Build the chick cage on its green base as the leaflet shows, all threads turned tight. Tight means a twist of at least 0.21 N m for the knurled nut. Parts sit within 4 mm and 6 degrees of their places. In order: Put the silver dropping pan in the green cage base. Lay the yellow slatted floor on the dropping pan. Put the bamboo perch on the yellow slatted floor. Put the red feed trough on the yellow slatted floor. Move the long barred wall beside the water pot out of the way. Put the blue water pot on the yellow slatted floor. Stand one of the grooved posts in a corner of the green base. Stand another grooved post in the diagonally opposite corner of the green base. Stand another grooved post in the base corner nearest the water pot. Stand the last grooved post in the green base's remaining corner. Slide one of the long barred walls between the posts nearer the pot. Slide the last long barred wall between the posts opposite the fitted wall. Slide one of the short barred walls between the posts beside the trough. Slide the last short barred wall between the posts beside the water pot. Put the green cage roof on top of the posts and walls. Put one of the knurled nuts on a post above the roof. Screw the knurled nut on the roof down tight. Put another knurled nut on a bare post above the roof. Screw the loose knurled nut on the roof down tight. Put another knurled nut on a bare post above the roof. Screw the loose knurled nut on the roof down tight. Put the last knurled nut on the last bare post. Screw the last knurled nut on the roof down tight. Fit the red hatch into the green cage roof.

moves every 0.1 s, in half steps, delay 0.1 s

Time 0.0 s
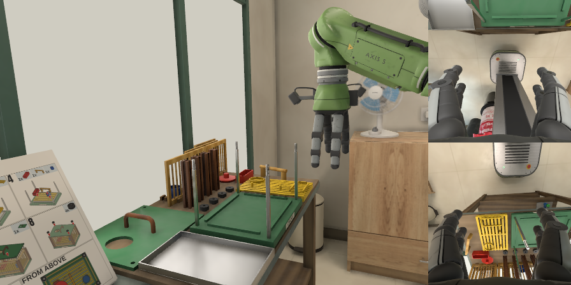C510 R583535489500600500451500413126t518426647i518574647m482574647r482426647e649500459 L558535422500600500550500587126t518574647i518426647m482426647r482574647e603499365

hold
L502500499t500502499i500498499m500498499r500502499
Lt500510495i500490495m500490495r500510495
Lt500519488i500480489m500480489r500520489
R502498499 Lt500523483i500475484m500475484r500525484
Lt500518485i500480486m500480486r500520486
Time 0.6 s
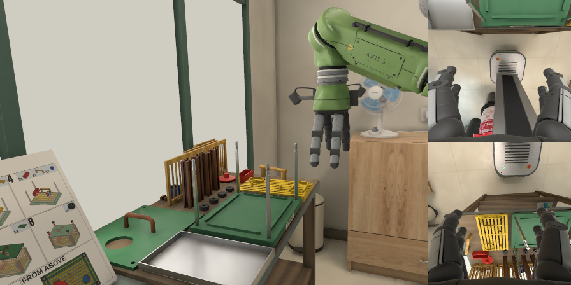C510 R583535490500600500451500413126t518426647i518574647m482574647r482426647e649499459 L559536422500600500550500587126t518591636i518409638m482409638r482591638e603499365

hold
hold
hold
L498500501t500500501
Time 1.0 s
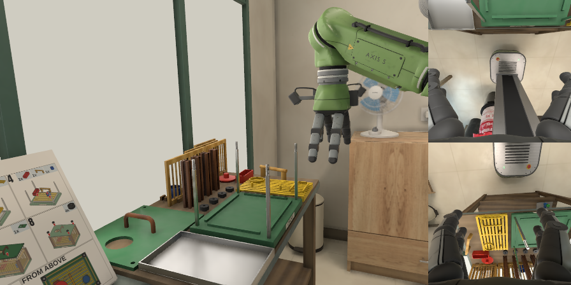C510 R583535489500600500451500413126t518426647i518574647m482574647r482426647e649499459 L559536422500600500550500587126t518601627i518398629m482398629r482602629e603499365

L486500511t500495504i500505503m500505503r500495503
L468502524
L445506540i500505503m500505503r500495503
L426508555t500496504i500505503m500505503r500495503
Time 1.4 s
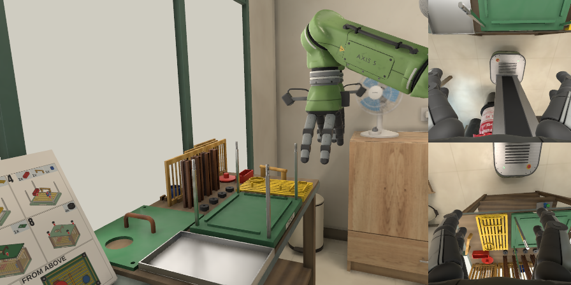C510 R583535489500600500451500413126t518426647i518574647m482574647r482426647e649499459 L552536426500600500550500587126t518596631i518403632m482403632r482597632e598499371

L409510567t500493505i500509506m500509506r500491506
Re500498500 L399512573t500498502i500502501m500502501r500498501e419514587
Re500496500 L392514568t500493504i500509505m500509505r500491505e416508581
L388520551t500501499i500498498m500498498r500502498
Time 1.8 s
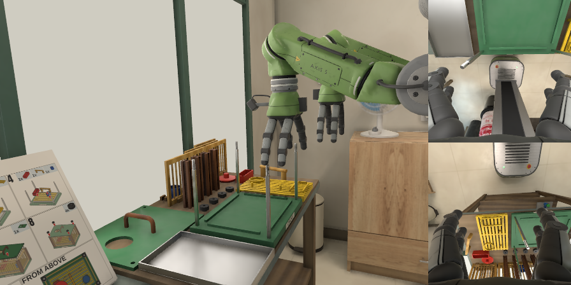C510 R583535490500600500451500413126t518426647i518574647m482574647r482426647e649499459 L532540441501600499550500587126t518592635i518409636m482409636r482591636e582501389

L394532503502498503500e441502534
L404546453502496503500
L418554419
L430560404502498503500t500501500
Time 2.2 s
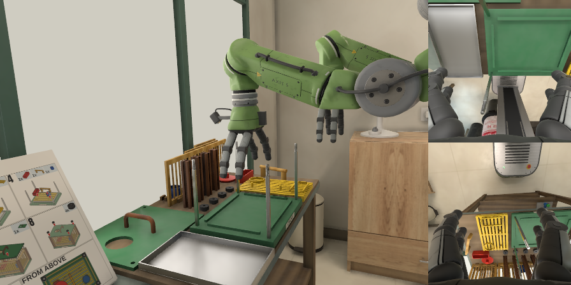C510 R583535490500600500451500413126t518426647i518574647m482574647r482426647e649499459 L511548435501600499548500588126t518592634i518407634m482407634r482593634e572502392

L441568403
L446574404501498502500
L448574415501496502500
L447572429499496503500
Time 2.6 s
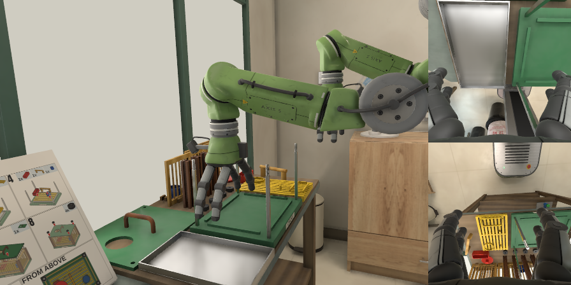C510 R583535489500600500451500413126t518426647i518574647m482574647r482426647e649499459 L499563416501600501547499588126t518593634i518407634m482407634r482593634e569508386

L450564453
L458554474
L474540488
L490530495
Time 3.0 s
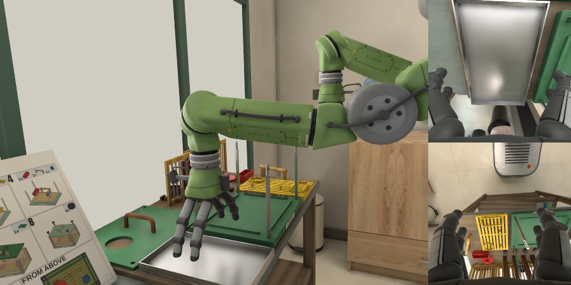C510 R583535489500600500451500413126t518426647i518574647m482574647r482426647e649499459 L490575409501600500546499589126t518593634i518407634m482407634r482593634e563511385

L499516498
hold
hold
L502500499
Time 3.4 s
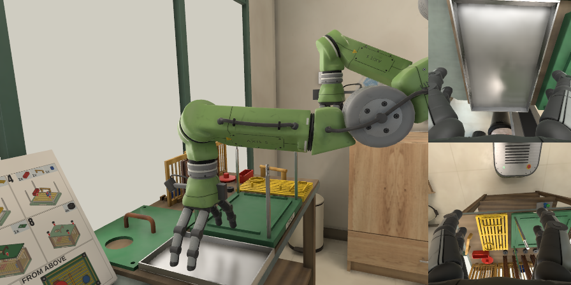C510 R583535489500600500451500413126t518426647i518574647m482574647r482426647e649499459 L490577409500600500546500589126t518593634i518407634m482407634r482593634e563512385

L502500499
hold
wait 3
L504496500
hold
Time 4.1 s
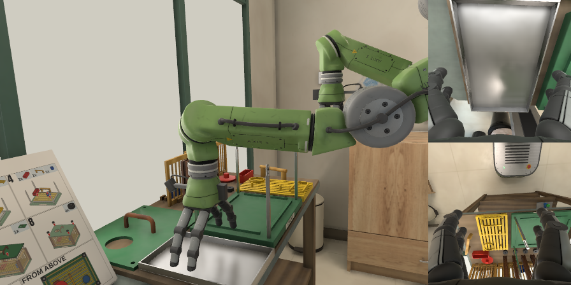C510 R583535489500600500451500413126t518426647i518574647m482574647r482426647e649499459 L490577409500600500546500589126t518593634i518407634m482407634r482593634e563512385

L502498499
hold
hold
L500512504
L501524509
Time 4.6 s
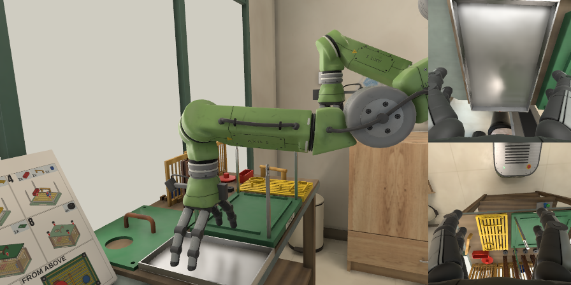C510 R583535489500600500451500413126t518426647i518574647m482574647r482426647e649499459 L490578409500600500546500589126t518593634i518407634m482407634r482593634e563512386

L500532507
L500530504500500500500
L503526501
L502518499
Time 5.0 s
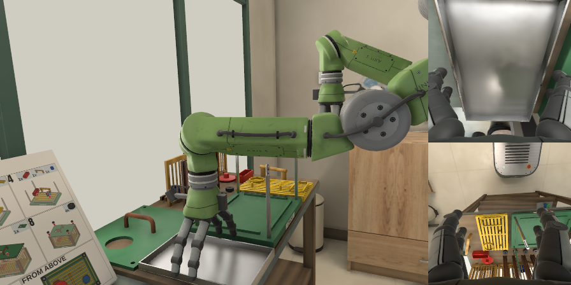C510 R583535490500600500451500413126t518426647i518574647m482574647r482426647e649499459 L490584410500600500546500589126t518593634i518407634m482407634r482593634e562513386

L502508499
hold
hold
hold
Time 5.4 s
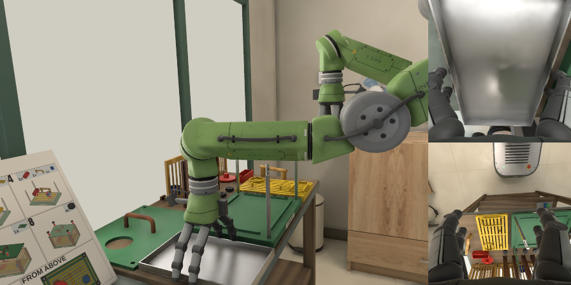C510 R583535489500600500451500413126t518426647i518574647m482574647r482426647e649499459 L490586410500600500546500589126t518593634i518407634m482407634r482593634e562514386

Lt500496503i500503503m500503503r500497503
Lt500491507i500509507m500509507r500491507
Lt500498501i500503502m500503502r500497502
Lt500492504i500512506m500512506r500488506
Lt500496502i500507504m500507504r500493504
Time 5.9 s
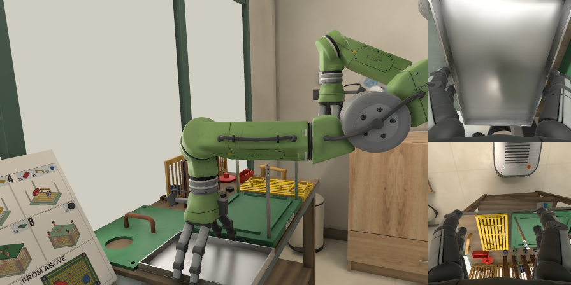C510 R583535489500600500451500413126t518426647i518574647m482574647r482426647e649499459 L490586410500600500546500589126t518587638i518413638m482412638r482588638e562514386

Lt500489506i500517508m500517508r500483508
Lt500484507i500526510m500526510r500473510
Lt500482507i500529510m500529510r500471510
L502498499r500471510
L502482499t500483507m500528510
L502458499
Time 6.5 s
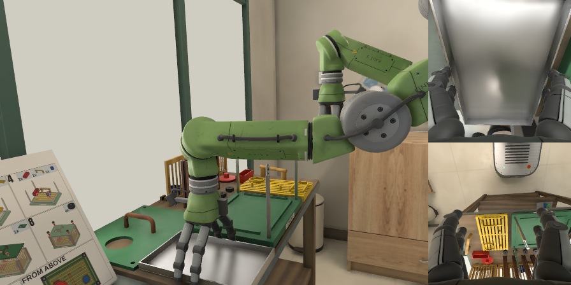C510 R583535490500600500451500413126t518426647i518574647m482574647r482426647e649499459 L490585410500600500546500589126t518586639i518414639m482414639r482586639e563514386

L498424501
L500400500
L497378502
L495368503
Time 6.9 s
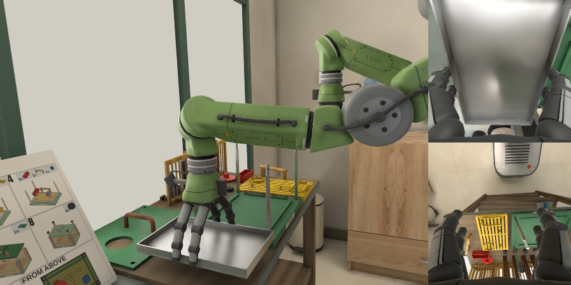C510 R583535489500600500451500413126t518426647i518574647m482574647r482426647e649499459 L489569410500600500546500589126t518586639i518414639m482414639r482586639e563508386

L491362505
L494364509499496498500
L502368522499482498500
L514378543499466498500
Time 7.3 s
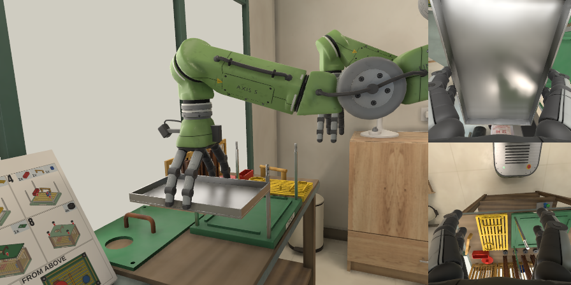C510 R583535489500600500451500413126t518426647i518574647m482574647r482426647e649499459 L488542412500600500544500590126t518586639i518414639m482414639r482586639e559495388

L534406571500444500500e500440528
L552440593500426500500e512468535
L565472603500416500500e517492536
L566488605500414500500e517502539
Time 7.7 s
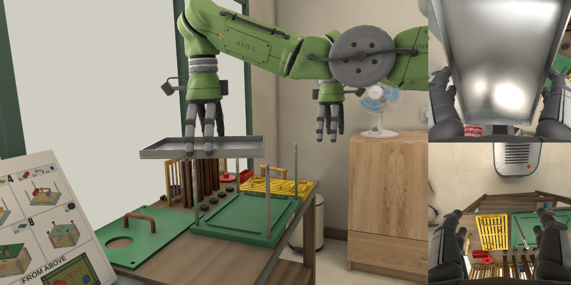C510 R583535489500600500451500413126t518426647i518574647m482574647r482426647e649499459 L494526424500600500509500600126t518586639i518414639m482414639r482586639e560488392

L565494603502416499500e517496539
L562496603502416499500e515492540
L564508602502414499500e515496540
L562524598502416499500e517504539
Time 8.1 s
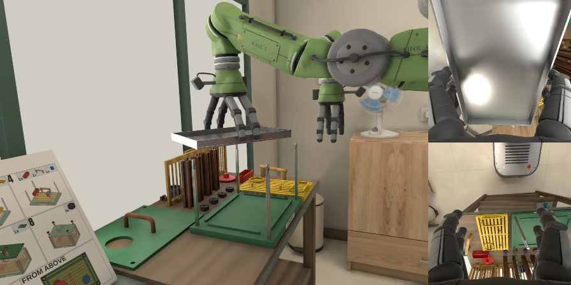C510 R583535490500600500451500413126t518426647i518574647m482574647r482426647e649499459 L509525449500600499443500582126t518586639i518414639m482414639r482586639e565488403

L553560580502432499500
L538592559501450502500
L521618531503472501500e511566507
L509626511503488501500
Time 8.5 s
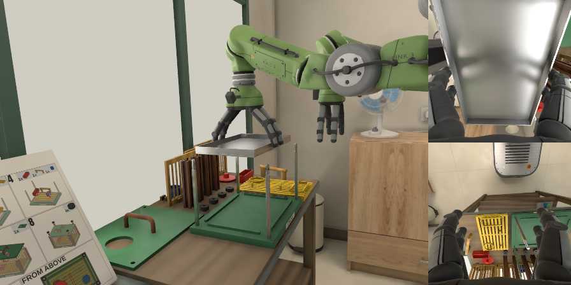C510 R583535490500600500451500413126t518426647i518574647m482574647r482426647e649499459 L518537464500600499414500551126t518586639i518414639m482414639r482586639e567494408

L502624499
L500614496
L498598497
L501580497
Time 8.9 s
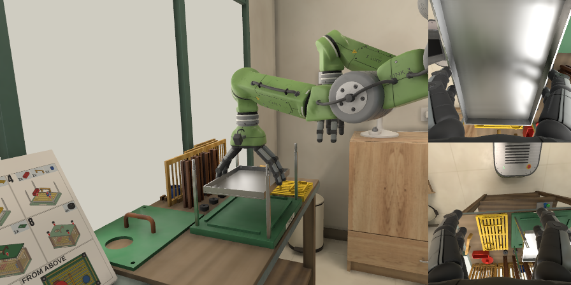C510 R583535490500600500451500413126t518426647i518574647m482574647r482426647e649499459 L519565466500600499411501546126t518586639i518414639m482414639r482586639e568508407

L499554498
L500534496
L498514497
L500504496
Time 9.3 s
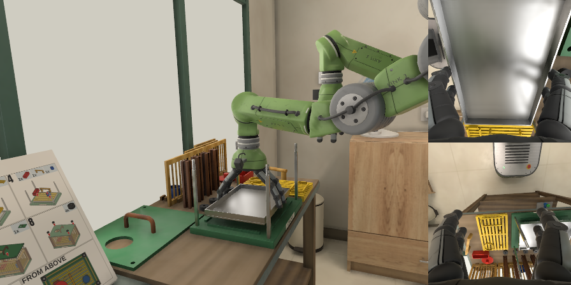C510 R583535490500600500451500413126t518426647i518574647m482574647r482426647e649499459 L519576466500600500411500546126t518586639i518414639m482414639r482586639e569511407

hold
L501498497
hold
hold
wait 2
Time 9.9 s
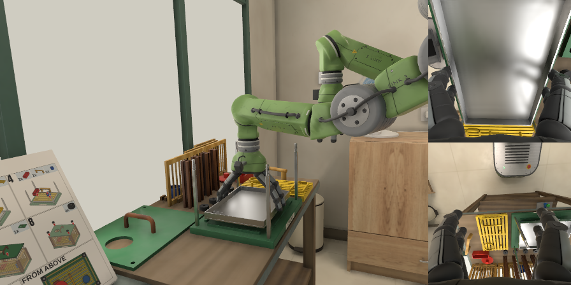C510 R583535490500600500451500413126t518426647i518574647m482574647r482426647e649499459 L519577466500600500411500546126t518586639i518414639m482414639r482586639e569511407

hold
L503496501
hold
L502498503502500499500
L502498503
L502500499498500501500
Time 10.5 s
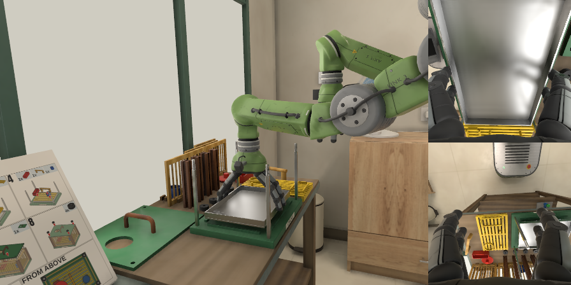C510 R583535490500600500451500413126t518426647i518574647m482574647r482426647e649499459 L519577467500600501411500546126t518586639i518414639m482414639r482586639e568511407

L502502496496500500500
L501506497496500500500
L502506499497500502500
L502506499
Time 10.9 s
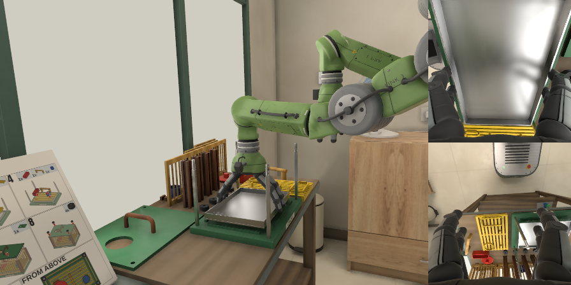C510 R583535490500600500451500413126t518426647i518574647m482574647r482426647e649499459 L519579466500600498411501546126t518586639i518414639m482414639r482586639e568511408

L503500501
L504498502
L504500502502500499500
L503502501503500498500
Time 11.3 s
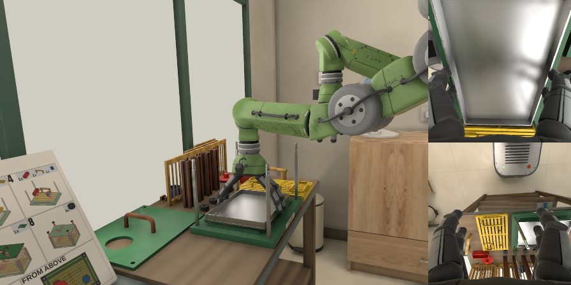C510 R583535490500600500451500413126t518426647i518574647m482574647r482426647e649499459 L519579467499600498411500546126t518586639i518414639m482414639r482586639e568511408

L501504497504500500500
L501504497504500500500
L501502497
L501498497502500499500
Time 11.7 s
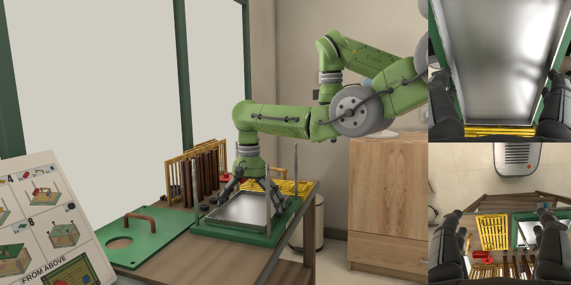C510 R583535490500600500451500413126t518426647i518574647m482574647r482426647e649499459 L519581467500600500411500546126t518586639i518414639m482414639r482586639e568512407

L501498497
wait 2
Lt500488505i500520508m500521508r500478509
Lt500496502i500507503m500507503r500493503
Lt500501500i500499500m500499500r500501500
Lt500501499i500499499m500499499r500501499
Lt500502499i500498499m500498499r500502499
Lt500502498i500498498m500498498r500502498
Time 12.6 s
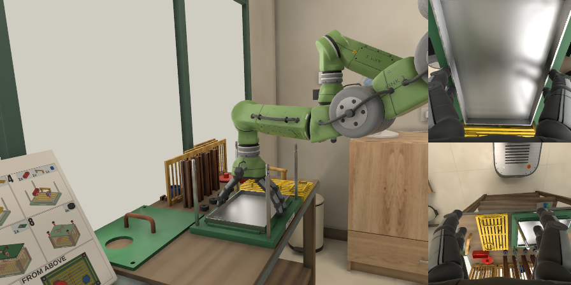C510 R583535490500600500451500413126t518426647i518574647m482574647r482426647e649499459 L519581467501600501411500546126t518588637i518412638m482411637r482589637e568512407

Lt500504497i500497497m500497497r500503497
L502498499t500503497i500497497m500497497r500503497
Li500497498m500497498
Lt500501499r500502499
Rt500495498i500505498m500505498r500495498
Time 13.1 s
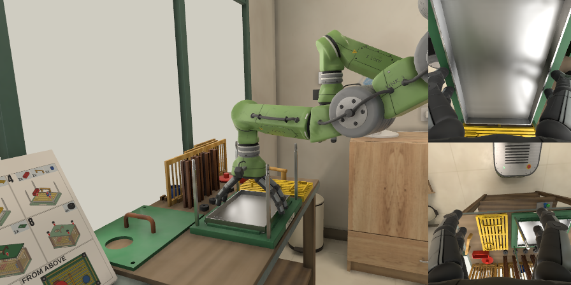C510 R583535490500600500451500413126t518426647i518574647m482574647r482426647e649499459 L519580467501600501411500546126t518592634i518408635m482408634r482592635e568512407

Rt500486492i500515493m500515493r500485493
Rt500478485i500523486m500523486r500477486
Rt500477483i500524484m500524484r500476484
Rt500485487
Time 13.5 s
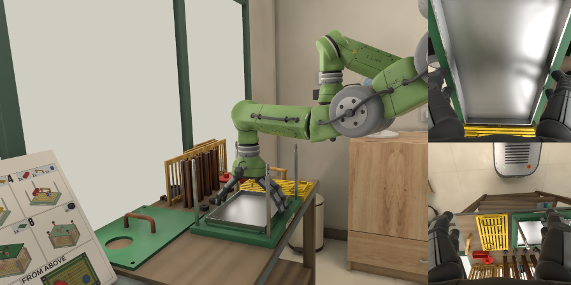C510 R583535490500600500451500413126t518406634i518593636m482593636r482407636e649499459 L519580467501600501411500546126t518592634i518408634m482407634r482593634e568512407

hold
Ri500503497m500503497r500497497
hold
R502500499500498500500t500503502i500497501m500497501r500503501 L501496497
R497504502500488500500t500508507i500491505m500491505r500509505e494508501 L498480497
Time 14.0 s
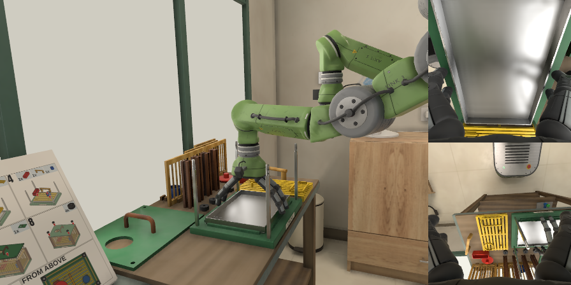C510 R583535490500600500451500413126t518399627i518602629m482602629r482398629e649499459 L519580467501600501411500546126t518592634i518408634m482407634r482593634e568512407

R491508508500476500500t500512510i500487508m500487508r500513508 L490464495
R484516512500458500500t500512510i500488508m500488508r500512508e482512509 L466450486500502500500
R478520518500442500500t500504503i500494504m500494504r500506504e478512511 L441442475500504500500
R472526524501430502500t500514507i500478510m500478510r500522510 L418432465500506500500
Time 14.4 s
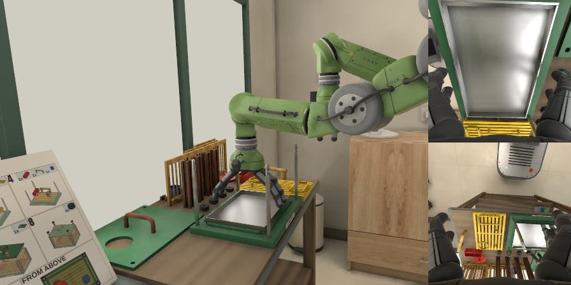C510 R581538492500600500472500404126t518411637i518589637m482589637r482411637e645501461 L514572465500600501412500547126t518592634i518408634m482407634r482593634e565508407

R469528526501422502500t500501500i500498501m500498501r500502501 L409428457500506500500
R467530527500418500500t500511505i500483507m500483507r500517507 L415424444498506501500
R467528527501418502500t500496499i500508497m500508497r500492497 L427422430498506501500
R470528528501418502500 L450424413498506501500
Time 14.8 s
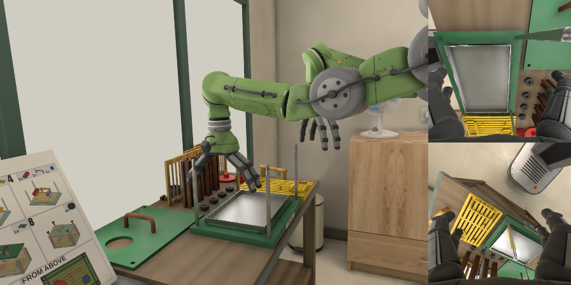C510 R574544498501600499528499404126t518419641i518577643m482577643r482423643e639502464 L496557455500600501414500551126t518592634i518408634m482407634r482593634e556500405

R472530527501418502500 L469426402500506500500
R470530528501416502500 L486430401500506500500
R469530526501416502500 L496440404497506499500
R468530529501418502500 L500456418497504499500
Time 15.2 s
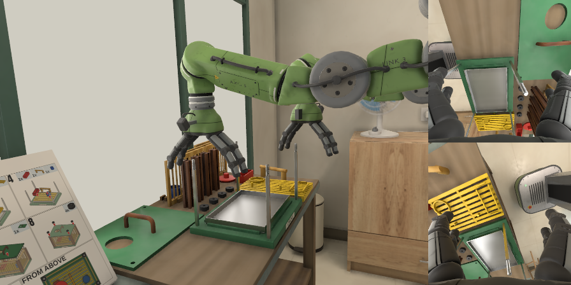C510 R567551504501600499578499437126t518414640i518586640m482586640r482414640e632502468 L490543435500600501416499555126t518592634i518408634m482407634r482593634e556495396

R468530529501418502500 L500474434497504499500
R468530529501418502500 L501496460
R468530529501418502500 L503514482
R468530529501418502500 L502514496
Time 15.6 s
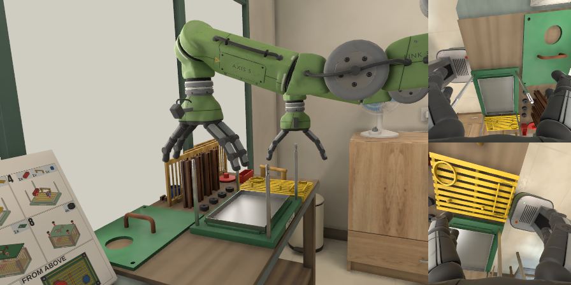C510 R560558510501600499600499492126t518414640i518586640m482586640r482414640e625501472 L489539423500600500418500557126t518592634i518408634m482407634r482593634e558494392

R468530529501416502500 L503508501
R470530528501416502500 L503500501
R470528528499418503500
R472526527499422503500
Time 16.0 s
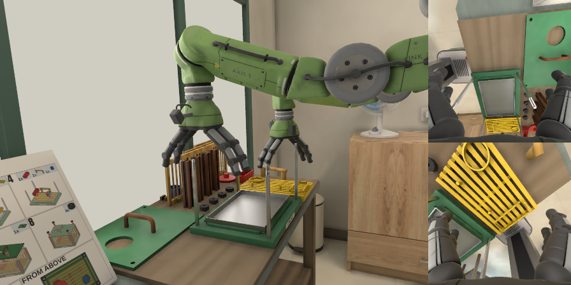C510 R553564516501600500586499551126t518414640i518586640m482586640r482414640e618501477 L489540423500600500417500556126t518592634i518408634m482407634r482593634e558494392

R475526524501430502500
R479530520501442502500
R483530515501456502500
R491528508501474502500
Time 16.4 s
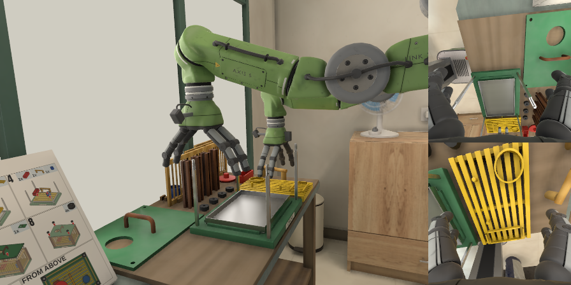C510 R547571521501600499554500584126t518414640i518586640m482586640r482414640e612500481 L489540423500600500417500556126t518592634i518408634m482407634r482593634e558494392

R498524501501490502500
R502516499501498502500
hold
R502500499
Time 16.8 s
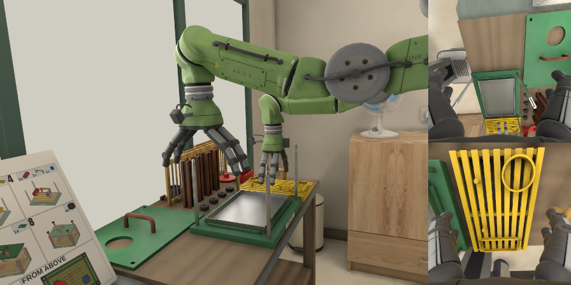C510 R546575521500600500546500589126t518414640i518586640m482586640r482414640e611501481 L489540423500600500417500556126t518592634i518408634m482407634r482593634e558494392

hold
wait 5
R503498498
hold
R503498498
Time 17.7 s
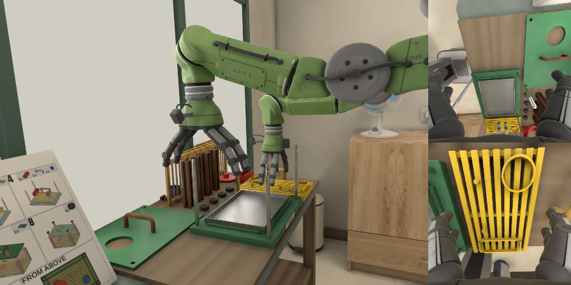C510 R546575521500600500547500588126t518414640i518586640m482586640r482414640e612502481 L490540423500600500417500556126t518592634i518408634m482407634r482593634e558494392

hold
hold
R502512499
R499526498500498500500
R499532498
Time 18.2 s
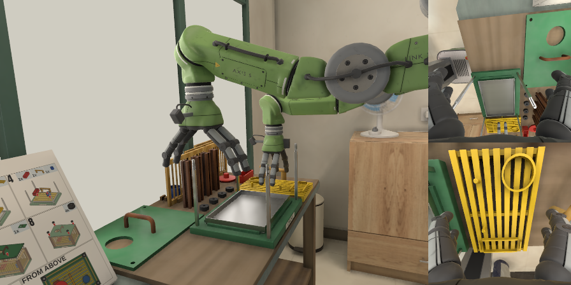C510 R546576521500600500547500588126t518414640i518586640m482586640r482414640e612502481 L490540423500600500417500556126t518592634i518408634m482407634r482593634e558494392

R499530498
R502524499
R502516499
R503508498
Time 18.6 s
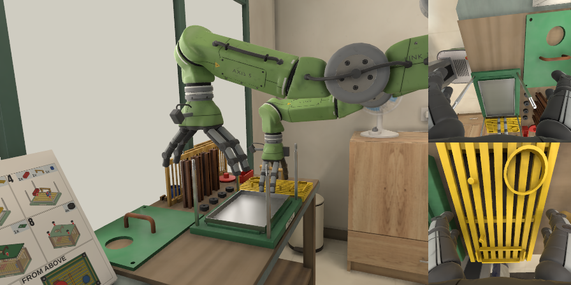C510 R546583521500600500546500589126t518414640i518586640m482586640r482414640e611504482 L489540423500600500417500556126t518592634i518408634m482407634r482593634e558494392

hold
hold
hold
Rt500505504i500496503m500496503r500504503 Lt500498502i500503502m500503502r500497502
Rt500508505i500493504m500493504r500507504 Lt500493506i500508506m500508506r500492506
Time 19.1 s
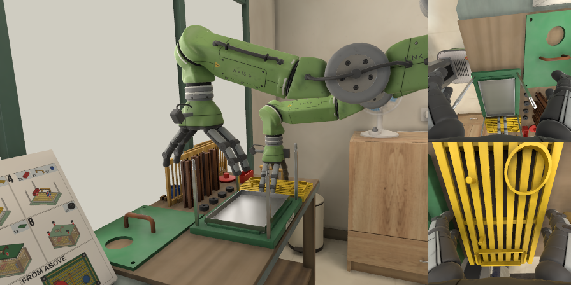C510 R546584521500600500546500589126t518414640i518586640m482586640r482414640e611505481 L490540423500600500417500556126t518592634i518408634m482407634r482593634e558494392

Ri500493504m500493504r500507504 Lt500489508i500512508m500512508r500488508
Rt500503501 Lt500488508i500512508m500512508r500488508
Rt500508503i500486506m500487506r500512505 Lt500488507i500512507m500512507r500488507
Rt500514505i500478508m500478508r500521507 Lt500491505i500511505m500511505r500489505
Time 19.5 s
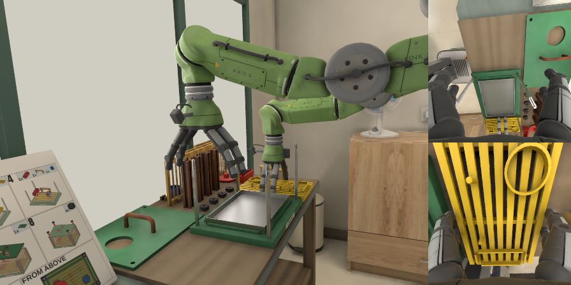C510 R546584521500600500546500589126t518418643i518583642m482583642r482418642e611505481 L490540423500600500417500556126t518582642i518418641m482417641r482583641e558494392

Rt500516506i500476508m500476508r500523508 Lt500492503i500511503m500511503r500489503
Rt500515505 Lt500494501i500510502m500510502r500491502
Rr500522507 Lt500495500i500511501m500511501r500489501
Lt500495500i500512500m500513500r500487500
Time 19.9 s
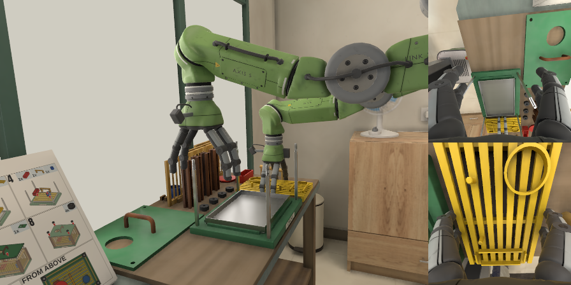C510 R546583521500600500546500589126t518419643i518582642m482581643r482419643e611504481 L490540423500600500417500556122t518570647i518432647m482432647r482569646e558494392

Lt500494500i500512500m500512500r500488500
Lt500490500i500511500m500511500r500489500
Lt500491500i500512500m500512500r500488500
Lt500491500i500512500m500512500r500488500
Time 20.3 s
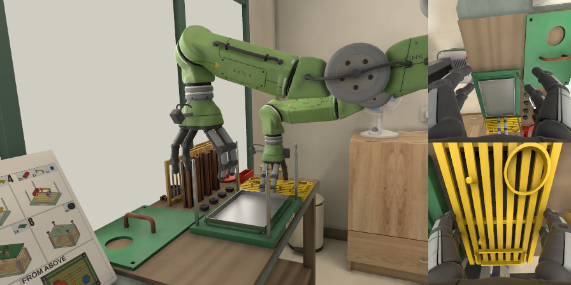C510 R546583521500600500546500589126t518419643i518582642m482581643r482419642e611504481 L490540423500600500417500556102t518563647i518444647m482445647r482556647e558494392

Lt500492500i500511500m500512500r500488500
Lt500491500i500512500m500512500r500488500
Lt500491500i500512500m500512500r500488500
Lt500490500i500511500m500510500r500490500
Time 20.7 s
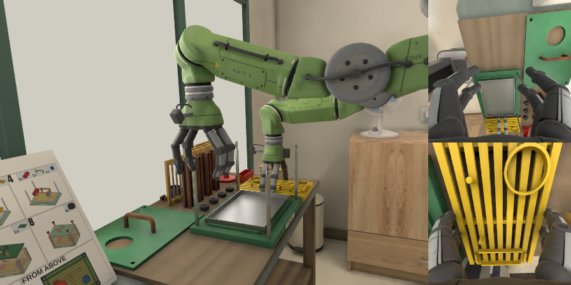C510 R546583521500600500546499589126t518419643i518582642m482581643r482419642e611504481 L490540423500600500417500556074t518550647i518460647m482460647r482540647e558494392

Lt500490500i500505500m500505500r500495500
Lt500490500i500504500m500503500r500496500
Lt500489500
Lt500498499i500507499m500507499r500493499
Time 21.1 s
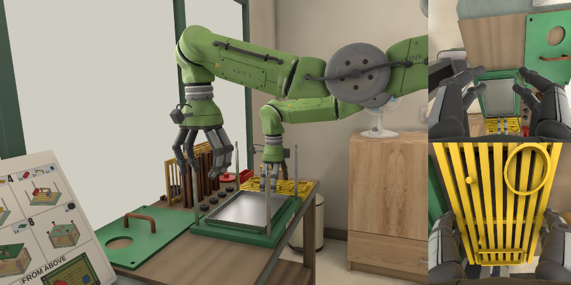C510 R546583521500600500546499589126t518419643i518582642m482581643r482419642e611504481 L490540423500600500417500556057t518540647i518467647m482467647r482533647e558494392

Lt500499500i500501500m500501500r500499500
Lt500498500i500501500m500501500r500499500
R502498499 L502496499t500492499i500506499m500507499r500493499
R502484499e498486504 L501482495502500499500t500498500i500498500m500499500r500502500e498500501
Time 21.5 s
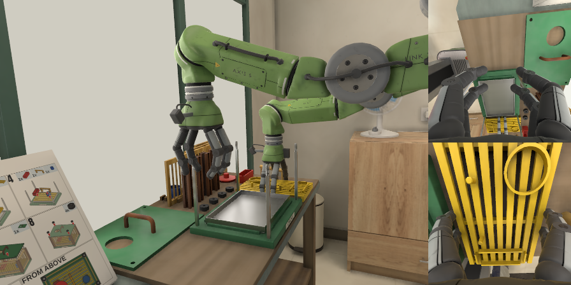C510 R546583521500600500546500589126t518419643i518582642m482581643r482419642e611504481 L490540423500600500417500556048t518534647i518470647m482470647r482530646e558494392

R503462501 L502464487505498497500t500499500m500498500
R501432502 L498448466514492492500
R502408499 L496444444524488485500
R501386497t500516505m500478507 L497450434527488483500
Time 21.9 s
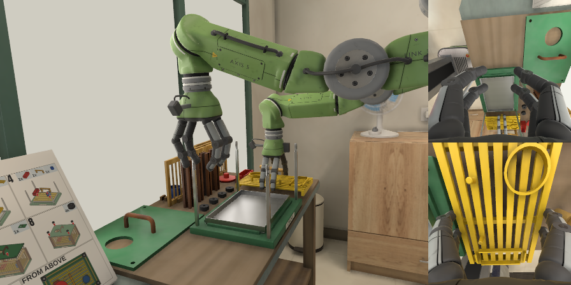C510 R546574521500600500546500589126t518419643i518581642m482581643r482419642e612500481 L489532419504600507415500553047t518532647i518469647m482469646r482531646e556490388

R501374497 L498466438526488484500
R499370498 L497492460517492490500
R498370497499504498500 L499512482507496496500
R493374485499514498500e483458503 L502514496
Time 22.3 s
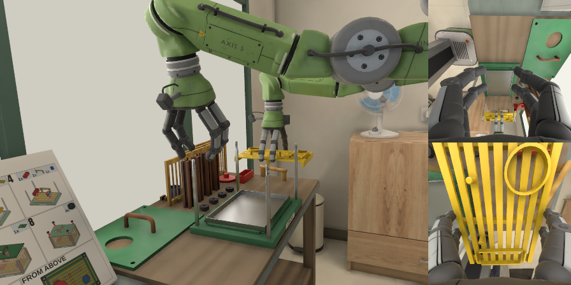C510 R546552521499600501546500589126t518420643i518582642m482581642r482419642e613492480 L488527409512597523412500547047t518532647i518469647m482469646r482531646e554487382

R487380471499526498500e478470499 L503506501500500500500
R472406442499550498500e471484492 Le496500500
R458436416499570498500
R451470401500580500500
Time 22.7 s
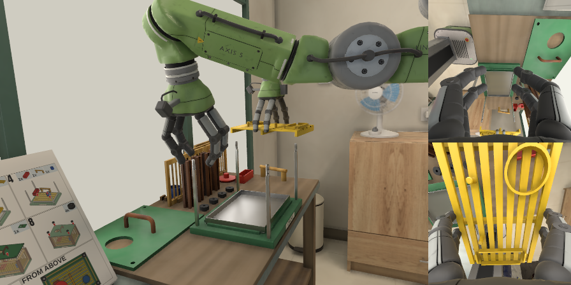C510 R542527512500600500568500573126t518420643i518582642m482581642r482419642e608486478 L488529409512597523412500547047t518532647i518469647m482469646r482531646e554488382

R450492399500580500500e472504470
R453506400498582501500e473498467
R454506401498582501500e471496468
R454510401498582501500
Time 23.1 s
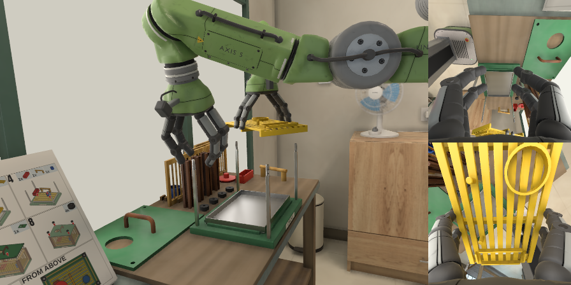C510 R532526494500600500595500530126t518420643i518582642m482581642r482419642e603486473 L488529409512597523412500547047t518532647i518469647m482469646r482531646e554488382

R454520404498582501500e461518467 Le498498501
R459546413499574503500
R466576425501562502500
R479602450498542501500
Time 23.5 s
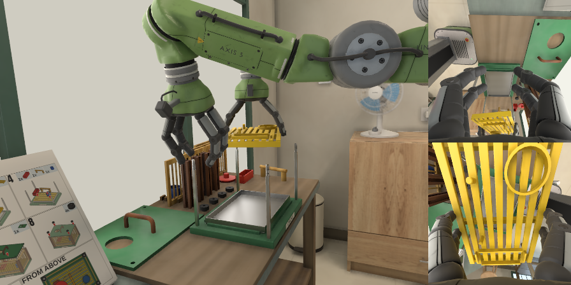C510 R522534472500600501595500468126t518420643i518582642m482581642r482419642e595493464 L488529409512597523412500547047t518532647i518469647m482469646r482531646e555488382

R490616476498522501500
R499618494499508503500
R503608501
R505592504
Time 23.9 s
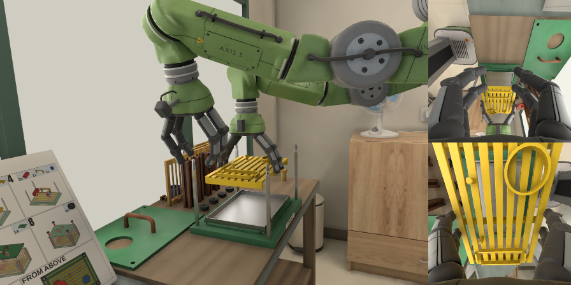C510 R519557466501600501589499454126t518420643i518582642m482581642r482419642e595505463 L488529409512597523412500547047t518532647i518469647m482469646r482531646e555488382

R505572504t500517506i500478507m500479507r500521507
R502550503
R502532503
R502516503
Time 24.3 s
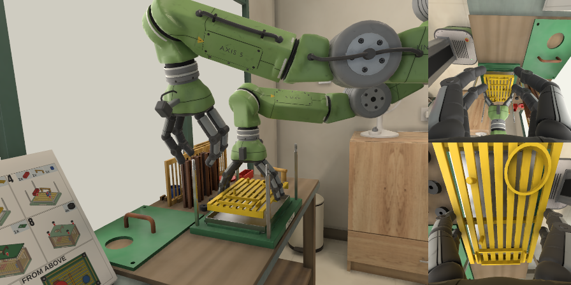C510 R519571466500600500589500454126t518420643i518582642m482582642r482419643e596509463 L488529409512597523412500547047t518532647i518469647m482469646r482531646e555488382

hold
hold
hold
hold
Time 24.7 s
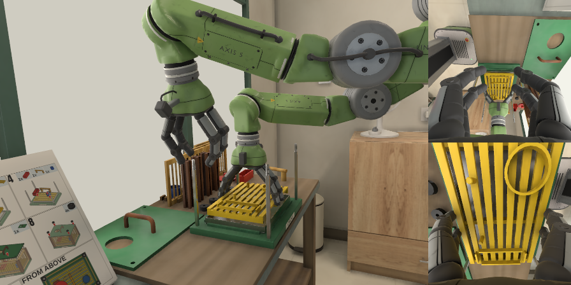C510 R519573467500600500589500454126t518420643i518582642m482582642r482419643e596510463 L488529409512597523412500547047t518532647i518469647m482469646r482531646e555488382

R503498501
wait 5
R504498502 L505498501
hold
hold
hold
R502498499497500499500 L503498501
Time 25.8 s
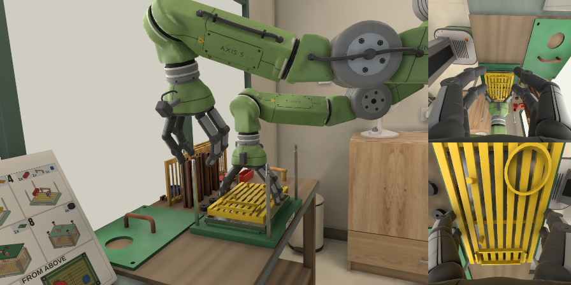C510 R519573467500600500589500454126t518420643i518582642m482582642r482419643e596510463 L488529409512597523412500547047t518532647i518469647m482469646r482531646e555488382

hold
R503498501500500500500i500477508r500520507
R505500501503500498500
R505504501505500497500
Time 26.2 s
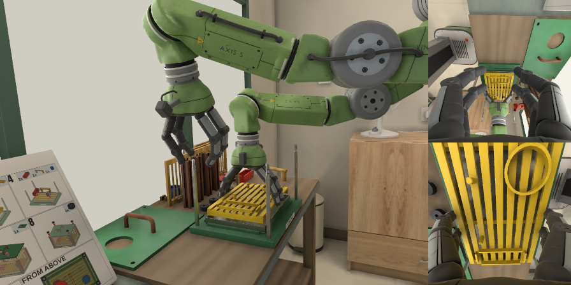C510 R519573467501600500589499454126t518420643i518582642m482582642r482419643e596510463 L488529409512597523412500547047t518532647i518469647m482469646r482531646e555488382

R503506501
R502508499503500498500
R501504497
R501502497
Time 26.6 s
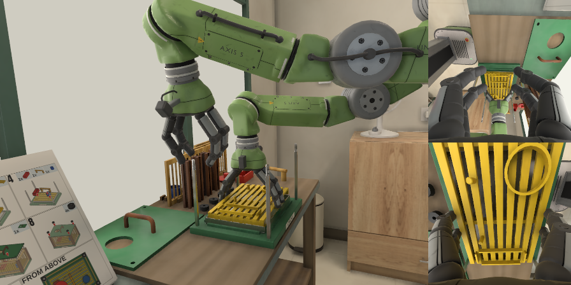C510 R519575467503600503589499454126t518420643i518582642m482582642r482419643e595509463 L488529409512597523412500547047t518532647i518469647m482469646r482531646e555488382

R501500497499500503500
R502502499498500504500
R503506501497500502500
R504510502495500503500
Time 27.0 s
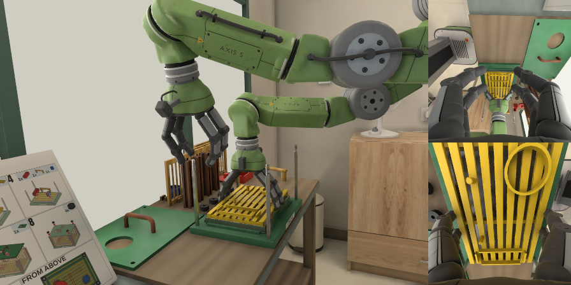C510 R519576466501600502589500454126t518420643i518582642m482582642r482419643e595510463 L488529409512597523412500547047t518532647i518469647m482469646r482531646e555488382

R504510502495500503500
hold
R505504501498500501500
Rt500518506r500519506
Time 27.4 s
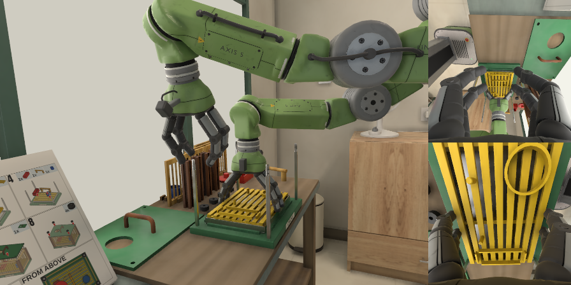C510 R519577466499600499589500454126t518420643i518582642m482582642r482419643e596511463 L488529409512597523412500547047t518532647i518469647m482469646r482531646e555488382

hold
R503504501499500498500t500513505i500483506m500484506r500514505
R504502500t500504502i500494502m500495502r500505502
R505502501t500499500i500501500m500501500r500499500
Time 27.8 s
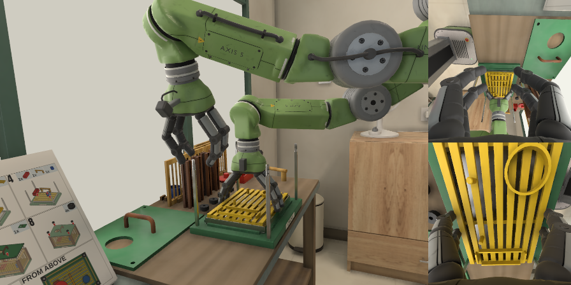C510 R519577466500600499589500454126t518419642i518582642m482582642r482419642e596511463 L488529409512597523412500547047t518532647i518469647m482469646r482531646e555488382

Rt500499499i500501499m500501499r500499499
Rt500499499i500502499m500502499r500498499
R504500500t500498498i500502498m500502498r500498498
Rt500495496i500505496m500505496r500495496
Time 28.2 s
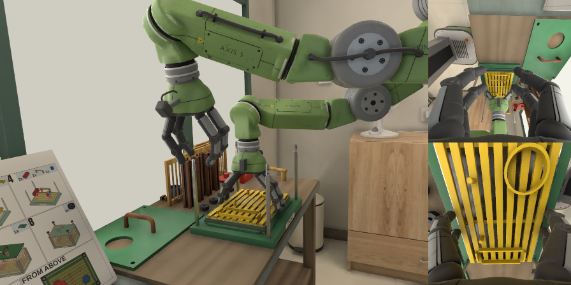C510 R519577466500600499589500454126t518417641i518584640m482584641r482417641e596511464 L488529409512597523412500547047t518532647i518469647m482469646r482531646e555488382

Rt500494496i500504497m500504497
Rr500496498
R503496501t500499499
R503486501
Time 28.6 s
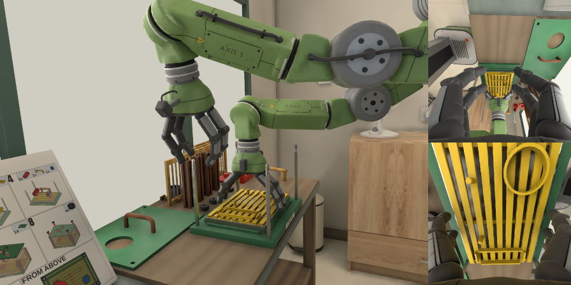C510 R519577466500600499589499454126t518411637i518588638m482588638r482412638e596511464 L488529409512597523412500547047t518532647i518469647m482469646r482531646e555488382

R503476501t500501501
R503468501
R503464501
R500468500
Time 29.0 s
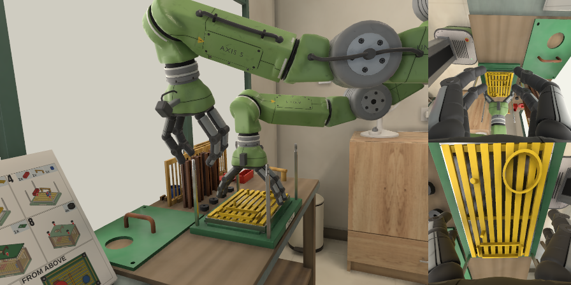C510 R519572466500600499589500454126t518412638i518588638m482588638r482412638e597510464 L488529409512597523412500547047t518532647i518469647m482469646r482531646e555488382

R503478501
R503488501
hold
hold
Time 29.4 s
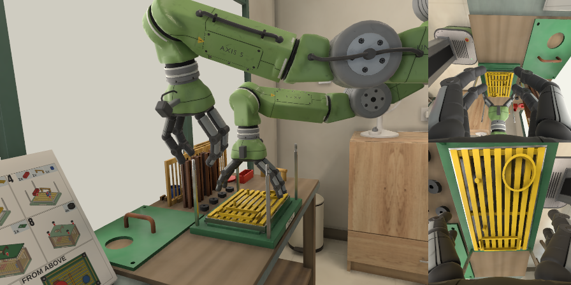C510 R519569466500600499589499454126t518412638i518588638m482588638r482412638e596509464 L488529409512597523412500547047t518532647i518469647m482469646r482531646e555488382

hold
R503490501t500505504i500495504m500494504r500507504
R503478501t500511507i500489507m500488507r500512507
R503464501t500512508i500488508m500488508r500513508
R504454500t500511505i500487506m500488506r500511506
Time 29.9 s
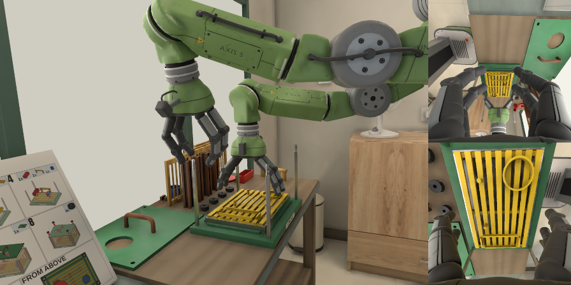C510 R519565466500600499589500454126t518421644i518580643m482579643r482421643e596508464 L488529409512597523412500547047t518532647i518469647m482469646r482531646e555488382

R503442501t500508502i500488503m500489503r500510503
R503432501t500507501i500488502m500488502r500511502
R503422505500498500500i500489500m500488500r500512500
R506418510500496500500t500503500i500488500m500488500r500512500
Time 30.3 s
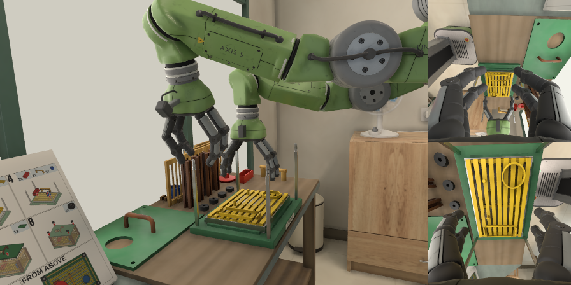C510 R519551467499600499589500454118t518431647i518566647m482565647r482434647e595503464 L488529409512597523412500547047t518532647i518469647m482469646r482531646e555488382

R512420523499492498500t500505500i500488500m500489500r500511500
R516426537499486498500t500509500i500488500m500489500r500511500
R522440555500480500500t500510500i500488500m500489500r500512500
R526456566502474499500t500510500i500488500m500489500r500511500
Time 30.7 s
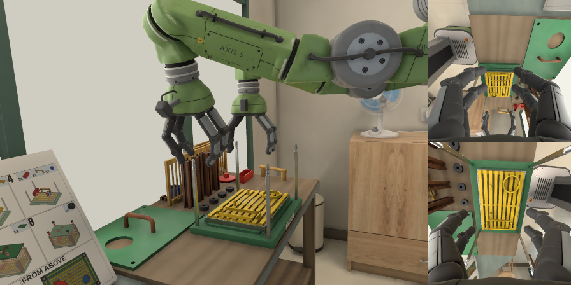C510 R521536474499600499593500463095t518440647i518551647m482552647r482448647e596495467 L488529409512597523412500547047t518532647i518469647m482469646r482531646e555488382

R530474576502472499500t500509500i500488500m500489500r500511500
R532488579502470499500t500509500i500488500m500488500r500512500
R533498581500470500500t500509500i500488500m500488500r500512500
R533502581500470500500t500510500i500488500m500488500r500512500
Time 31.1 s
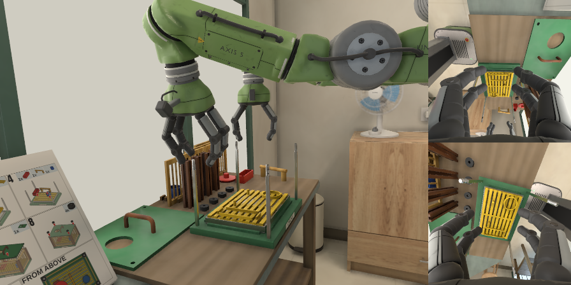C510 R527533490500600499599500484070t518451647i518537647m482538647r482461647e600491473 L488529409512597523412500547047t518532647i518469647m482469646r482531646e555488382

R531504582502470499500t500510500i500488500m500488500r500512500
R531504582502470499500t500509500i500488500m500488500r500512500
R533504581500470500500t500511500i500495500m500489500r500511500
R532504579500470500500t500512500i500495500m500494500r500506500
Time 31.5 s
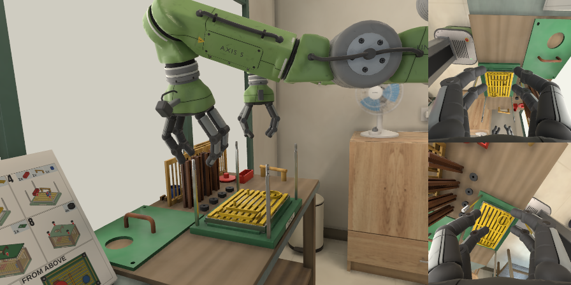C510 R533534507500600499600500506045t518463647i518525647m482525647r482475647e603490479 L488529409512597523412500547047t518532647i518469647m482469646r482531646e555488382

R532504579503470501500t500512500i500496500m500496500r500504500
R532504579503470501500t500509500i500499500
R533504581501468502500t500504498i500492498m500493498r500508498
R531504582500470500500t500503500i500499500m500499500r500501500
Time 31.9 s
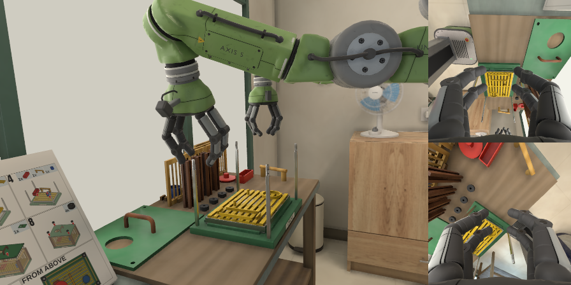C510 R540535524500600499596500528030t518475647i518522646m482520647r482479647e604488485 L488529409512597523412500547047t518532647i518469647m482469646r482531646e555488382

R530504580500470500500t500503499i500497499m500497499r500503499
R532504579503470501500t500508498i500492497m500492497r500508497
R532510579503470501500t500503500i500502500m500502500r500498500
R531514577503470501500i500503501m500504501r500496501
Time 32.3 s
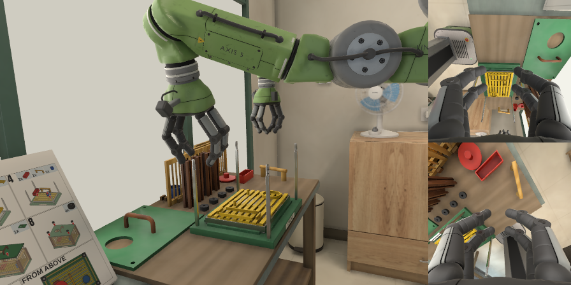C510 R546537542500600500588500548018t518481645i518515644m482515645r482486645e605486493 L488529409512597523412500547047t518532647i518469647m482469646r482531646e555488382

R529526571500472500500
R526538566500474500500
R523554556501480502500
R517564543503484501500
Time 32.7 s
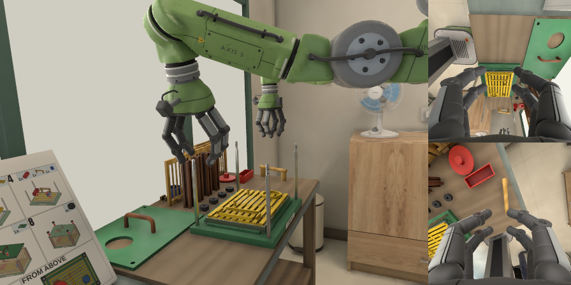C510 R550545556500600499577500564025t518479646i518521646m482521646r482479646e605486501 L488529409512597523412500547047t518532647i518469647m482469646r482531646e555488382

R514568527503490501500
R508564514503494501500
R505558504
R502550499501498502500
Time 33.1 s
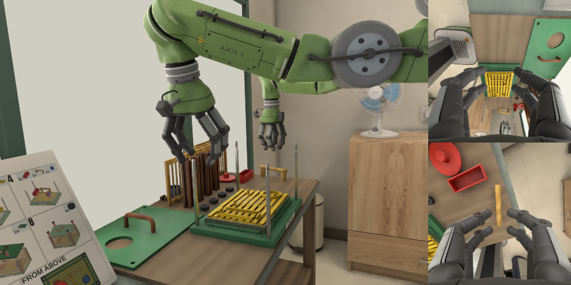C510 R552559560501600500574500568025t518479646i518521646m482521646r482479646e605492504 L488529409512597523412500547047t518532647i518469647m482469646r482531646e555488382

R502542499
R502534499
R502524499
R501514497
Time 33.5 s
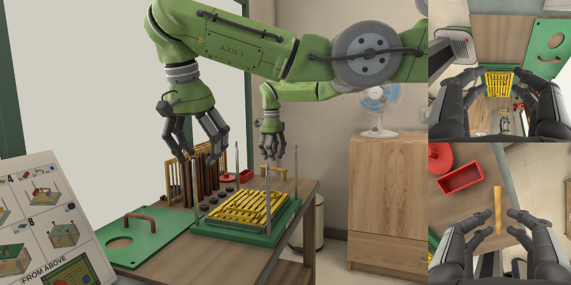C510 R552566560500600500573500568025t518479646i518521646m482521646r482479646e605495504 L488529409512597523412500547047t518532647i518469647m482469646r482531646e555488382

R501506497
hold
R503500498
hold
hold
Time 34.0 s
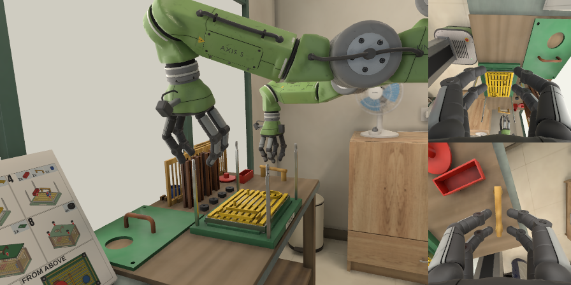C510 R552567560500600500573500568025t518479646i518521646m482521646r482479646e605495504 L488529409512597523412500547047t518532647i518469647m482469646r482531646e555488382

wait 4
R501498497
hold
hold
hold
R501512495
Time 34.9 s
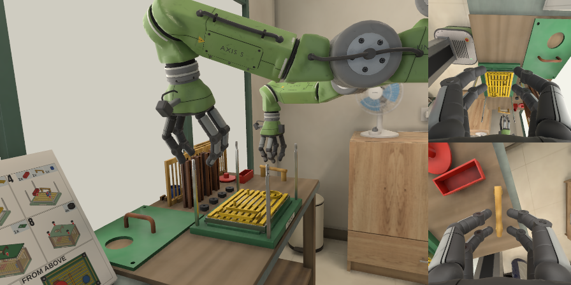C510 R552567560500600500573500568025t518479646i518521646m482521646r482479646e605495504 L488529409512597523412500547047t518532647i518469647m482469646r482531646e555488382

R499526491500502500500e496500500
R499532494e494502501
R499528498
R502526499
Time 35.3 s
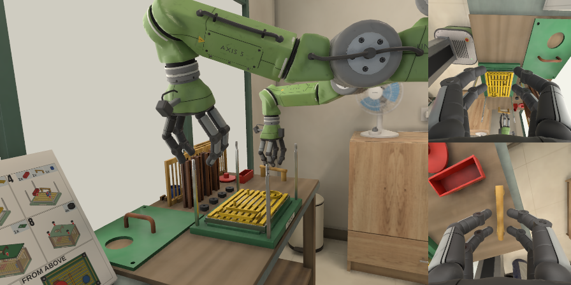C510 R552573559500600500574500567025t518479646i518521646m482521646r482479646e604496504 L489529409512597523412500547047t518532647i518469647m482469646r482531646e555488382

R502516499
hold
R503502498
hold
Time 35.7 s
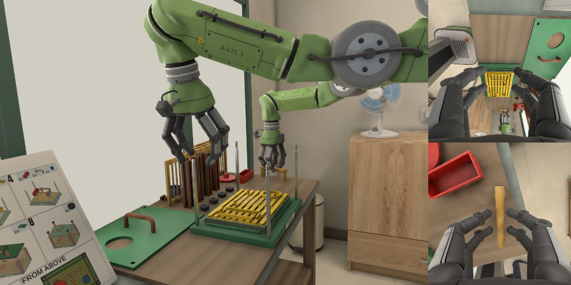C510 R552576559500600500574500568025t518479646i518521646m482521646r482479646e604497504 L488529409512597523412500547047t518532647i518469647m482469646r482531646e555488382

hold
Rt500502500i500498500m500497500r500502500
Rt500504500i500496500m500495500r500505500
Rt500504500
Rt500504500i500496500m500495500r500505500
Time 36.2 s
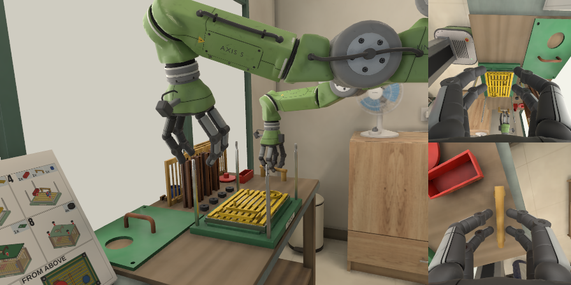C510 R552576559500600500574500567019t518483646i518518646m482517647r482483647e604497504 L488529409512597523412500547047t518532647i518469647m482469646r482531646e555488382

Rt500504500i500496500m500495500r500505500
Rt500504500i500496500m500495500r500505500
Rt500504500i500496500m500495500r500505500
Rt500502500i500496500m500500499r500501500
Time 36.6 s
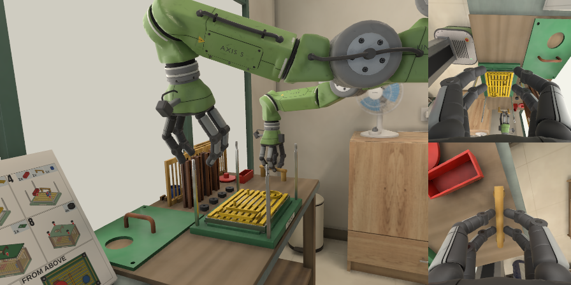C510 R552576559500600500574500568012t518486647i518514646m482514647r482486647e604497504 L488529409512597523412500547047t518532647i518469647m482469646r482531646e555488382

Rt500503499i500495499m500494498r500506498
Rt500510496i500486494m500484493r500515493
Rt500516492i500477488m500475487r500524487
Rt500518491i500475487m500473486r500526486
R501494497m500474487
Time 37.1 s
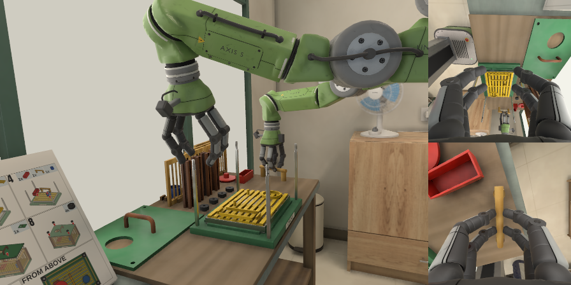C510 R552576559500600500574500567008t518488646i518512646m482512646r482488646e604497504 L488529409512597523412500547047t518532647i518469647m482469646r482531646e555488382

R500480496500502500500t500516492m500475487r500525487
R496464486500506500500
R484450463501514502500
R473446437500526500500
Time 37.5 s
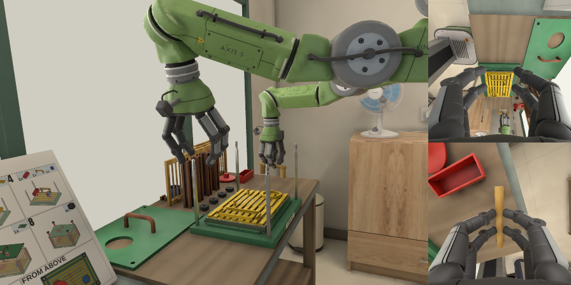C510 R550570556500600500577500564008t518488646i518512646m482512646r482488646e605497501 L488529409512597523412500547047t518532647i518469647m482469646r482531646e555488382

R461442413500536500500
R456440400500542500500
R454438394499544498500
R453438393499544498500
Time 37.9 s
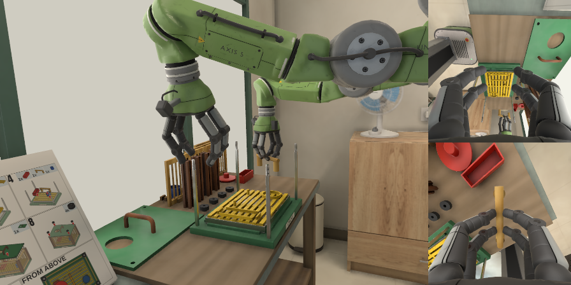C510 R541558536500600501592500540008t518488646i518512646m482512646r482488646e604497490 L488529409512597523412500547047t518532647i518469647m482469646r482531646e555488382

R452438394497544499500
R453440395498544501500
R453438395498544501500
R454438394497544499500
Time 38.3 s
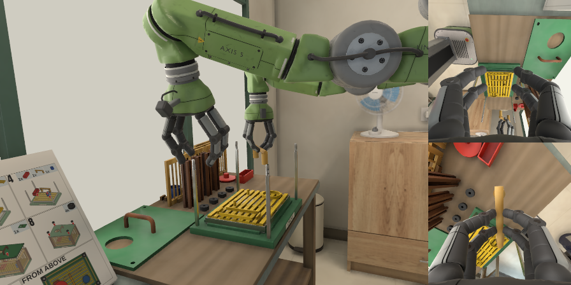C510 R531545514499600501600500509008t518488646i518512646m482512646r482488646e601494481 L488529409512597523412500547047t518532647i518469647m482469646r482531646e555488382

R453438395497544499500
R454440397500544500500
R454446394500544500500
R454460394498544501500
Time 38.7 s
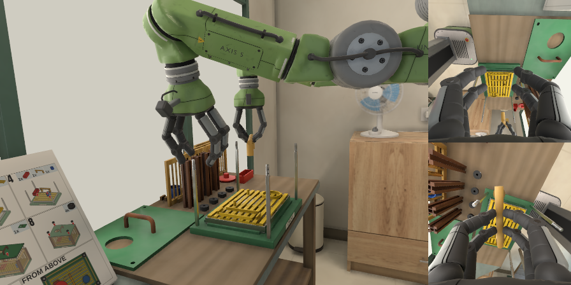C510 R521533492500600501597500477008t518488646i518512646m482512646r482488646e594489473 L488529409512597523412500547047t518532647i518469647m482469646r482531646e555488382

R458506404497540499500
R466554420498534501500
R481590453498522501500
R494602483
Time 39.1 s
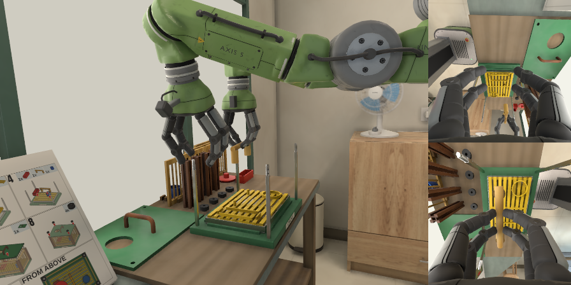C510 R513541475501600501589500454008t518488646i518512646m482512646r482488646e589494467 L488529409512597523412500547047t518532647i518469647m482469646r482531646e555488382

R502594499
R505576504
R505552504
R505534501
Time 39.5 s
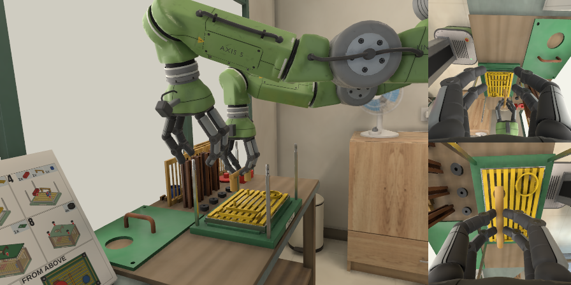C510 R513558475500600500588500453008t518488646i518512646m482512646r482488646e590502467 L488529409512597523412500547047t518532647i518469647m482469646r482531646e555488382

R503516501
R503506501
hold
hold
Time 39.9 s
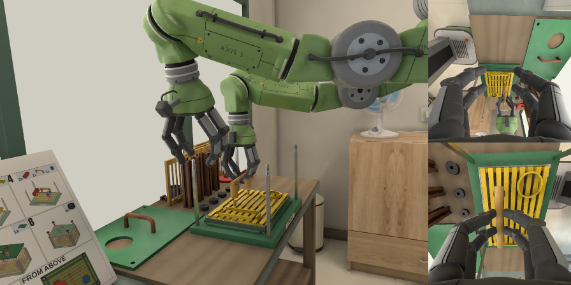C510 R513560475500600500589500453008t518488646i518512646m482512646r482488646e590503467 L488529409512597523412500547047t518532647i518469647m482469646r482531646e555488382

hold
hold
hold
R503500501
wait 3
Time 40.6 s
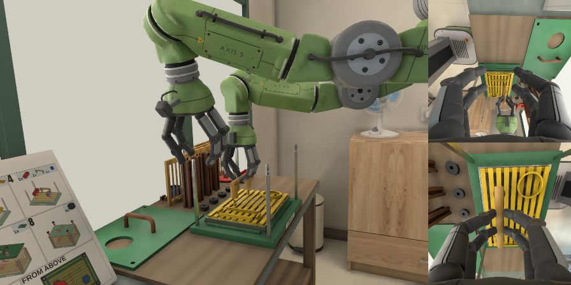C510 R513560475500600500589500454008t518488646i518512646m482512646r482488646e590503467 L488529409512597523412500547047t518532647i518469647m482469646r482531646e555488382

hold
hold
R504498502
hold
hold
Ri500476487m500476488
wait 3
R504498500503500501500
R504502500
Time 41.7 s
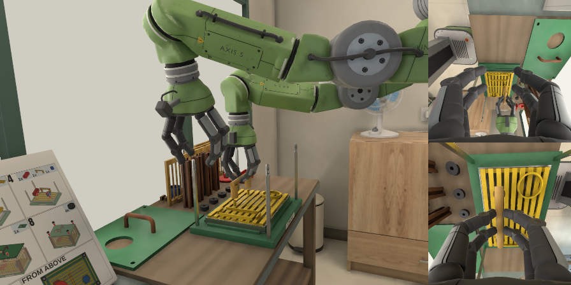C510 R513560475500600500589500454008t518488646i518512646m482512646r482488646e591503467 L488529409512597523412500547047t518532647i518469647m482469646r482531646e555488382

R503508501
R503512501
R503510501
R503508501
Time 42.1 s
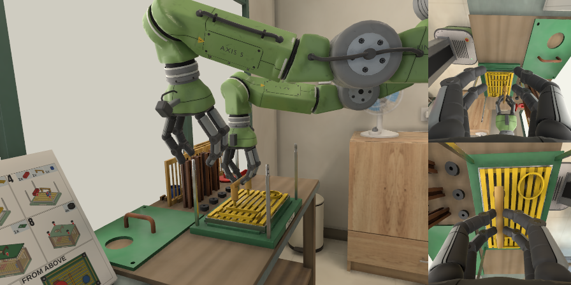C510 R514562475500600501589501454008t518488646i518512646m482512646r482488646e591504467 L488529409512597523412500547047t518532647i518469647m482469646r482531646e555488382

R503510501
R504512502
R503510501
R503508501
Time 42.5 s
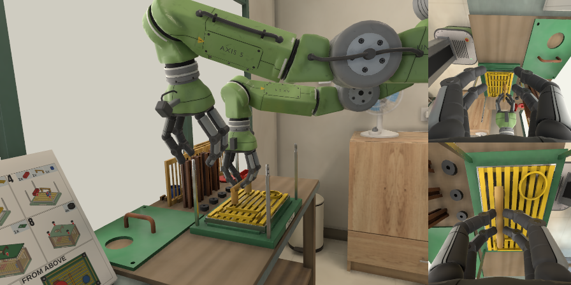C510 R514565475500600501589501454008t518488646i518512646m482512646r482488646e591505467 L488529409512597523412500547047t518532647i518469647m482469646r482531646e555488382

R504508500
R503506501
R503502501
hold
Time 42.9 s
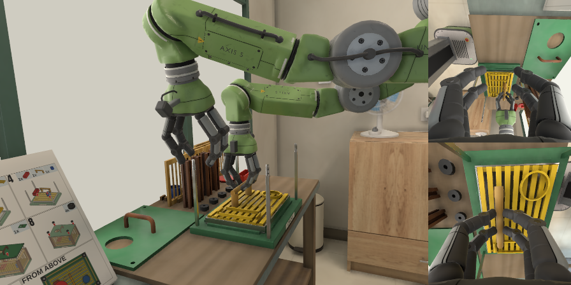C510 R513566475500600501589501453008t518488646i518512646m482512646r482488646e591505467 L488529409512597523412500547047t518532647i518469647m482469646r482531646e555488382

hold
Rt500513494i500481491m500481492r500519492
R503498501t500504499i500493498m500493498r500507498
Rt500499500i500501500m500501500r500499500
Rt500499500i500501500m500501500r500499500
Rt500498499i500502499m500502499r500498499
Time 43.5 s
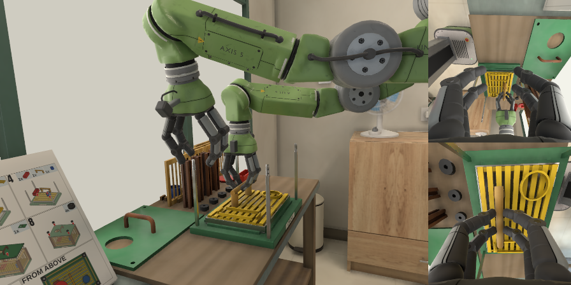C510 R514566475500600501589501454012t518486646i518514646m482514647r482486646e591505467 L488529409512597523412500547047t518532647i518469647m482469646r482531646e555488382

Rt500498500i500502500m500502500r500498500
Rt500495500i500505500m500505500r500495500
Rt500495500m500505500r500495500
Rt500496500m500504500
R503494501
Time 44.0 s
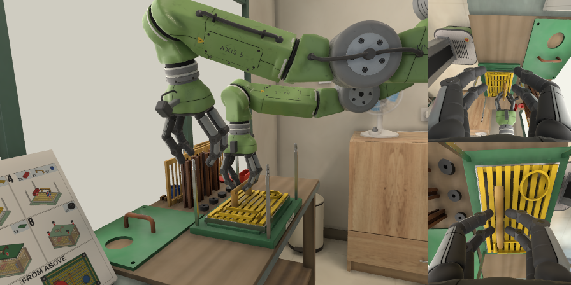C510 R514566475500600501589501454022t518481646i518519646m482519646r482481646e591505467 L488529409512597523412500547047t518532647i518469647m482469646r482531646e555488382

R503482501
R503468501
R503446501
R503428501
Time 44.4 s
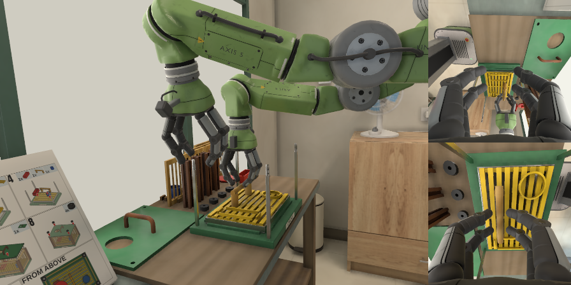C510 R514562475500600501589501454023t518481646i518519646m482520646r482481646e591504467 L488529409512597523412500547047t518532647i518469647m482469646r482531646e555488382

R503410501e489458502
R504400500
R503400501
R504414500
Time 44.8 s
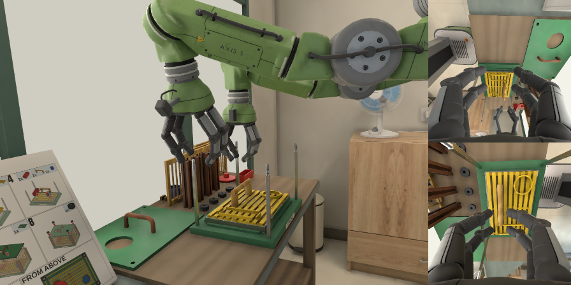C510 R514540475499600501589501453023t518481646i518519646m482520646r482481646e590495467 L488529409512597523412500547047t518532647i518469647m482469646r482531646e555488382

R501426502
R501446502
R503478501
R504506500
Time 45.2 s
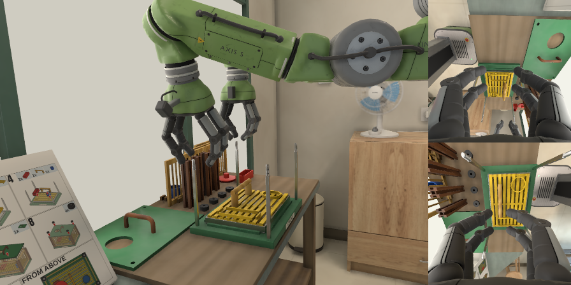C510 R513529475499600501589501453023t518481646i518519646m482520646r482481646e588488467 L488529409512597523412500547047t518532647i518469647m482469646r482531646e555488382

hold
hold
hold
hold
B504494501
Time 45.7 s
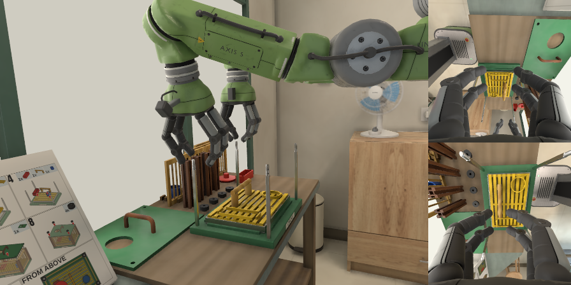C510 R514531475500600501589501454023t518481646i518519646m482520646r482481646e588489467 L488529409512597523412500547047t518532647i518469647m482469646r482531646e555488382

B510485501
B518473503
B525463503
B531455504
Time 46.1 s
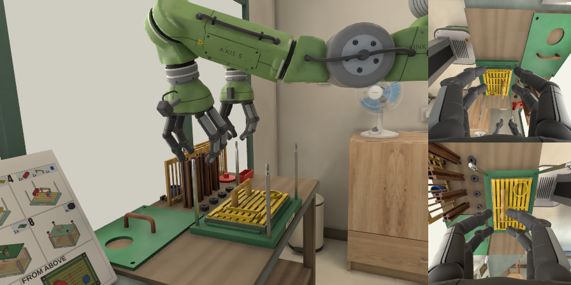C510 R512531485500600502589501454023t518481646i518519646m482520646r482481646e587489479 L488529418512596524411500547047t518532647i518469647m482469646r482531646e554488394

R502502511 B534449505
B536446505
B536446505
B535448505
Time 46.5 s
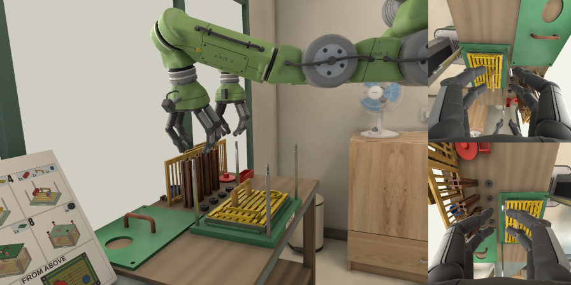C510 R509531509500600501589501455023t518481646i518519646m482520646r482481646e585489498 L485529442512597523411500546047t518532647i518469647m482469646r482531646e553488412

B533452505
B528458504
B522467503
B515477502
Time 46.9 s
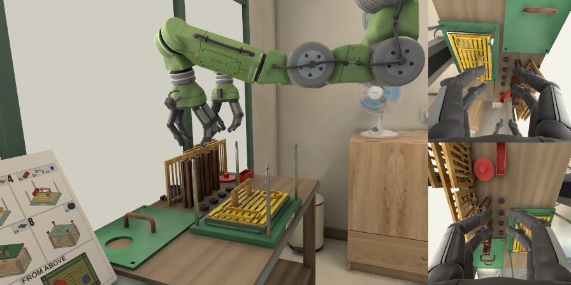C510 R506531532500600501590501457023t518481646i518519646m482520646r482481646e581489525 L483529465511597523410500544047t518532647i518469647m482469646r482531646e551488439

B508488501
hold
hold
hold
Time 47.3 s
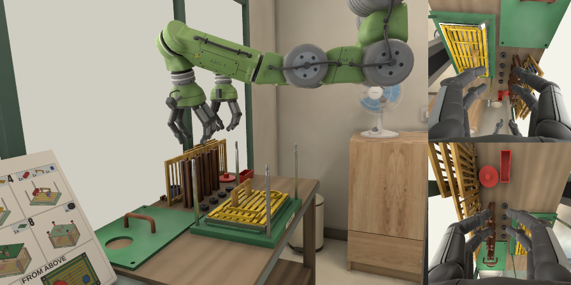C510 R506531534500600501590501457023t518481646i518519646m482520646r482481646e581489529 L483529467511597523410500544047t518532647i518469647m482469646r482531646e551488442

hold
hold
hold
hold
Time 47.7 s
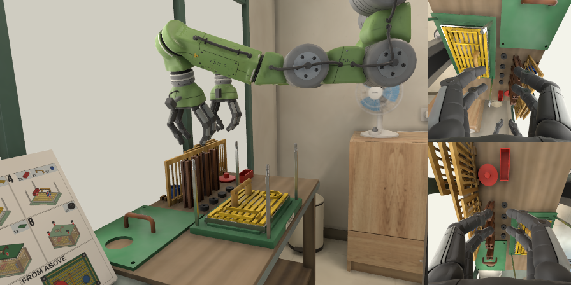C510 R506531535500600501590501457023t518481646i518519646m482520646r482481646e581489529 L483529467511597523410500544047t518532647i518469647m482469646r482531646e550488443

hold
hold
hold
R508490505t500496500i500504500m500504500r500496500 L506500482500498500500
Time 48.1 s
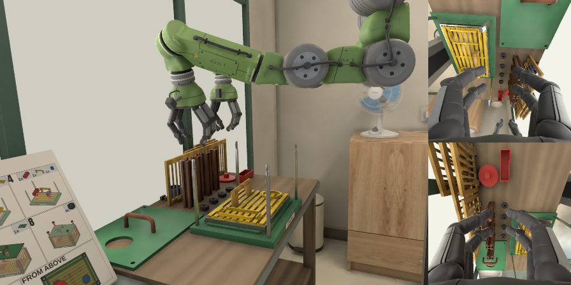C510 R506531534500600501590501457023t518481646i518519646m482520646r482481646e581489529 L483529467511597524410500544047t518532647i518469647m482469646r482531646e550488443

R511488514t500490500i500510500m500510500r500490500 L510502463
R519514524t500489500i500512500m500511500r500488500 L518502437500494500500
R529548532500502500500 L525502417500492500500
R537576538 L528506396500492500500
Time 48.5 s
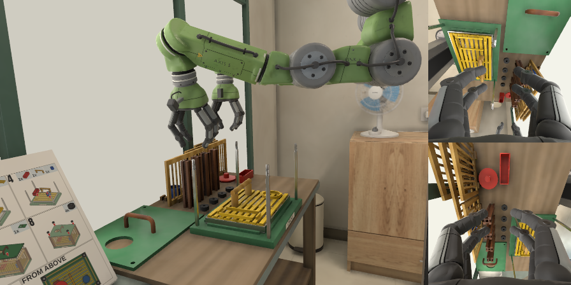C510 R509535539500600501590501456044t518470646i518530646m482529646r482470646e584492530 L486530455510596524409500541047t518532647i518469647m482469646r482532646e555488438

R541588545500502500500m500502500 L529508382498492501500
R542596547e522538510 L530508376498490501500e520502464
R541596548498502501500 L530508376499490498500e516502465
R539588544e524532509 L530508379499490498500e509502464
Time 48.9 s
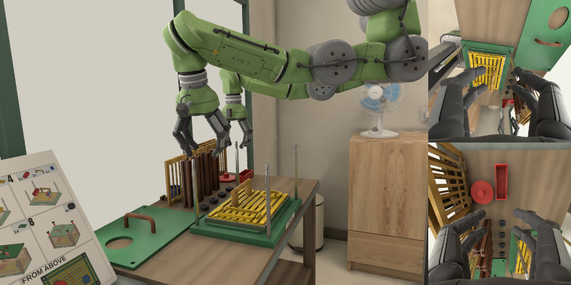C510 R517554548500600500589500455047t518469646i518532646m482531646r482468646e592502533 L491532429508596525406499534047t518532647i518469647m482469646r482532646e560488430

R536580539500502500500 L530510379497490499500
R527564528 L530506376497490499500
R520556518 L531508378497490499500
R511538510 L528506385498490501500
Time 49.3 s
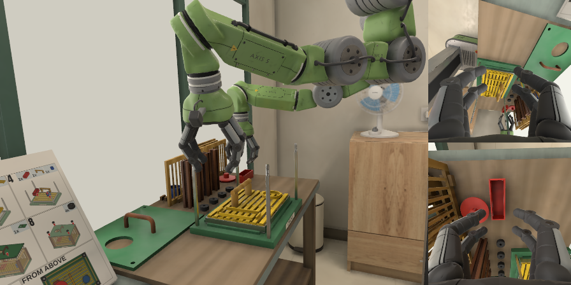C510 R522569554501600500589500454047t518469646i518532646m482531646r482468646e597508535 L497534404507596526404500527047t518532647i518469647m482469646r482532646e561487422

R505526504 L526508396498492501500
R501512502 L523512414497494499500
R503506501 L517518436497494499500
L510522466
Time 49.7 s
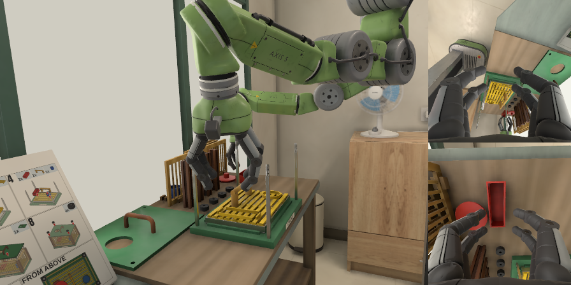C510 R523572555500600500589500454047t518469646i518532646m482531646r482468646e597509535 L502537385506596526402500522047t518532647i518469647m482469646r482532646e560486415

L506522487
L503514498
hold
hold
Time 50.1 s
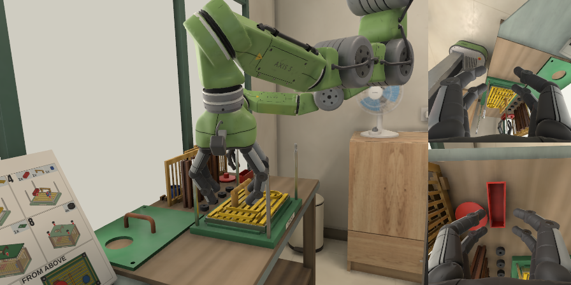C510 R523573555500600500589500454047t518469646i518532646m482531646r482468646e597509535 L502540383505597525402500521047t518532647i518469647m482469646r482532646e560489414

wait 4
L501498502
hold
hold
hold
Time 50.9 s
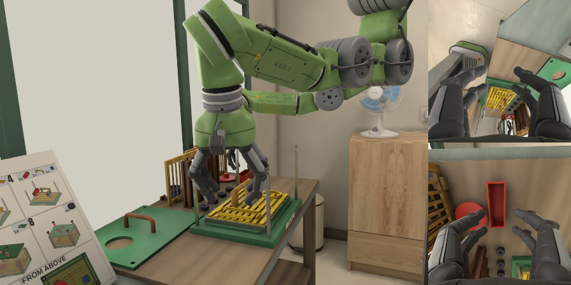C510 R523573555500600500589500454047t518469646i518532646m482531646r482468646e597509535 L502540383505597525402500521047t518532647i518469647m482469646r482532646e560489414

R501510509499502503500
R499524514
R500532512
R500530504
R503526501
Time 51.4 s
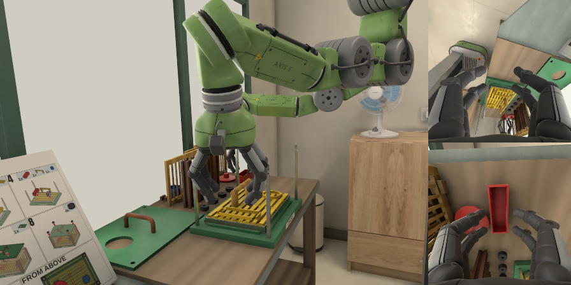C510 R522578557500600500589500453047t518469646i518532646m482531646r482468646e597511536 L502540383505597525402500521047t518532647i518469647m482469646r482532646e560489414

R502520499
hold
R503502501
L504498502
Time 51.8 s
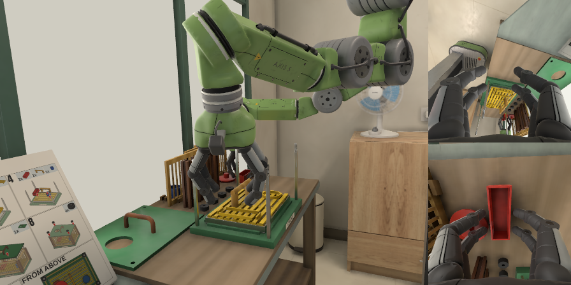C510 R522581557499600500589501454047t518469646i518532646m482531646r482468646e597511536 L502541383505597525402500521047t518532647i518469647m482469646r482532646e560489414

hold
Rt500502500i500498500m500498500r500502500
Rt500508500i500492500m500492500r500508500
Rt500511500i500488500m500489500r500511500
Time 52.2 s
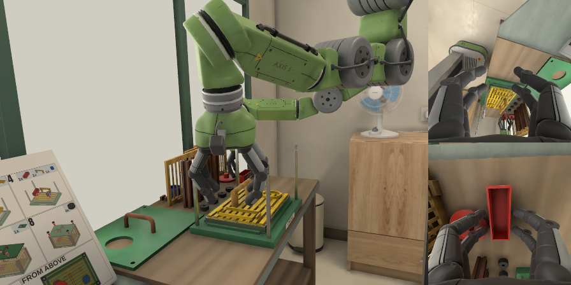C510 R522581557499600500589501453045t518470646i518531646m482531646r482469646e597511536 L502541383505597525402500521047t518532647i518469647m482469646r482532646e560489414

Rt500501500i500497500m500497500r500503500
Rt500505499i500491498m500491498r500509498
Rt500510496i500485495m500484495r500515495
R503496501t500514495i500481493m500480493r500519493
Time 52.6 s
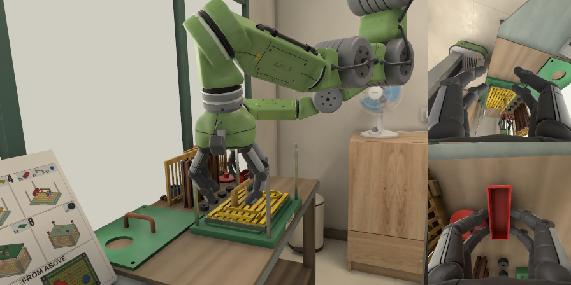C510 R522581557499600500589501453033t518475646i518524646m482524646r482475646e597511536 L502541383505597525402500521047t518532647i518469647m482469646r482532646e560489414

R503480501t500513496i500482494r500518494
R503460501t500512496
R503434501e498500501
R503412501m500482494e494492501
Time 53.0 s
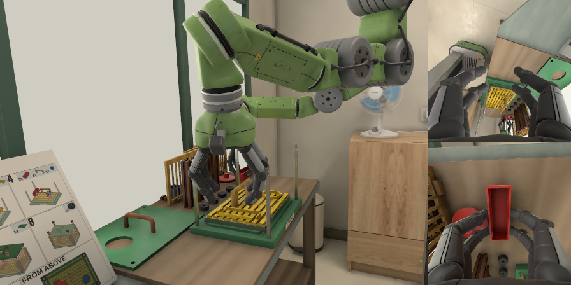C510 R522576557499600500589501454031t518477646i518523646m482523646r482476646e597511536 L502541383505597525402500521047t518532647i518469647m482469646r482532646e560489414

R500390500 L503498501
R500374500
R502372492499496498500
R500374481499492498500
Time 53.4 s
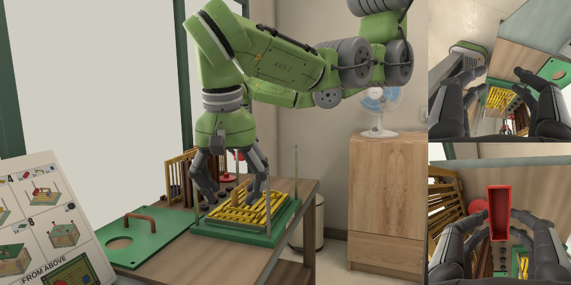C510 R522553556499600500589501454031t518477646i518523646m482523646r482476646e596503536 L502541383505597525402500521047t518532647i518469647m482469646r482532646e560489414

R498390454499482498500
R495408423499470498500
R492438397501458497500
R491466381501450497500
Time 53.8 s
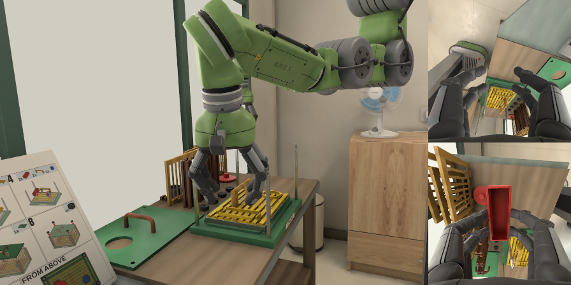C510 R521531545499600500595501469030t518477646i518523646m482523646r482476646e594492531 L502541383505597525402500521047t518532647i518469647m482469646r482532646e560489414

R491488374499448498500
R490498375498448501500
R491500377498448501500
R490500375498448501500
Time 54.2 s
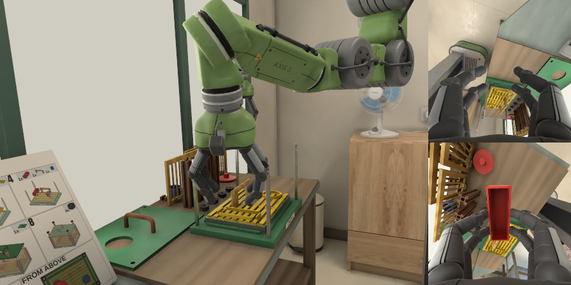C510 R518529518500600500600500506030t518477646i518523646m482523646r482476646e592490521 L502541383505597525402500521047t518532647i518469647m482469646r482532646e560489414

R491500374500448500500
R491500374500448500500
R490500372498450501500
R489500373498450501500
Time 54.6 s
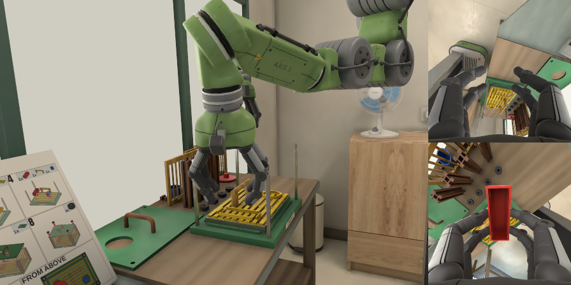C510 R516530495500600501592499538030t518477646i518523646m482523646r482476646e589488513 L502541383505597525402500521047t518532647i518469647m482469646r482532646e560489414

R490500375498448501500
R490502375498448501500
R492518379498450501500e474460438 Le497502499
R491538386497454502500e476470442
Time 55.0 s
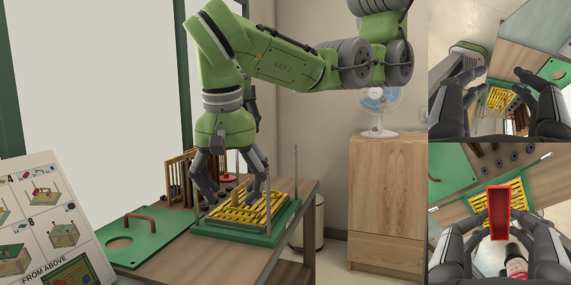C510 R514531465501600501569499573030t518477646i518523646m482523646r482476646e581481496 L502541383505597525402500521047t518532647i518469647m482469646r482532646e560489414

R493568408497462502500e479500450 Le498492497
R496594435498472501500
R497604464497484502500
R500604488
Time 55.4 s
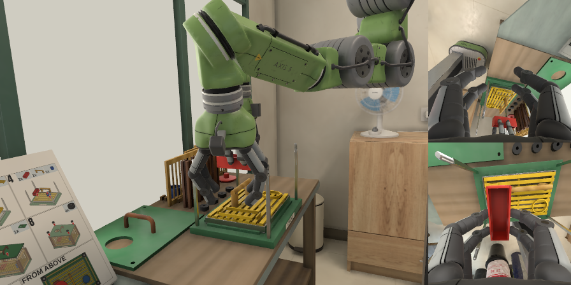C510 R512546447501600502548498588030t518477646i518523646m482523646r482476646e577483487 L502541383505597525402500521047t518532647i518469647m482469646r482532646e560488414

R501592502
R500574504
R500552504
R502532503
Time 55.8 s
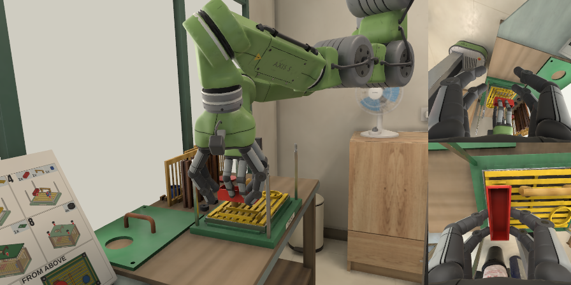C510 R512564446501600500547499588030t518477646i518523646m482523646r482476646e576487487 L502541384505597525402500521047t518532647i518469647m482469646r482532646e560488414

R504516502
hold
R502500503
hold
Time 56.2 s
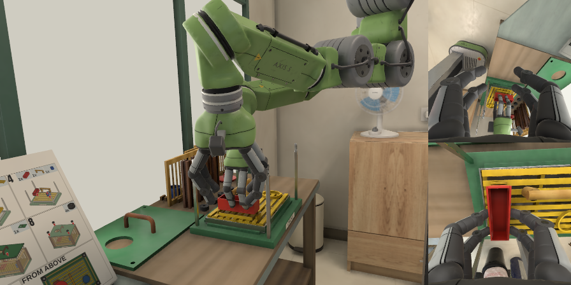C510 R512568446500600500547500588030t518477646i518523646m482523646r482476646e576488487 L502541383505597525402500521047t518532647i518469647m482469646r482532646e560488414

hold
hold
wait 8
R505496501498498501500
R507496503
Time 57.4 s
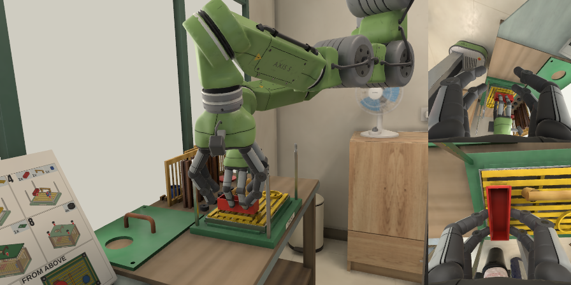C510 R512568446500600500547500588030t518477646i518523646m482523646r482476646e576488487 L502541383505597525402500521047t518532647i518469647m482469646r482532646e560488414

R507498503499498503500
R504500502
R505508501498500501500
R503510501
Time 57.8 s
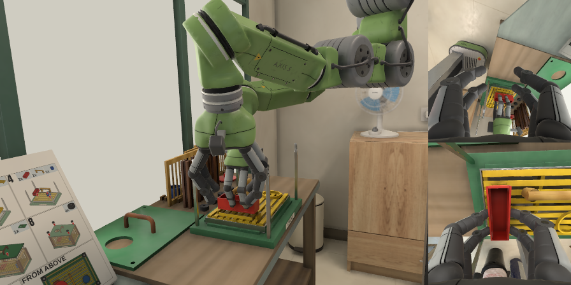C510 R512568447499600499546501589030t518477646i518523646m482523646r482476646e577490488 L502541383505597525402500521047t518532647i518469647m482469646r482532646e560488414

R504510502
R503508501
R504510502
R504508502
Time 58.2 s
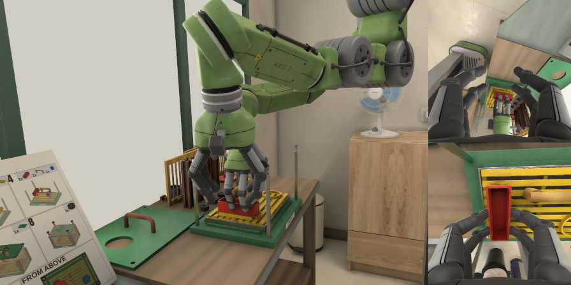C510 R512571446499600498546502589030t518477646i518523646m482523646r482476646e577490488 L502541383505597525402500521047t518532647i518469647m482469646r482532646e560488414

hold
hold
Rt500507498i500489497m500489497r500511497
Rt500501500i500498500m500498500r500502500
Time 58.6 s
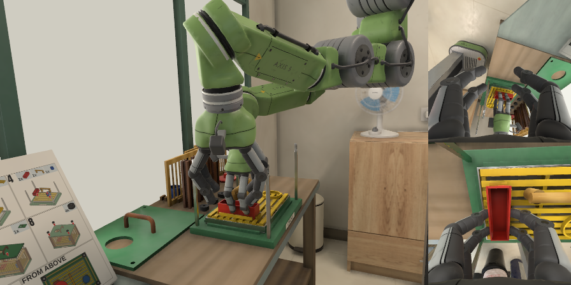C510 R512571447499600498546502589031t518477646i518523646m482523646r482476646e577490488 L502541383505597525402500521047t518532647i518469647m482469646r482532646e560488414

R503498501t500499500i500501500m500501500r500499500
Rt500499500i500502500m500502500r500499500
Rt500498500i500502500m500502500r500498500
Rt500498500i500502500m500502500r500498500
Rt500497500i500503500m500503500r500497500
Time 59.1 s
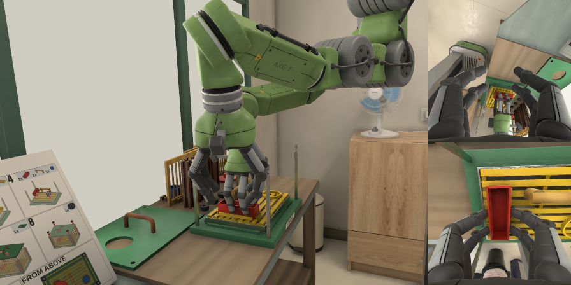C510 R512571446499600498546502589036t518474646i518526646m482526646r482474646e577490488 L502541383505597525402500521047t518532647i518469647m482469646r482532646e560488414

Ri500503500m500504500
R504494502t500498500i500503500r500498500 L503496501t500497500i500503500m500502500r500498500
R504478502t500498500r500498500 L502480503t500492500i500508500m500508500r500492500
R504458502 L501464509t500488500i500512500m500512500r500488500
R505430504i500501500m500501500 L496452533498502501500t500489500i500511500m500511500r500488500
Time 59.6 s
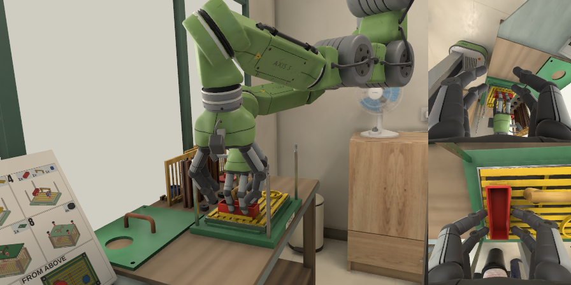C510 R512569447499600498546502589043t518471646i518529646m482530646r482471646e578490488 L502538384505597525402500521038t518527647i518473647m482473646r482528646e560486414

R505408511 L491454562498504501500t500497499i500505499m500505499r500495499
R506394534500506500500 L483470592497506502500t500499500i500501500m500501500r500499500e505506539
R509394558502514499500e506482513 L478488614494506501500t500498499i500503499m500502499r500498499e506526545
R514414588501520497500 L474500623494506501500t500492498i500510497m500510497r500490497
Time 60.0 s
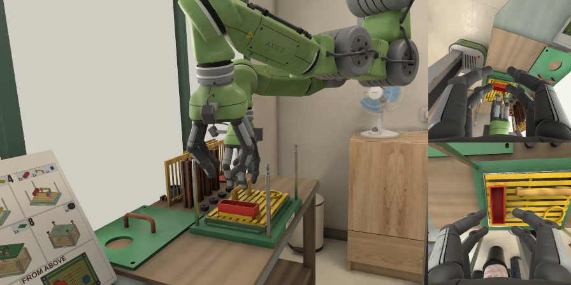C510 R512552449498600498547503588044t518470646i518530646m482530646r482470646e580489491 L499531395505597523403499524024t518520646i518480646m482480646r482520646e561484420

R514438611501524497500e523498556 L474502623495506503500t500501500i500500501m500499500r500501500
R515462624501528497500 L474502623495506503500t500497500i500506499m500506499r500494499
R515476629502530499500 L476500622495506503500t500502502i500496502m500497502r500503502
R516486631502528499500 L475502621497508502500t500497499i500505498m500505499r500495499
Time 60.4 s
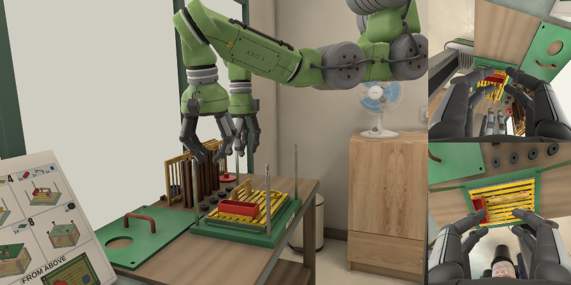C510 R515538474498600498564503577044t518470646i518530646m482530646r482470646e587490506 L492532424505598517404500529016t518517646i518485646m482484645r482516645e562491431

R514484632502528499500 L475500621497508502500t500502501i500497501m500497502r500503502
R515484633502530496500e510502532 L475502621495506503500r500502501e476508538
R515486633502530496500e503504528 L474502623495506503500t500502501m500496501e476498541
R517486632502530499500e503506528 L474500623495506503500e470490544
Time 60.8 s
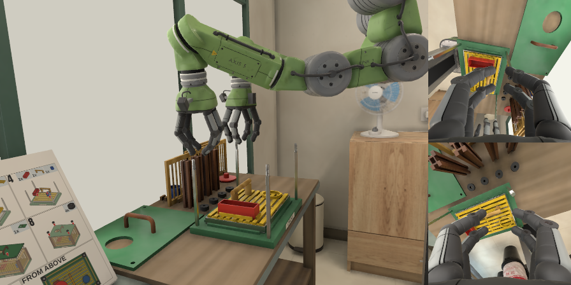C510 R517535501499600499578502562044t518470646i518530646m482530646r482470646e592492517 L486532449504599512406500534018t518518647i518484646m482483647r482517646e557492440

R517486632502530499500 L473498622496506505500r500501500e465490547
R517486632502530499500 L473500622496506505500i500499500
R517484632502528499500 L474500623495506503500
R515484633502528499500 L474500623495508503500
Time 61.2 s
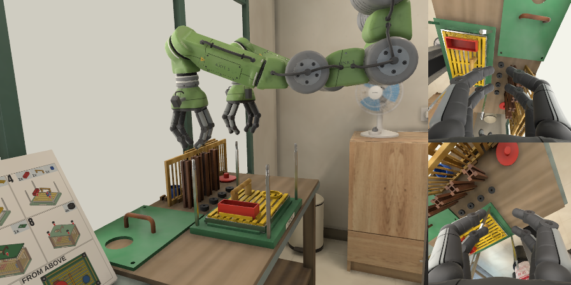C510 R520532528499600499590501544044t518470646i518530646m482530646r482470646e595492527 L480533475503600508408500538019t518518647i518482646m482482646r482518647e549491451

R514484632502530499500 L473500622496508505500
R516486631502530499500 L473500622496506505500
R517484628502528499500 L474500619496506505500
R518484630502528499500 L476504611496506505500
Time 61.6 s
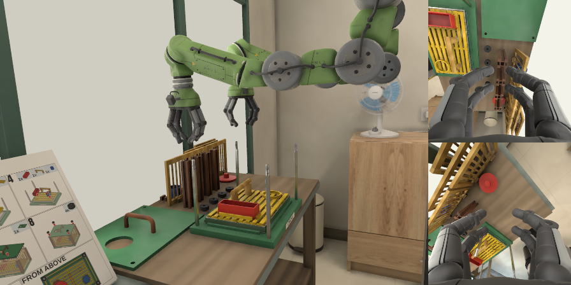C510 R523529556499600499597501524044t518470646i518530646m482530646r482470646e594489538 L475534501502600503410500543020t518518647i518482646m482482646r482518647e539487465

R515482629502528499500e488462554 L479512597497506502500e477488540
R515484622502528499500 L483528569498504504500e471488548
R514486608501526502500e489480532 L488540542e481498530
R512494589501522502500 L496540516
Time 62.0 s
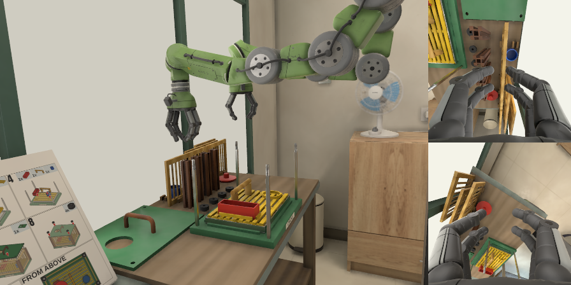C510 R525526582500600499600500504044t518470646i518530646m482530646r482470646e592483549 L470538519500600500411500546020t518518647i518482646m482482646r482518647e534484476

R509502569502516499500 L498528501
R505512539502508499500 L500514496
R504520514503504501500
R503514501
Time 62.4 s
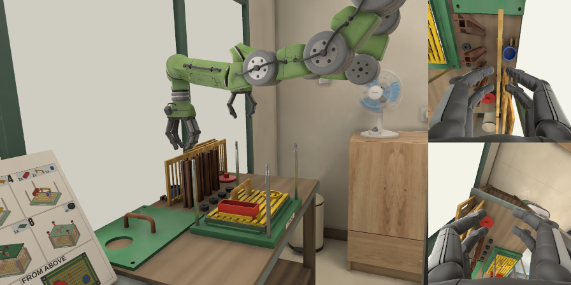C510 R527528595500600499600500494044t518470646i518530646m482530646r482470646e590483554 L470544521500600500411500546020t518518647i518482646m482482646r482518647e534486476

L502500496
R502502496 L502500496
hold
hold
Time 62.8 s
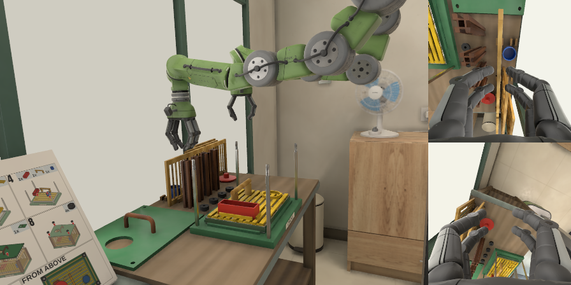C510 R527529595500600500600500494044t518470646i518530646m482530646r482470646e591484554 L470544520500600500411499546020t518518647i518482646m482482646r482518647e534486476

hold
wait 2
R501498495 L503498493
hold
hold
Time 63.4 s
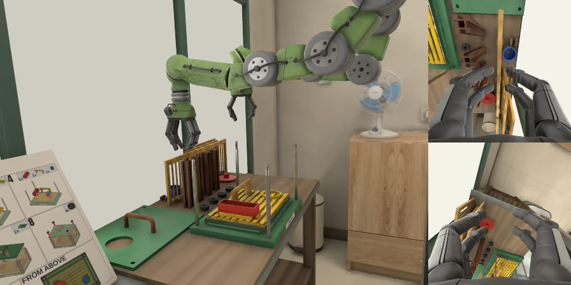C510 R527529595500600500600500494044t518470646i518530646m482530646r482470646e591484554 L470544520499600500411499546020t518518647i518482646m482482646r482518647e534486476

hold
L503510498499502498500
L506522499
L506528499
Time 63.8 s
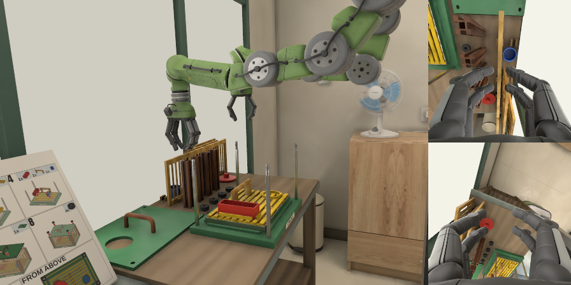C510 R527529595500600500600500494044t518470646i518530646m482530646r482470646e591484554 L470545520500600500412500547020t518518647i518482646m482482646r482518647e534487476

L504526500
L502520499
L502514496
L502506496
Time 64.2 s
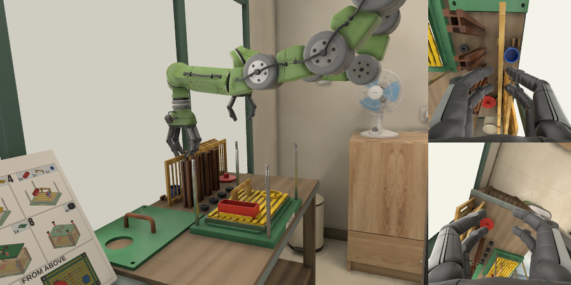C510 R527529595500600500600500494044t518470646i518530646m482530646r482470646e591484554 L470550520501600500412501547020t518518647i518482646m482482646r482518647e534488476

L503502498
hold
hold
Lt500497500i500503500m500502500r500497500
Lt500495500i500505500m500504500r500495500
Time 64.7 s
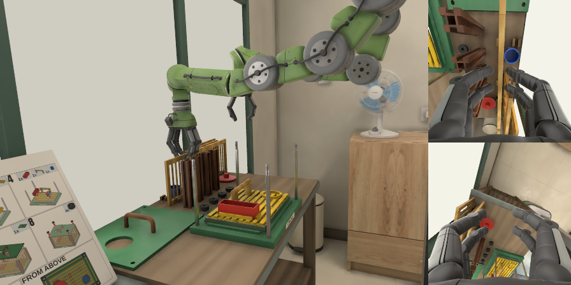C510 R527529595500600500600500494044t518470646i518530646m482530646r482470646e591484554 L470551520500600500412500547020t518518647i518482646m482482646r482518647e534489476

Lt500495500m500504500
Lt500495500i500505500m500504500r500495500
Lt500495500i500505500m500505500r500495500
Lt500495500i500505500r500495500
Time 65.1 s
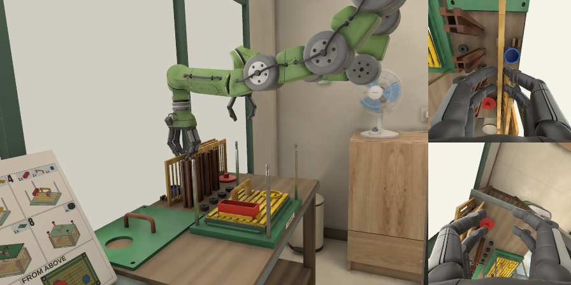C510 R527529595500600500600500494044t518470646i518530646m482530646r482470646e591484554 L470551520500600500412500547007t518511647i518488647m482487646r482512647e534489476

Lt500495500i500505500m500505500r500495500
Lt500500499i500500499m500502500r500497500
Lt500493497i500510495m500509496r500491496
Lt500487493i500519490m500518491r500482490
R502496499 L501496497t500482491i500526487m500524487r500476486
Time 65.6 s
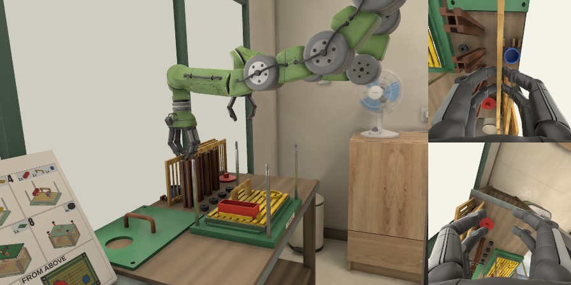C510 R527529595500600500600500494044t518470646i518530646m482530646r482470646e591484554 L470551520500600500412500547003t518509646i518489646m482489646r482509646e534489476

R504484500497500499500 L502478499
R514472503496500500500 L503456498t500484492r500478488
R534472514489504502500 L503428498
R558480526480506503500 L505404497
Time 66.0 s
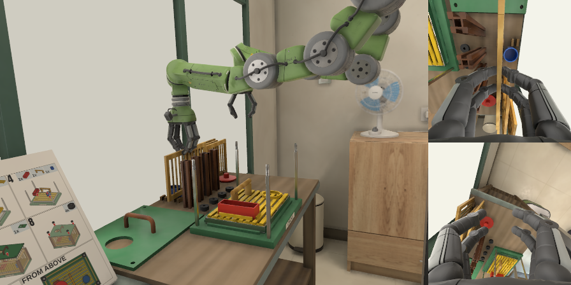C510 R529525596499600496600500493044t518470646i518530646m482530646r482470646e592481555 L470544520500600500412500547002t518508646i518490646m482490646r482508646e534486476

R572490534473508502500 L506382499
R574498537473508502500 L511372503
R562510533478506502500 L532376511
R544518522484504500500 L559392520
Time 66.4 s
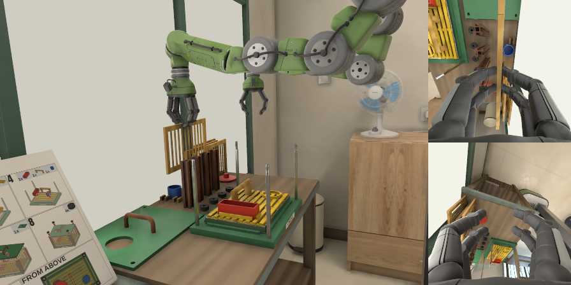C510 R543525603497598479599500488044t518470646i518530646m482530646r482470646e599478562 L473519521500600500412500547002t518508646i518490646m482490646r482508646e535474477

R525520510491502501500 L590426529
R513518502 L612458537
R505512497500500500500 L625488541e571500506
L626502543e570508504
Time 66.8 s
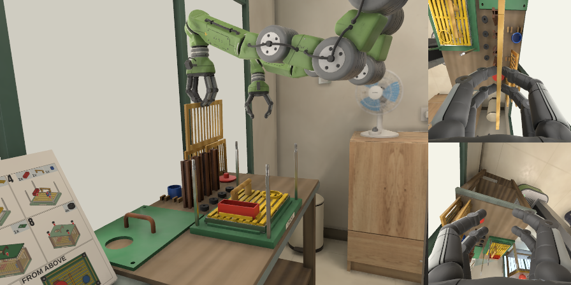C510 R546529605496597474599500487044t518470646i518530646m482530646r482470646e601480564 L494508529499600500412499547002t518508646i518490646m482490646r482508646e548471478

L626510543e568512503
L626516543
R501500497e497502502 L624524539e563518499
Re497504502 L617538532
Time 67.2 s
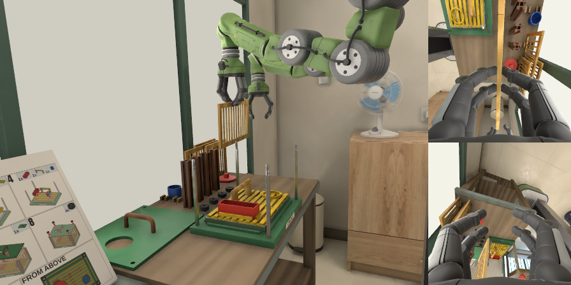C510 R546529605497597474599500487044t518470646i518530646m482530646r482470646e600479564 L520512538499600500412500547002t518508646i518490646m482490646r482508646e562474478

L593570511
L564600489500498500500
L536612478
L519610477
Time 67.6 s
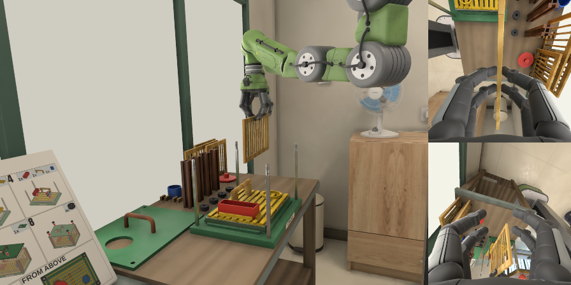C510 R547529605496597475599500487044t518470646i518530646m482530646r482470646e600480564 L535530538499600500411499546002t518508646i518490646m482490646r482508646e571489473

L508596483
L504578488e507542484
L503552493
L502534496
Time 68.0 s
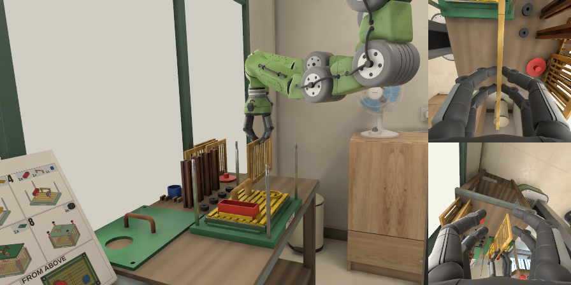C510 R546529605497597475599500487044t518470646i518530646m482530646r482470646e600480564 L536547536500600499411500546002t518508646i518490646m482490646r482508646e573499470

L501516497
hold
hold
hold
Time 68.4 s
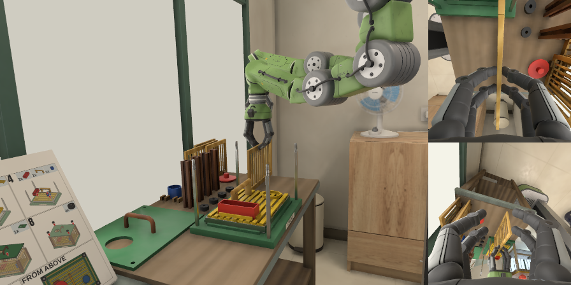C510 R546529605496597475599500487044t518470646i518530646m482530646r482470646e600480564 L536550536499600500411500546002t518508646i518490646m482490646r482508646e573501470

hold
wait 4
L501498497502502499500
L502500499501502497500
L502504499
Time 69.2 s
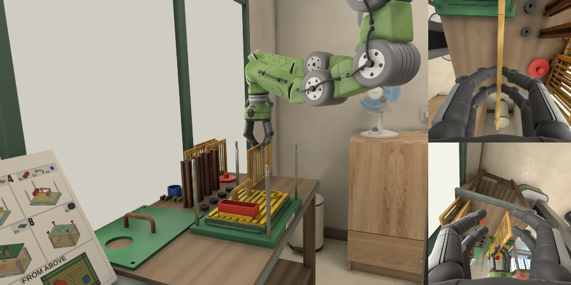C510 R546529605496597475599500487044t518470646i518530646m482530646r482470646e600480564 L536550536500600500412500547002t518508646i518490646m482490646r482508646e573501469

L501508497
L501510497
L501510497
hold
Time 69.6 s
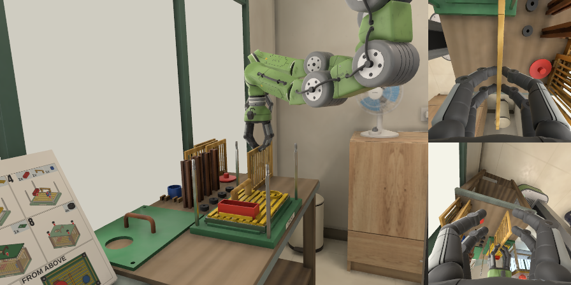C510 R546529605496597475599500487044t518470646i518530646m482530646r482470646e600480564 L536552537501600500411501547002t518508646i518490646m482490646r482508646e572501470

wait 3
Lt500492496i500513495m500512495r500488495
L501502495t500501500i500501500m500501500r500499500
Li500499500m500499500r500501500
L501502495t500501500i500498500m500498500r500501500
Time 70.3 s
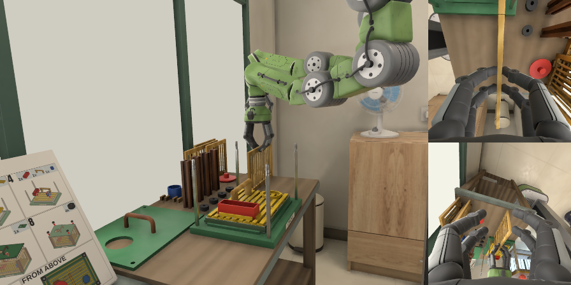C510 R546529605496597475599500487044t518470646i518530646m482530646r482470646e600480564 L536552537501600500411501547005t518510646i518489647m482489646r482510647e573501470

Lt500501500i500498500m500498500r500501500
Lt500502500i500498500m500498500r500502500
Lt500506500i500495500m500495500r500506500
Lt500505500i500496500m500496500
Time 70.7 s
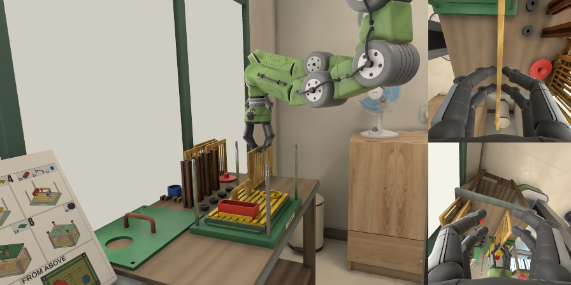C510 R546529605497597475599500487044t518470646i518530646m482530646r482470646e600480564 L536552536501600500412501547010t518512646i518486647m482486646r482512647e573502470

Lm500498500
Li500499500
L501490497
L501474497
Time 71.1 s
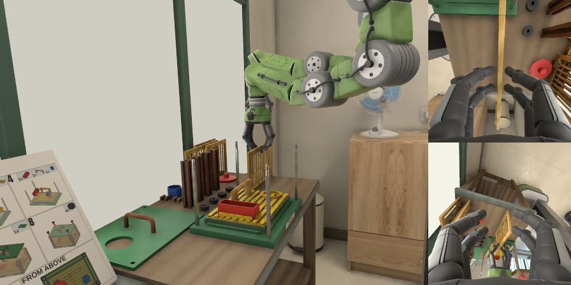C510 R546529605496597475599500487044t518470646i518530646m482530646r482470646e600480564 L536552536501600500412501547016t518516647i518483647m482484646r482516647e573502470

L501454497
L501434497
L501420497
L501414497
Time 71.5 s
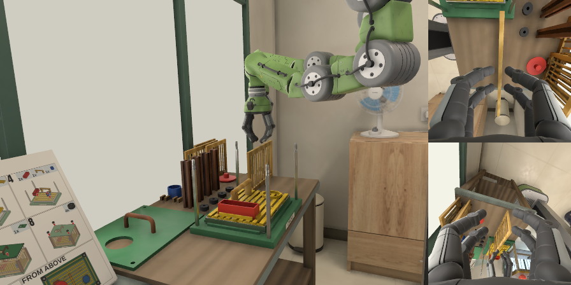C510 R546529605496597475599500487044t518470646i518530646m482530646r482470646e600480564 L536539536501600500412500547016t518516646i518483647m482484646r482516647e572495470

L502420499
L502432499
L501458497
L501492497
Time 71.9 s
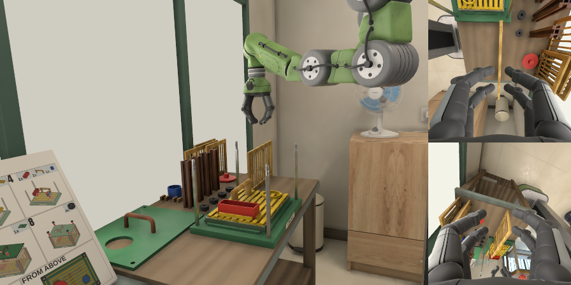C510 R546529605496597475599500487044t518470646i518530646m482530646r482470646e600480564 L536525536501600500412500547016t518516646i518483647m482484646r482516647e571486472

L502510496
L501508497
L501502497
hold
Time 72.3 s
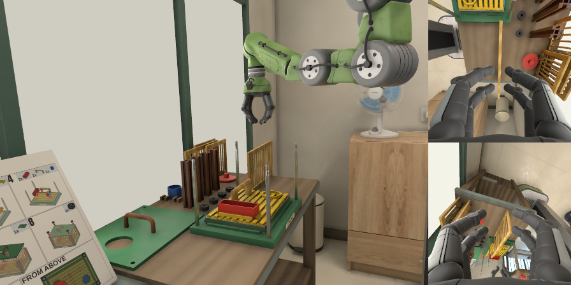C510 R546529605496597475599500487044t518470646i518530646m482530646r482470646e600480564 L536527536501600500412501547016t518516646i518483647m482484646r482516647e571487472

hold
hold
hold
L500500496
hold
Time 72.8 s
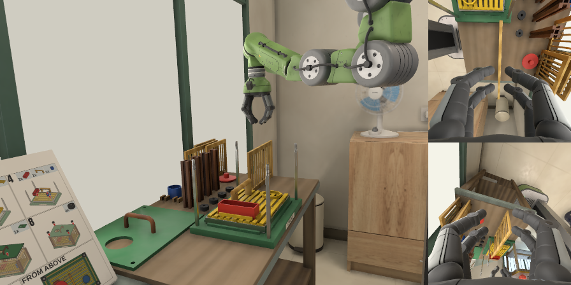C510 R546529605496597475599500487044t518470646i518530646m482530646r482470646e600480564 L536527536501600500412501547016t518516646i518483647m482484646r482516647e571487472

hold
L501498497
hold
L501500497
R501508497e497512502 L501510497e498508501
R501524497e497528502 L501524497e498524501
R502540496e497542502 L501540497e498542501
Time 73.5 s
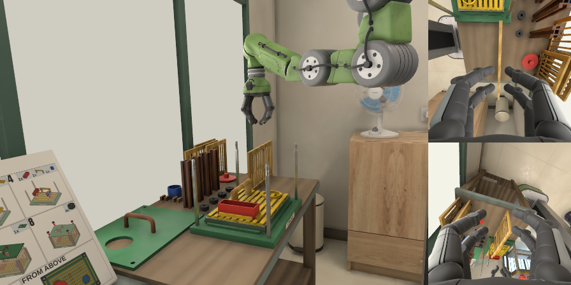C510 R546531605497597475599500487044t518470646i518530646m482530646r482470646e600483564 L536529536501600500411501547016t518516646i518483647m482484646r482516647e571490472

R501546497e498548501 L501548497e498550501
R501546497e498548501 L501546497e498548501
R501536497e497538502 L501536497e498538501
R502518496e497524502 L502518496
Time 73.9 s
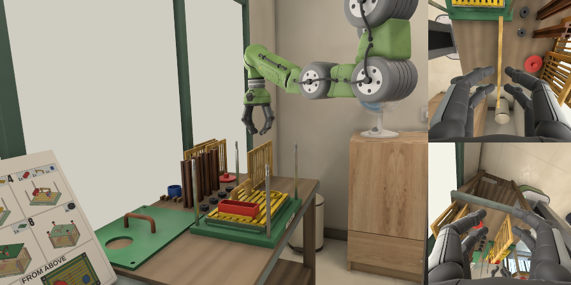C510 R546541605497597475599500487044t518470646i518530646m482530646r482470646e600492564 L536538536501600500412501547016t518516646i518483647m482484646r482516647e571499472

Re497508502 L502504496
hold
hold
hold
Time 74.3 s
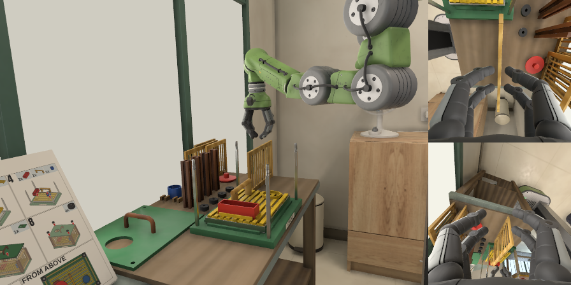C510 R547542605497597475599500487044t518470646i518530646m482530646r482470646e600493564 L536540536501600500412501547016t518516646i518483647m482484646r482516647e571500472

L481500493t500499500i500501500r500499500
L459500487t500498499i500504499m500503499r500496499
L433500482t500492497i500512496m500511496r500488496
L411500477t500498499i500503499m500503499r500497499
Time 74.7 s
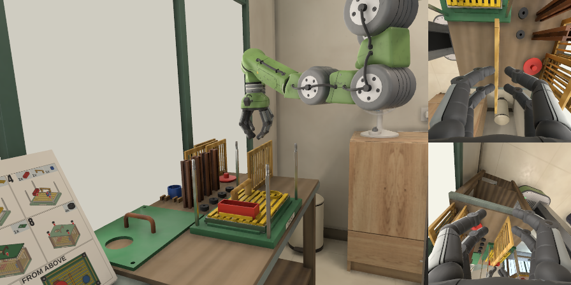C510 R547542605496597475599500487044t518470646i518530646m482530646r482470646e600493564 L530540535501600500412501547013t518515646i518485646m482485646r482514646e568499472

L392500472t500494498i500509497m500508497r500491497
L380500468t500504502i500495502m500495502r500506502
R501498497 L375500468501498502500
L374500466m500494503
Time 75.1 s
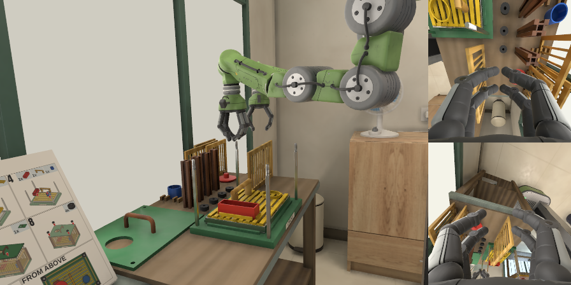C510 R546542605496597475599500487044t518470646i518530646m482530646r482470646e601493564 L510540530501600500412501547002t518510645i518492644m482491644r482508644e559497474

L374502466r500503501
L375510468
L384532470
L397558473502500503500
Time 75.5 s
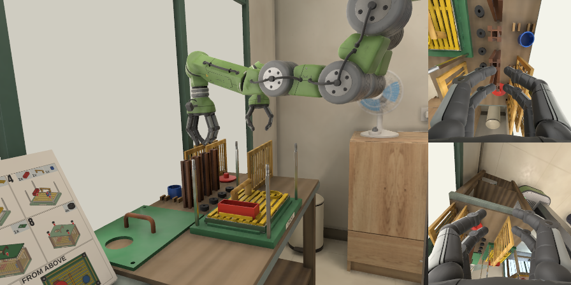C510 R546542605496597475599500487044t518470646i518530646m482530646r482470646e601493564 L480542523502600500411502546012t518515647i518486646m482485647r482514646e538491477

L428584481
L458596488
L482590494
L496576498
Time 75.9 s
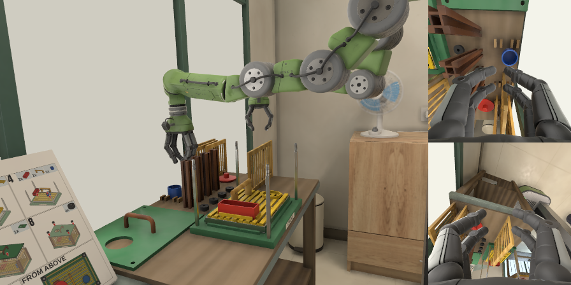C510 R546542605496597475599500487044t518470646i518530646m482530646r482470646e601493564 L466560520502600500411501546012t518515647i518486646m482485647r482514646e530495477

L502554499
L504536500
L502516499
R501498497 L503506498
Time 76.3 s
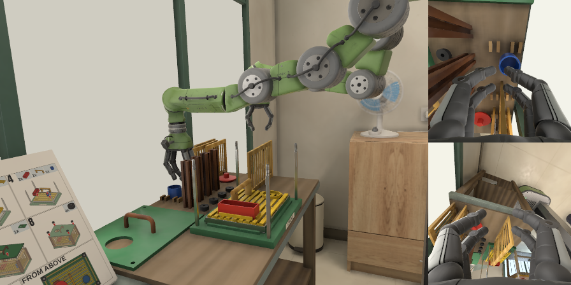C510 R546542605496597475599500487044t518470646i518530646m482530646r482470646e601493564 L466570520501600500411500546012t518515647i518486646m482485647r482514646e530497477

hold
hold
hold
hold
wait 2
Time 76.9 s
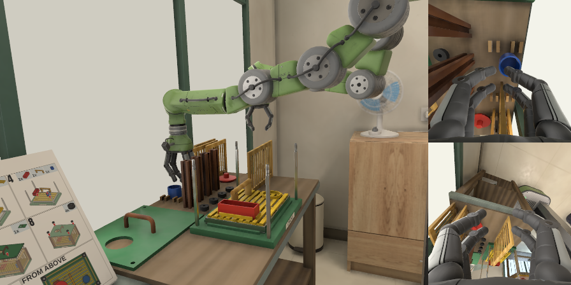C510 R546542605497597475599500487044t518470646i518530646m482530646r482470646e601493564 L466571520500600500411500546012t518515647i518486646m482485647r482514646e530498477

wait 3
L506512499
L507524500498502501500
L507530500
L503528498501500502500
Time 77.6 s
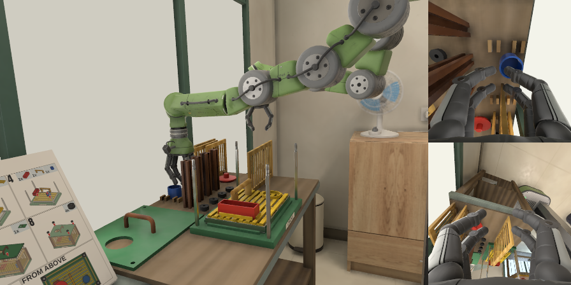C510 R546542605496597475599500487044t518470646i518530646m482530646r482470646e601493564 L467575521500600500412500547012t518515647i518486646m482485647r482514646e530498478

L502524496
L502518496
L503508498
hold
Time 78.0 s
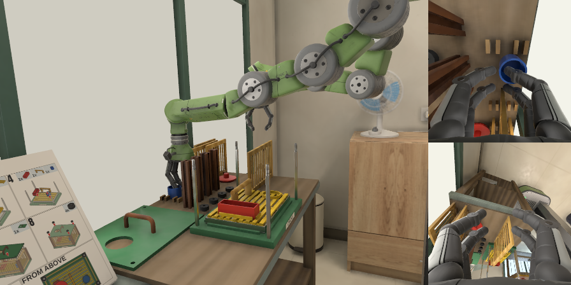C510 R546542605496597475599500487044t518470646i518530646m482530646r482470646e601493564 L467580521500600500411500546012t518515647i518486646m482485647r482514646e530499478

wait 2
Lt500495500i500504500m500505500r500495500
hold
Lt500495500i500504500m500505500
Lt500495500i500505500m500506500r500495500
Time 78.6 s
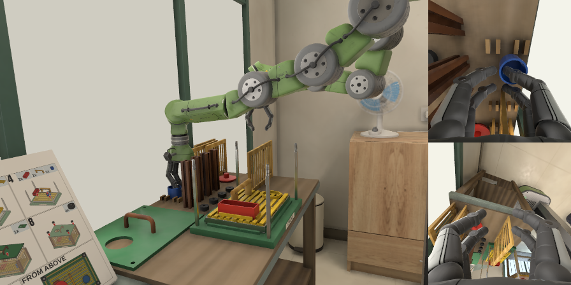C510 R546542605497597475599500487044t518470646i518530646m482530646r482470646e601493564 L467579521499600500411499546005t518510647i518489646m482489647r482511647e530499478

Lt500495500m500505500r500495500
Lt500495500i500505500m500506500r500495500
L504488495t500497498i500505498m500505498r500496498
L504472495t500491495i500514493m500513493r500488493
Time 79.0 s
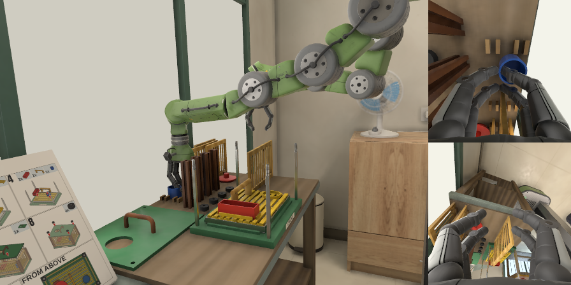C510 R546542605496597475599500487044t518470646i518530646m482530646r482470646e601493564 L467579521499600500411499546000t518507647i518491647m482493647r482507647e530499478

L502448496t500486492i500523487m500521487r500479488
L501422497t500484491i500523486m500522486r500478487
L502400496t500484491i500523487m500522487r500478487
L505382497r500478488
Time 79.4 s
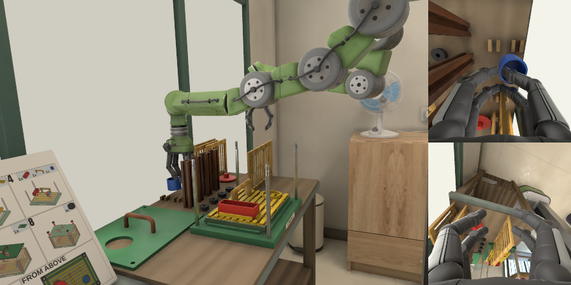C510 R546542605497597475599500487044t518470646i518530646m482530646r482470646e601493564 L467567521499600500411499546000t518506646i518493646m482496645r482506645e532498477

L516376492500496500500
L533380485503492501500t500484492
L558396476505486501500
L585416467509480504500
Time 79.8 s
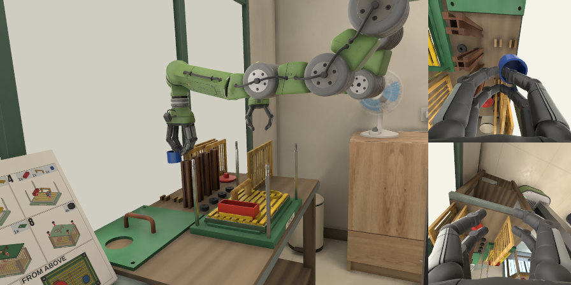C510 R546542605497597475599500487044t518470646i518530646m482530646r482470646e601493564 L471542519498600502410497543000t518506646i518493646m482496645r482506645e537494473

L603442458512476504500
L613466455513474506500
L617482454512472504500
L620488455512472504500e603538438
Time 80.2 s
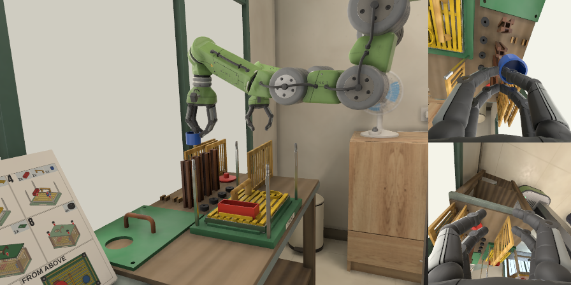C510 R546542605497597474599500487044t518470646i518530646m482530646r482470646e601493564 L492531511491599511404488526000t518506646i518493646m482496645r482506645e558502461

L619492453512472504500e605532434
L616498453511472503500
L614508452507474500500
L606530447500478496500
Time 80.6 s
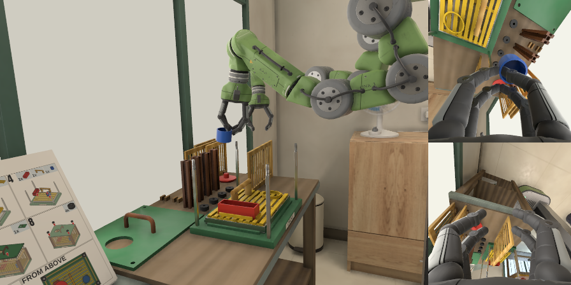C510 R546542605497597474599500487044t518470646i518530646m482530646r482470646e600493564 L516530502483597518402482504000t518506646i518493646m482496645r482506645e580510447

L595556445493484488500
L579580445484492482500
L562592448479498477500
L548598457480500479500
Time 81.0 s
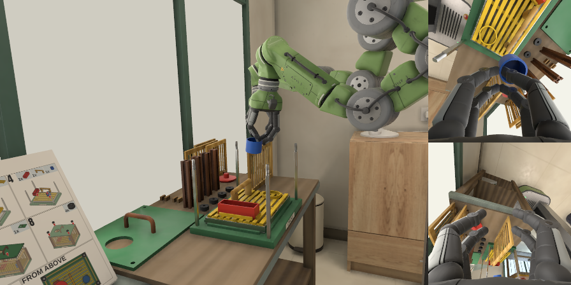C510 R546542605497597475599500487044t518470646i518530646m482530646r482470646e600493564 L535542491490599510401490496000t518506646i518493646m482496645r482506645e592515436

L536592467485500483500
L524580478489500490500
L513562487
L506544494499500498500
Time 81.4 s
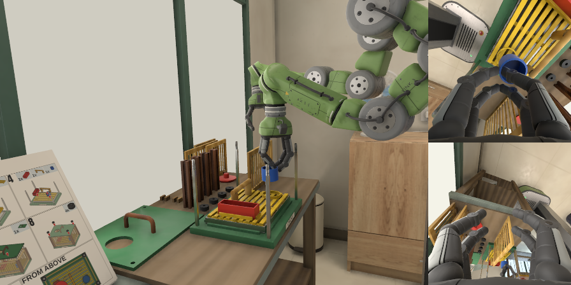C510 R546542605497597475599500487044t518470646i518530646m482530646r482470646e600493564 L541560485500600500400500496000t518506646i518493646m482496645r482506645e595521433

L502528496
L501512497
hold
L502500499
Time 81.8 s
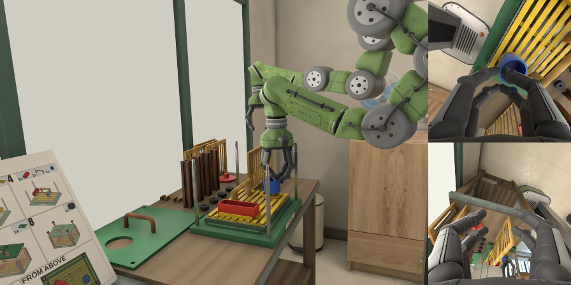C510 R546542605497597475599500487044t518470646i518530646m482530646r482470646e600493564 L542565485500600501400500496000t518506646i518493646m482496645r482506645e595523433

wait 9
L499500498
hold
hold
L502500499
hold
L502498499499500503500
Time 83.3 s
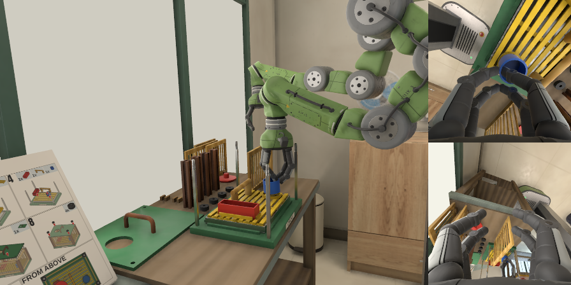C510 R546542605497597475599500487044t518470646i518530646m482530646r482470646e600493564 L541566485500600501400500496000t518506646i518493646m482496645r482506645e595523433

L502498499500500507500
L502500499499500510500
L502500499500500507500
L502500499500500504500
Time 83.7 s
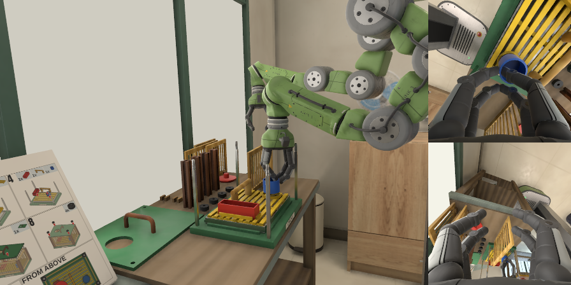C510 R546542605497597475599500487044t518470646i518530646m482530646r482470646e600493564 L541566485495600500400495496000t518506646i518493646m482496645r482506645e596524432

L500498500499500503500
hold
hold
hold
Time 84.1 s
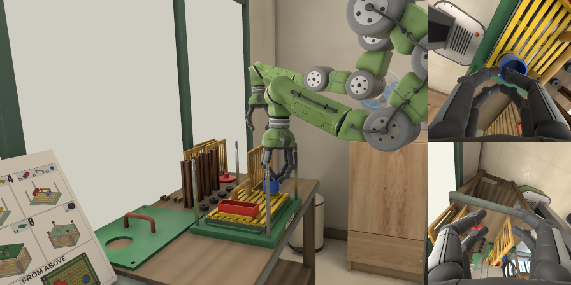C510 R546542605497597475599500487044t518470646i518530646m482530646r482470646e600493564 L541566485494600500400494496000t518506646i518493646m482496645r482506645e596524432

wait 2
L502500496
hold
L502502496503500501500
L502506499
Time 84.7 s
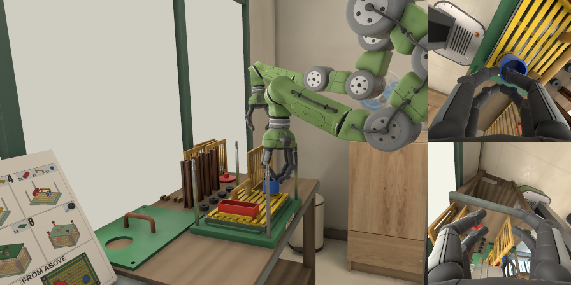C510 R546542605497597475599500487044t518470646i518530646m482530646r482470646e600493564 L541566485494600500400494496000t518506646i518493646m482496645r482506645e597525431

L502510499
L502510499
L501510497
L502510499
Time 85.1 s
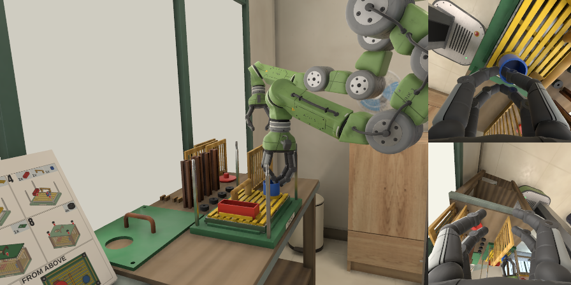C510 R546542605497597475599500487044t518470646i518530646m482530646r482470646e600493564 L542568485494600501400494496000t518506646i518493646m482496645r482506645e597526431

L502510499
L502508499
L501504497
hold
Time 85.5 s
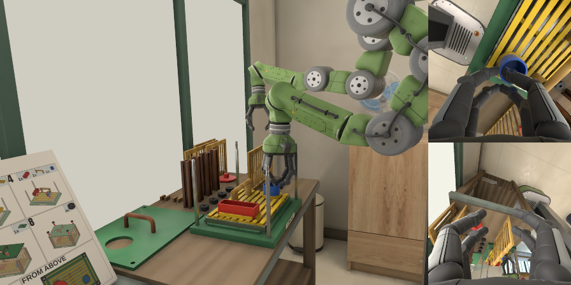C510 R546542605496597475599500487044t518470646i518530646m482530646r482470646e600493564 L541570485494600501400494496000t518506646i518493646m482496645r482506645e597527431

hold
Lt500491496i500513495m500513494r500487494
L501500497t500499500i500501500m500501500r500499500
Lt500501500i500499500m500499500r500501500
Lt500502500i500499500m500499500r500501500
Lt500502499i500499499m500499499r500502499
Lt500502499i500498499m500498499r500502499
Lt500506500i500494500m500494500r500505500
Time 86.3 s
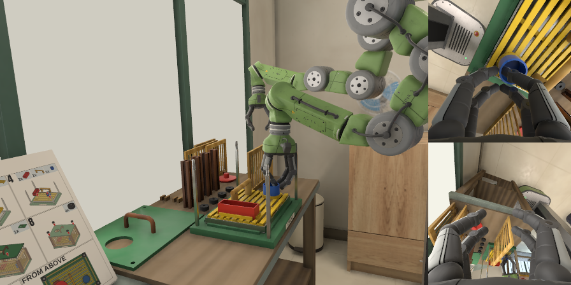C510 R546542605497597475599500487044t518470646i518530646m482530646r482470646e600493564 L541570485494600501400494496002t518509646i518491646m482493646r482508646e597527431

Lm500493501r500505501
Lt500504501i500496501
Lt500503501i500497501m500495501r500504501
Lt500502500m500497500
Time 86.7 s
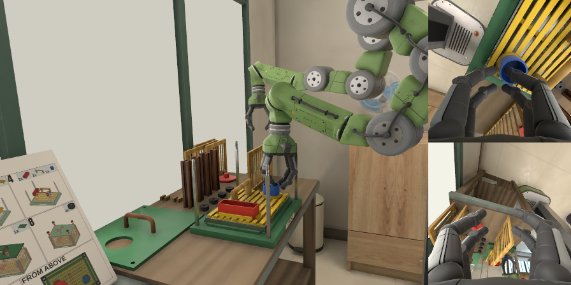C510 R546542605497597475599500487044t518470646i518530646m482530646r482470646e600493564 L541570485494600501400494496012t518514646i518486646m482487646r482513646e597527431

Lr500503500
hold
Lr500501500
hold
R501496497t500502500i500498500m500498500r500502500 L502496499
R498482492500502500500t500508500i500492500m500492500r500507500 L502482499
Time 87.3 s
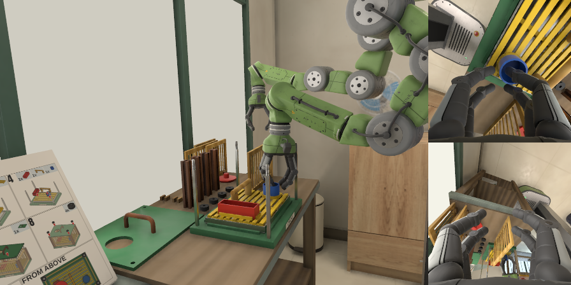C510 R546542605497597475599500487044t518470646i518530646m482530646r482470646e600493564 L541570485494600501400494496015t518516646i518484647m482484646r482516646e597527431

R489468481502508499500t500511500i500489500m500489500r500511500 L502468499
R470472455503520498500t500511500i500489500m500489500r500511500e492492475 L501456497e498488504
R451486427506532494500t500501500i500498500m500498500r500502500 L501450497
R435496404508540493500t500506498i500490497m500490497r500510497e482514448 L501458497e494466506
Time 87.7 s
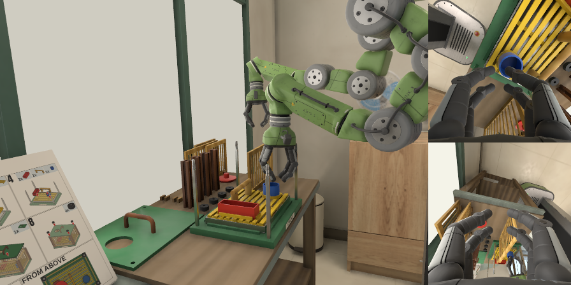C510 R540537596495597478596499473022t518481646i518519646m482520646r482481646e599492559 L541561485493600501400493496015t518516646i518484647m482484646r482516646e596523432

R426498393508546493500t500503500i500497500m500496500r500503500 L501472497
R421500389508550493500t500505499i500494499m500494499r500506499 L501484497
R424504390509550492500t500509497i500488496m500488496r500512496
R422500391509550492500t500499501i500501501m500501501r500499501e459512452 L500498500
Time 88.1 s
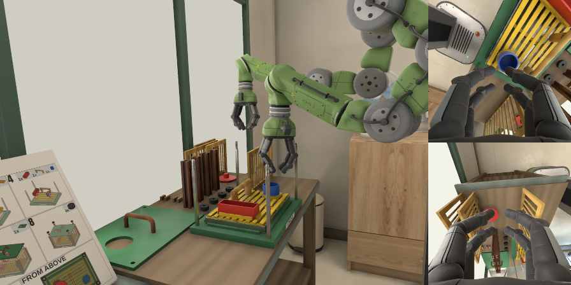C510 R524538574495599486582496442011t518486645i518513645m482513645r482487645e593497548 L541557485494600501400494496015t518516646i518484647m482484646r482516646e596520432

R422500391508550493500t500504499i500494498m500493498r500506498e451504455
R422500391509550495500t500495502i500507503m500507503r500493503e446502453
R423498392509550495500t500497501
R428498396509548495500
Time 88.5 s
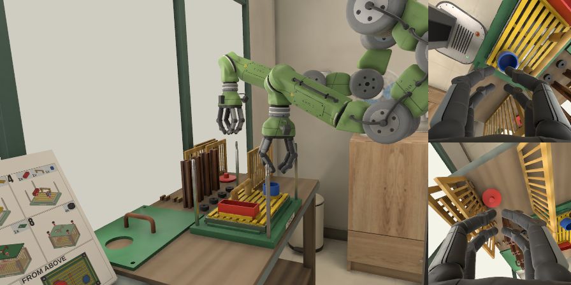C510 R507538551497600494556497417012t518485646i518514645m482513646r482486645e582498538 L541557485494600501400494496015t518516646i518484647m482484646r482516646e596520432

R433500405507544496500
R445506421505536497500
R457512442503528498500 L503498501
R478522467502516499500
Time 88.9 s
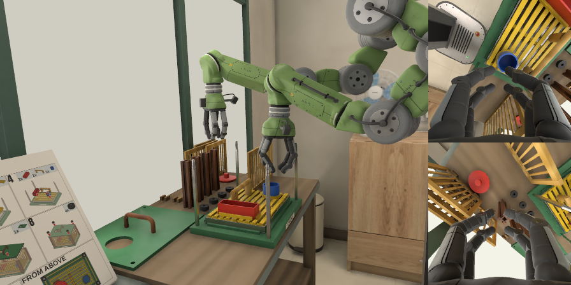C510 R495540534500600500532500405016t518484646i518516646m482516646r482484646e570495529 L541557484494600501400494496015t518516646i518484647m482484646r482516646e596520432

R493524488500508500500
R502516499
hold
R503500501
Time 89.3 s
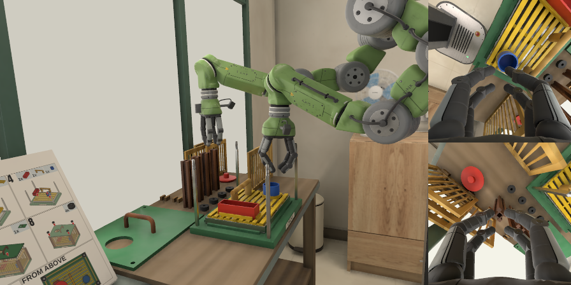C510 R494543532500600500529500404016t518484646i518516646m482516646r482484646e569497528 L541557485494600501400494496015t518516646i518484647m482484646r482516646e596520432

hold
hold
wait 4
R504500502 L504498502
hold
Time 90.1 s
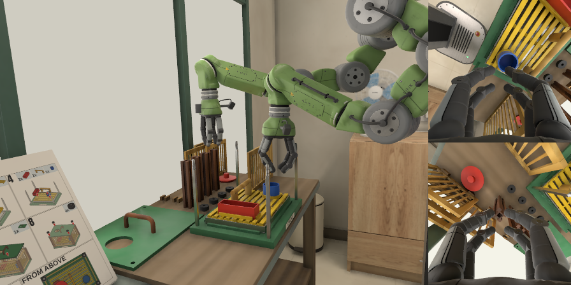C510 R494543532500600500529500404016t518484646i518516646m482516646r482484646e569497529 L541557485494600501400494496015t518516646i518484647m482484646r482516646e596520432

hold
hold
R505510501500498500500
R508522502500496500500
R507530503
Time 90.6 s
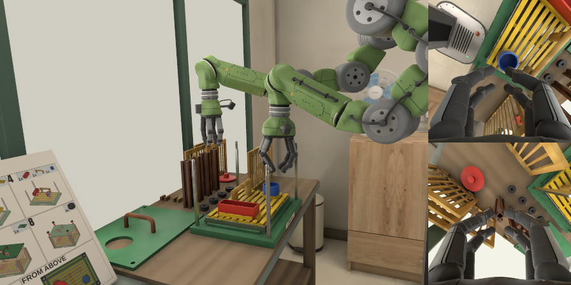C510 R494545533500600499530499405016t518484646i518516646m482516646r482484646e570498529 L541557485494600501400494496015t518516646i518484647m482484646r482516646e596520432

R504528502
R503524501
R503516501
R503508501
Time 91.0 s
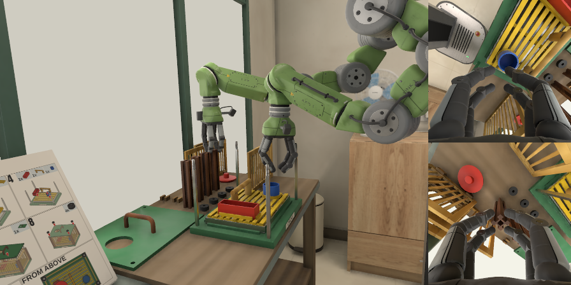C510 R494551533500600500531500405016t518484646i518516646m482516646r482484646e570501529 L541557485494600501400494496015t518516646i518484647m482484646r482516646e596520432

hold
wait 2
Rt500504500i500496500m500495500r500504500
hold
Ri500496500r500504500
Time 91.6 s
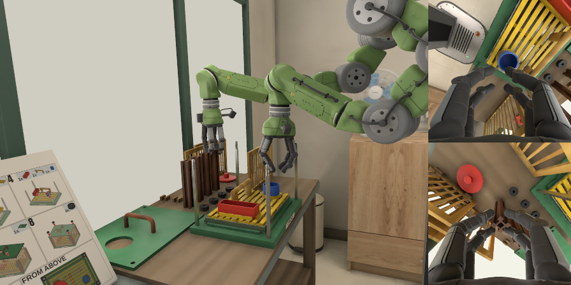C510 R494551533500600500531500405013t518486646i518515646m482514647r482485646e571501529 L541557485494600501400494496015t518516646i518484647m482484646r482516646e596520432

Rt500504500i500496500m500495500r500504500
Rt500504500i500496500m500495500r500504500
Ri500496500m500495500r500504500
Ri500495500m500498500r500505500
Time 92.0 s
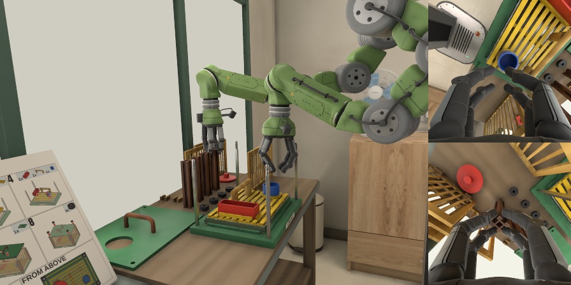C510 R494551533500600500531500405004t518490646i518511647m482509647r482489647e571501529 L541557485494600501400494496015t518516646i518484647m482484646r482516646e596520432

Rt500503499i500495498m500495498r500505498
Rt500508496i500488494m500488494r500512494
Rt500513493i500482490m500481489r500518490
Rm500481490
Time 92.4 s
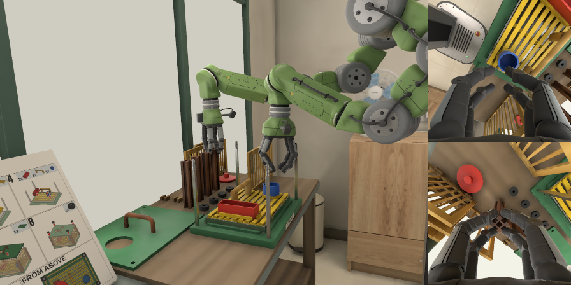C510 R494551533500600500531500405001t519491646i518508646m482508646r482492646e571501529 L541557485494600501400494496015t518516646i518484647m482484646r482516646e596520432

hold
Rt499511495
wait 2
R503496501 L503496501
R503486501e499484498 L503486501e500480500
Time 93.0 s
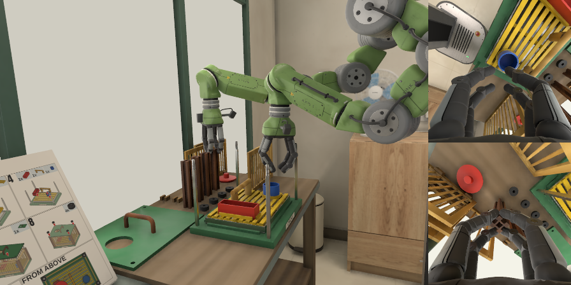C510 R494551533500600500531500405000t519492645i518507645m482507645r482492645e571501529 L541557485494600501400494496015t518516646i518484647m482484646r482516646e596520432

R503470501e499468498 L502472499e500464500
R503454498e499454498 L502456499e498454501
R503446498e499450498 L504446500e498450504
R503436501e497444499 L503438501e498444504
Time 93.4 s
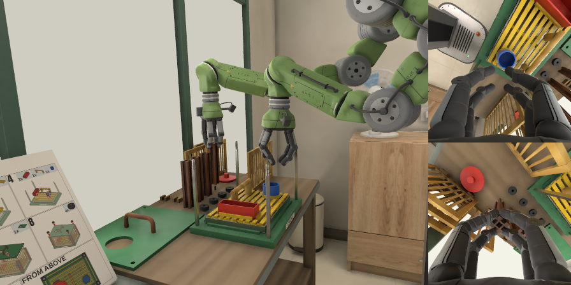C510 R494543533500600500531500405000t519492645i518507645m482507645r482492645e571493529 L541548485494600501400494496015t518516646i518484647m482484646r482516646e596511432

R503440501e497446499 L503444501e498446504
R503448501e497450499 L502450499e498450504
R503456501e497454499 L503454501e498454501
R503456501e498454501 L503454501e498456501
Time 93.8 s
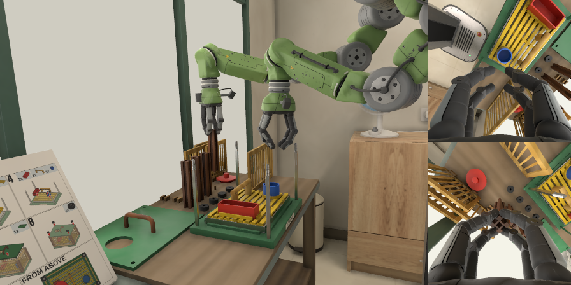C510 R494533533500600500531500405000t519492645i518507645m482507645r482492645e570485529 L541539485494600501400494496015t518516646i518484647m482484646r482516646e596503432

R504454500e500454500 L503454501e497456502
R504454500e500454500 L502454499e499456503
R503462501e499458498 L502464499e498460501
R503476501e498470501 L503478501e500472500
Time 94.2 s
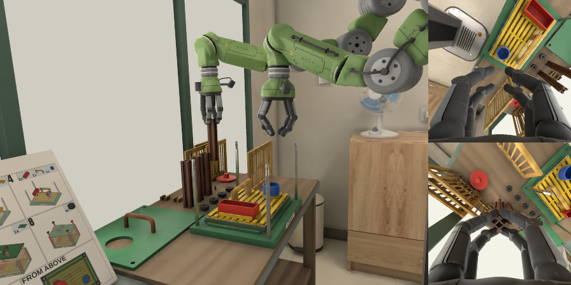C510 R494523533500600500531500405000t519492645i518507645m482507645r482492645e571473529 L541528485494600501400494496015t518516646i518484647m482484646r482516646e596491432

Le498486501
hold
hold
hold
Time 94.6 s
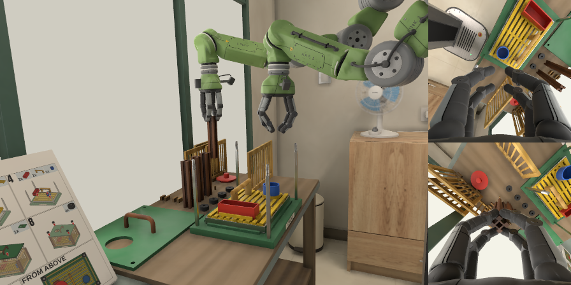C510 R494522533500600500531500405000t519492645i518507645m482507645r482492645e571472529 L541528485494600501400494496015t518516646i518484647m482484646r482516646e596489432

hold
L497482499500502500500
L487470501502504499500
L457478503503508498500
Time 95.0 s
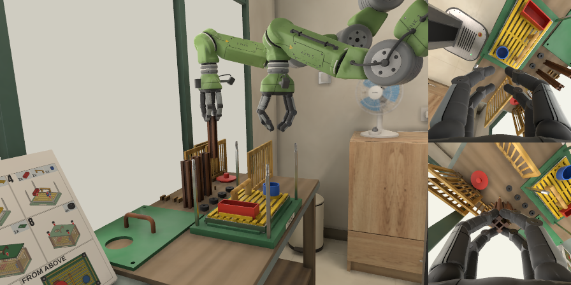C510 R495522533500600500531500405000t519492645i518507645m482507645r482492645e571472529 L540525485494600501400494497015t518516646i518484647m482484646r482516646e595488433

L426494505506512499500
L401506506506516499500
R500496500 L388512507508518498500
R503482498 L380514507511520498500
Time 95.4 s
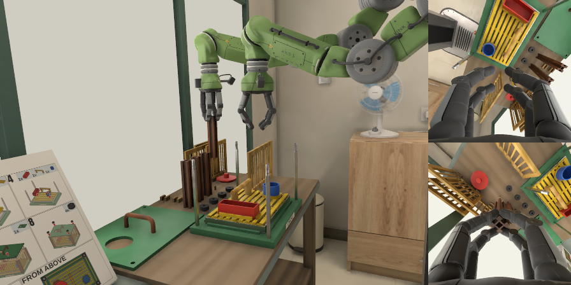C510 R495522533500600500531500405000t519492645i518507645m482507645r482492645e571472529 L524525486497600505400496506015t518516646i518484647m482484646r482516646e588487439

R509466492 L380516503511522498500
R522452475 L392520477512528497500
R536446455502500499500i501484492m501483492 L411524449516534495500
R549440435 L449526423517534494500
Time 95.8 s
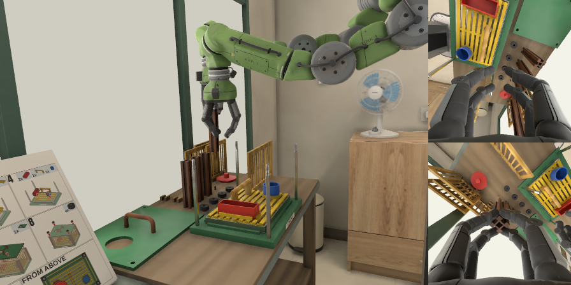C510 R497515530500600500531500405000t519492645i518507645m482507645r482492645e572470528 L500530484503599513403499524015t518516646i518484647m482484646r482516646e570487447

R559438424 L484526412516532495500
R559440424 L505530420511526495500
R555448432 L507532442508520498500
R545464447 L506530471503512498500
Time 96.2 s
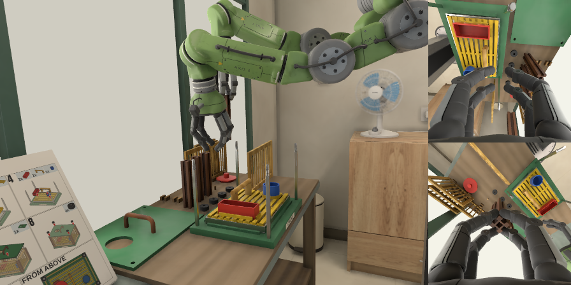C510 R509501513499600501531501405000t519492645i518507645m482507646r482492645e582465520 L496537466512597523411500545015t518516646i518484647m482484646r482516646e565486441

R534482460 L502524492
R520502476 L500514500
R510514489
R505512497500500500500 L503500501
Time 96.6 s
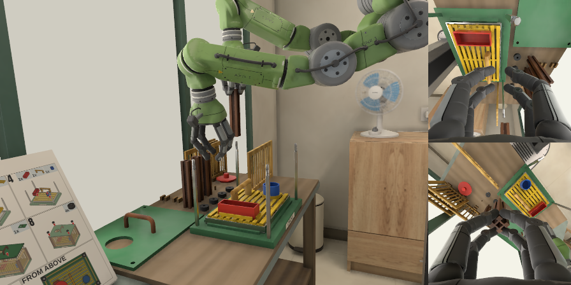C510 R513501507500600500531500405000t519492645i518507645m482507646r482492645e585465517 L496540465513597523412501547015t518516646i518484647m482484646r482516646e564487441

hold
L504498500
hold
hold
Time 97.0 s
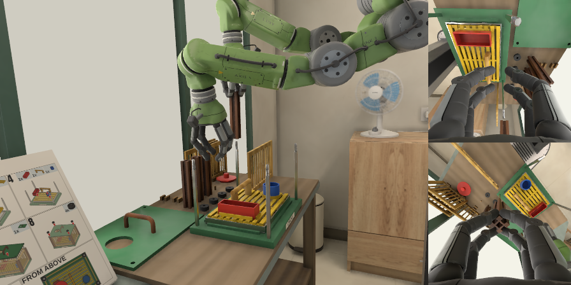C510 R514501507500600500531500405000t519492645i518507645m482507646r482492645e585466517 L496540465513597523412500547015t518516646i518484647m482484646r482516646e565488441

hold
hold
hold
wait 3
R502500499
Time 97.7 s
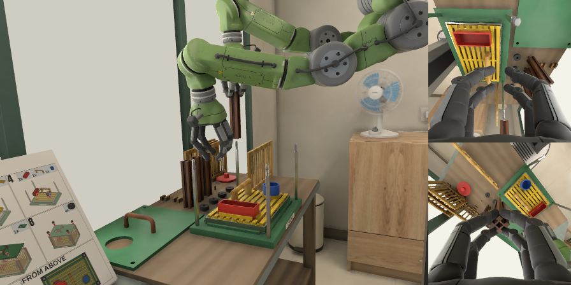C510 R513501507500600500531500405000t519492645i518507645m482507646r482492645e585466517 L496540465513597523412500547015t518516646i518484647m482484646r482516646e565488441

R501500497499500498500
R501498497e496488498 Le498502501
R502502499e497492499
R503506501
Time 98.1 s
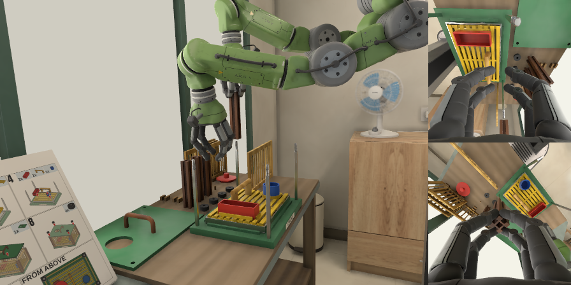C510 R513502506501600500530500405000t519492645i518507645m482507646r482492645e585465517 L496540465513597523412500547015t518516646i518484647m482484646r482516646e565488441

R504512500
R504510500
R503510501
R504510502e500500500 Le498502501
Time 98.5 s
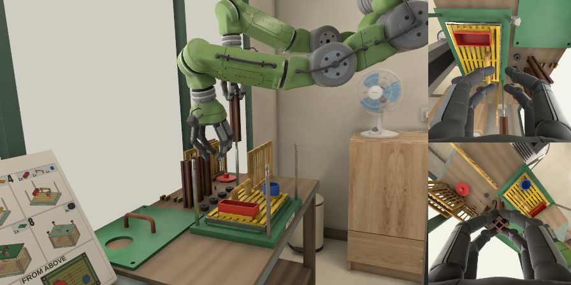C510 R513504506501600500531500405000t519493645i518507645m482507646r482492645e585466517 L496540465513597523412500547015t518516646i518484647m482484646r482516646e565488441

R504514502e501502502
R504498502e497502499
hold
hold
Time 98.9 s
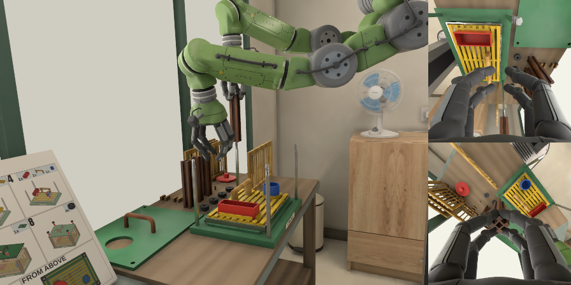C510 R513504506501600500530500405000t519492645i518507645m482507646r482492645e585466517 L496540465513597523412500547015t518516646i518484647m482484646r482516646e564488441

Ri501485492m501483491r501516492
Ri501485492m501483491r501516492
Ri501485492m501483491r501516492
R505496501i501484492m501483491r501516492
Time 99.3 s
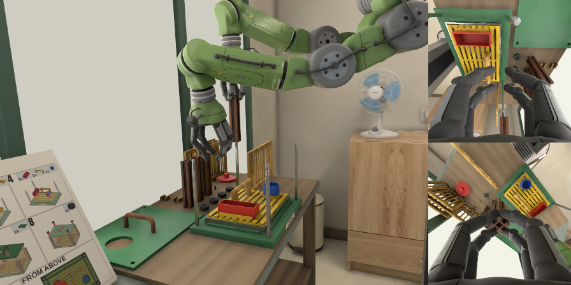C510 R513504506501600500531500405000t519492645i518507645m482507646r482492645e585466517 L496540465513597523412500547015t518516646i518484647m482484646r482516646e565488441

R503492501i501484493m501483492r501516492
R503492501i501485493m501483492r501516492
R503494501i501485492m501483491r501516492e498488501
R504496502i501484492m501483491r501516492e500486500 Le498498501
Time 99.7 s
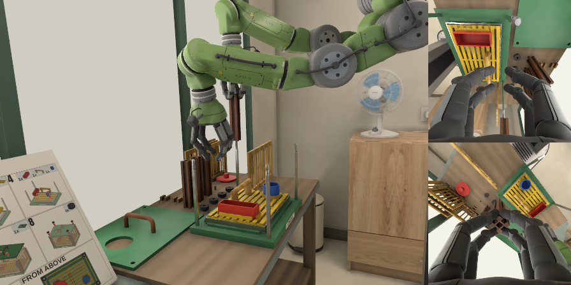C510 R513503506501600500530500405000t519493645i518508645m482507646r482492645e585465517 L496540465513597523412501547015t518516646i518484647m482484646r482516646e565488441

Ri501484492m501483491r501516492e500488500 Le498502501
Ri501484492m501483491r501516492
Ri501484492m501483491r501516492
R503498501i501484492m501483491r501516492
Ri501484492m501483491r501516492
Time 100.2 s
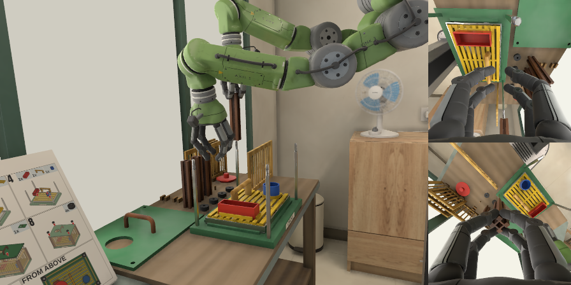C510 R513503506501600500531500405000t519493645i518507645m482507646r482492645e586464517 L496540465513597523412500547015t518516646i518484647m482484646r482516646e565488441

Ri501484492m501483491r501516492
Ri501484492m501483491r501516492
Ri501484492m501483491r501516492
Ri501484492m501483491r501516492
Ri501484492m501483491r501516492
R504500502i502484492m501483491r501516492
R504506502i502484492m502483491r502516492
R503510501i502484492m502483491r502516492
R503510501i502484492m502483491r502516492
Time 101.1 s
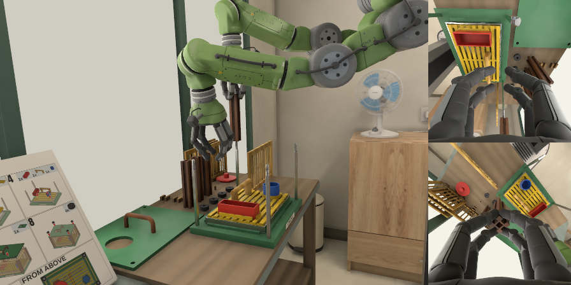C510 R513504507501600500530500405000t519493645i518507645m482507646r482492645e586465517 L496540465513597523412500547015t518516646i518484647m482484646r482516646e565488441

R503510501i502484492m502483491r502516492
R504508500i502484492m502483491r502516492
Ri502484492m502483491r502516492
Ri502484492m502483491r502516492
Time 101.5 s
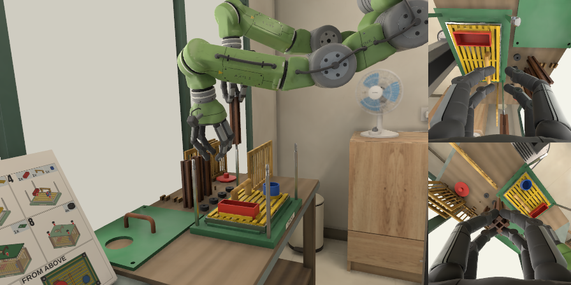C510 R513506506501600500531500405000t519493645i518507645m482507646r482492645e586466517 L496540465513597523412500547015t518516646i518484647m482484646r482516646e565488441

R504498502i502484492m502483491r502516492
Ri502484492m502483491r502516492
R503508501i502484492m502483491r502516492
R503524501i502484492m502483491r502516492
R503544501i502485492m502483491r502516492
R504560502i502485492m502483491r502516492
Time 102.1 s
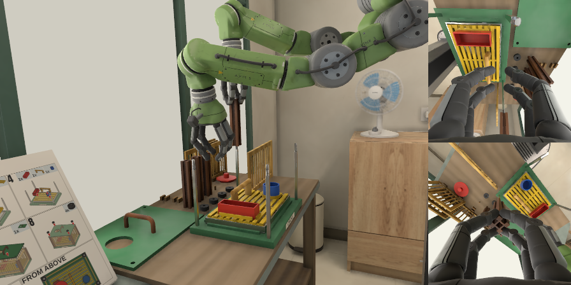C510 R513509506501600500531500405000t519493645i518507645m482507646r482492645e586470517 L496540465513597523412500547015t518516646i518484647m482484646r482516646e565488441

R504570502i502484492m502483491r502516492
R504574502i502485492m502483491r502516492
R501572502i502485492m502483491r502516492
R503572501i502485492m502483491r502516492
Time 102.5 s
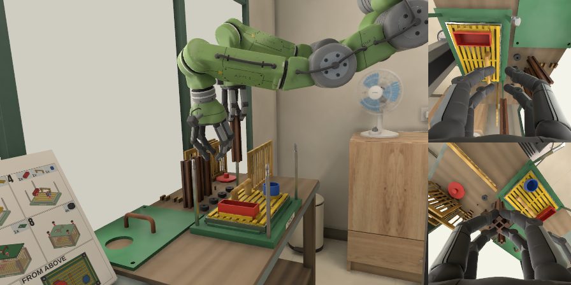C510 R513524507501600500531500405000t519493645i518507645m482507646r482492645e587479518 L496540465513597523412500547015t518516646i518484647m482484646r482516646e565488441

R503572501i502485492m502483491r502516492
R503574501i502485493m502483492r502516492
R501564502i502485493m502483492r502516492
R501552502i502485493m502483492r502516492
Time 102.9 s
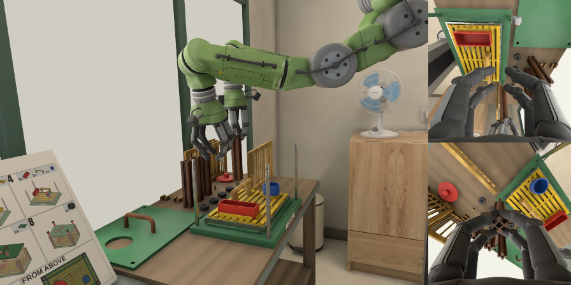C510 R513540507501600500531500405000t519493645i518507645m482506646r482492645e588486518 L496540465513597523412500547015t518516646i518484647m482484646r482516646e565488441

R501538502i502485492m502483491r502516492
R501528502i502484492m502483491r502516492
R501518502i502484492m502483491r502516492
Rt498511494i502485493m502483491r502516492
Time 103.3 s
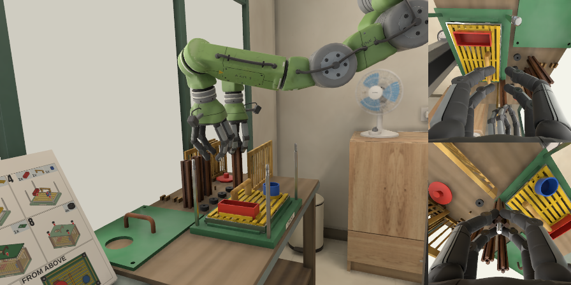C510 R513547507501600500531500405000t519493645i518508645m482507646r482492645e589488518 L496540465513597523412500547015t518516646i518484647m482484646r482516646e564488441

Ri502485493m502483492r502515493
Ri502485493m502483492r502516493
Ri502485493m502483492r502516493
Rt499506497i501491496m501490495r501509496
Rt500501500i500499500m500499500r500501500
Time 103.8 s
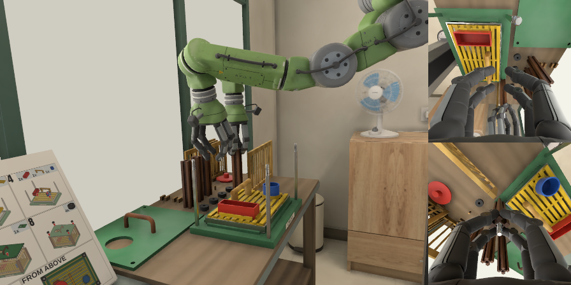C510 R513548507501600500531500405000t518493645i518508645m482507646r482493645e589488518 L496540465513597523412500547015t518516646i518484647m482484646r482516646e564488441

R503502501t500499500i500501500m500501500r500499500
Rt500498500i500501500m500501500r500498500
Rt500498500i500502500m500501500r500498500
Rt500498500i500502500m500502500r500497500
Rt500497500i500503500m500503500r500497500
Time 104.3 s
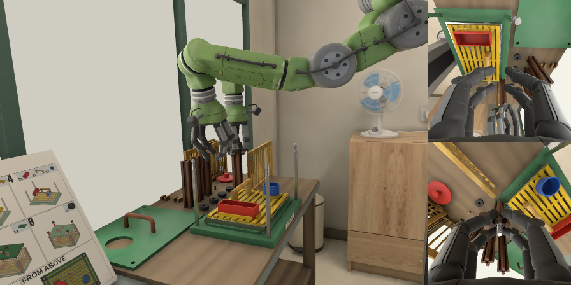C510 R513548507501600500531500405005t519490645i518511646m482509646r482490646e589489518 L496540465513597523412500547015t518516646i518484647m482484646r482516646e564488441

R503498501i500502499m500503499
Rm500501500
R503490501i500501500m500503500r500499500 L503490501
R504472500t500499501i500502501r500498501 L503472501
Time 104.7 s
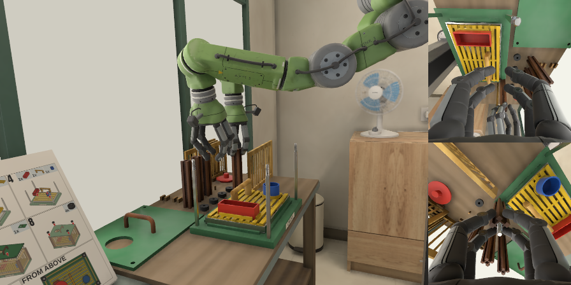C510 R513547507501600500531500405010t519487645i518513645m482512646r482487646e589488518 L496540465513597523412500547015t518516646i518484647m482484646r482516646e564488441

R511448495t500498501m500503501r500498501 L503452501
R526424489i500502501r500498501 L504440502
R544416480 L504448502
R563426469m500501500r500499500 L504478500
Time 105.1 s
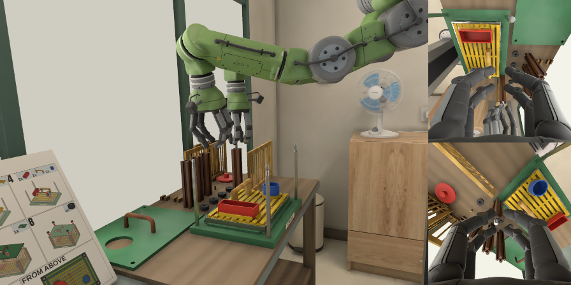C510 R517534505500600500531500405013t519485646i518515646m482515647r482486646e593485517 L496530465512597523412500547015t518516646i518484647m482484646r482516646e564483441

R565462468r500499500 L504504500
R541516480t500499500
R518548491
R504548500
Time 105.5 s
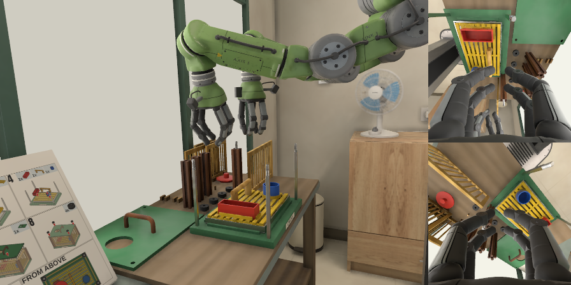C510 R526534500501600500531500405014t519485646i518515646m482515647r482485646e599488517 L496530465513597523412500547015t518516646i518484647m482484646r482516646e564484441

R501530502
hold
R505502501
hold
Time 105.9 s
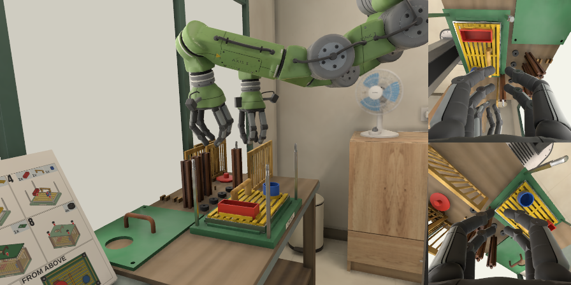C510 R526538500501600500531500405015t519484646i518515646m482515647r482485647e600490517 L496530465513597523412501547015t518516646i518484647m482484646r482516646e564484441

hold
B500503500
B500512500
B500525500
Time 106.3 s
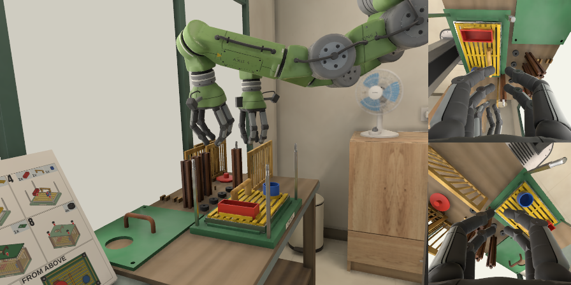C510 R526538499501600500531499405015t519484646i518515646m482515647r482485647e599490515 L496530464512597522412500547015t518516646i518484647m482484646r482516646e563484439

B501537500
B501545501
B501549501
B500547501
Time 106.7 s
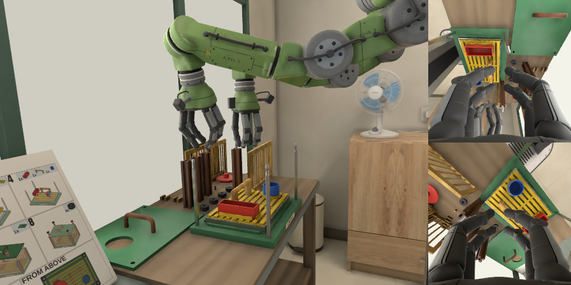C510 R517538483501600500531500405015t519484646i518515646m482515647r482485647e590490500 L487530448513597523412500547015t518516646i518484647m482484646r482516646e554484424

L504498502 B500540500
B500528500
B500514500
hold
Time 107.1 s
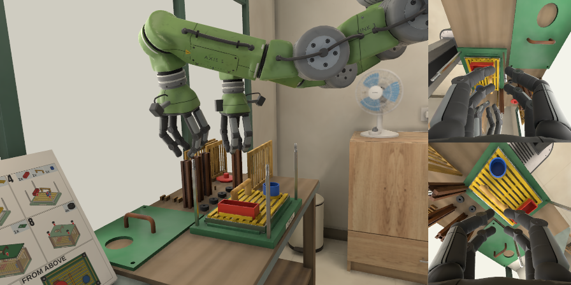C510 R510538470501600501531500405015t519484646i518515646m482515647r482485647e585490489 L480531435513596523412500547015t518516646i518484647m482484646r482516646e549484413

hold
hold
hold
hold
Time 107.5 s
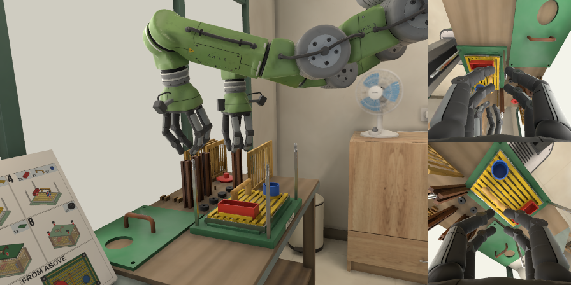C510 R512538473501600500531499405015t519484646i518515646m482515647r482485647e585490489 L482530438512597522412500547015t518516646i518484647m482484646r482516646e549484413

hold
hold
hold
hold
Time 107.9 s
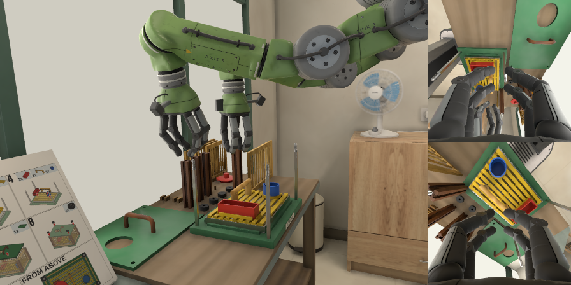C510 R511538471501600500531500405015t519484646i518515646m482515647r482485647e585490489 L481530436513596523412500547015t518516646i518484647m482484646r482516646e549484413

hold
R497482507 L502482496
R488470514 L501468483
R466478540 L499466456500498500500
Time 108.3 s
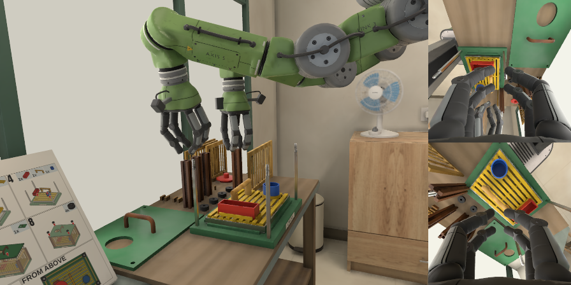C510 R510536473501600500531500405015t519484646i518515646m482515647r482485647e584489489 L481528436512597523412500547015t518516646i518484647m482484646r482516646e549483413

R446496565 L499474428500496500500
R429508588 L498480405500494500500
R422512599 L496482390
R422514599499502503500 L497482383499496498500
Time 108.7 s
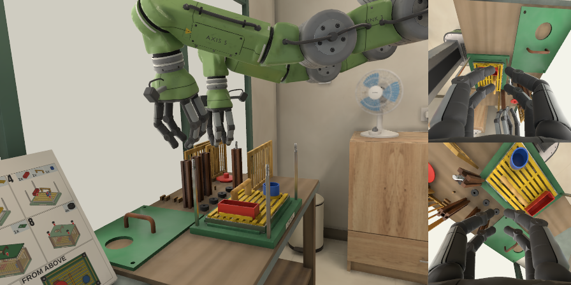C510 R496536489502600500531499405015t519484646i518515646m482515647r482485647e571484494 L480523417511596524410500544015t518516646i518484647m482484646r482516646e549477407

R427514591 L496482381498494501500
R441516576 L497482380498494501500e480478463
R457520556502500503500 L499480379498494501500
R478524532 L499480379497494499500
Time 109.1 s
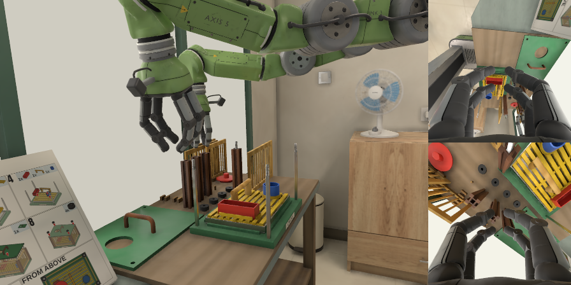C510 R483539504501600499530499405015t519484646i518515646m482515647r482485647e561479500 L479520395510596524409500541015t518516646i518484647m482484646r482516646e547473402

R492522514 L497480380497494499500
R501516502 L498480382498494501500
R503506501 L498482384498496501500
R503502501 L496482390498496501500
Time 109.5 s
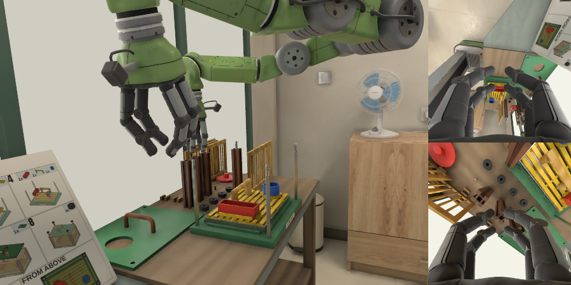C510 R481543507500600500530500405015t519484646i518515646m482515647r482485647e558479502 L478516366509596525407500536015t518516646i518484647m482484646r482516646e539465388

L496486402498496501500
L499494421498496501500
L500506442
L501514467498498501500
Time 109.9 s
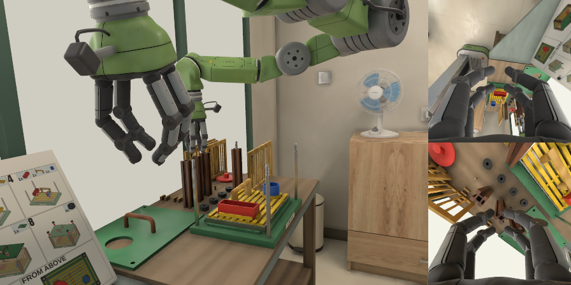C510 R481544507500600500530500405015t519484646i518515646m482515647r482485647e558479502 L477515349509596525406500534015t518516646i518484647m482484646r482516646e534461378

L502518487
L504512500
L504504502
hold
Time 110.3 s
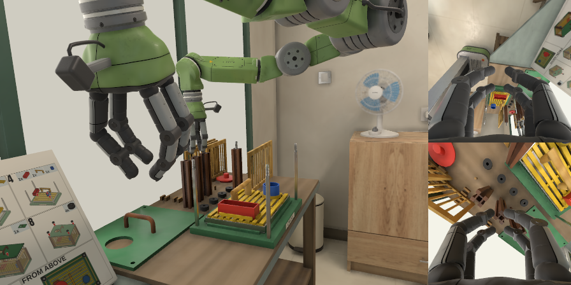C510 R481544507500600500530500405015t519484646i518515646m482515647r482485647e558479502 L477518347508597525406500533015t518516646i518484647m482484646r482516646e534463377

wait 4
R504498500
hold
hold
R503498501
hold
R502500499
R501510497
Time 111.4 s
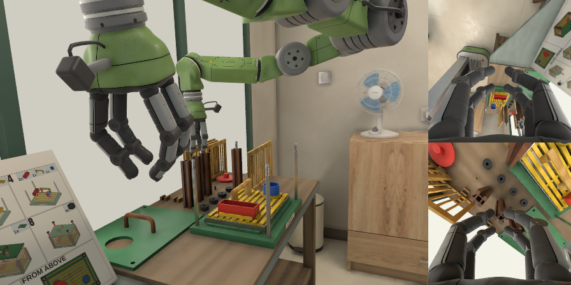C510 R481544507500600500530500405015t519484646i518515646m482515647r482485647e558479501 L477518347508597525406500534015t518516646i518484647m482484646r482516646e534463378

R501520495500498500500
R502526496
R502526499
R503522501
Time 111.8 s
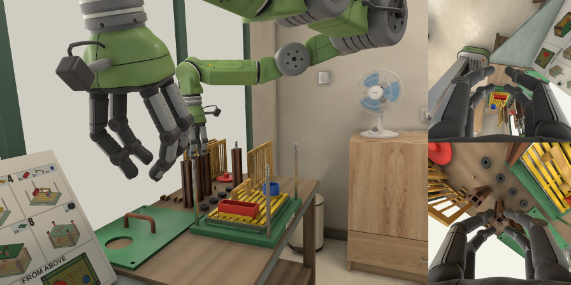C510 R480548506501600500531500405015t519484646i518515646m482515647r482485647e557479501 L477518347508597524406500534015t518516646i518484647m482484646r482516646e534463378

R503516501
hold
hold
hold
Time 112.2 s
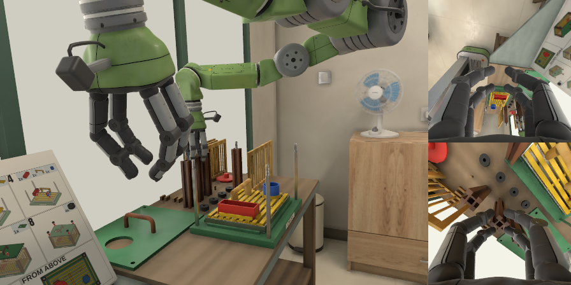C510 R480551506500600500531500405015t519484646i518515646m482515647r482485647e557480501 L477518347508597524406500534015t518516646i518484647m482484646r482516646e534463378

Rt500504500i500496500m500495500r500505500
hold
Rt500504500i500496500m500495500r500505500
Rt500504500i500496500m500495500r500505500
Rt500504500i500496500m500495500r500505500
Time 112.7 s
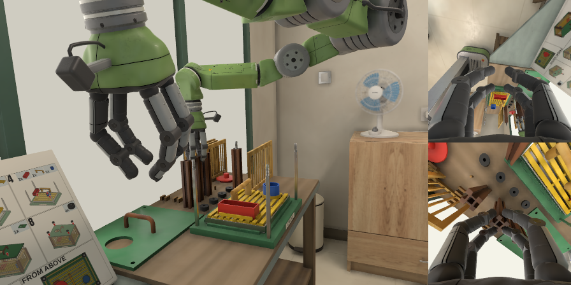C510 R480551506500600500531500405007t519488646i518512646m482511647r482489647e557480501 L477518347508597525406500534015t518516646i518484647m482484646r482516646e534463378

Rt500504500i500496500m500495500r500505500
Rt500502499i500497498m500496498r500504498
Rt500507497i500489495m500489495r500511495
Rt500511494i500482491m500482490r500518490
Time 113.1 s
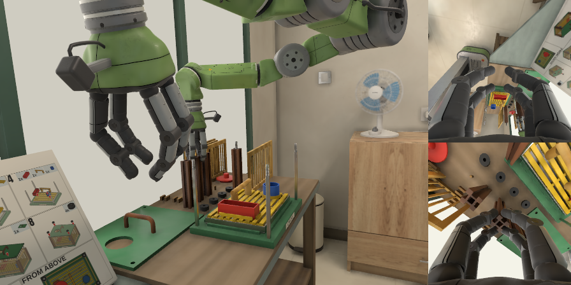C510 R480551506500600500531500405003t519490647i518510647m482508647r482492647e557480501 L477518347508597525406500534015t518516646i518484647m482484646r482516646e534463378

Rt499513494i500481491m500481490r500519490
R504488500t499512494
R504472500m500483491
R508448493
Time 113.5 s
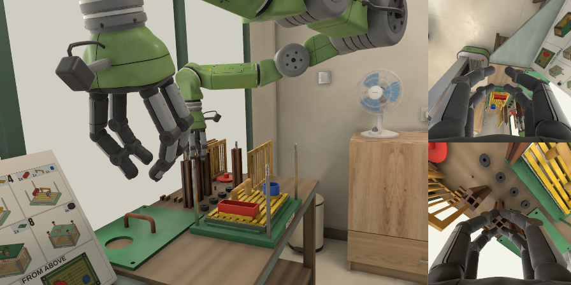C510 R480550506500600500531500405000t519492646i518508646m482506646r482493646e558480501 L476518347508597524406500534015t518516646i518484647m482484646r482516646e534463378

R514428484e509482492 Le497502499
R525416464
R537416438
R550428416
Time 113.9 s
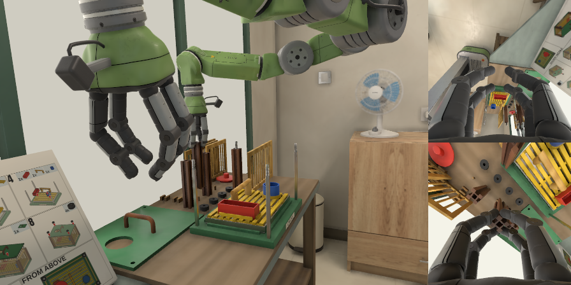C510 R483535501500600500531500405000t519492646i518508646m482506646r482493646e562478498 L477518347509597524406500534015t518516646i518484647m482484646r482516646e534463378

R554438404
R557446397 L503498501
R559450396
R560450398
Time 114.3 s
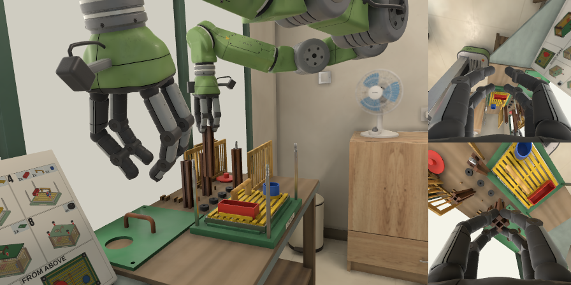C510 R494523480499600500531501405000t519492646i518508646m482506646r482493646e570478489 L477518347509597525406500534015t518516646i518484647m482484646r482516646e533464377

R560452398
R559450396
R559450396499502498500
R559450396
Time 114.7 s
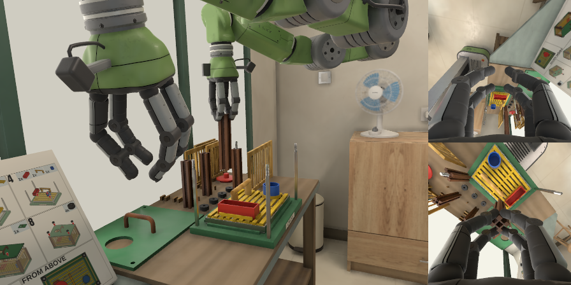C510 R506512459499600500531501405000t519492646i518508646m482506646r482493646e577474481 L477518347508597524406500534015t518516646i518484647m482484646r482516646e533464378

R559452396
R557452402
R553454410
R547464423
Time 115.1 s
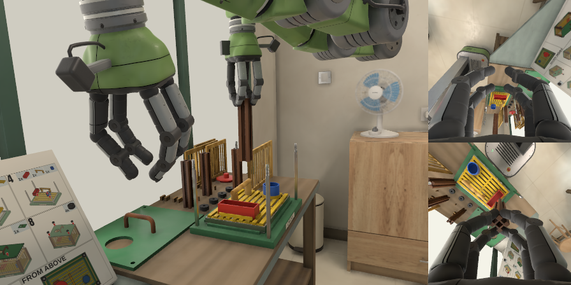C510 R516504440500600500530501405000t519492646i518508646m482506646r482493646e580469475 L477518347508597525406500534015t518516646i518484647m482484646r482516646e533464378

R539478437
R528496457
R517512478
R508516493
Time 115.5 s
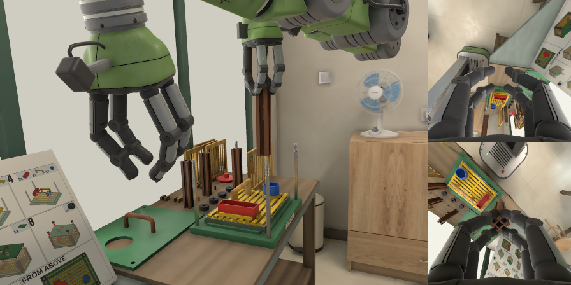C510 R524500426500600500530500405000t519492646i518508646m482506646r482493646e583465469 L477518347508597525406500534015t518516646i518484647m482484646r482516646e533464378

R503510501
hold
hold
hold
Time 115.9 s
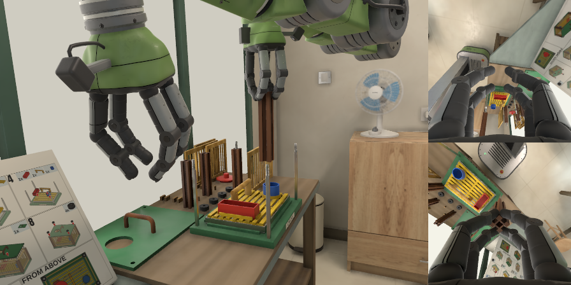C510 R524502426500600500530500405000t519492646i518508646m482506646r482493646e583467468 L477518347508597524406500534015t518516646i518484647m482484646r482516646e533464378

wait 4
Rm500484492
hold
hold
R504498500
R502498496502498499500
R502502496
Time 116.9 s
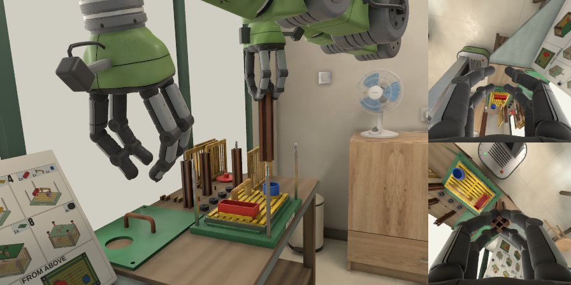C510 R524502425501600500530500405000t519492646i518508646m482506646r482493646e582466468 L477518347508597524406500534015t518516646i518484647m482484646r482516646e533464378

R502506499
R503508501e498502497
R504508502e501500497
R505510501e501504497
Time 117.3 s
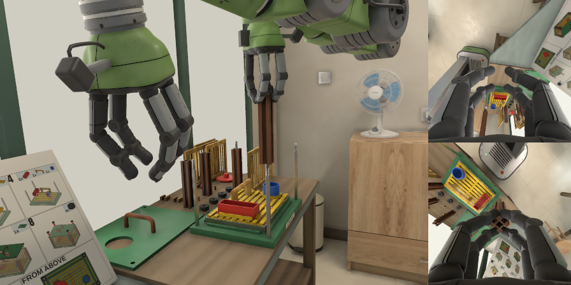C510 R524503425501600501531501405000t519492646i518508646m482506646r482493646e582467468 L476518347508597525406500534015t518516646i518484647m482484646r482516646e533463378

R503510501e498506497
R503510501e498504497
hold
hold
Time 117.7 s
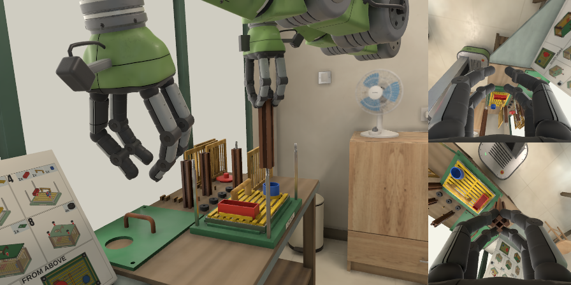C510 R524506425501600501531501405000t519492646i518508646m482506646r482493646e583468468 L477518347508597524406500534015t518516646i518484647m482484646r482516646e533464378

hold
R504518502
R504538502e502520499
R504558502e507528503
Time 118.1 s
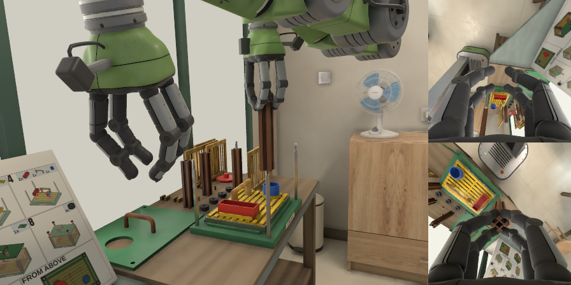C510 R524510425501600501531501405000t519492646i518508646m482506646r482493646e583470469 L477518347508597525406500534015t518516646i518484647m482484646r482516646e533463378

R503566501501500502500
R503572501
R503570501
R505572501
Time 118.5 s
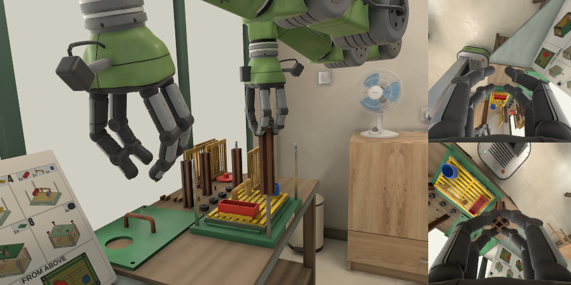C510 R524524425501600502531501405000t519492646i518508646m482506646r482493646e584478469 L477518347508597524406500533015t518516646i518484647m482484646r482516646e533464378

R504572500
R503572501
R503568501
R503556501
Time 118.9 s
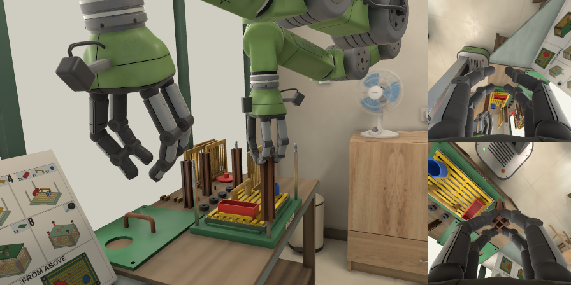C510 R524538425501600502531502405000t519492646i518508646m482506646r482493646e585485470 L477518347508597524406500534015t518516646i518484647m482484646r482516646e533464378

R503542501
R503530501
R503522501
R503510501
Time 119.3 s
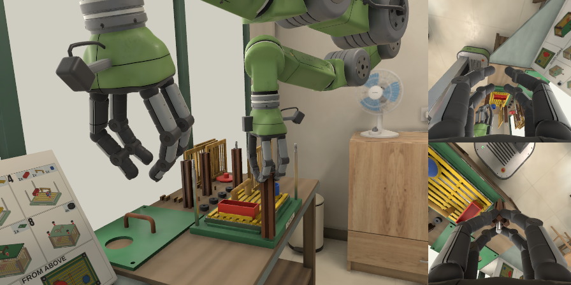C510 R524547425501600502531501405000t519492646i518508646m482506646r482493646e586489470 L477518347508597524406500534015t518516646i518484647m482484646r482516646e533464378

hold
R503502501
hold
Rt499509496i500487494m500488495r500513494
Rt500503498i500495498m500496498r500505498
R503500501t500499500i500501500m500501500r500499500
Rt500499500i500501500m500501500r500499500
Rt500499500i500502500m500502500r500499500
Rt500498500i500502500m500502500r500498500
Rt500495500i500505500m500506500r500495500
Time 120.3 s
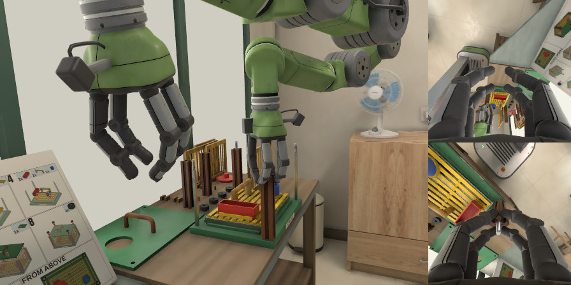C510 R524547425500600501531501405005t519489646i518511646m482509646r482490646e586489470 L477518347508597524406500534015t518516646i518484647m482484646r482516646e533464378

Rt499494500i500506500m500507500r500493500
Ri500504500
R504496502t499499500r500497500
R504480502i500500501m500501501
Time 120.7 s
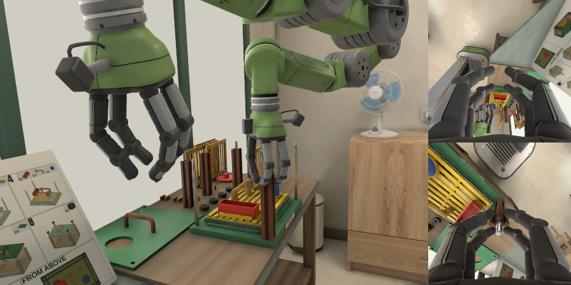C510 R524547425500600502531501405016t518484646i518515646m482515646r482484646e586489470 L477518347508597525406500533015t518516646i518484647m482484646r482516646e533464378

R501462506
R495440519
R488430538
R475444571
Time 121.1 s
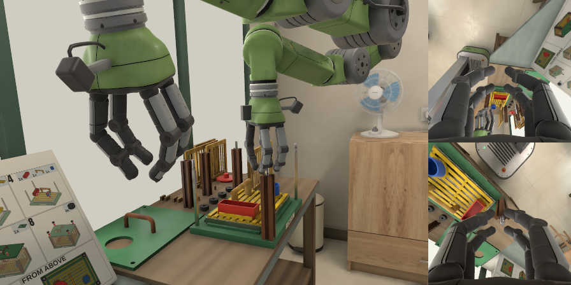C510 R523536429500600501531501405015t518485646i518515647m482515647r482484646e586486472 L477518347508597525406500534015t518516646i518484647m482484646r482516646e533464378

R465470601t500500501
R458492617
R456502620500502500500
R458506619
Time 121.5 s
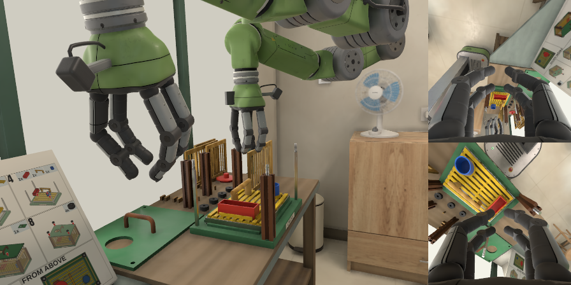C510 R514533451500600501530500405015t518485647i518515647m482515647r482484646e584485481 L477518347508597525406500533015t518516646i518484647m482484646r482516646e533464378

R459508618
R458510617
R459508618
R458506619
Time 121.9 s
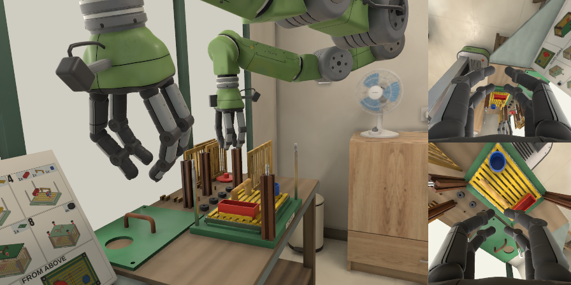C510 R504535476501600500530500405014t518485647i518515647m482515647r482484646e579485489 L477518347508597525406500533015t518516646i518484647m482484646r482516646e533464378

R459508618
R457508618
R458508617
R461506610499502503500
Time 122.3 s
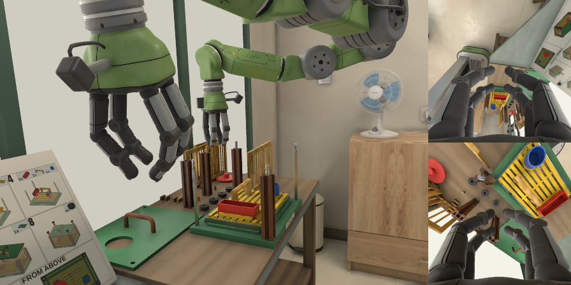C510 R495537501501600500530500405014t518485647i518515647m482515647r482484646e572482498 L477518347508597524406500533015t518516646i518484647m482484646r482516646e533464378

R466506598
R473512579
R481518561
R490522534
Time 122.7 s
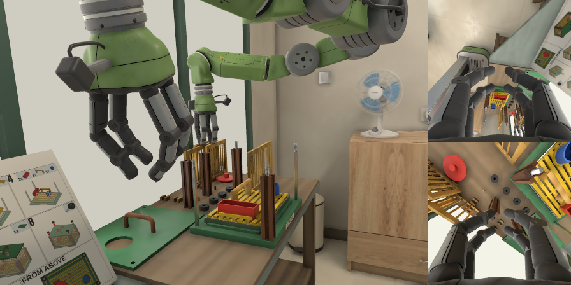C510 R488540518500600500529500404014t518485647i518515647m482515647r482484646e565479506 L477518347508597524406500534015t518516646i518484647m482484646r482516646e533464377

R497522514
R501514502
R503504501
R504500500
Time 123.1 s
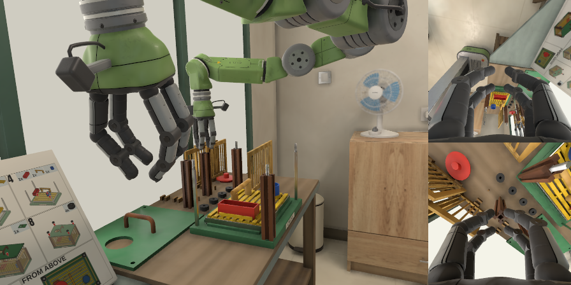C510 R487544520500600500529500404014t518485647i518515647m482515647r482484646e564480507 L477518347508597525406500534015t518516646i518484647m482484646r482516646e533464377

hold
hold
hold
hold
R502512499500498500500
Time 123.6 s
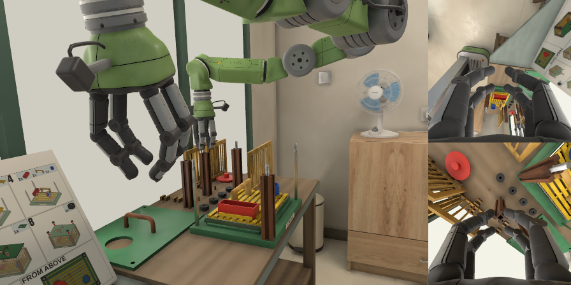C510 R488544520500600500529500404014t518485647i518515647m482515647r482484646e564480507 L477518347508597524406500534015t518516646i518484647m482484646r482516646e533464377

R502528496
R502540496500498500500
R503542501
R503540501
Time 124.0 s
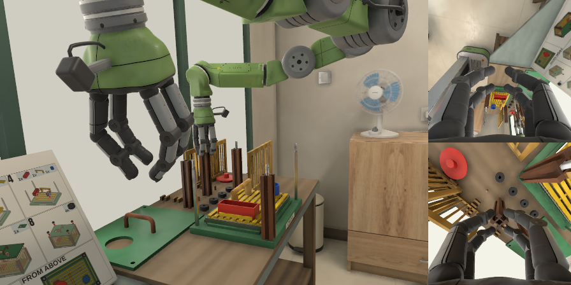C510 R487550519500600500531500405014t518485647i518515647m482515647r482484646e564481507 L477518347508597525406500534015t518516646i518484647m482484646r482516646e533464377

R504534502
R503524501
R503518501
hold
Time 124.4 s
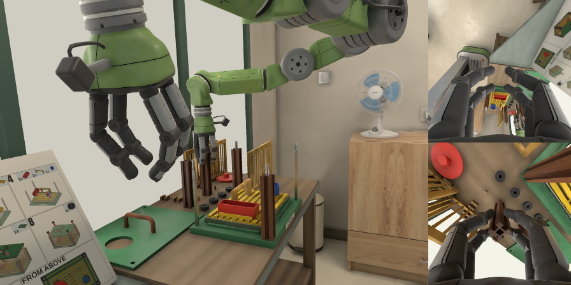C510 R487558519500600500531500405014t518485647i518515647m482515647r482484646e563483507 L477518347508597524406500534015t518516646i518484647m482484646r482516646e533464377

R503502501
hold
hold
Rt500504500i500497500m500497500r500502501
Rt500506500i500494500m500494500r500504501
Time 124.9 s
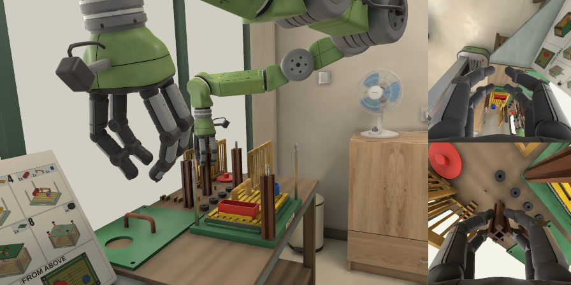C510 R487558519500600500531500405013t518485647i518515647m482515647r482484646e563483507 L477518347508597525406500534015t518516646i518484647m482484646r482516646e533464377

Rt500506500r500505500
Rt500506500i500494500m500494500r500506500
Rt500506500i500494500m500494500r500506500
Rt500501500i500499500m500499500r500506500
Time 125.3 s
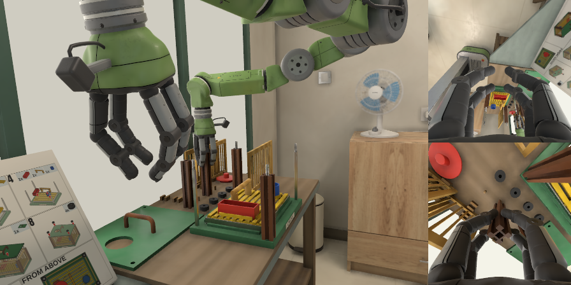C510 R487558519500600500531500405002t518492648i518510648m482510647r482489647e563483507 L477518347508597525406500534015t518516646i518484647m482484646r482516646e533464377

Rt500504498i500493497m500494497r500506497
Rt500509495i500486493m500486493r500513493
Rt500513493i500481490m500481490r500516491
Rt500510495i500486493m500485493r500513494
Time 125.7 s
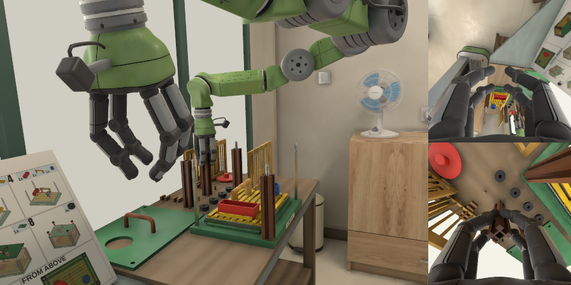C510 R487558519500600500531500405000t519493646i518508646m482508646r482492646e563483507 L477518347508597524406500534015t518516646i518484647m482484646r482516646e533464377

R503494501
R503482501
R503466501
R503446501
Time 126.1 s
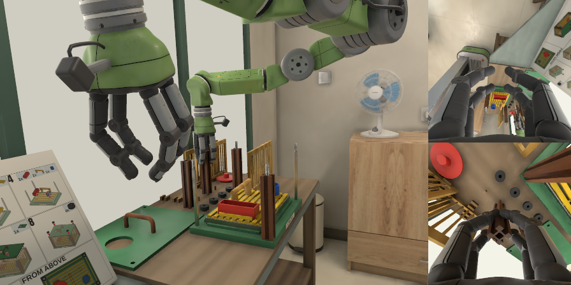C510 R487555519500600500531500405000t519494646i518508646m482508646r482491646e564483507 L477518347508597524406500534015t518516646i518484647m482484646r482516646e533464377

R503432501
R503432501i500486493r500514493
R504446500t499511495i500484492m500484492r500515492
R503476501499500498500t499512494i500482491m500482491r500517491
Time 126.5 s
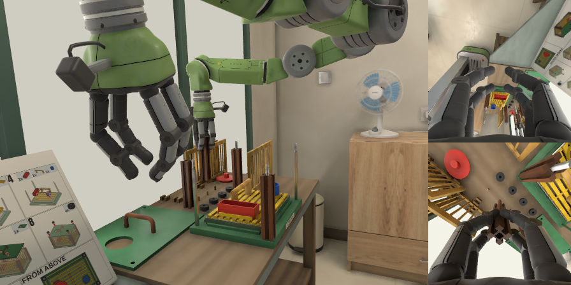C510 R487543519499600500531500405000t519494646i518507646m482508646r482492646e564481507 L477518347508597525406500534015t518516646i518484647m482484646r482516646e533464377

R503504501i500481490m500481490r500518491
R504512502t499512494
hold
R503498501
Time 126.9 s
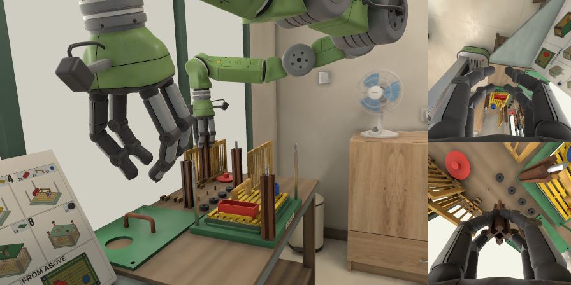C510 R487543519500600500531500405000t519494646i518507646m482507646r482492646e564480507 L476518347508597524406500534015t518516646i518484647m482484646r482516646e533464377

hold
hold
B500493500
B499480500
B499466500
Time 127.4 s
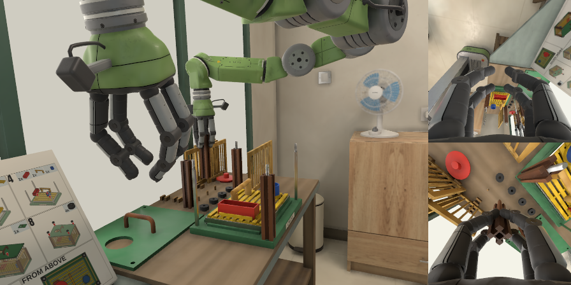C510 R488543519500600500531500405000t519494646i518507646m482507646r482492646e564480507 L477518347508597525406500534015t518516646i518484647m482484646r482516646e534464378

B499454500
B499444500
B498437500
B498436500
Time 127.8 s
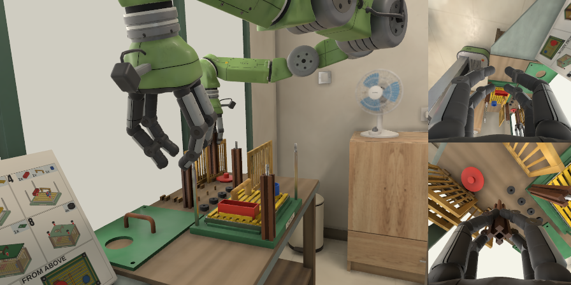C510 R496543535500600500531500405000t519494646i518507646m482507646r482492646e573480523 L485518363508597525406500533015t518516646i518484647m482484646r482516646e543464394

B498438500
B499443500
B499452500
B499463500
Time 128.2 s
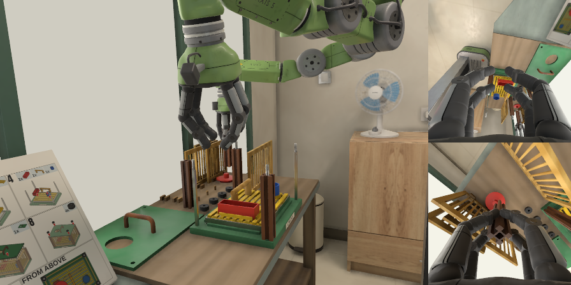C510 R511543561500600500531500405000t519494646i518507646m482507646r482492646e588480550 L500517389508597524406500533015t518516646i518484647m482484646r482516646e557464421

B499476500
B500490500
hold
hold
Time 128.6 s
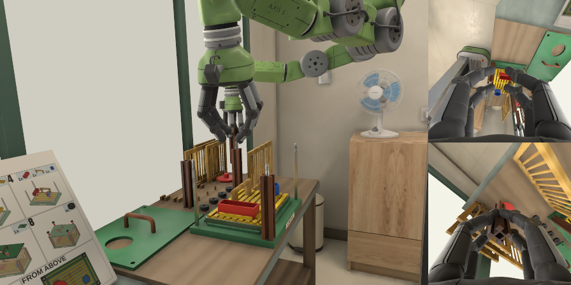C510 R515543569500600499531499405000t519494646i518507646m482507646r482492646e591480556 L505517397508597524406500533015t518516646i518484647m482484646r482516646e561464426

hold
hold
hold
hold
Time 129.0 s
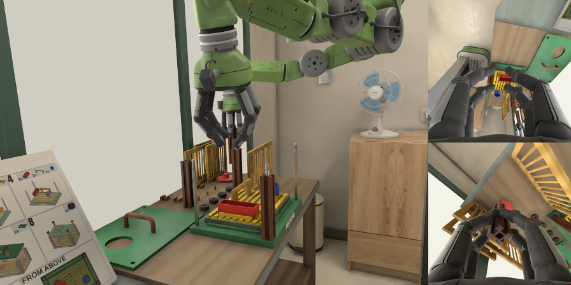C510 R514543567500600500531500405000t519494646i518507646m482507646r482492646e591480555 L503518395509596525406500533015t518516646i518484647m482484646r482516646e561464426

Ri501482491m501481491r501518491
Ri501482491m501481491r501518491
Ri501481491m501481491r501518491
Ri501481491m501481491r501518491
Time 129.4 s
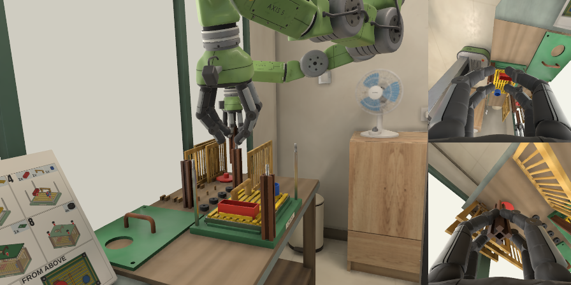C510 R515543568500600500531500405000t519494646i518507646m482507646r482492646e591480555 L504518396508597524406500534015t518516646i518484647m482484646r482516646e560464426

R503488501i501481491m501481491r501518491
R505472501i501482490m501481490r501518491
R510452497i501482490m501481490r501518491
R513432483i501482490m501481490r501518491
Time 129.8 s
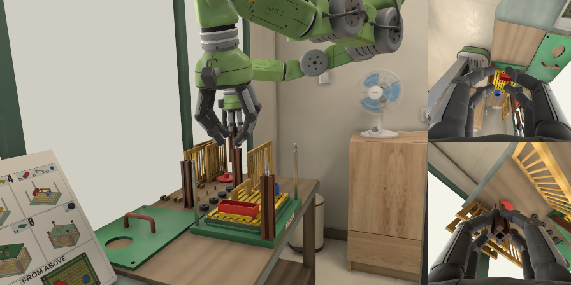C510 R514539568500600500531500405000t519494646i518507646m482507646r482492646e591479555 L503518395508597525406500533015t518516646i518484647m482484646r482516646e561464426

R523422460i501482491m501482490r501518491
R534426433i502482491m502482490r502518491
R544440407i502482491m502482491r502518491
R552456396i502482491m502482491r502518491
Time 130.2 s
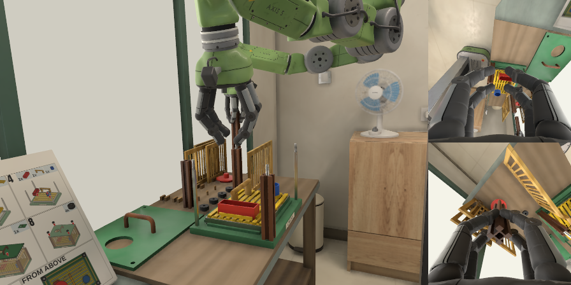C510 R519525558499600500531500405000t519494646i518507646m482507646r482492646e597476549 L504518396508597524406500534015t518516646i518484647m482484646r482516646e560464426

R554466392i502482491m502482491r502518491
R555470394t498512494i502482491m502482491r502518491
R554470392i502482491m502482491r502518491
R556470391i502482491m502482491r502518491
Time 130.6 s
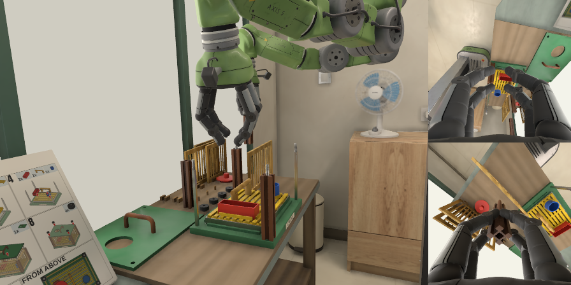C510 R530517535499600500531501405000t519494646i518507646m482507646r482492646e606476541 L504518395508597525406500533015t518516646i518484647m482484646r482516646e560464426

R553470391i502482491m502482491r502518491
R555470390i502482491m502482491r502518491
R556470391i502482491m502482491r502518491
R555470394i502482491m502482491r502518491
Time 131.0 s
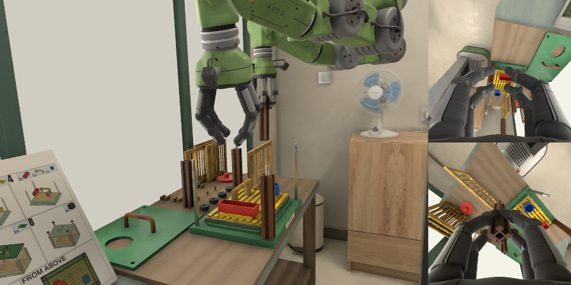C510 R541511512500600500531500405000t518494646i518507646m482507646r482492646e612474533 L504518396509597524406500534015t518516646i518484647m482484646r482516646e560464426

R553470398499502498500i502482491m502482491r502518491
R548472405i502482491m502482491r502518491
R542480418i502482491m502482491r502518491
R535494434i502482491m502481491r502518491
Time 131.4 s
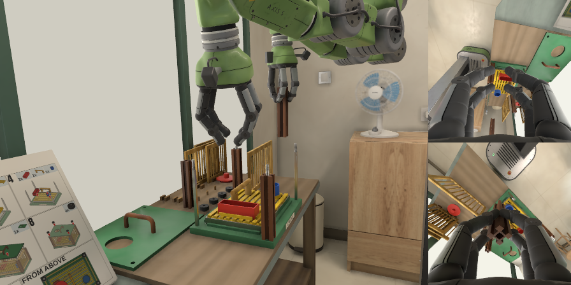C510 R550506494500600500530500405000t518494646i518507646m482507646r482492646e614471527 L504518396508597524406500533015t518516646i518484647m482484646r482516646e560464426

R525506457i502482491m502481491r502518491
R514514480i502482491m502481491r502518491
R506516494i502482491m502481490r502518491
Ri502482491m502481490r502518491e507490503
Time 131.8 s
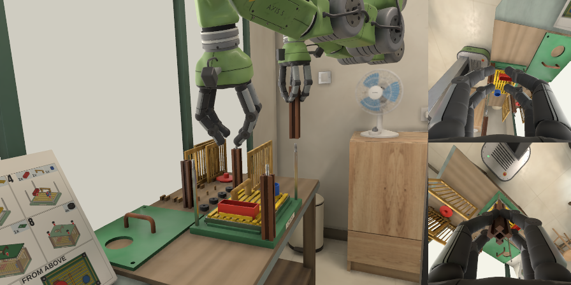C510 R555507483500600500530500405000t518494646i518507646m482507646r482492646e615473524 L504518395508597525406500533015t518516646i518484647m482484646r482516646e560464426

R504502502i502482491m502481490r502518491
R504500502i502482491m502481490r502518491
Ri502482491m502481490r502518491
Ri502482491m502481490r502518491
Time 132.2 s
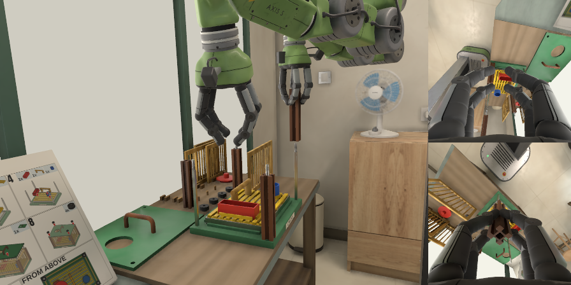C510 R555508483500600500530500405000t518494646i518507646m482507646r482492646e615473524 L504518396508597525406500533015t518516646i518484647m482484646r482516646e560464426

Ri502482491m502481490r502518491
Ri502482491m502481490r502518491
Ri502482491m502481490r502518491
Ri502482491m502481490r502518491
Ri502482491m502481490r502518491
Ri502482491m502481490r502518491
Ri502482491m502481490r502518491
Ri502482491m502481490r502518491
Ri502482491m502481490r502518491
R504500502i502482491m502481490r502518491
Ri502482491m502481490r502518491
R504498502i502482491m502481490r502518491
Ri502482491m502481490r502518491
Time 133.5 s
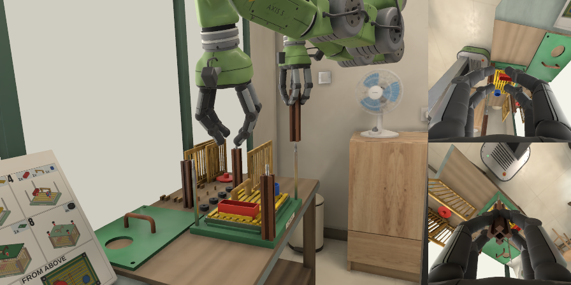C510 R555509484500600500530500405000t518494646i518507646m482507646r482492646e615473524 L504518396508597525406500533015t518516646i518484647m482484646r482516646e560464426

Ri502482491m502481490r502518491
Ri502482491m502481490r502518491
R504498502501496502500i502482491m502481490r502518491
R503498505499490503500i502482491m502481490r502518491
R504498507498488501500i502482491m502481490r502518491
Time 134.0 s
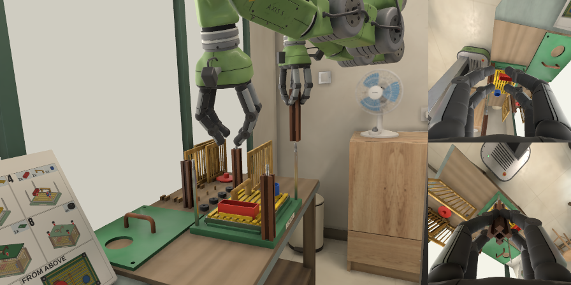C510 R555508484500600500532500405000t518494646i518507646m482507646r482492646e616474524 L504518396508597525406500533015t518516646i518484647m482484646r482516646e560464426

R504498507497488499500i502482491m502481490r502518491e502494503
R504500507498490501500i502482491m502481490r502518491
R503500505498492501500i502482491m502481490r502518491
Ri502482491m502481490r502518491
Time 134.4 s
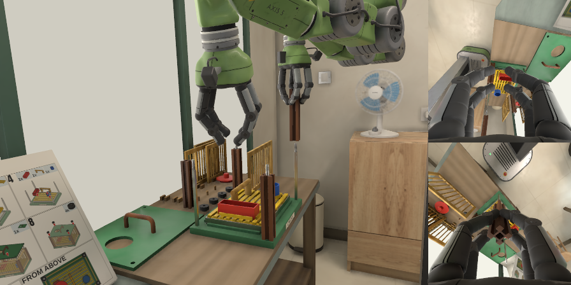C510 R555508485499600499539499408000t518494646i518507646m482507646r482492646e616473525 L504518396509597525406500534015t518516646i518484647m482484646r482516646e560464426

R504498502500498500500i502482491m502481490r502518491
Ri502482491m502481490r502518491e500484500
Ri502482491m502481490r502518491
Ri502482491m502481490r502518491
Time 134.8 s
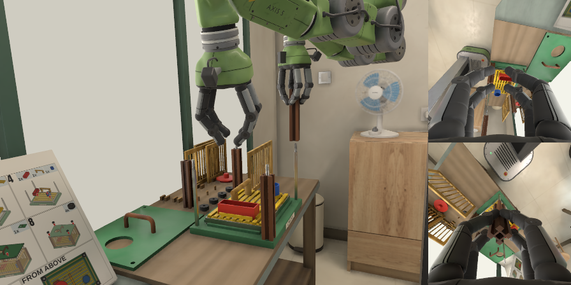C510 R555508485500600499541499409000t518494646i518507646m482507646r482492646e617472525 L504518396508597525406500533015t518516646i518484647m482484646r482516646e560463426

Ri502482491m502481490r502518491
Ri502482491m502481490r502518491
Ri502482491m502481490r502518491
Ri502482491m502481490r502518491
Ri502482491m502481490r502518491
Ri502482491m502481490r502518491
R504498500500504500500i502482491m502481490r502518491
R504498500500506500500i502482491m502481490r502518491
R504498500500508500500i502482491m502481490r502518491
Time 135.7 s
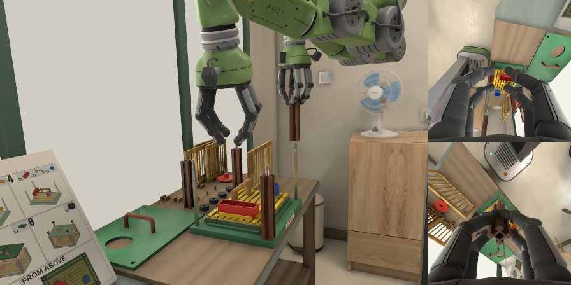C510 R555508485500600499540499408000t518494646i518507646m482507646r482492646e617472525 L504518396508597525406500533015t518516646i518484647m482484646r482516646e560463426

R503500501500506500500i502482491m502481490r502518491
R503504501500504500500i502482491m502481490r502518491
R503508501i502482491m502481490r502518491
R503510501i502482491m502481490r502518491
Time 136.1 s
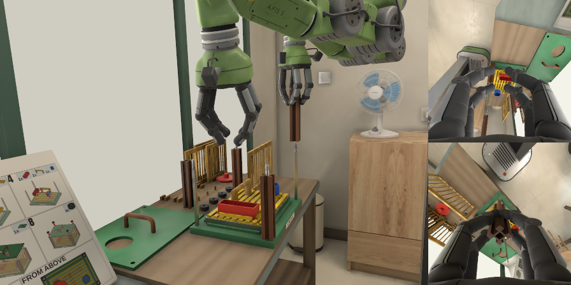C510 R555509485500600499535499406000t518494646i518507646m482507646r482492646e617473525 L504518396508597525406500533015t518516646i518484647m482484646r482516646e560463426

R503510501i502482491m502481490r502518491
R504510500i502482491m502481490r502518491
R505510501i502482491m502481490r502518491
R504510502i502482491m502481490r502518491
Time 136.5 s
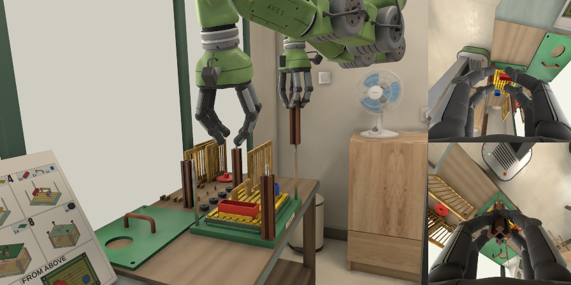C510 R555512485500600499535499407000t518494646i518507646m482507646r482492646e617475525 L504518396508597524406500533015t518516646i518484647m482484646r482516646e560463426

Ri502482491m502481490r502518491
Ri502482491m502481490r502518491e500480500
Ri502482491m502481490r502518491e502478499
Ri502482491m502481490r502518491e500482500
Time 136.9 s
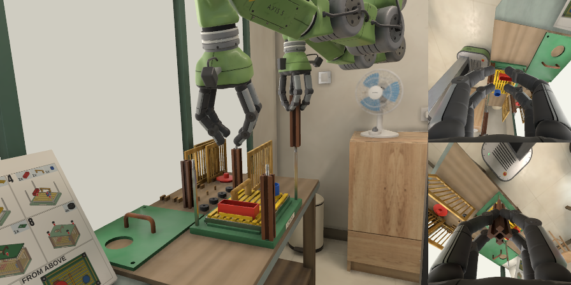C510 R555513485500600499536499407000t518494646i518507646m482507646r482492646e617475525 L504518396508597525406500533015t518516646i518484647m482484646r482516646e560463426

Ri502482491m502481490r502518491
Ri502482491m502481489r502518491
R503504501i502482491m502481489r502518491
R503520501i502482491m502481490r502518491
R503540501i502482491m502481490r502518491
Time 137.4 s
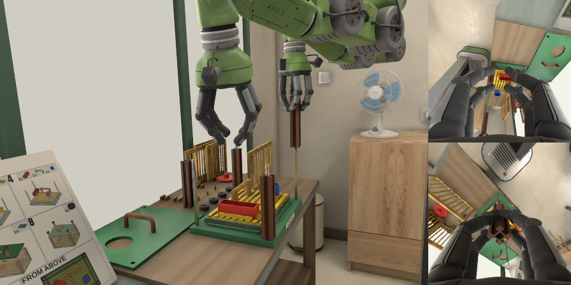C510 R555514485500600499535499407000t518494646i518507646m482507646r482492646e617476526 L504518396508597525406500533015t518516646i518484647m482484646r482516646e560463426

R503558501i502482491m502481490r502518491
R503568501i502482491m502481490r502518491
R503572501i502482491m502481490r502518491
R503572501i503482491m502481490r503518491
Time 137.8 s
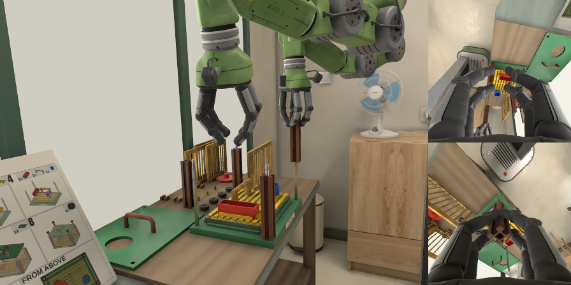C510 R555528485500600499535499407000t518494646i518507646m482507646r482492646e618485526 L504518396508597524406500533015t518516646i518484647m482484646r482516646e560463426

R503572501i503482491m502481490r503518491
R503574501i503482491m502481490r503518491
R503572501i503482491m502481490r503518491 L503498501
R503566501i503482491m503481490r503518491
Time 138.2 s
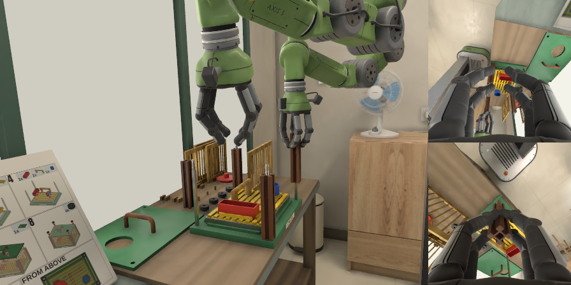C510 R555544485500600499535499406000t518494646i518507646m482507646r482492646e619493527 L504518396508597524406500533015t518516646i518484647m482484646r482516646e560463426

R503554501i503482491m503481490r503518491
R503540501i503482491m503481490r503518491
R503528501i503482491m503481490r503518491
R503520501i503482491m503481490r503518491
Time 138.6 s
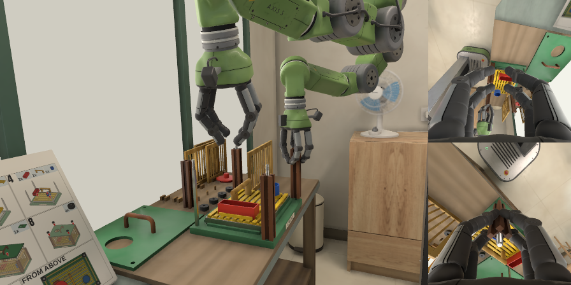C510 R555553485500600499535499406000t518494646i518507646m482507646r482492646e620496528 L504518396508597524406500533015t518516646i518484647m482484646r482516646e560463426

Ri503482491m503481490r503518491
R503504501i503482491m503481490r503518491
Ri503482491m503481490r503518491e496478498
Ri503482491m503481490r503518491e496478498
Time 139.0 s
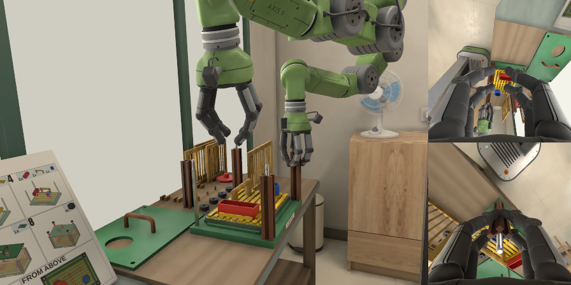C510 R555554485500600499535499407000t518494646i518507646m482507646r482492646e620496528 L504518396508597524406500533015t518516646i518484647m482484646r482516646e560463426

Ri503482491m503481490r503518491
Ri503482491m503481490r503518491
Rt499508496i502488494m502487494r502512494
R503502501t500502499i500497499m500497499r500503499
Rt500499500i500501500m500501500r500499500
Rt500499500i500501500m500502500r500499500
Rt500498500i500502500m500502500r500499500e498484497
Rt499498500i500502500m500502500r500498500
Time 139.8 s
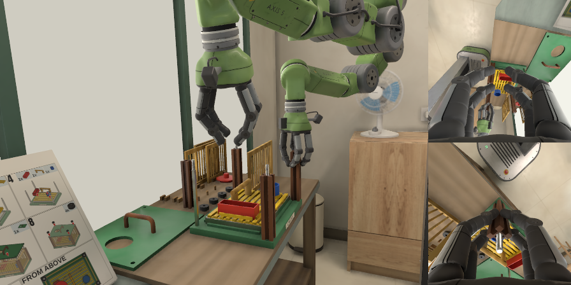C510 R555554485500600499535499407001t519491647i518509646m482509646r482489646e620495528 L504518396508597524406500533015t518516646i518484647m482484646r482516646e560463426

Rt499494500i500506500m500506500r500494500
Rt499493500i500507500m500507500r500493500
Rt500493500m500505500r500496500
R503492501t500498500i500502500r500499500 L502494503
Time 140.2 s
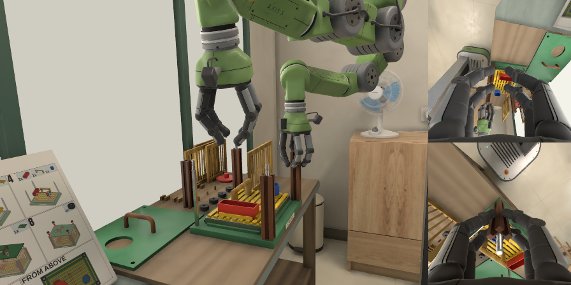C510 R555555485500600499536499407013t518485647i518515646m482514646r482484646e620495528 L504518396508597525406500533015t518516646i518484647m482484646r482516646e560463426

R503476501r500501500 L501480509
R504456502 L497474523498496501500
R503432505500498500500 L489486551496490500500
R501414513498494501500 L481506580493486500500
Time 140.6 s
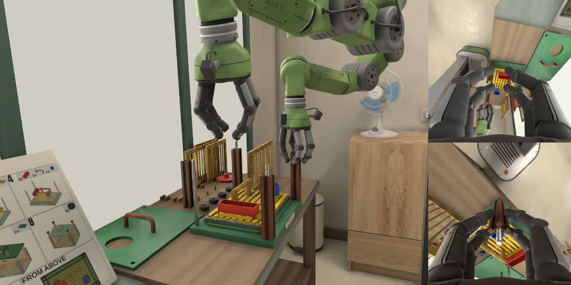C510 R555550485500600499535499407015t518484647i518516646m482516646r482484646e621494528 L503515397508597524405500532015t518516646i518484647m482484646r482516646e561462428

R495400534496486505500e496482500 L474520600493482500500e506534552
R490402560492478510500 L469526610493480500500
R485424587485466514500 L467528616491478501500
R480450610480454517500 L467528616491478501500
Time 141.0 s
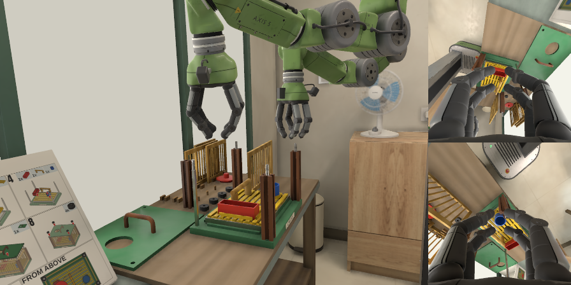C510 R553529493495600493547496412015t518484646i518516646m482516646r482484646e623490534 L496519419505598519402502519015t518516646i518484647m482484646r482516646e562471441

R479478623479448520500 L469530615493478500500
R475492625480448521500 L469528615491478501500
R475500625480448521500 L468528613492478502500
R474500623480450521500 L468530613492478502500
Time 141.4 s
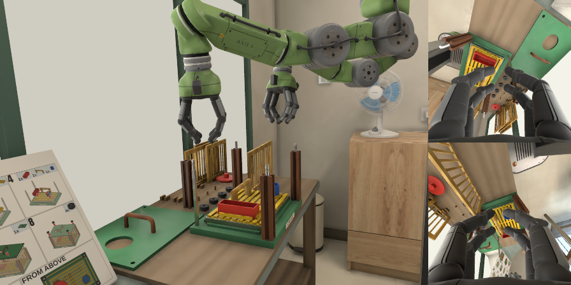C510 R548524518487596474576493436015t518484646i518516646m482516646r482484646e628491544 L489525444503599512400502503015t518516646i518484647m482484646r482516646e561480451

R476500615480452521500 L466530614494478501500
R480502601483458518500 L466528614491478501500
R484510582488466514500 L466526614491478501500
R490518560491476512500 L470526612492478502500
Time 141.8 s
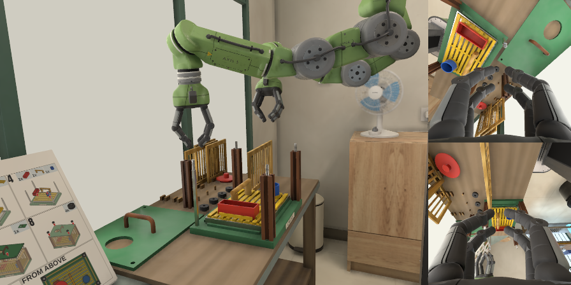C510 R543524538486589458592496461015t518484646i518516646m482516646r482484646e625490550 L482531464501600507401502489015t518516646i518484647m482484646r482516646e557483458

R496522533495486508500 L472524604494480501500
R503520512 L477524589494482501500
R504512502 L482526570497486502500
R503504498500500500500 L489530547497490502500
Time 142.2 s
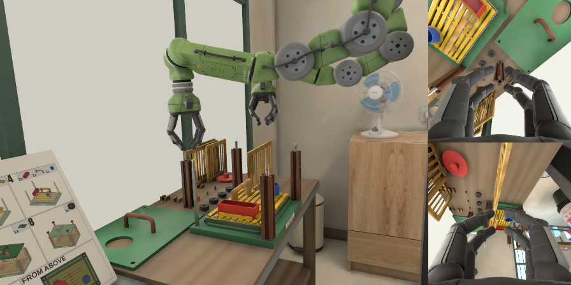C510 R541529547486587452596500473015t518484646i518516646m482516646r482484646e622490554 L475538488501600501404501474015t518516646i518484647m482484646r482516646e549483471

L494526525
L498520508501498502500
L502512499
L503504498
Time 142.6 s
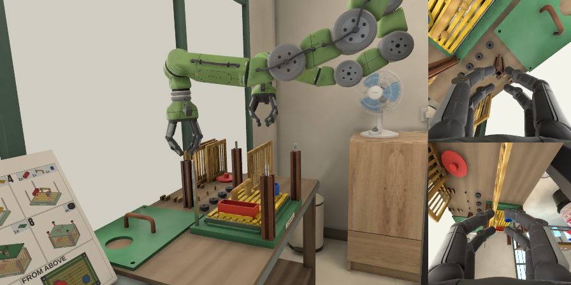C510 R541529546486587452596500473015t518484646i518516646m482516646r482484646e622490554 L473543493500600500405500470015t518516646i518484647m482484646r482516646e548484473

hold
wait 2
R503500501
hold
hold
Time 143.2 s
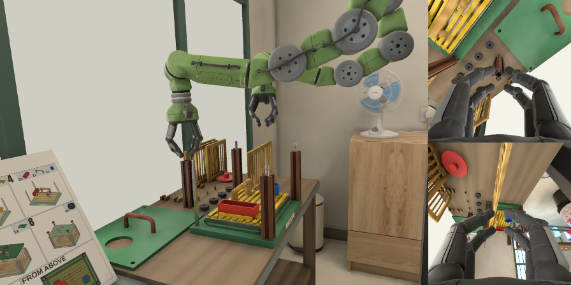C510 R541529547486587452596500473015t518484646i518516646m482516646r482484646e622490554 L473544493500600500405500470015t518516646i518484647m482484646r482516646e548484472

L504512500
L505528501
L505540501
L504542502
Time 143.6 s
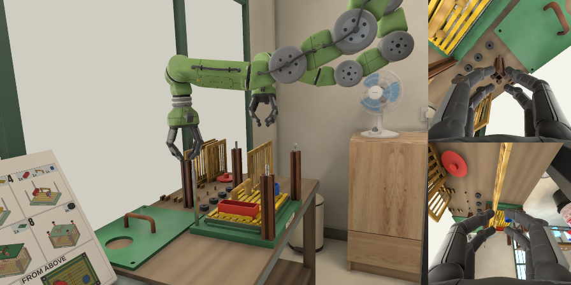C510 R541529546486587452596500473015t518484646i518516646m482516646r482484646e622490554 L473548493500600500405500470015t518516646i518484647m482484646r482516646e548485473

L503540501
L503534501
L502526499
L502516499
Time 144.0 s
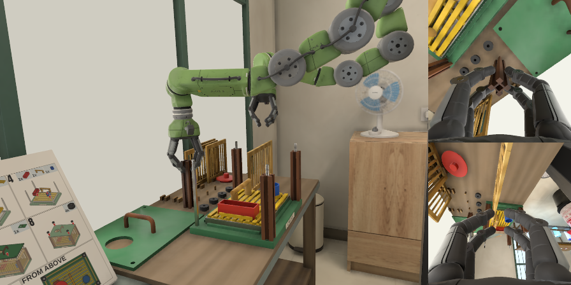C510 R541529547486587452596500473015t518484646i518516646m482516646r482484646e622490554 L474556493500600500405500470015t518516646i518484647m482484646r482516646e548486473

L502506499
L504502500
hold
hold
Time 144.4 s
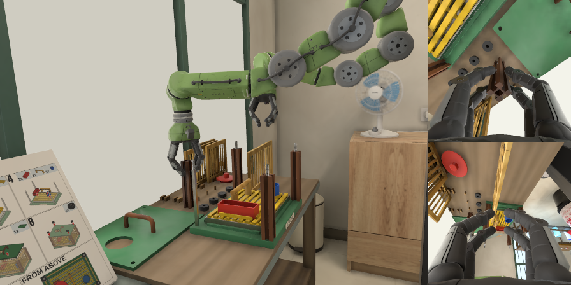C510 R541529546486587452596500473015t518484646i518516646m482516646r482484646e622490554 L474558493500600500405500470015t518516646i518484647m482484646r482516646e548487473

Lt500498500i500503500m500502500r500498500
Lt500496500i500506500m500504500r500495500
Lt500496500m500504500
Lt500496500i500506499m500505500r500495500
Lt500496500i500506499m500505500r500495500
Lt500496500i500505500m500505500r500495500
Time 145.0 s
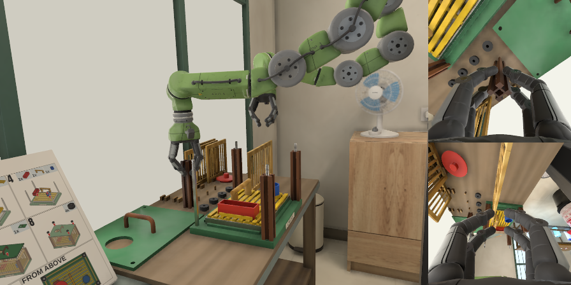C510 R541529546486587452596500473015t518484646i518516646m482516646r482484646e622490554 L473558493500600500405500470005t518511646i518490647m482489647r482511647e548487473

Lt500498500i500500501m500501500r500499500
Lt500496498i500507497m500507497r500493497
Lt500491496i500515492m500514493r500485493
Lt500487493i500520488m500520489r500480489
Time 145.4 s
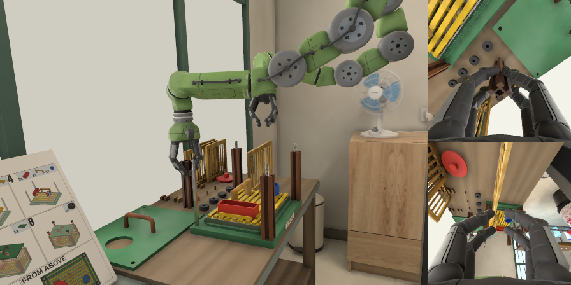C510 R541529546486587452596500473015t518484646i518516646m482516646r482484646e622490554 L473558493500600500405500470002t518510647i518492647m482490647r482510647e548487473

L503494501t500488494i500518490m500518491r500481490
L502480499r500482491
L502460496
L504434488
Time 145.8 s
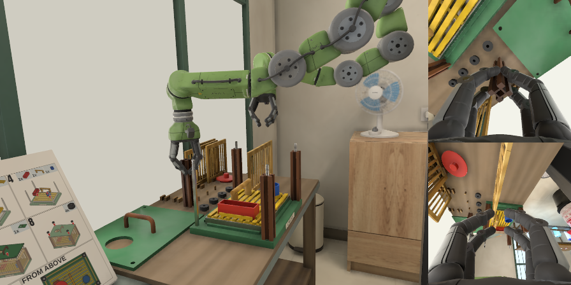C510 R541529547486587452596500473015t518484646i518516646m482516646r482484646e622490554 L473556493500600500405500470000t519508645i518494645m482492645r482508646e548487472

L508414479
L511402456
L514398435
L517404417
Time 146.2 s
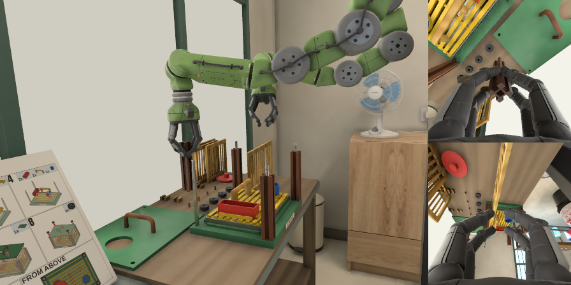C510 R541529547486587452596500473015t518484646i518516646m482516646r482484646e622490554 L475538486499600500405499470000t519508645i518494645m482492645r482508646e551484468

L520412406
L520416401
L521418403
L519422409
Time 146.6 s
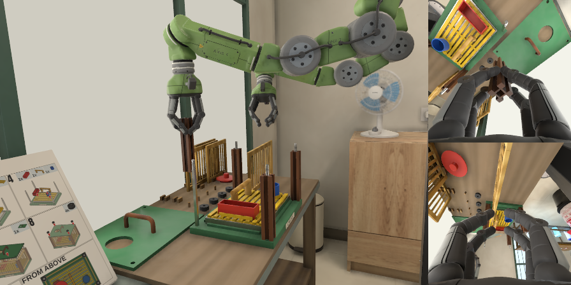C510 R541529546486587452596500473015t518484646i518516646m482516646r482484646e622490554 L478520467499600501405499470000t519508645i518494645m482492645r482508646e554477460

L517430417
L516444427
L514462442
L510488463
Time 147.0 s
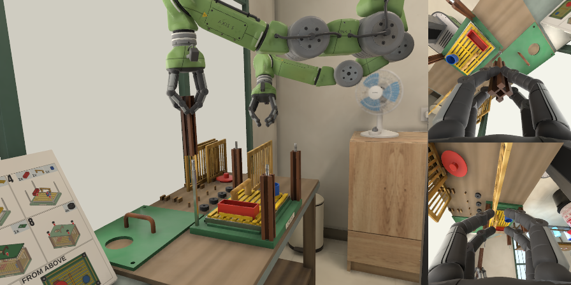C510 R541529546486587452596500473015t518484646i518516646m482516646r482484646e622490554 L481508452499600501405500470000t519508645i518494645m482492645r482508646e555470455

L507508484
L503514498
L503506501
Le503474501
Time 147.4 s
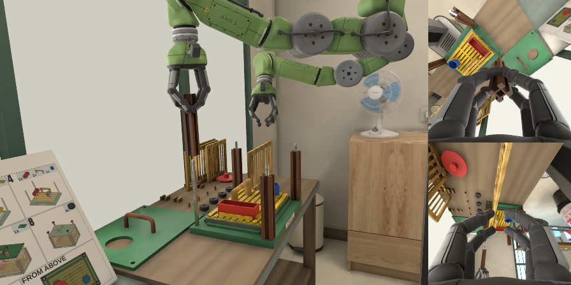C510 R541529546486587452596500473015t518484646i518516646m482516646r482484646e622490554 L482508447500600500405500470000t519508645i518494645m482492645r482508646e555470454

Le503472501
hold
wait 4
L504498502500498500500
L504498502498494501500
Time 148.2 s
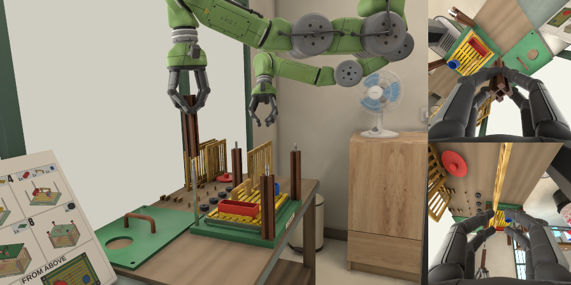C510 R541529546486587452596500473015t518484646i518516646m482516646r482484646e622490554 L482508447500600500405500470000t519508645i518494645m482492645r482508646e555470454

L505498504499492503500
Re498502501 L507498503499492503500e507498503
L507500503
L504504502498498501500
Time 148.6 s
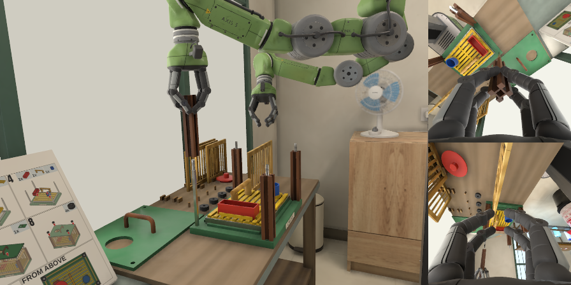C510 R541529546486587452596500473015t518484646i518516646m482516646r482484646e622491554 L482508448499600499406499465000t519508645i518494645m482492645r482508646e557470454

L503508501
L503510501
Re498502501 L503510501e503500501
L503510501t499489495i501516492m501516492r501483491e501500502
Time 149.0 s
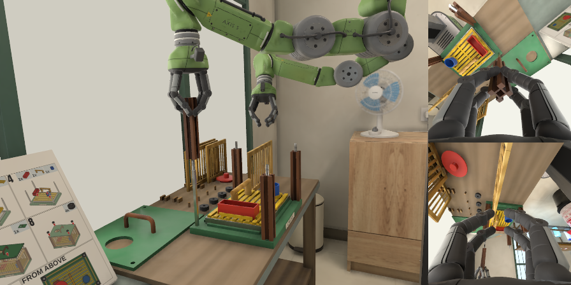C510 R541529546486587452596500473015t518484646i518516646m482516646r482484646e622491554 L482511448499600499406498465000t519508645i518494645m482492645r482508646e557471454

L504510500e500502500
Le498504501
hold
L504498502
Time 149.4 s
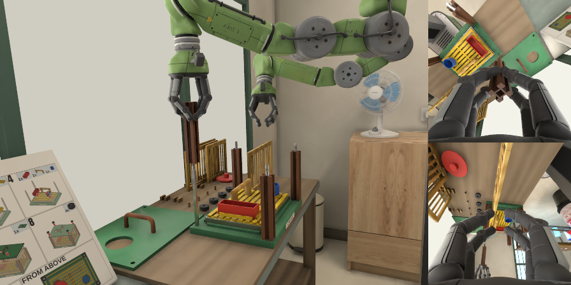C510 R541529546486587452596500473015t518484646i518516646m482516646r482484646e622491554 L482513448499600499406498465000t519508645i518494645m482492645r482508646e557471454

hold
hold
L503498501
L503504501i501516491m501516492r501483491
L503520501i501517491m501516492r501483491
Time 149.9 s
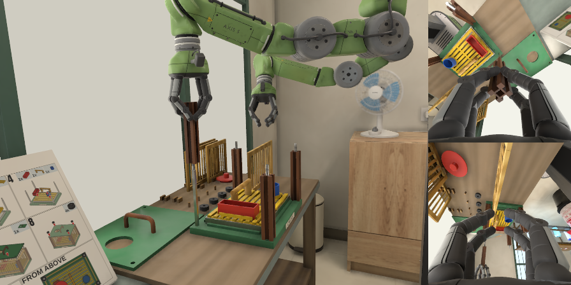C510 R541529546486587452596500473015t518484646i518516646m482516646r482484646e622491554 L482513448499600499406498465000t519508645i518494645m482492645r482508646e557472454

L503538501i501516491m501516492r501483491
L503556501i501516491m501516492r501483491
L503566501i501516491m501516492r501483491
L504572500i501516491m501516492r501483491
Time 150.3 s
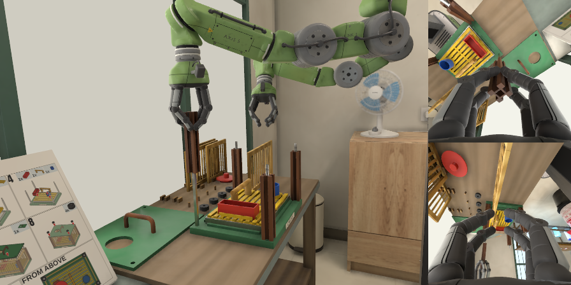C510 R541529546486587452596500473015t518484646i518516646m482516646r482484646e622491554 L482522448499600499406499465000t519508645i518494645m482492645r482508646e558479454

L504572500i501516492m501516492r501483491
L503572501i501516492m501516492r501483491
L503570501i501516492m501516492r501483491
L503570501i501516491m501516492r501483491
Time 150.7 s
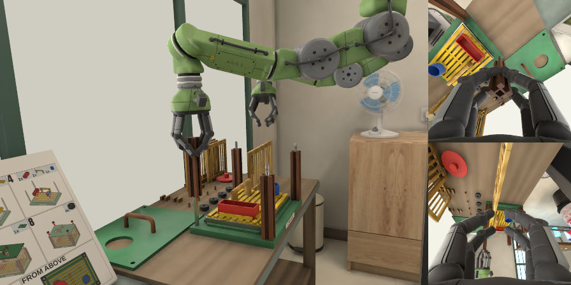C510 R541529546486587452596500473015t518484646i518516646m482516646r482484646e622491554 L482538448499600499406499465000t519508645i518494645m482492645r482508646e560486454

L505566501i501517491m501516492r501483491
L504554502i501516492m501516492r501483491
L504540502t499489494i501516492m501516492r501483491
L504528502i501516492m501516492r501483491
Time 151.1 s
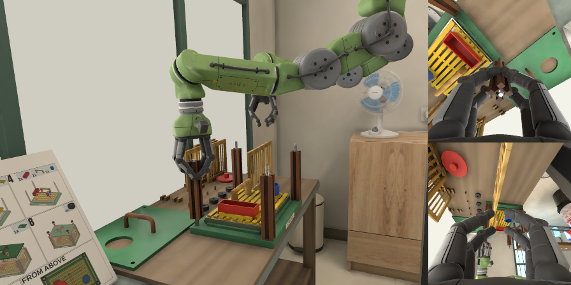C510 R541529546486587452596500473015t518484646i518516646m482516646r482484646e622491554 L482551448499600499406499465000t519508646i518494645m482492645r482508646e560490454

L504518502i501516492m501516492r501483491
Li501516492m501516492r501483491
Li501516492m501516493r501483492
Li501516492m501516493r501483492
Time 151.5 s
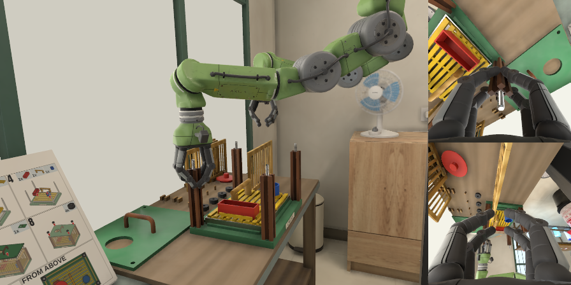C510 R541529546486587452596500473015t518484646i518516646m482516646r482484646e622491554 L482554448498600499406498465000t519508645i518494645m482492645r482508645e560491454

Li501516492m502516493r501483492
Lt499493497i501511495m501511495r501489495
Lt500498499i500503499m500503499r500497499
Lt500501500i500499500m500499500r500501500
Lt500501500i500499500m500499500r500501500
L503500501t500502500i500498500m500498500r500501500
Lt500502500i500498500m500498500r500502500
Lt500503500i500497500m500497500r500503500
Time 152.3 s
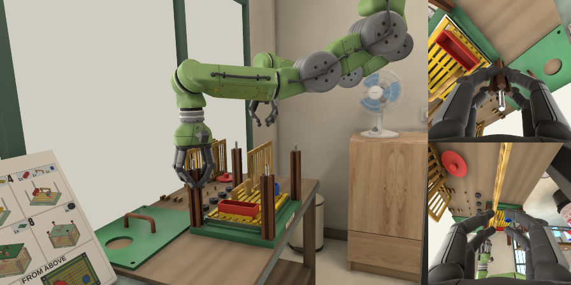C510 R541529546486587452596500473015t518484646i518516646m482516646r482484646e622491554 L482554448498600499406498465002t519511646i518492646m482490646r482510646e560491454

Li500497500m500497500
R504494500502500499500t500498500i500502500m500502500r500498500 L503492501m500498500
R503482498506502499500 L503476501i500497500m500498500r500502500
R499480494513506494500i500502500 L504456500t500501500i500497500r500502500
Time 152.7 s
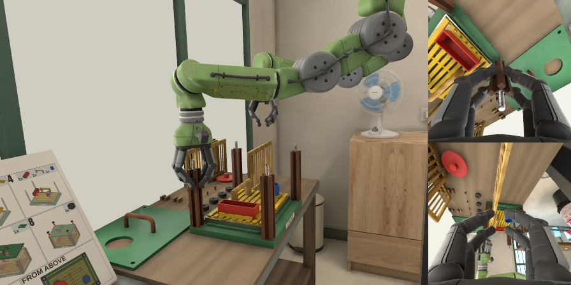C510 R541529546487587453596500473017t518483647i518516646m482516646r482484646e622490554 L482554448499600499406498465008t519513646i518489646m482487646r482513646e561491455

R493502485526512489500 L505432497t500501501i500497501m500498501
R491528477540516485500 L508414490502500499500t500502501
R489544474548520483500 L515400475504502500500i500498501m500498501r500501501
R489548474548520483500 L528404453504506500500
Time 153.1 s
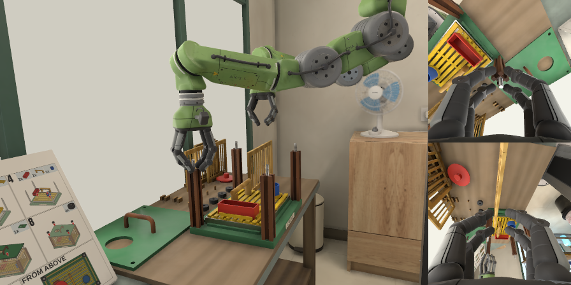C510 R539531544491596474593499464019t518482647i518518646m482518646r482482646e619489549 L483539446498600500406498465013t519515647i518486646m482485647r482514646e561486453

R492550479540516485500 L540422427507510500500
R496544486527512491500 L551448406509512499500
R500536493513506494500 L558472395512512500500
R502524499 L560488391512512500500
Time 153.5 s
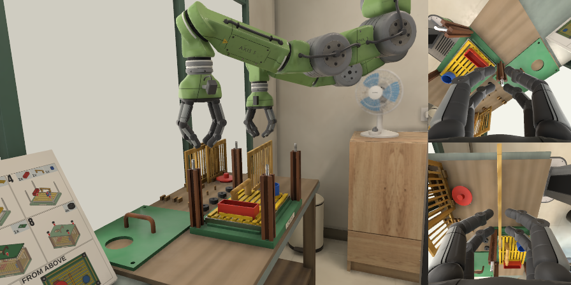C510 R538541540500600499589500453019t518482647i518518646m482518646r482482646e614490544 L491525430497600505404499471014t519515647i518485647m482485647r482515647e566480446

R503512501500500500500 L560496391510514501500
L560498391509514499500
L560498391510514501500
R503500501e500502500 L560498391510512501500e508468448
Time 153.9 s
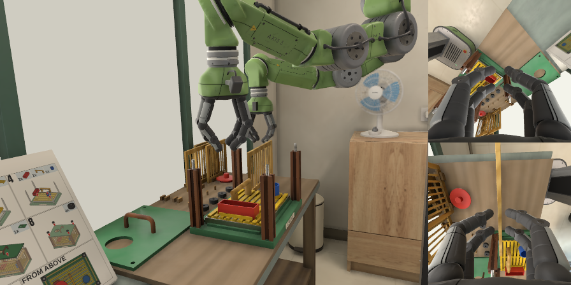C510 R538544540500600500588500453019t518482647i518518646m482518646r482482646e614491544 L502524410498599513402500480014t519515647i518485647m482485647r482515647e570478439

L560500391508512502500
L557498393508514502500
L555498401507512500500
L549498414507510500500
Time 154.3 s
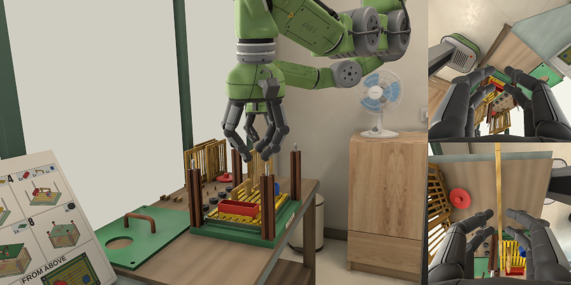C510 R538544540500600500588500453019t518482647i518518646m482518646r482482646e614491544 L515524385498598522400500490014t519515647i518485647m482485647r482515647e571470424

L538508432505508501500
L528516453503506501500
L518520475500504500500
L509518492
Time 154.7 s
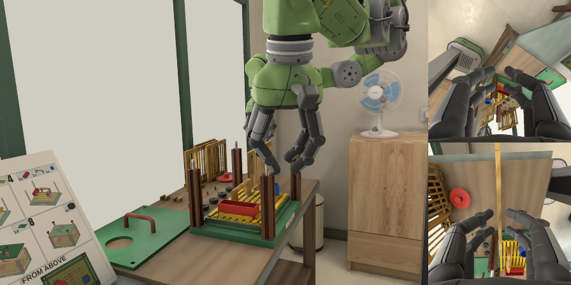C510 R538544540500600500588500453019t518482647i518518646m482518646r482482646e614491544 L522527372499597526400500495014t519515647i518485647m482485647r482515647e571468416

L504512500
hold
hold
hold
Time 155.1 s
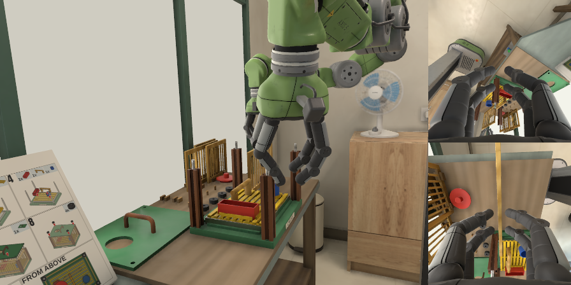C510 R538544540500600500588500453019t518482647i518518646m482518646r482482646e614491544 L523529371499597526400500496014t519515647i518485647m482485647r482515647e571469416

hold
R503510501
R503522501501500502500
R503526501
R503524501
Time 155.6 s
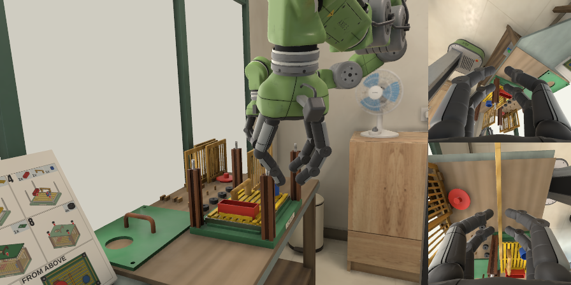C510 R538548540500600500588500453019t518482647i518518646m482518646r482482646e615492544 L523529371499597526400500496014t519515647i518485647m482485647r482515647e571469416

R503520501
R503516501
R503508501
R503502501
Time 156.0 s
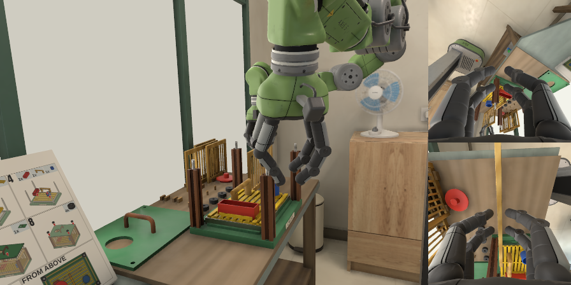C510 R538551540500600500588500453019t518482647i518518646m482518646r482482646e615494544 L523529371499597526400500496014t519515647i518485647m482485647r482515647e571469416

L503498501
hold
Rt500503500i500498500m500498500r500502500
Rt500505500i500496500m500496500r500504500
Ri500496500r500504500
Rt500505500i500496500m500496500r500504500
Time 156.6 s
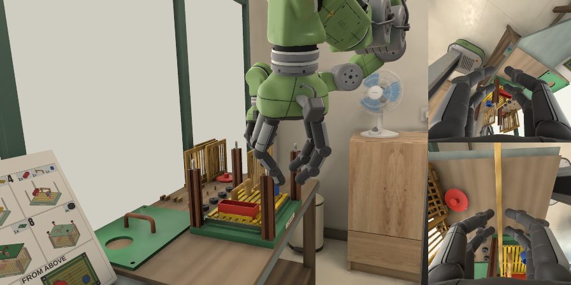C510 R538551540500600500588500453014t518486647i518516646m482515646r482484646e615494544 L523529371499597526400500496014t519515647i518485647m482485647r482515647e571469416

Rt500505500i500496500m500496500r500504500
Rt500505500i500496500m500496500r500504500
Rt500505500i500496500m500496500r500504500
Rt501500500i500501500m500501500r500505500
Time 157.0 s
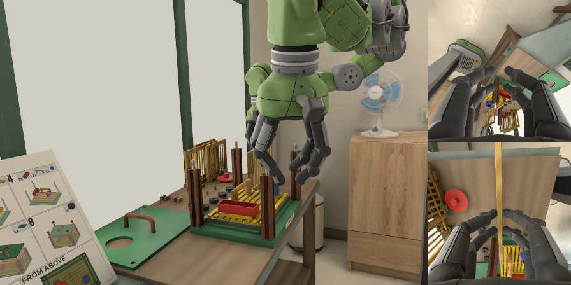C510 R538551540500600500588501453006t518490647i518512647m482512647r482489646e615494544 L523529371499597526400500496014t519515647i518485647m482485647r482515647e571469416

Rt500499499i500501500m500501500r500505500
Rt500504498i500495498m500495498r500503498
Rt500511495i500485494m500485494r500512494
Rt500517493i500476489m500477489r500520489
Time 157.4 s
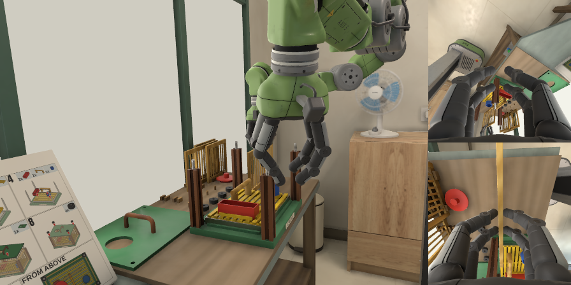C510 R538551540500600500588500453005t518491646i518512647m482512647r482491647e615494544 L523529371499597526400500496014t519515647i518485647m482485647r482515647e571469416

R503496501t500518491i500475487m500475487r500523487 L503496501
R503480501m500476488 L505482501500504500500
R503458498i500475487 L510468501500512500500
R502430487m500477488 L514478501500524500500
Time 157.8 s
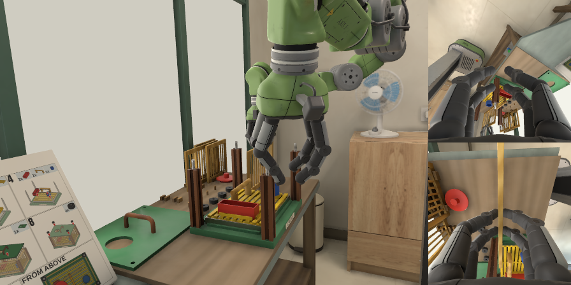C510 R538549540500600500588501453002t518493646i518511646m482510646r482492646e615492544 L523527371500597526400500498014t519515647i518485647m482485647r482515647e571467416

R501410474 L521500499500532500500
R499402449 L516516500500524500500
R499406421e484472486 L510522501500510500500e499520498
R499422398 Le499520498
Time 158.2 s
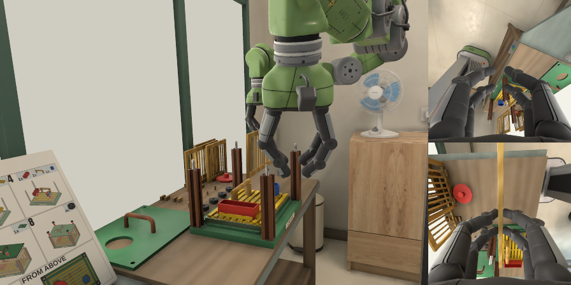C510 R537531532499600500588501453002t518493646i518511646m482510646r482492646e612486540 L526528371504597525401500515014t519515647i518485647m482485647r482515647e571467416

R498440382 L503506501500502500500
R500452376
R501460375
R504460376
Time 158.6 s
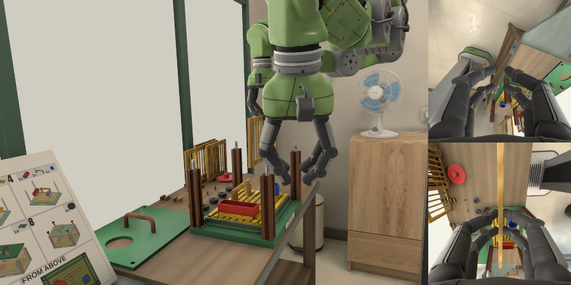C510 R537519507500600501588501453002t518493646i518511646m482510646r482492646e606479530 L526530371505597525401500517014t519515647i518485647m482485647r482515647e571468416

R506460375
R509458375
R510458377
R511460383
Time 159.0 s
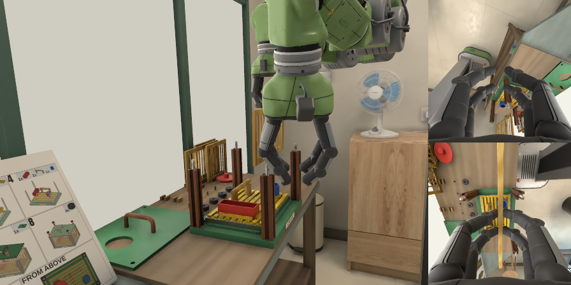C510 R538511481500600501588501453002t518493646i518511646m482510646r482492646e600471516 L526529371505597525401500516014t519515647i518485647m482485647r482515647e571468416

R511464391
R510474409
R509488429
R507506461
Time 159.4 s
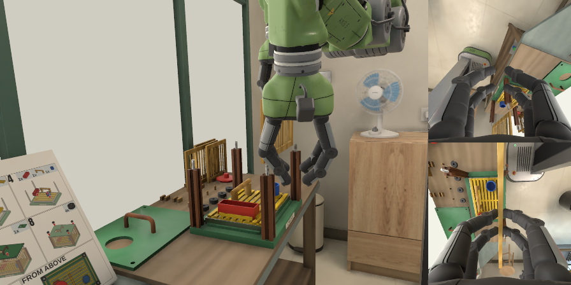C510 R539505459500600501588500453002t518493646i518511646m482510646r482492646e597465504 L526529371505597525401500516014t519515647i518485647m482485647r482515647e571468416

R507516484r500521489
R504516500
Re500484500
Re498478501
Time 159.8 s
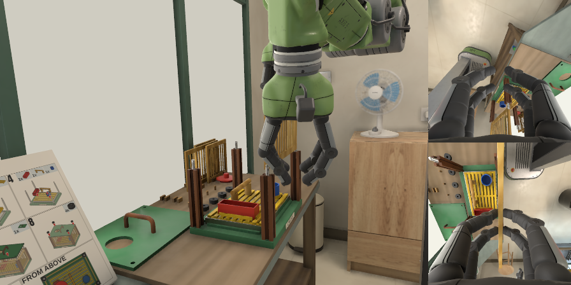C510 R540508455500600501588500453002t518493646i518511646m482510646r482492646e597467503 L526529371505597525401500516014t519515647i518485647m482485647r482515647e571468417

R503498501
Re497482499
hold
hold
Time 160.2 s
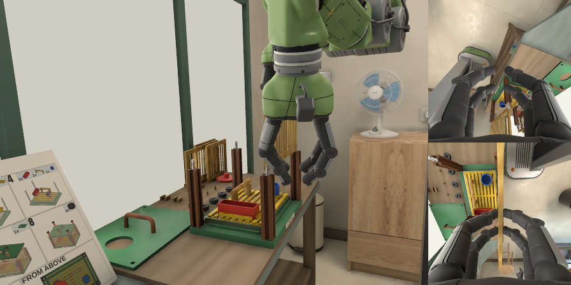C510 R539508455500600500588500453002t518493646i518511646m482510646r482492646e597465503 L526529371505597525401500516014t519515647i518485647m482485647r482515647e571468416

hold
hold
R504498502
hold
L504498502
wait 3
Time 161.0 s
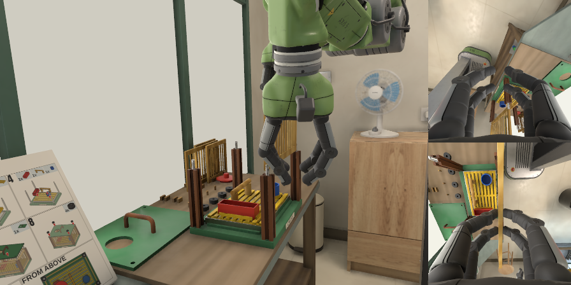C510 R539508455500600500588500453002t518493646i518511646m482510646r482492646e597466503 L526529371505597525401500516014t519515647i518485647m482485647r482515647e571468417

R504498502499498498500
R504498502499496498500
R504498502501496497500
R504498502501496497500
R502500503
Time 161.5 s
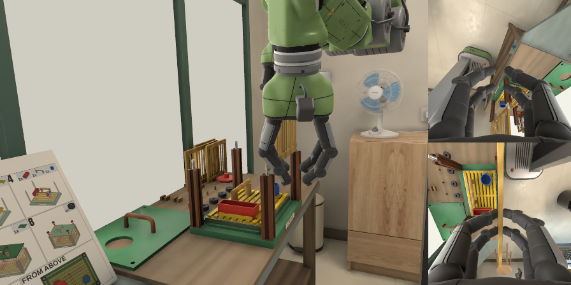C510 R540508455501600500590499455002t518493646i518511646m482510646r482492646e597465503 L526529371505597525401500516014t519515647i518485647m482485647r482515647e571468417

R504504502499498498500
R504508502
R504510502
R504510502
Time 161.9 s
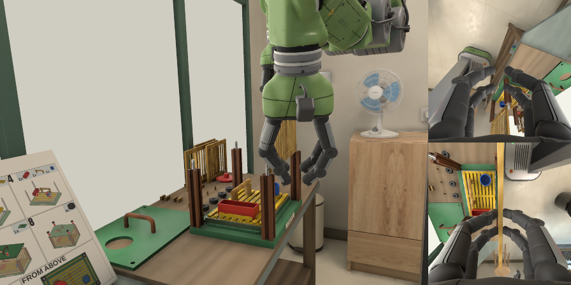C510 R540510456503600500590498457002t518493646i518511646m482510646r482492646e596466503 L526529371505597525401500516014t519515647i518485647m482485647r482515647e571468417

R503508501
R504508500
hold
R504500502t500518490r500520490
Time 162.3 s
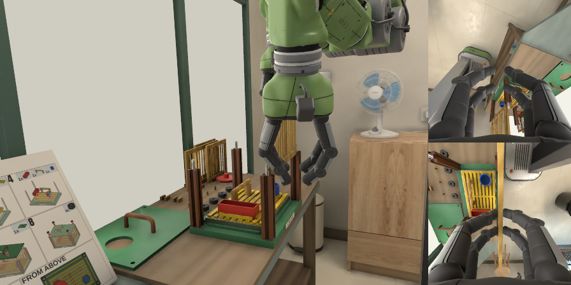C510 R540512455503600500590498457002t518493646i518511646m482510646r482492646e597467503 L526529371505597525401500516014t519515647i518485647m482485647r482515647e571468417

hold
hold
hold
R504518502
R504538502
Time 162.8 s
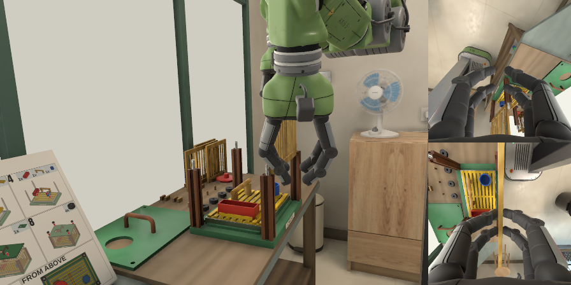C510 R539512456503600500590498457002t518493646i518511646m482510646r482492646e597468504 L526529371505597525401500516014t519515647i518485647m482485647r482515647e571468417

R505558501
R503568501
R504574502
R504574502
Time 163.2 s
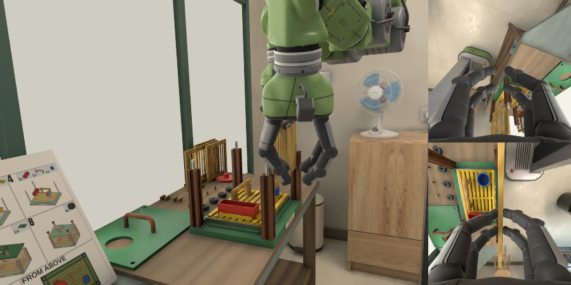C510 R539525456503600500590498457002t518493646i518511646m482510646r482492646e597474504 L526529371505597525401500516014t519515647i518485647m482485647r482515647e571468417

R504572502
R504570500
R503558501
R504546502
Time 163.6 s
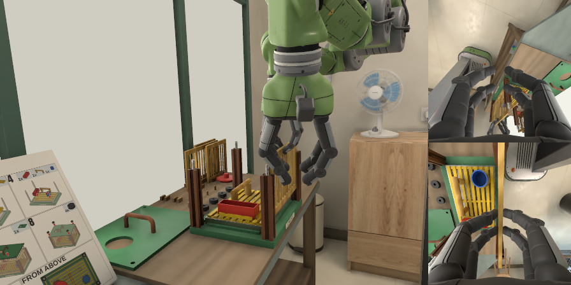C510 R540541456503600500590497457002t518493646i518511646m482510646r482492646e598479505 L526529371505597525401500516014t519515647i518485647m482485647r482515647e571469417

R504530502
R505522501
R503510501
R503502501
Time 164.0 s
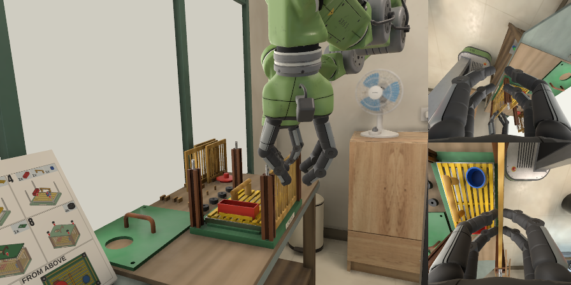C510 R540547456503600500590498457002t519493646i518511646m482510646r482492646e598480505 L526529371505597525401500516014t519515647i518485647m482485647r482515647e571468417

R504502502
L503498501
Rt500514493i500480490m500482492r500515493
Rt500505498i500493497m500494498r500505498
R504500502t500499500i500501500m500501500r500499500
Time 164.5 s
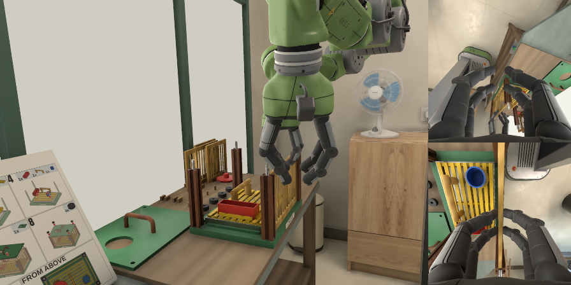C510 R539547456502600500590498457004t519492646i518512647m482511646r482491646e598480505 L526529371505597525401500516014t519515647i518485647m482485647r482515647e571468417

Rt500499500i500501500m500501500r500499500
Rt500498500i500501500m500501500r500498500
Rt500498500i500502500m500502500r500498500
Rt500494500i500505500m500505500r500495500
Rt500494500m500505500r500495500
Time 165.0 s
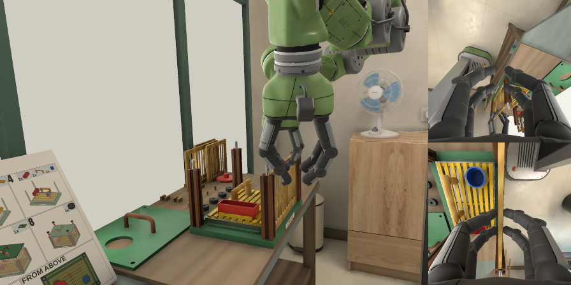C510 R539547456503600500590498457010t519489646i518515647m482514646r482488646e598480505 L526529371505597525401500516014t519515647i518485647m482485647r482515647e571468417

Rt500495500i500502500m500503500
R503494501
R503478501
R503458501t500499500i500499500
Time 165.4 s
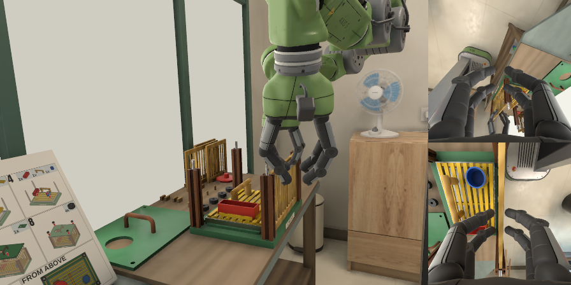C510 R539546456503600500590498457017t519484646i518517647m482517646r482484646e598480505 L526529371505597525401500516014t519515647i518485647m482485647r482515647e571468417

R504434502
R503416501r500499500
R503416501
R503428501
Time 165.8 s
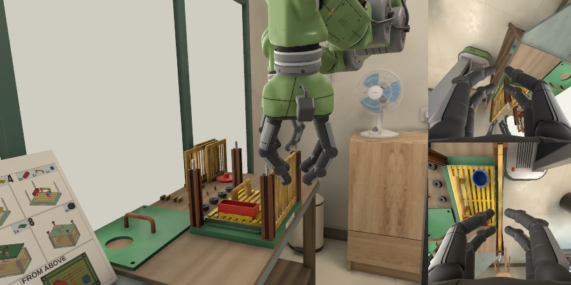C510 R539533456502600500590498457017t519483646i518516647m482517646r482484646e598478505 L526529371505597525401500516014t519515647i518485647m482485647r482515647e571468417

hold
R504496502
R504510502
hold
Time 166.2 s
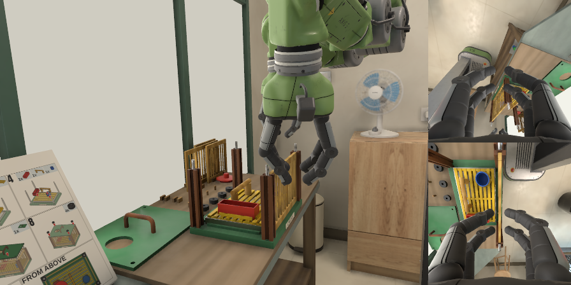C510 R540527456503600500590498457017t519483646i518516647m482517646r482483646e598475504 L526529371505597525401500516014t519515647i518485647m482485647r482515647e571468417

hold
hold
R505502501 L504502502
R505516501e498506497 L503516501e497518495
R503534501e498518497 L503534501e497530495
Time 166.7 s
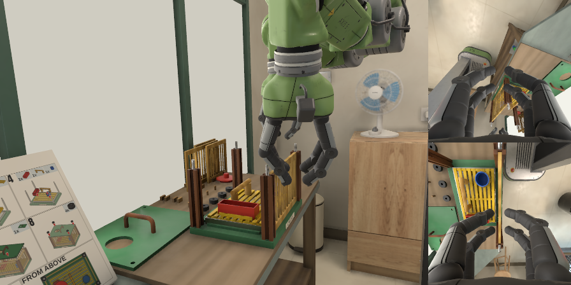C510 R540529456503600500590498457017t519483646i518516647m482517646r482483646e598475504 L526531371505597525401500516014t519515647i518485647m482485647r482515647e571470417

R503534501e498526497 L503534501e497532495
R501528502e498526497 L503528501e498530497
R503524501e498524497 L503522501e498528497
R504526502e498526497 L504524502e498526497
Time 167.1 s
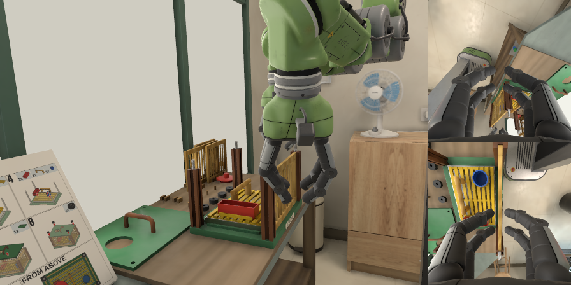C510 R539536456503600500590498457017t519483646i518516647m482517646r482483646e598481504 L526538371505597525401500516014t519515647i518485647m482485647r482515647e571476417

R505520501e498524497 L504520502e498524497
Re496516498 Le497518495
Re495506496 Le497506495
hold
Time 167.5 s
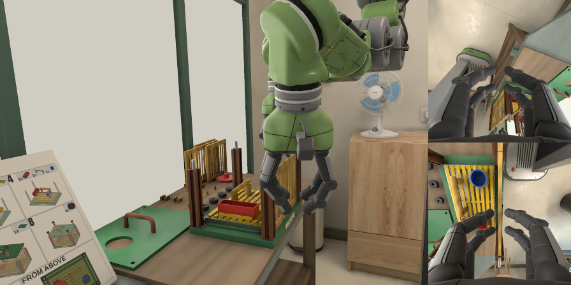C510 R540539456503600500590498457017t519483646i518516647m482517646r482483646e598486504 L526541371505597525401500516014t519515647i518485647m482485647r482515647e571480417

hold
R504480502
R504460502
R503442501
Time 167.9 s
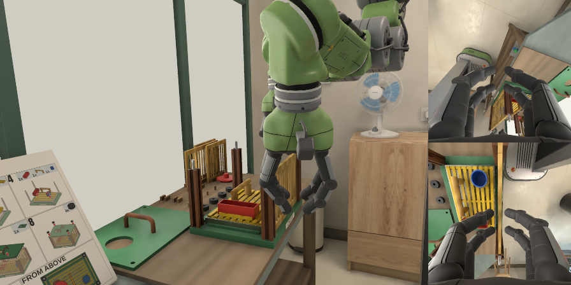C510 R540535456502600500590498457017t519483646i518516647m482517646r482483646e598484504 L526541371505597525401500516014t519515647i518485647m482485647r482515647e571480417

R503442501
R503466501
R504498502
hold
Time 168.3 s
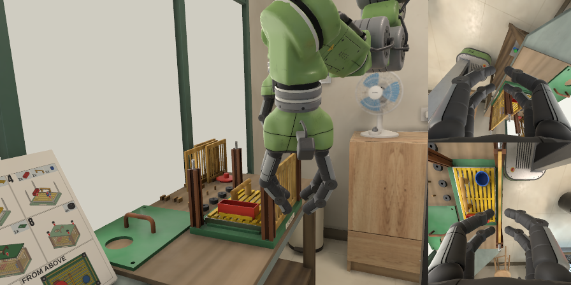C510 R540528456502600500590498457017t519483646i518516647m482517646r482483646e597481504 L526541371505597525401500516014t519515647i518485647m482485647r482515647e571480417

R503504501
R503500501
hold
B500499500
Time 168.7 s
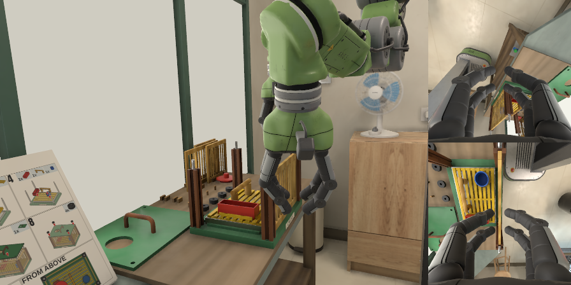C510 R540529455503600500590498457017t519483646i518516647m482517646r482483646e597481504 L526541371505597525401500516014t519515647i518485647m482485647r482515647e571480417

B500491500
B501476499
B501460499
B502449499
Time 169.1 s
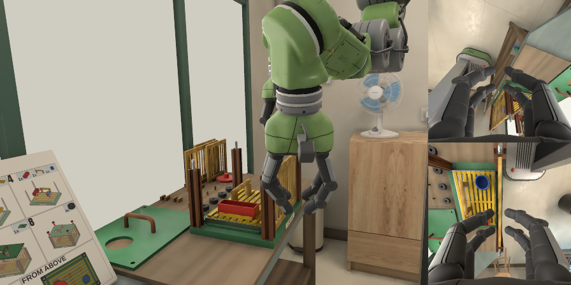C510 R542529462503600501590498456017t519483646i518516647m482517646r482483646e601481512 L528542377505596526401501516014t519515647i518485647m482485647r482515647e575480425

B502446499
B502450499
B501461499
B501477500
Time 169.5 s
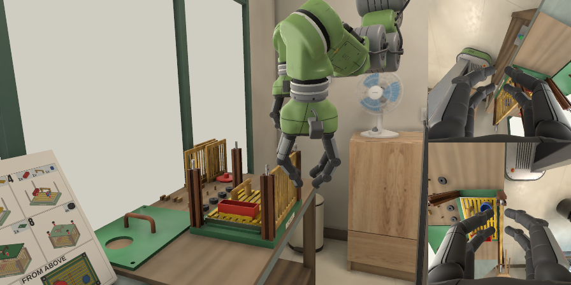C510 R553528485502600499590498456017t519483646i518516647m482517646r482483646e610481531 L539539401504597524401500517014t519515647i518485647m482485647r482515647e583480443

hold
hold
hold
hold
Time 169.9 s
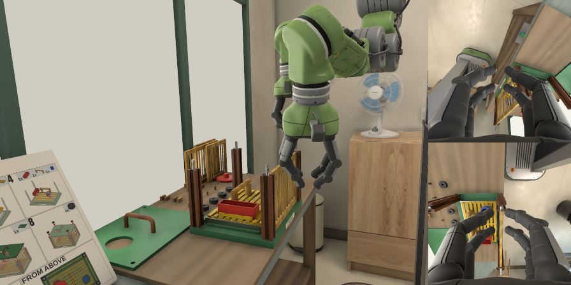C510 R553529483503600500590498456017t519483646i518516647m482517646r482483646e610481532 L538541399505597526401500517014t519515647i518485647m482485647r482515647e584480445

hold
hold
hold
hold
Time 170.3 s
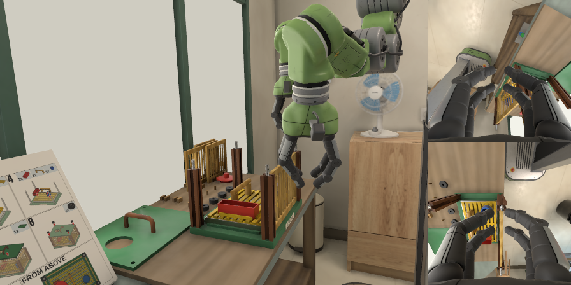C510 R553528485502600500590498456017t519483646i518516647m482517646r482483646e611481532 L539540401504597525401500517014t519515647i518485647m482485647r482515647e584480445

hold
hold
R503484505 L501482502t500502500i500498500m500498500r500502500
R505468520497500502500 L501460513t500503500i500497500m500497500r500503500
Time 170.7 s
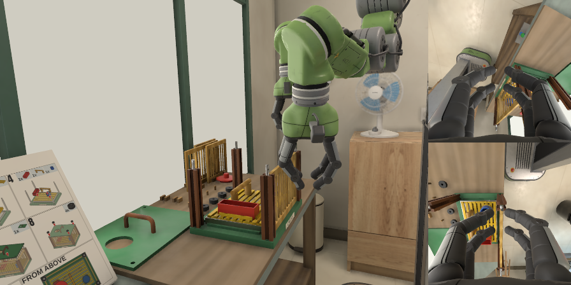C510 R553528484503600500590498456017t519483646i518516647m482517646r482483646e610481532 L538540399505597526401500517015t519516647i518485647m482484647r482515647e584479445

R505470551492498502500 L492448537498502501500
R507484580489496505500 L482452563498504501500
R505494605485496507500 L468472590498506501500
R503498617484496508500 L458494608500506500500
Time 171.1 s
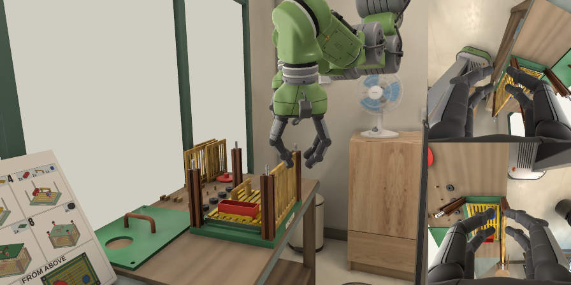C510 R553524498499600492591498458017t519483646i518516647m482517646r482483646e615486543 L534531411504597524402500519020t519518647i518482647m482482647r482518647e584477453

R503502624482494509500 L453506615500508500500
R503502624482494509500 L453506615500508500500
R505502623484494508500 L454506617500506500500
R505500623483496506500 L454504617498506501500
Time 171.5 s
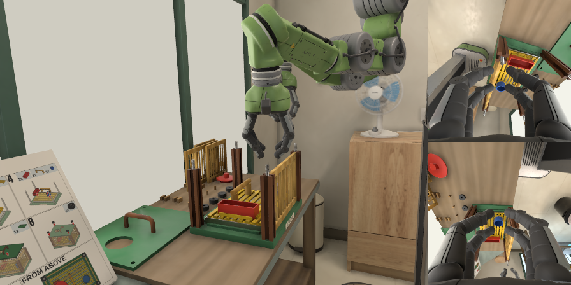C510 R553524524493597478593498462017t519483646i518516647m482517646r482483646e624495560 L524533435506597523403501524020t519518647i518482647m482482647r482518647e584481464

R505502623481496507500 L454504617499508503500
R503502624482494509500 L454504617499508503500
R503502624484494508500 L454506617501506502500
R504500622484494508500 L453504615501506502500
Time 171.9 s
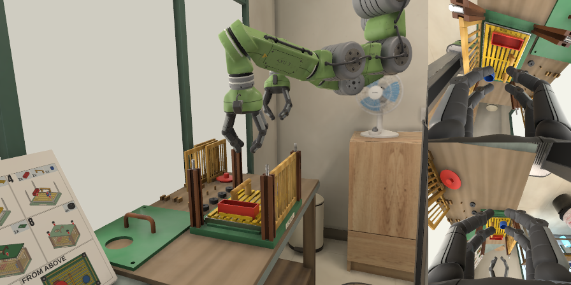C510 R553524550489593465594498466017t519483646i518516647m482517646r482483646e630499573 L513534460507598521404500529020t519518647i518482647m482482647r482518647e581485473

R505502612484496508500 L455506614498506501500
R503504601485496507500 L453504615498508501500
R503510582489496505500 L454504617499508503500
R504516561493498504500 L453504615499506503500
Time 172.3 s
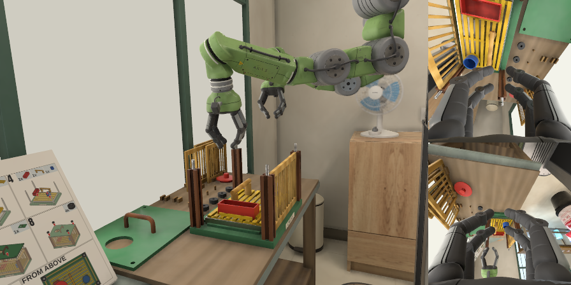C510 R553524569486588455595499469017t519483646i518516647m482517646r482483646e631499580 L504535481508598519406501534020t519518647i518482647m482482647r482518647e576487479

R505522535497500502500 L453504615499506503500
R504520514498500501500 L453502615499506503500
R502514503 L455504614499508503500
L455504614499508503500
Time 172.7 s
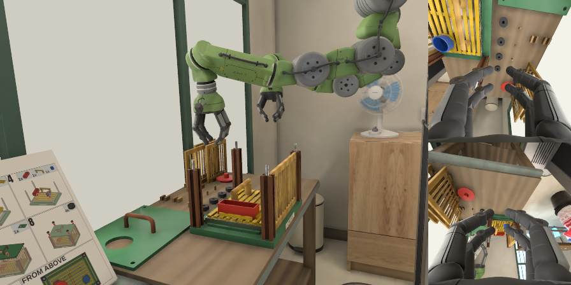C510 R553529575485586452595500470017t519483646i518516647m482517646r482483646e632501583 L493537509508598517408501539020t519518647i518482647m482482647r482518647e564487491

L453504615499506503500
L453502615499506503500
L456502609499506503500
L460504597500506504500
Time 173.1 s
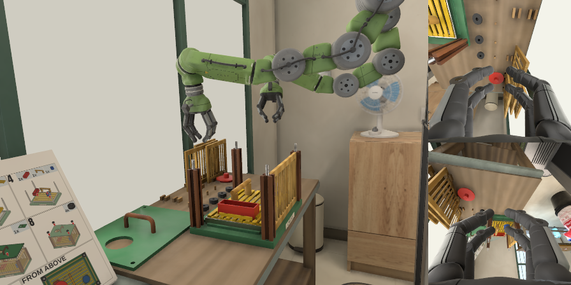C510 R553529575485587452595500470017t519483646i518516647m482517646r482483646e632501583 L483538533509598516410501544020t519518647i518482647m482482647r482518647e552481503

L469510575500504504500
R503500498 L476516557
L486520532501502502500
L495520510
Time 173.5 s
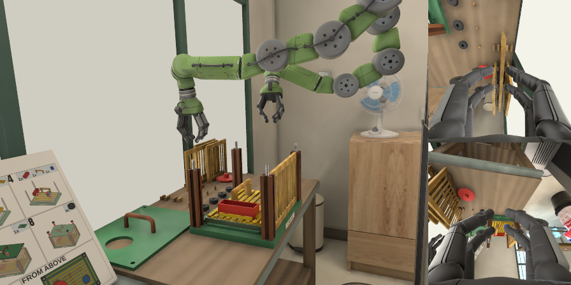C510 R553529575485587452595500470017t519483646i518516647m482517646r482483646e632501583 L477542546509598515411501546020t519518647i518482647m482482647r482518647e545473511

L501514497
L502504496
R503498501
L503498498
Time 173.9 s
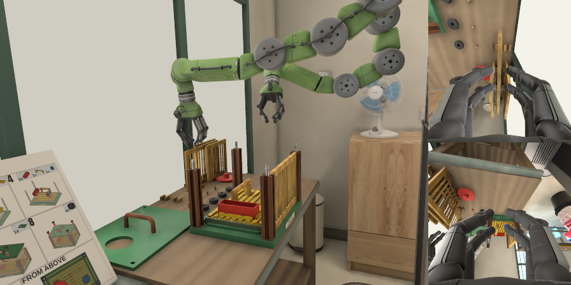C510 R553529575485587452595500470017t519483646i518516647m482517646r482483646e632501583 L477544546508598515411500547020t519518647i518482647m482482647r482518647e545474511

hold
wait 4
L505498497
hold
hold
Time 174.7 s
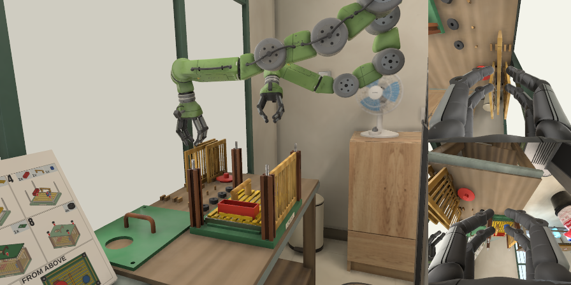C510 R553529575485587452595500470017t519483646i518516647m482517646r482483646e632501583 L477544546508598515411500546020t519518647i518482647m482482647r482518647e545474511

hold
L507508503
L510518505
L510524505
L505524501
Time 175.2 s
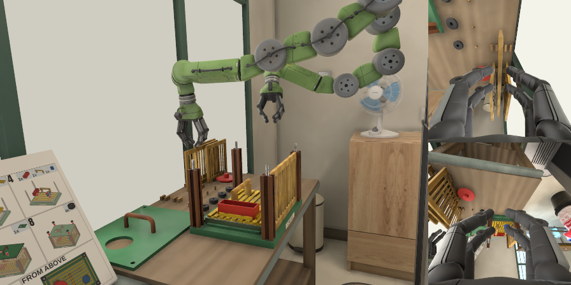C510 R553529575485587452595500470017t519483646i518516647m482517646r482483646e632501583 L478547547508598515411500546020t519518647i518482647m482482647r482518647e545475511

L504520500
L503514498
L503506498
hold
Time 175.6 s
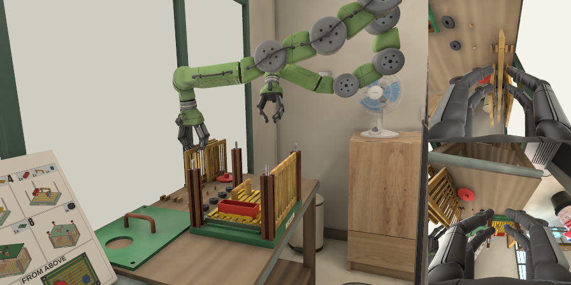C510 R553529575485587452595500470017t519483646i518516647m482517646r482483646e632501583 L478551547508598515411500546020t519518647i518482647m482482647r482518647e545475511

hold
hold
Lt500495500i500505500m500505500r500494500
hold
Lt500495500i500505500m500505500r500494500
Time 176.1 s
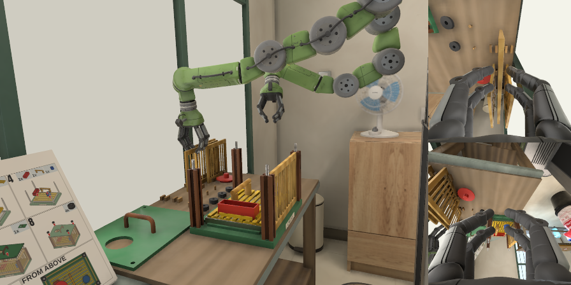C510 R553529575485587452595500470017t519483646i518516647m482517646r482483646e632501583 L478551547508598515411500546019t519518647i518482647m482482647r482518647e545475511

Lt500495500i500505500m500506500r500494500
Lt500495500i500505500m500506500r500494500
Lt500495500i500505500m500506500r500494500
Lt500499500i500501499m500502499r500497499
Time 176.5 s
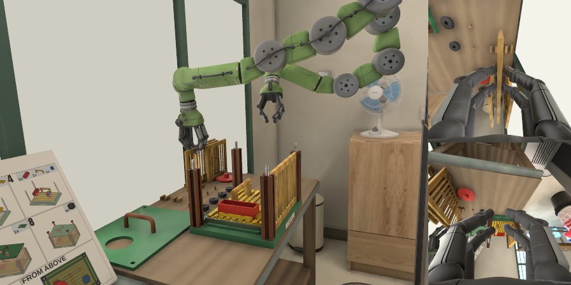C510 R553529575485587452595500470017t519483646i518516647m482517646r482483646e632501583 L478551547508598515411500546006t519511647i518488647m482489647r482511647e545475511

Lt500492496i500513494m500513494r500486493
Lt500484491i500525486m500525486r500475485
Lt499478487i500532481m500533480r500467479
L504486500r500469480
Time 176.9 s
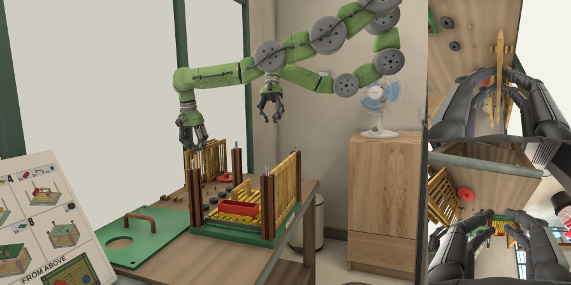C510 R553529575485587452595500470017t519483646i518516647m482517646r482483646e632501583 L478552547508598515411500546002t519508646i518490646m482490646r482508646e545475511

L504470500t500480489r500469481
L504446500
L504420500
L504398500
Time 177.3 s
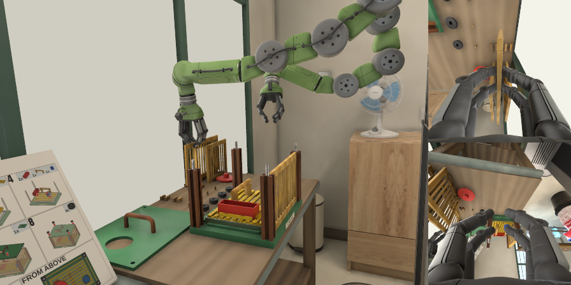C510 R553529575485587452595500470017t519483646i518516647m482517646r482483646e632501583 L478542547508599515411500546001t519508646i518490646m482490646r482508646e546475511

L504380500
L507372496
Re497502502 L507370489e493430497
L510380466
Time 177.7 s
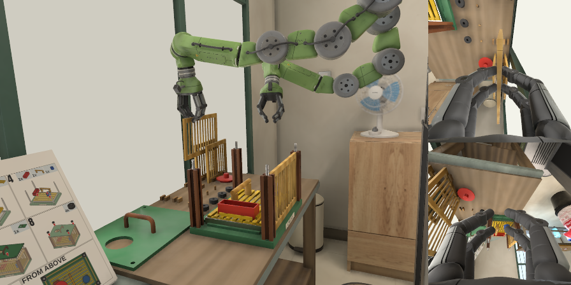C510 R553529575485587452595500470017t519483646i518516647m482517646r482483646e632501583 L478516546507599515411499546001t519508646i518490646m482490646r482508646e546465510

L514396438
L519428409
L522456386
L525482375
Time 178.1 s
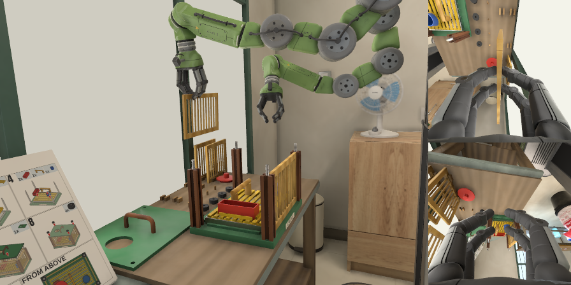C510 R553529575485587452595500470017t519483646i518516647m482517646r482483646e632501583 L481500529507599516411499546001t519508646i518490646m482490646r482508646e550458501

L524498371
L523504372499500498500
L524506373
L524506373e517510443
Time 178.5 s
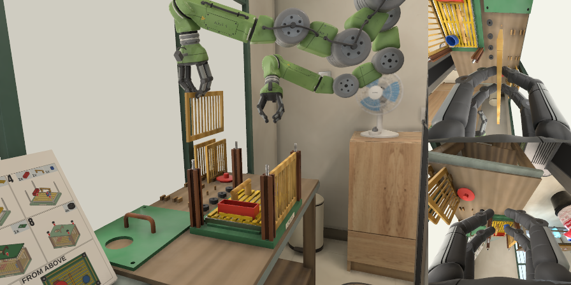C510 R553529575485587452595500470017t519483646i518516647m482517646r482483646e632501583 L485501502507598516411499546001t519508646i518490646m482490646r482508646e556458489

L526506374
L524504378
Re500492500 L522502386e508500451
L521506403
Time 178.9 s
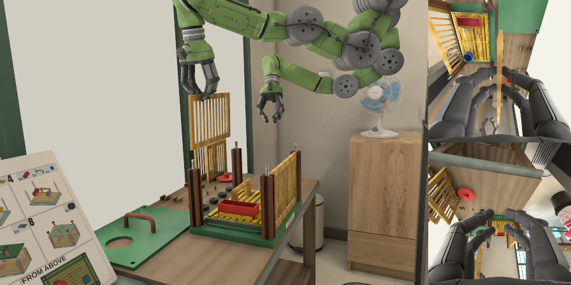C510 R553529575485587452595500470017t519483646i518516647m482517646r482483646e632501583 L490502477508598516411499546001t519508646i518490646m482490646r482508646e559459478

L517514424
L512520451
L507522477
L505518492
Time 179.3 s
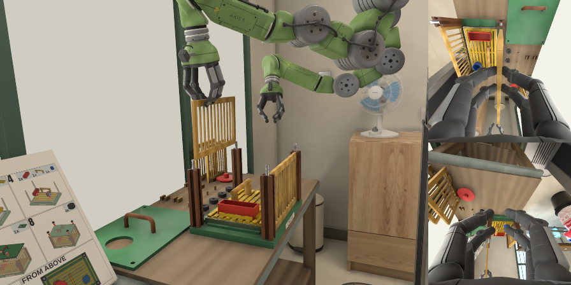C510 R553529575485587452595500470017t519483646i518516647m482517646r482483646e632501583 L492506465508598516411500546001t519508646i518490646m482490646r482508646e560461473

hold
L504500502500498500500
L504498502
hold
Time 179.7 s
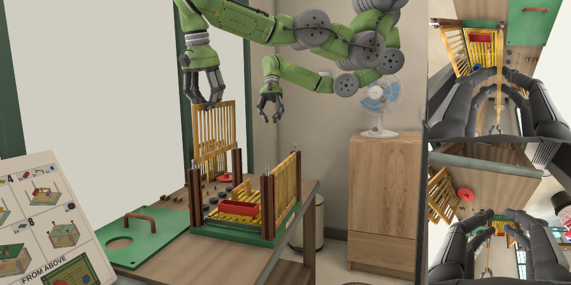C510 R553529575485587452595500470017t519483646i518516647m482517646r482483646e632501583 L492508465508598515411500546001t519508646i518490646m482490646r482508646e561463473

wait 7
L504498502
hold
hold
hold
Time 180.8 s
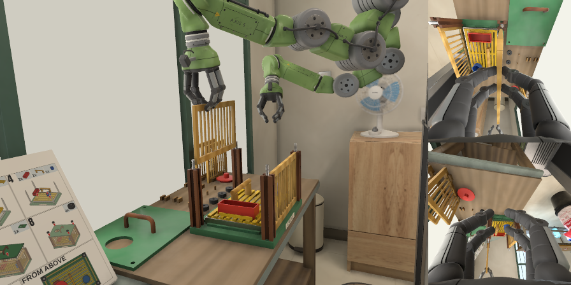C510 R553529575485587452595500470017t519483646i518516647m482517646r482483646e632501583 L492508465508598515411500546001t519508646i518490646m482490646r482508646e561463473

L503496501
L501496502499502498500
L499496503
L499498503499502498500
L501500502
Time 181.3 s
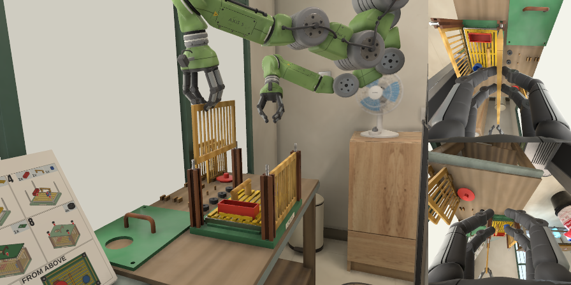C510 R553529575485587452595500470017t519483646i518516647m482517646r482483646e632501583 L491508465509598515412501547001t519508646i518490646m482490646r482508646e559462473

L503504501
L504508500
L505510501
L504510502
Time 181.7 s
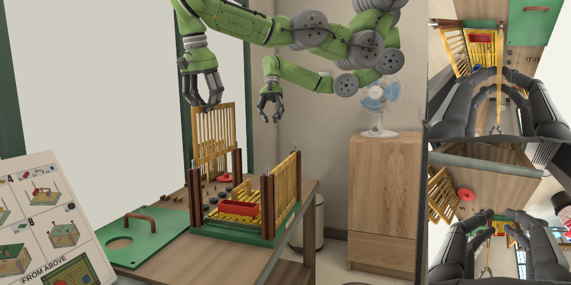C510 R553529575485587452595500470017t519483646i518516647m482517646r482483646e632501583 L491510465510598515412502547001t519508646i518490646m482490646r482508646e559463473

L503508501
L503510501
L503508501
hold
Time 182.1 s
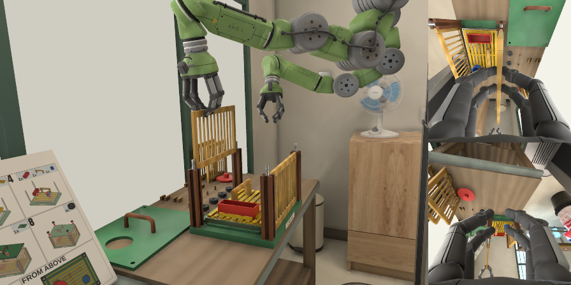C510 R553529575485587452595500470017t519483646i518516647m482517646r482483646e632501583 L491512465510598515412502547001t519508646i518490646m482490646r482508646e559465473

hold
hold
L505516501
L504538500
L503558501
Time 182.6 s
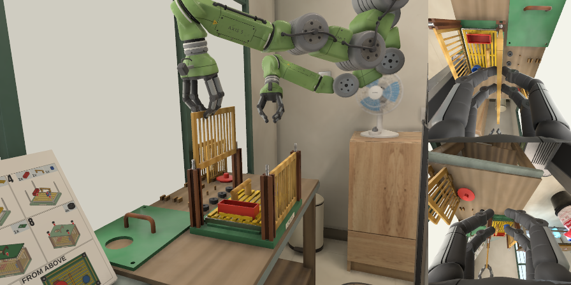C510 R553529575485587452595500470017t519483646i518516647m482517646r482483646e632501583 L491515465510598514412502547001t519508646i518490646m482490646r482508646e560468473

L503566501500500500500
L504574502
L503572501
L503572501
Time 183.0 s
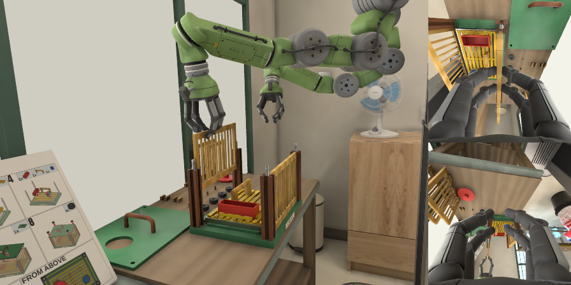C510 R553529575485587452595500470017t519483646i518516647m482517646r482483646e632501583 L491530465510598515412502547001t519508646i518490646m482490646r482508646e560478473

L505570501
L505558501
L503544501
L503530501
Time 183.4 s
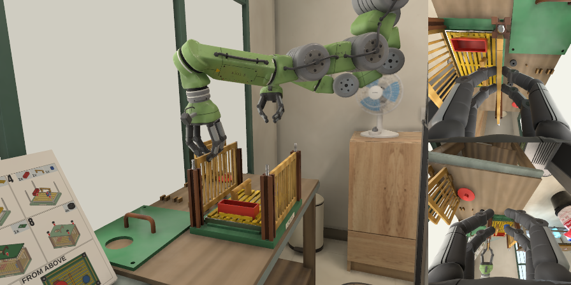C510 R553529575485587452595500470017t519483646i518516647m482517646r482483646e632501583 L491543465510598515412502547001t519508646i518490646m482491646r482508646e560485473

L503522501
L503510501m500532480r500470482
hold
hold
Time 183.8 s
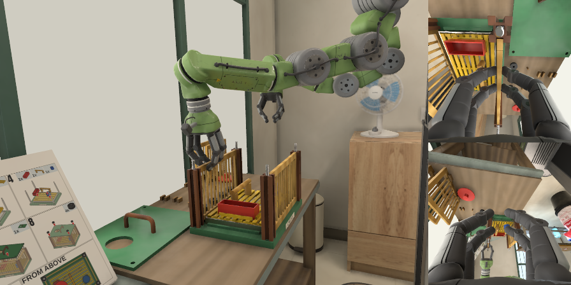C510 R553529575485587452595500470017t519483646i518516647m482517646r482483646e632501583 L491547465510598515412502547001t519508646i518490646m482491646r482508646e561487473

hold
Lt500485492i500524487m500525486r500476487
L503500501t500495498i500509497m500509497r500491497
Lt500501500i500499500m500499500r500501500
L504500500t500501500m500499500r500501500
Lt500501500i500498500m500498500r500501500
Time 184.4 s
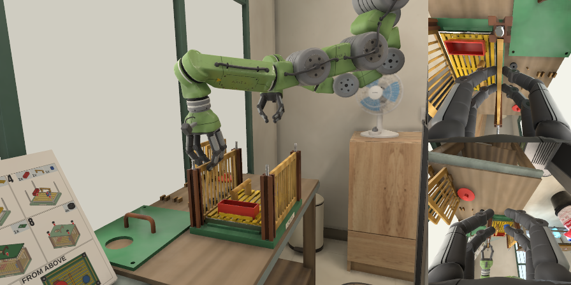C510 R553529575485587452595500470017t519483646i518516647m482517646r482483646e632501583 L491547465509598515412502547005t519510646i518489646m482489647r482510647e561487473

Lt500502500i500498500m500498500r500502500
Lt500505500i500496500m500496500r500506500
Lt500506500i500495500m500496500r500506500
Lt500504500i500497500
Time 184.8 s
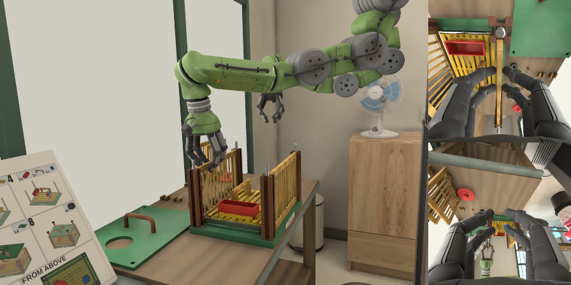C510 R553529575485587452595500470017t519483646i518516647m482517646r482483646e632501583 L491548465510598515412502547011t519513646i518486646m482486647r482513647e561487473

L504492502t500502500i500498500m500498500
L505478504t500502500i500498500m500498500r500502500
L503464510m500498500
L505454535498500501500
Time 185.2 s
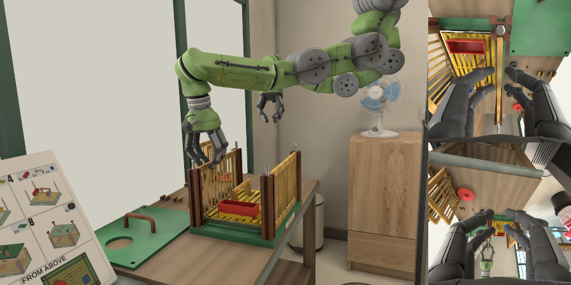C510 R553529575485587452595500470017t519483646i518516647m482517646r482483646e632501583 L491545466510598514412502547018t519517646i518483646m482483647r482517647e561486473

L507452566
L508468598497500502500
L509488619495500503500
L511498629495500503500
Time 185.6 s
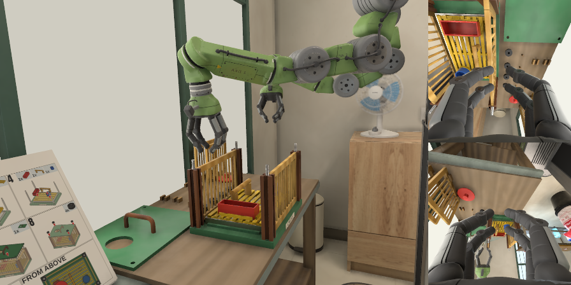C510 R553529575485587452595500470017t519483646i518516647m482517646r482483646e632501583 L492538484508599512411501546020t519518646i518482647m482482647r482518647e564486482

L511500629495500503500
L510500628497500502500
L511500627498500504500
L512500628498500504500
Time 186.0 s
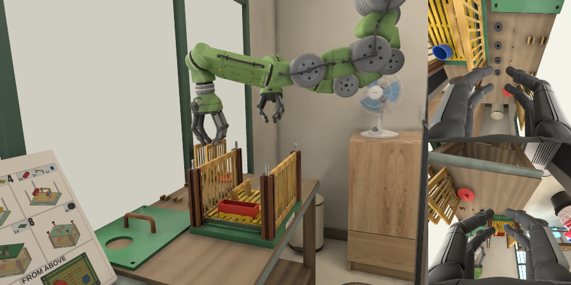C510 R553529575485587452595500470017t519483646i518516647m482517646r482483646e632501583 L494538511506600508411501546020t519518646i518482647m482482647r482518647e566489494

L512500628496500505500
L510498628495500503500
L510498628495500503500
L511498629498500504500
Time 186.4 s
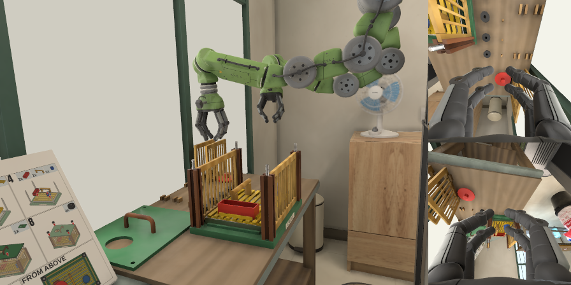C510 R553529575485587452595500470017t519483646i518516647m482517646r482483646e632501583 L495538535504600504411501546020t519518646i518482647m482482647r482518647e565489504

L511500627498500504500
L509500619498500504500
L509500607496500505500
L509506588
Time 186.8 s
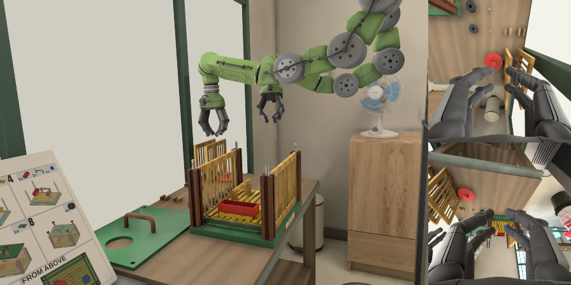C510 R553529575485587452595500470017t519483646i518516647m482517646r482483646e632501583 L497539561502600501411501546020t519518646i518482647m482482647r482518647e562485518

L507514566499500503500
L504520537
L501522513
L502514499
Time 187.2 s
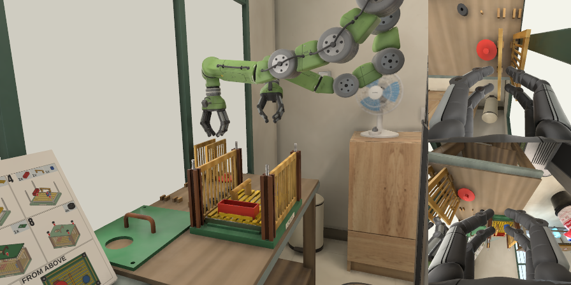C510 R553529575485587452595500470017t519483646i518516647m482517646r482483646e632501583 L497543573501600500411501546020t519518646i518482647m482482647r482518647e560480527

L502506496
hold
hold
hold
hold
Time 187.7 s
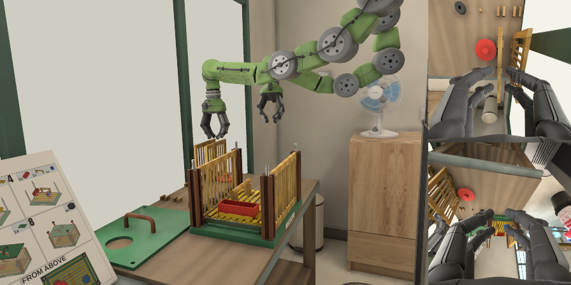C510 R553529575485587452595500470017t519483646i518516647m482517646r482483646e632501583 L497544573500600500411500546020t519518646i518482647m482482647r482518647e560481527

hold
hold
hold
L501498495
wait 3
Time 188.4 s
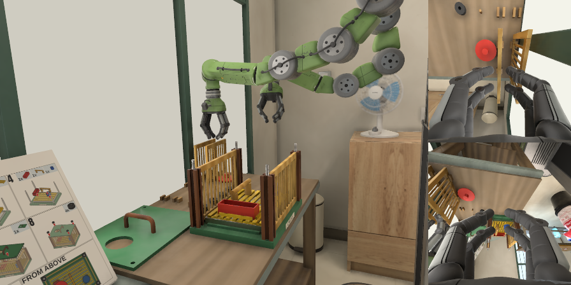C510 R553529575485587452595500470017t519483646i518516647m482517646r482483646e632501583 L497544573500600500411500546020t519518646i518482647m482482647r482518647e560481527

L503510498
L503522498499498503500
L503528498
L503526498
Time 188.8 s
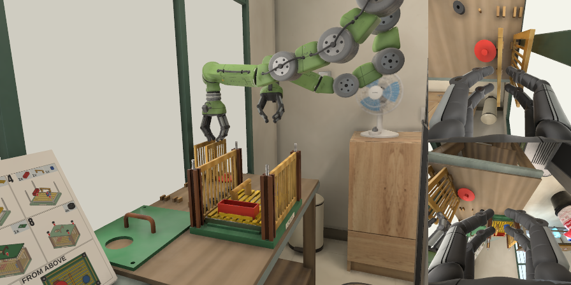C510 R553529575485587452595500470017t519483646i518516647m482517646r482483646e632501583 L497547573499600500411500546020t519518646i518482647m482482647r482518647e560482527

L503520498
L503516498
hold
hold
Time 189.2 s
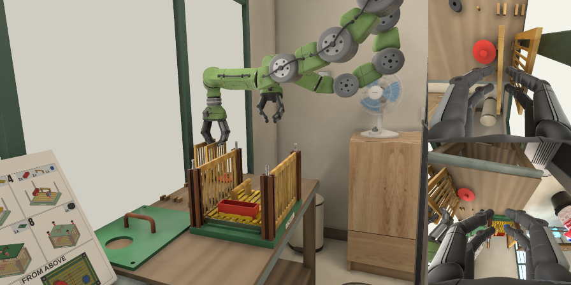C510 R553529575485587452595500470017t519483646i518516647m482517646r482483646e632501583 L497551573499600500411499546020t519518646i518482647m482482647r482518647e560484527

hold
Lt500496500i500505500m500506499r500494499
hold
Lt500496500i500505500m500505500r500494500
Lt500496500i500505500m500504500r500495500
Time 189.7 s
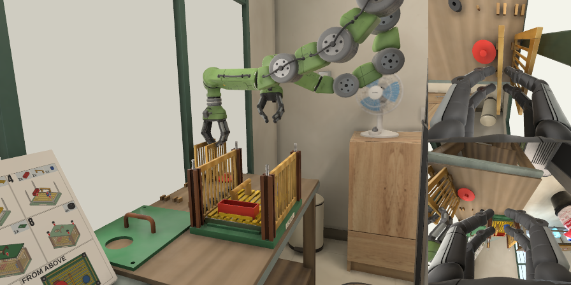C510 R553529575485587452595500470017t519483646i518516647m482517646r482483646e632501583 L497551573499600500411499546012t519514646i518486647m482487646r482513646e560484527

Lt500496500i500505500m500504500r500496500
Lt500496500i500505500m500505500r500495500
Lt500496500i500505500m500501500r500499500
Lt500497499i500506498m500505498r500494498
Lt500491496i500515493m500515493r500485493
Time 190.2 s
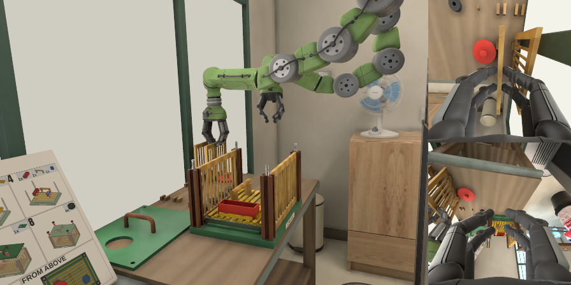C510 R553529575485587452595500470017t519483646i518516647m482517646r482483646e632501583 L497551573499600500411499546005t519511647i518490648m482489647r482511647e560484527

Lt500485492i500523487m500523488r500476487
L501488497t500484491i500524486m500524487r500476486
L502470499i500523487
L503444498
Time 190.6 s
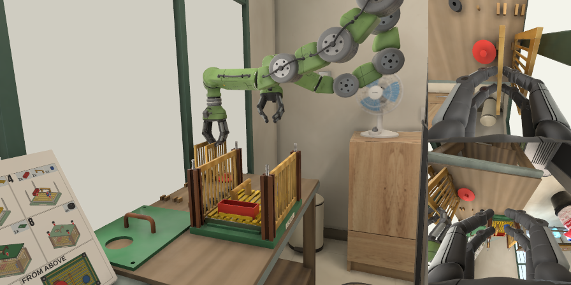C510 R553529575485587452595500470017t519483646i518516647m482517646r482483646e632501583 L497550573499600500411499546002t519509646i518491646m482491646r482509646e560483527

L503416498t500486493r500477488
L502392496
L501376495
L503372482499494498500
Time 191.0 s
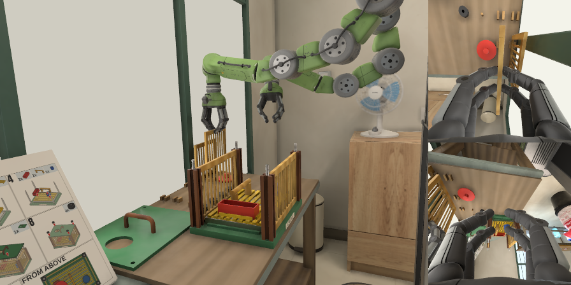C510 R553529575485587452595500470017t519483646i518516647m482517646r482483646e632501583 L497532572499600500411499546002t519509646i518491646m482491646r482509646e560477527

L505378457499486498500
L505400427499476498500
L505428396499466498500
L507456376499460498500
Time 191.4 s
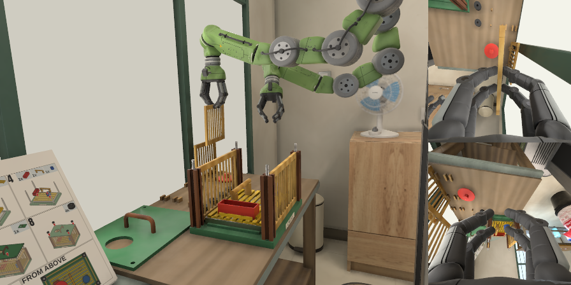C510 R553529575485587452595500470017t519483646i518516647m482517646r482483646e632501583 L498509562499600500406499534002t519509646i518491646m482491646r482509646e562469520

L508480367499458498500
L507492365499456498500
L507496365499456498500
L508496367499456498500
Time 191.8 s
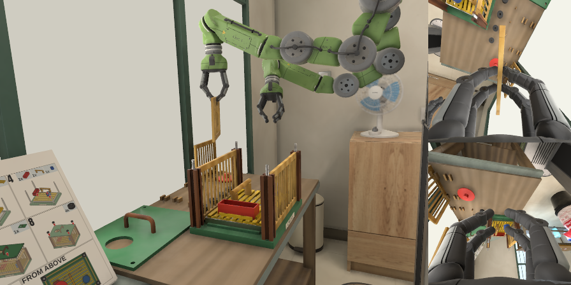C510 R553529575485587452595500470017t519483646i518516647m482517646r482483646e632501583 L499505538499600501400499508002t519509646i518491646m482491646r482509646e566470508

L508496367498456497500
L508496367498456497500
Re498502501 L509496364499456498500e521482445
L510496365497456499500
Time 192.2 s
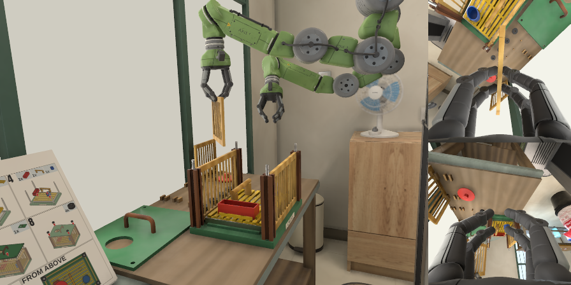C510 R553529575485587452595500470017t519483646i518516647m482517646r482483646e632501583 L500505507500600501404500473002t519509646i518491646m482491646r482509646e572469493

L508494367497456499500
L508494367499456498500
L507494369500456500500
L507494369498456501500
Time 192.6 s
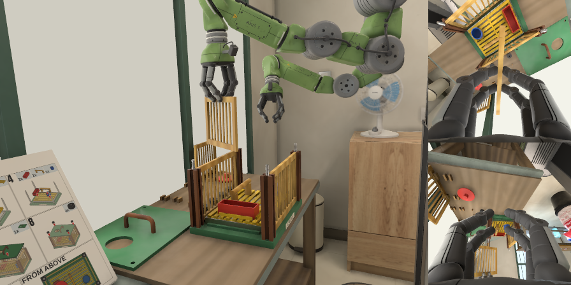C510 R553529575485587452595500470017t519483646i518516647m482517646r482483646e632501583 L501504479500600501417501444002t519509646i518491646m482491646r482509646e574468482

L509496368497456499500
L509494373497458499500
L509494380498460501500
L508498397498466501500
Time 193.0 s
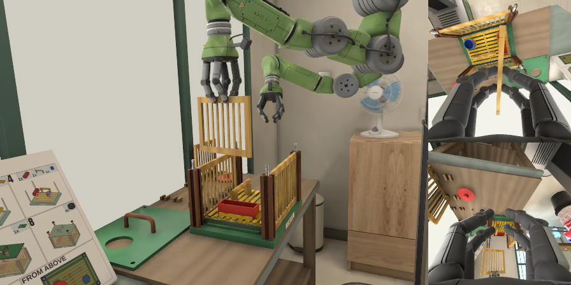C510 R553529575485587452595500470017t519483646i518516647m482517646r482483646e632501583 L502503452500600501438501421002t519509646i518491646m482491646r482509646e571467471

L507506419498472501500
L506514445497480499500
L505520474
L503518493
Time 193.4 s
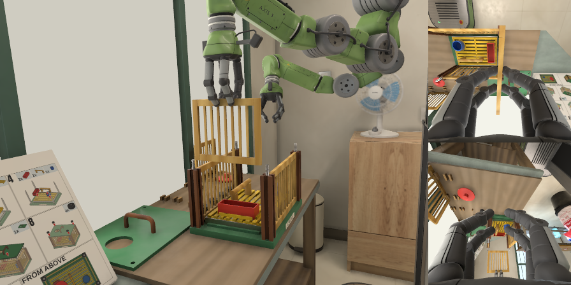C510 R553529575485587452595500470017t519483646i518516647m482517646r482483646e632501583 L503506436501600500454501411002t519509646i518491646m482491646r482509646e569470465

hold
hold
L503498501
hold
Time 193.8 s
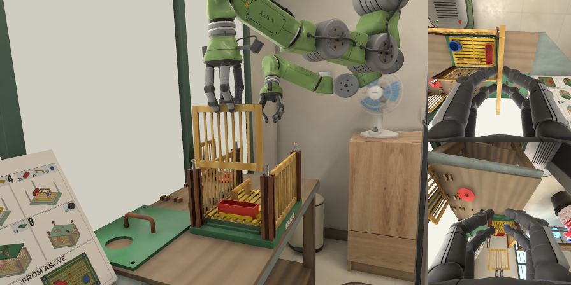C510 R553529575485587452595500470017t519483646i518516647m482517646r482483646e632501583 L503508436500600500453500411002t519509646i518491646m482491646r482509646e569471465

L503498501501498502500
hold
L505498501500500500500
hold
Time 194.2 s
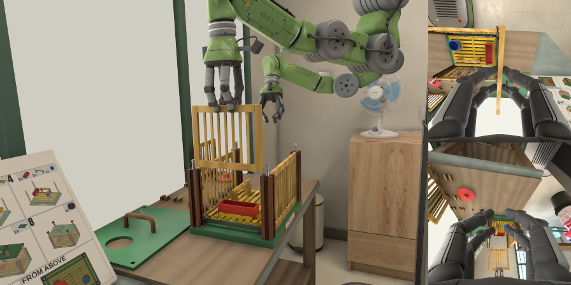C510 R553529575485587452595500470017t519483646i518516647m482517646r482483646e632501583 L503508436500600500454500411002t519509646i518491646m482491646r482509646e570471465

hold
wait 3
L502498503
hold
hold
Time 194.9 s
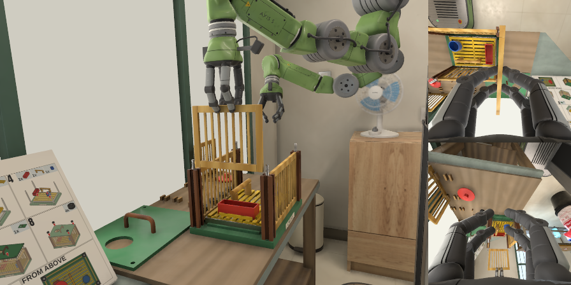C510 R553529575485587452595500470017t519483646i518516647m482517646r482483646e632501583 L503508436500600500454500411002t519509646i518491646m482491646r482509646e570471465

hold
L504496502500498500500
L505496504500496500500
L503500505
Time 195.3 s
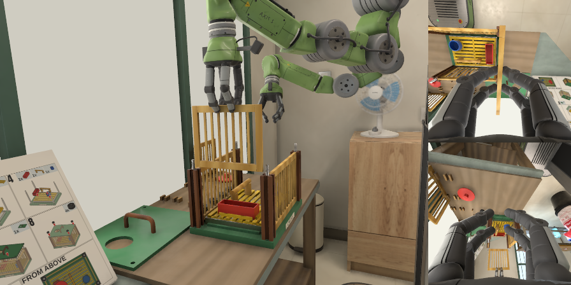C510 R553529575485587452595500470017t519483646i518516647m482517646r482483646e632501583 L503508436500600500455500411002t519509646i518491646m482491646r482509646e570471466

L504506502
L503508501e499502498
L503508501e499500498
L503510501e500502500
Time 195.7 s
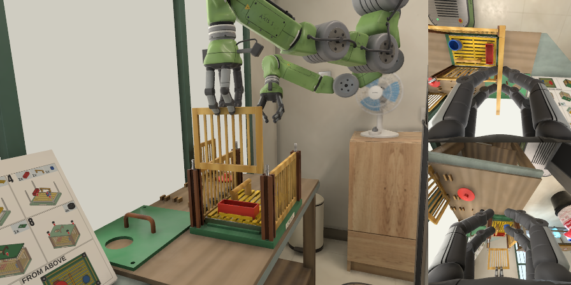C510 R553529575485587452595500470017t519483646i518516647m482517646r482483646e632501583 L503509437500600500455500411002t519509646i518491646m482491646r482509646e570472466

L505510501e499506498
L504508502500500500500e499506498
L503504501e497504499
L503500501e497500499
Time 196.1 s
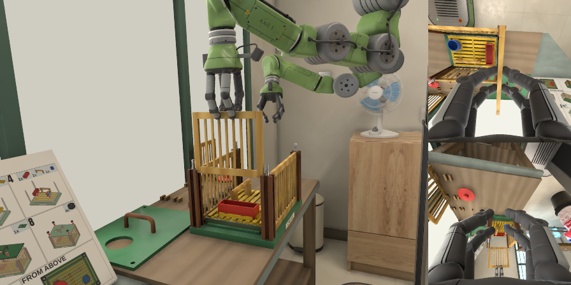C510 R553529575485587452595500470017t519483646i518516647m482517646r482483646e632501583 L503512437501600500455501410002t519509646i518491646m482491646r482509646e570473466

Le499500498
hold
L503500501
L503514501e500508500
L503534501e504514502
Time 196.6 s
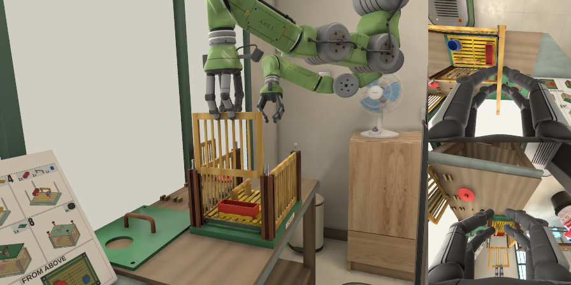C510 R553529575485587452595500470017t519483646i518516647m482517646r482483646e632501583 L503512437501600500455500410002t519509646i518491646m482491646r482509646e570474466

L504554502e507528503
L504566502
L504574502
L503574501
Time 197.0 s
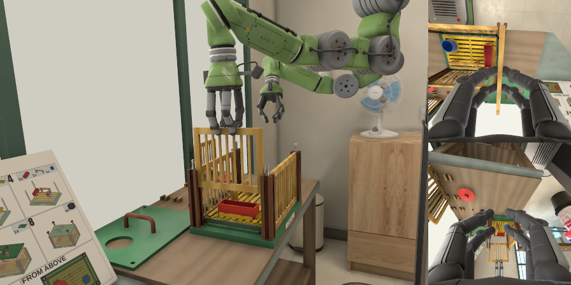C510 R553529575485587452595500470017t519483646i518516647m482517646r482483646e632502583 L503525437501600500455501411002t519509646i518491646m482491646r482509646e572481467

L504574500
L504570500
L504560502
L504546502
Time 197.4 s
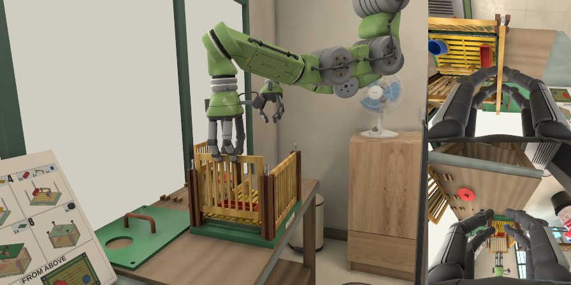C510 R553529575485587452595500470017t519483646i518516647m482517646r482483646e632502583 L503540437501600500455501410002t519509646i518491646m482491646r482509646e573490467

L503532501
L503522501
L503510501
hold
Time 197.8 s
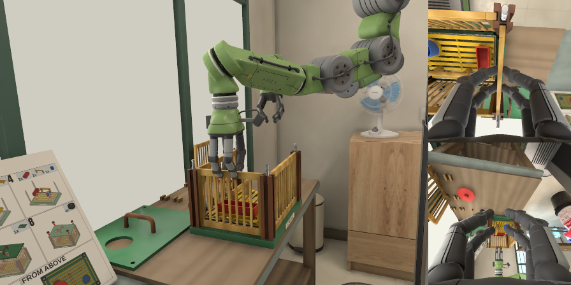C510 R553529575485587452595500470017t519483646i518516647m482517646r482483646e632502583 L503547437501600500455501410002t519509646i518491646m482491646r482509646e573492467

hold
Lt500492496i500513494m500513494r500487494
L503498501t500499500i500501500m500501500r500499500
Lt500501500i500499500m500499500r500501500
Lt500501500i500499500m500499500r500501500
Lt500502500i500498500m500498500r500502500
Lt500502500i500498500m500498500r500502500
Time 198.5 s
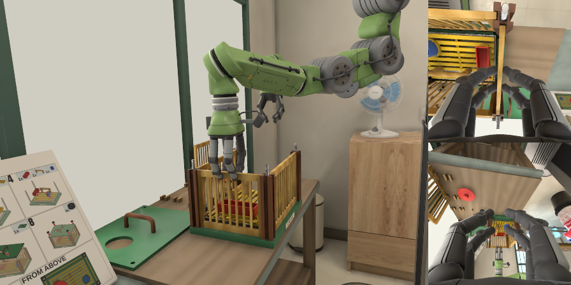C510 R553529575485587452595500470017t519483646i518516647m482517646r482483646e632502583 L503547437501600500455500410006t519512646i518489647m482488646r482511647e573492467

Lt500504500i500496500m500496500r500503500
Lt500502500i500496500r500504500
Lt500502500
L503494501t500502500i500497500m500498500r500504500
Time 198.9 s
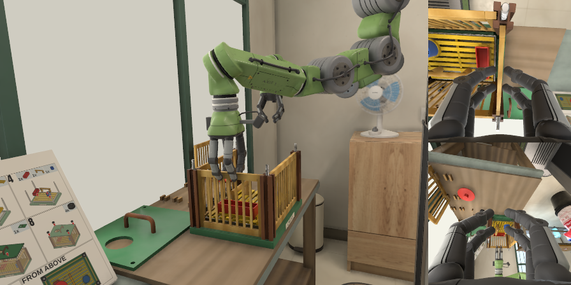C510 R553529575485587452595500470017t519483646i518516647m482517646r482483646e632502583 L503547437501600500455500410013t519515646i518486647m482485646r482514647e573493467

L502478503t500503500i500497500m500497500r500503500
L502462511500502500500
L500452535499512503500
L500452566499522505500r500501500
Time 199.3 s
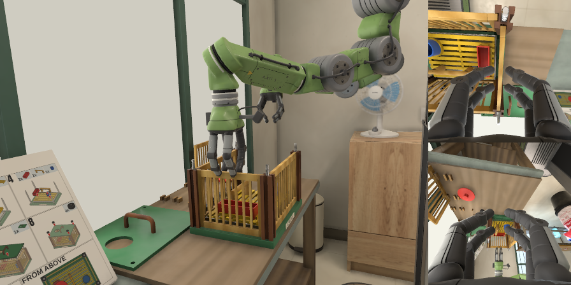C510 R553529575485587452595500470017t519483646i518516647m482517646r482483646e632502583 L503542438500600500454500411019t519518646i518483647m482482646r482517647e574490469

L500468596498532508500
L499486618498538508500
L496496629498540508500
L496498629496542509500
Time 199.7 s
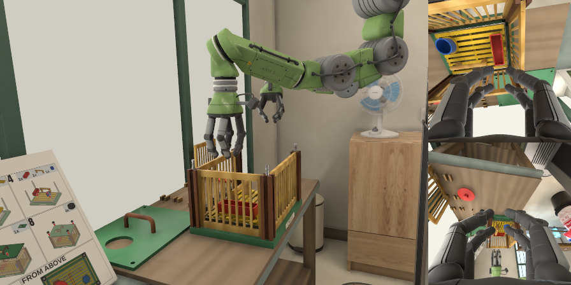C510 R553529575485587452595500470017t519483646i518516647m482517646r482483646e632502583 L502537459494600499435495425019t519518646i518482647m482482646r482518647e579493479

L495498627497542511500
L497500626499542510500
L497498626499542510500
L497498626499542510500
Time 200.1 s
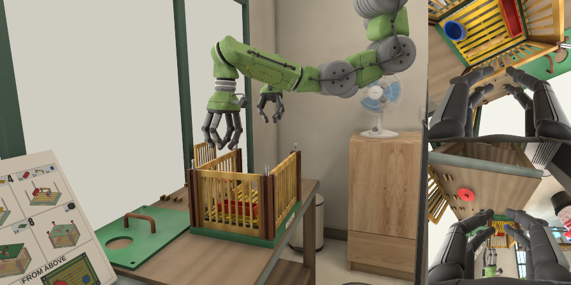C510 R553529575485587452595500470017t519483646i518516647m482517646r482483646e632502583 L500537486487599499415488448019t519518646i518482647m482482646r482518647e583495487

L495498627499542510500
L495498627499542510500
L495498627499542510500
L495498627497542511500
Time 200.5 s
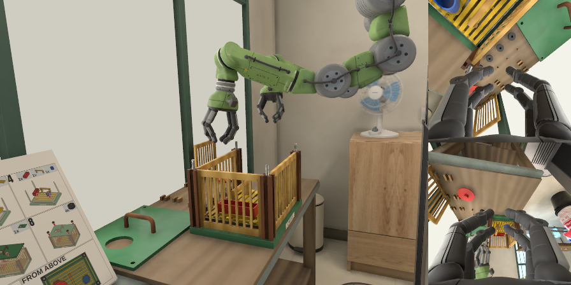C510 R553529575485587452595500470017t519483646i518516647m482517646r482483646e632502583 L499537513480598502405481476019t519518646i518482647m482482646r482518647e583497495

L497498626497542511500
L497496626500542512500
L495498627500542512500
L494498625499544510500
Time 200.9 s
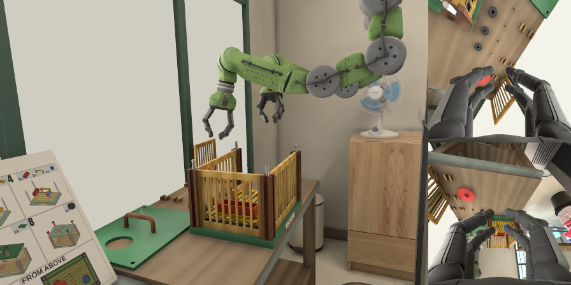C510 R553529575485587452595500470017t519483646i518516647m482517646r482483646e632502583 L497537540474596507404474506019t519518646i518482647m482482646r482518647e580496504

L494498625499544510500
L495500622499542510500
L494514606499534510500
L490526583500526507500
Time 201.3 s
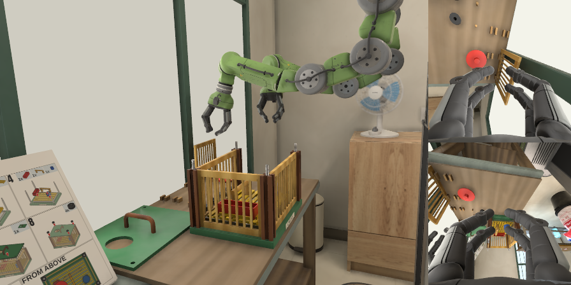C510 R553529575485587452595500470017t519483646i518516647m482517646r482483646e632502583 L496537566471595513412468535019t519518646i518482647m482482646r482518647e576493515

L472530554500516504500
L457524533
L458516519
L470508509
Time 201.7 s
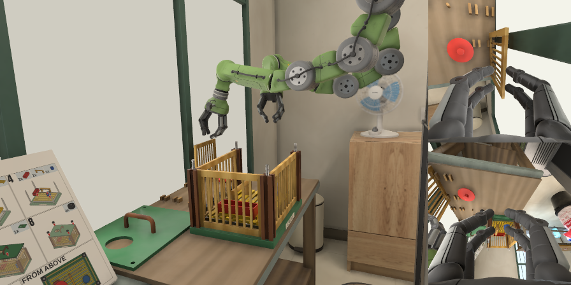C510 R553529575485587452595500470017t519483646i518516647m482517646r482483646e632502583 L490543578470594515417467544019t519518646i518482647m482482646r482518647e569489522

L484502500
hold
L499498498
hold
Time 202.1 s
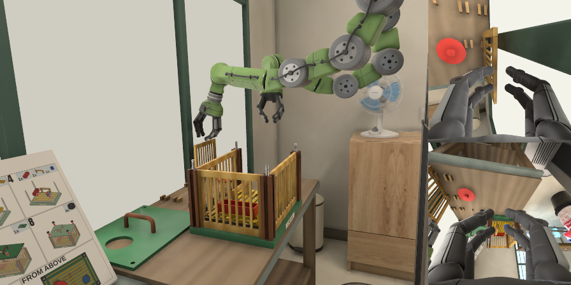C510 R553529575485587452595500470017t519483646i518516647m482517646r482483646e632502583 L487544579470594516417466544019t519518646i518482647m482482646r482518647e567488522

hold
hold
hold
hold
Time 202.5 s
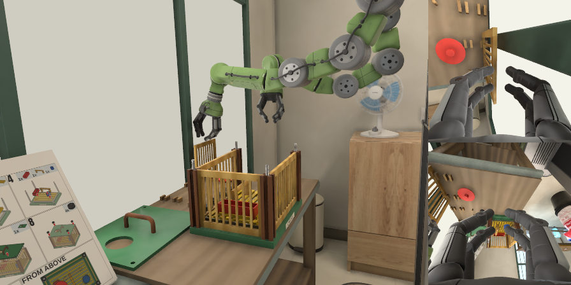C510 R553529575485587452595500470017t519483646i518516647m482517646r482483646e632502583 L486544579470594516417466544019t519518646i518482647m482482646r482518647e567488522

hold
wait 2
L502498496
hold
hold
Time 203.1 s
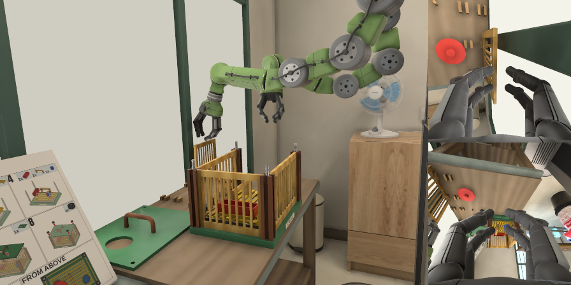C510 R553529575485587452595500470017t519483646i518516647m482517646r482483646e632502583 L486544578470594516417466544019t519518646i518482647m482482646r482518647e567488522

hold
L503510498501500502500
L505522497e502502499
L506530499
L503526501
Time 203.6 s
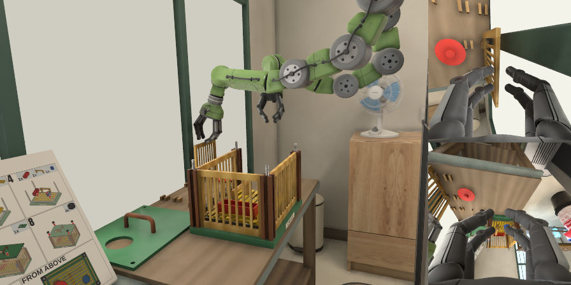C510 R553529575485587452595500470017t519483646i518516647m482517646r482483646e632501583 L487548578470594516417466543019t519518646i518482647m482482646r482518647e568489522

L502522499
L502514499
L503508498
hold
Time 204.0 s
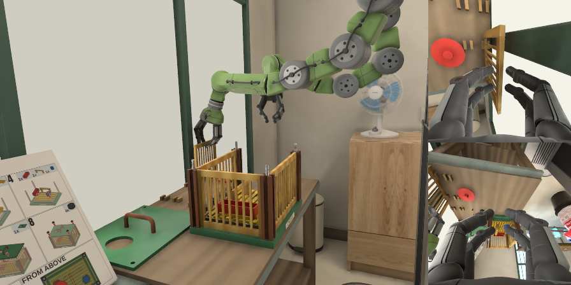C510 R553529575485587452595500470017t519483646i518516647m482517646r482483646e632501583 L487552578470594516417466543019t519518646i518482647m482482646r482518647e568490522

hold
hold
Lt500498500i500503500m500502500r500497500
Lt500496500i500505500m500505500r500495500
Li500505500r500495500
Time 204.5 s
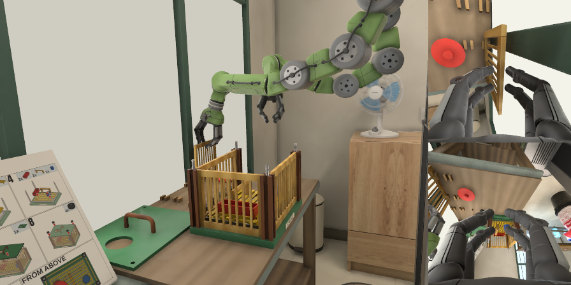C510 R553529575485587452595500470017t519483646i518516647m482517646r482483646e632501583 L487552578469594516417465543016t519516646i518484647m482483646r482516647e568490522

Lt500496500i500505500m500505500r500495500
Lt500496500i500505500m500505500r500495500
Lt500496500i500505500m500505500r500495500
Lt500496501i500501500m500505500r500494500
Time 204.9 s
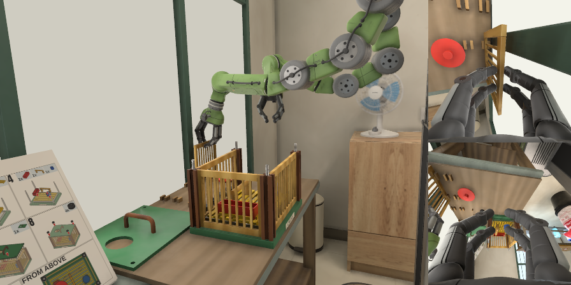C510 R553529575485587452595500470017t519483646i518516647m482517646r482483646e632501583 L487552578469594516417465543007t519512647i518489647m482488647r482511647e568490522

Lt500497499i500506498m500505498r500494498
Lt500491495i500516492m500514493r500485492
Lt500485492i500524487m500523488r500477487
L502498499499500498500t500485492i500525487m500524487r500476487
L503496498496500493500m500522488
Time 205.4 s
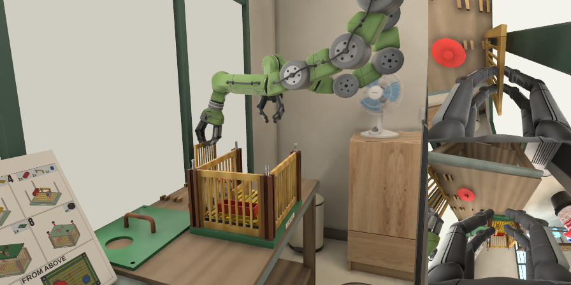C510 R553529575485587452595500470017t519483646i518516647m482517646r482483646e632501583 L487552578470594516416466543003t519510646i518491646m482491646r482510646e568490522

L507496496493500488500i500523488
L510496494492500484500
L514498492490500480500
L513498494490500480500
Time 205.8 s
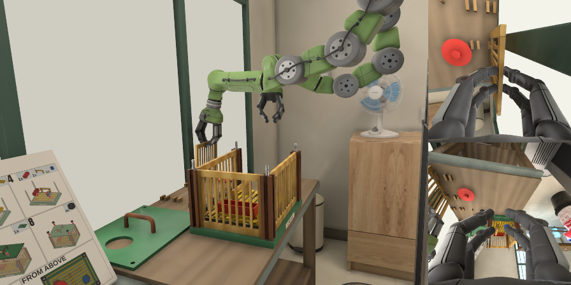C510 R553529575485587452595500470017t519483646i518516647m482517646r482483646e632501583 L489552577481598510413479545002t519509645i518491646m482490646r482509646e563484525

L511496495490500483500
L509496495494500490500
hold
Li500525486m500523487r500479489
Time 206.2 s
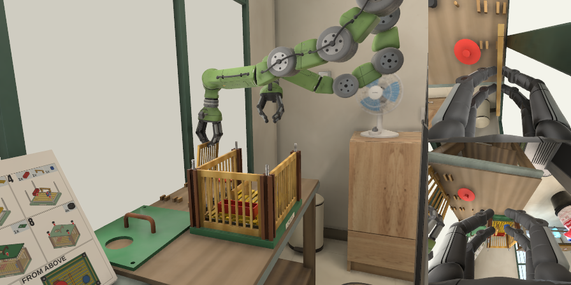C510 R553529575485587452595500470017t519483646i518516647m482517646r482483646e632501583 L490552577489599506412488546002t519508645i518490647m482490646r482508645e559478527

L503498498
hold
L503496498
L503480498
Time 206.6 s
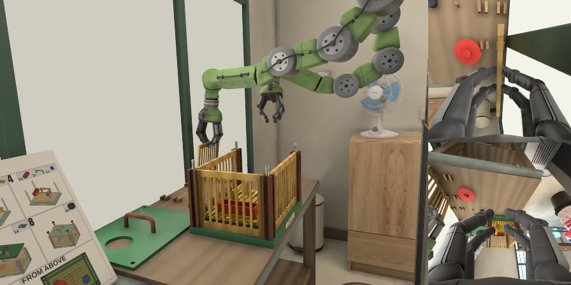C510 R553529575485587452595500470017t519483646i518516647m482517646r482483646e632501583 L490552577489599506412487546002t519508645i518490646m482490646r482508645e559478527

L503462498
L507436496
L515418493
L534416482
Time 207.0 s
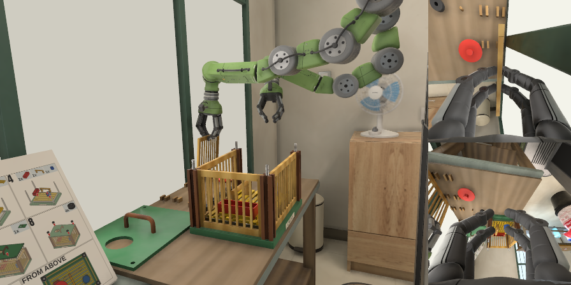C510 R553529575485587452595500470017t519483646i518516647m482517646r482483646e632501583 L491540576489599506412487546002t519508645i518490646m482490646r482508645e561477526

L553426472
L560450468t500488495m500524487r500480490
L553474472
L535500481
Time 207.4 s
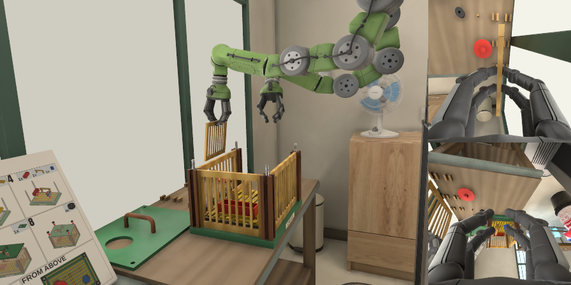C510 R553529575485587452595500470017t519483646i518516647m482517646r482483646e632501583 L502530570488599506412487546002t519509645i518490646m482490646r482508645e570480520

L516516492
L503516498
hold
hold
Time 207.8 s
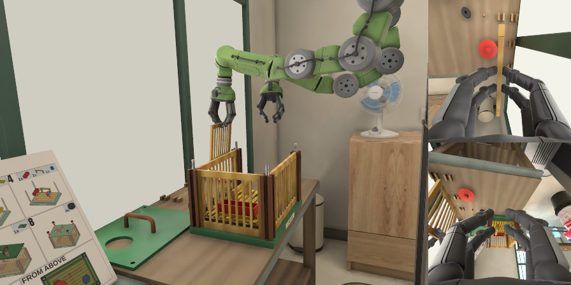C510 R553529575485587452595500470017t519483646i518516647m482517646r482483646e632501583 L504532570489599506412487546002t519509645i518490646m482490646r482508645e572482520

hold
hold
B500503500
B500510500
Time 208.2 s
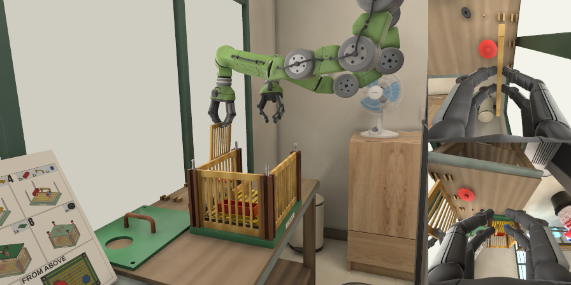C510 R553529575485587452595500470017t519483646i518516647m482517646r482483646e632501583 L504532569489599505412488546002t519509645i518490646m482490646r482508645e572482519

B500518500
Lm500525486r500481491 B500526500
B500533500
B500540500
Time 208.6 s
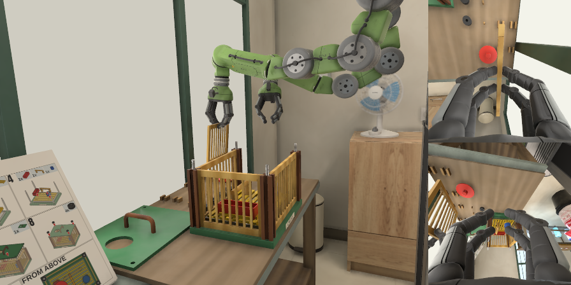C510 R550529569485586452595500470017t519483646i518516647m482517646r482483646e629501577 L500532563489599505412488546002t519509645i518490646m482490646r482508645e569481514

B500545500
B499551500
B499555500
B500560500
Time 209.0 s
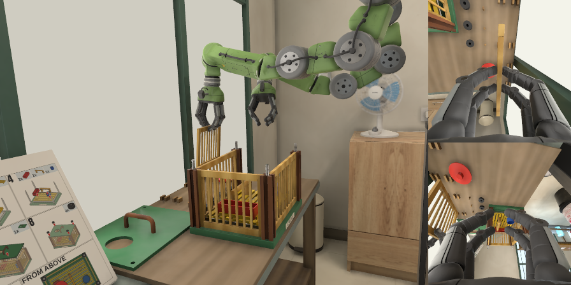C510 R539529548485587452595500470017t519483646i518516647m482517646r482483646e618501556 L490532542489599505412488546002t519509645i518490646m482490646r482508645e557481492

B500563500
B500565500
B499567500
B500568500
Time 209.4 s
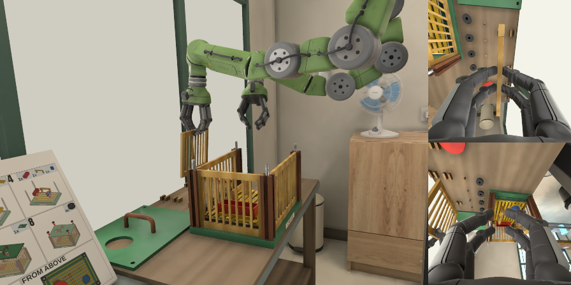C510 R528529527485587452595500470017t519483646i518516647m482517646r482483646e609501538 L478532521489599505412488546002t519509645i518490646m482490646r482508645e548481474

B500568500
Li500526485 B500567500
B499565500
B499562500
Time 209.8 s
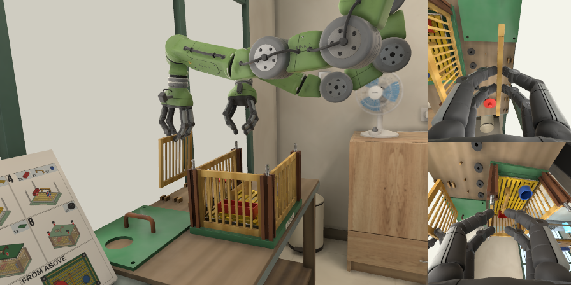C510 R513529498485587452595500470017t519483646i518516647m482517646r482483646e592501506 L464532493489599506412488546002t519509645i518490646m482490646r482508645e532481443

B500559500
B500554500
B500549500
B499544500
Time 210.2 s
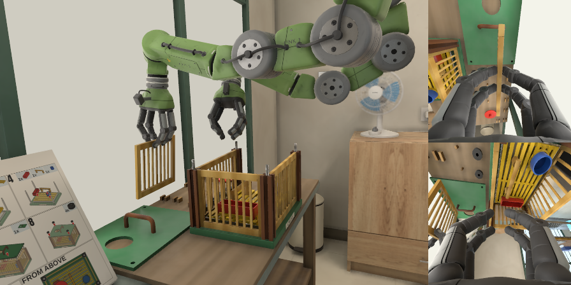C510 R504529480485587453595500470017t519483646i518516647m482517646r482483646e584501490 L454532474489599506412488546002t519509645i518490646m482490646r482508645e523481427

B500538500
Lt499489495r500482492 B500531500
B500523500
B500516500
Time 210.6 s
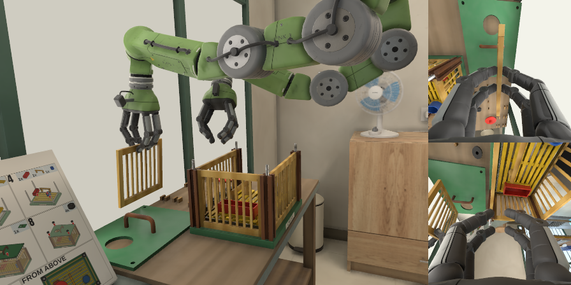C510 R496529465485587453595500470017t519483646i518516647m482517646r482483646e575501474 L447532459489599506412488546002t518509645i518491646m482490646r482508645e515481410

B500509500
hold
hold
hold
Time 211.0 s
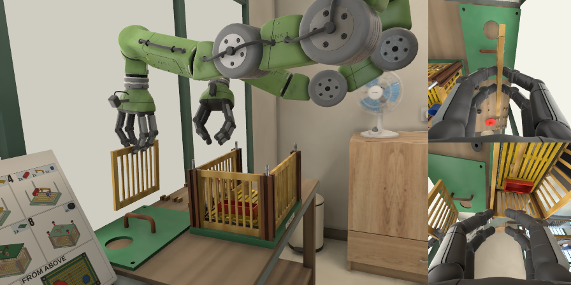C510 R495529464485587452595500470017t519483646i518516647m482517646r482483646e574501472 L446532458489599506412488546002t518509645i518491646m482490646r482508645e514481408

hold
hold
hold
R504482502 L503480498
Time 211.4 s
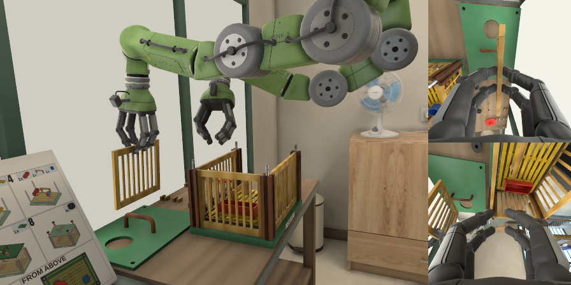C510 R495529464485587452595500470017t519483646i518516647m482517646r482483646e574501472 L446532458489599506412488546002t518509645i518491646m482490646r482508645e514481408

R509468515 L505458501500498500500
R521472546502502499500 L518432510500492500500
R535486577505504497500 L536418520500484500500
R544492600508506498500 L565422538502468499500
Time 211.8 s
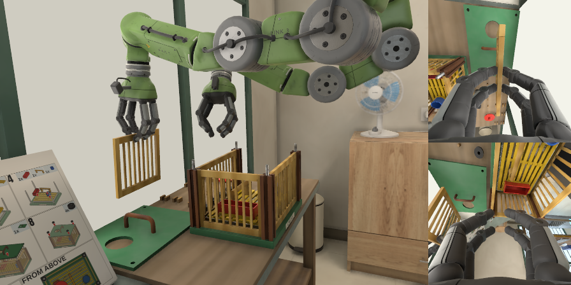C510 R499525473485587454595499468017t519483646i518516647m482517646r482483646e575497474 L449520460489599505409487540002t518509645i518491646m482490646r482508646e515476410

R550496613508506498500 L589436554501456497500
R550498617508506498500 L604452563500448496500
R553498618508504498500 L609462567500444496500
R558500615509504495500 L610470566500442496500
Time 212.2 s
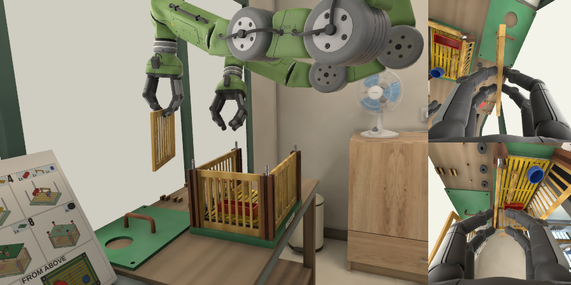C510 R509524497484590459593500464017t519483646i518516647m482517646r482483646e579490480 L469509472489599502401489506002t518509645i518491646m482490646r482508646e523473416

R563500611509506495500 L610468566501442497500
R569498606510506497500 L610468566502442496500
R576498601510506497500 L611468564502444496500t500488495m500525485
R583498597510506497500 L610468562501444495500
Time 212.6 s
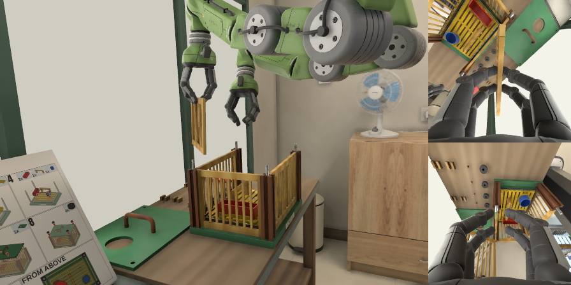C510 R521524518485592464592500461017t519483646i518516647m482517646r482483646e582485485 L489504485490600499405491470002t518509645i518491646m482490646r482509646e529470422

R589498593510506497500 L608468563501444495500
R594498586509506495500 L608468563501444497500
R598498581509506495500 L608468563501444497500
R602498576509504495500 L610470562502442496500
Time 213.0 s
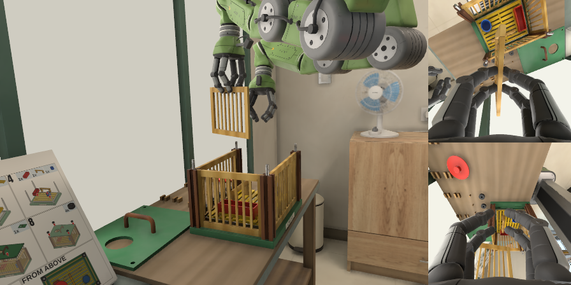C510 R542524540485594470590500456017t519483646i518516647m482517646r482483646e588478491 L514497501494600495428492431002t518510646i518491646m482491646r482509646e540460434

R603498573509504495500e514490515 L607476549502444496500e539462537
R597498567507506496500e524488528 L587506505502458496500
R588498561507506496500 L559536459503474498500
R573504547507504496500 L533554438502488499500
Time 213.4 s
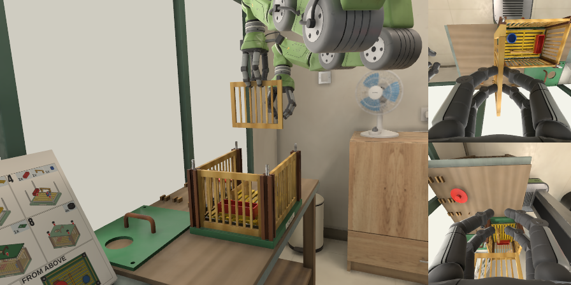C510 R563524555487596475588500452017t519483646i518516647m482517646r482483646e593475497 L533498504497600495453494412002t518510646i518491646m482491646r482509646e547460434

R553512533 L513550445
R530520519 L503542466
R512522509 L501532486
R504516502 L501518497
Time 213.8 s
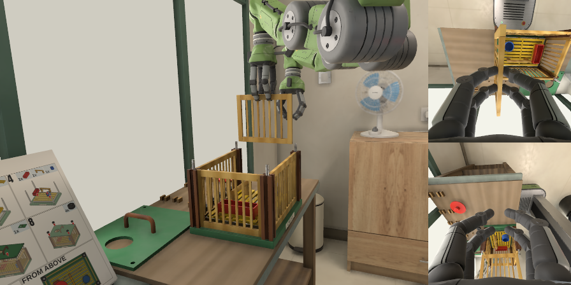C510 R570528560488596476588500452017t519483646i518516647m482517646r482483646e595477500 L535507497497600496454495411002t518510646i518491646m482491646r482509646e549469427

R502506499503500501500 L502506499
R502500496
L500498493
hold
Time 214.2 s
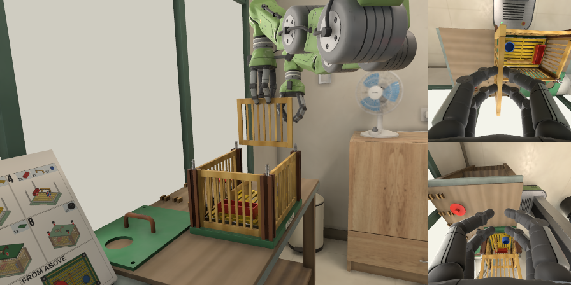C510 R570529561487597477588500452017t519483646i518516647m482517646r482483646e595478500 L535508497497600495454495411002t518510646i518491646m482491646r482509646e549470427

hold
Lt501487494i499525485m499524486r499482492
hold
hold
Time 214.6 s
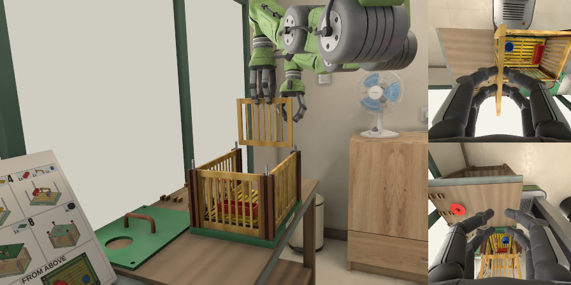C510 R570529561487597477588500452017t519483646i518516647m482517646r482483646e595478500 L535508497498600495454495411002t519510646i518491646m482491646r482509646e549470427

hold
hold
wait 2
R500498496
R499498494 L500500496
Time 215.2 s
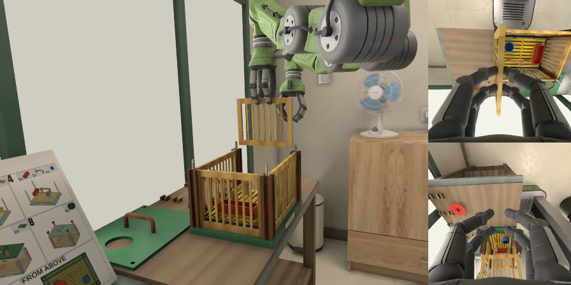C510 R570529561487597477588500452017t519483646i518516647m482517646r482483646e595478500 L535508497498600495454495411002t519510646i518491646m482491646r482509646e549470427

hold
hold
hold
L501498495497498502500
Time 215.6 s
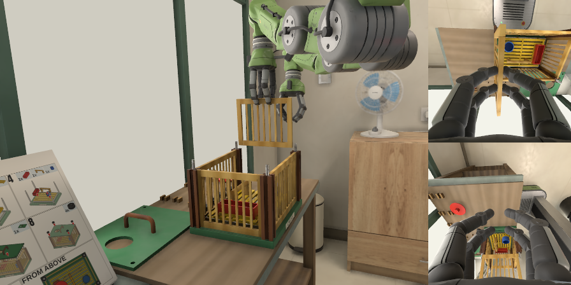C510 R570529560487597477588500452017t519483646i518516647m482517646r482483646e595478499 L535508497498600495454495411002t519510646i518491646m482491646r482509646e549470427

L503498493492498502500
L504496495492498502500
L502496496495500503500
Re499502503 L501498497497500502500e501482506
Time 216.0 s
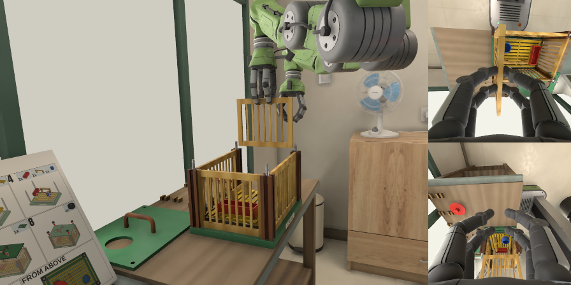C510 R570529560487597477588500452017t519483646i518516647m482517646r482483646e595478499 L535508496496599490455490411002t519510646i518491646m482491646r482509646e549467428

Le500486504
hold
hold
hold
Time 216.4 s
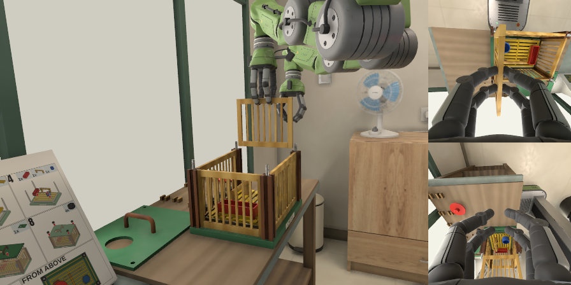C510 R570529560487597477588500452017t519483646i518516647m482517646r482483646e595478499 L535508496495599489455488411002t519510646i518491646m482491646r482509646e549465429

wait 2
L502498496
L503498498498500501500
L503502498
L502506496
L502508496
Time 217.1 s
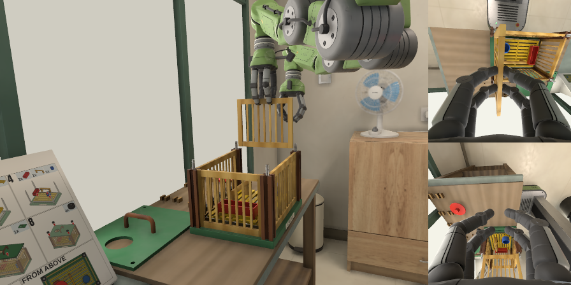C510 R570529560487597477588500452017t519483646i518516647m482517646r482483646e595478499 L535509496495599488455487412002t519510646i518491646m482491646r482509646e550465429

L501510497
L500510496
L501510495
L502510496
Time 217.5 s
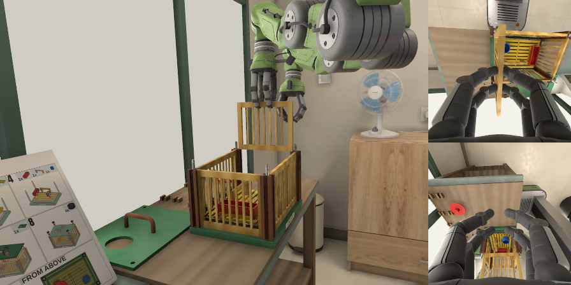C510 R570529560487597477588500452017t519483646i518516647m482517646r482483646e595478499 L535511496495599488455487412002t519510646i518491646m482491646r482509646e550467429

L501510497
L501506497
hold
hold
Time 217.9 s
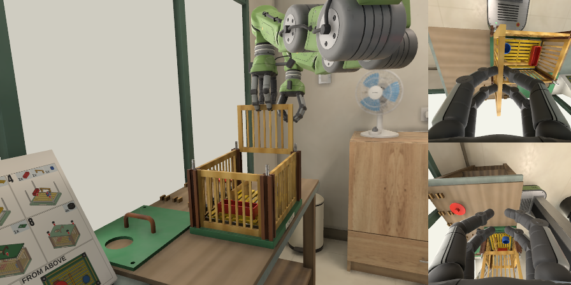C510 R570529560487597477588500452017t519483646i518516647m482517646r482483646e595478499 L535513496495599488455487412002t519510646i518491646m482491646r482509646e550469429

L501518497
L501540497
L501560495
L502568496
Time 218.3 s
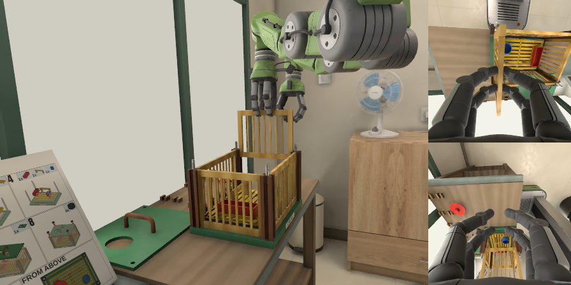C510 R570529560487597477588500452017t519483646i518516647m482517646r482483646e595478499 L535520496495599488455487412002t519510646i518491646m482491646r482509646e550475429

L502574496
L501572497
L501574497
L501570497
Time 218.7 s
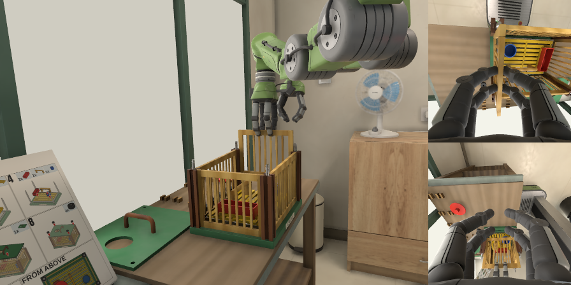C510 R570529560487597477588500452017t519483646i518516647m482517646r482483646e595478499 L535536496495599488455487412002t519510646i518491646m482491646r482509646e550486428

L501560495
L500546496
L501532497
L501520497
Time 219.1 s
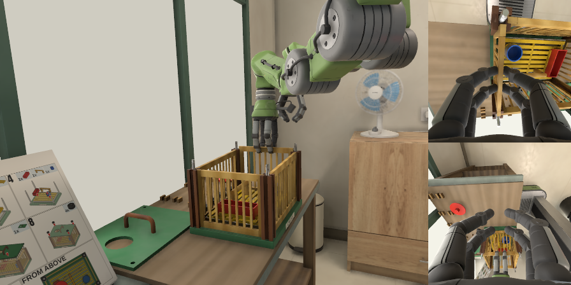C510 R570529560487597477588500452017t519483646i518516647m482517646r482483646e595478499 L535547496495599488455487412002t519510646i518491646m482491646r482509646e550492427

L501510497
hold
hold
hold
Lt500493497i500513494m500512495r500490497
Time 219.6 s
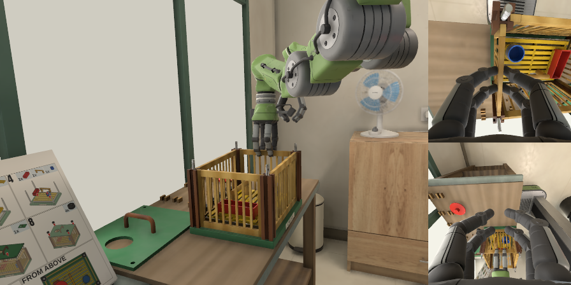C510 R570529560487597477588500452017t519483646i518516647m482517646r482483646e595478499 L535548496495599489455488411003t519511646i518491646m482490646r482510647e550492427

L501500497t499500500i500501500m500501500r500499500
Lt500501500i500499500m500499500r500501500
Lt500501500i500498500m500498500r500501500
Lt500502499i500498499m500498499r500501499
L500498496t500502500i500498500m500497500r500502500
Lt500503500i500497500m500497500r500503499
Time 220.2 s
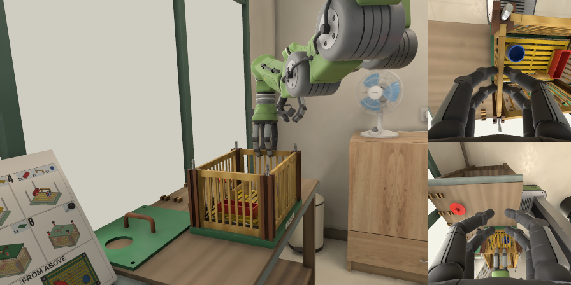C510 R570529560487597477588500452017t519483646i518516647m482517646r482483646e595478499 L535548496495599488455487412008t519513646i518488646m482488645r482512646e550492427

L501494497i500497500r500503500
L501480497t500506500i500492500m500493500r500508500
L497462495t500506500m500494500
L483442487t500505501i500494501m500494501
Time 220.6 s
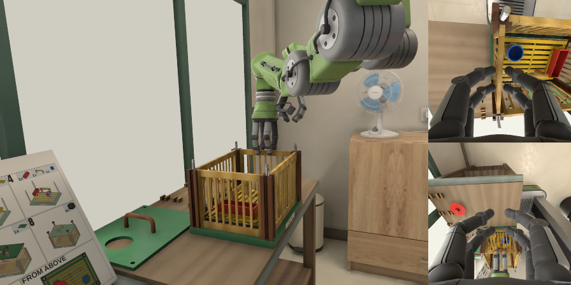C510 R570529560487597477588500452017t519483646i518516647m482517646r482483646e595478499 L535545496495599489455488412017t519517646i518484646m482484646r482517646e550492427

L463432478502500499500
L432450462
L405478448503500498500i500499500
L392500442
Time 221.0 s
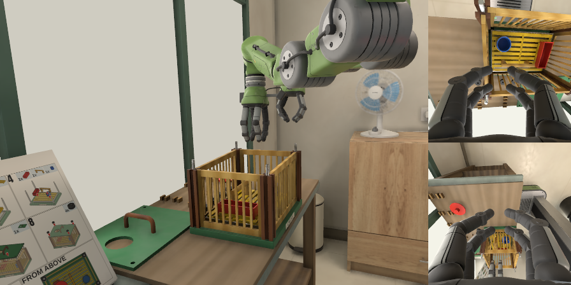C510 R570529560487597477588500452017t519483646i518516647m482517646r482483646e595478499 L522535489496599491455490411025t519521647i518480647m482479647r482521647e545488422

L389510441503500498500
L389516441
L391518440503500501500
L392516442504500500500
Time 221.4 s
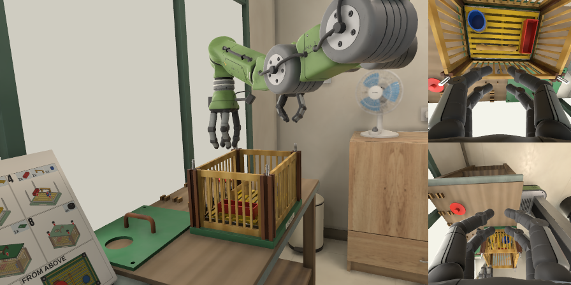C510 R570529560487597477588500452017t519483646i518516647m482517646r482483646e595478499 L498538477498600493455493411025t519521647i518479647m482479647r482521647e536491415

L390514443504500500500
L389516441504500500500
L389518441e448494485
L391516440503500501500e447488486
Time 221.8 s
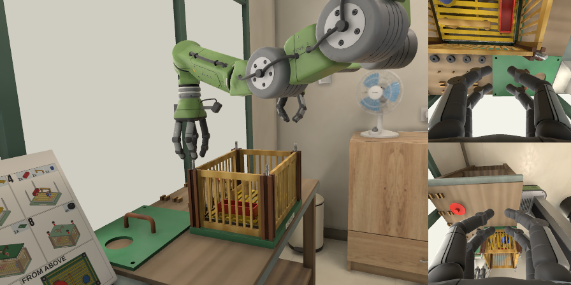C510 R570529560487597477588500452017t519483646i518516647m482517646r482483646e595478499 L475541466499600496455496411025t519521647i518479647m482479647r482521647e526491411

L392518442504500500500
L396532444504500500500
L403546449504500500500
L423566458
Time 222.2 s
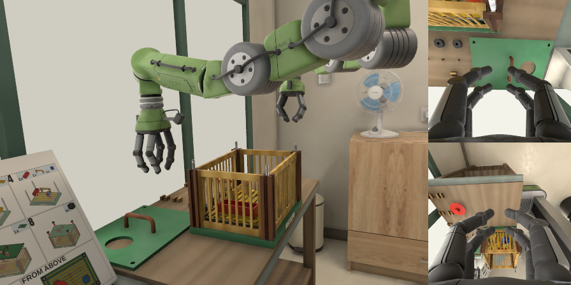C510 R570529560487597477588500452017t519483646i518516647m482517646r482483646e596478499 L453548454501600499455499411025t519521647i518479647m482479647r482521647e514489408

L446578469
L471578483
R502498496 L489566493502500503500
L498548497
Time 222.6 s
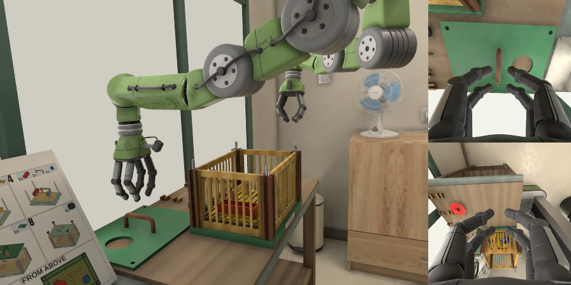C510 R570529560487597477588500452017t519483646i518516647m482517646r482483646e596478499 L444564450501600499455500411025t519521647i518479647m482479647r482521647e508491408

L503532498
L502514499
L503506498
hold
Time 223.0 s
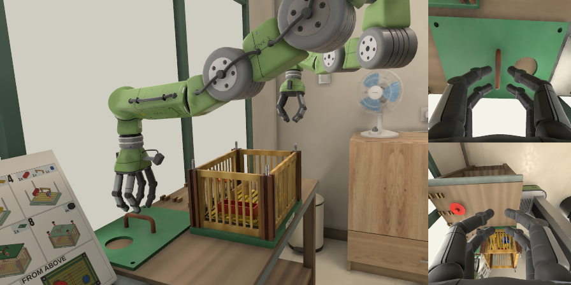C510 R570529560487597477588500452017t519483646i518516647m482517646r482483646e596478499 L444568450500600500455500411025t519521647i518479647m482479647r482521647e508491408

hold
hold
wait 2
L501510502
L502522503502502499500
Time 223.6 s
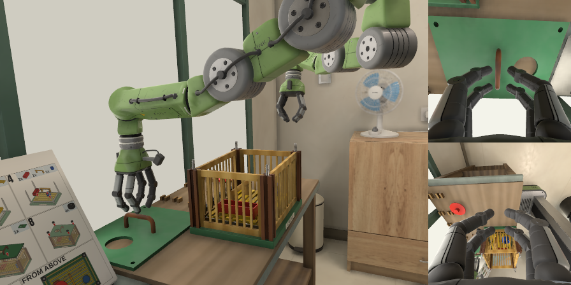C510 R570529560487597477588500452017t519483646i518516647m482517646r482483646e596478499 L445569451500600500455500411025t519521647i518479647m482479647r482521647e508491408

L502526503
L502524499
L501520497
L502516496
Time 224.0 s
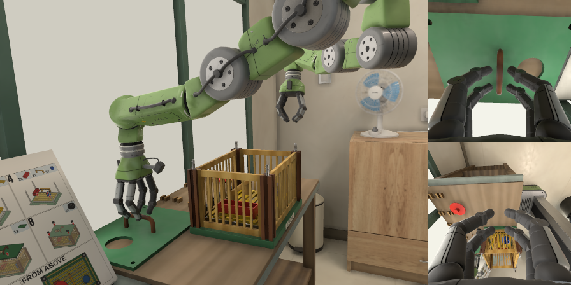C510 R570529560487597477588500452017t519483646i518516647m482517646r482483646e596478499 L445575451500600500454500411025t519521647i518479647m482479647r482521647e506491409

L501506497
hold
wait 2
Lt499494500i500505500m500505500r500495500
hold
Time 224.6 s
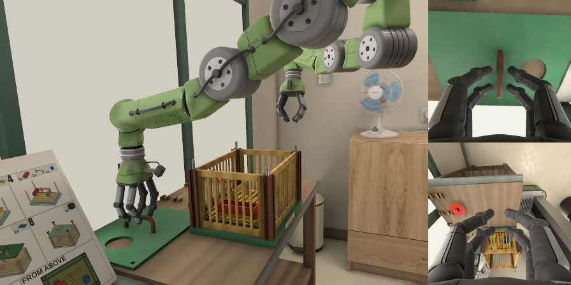C510 R570529560487597477588500452017t519483646i518516647m482517646r482483646e596478499 L445576451500600500454500411025t519521647i518479647m482479647r482521647e506491409

Lt500494500i500505500m500505500r500495500
Lt500494500i500505500m500505500r500495500
Lt500494500i500505500m500505500r500495500
Lt500494500i500505500m500505500r500495500
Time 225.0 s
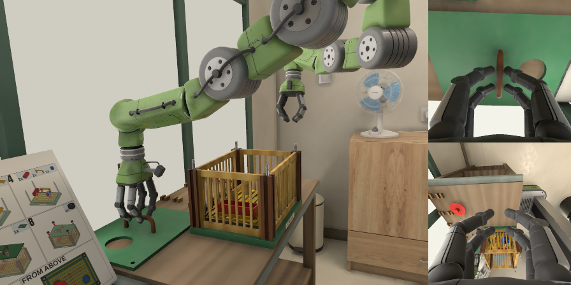C510 R570529560487597477588500452017t519483646i518516647m482517646r482483646e596478499 L445576451500600500454500411012t518513647i518485647m482485647r482515647e506491409

Lt500500499i500505500m500502500r500495500
Li500501499m500500499r500495500
Lt500492497i500510496m500510496r500492497
Lt500480492i500524488m500525488r500477488
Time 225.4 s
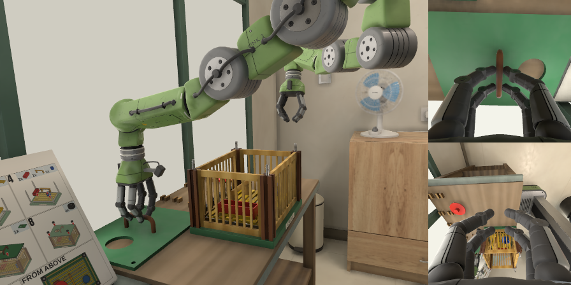C510 R570529560487597477588500452017t519483646i518516647m482517646r482483646e596478499 L445576451500600500454500411010t518513647i518487647m482486647r482512648e506491409

Lt500472485i500536478m500537478r500465477
Lt500471483i500539475m500539475r500464475
Lt500472483
Lr500465476
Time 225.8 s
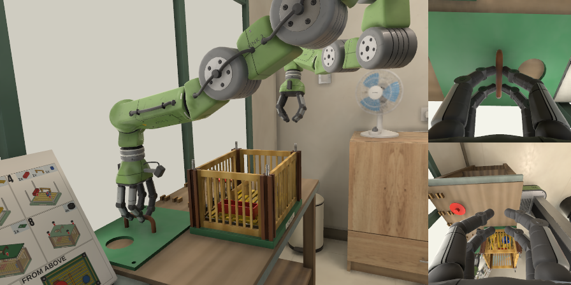C510 R570529560487597477588500452017t519483646i518516647m482517646r482483646e596478499 L445576451500600500454500411005t518509646i518488646m482488646r482510646e506491409

Lt500473484
hold
R499492494498500501500 L501488497
R496480486495500503500 L501470497
R487490471486500508500 L501446497
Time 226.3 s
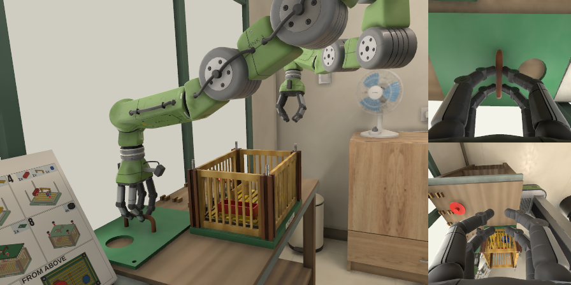C510 R569527559486596476588500452017t519483646i518516647m482517646r482483646e596477499 L444574451500600500454500411005t518509646i518488646m482488646r482510646e507491409

R478520452477500512500 L502422496
R476546445472500515500 L502400496
R478554452476500515500 L502384499
R485548467483500510500e499520503 L502376499e495478503
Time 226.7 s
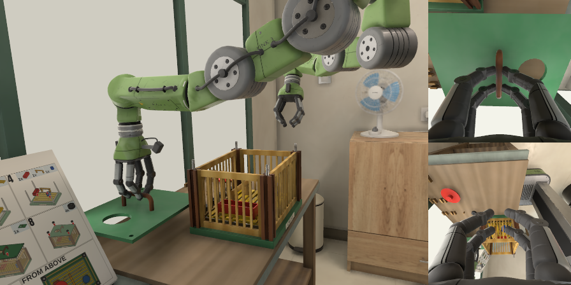C510 R565533550479590461588500452017t519483646i518516647m482517646r482483646e596478499 L445558451500600501454500411005t518509646i518488646m482488646r482510646e509491408

R493536481 L504372500
R499522491 L518378503
L543388509
L572410515
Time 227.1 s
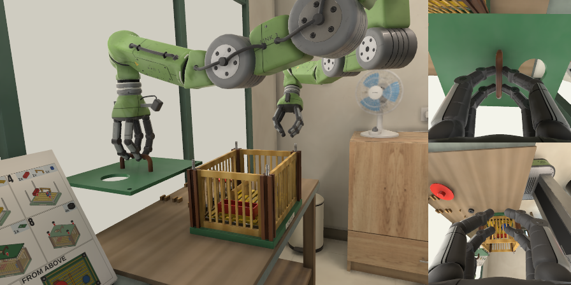C510 R563540547476587456588500452017t519483646i518516647m482517646r482483646e596482499 L448531452499600501454500411005t518509646i518488646m482488646r482510646e511484408

R502498496 L599440524
L615468528
L622486527
L623494526
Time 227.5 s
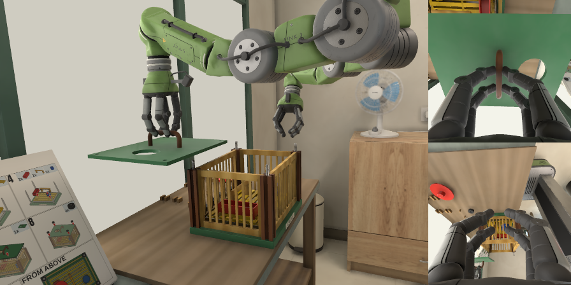C510 R563540547476587456588500452017t519483646i518516647m482517646r482483646e596482499 L471522458499600501454500411005t518509646i518488646m482488646r482510646e524485407

L624496523
L625496520
R501498497 L625496517
L620496516499500498500
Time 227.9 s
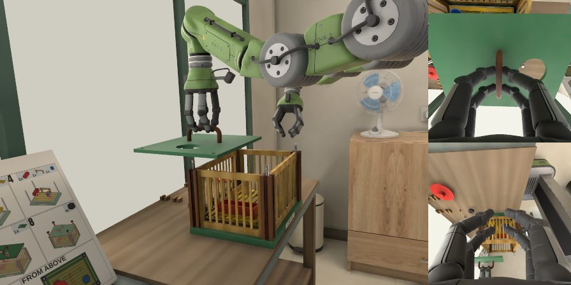C510 R563540547476587456588500452017t519483646i518516647m482517646r482483646e596482499 L493522462499600501454500411005t518509646i518488646m482488646r482510646e535487404

L612496514
L595500510
L577510507
L550518505
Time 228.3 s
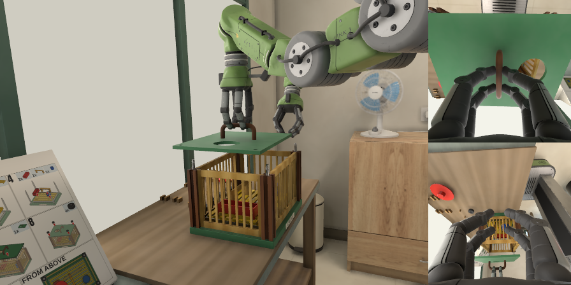C510 R563540547476587456588500452017t519483646i518516647m482517646r482483646e596482499 L516522466499600500454500411005t518509646i518488646m482488646r482510646e546488400

L526522501
L508516498
L503508498
hold
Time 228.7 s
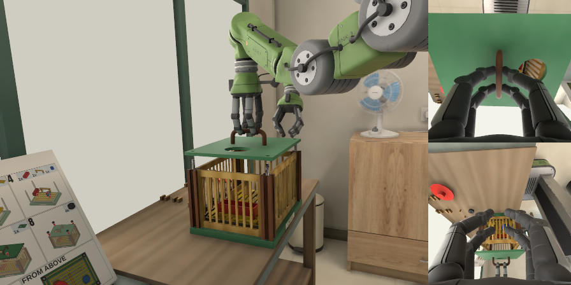C510 R563541547476587457588500452017t519483646i518516647m482517646r482483646e596482499 L519526466500600500454500411005t518509646i518488646m482488646r482510646e547491400

hold
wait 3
Li500539474m500537476
hold
hold
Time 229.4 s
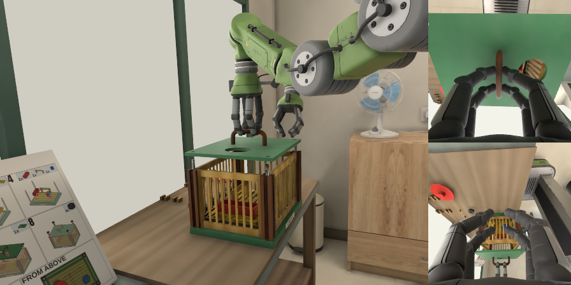C510 R563541547476587457588500452017t519483646i518516647m482517646r482483646e596482499 L519526466500600500454500411005t518509646i518488646m482488646r482510646e547491400

hold
L500498496502502499500
L500498496502502496500
L500498496502502496500
L501498497e498498497
L501504497502502499500e500500496
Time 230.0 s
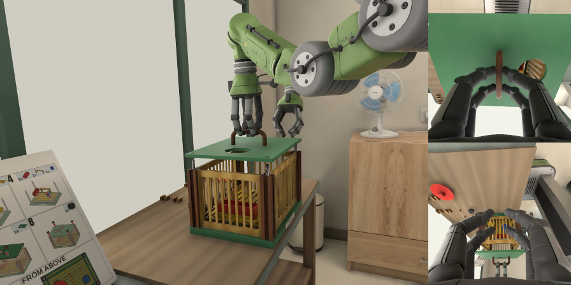C510 R563541547476587457588500452017t519483646i518516647m482517646r482483646e596482499 L519526466502600501453502412005t518509646i518488646m482488646r482510646e547491399

L502508496e501502497
L502510496e499504498
L501508497e501502497
L501508497e501502497
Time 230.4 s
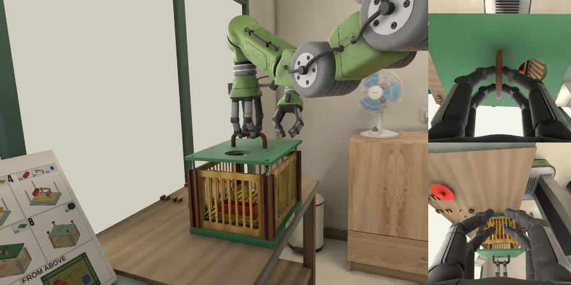C510 R563541547476587457588500452017t519483646i518516647m482517646r482483646e596482499 L519528466502600501452502412005t518509646i518488646m482488646r482510646e547492399

L500506496e501502497
hold
hold
L503498498
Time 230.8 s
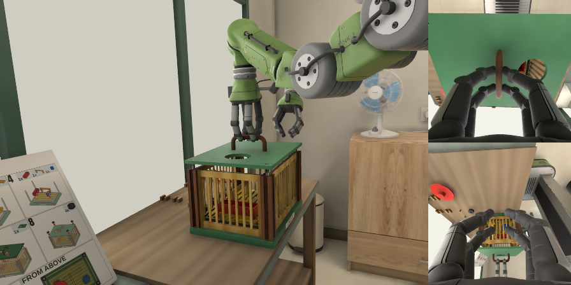C510 R563541547476587457588500452017t519483646i518516647m482517646r482483646e596482499 L519530466502600502452502412005t518509646i518488646m482488646r482510646e548492398

L503506498
L502514499
L501518497e499508498
L501516497e501504497
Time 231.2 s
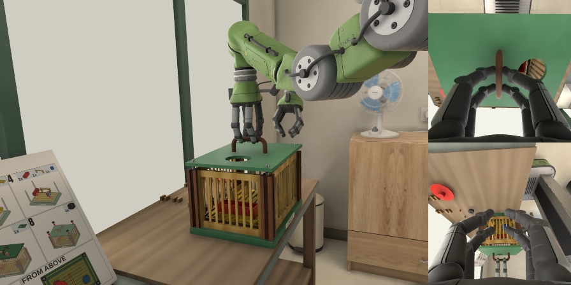C510 R563541547476587457588500452017t519483646i518516647m482517646r482483646e596482499 L519532466502600501452502412005t518509646i518488646m482488646r482510646e548494398

L501510497e499502498
Le500500500
L502500496
hold
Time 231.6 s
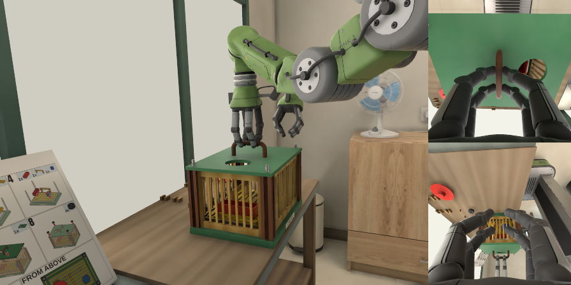C510 R563540547476587457588500452017t519483646i518516647m482517646r482483646e596482499 L519534466502600502452503412005t518509646i518488646m482488646r482510646e548494398

L501502497t500480490i500531482m500529484r500472484
L501500497t500493497i500512496m500511496r500490496
Lt500501500i500499500m500499500r500501500
Lt500501500i500499500m500499500
Lt500501500i500498500m500498500r500501500
Lt500502500i500498500m500498500r500501500
Lt500506500i500495500m500495500r500505500
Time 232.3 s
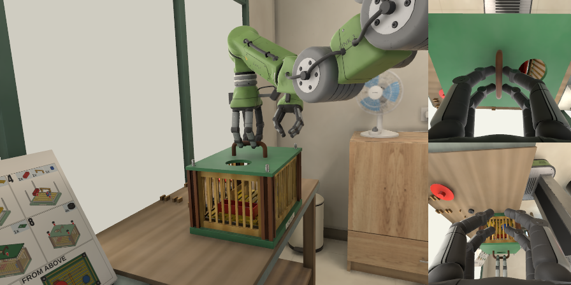C510 R563541547476587457588500452017t519483646i518516647m482517646r482483646e596482499 L519534466502600502452502412011t518512647i518485647m482486647r482512646e548494398

Lt500509500i500494500m500493500r500508500
Lt500507500i500496500m500495500r500507500
Lm500498500
R500496496t500498500i500503500m500502500r500498500 L501496497
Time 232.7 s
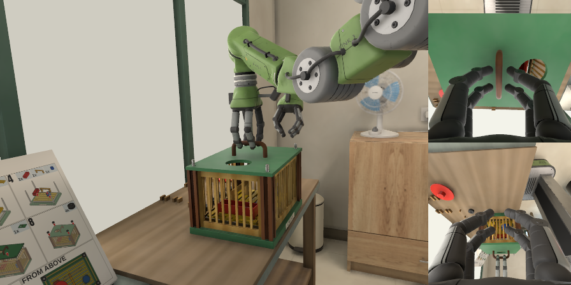C510 R563540547476587457588500452017t519483646i518516647m482517646r482483646e596482499 L519534466502600502452503412023t518520647i518480647m482480647r482519646e548494398

R494484494 L498482497
R482478490503498498500 L492466495501502502500
R457498479510498494500i500501500 L473456491505512509500e497468495
R432526469516500492500 L446456484509524515500e498468485
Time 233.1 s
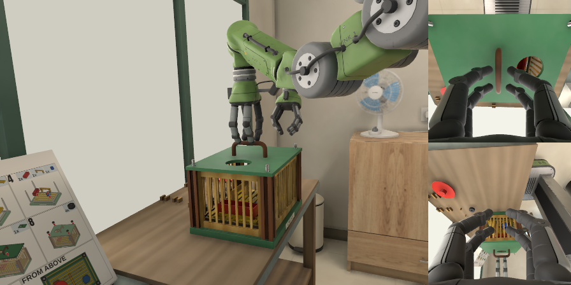C510 R559539546478589459588500453021t519482646i518519647m482519647r482482646e594482497 L517528466500600503449502414024t518520647i518480647m482480647r482520646e548490397

R412548460520500490500e487536475 L415476476512536521500e494494478
R403556456523500488500 L394500471516546526500
R396558456526500489500 L384510470519550528500
R396562456526500489500 L383512468520550530500
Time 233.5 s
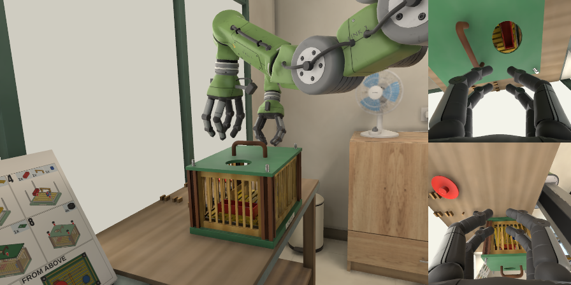C510 R539550537487595473588499453021t519482646i518519647m482519647r482482646e588491488 L496527461487598516425501434024t518520647i518480647m482480647r482520646e546492392

R399562456526500489500 L388514458520552530500
R399560456526498489500 L394514445518556526500
R405556459524498490500 L408514422518560522500
R414552463523500491500 L425514403517562516500
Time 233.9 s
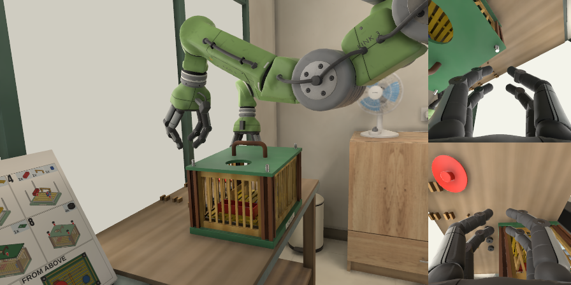C510 R519563529496599490589499454021t519481646i518519647m482519647r482482646e579497484 L473529451481591536406493468024t518520647i518480647m482480647r482520646e544497385

R432550469517500494500 L452516386512558509500
R452544478511500495500e479506496 L474512380508554502500e484502474
R475536490506500499500 L496512378505550497500e482496478
R492528495 L509510380501548495500
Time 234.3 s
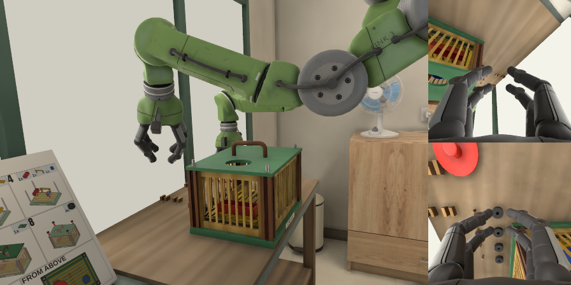C510 R507573525500600499589500454021t519481646i518519647m482519647r482482646e572499483 L467532427496587548401492506024t518520647i518480647m482480647r482520646e542498379

R500516500 L515508378498546492500
R503506501 L516510380498544492500
L512508389499540491500
R502498499502500499500 L512510401498536492500
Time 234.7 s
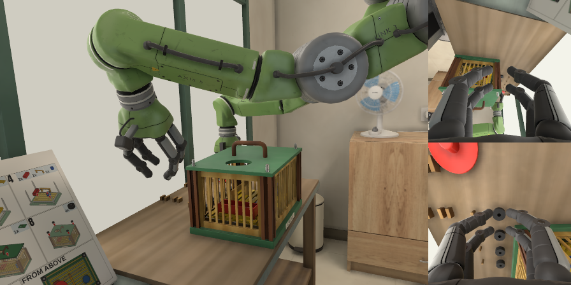C510 R507575524500600499589500454021t519481646i518519647m482519647r482482646e571499483 L470534402515587547407496537024t518520647i518480647m482480647r482520646e537491374

L511514421496530493500
L509520441497524495500
L507524465498514497500
L505522485
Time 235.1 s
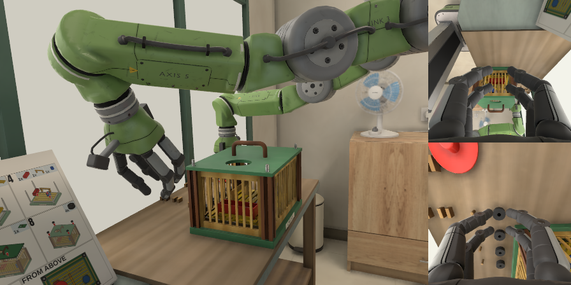C510 R507575524500600500589500454021t519481646i518519647m482519647r482482646e571499483 L471539389526586544414499552024t518520647i518480647m482480647r482520646e532485371

L502514496
hold
L503500501
hold
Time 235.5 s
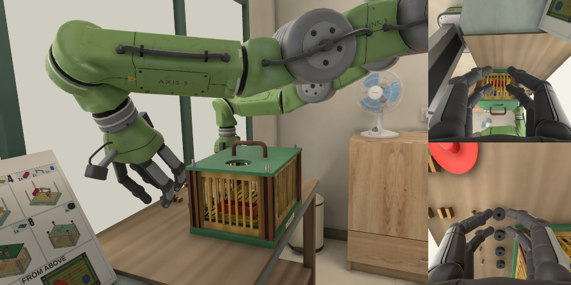C510 R507575525500600500589500454021t519481646i518519647m482519647r482482646e571499483 L472541388526586543415500552024t518520647i518480647m482480647r482520646e532486371

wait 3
R503500501
R502500503 L504498502
hold
Re503520498
hold
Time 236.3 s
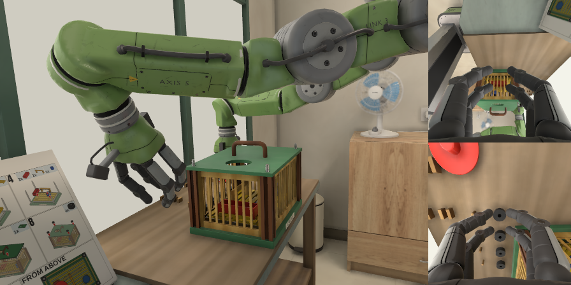C510 R507575525500600500589500454021t519481646i518519647m482519647r482482646e571500484 L472541389526587543414500552024t518520647i518480647m482480647r482520646e532486371

Re503514498
hold
hold
R502512499498500501500
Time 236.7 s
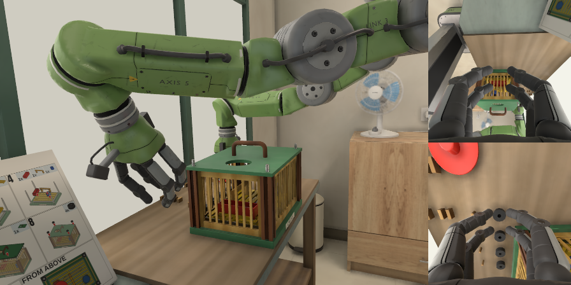C510 R507575525500600500589500454021t519481646i518519647m482519647r482482646e571501483 L472541389526587543415500552024t518520647i518480647m482480647r482520646e532486371

R501526497
R502534499
R502530499
R502524499
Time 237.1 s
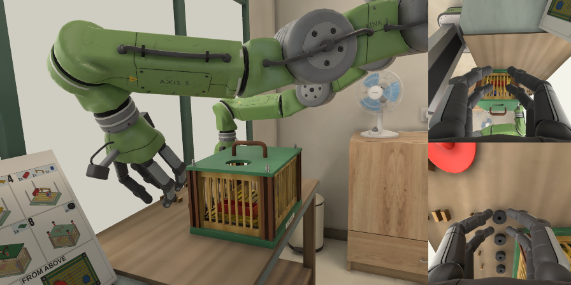C510 R507581525500600499589500454021t519481646i518519647m482519647r482482646e570502484 L472541389526587543415500552024t518520647i518480647m482480647r482520646e532486371

R503518498
hold
hold
R501498502
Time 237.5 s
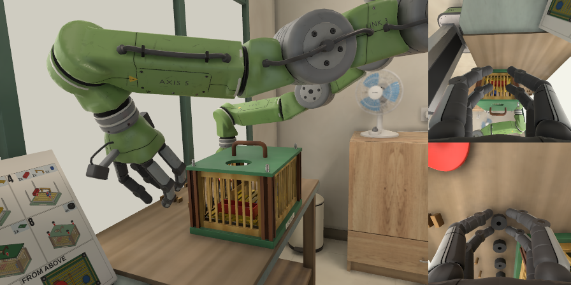C510 R507584525500600499589500454021t519481646i518519647m482519647r482482646e570503484 L472541389526587543415500552024t518520647i518480647m482480647r482520646e532486371

hold
Rt500502500i500497500m500497500r500502500
Rt500504500i500495500m500495500r500504500
R502498499t500504500i500495500
Rt500504500i500495500m500495500r500504500
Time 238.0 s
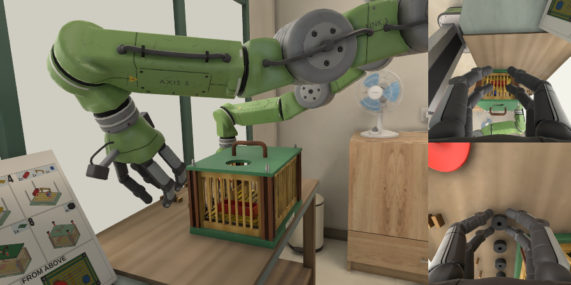C510 R507584525500600499589500454016t519484646i518516647m482516647r482484646e570503484 L472541389526587543415500552024t518520647i518480647m482480647r482520646e532486371

Rt500504500i500494500m500495500r500504500
Rt500504500m500495500r500504500
Rt500504500i500494500m500495500r500504500
Rt500504500i500494500m500495500r500504500
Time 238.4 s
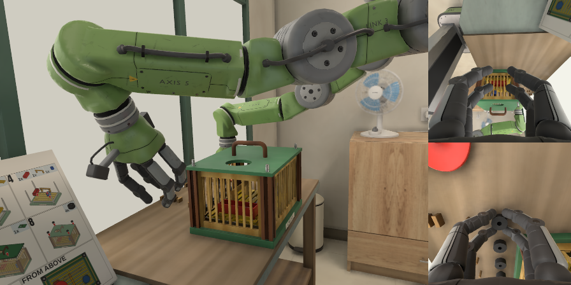C510 R507584525500600500589500454006t519488646i518511647m482511647r482488646e570503484 L472541389526587543415500552024t518520647i518480647m482480647r482520646e532486371

Rt500505500i500494500m500494500r500504500
Rt500505500i500495499r500505500
Rt500506500m500495499r500506500
hold
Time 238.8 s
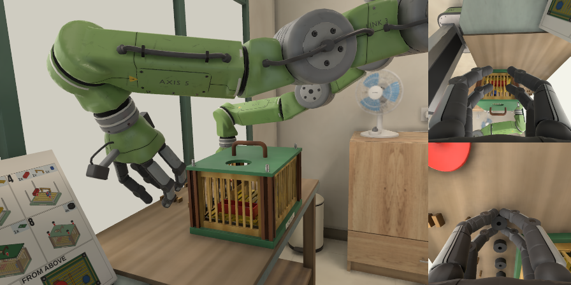C510 R507584525500600500589500454000t519491647i518508648m482508648r482490647e570503484 L472541389526587543415500552024t518520647i518480647m482480647r482520646e532486371

Rt500505498i500492497m500492497r500507497
Rt499508496i500488495m500487495r500511495
R502498499r500511495
R502482499t499509496i500486494m500486494r500512495
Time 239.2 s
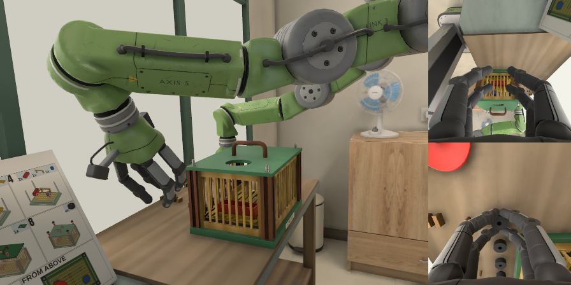C510 R507584525500600499589500454000t519494647i518506648m482506648r482492647e570503484 L472541389526587543415500552024t518520647i518480647m482480647r482520646e532486371

R502460499i500487494m500487494
R503434501
R503412501
R502392499
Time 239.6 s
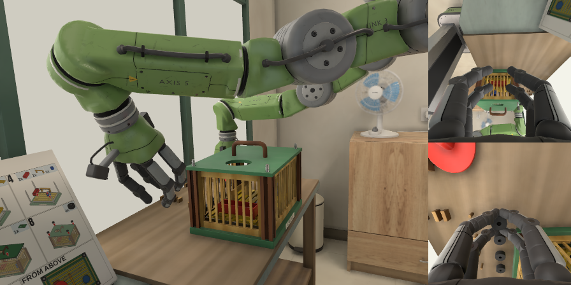C510 R507574525500600500589500454000t519494647i518506647m482506647r482492647e572500483 L472541389526587543415500552024t518520647i518480647m482480647r482520646e532486371

R501378497
R500372493499496498500
R501374483499490498500
R503384458499476498500
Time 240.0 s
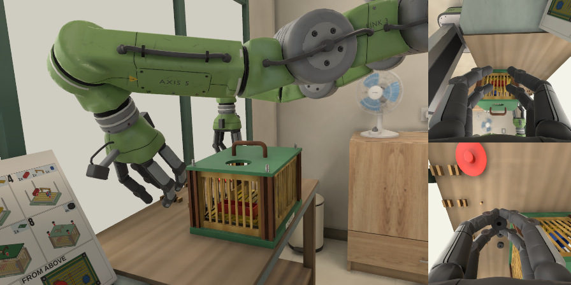C510 R507549524499600500590501456000t519494647i518506647m482506647r482492647e573493482 L472541389526587543415500552024t518520647i518480647m482480647r482520646e532486371

R505400431499462498500
R505426404499446498500
R505448385499436498500
R507468376499430498500
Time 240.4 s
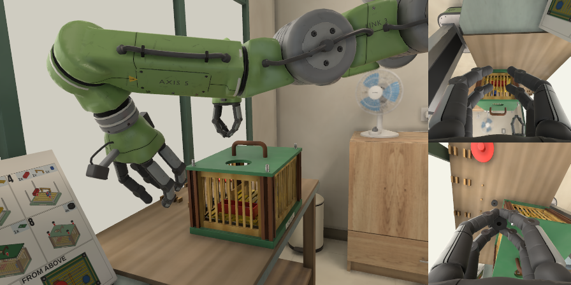C510 R508531508499600500599501485000t519494647i518506647m482506647r482492647e577485474 L472541389526587543415500552024t518520647i518480647m482480647r482520646e532486371

R506480375499428498500e522498459 Le498498501
R505484373499426498500e518508464 Le498496501
R505484373497426499500
R507484372497426499500
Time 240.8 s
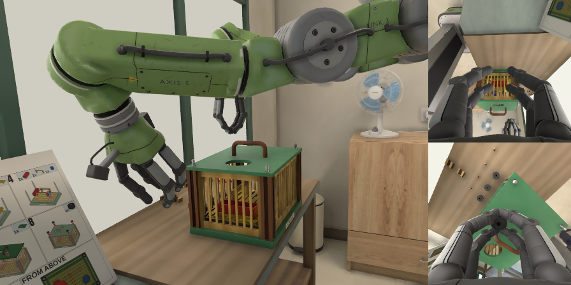C510 R508526482500600501594500535000t519494647i518506647m482506647r482492647e582485466 L472541389526587543415500552024t518520647i518480647m482480647r482520646e532485371

R507486372499426498500
R507484372499426498500
R507484372497426499500
R507484372497428499500
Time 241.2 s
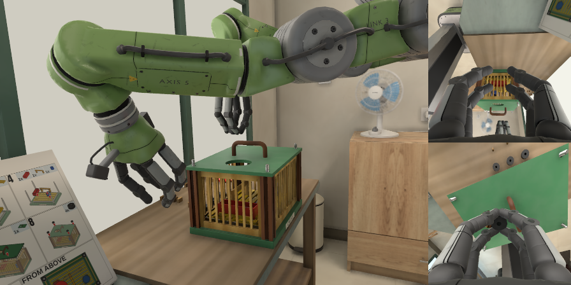C510 R509523459500600501568499573000t519494647i518505647m482506647r482492647e583483461 L472541389526587543415500552024t518520647i518480647m482480647r482520646e532485371

R507484372498428501500
R512488373498426501500
R520496383497428499500
R544520426499448498500
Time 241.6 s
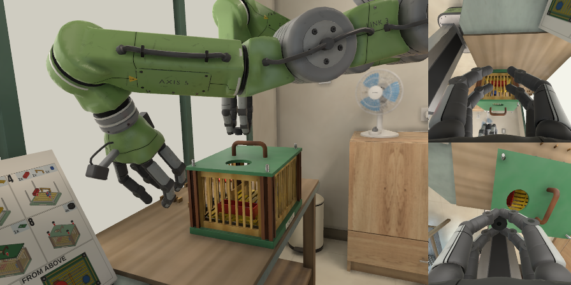C510 R511520429500600501516499599000t519494647i518505647m482506647r482492647e580480453 L472541389526587543415500552024t518520647i518480647m482480647r482520646e532485372

R565544477498470501500
R566556509498486501500
R551552518 L505498504
R527542514
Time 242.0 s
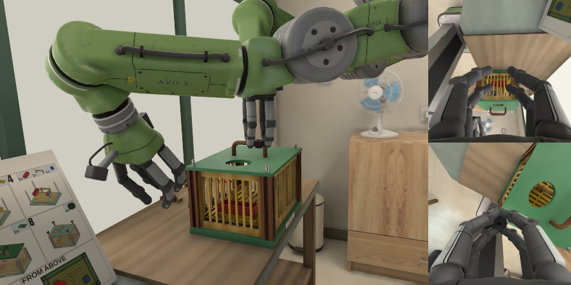C510 R521527424500600501496499600000t519494647i518505647m482506647r482492647e589485455 L472541388526586543415500552024t518520647i518480647m482480647r482520646e532485372

R510530505
R502516499
R502506499
hold
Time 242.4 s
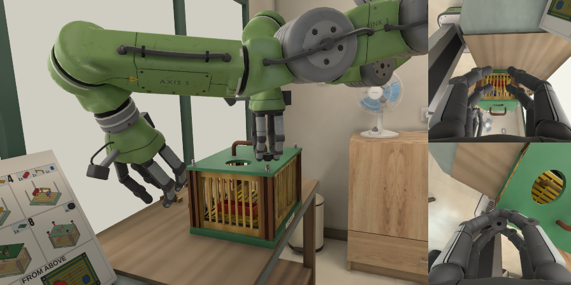C510 R524534425500600500496500600000t519494647i518505647m482506647r482492647e592489457 L472541389526586543415500552024t518520647i518480647m482480647r482520646e532485372

hold
hold
hold
hold
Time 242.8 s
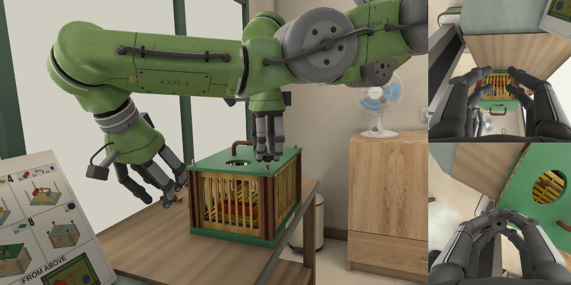C510 R525534425500600500496500600000t519494647i518505647m482506647r482492647e593489457 L472541389526587543415500552024t518520647i518480647m482480647r482520646e532485372

hold
hold
hold
hold
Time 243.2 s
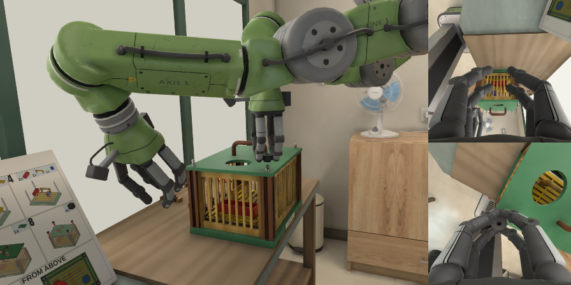C510 R524534425500600500496500600000t519494647i518505647m482506647r482492647e592489457 L472541389526586543415500552024t518520647i518480647m482480647r482520646e532485372

R503500501
hold
R500500500
hold
R500504500
R502508499
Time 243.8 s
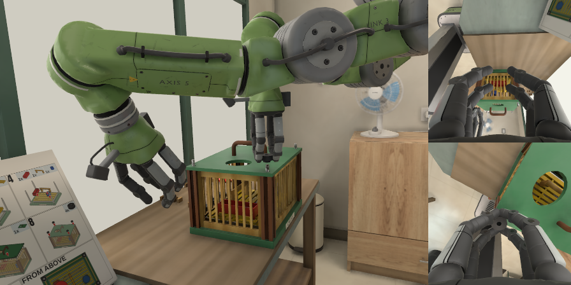C510 R524535425500600500496500600000t519494647i518505647m482506647r482492647e592490457 L472541389526587543415500552024t518520647i518480647m482480647r482520646e532485371

R503510501
R503508501
R503510501
R504514502
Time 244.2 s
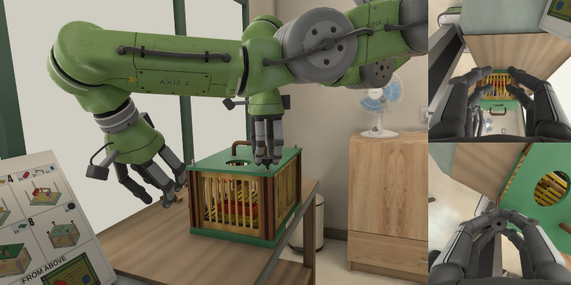C510 R524536425500600500496500600000t519494647i518505647m482506647r482492647e592491457 L472541389526587543415500552024t518520647i518480647m482480647r482520646e532485372

R504518502
R503498501
hold
R501500502
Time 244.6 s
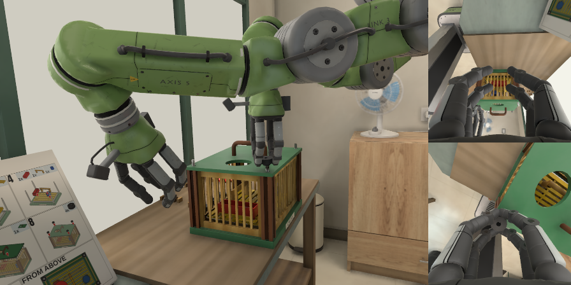C510 R524536425500600500496500600000t519495647i518505647m482504647r482492647e592491457 L472541389526587543415500552024t518520647i518480647m482480647r482520646e532486372

hold
hold
hold
R504494502
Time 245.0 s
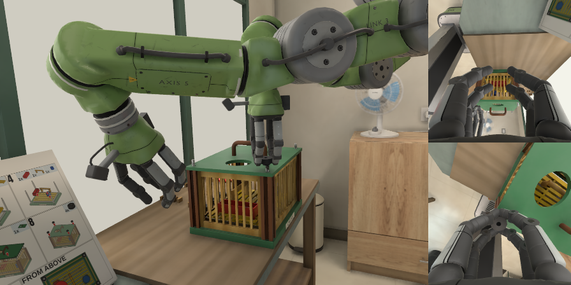C510 R524536425500600500496500600000t519495647i518505647m482504647r482492647e592491457 L472541389526587543415500552024t518520647i518480647m482480647r482520646e532485372

R504490502
R503488501e495500499
R503488501e493502497
R503492501500500500500e495502499
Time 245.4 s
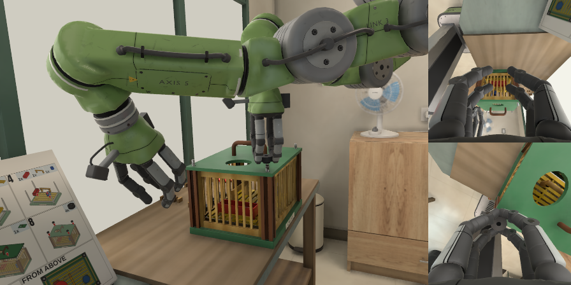C510 R524535425500600500496500600000t519495647i518505647m482504647r482492647e592491457 L472541389526587543415500552024t518520647i518480647m482480647r482520646e532486372

R503494501e497498499
Re497498499
hold
hold
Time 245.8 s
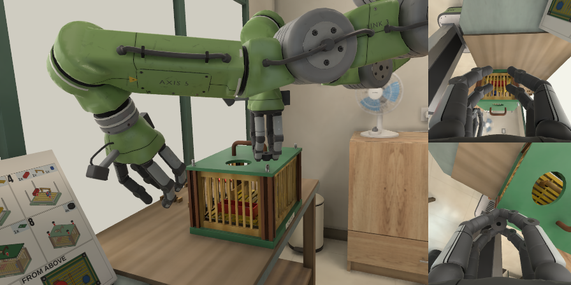C510 R524534425500600500496500600000t519495647i518505647m482504647r482492647e592490457 L472541389526587543415500552024t518520647i518480647m482480647r482520646e532486372

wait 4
R504502502
R504506502
R504510502
R503510501
R503512501
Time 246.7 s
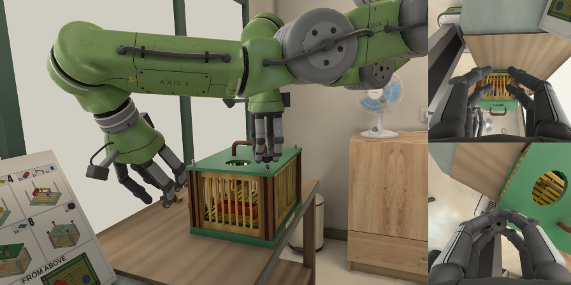C510 R524535426500600500496500600000t519495647i518505647m482504647r482492647e592491457 L472541389526587543415500552024t518520647i518480647m482480647r482520646e532486372

R503510501
R503510501
R503512501
R503512501
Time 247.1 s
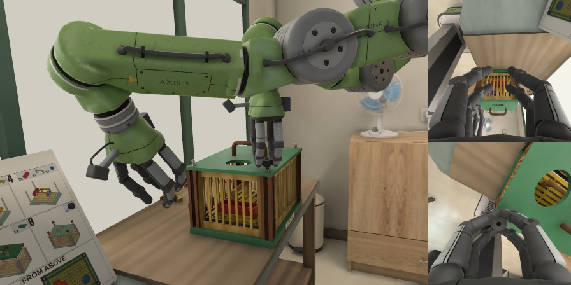C510 R524538425500600500496500600000t519495647i518505647m482504647r482492647e592493457 L472541389526587543415500552024t518520647i518480647m482480647r482520646e532486372

R503510501
R501510502
hold
hold
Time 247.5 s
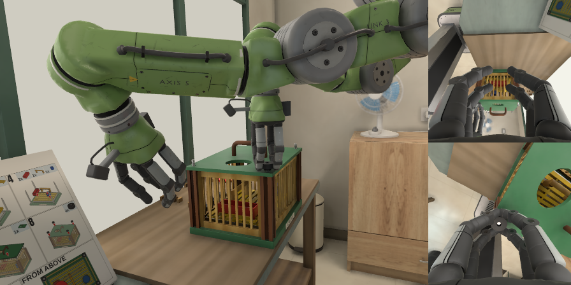C510 R524540425500600500496500600000t519496646i518504647m482504647r482493647e592494457 L472541389526587543415500552024t518520647i518480647m482480647r482520646e532486372

R500500500
hold
hold
hold
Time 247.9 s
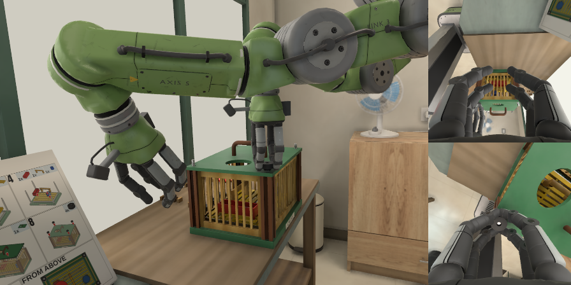C510 R524540425500600500496500600000t519496646i518504647m482505647r482493647e592494457 L472541389526587543415500552024t518520647i518480647m482480647r482520646e532486372

hold
hold
R500498500500548500500t499508496i500487494m500486494r500514494
R500496500498598501500t499509496i500486493m500486493r500514493
R500496500498622501500r500514493
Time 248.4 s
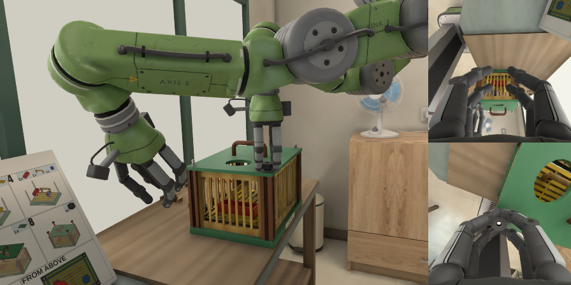C510 R524539425500600500518500598000t519496646i518504647m482505647r482493647e592494457 L472541389526587543415500552024t518520647i518480647m482480647r482520646e532486372

R500496500500624500500
R498496501500626500500t499508496r500513494
R498496501501626502500e496506498
R498496501501624502500e499496498
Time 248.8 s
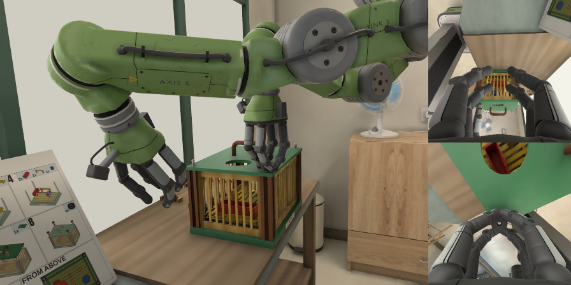C510 R524540425500600500592500538000t519496646i518505647m482505647r482493647e591499457 L472541389526586543415500552024t518520647i518480647m482480647r482520646e532486372

R498496501500624500500
R498496501500624500500
R498496501500626500500
R498496501500626500500
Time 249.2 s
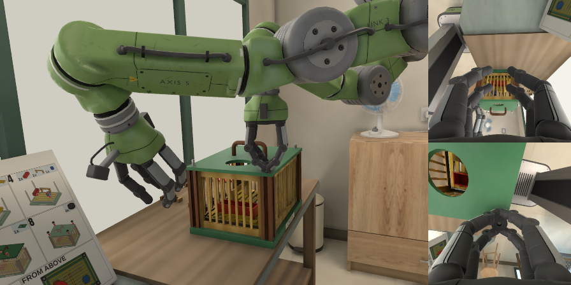C510 R524540425500600500588500452000t519496646i518505647m482505647r482494647e590502456 L472541389526586543415500552024t518520647i518480647m482480647r482520646e532485372

R499496503501624502500
R499496503501624502500
R499496503500624500500
R499496503500626500500
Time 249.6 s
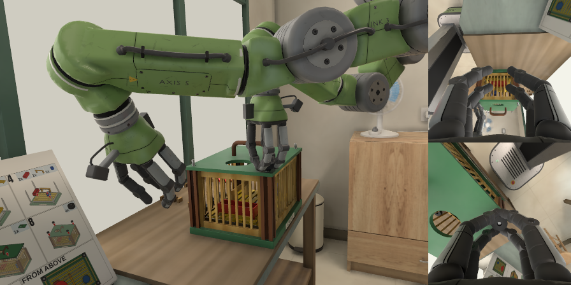C510 R524540425500600500519500402000t519496646i518505647m482505647r482494647e589505456 L472541388526586543415500552024t518520647i518480647m482480647r482520646e532485372

R499496503500626500500
R499496503501626502500
R499496503501624502500
R499496503501624502500
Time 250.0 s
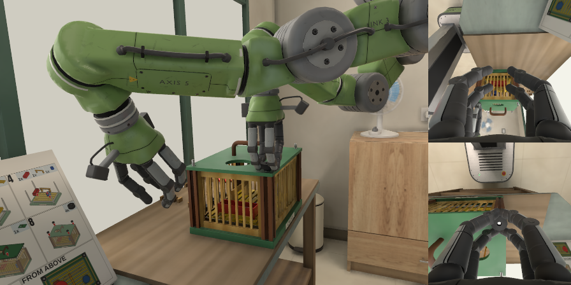C510 R524540425500600500435500424000t519496646i518505647m482505647r482494647e589505455 L472541389526586543415500552024t518520647i518480647m482480647r482520646e532485372

R500496504500624500500
R502496503500626500500
R501496502501626502500
R501496502501624502500
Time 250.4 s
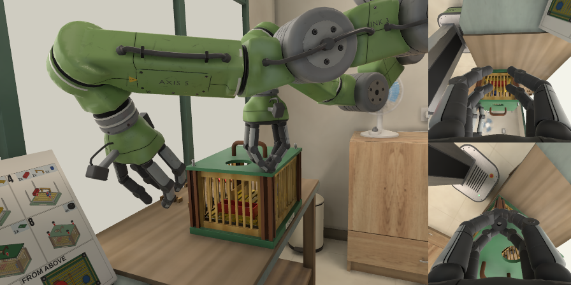C510 R524540425501600500400501492000t519496646i518504647m482505647r482493647e589505455 L472541389526586543415500552024t518520647i518480647m482480647r482520646e532485372

R501496502499616503500
R501496502499574503500
R503496501500530500500
hold
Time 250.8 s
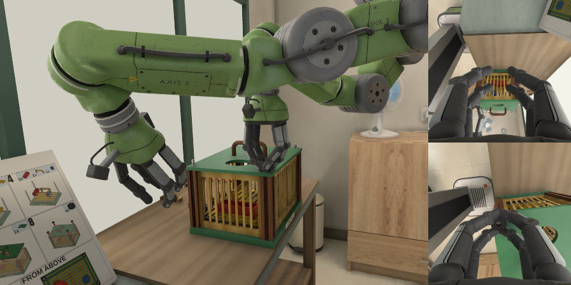C510 R524540425500600500417500555000t519495646i518504646m482505647r482493647e589505456 L472541389526587543415500552024t518520647i518480647m482480647r482520646e532485372

hold
R503498501
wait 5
Rt499508496i500487493
Rt499507496i500488493m500487493
Rt499507495r500513493
Rt499503496i500493495m500491494r500509494
R503496501500498500500t499492499i500506499m500504498r500497498
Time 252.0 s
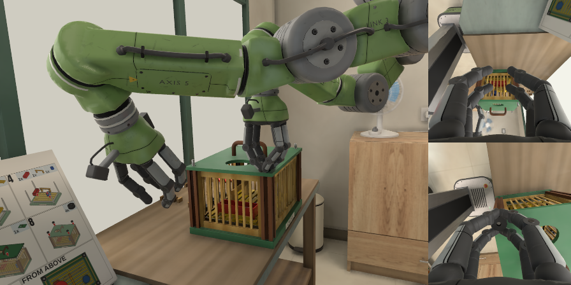C510 R524540425500600500417500555000t519495646i518504646m482504647r482493647e589505456 L472541389526587543415500552024t518520647i518480647m482480647r482520646e532485372

R503496501500466500500t499480501i500520501m500518500r500485500
R503494501500420500500t499478501i500524502m500521501r500482501
R503494501498388501500t500481501i500522502m500522501r500482501
R503500501500380500500t500493500i500510500m500511500r500491500
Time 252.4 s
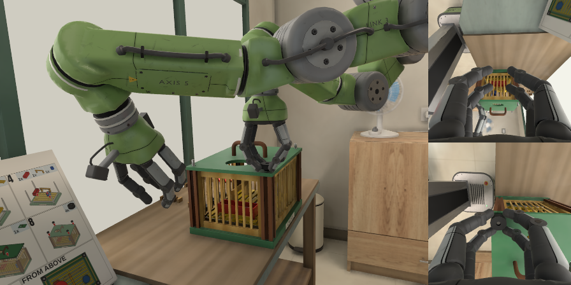C510 R524539425500600500402500521030t518475646i518522647m482520646r482479647e590503456 L472541389526586543415500552024t518520647i518480647m482480647r482520646e532485372

R503500501500378500500t500500501i500502500m500503500r500497500
R503500501500378500500t500503500i500498500m500499500r500501500
R503498501498378501500t500503500m500498500
R503498501498378501500i500498500
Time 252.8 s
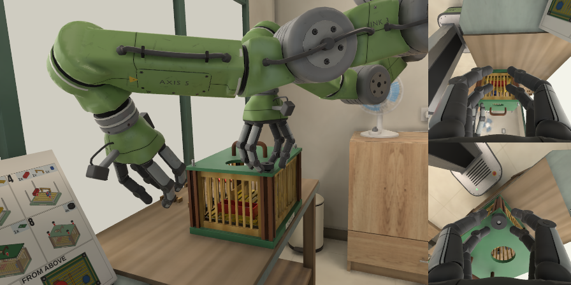C510 R524539425500600500422500438038t519473647i518527647m482526646r482474647e591499456 L472541389526586543415500552024t518520647i518480647m482480647r482520646e532485372

R504498502500378500500r500501500
R504498502500378500500t500501500m500499500
R502498499500378500500i500499500
R501500497500378500500t500501500i500498499
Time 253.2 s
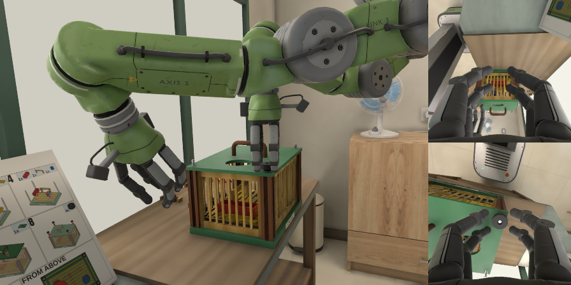C510 R524539425500600500488500401036t519474646i518526647m482525646r482475647e592496457 L472541389526586543415500552024t518520647i518480647m482480647r482520646e532485372

R501500497500378500500t500501500
R501500497500378500500i500499500
R501498495498378501500e500494500
R504498495498378501500e500502500
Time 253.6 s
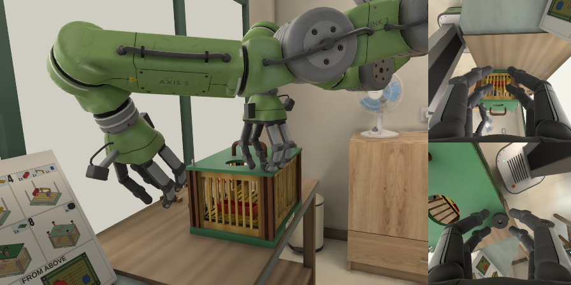C510 R523539425501600500577500436033t519475646i518524646m482525646r482475647e592491457 L472541389526587543415500552024t518520647i518480647m482480647r482520646e532485371

R507498496500378500500e502504499
R509498495501378502500e503500501
R510500497499378503500e507500503
R513498499498378501500e509500504
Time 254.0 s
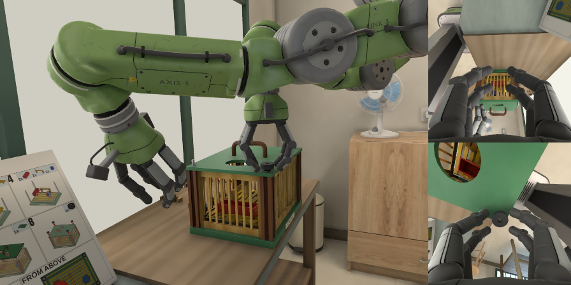C510 R524539423500600500598500519033t519476646i518525647m482525646r482475647e593492457 L472541389526587543415500552024t518520647i518480647m482480647r482520646e532486372

R514498503500378500500e508502505
R515500505500378500500e509504504
R512500509500378500500e510502505
R510498513500376500500e510500505
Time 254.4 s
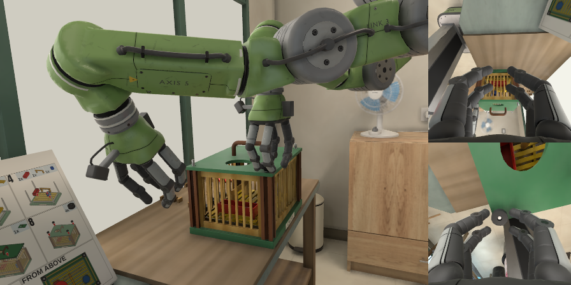C510 R527539424500600500548500588033t519476646i518525647m482525646r482475647e595492458 L472541389526587543415500552024t518520647i518480647m482480647r482520646e532486371

R509498515500378500500e508502505
R506500517500378500500e508502505
R501500518500378500500e505498504
R497500518500378500500e502494503
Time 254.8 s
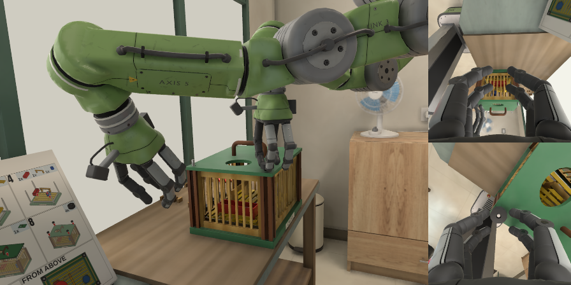C510 R528539427500600500462500593033t519476646i518525647m482525646r482475647e596492459 L472541389526587543415500552024t518520647i518480647m482480647r482520646e532486371

R497500514500408500500e498498501
R499498505500456500500e498500501
R503498501500488500500
hold
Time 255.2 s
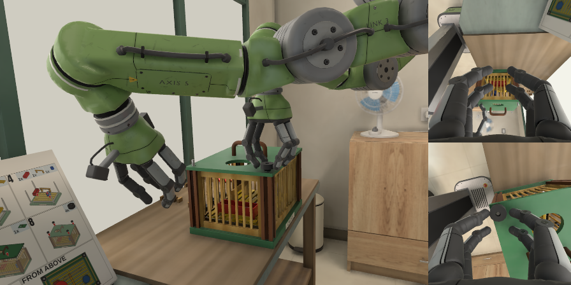C510 R527539429500600500421500561033t519475646i518525647m482525646r482475647e596492459 L472541389526586543415500552024t518520647i518480647m482480647r482520646e532485372

Ri500499500
Rt500505500i500494500m500495500r500506500
R504500502500502500500t500510500m500489500r500511500
R504502502500504500500t500510500i500494500
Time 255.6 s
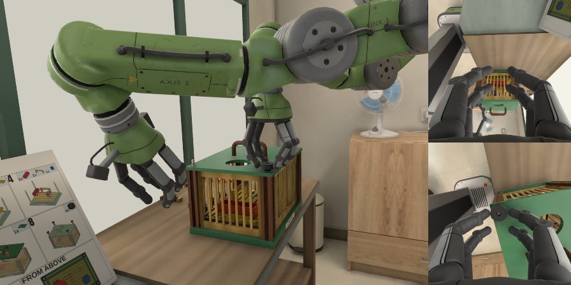C510 R527539429500600500421500561027t519478647i518521647m482521646r482479647e596492459 L472541389526587543415500552024t518520647i518480647m482480647r482520646e532485372

R503502501500504500500t500498500i500499500m500496500r500505500
R505500497501534502500t500503499i500496499
R509502492500580500500t500509497i500487496m500492497r500508497
R511500487500612500500t500517494i500479492m500483493r500517492
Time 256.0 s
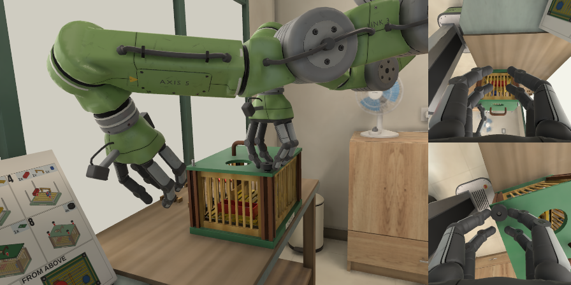C510 R528539428500600500440500580024t518479647i518520647m482516646r482486646e597493459 L472541389526587543415500552024t518520647i518480647m482480647r482520646e532485372

R508498483500620500500t500519493i500476490m500479491r500521490
R506498482500622500500m500485493r500515492
R500498481500622500500t500519493i500476490
R496498482500622500500r500512495e485512490
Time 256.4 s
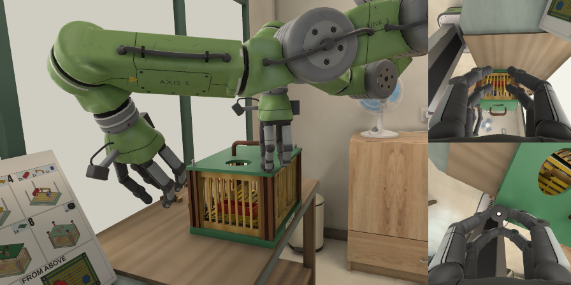C510 R529539424500600500523500597022t518481647i518519647m482506643r482495642e595498458 L472541389526587543415500552024t518520647i518480647m482480647r482520646e532485372

R492498484501624502500e485502490
R490498487501624502500e485498490
R488498491500622500500e483498492
R485500495500622500500e483500492
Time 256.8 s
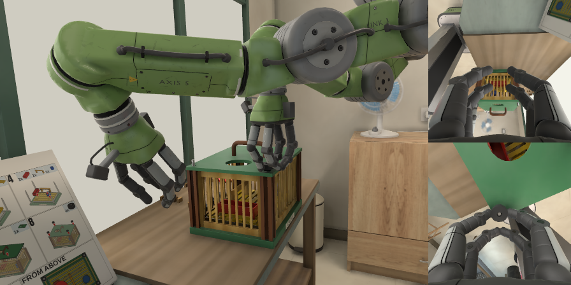C510 R526539421500600500590500543022t518481647i518519647m482506643r482495643e592498456 L472541389526587543415500552024t518520647i518480647m482480647r482520646e532486372

R483500499500622500500e483504492 Le500498500
R483498503500622500500e484500493
R484498508500622500500e486502497 Le500496500
R486500511501624502500e490500499
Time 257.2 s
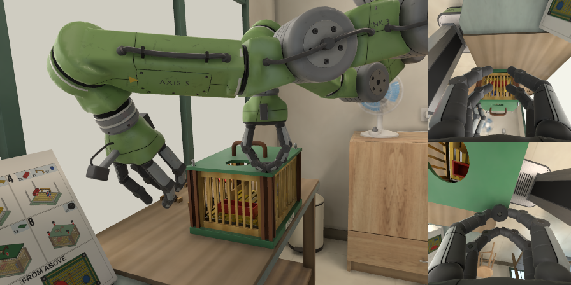C510 R522539421501600500591499458022t518482647i518519647m482506643r482495643e588499454 L472541389526586543415500552024t518520647i518480647m482480647r482520646e532485372

R488498514501622502500e493502500 Le500496500
R492498517500622500500e497500502
R495500519500622500500e498500504
R498498520501624502500e503500505
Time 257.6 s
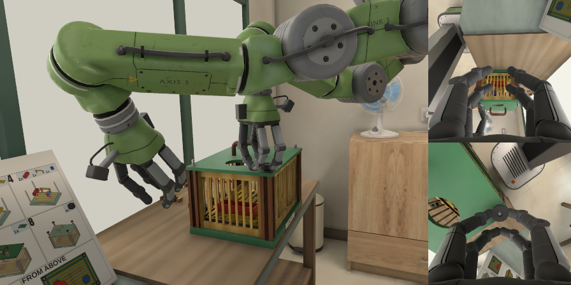C510 R520540424501600500525499403022t518482647i518520647m482506643r482495643e587499455 L472541389526586543414500552024t518520647i518480647m482480647r482520646e532484372

R503498520501622502500e506500506
R507498519500622500500e509500506
R511500519500622500500e511498507
R514500515500622500500e514500508 Le500506500
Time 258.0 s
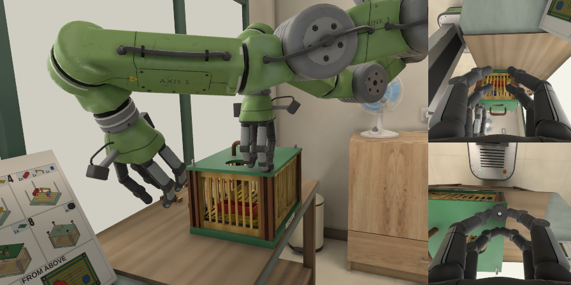C510 R521540428500600500441500419022t518482647i518519647m482506643r482495643e589499456 L472541389526586543415500552024t518520647i518480647m482480647r482520646e532484372

R517498513500622500500e516500507
R520498509500622500500e516500507
R520500506500624500500e515502505
R520500502500622500500i499475489r500511494
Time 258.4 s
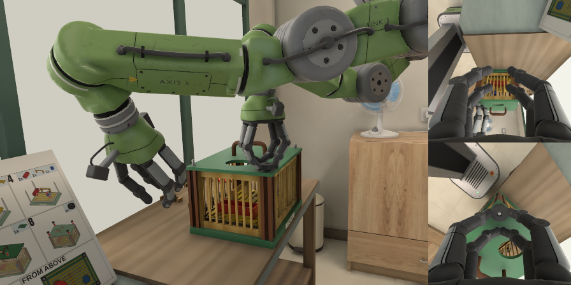C510 R524540430500600500401500484022t518481647i518519647m482506643r482495643e592499457 L472541389526586543415500552024t518520647i518480647m482480647r482520646e532485372

R520498497500622500500
R515498498500592500500
R509500499500546500500
hold
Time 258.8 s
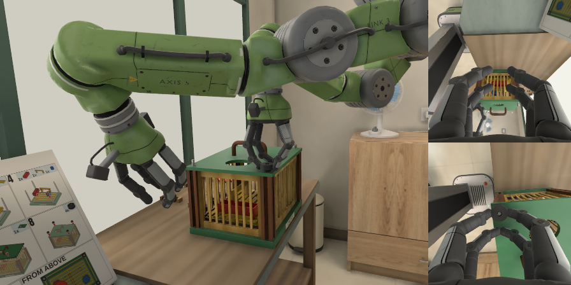C510 R527540429500600500416500555022t518481647i518519647m482506643r482495643e594503458 L472541388526586543415500552024t518520647i518480647m482480647r482520646e532485372

hold
Rt500517493i499476490
R501498502500498500500t500508497i499488496m500495498r500505498
R499498503500488500500t500499500i500500501m500500501r500500501
R494500506500448500500i500501500m500501500r500499500
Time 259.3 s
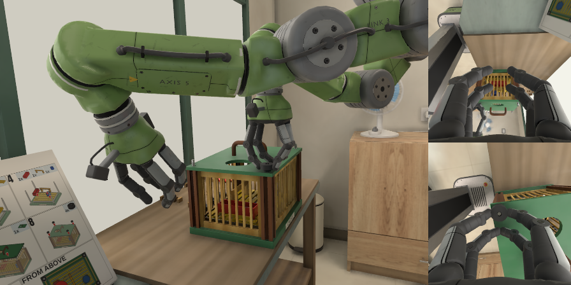C510 R527540429500600500416500555023t518480647i518519647m482507643r482495643e594503458 L472541389526586543415500552024t518520647i518480647m482480647r482520646e532485372

R488500507500406500500t500499500i500502500m500501500r500499500
R486500504500382500500t500499499i500502499m500502499r500498499
R484500500500378500500t500498500i500504500m500503500r500497500
R484498496501378502500t500495499i500506499m500511501r500487501e491472496 Le500502500
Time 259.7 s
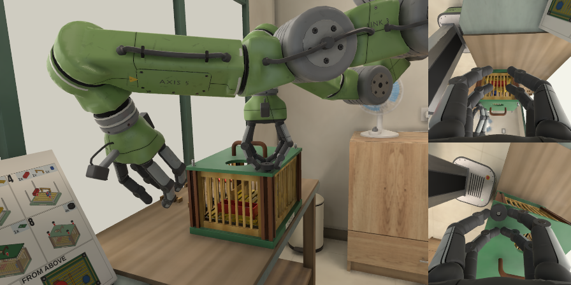C510 R524540430501600500400501491028t518477647i518522647m482509643r482493643e592499457 L472541389526587543415500552024t518520647i518480647m482480647r482520646e532485372

R486498492499378503500t500497500m500513503r500486503
R490498487498378501500t500499500i500501500m500512503r500487503
R491500485500378500500t500502500r500492502
R494498483500376500500m500504501
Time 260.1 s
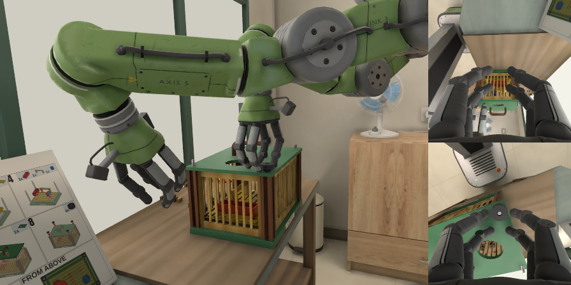C510 R520540428500600500444500417035t518474647i518526647m482521646r482479646e589494456 L472541389526587543415500552024t518520647i518480647m482480647r482520646e532485372

R499498482500376500500
R503498482498378501500
R508498483498378501500r500499500e501496497
R513500483500378500500e503502498
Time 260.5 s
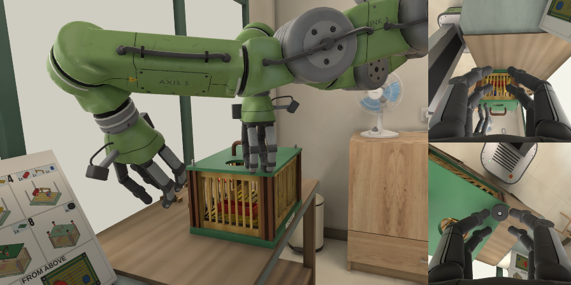C510 R520540424500600500530500404033t518476647i518525647m482524646r482477646e589491455 L472541389526586543415500552024t518520647i518480647m482480647r482520646e532485372

R515500486500378500500e504504500
R517498490500378500500e508502502
R519498493500378500500e511504503
R521498496500378500500e515502505
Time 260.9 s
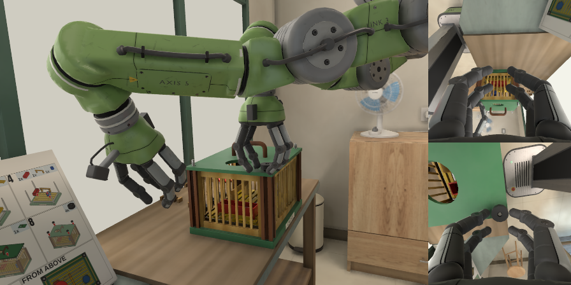C510 R523540421500600500593500463033t518476647i518525647m482524647r482476646e590491455 L472541389526587543415500552024t518520647i518480647m482480647r482520646e532486372

R522498501498378501500e516502507
R522500505500378500500e517504508
R520500509500378500500e514504508
R517500513500378500500e514502508
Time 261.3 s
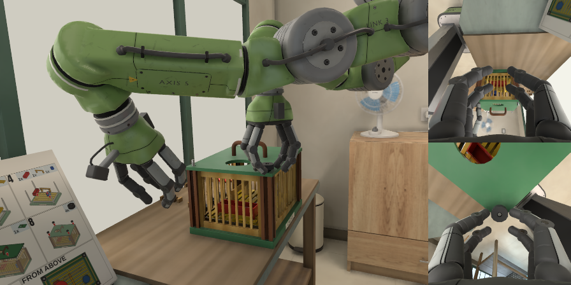C510 R526540421500600500588500548033t518476647i518525647m482524647r482476646e594492457 L472541389526587543415500552024t518520647i518480647m482480647r482520646e532486371

R514498515500378500500e514502508
R510500517500378500500e511502507
R509500518500378500500e509502506
R504498521500378500500e506500506
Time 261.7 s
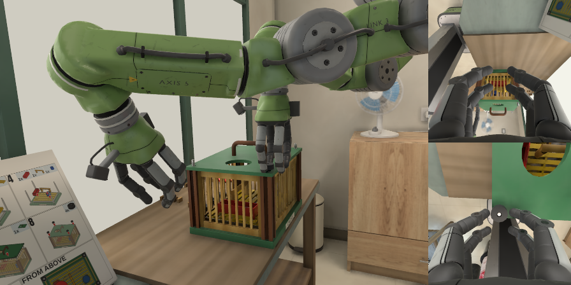C510 R529540425500600500519500598033t518476647i518525647m482524647r482476646e596493459 L472541389526587543415500552024t518520647i518480647m482480647r482520646e532486372

R500498519500376500500e505498504
R494500518500376500500e498498501
R493500516500386500500e497496499
R496500509500426500500
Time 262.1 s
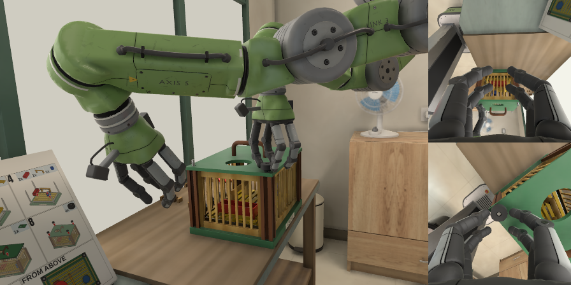C510 R528540428500600500436500577033t518476647i518525647m482524647r482476646e597492459 L472541389526586543415500552024t518520647i518480647m482480647r482520646e532486372

hold
hold
R503498501
Rt500504500i500497500m500497500r500502500
Rt500506500i500491500m500495500r500508500
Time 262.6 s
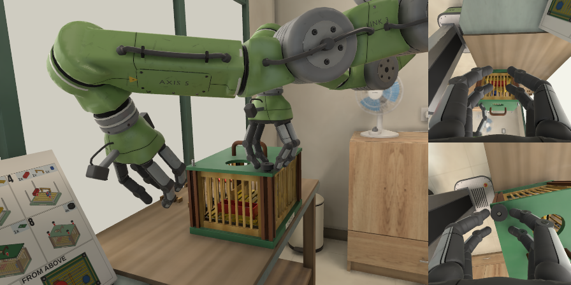C510 R527540429500600500421500561033t518476647i518525647m482524647r482476646e597492459 L472541389526587543415500552024t518520647i518480647m482480647r482520646e532485372

R503498501500502500500i500494500r500510500
Rt500500499i500494499m500495500r500504500
R503500501500512500500t500500499i500499499m500495500r500505500
R508500493500552500500m500495500
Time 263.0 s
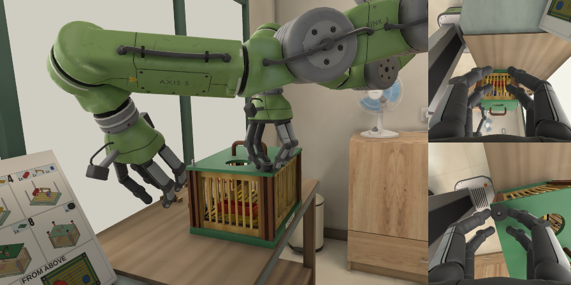C510 R527540429500600500422500562027t518478647i518521647m482518647r482483646e596492459 L472541389526587543415500552024t518520647i518480647m482480647r482520646e532485372

R512498488501594502500t500509498i500491497m500493498r500508498
R511498484501616502500t500515496i500482494m500486494r500515494
R507500481500622500500t500519493i500475490m500481490r500520490
R503500482500624500500m500485492
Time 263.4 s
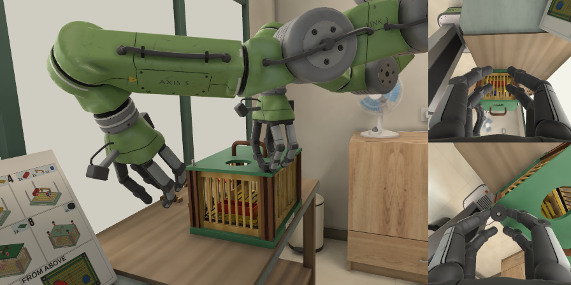C510 R529540426500600500477500597023t518480647i518519646m482508643r482494643e596496458 L472541389526587543415500552024t518520647i518480647m482480647r482520646e532485372

R499500482500622500500t500518493i500475490r500512494
R494500483500622500500m500489495e485514490
R491498485500622500500e485504490
R488498488500622500500e485500490
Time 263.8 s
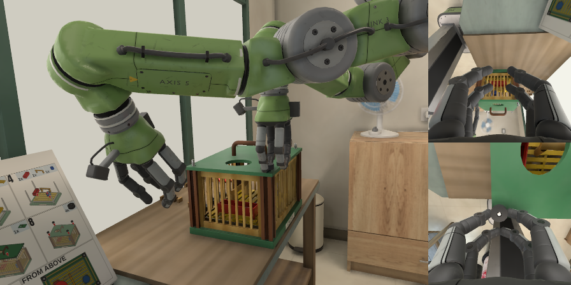C510 R528540422500600500561500579022t518481646i518519646m482507642r482495642e593499456 L472541389526587543415500552024t518520647i518480647m482480647r482520646e532486372

R486500492500622500500e483500492
R484500496501622502500e484498493
R484498500501622502500e484498493
R484498505500624500500e486500497
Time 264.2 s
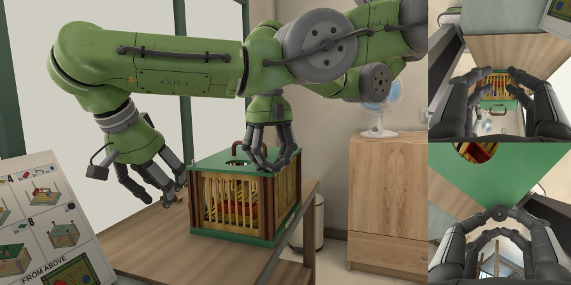C510 R524540421500600500600500503022t518481646i518519647m482507642r482495642e589499455 L472541389526587543414500552024t518520647i518480647m482480647r482520646e532486372

R484500508498624501500e486504497
R487500513501622502500e490502499
R489498516501622502500e493502500 Le500498500
R493500519500622500500e497500502
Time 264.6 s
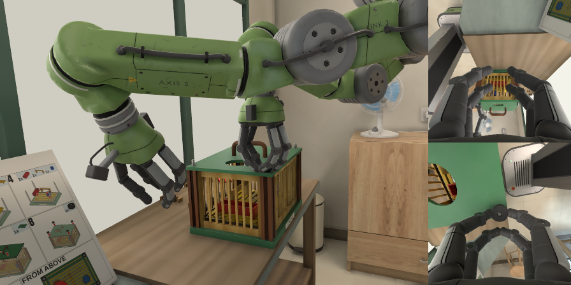C510 R521540422500600500566500425022t518481646i518519647m482507642r482495642e587499454 L472541389526587543414500552024t518520647i518480647m482480647r482520646e532486372

R495500519500622500500e498504504 Le500496500
R501500521500622500500e503500505
R505498520501622502500e509498506
R510498520501622502500e511498507
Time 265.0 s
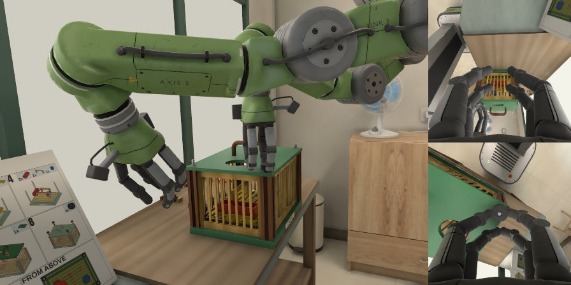C510 R520540426500600500483500401022t518481646i518519647m482507642r482495642e588499456 L472541389526586543415500552024t518520647i518480647m482480647r482520646e532485372

R513500518500622500500e514502508
R516500514500622500500e514502508
R519500512500622500500e516500507
R520500509500624500500i499474489e516502507
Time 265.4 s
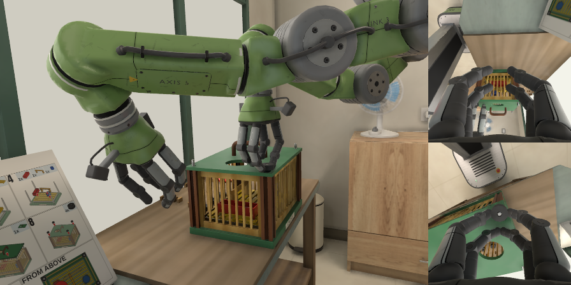C510 R522540429500600500413500450022t518481647i518519647m482507642r482495642e591500457 L472541389526586543415500552024t518520647i518480647m482480647r482520646e532485372

R521500504500624500500e512508504
R521498499502622499500
R520500497500614500500i499475489
R512500497500574500500i499475489
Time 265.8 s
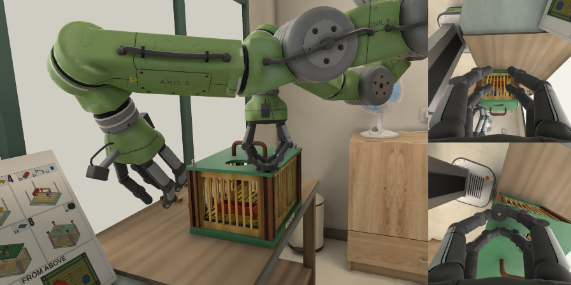C510 R526540430500600500407500536022t518481647i518519647m482507642r482495642e593503458 L472541389526586543414500552024t518520647i518480647m482480647r482520646e532485372

Ri499475490
Ri499475490
R504498502500500500500i499475490
Ri499475490
R501500502i498475489
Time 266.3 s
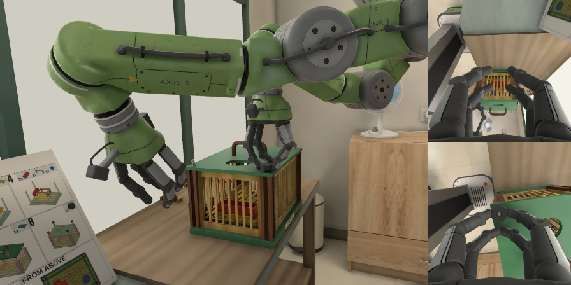C510 R527540429500600500417500555022t518481647i518519647m482507642r482495642e594503458 L472541389526586543415500552024t518520647i518480647m482480647r482520646e532485372

Ri498475489
Ri498475490
Rt501514495i499481493m500491496r500509496
R504500502500498500500t500505499i500493498m500497499r500503499
R501500502500490500500t500499500i500501500m500501500r500499500
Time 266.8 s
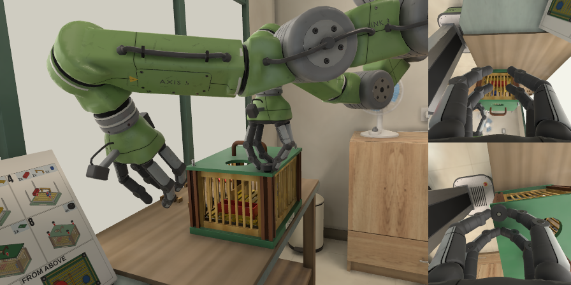C510 R527540429500600500417500555022t518480647i518518647m482507642r482495642e593503458 L472541389526586543415500552024t518520647i518480647m482480647r482520646e532485372

R496500505500450500500t500499500i500501500m500501500r500499500
R490500506500408500500t500498500i500502500m500502500r500498500
R486500504500384500500t500498500i500502500m500502500r500498500
R484498500500380500500t500495500i500505500m500508501r500492501
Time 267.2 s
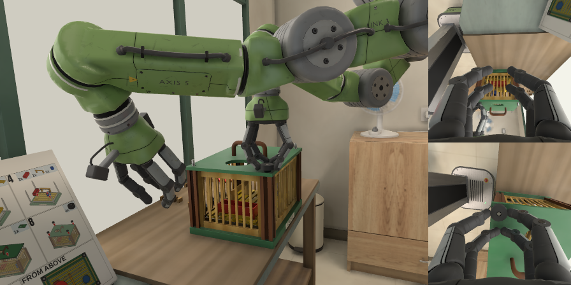C510 R525540430500600500401500513028t518477647i518521647m482509643r482493643e592501458 L472541389526587543415500552024t518520647i518480647m482480647r482520646e532485372

R484498496498380501500t500496499m500511502r500487502
R486498492498380501500t500499500i500502500m500512503r500486503e491474496
R488500488500380500500t500502499m500509502r500489502
R491500485500378500500m500506502r500494502
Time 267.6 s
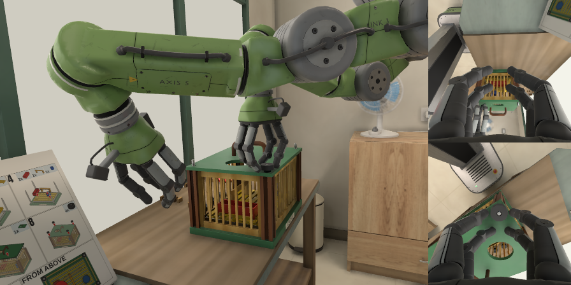C510 R521540429500600500426500433035t518474647i518525647m482520645r482481645e590495457 L472540389526587543415500552024t518520647i518480647m482480647r482520646e532484372

R495500484498378501500r500497501
R499496482498380501500r500498501
R503498482501380502500
R506500482501380502500
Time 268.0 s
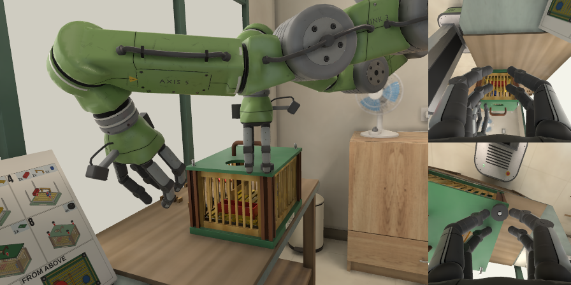C510 R520540425500600500505500400032t518476646i518525647m482524647r482477647e589492455 L472541389526587543415500552024t518520647i518480647m482480647r482520646e532484372

R511498484498380501500e503498498
R514498484497380499500e504504500
R517500490500380500500e507502500
R519498493500380500500e510502501
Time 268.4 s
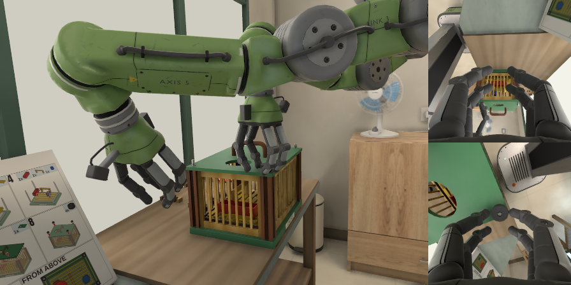C510 R521540422500600499579499439032t518476646i518525647m482524647r482476647e590491455 L472541389526586543415500552024t518520647i518480647m482480647r482520646e532485372

R521498496500380500500e512506504
R521498499500378500500e515504505
R521500504500378500500e516502507
R520500506500380500500e517502508
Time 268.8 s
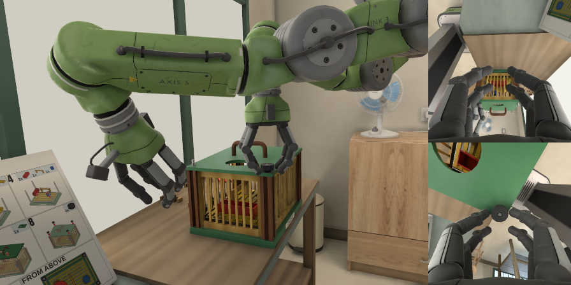C510 R525540421500600500597500522032t518476646i518525647m482524647r482476647e593492456 L472541389526586543415500552024t518520647i518480647m482480647r482520646e532485372

R519500512500380500500e517504508
R516498514500388500500e514502508
R511500510500428500500e510498505
R504498502500472500500
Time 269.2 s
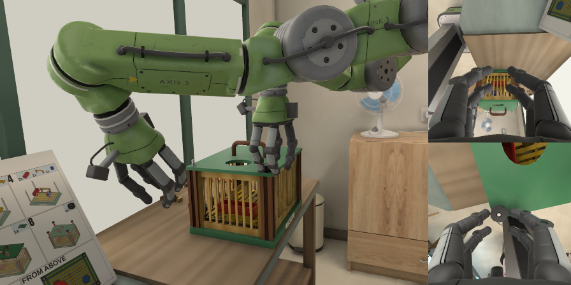C510 R528540423500600500551500586032t518476646i518525647m482524647r482476647e596492458 L472541389526586543415500552024t518520647i518480647m482480647r482520646e532485372

R503500501
R503500501500500500500
Rt500502500i500496499m500497500r500503500
R503498501t500508500i500494499m500495500r500505500
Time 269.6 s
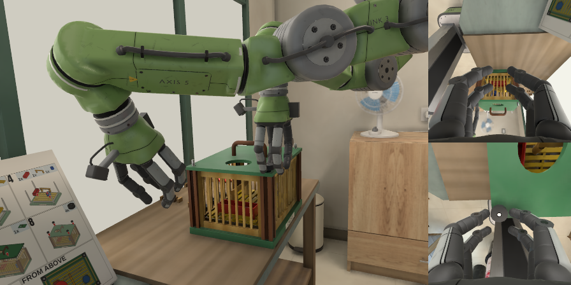C510 R528540423500600500546500589032t518476646i518525647m482524647r482476647e595492458 L472541389526587543415500552024t518520647i518480647m482480647r482520646e532485372

R503498501500502500500t500510500r500505500
R503498501500504500500t500504500i500495500m500495500r500505500
R502500499500512500500t500498500i500501500m500495500r500505500
R498500497500548500500m500495500r500505500
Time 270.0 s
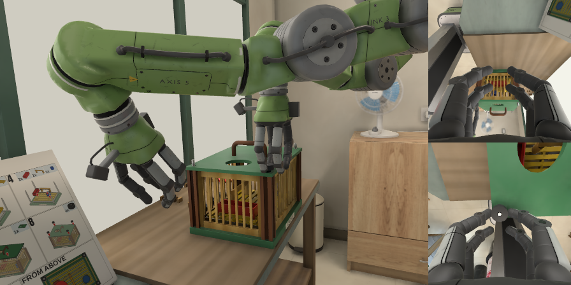C510 R528540423500600500550500587025t518480647i518521647m482518647r482482647e595492458 L472541389526586543414500552024t518520647i518480647m482480647r482520646e532485371

R494500490500590500500t500514495i500484494m500486494r500515494
R489500490501612502500t500526489i500468485m500472485r500528485
R486498492501616502500t500534483i500458476m500464476r500536476
R485498495500616500500m500473482r500527482
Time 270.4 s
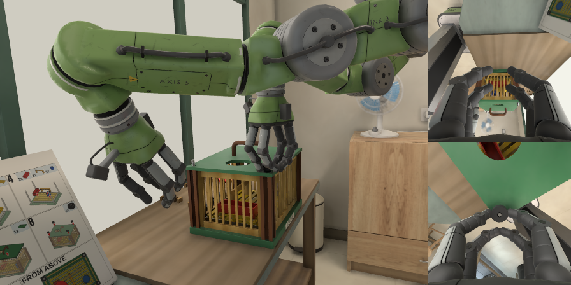C510 R526540421500600500591500542022t518481647i518519646m482505642r482495642e593495456 L472541389526587543415500552024t518520647i518480647m482480647r482520646e532485372

R486498499498618501500i500458476
R486498504498616501500
R485498507500616500500e484510493
R487498510500616500500e485502495
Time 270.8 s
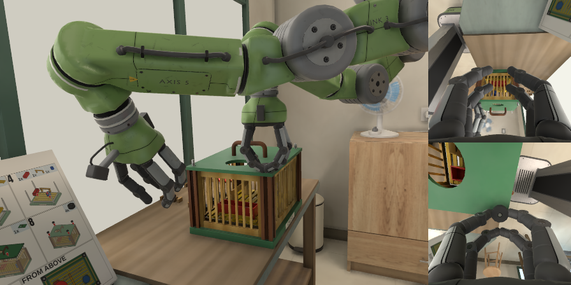C510 R522540421500600499592500460021t518482646i518520646m482505641r482495641e589500455 L472541389526587543415500552024t518520647i518480647m482480647r482520646e532485372

R488498512500614500500e491500496
R493498511500602500500e495498499
R496498512500588500500e498500501
R497498511501580502500e501498502
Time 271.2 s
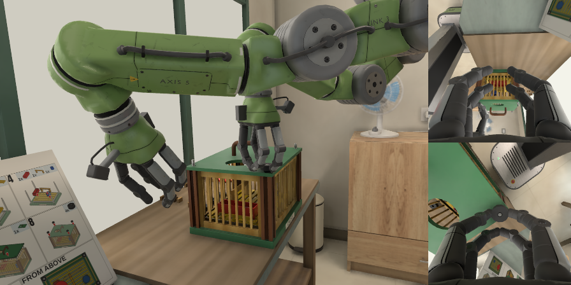C510 R520540424500600499531499405021t518482646i518520646m482505641r482495641e587500455 L472541389526587543415500552024t518520647i518480647m482480647r482520646e532485372

R500498512501578502500e500500500
R500498512500578500500e502498503
R503498512500578500500e502500503
R503498512500578500500e505498504
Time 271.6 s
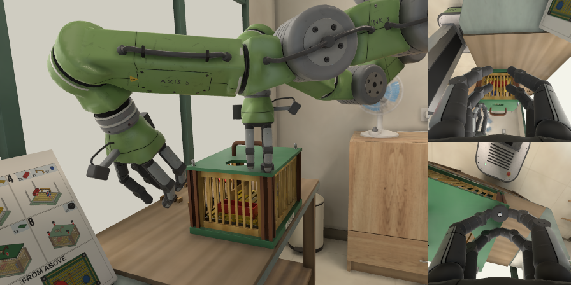C510 R520540426500600500482500402021t518482646i518519646m482505641r482495641e587500455 L472541389526587543415500552024t518520647i518480647m482480647r482520646e532485372

R505498511500574500500e505502504
R505498509500558500500e504502502
R503498505501538502500e504502502
R503498505501528502500
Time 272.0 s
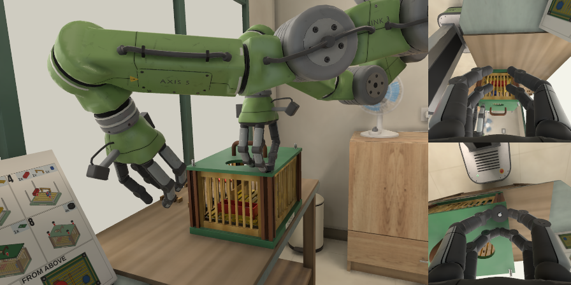C510 R521540428500600500438500422021t518482646i518519646m482505641r482495641e589500456 L472541389526587543415500552024t518520647i518480647m482480647r482520646e532485372

R502498503500526500500e504494502 Le500502500
R502498503500526500500
R502498499500492500500e500504500
hold
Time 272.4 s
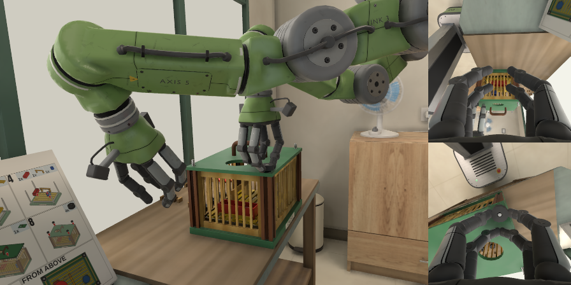C510 R521540428500600500430500429021t518482646i518520646m482505641r482495641e589500456 L472541389526587543415500552024t518520647i518480647m482480647r482520646e532485372

R500500500
hold
hold
R501498502501508502500
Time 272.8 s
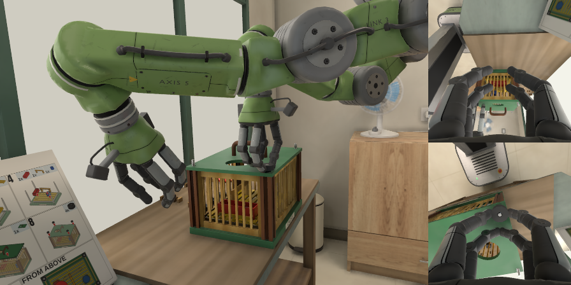C510 R521540428500600500433500426021t519482646i518519646m482505641r482495641e589501456 L472541389526587543415500552024t518520647i518480647m482480647r482520646e532485372

R502496503501516502500e504492502 Le500502500
R502496503501520502500
R500496504501520502500i500458475m500474483
hold
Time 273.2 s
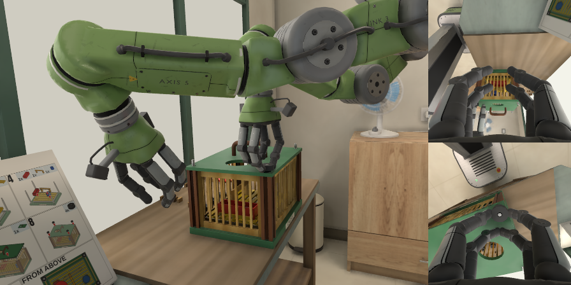C510 R521540429500600500425500434021t518482646i518519646m482505641r482495641e590500456 L472541389526587543415500552024t518520647i518480647m482480647r482520646e532485372

R499496503500506500500
hold
hold
R497496502499496503500t500524489i500466483m500479488r500521488
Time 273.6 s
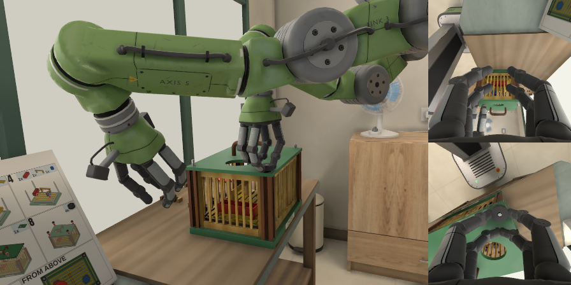C510 R522540429500600500423500437021t518482646i518519646m482505641r482495641e590500456 L472541389526587543415500552024t518520647i518480647m482480647r482520646e532486372

R497496502499490503500t500509497i500487496m500492497r500508497
R497494502500492500500t500499500i500501500m500501500r500499500
R498496504t500499500i500501500
Rt500499499i500502499m500501499r500499499
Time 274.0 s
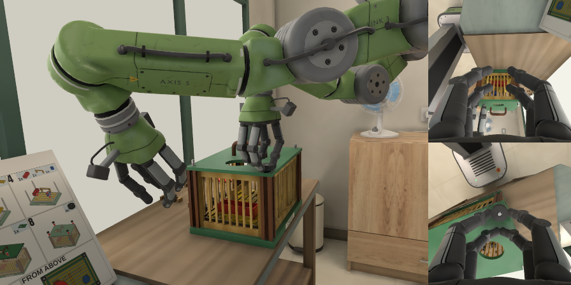C510 R521540429500600500426500433026t518479647i518521647m482507642r482493642e589500456 L472541389526587543415500552024t518520647i518480647m482480647r482520646e532486372

Rt500499500i500502500m500502500r500498500
Rt500496499i500505500m500507501r500493501
Rt500495500m500512503r500488503
Rt500497500i500502501m500513504r500487504
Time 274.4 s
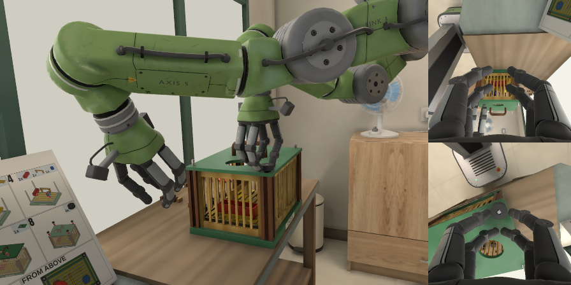C510 R521540429500600500426500433033t518476646i518525646m482512643r482488643e589500456 L472541389526587543415500552024t518520647i518480647m482480647r482520646e532486372

R503498501t500500501i500499500m500510503r500490503
R503488501t500501500m500507502r500493502
R503476501
R503468501
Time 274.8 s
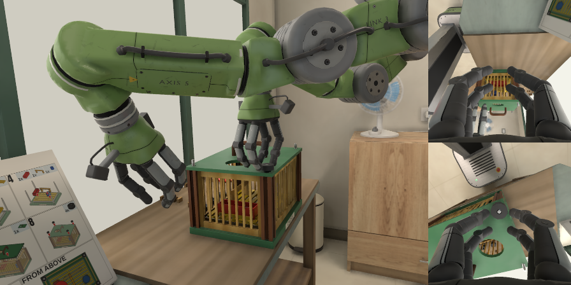C510 R521537429500600500426500433033t518476647i518524647m482523646r482477646e589498456 L472541389526586543415500552024t518520647i518480647m482480647r482520646e532486372

R503466501
R503470501
R503478501
R503488501
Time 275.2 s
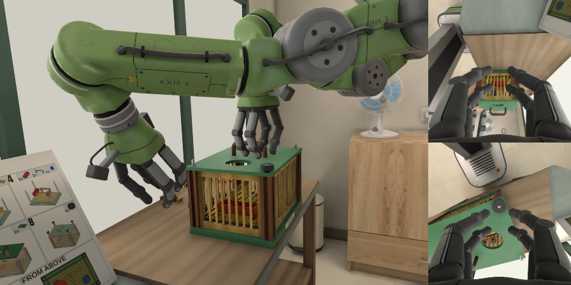C510 R521531429500600500426500433033t518476647i518524647m482524646r482476646e588494456 L472541389526587543415500552024t518520647i518480647m482480647r482520646e532486372

hold
Re509478504
Re509480504
Re509480504
Re509480504
R503496501t500503500i500497500m500498500r500502500
R502482503500494500500t500505500i500495500m500496500r500505500
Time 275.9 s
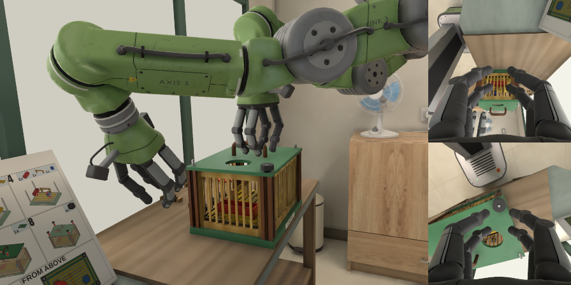C510 R521531429500600500426500433033t518476647i518524647m482524646r482476646e588494456 L472541389526587543415500552024t518520647i518480647m482480647r482520646e532486372

R498468508500486500500t500505500
R489474521500464500500t500504499i500494499m500495499r500505499
R483490534500442500500t500512496i500483494m500483494r500517494
R478500541500426500500t500502499i500497499m500498499r500503499
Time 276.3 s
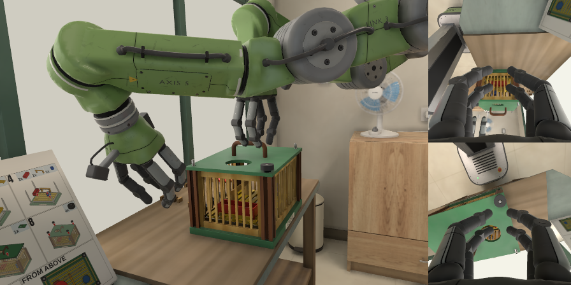C510 R519526432500600500439500420021t518481646i518518646m482519646r482482646e587489457 L472541389526586543415500552024t518520647i518480647m482480647r482520646e532486372

R476502545501418502500t500498501i500503501m500503501r500497501
R472502547501414502500
R474502549500414500500m500505502e484494508
R472500547500414500500e479498508
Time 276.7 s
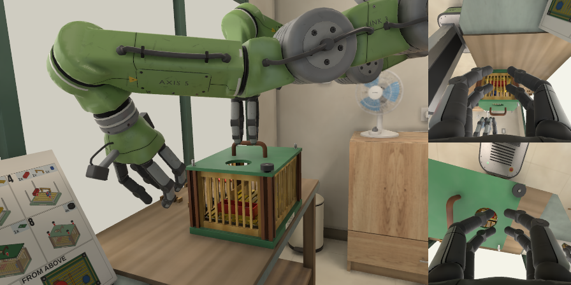C510 R513527441500600500494500400019t518482646i518518646m482518646r482482646e585486458 L472541389526587543415500552024t518520647i518480647m482480647r482520646e532486372

R474502546501414502500e479502508
R474502546501414502500e479496508
R475502548501414502500e477494509
R474502549501414502500e477494509
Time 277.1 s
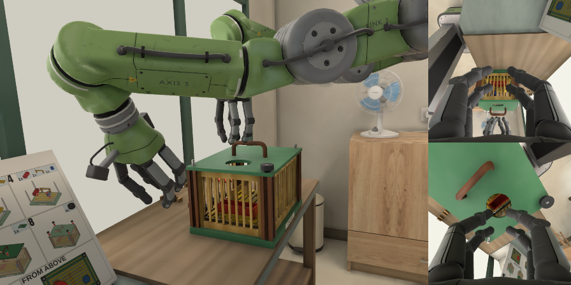C510 R507528451500600500554500416021t518481646i518519646m482519646r482481646e580486460 L472541389526587543414500552024t518520647i518480647m482480647r482520646e532486372

R475504548502412499500
R472502547503412501500e474490511
R472502547501414502500e475492513
R474502546501414502500e475492513
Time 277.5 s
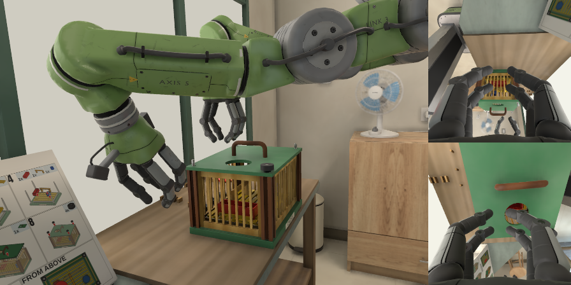C510 R500528461500600500593500463021t518481646i518519646m482519646r482481646e575484462 L472541389526587543414500552024t518520647i518480647m482480647r482520646e532486372

R474500546501414502500e476486515
R475502548500412500500
R474504549500414500500
R472504547501414502500
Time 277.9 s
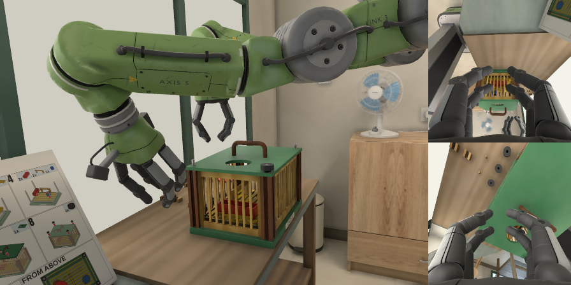C510 R494529471500600500597500525021t518481646i518519646m482519646r482481646e569480465 L472541389526586543415500552024t518520647i518480647m482480647r482520646e532485372

R474508546501414502500
R474532546501416502500
R477562542501422502500
R484596531501442502500
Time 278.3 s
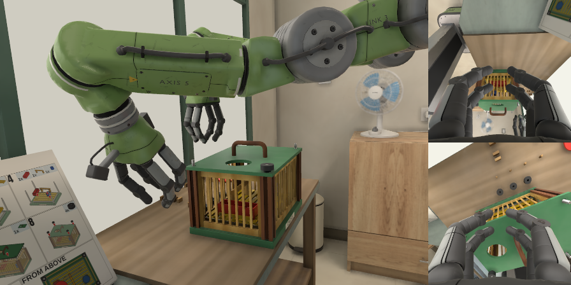C510 R488534480500600500565500576021t518481646i518519646m482519646r482481646e564479469 L472541389526587543414500552024t518520647i518480647m482480647r482520646e532485372

R493618519501466502500
R500624507499486503500
R501618502
R502600499
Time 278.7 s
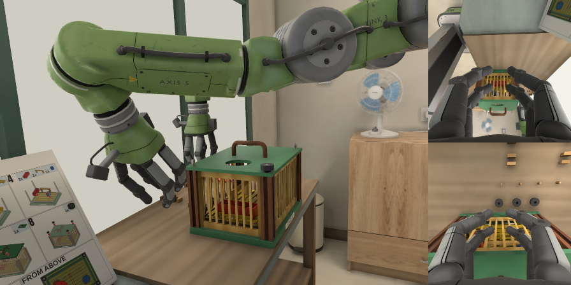C510 R486558484500600500546500589021t518481646i518519646m482519646r482481646e561488470 L472541389526587543414500552024t518520647i518480647m482480647r482520646e532485372

R504580500
R504556500
R504536500
R503518498
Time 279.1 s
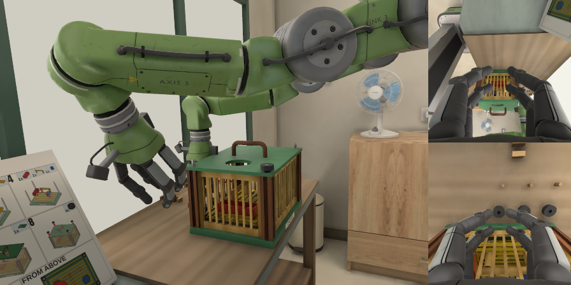C510 R486573484500600500546500589021t518481646i518519646m482519646r482481646e560492470 L472541389526587543414500552024t518520647i518480647m482480647r482520646e532485372

R502506499
hold
hold
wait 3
R503512501
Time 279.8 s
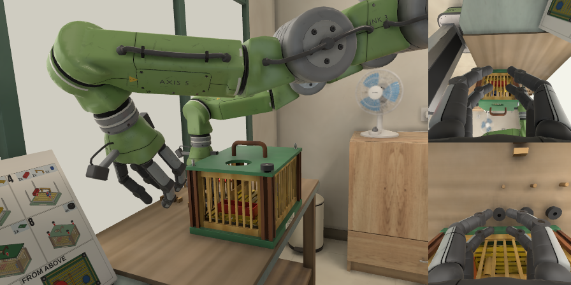C510 R486575484499600500546500589021t518481646i518519646m482519646r482481646e560493470 L472541389526587543415500552024t518520647i518480647m482480647r482520646e532485371

R502526499501500497500
R502534499
R502532499500500500500
R503526501
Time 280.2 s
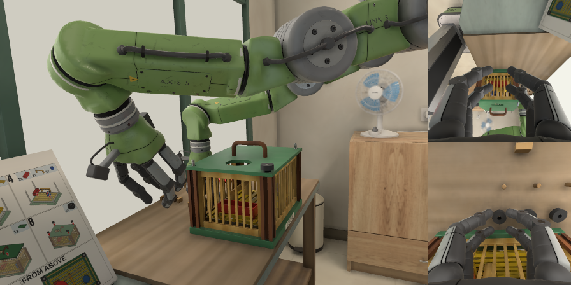C510 R485580484501600500546499589021t518481646i518519646m482519646r482481646e558493471 L472541389526587543414500552024t518520647i518480647m482480647r482520646e532485372

R503518501
R503508501
hold
hold
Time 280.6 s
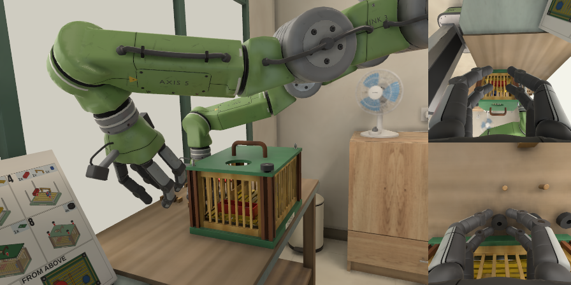C510 R486584484500600500546500589021t518481646i518519646m482519646r482481646e557495471 L472541389526587543415500552024t518520647i518480647m482480647r482520646e532485372

Rt500505500i500496500m500496500r500504500
hold
Ri500496500m500496500
Rt500505500i500496500m500496500r500504500
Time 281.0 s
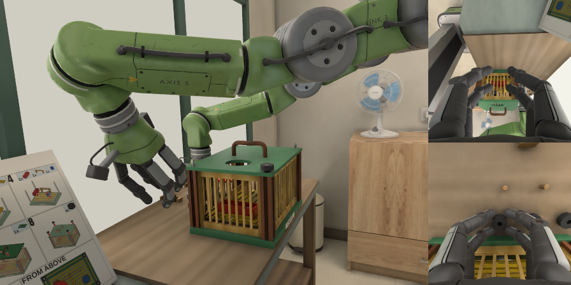C510 R485584484500600500546500589013t518486646i518515646m482516646r482485646e557495471 L472541389526587543415500552024t518520647i518480647m482480647r482520646e532485372

Rt500505500i500496500m500496500r500504500
Ri500496500m500496500
Rt500505500i500496500m500496500r500504500
Rt500505500i500496500m500495500r500504500
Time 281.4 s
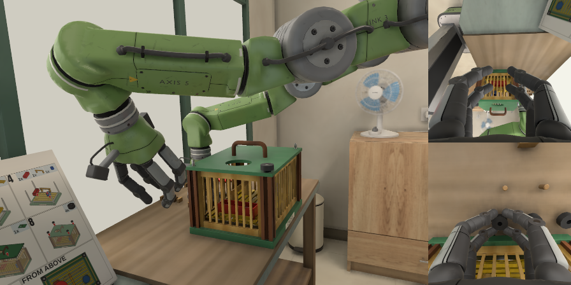C510 R486584484500600500546500589004t518491647i518511646m482513647r482488646e557495471 L472541389526587543415500552024t518520647i518480647m482480647r482520646e532485372

Rt500505500i500496500m500495500r500504500
Ri500495500m500494500r500505500
Ri500494500m500493499r500505500
Rm500493499r500506500
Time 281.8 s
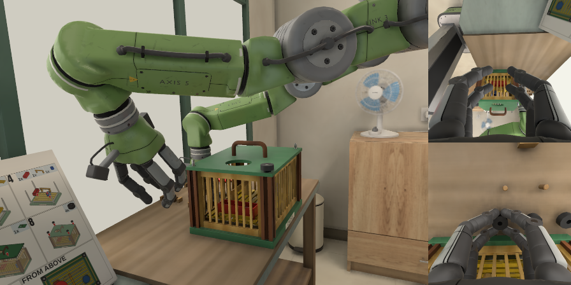C510 R485584484500600500546500589000t519493648i518509648m482511648r482491647e557494471 L472541389526587543415500552024t518520647i518480647m482480647r482520646e532485372

Rt500506497i500493497m500492496r500506497
Rt500510496i500488494m500487494r500511494
R503492501i500488494m500487494r500512494
R503474501
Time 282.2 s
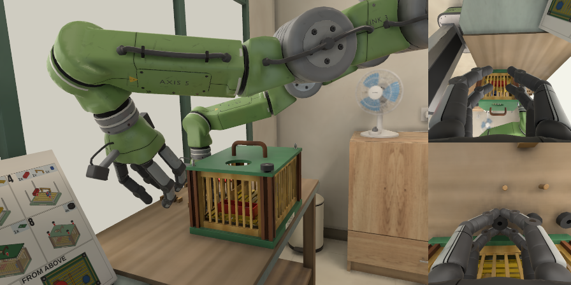C510 R486584484500600500546500589000t519495647i518507647m482508647r482493646e557494471 L472541389526587543415500552024t518520647i518480647m482480647r482520646e532485371

R503450501
R504428500
R502406499
R503388501
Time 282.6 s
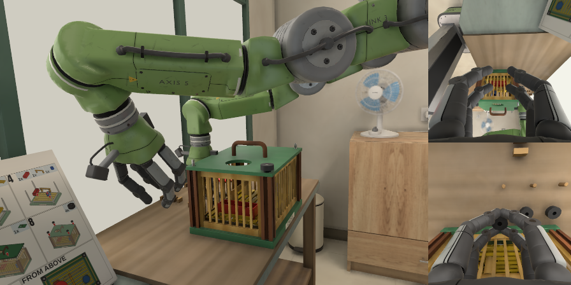C510 R486570484500600500547500589000t519496646i518507647m482507647r482493646e561491470 L472541389526586543415500552024t518520647i518480647m482480647r482520646e532485371

R502378499
R503376498
R501380483499494498500
R499388461499484498500
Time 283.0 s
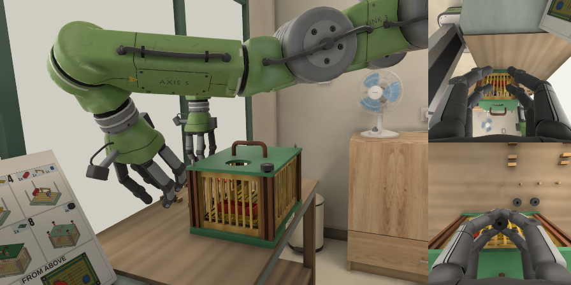C510 R486545482499600500545500589000t519496646i518507647m482507647r482493646e563483469 L472541389526586543415500552024t518520647i518480647m482480647r482520646e532485371

R493410431499470498500
R491440405501458497500
R491466393502454499500
R492482395500456500500
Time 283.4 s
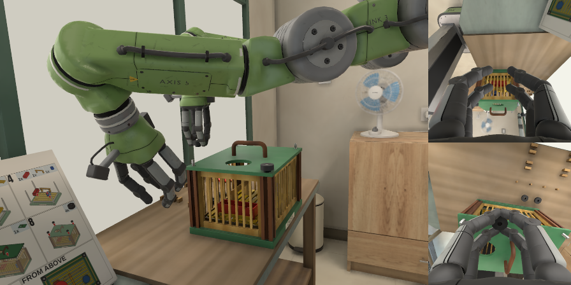C510 R484531464500600501520499598000t519496646i518507647m482507647r482493646e561476463 L472541389526587543415500552024t518520647i518480647m482480647r482520646e532485372

R493496408498462501500
R496508428498468501500
R498516454498478501500
R501520478
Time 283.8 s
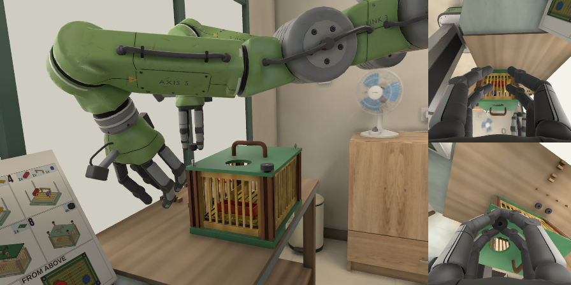C510 R482532449499600501497499600000t519496646i518507647m482507647r482493646e559476457 L472541389526587543415500552024t518520647i518480647m482480647r482520646e532485372

R502516492
R503508498500500500500
R503502501
hold
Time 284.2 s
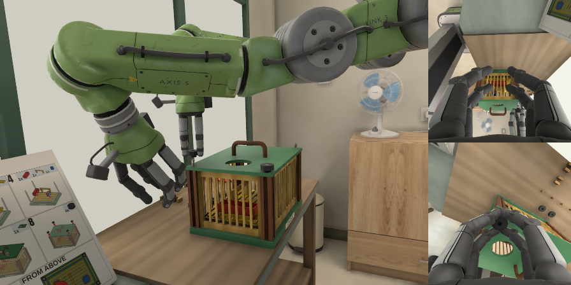C510 R482535447500600501496499600000t519496646i518507647m482507647r482493646e559477457 L472541389526587543415500552024t518520647i518480647m482480647r482520646e532485372

hold
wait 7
R502502499
R502506499
R503510501
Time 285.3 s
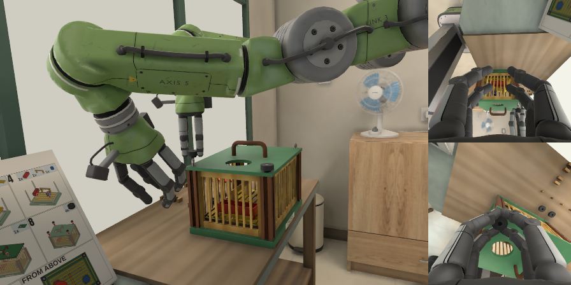C510 R482535447500600500496500600000t519496646i518507647m482507647r482493646e559477457 L472541389526587543415500552024t518520647i518480647m482480647r482520646e532485372

R504510502
R504510502
R503510501
R503512501
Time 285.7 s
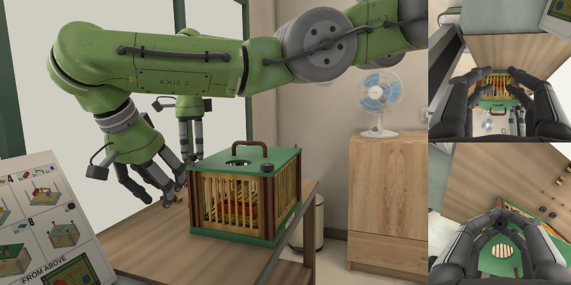C510 R482537447500600501496499600000t519496646i518507647m482507647r482493646e559479457 L472541389526587543415500552024t518520647i518480647m482480647r482520646e532485372

R503510501
R503506501
R503502501
hold
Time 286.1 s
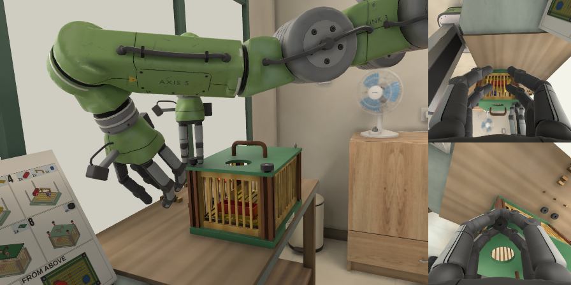C510 R482539447500600501496499600000t519497646i518506646m482507647r482493646e559479457 L472541389526586543415500552024t518520647i518480647m482480647r482520646e532485372

hold
R502500503500548500500t499508496i500488494m500488494r500512494
R502498503498594501500t499509496i500487494m500486494r500513494
R502498503498616501500i500487494r500514494
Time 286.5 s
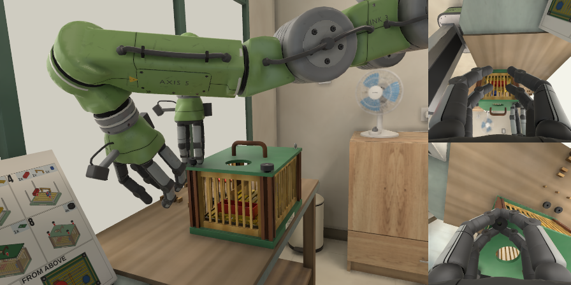C510 R482539447500600500528500596000t519497646i518506646m482507646r482493646e559481457 L472541389526586543415500552024t518520647i518480647m482480647r482520646e532485372

R502498503500618500500
R502498503500618500500
R502498503501616502500
R502498503501616502500
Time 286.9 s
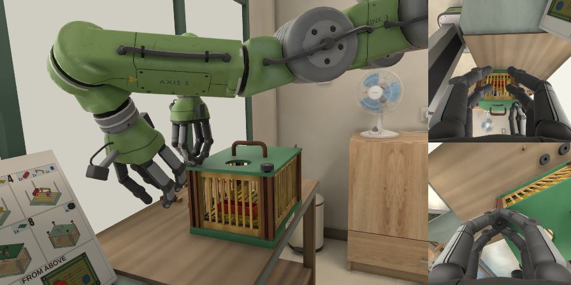C510 R482539447500600500585500552000t519497646i518505646m482507647r482493647e559484457 L472541389526586543414500552024t518520647i518480647m482480647r482520646e532485372

R502498503501618502500
R502498503498618501500
R502498503498618501500
R502498503500618500500
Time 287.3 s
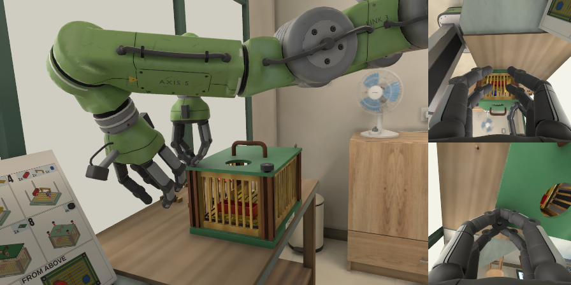C510 R482539447499600500592500461000t519497646i518506646m482507647r482494646e558489457 L472541389526586543415500552024t518520647i518480647m482480647r482520646e532485372

R502498503500618500500
R502498503500618500500
R502498503500618500500
R502498503500616500500
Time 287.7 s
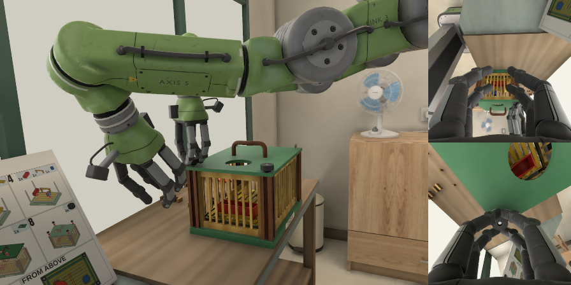C510 R482539447500600500531500405000t519498646i518506646m482507647r482494646e558492457 L472541389526586543415500552024t518520647i518480647m482480647r482520646e532485372

R502498503501616502500
R502498503501618502500t499507496i500488494m500487494r500511494
R502498503498618501500
R502498503498618501500
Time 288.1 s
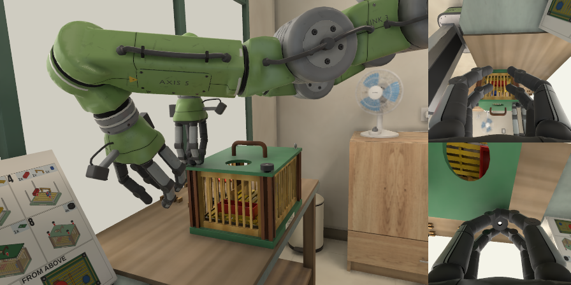C510 R482539447499600500459500409000t519498646i518506646m482507647r482494646e557495456 L472541389526586543415500552024t518520647i518480647m482480647r482520646e532485372

R502498503500618500500t499508496i500487494m500486493r500513494
R502498503500618500500
R502498503500616500500
R502498503501616502500
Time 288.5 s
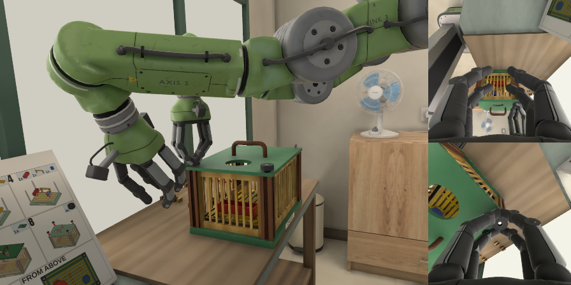C510 R482539447500600500404500471000t520497646i518506646m482506646r482494646e556498456 L472541389526586543415500552024t518520647i518480647m482480647r482520646e532485372

R502498503501618502500
R502498503498618501500
R502498503498610501500
R502498503500570500500
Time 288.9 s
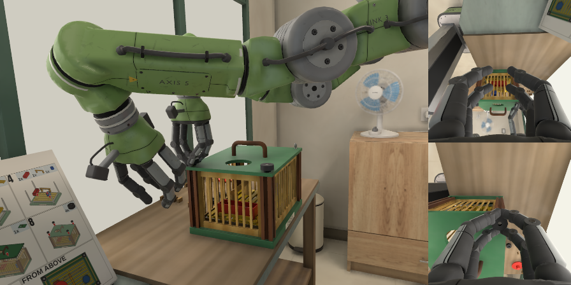C510 R482540447500600500420500560000t520497646i518506646m482506646r482494646e555501456 L472541389526587543415500552024t518520647i518480647m482480647r482520646e532485372

R502498503500528500500
hold
hold
Rt499508496m500487494r500513494
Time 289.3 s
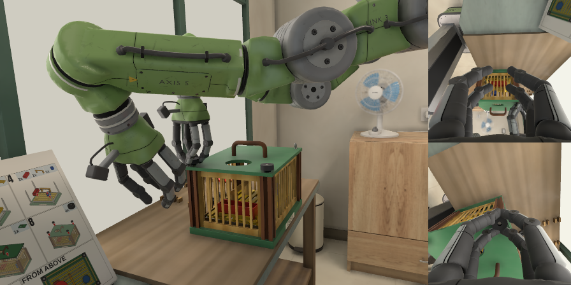C510 R482540447500600500428500570000t520497646i518505646m482506646r482494646e555501456 L472541389526586543415500552024t518520647i518480647m482480647r482520646e532485372

R502498503501488502500t499501498i500495497m500494497r500506497
R502498503501446502500t499488500i500508499m500508499r500492499
R502498503502404499500t499480500i500518500m500517500r500484500
R504496502502380499500t499480501i500519501m500519501r500483500
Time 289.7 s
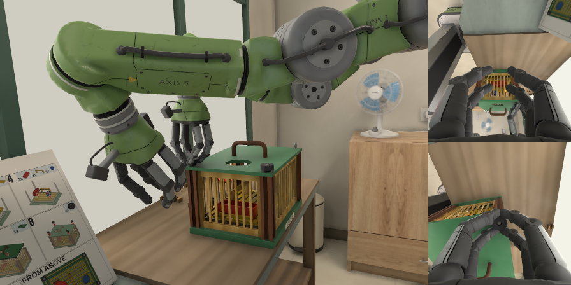C510 R482540447500600500409499541006t519488646i518511645m482511645r482488646e555500456 L472541389526586543415500552024t518520647i518480647m482480647r482520646e532485372

R504496502500376500500t499483501i500517501m500517501r500486501
R504498502500376500500t500494500i500507500m500507500r500494500
R503498501500378500500t500499500i500501500m500502500
R503498501500378500500t500502500m500499500
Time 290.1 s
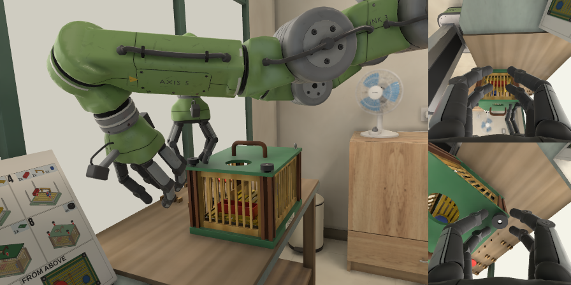C510 R482539448499600500411500455036t519474646i518526646m482526646r482475646e556498457 L472541389526587543415500552024t518520647i518480647m482480647r482520646e532485372

R503498501500378500500t500502500
R503498501502378499500
R503498501502378499500
R500498500500376500500
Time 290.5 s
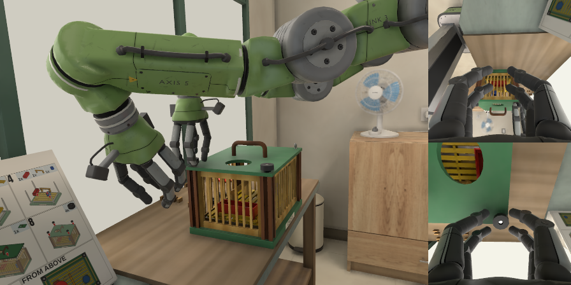C510 R482539448500600500479500402033t519475647i518524646m482525646r482476646e557495457 L472541389526586543415500552024t518520647i518480647m482480647r482520646e532485372

R500500500500376500500
R499498498500378500500
R500498496500378500500
R501498495500378500500
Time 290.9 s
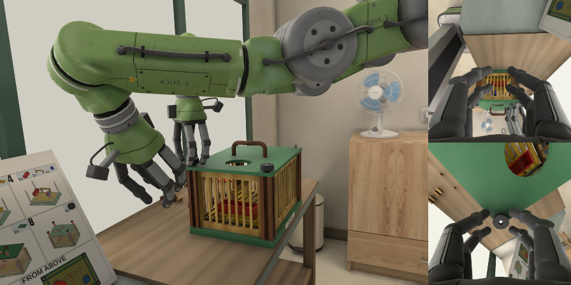C510 R481539447500600500563500422033t519475647i518524646m482525646r482476646e557492456 L472541389526587543415500552024t518520647i518480647m482480647r482520646e532485372

R506498494500378500500
R509498495501378502500
R509498495501378502500
R511498495500378500500
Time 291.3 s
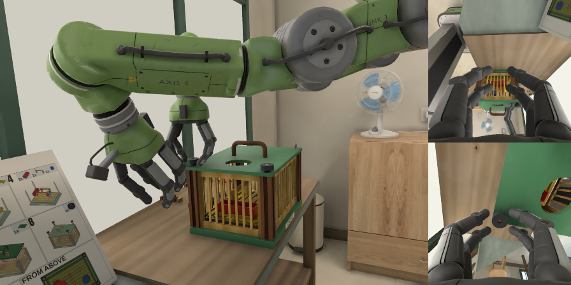C510 R482539446499600500600501499033t519475647i518524646m482525646r482476646e558490456 L472541389526586543415500552024t518520647i518480647m482480647r482520646e532485372

R513498499500378500500
R515500502500378500500
R515500505502378499500
R514498508502378499500
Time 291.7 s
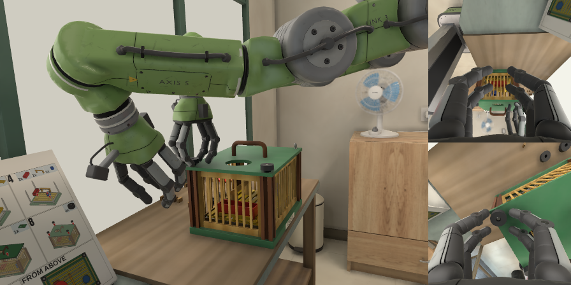C510 R484539446500600500572500569033t519475647i518524646m482525646r482475646e560488456 L472541389526586543415500552024t518520647i518480647m482480647r482520646e532485372

R512498512500378500500
R509500515500378500500
R508498516500378500500
R504498518500378500500
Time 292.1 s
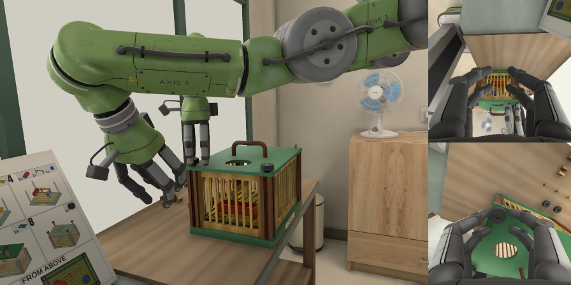C510 R486539449500600500481500598033t519475647i518524646m482525646r482475646e563484457 L472541389526586543415500552024t518520647i518480647m482480647r482520646e532485372

R500498519500386500500
R500500512500426500500
R500498504
R503498501500496500500
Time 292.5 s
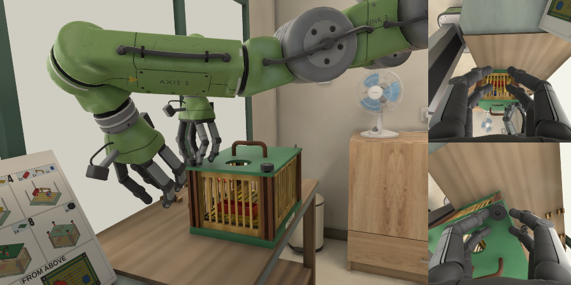C510 R485539451499600500433500574033t519475647i518524646m482525646r482475646e563481458 L472541389526587543415500552024t518520647i518480647m482480647r482520646e532485372

hold
Rt500503500i500498500m500498500r500502500e500486500 Le498502501
Rt500508500i500492500m500492500r500507500
R503500498500502500500t500503500i500498500m500498500r500502500
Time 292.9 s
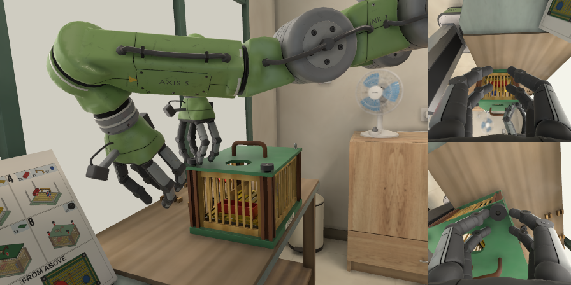C510 R485539451500600500433500574029t519477647i518522646m482523646r482477646e563479458 L472541389526587543415500552024t518520647i518480647m482480647r482520646e532485372

Rt500504498i500494498m500494498r500506498
R503500501500512500500t500509496i500488495m500488495r500512495
R506500494500552500500t500514494i500479491m500480492r500520492
R509498488501594502500m500484493
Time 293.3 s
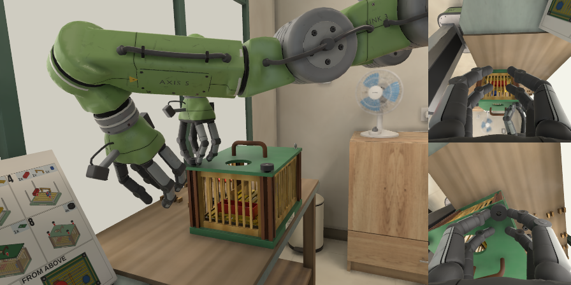C510 R486540450500600500439500579023t518479646i518519645m482514644r482486643e563479458 L472541389526587543415500552024t518520647i518480647m482480647r482520646e532485372

R508498483501616502500t500516494i500480492m500488496r500512496
R503498482498622501500t500517494i500480492m500493498r500507498
R499498482498624501500
R495498484501624502500
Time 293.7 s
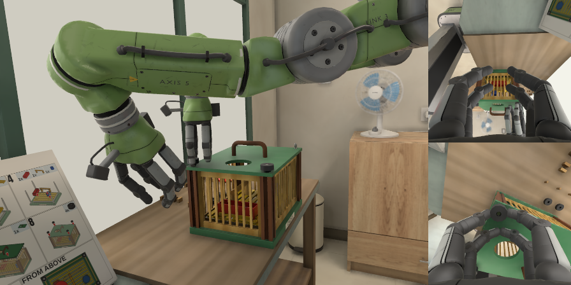C510 R487540446500600500528500596022t518480646i518518645m482506641r482494641e563484457 L472541389526587543415500552024t518520647i518480647m482480647r482520646e532485372

R490498487501622502500
R487498489498622501500
R484498493498622501500
R483498499500624500500
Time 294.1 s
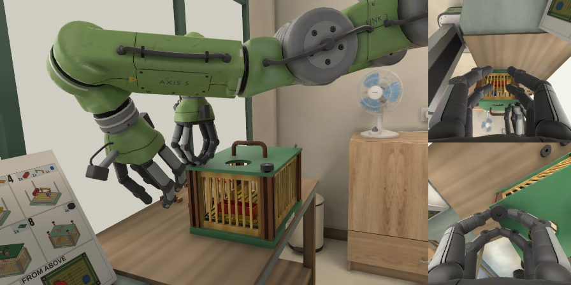C510 R484540443500600500592500540022t518481646i518519645m482506642r482494641e560488455 L472541388526587543414500552024t518520647i518480647m482480647r482520646e532485372

R482498501501624502500
R483498506501624502500
R484498512501622502500
R486498516498622501500t501515495i499478492
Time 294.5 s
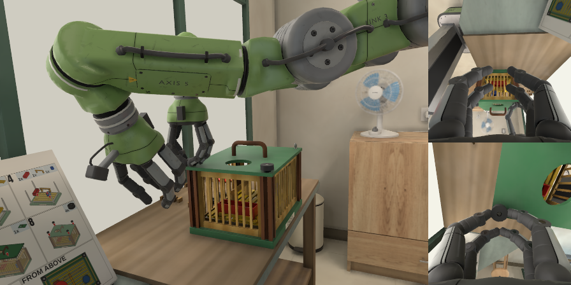C510 R480540443500600500593500464022t518481646i518519646m482506642r482494641e557489455 L472541388526586543414500552024t518520647i518480647m482480647r482520646e532485372

R490498518498622501500
R494498520500622500500
R497498523500624500500i499477491
R502498522500622500500
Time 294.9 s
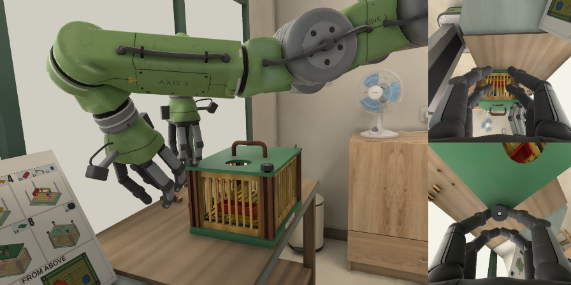C510 R477539446500600500521500402022t518481646i518520646m482506642r482494641e553492456 L471541389526587543415500552024t518520647i518480647m482480647r482520646e532485372

R506498522500622500500
R511498522500622500500
R514498519500622500500
R517500516500622500500
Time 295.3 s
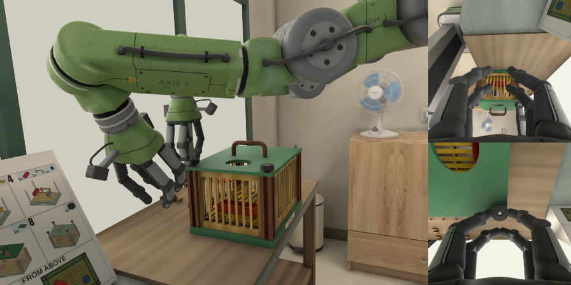C510 R478539450500600500438500422022t519481646i518520646m482506642r482494641e554495458 L472541389526586543415500552024t518520647i518480647m482480647r482520646e532485372

R520500514500624500500
R521498508500622500500
R521500504500622500500
R522500501500622500500
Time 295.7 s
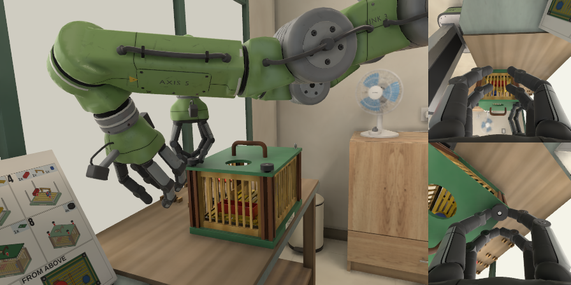C510 R482540452500600500401500488022t519481646i518519646m482506642r482494641e555498458 L472541389526587543415500552024t518520647i518480647m482480647r482520646e532485372

R521498496500622500500
R519498493500614500500
R511500495500574500500
hold
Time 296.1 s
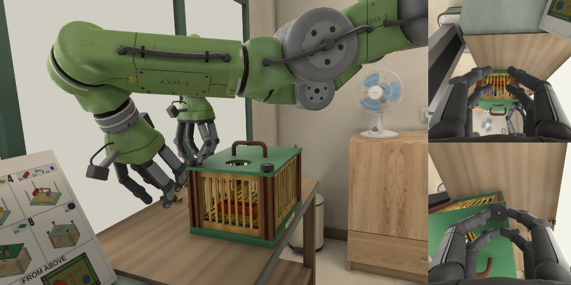C510 R485540451500600500426500568022t519481647i518519646m482506642r482494641e558502458 L472541389526586543415500552024t518520647i518480647m482480647r482520646e532485372

hold
hold
Rt500508497i500489496m500496498r500503498
R501498502500490500500t500501500i500500501m500499500r500501500
R496498505500450500500t500499500i500501500m500501500r500499500
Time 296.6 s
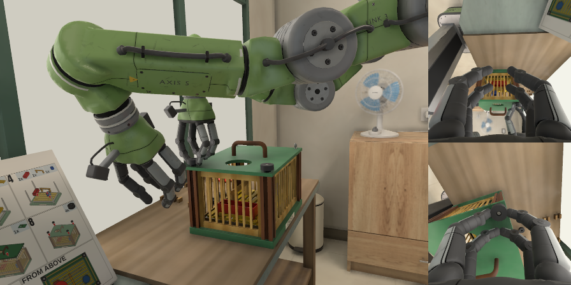C510 R485540451500600500426500567023t519479647i518519646m482506642r482493642e558502458 L472541389526587543415500552024t518520647i518480647m482480647r482520646e532485372

R489500509500406500500t500499500i500502500m500502500r500499500
R486500508500382500500t500498500i500502500m500502500r500498500
R484498505500378500500t500498500i500502500m500503500r500497500
R485498498500378500500t500497499i500504499m500504500r500496500
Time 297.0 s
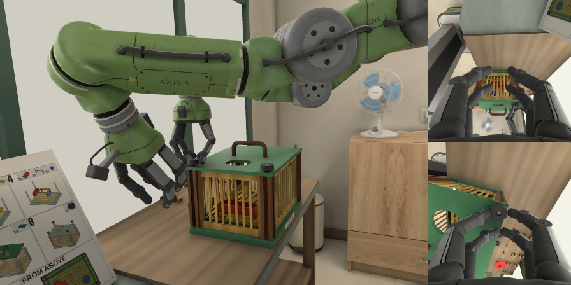C510 R482540452500600500400500497029t519477647i518522647m482508642r482491642e556499458 L472541389526587543415500552024t518520647i518480647m482480647r482520646e532485372

R484498493500376500500t500499499i500503499
R487498489500378500500i500501500m500509503r500491503
R488496488501378502500m500510504r500490504
R492496486499378503500m500510504r500490504
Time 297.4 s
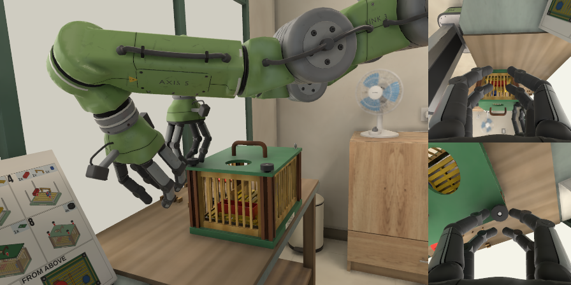C510 R478540450500600501439500421032t519476646i518524646m482516644r482484644e553496457 L472541389526587543415500552024t518520647i518480647m482480647r482520646e532485372

R497498483500378500500m500507502r500493502
R501500483500378500500
R505500481500378500500r500497501
R508498483500378500500m500502500
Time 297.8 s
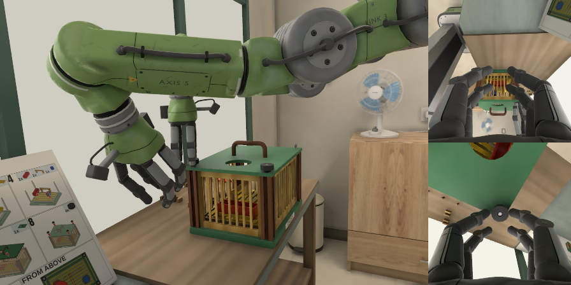C510 R478540447499600500512500401032t519476646i518524647m482523646r482477646e553494456 L472541389526587543415500552024t518520647i518480647m482480647r482520646e532485372

R511498484500378500500
R515498486500378500500
R519498489500376500500
R522498494501376502500
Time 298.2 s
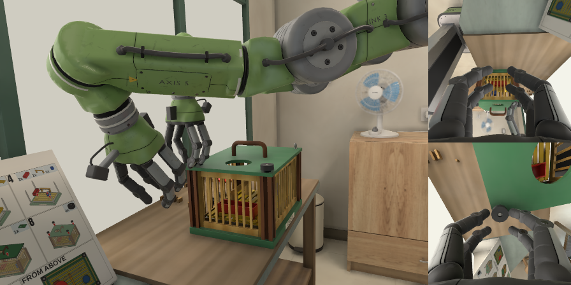C510 R480540443500600500590500456032t519476646i518524647m482524646r482476647e555491455 L472541389526586543415500552024t518520647i518480647m482480647r482520646e532485372

R522500498501378502500
R523500503502378499500
R520498506502378499500
R518498510500378500500
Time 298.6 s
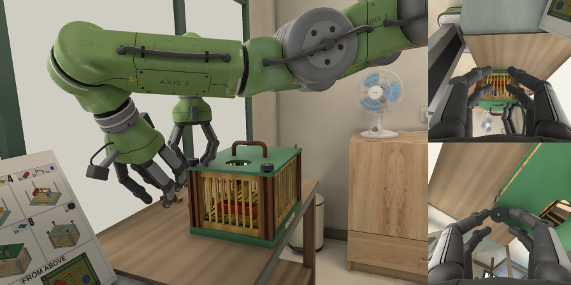C510 R484540443499600500591500542032t519476646i518524647m482524646r482476647e560490455 L472541389526586543415500552024t518520647i518480647m482480647r482520646e532485372

R517498513500378500500
R515498517500378500500
R511498519502378499500
R507500519502378499500
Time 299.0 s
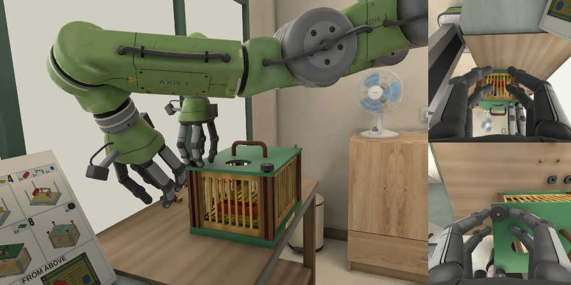C510 R487540447499600500525500597032t519476646i518524647m482524646r482476647e563487457 L472541389526586543415500552024t518520647i518480647m482480647r482520646e532485372

R503500520500376500500
R498498520500378500500
R496498516500386500500
R497498511500426500500
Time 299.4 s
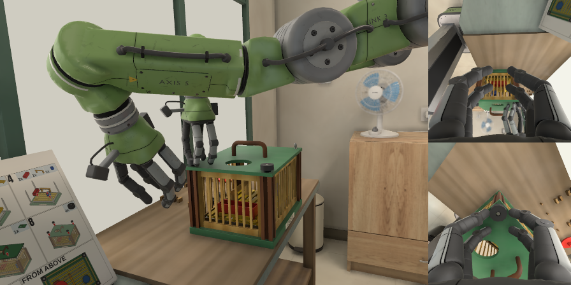C510 R486540450499600500451500587032t519476646i518524647m482524646r482476647e563484458 L472541389526586543415500552024t518520647i518480647m482480647r482520646e532485372

hold
R503498501500496500500
hold
Rt500502501i500497500m500498501r500503500
Rt500507501i500495500m500493501r500505500
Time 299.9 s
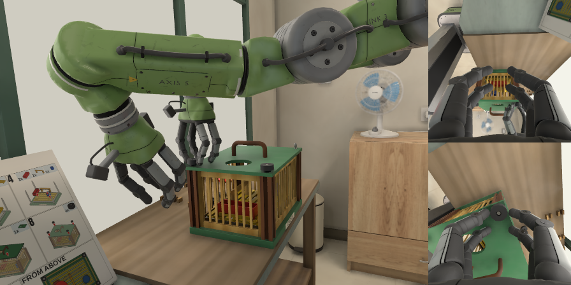C510 R486540451500600500433500574032t519476646i518524647m482524646r482476647e563483458 L472541389526587543415500552024t518520647i518480647m482480647r482520646e532485372

R503500501500502500500t500510500i500495500m500490500r500505500
R503500501500504500500t500503500i500495500m500494500r500505500
R503500501501512502500t500500499i500500499m500495500r500505500
R504500495501550502500t500504498i500497499m500498499r500502499
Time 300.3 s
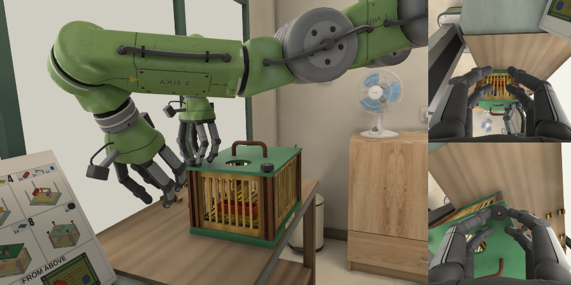C510 R486540450499600500436499576026t519479648i518521647m482516647r482482647e563483458 L472541389526587543415500552024t518520647i518480647m482480647r482520646e532485372

R509500488500594500500t500512496i500490496m500490496r500509496
R508498483498618501500t500518494i500481493m500483492r500516492
R504498484498624501500t500521492i500476491m500479490r500520491
R500498484500622500500m500486493
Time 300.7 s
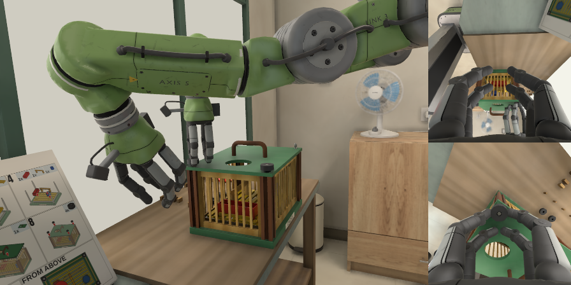C510 R487540447499600500506500600023t519481647i518520646m482505642r482493642e563487457 L472541389526586543415500552024t518520647i518480647m482480647r482520646e532485371

R495498484500624500500i500477491r500510496
R490498487500624500500t500519493r500510496
R488498491500624500500m500490495
R485498495501624502500
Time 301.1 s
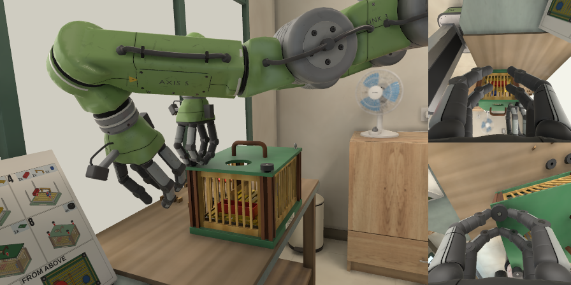C510 R485540443500600500581500559022t518481647i518519646m482505642r482493642e560490455 L472541389526587543414500552024t518520647i518480647m482480647r482520646e532485372

R485498498501624502500
R482498501499622503500
R483498506498624501500
R486498511500624500500
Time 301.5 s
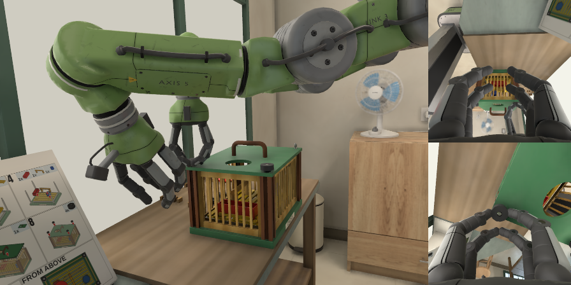C510 R481540443500600500597500475022t518481647i518520646m482505642r482493642e556492455 L472541389526587543415500552024t518520647i518480647m482480647r482520646e532485372

R487498513500624500500
R490498518501624502500
R494498520501624502500
R496498521500622500500
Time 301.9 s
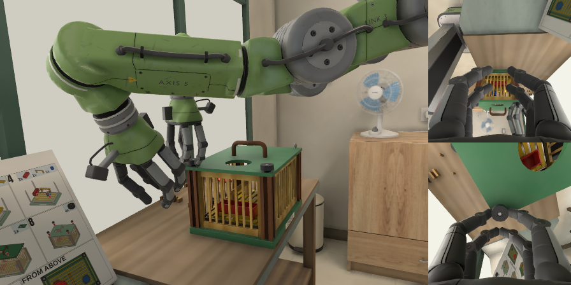C510 R478540445500600500551501414022t518482647i518520647m482505642r482493642e554493455 L471541389526586543415500552024t518520647i518480647m482480647r482520646e532485372

R501498521498622501500
R506498522499622503500
R510498520500622500500
R513500518500622500500t500517493i499475490
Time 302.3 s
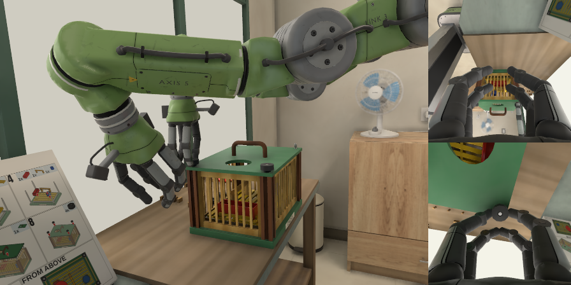C510 R478540449499600500466500406022t518482647i518521647m482505642r482493642e553496457 L472541389526587543415500552024t518520647i518480647m482480647r482520646e532485372

R517500516500622500500
R519498512500622500500
R520498509500622500500
R521500504498622501500
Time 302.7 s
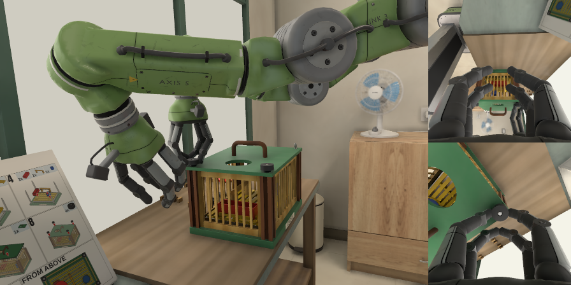C510 R481540452500600500403500477022t518482647i518520647m482505642r482493642e555500458 L472541389526586543415500552024t518520647i518480647m482480647r482520646e532485372

R522498501498622501500
R520498497500624500500i499475489
R517500494500616500500i499475490
R511498495500574500500i499476490
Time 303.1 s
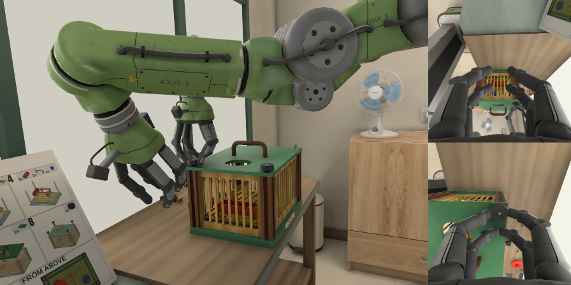C510 R485540451499600500420499560022t518481647i518520646m482505642r482493642e558503458 L472541389526586543415500552024t518520647i518480647m482480647r482520646e532485372

Ri499476490
R502498503500504500500i499476490
Ri498476490
Rt500514494i499482493m500492496r500508496
R500498504t500505498i500494498m500497499r500503499
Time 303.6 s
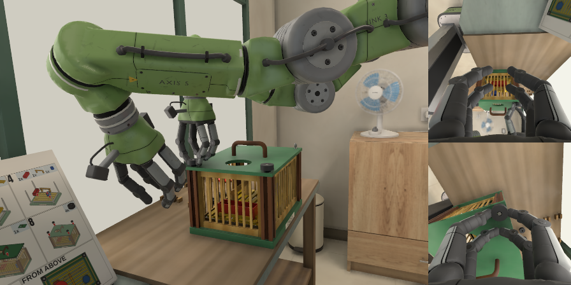C510 R485540451500600500428500569022t518481647i518520646m482505642r482493642e558503458 L472541389526586543415500552024t518520647i518480647m482480647r482520646e532485372

R499498505500490500500t500499500i500501500m500501500r500499500
R494498509500450500500t500499500m500501500
R487498510501408502500t500499500i500502500m500502500r500498500
R485498509501388502500t500499500i500503500m500502500r500498500
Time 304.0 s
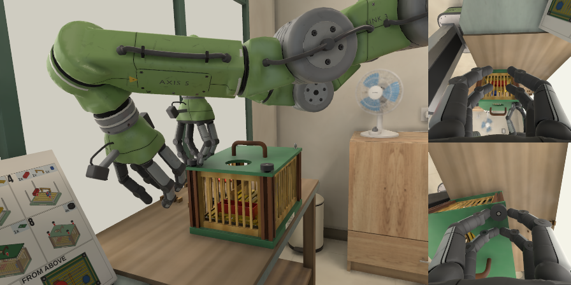C510 R484540452500600500409500542027t518478648i518521646m482507643r482492643e557502458 L472541389526587543415500552024t518520647i518480647m482480647r482520646e532485372

R484498505500384500500t500496499i500506500m500508501r500492501
R484498500500384500500i500504500m500513503r500489503
R485498495500382500500t500498499i500501500m500513503r500488503
R488498491500384500500t500501500m500510503r500491503
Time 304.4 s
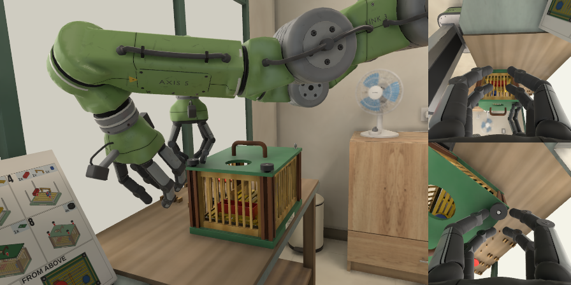C510 R480540452500600500408500460035t518474647i518525647m482517645r482482645e554499458 L472541389526587543415500552024t518520647i518480647m482480647r482520646e532485372

R490498487501384502500m500506502
R492498486501384502500m500504501r500497501
R496498486500384500500
R498498485500384500500
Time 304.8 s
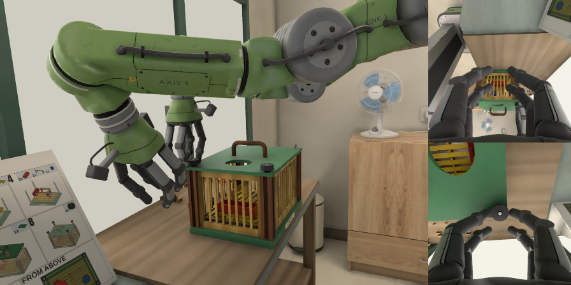C510 R478540450500600500459500409032t518476647i518524647m482523647r482477647e553497457 L472541389526587543415500552024t518520647i518480647m482480647r482520646e532485372

R501498483500384500500r500499500
R506498482501384502500
R510498482500384500500
R515500486502384499500
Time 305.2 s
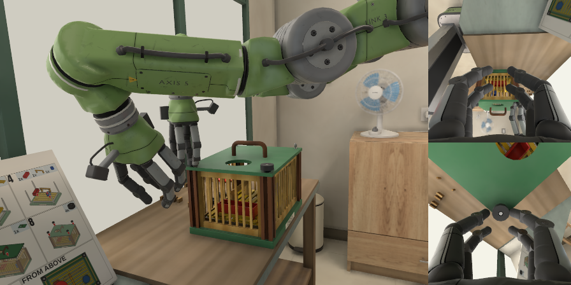C510 R478540445500600500550500413032t518476647i518524647m482524647r482476647e553494455 L472541389526586543415500552024t518520647i518480647m482480647r482520646e532485372

R516498488500384500500
R518498491500384500500
R520498495500384500500
R521500499500384500500
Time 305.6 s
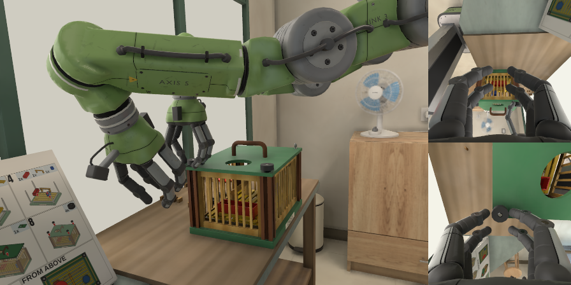C510 R481540443500600500598500480032t518476647i518524647m482524647r482476647e556493455 L472541389526586543415500552024t518520647i518480647m482480647r482520646e532485372

R520500502500384500500
R520498506500384500500
R519498507500390500500
R513498506500430500500
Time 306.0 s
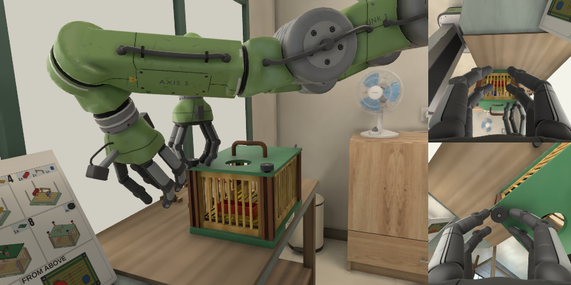C510 R485540444500600500581500558032t518476647i518524647m482524647r482476647e560491456 L472541389526586543415500552024t518520647i518480647m482480647r482520646e532485372

hold
R503498501500496500500
R501500502
hold
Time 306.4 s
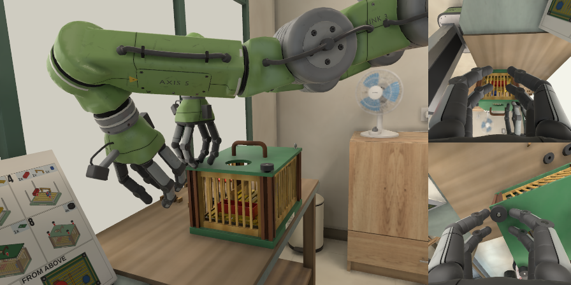C510 R485540444500600500574500568032t518476647i518524647m482524647r482476647e560491456 L472541389526586543415500552024t518520647i518480647m482480647r482520646e532485372

Rt500503500i500497500m500497500r500503500
R504498500501502502500t500506500i500492500m500495500r500505500
R503498498i500490500
R502498499500504500500t500501500i500495500m500495500r500505500
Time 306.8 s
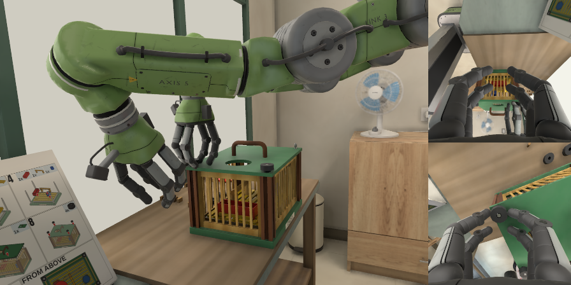C510 R485540444499600500574500567026t519478647i518520647m482520647r482480647e561491456 L472541389526587543415500552024t518520647i518480647m482480647r482520646e532485372

R502498499500510500500i500500499m500495500r500505500
R498500497500544500500i500500499m500495500r500505500
R491500494498582501500t500510497i500488496m500492497r500508497
R487498494498602501500t500521492i500472488m500478489r500522489
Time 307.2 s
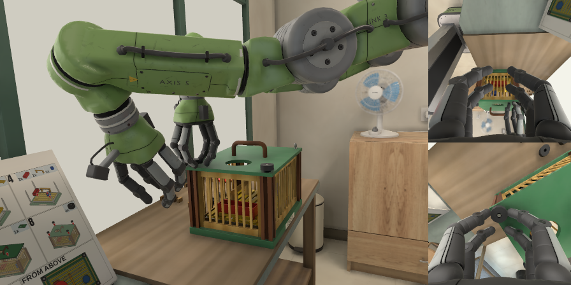C510 R484540443500600500591500541026t518479647i518521647m482514646r482485646e559492455 L472541389526587543415500552024t518520647i518480647m482480647r482520646e532485372

R485498498500606500500t500530486i500458477m500466479r500534479
R484498500500608500500t500530484i500456474m500469480r500531480
R486496504499608503500t500530484i500455473r500527483
R488496507499606503500
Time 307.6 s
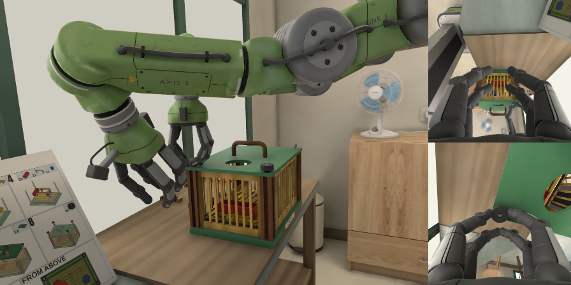C510 R480540443500600500594500466021t518482646i518519646m482505641r482495641e555493455 L472541389526587543415500552024t518520647i518480647m482480647r482520646e532485372

R487496510498606501500m500474483
R488496512500606500500i500456474
R489496513501606502500
R494496513501594502500
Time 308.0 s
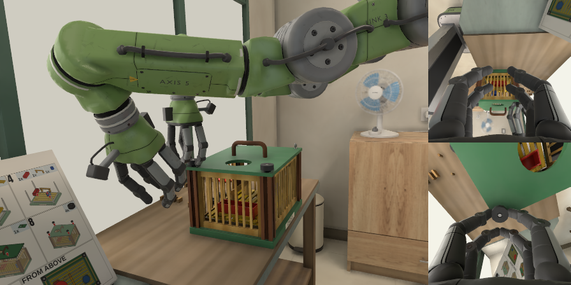C510 R478540446500600500544500410021t519483646i518519646m482505641r482495641e553495455 L472541389526587543415500552024t518520647i518480647m482480647r482520646e532485372

R497496514501582502500
R497496514500576500500
R499496514498576501500
R501496513501574502500
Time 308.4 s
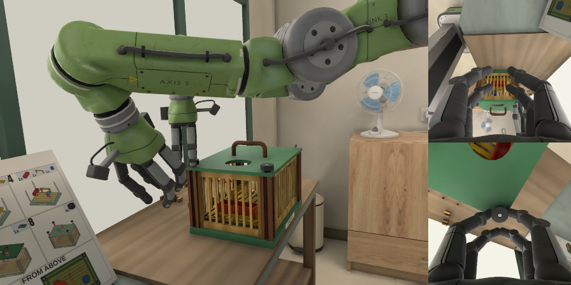C510 R478540448500600500488500401021t519482646i518519646m482505641r482495641e552496457 L472541389526587543415500552024t518520647i518480647m482480647r482520646e532485372

R501496513501574502500
R504496514501574502500
R504496514501572502500
R505496511500556500500
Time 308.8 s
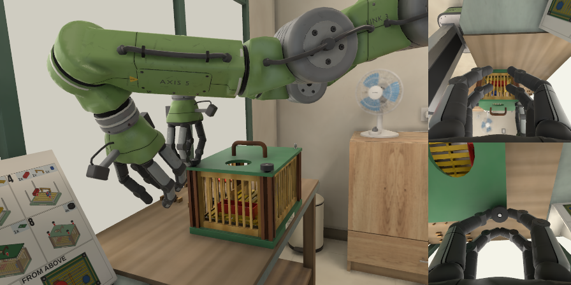C510 R479540450500600500439500420021t518482646i518519646m482505641r482495641e553498457 L472541389526587543414500552024t518520647i518480647m482480647r482520646e532485371

R502496508500538500500
R502496508501528502500
R501498502500490500500
hold
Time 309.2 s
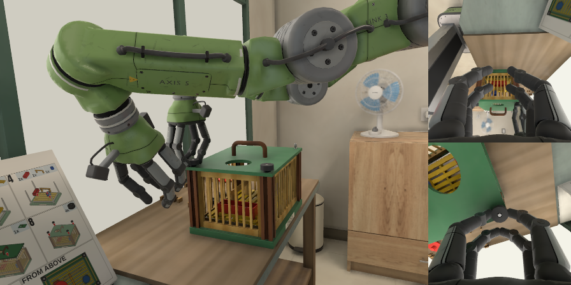C510 R479540450500600500428500430021t518482646i518519646m482505641r482495641e553498457 L472541389526587543415500552024t518520647i518480647m482480647r482520646e532485371

hold
hold
hold
R502498503500508500500
R501496506501516502500
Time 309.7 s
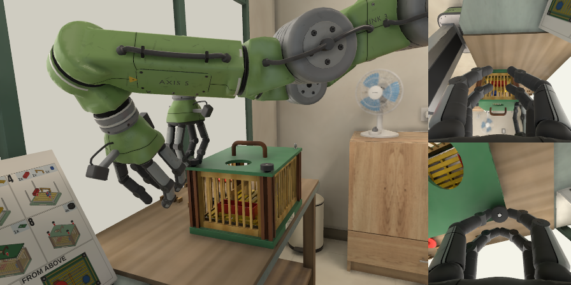C510 R479540450500600500431500427021t518482646i518519646m482505641r482495641e553498457 L472541389526587543415500552024t518520647i518480647m482480647r482520646e532485372

R501496506501520502500
R501496506500520500500
R501496506500514500500
hold
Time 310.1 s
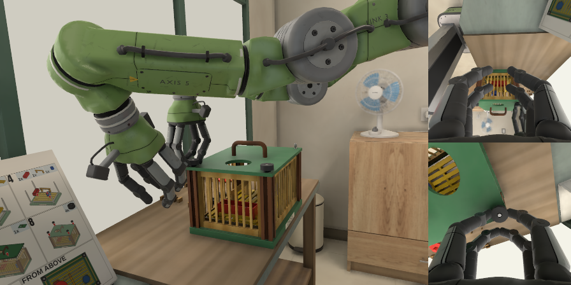C510 R479540451500600500423500437021t518482646i518519646m482505641r482495641e553499458 L472541389526587543415500552024t518520647i518480647m482480647r482520646e532485372

hold
R500494507501510502500
R500494507501518502500
R501494509500522500500
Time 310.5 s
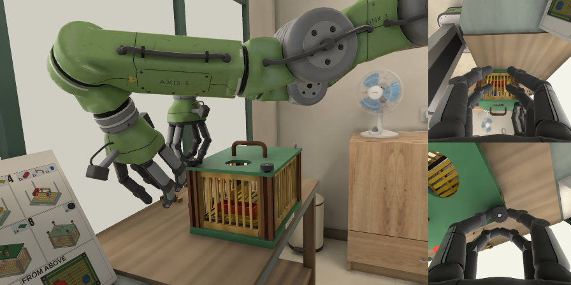C510 R480540451500600500419500442021t518482646i518519646m482505641r482495641e554499458 L472541389526586543415500552024t518520647i518480647m482480647r482520646e532485372

R501494509500520500500t501529485i499456473r500526483
R500494507501514502500
hold
hold
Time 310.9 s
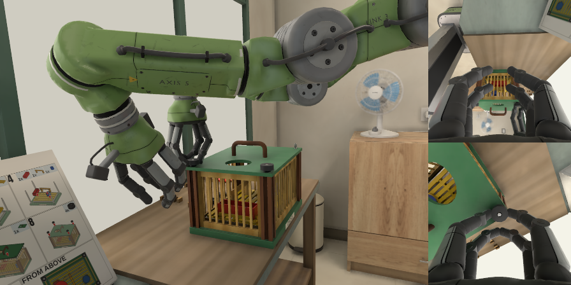C510 R480540451500600500413500451021t518482646i518518646m482505641r482495641e554499458 L472541388526586543414500552024t518520647i518480647m482480647r482520646e532485372

R499494505500496500500t501523489i499466482m500480488r500520488
R498494504500492500500t500508497i500487496m500493497r500507497
R498494504498492501500t500499500i500500501m500501500r500499500
Rt500499500i500501500
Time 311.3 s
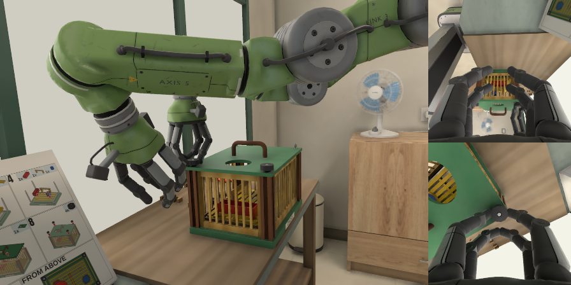C510 R479540451500600500415500448022t518480647i518519647m482506642r482495642e553499458 L472541389526586543415500552024t518520647i518480647m482480647r482520646e532485372

Rt500499500i500502500m500501500r500499500
Rt500499499i500502499m500501499r500498499
Rt500496499i500505499m500507501r500493501
Rt500495500m500512503r500488503
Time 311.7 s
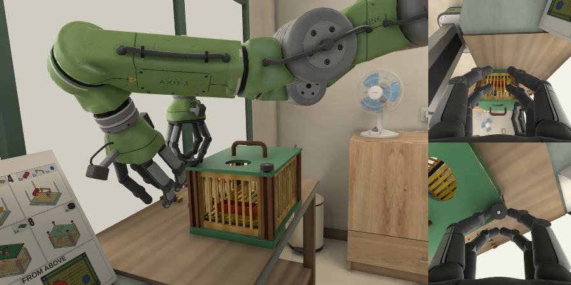C510 R479540452500600500415499447027t518478647i518521647m482508642r482492642e553499458 L472541389526587543415500552024t518520647i518480647m482480647r482520646e532485372

Rt500497500i500503500m500513504r500487504
Rt500501500m500511503r500489503
R504488502m500507502r500493502
R504476502
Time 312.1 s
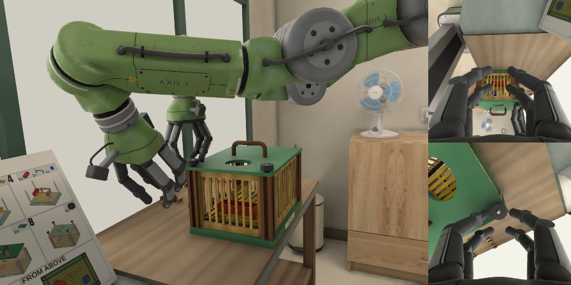C510 R479540452500600500415500447034t518475646i518525646m482521646r482479646e553498458 L472541389526586543415500552024t518520647i518480647m482480647r482520646e532485372

R503466501
R504464500
R504470500
R503478501r500499500
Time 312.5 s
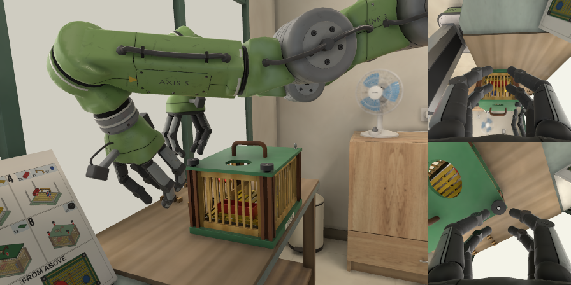C510 R479533452499600499415499447033t518476646i518525646m482523646r482477646e552496458 L472541389526586543415500552024t518520647i518480647m482480647r482520646e532485372

Rm500501500
hold
R504498502
hold
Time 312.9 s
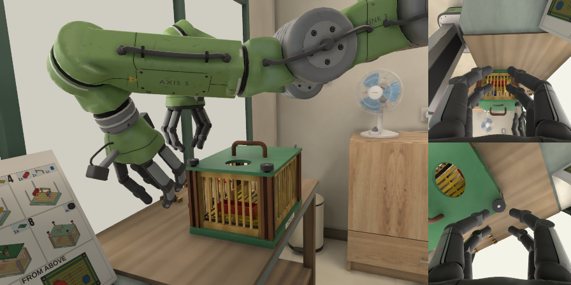C510 R479531452500600499415499447033t518476646i518525646m482524646r482476646e552495458 L472541389526587543415500552024t518520647i518480647m482480647r482520646e532485372

hold
R504482502500496500500t500502500i500498500m500498500r500502500
R506468506500488500500t500504500i500495500m500495500r500505500
R508474514500468500500
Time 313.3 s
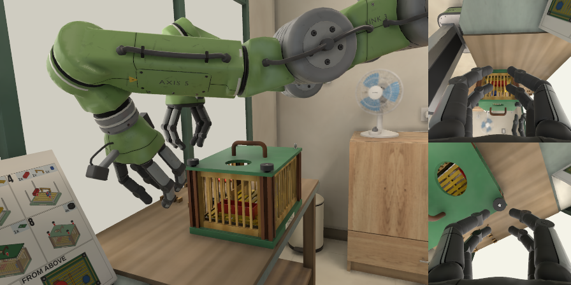C510 R479528452500600500417500444029t518478646i518523646m482523646r482477646e552493458 L472541389526586543415500552024t518520647i518480647m482480647r482520646e532485372

R509492523500448500500t501500500i500499500m500499500r500501500
R511502530500434500500t500507498i500489497m500489497r500511497
R512506535500424500500t500501500i500498500m500499500r500501500
R514508538501420502500t500507498i500490497m500490497r500510497
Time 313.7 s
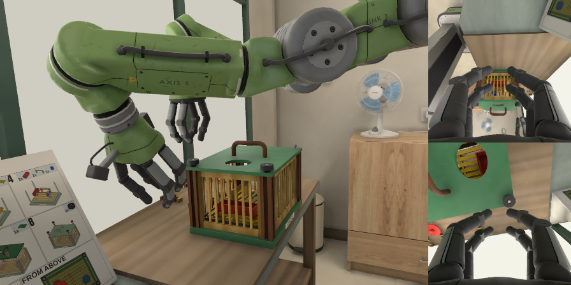C510 R481528458500600499450499413017t518483645i518516645m482515645r482485645e554491461 L472541389526586543415500552024t518520647i518480647m482480647r482520646e532485372

R516508537501418502500t500498501i500503501m500503501r500497501
R515508536502418499500i500503501m500503501r500497501
R514508534502418499500
R512508535500420500500
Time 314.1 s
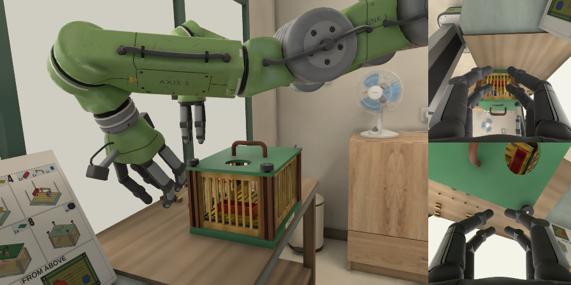C510 R483530465500600500507500400020t518481646i518518646m482518646r482482646e557490464 L472541389526586543415500552024t518520647i518480647m482480647r482520646e532485372

R513508537500420500500
R513506537500418500500
R515508536501418502500
R513508537501418502500
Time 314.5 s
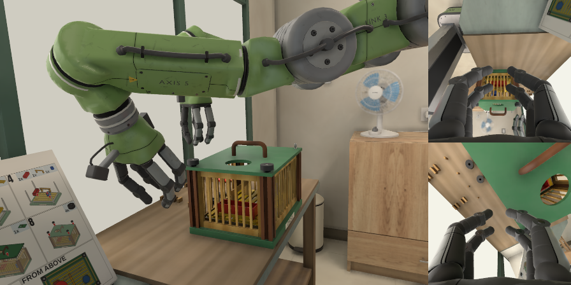C510 R485531473500600500562500421021t518481646i518518646m482518646r482482646e560489466 L472541389526586543415500552024t518520647i518480647m482480647r482520646e532485371

R515508536500418500500
R515506536500418500500
R513508537500418500500
R513508537503418501500
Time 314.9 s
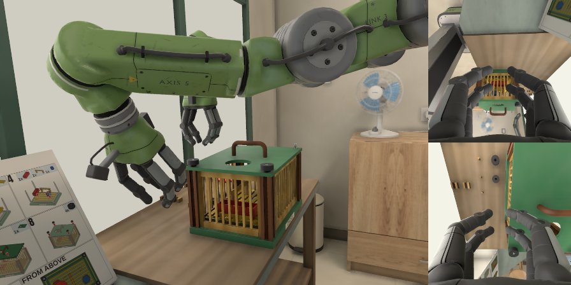C510 R488533480500600499595500469021t518481646i518518646m482518646r482482646e562488469 L472541389526586543415500552024t518520647i518480647m482480647r482520646e532485371

R513508537501420502500
R515508536500420500500
R515508536500418500500
R513506537501418502500
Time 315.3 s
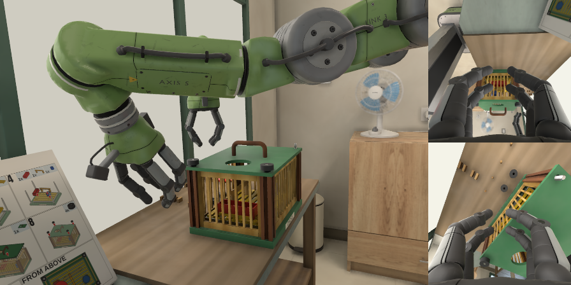C510 R490535487500600500598500520021t518481646i518518646m482519646r482482646e564486471 L472541389526587543415500552024t518520647i518480647m482480647r482520646e532485371

R513510537501418502500
R514524534502418499500
R514544534502422499500
R510576529500436500500
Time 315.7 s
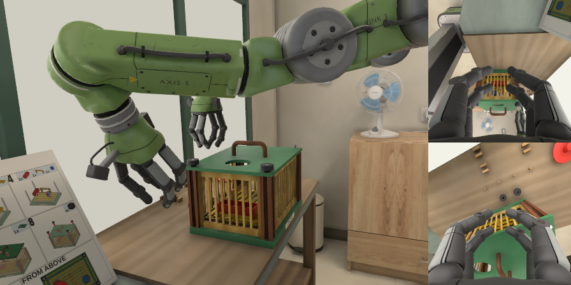C510 R492541495500600500565500576021t518481646i518519646m482519646r482482646e566486474 L472541389526587543415500552024t518520647i518480647m482480647r482520646e532485371

R508604521500454500500
R506612510501474502500
R504606502
R502588499
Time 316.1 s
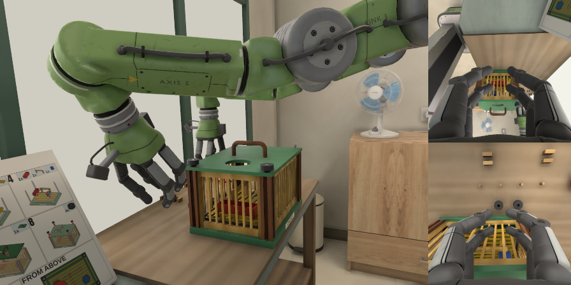C510 R493563498500600500546500589021t518481646i518519646m482519646r482482646e566493475 L472541389526587543415500552024t518520647i518480647m482480647r482520646e532485372

R502570499
R502550499
R503532501
R503514501
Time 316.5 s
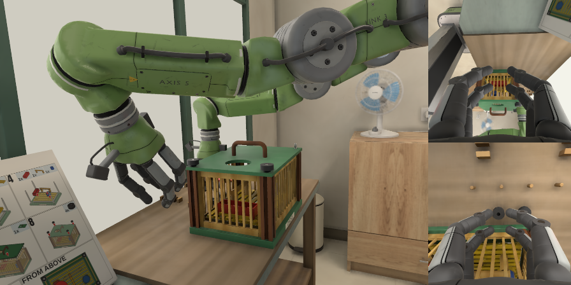C510 R493575498500600500546500589021t518481646i518519646m482519646r482482646e565496475 L472541389526587543415500552024t518520647i518480647m482480647r482520646e532485372

R503504501
R502500499
hold
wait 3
R503512498500498500500
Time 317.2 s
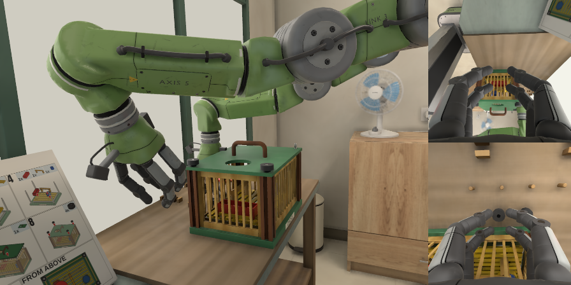C510 R493575498500600500547500588021t518481646i518519646m482519646r482482646e565497475 L472541389526587543415500552024t518520647i518480647m482480647r482520646e532485372

R502526496
R502532496
R502528499
R502524499
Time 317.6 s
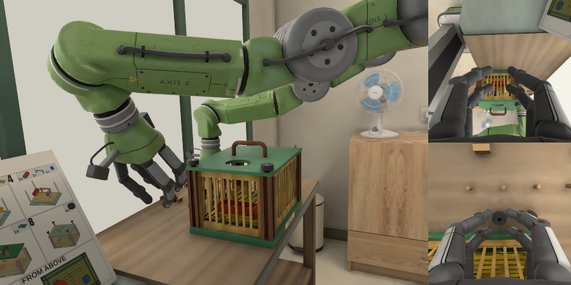C510 R493581497500600500546500589021t518481646i518519646m482519646r482482646e564498475 L472541389526587543415500552024t518520647i518480647m482480647r482520646e532485372

R501516502
R503508501
R503502501498500501500
hold
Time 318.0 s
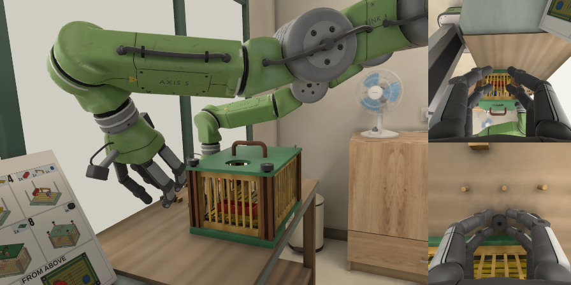C510 R493584497500600500546500589021t518481646i518519646m482519646r482482646e563498475 L472541389526587543415500552024t518520647i518480647m482480647r482520646e532485371

R502498499
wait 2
Rt500504500i500496500m500496500r500504500
hold
Rt500504500i500496500m500496500r500504500
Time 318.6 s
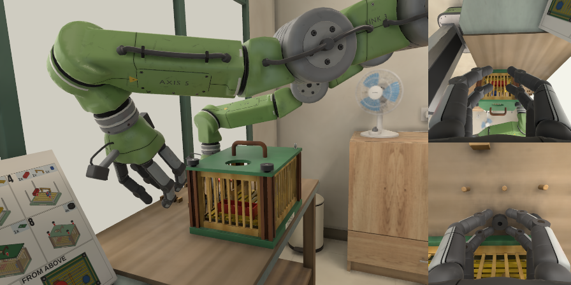C510 R493584497500600500546501589020t518482646i518518646m482518646r482482646e563498475 L472541389526587543415500552024t518520647i518480647m482480647r482520646e532485372

Rt500504500i500496500m500496500r500504500
Rt500504500i500496500m500496500r500504500
Rt500504500i500496500m500496500r500504500
Rt500504500i500495500m500496500r500504500
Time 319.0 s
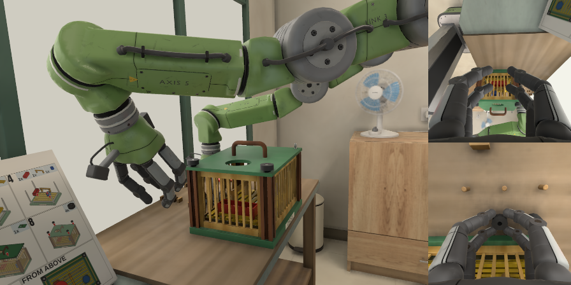C510 R493584497500600500546501589009t518488646i518513646m482513646r482487646e563498475 L472541389526587543415500552024t518520647i518480647m482480647r482520646e532485372

Rt500504500m500495500r500504500
Rt500504500i500495500m500495500r500505500
Rt500505500i500495500m500494500r500505500
Rt500506500i500494500m500493500r500506500
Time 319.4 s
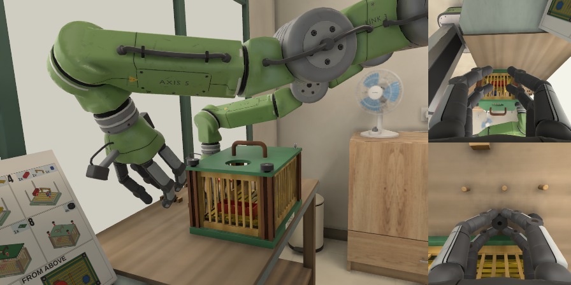C510 R492584497500600500546501589003t518491647i518509647m482510647r482490647e563498475 L472541389526587543415500552024t518520647i518480647m482480647r482520646e532485372

Rt500504499i500494498m500494498r500506498
Rt500508496i500488495m500487494r500512495
Rt500510495i500486493m500485493r500514493
R502492503i500487494r500513494 L503490501
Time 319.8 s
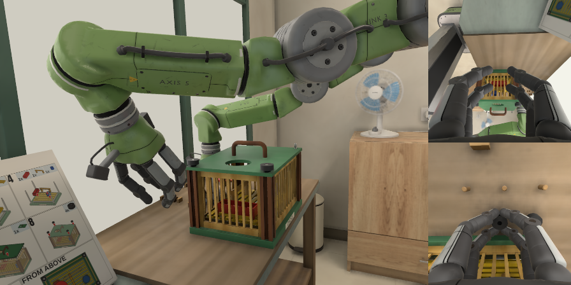C510 R493584497500600500546501589000t519493647i518507647m482507647r482493647e563498475 L472541389526587543415500552024t518520647i518480647m482480647r482520646e532485371

R504474507500502500500 L503476501
R507464526500506500500t499507497 L503464501
R513466555500514500500 L504462500
R520472584500520500500 L503476501
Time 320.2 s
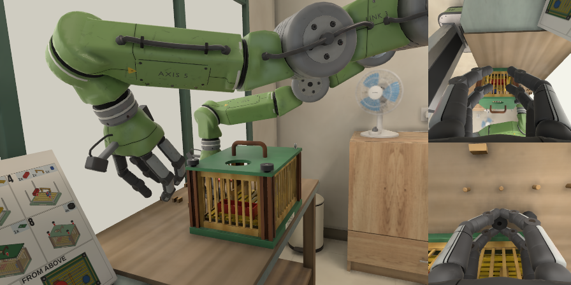C510 R493579501500600500549501587000t519495646i518506647m482507647r482493647e564497477 L472536389526587543414500552024t518520647i518480647m482480647r482520646e532482372

R528476604500526500500 L503500501e496512500
R540476609500528500500e505486544 L501512502
R556476604500530500500
R568474592502528499500
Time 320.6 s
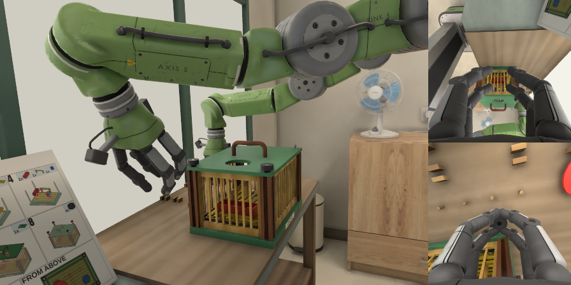C510 R500574522499600499564501577000t519495646i518506647m482507647r482493647e567495486 L472535389526586543414500552024t518520647i518480647m482480647r482520646e532483371

R576482575502526499500
R568484562502522499500
R559498546500516500500
R538510531502510499500 L502500499
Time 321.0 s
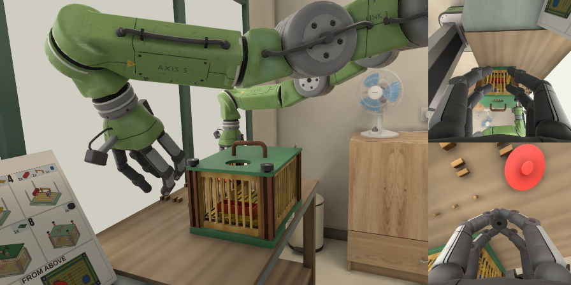C510 R512570536499600500576501565000t519495646i518506647m482507647r482493647e572495488 L472535389526587543415500552024t518520647i518480647m482480647r482520646e532483372

R518518515502506499500
R506518506
hold
R502500499
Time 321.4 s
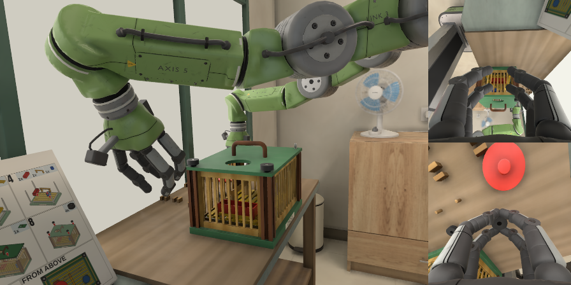C510 R517574541499600500579501561000t519495646i518506647m482507647r482493647e574496490 L472536389526587543415500552024t518520647i518480647m482480647r482520646e532484371

hold
hold
hold
hold
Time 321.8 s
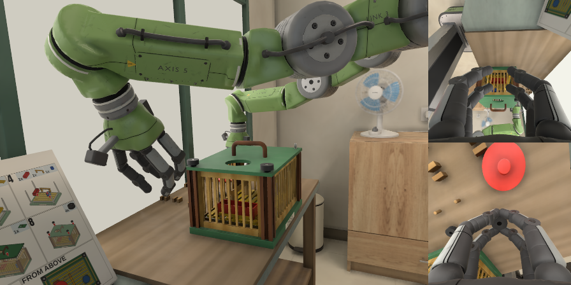C510 R518574541499600500579500561000t519495646i518506647m482507647r482493647e574496490 L472536389526587543415500552024t518520647i518480647m482480647r482520646e532484371

hold
hold
R501498497
hold
hold
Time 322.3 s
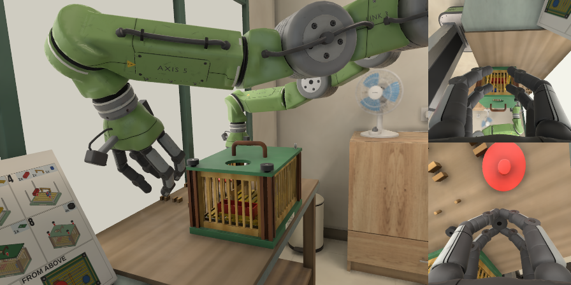C510 R517574541500600500579500561000t519495646i518506647m482507647r482493647e574496490 L472536389526587543415500552024t518520647i518480647m482480647r482520646e532484371

hold
R503490501e496490505 L502490499e498496501
R503478501e496476505 L502478499e498482501
R502470499e497470502 L502470499e498474501
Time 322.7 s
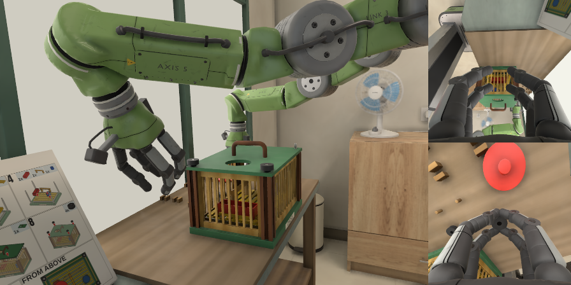C510 R517573541500600500579500561000t519495646i518506647m482507647r482493647e574496490 L472534389526587543415500552024t518520647i518480647m482480647r482520646e532483371

R502478499e497478502 L502478499e498480501
hold
hold
L503500501
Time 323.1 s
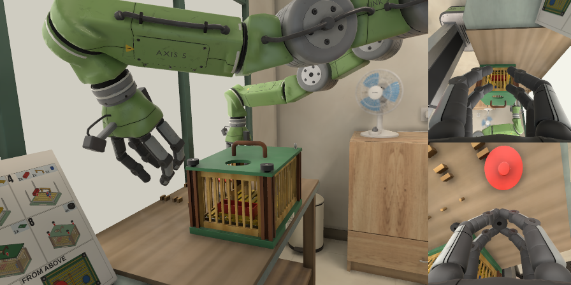C510 R517569541500600500579500561000t519495646i518506647m482507647r482493647e574491490 L472531389526587543415500552024t518520647i518480647m482480647r482520646e532479371

hold
hold
B500498500
B500490500
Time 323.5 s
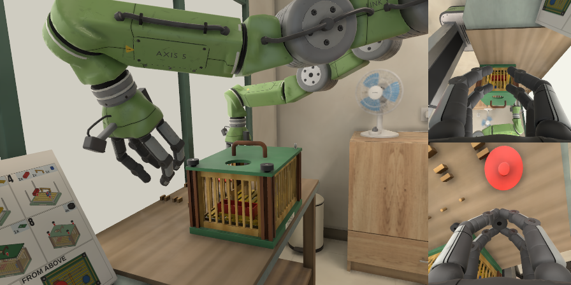C510 R517569541500600500579500561000t519495646i518506647m482507647r482493647e574491490 L472531389526587543415500552024t518520647i518480647m482480647r482520646e532479372

B500477500
B500464500
B500454500
B500446500
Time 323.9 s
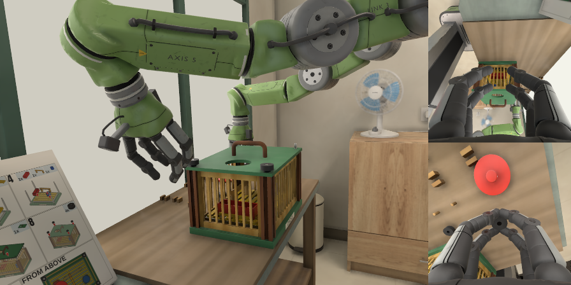C510 R522569549500600501579500561000t519495646i518506647m482507647r482493647e578491497 L476531397526586543414500552024t518520647i518480647m482480647r482520646e536479379

B500441500
B500441500
B500443500
R499496494500500500500 B500448500
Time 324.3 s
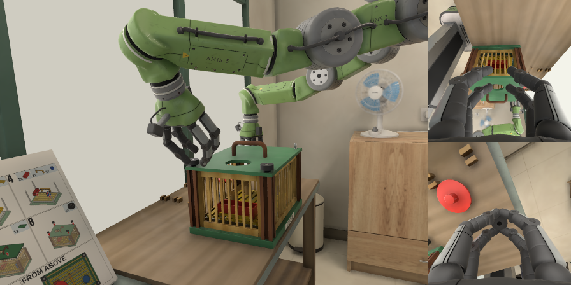C510 R535570575499600500579501561000t519495646i518506647m482507647r482493647e592491523 L490531423526587543415500552024t518520647i518480647m482480647r482520646e550479405

B500456500
B500467500
B500478500
hold
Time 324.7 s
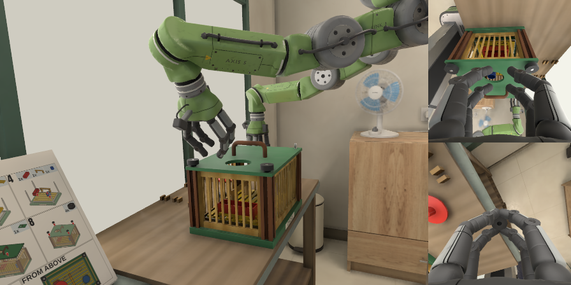C510 R542570589499600499579501561000t519495646i518506647m482507647r482493647e599491537 L497531437526587542415500552024t518520647i518480647m482480647r482520646e557479418

hold
hold
hold
hold
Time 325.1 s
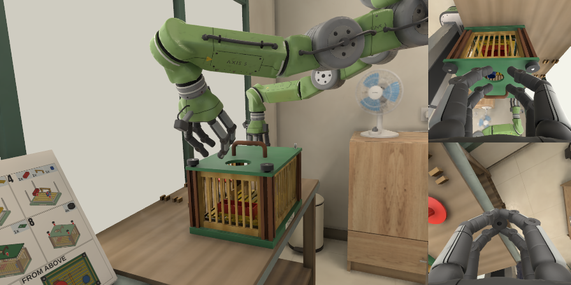C510 R542569587500600500579500561000t519495646i518506647m482507647r482493647e599491537 L496531435526586543414500552024t518520647i518480647m482480647r482520646e557479419

hold
hold
hold
hold
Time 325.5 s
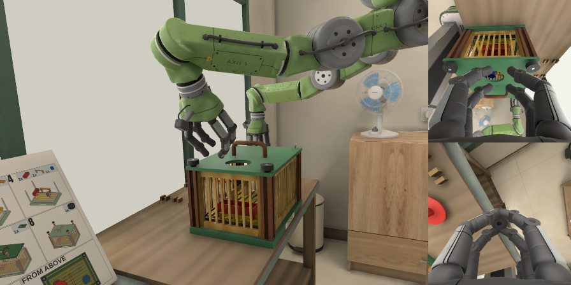C510 R542569588499600500579501561000t519495646i518506647m482507647r482493647e599491537 L497531437526587543415500552024t518520647i518480647m482480647r482520646e557479419

hold
R502480492
R504464484500496500500
R506458456500488500500
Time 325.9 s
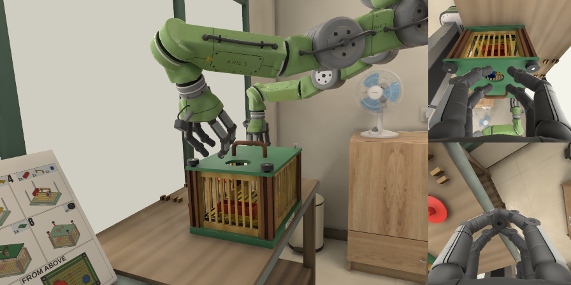C510 R542567587499600500579501561000t519495646i518506647m482507647r482493647e599491537 L496531436526587543415500552024t518520647i518480647m482480647r482520646e557479419

R512460427500480500500
R514460400500474500500
R517460385499470498500
R515460378499468498500
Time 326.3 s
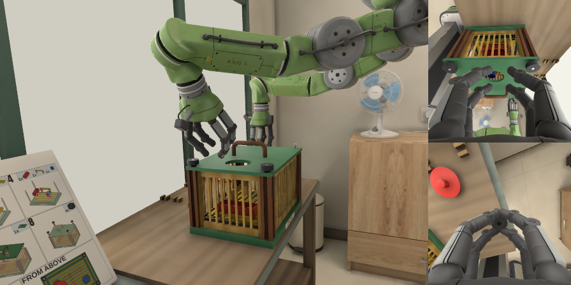C510 R545557568499600501566500575000t519495646i518506647m482507647r482493647e609491524 L497531436526587543415500552024t518520647i518480647m482480647r482520646e557479419

R514460377499468498500
R514460377497468499500
R517460377497468499500
R517460377497468499500
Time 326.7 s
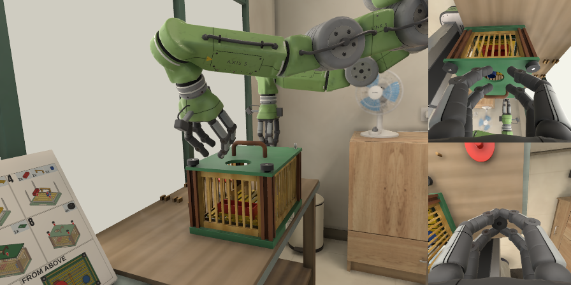C510 R547549543499600501548500588000t519495646i518506647m482507647r482493647e620489513 L497531436526587543415500552024t518520647i518480647m482480647r482520646e557479419

R517460377499468498500
R517460377499468498500
R517460377497468499500e525492492
R515460378497468499500e514504496
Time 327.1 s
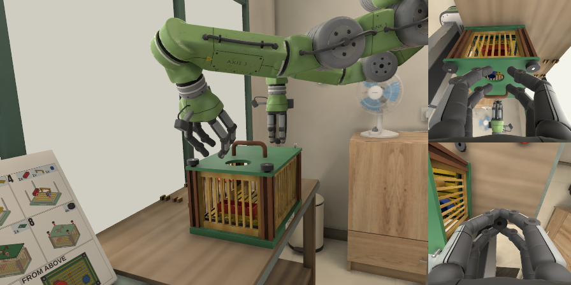C510 R550541520499600501529499596000t519495646i518506647m482507647r482493647e626487510 L497531436526587543415500552024t518520647i518480647m482480647r482520646e557479419

R515462378497468499500e503502498
R515464386499470498500e496492498
R514466396499472498500e489492497
R513478413497476499500e485498495
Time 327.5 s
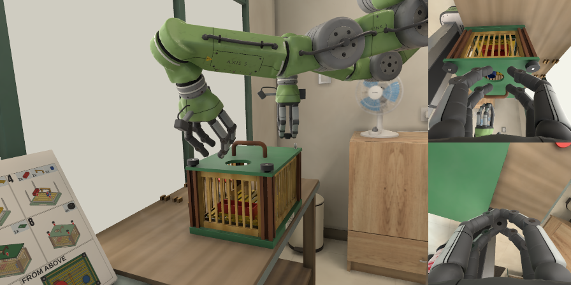C510 R553533494500600502505499600000t519495646i518506647m482507647r482493647e627486509 L497531436526587543415500552024t518520647i518480647m482480647r482520646e557479419

R511492430497482499500e488502496
R507506458497490499500
R505516481497496499500
R504516495
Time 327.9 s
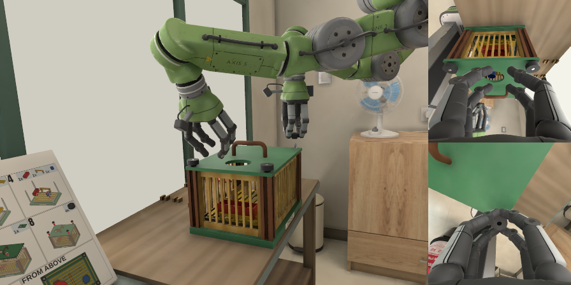C510 R555533484500600500496500600000t519495646i518506647m482507647r482493647e626487508 L497531436526587543415500552024t518520647i518480647m482480647r482520646e557480419

hold
hold
hold
hold
hold
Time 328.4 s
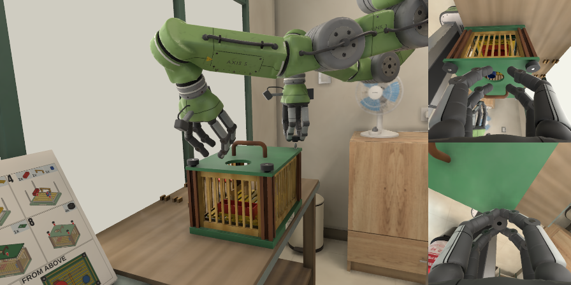C510 R555534484500600500496500600000t519495646i518506647m482507647r482493647e626488509 L497531436526587543414500552024t518520647i518480647m482480647r482520646e557480419

R503500501
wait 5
R505500501
hold
hold
hold
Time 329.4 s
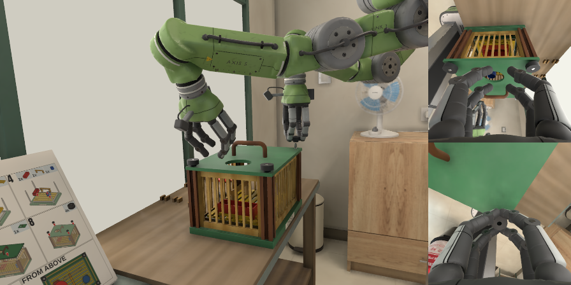C510 R555535484500600500496500600000t519495646i518506647m482507647r482493647e626488509 L497531436526587543415500552024t518520647i518480647m482480647r482520646e557480419

R502498503
R503498505
R506498506
R507498508
R504502507
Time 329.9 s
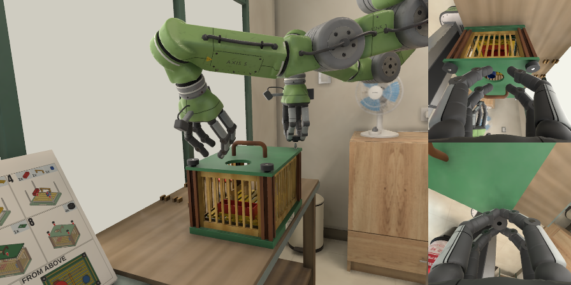C510 R555534484500600500496500600000t519495646i518506647m482507647r482493647e627488509 L497531436526587543415500552024t518520647i518480647m482480647r482520646e557480419

R502508503
R503510501
R503510501
R503510501
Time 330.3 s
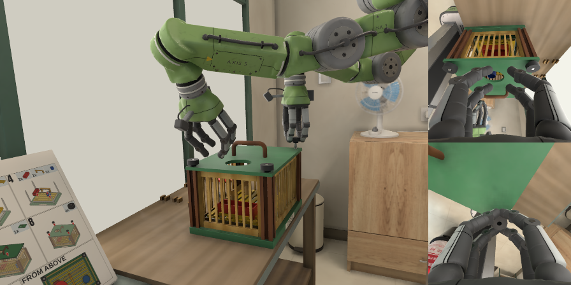C510 R555536485500600500496500600000t519495646i518506647m482507647r482493647e627489509 L497531436526587543415500552024t518520647i518480647m482480647r482520646e557480419

R503512501
R503512501
R503508501
hold
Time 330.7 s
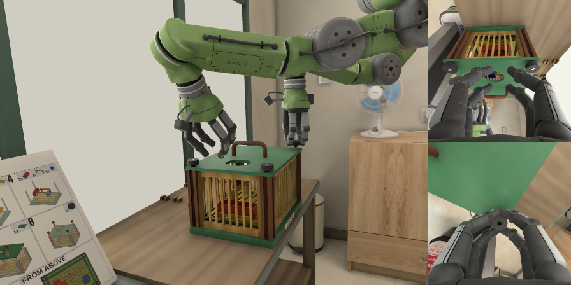C510 R555538485500600500496500600000t519495646i518506647m482507647r482493647e627490509 L497531436526587543415500552024t518520647i518480647m482480647r482520646e557480419

R503500501
hold
hold
R503500501501546502500t499508496i500487494m500487494r500514494
R503500501501594502500t499509495i500486493m500486493r500515493
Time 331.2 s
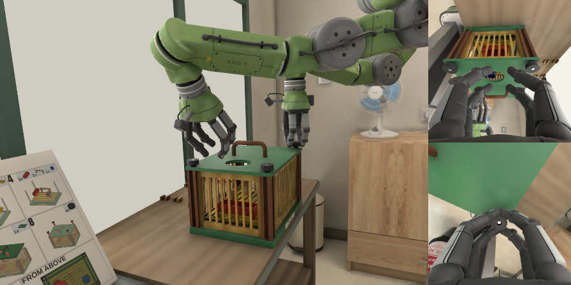C510 R555539485500600500499500600000t519495646i518506646m482505647r482493647e628491509 L497531436526587543415500552024t518520647i518480647m482480647r482520646e557480419

R503500501500616500500
R502500499500618500500t499509496i500486493r500515493
R503500501500618500500
R503500501500616500500
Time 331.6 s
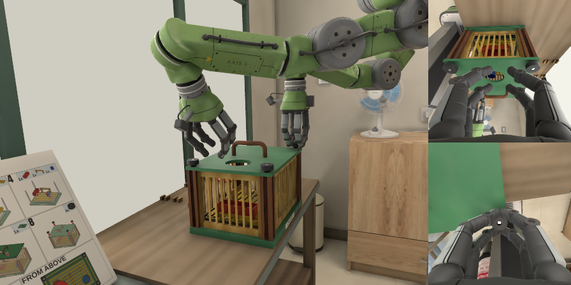C510 R555539485500600500573500569000t519495646i518505646m482505647r482494647e627495509 L497531436526587543415500552024t518520647i518480647m482480647r482520646e557480419

R503500501500616500500
R503500501501618502500
R503500501501618502500e497510499
R503500501500618500500
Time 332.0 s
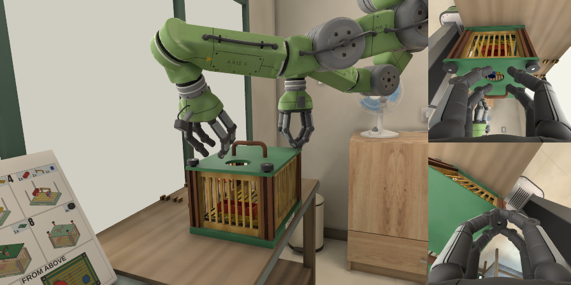C510 R555539485500600500600500491000t519495646i518505646m482505647r482494646e626499509 L497531436526587543415500552024t518520647i518480647m482480647r482520646e557480419

R503500501500618500500e497500499
R503500501500618500500
R503500501500616500500e500500500
R503500501500616500500e500500500
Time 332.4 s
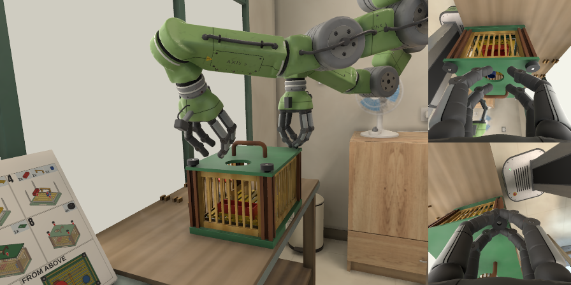C510 R555539485500600500559500419000t519495646i518505646m482505647r482494646e625499508 L497531436526586543414500552024t518520647i518480647m482480647r482520646e557479419

R503500501500618500500e503498501
R503500501500618500500e501502502
R503500501500618500500e501502502
R504500502501618502500e503500501
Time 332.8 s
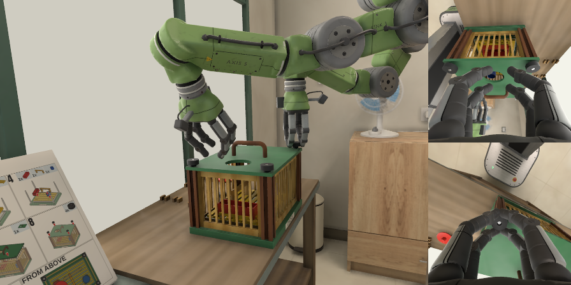C510 R555539485500600500479500402000t519495646i518505646m482505647r482494646e625499508 L496531436526587543415500552024t518520647i518480647m482480647r482520646e557479419

R504500502501618502500e503500501
R503500501498616501500e500502500
R503500501498616501500e500502500
R503500501500618500500e500500500
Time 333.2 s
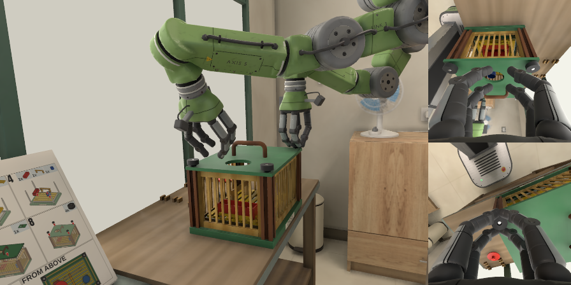C510 R555539485500600500413500451000t519495646i518505646m482506647r482494646e625499508 L497531436526586543414500552024t518520647i518480647m482480647r482520646e557479419

R503500501500618500500
R503500501500618500500
R503500501501618502500
R503500501501610502500
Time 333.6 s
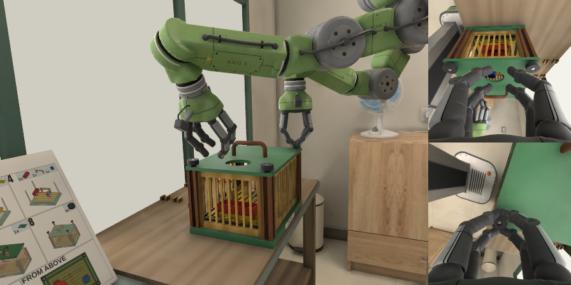C510 R555539485500600500406500534000t519495646i518505646m482506647r482494646e624502508 L497531436526587543415500552024t518520647i518480647m482480647r482520646e557479419

R503500501500570500500
hold
hold
hold
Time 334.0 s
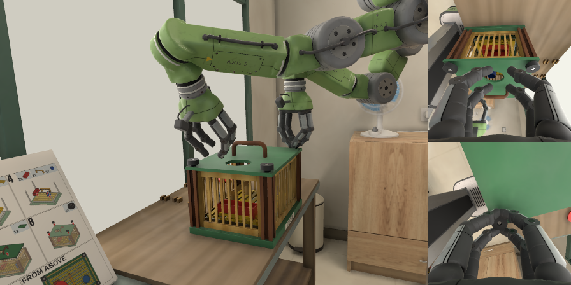C510 R555539485500600500428500569000t519495646i518505646m482506647r482494646e624504508 L497531436526587543415500552024t518520647i518480647m482480647r482520646e557479419

Rt499506497i500489495m500488495r500511495
R503500501500490500500t499496499i500501498m500500498r500500498
R503500501500448500500t499485500i500514500m500514500r500486500
R504500500500406500500t499481500i500518500m500518500r500482500
R504498500500382500500t499481501i500519501m500520500r500481500
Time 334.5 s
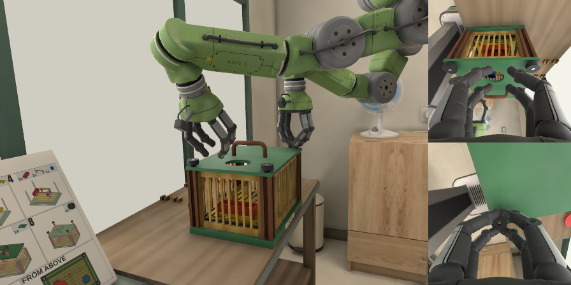C510 R555540485500600500413500549007t519488646i518511646m482510646r482489646e624502508 L496531436526587543415500552024t518520647i518480647m482480647r482520646e557479419

R503498501498378501500t500490500m500514500r500489500
R503498501500378500500t500498500i500504500m500505500r500496500
R503500501500378500500m500500501
R501500502500378500500m500498500r500501500
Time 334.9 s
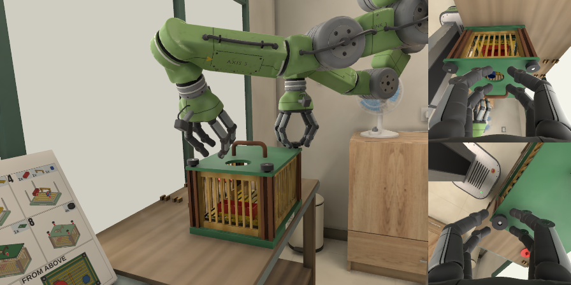C510 R556539485500600501406500465035t518474646i518526646m482526646r482475646e626499509 L497531436526586543415500552024t518520647i518480647m482480647r482520646e557479419

R501500502500378500500i500499500m500498500
R503498501500378500500
R504498500500378500500
R502498499500378500500
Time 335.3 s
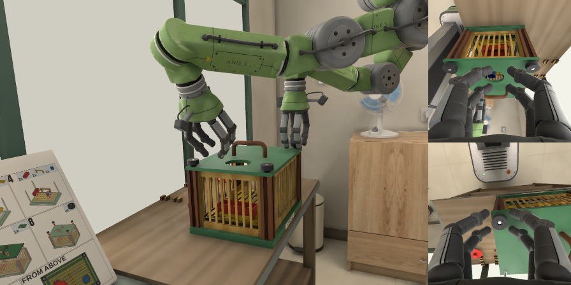C510 R555539485500600500468500405033t518475646i518525646m482524647r482475646e627495509 L497531436526586543415500552024t518520647i518480647m482480647r482520646e557479419

R499500498500378500500
R498500497500378500500
R500500496500378500500
R501498495500378500500
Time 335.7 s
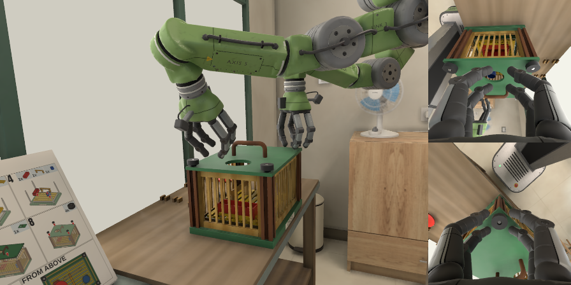C510 R555539485500600500544500410033t518475646i518524646m482524646r482475646e627492509 L497531436526587543414500552024t518520647i518480647m482480647r482520646e557479419

R504498495500378500500
R509498495500378500500
R510500494500378500500
R511500495500378500500e508494502
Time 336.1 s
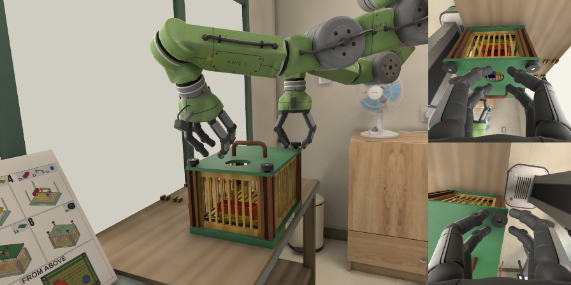C510 R555539483500600500599500488033t518475646i518524646m482524646r482475646e627487509 L497531436526587543415500552024t518520647i518480647m482480647r482520646e557479419

R512498500500378500500e508502502
R514498503500378500500e509504504
R514498503500378500500e512502504
R514500508500378500500e512502504
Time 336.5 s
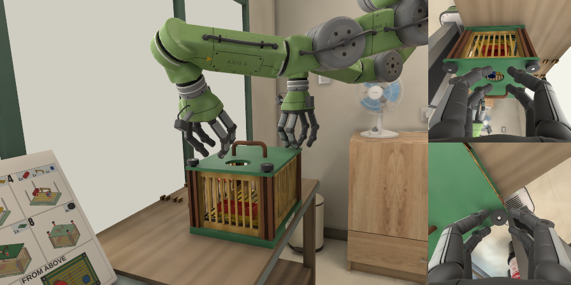C510 R557539483500600500572500569033t518475646i518524646m482524646r482475646e629488510 L496531436526587543415500552024t518520647i518480647m482480647r482520646e557479419

R513500511500378500500e512502504
R511500514500376500500e511500503
R508500516500376500500e508500502
R501498518500378500500e504498500
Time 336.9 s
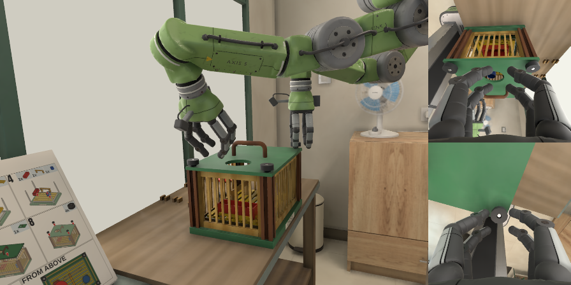C510 R559539486500600500492500600033t518475646i518524646m482524646r482475646e632488511 L497531436526587543415500552024t518520647i518480647m482480647r482520646e557479419

R499498517500386500500e500498500
R499498510500426500500
R502500503
R503500501
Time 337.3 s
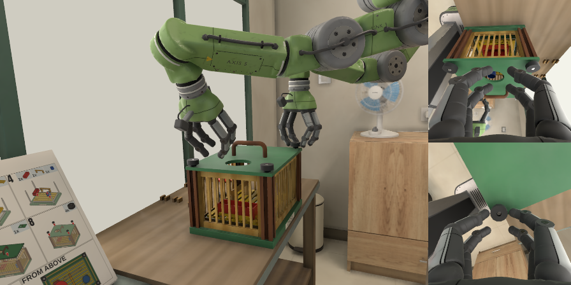C510 R559539488500600500434500575033t518475646i518524646m482524646r482475646e632487511 L497531436526587543415500552024t518520647i518480647m482480647r482520646e557479419

R503500501500500500500
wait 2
Rt500502500i500498500m500497500r500502500
R503500501500502500500t500508500i500492500m500492500r500508500
R504500500500504500500t500503500i500498500m500498500r500502500
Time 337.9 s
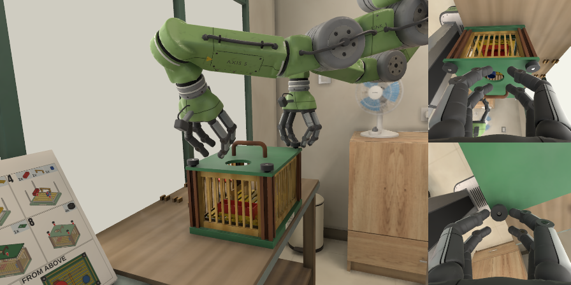C510 R559539488500600500433500574029t518478646i518523646m482522647r482477646e632487511 L497531436526587543415500552024t518520647i518480647m482480647r482520646e557479419

R503498498500512500500t500504499i500493498m500493498r500507498
R508498493500550500500t500509497i500486495m500487495r500513496
R509500488500594500500t500515494i500477491m500479491r500521492
R507500481500618500500r500517493
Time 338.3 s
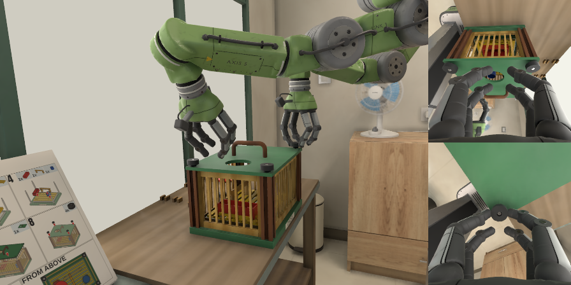C510 R560539487500600500463500593023t518480646i518519646m482509642r482490643e632489511 L497531436526587543415500552024t518520647i518480647m482480647r482520646e557479419

R505498481500622500500t500516494i500477491m500488495r500513495
R500498481501622502500
R496498482501622502500r500509497
R492498484500622500500t501516494
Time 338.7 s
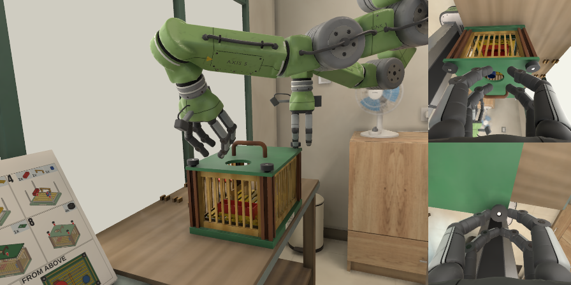C510 R559539483500600501548500588022t518481646i518519646m482506641r482494642e630494510 L497531436526587543415500552024t518520647i518480647m482480647r482520646e557479419

R490500487498622501500
R485498490500622500500
R484498493500622500500
R483498499501622502500e480512494
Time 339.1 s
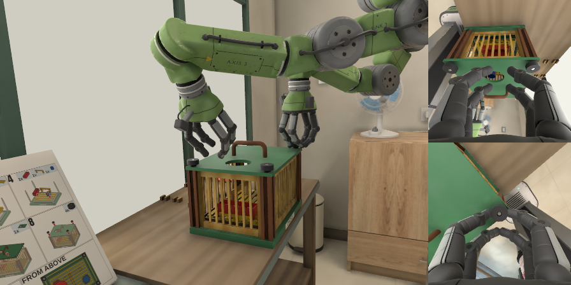C510 R556540480500600500598500519022t519481646i518519646m482506641r482494642e625499508 L497531436526587543414500552024t518520647i518480647m482480647r482520646e557479419

R483500503501622502500e485504495
R485500507500622500500e485500495
R486498511500624500500e489500497
R490498515501624502500e493500500
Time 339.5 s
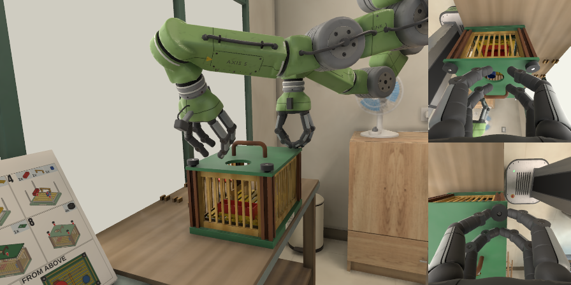C510 R552540481500600500576500436022t519481646i518519646m482506641r482494642e621499507 L496531436526587543415500552024t518520647i518480647m482480647r482520646e557479419

R493498519501622502500e496500500
R497500518498622501500e498500501
R501500521500622500500e502500503
R505498520500622500500e505500504
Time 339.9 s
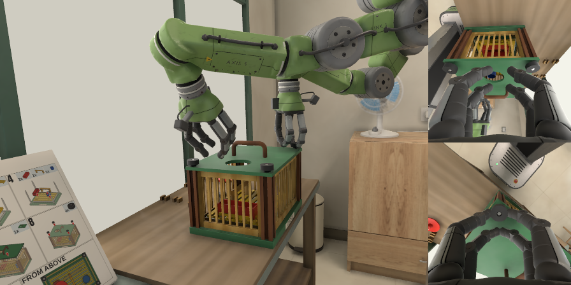C510 R551540485500600500498500400022t519481646i518519646m482506641r482494642e621499507 L497531436526587543415500552024t518520647i518480647m482480647r482520646e557479419

R509500518501622502500e509500504
R515500517501622502500e515500505
R517498516500622500500e515500505
R519500512500624500500e515500505
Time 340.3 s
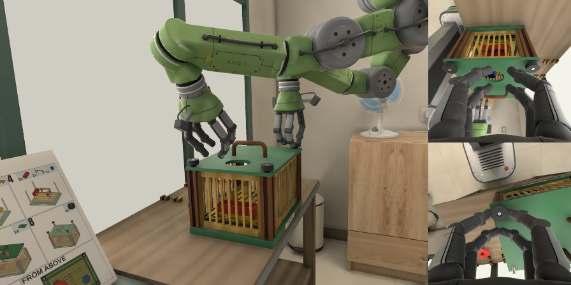C510 R552540489500600500422500438022t519481646i518519646m482506641r482494642e624499508 L496531436526586543415500552024t518520647i518480647m482480647r482520646e557479419

R521500508500622500500e516500504
R523498503500622500500e516506504
R522500498500622500500
R522500494500622500500
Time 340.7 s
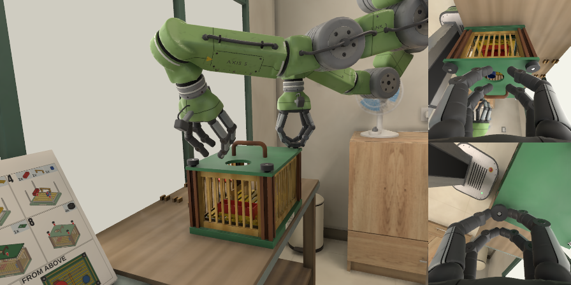C510 R556540490500600500402500521022t519481646i518519646m482506641r482494642e627501509 L497531436526587543415500552024t518520647i518480647m482480647r482520646e557480419

R518498491500614500500
R512500493500574500500
hold
R503498501500504500500
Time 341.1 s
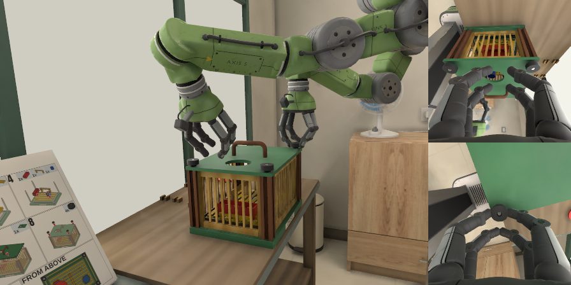C510 R559540488500600500428500569022t519481646i518519646m482506641r482494642e628504509 L497531436526587543415500552024t518520647i518480647m482480647r482520646e557480419

hold
Rt500512496i501482493m500493497r500506497
Rt500504499i500494498m500498499r500502499
R501500502500490500500t500499500i500501500m500501500r500499500
R496500505500448500500r500499500
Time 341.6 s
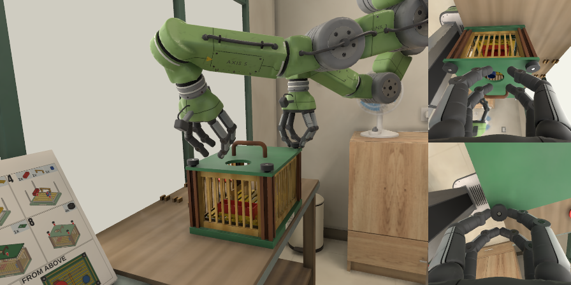C510 R559540489500600500426500567024t519480647i518520646m482506642r482493642e628504509 L497531436526587543415500552024t518520647i518480647m482480647r482520646e557480419

R490500506500406500500t500498500i500502500m500502500r500498500
R485500507500384500500t500498500i500502500m500502500r500498500
R483500503500378500500t500496500i500503500m500504500r500496500
R483498499500376500500r500497500e492474498 Le500502500
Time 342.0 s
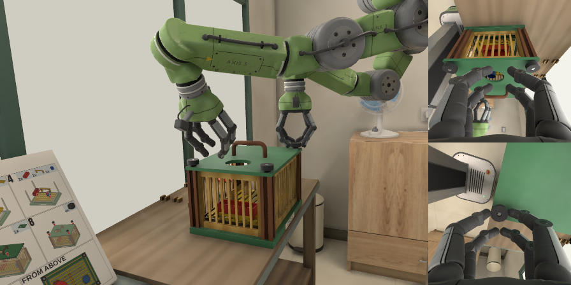C510 R555540490500600500400500497030t519477647i518523647m482509642r482491643e626501509 L497531436526587543415500552024t518520647i518480647m482480647r482520646e557480419

R485498495500376500500t500499500i500501500m500509502r500491502
R488498491500378500500m500510504r500489503
R488500488500378500500m500511504r500489503
R491498485498378501500m500508503
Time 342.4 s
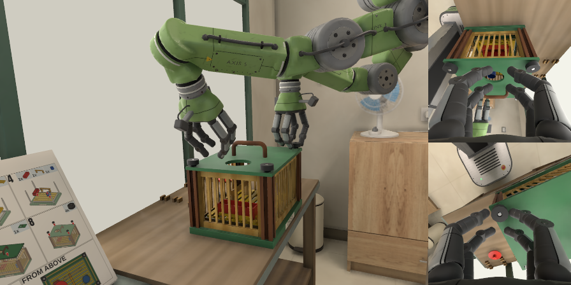C510 R552540488500600501439501421032t519476646i518524647m482519645r482481645e624496508 L497531436526587543415500552024t518520647i518480647m482480647r482520646e557480419

R494498483498378501500r500496501
R500498481500378500500m500503501
R505500481500378500500r500498501
R508500483500378500500
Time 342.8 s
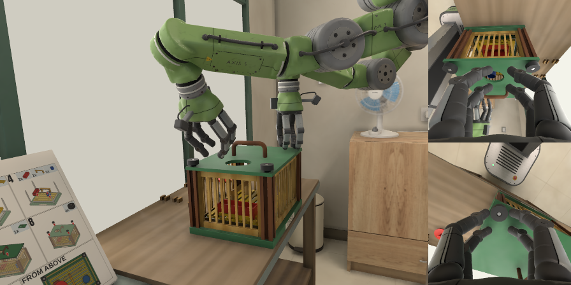C510 R551540484500600500512500401032t519476647i518524647m482523646r482477646e623493508 L497531436526587543415500552024t518520647i518480647m482480647r482520646e557480419

R511498484500378500500
R515498486500378500500
R517498490500378500500
R520500495500378500500
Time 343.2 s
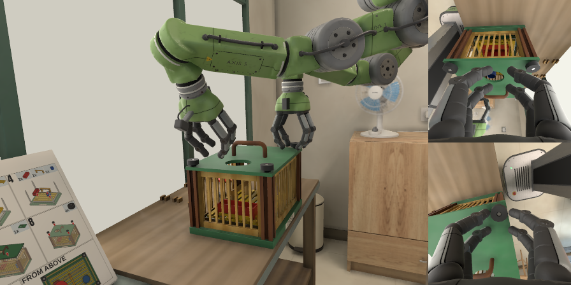C510 R553540481500600501590500456032t519476647i518524647m482524647r482476647e625489508 L497531436526586543415500552024t518520647i518480647m482480647r482520646e557480419

R522500498500378500500
R522498501500378500500e519498507
R521498504499378498500e516504507
R520500509499378498500e516506507
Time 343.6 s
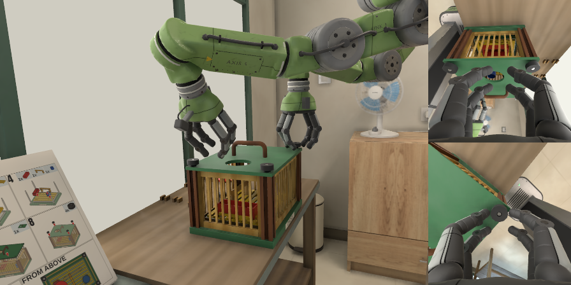C510 R557540481500600501591500542032t519476647i518524647m482524647r482476647e628487509 L497531436526586543414500552024t518520647i518480647m482480647r482520646e557480419

R517498513500378500500e516502507
R515500517500378500500e516504507
R510498517500378500500e512500504
R507500519500378500500e508502502
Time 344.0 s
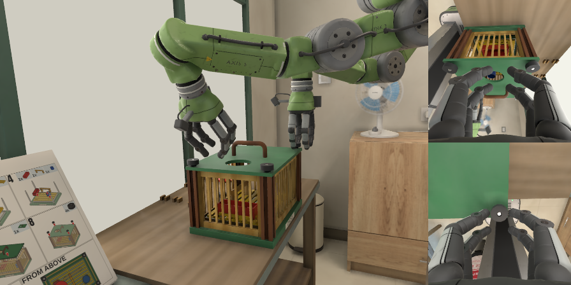C510 R560540484500600500525500597032t519476647i518524647m482524647r482476647e632488511 L497531436526586543414500552024t518520647i518480647m482480647r482520646e557480419

R503498520500376500500e505498501
R498500520500378500500e502498499
R494500518500386500500e499494498
R496500509500426500500
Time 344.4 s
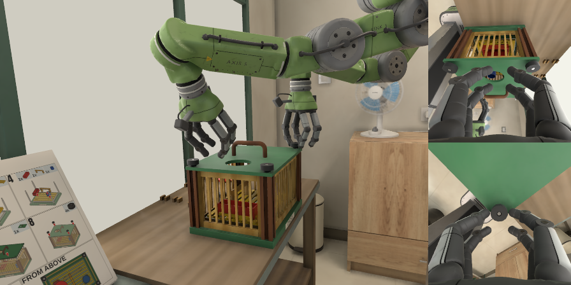C510 R559540488500600500443500582032t519476647i518524647m482524647r482476647e632487511 L497531436526586543415500552024t518520647i518480647m482480647r482520646e557480419

R499498503500470500500
R503500501
hold
Rt500503500i500497500m500497500r500503500
R504498500500502500500t500508500i500495500m500495500r500505500
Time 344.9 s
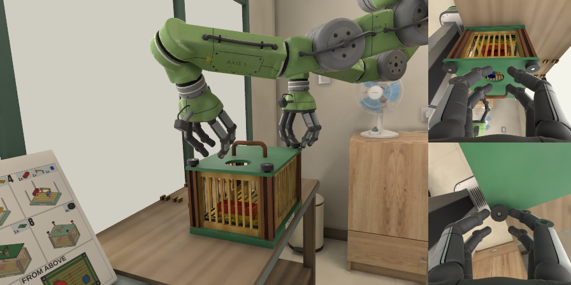C510 R559540488500600500432500574032t519476647i518524647m482524647r482476647e632487511 L497531436526587543415500552024t518520647i518480647m482480647r482520646e557480419

Rt500505500i500495500m500495500r500505500
R504500500500504500500t500505500i500495500m500495500r500505500
R504500500501512502500t500499500i500500499m500495500r500505500
R506500494501550502500m500495500r500505500
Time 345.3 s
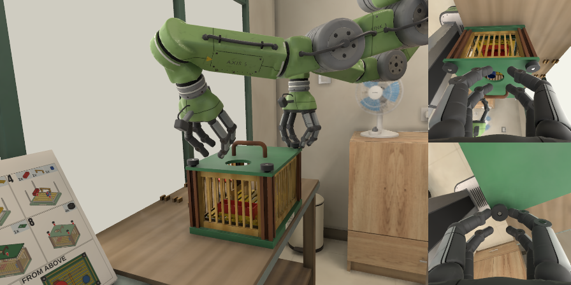C510 R559540488500600500434500575025t519480647i518522647m482519647r482481647e632487511 L497531436526587543415500552024t518520647i518480647m482480647r482520646e557480419

R509500488500594500500t500507498i500490497m500493498r500507498
R508500483500618500500t500515495i500481494m500486494r500514494
R505500481500622500500t500520492i500475491m500480490r500520490
R499500482500622500500m500484492r500516492
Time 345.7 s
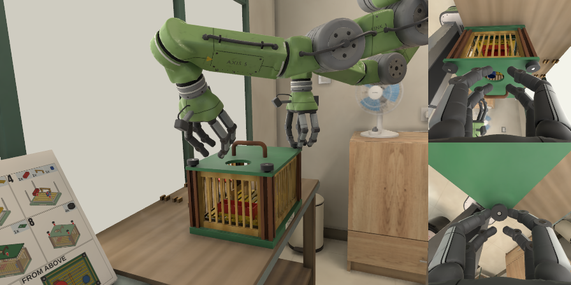C510 R560540485500600500495500600023t519480647i518519646m482508643r482492643e632491511 L497531436526587543415500552024t518520647i518480647m482480647r482520646e557480419

R495498484500622500500t500520493i500476491
R492498486500622500500t500519493
R488500488501624502500
R486500492501624502500
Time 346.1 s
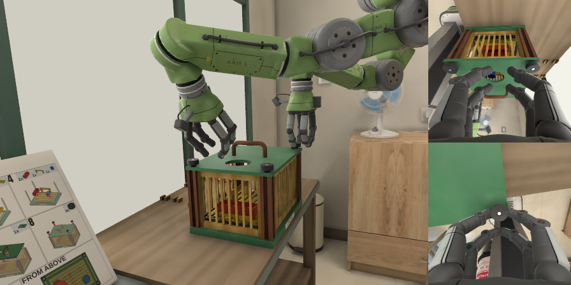C510 R559540482500600500574500567022t518481647i518519646m482506642r482494642e628496509 L497531436526586543415500552024t518520647i518480647m482480647r482520646e557480419

R485500495500622500500
R484500500498622501500
R484500505500622500500e482512494
R486500508500622500500e486504497
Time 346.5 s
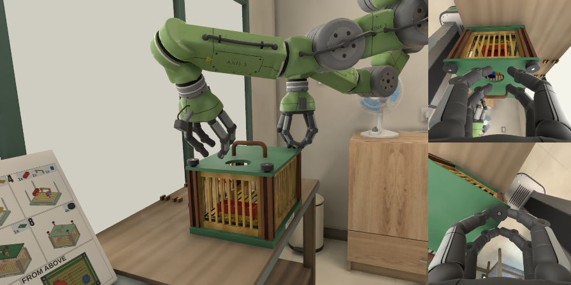C510 R555540480500600500599500485022t518481647i518519646m482506642r482494642e623500507 L496531436526587543415500552024t518520647i518480647m482480647r482520646e557480419

R488500512501624502500e489500497
R492500517501624502500e493500500
R494500518500622500500e496500500
R498500520500622500500e498502501
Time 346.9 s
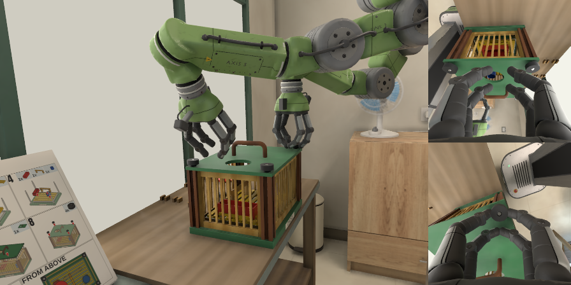C510 R551540483500600500551500414022t518481647i518519647m482506642r482494642e621500507 L496531436526586543414500552024t518520647i518480647m482480647r482520646e557480419

R504500521500622500500e502502503
R508500521500622500500e508500505
R511500519500622500500e510498505
R515500517500622500500e515498505
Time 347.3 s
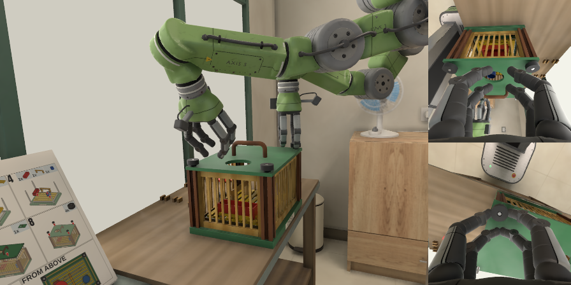C510 R551540486500600500477500403022t518481647i518519647m482506642r482494642e622500507 L496531436526586543415500552024t518520647i518480647m482480647r482520646e557480419

R518500515500622500500e515502505
R521500511500622500500e518502506
R523500507500622500500e519500505
R523500503500622500500t501519492i499476490e516502504
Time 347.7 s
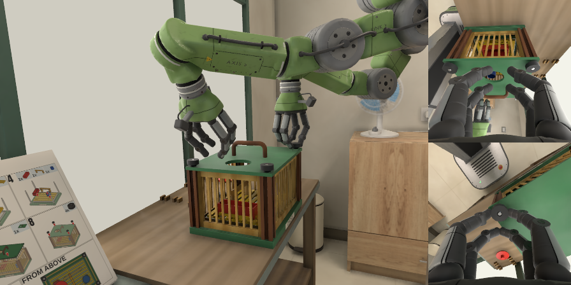C510 R554540490500600500406500467022t518481647i518520647m482506642r482494642e626500509 L497531436526587543415500552024t518520647i518480647m482480647r482520646e557480419

R522500498500622500500i499476490
R522500494500622500500i499476490
R518500491500614500500i498476490
R512500493500574500500i498476490
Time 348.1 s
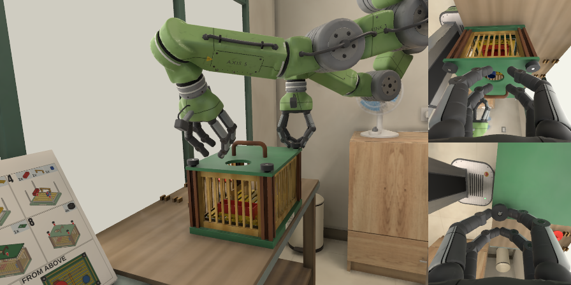C510 R558540489500600500414500551022t519482647i518520647m482506642r482494642e628504509 L497531436526587543415500552024t518520647i518480647m482480647r482520646e557480419

R505498497500530500500i498476490
Ri498476490
Ri498476490
Rt500514494i499481493m500492496r500508496
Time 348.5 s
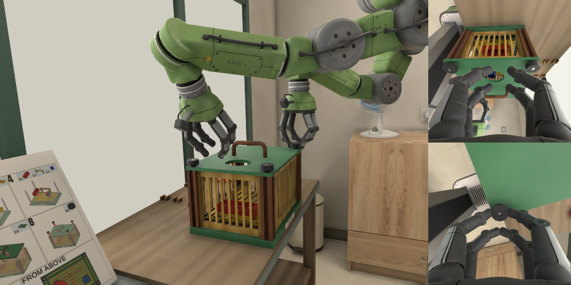C510 R559540489500600500428500569022t519482647i518520647m482506642r482494642e628504509 L497531436526587543415500552024t518520647i518480647m482480647r482520646e557480419

R501500502500498500500t500505498i500493498m500497499r500503499
R501500502500490500500t500499500i500501500m500501500r500499500
R496500505500450500500t500499500m500501500r500499500
R490500506500408500500t500499500i500502500m500502500r500498500
R485500507500386500500t500498500i500502500m500502500r500498500
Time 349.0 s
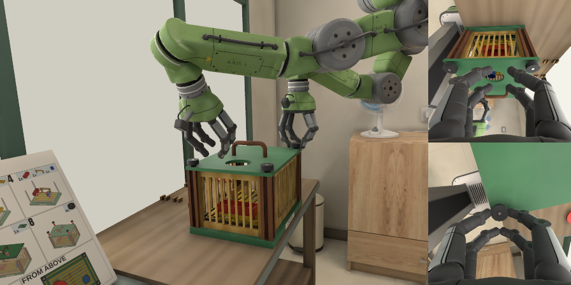C510 R558540489500600500413500550026t519479647i518522647m482507643r482493643e628503509 L497531436526587543415500552024t518520647i518480647m482480647r482520646e557480419

R484498505500382500500t500495500i500505500m500508501r500492501
R486498499500380500500t500495499i500505499m500512502r500488502
R485500495500380500500t500498499i500502499m500513503r500488503e489474497 Le500502500
R485500490500380500500i500499500m500510503r500490503
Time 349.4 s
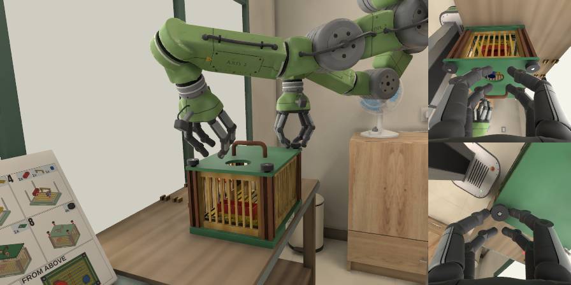C510 R554540490500600500405500467036t519474647i518526647m482515644r482484644e625499509 L497531436526587543415500552024t518520647i518480647m482480647r482520646e557480419

R488498488500382500500i500498500m500506502
R492500486500382500500t500501500
R495498484498382501500m500502500
R499498482498382501500r500499500
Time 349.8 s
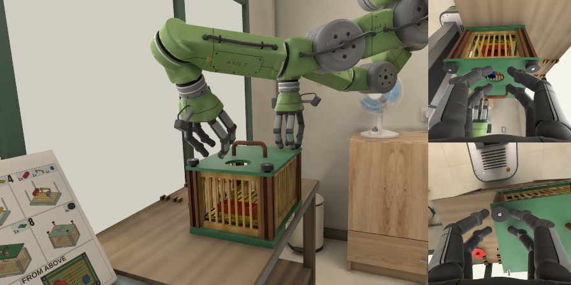C510 R551540487501600500463501407034t519475646i518525647m482523646r482477646e623494508 L497531436526587543415500552024t518520647i518480647m482480647r482520646e557480419

R503498482500382500500m500501500
R506498482500382500500
R508498483500380500500
R514498484498380501500
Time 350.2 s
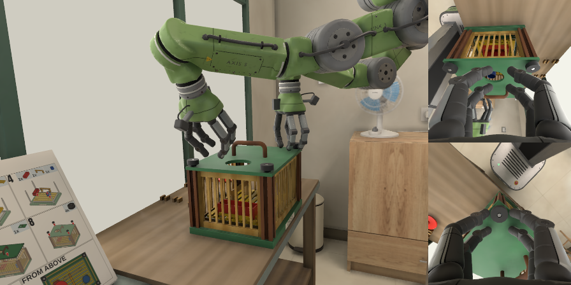C510 R551540483500600500546500411033t519475646i518525647m482524646r482476646e623491508 L497531436526587543415500552024t518520647i518480647m482480647r482520646e557480419

R519500489500382500500
R519500493500382500500
R520500495500382500500
R521498499500382500500e518492506
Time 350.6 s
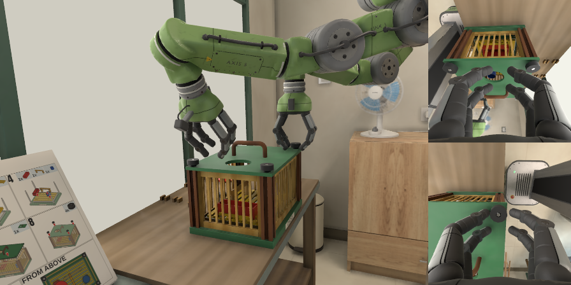C510 R554540481500600501595500467033t519476646i518525647m482524646r482476646e625488508 L497531436526586543415500552024t518520647i518480647m482480647r482520646e557480419

R521498504500382500500e516502507
R519500507499382498500e516502507
R518500510499388498500e516504507
R511498507500428500500e509506504 Le500492500
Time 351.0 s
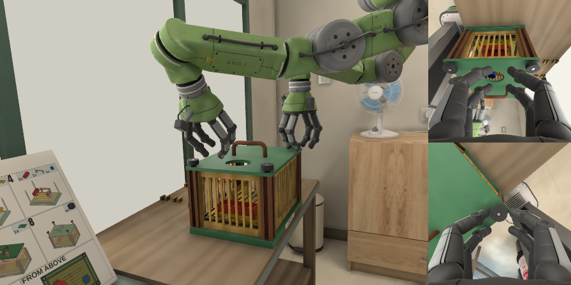C510 R558540481500600500581500559033t519476646i518525647m482524646r482476646e630488510 L497531436526586543415500552024t518520647i518480647m482480647r482520646e557481419

R507500503500472500500e505502501 Le500494500
hold
hold
Rt500503500i500497500m500498500r500502500
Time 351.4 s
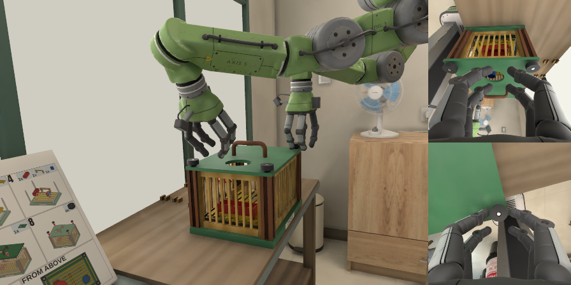C510 R559540482500600500566500575033t519476646i518525647m482524646r482476646e630488510 L497531436526587543415500552024t518520647i518480647m482480647r482520646e557480419

R502498499500502500500t500508500i500492500m500492500r500508500
R502498499500504500500t500502499i500496499m500497499r500504499
R500498500501512502500t500511496i500483494m500483494r500517494
R496500498501546502500t500521490i500470485m500472486r500528486
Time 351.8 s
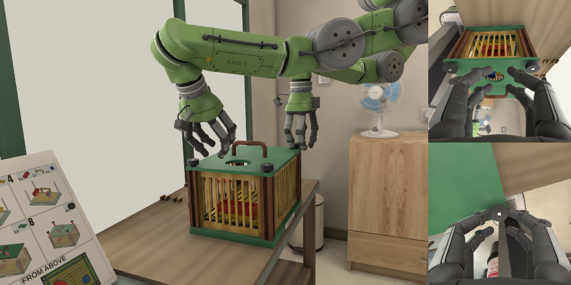C510 R559540482500600500569499572024t519479646i518520646m482518645r482483645e630488510 L497531436526587543415500552024t518520647i518480647m482480647r482520646e557480419

R491498494500578500500t500529486i500461478m500464479r500536479
R491498494498574501500t500528486i500463479m500475485r500525485
R493498497500552500500t500530485i500461478m500476486r500524486
R497498499501538502500
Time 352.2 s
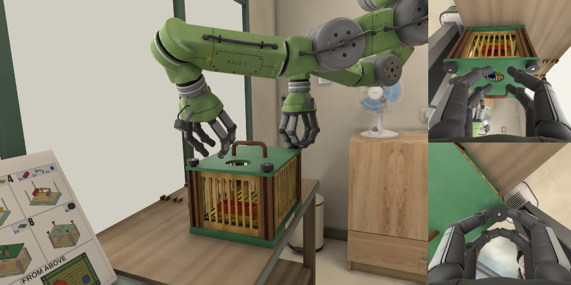C510 R557540481500600500594500533021t519481645i518518645m482505640r482495640e627491509 L496531436526587543415500552024t518520647i518480647m482480647r482520646e557480419

R497498499501534502500t500529486
R497498499500534500500r500524485
R497498499500536500500
R498498501500536500500
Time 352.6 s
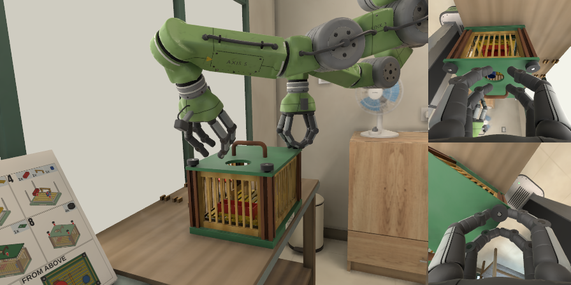C510 R556540480500600500600500508021t519482646i518519646m482505641r482495641e626492508 L497531436526587543415500552024t518520647i518480647m482480647r482520646e557480419

R498498501500534500500
R498498501500534500500
R497498502501536502500
R497498502501536502500
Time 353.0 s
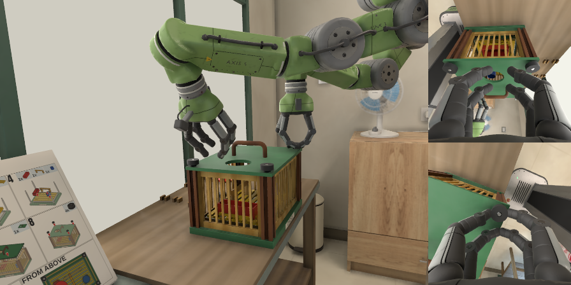C510 R554540480500600500598500482021t519482646i518519646m482505641r482495641e625494508 L496531436526587543415500552024t518520647i518480647m482480647r482520646e557480419

R505498501500490500500
hold
hold
hold
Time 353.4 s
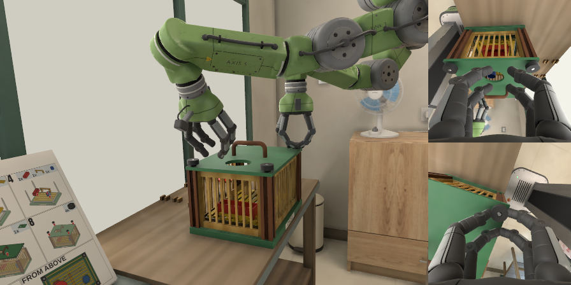C510 R555540480500600500599500486021t519482646i518519646m482505641r482495641e625493508 L496531436526586543415500552024t518520647i518480647m482480647r482520646e557480419

hold
R503498501500510500500t500529485i500460476m500475484r500525484
R501498502500518500500
R501498502498522501500
R501496502500520500500
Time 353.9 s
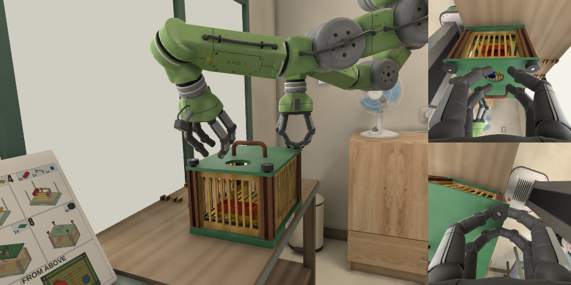C510 R554540481500600500598500478021t519482646i518519646m482505641r482495641e625494508 L496531436526587543415500552024t518520647i518480647m482480647r482520646e557480419

R501496502500512500500
hold
hold
hold
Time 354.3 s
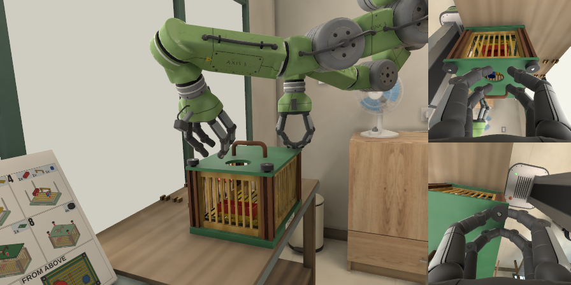C510 R554540481500600500596499471021t519482646i518519646m482505641r482495641e624494508 L497531436526587543415500552024t518520647i518480647m482480647r482520646e557480419

hold
R503498501500510500500
R501498502501518502500
R501498502501522502500
R501498502500520500500
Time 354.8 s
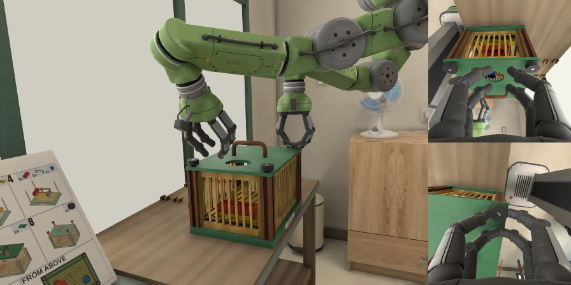C510 R554540481500600500594500465021t519482646i518519646m482505641r482495641e624495508 L496531436526587543415500552024t518520647i518480647m482480647r482520646e557480419

R501498502500514500500
hold
hold
R503498501500508500500
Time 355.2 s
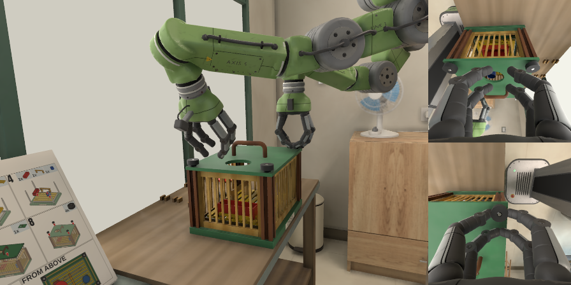C510 R553540481500600500590500456021t519482646i518519646m482505641r482495641e624495508 L497531436526587543415500552024t518520647i518480647m482480647r482520646e557480419

R501498502500518500500
R499498503500522500500
R501496502500520500500
R501496502500512500500
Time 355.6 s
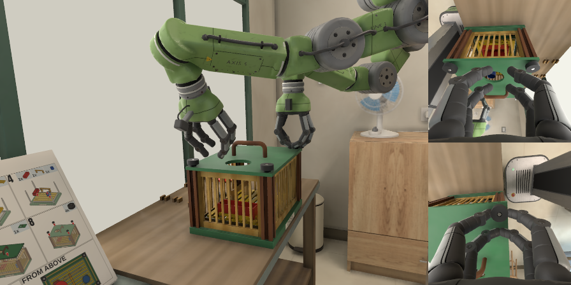C510 R553540481500600500584500446021t519482646i518519646m482505641r482495641e623496508 L496531436526587543415500552024t518520647i518480647m482480647r482520646e557480419

R503498501
hold
hold
Rt500516494i500477491m500486493r500514493
R504498500500498500500t500501500i500499500m500499500r500501500
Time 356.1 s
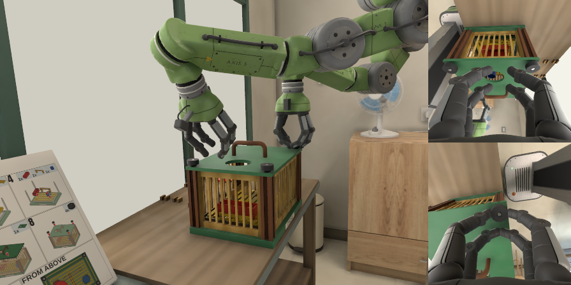C510 R553540481500600499582500443021t519482646i518519646m482505641r482495641e623496507 L497531436526587543415500552024t518520647i518480647m482480647r482520646e557480419

R504498500500490500500t500499500i500501500m500501500r500499500
R504498500500484500500t500499500i500501500m500501500r500499500
R504498500500488500500t500499499i500501499m500501499r500499499
Rt500498500i500502500m500502500r500498500
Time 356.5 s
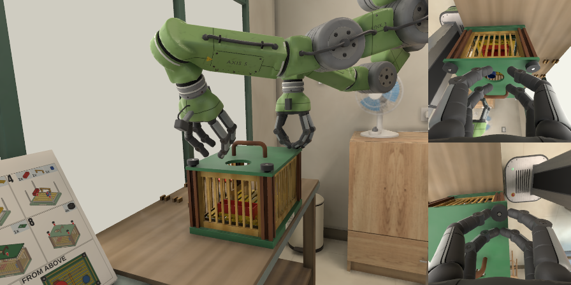C510 R553540481500600499587500450026t519479646i518521646m482507642r482493642e623495508 L497531436526587543415500552024t518520647i518480647m482480647r482520646e557480419

Rt500497500i500503500m500502500r500498500
Rt500498500m500502500r500498500
Rt500502500i500498500m500507505r500493505
Rt500507500i500493500m500505505r500495505
R504500502500502500500t500509500i500491500
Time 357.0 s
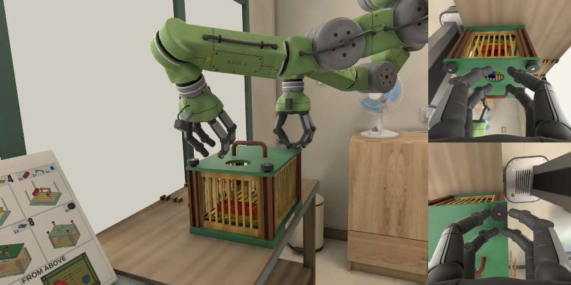C510 R553540481500600499587500450026t519479646i518521646m482514645r482487645e623495508 L497531436526587543415500552024t518520647i518480647m482480647r482520646e557480419

R504500502500504500500t500505498i500491497m500494498r500506498
R503500501t500515493i500477490m500478489r500522489
R503500501500502500500t500526486i500463479m500466478r500535478
R503500501501504502500t500528486i500462478m500470480r500530480
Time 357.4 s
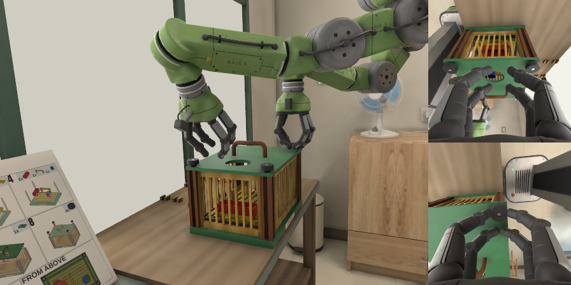C510 R553540481500600500586499449021t519481646i518519646m482505642r482495642e623495508 L497531436526587543415500552024t518520647i518480647m482480647r482520646e557480419

R503498501t500529485i500461477m500471481r500530480
Rr500529481
hold
R503498501
R503498501500502500500
hold
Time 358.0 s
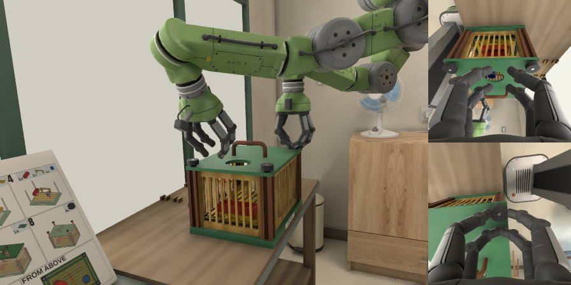C510 R553540481500600500585500447021t519481645i518518645m482505642r482496642e623496508 L497531436526587543415500552024t518520647i518480647m482480647r482520646e557480419

R503498501500502500500
R501498502500506500500
R500498504500528500500
R497498507500550500500
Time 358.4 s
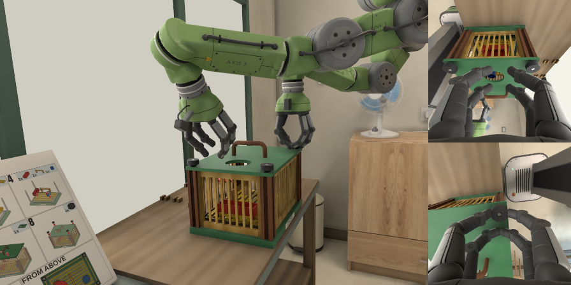C510 R553540481500600500580500440021t519481645i518518645m482505642r482496642e623496507 L497531436526587543415500552024t518520647i518480647m482480647r482520646e557480419

R495498508500560500500
R496498509500562500500
R497498511500570500500
R498498513500576500500
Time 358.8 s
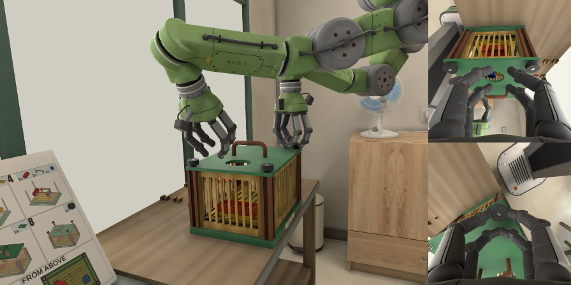C510 R551540483500600500545500411021t519482645i518519645m482505642r482496642e622498507 L497531436526587543415500552024t518520647i518480647m482480647r482520646e557480419

R500498512500580500500
R501498513500580500500
R504498514500580500500
R506498513502580499500e504500502
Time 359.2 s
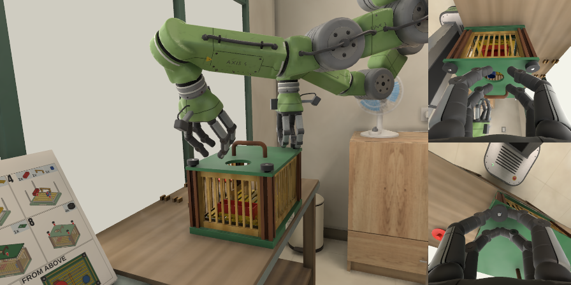C510 R551540485500600499496499400021t519482645i518519646m482505642r482496642e621500507 L496531436526587543415500552024t518520647i518480647m482480647r482520646e557480419

R507498512502580499500e505496501
R508498514500580500500e507496503
R510498513500580500500e509502504
R512498512500580500500e509498504
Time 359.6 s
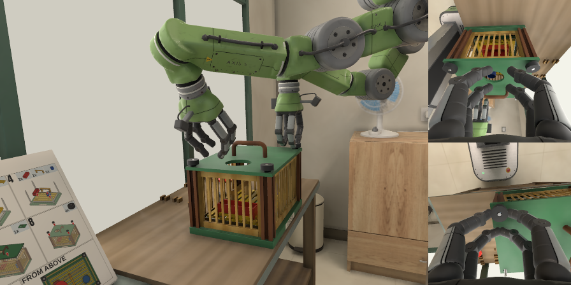C510 R552540488500600500436500423021t518482645i518519646m482505642r482496642e623501508 L497531436526586543415500552024t518520647i518480647m482480647r482520646e557480419

R512498509500580500500e511496503 Le500502500
R514498508500578500500e511496503
R500498500500480500500e497502499
hold
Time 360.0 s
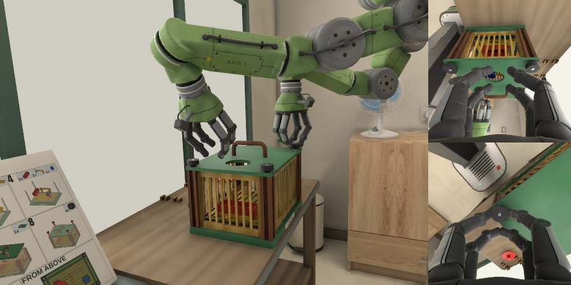C510 R553540489500600500415500447021t518482645i518519646m482505642r482496642e624500508 L497531436526587543415500552024t518520647i518480647m482480647r482520646e557480419

hold
hold
hold
R505498501500508500500t499528486i499459476m500471481r500530480
R505498501500516500500m500470480r500530479
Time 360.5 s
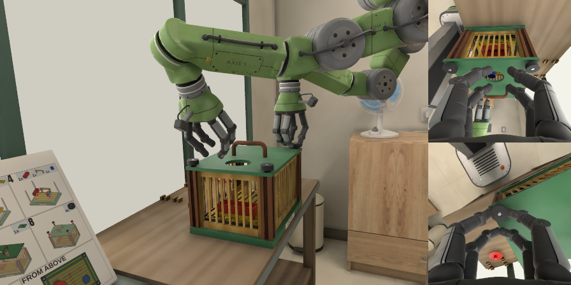C510 R553540489500600500422500438021t519482645i518519646m482505642r482496642e624501508 L497531436526587543415500552024t518520647i518480647m482480647r482520646e557480419

R505498501500520500500
R507498503500520500500e504494502
R505498501500514500500
hold
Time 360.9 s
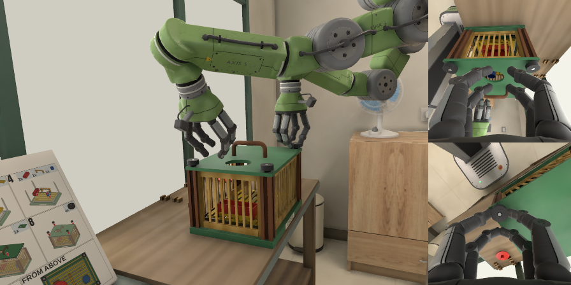C510 R553540489500600500414500450021t518482645i518519646m482505642r482496642e624500508 L497531436526587543415500552024t518520647i518480647m482480647r482520646e557479419

hold
hold
R504498502500508500500
R507498503500518500500
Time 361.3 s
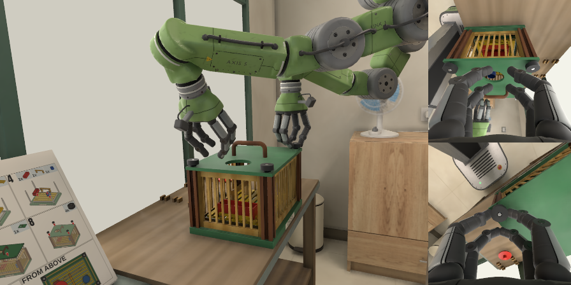C510 R553540489500600500413500451021t518482645i518519646m482505642r482496642e625500508 L497531436526587543415500552024t518520647i518480647m482480647r482520646e557480419

R507498503500522500500
R507498503500522500500
hold
R504498502500506500500i499459475
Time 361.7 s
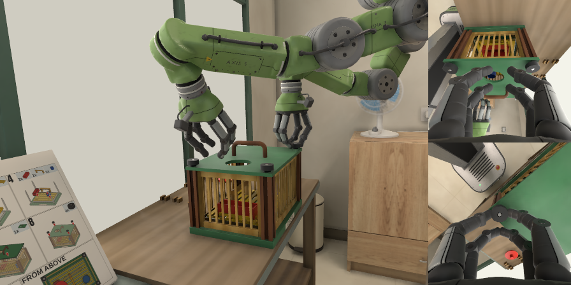C510 R554540489500600500407500463021t517482645i518519646m482505642r482496642e625501509 L496531436526586543415500552024t518520647i518480647m482480647r482520646e557480419

hold
Ri499459475
Rt501522490i499467483m500476486r500524485
R501498502500496500500t501508497i500488496m500491496r500509496
R501498502500492500500t500499500i500500501m500501500r500499500
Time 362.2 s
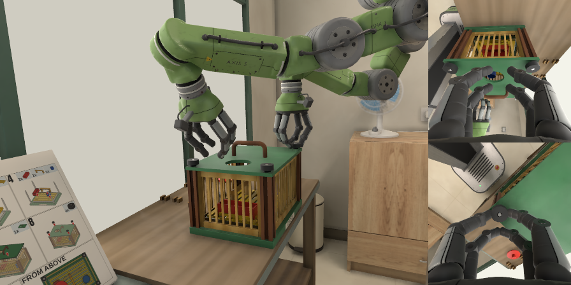C510 R554540489500600500408500462022t517481646i518519646m482506643r482495643e625501509 L497531436526586543415500552024t518520647i518480647m482480647r482520646e557480419

R501498502500494500500t500499500i500501500
Rt500498500i500501500m500501500r500499500
Rt500498500i500502500m500501500r500499500
Rt500496500i500504500m500506501r500494501
Rt501495500i500505500m500512502r500486502
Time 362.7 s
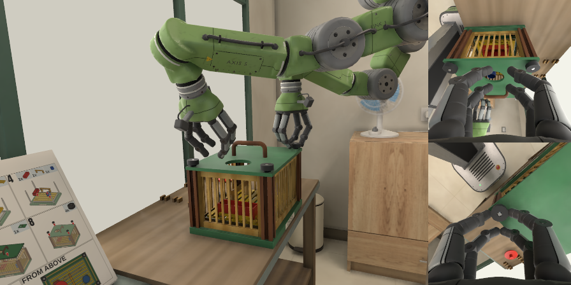C510 R554540489500600500409500459028t517478646i518522647m482508643r482493643e625501508 L497531436526587543415500552024t518520647i518480647m482480647r482520646e557480419

Rt501497501i500503500m500513503r500486503
R503496501t501500500i500499500m500511502r500488502
R503488501i500499500m500507502
R503476501t501501500
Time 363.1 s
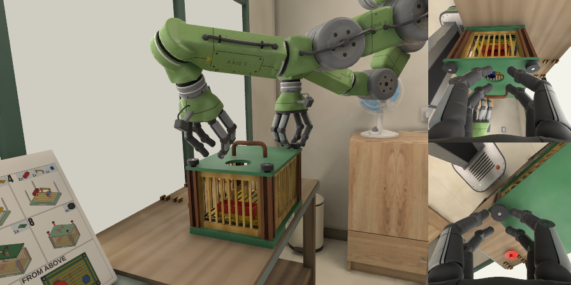C510 R554540490500600500409500460034t518475646i518525647m482521646r482479646e624500508 L497531436526587543415500552024t518520647i518480647m482480647r482520646e557480419

R503468501
R503466501m500501500r500499500
R503470501
R503478501
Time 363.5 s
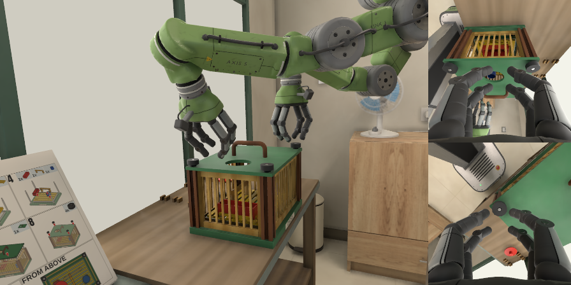C510 R554533489500600500409500459033t519476646i518524647m482524647r482476646e624496508 L497531436526586543415500552024t518520647i518480647m482480647r482520646e557480419

R503488501
hold
hold
R500482500500494500500t500502500i500497500m500497500r500502500
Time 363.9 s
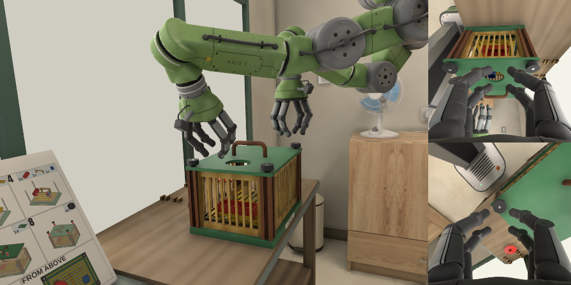C510 R554531490500600500409500460033t519476646i518524647m482524646r482476646e623495508 L497531436526587543415500552024t518520647i518480647m482480647r482520646e557480419

R497466502500486500500t500504500i500495500m500495500r500504500
R486472508500464500500t500504500
R475490513500444500500t500501500i500499500m500499500r500501500
R467500515500426500500t500508498i500488496m500488496r500511497
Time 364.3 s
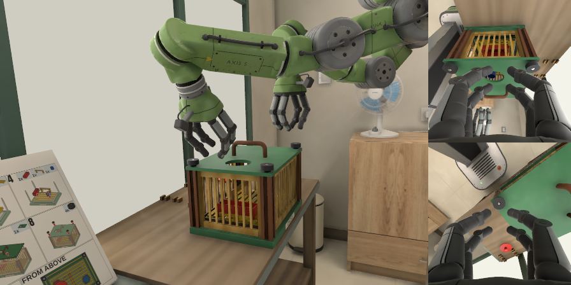C510 R551527491500600500418500443025t519479646i518520647m482520646r482479646e621490508 L497531436526587543415500552024t518520647i518480647m482480647r482520646e557480419

R461500517498418501500t500502500i500499500m500499500r500501500
R459502518499414503500t500505499i500492498m500492498r500508498
R461502517501414502500t500498501i500504502m500505502r500497502
R464502517501414502500
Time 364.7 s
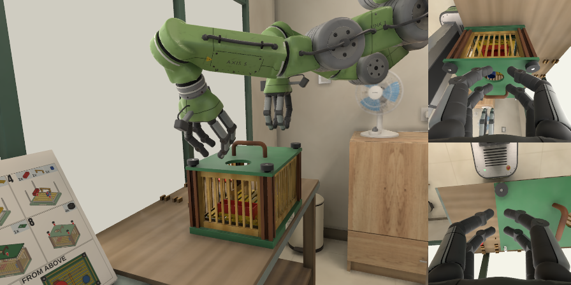C510 R543527494500600500463500407015t519484646i518515645m482514645r482485645e614487507 L496531436526587543415500552024t518520647i518480647m482480647r482520646e557480419

R462500518501414502500
R462502518500414500500
R462502518500414500500r500499500
R461502517499414503500
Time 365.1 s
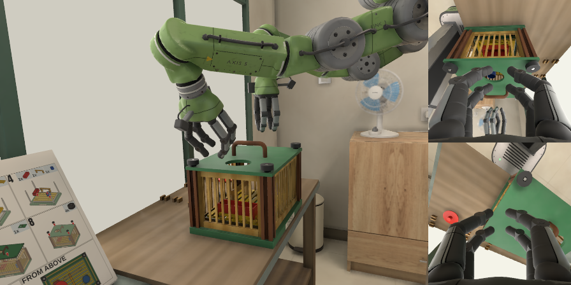C510 R534528497501600500524500403020t519482646i518518647m482519647r482482647e607484507 L497531436526587543414500552024t518520647i518480647m482480647r482520646e557480419

R461502517499414503500
R462500518501412502500
R462500518501412502500
R462502518498414501500
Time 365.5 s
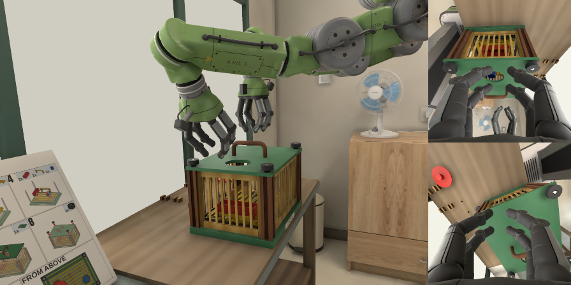C510 R525529501500600500577500436021t519482646i518518647m482519647r482481647e600480507 L496531436526587543415500552024t518520647i518480647m482480647r482520646e557480419

R461502517498414501500
R462502518501414502500
R462502518501414502500
R462500518499414503500
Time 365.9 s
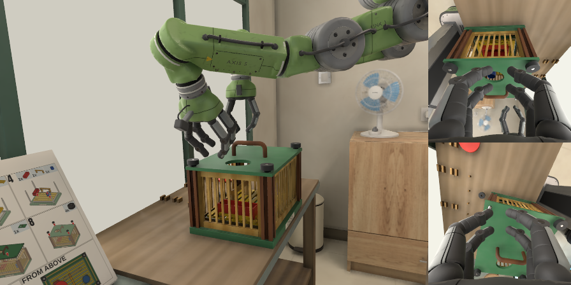C510 R517529504501600500600499493021t519482646i518518647m482519647r482481647e592476508 L496531436526587543414500552024t518520647i518480647m482480647r482520646e557480419

R461500517499414503500
R464502517500414500500
R462508518500414500500
R462532518499414503500e462482507 Le497502499
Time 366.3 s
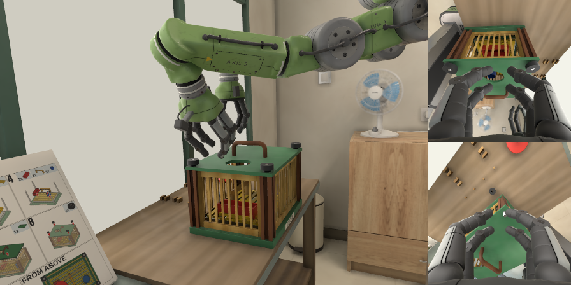C510 R508530508501600500585499553021t519482646i518518647m482519647r482481647e583471509 L497531436526587543415500552024t518520647i518480647m482480647r482520646e557480419

R465562516499422503500e466504506
R477596512499444503500
R488620507501466502500
R498624504
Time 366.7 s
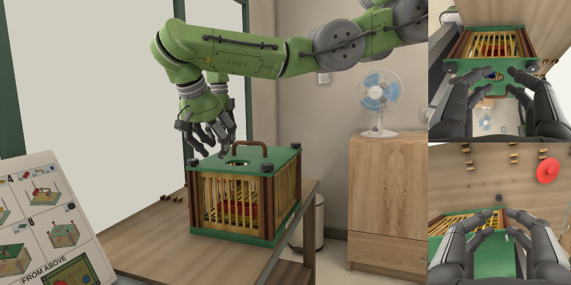C510 R501546511501600500550500587021t519482646i518518647m482519647r482481647e577475510 L496531436526587543414500552024t518520647i518480647m482480647r482520646e557480419

R503616501499496503500
R504598500
R504580500
R504556500
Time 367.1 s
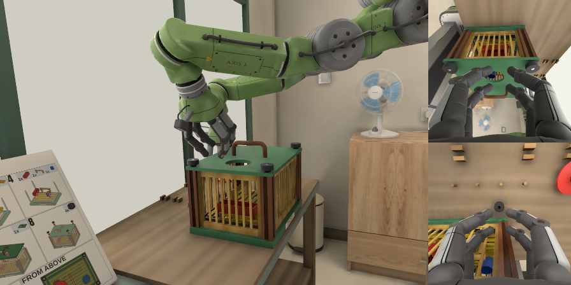C510 R500568511501600500546500589021t519482646i518518647m482519647r482481647e573481510 L497531436526587543414500552024t518520647i518480647m482480647r482520646e557480419

R504536500
R503518501
hold
R503500501
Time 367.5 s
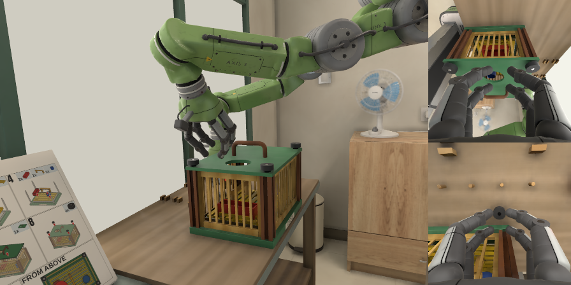C510 R500575511501600500546500589021t519482646i518518647m482519647r482481647e572483510 L496531436526587543415500552024t518520647i518480647m482480647r482520646e557480419

hold
hold
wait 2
R501512502
R498526501
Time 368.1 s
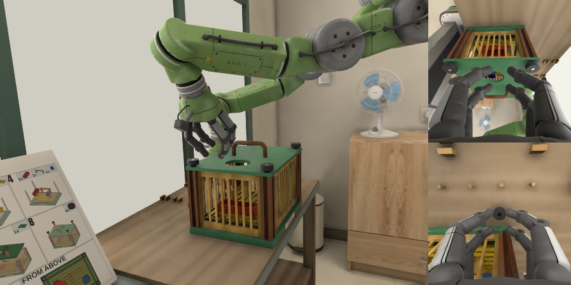C510 R500576511500600500546500589021t519482646i518518647m482519647r482481647e571483510 L497531436526587543415500552024t518520647i518480647m482480647r482520646e557480419

R498530501
R501528502501500502500
R503524501
R504518500
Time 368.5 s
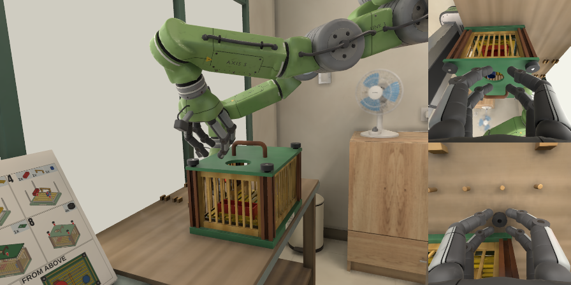C510 R500582511500600500547500589021t519482646i518518647m482519647r482481647e568483510 L496531436526587543415500552024t518520647i518480647m482480647r482520646e557480419

Re501510502
hold
hold
hold
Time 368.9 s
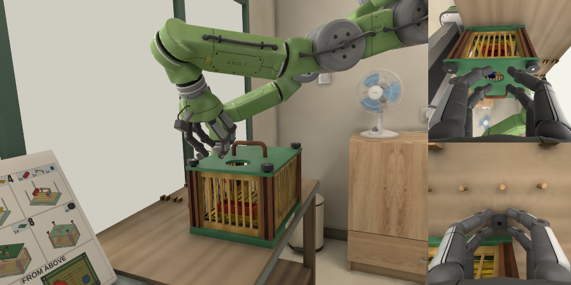C510 R500584511500600500546500589021t519482646i518518647m482519647r482481647e568485510 L497531436526587543415500552024t518520647i518480647m482480647r482520646e557480419

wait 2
Rt500504500i500495500m500495500r500505500
R503498501
Rt500504500i500495500m500495500r500505500
Rt500504500i500495500m500495500r500505500
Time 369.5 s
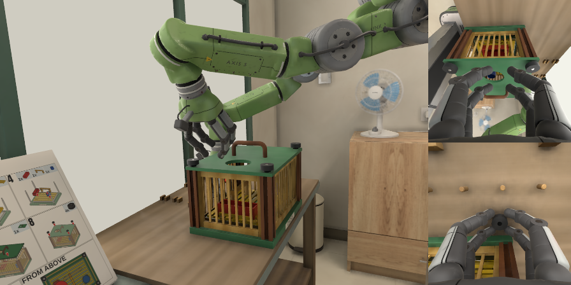C510 R500584511500600500546500589013t519485646i518514647m482515647r482486647e568484510 L497531436526587543415500552024t518520647i518480647m482480647r482520646e557480419

Rt500504500i500495500m500495500r500505500
Rt500504500i500495500m500495500r500505500
Rt500504500i500495500m500495500r500505500
Rt500504501i500494500m500494500r500506500
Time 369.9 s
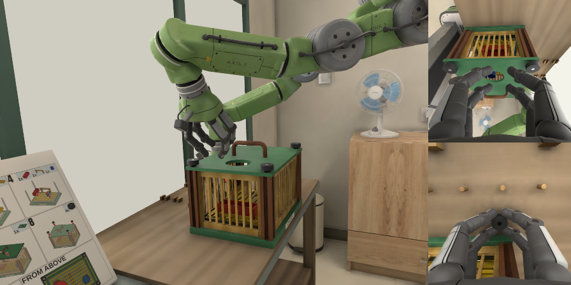C510 R500584511500600500546500589004t519490646i518510647m482510647r482489647e568484510 L497531436526587543415500552024t518520647i518480647m482480647r482520646e557480419

Rt500505500i500494499m500494499r500506499
Rt500505500r500506499
Rt500505498i500492497m500493497r500508497
Rt499508496i500487494m500488494r500513494
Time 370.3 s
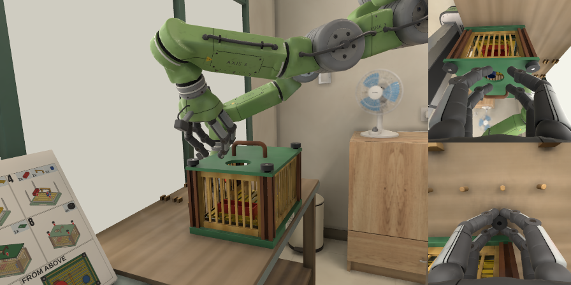C510 R500584511500600500546500589000t519493648i518508648m482508647r482492648e568484510 L497531436526587543415500552024t518520647i518480647m482480647r482520646e557480419

R503490501t499508496i500486494m500486494r500514494
R503470501
R503442501m500490496
R505416501e531500500
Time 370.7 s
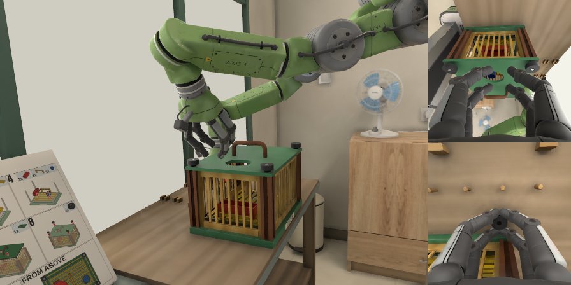C510 R500578511500600500546500589000t519493647i518507647m482503646r482496646e571485510 L496531436526586543415500552024t518520647i518480647m482480647r482520646e557480419

R503392501
R503376501
R506370499499496498500
R512368497499488498500
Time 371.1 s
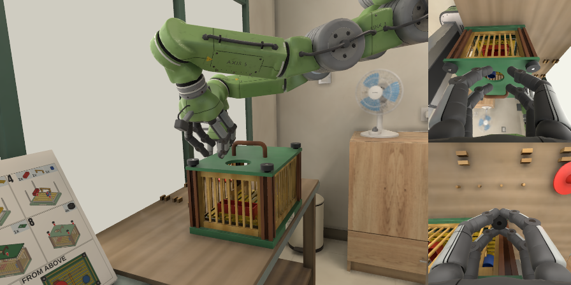C510 R500554511499600500546501589000t519493647i518507647m482504646r482496646e578481510 L497531436526586543415500552024t518520647i518480647m482480647r482520646e557480419

R528380492501470497500
R548402487501450497500
R559432485501440497500
R555460487501442497500
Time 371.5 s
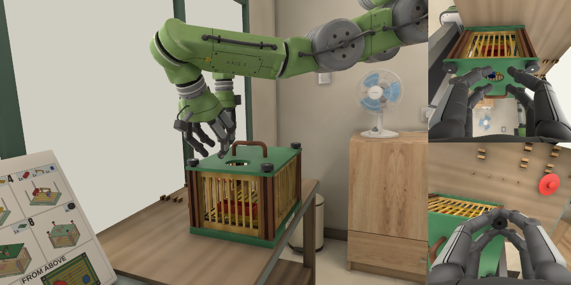C510 R508533509499600500517500599000t519493647i518507647m482504646r482496646e586476509 L496531436526586543415500552024t518520647i518480647m482480647r482520646e557480419

R539488491501458497500
R520512495499478498500
R508518498499490498500
R503512501
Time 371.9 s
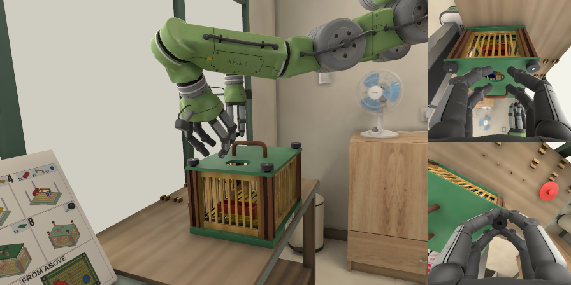C510 R513534507500600500496500600000t519493647i518507647m482504646r482496646e591476509 L497531436526586543415500552024t518520647i518480647m482480647r482520646e557480419

hold
hold
hold
hold
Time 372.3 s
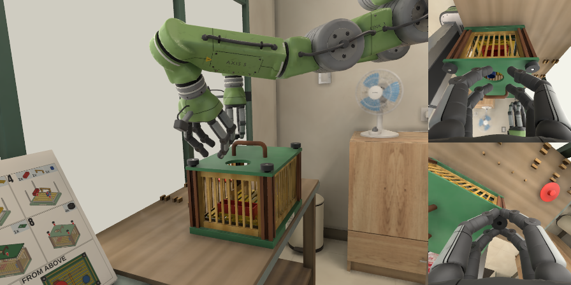C510 R513534507500600500496500600000t519493647i518507647m482503646r482496646e591476509 L496531436526586543415500552024t518520647i518480647m482480647r482520646e557480419

hold
hold
hold
hold
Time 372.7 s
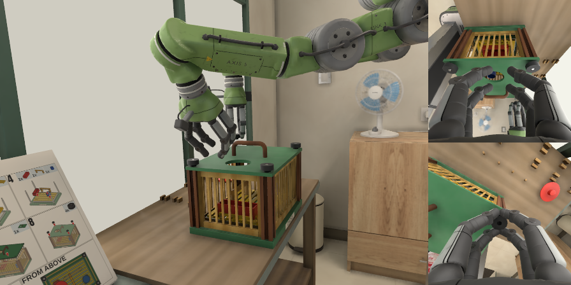C510 R513534507500600500496500600000t519493647i518507647m482503646r482496646e591476509 L496531436526586543415500552024t518520647i518480647m482480647r482520646e557480419

hold
hold
hold
R502500503
R502504503
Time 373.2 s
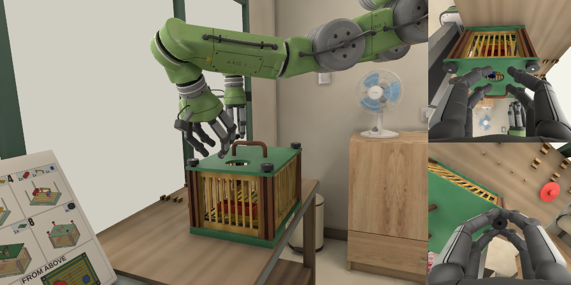C510 R513534507500600500496500600000t519493647i518507647m482503646r482496646e591476509 L497531436526587543415500552024t518520647i518480647m482480647r482520646e557480419

R503508501
R503510501
R503510501
R503510501
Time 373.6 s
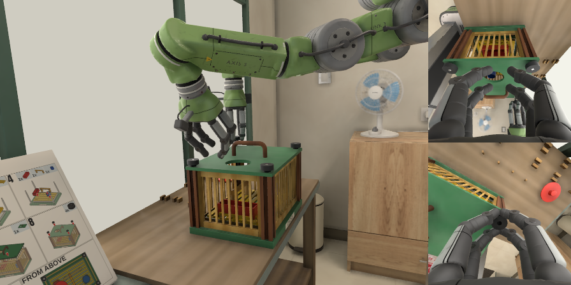C510 R513536507500600500496500600000t519493647i518507647m482504646r482496646e591477509 L496531436526587543415500552024t518520647i518480647m482480647r482520646e557480419

R504512500
R503516501
R501510502
R503506501
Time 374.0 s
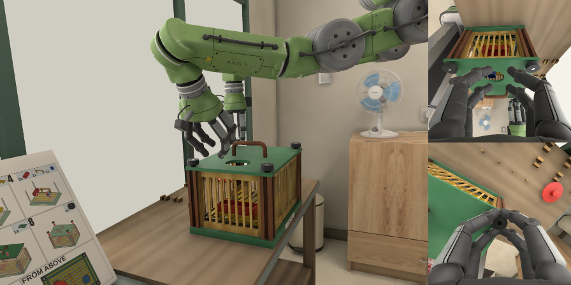C510 R513539507500600500496500600000t519494647i518507647m482504646r482495646e591478509 L496531436526587543415500552024t518520647i518480647m482480647r482520646e557480419

hold
hold
hold
R501500502500548500500t499508496i500486493m500489495r500512494
R500500500500596500500t499509496i500484493m500488494r500513494
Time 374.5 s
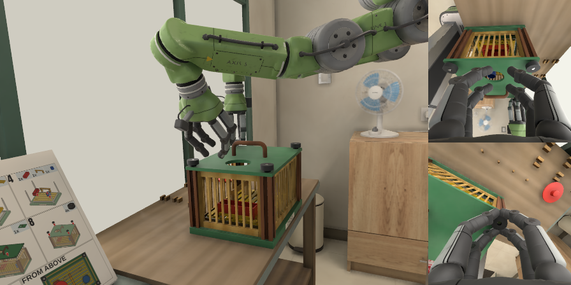C510 R513539507500600500499500600000t519494647i518507647m482504646r482496646e591479509 L497531436526587543415500552024t518520647i518480647m482480647r482520646e557480419

R500500500500616500500
R501500502500618500500
R501500502500620500500
R499500503500620500500
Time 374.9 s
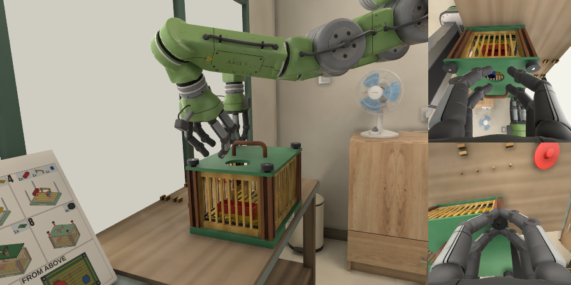C510 R513539507500600500565500576000t519494647i518506647m482504646r482496646e590482509 L497531436526587543415500552024t518520647i518480647m482480647r482520646e557480419

R499500503500618500500e497510499
R501500502500618500500
R501500502500618500500
R501500502500618500500
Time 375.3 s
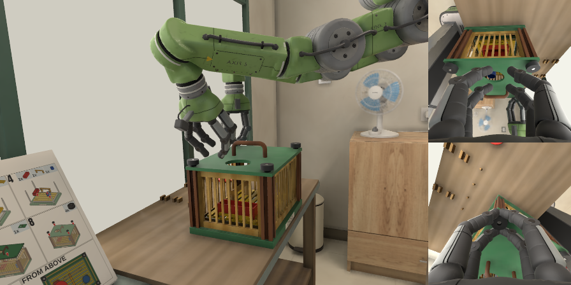C510 R513539507500600500600500491000t519494646i518506647m482504646r482496646e590485509 L497531436526586543414500552024t518520647i518480647m482480647r482520646e557480419

R502500503500618500500
R502500503500618500500
R502500503500618500500
R502500503500618500500
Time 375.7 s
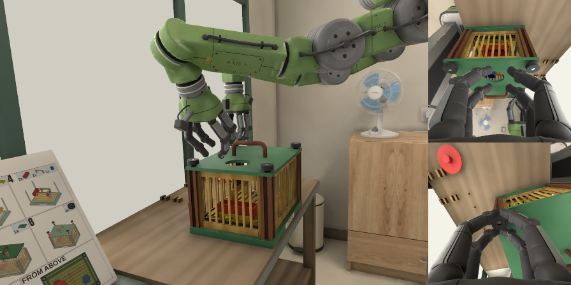C510 R513539507500600500568500426000t519494646i518506647m482504646r482496646e590488509 L497531436526586543415500552024t518520647i518480647m482480647r482520646e557480419

R502500503500618500500
R502500503500618500500
R504500502500618500500
R503500501501618502500
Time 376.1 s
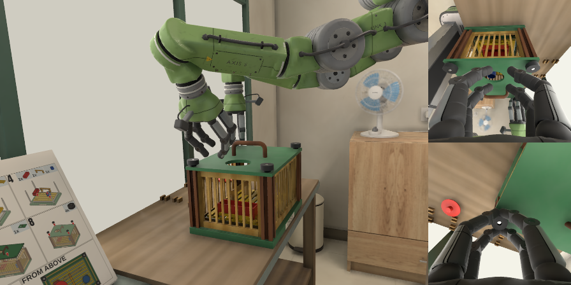C510 R513539507500600500479500402000t519494646i518506647m482504646r482496646e589492509 L497531436526587543415500552024t518520647i518480647m482480647r482520646e557480419

R503500501501618502500
R503500501500618500500
R504500502500618500500
R503500501500618500500e498506501
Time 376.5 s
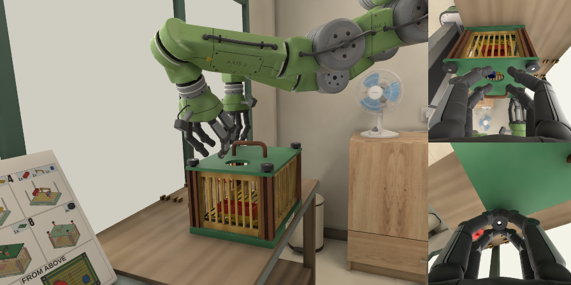C510 R513539507500600500412500452000t519494647i518506647m482504646r482496646e588495509 L497531436526587543415500552024t518520647i518480647m482480647r482520646e557480419

R503500501500616500500
R503500501500616500500
R503500501501618502500
R503500501501610502500
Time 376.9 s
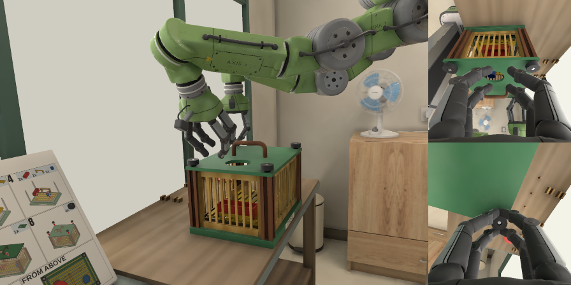C510 R513540507500600500406500534000t519494647i518506647m482504646r482496646e588497509 L497531436526587543415500552024t518520647i518480647m482480647r482520646e557480419

R503500501500570500500
R503500501500528500500
hold
hold
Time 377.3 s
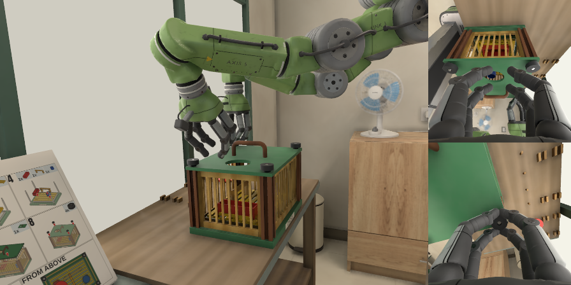C510 R513540507500600500428500570000t519494647i518506647m482504646r482496646e588498509 L497531436526587543415500552024t518520647i518480647m482480647r482520646e557480419

R502500499500498500500
R502500499500490500500t499503497i500493495m500495496r500505496
R503500501500448500500t499491500i500507499m500510500r500491500
R502500499500404500500t499483500i500517500m500519501r500481500
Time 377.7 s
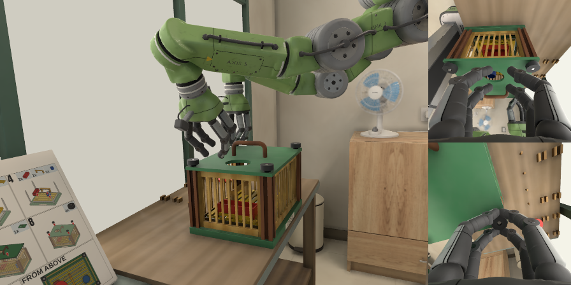C510 R513540507500600500424500565000t519493646i518507647m482504645r482495646e588497509 L497531436526587543415500552024t518520647i518480647m482480647r482520646e557480419

R502498499500382500500t499482500i500518500m500521501r500480500
R503496501500378500500t500485500i500517500m500520501r500481500
R504498502500378500500t500495500i500507500m500509500r500492500
R504498502500378500500t500500501i500502500m500502500r500498500
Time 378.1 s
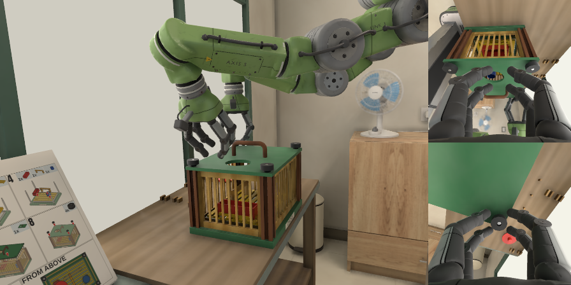C510 R513540507500600500401500486034t518474646i518524646m482525646r482475646e588495509 L496531436526586543415500552024t518520647i518480647m482480647r482520646e557480419

R503498501500378500500m500498500
R501498502500378500500i500499500r500502500
R503500501500378500500
R503500501500378500500
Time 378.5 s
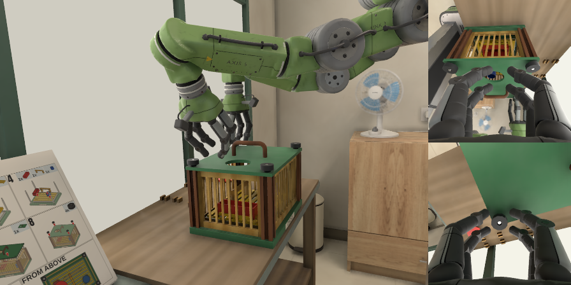C510 R513539507500600500448500415033t518475647i518525646m482525646r482475646e589493509 L497531436526587543415500552024t518520647i518480647m482480647r482520646e557480419

R502498499500378500500
R500498500500378500500
R499498498500378500500
R498498497500378500500
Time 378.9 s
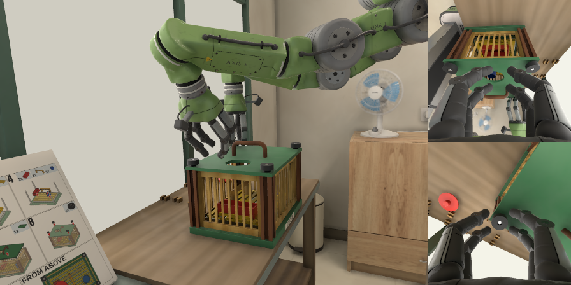C510 R513540507500600500533500406033t518475647i518525646m482525646r482476646e589490509 L497531436526586543415500552024t518520647i518480647m482480647r482520646e557480419

R501498495500376500500
R505500492500376500500
R509500495500378500500
R510498497498378501500
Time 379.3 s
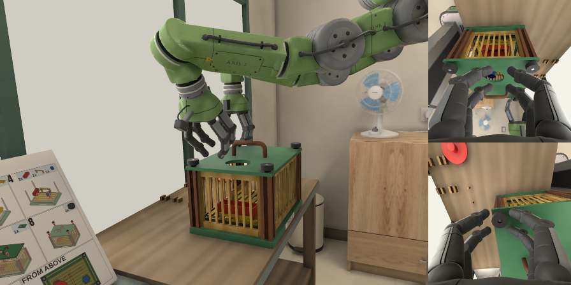C510 R513540506500600500594500466033t518475647i518525646m482525646r482476646e589487508 L496531436526586543415500552024t518520647i518480647m482480647r482520646e557480419

R512498497498378501500
R513498499500378500500
R514500501500378500500
R514498503500378500500
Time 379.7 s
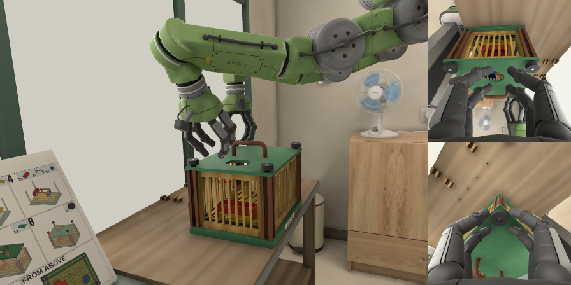C510 R514540505500600500586500551033t518475647i518525646m482525646r482476646e592484508 L497531436526586543415500552024t518520647i518480647m482480647r482520646e557480419

R512498509500378500500
R512498512500378500500
R511498514498378501500
R508500516500378500500
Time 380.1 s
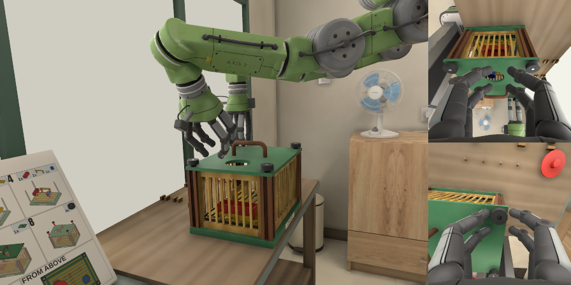C510 R516540506500600500525500597033t518475647i518525646m482525646r482476646e593482509 L497531436526586543415500552024t518520647i518480647m482480647r482520646e557480419

R503500520500378500500
R499498517500386500500
R500498512500426500500
hold
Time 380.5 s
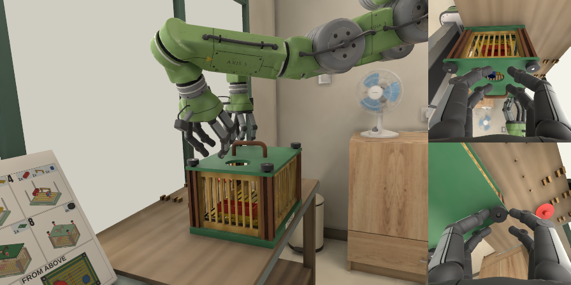C510 R517540510500600500437500578033t518475647i518525646m482525646r482476646e594478510 L497531436526586543415500552024t518520647i518480647m482480647r482520646e557480419

hold
R503498501
Rt500504499i500498500m500498500r500502500
Rt500506499i500492500m500492500r500507500
Ri500490500m500490500r500510500
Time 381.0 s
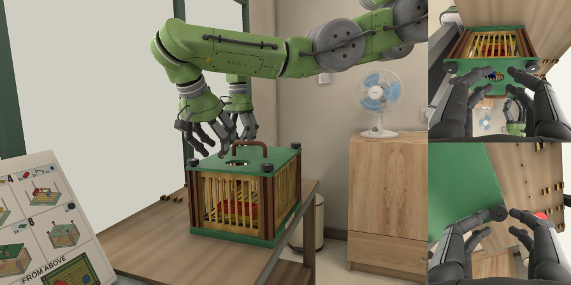C510 R517540510500600500433500574031t518477647i518524646m482524646r482477646e594478510 L497531436526587543415500552024t518520647i518480647m482480647r482520646e557480419

R503498501498502501500t500499500i500495500m500496500r500504500
R504498500498512501500t500499500i500501500m500495500r500504500
R508500493500552500500t500504499i500494498m500497499r500503499e503490498 Le498502501
R510500485500594500500t500511497i500485495m500488496r500512496e504498495
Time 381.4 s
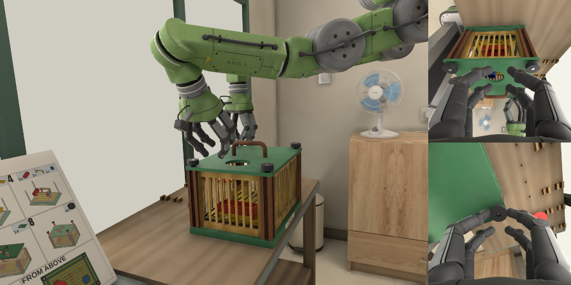C510 R517540510500600499439500579027t518477647i518520647m482516646r482483646e594477510 L496531436526586543415500552024t518520647i518480647m482480647r482520646e557480419

R507498481500616500500t500516494i500477490m500481491r500519491e503510493 Le498496501
R506500482500622500500t500517493i500475489m500481491r500518491e501516495
R500498481500624500500t500517494i500474489m500487494r500513494e496516493 Le498496501
R496498482500622500500r500511496
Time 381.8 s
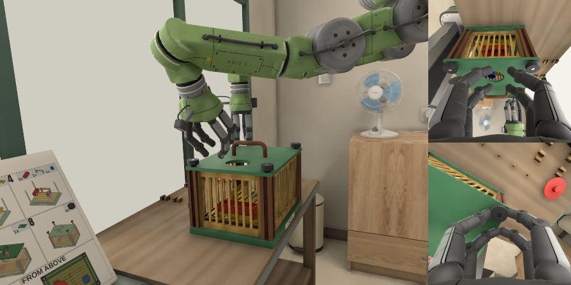C510 R518540506500600500517500599022t518480646i518518646m482506642r482494642e595480509 L497531436526587543415500552024t518520647i518480647m482480647r482520646e557480419

R492498484500622500500i500475490
R489498486500622500500
R487498489500624500500
R484498493500622500500
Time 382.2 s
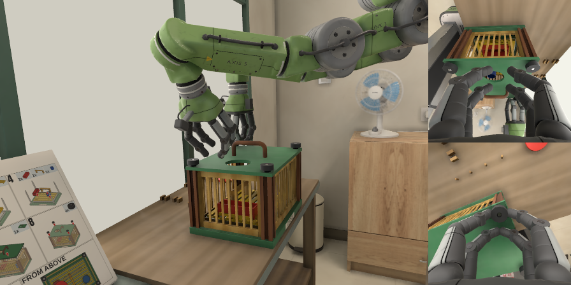C510 R515540503500600500587500549022t518481646i518519647m482506643r482495643e592484507 L497531436526587543415500552024t518520647i518480647m482480647r482520646e557480419

R483498499500622500500
R483498503501622502500
R484498508501622502500
R485498509500622500500
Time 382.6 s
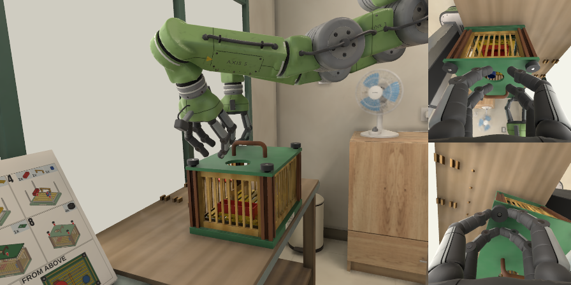C510 R512540503500600500597500474022t518481646i518519647m482506643r482495643e589486507 L497531436526587543415500552024t518520647i518480647m482480647r482520646e557480419

R488498514500622500500e484502505
R492498517501622502500
R495498519501622502500
R498498520500624500500
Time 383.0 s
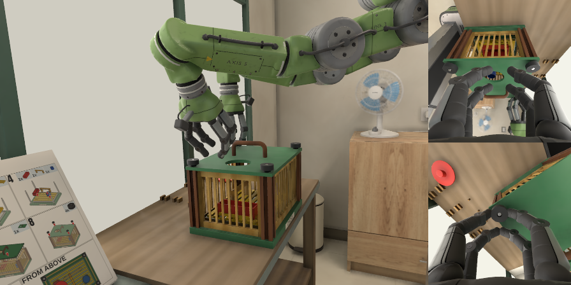C510 R509540506500600500531500405022t518481646i518519647m482506643r482495643e585488508 L497531436526587543415500552024t518520647i518480647m482480647r482520646e557480419

R503500520500624500500
R505500520500622500500
R511498519501622502500
R515498517500622500500
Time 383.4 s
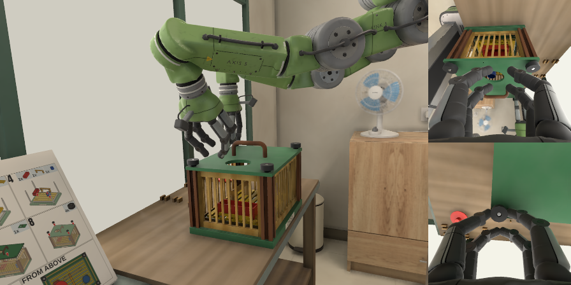C510 R509540509500600500446500416022t518481647i518519647m482506643r482495643e586492510 L497531436526587543415500552024t518520647i518480647m482480647r482520646e557480419

R517500513500622500500
R520500509500622500500
R522500505500622500500
R522500501500624500500
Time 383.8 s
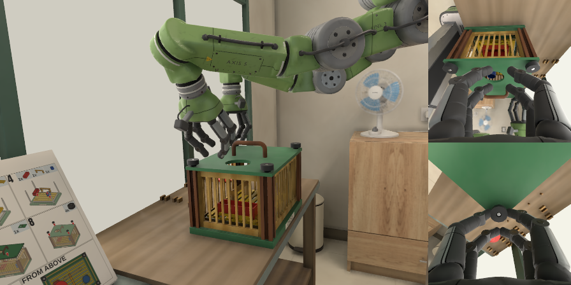C510 R513540512500600500401500488022t518480647i518518647m482506643r482495643e588496510 L497531436526586543415500552024t518520647i518480647m482480647r482520646e557480419

R521500496500622500500
R519498493500614500500e512508497
R514498496500574500500
hold
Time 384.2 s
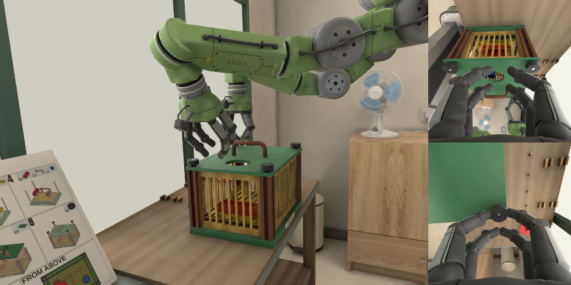C510 R516540511500600500424500565022t518480647i518518647m482506643r482495643e591498510 L497531436526586543414500552024t518520647i518480647m482480647r482520646e557479419

hold
R504500502500500500500
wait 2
Rt500513495i500481492m500491496r500508496
R501498502500490500500t500504499i500493498m500497499r500503499
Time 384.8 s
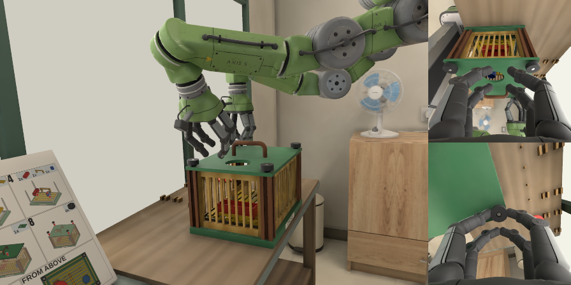C510 R516540510500600500428500569022t518480647i518518647m482506643r482495643e591498510 L497531436526586543414500552024t518520647i518480647m482480647r482520646e557479419

R496498505500448500500t500499500i500501500m500501500r500499500
R489500509500406500500t500499500i500501500m500501500r500499500
R486500508500382500500t500498500i500502500m500502500r500498500
R484498505500378500500t500498500i500502500m500502500r500498500
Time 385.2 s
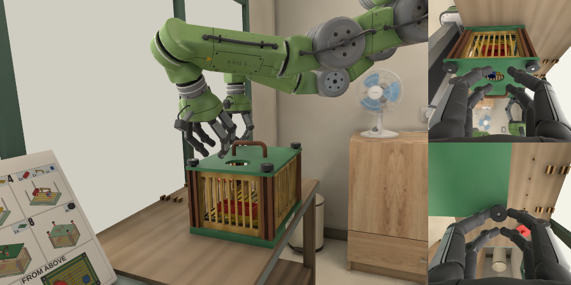C510 R514540512500600500402500520027t518478647i518521647m482508643r482493643e589496510 L497531436526587543415500552024t518520647i518480647m482480647r482520646e557479419

R483498499500378500500t500495500i500505500m500508501r500492501
R484498493500378500500t500496499i500504499m500512502r500487502
R487498489500378500500t500499500i500503500m500512503r500487503
R488498488498378501500i500500499m500509502r500490502
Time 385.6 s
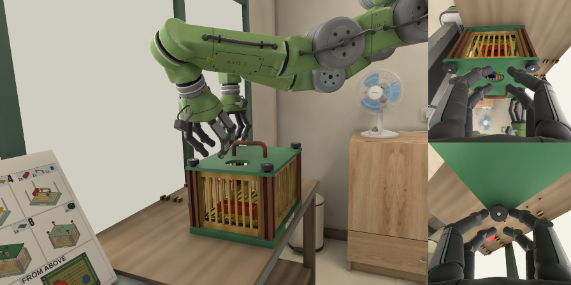C510 R510540511501600500423501437035t518474647i518525647m482518645r482482645e586492510 L496531436526587543415500552024t518520647i518480647m482480647r482520646e557479419

R492498486498378501500t500502500m500506502r500494502
R497498483499378503500i500499500
R501498483501378502500
R505498481500376500500r500499500
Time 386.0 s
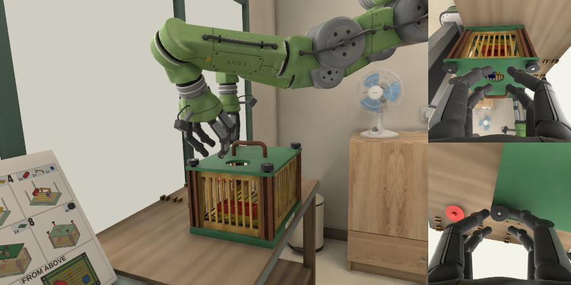C510 R508540507500600500500500400033t518475647i518524647m482523647r482477647e585489509 L497531436526587543415500552024t518520647i518480647m482480647r482520646e557479419

R507498481500378500500m500501500
R511500484500378500500
R516500488500378500500
R520498490500378500500
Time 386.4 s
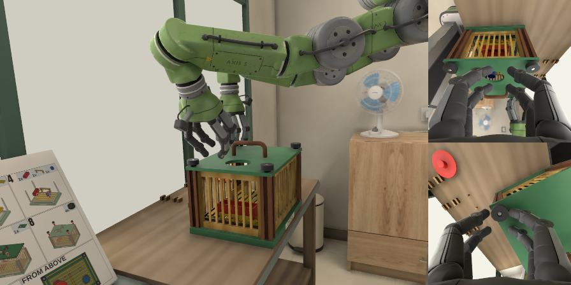C510 R510540504500600500578500437033t518475647i518524647m482524647r482476646e587487507 L496531436526586543415500552024t518520647i518480647m482480647r482520646e557479419

R522498494500378500500
R521498496500378500500
R520498502500378500500
R520500506500378500500
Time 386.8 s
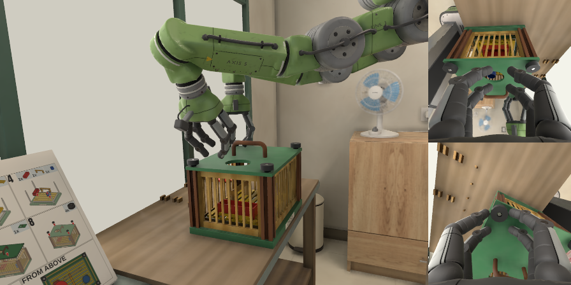C510 R514540503500600500598500520032t518475647i518524647m482524647r482476646e591485507 L497531436526586543415500552024t518520647i518480647m482480647r482520646e557479419

R520500509500378500500
R517500513500376500500
R515498517500376500500
R511498519500378500500
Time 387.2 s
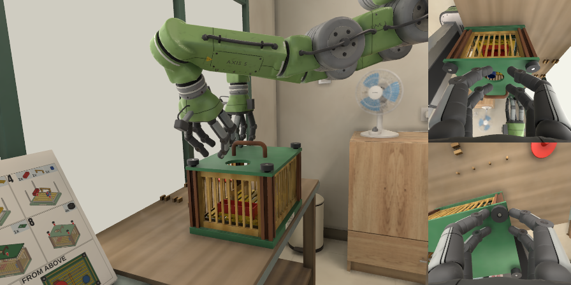C510 R517540505500600500546500589032t518475647i518524647m482524647r482476646e594483508 L497531436526586543415500552024t518520647i518480647m482480647r482520646e557479419

R507498519500378500500
R503498520500378500500
R500500519500378500500
R496500516500386500500
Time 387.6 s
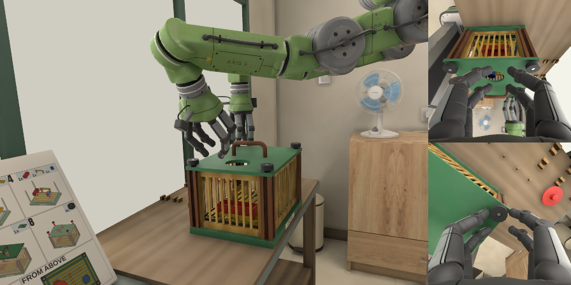C510 R517540509500600500471500596032t518475647i518524647m482524647r482476646e595480509 L497531436526586543415500552024t518520647i518480647m482480647r482520646e557479419

R497498511500426500500
Re492476502
R503498501500496500500
R503500501
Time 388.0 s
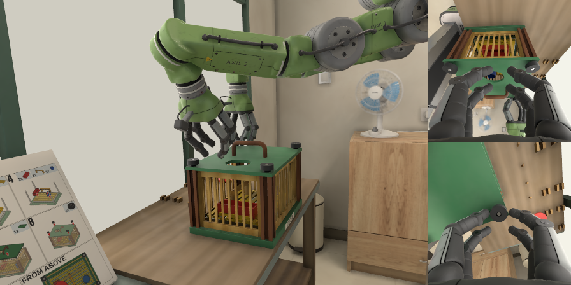C510 R517540510500600500433500574032t518475647i518524647m482524647r482476646e594477510 L496531436526587543415500552024t518520647i518480647m482480647r482520646e557479419

hold
Rt500503500i500497500m500497500r500503500
Rt500509500i500494500m500494500r500508500
R503498501500502500500t500507500r500510500
R503498501500504500500t500500499i500494500m500494500r500505500
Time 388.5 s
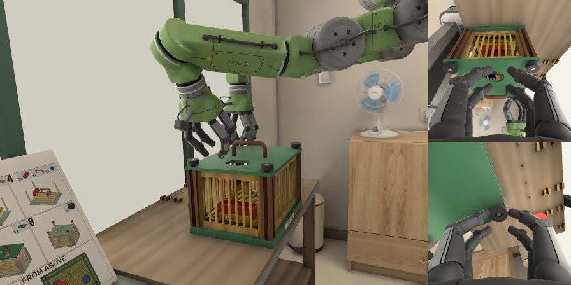C510 R517540510500600500433500574027t518478647i518522647m482521647r482480647e594477510 L497531436526587543415500552024t518520647i518480647m482480647r482520646e557479419

R503498501500512500500t500499499i500499499m500494500r500504500e500496500
R506500494500550500500t500509497i500490496m500492497r500506497
R509500488500594500500t500517495i500482493m500485493r500515493
R508500483500618500500t500521493i500476490m500480490r500520490
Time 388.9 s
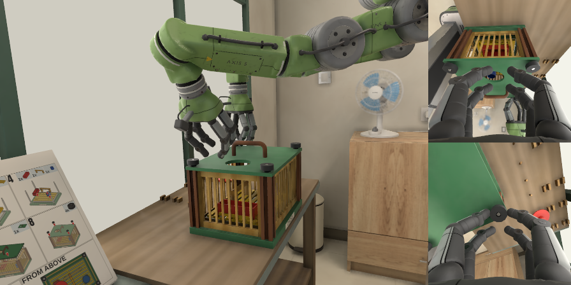C510 R517540509500600500454500589024t518479647i518520646m482513646r482487645e595478509 L496531436526586543415500552024t518520647i518480647m482480647r482520646e557479419

R506498482501622502500m500485492
R501498483501622502500t500518493m500490495r500510495
R497498483500622500500i500476490
R493498485500624500500r500510496
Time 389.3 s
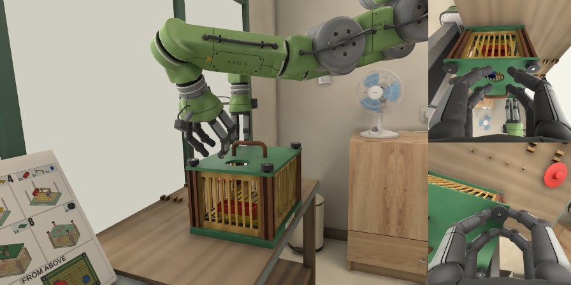C510 R517540505500600500538500592022t518481646i518519646m482506642r482495642e594482508 L497531436526586543414500552024t518520647i518480647m482480647r482520646e557479419

R490498487500624500500
R487498489498622501500
R484498493498622501500
R485498498500622500500e480504498
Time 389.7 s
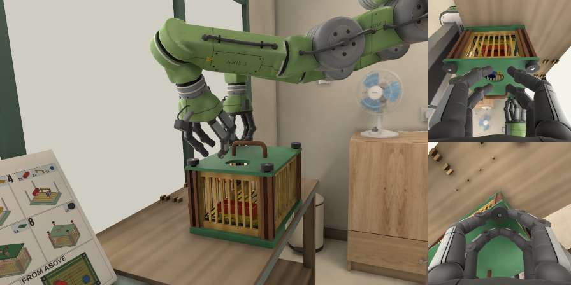C510 R514540503500600500596500529022t518482646i518520646m482506642r482495642e591485507 L497531436526587543415500552024t518520647i518480647m482480647r482520646e557479419

R484498500500622500500
R484498505500622500500
R485498509500624500500
R487498513501622502500
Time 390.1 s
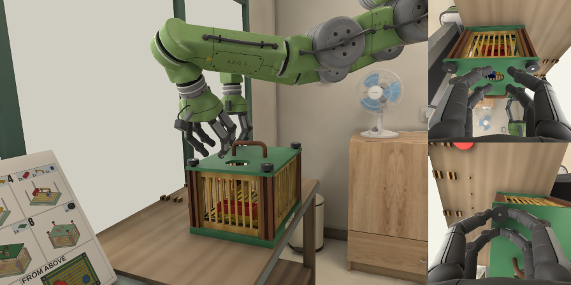C510 R511540504500600500583499444022t518482646i518520646m482506642r482495642e587487508 L497531436526587543415500552024t518520647i518480647m482480647r482520646e557479419

R490498515501622502500
R494498518500622500500
R498498520500622500500
R503498520500622500500
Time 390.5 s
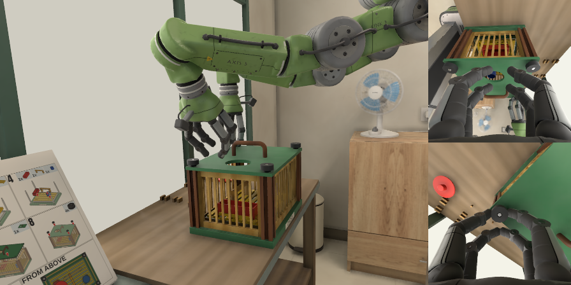C510 R509540507500600500509500400022t518481646i518520646m482506642r482495642e585489509 L497531436526587543415500552024t518520647i518480647m482480647r482520646e557479419

R505498520501622502500
R510498517501624502500
R514498515500624500500
R516498514500622500500
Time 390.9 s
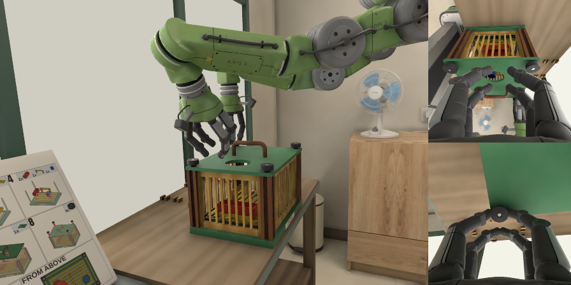C510 R510540510500600500429500430022t518481647i518519646m482506642r482495642e586493510 L497531436526587543415500552024t518520647i518480647m482480647r482520646e557479419

R518498510500622500500
R519498505500624500500
R520498502500624500500
R520498497501622502500
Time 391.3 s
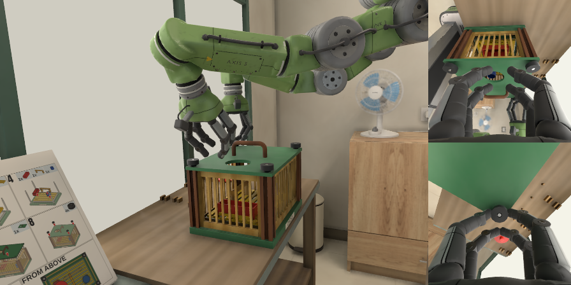C510 R514540511500600500401500511022t518481647i518519646m482506642r482495642e589497510 L497531436526586543414500552024t518520647i518480647m482480647r482520646e557479419

R518498496501614502500
R512498497500574500500
R507498500500530500500
R504498502
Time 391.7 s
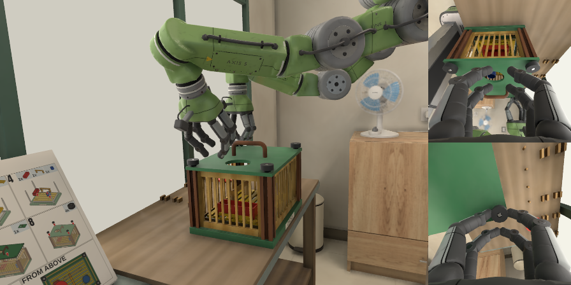C510 R516540510500600500426500568022t518481647i518519646m482506642r482495642e591499510 L496531436526586543414500552024t518520647i518480647m482480647r482520646e557479419

hold
Rt500513495i499482493m500493497r500508496
R503498505500498500500t500504499i500494498m500497499r500503499
R501496506500490500500t500499500i500501500m500501500r500499500
R496498509500452500500t500499500m500501500
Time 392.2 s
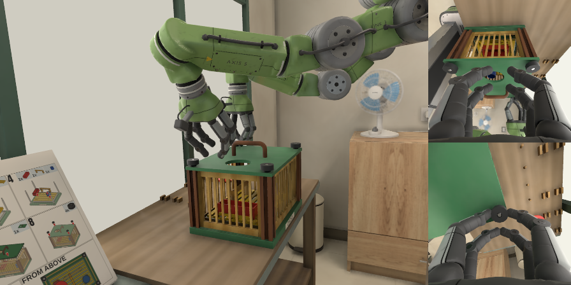C510 R516540510500600500428500569023t518480647i518519646m482507642r482495642e591499510 L497531436526586543415500552024t518520647i518480647m482480647r482520646e557479419

R493498511500410500500t500499500i500502500m500502500r500498500
R487498510500386500500t500499499i500503500m500502500r500498500
R484498505500382500500t500497499i500505500m500507501r500492501
R484498500500384500500t500496500i500505500m500511503r500487503
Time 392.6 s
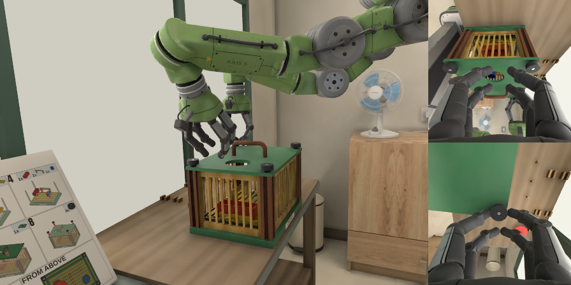C510 R514540512500600500401500512029t518478647i518522647m482509643r482492643e588496511 L497531436526587543415500552024t518520647i518480647m482480647r482520646e557479419

R485500495498384501500t500498500i500502500m500512503r500487503
R488498491498384501500i500499500m500510503r500490503
R490498487500384500500t500501500r500494502
R492498486501384502500i500499500
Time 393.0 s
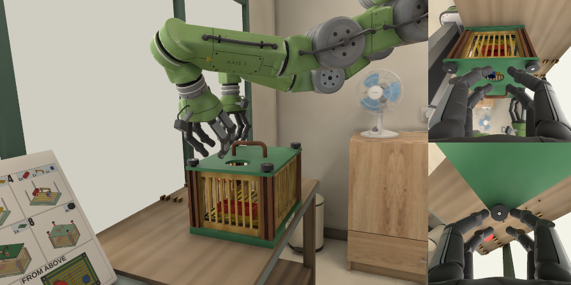C510 R510540511500600500425500434034t518475647i518525647m482521646r482479646e585493510 L496531436526586543415500552024t518520647i518480647m482480647r482520646e557479419

R493498485501384502500m500502500r500498500
R498498485500384500500
R501498483500384500500m500501500r500499500
R506500482500384500500
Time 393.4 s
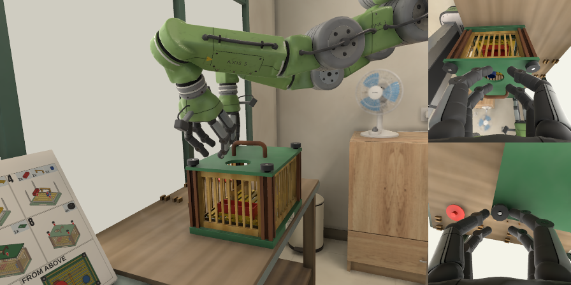C510 R508540507500600500499500400033t518475647i518524647m482524646r482476646e585490509 L497531436526587543415500552024t518520647i518480647m482480647r482520646e557479419

R510500485500384500500
R515498486500384500500
R516498488500384500500
R518498491500384500500
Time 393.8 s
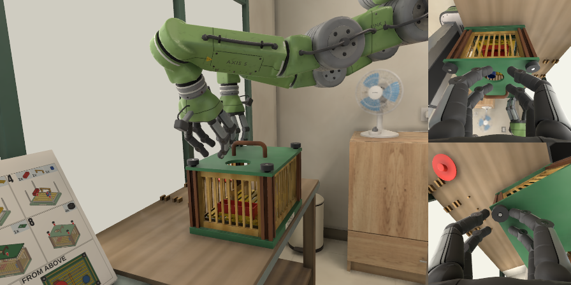C510 R510540504500600500574500433033t518475647i518524647m482524646r482476647e587489507 L496531436526586543415500552024t518520647i518480647m482480647r482520646e557479419

R519498493500384500500
R521500496500384500500
R520500502500384500500
R520498506499384498500
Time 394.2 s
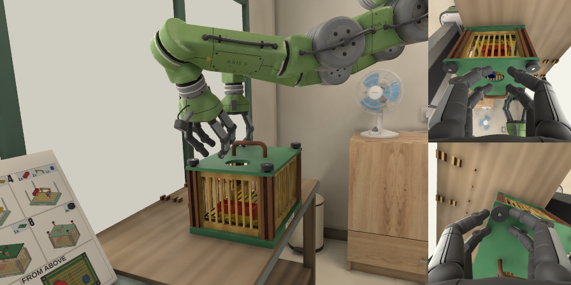C510 R514540503500600500599500511033t518475647i518524647m482524646r482476647e591487507 L497531436526586543415500552024t518520647i518480647m482480647r482520646e557479419

R520498509499392498500
R513500506500430500500
hold
R503498501
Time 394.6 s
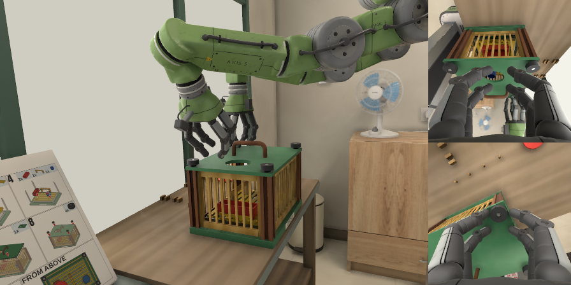C510 R516540504500600500574500567033t518475647i518524647m482524646r482476647e593486508 L497531436526586543415500552024t518520647i518480647m482480647r482520646e557479419

R503496501500500500500
R503498501
hold
Rt500503500i500497500m500498500r500503500
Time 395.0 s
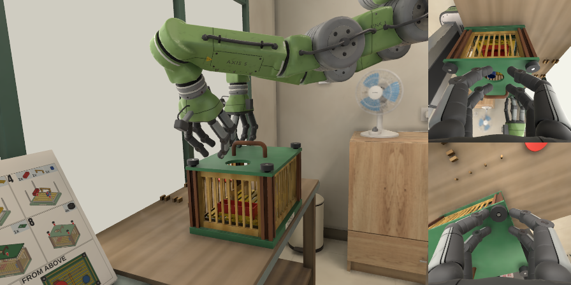C510 R516540504500600500574500567033t518475647i518524647m482524646r482476647e593485508 L496531436526586543415500552024t518520647i518480647m482480647r482520646e557479419

Rt500509500i500491500m500492500r500508500
R502498499500502500500t500503499i500495499m500496499r500504499
R502498499500504500500t500512496i500483494m500483494r500517494
R503498501500506500500t500522489i500470484m500471485r500529485
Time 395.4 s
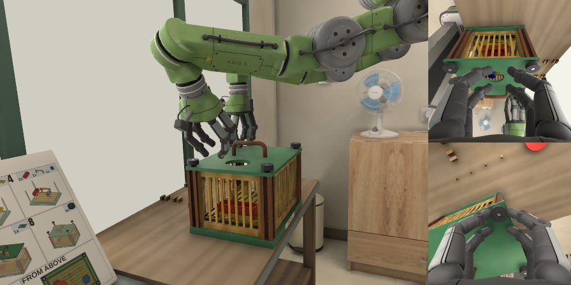C510 R516540504500600500575500567025t518479647i518520647m482519646r482481646e593485508 L497531436526587543415500552024t518520647i518480647m482480647r482520646e557479419

R500498500498516501500t500529485i500461476m500464478r500536478
R497498499498528501500i500462478m500475485r500525485
R497496499501534502500t500530485i500460477m500476486r500524486
R497496499501536502500
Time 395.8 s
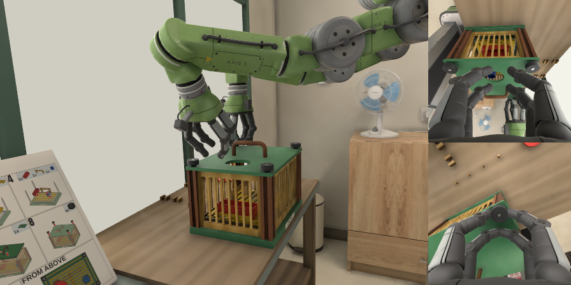C510 R516540503500600499583500555021t518481645i518518645m482505640r482495640e592486508 L497531436526587543415500552024t518520647i518480647m482480647r482520646e557479419

R497496499500536500500
R497496499500540500500t501529486m500476485r500524485
R493496500501564502500
R488496500501590502500
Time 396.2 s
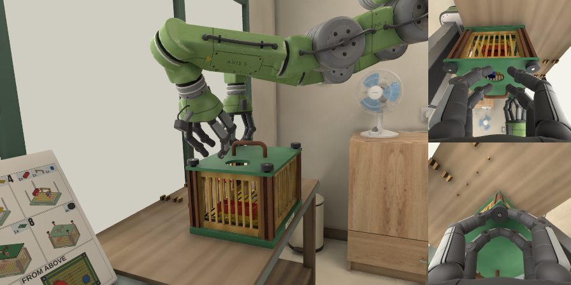C510 R514540503500600500596500529021t518482646i518519646m482505641r482495641e591487507 L496531436526586543414500552024t518520647i518480647m482480647r482520646e557479419

R487496501500604500500
R486498504500606500500
R486498508500606500500
R488496512500608500500
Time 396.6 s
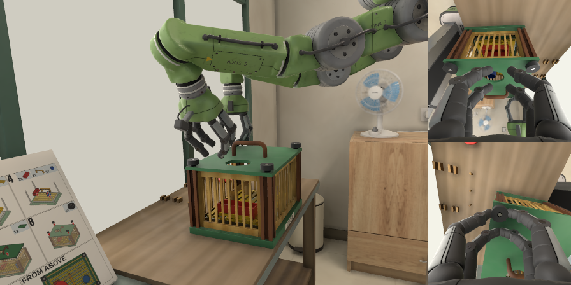C510 R511540503500600500590500457021t519482646i518519646m482505641r482495641e587489507 L496531436526587543415500552024t518520647i518480647m482480647r482520646e557479419

R491496512501608502500
R493498516501604502500
R495498515500596500500i500458476
R499498514500586500500
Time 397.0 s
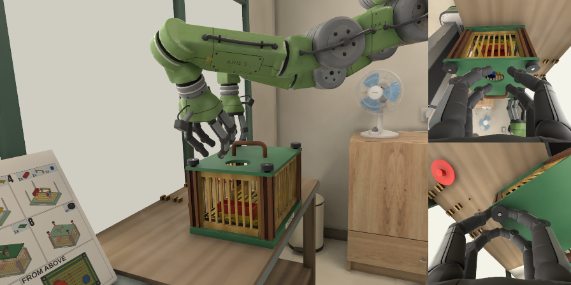C510 R509540506500600500535500406021t519482646i518519646m482505641r482495641e585491508 L497531436526587543415500552024t518520647i518480647m482480647r482520646e557479419

R501496513500578500500
R501498513500578500500
R504498514500578500500
R506496513500578500500
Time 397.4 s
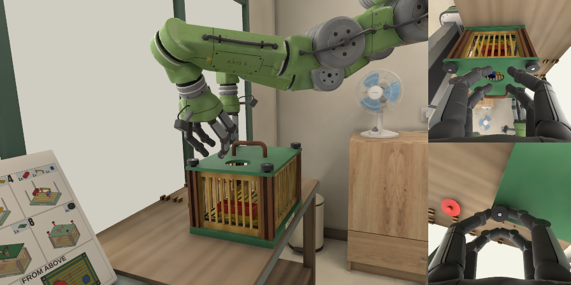C510 R509540508500600500485500401021t519482646i518519646m482505641r482495641e585492509 L497531436526587543415500552024t518520647i518480647m482480647r482520646e557479419

R507498512500578500500
R507498512500578500500
R509498511500578500500
R511498510500578500500
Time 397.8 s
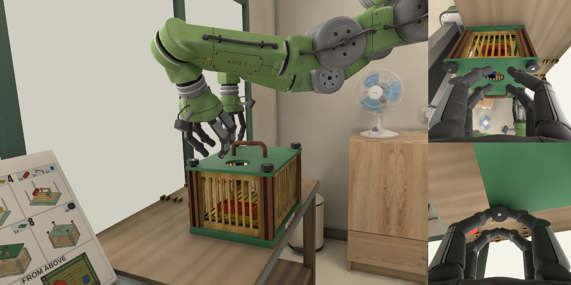C510 R510540510500600500434500425021t519482646i518519646m482505641r482495641e586494510 L497531436526587543415500552024t518520647i518480647m482480647r482520646e557479419

R512498509500578500500
R511498507500576500500
R497500499500472500500
hold
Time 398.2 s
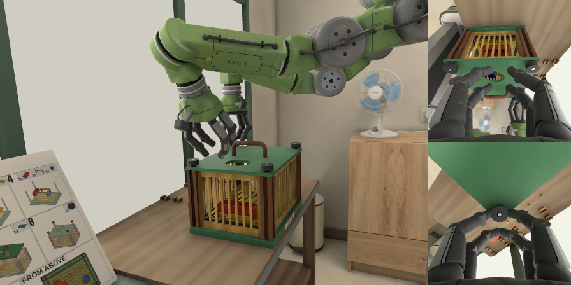C510 R512540511500600500404500471021t518481646i518519646m482505641r482495641e587496510 L497531436526586543414500552024t518520647i518480647m482480647r482520646e557479419

hold
hold
Rt498529485i501460476
R503498501500502500500t498530484i501459475m500475484r500525484
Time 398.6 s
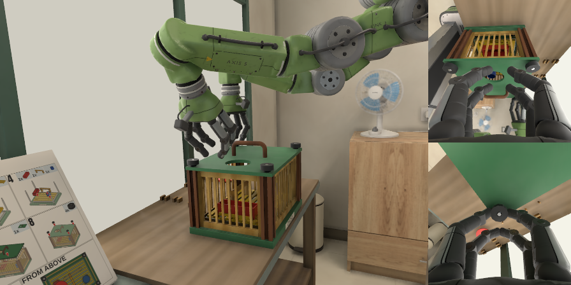C510 R511540511500600500415500448021t520482646i518518646m482505641r482495641e586495510 L497531436526587543415500552024t518520647i518480647m482480647r482520646e557479419

R505496501500510500500i501459475
R505496501500518500500i502459475
R505496501500520500500i502458474
R505496501500516500500i502459474
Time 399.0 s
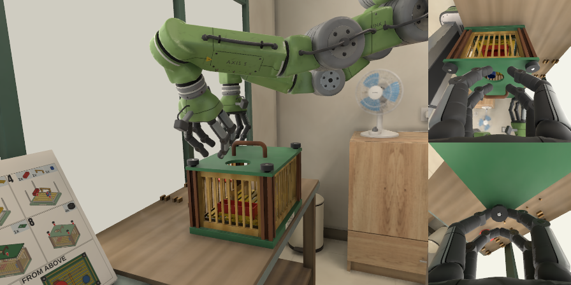C510 R511540511500600500409500458021t519481646i518518646m482505641r482495641e587496510 L496531436526586543415500552024t518520647i518480647m482480647r482520646e557479419

R504496502i502459474
Ri502458474
Ri502458474
Ri502458474
R504496502500504500500i502458474
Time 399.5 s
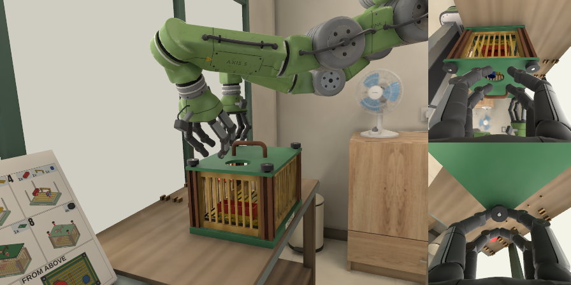C510 R511540511500600500408500461021t518481646i518518646m482505641r482495641e587496510 L496531436526586543414500552024t518520647i518480647m482480647r482520646e557479419

R504496502500514500500i502458474
R505496504498520501500i502458474
R505494504498522501500i502458474
R505494504500518500500i502458475
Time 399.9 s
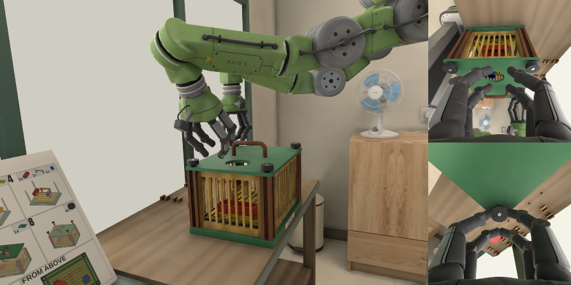C510 R512540511500600500404500472021t517481646i518519646m482505641r482495641e587496510 L497531436526586543415500552024t518520647i518480647m482480647r482520646e557479419

Ri502458474
Ri502458474
R502496503i502458474
Ri502458474
R502494503501500502500t501516494i501476490m500486493r500514493
R500494504500494500500t500499500i500499500m500499500r500501500
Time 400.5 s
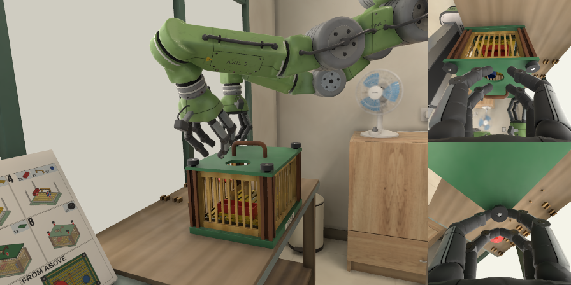C510 R512540511500600500403500475021t517481646i518519646m482505641r482495641e587496510 L497531436526586543414500552024t518520647i518480647m482480647r482520646e557479419

R500494504498492501500i500501500m500501500r500499500
Rt500499500i500501500m500501500r500499500
Rt500499499i500501499m500501499r500499499
Rt500498500i500502500m500502500r500498500
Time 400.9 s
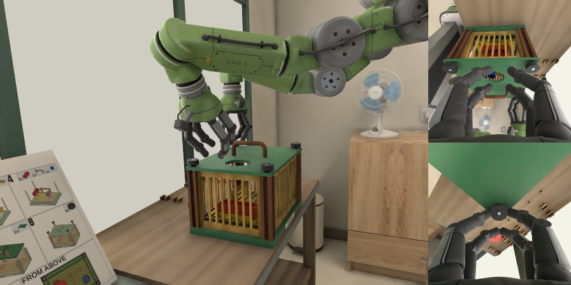C510 R512540512499600500404499471026t517479647i518521647m482507642r482493642e587496511 L497531436526586543415500552024t518520647i518480647m482480647r482520646e557479419

Rt500496500i500503500m500503500r500497500
Rt500498500i500503500
Ri500502500m500505501r500495501
R503490501t501500500m500510503r500490503 L502488496
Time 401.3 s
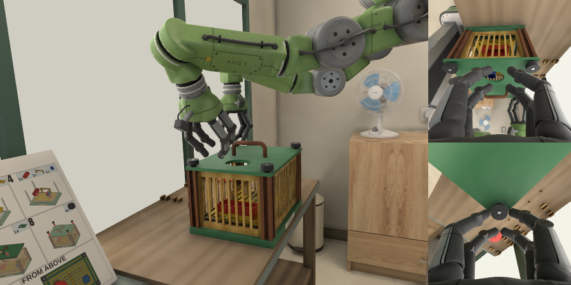C510 R512540512500600500404500471032t517476646i518524647m482510642r482490642e587496511 L496531436526586543415500552024t518520647i518480647m482480647r482520646e557479419

R504472502500498500500t501499500m500512504r500488504 L499472491498500501500
R502462508500484500500m500511504r500489504 L494468471495498503500
R501462521500464500500r500493502 L483476438490496506500
R498478532500444500500m500504501r500496501 L473486409486494508500
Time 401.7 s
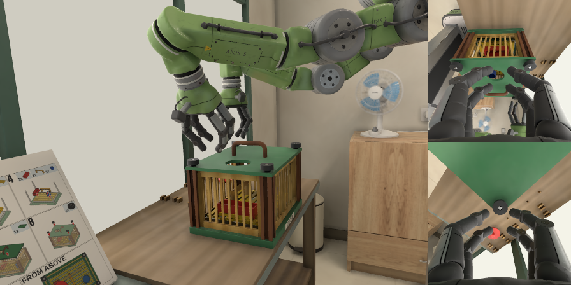C510 R512533514500600500409499459033t518475646i518525647m482522646r482477646e586493511 L494526429523589540414500551024t518520647i518480647m482480647r482520646e556475417

R498502539502428499500 L466490390482494509500
R497520542502420499500 L464494386480494510500
R496524544500418500500 L465494388481494511500
R496524544500416500500m500501500r500499500 L471498403485494509500
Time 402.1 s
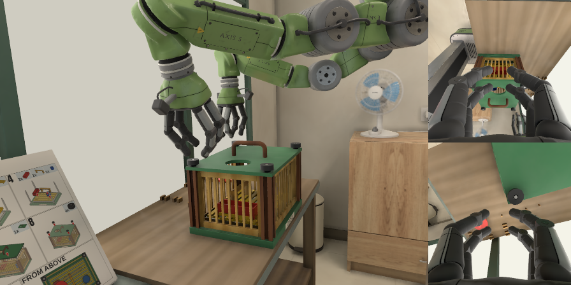C510 R510536522500600500444500417033t518475646i518525647m482524646r482476646e585492514 L486525405516594530412500547024t518520647i518480647m482480647r482520646e550472411

R498524546501416502500 L478504422485496507500
R498524546501418502500 L486514450489496505500
R498524546500418500500 L494520475
R498524546500416500500 L500518493
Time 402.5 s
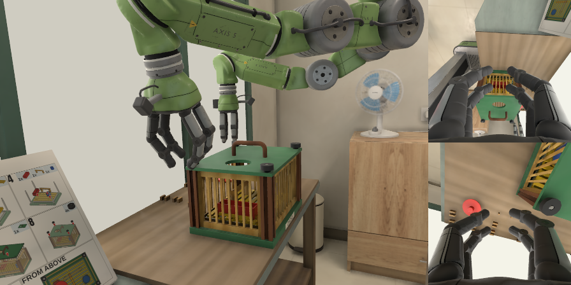C510 R509541532500600500501500400033t518475646i518525647m482525646r482475646e584491518 L482528393512596524410500544024t518520647i518480647m482480647r482520646e546473407

R498524543500416500500 L502510499
R498524543501418502500
R496524544501418502500
R498524543500418500500
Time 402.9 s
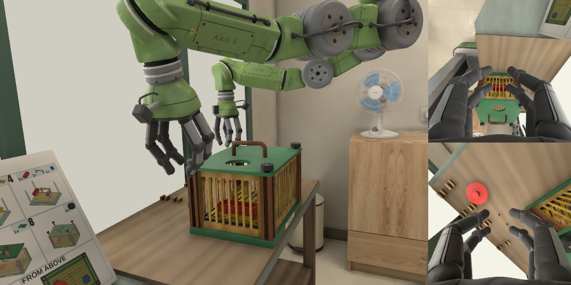C510 R508546540500600500551500414033t518475646i518525647m482525646r482475646e583490521 L482530393512596524410500544024t518520647i518480647m482480647r482520646e546474407

R496522544500416500500
R496524544499416503500
R498526546501418502500
R500536542501422502500
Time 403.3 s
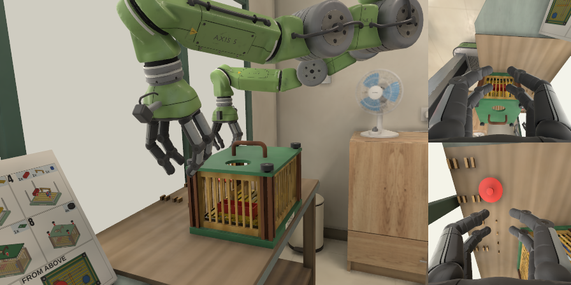C510 R506552550500600500594500465033t518475646i518525647m482525646r482475646e580487526 L482530393512596524410500544024t518520647i518480647m482480647r482520646e546474407

R498556536501430502500
R499570526501448502500
R500570516501470502500
R501558506501488502500
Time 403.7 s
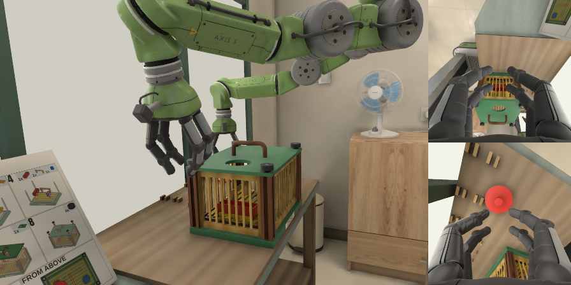C510 R506564556500600500600500502033t518475646i518525647m482525646r482475646e577487529 L482529393512596524410500544024t518520647i518480647m482480647r482520646e547474407

R503542501501496502500
R503522501
R503508501
hold
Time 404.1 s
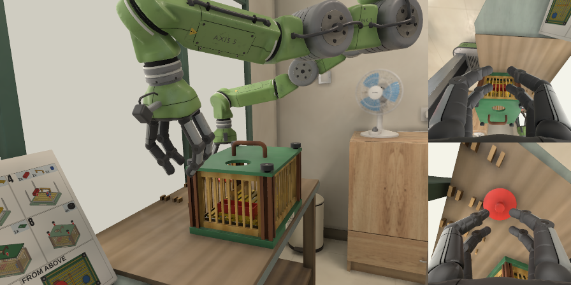C510 R506572556500600500600500505033t518475646i518525647m482525646r482475646e575487530 L482530393512596524410500544024t518520647i518480647m482480647r482520646e547474407

R503500501
hold
hold
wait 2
R503512498497502499500
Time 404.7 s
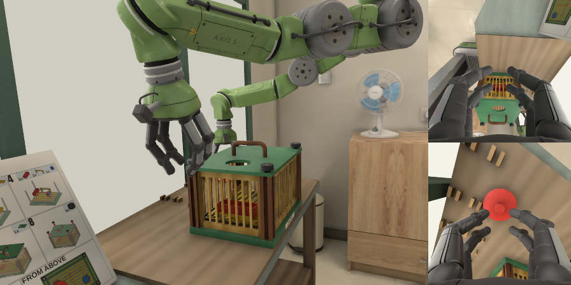C510 R506572556500600500600500505033t518475646i518525647m482525646r482475646e575487530 L482530393512596524410500544024t518520647i518480647m482480647r482520646e546474407

R505524497
R505530497
R504530500
R503524501
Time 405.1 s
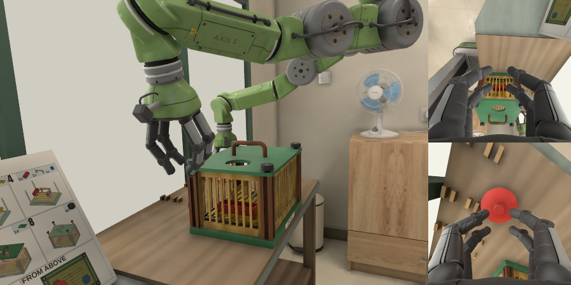C510 R506577556500600499600500504033t518475646i518525647m482525646r482475646e573486531 L482530393512596524410500544024t518520647i518480647m482480647r482520646e546474407

R503516501
hold
R504500500
hold
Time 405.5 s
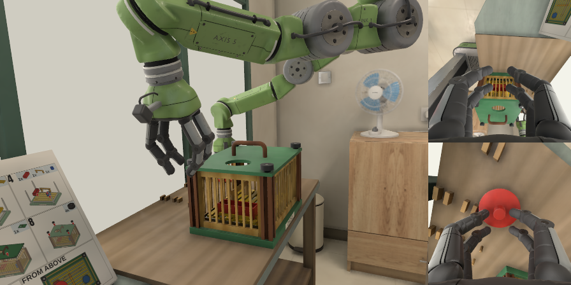C510 R506581556500600499600500504033t518475646i518525647m482525646r482475646e572485531 L482530393512596524410500544024t518520647i518480647m482480647r482520646e547474407

hold
R503498501t500502500i500497500m500498500r500502500
Rt500508500i500492500m500492500r500508500
Rt500504500i500498500m500497500r500503500
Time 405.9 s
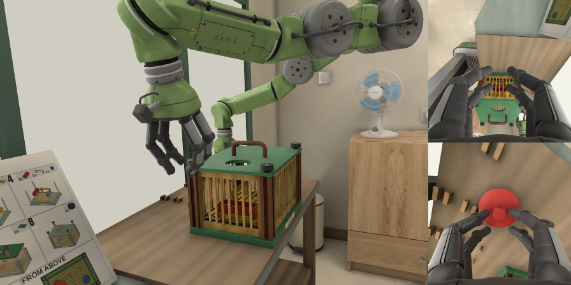C510 R506581556500600499600500504029t518477646i518522647m482523646r482477646e572486531 L482530393512596524410500544024t518520647i518480647m482480647r482520646e547474407

Rt500504499i500493498m500493498r500507498
Rt500501500i500498500m500499500r500501500
Rt500504500i500496500m500496500r500504500
Ri500497501m500498501
Rt500504500i500496500m500497500r500504500
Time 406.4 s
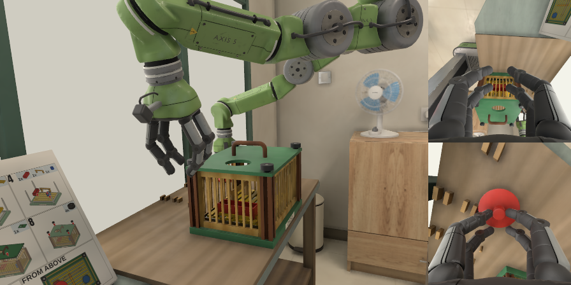C510 R506581556500600499600500504019t518482646i518518646m482518646r482482646e572486531 L482529393512596524410500544024t518520647i518480647m482480647r482520646e547474407

Rt500501500i500498499m500499500r500501500
Rt500504498i500493497m500495498r500504498
Rt500507497i500488495m500491496r500509496
Rt500509497i500486495m500489496r500511496
R503496501r500508497
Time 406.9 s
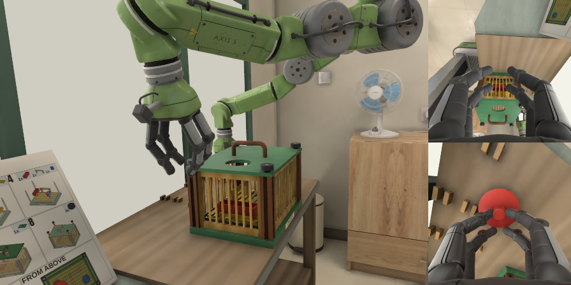C510 R506581556500600499600500504017t518483646i518516646m482511644r482489644e572486531 L482530393512596524410500544024t518520647i518480647m482480647r482520646e547474407

R503480501t500509497r500505499
R504458500
R503432498
R500412493
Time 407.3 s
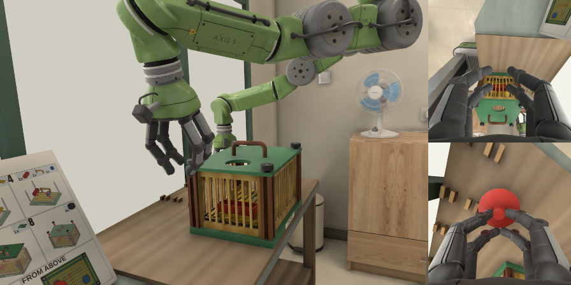C510 R506573556500600499600500504016t518483646i518516646m482507643r482494643e575488530 L482530393512596524410500544024t518520647i518480647m482480647r482520646e547474407

R491400470
R482400443
R471418414501498497500
R467436396e474470457
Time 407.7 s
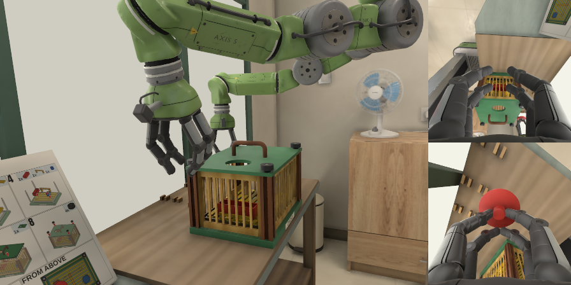C510 R502554545500600500600500505016t518483646i518516646m482507643r482494643e577486524 L482529393512596524410500544024t518520647i518480647m482480647r482520646e546474407

R470448385501498497500
R476450384
R483450384500500500500
R490448384500500500500
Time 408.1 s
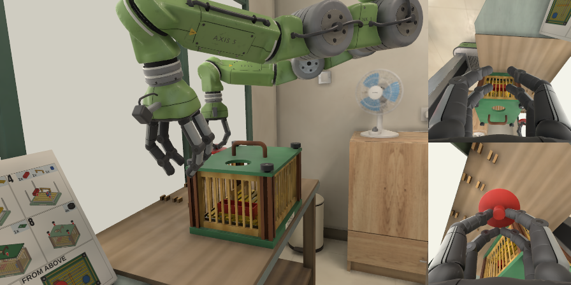C510 R497544523501600501600499505016t518483646i518516646m482507643r482494643e574482517 L482530393512596524410500544024t518520647i518480647m482480647r482520646e546474407

R497450383
R501452382
R507450381500500500500
R513450382
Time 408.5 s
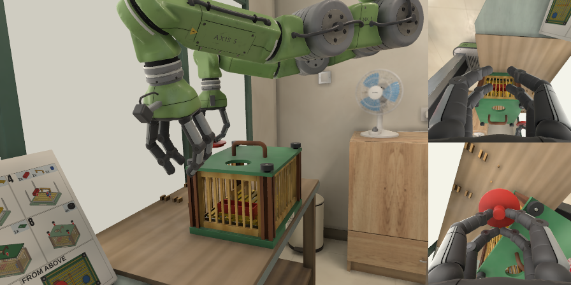C510 R496533495501600501600499505016t518483646i518516646m482507643r482494643e572478503 L482530393512596524410500544024t518520647i518480647m482480647r482520646e547474407

R521452384
R526452386498500501500
R534452386
R539452387
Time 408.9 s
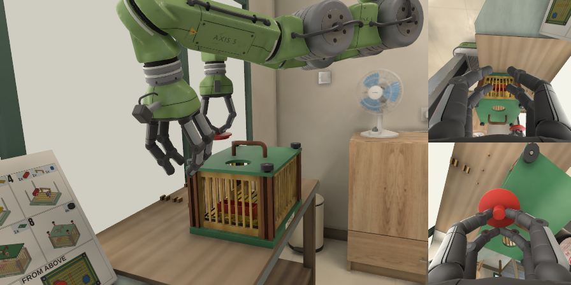C510 R501523471500600501600500505016t518483646i518516646m482507643r482494643e574474492 L482530393512596524410500544024t518520647i518480647m482480647r482520646e547474407

R545456389498500501500
R548468394
R541512417497502499500
R529554443
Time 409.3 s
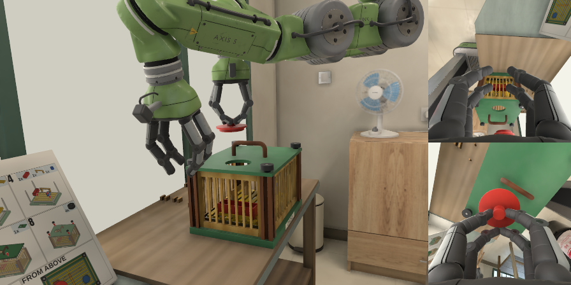C510 R509518449500600501600500505016t518483646i518516646m482507643r482494643e577473483 L482529393512596524410500544024t518520647i518480647m482480647r482520646e547474407

R517574473
R506568491
R502552503
R502532503
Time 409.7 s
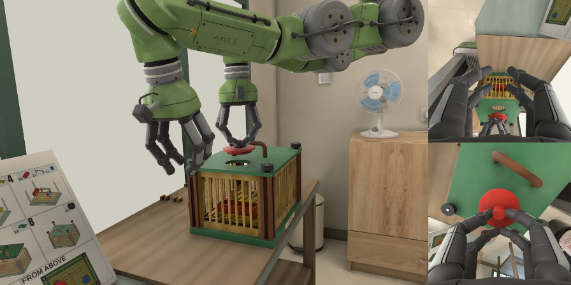C510 R511532445500600500600500504016t518483646i518516646m482507643r482494643e578480482 L482530393512596524410500544024t518520647i518480647m482480647r482520646e547474407

R504516502
hold
R503500501
hold
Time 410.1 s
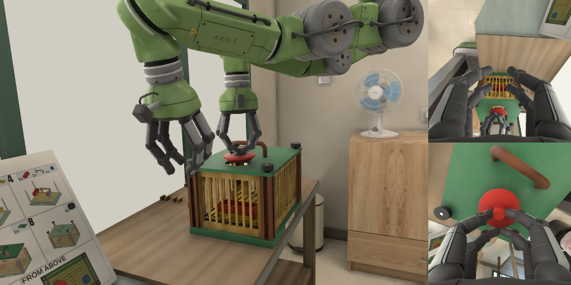C510 R511535445500600500600500504016t518483646i518516646m482507643r482494643e579481482 L482529393512596524410500544024t518520647i518480647m482480647r482520646e547474407

hold
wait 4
R503498501499500503500
R503500501498500504500
R503506501
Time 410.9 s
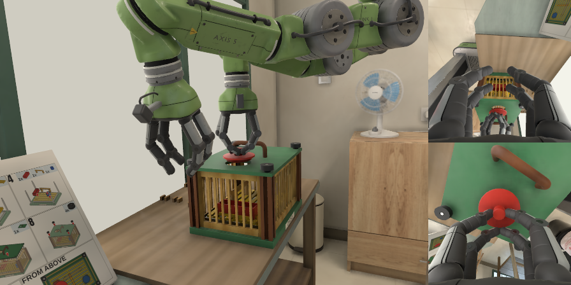C510 R511535445499600500600501504016t518483646i518516646m482507643r482494643e579481483 L482530393512596524410500544024t518520647i518480647m482480647r482520646e547474407

R501514502
R501518502
R503516501
hold
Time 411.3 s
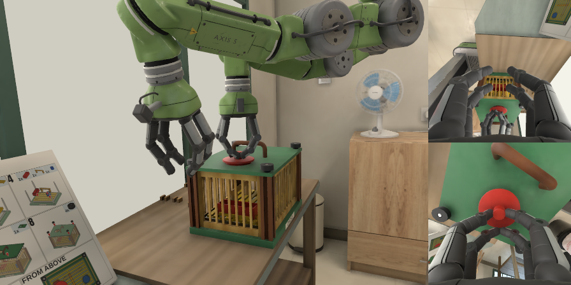C510 R511538445499600499600501504016t518483646i518516646m482507643r482494643e579483483 L482530393512596524410500544024t518520647i518480647m482480647r482520646e547474407

hold
hold
R503500501t500510496i500488496
Rt500508497i500491497r500501499
Rt500502499i500497499m500499500r500501500
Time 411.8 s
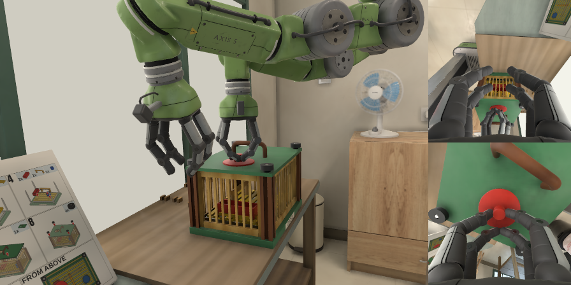C510 R511539445499600499600501504017t518483646i518517646m482507643r482493643e579483483 L482530393512596524410500544024t518520647i518480647m482480647r482520646e547474407

R504498502t500499500i500501500m500501500r500499500
Rt500498500i500501500m500502500r500499500
Rt500498500i500502500m500502500r500498500
Rt500498500i500502500m500503500r500497500 L503498501
Rt500495500i500505500m500508501r500491501
Rm500511502r500488502
Rm500511503r500489503
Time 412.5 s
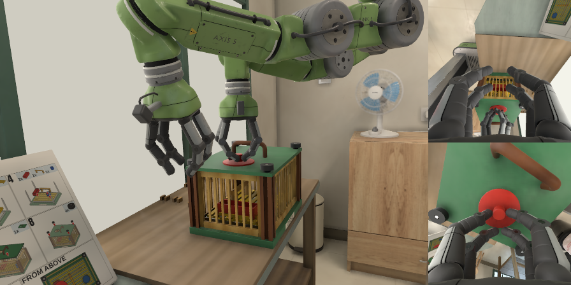C510 R511539445499600499600501504026t518479646i518520646m482513643r482488643e580483483 L482530393512596524410500544024t518520647i518480647m482480647r482520646e546474407

R503494501i500502500m500508502r500491502
R503480501t500494500i500507500m500511502r500489502
R504462500t500490500i500510500m500512501r500487501
R511442495
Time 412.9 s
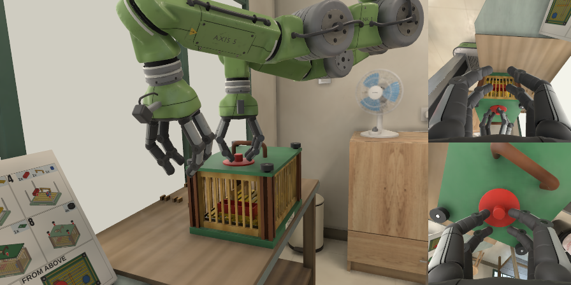C510 R511536445498600499600502504035t518474646i518525646m482525646r482475646e579482483 L482530393512596524410500544024t518520647i518480647m482480647r482520646e546474407

R523428491
R537424484m500503500
R548428478i500501500
R549438477
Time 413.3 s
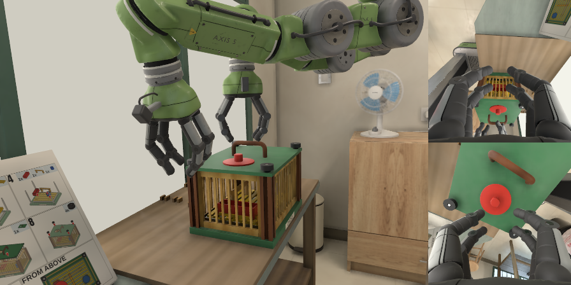C510 R516522443498600499600502504050t518467646i518532646m482532647r482467647e583477482 L482530393512596524410500544024t518520647i518480647m482480647r482520646e546474407

R543448478
R533462485
R523474491
R511486495
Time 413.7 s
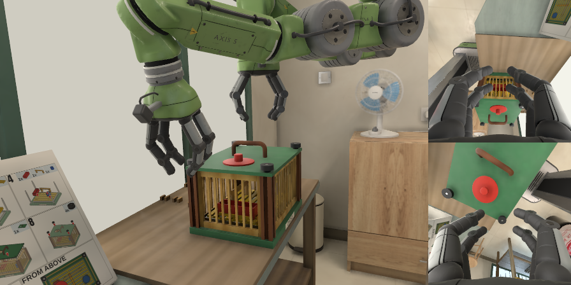C510 R523512439498600499600502504050t518467646i518533646m482533647r482467647e586474480 L482530393512596524410500544024t518520647i518480647m482480647r482520646e546474407

hold
hold
hold
R505498501
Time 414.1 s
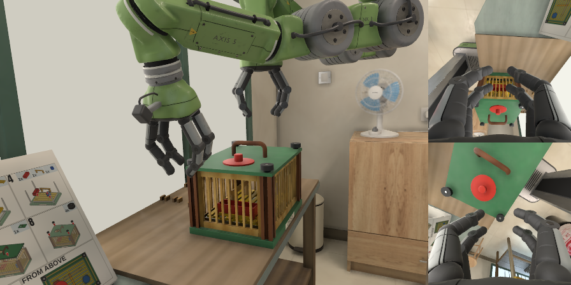C510 R524511438499600499600501504050t518467646i518533646m482533647r482467647e586473480 L482530393512596524410500544024t518520647i518480647m482480647r482520646e546474407

hold
hold
hold
hold
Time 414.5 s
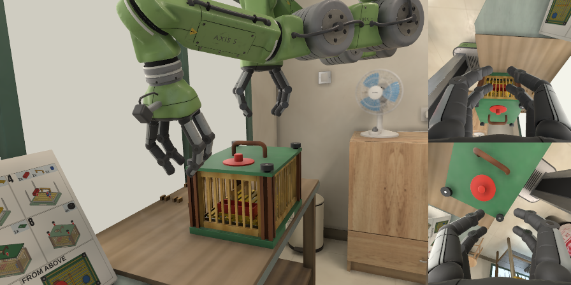C510 R524511438499600499600501504050t518467646i518533646m482533647r482467647e586473480 L482530393512596524410500544024t518520647i518480647m482480647r482520646e546474407

hold
hold
hold
hold
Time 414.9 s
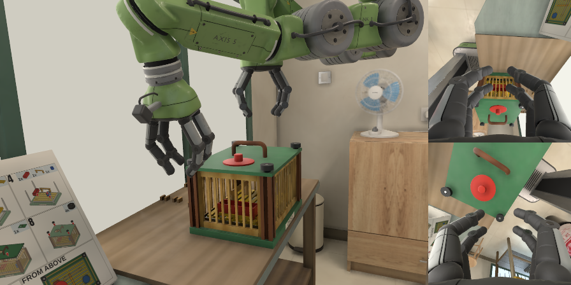C510 R524511438499600499600501504050t518467646i518533646m482533647r482467647e586473480 L482530393512596524410500544024t518520647i518480647m482480647r482520646e546474407

hold
hold
hold
hold
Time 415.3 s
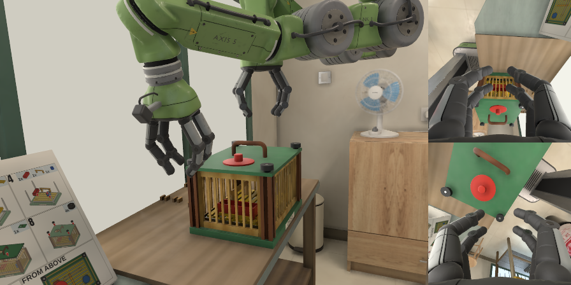C510 R524511438499600499600501504050t518467646i518533646m482533647r482467647e586473480 L482530393512596524410500544024t518520647i518480647m482480647r482520646e546474407

done
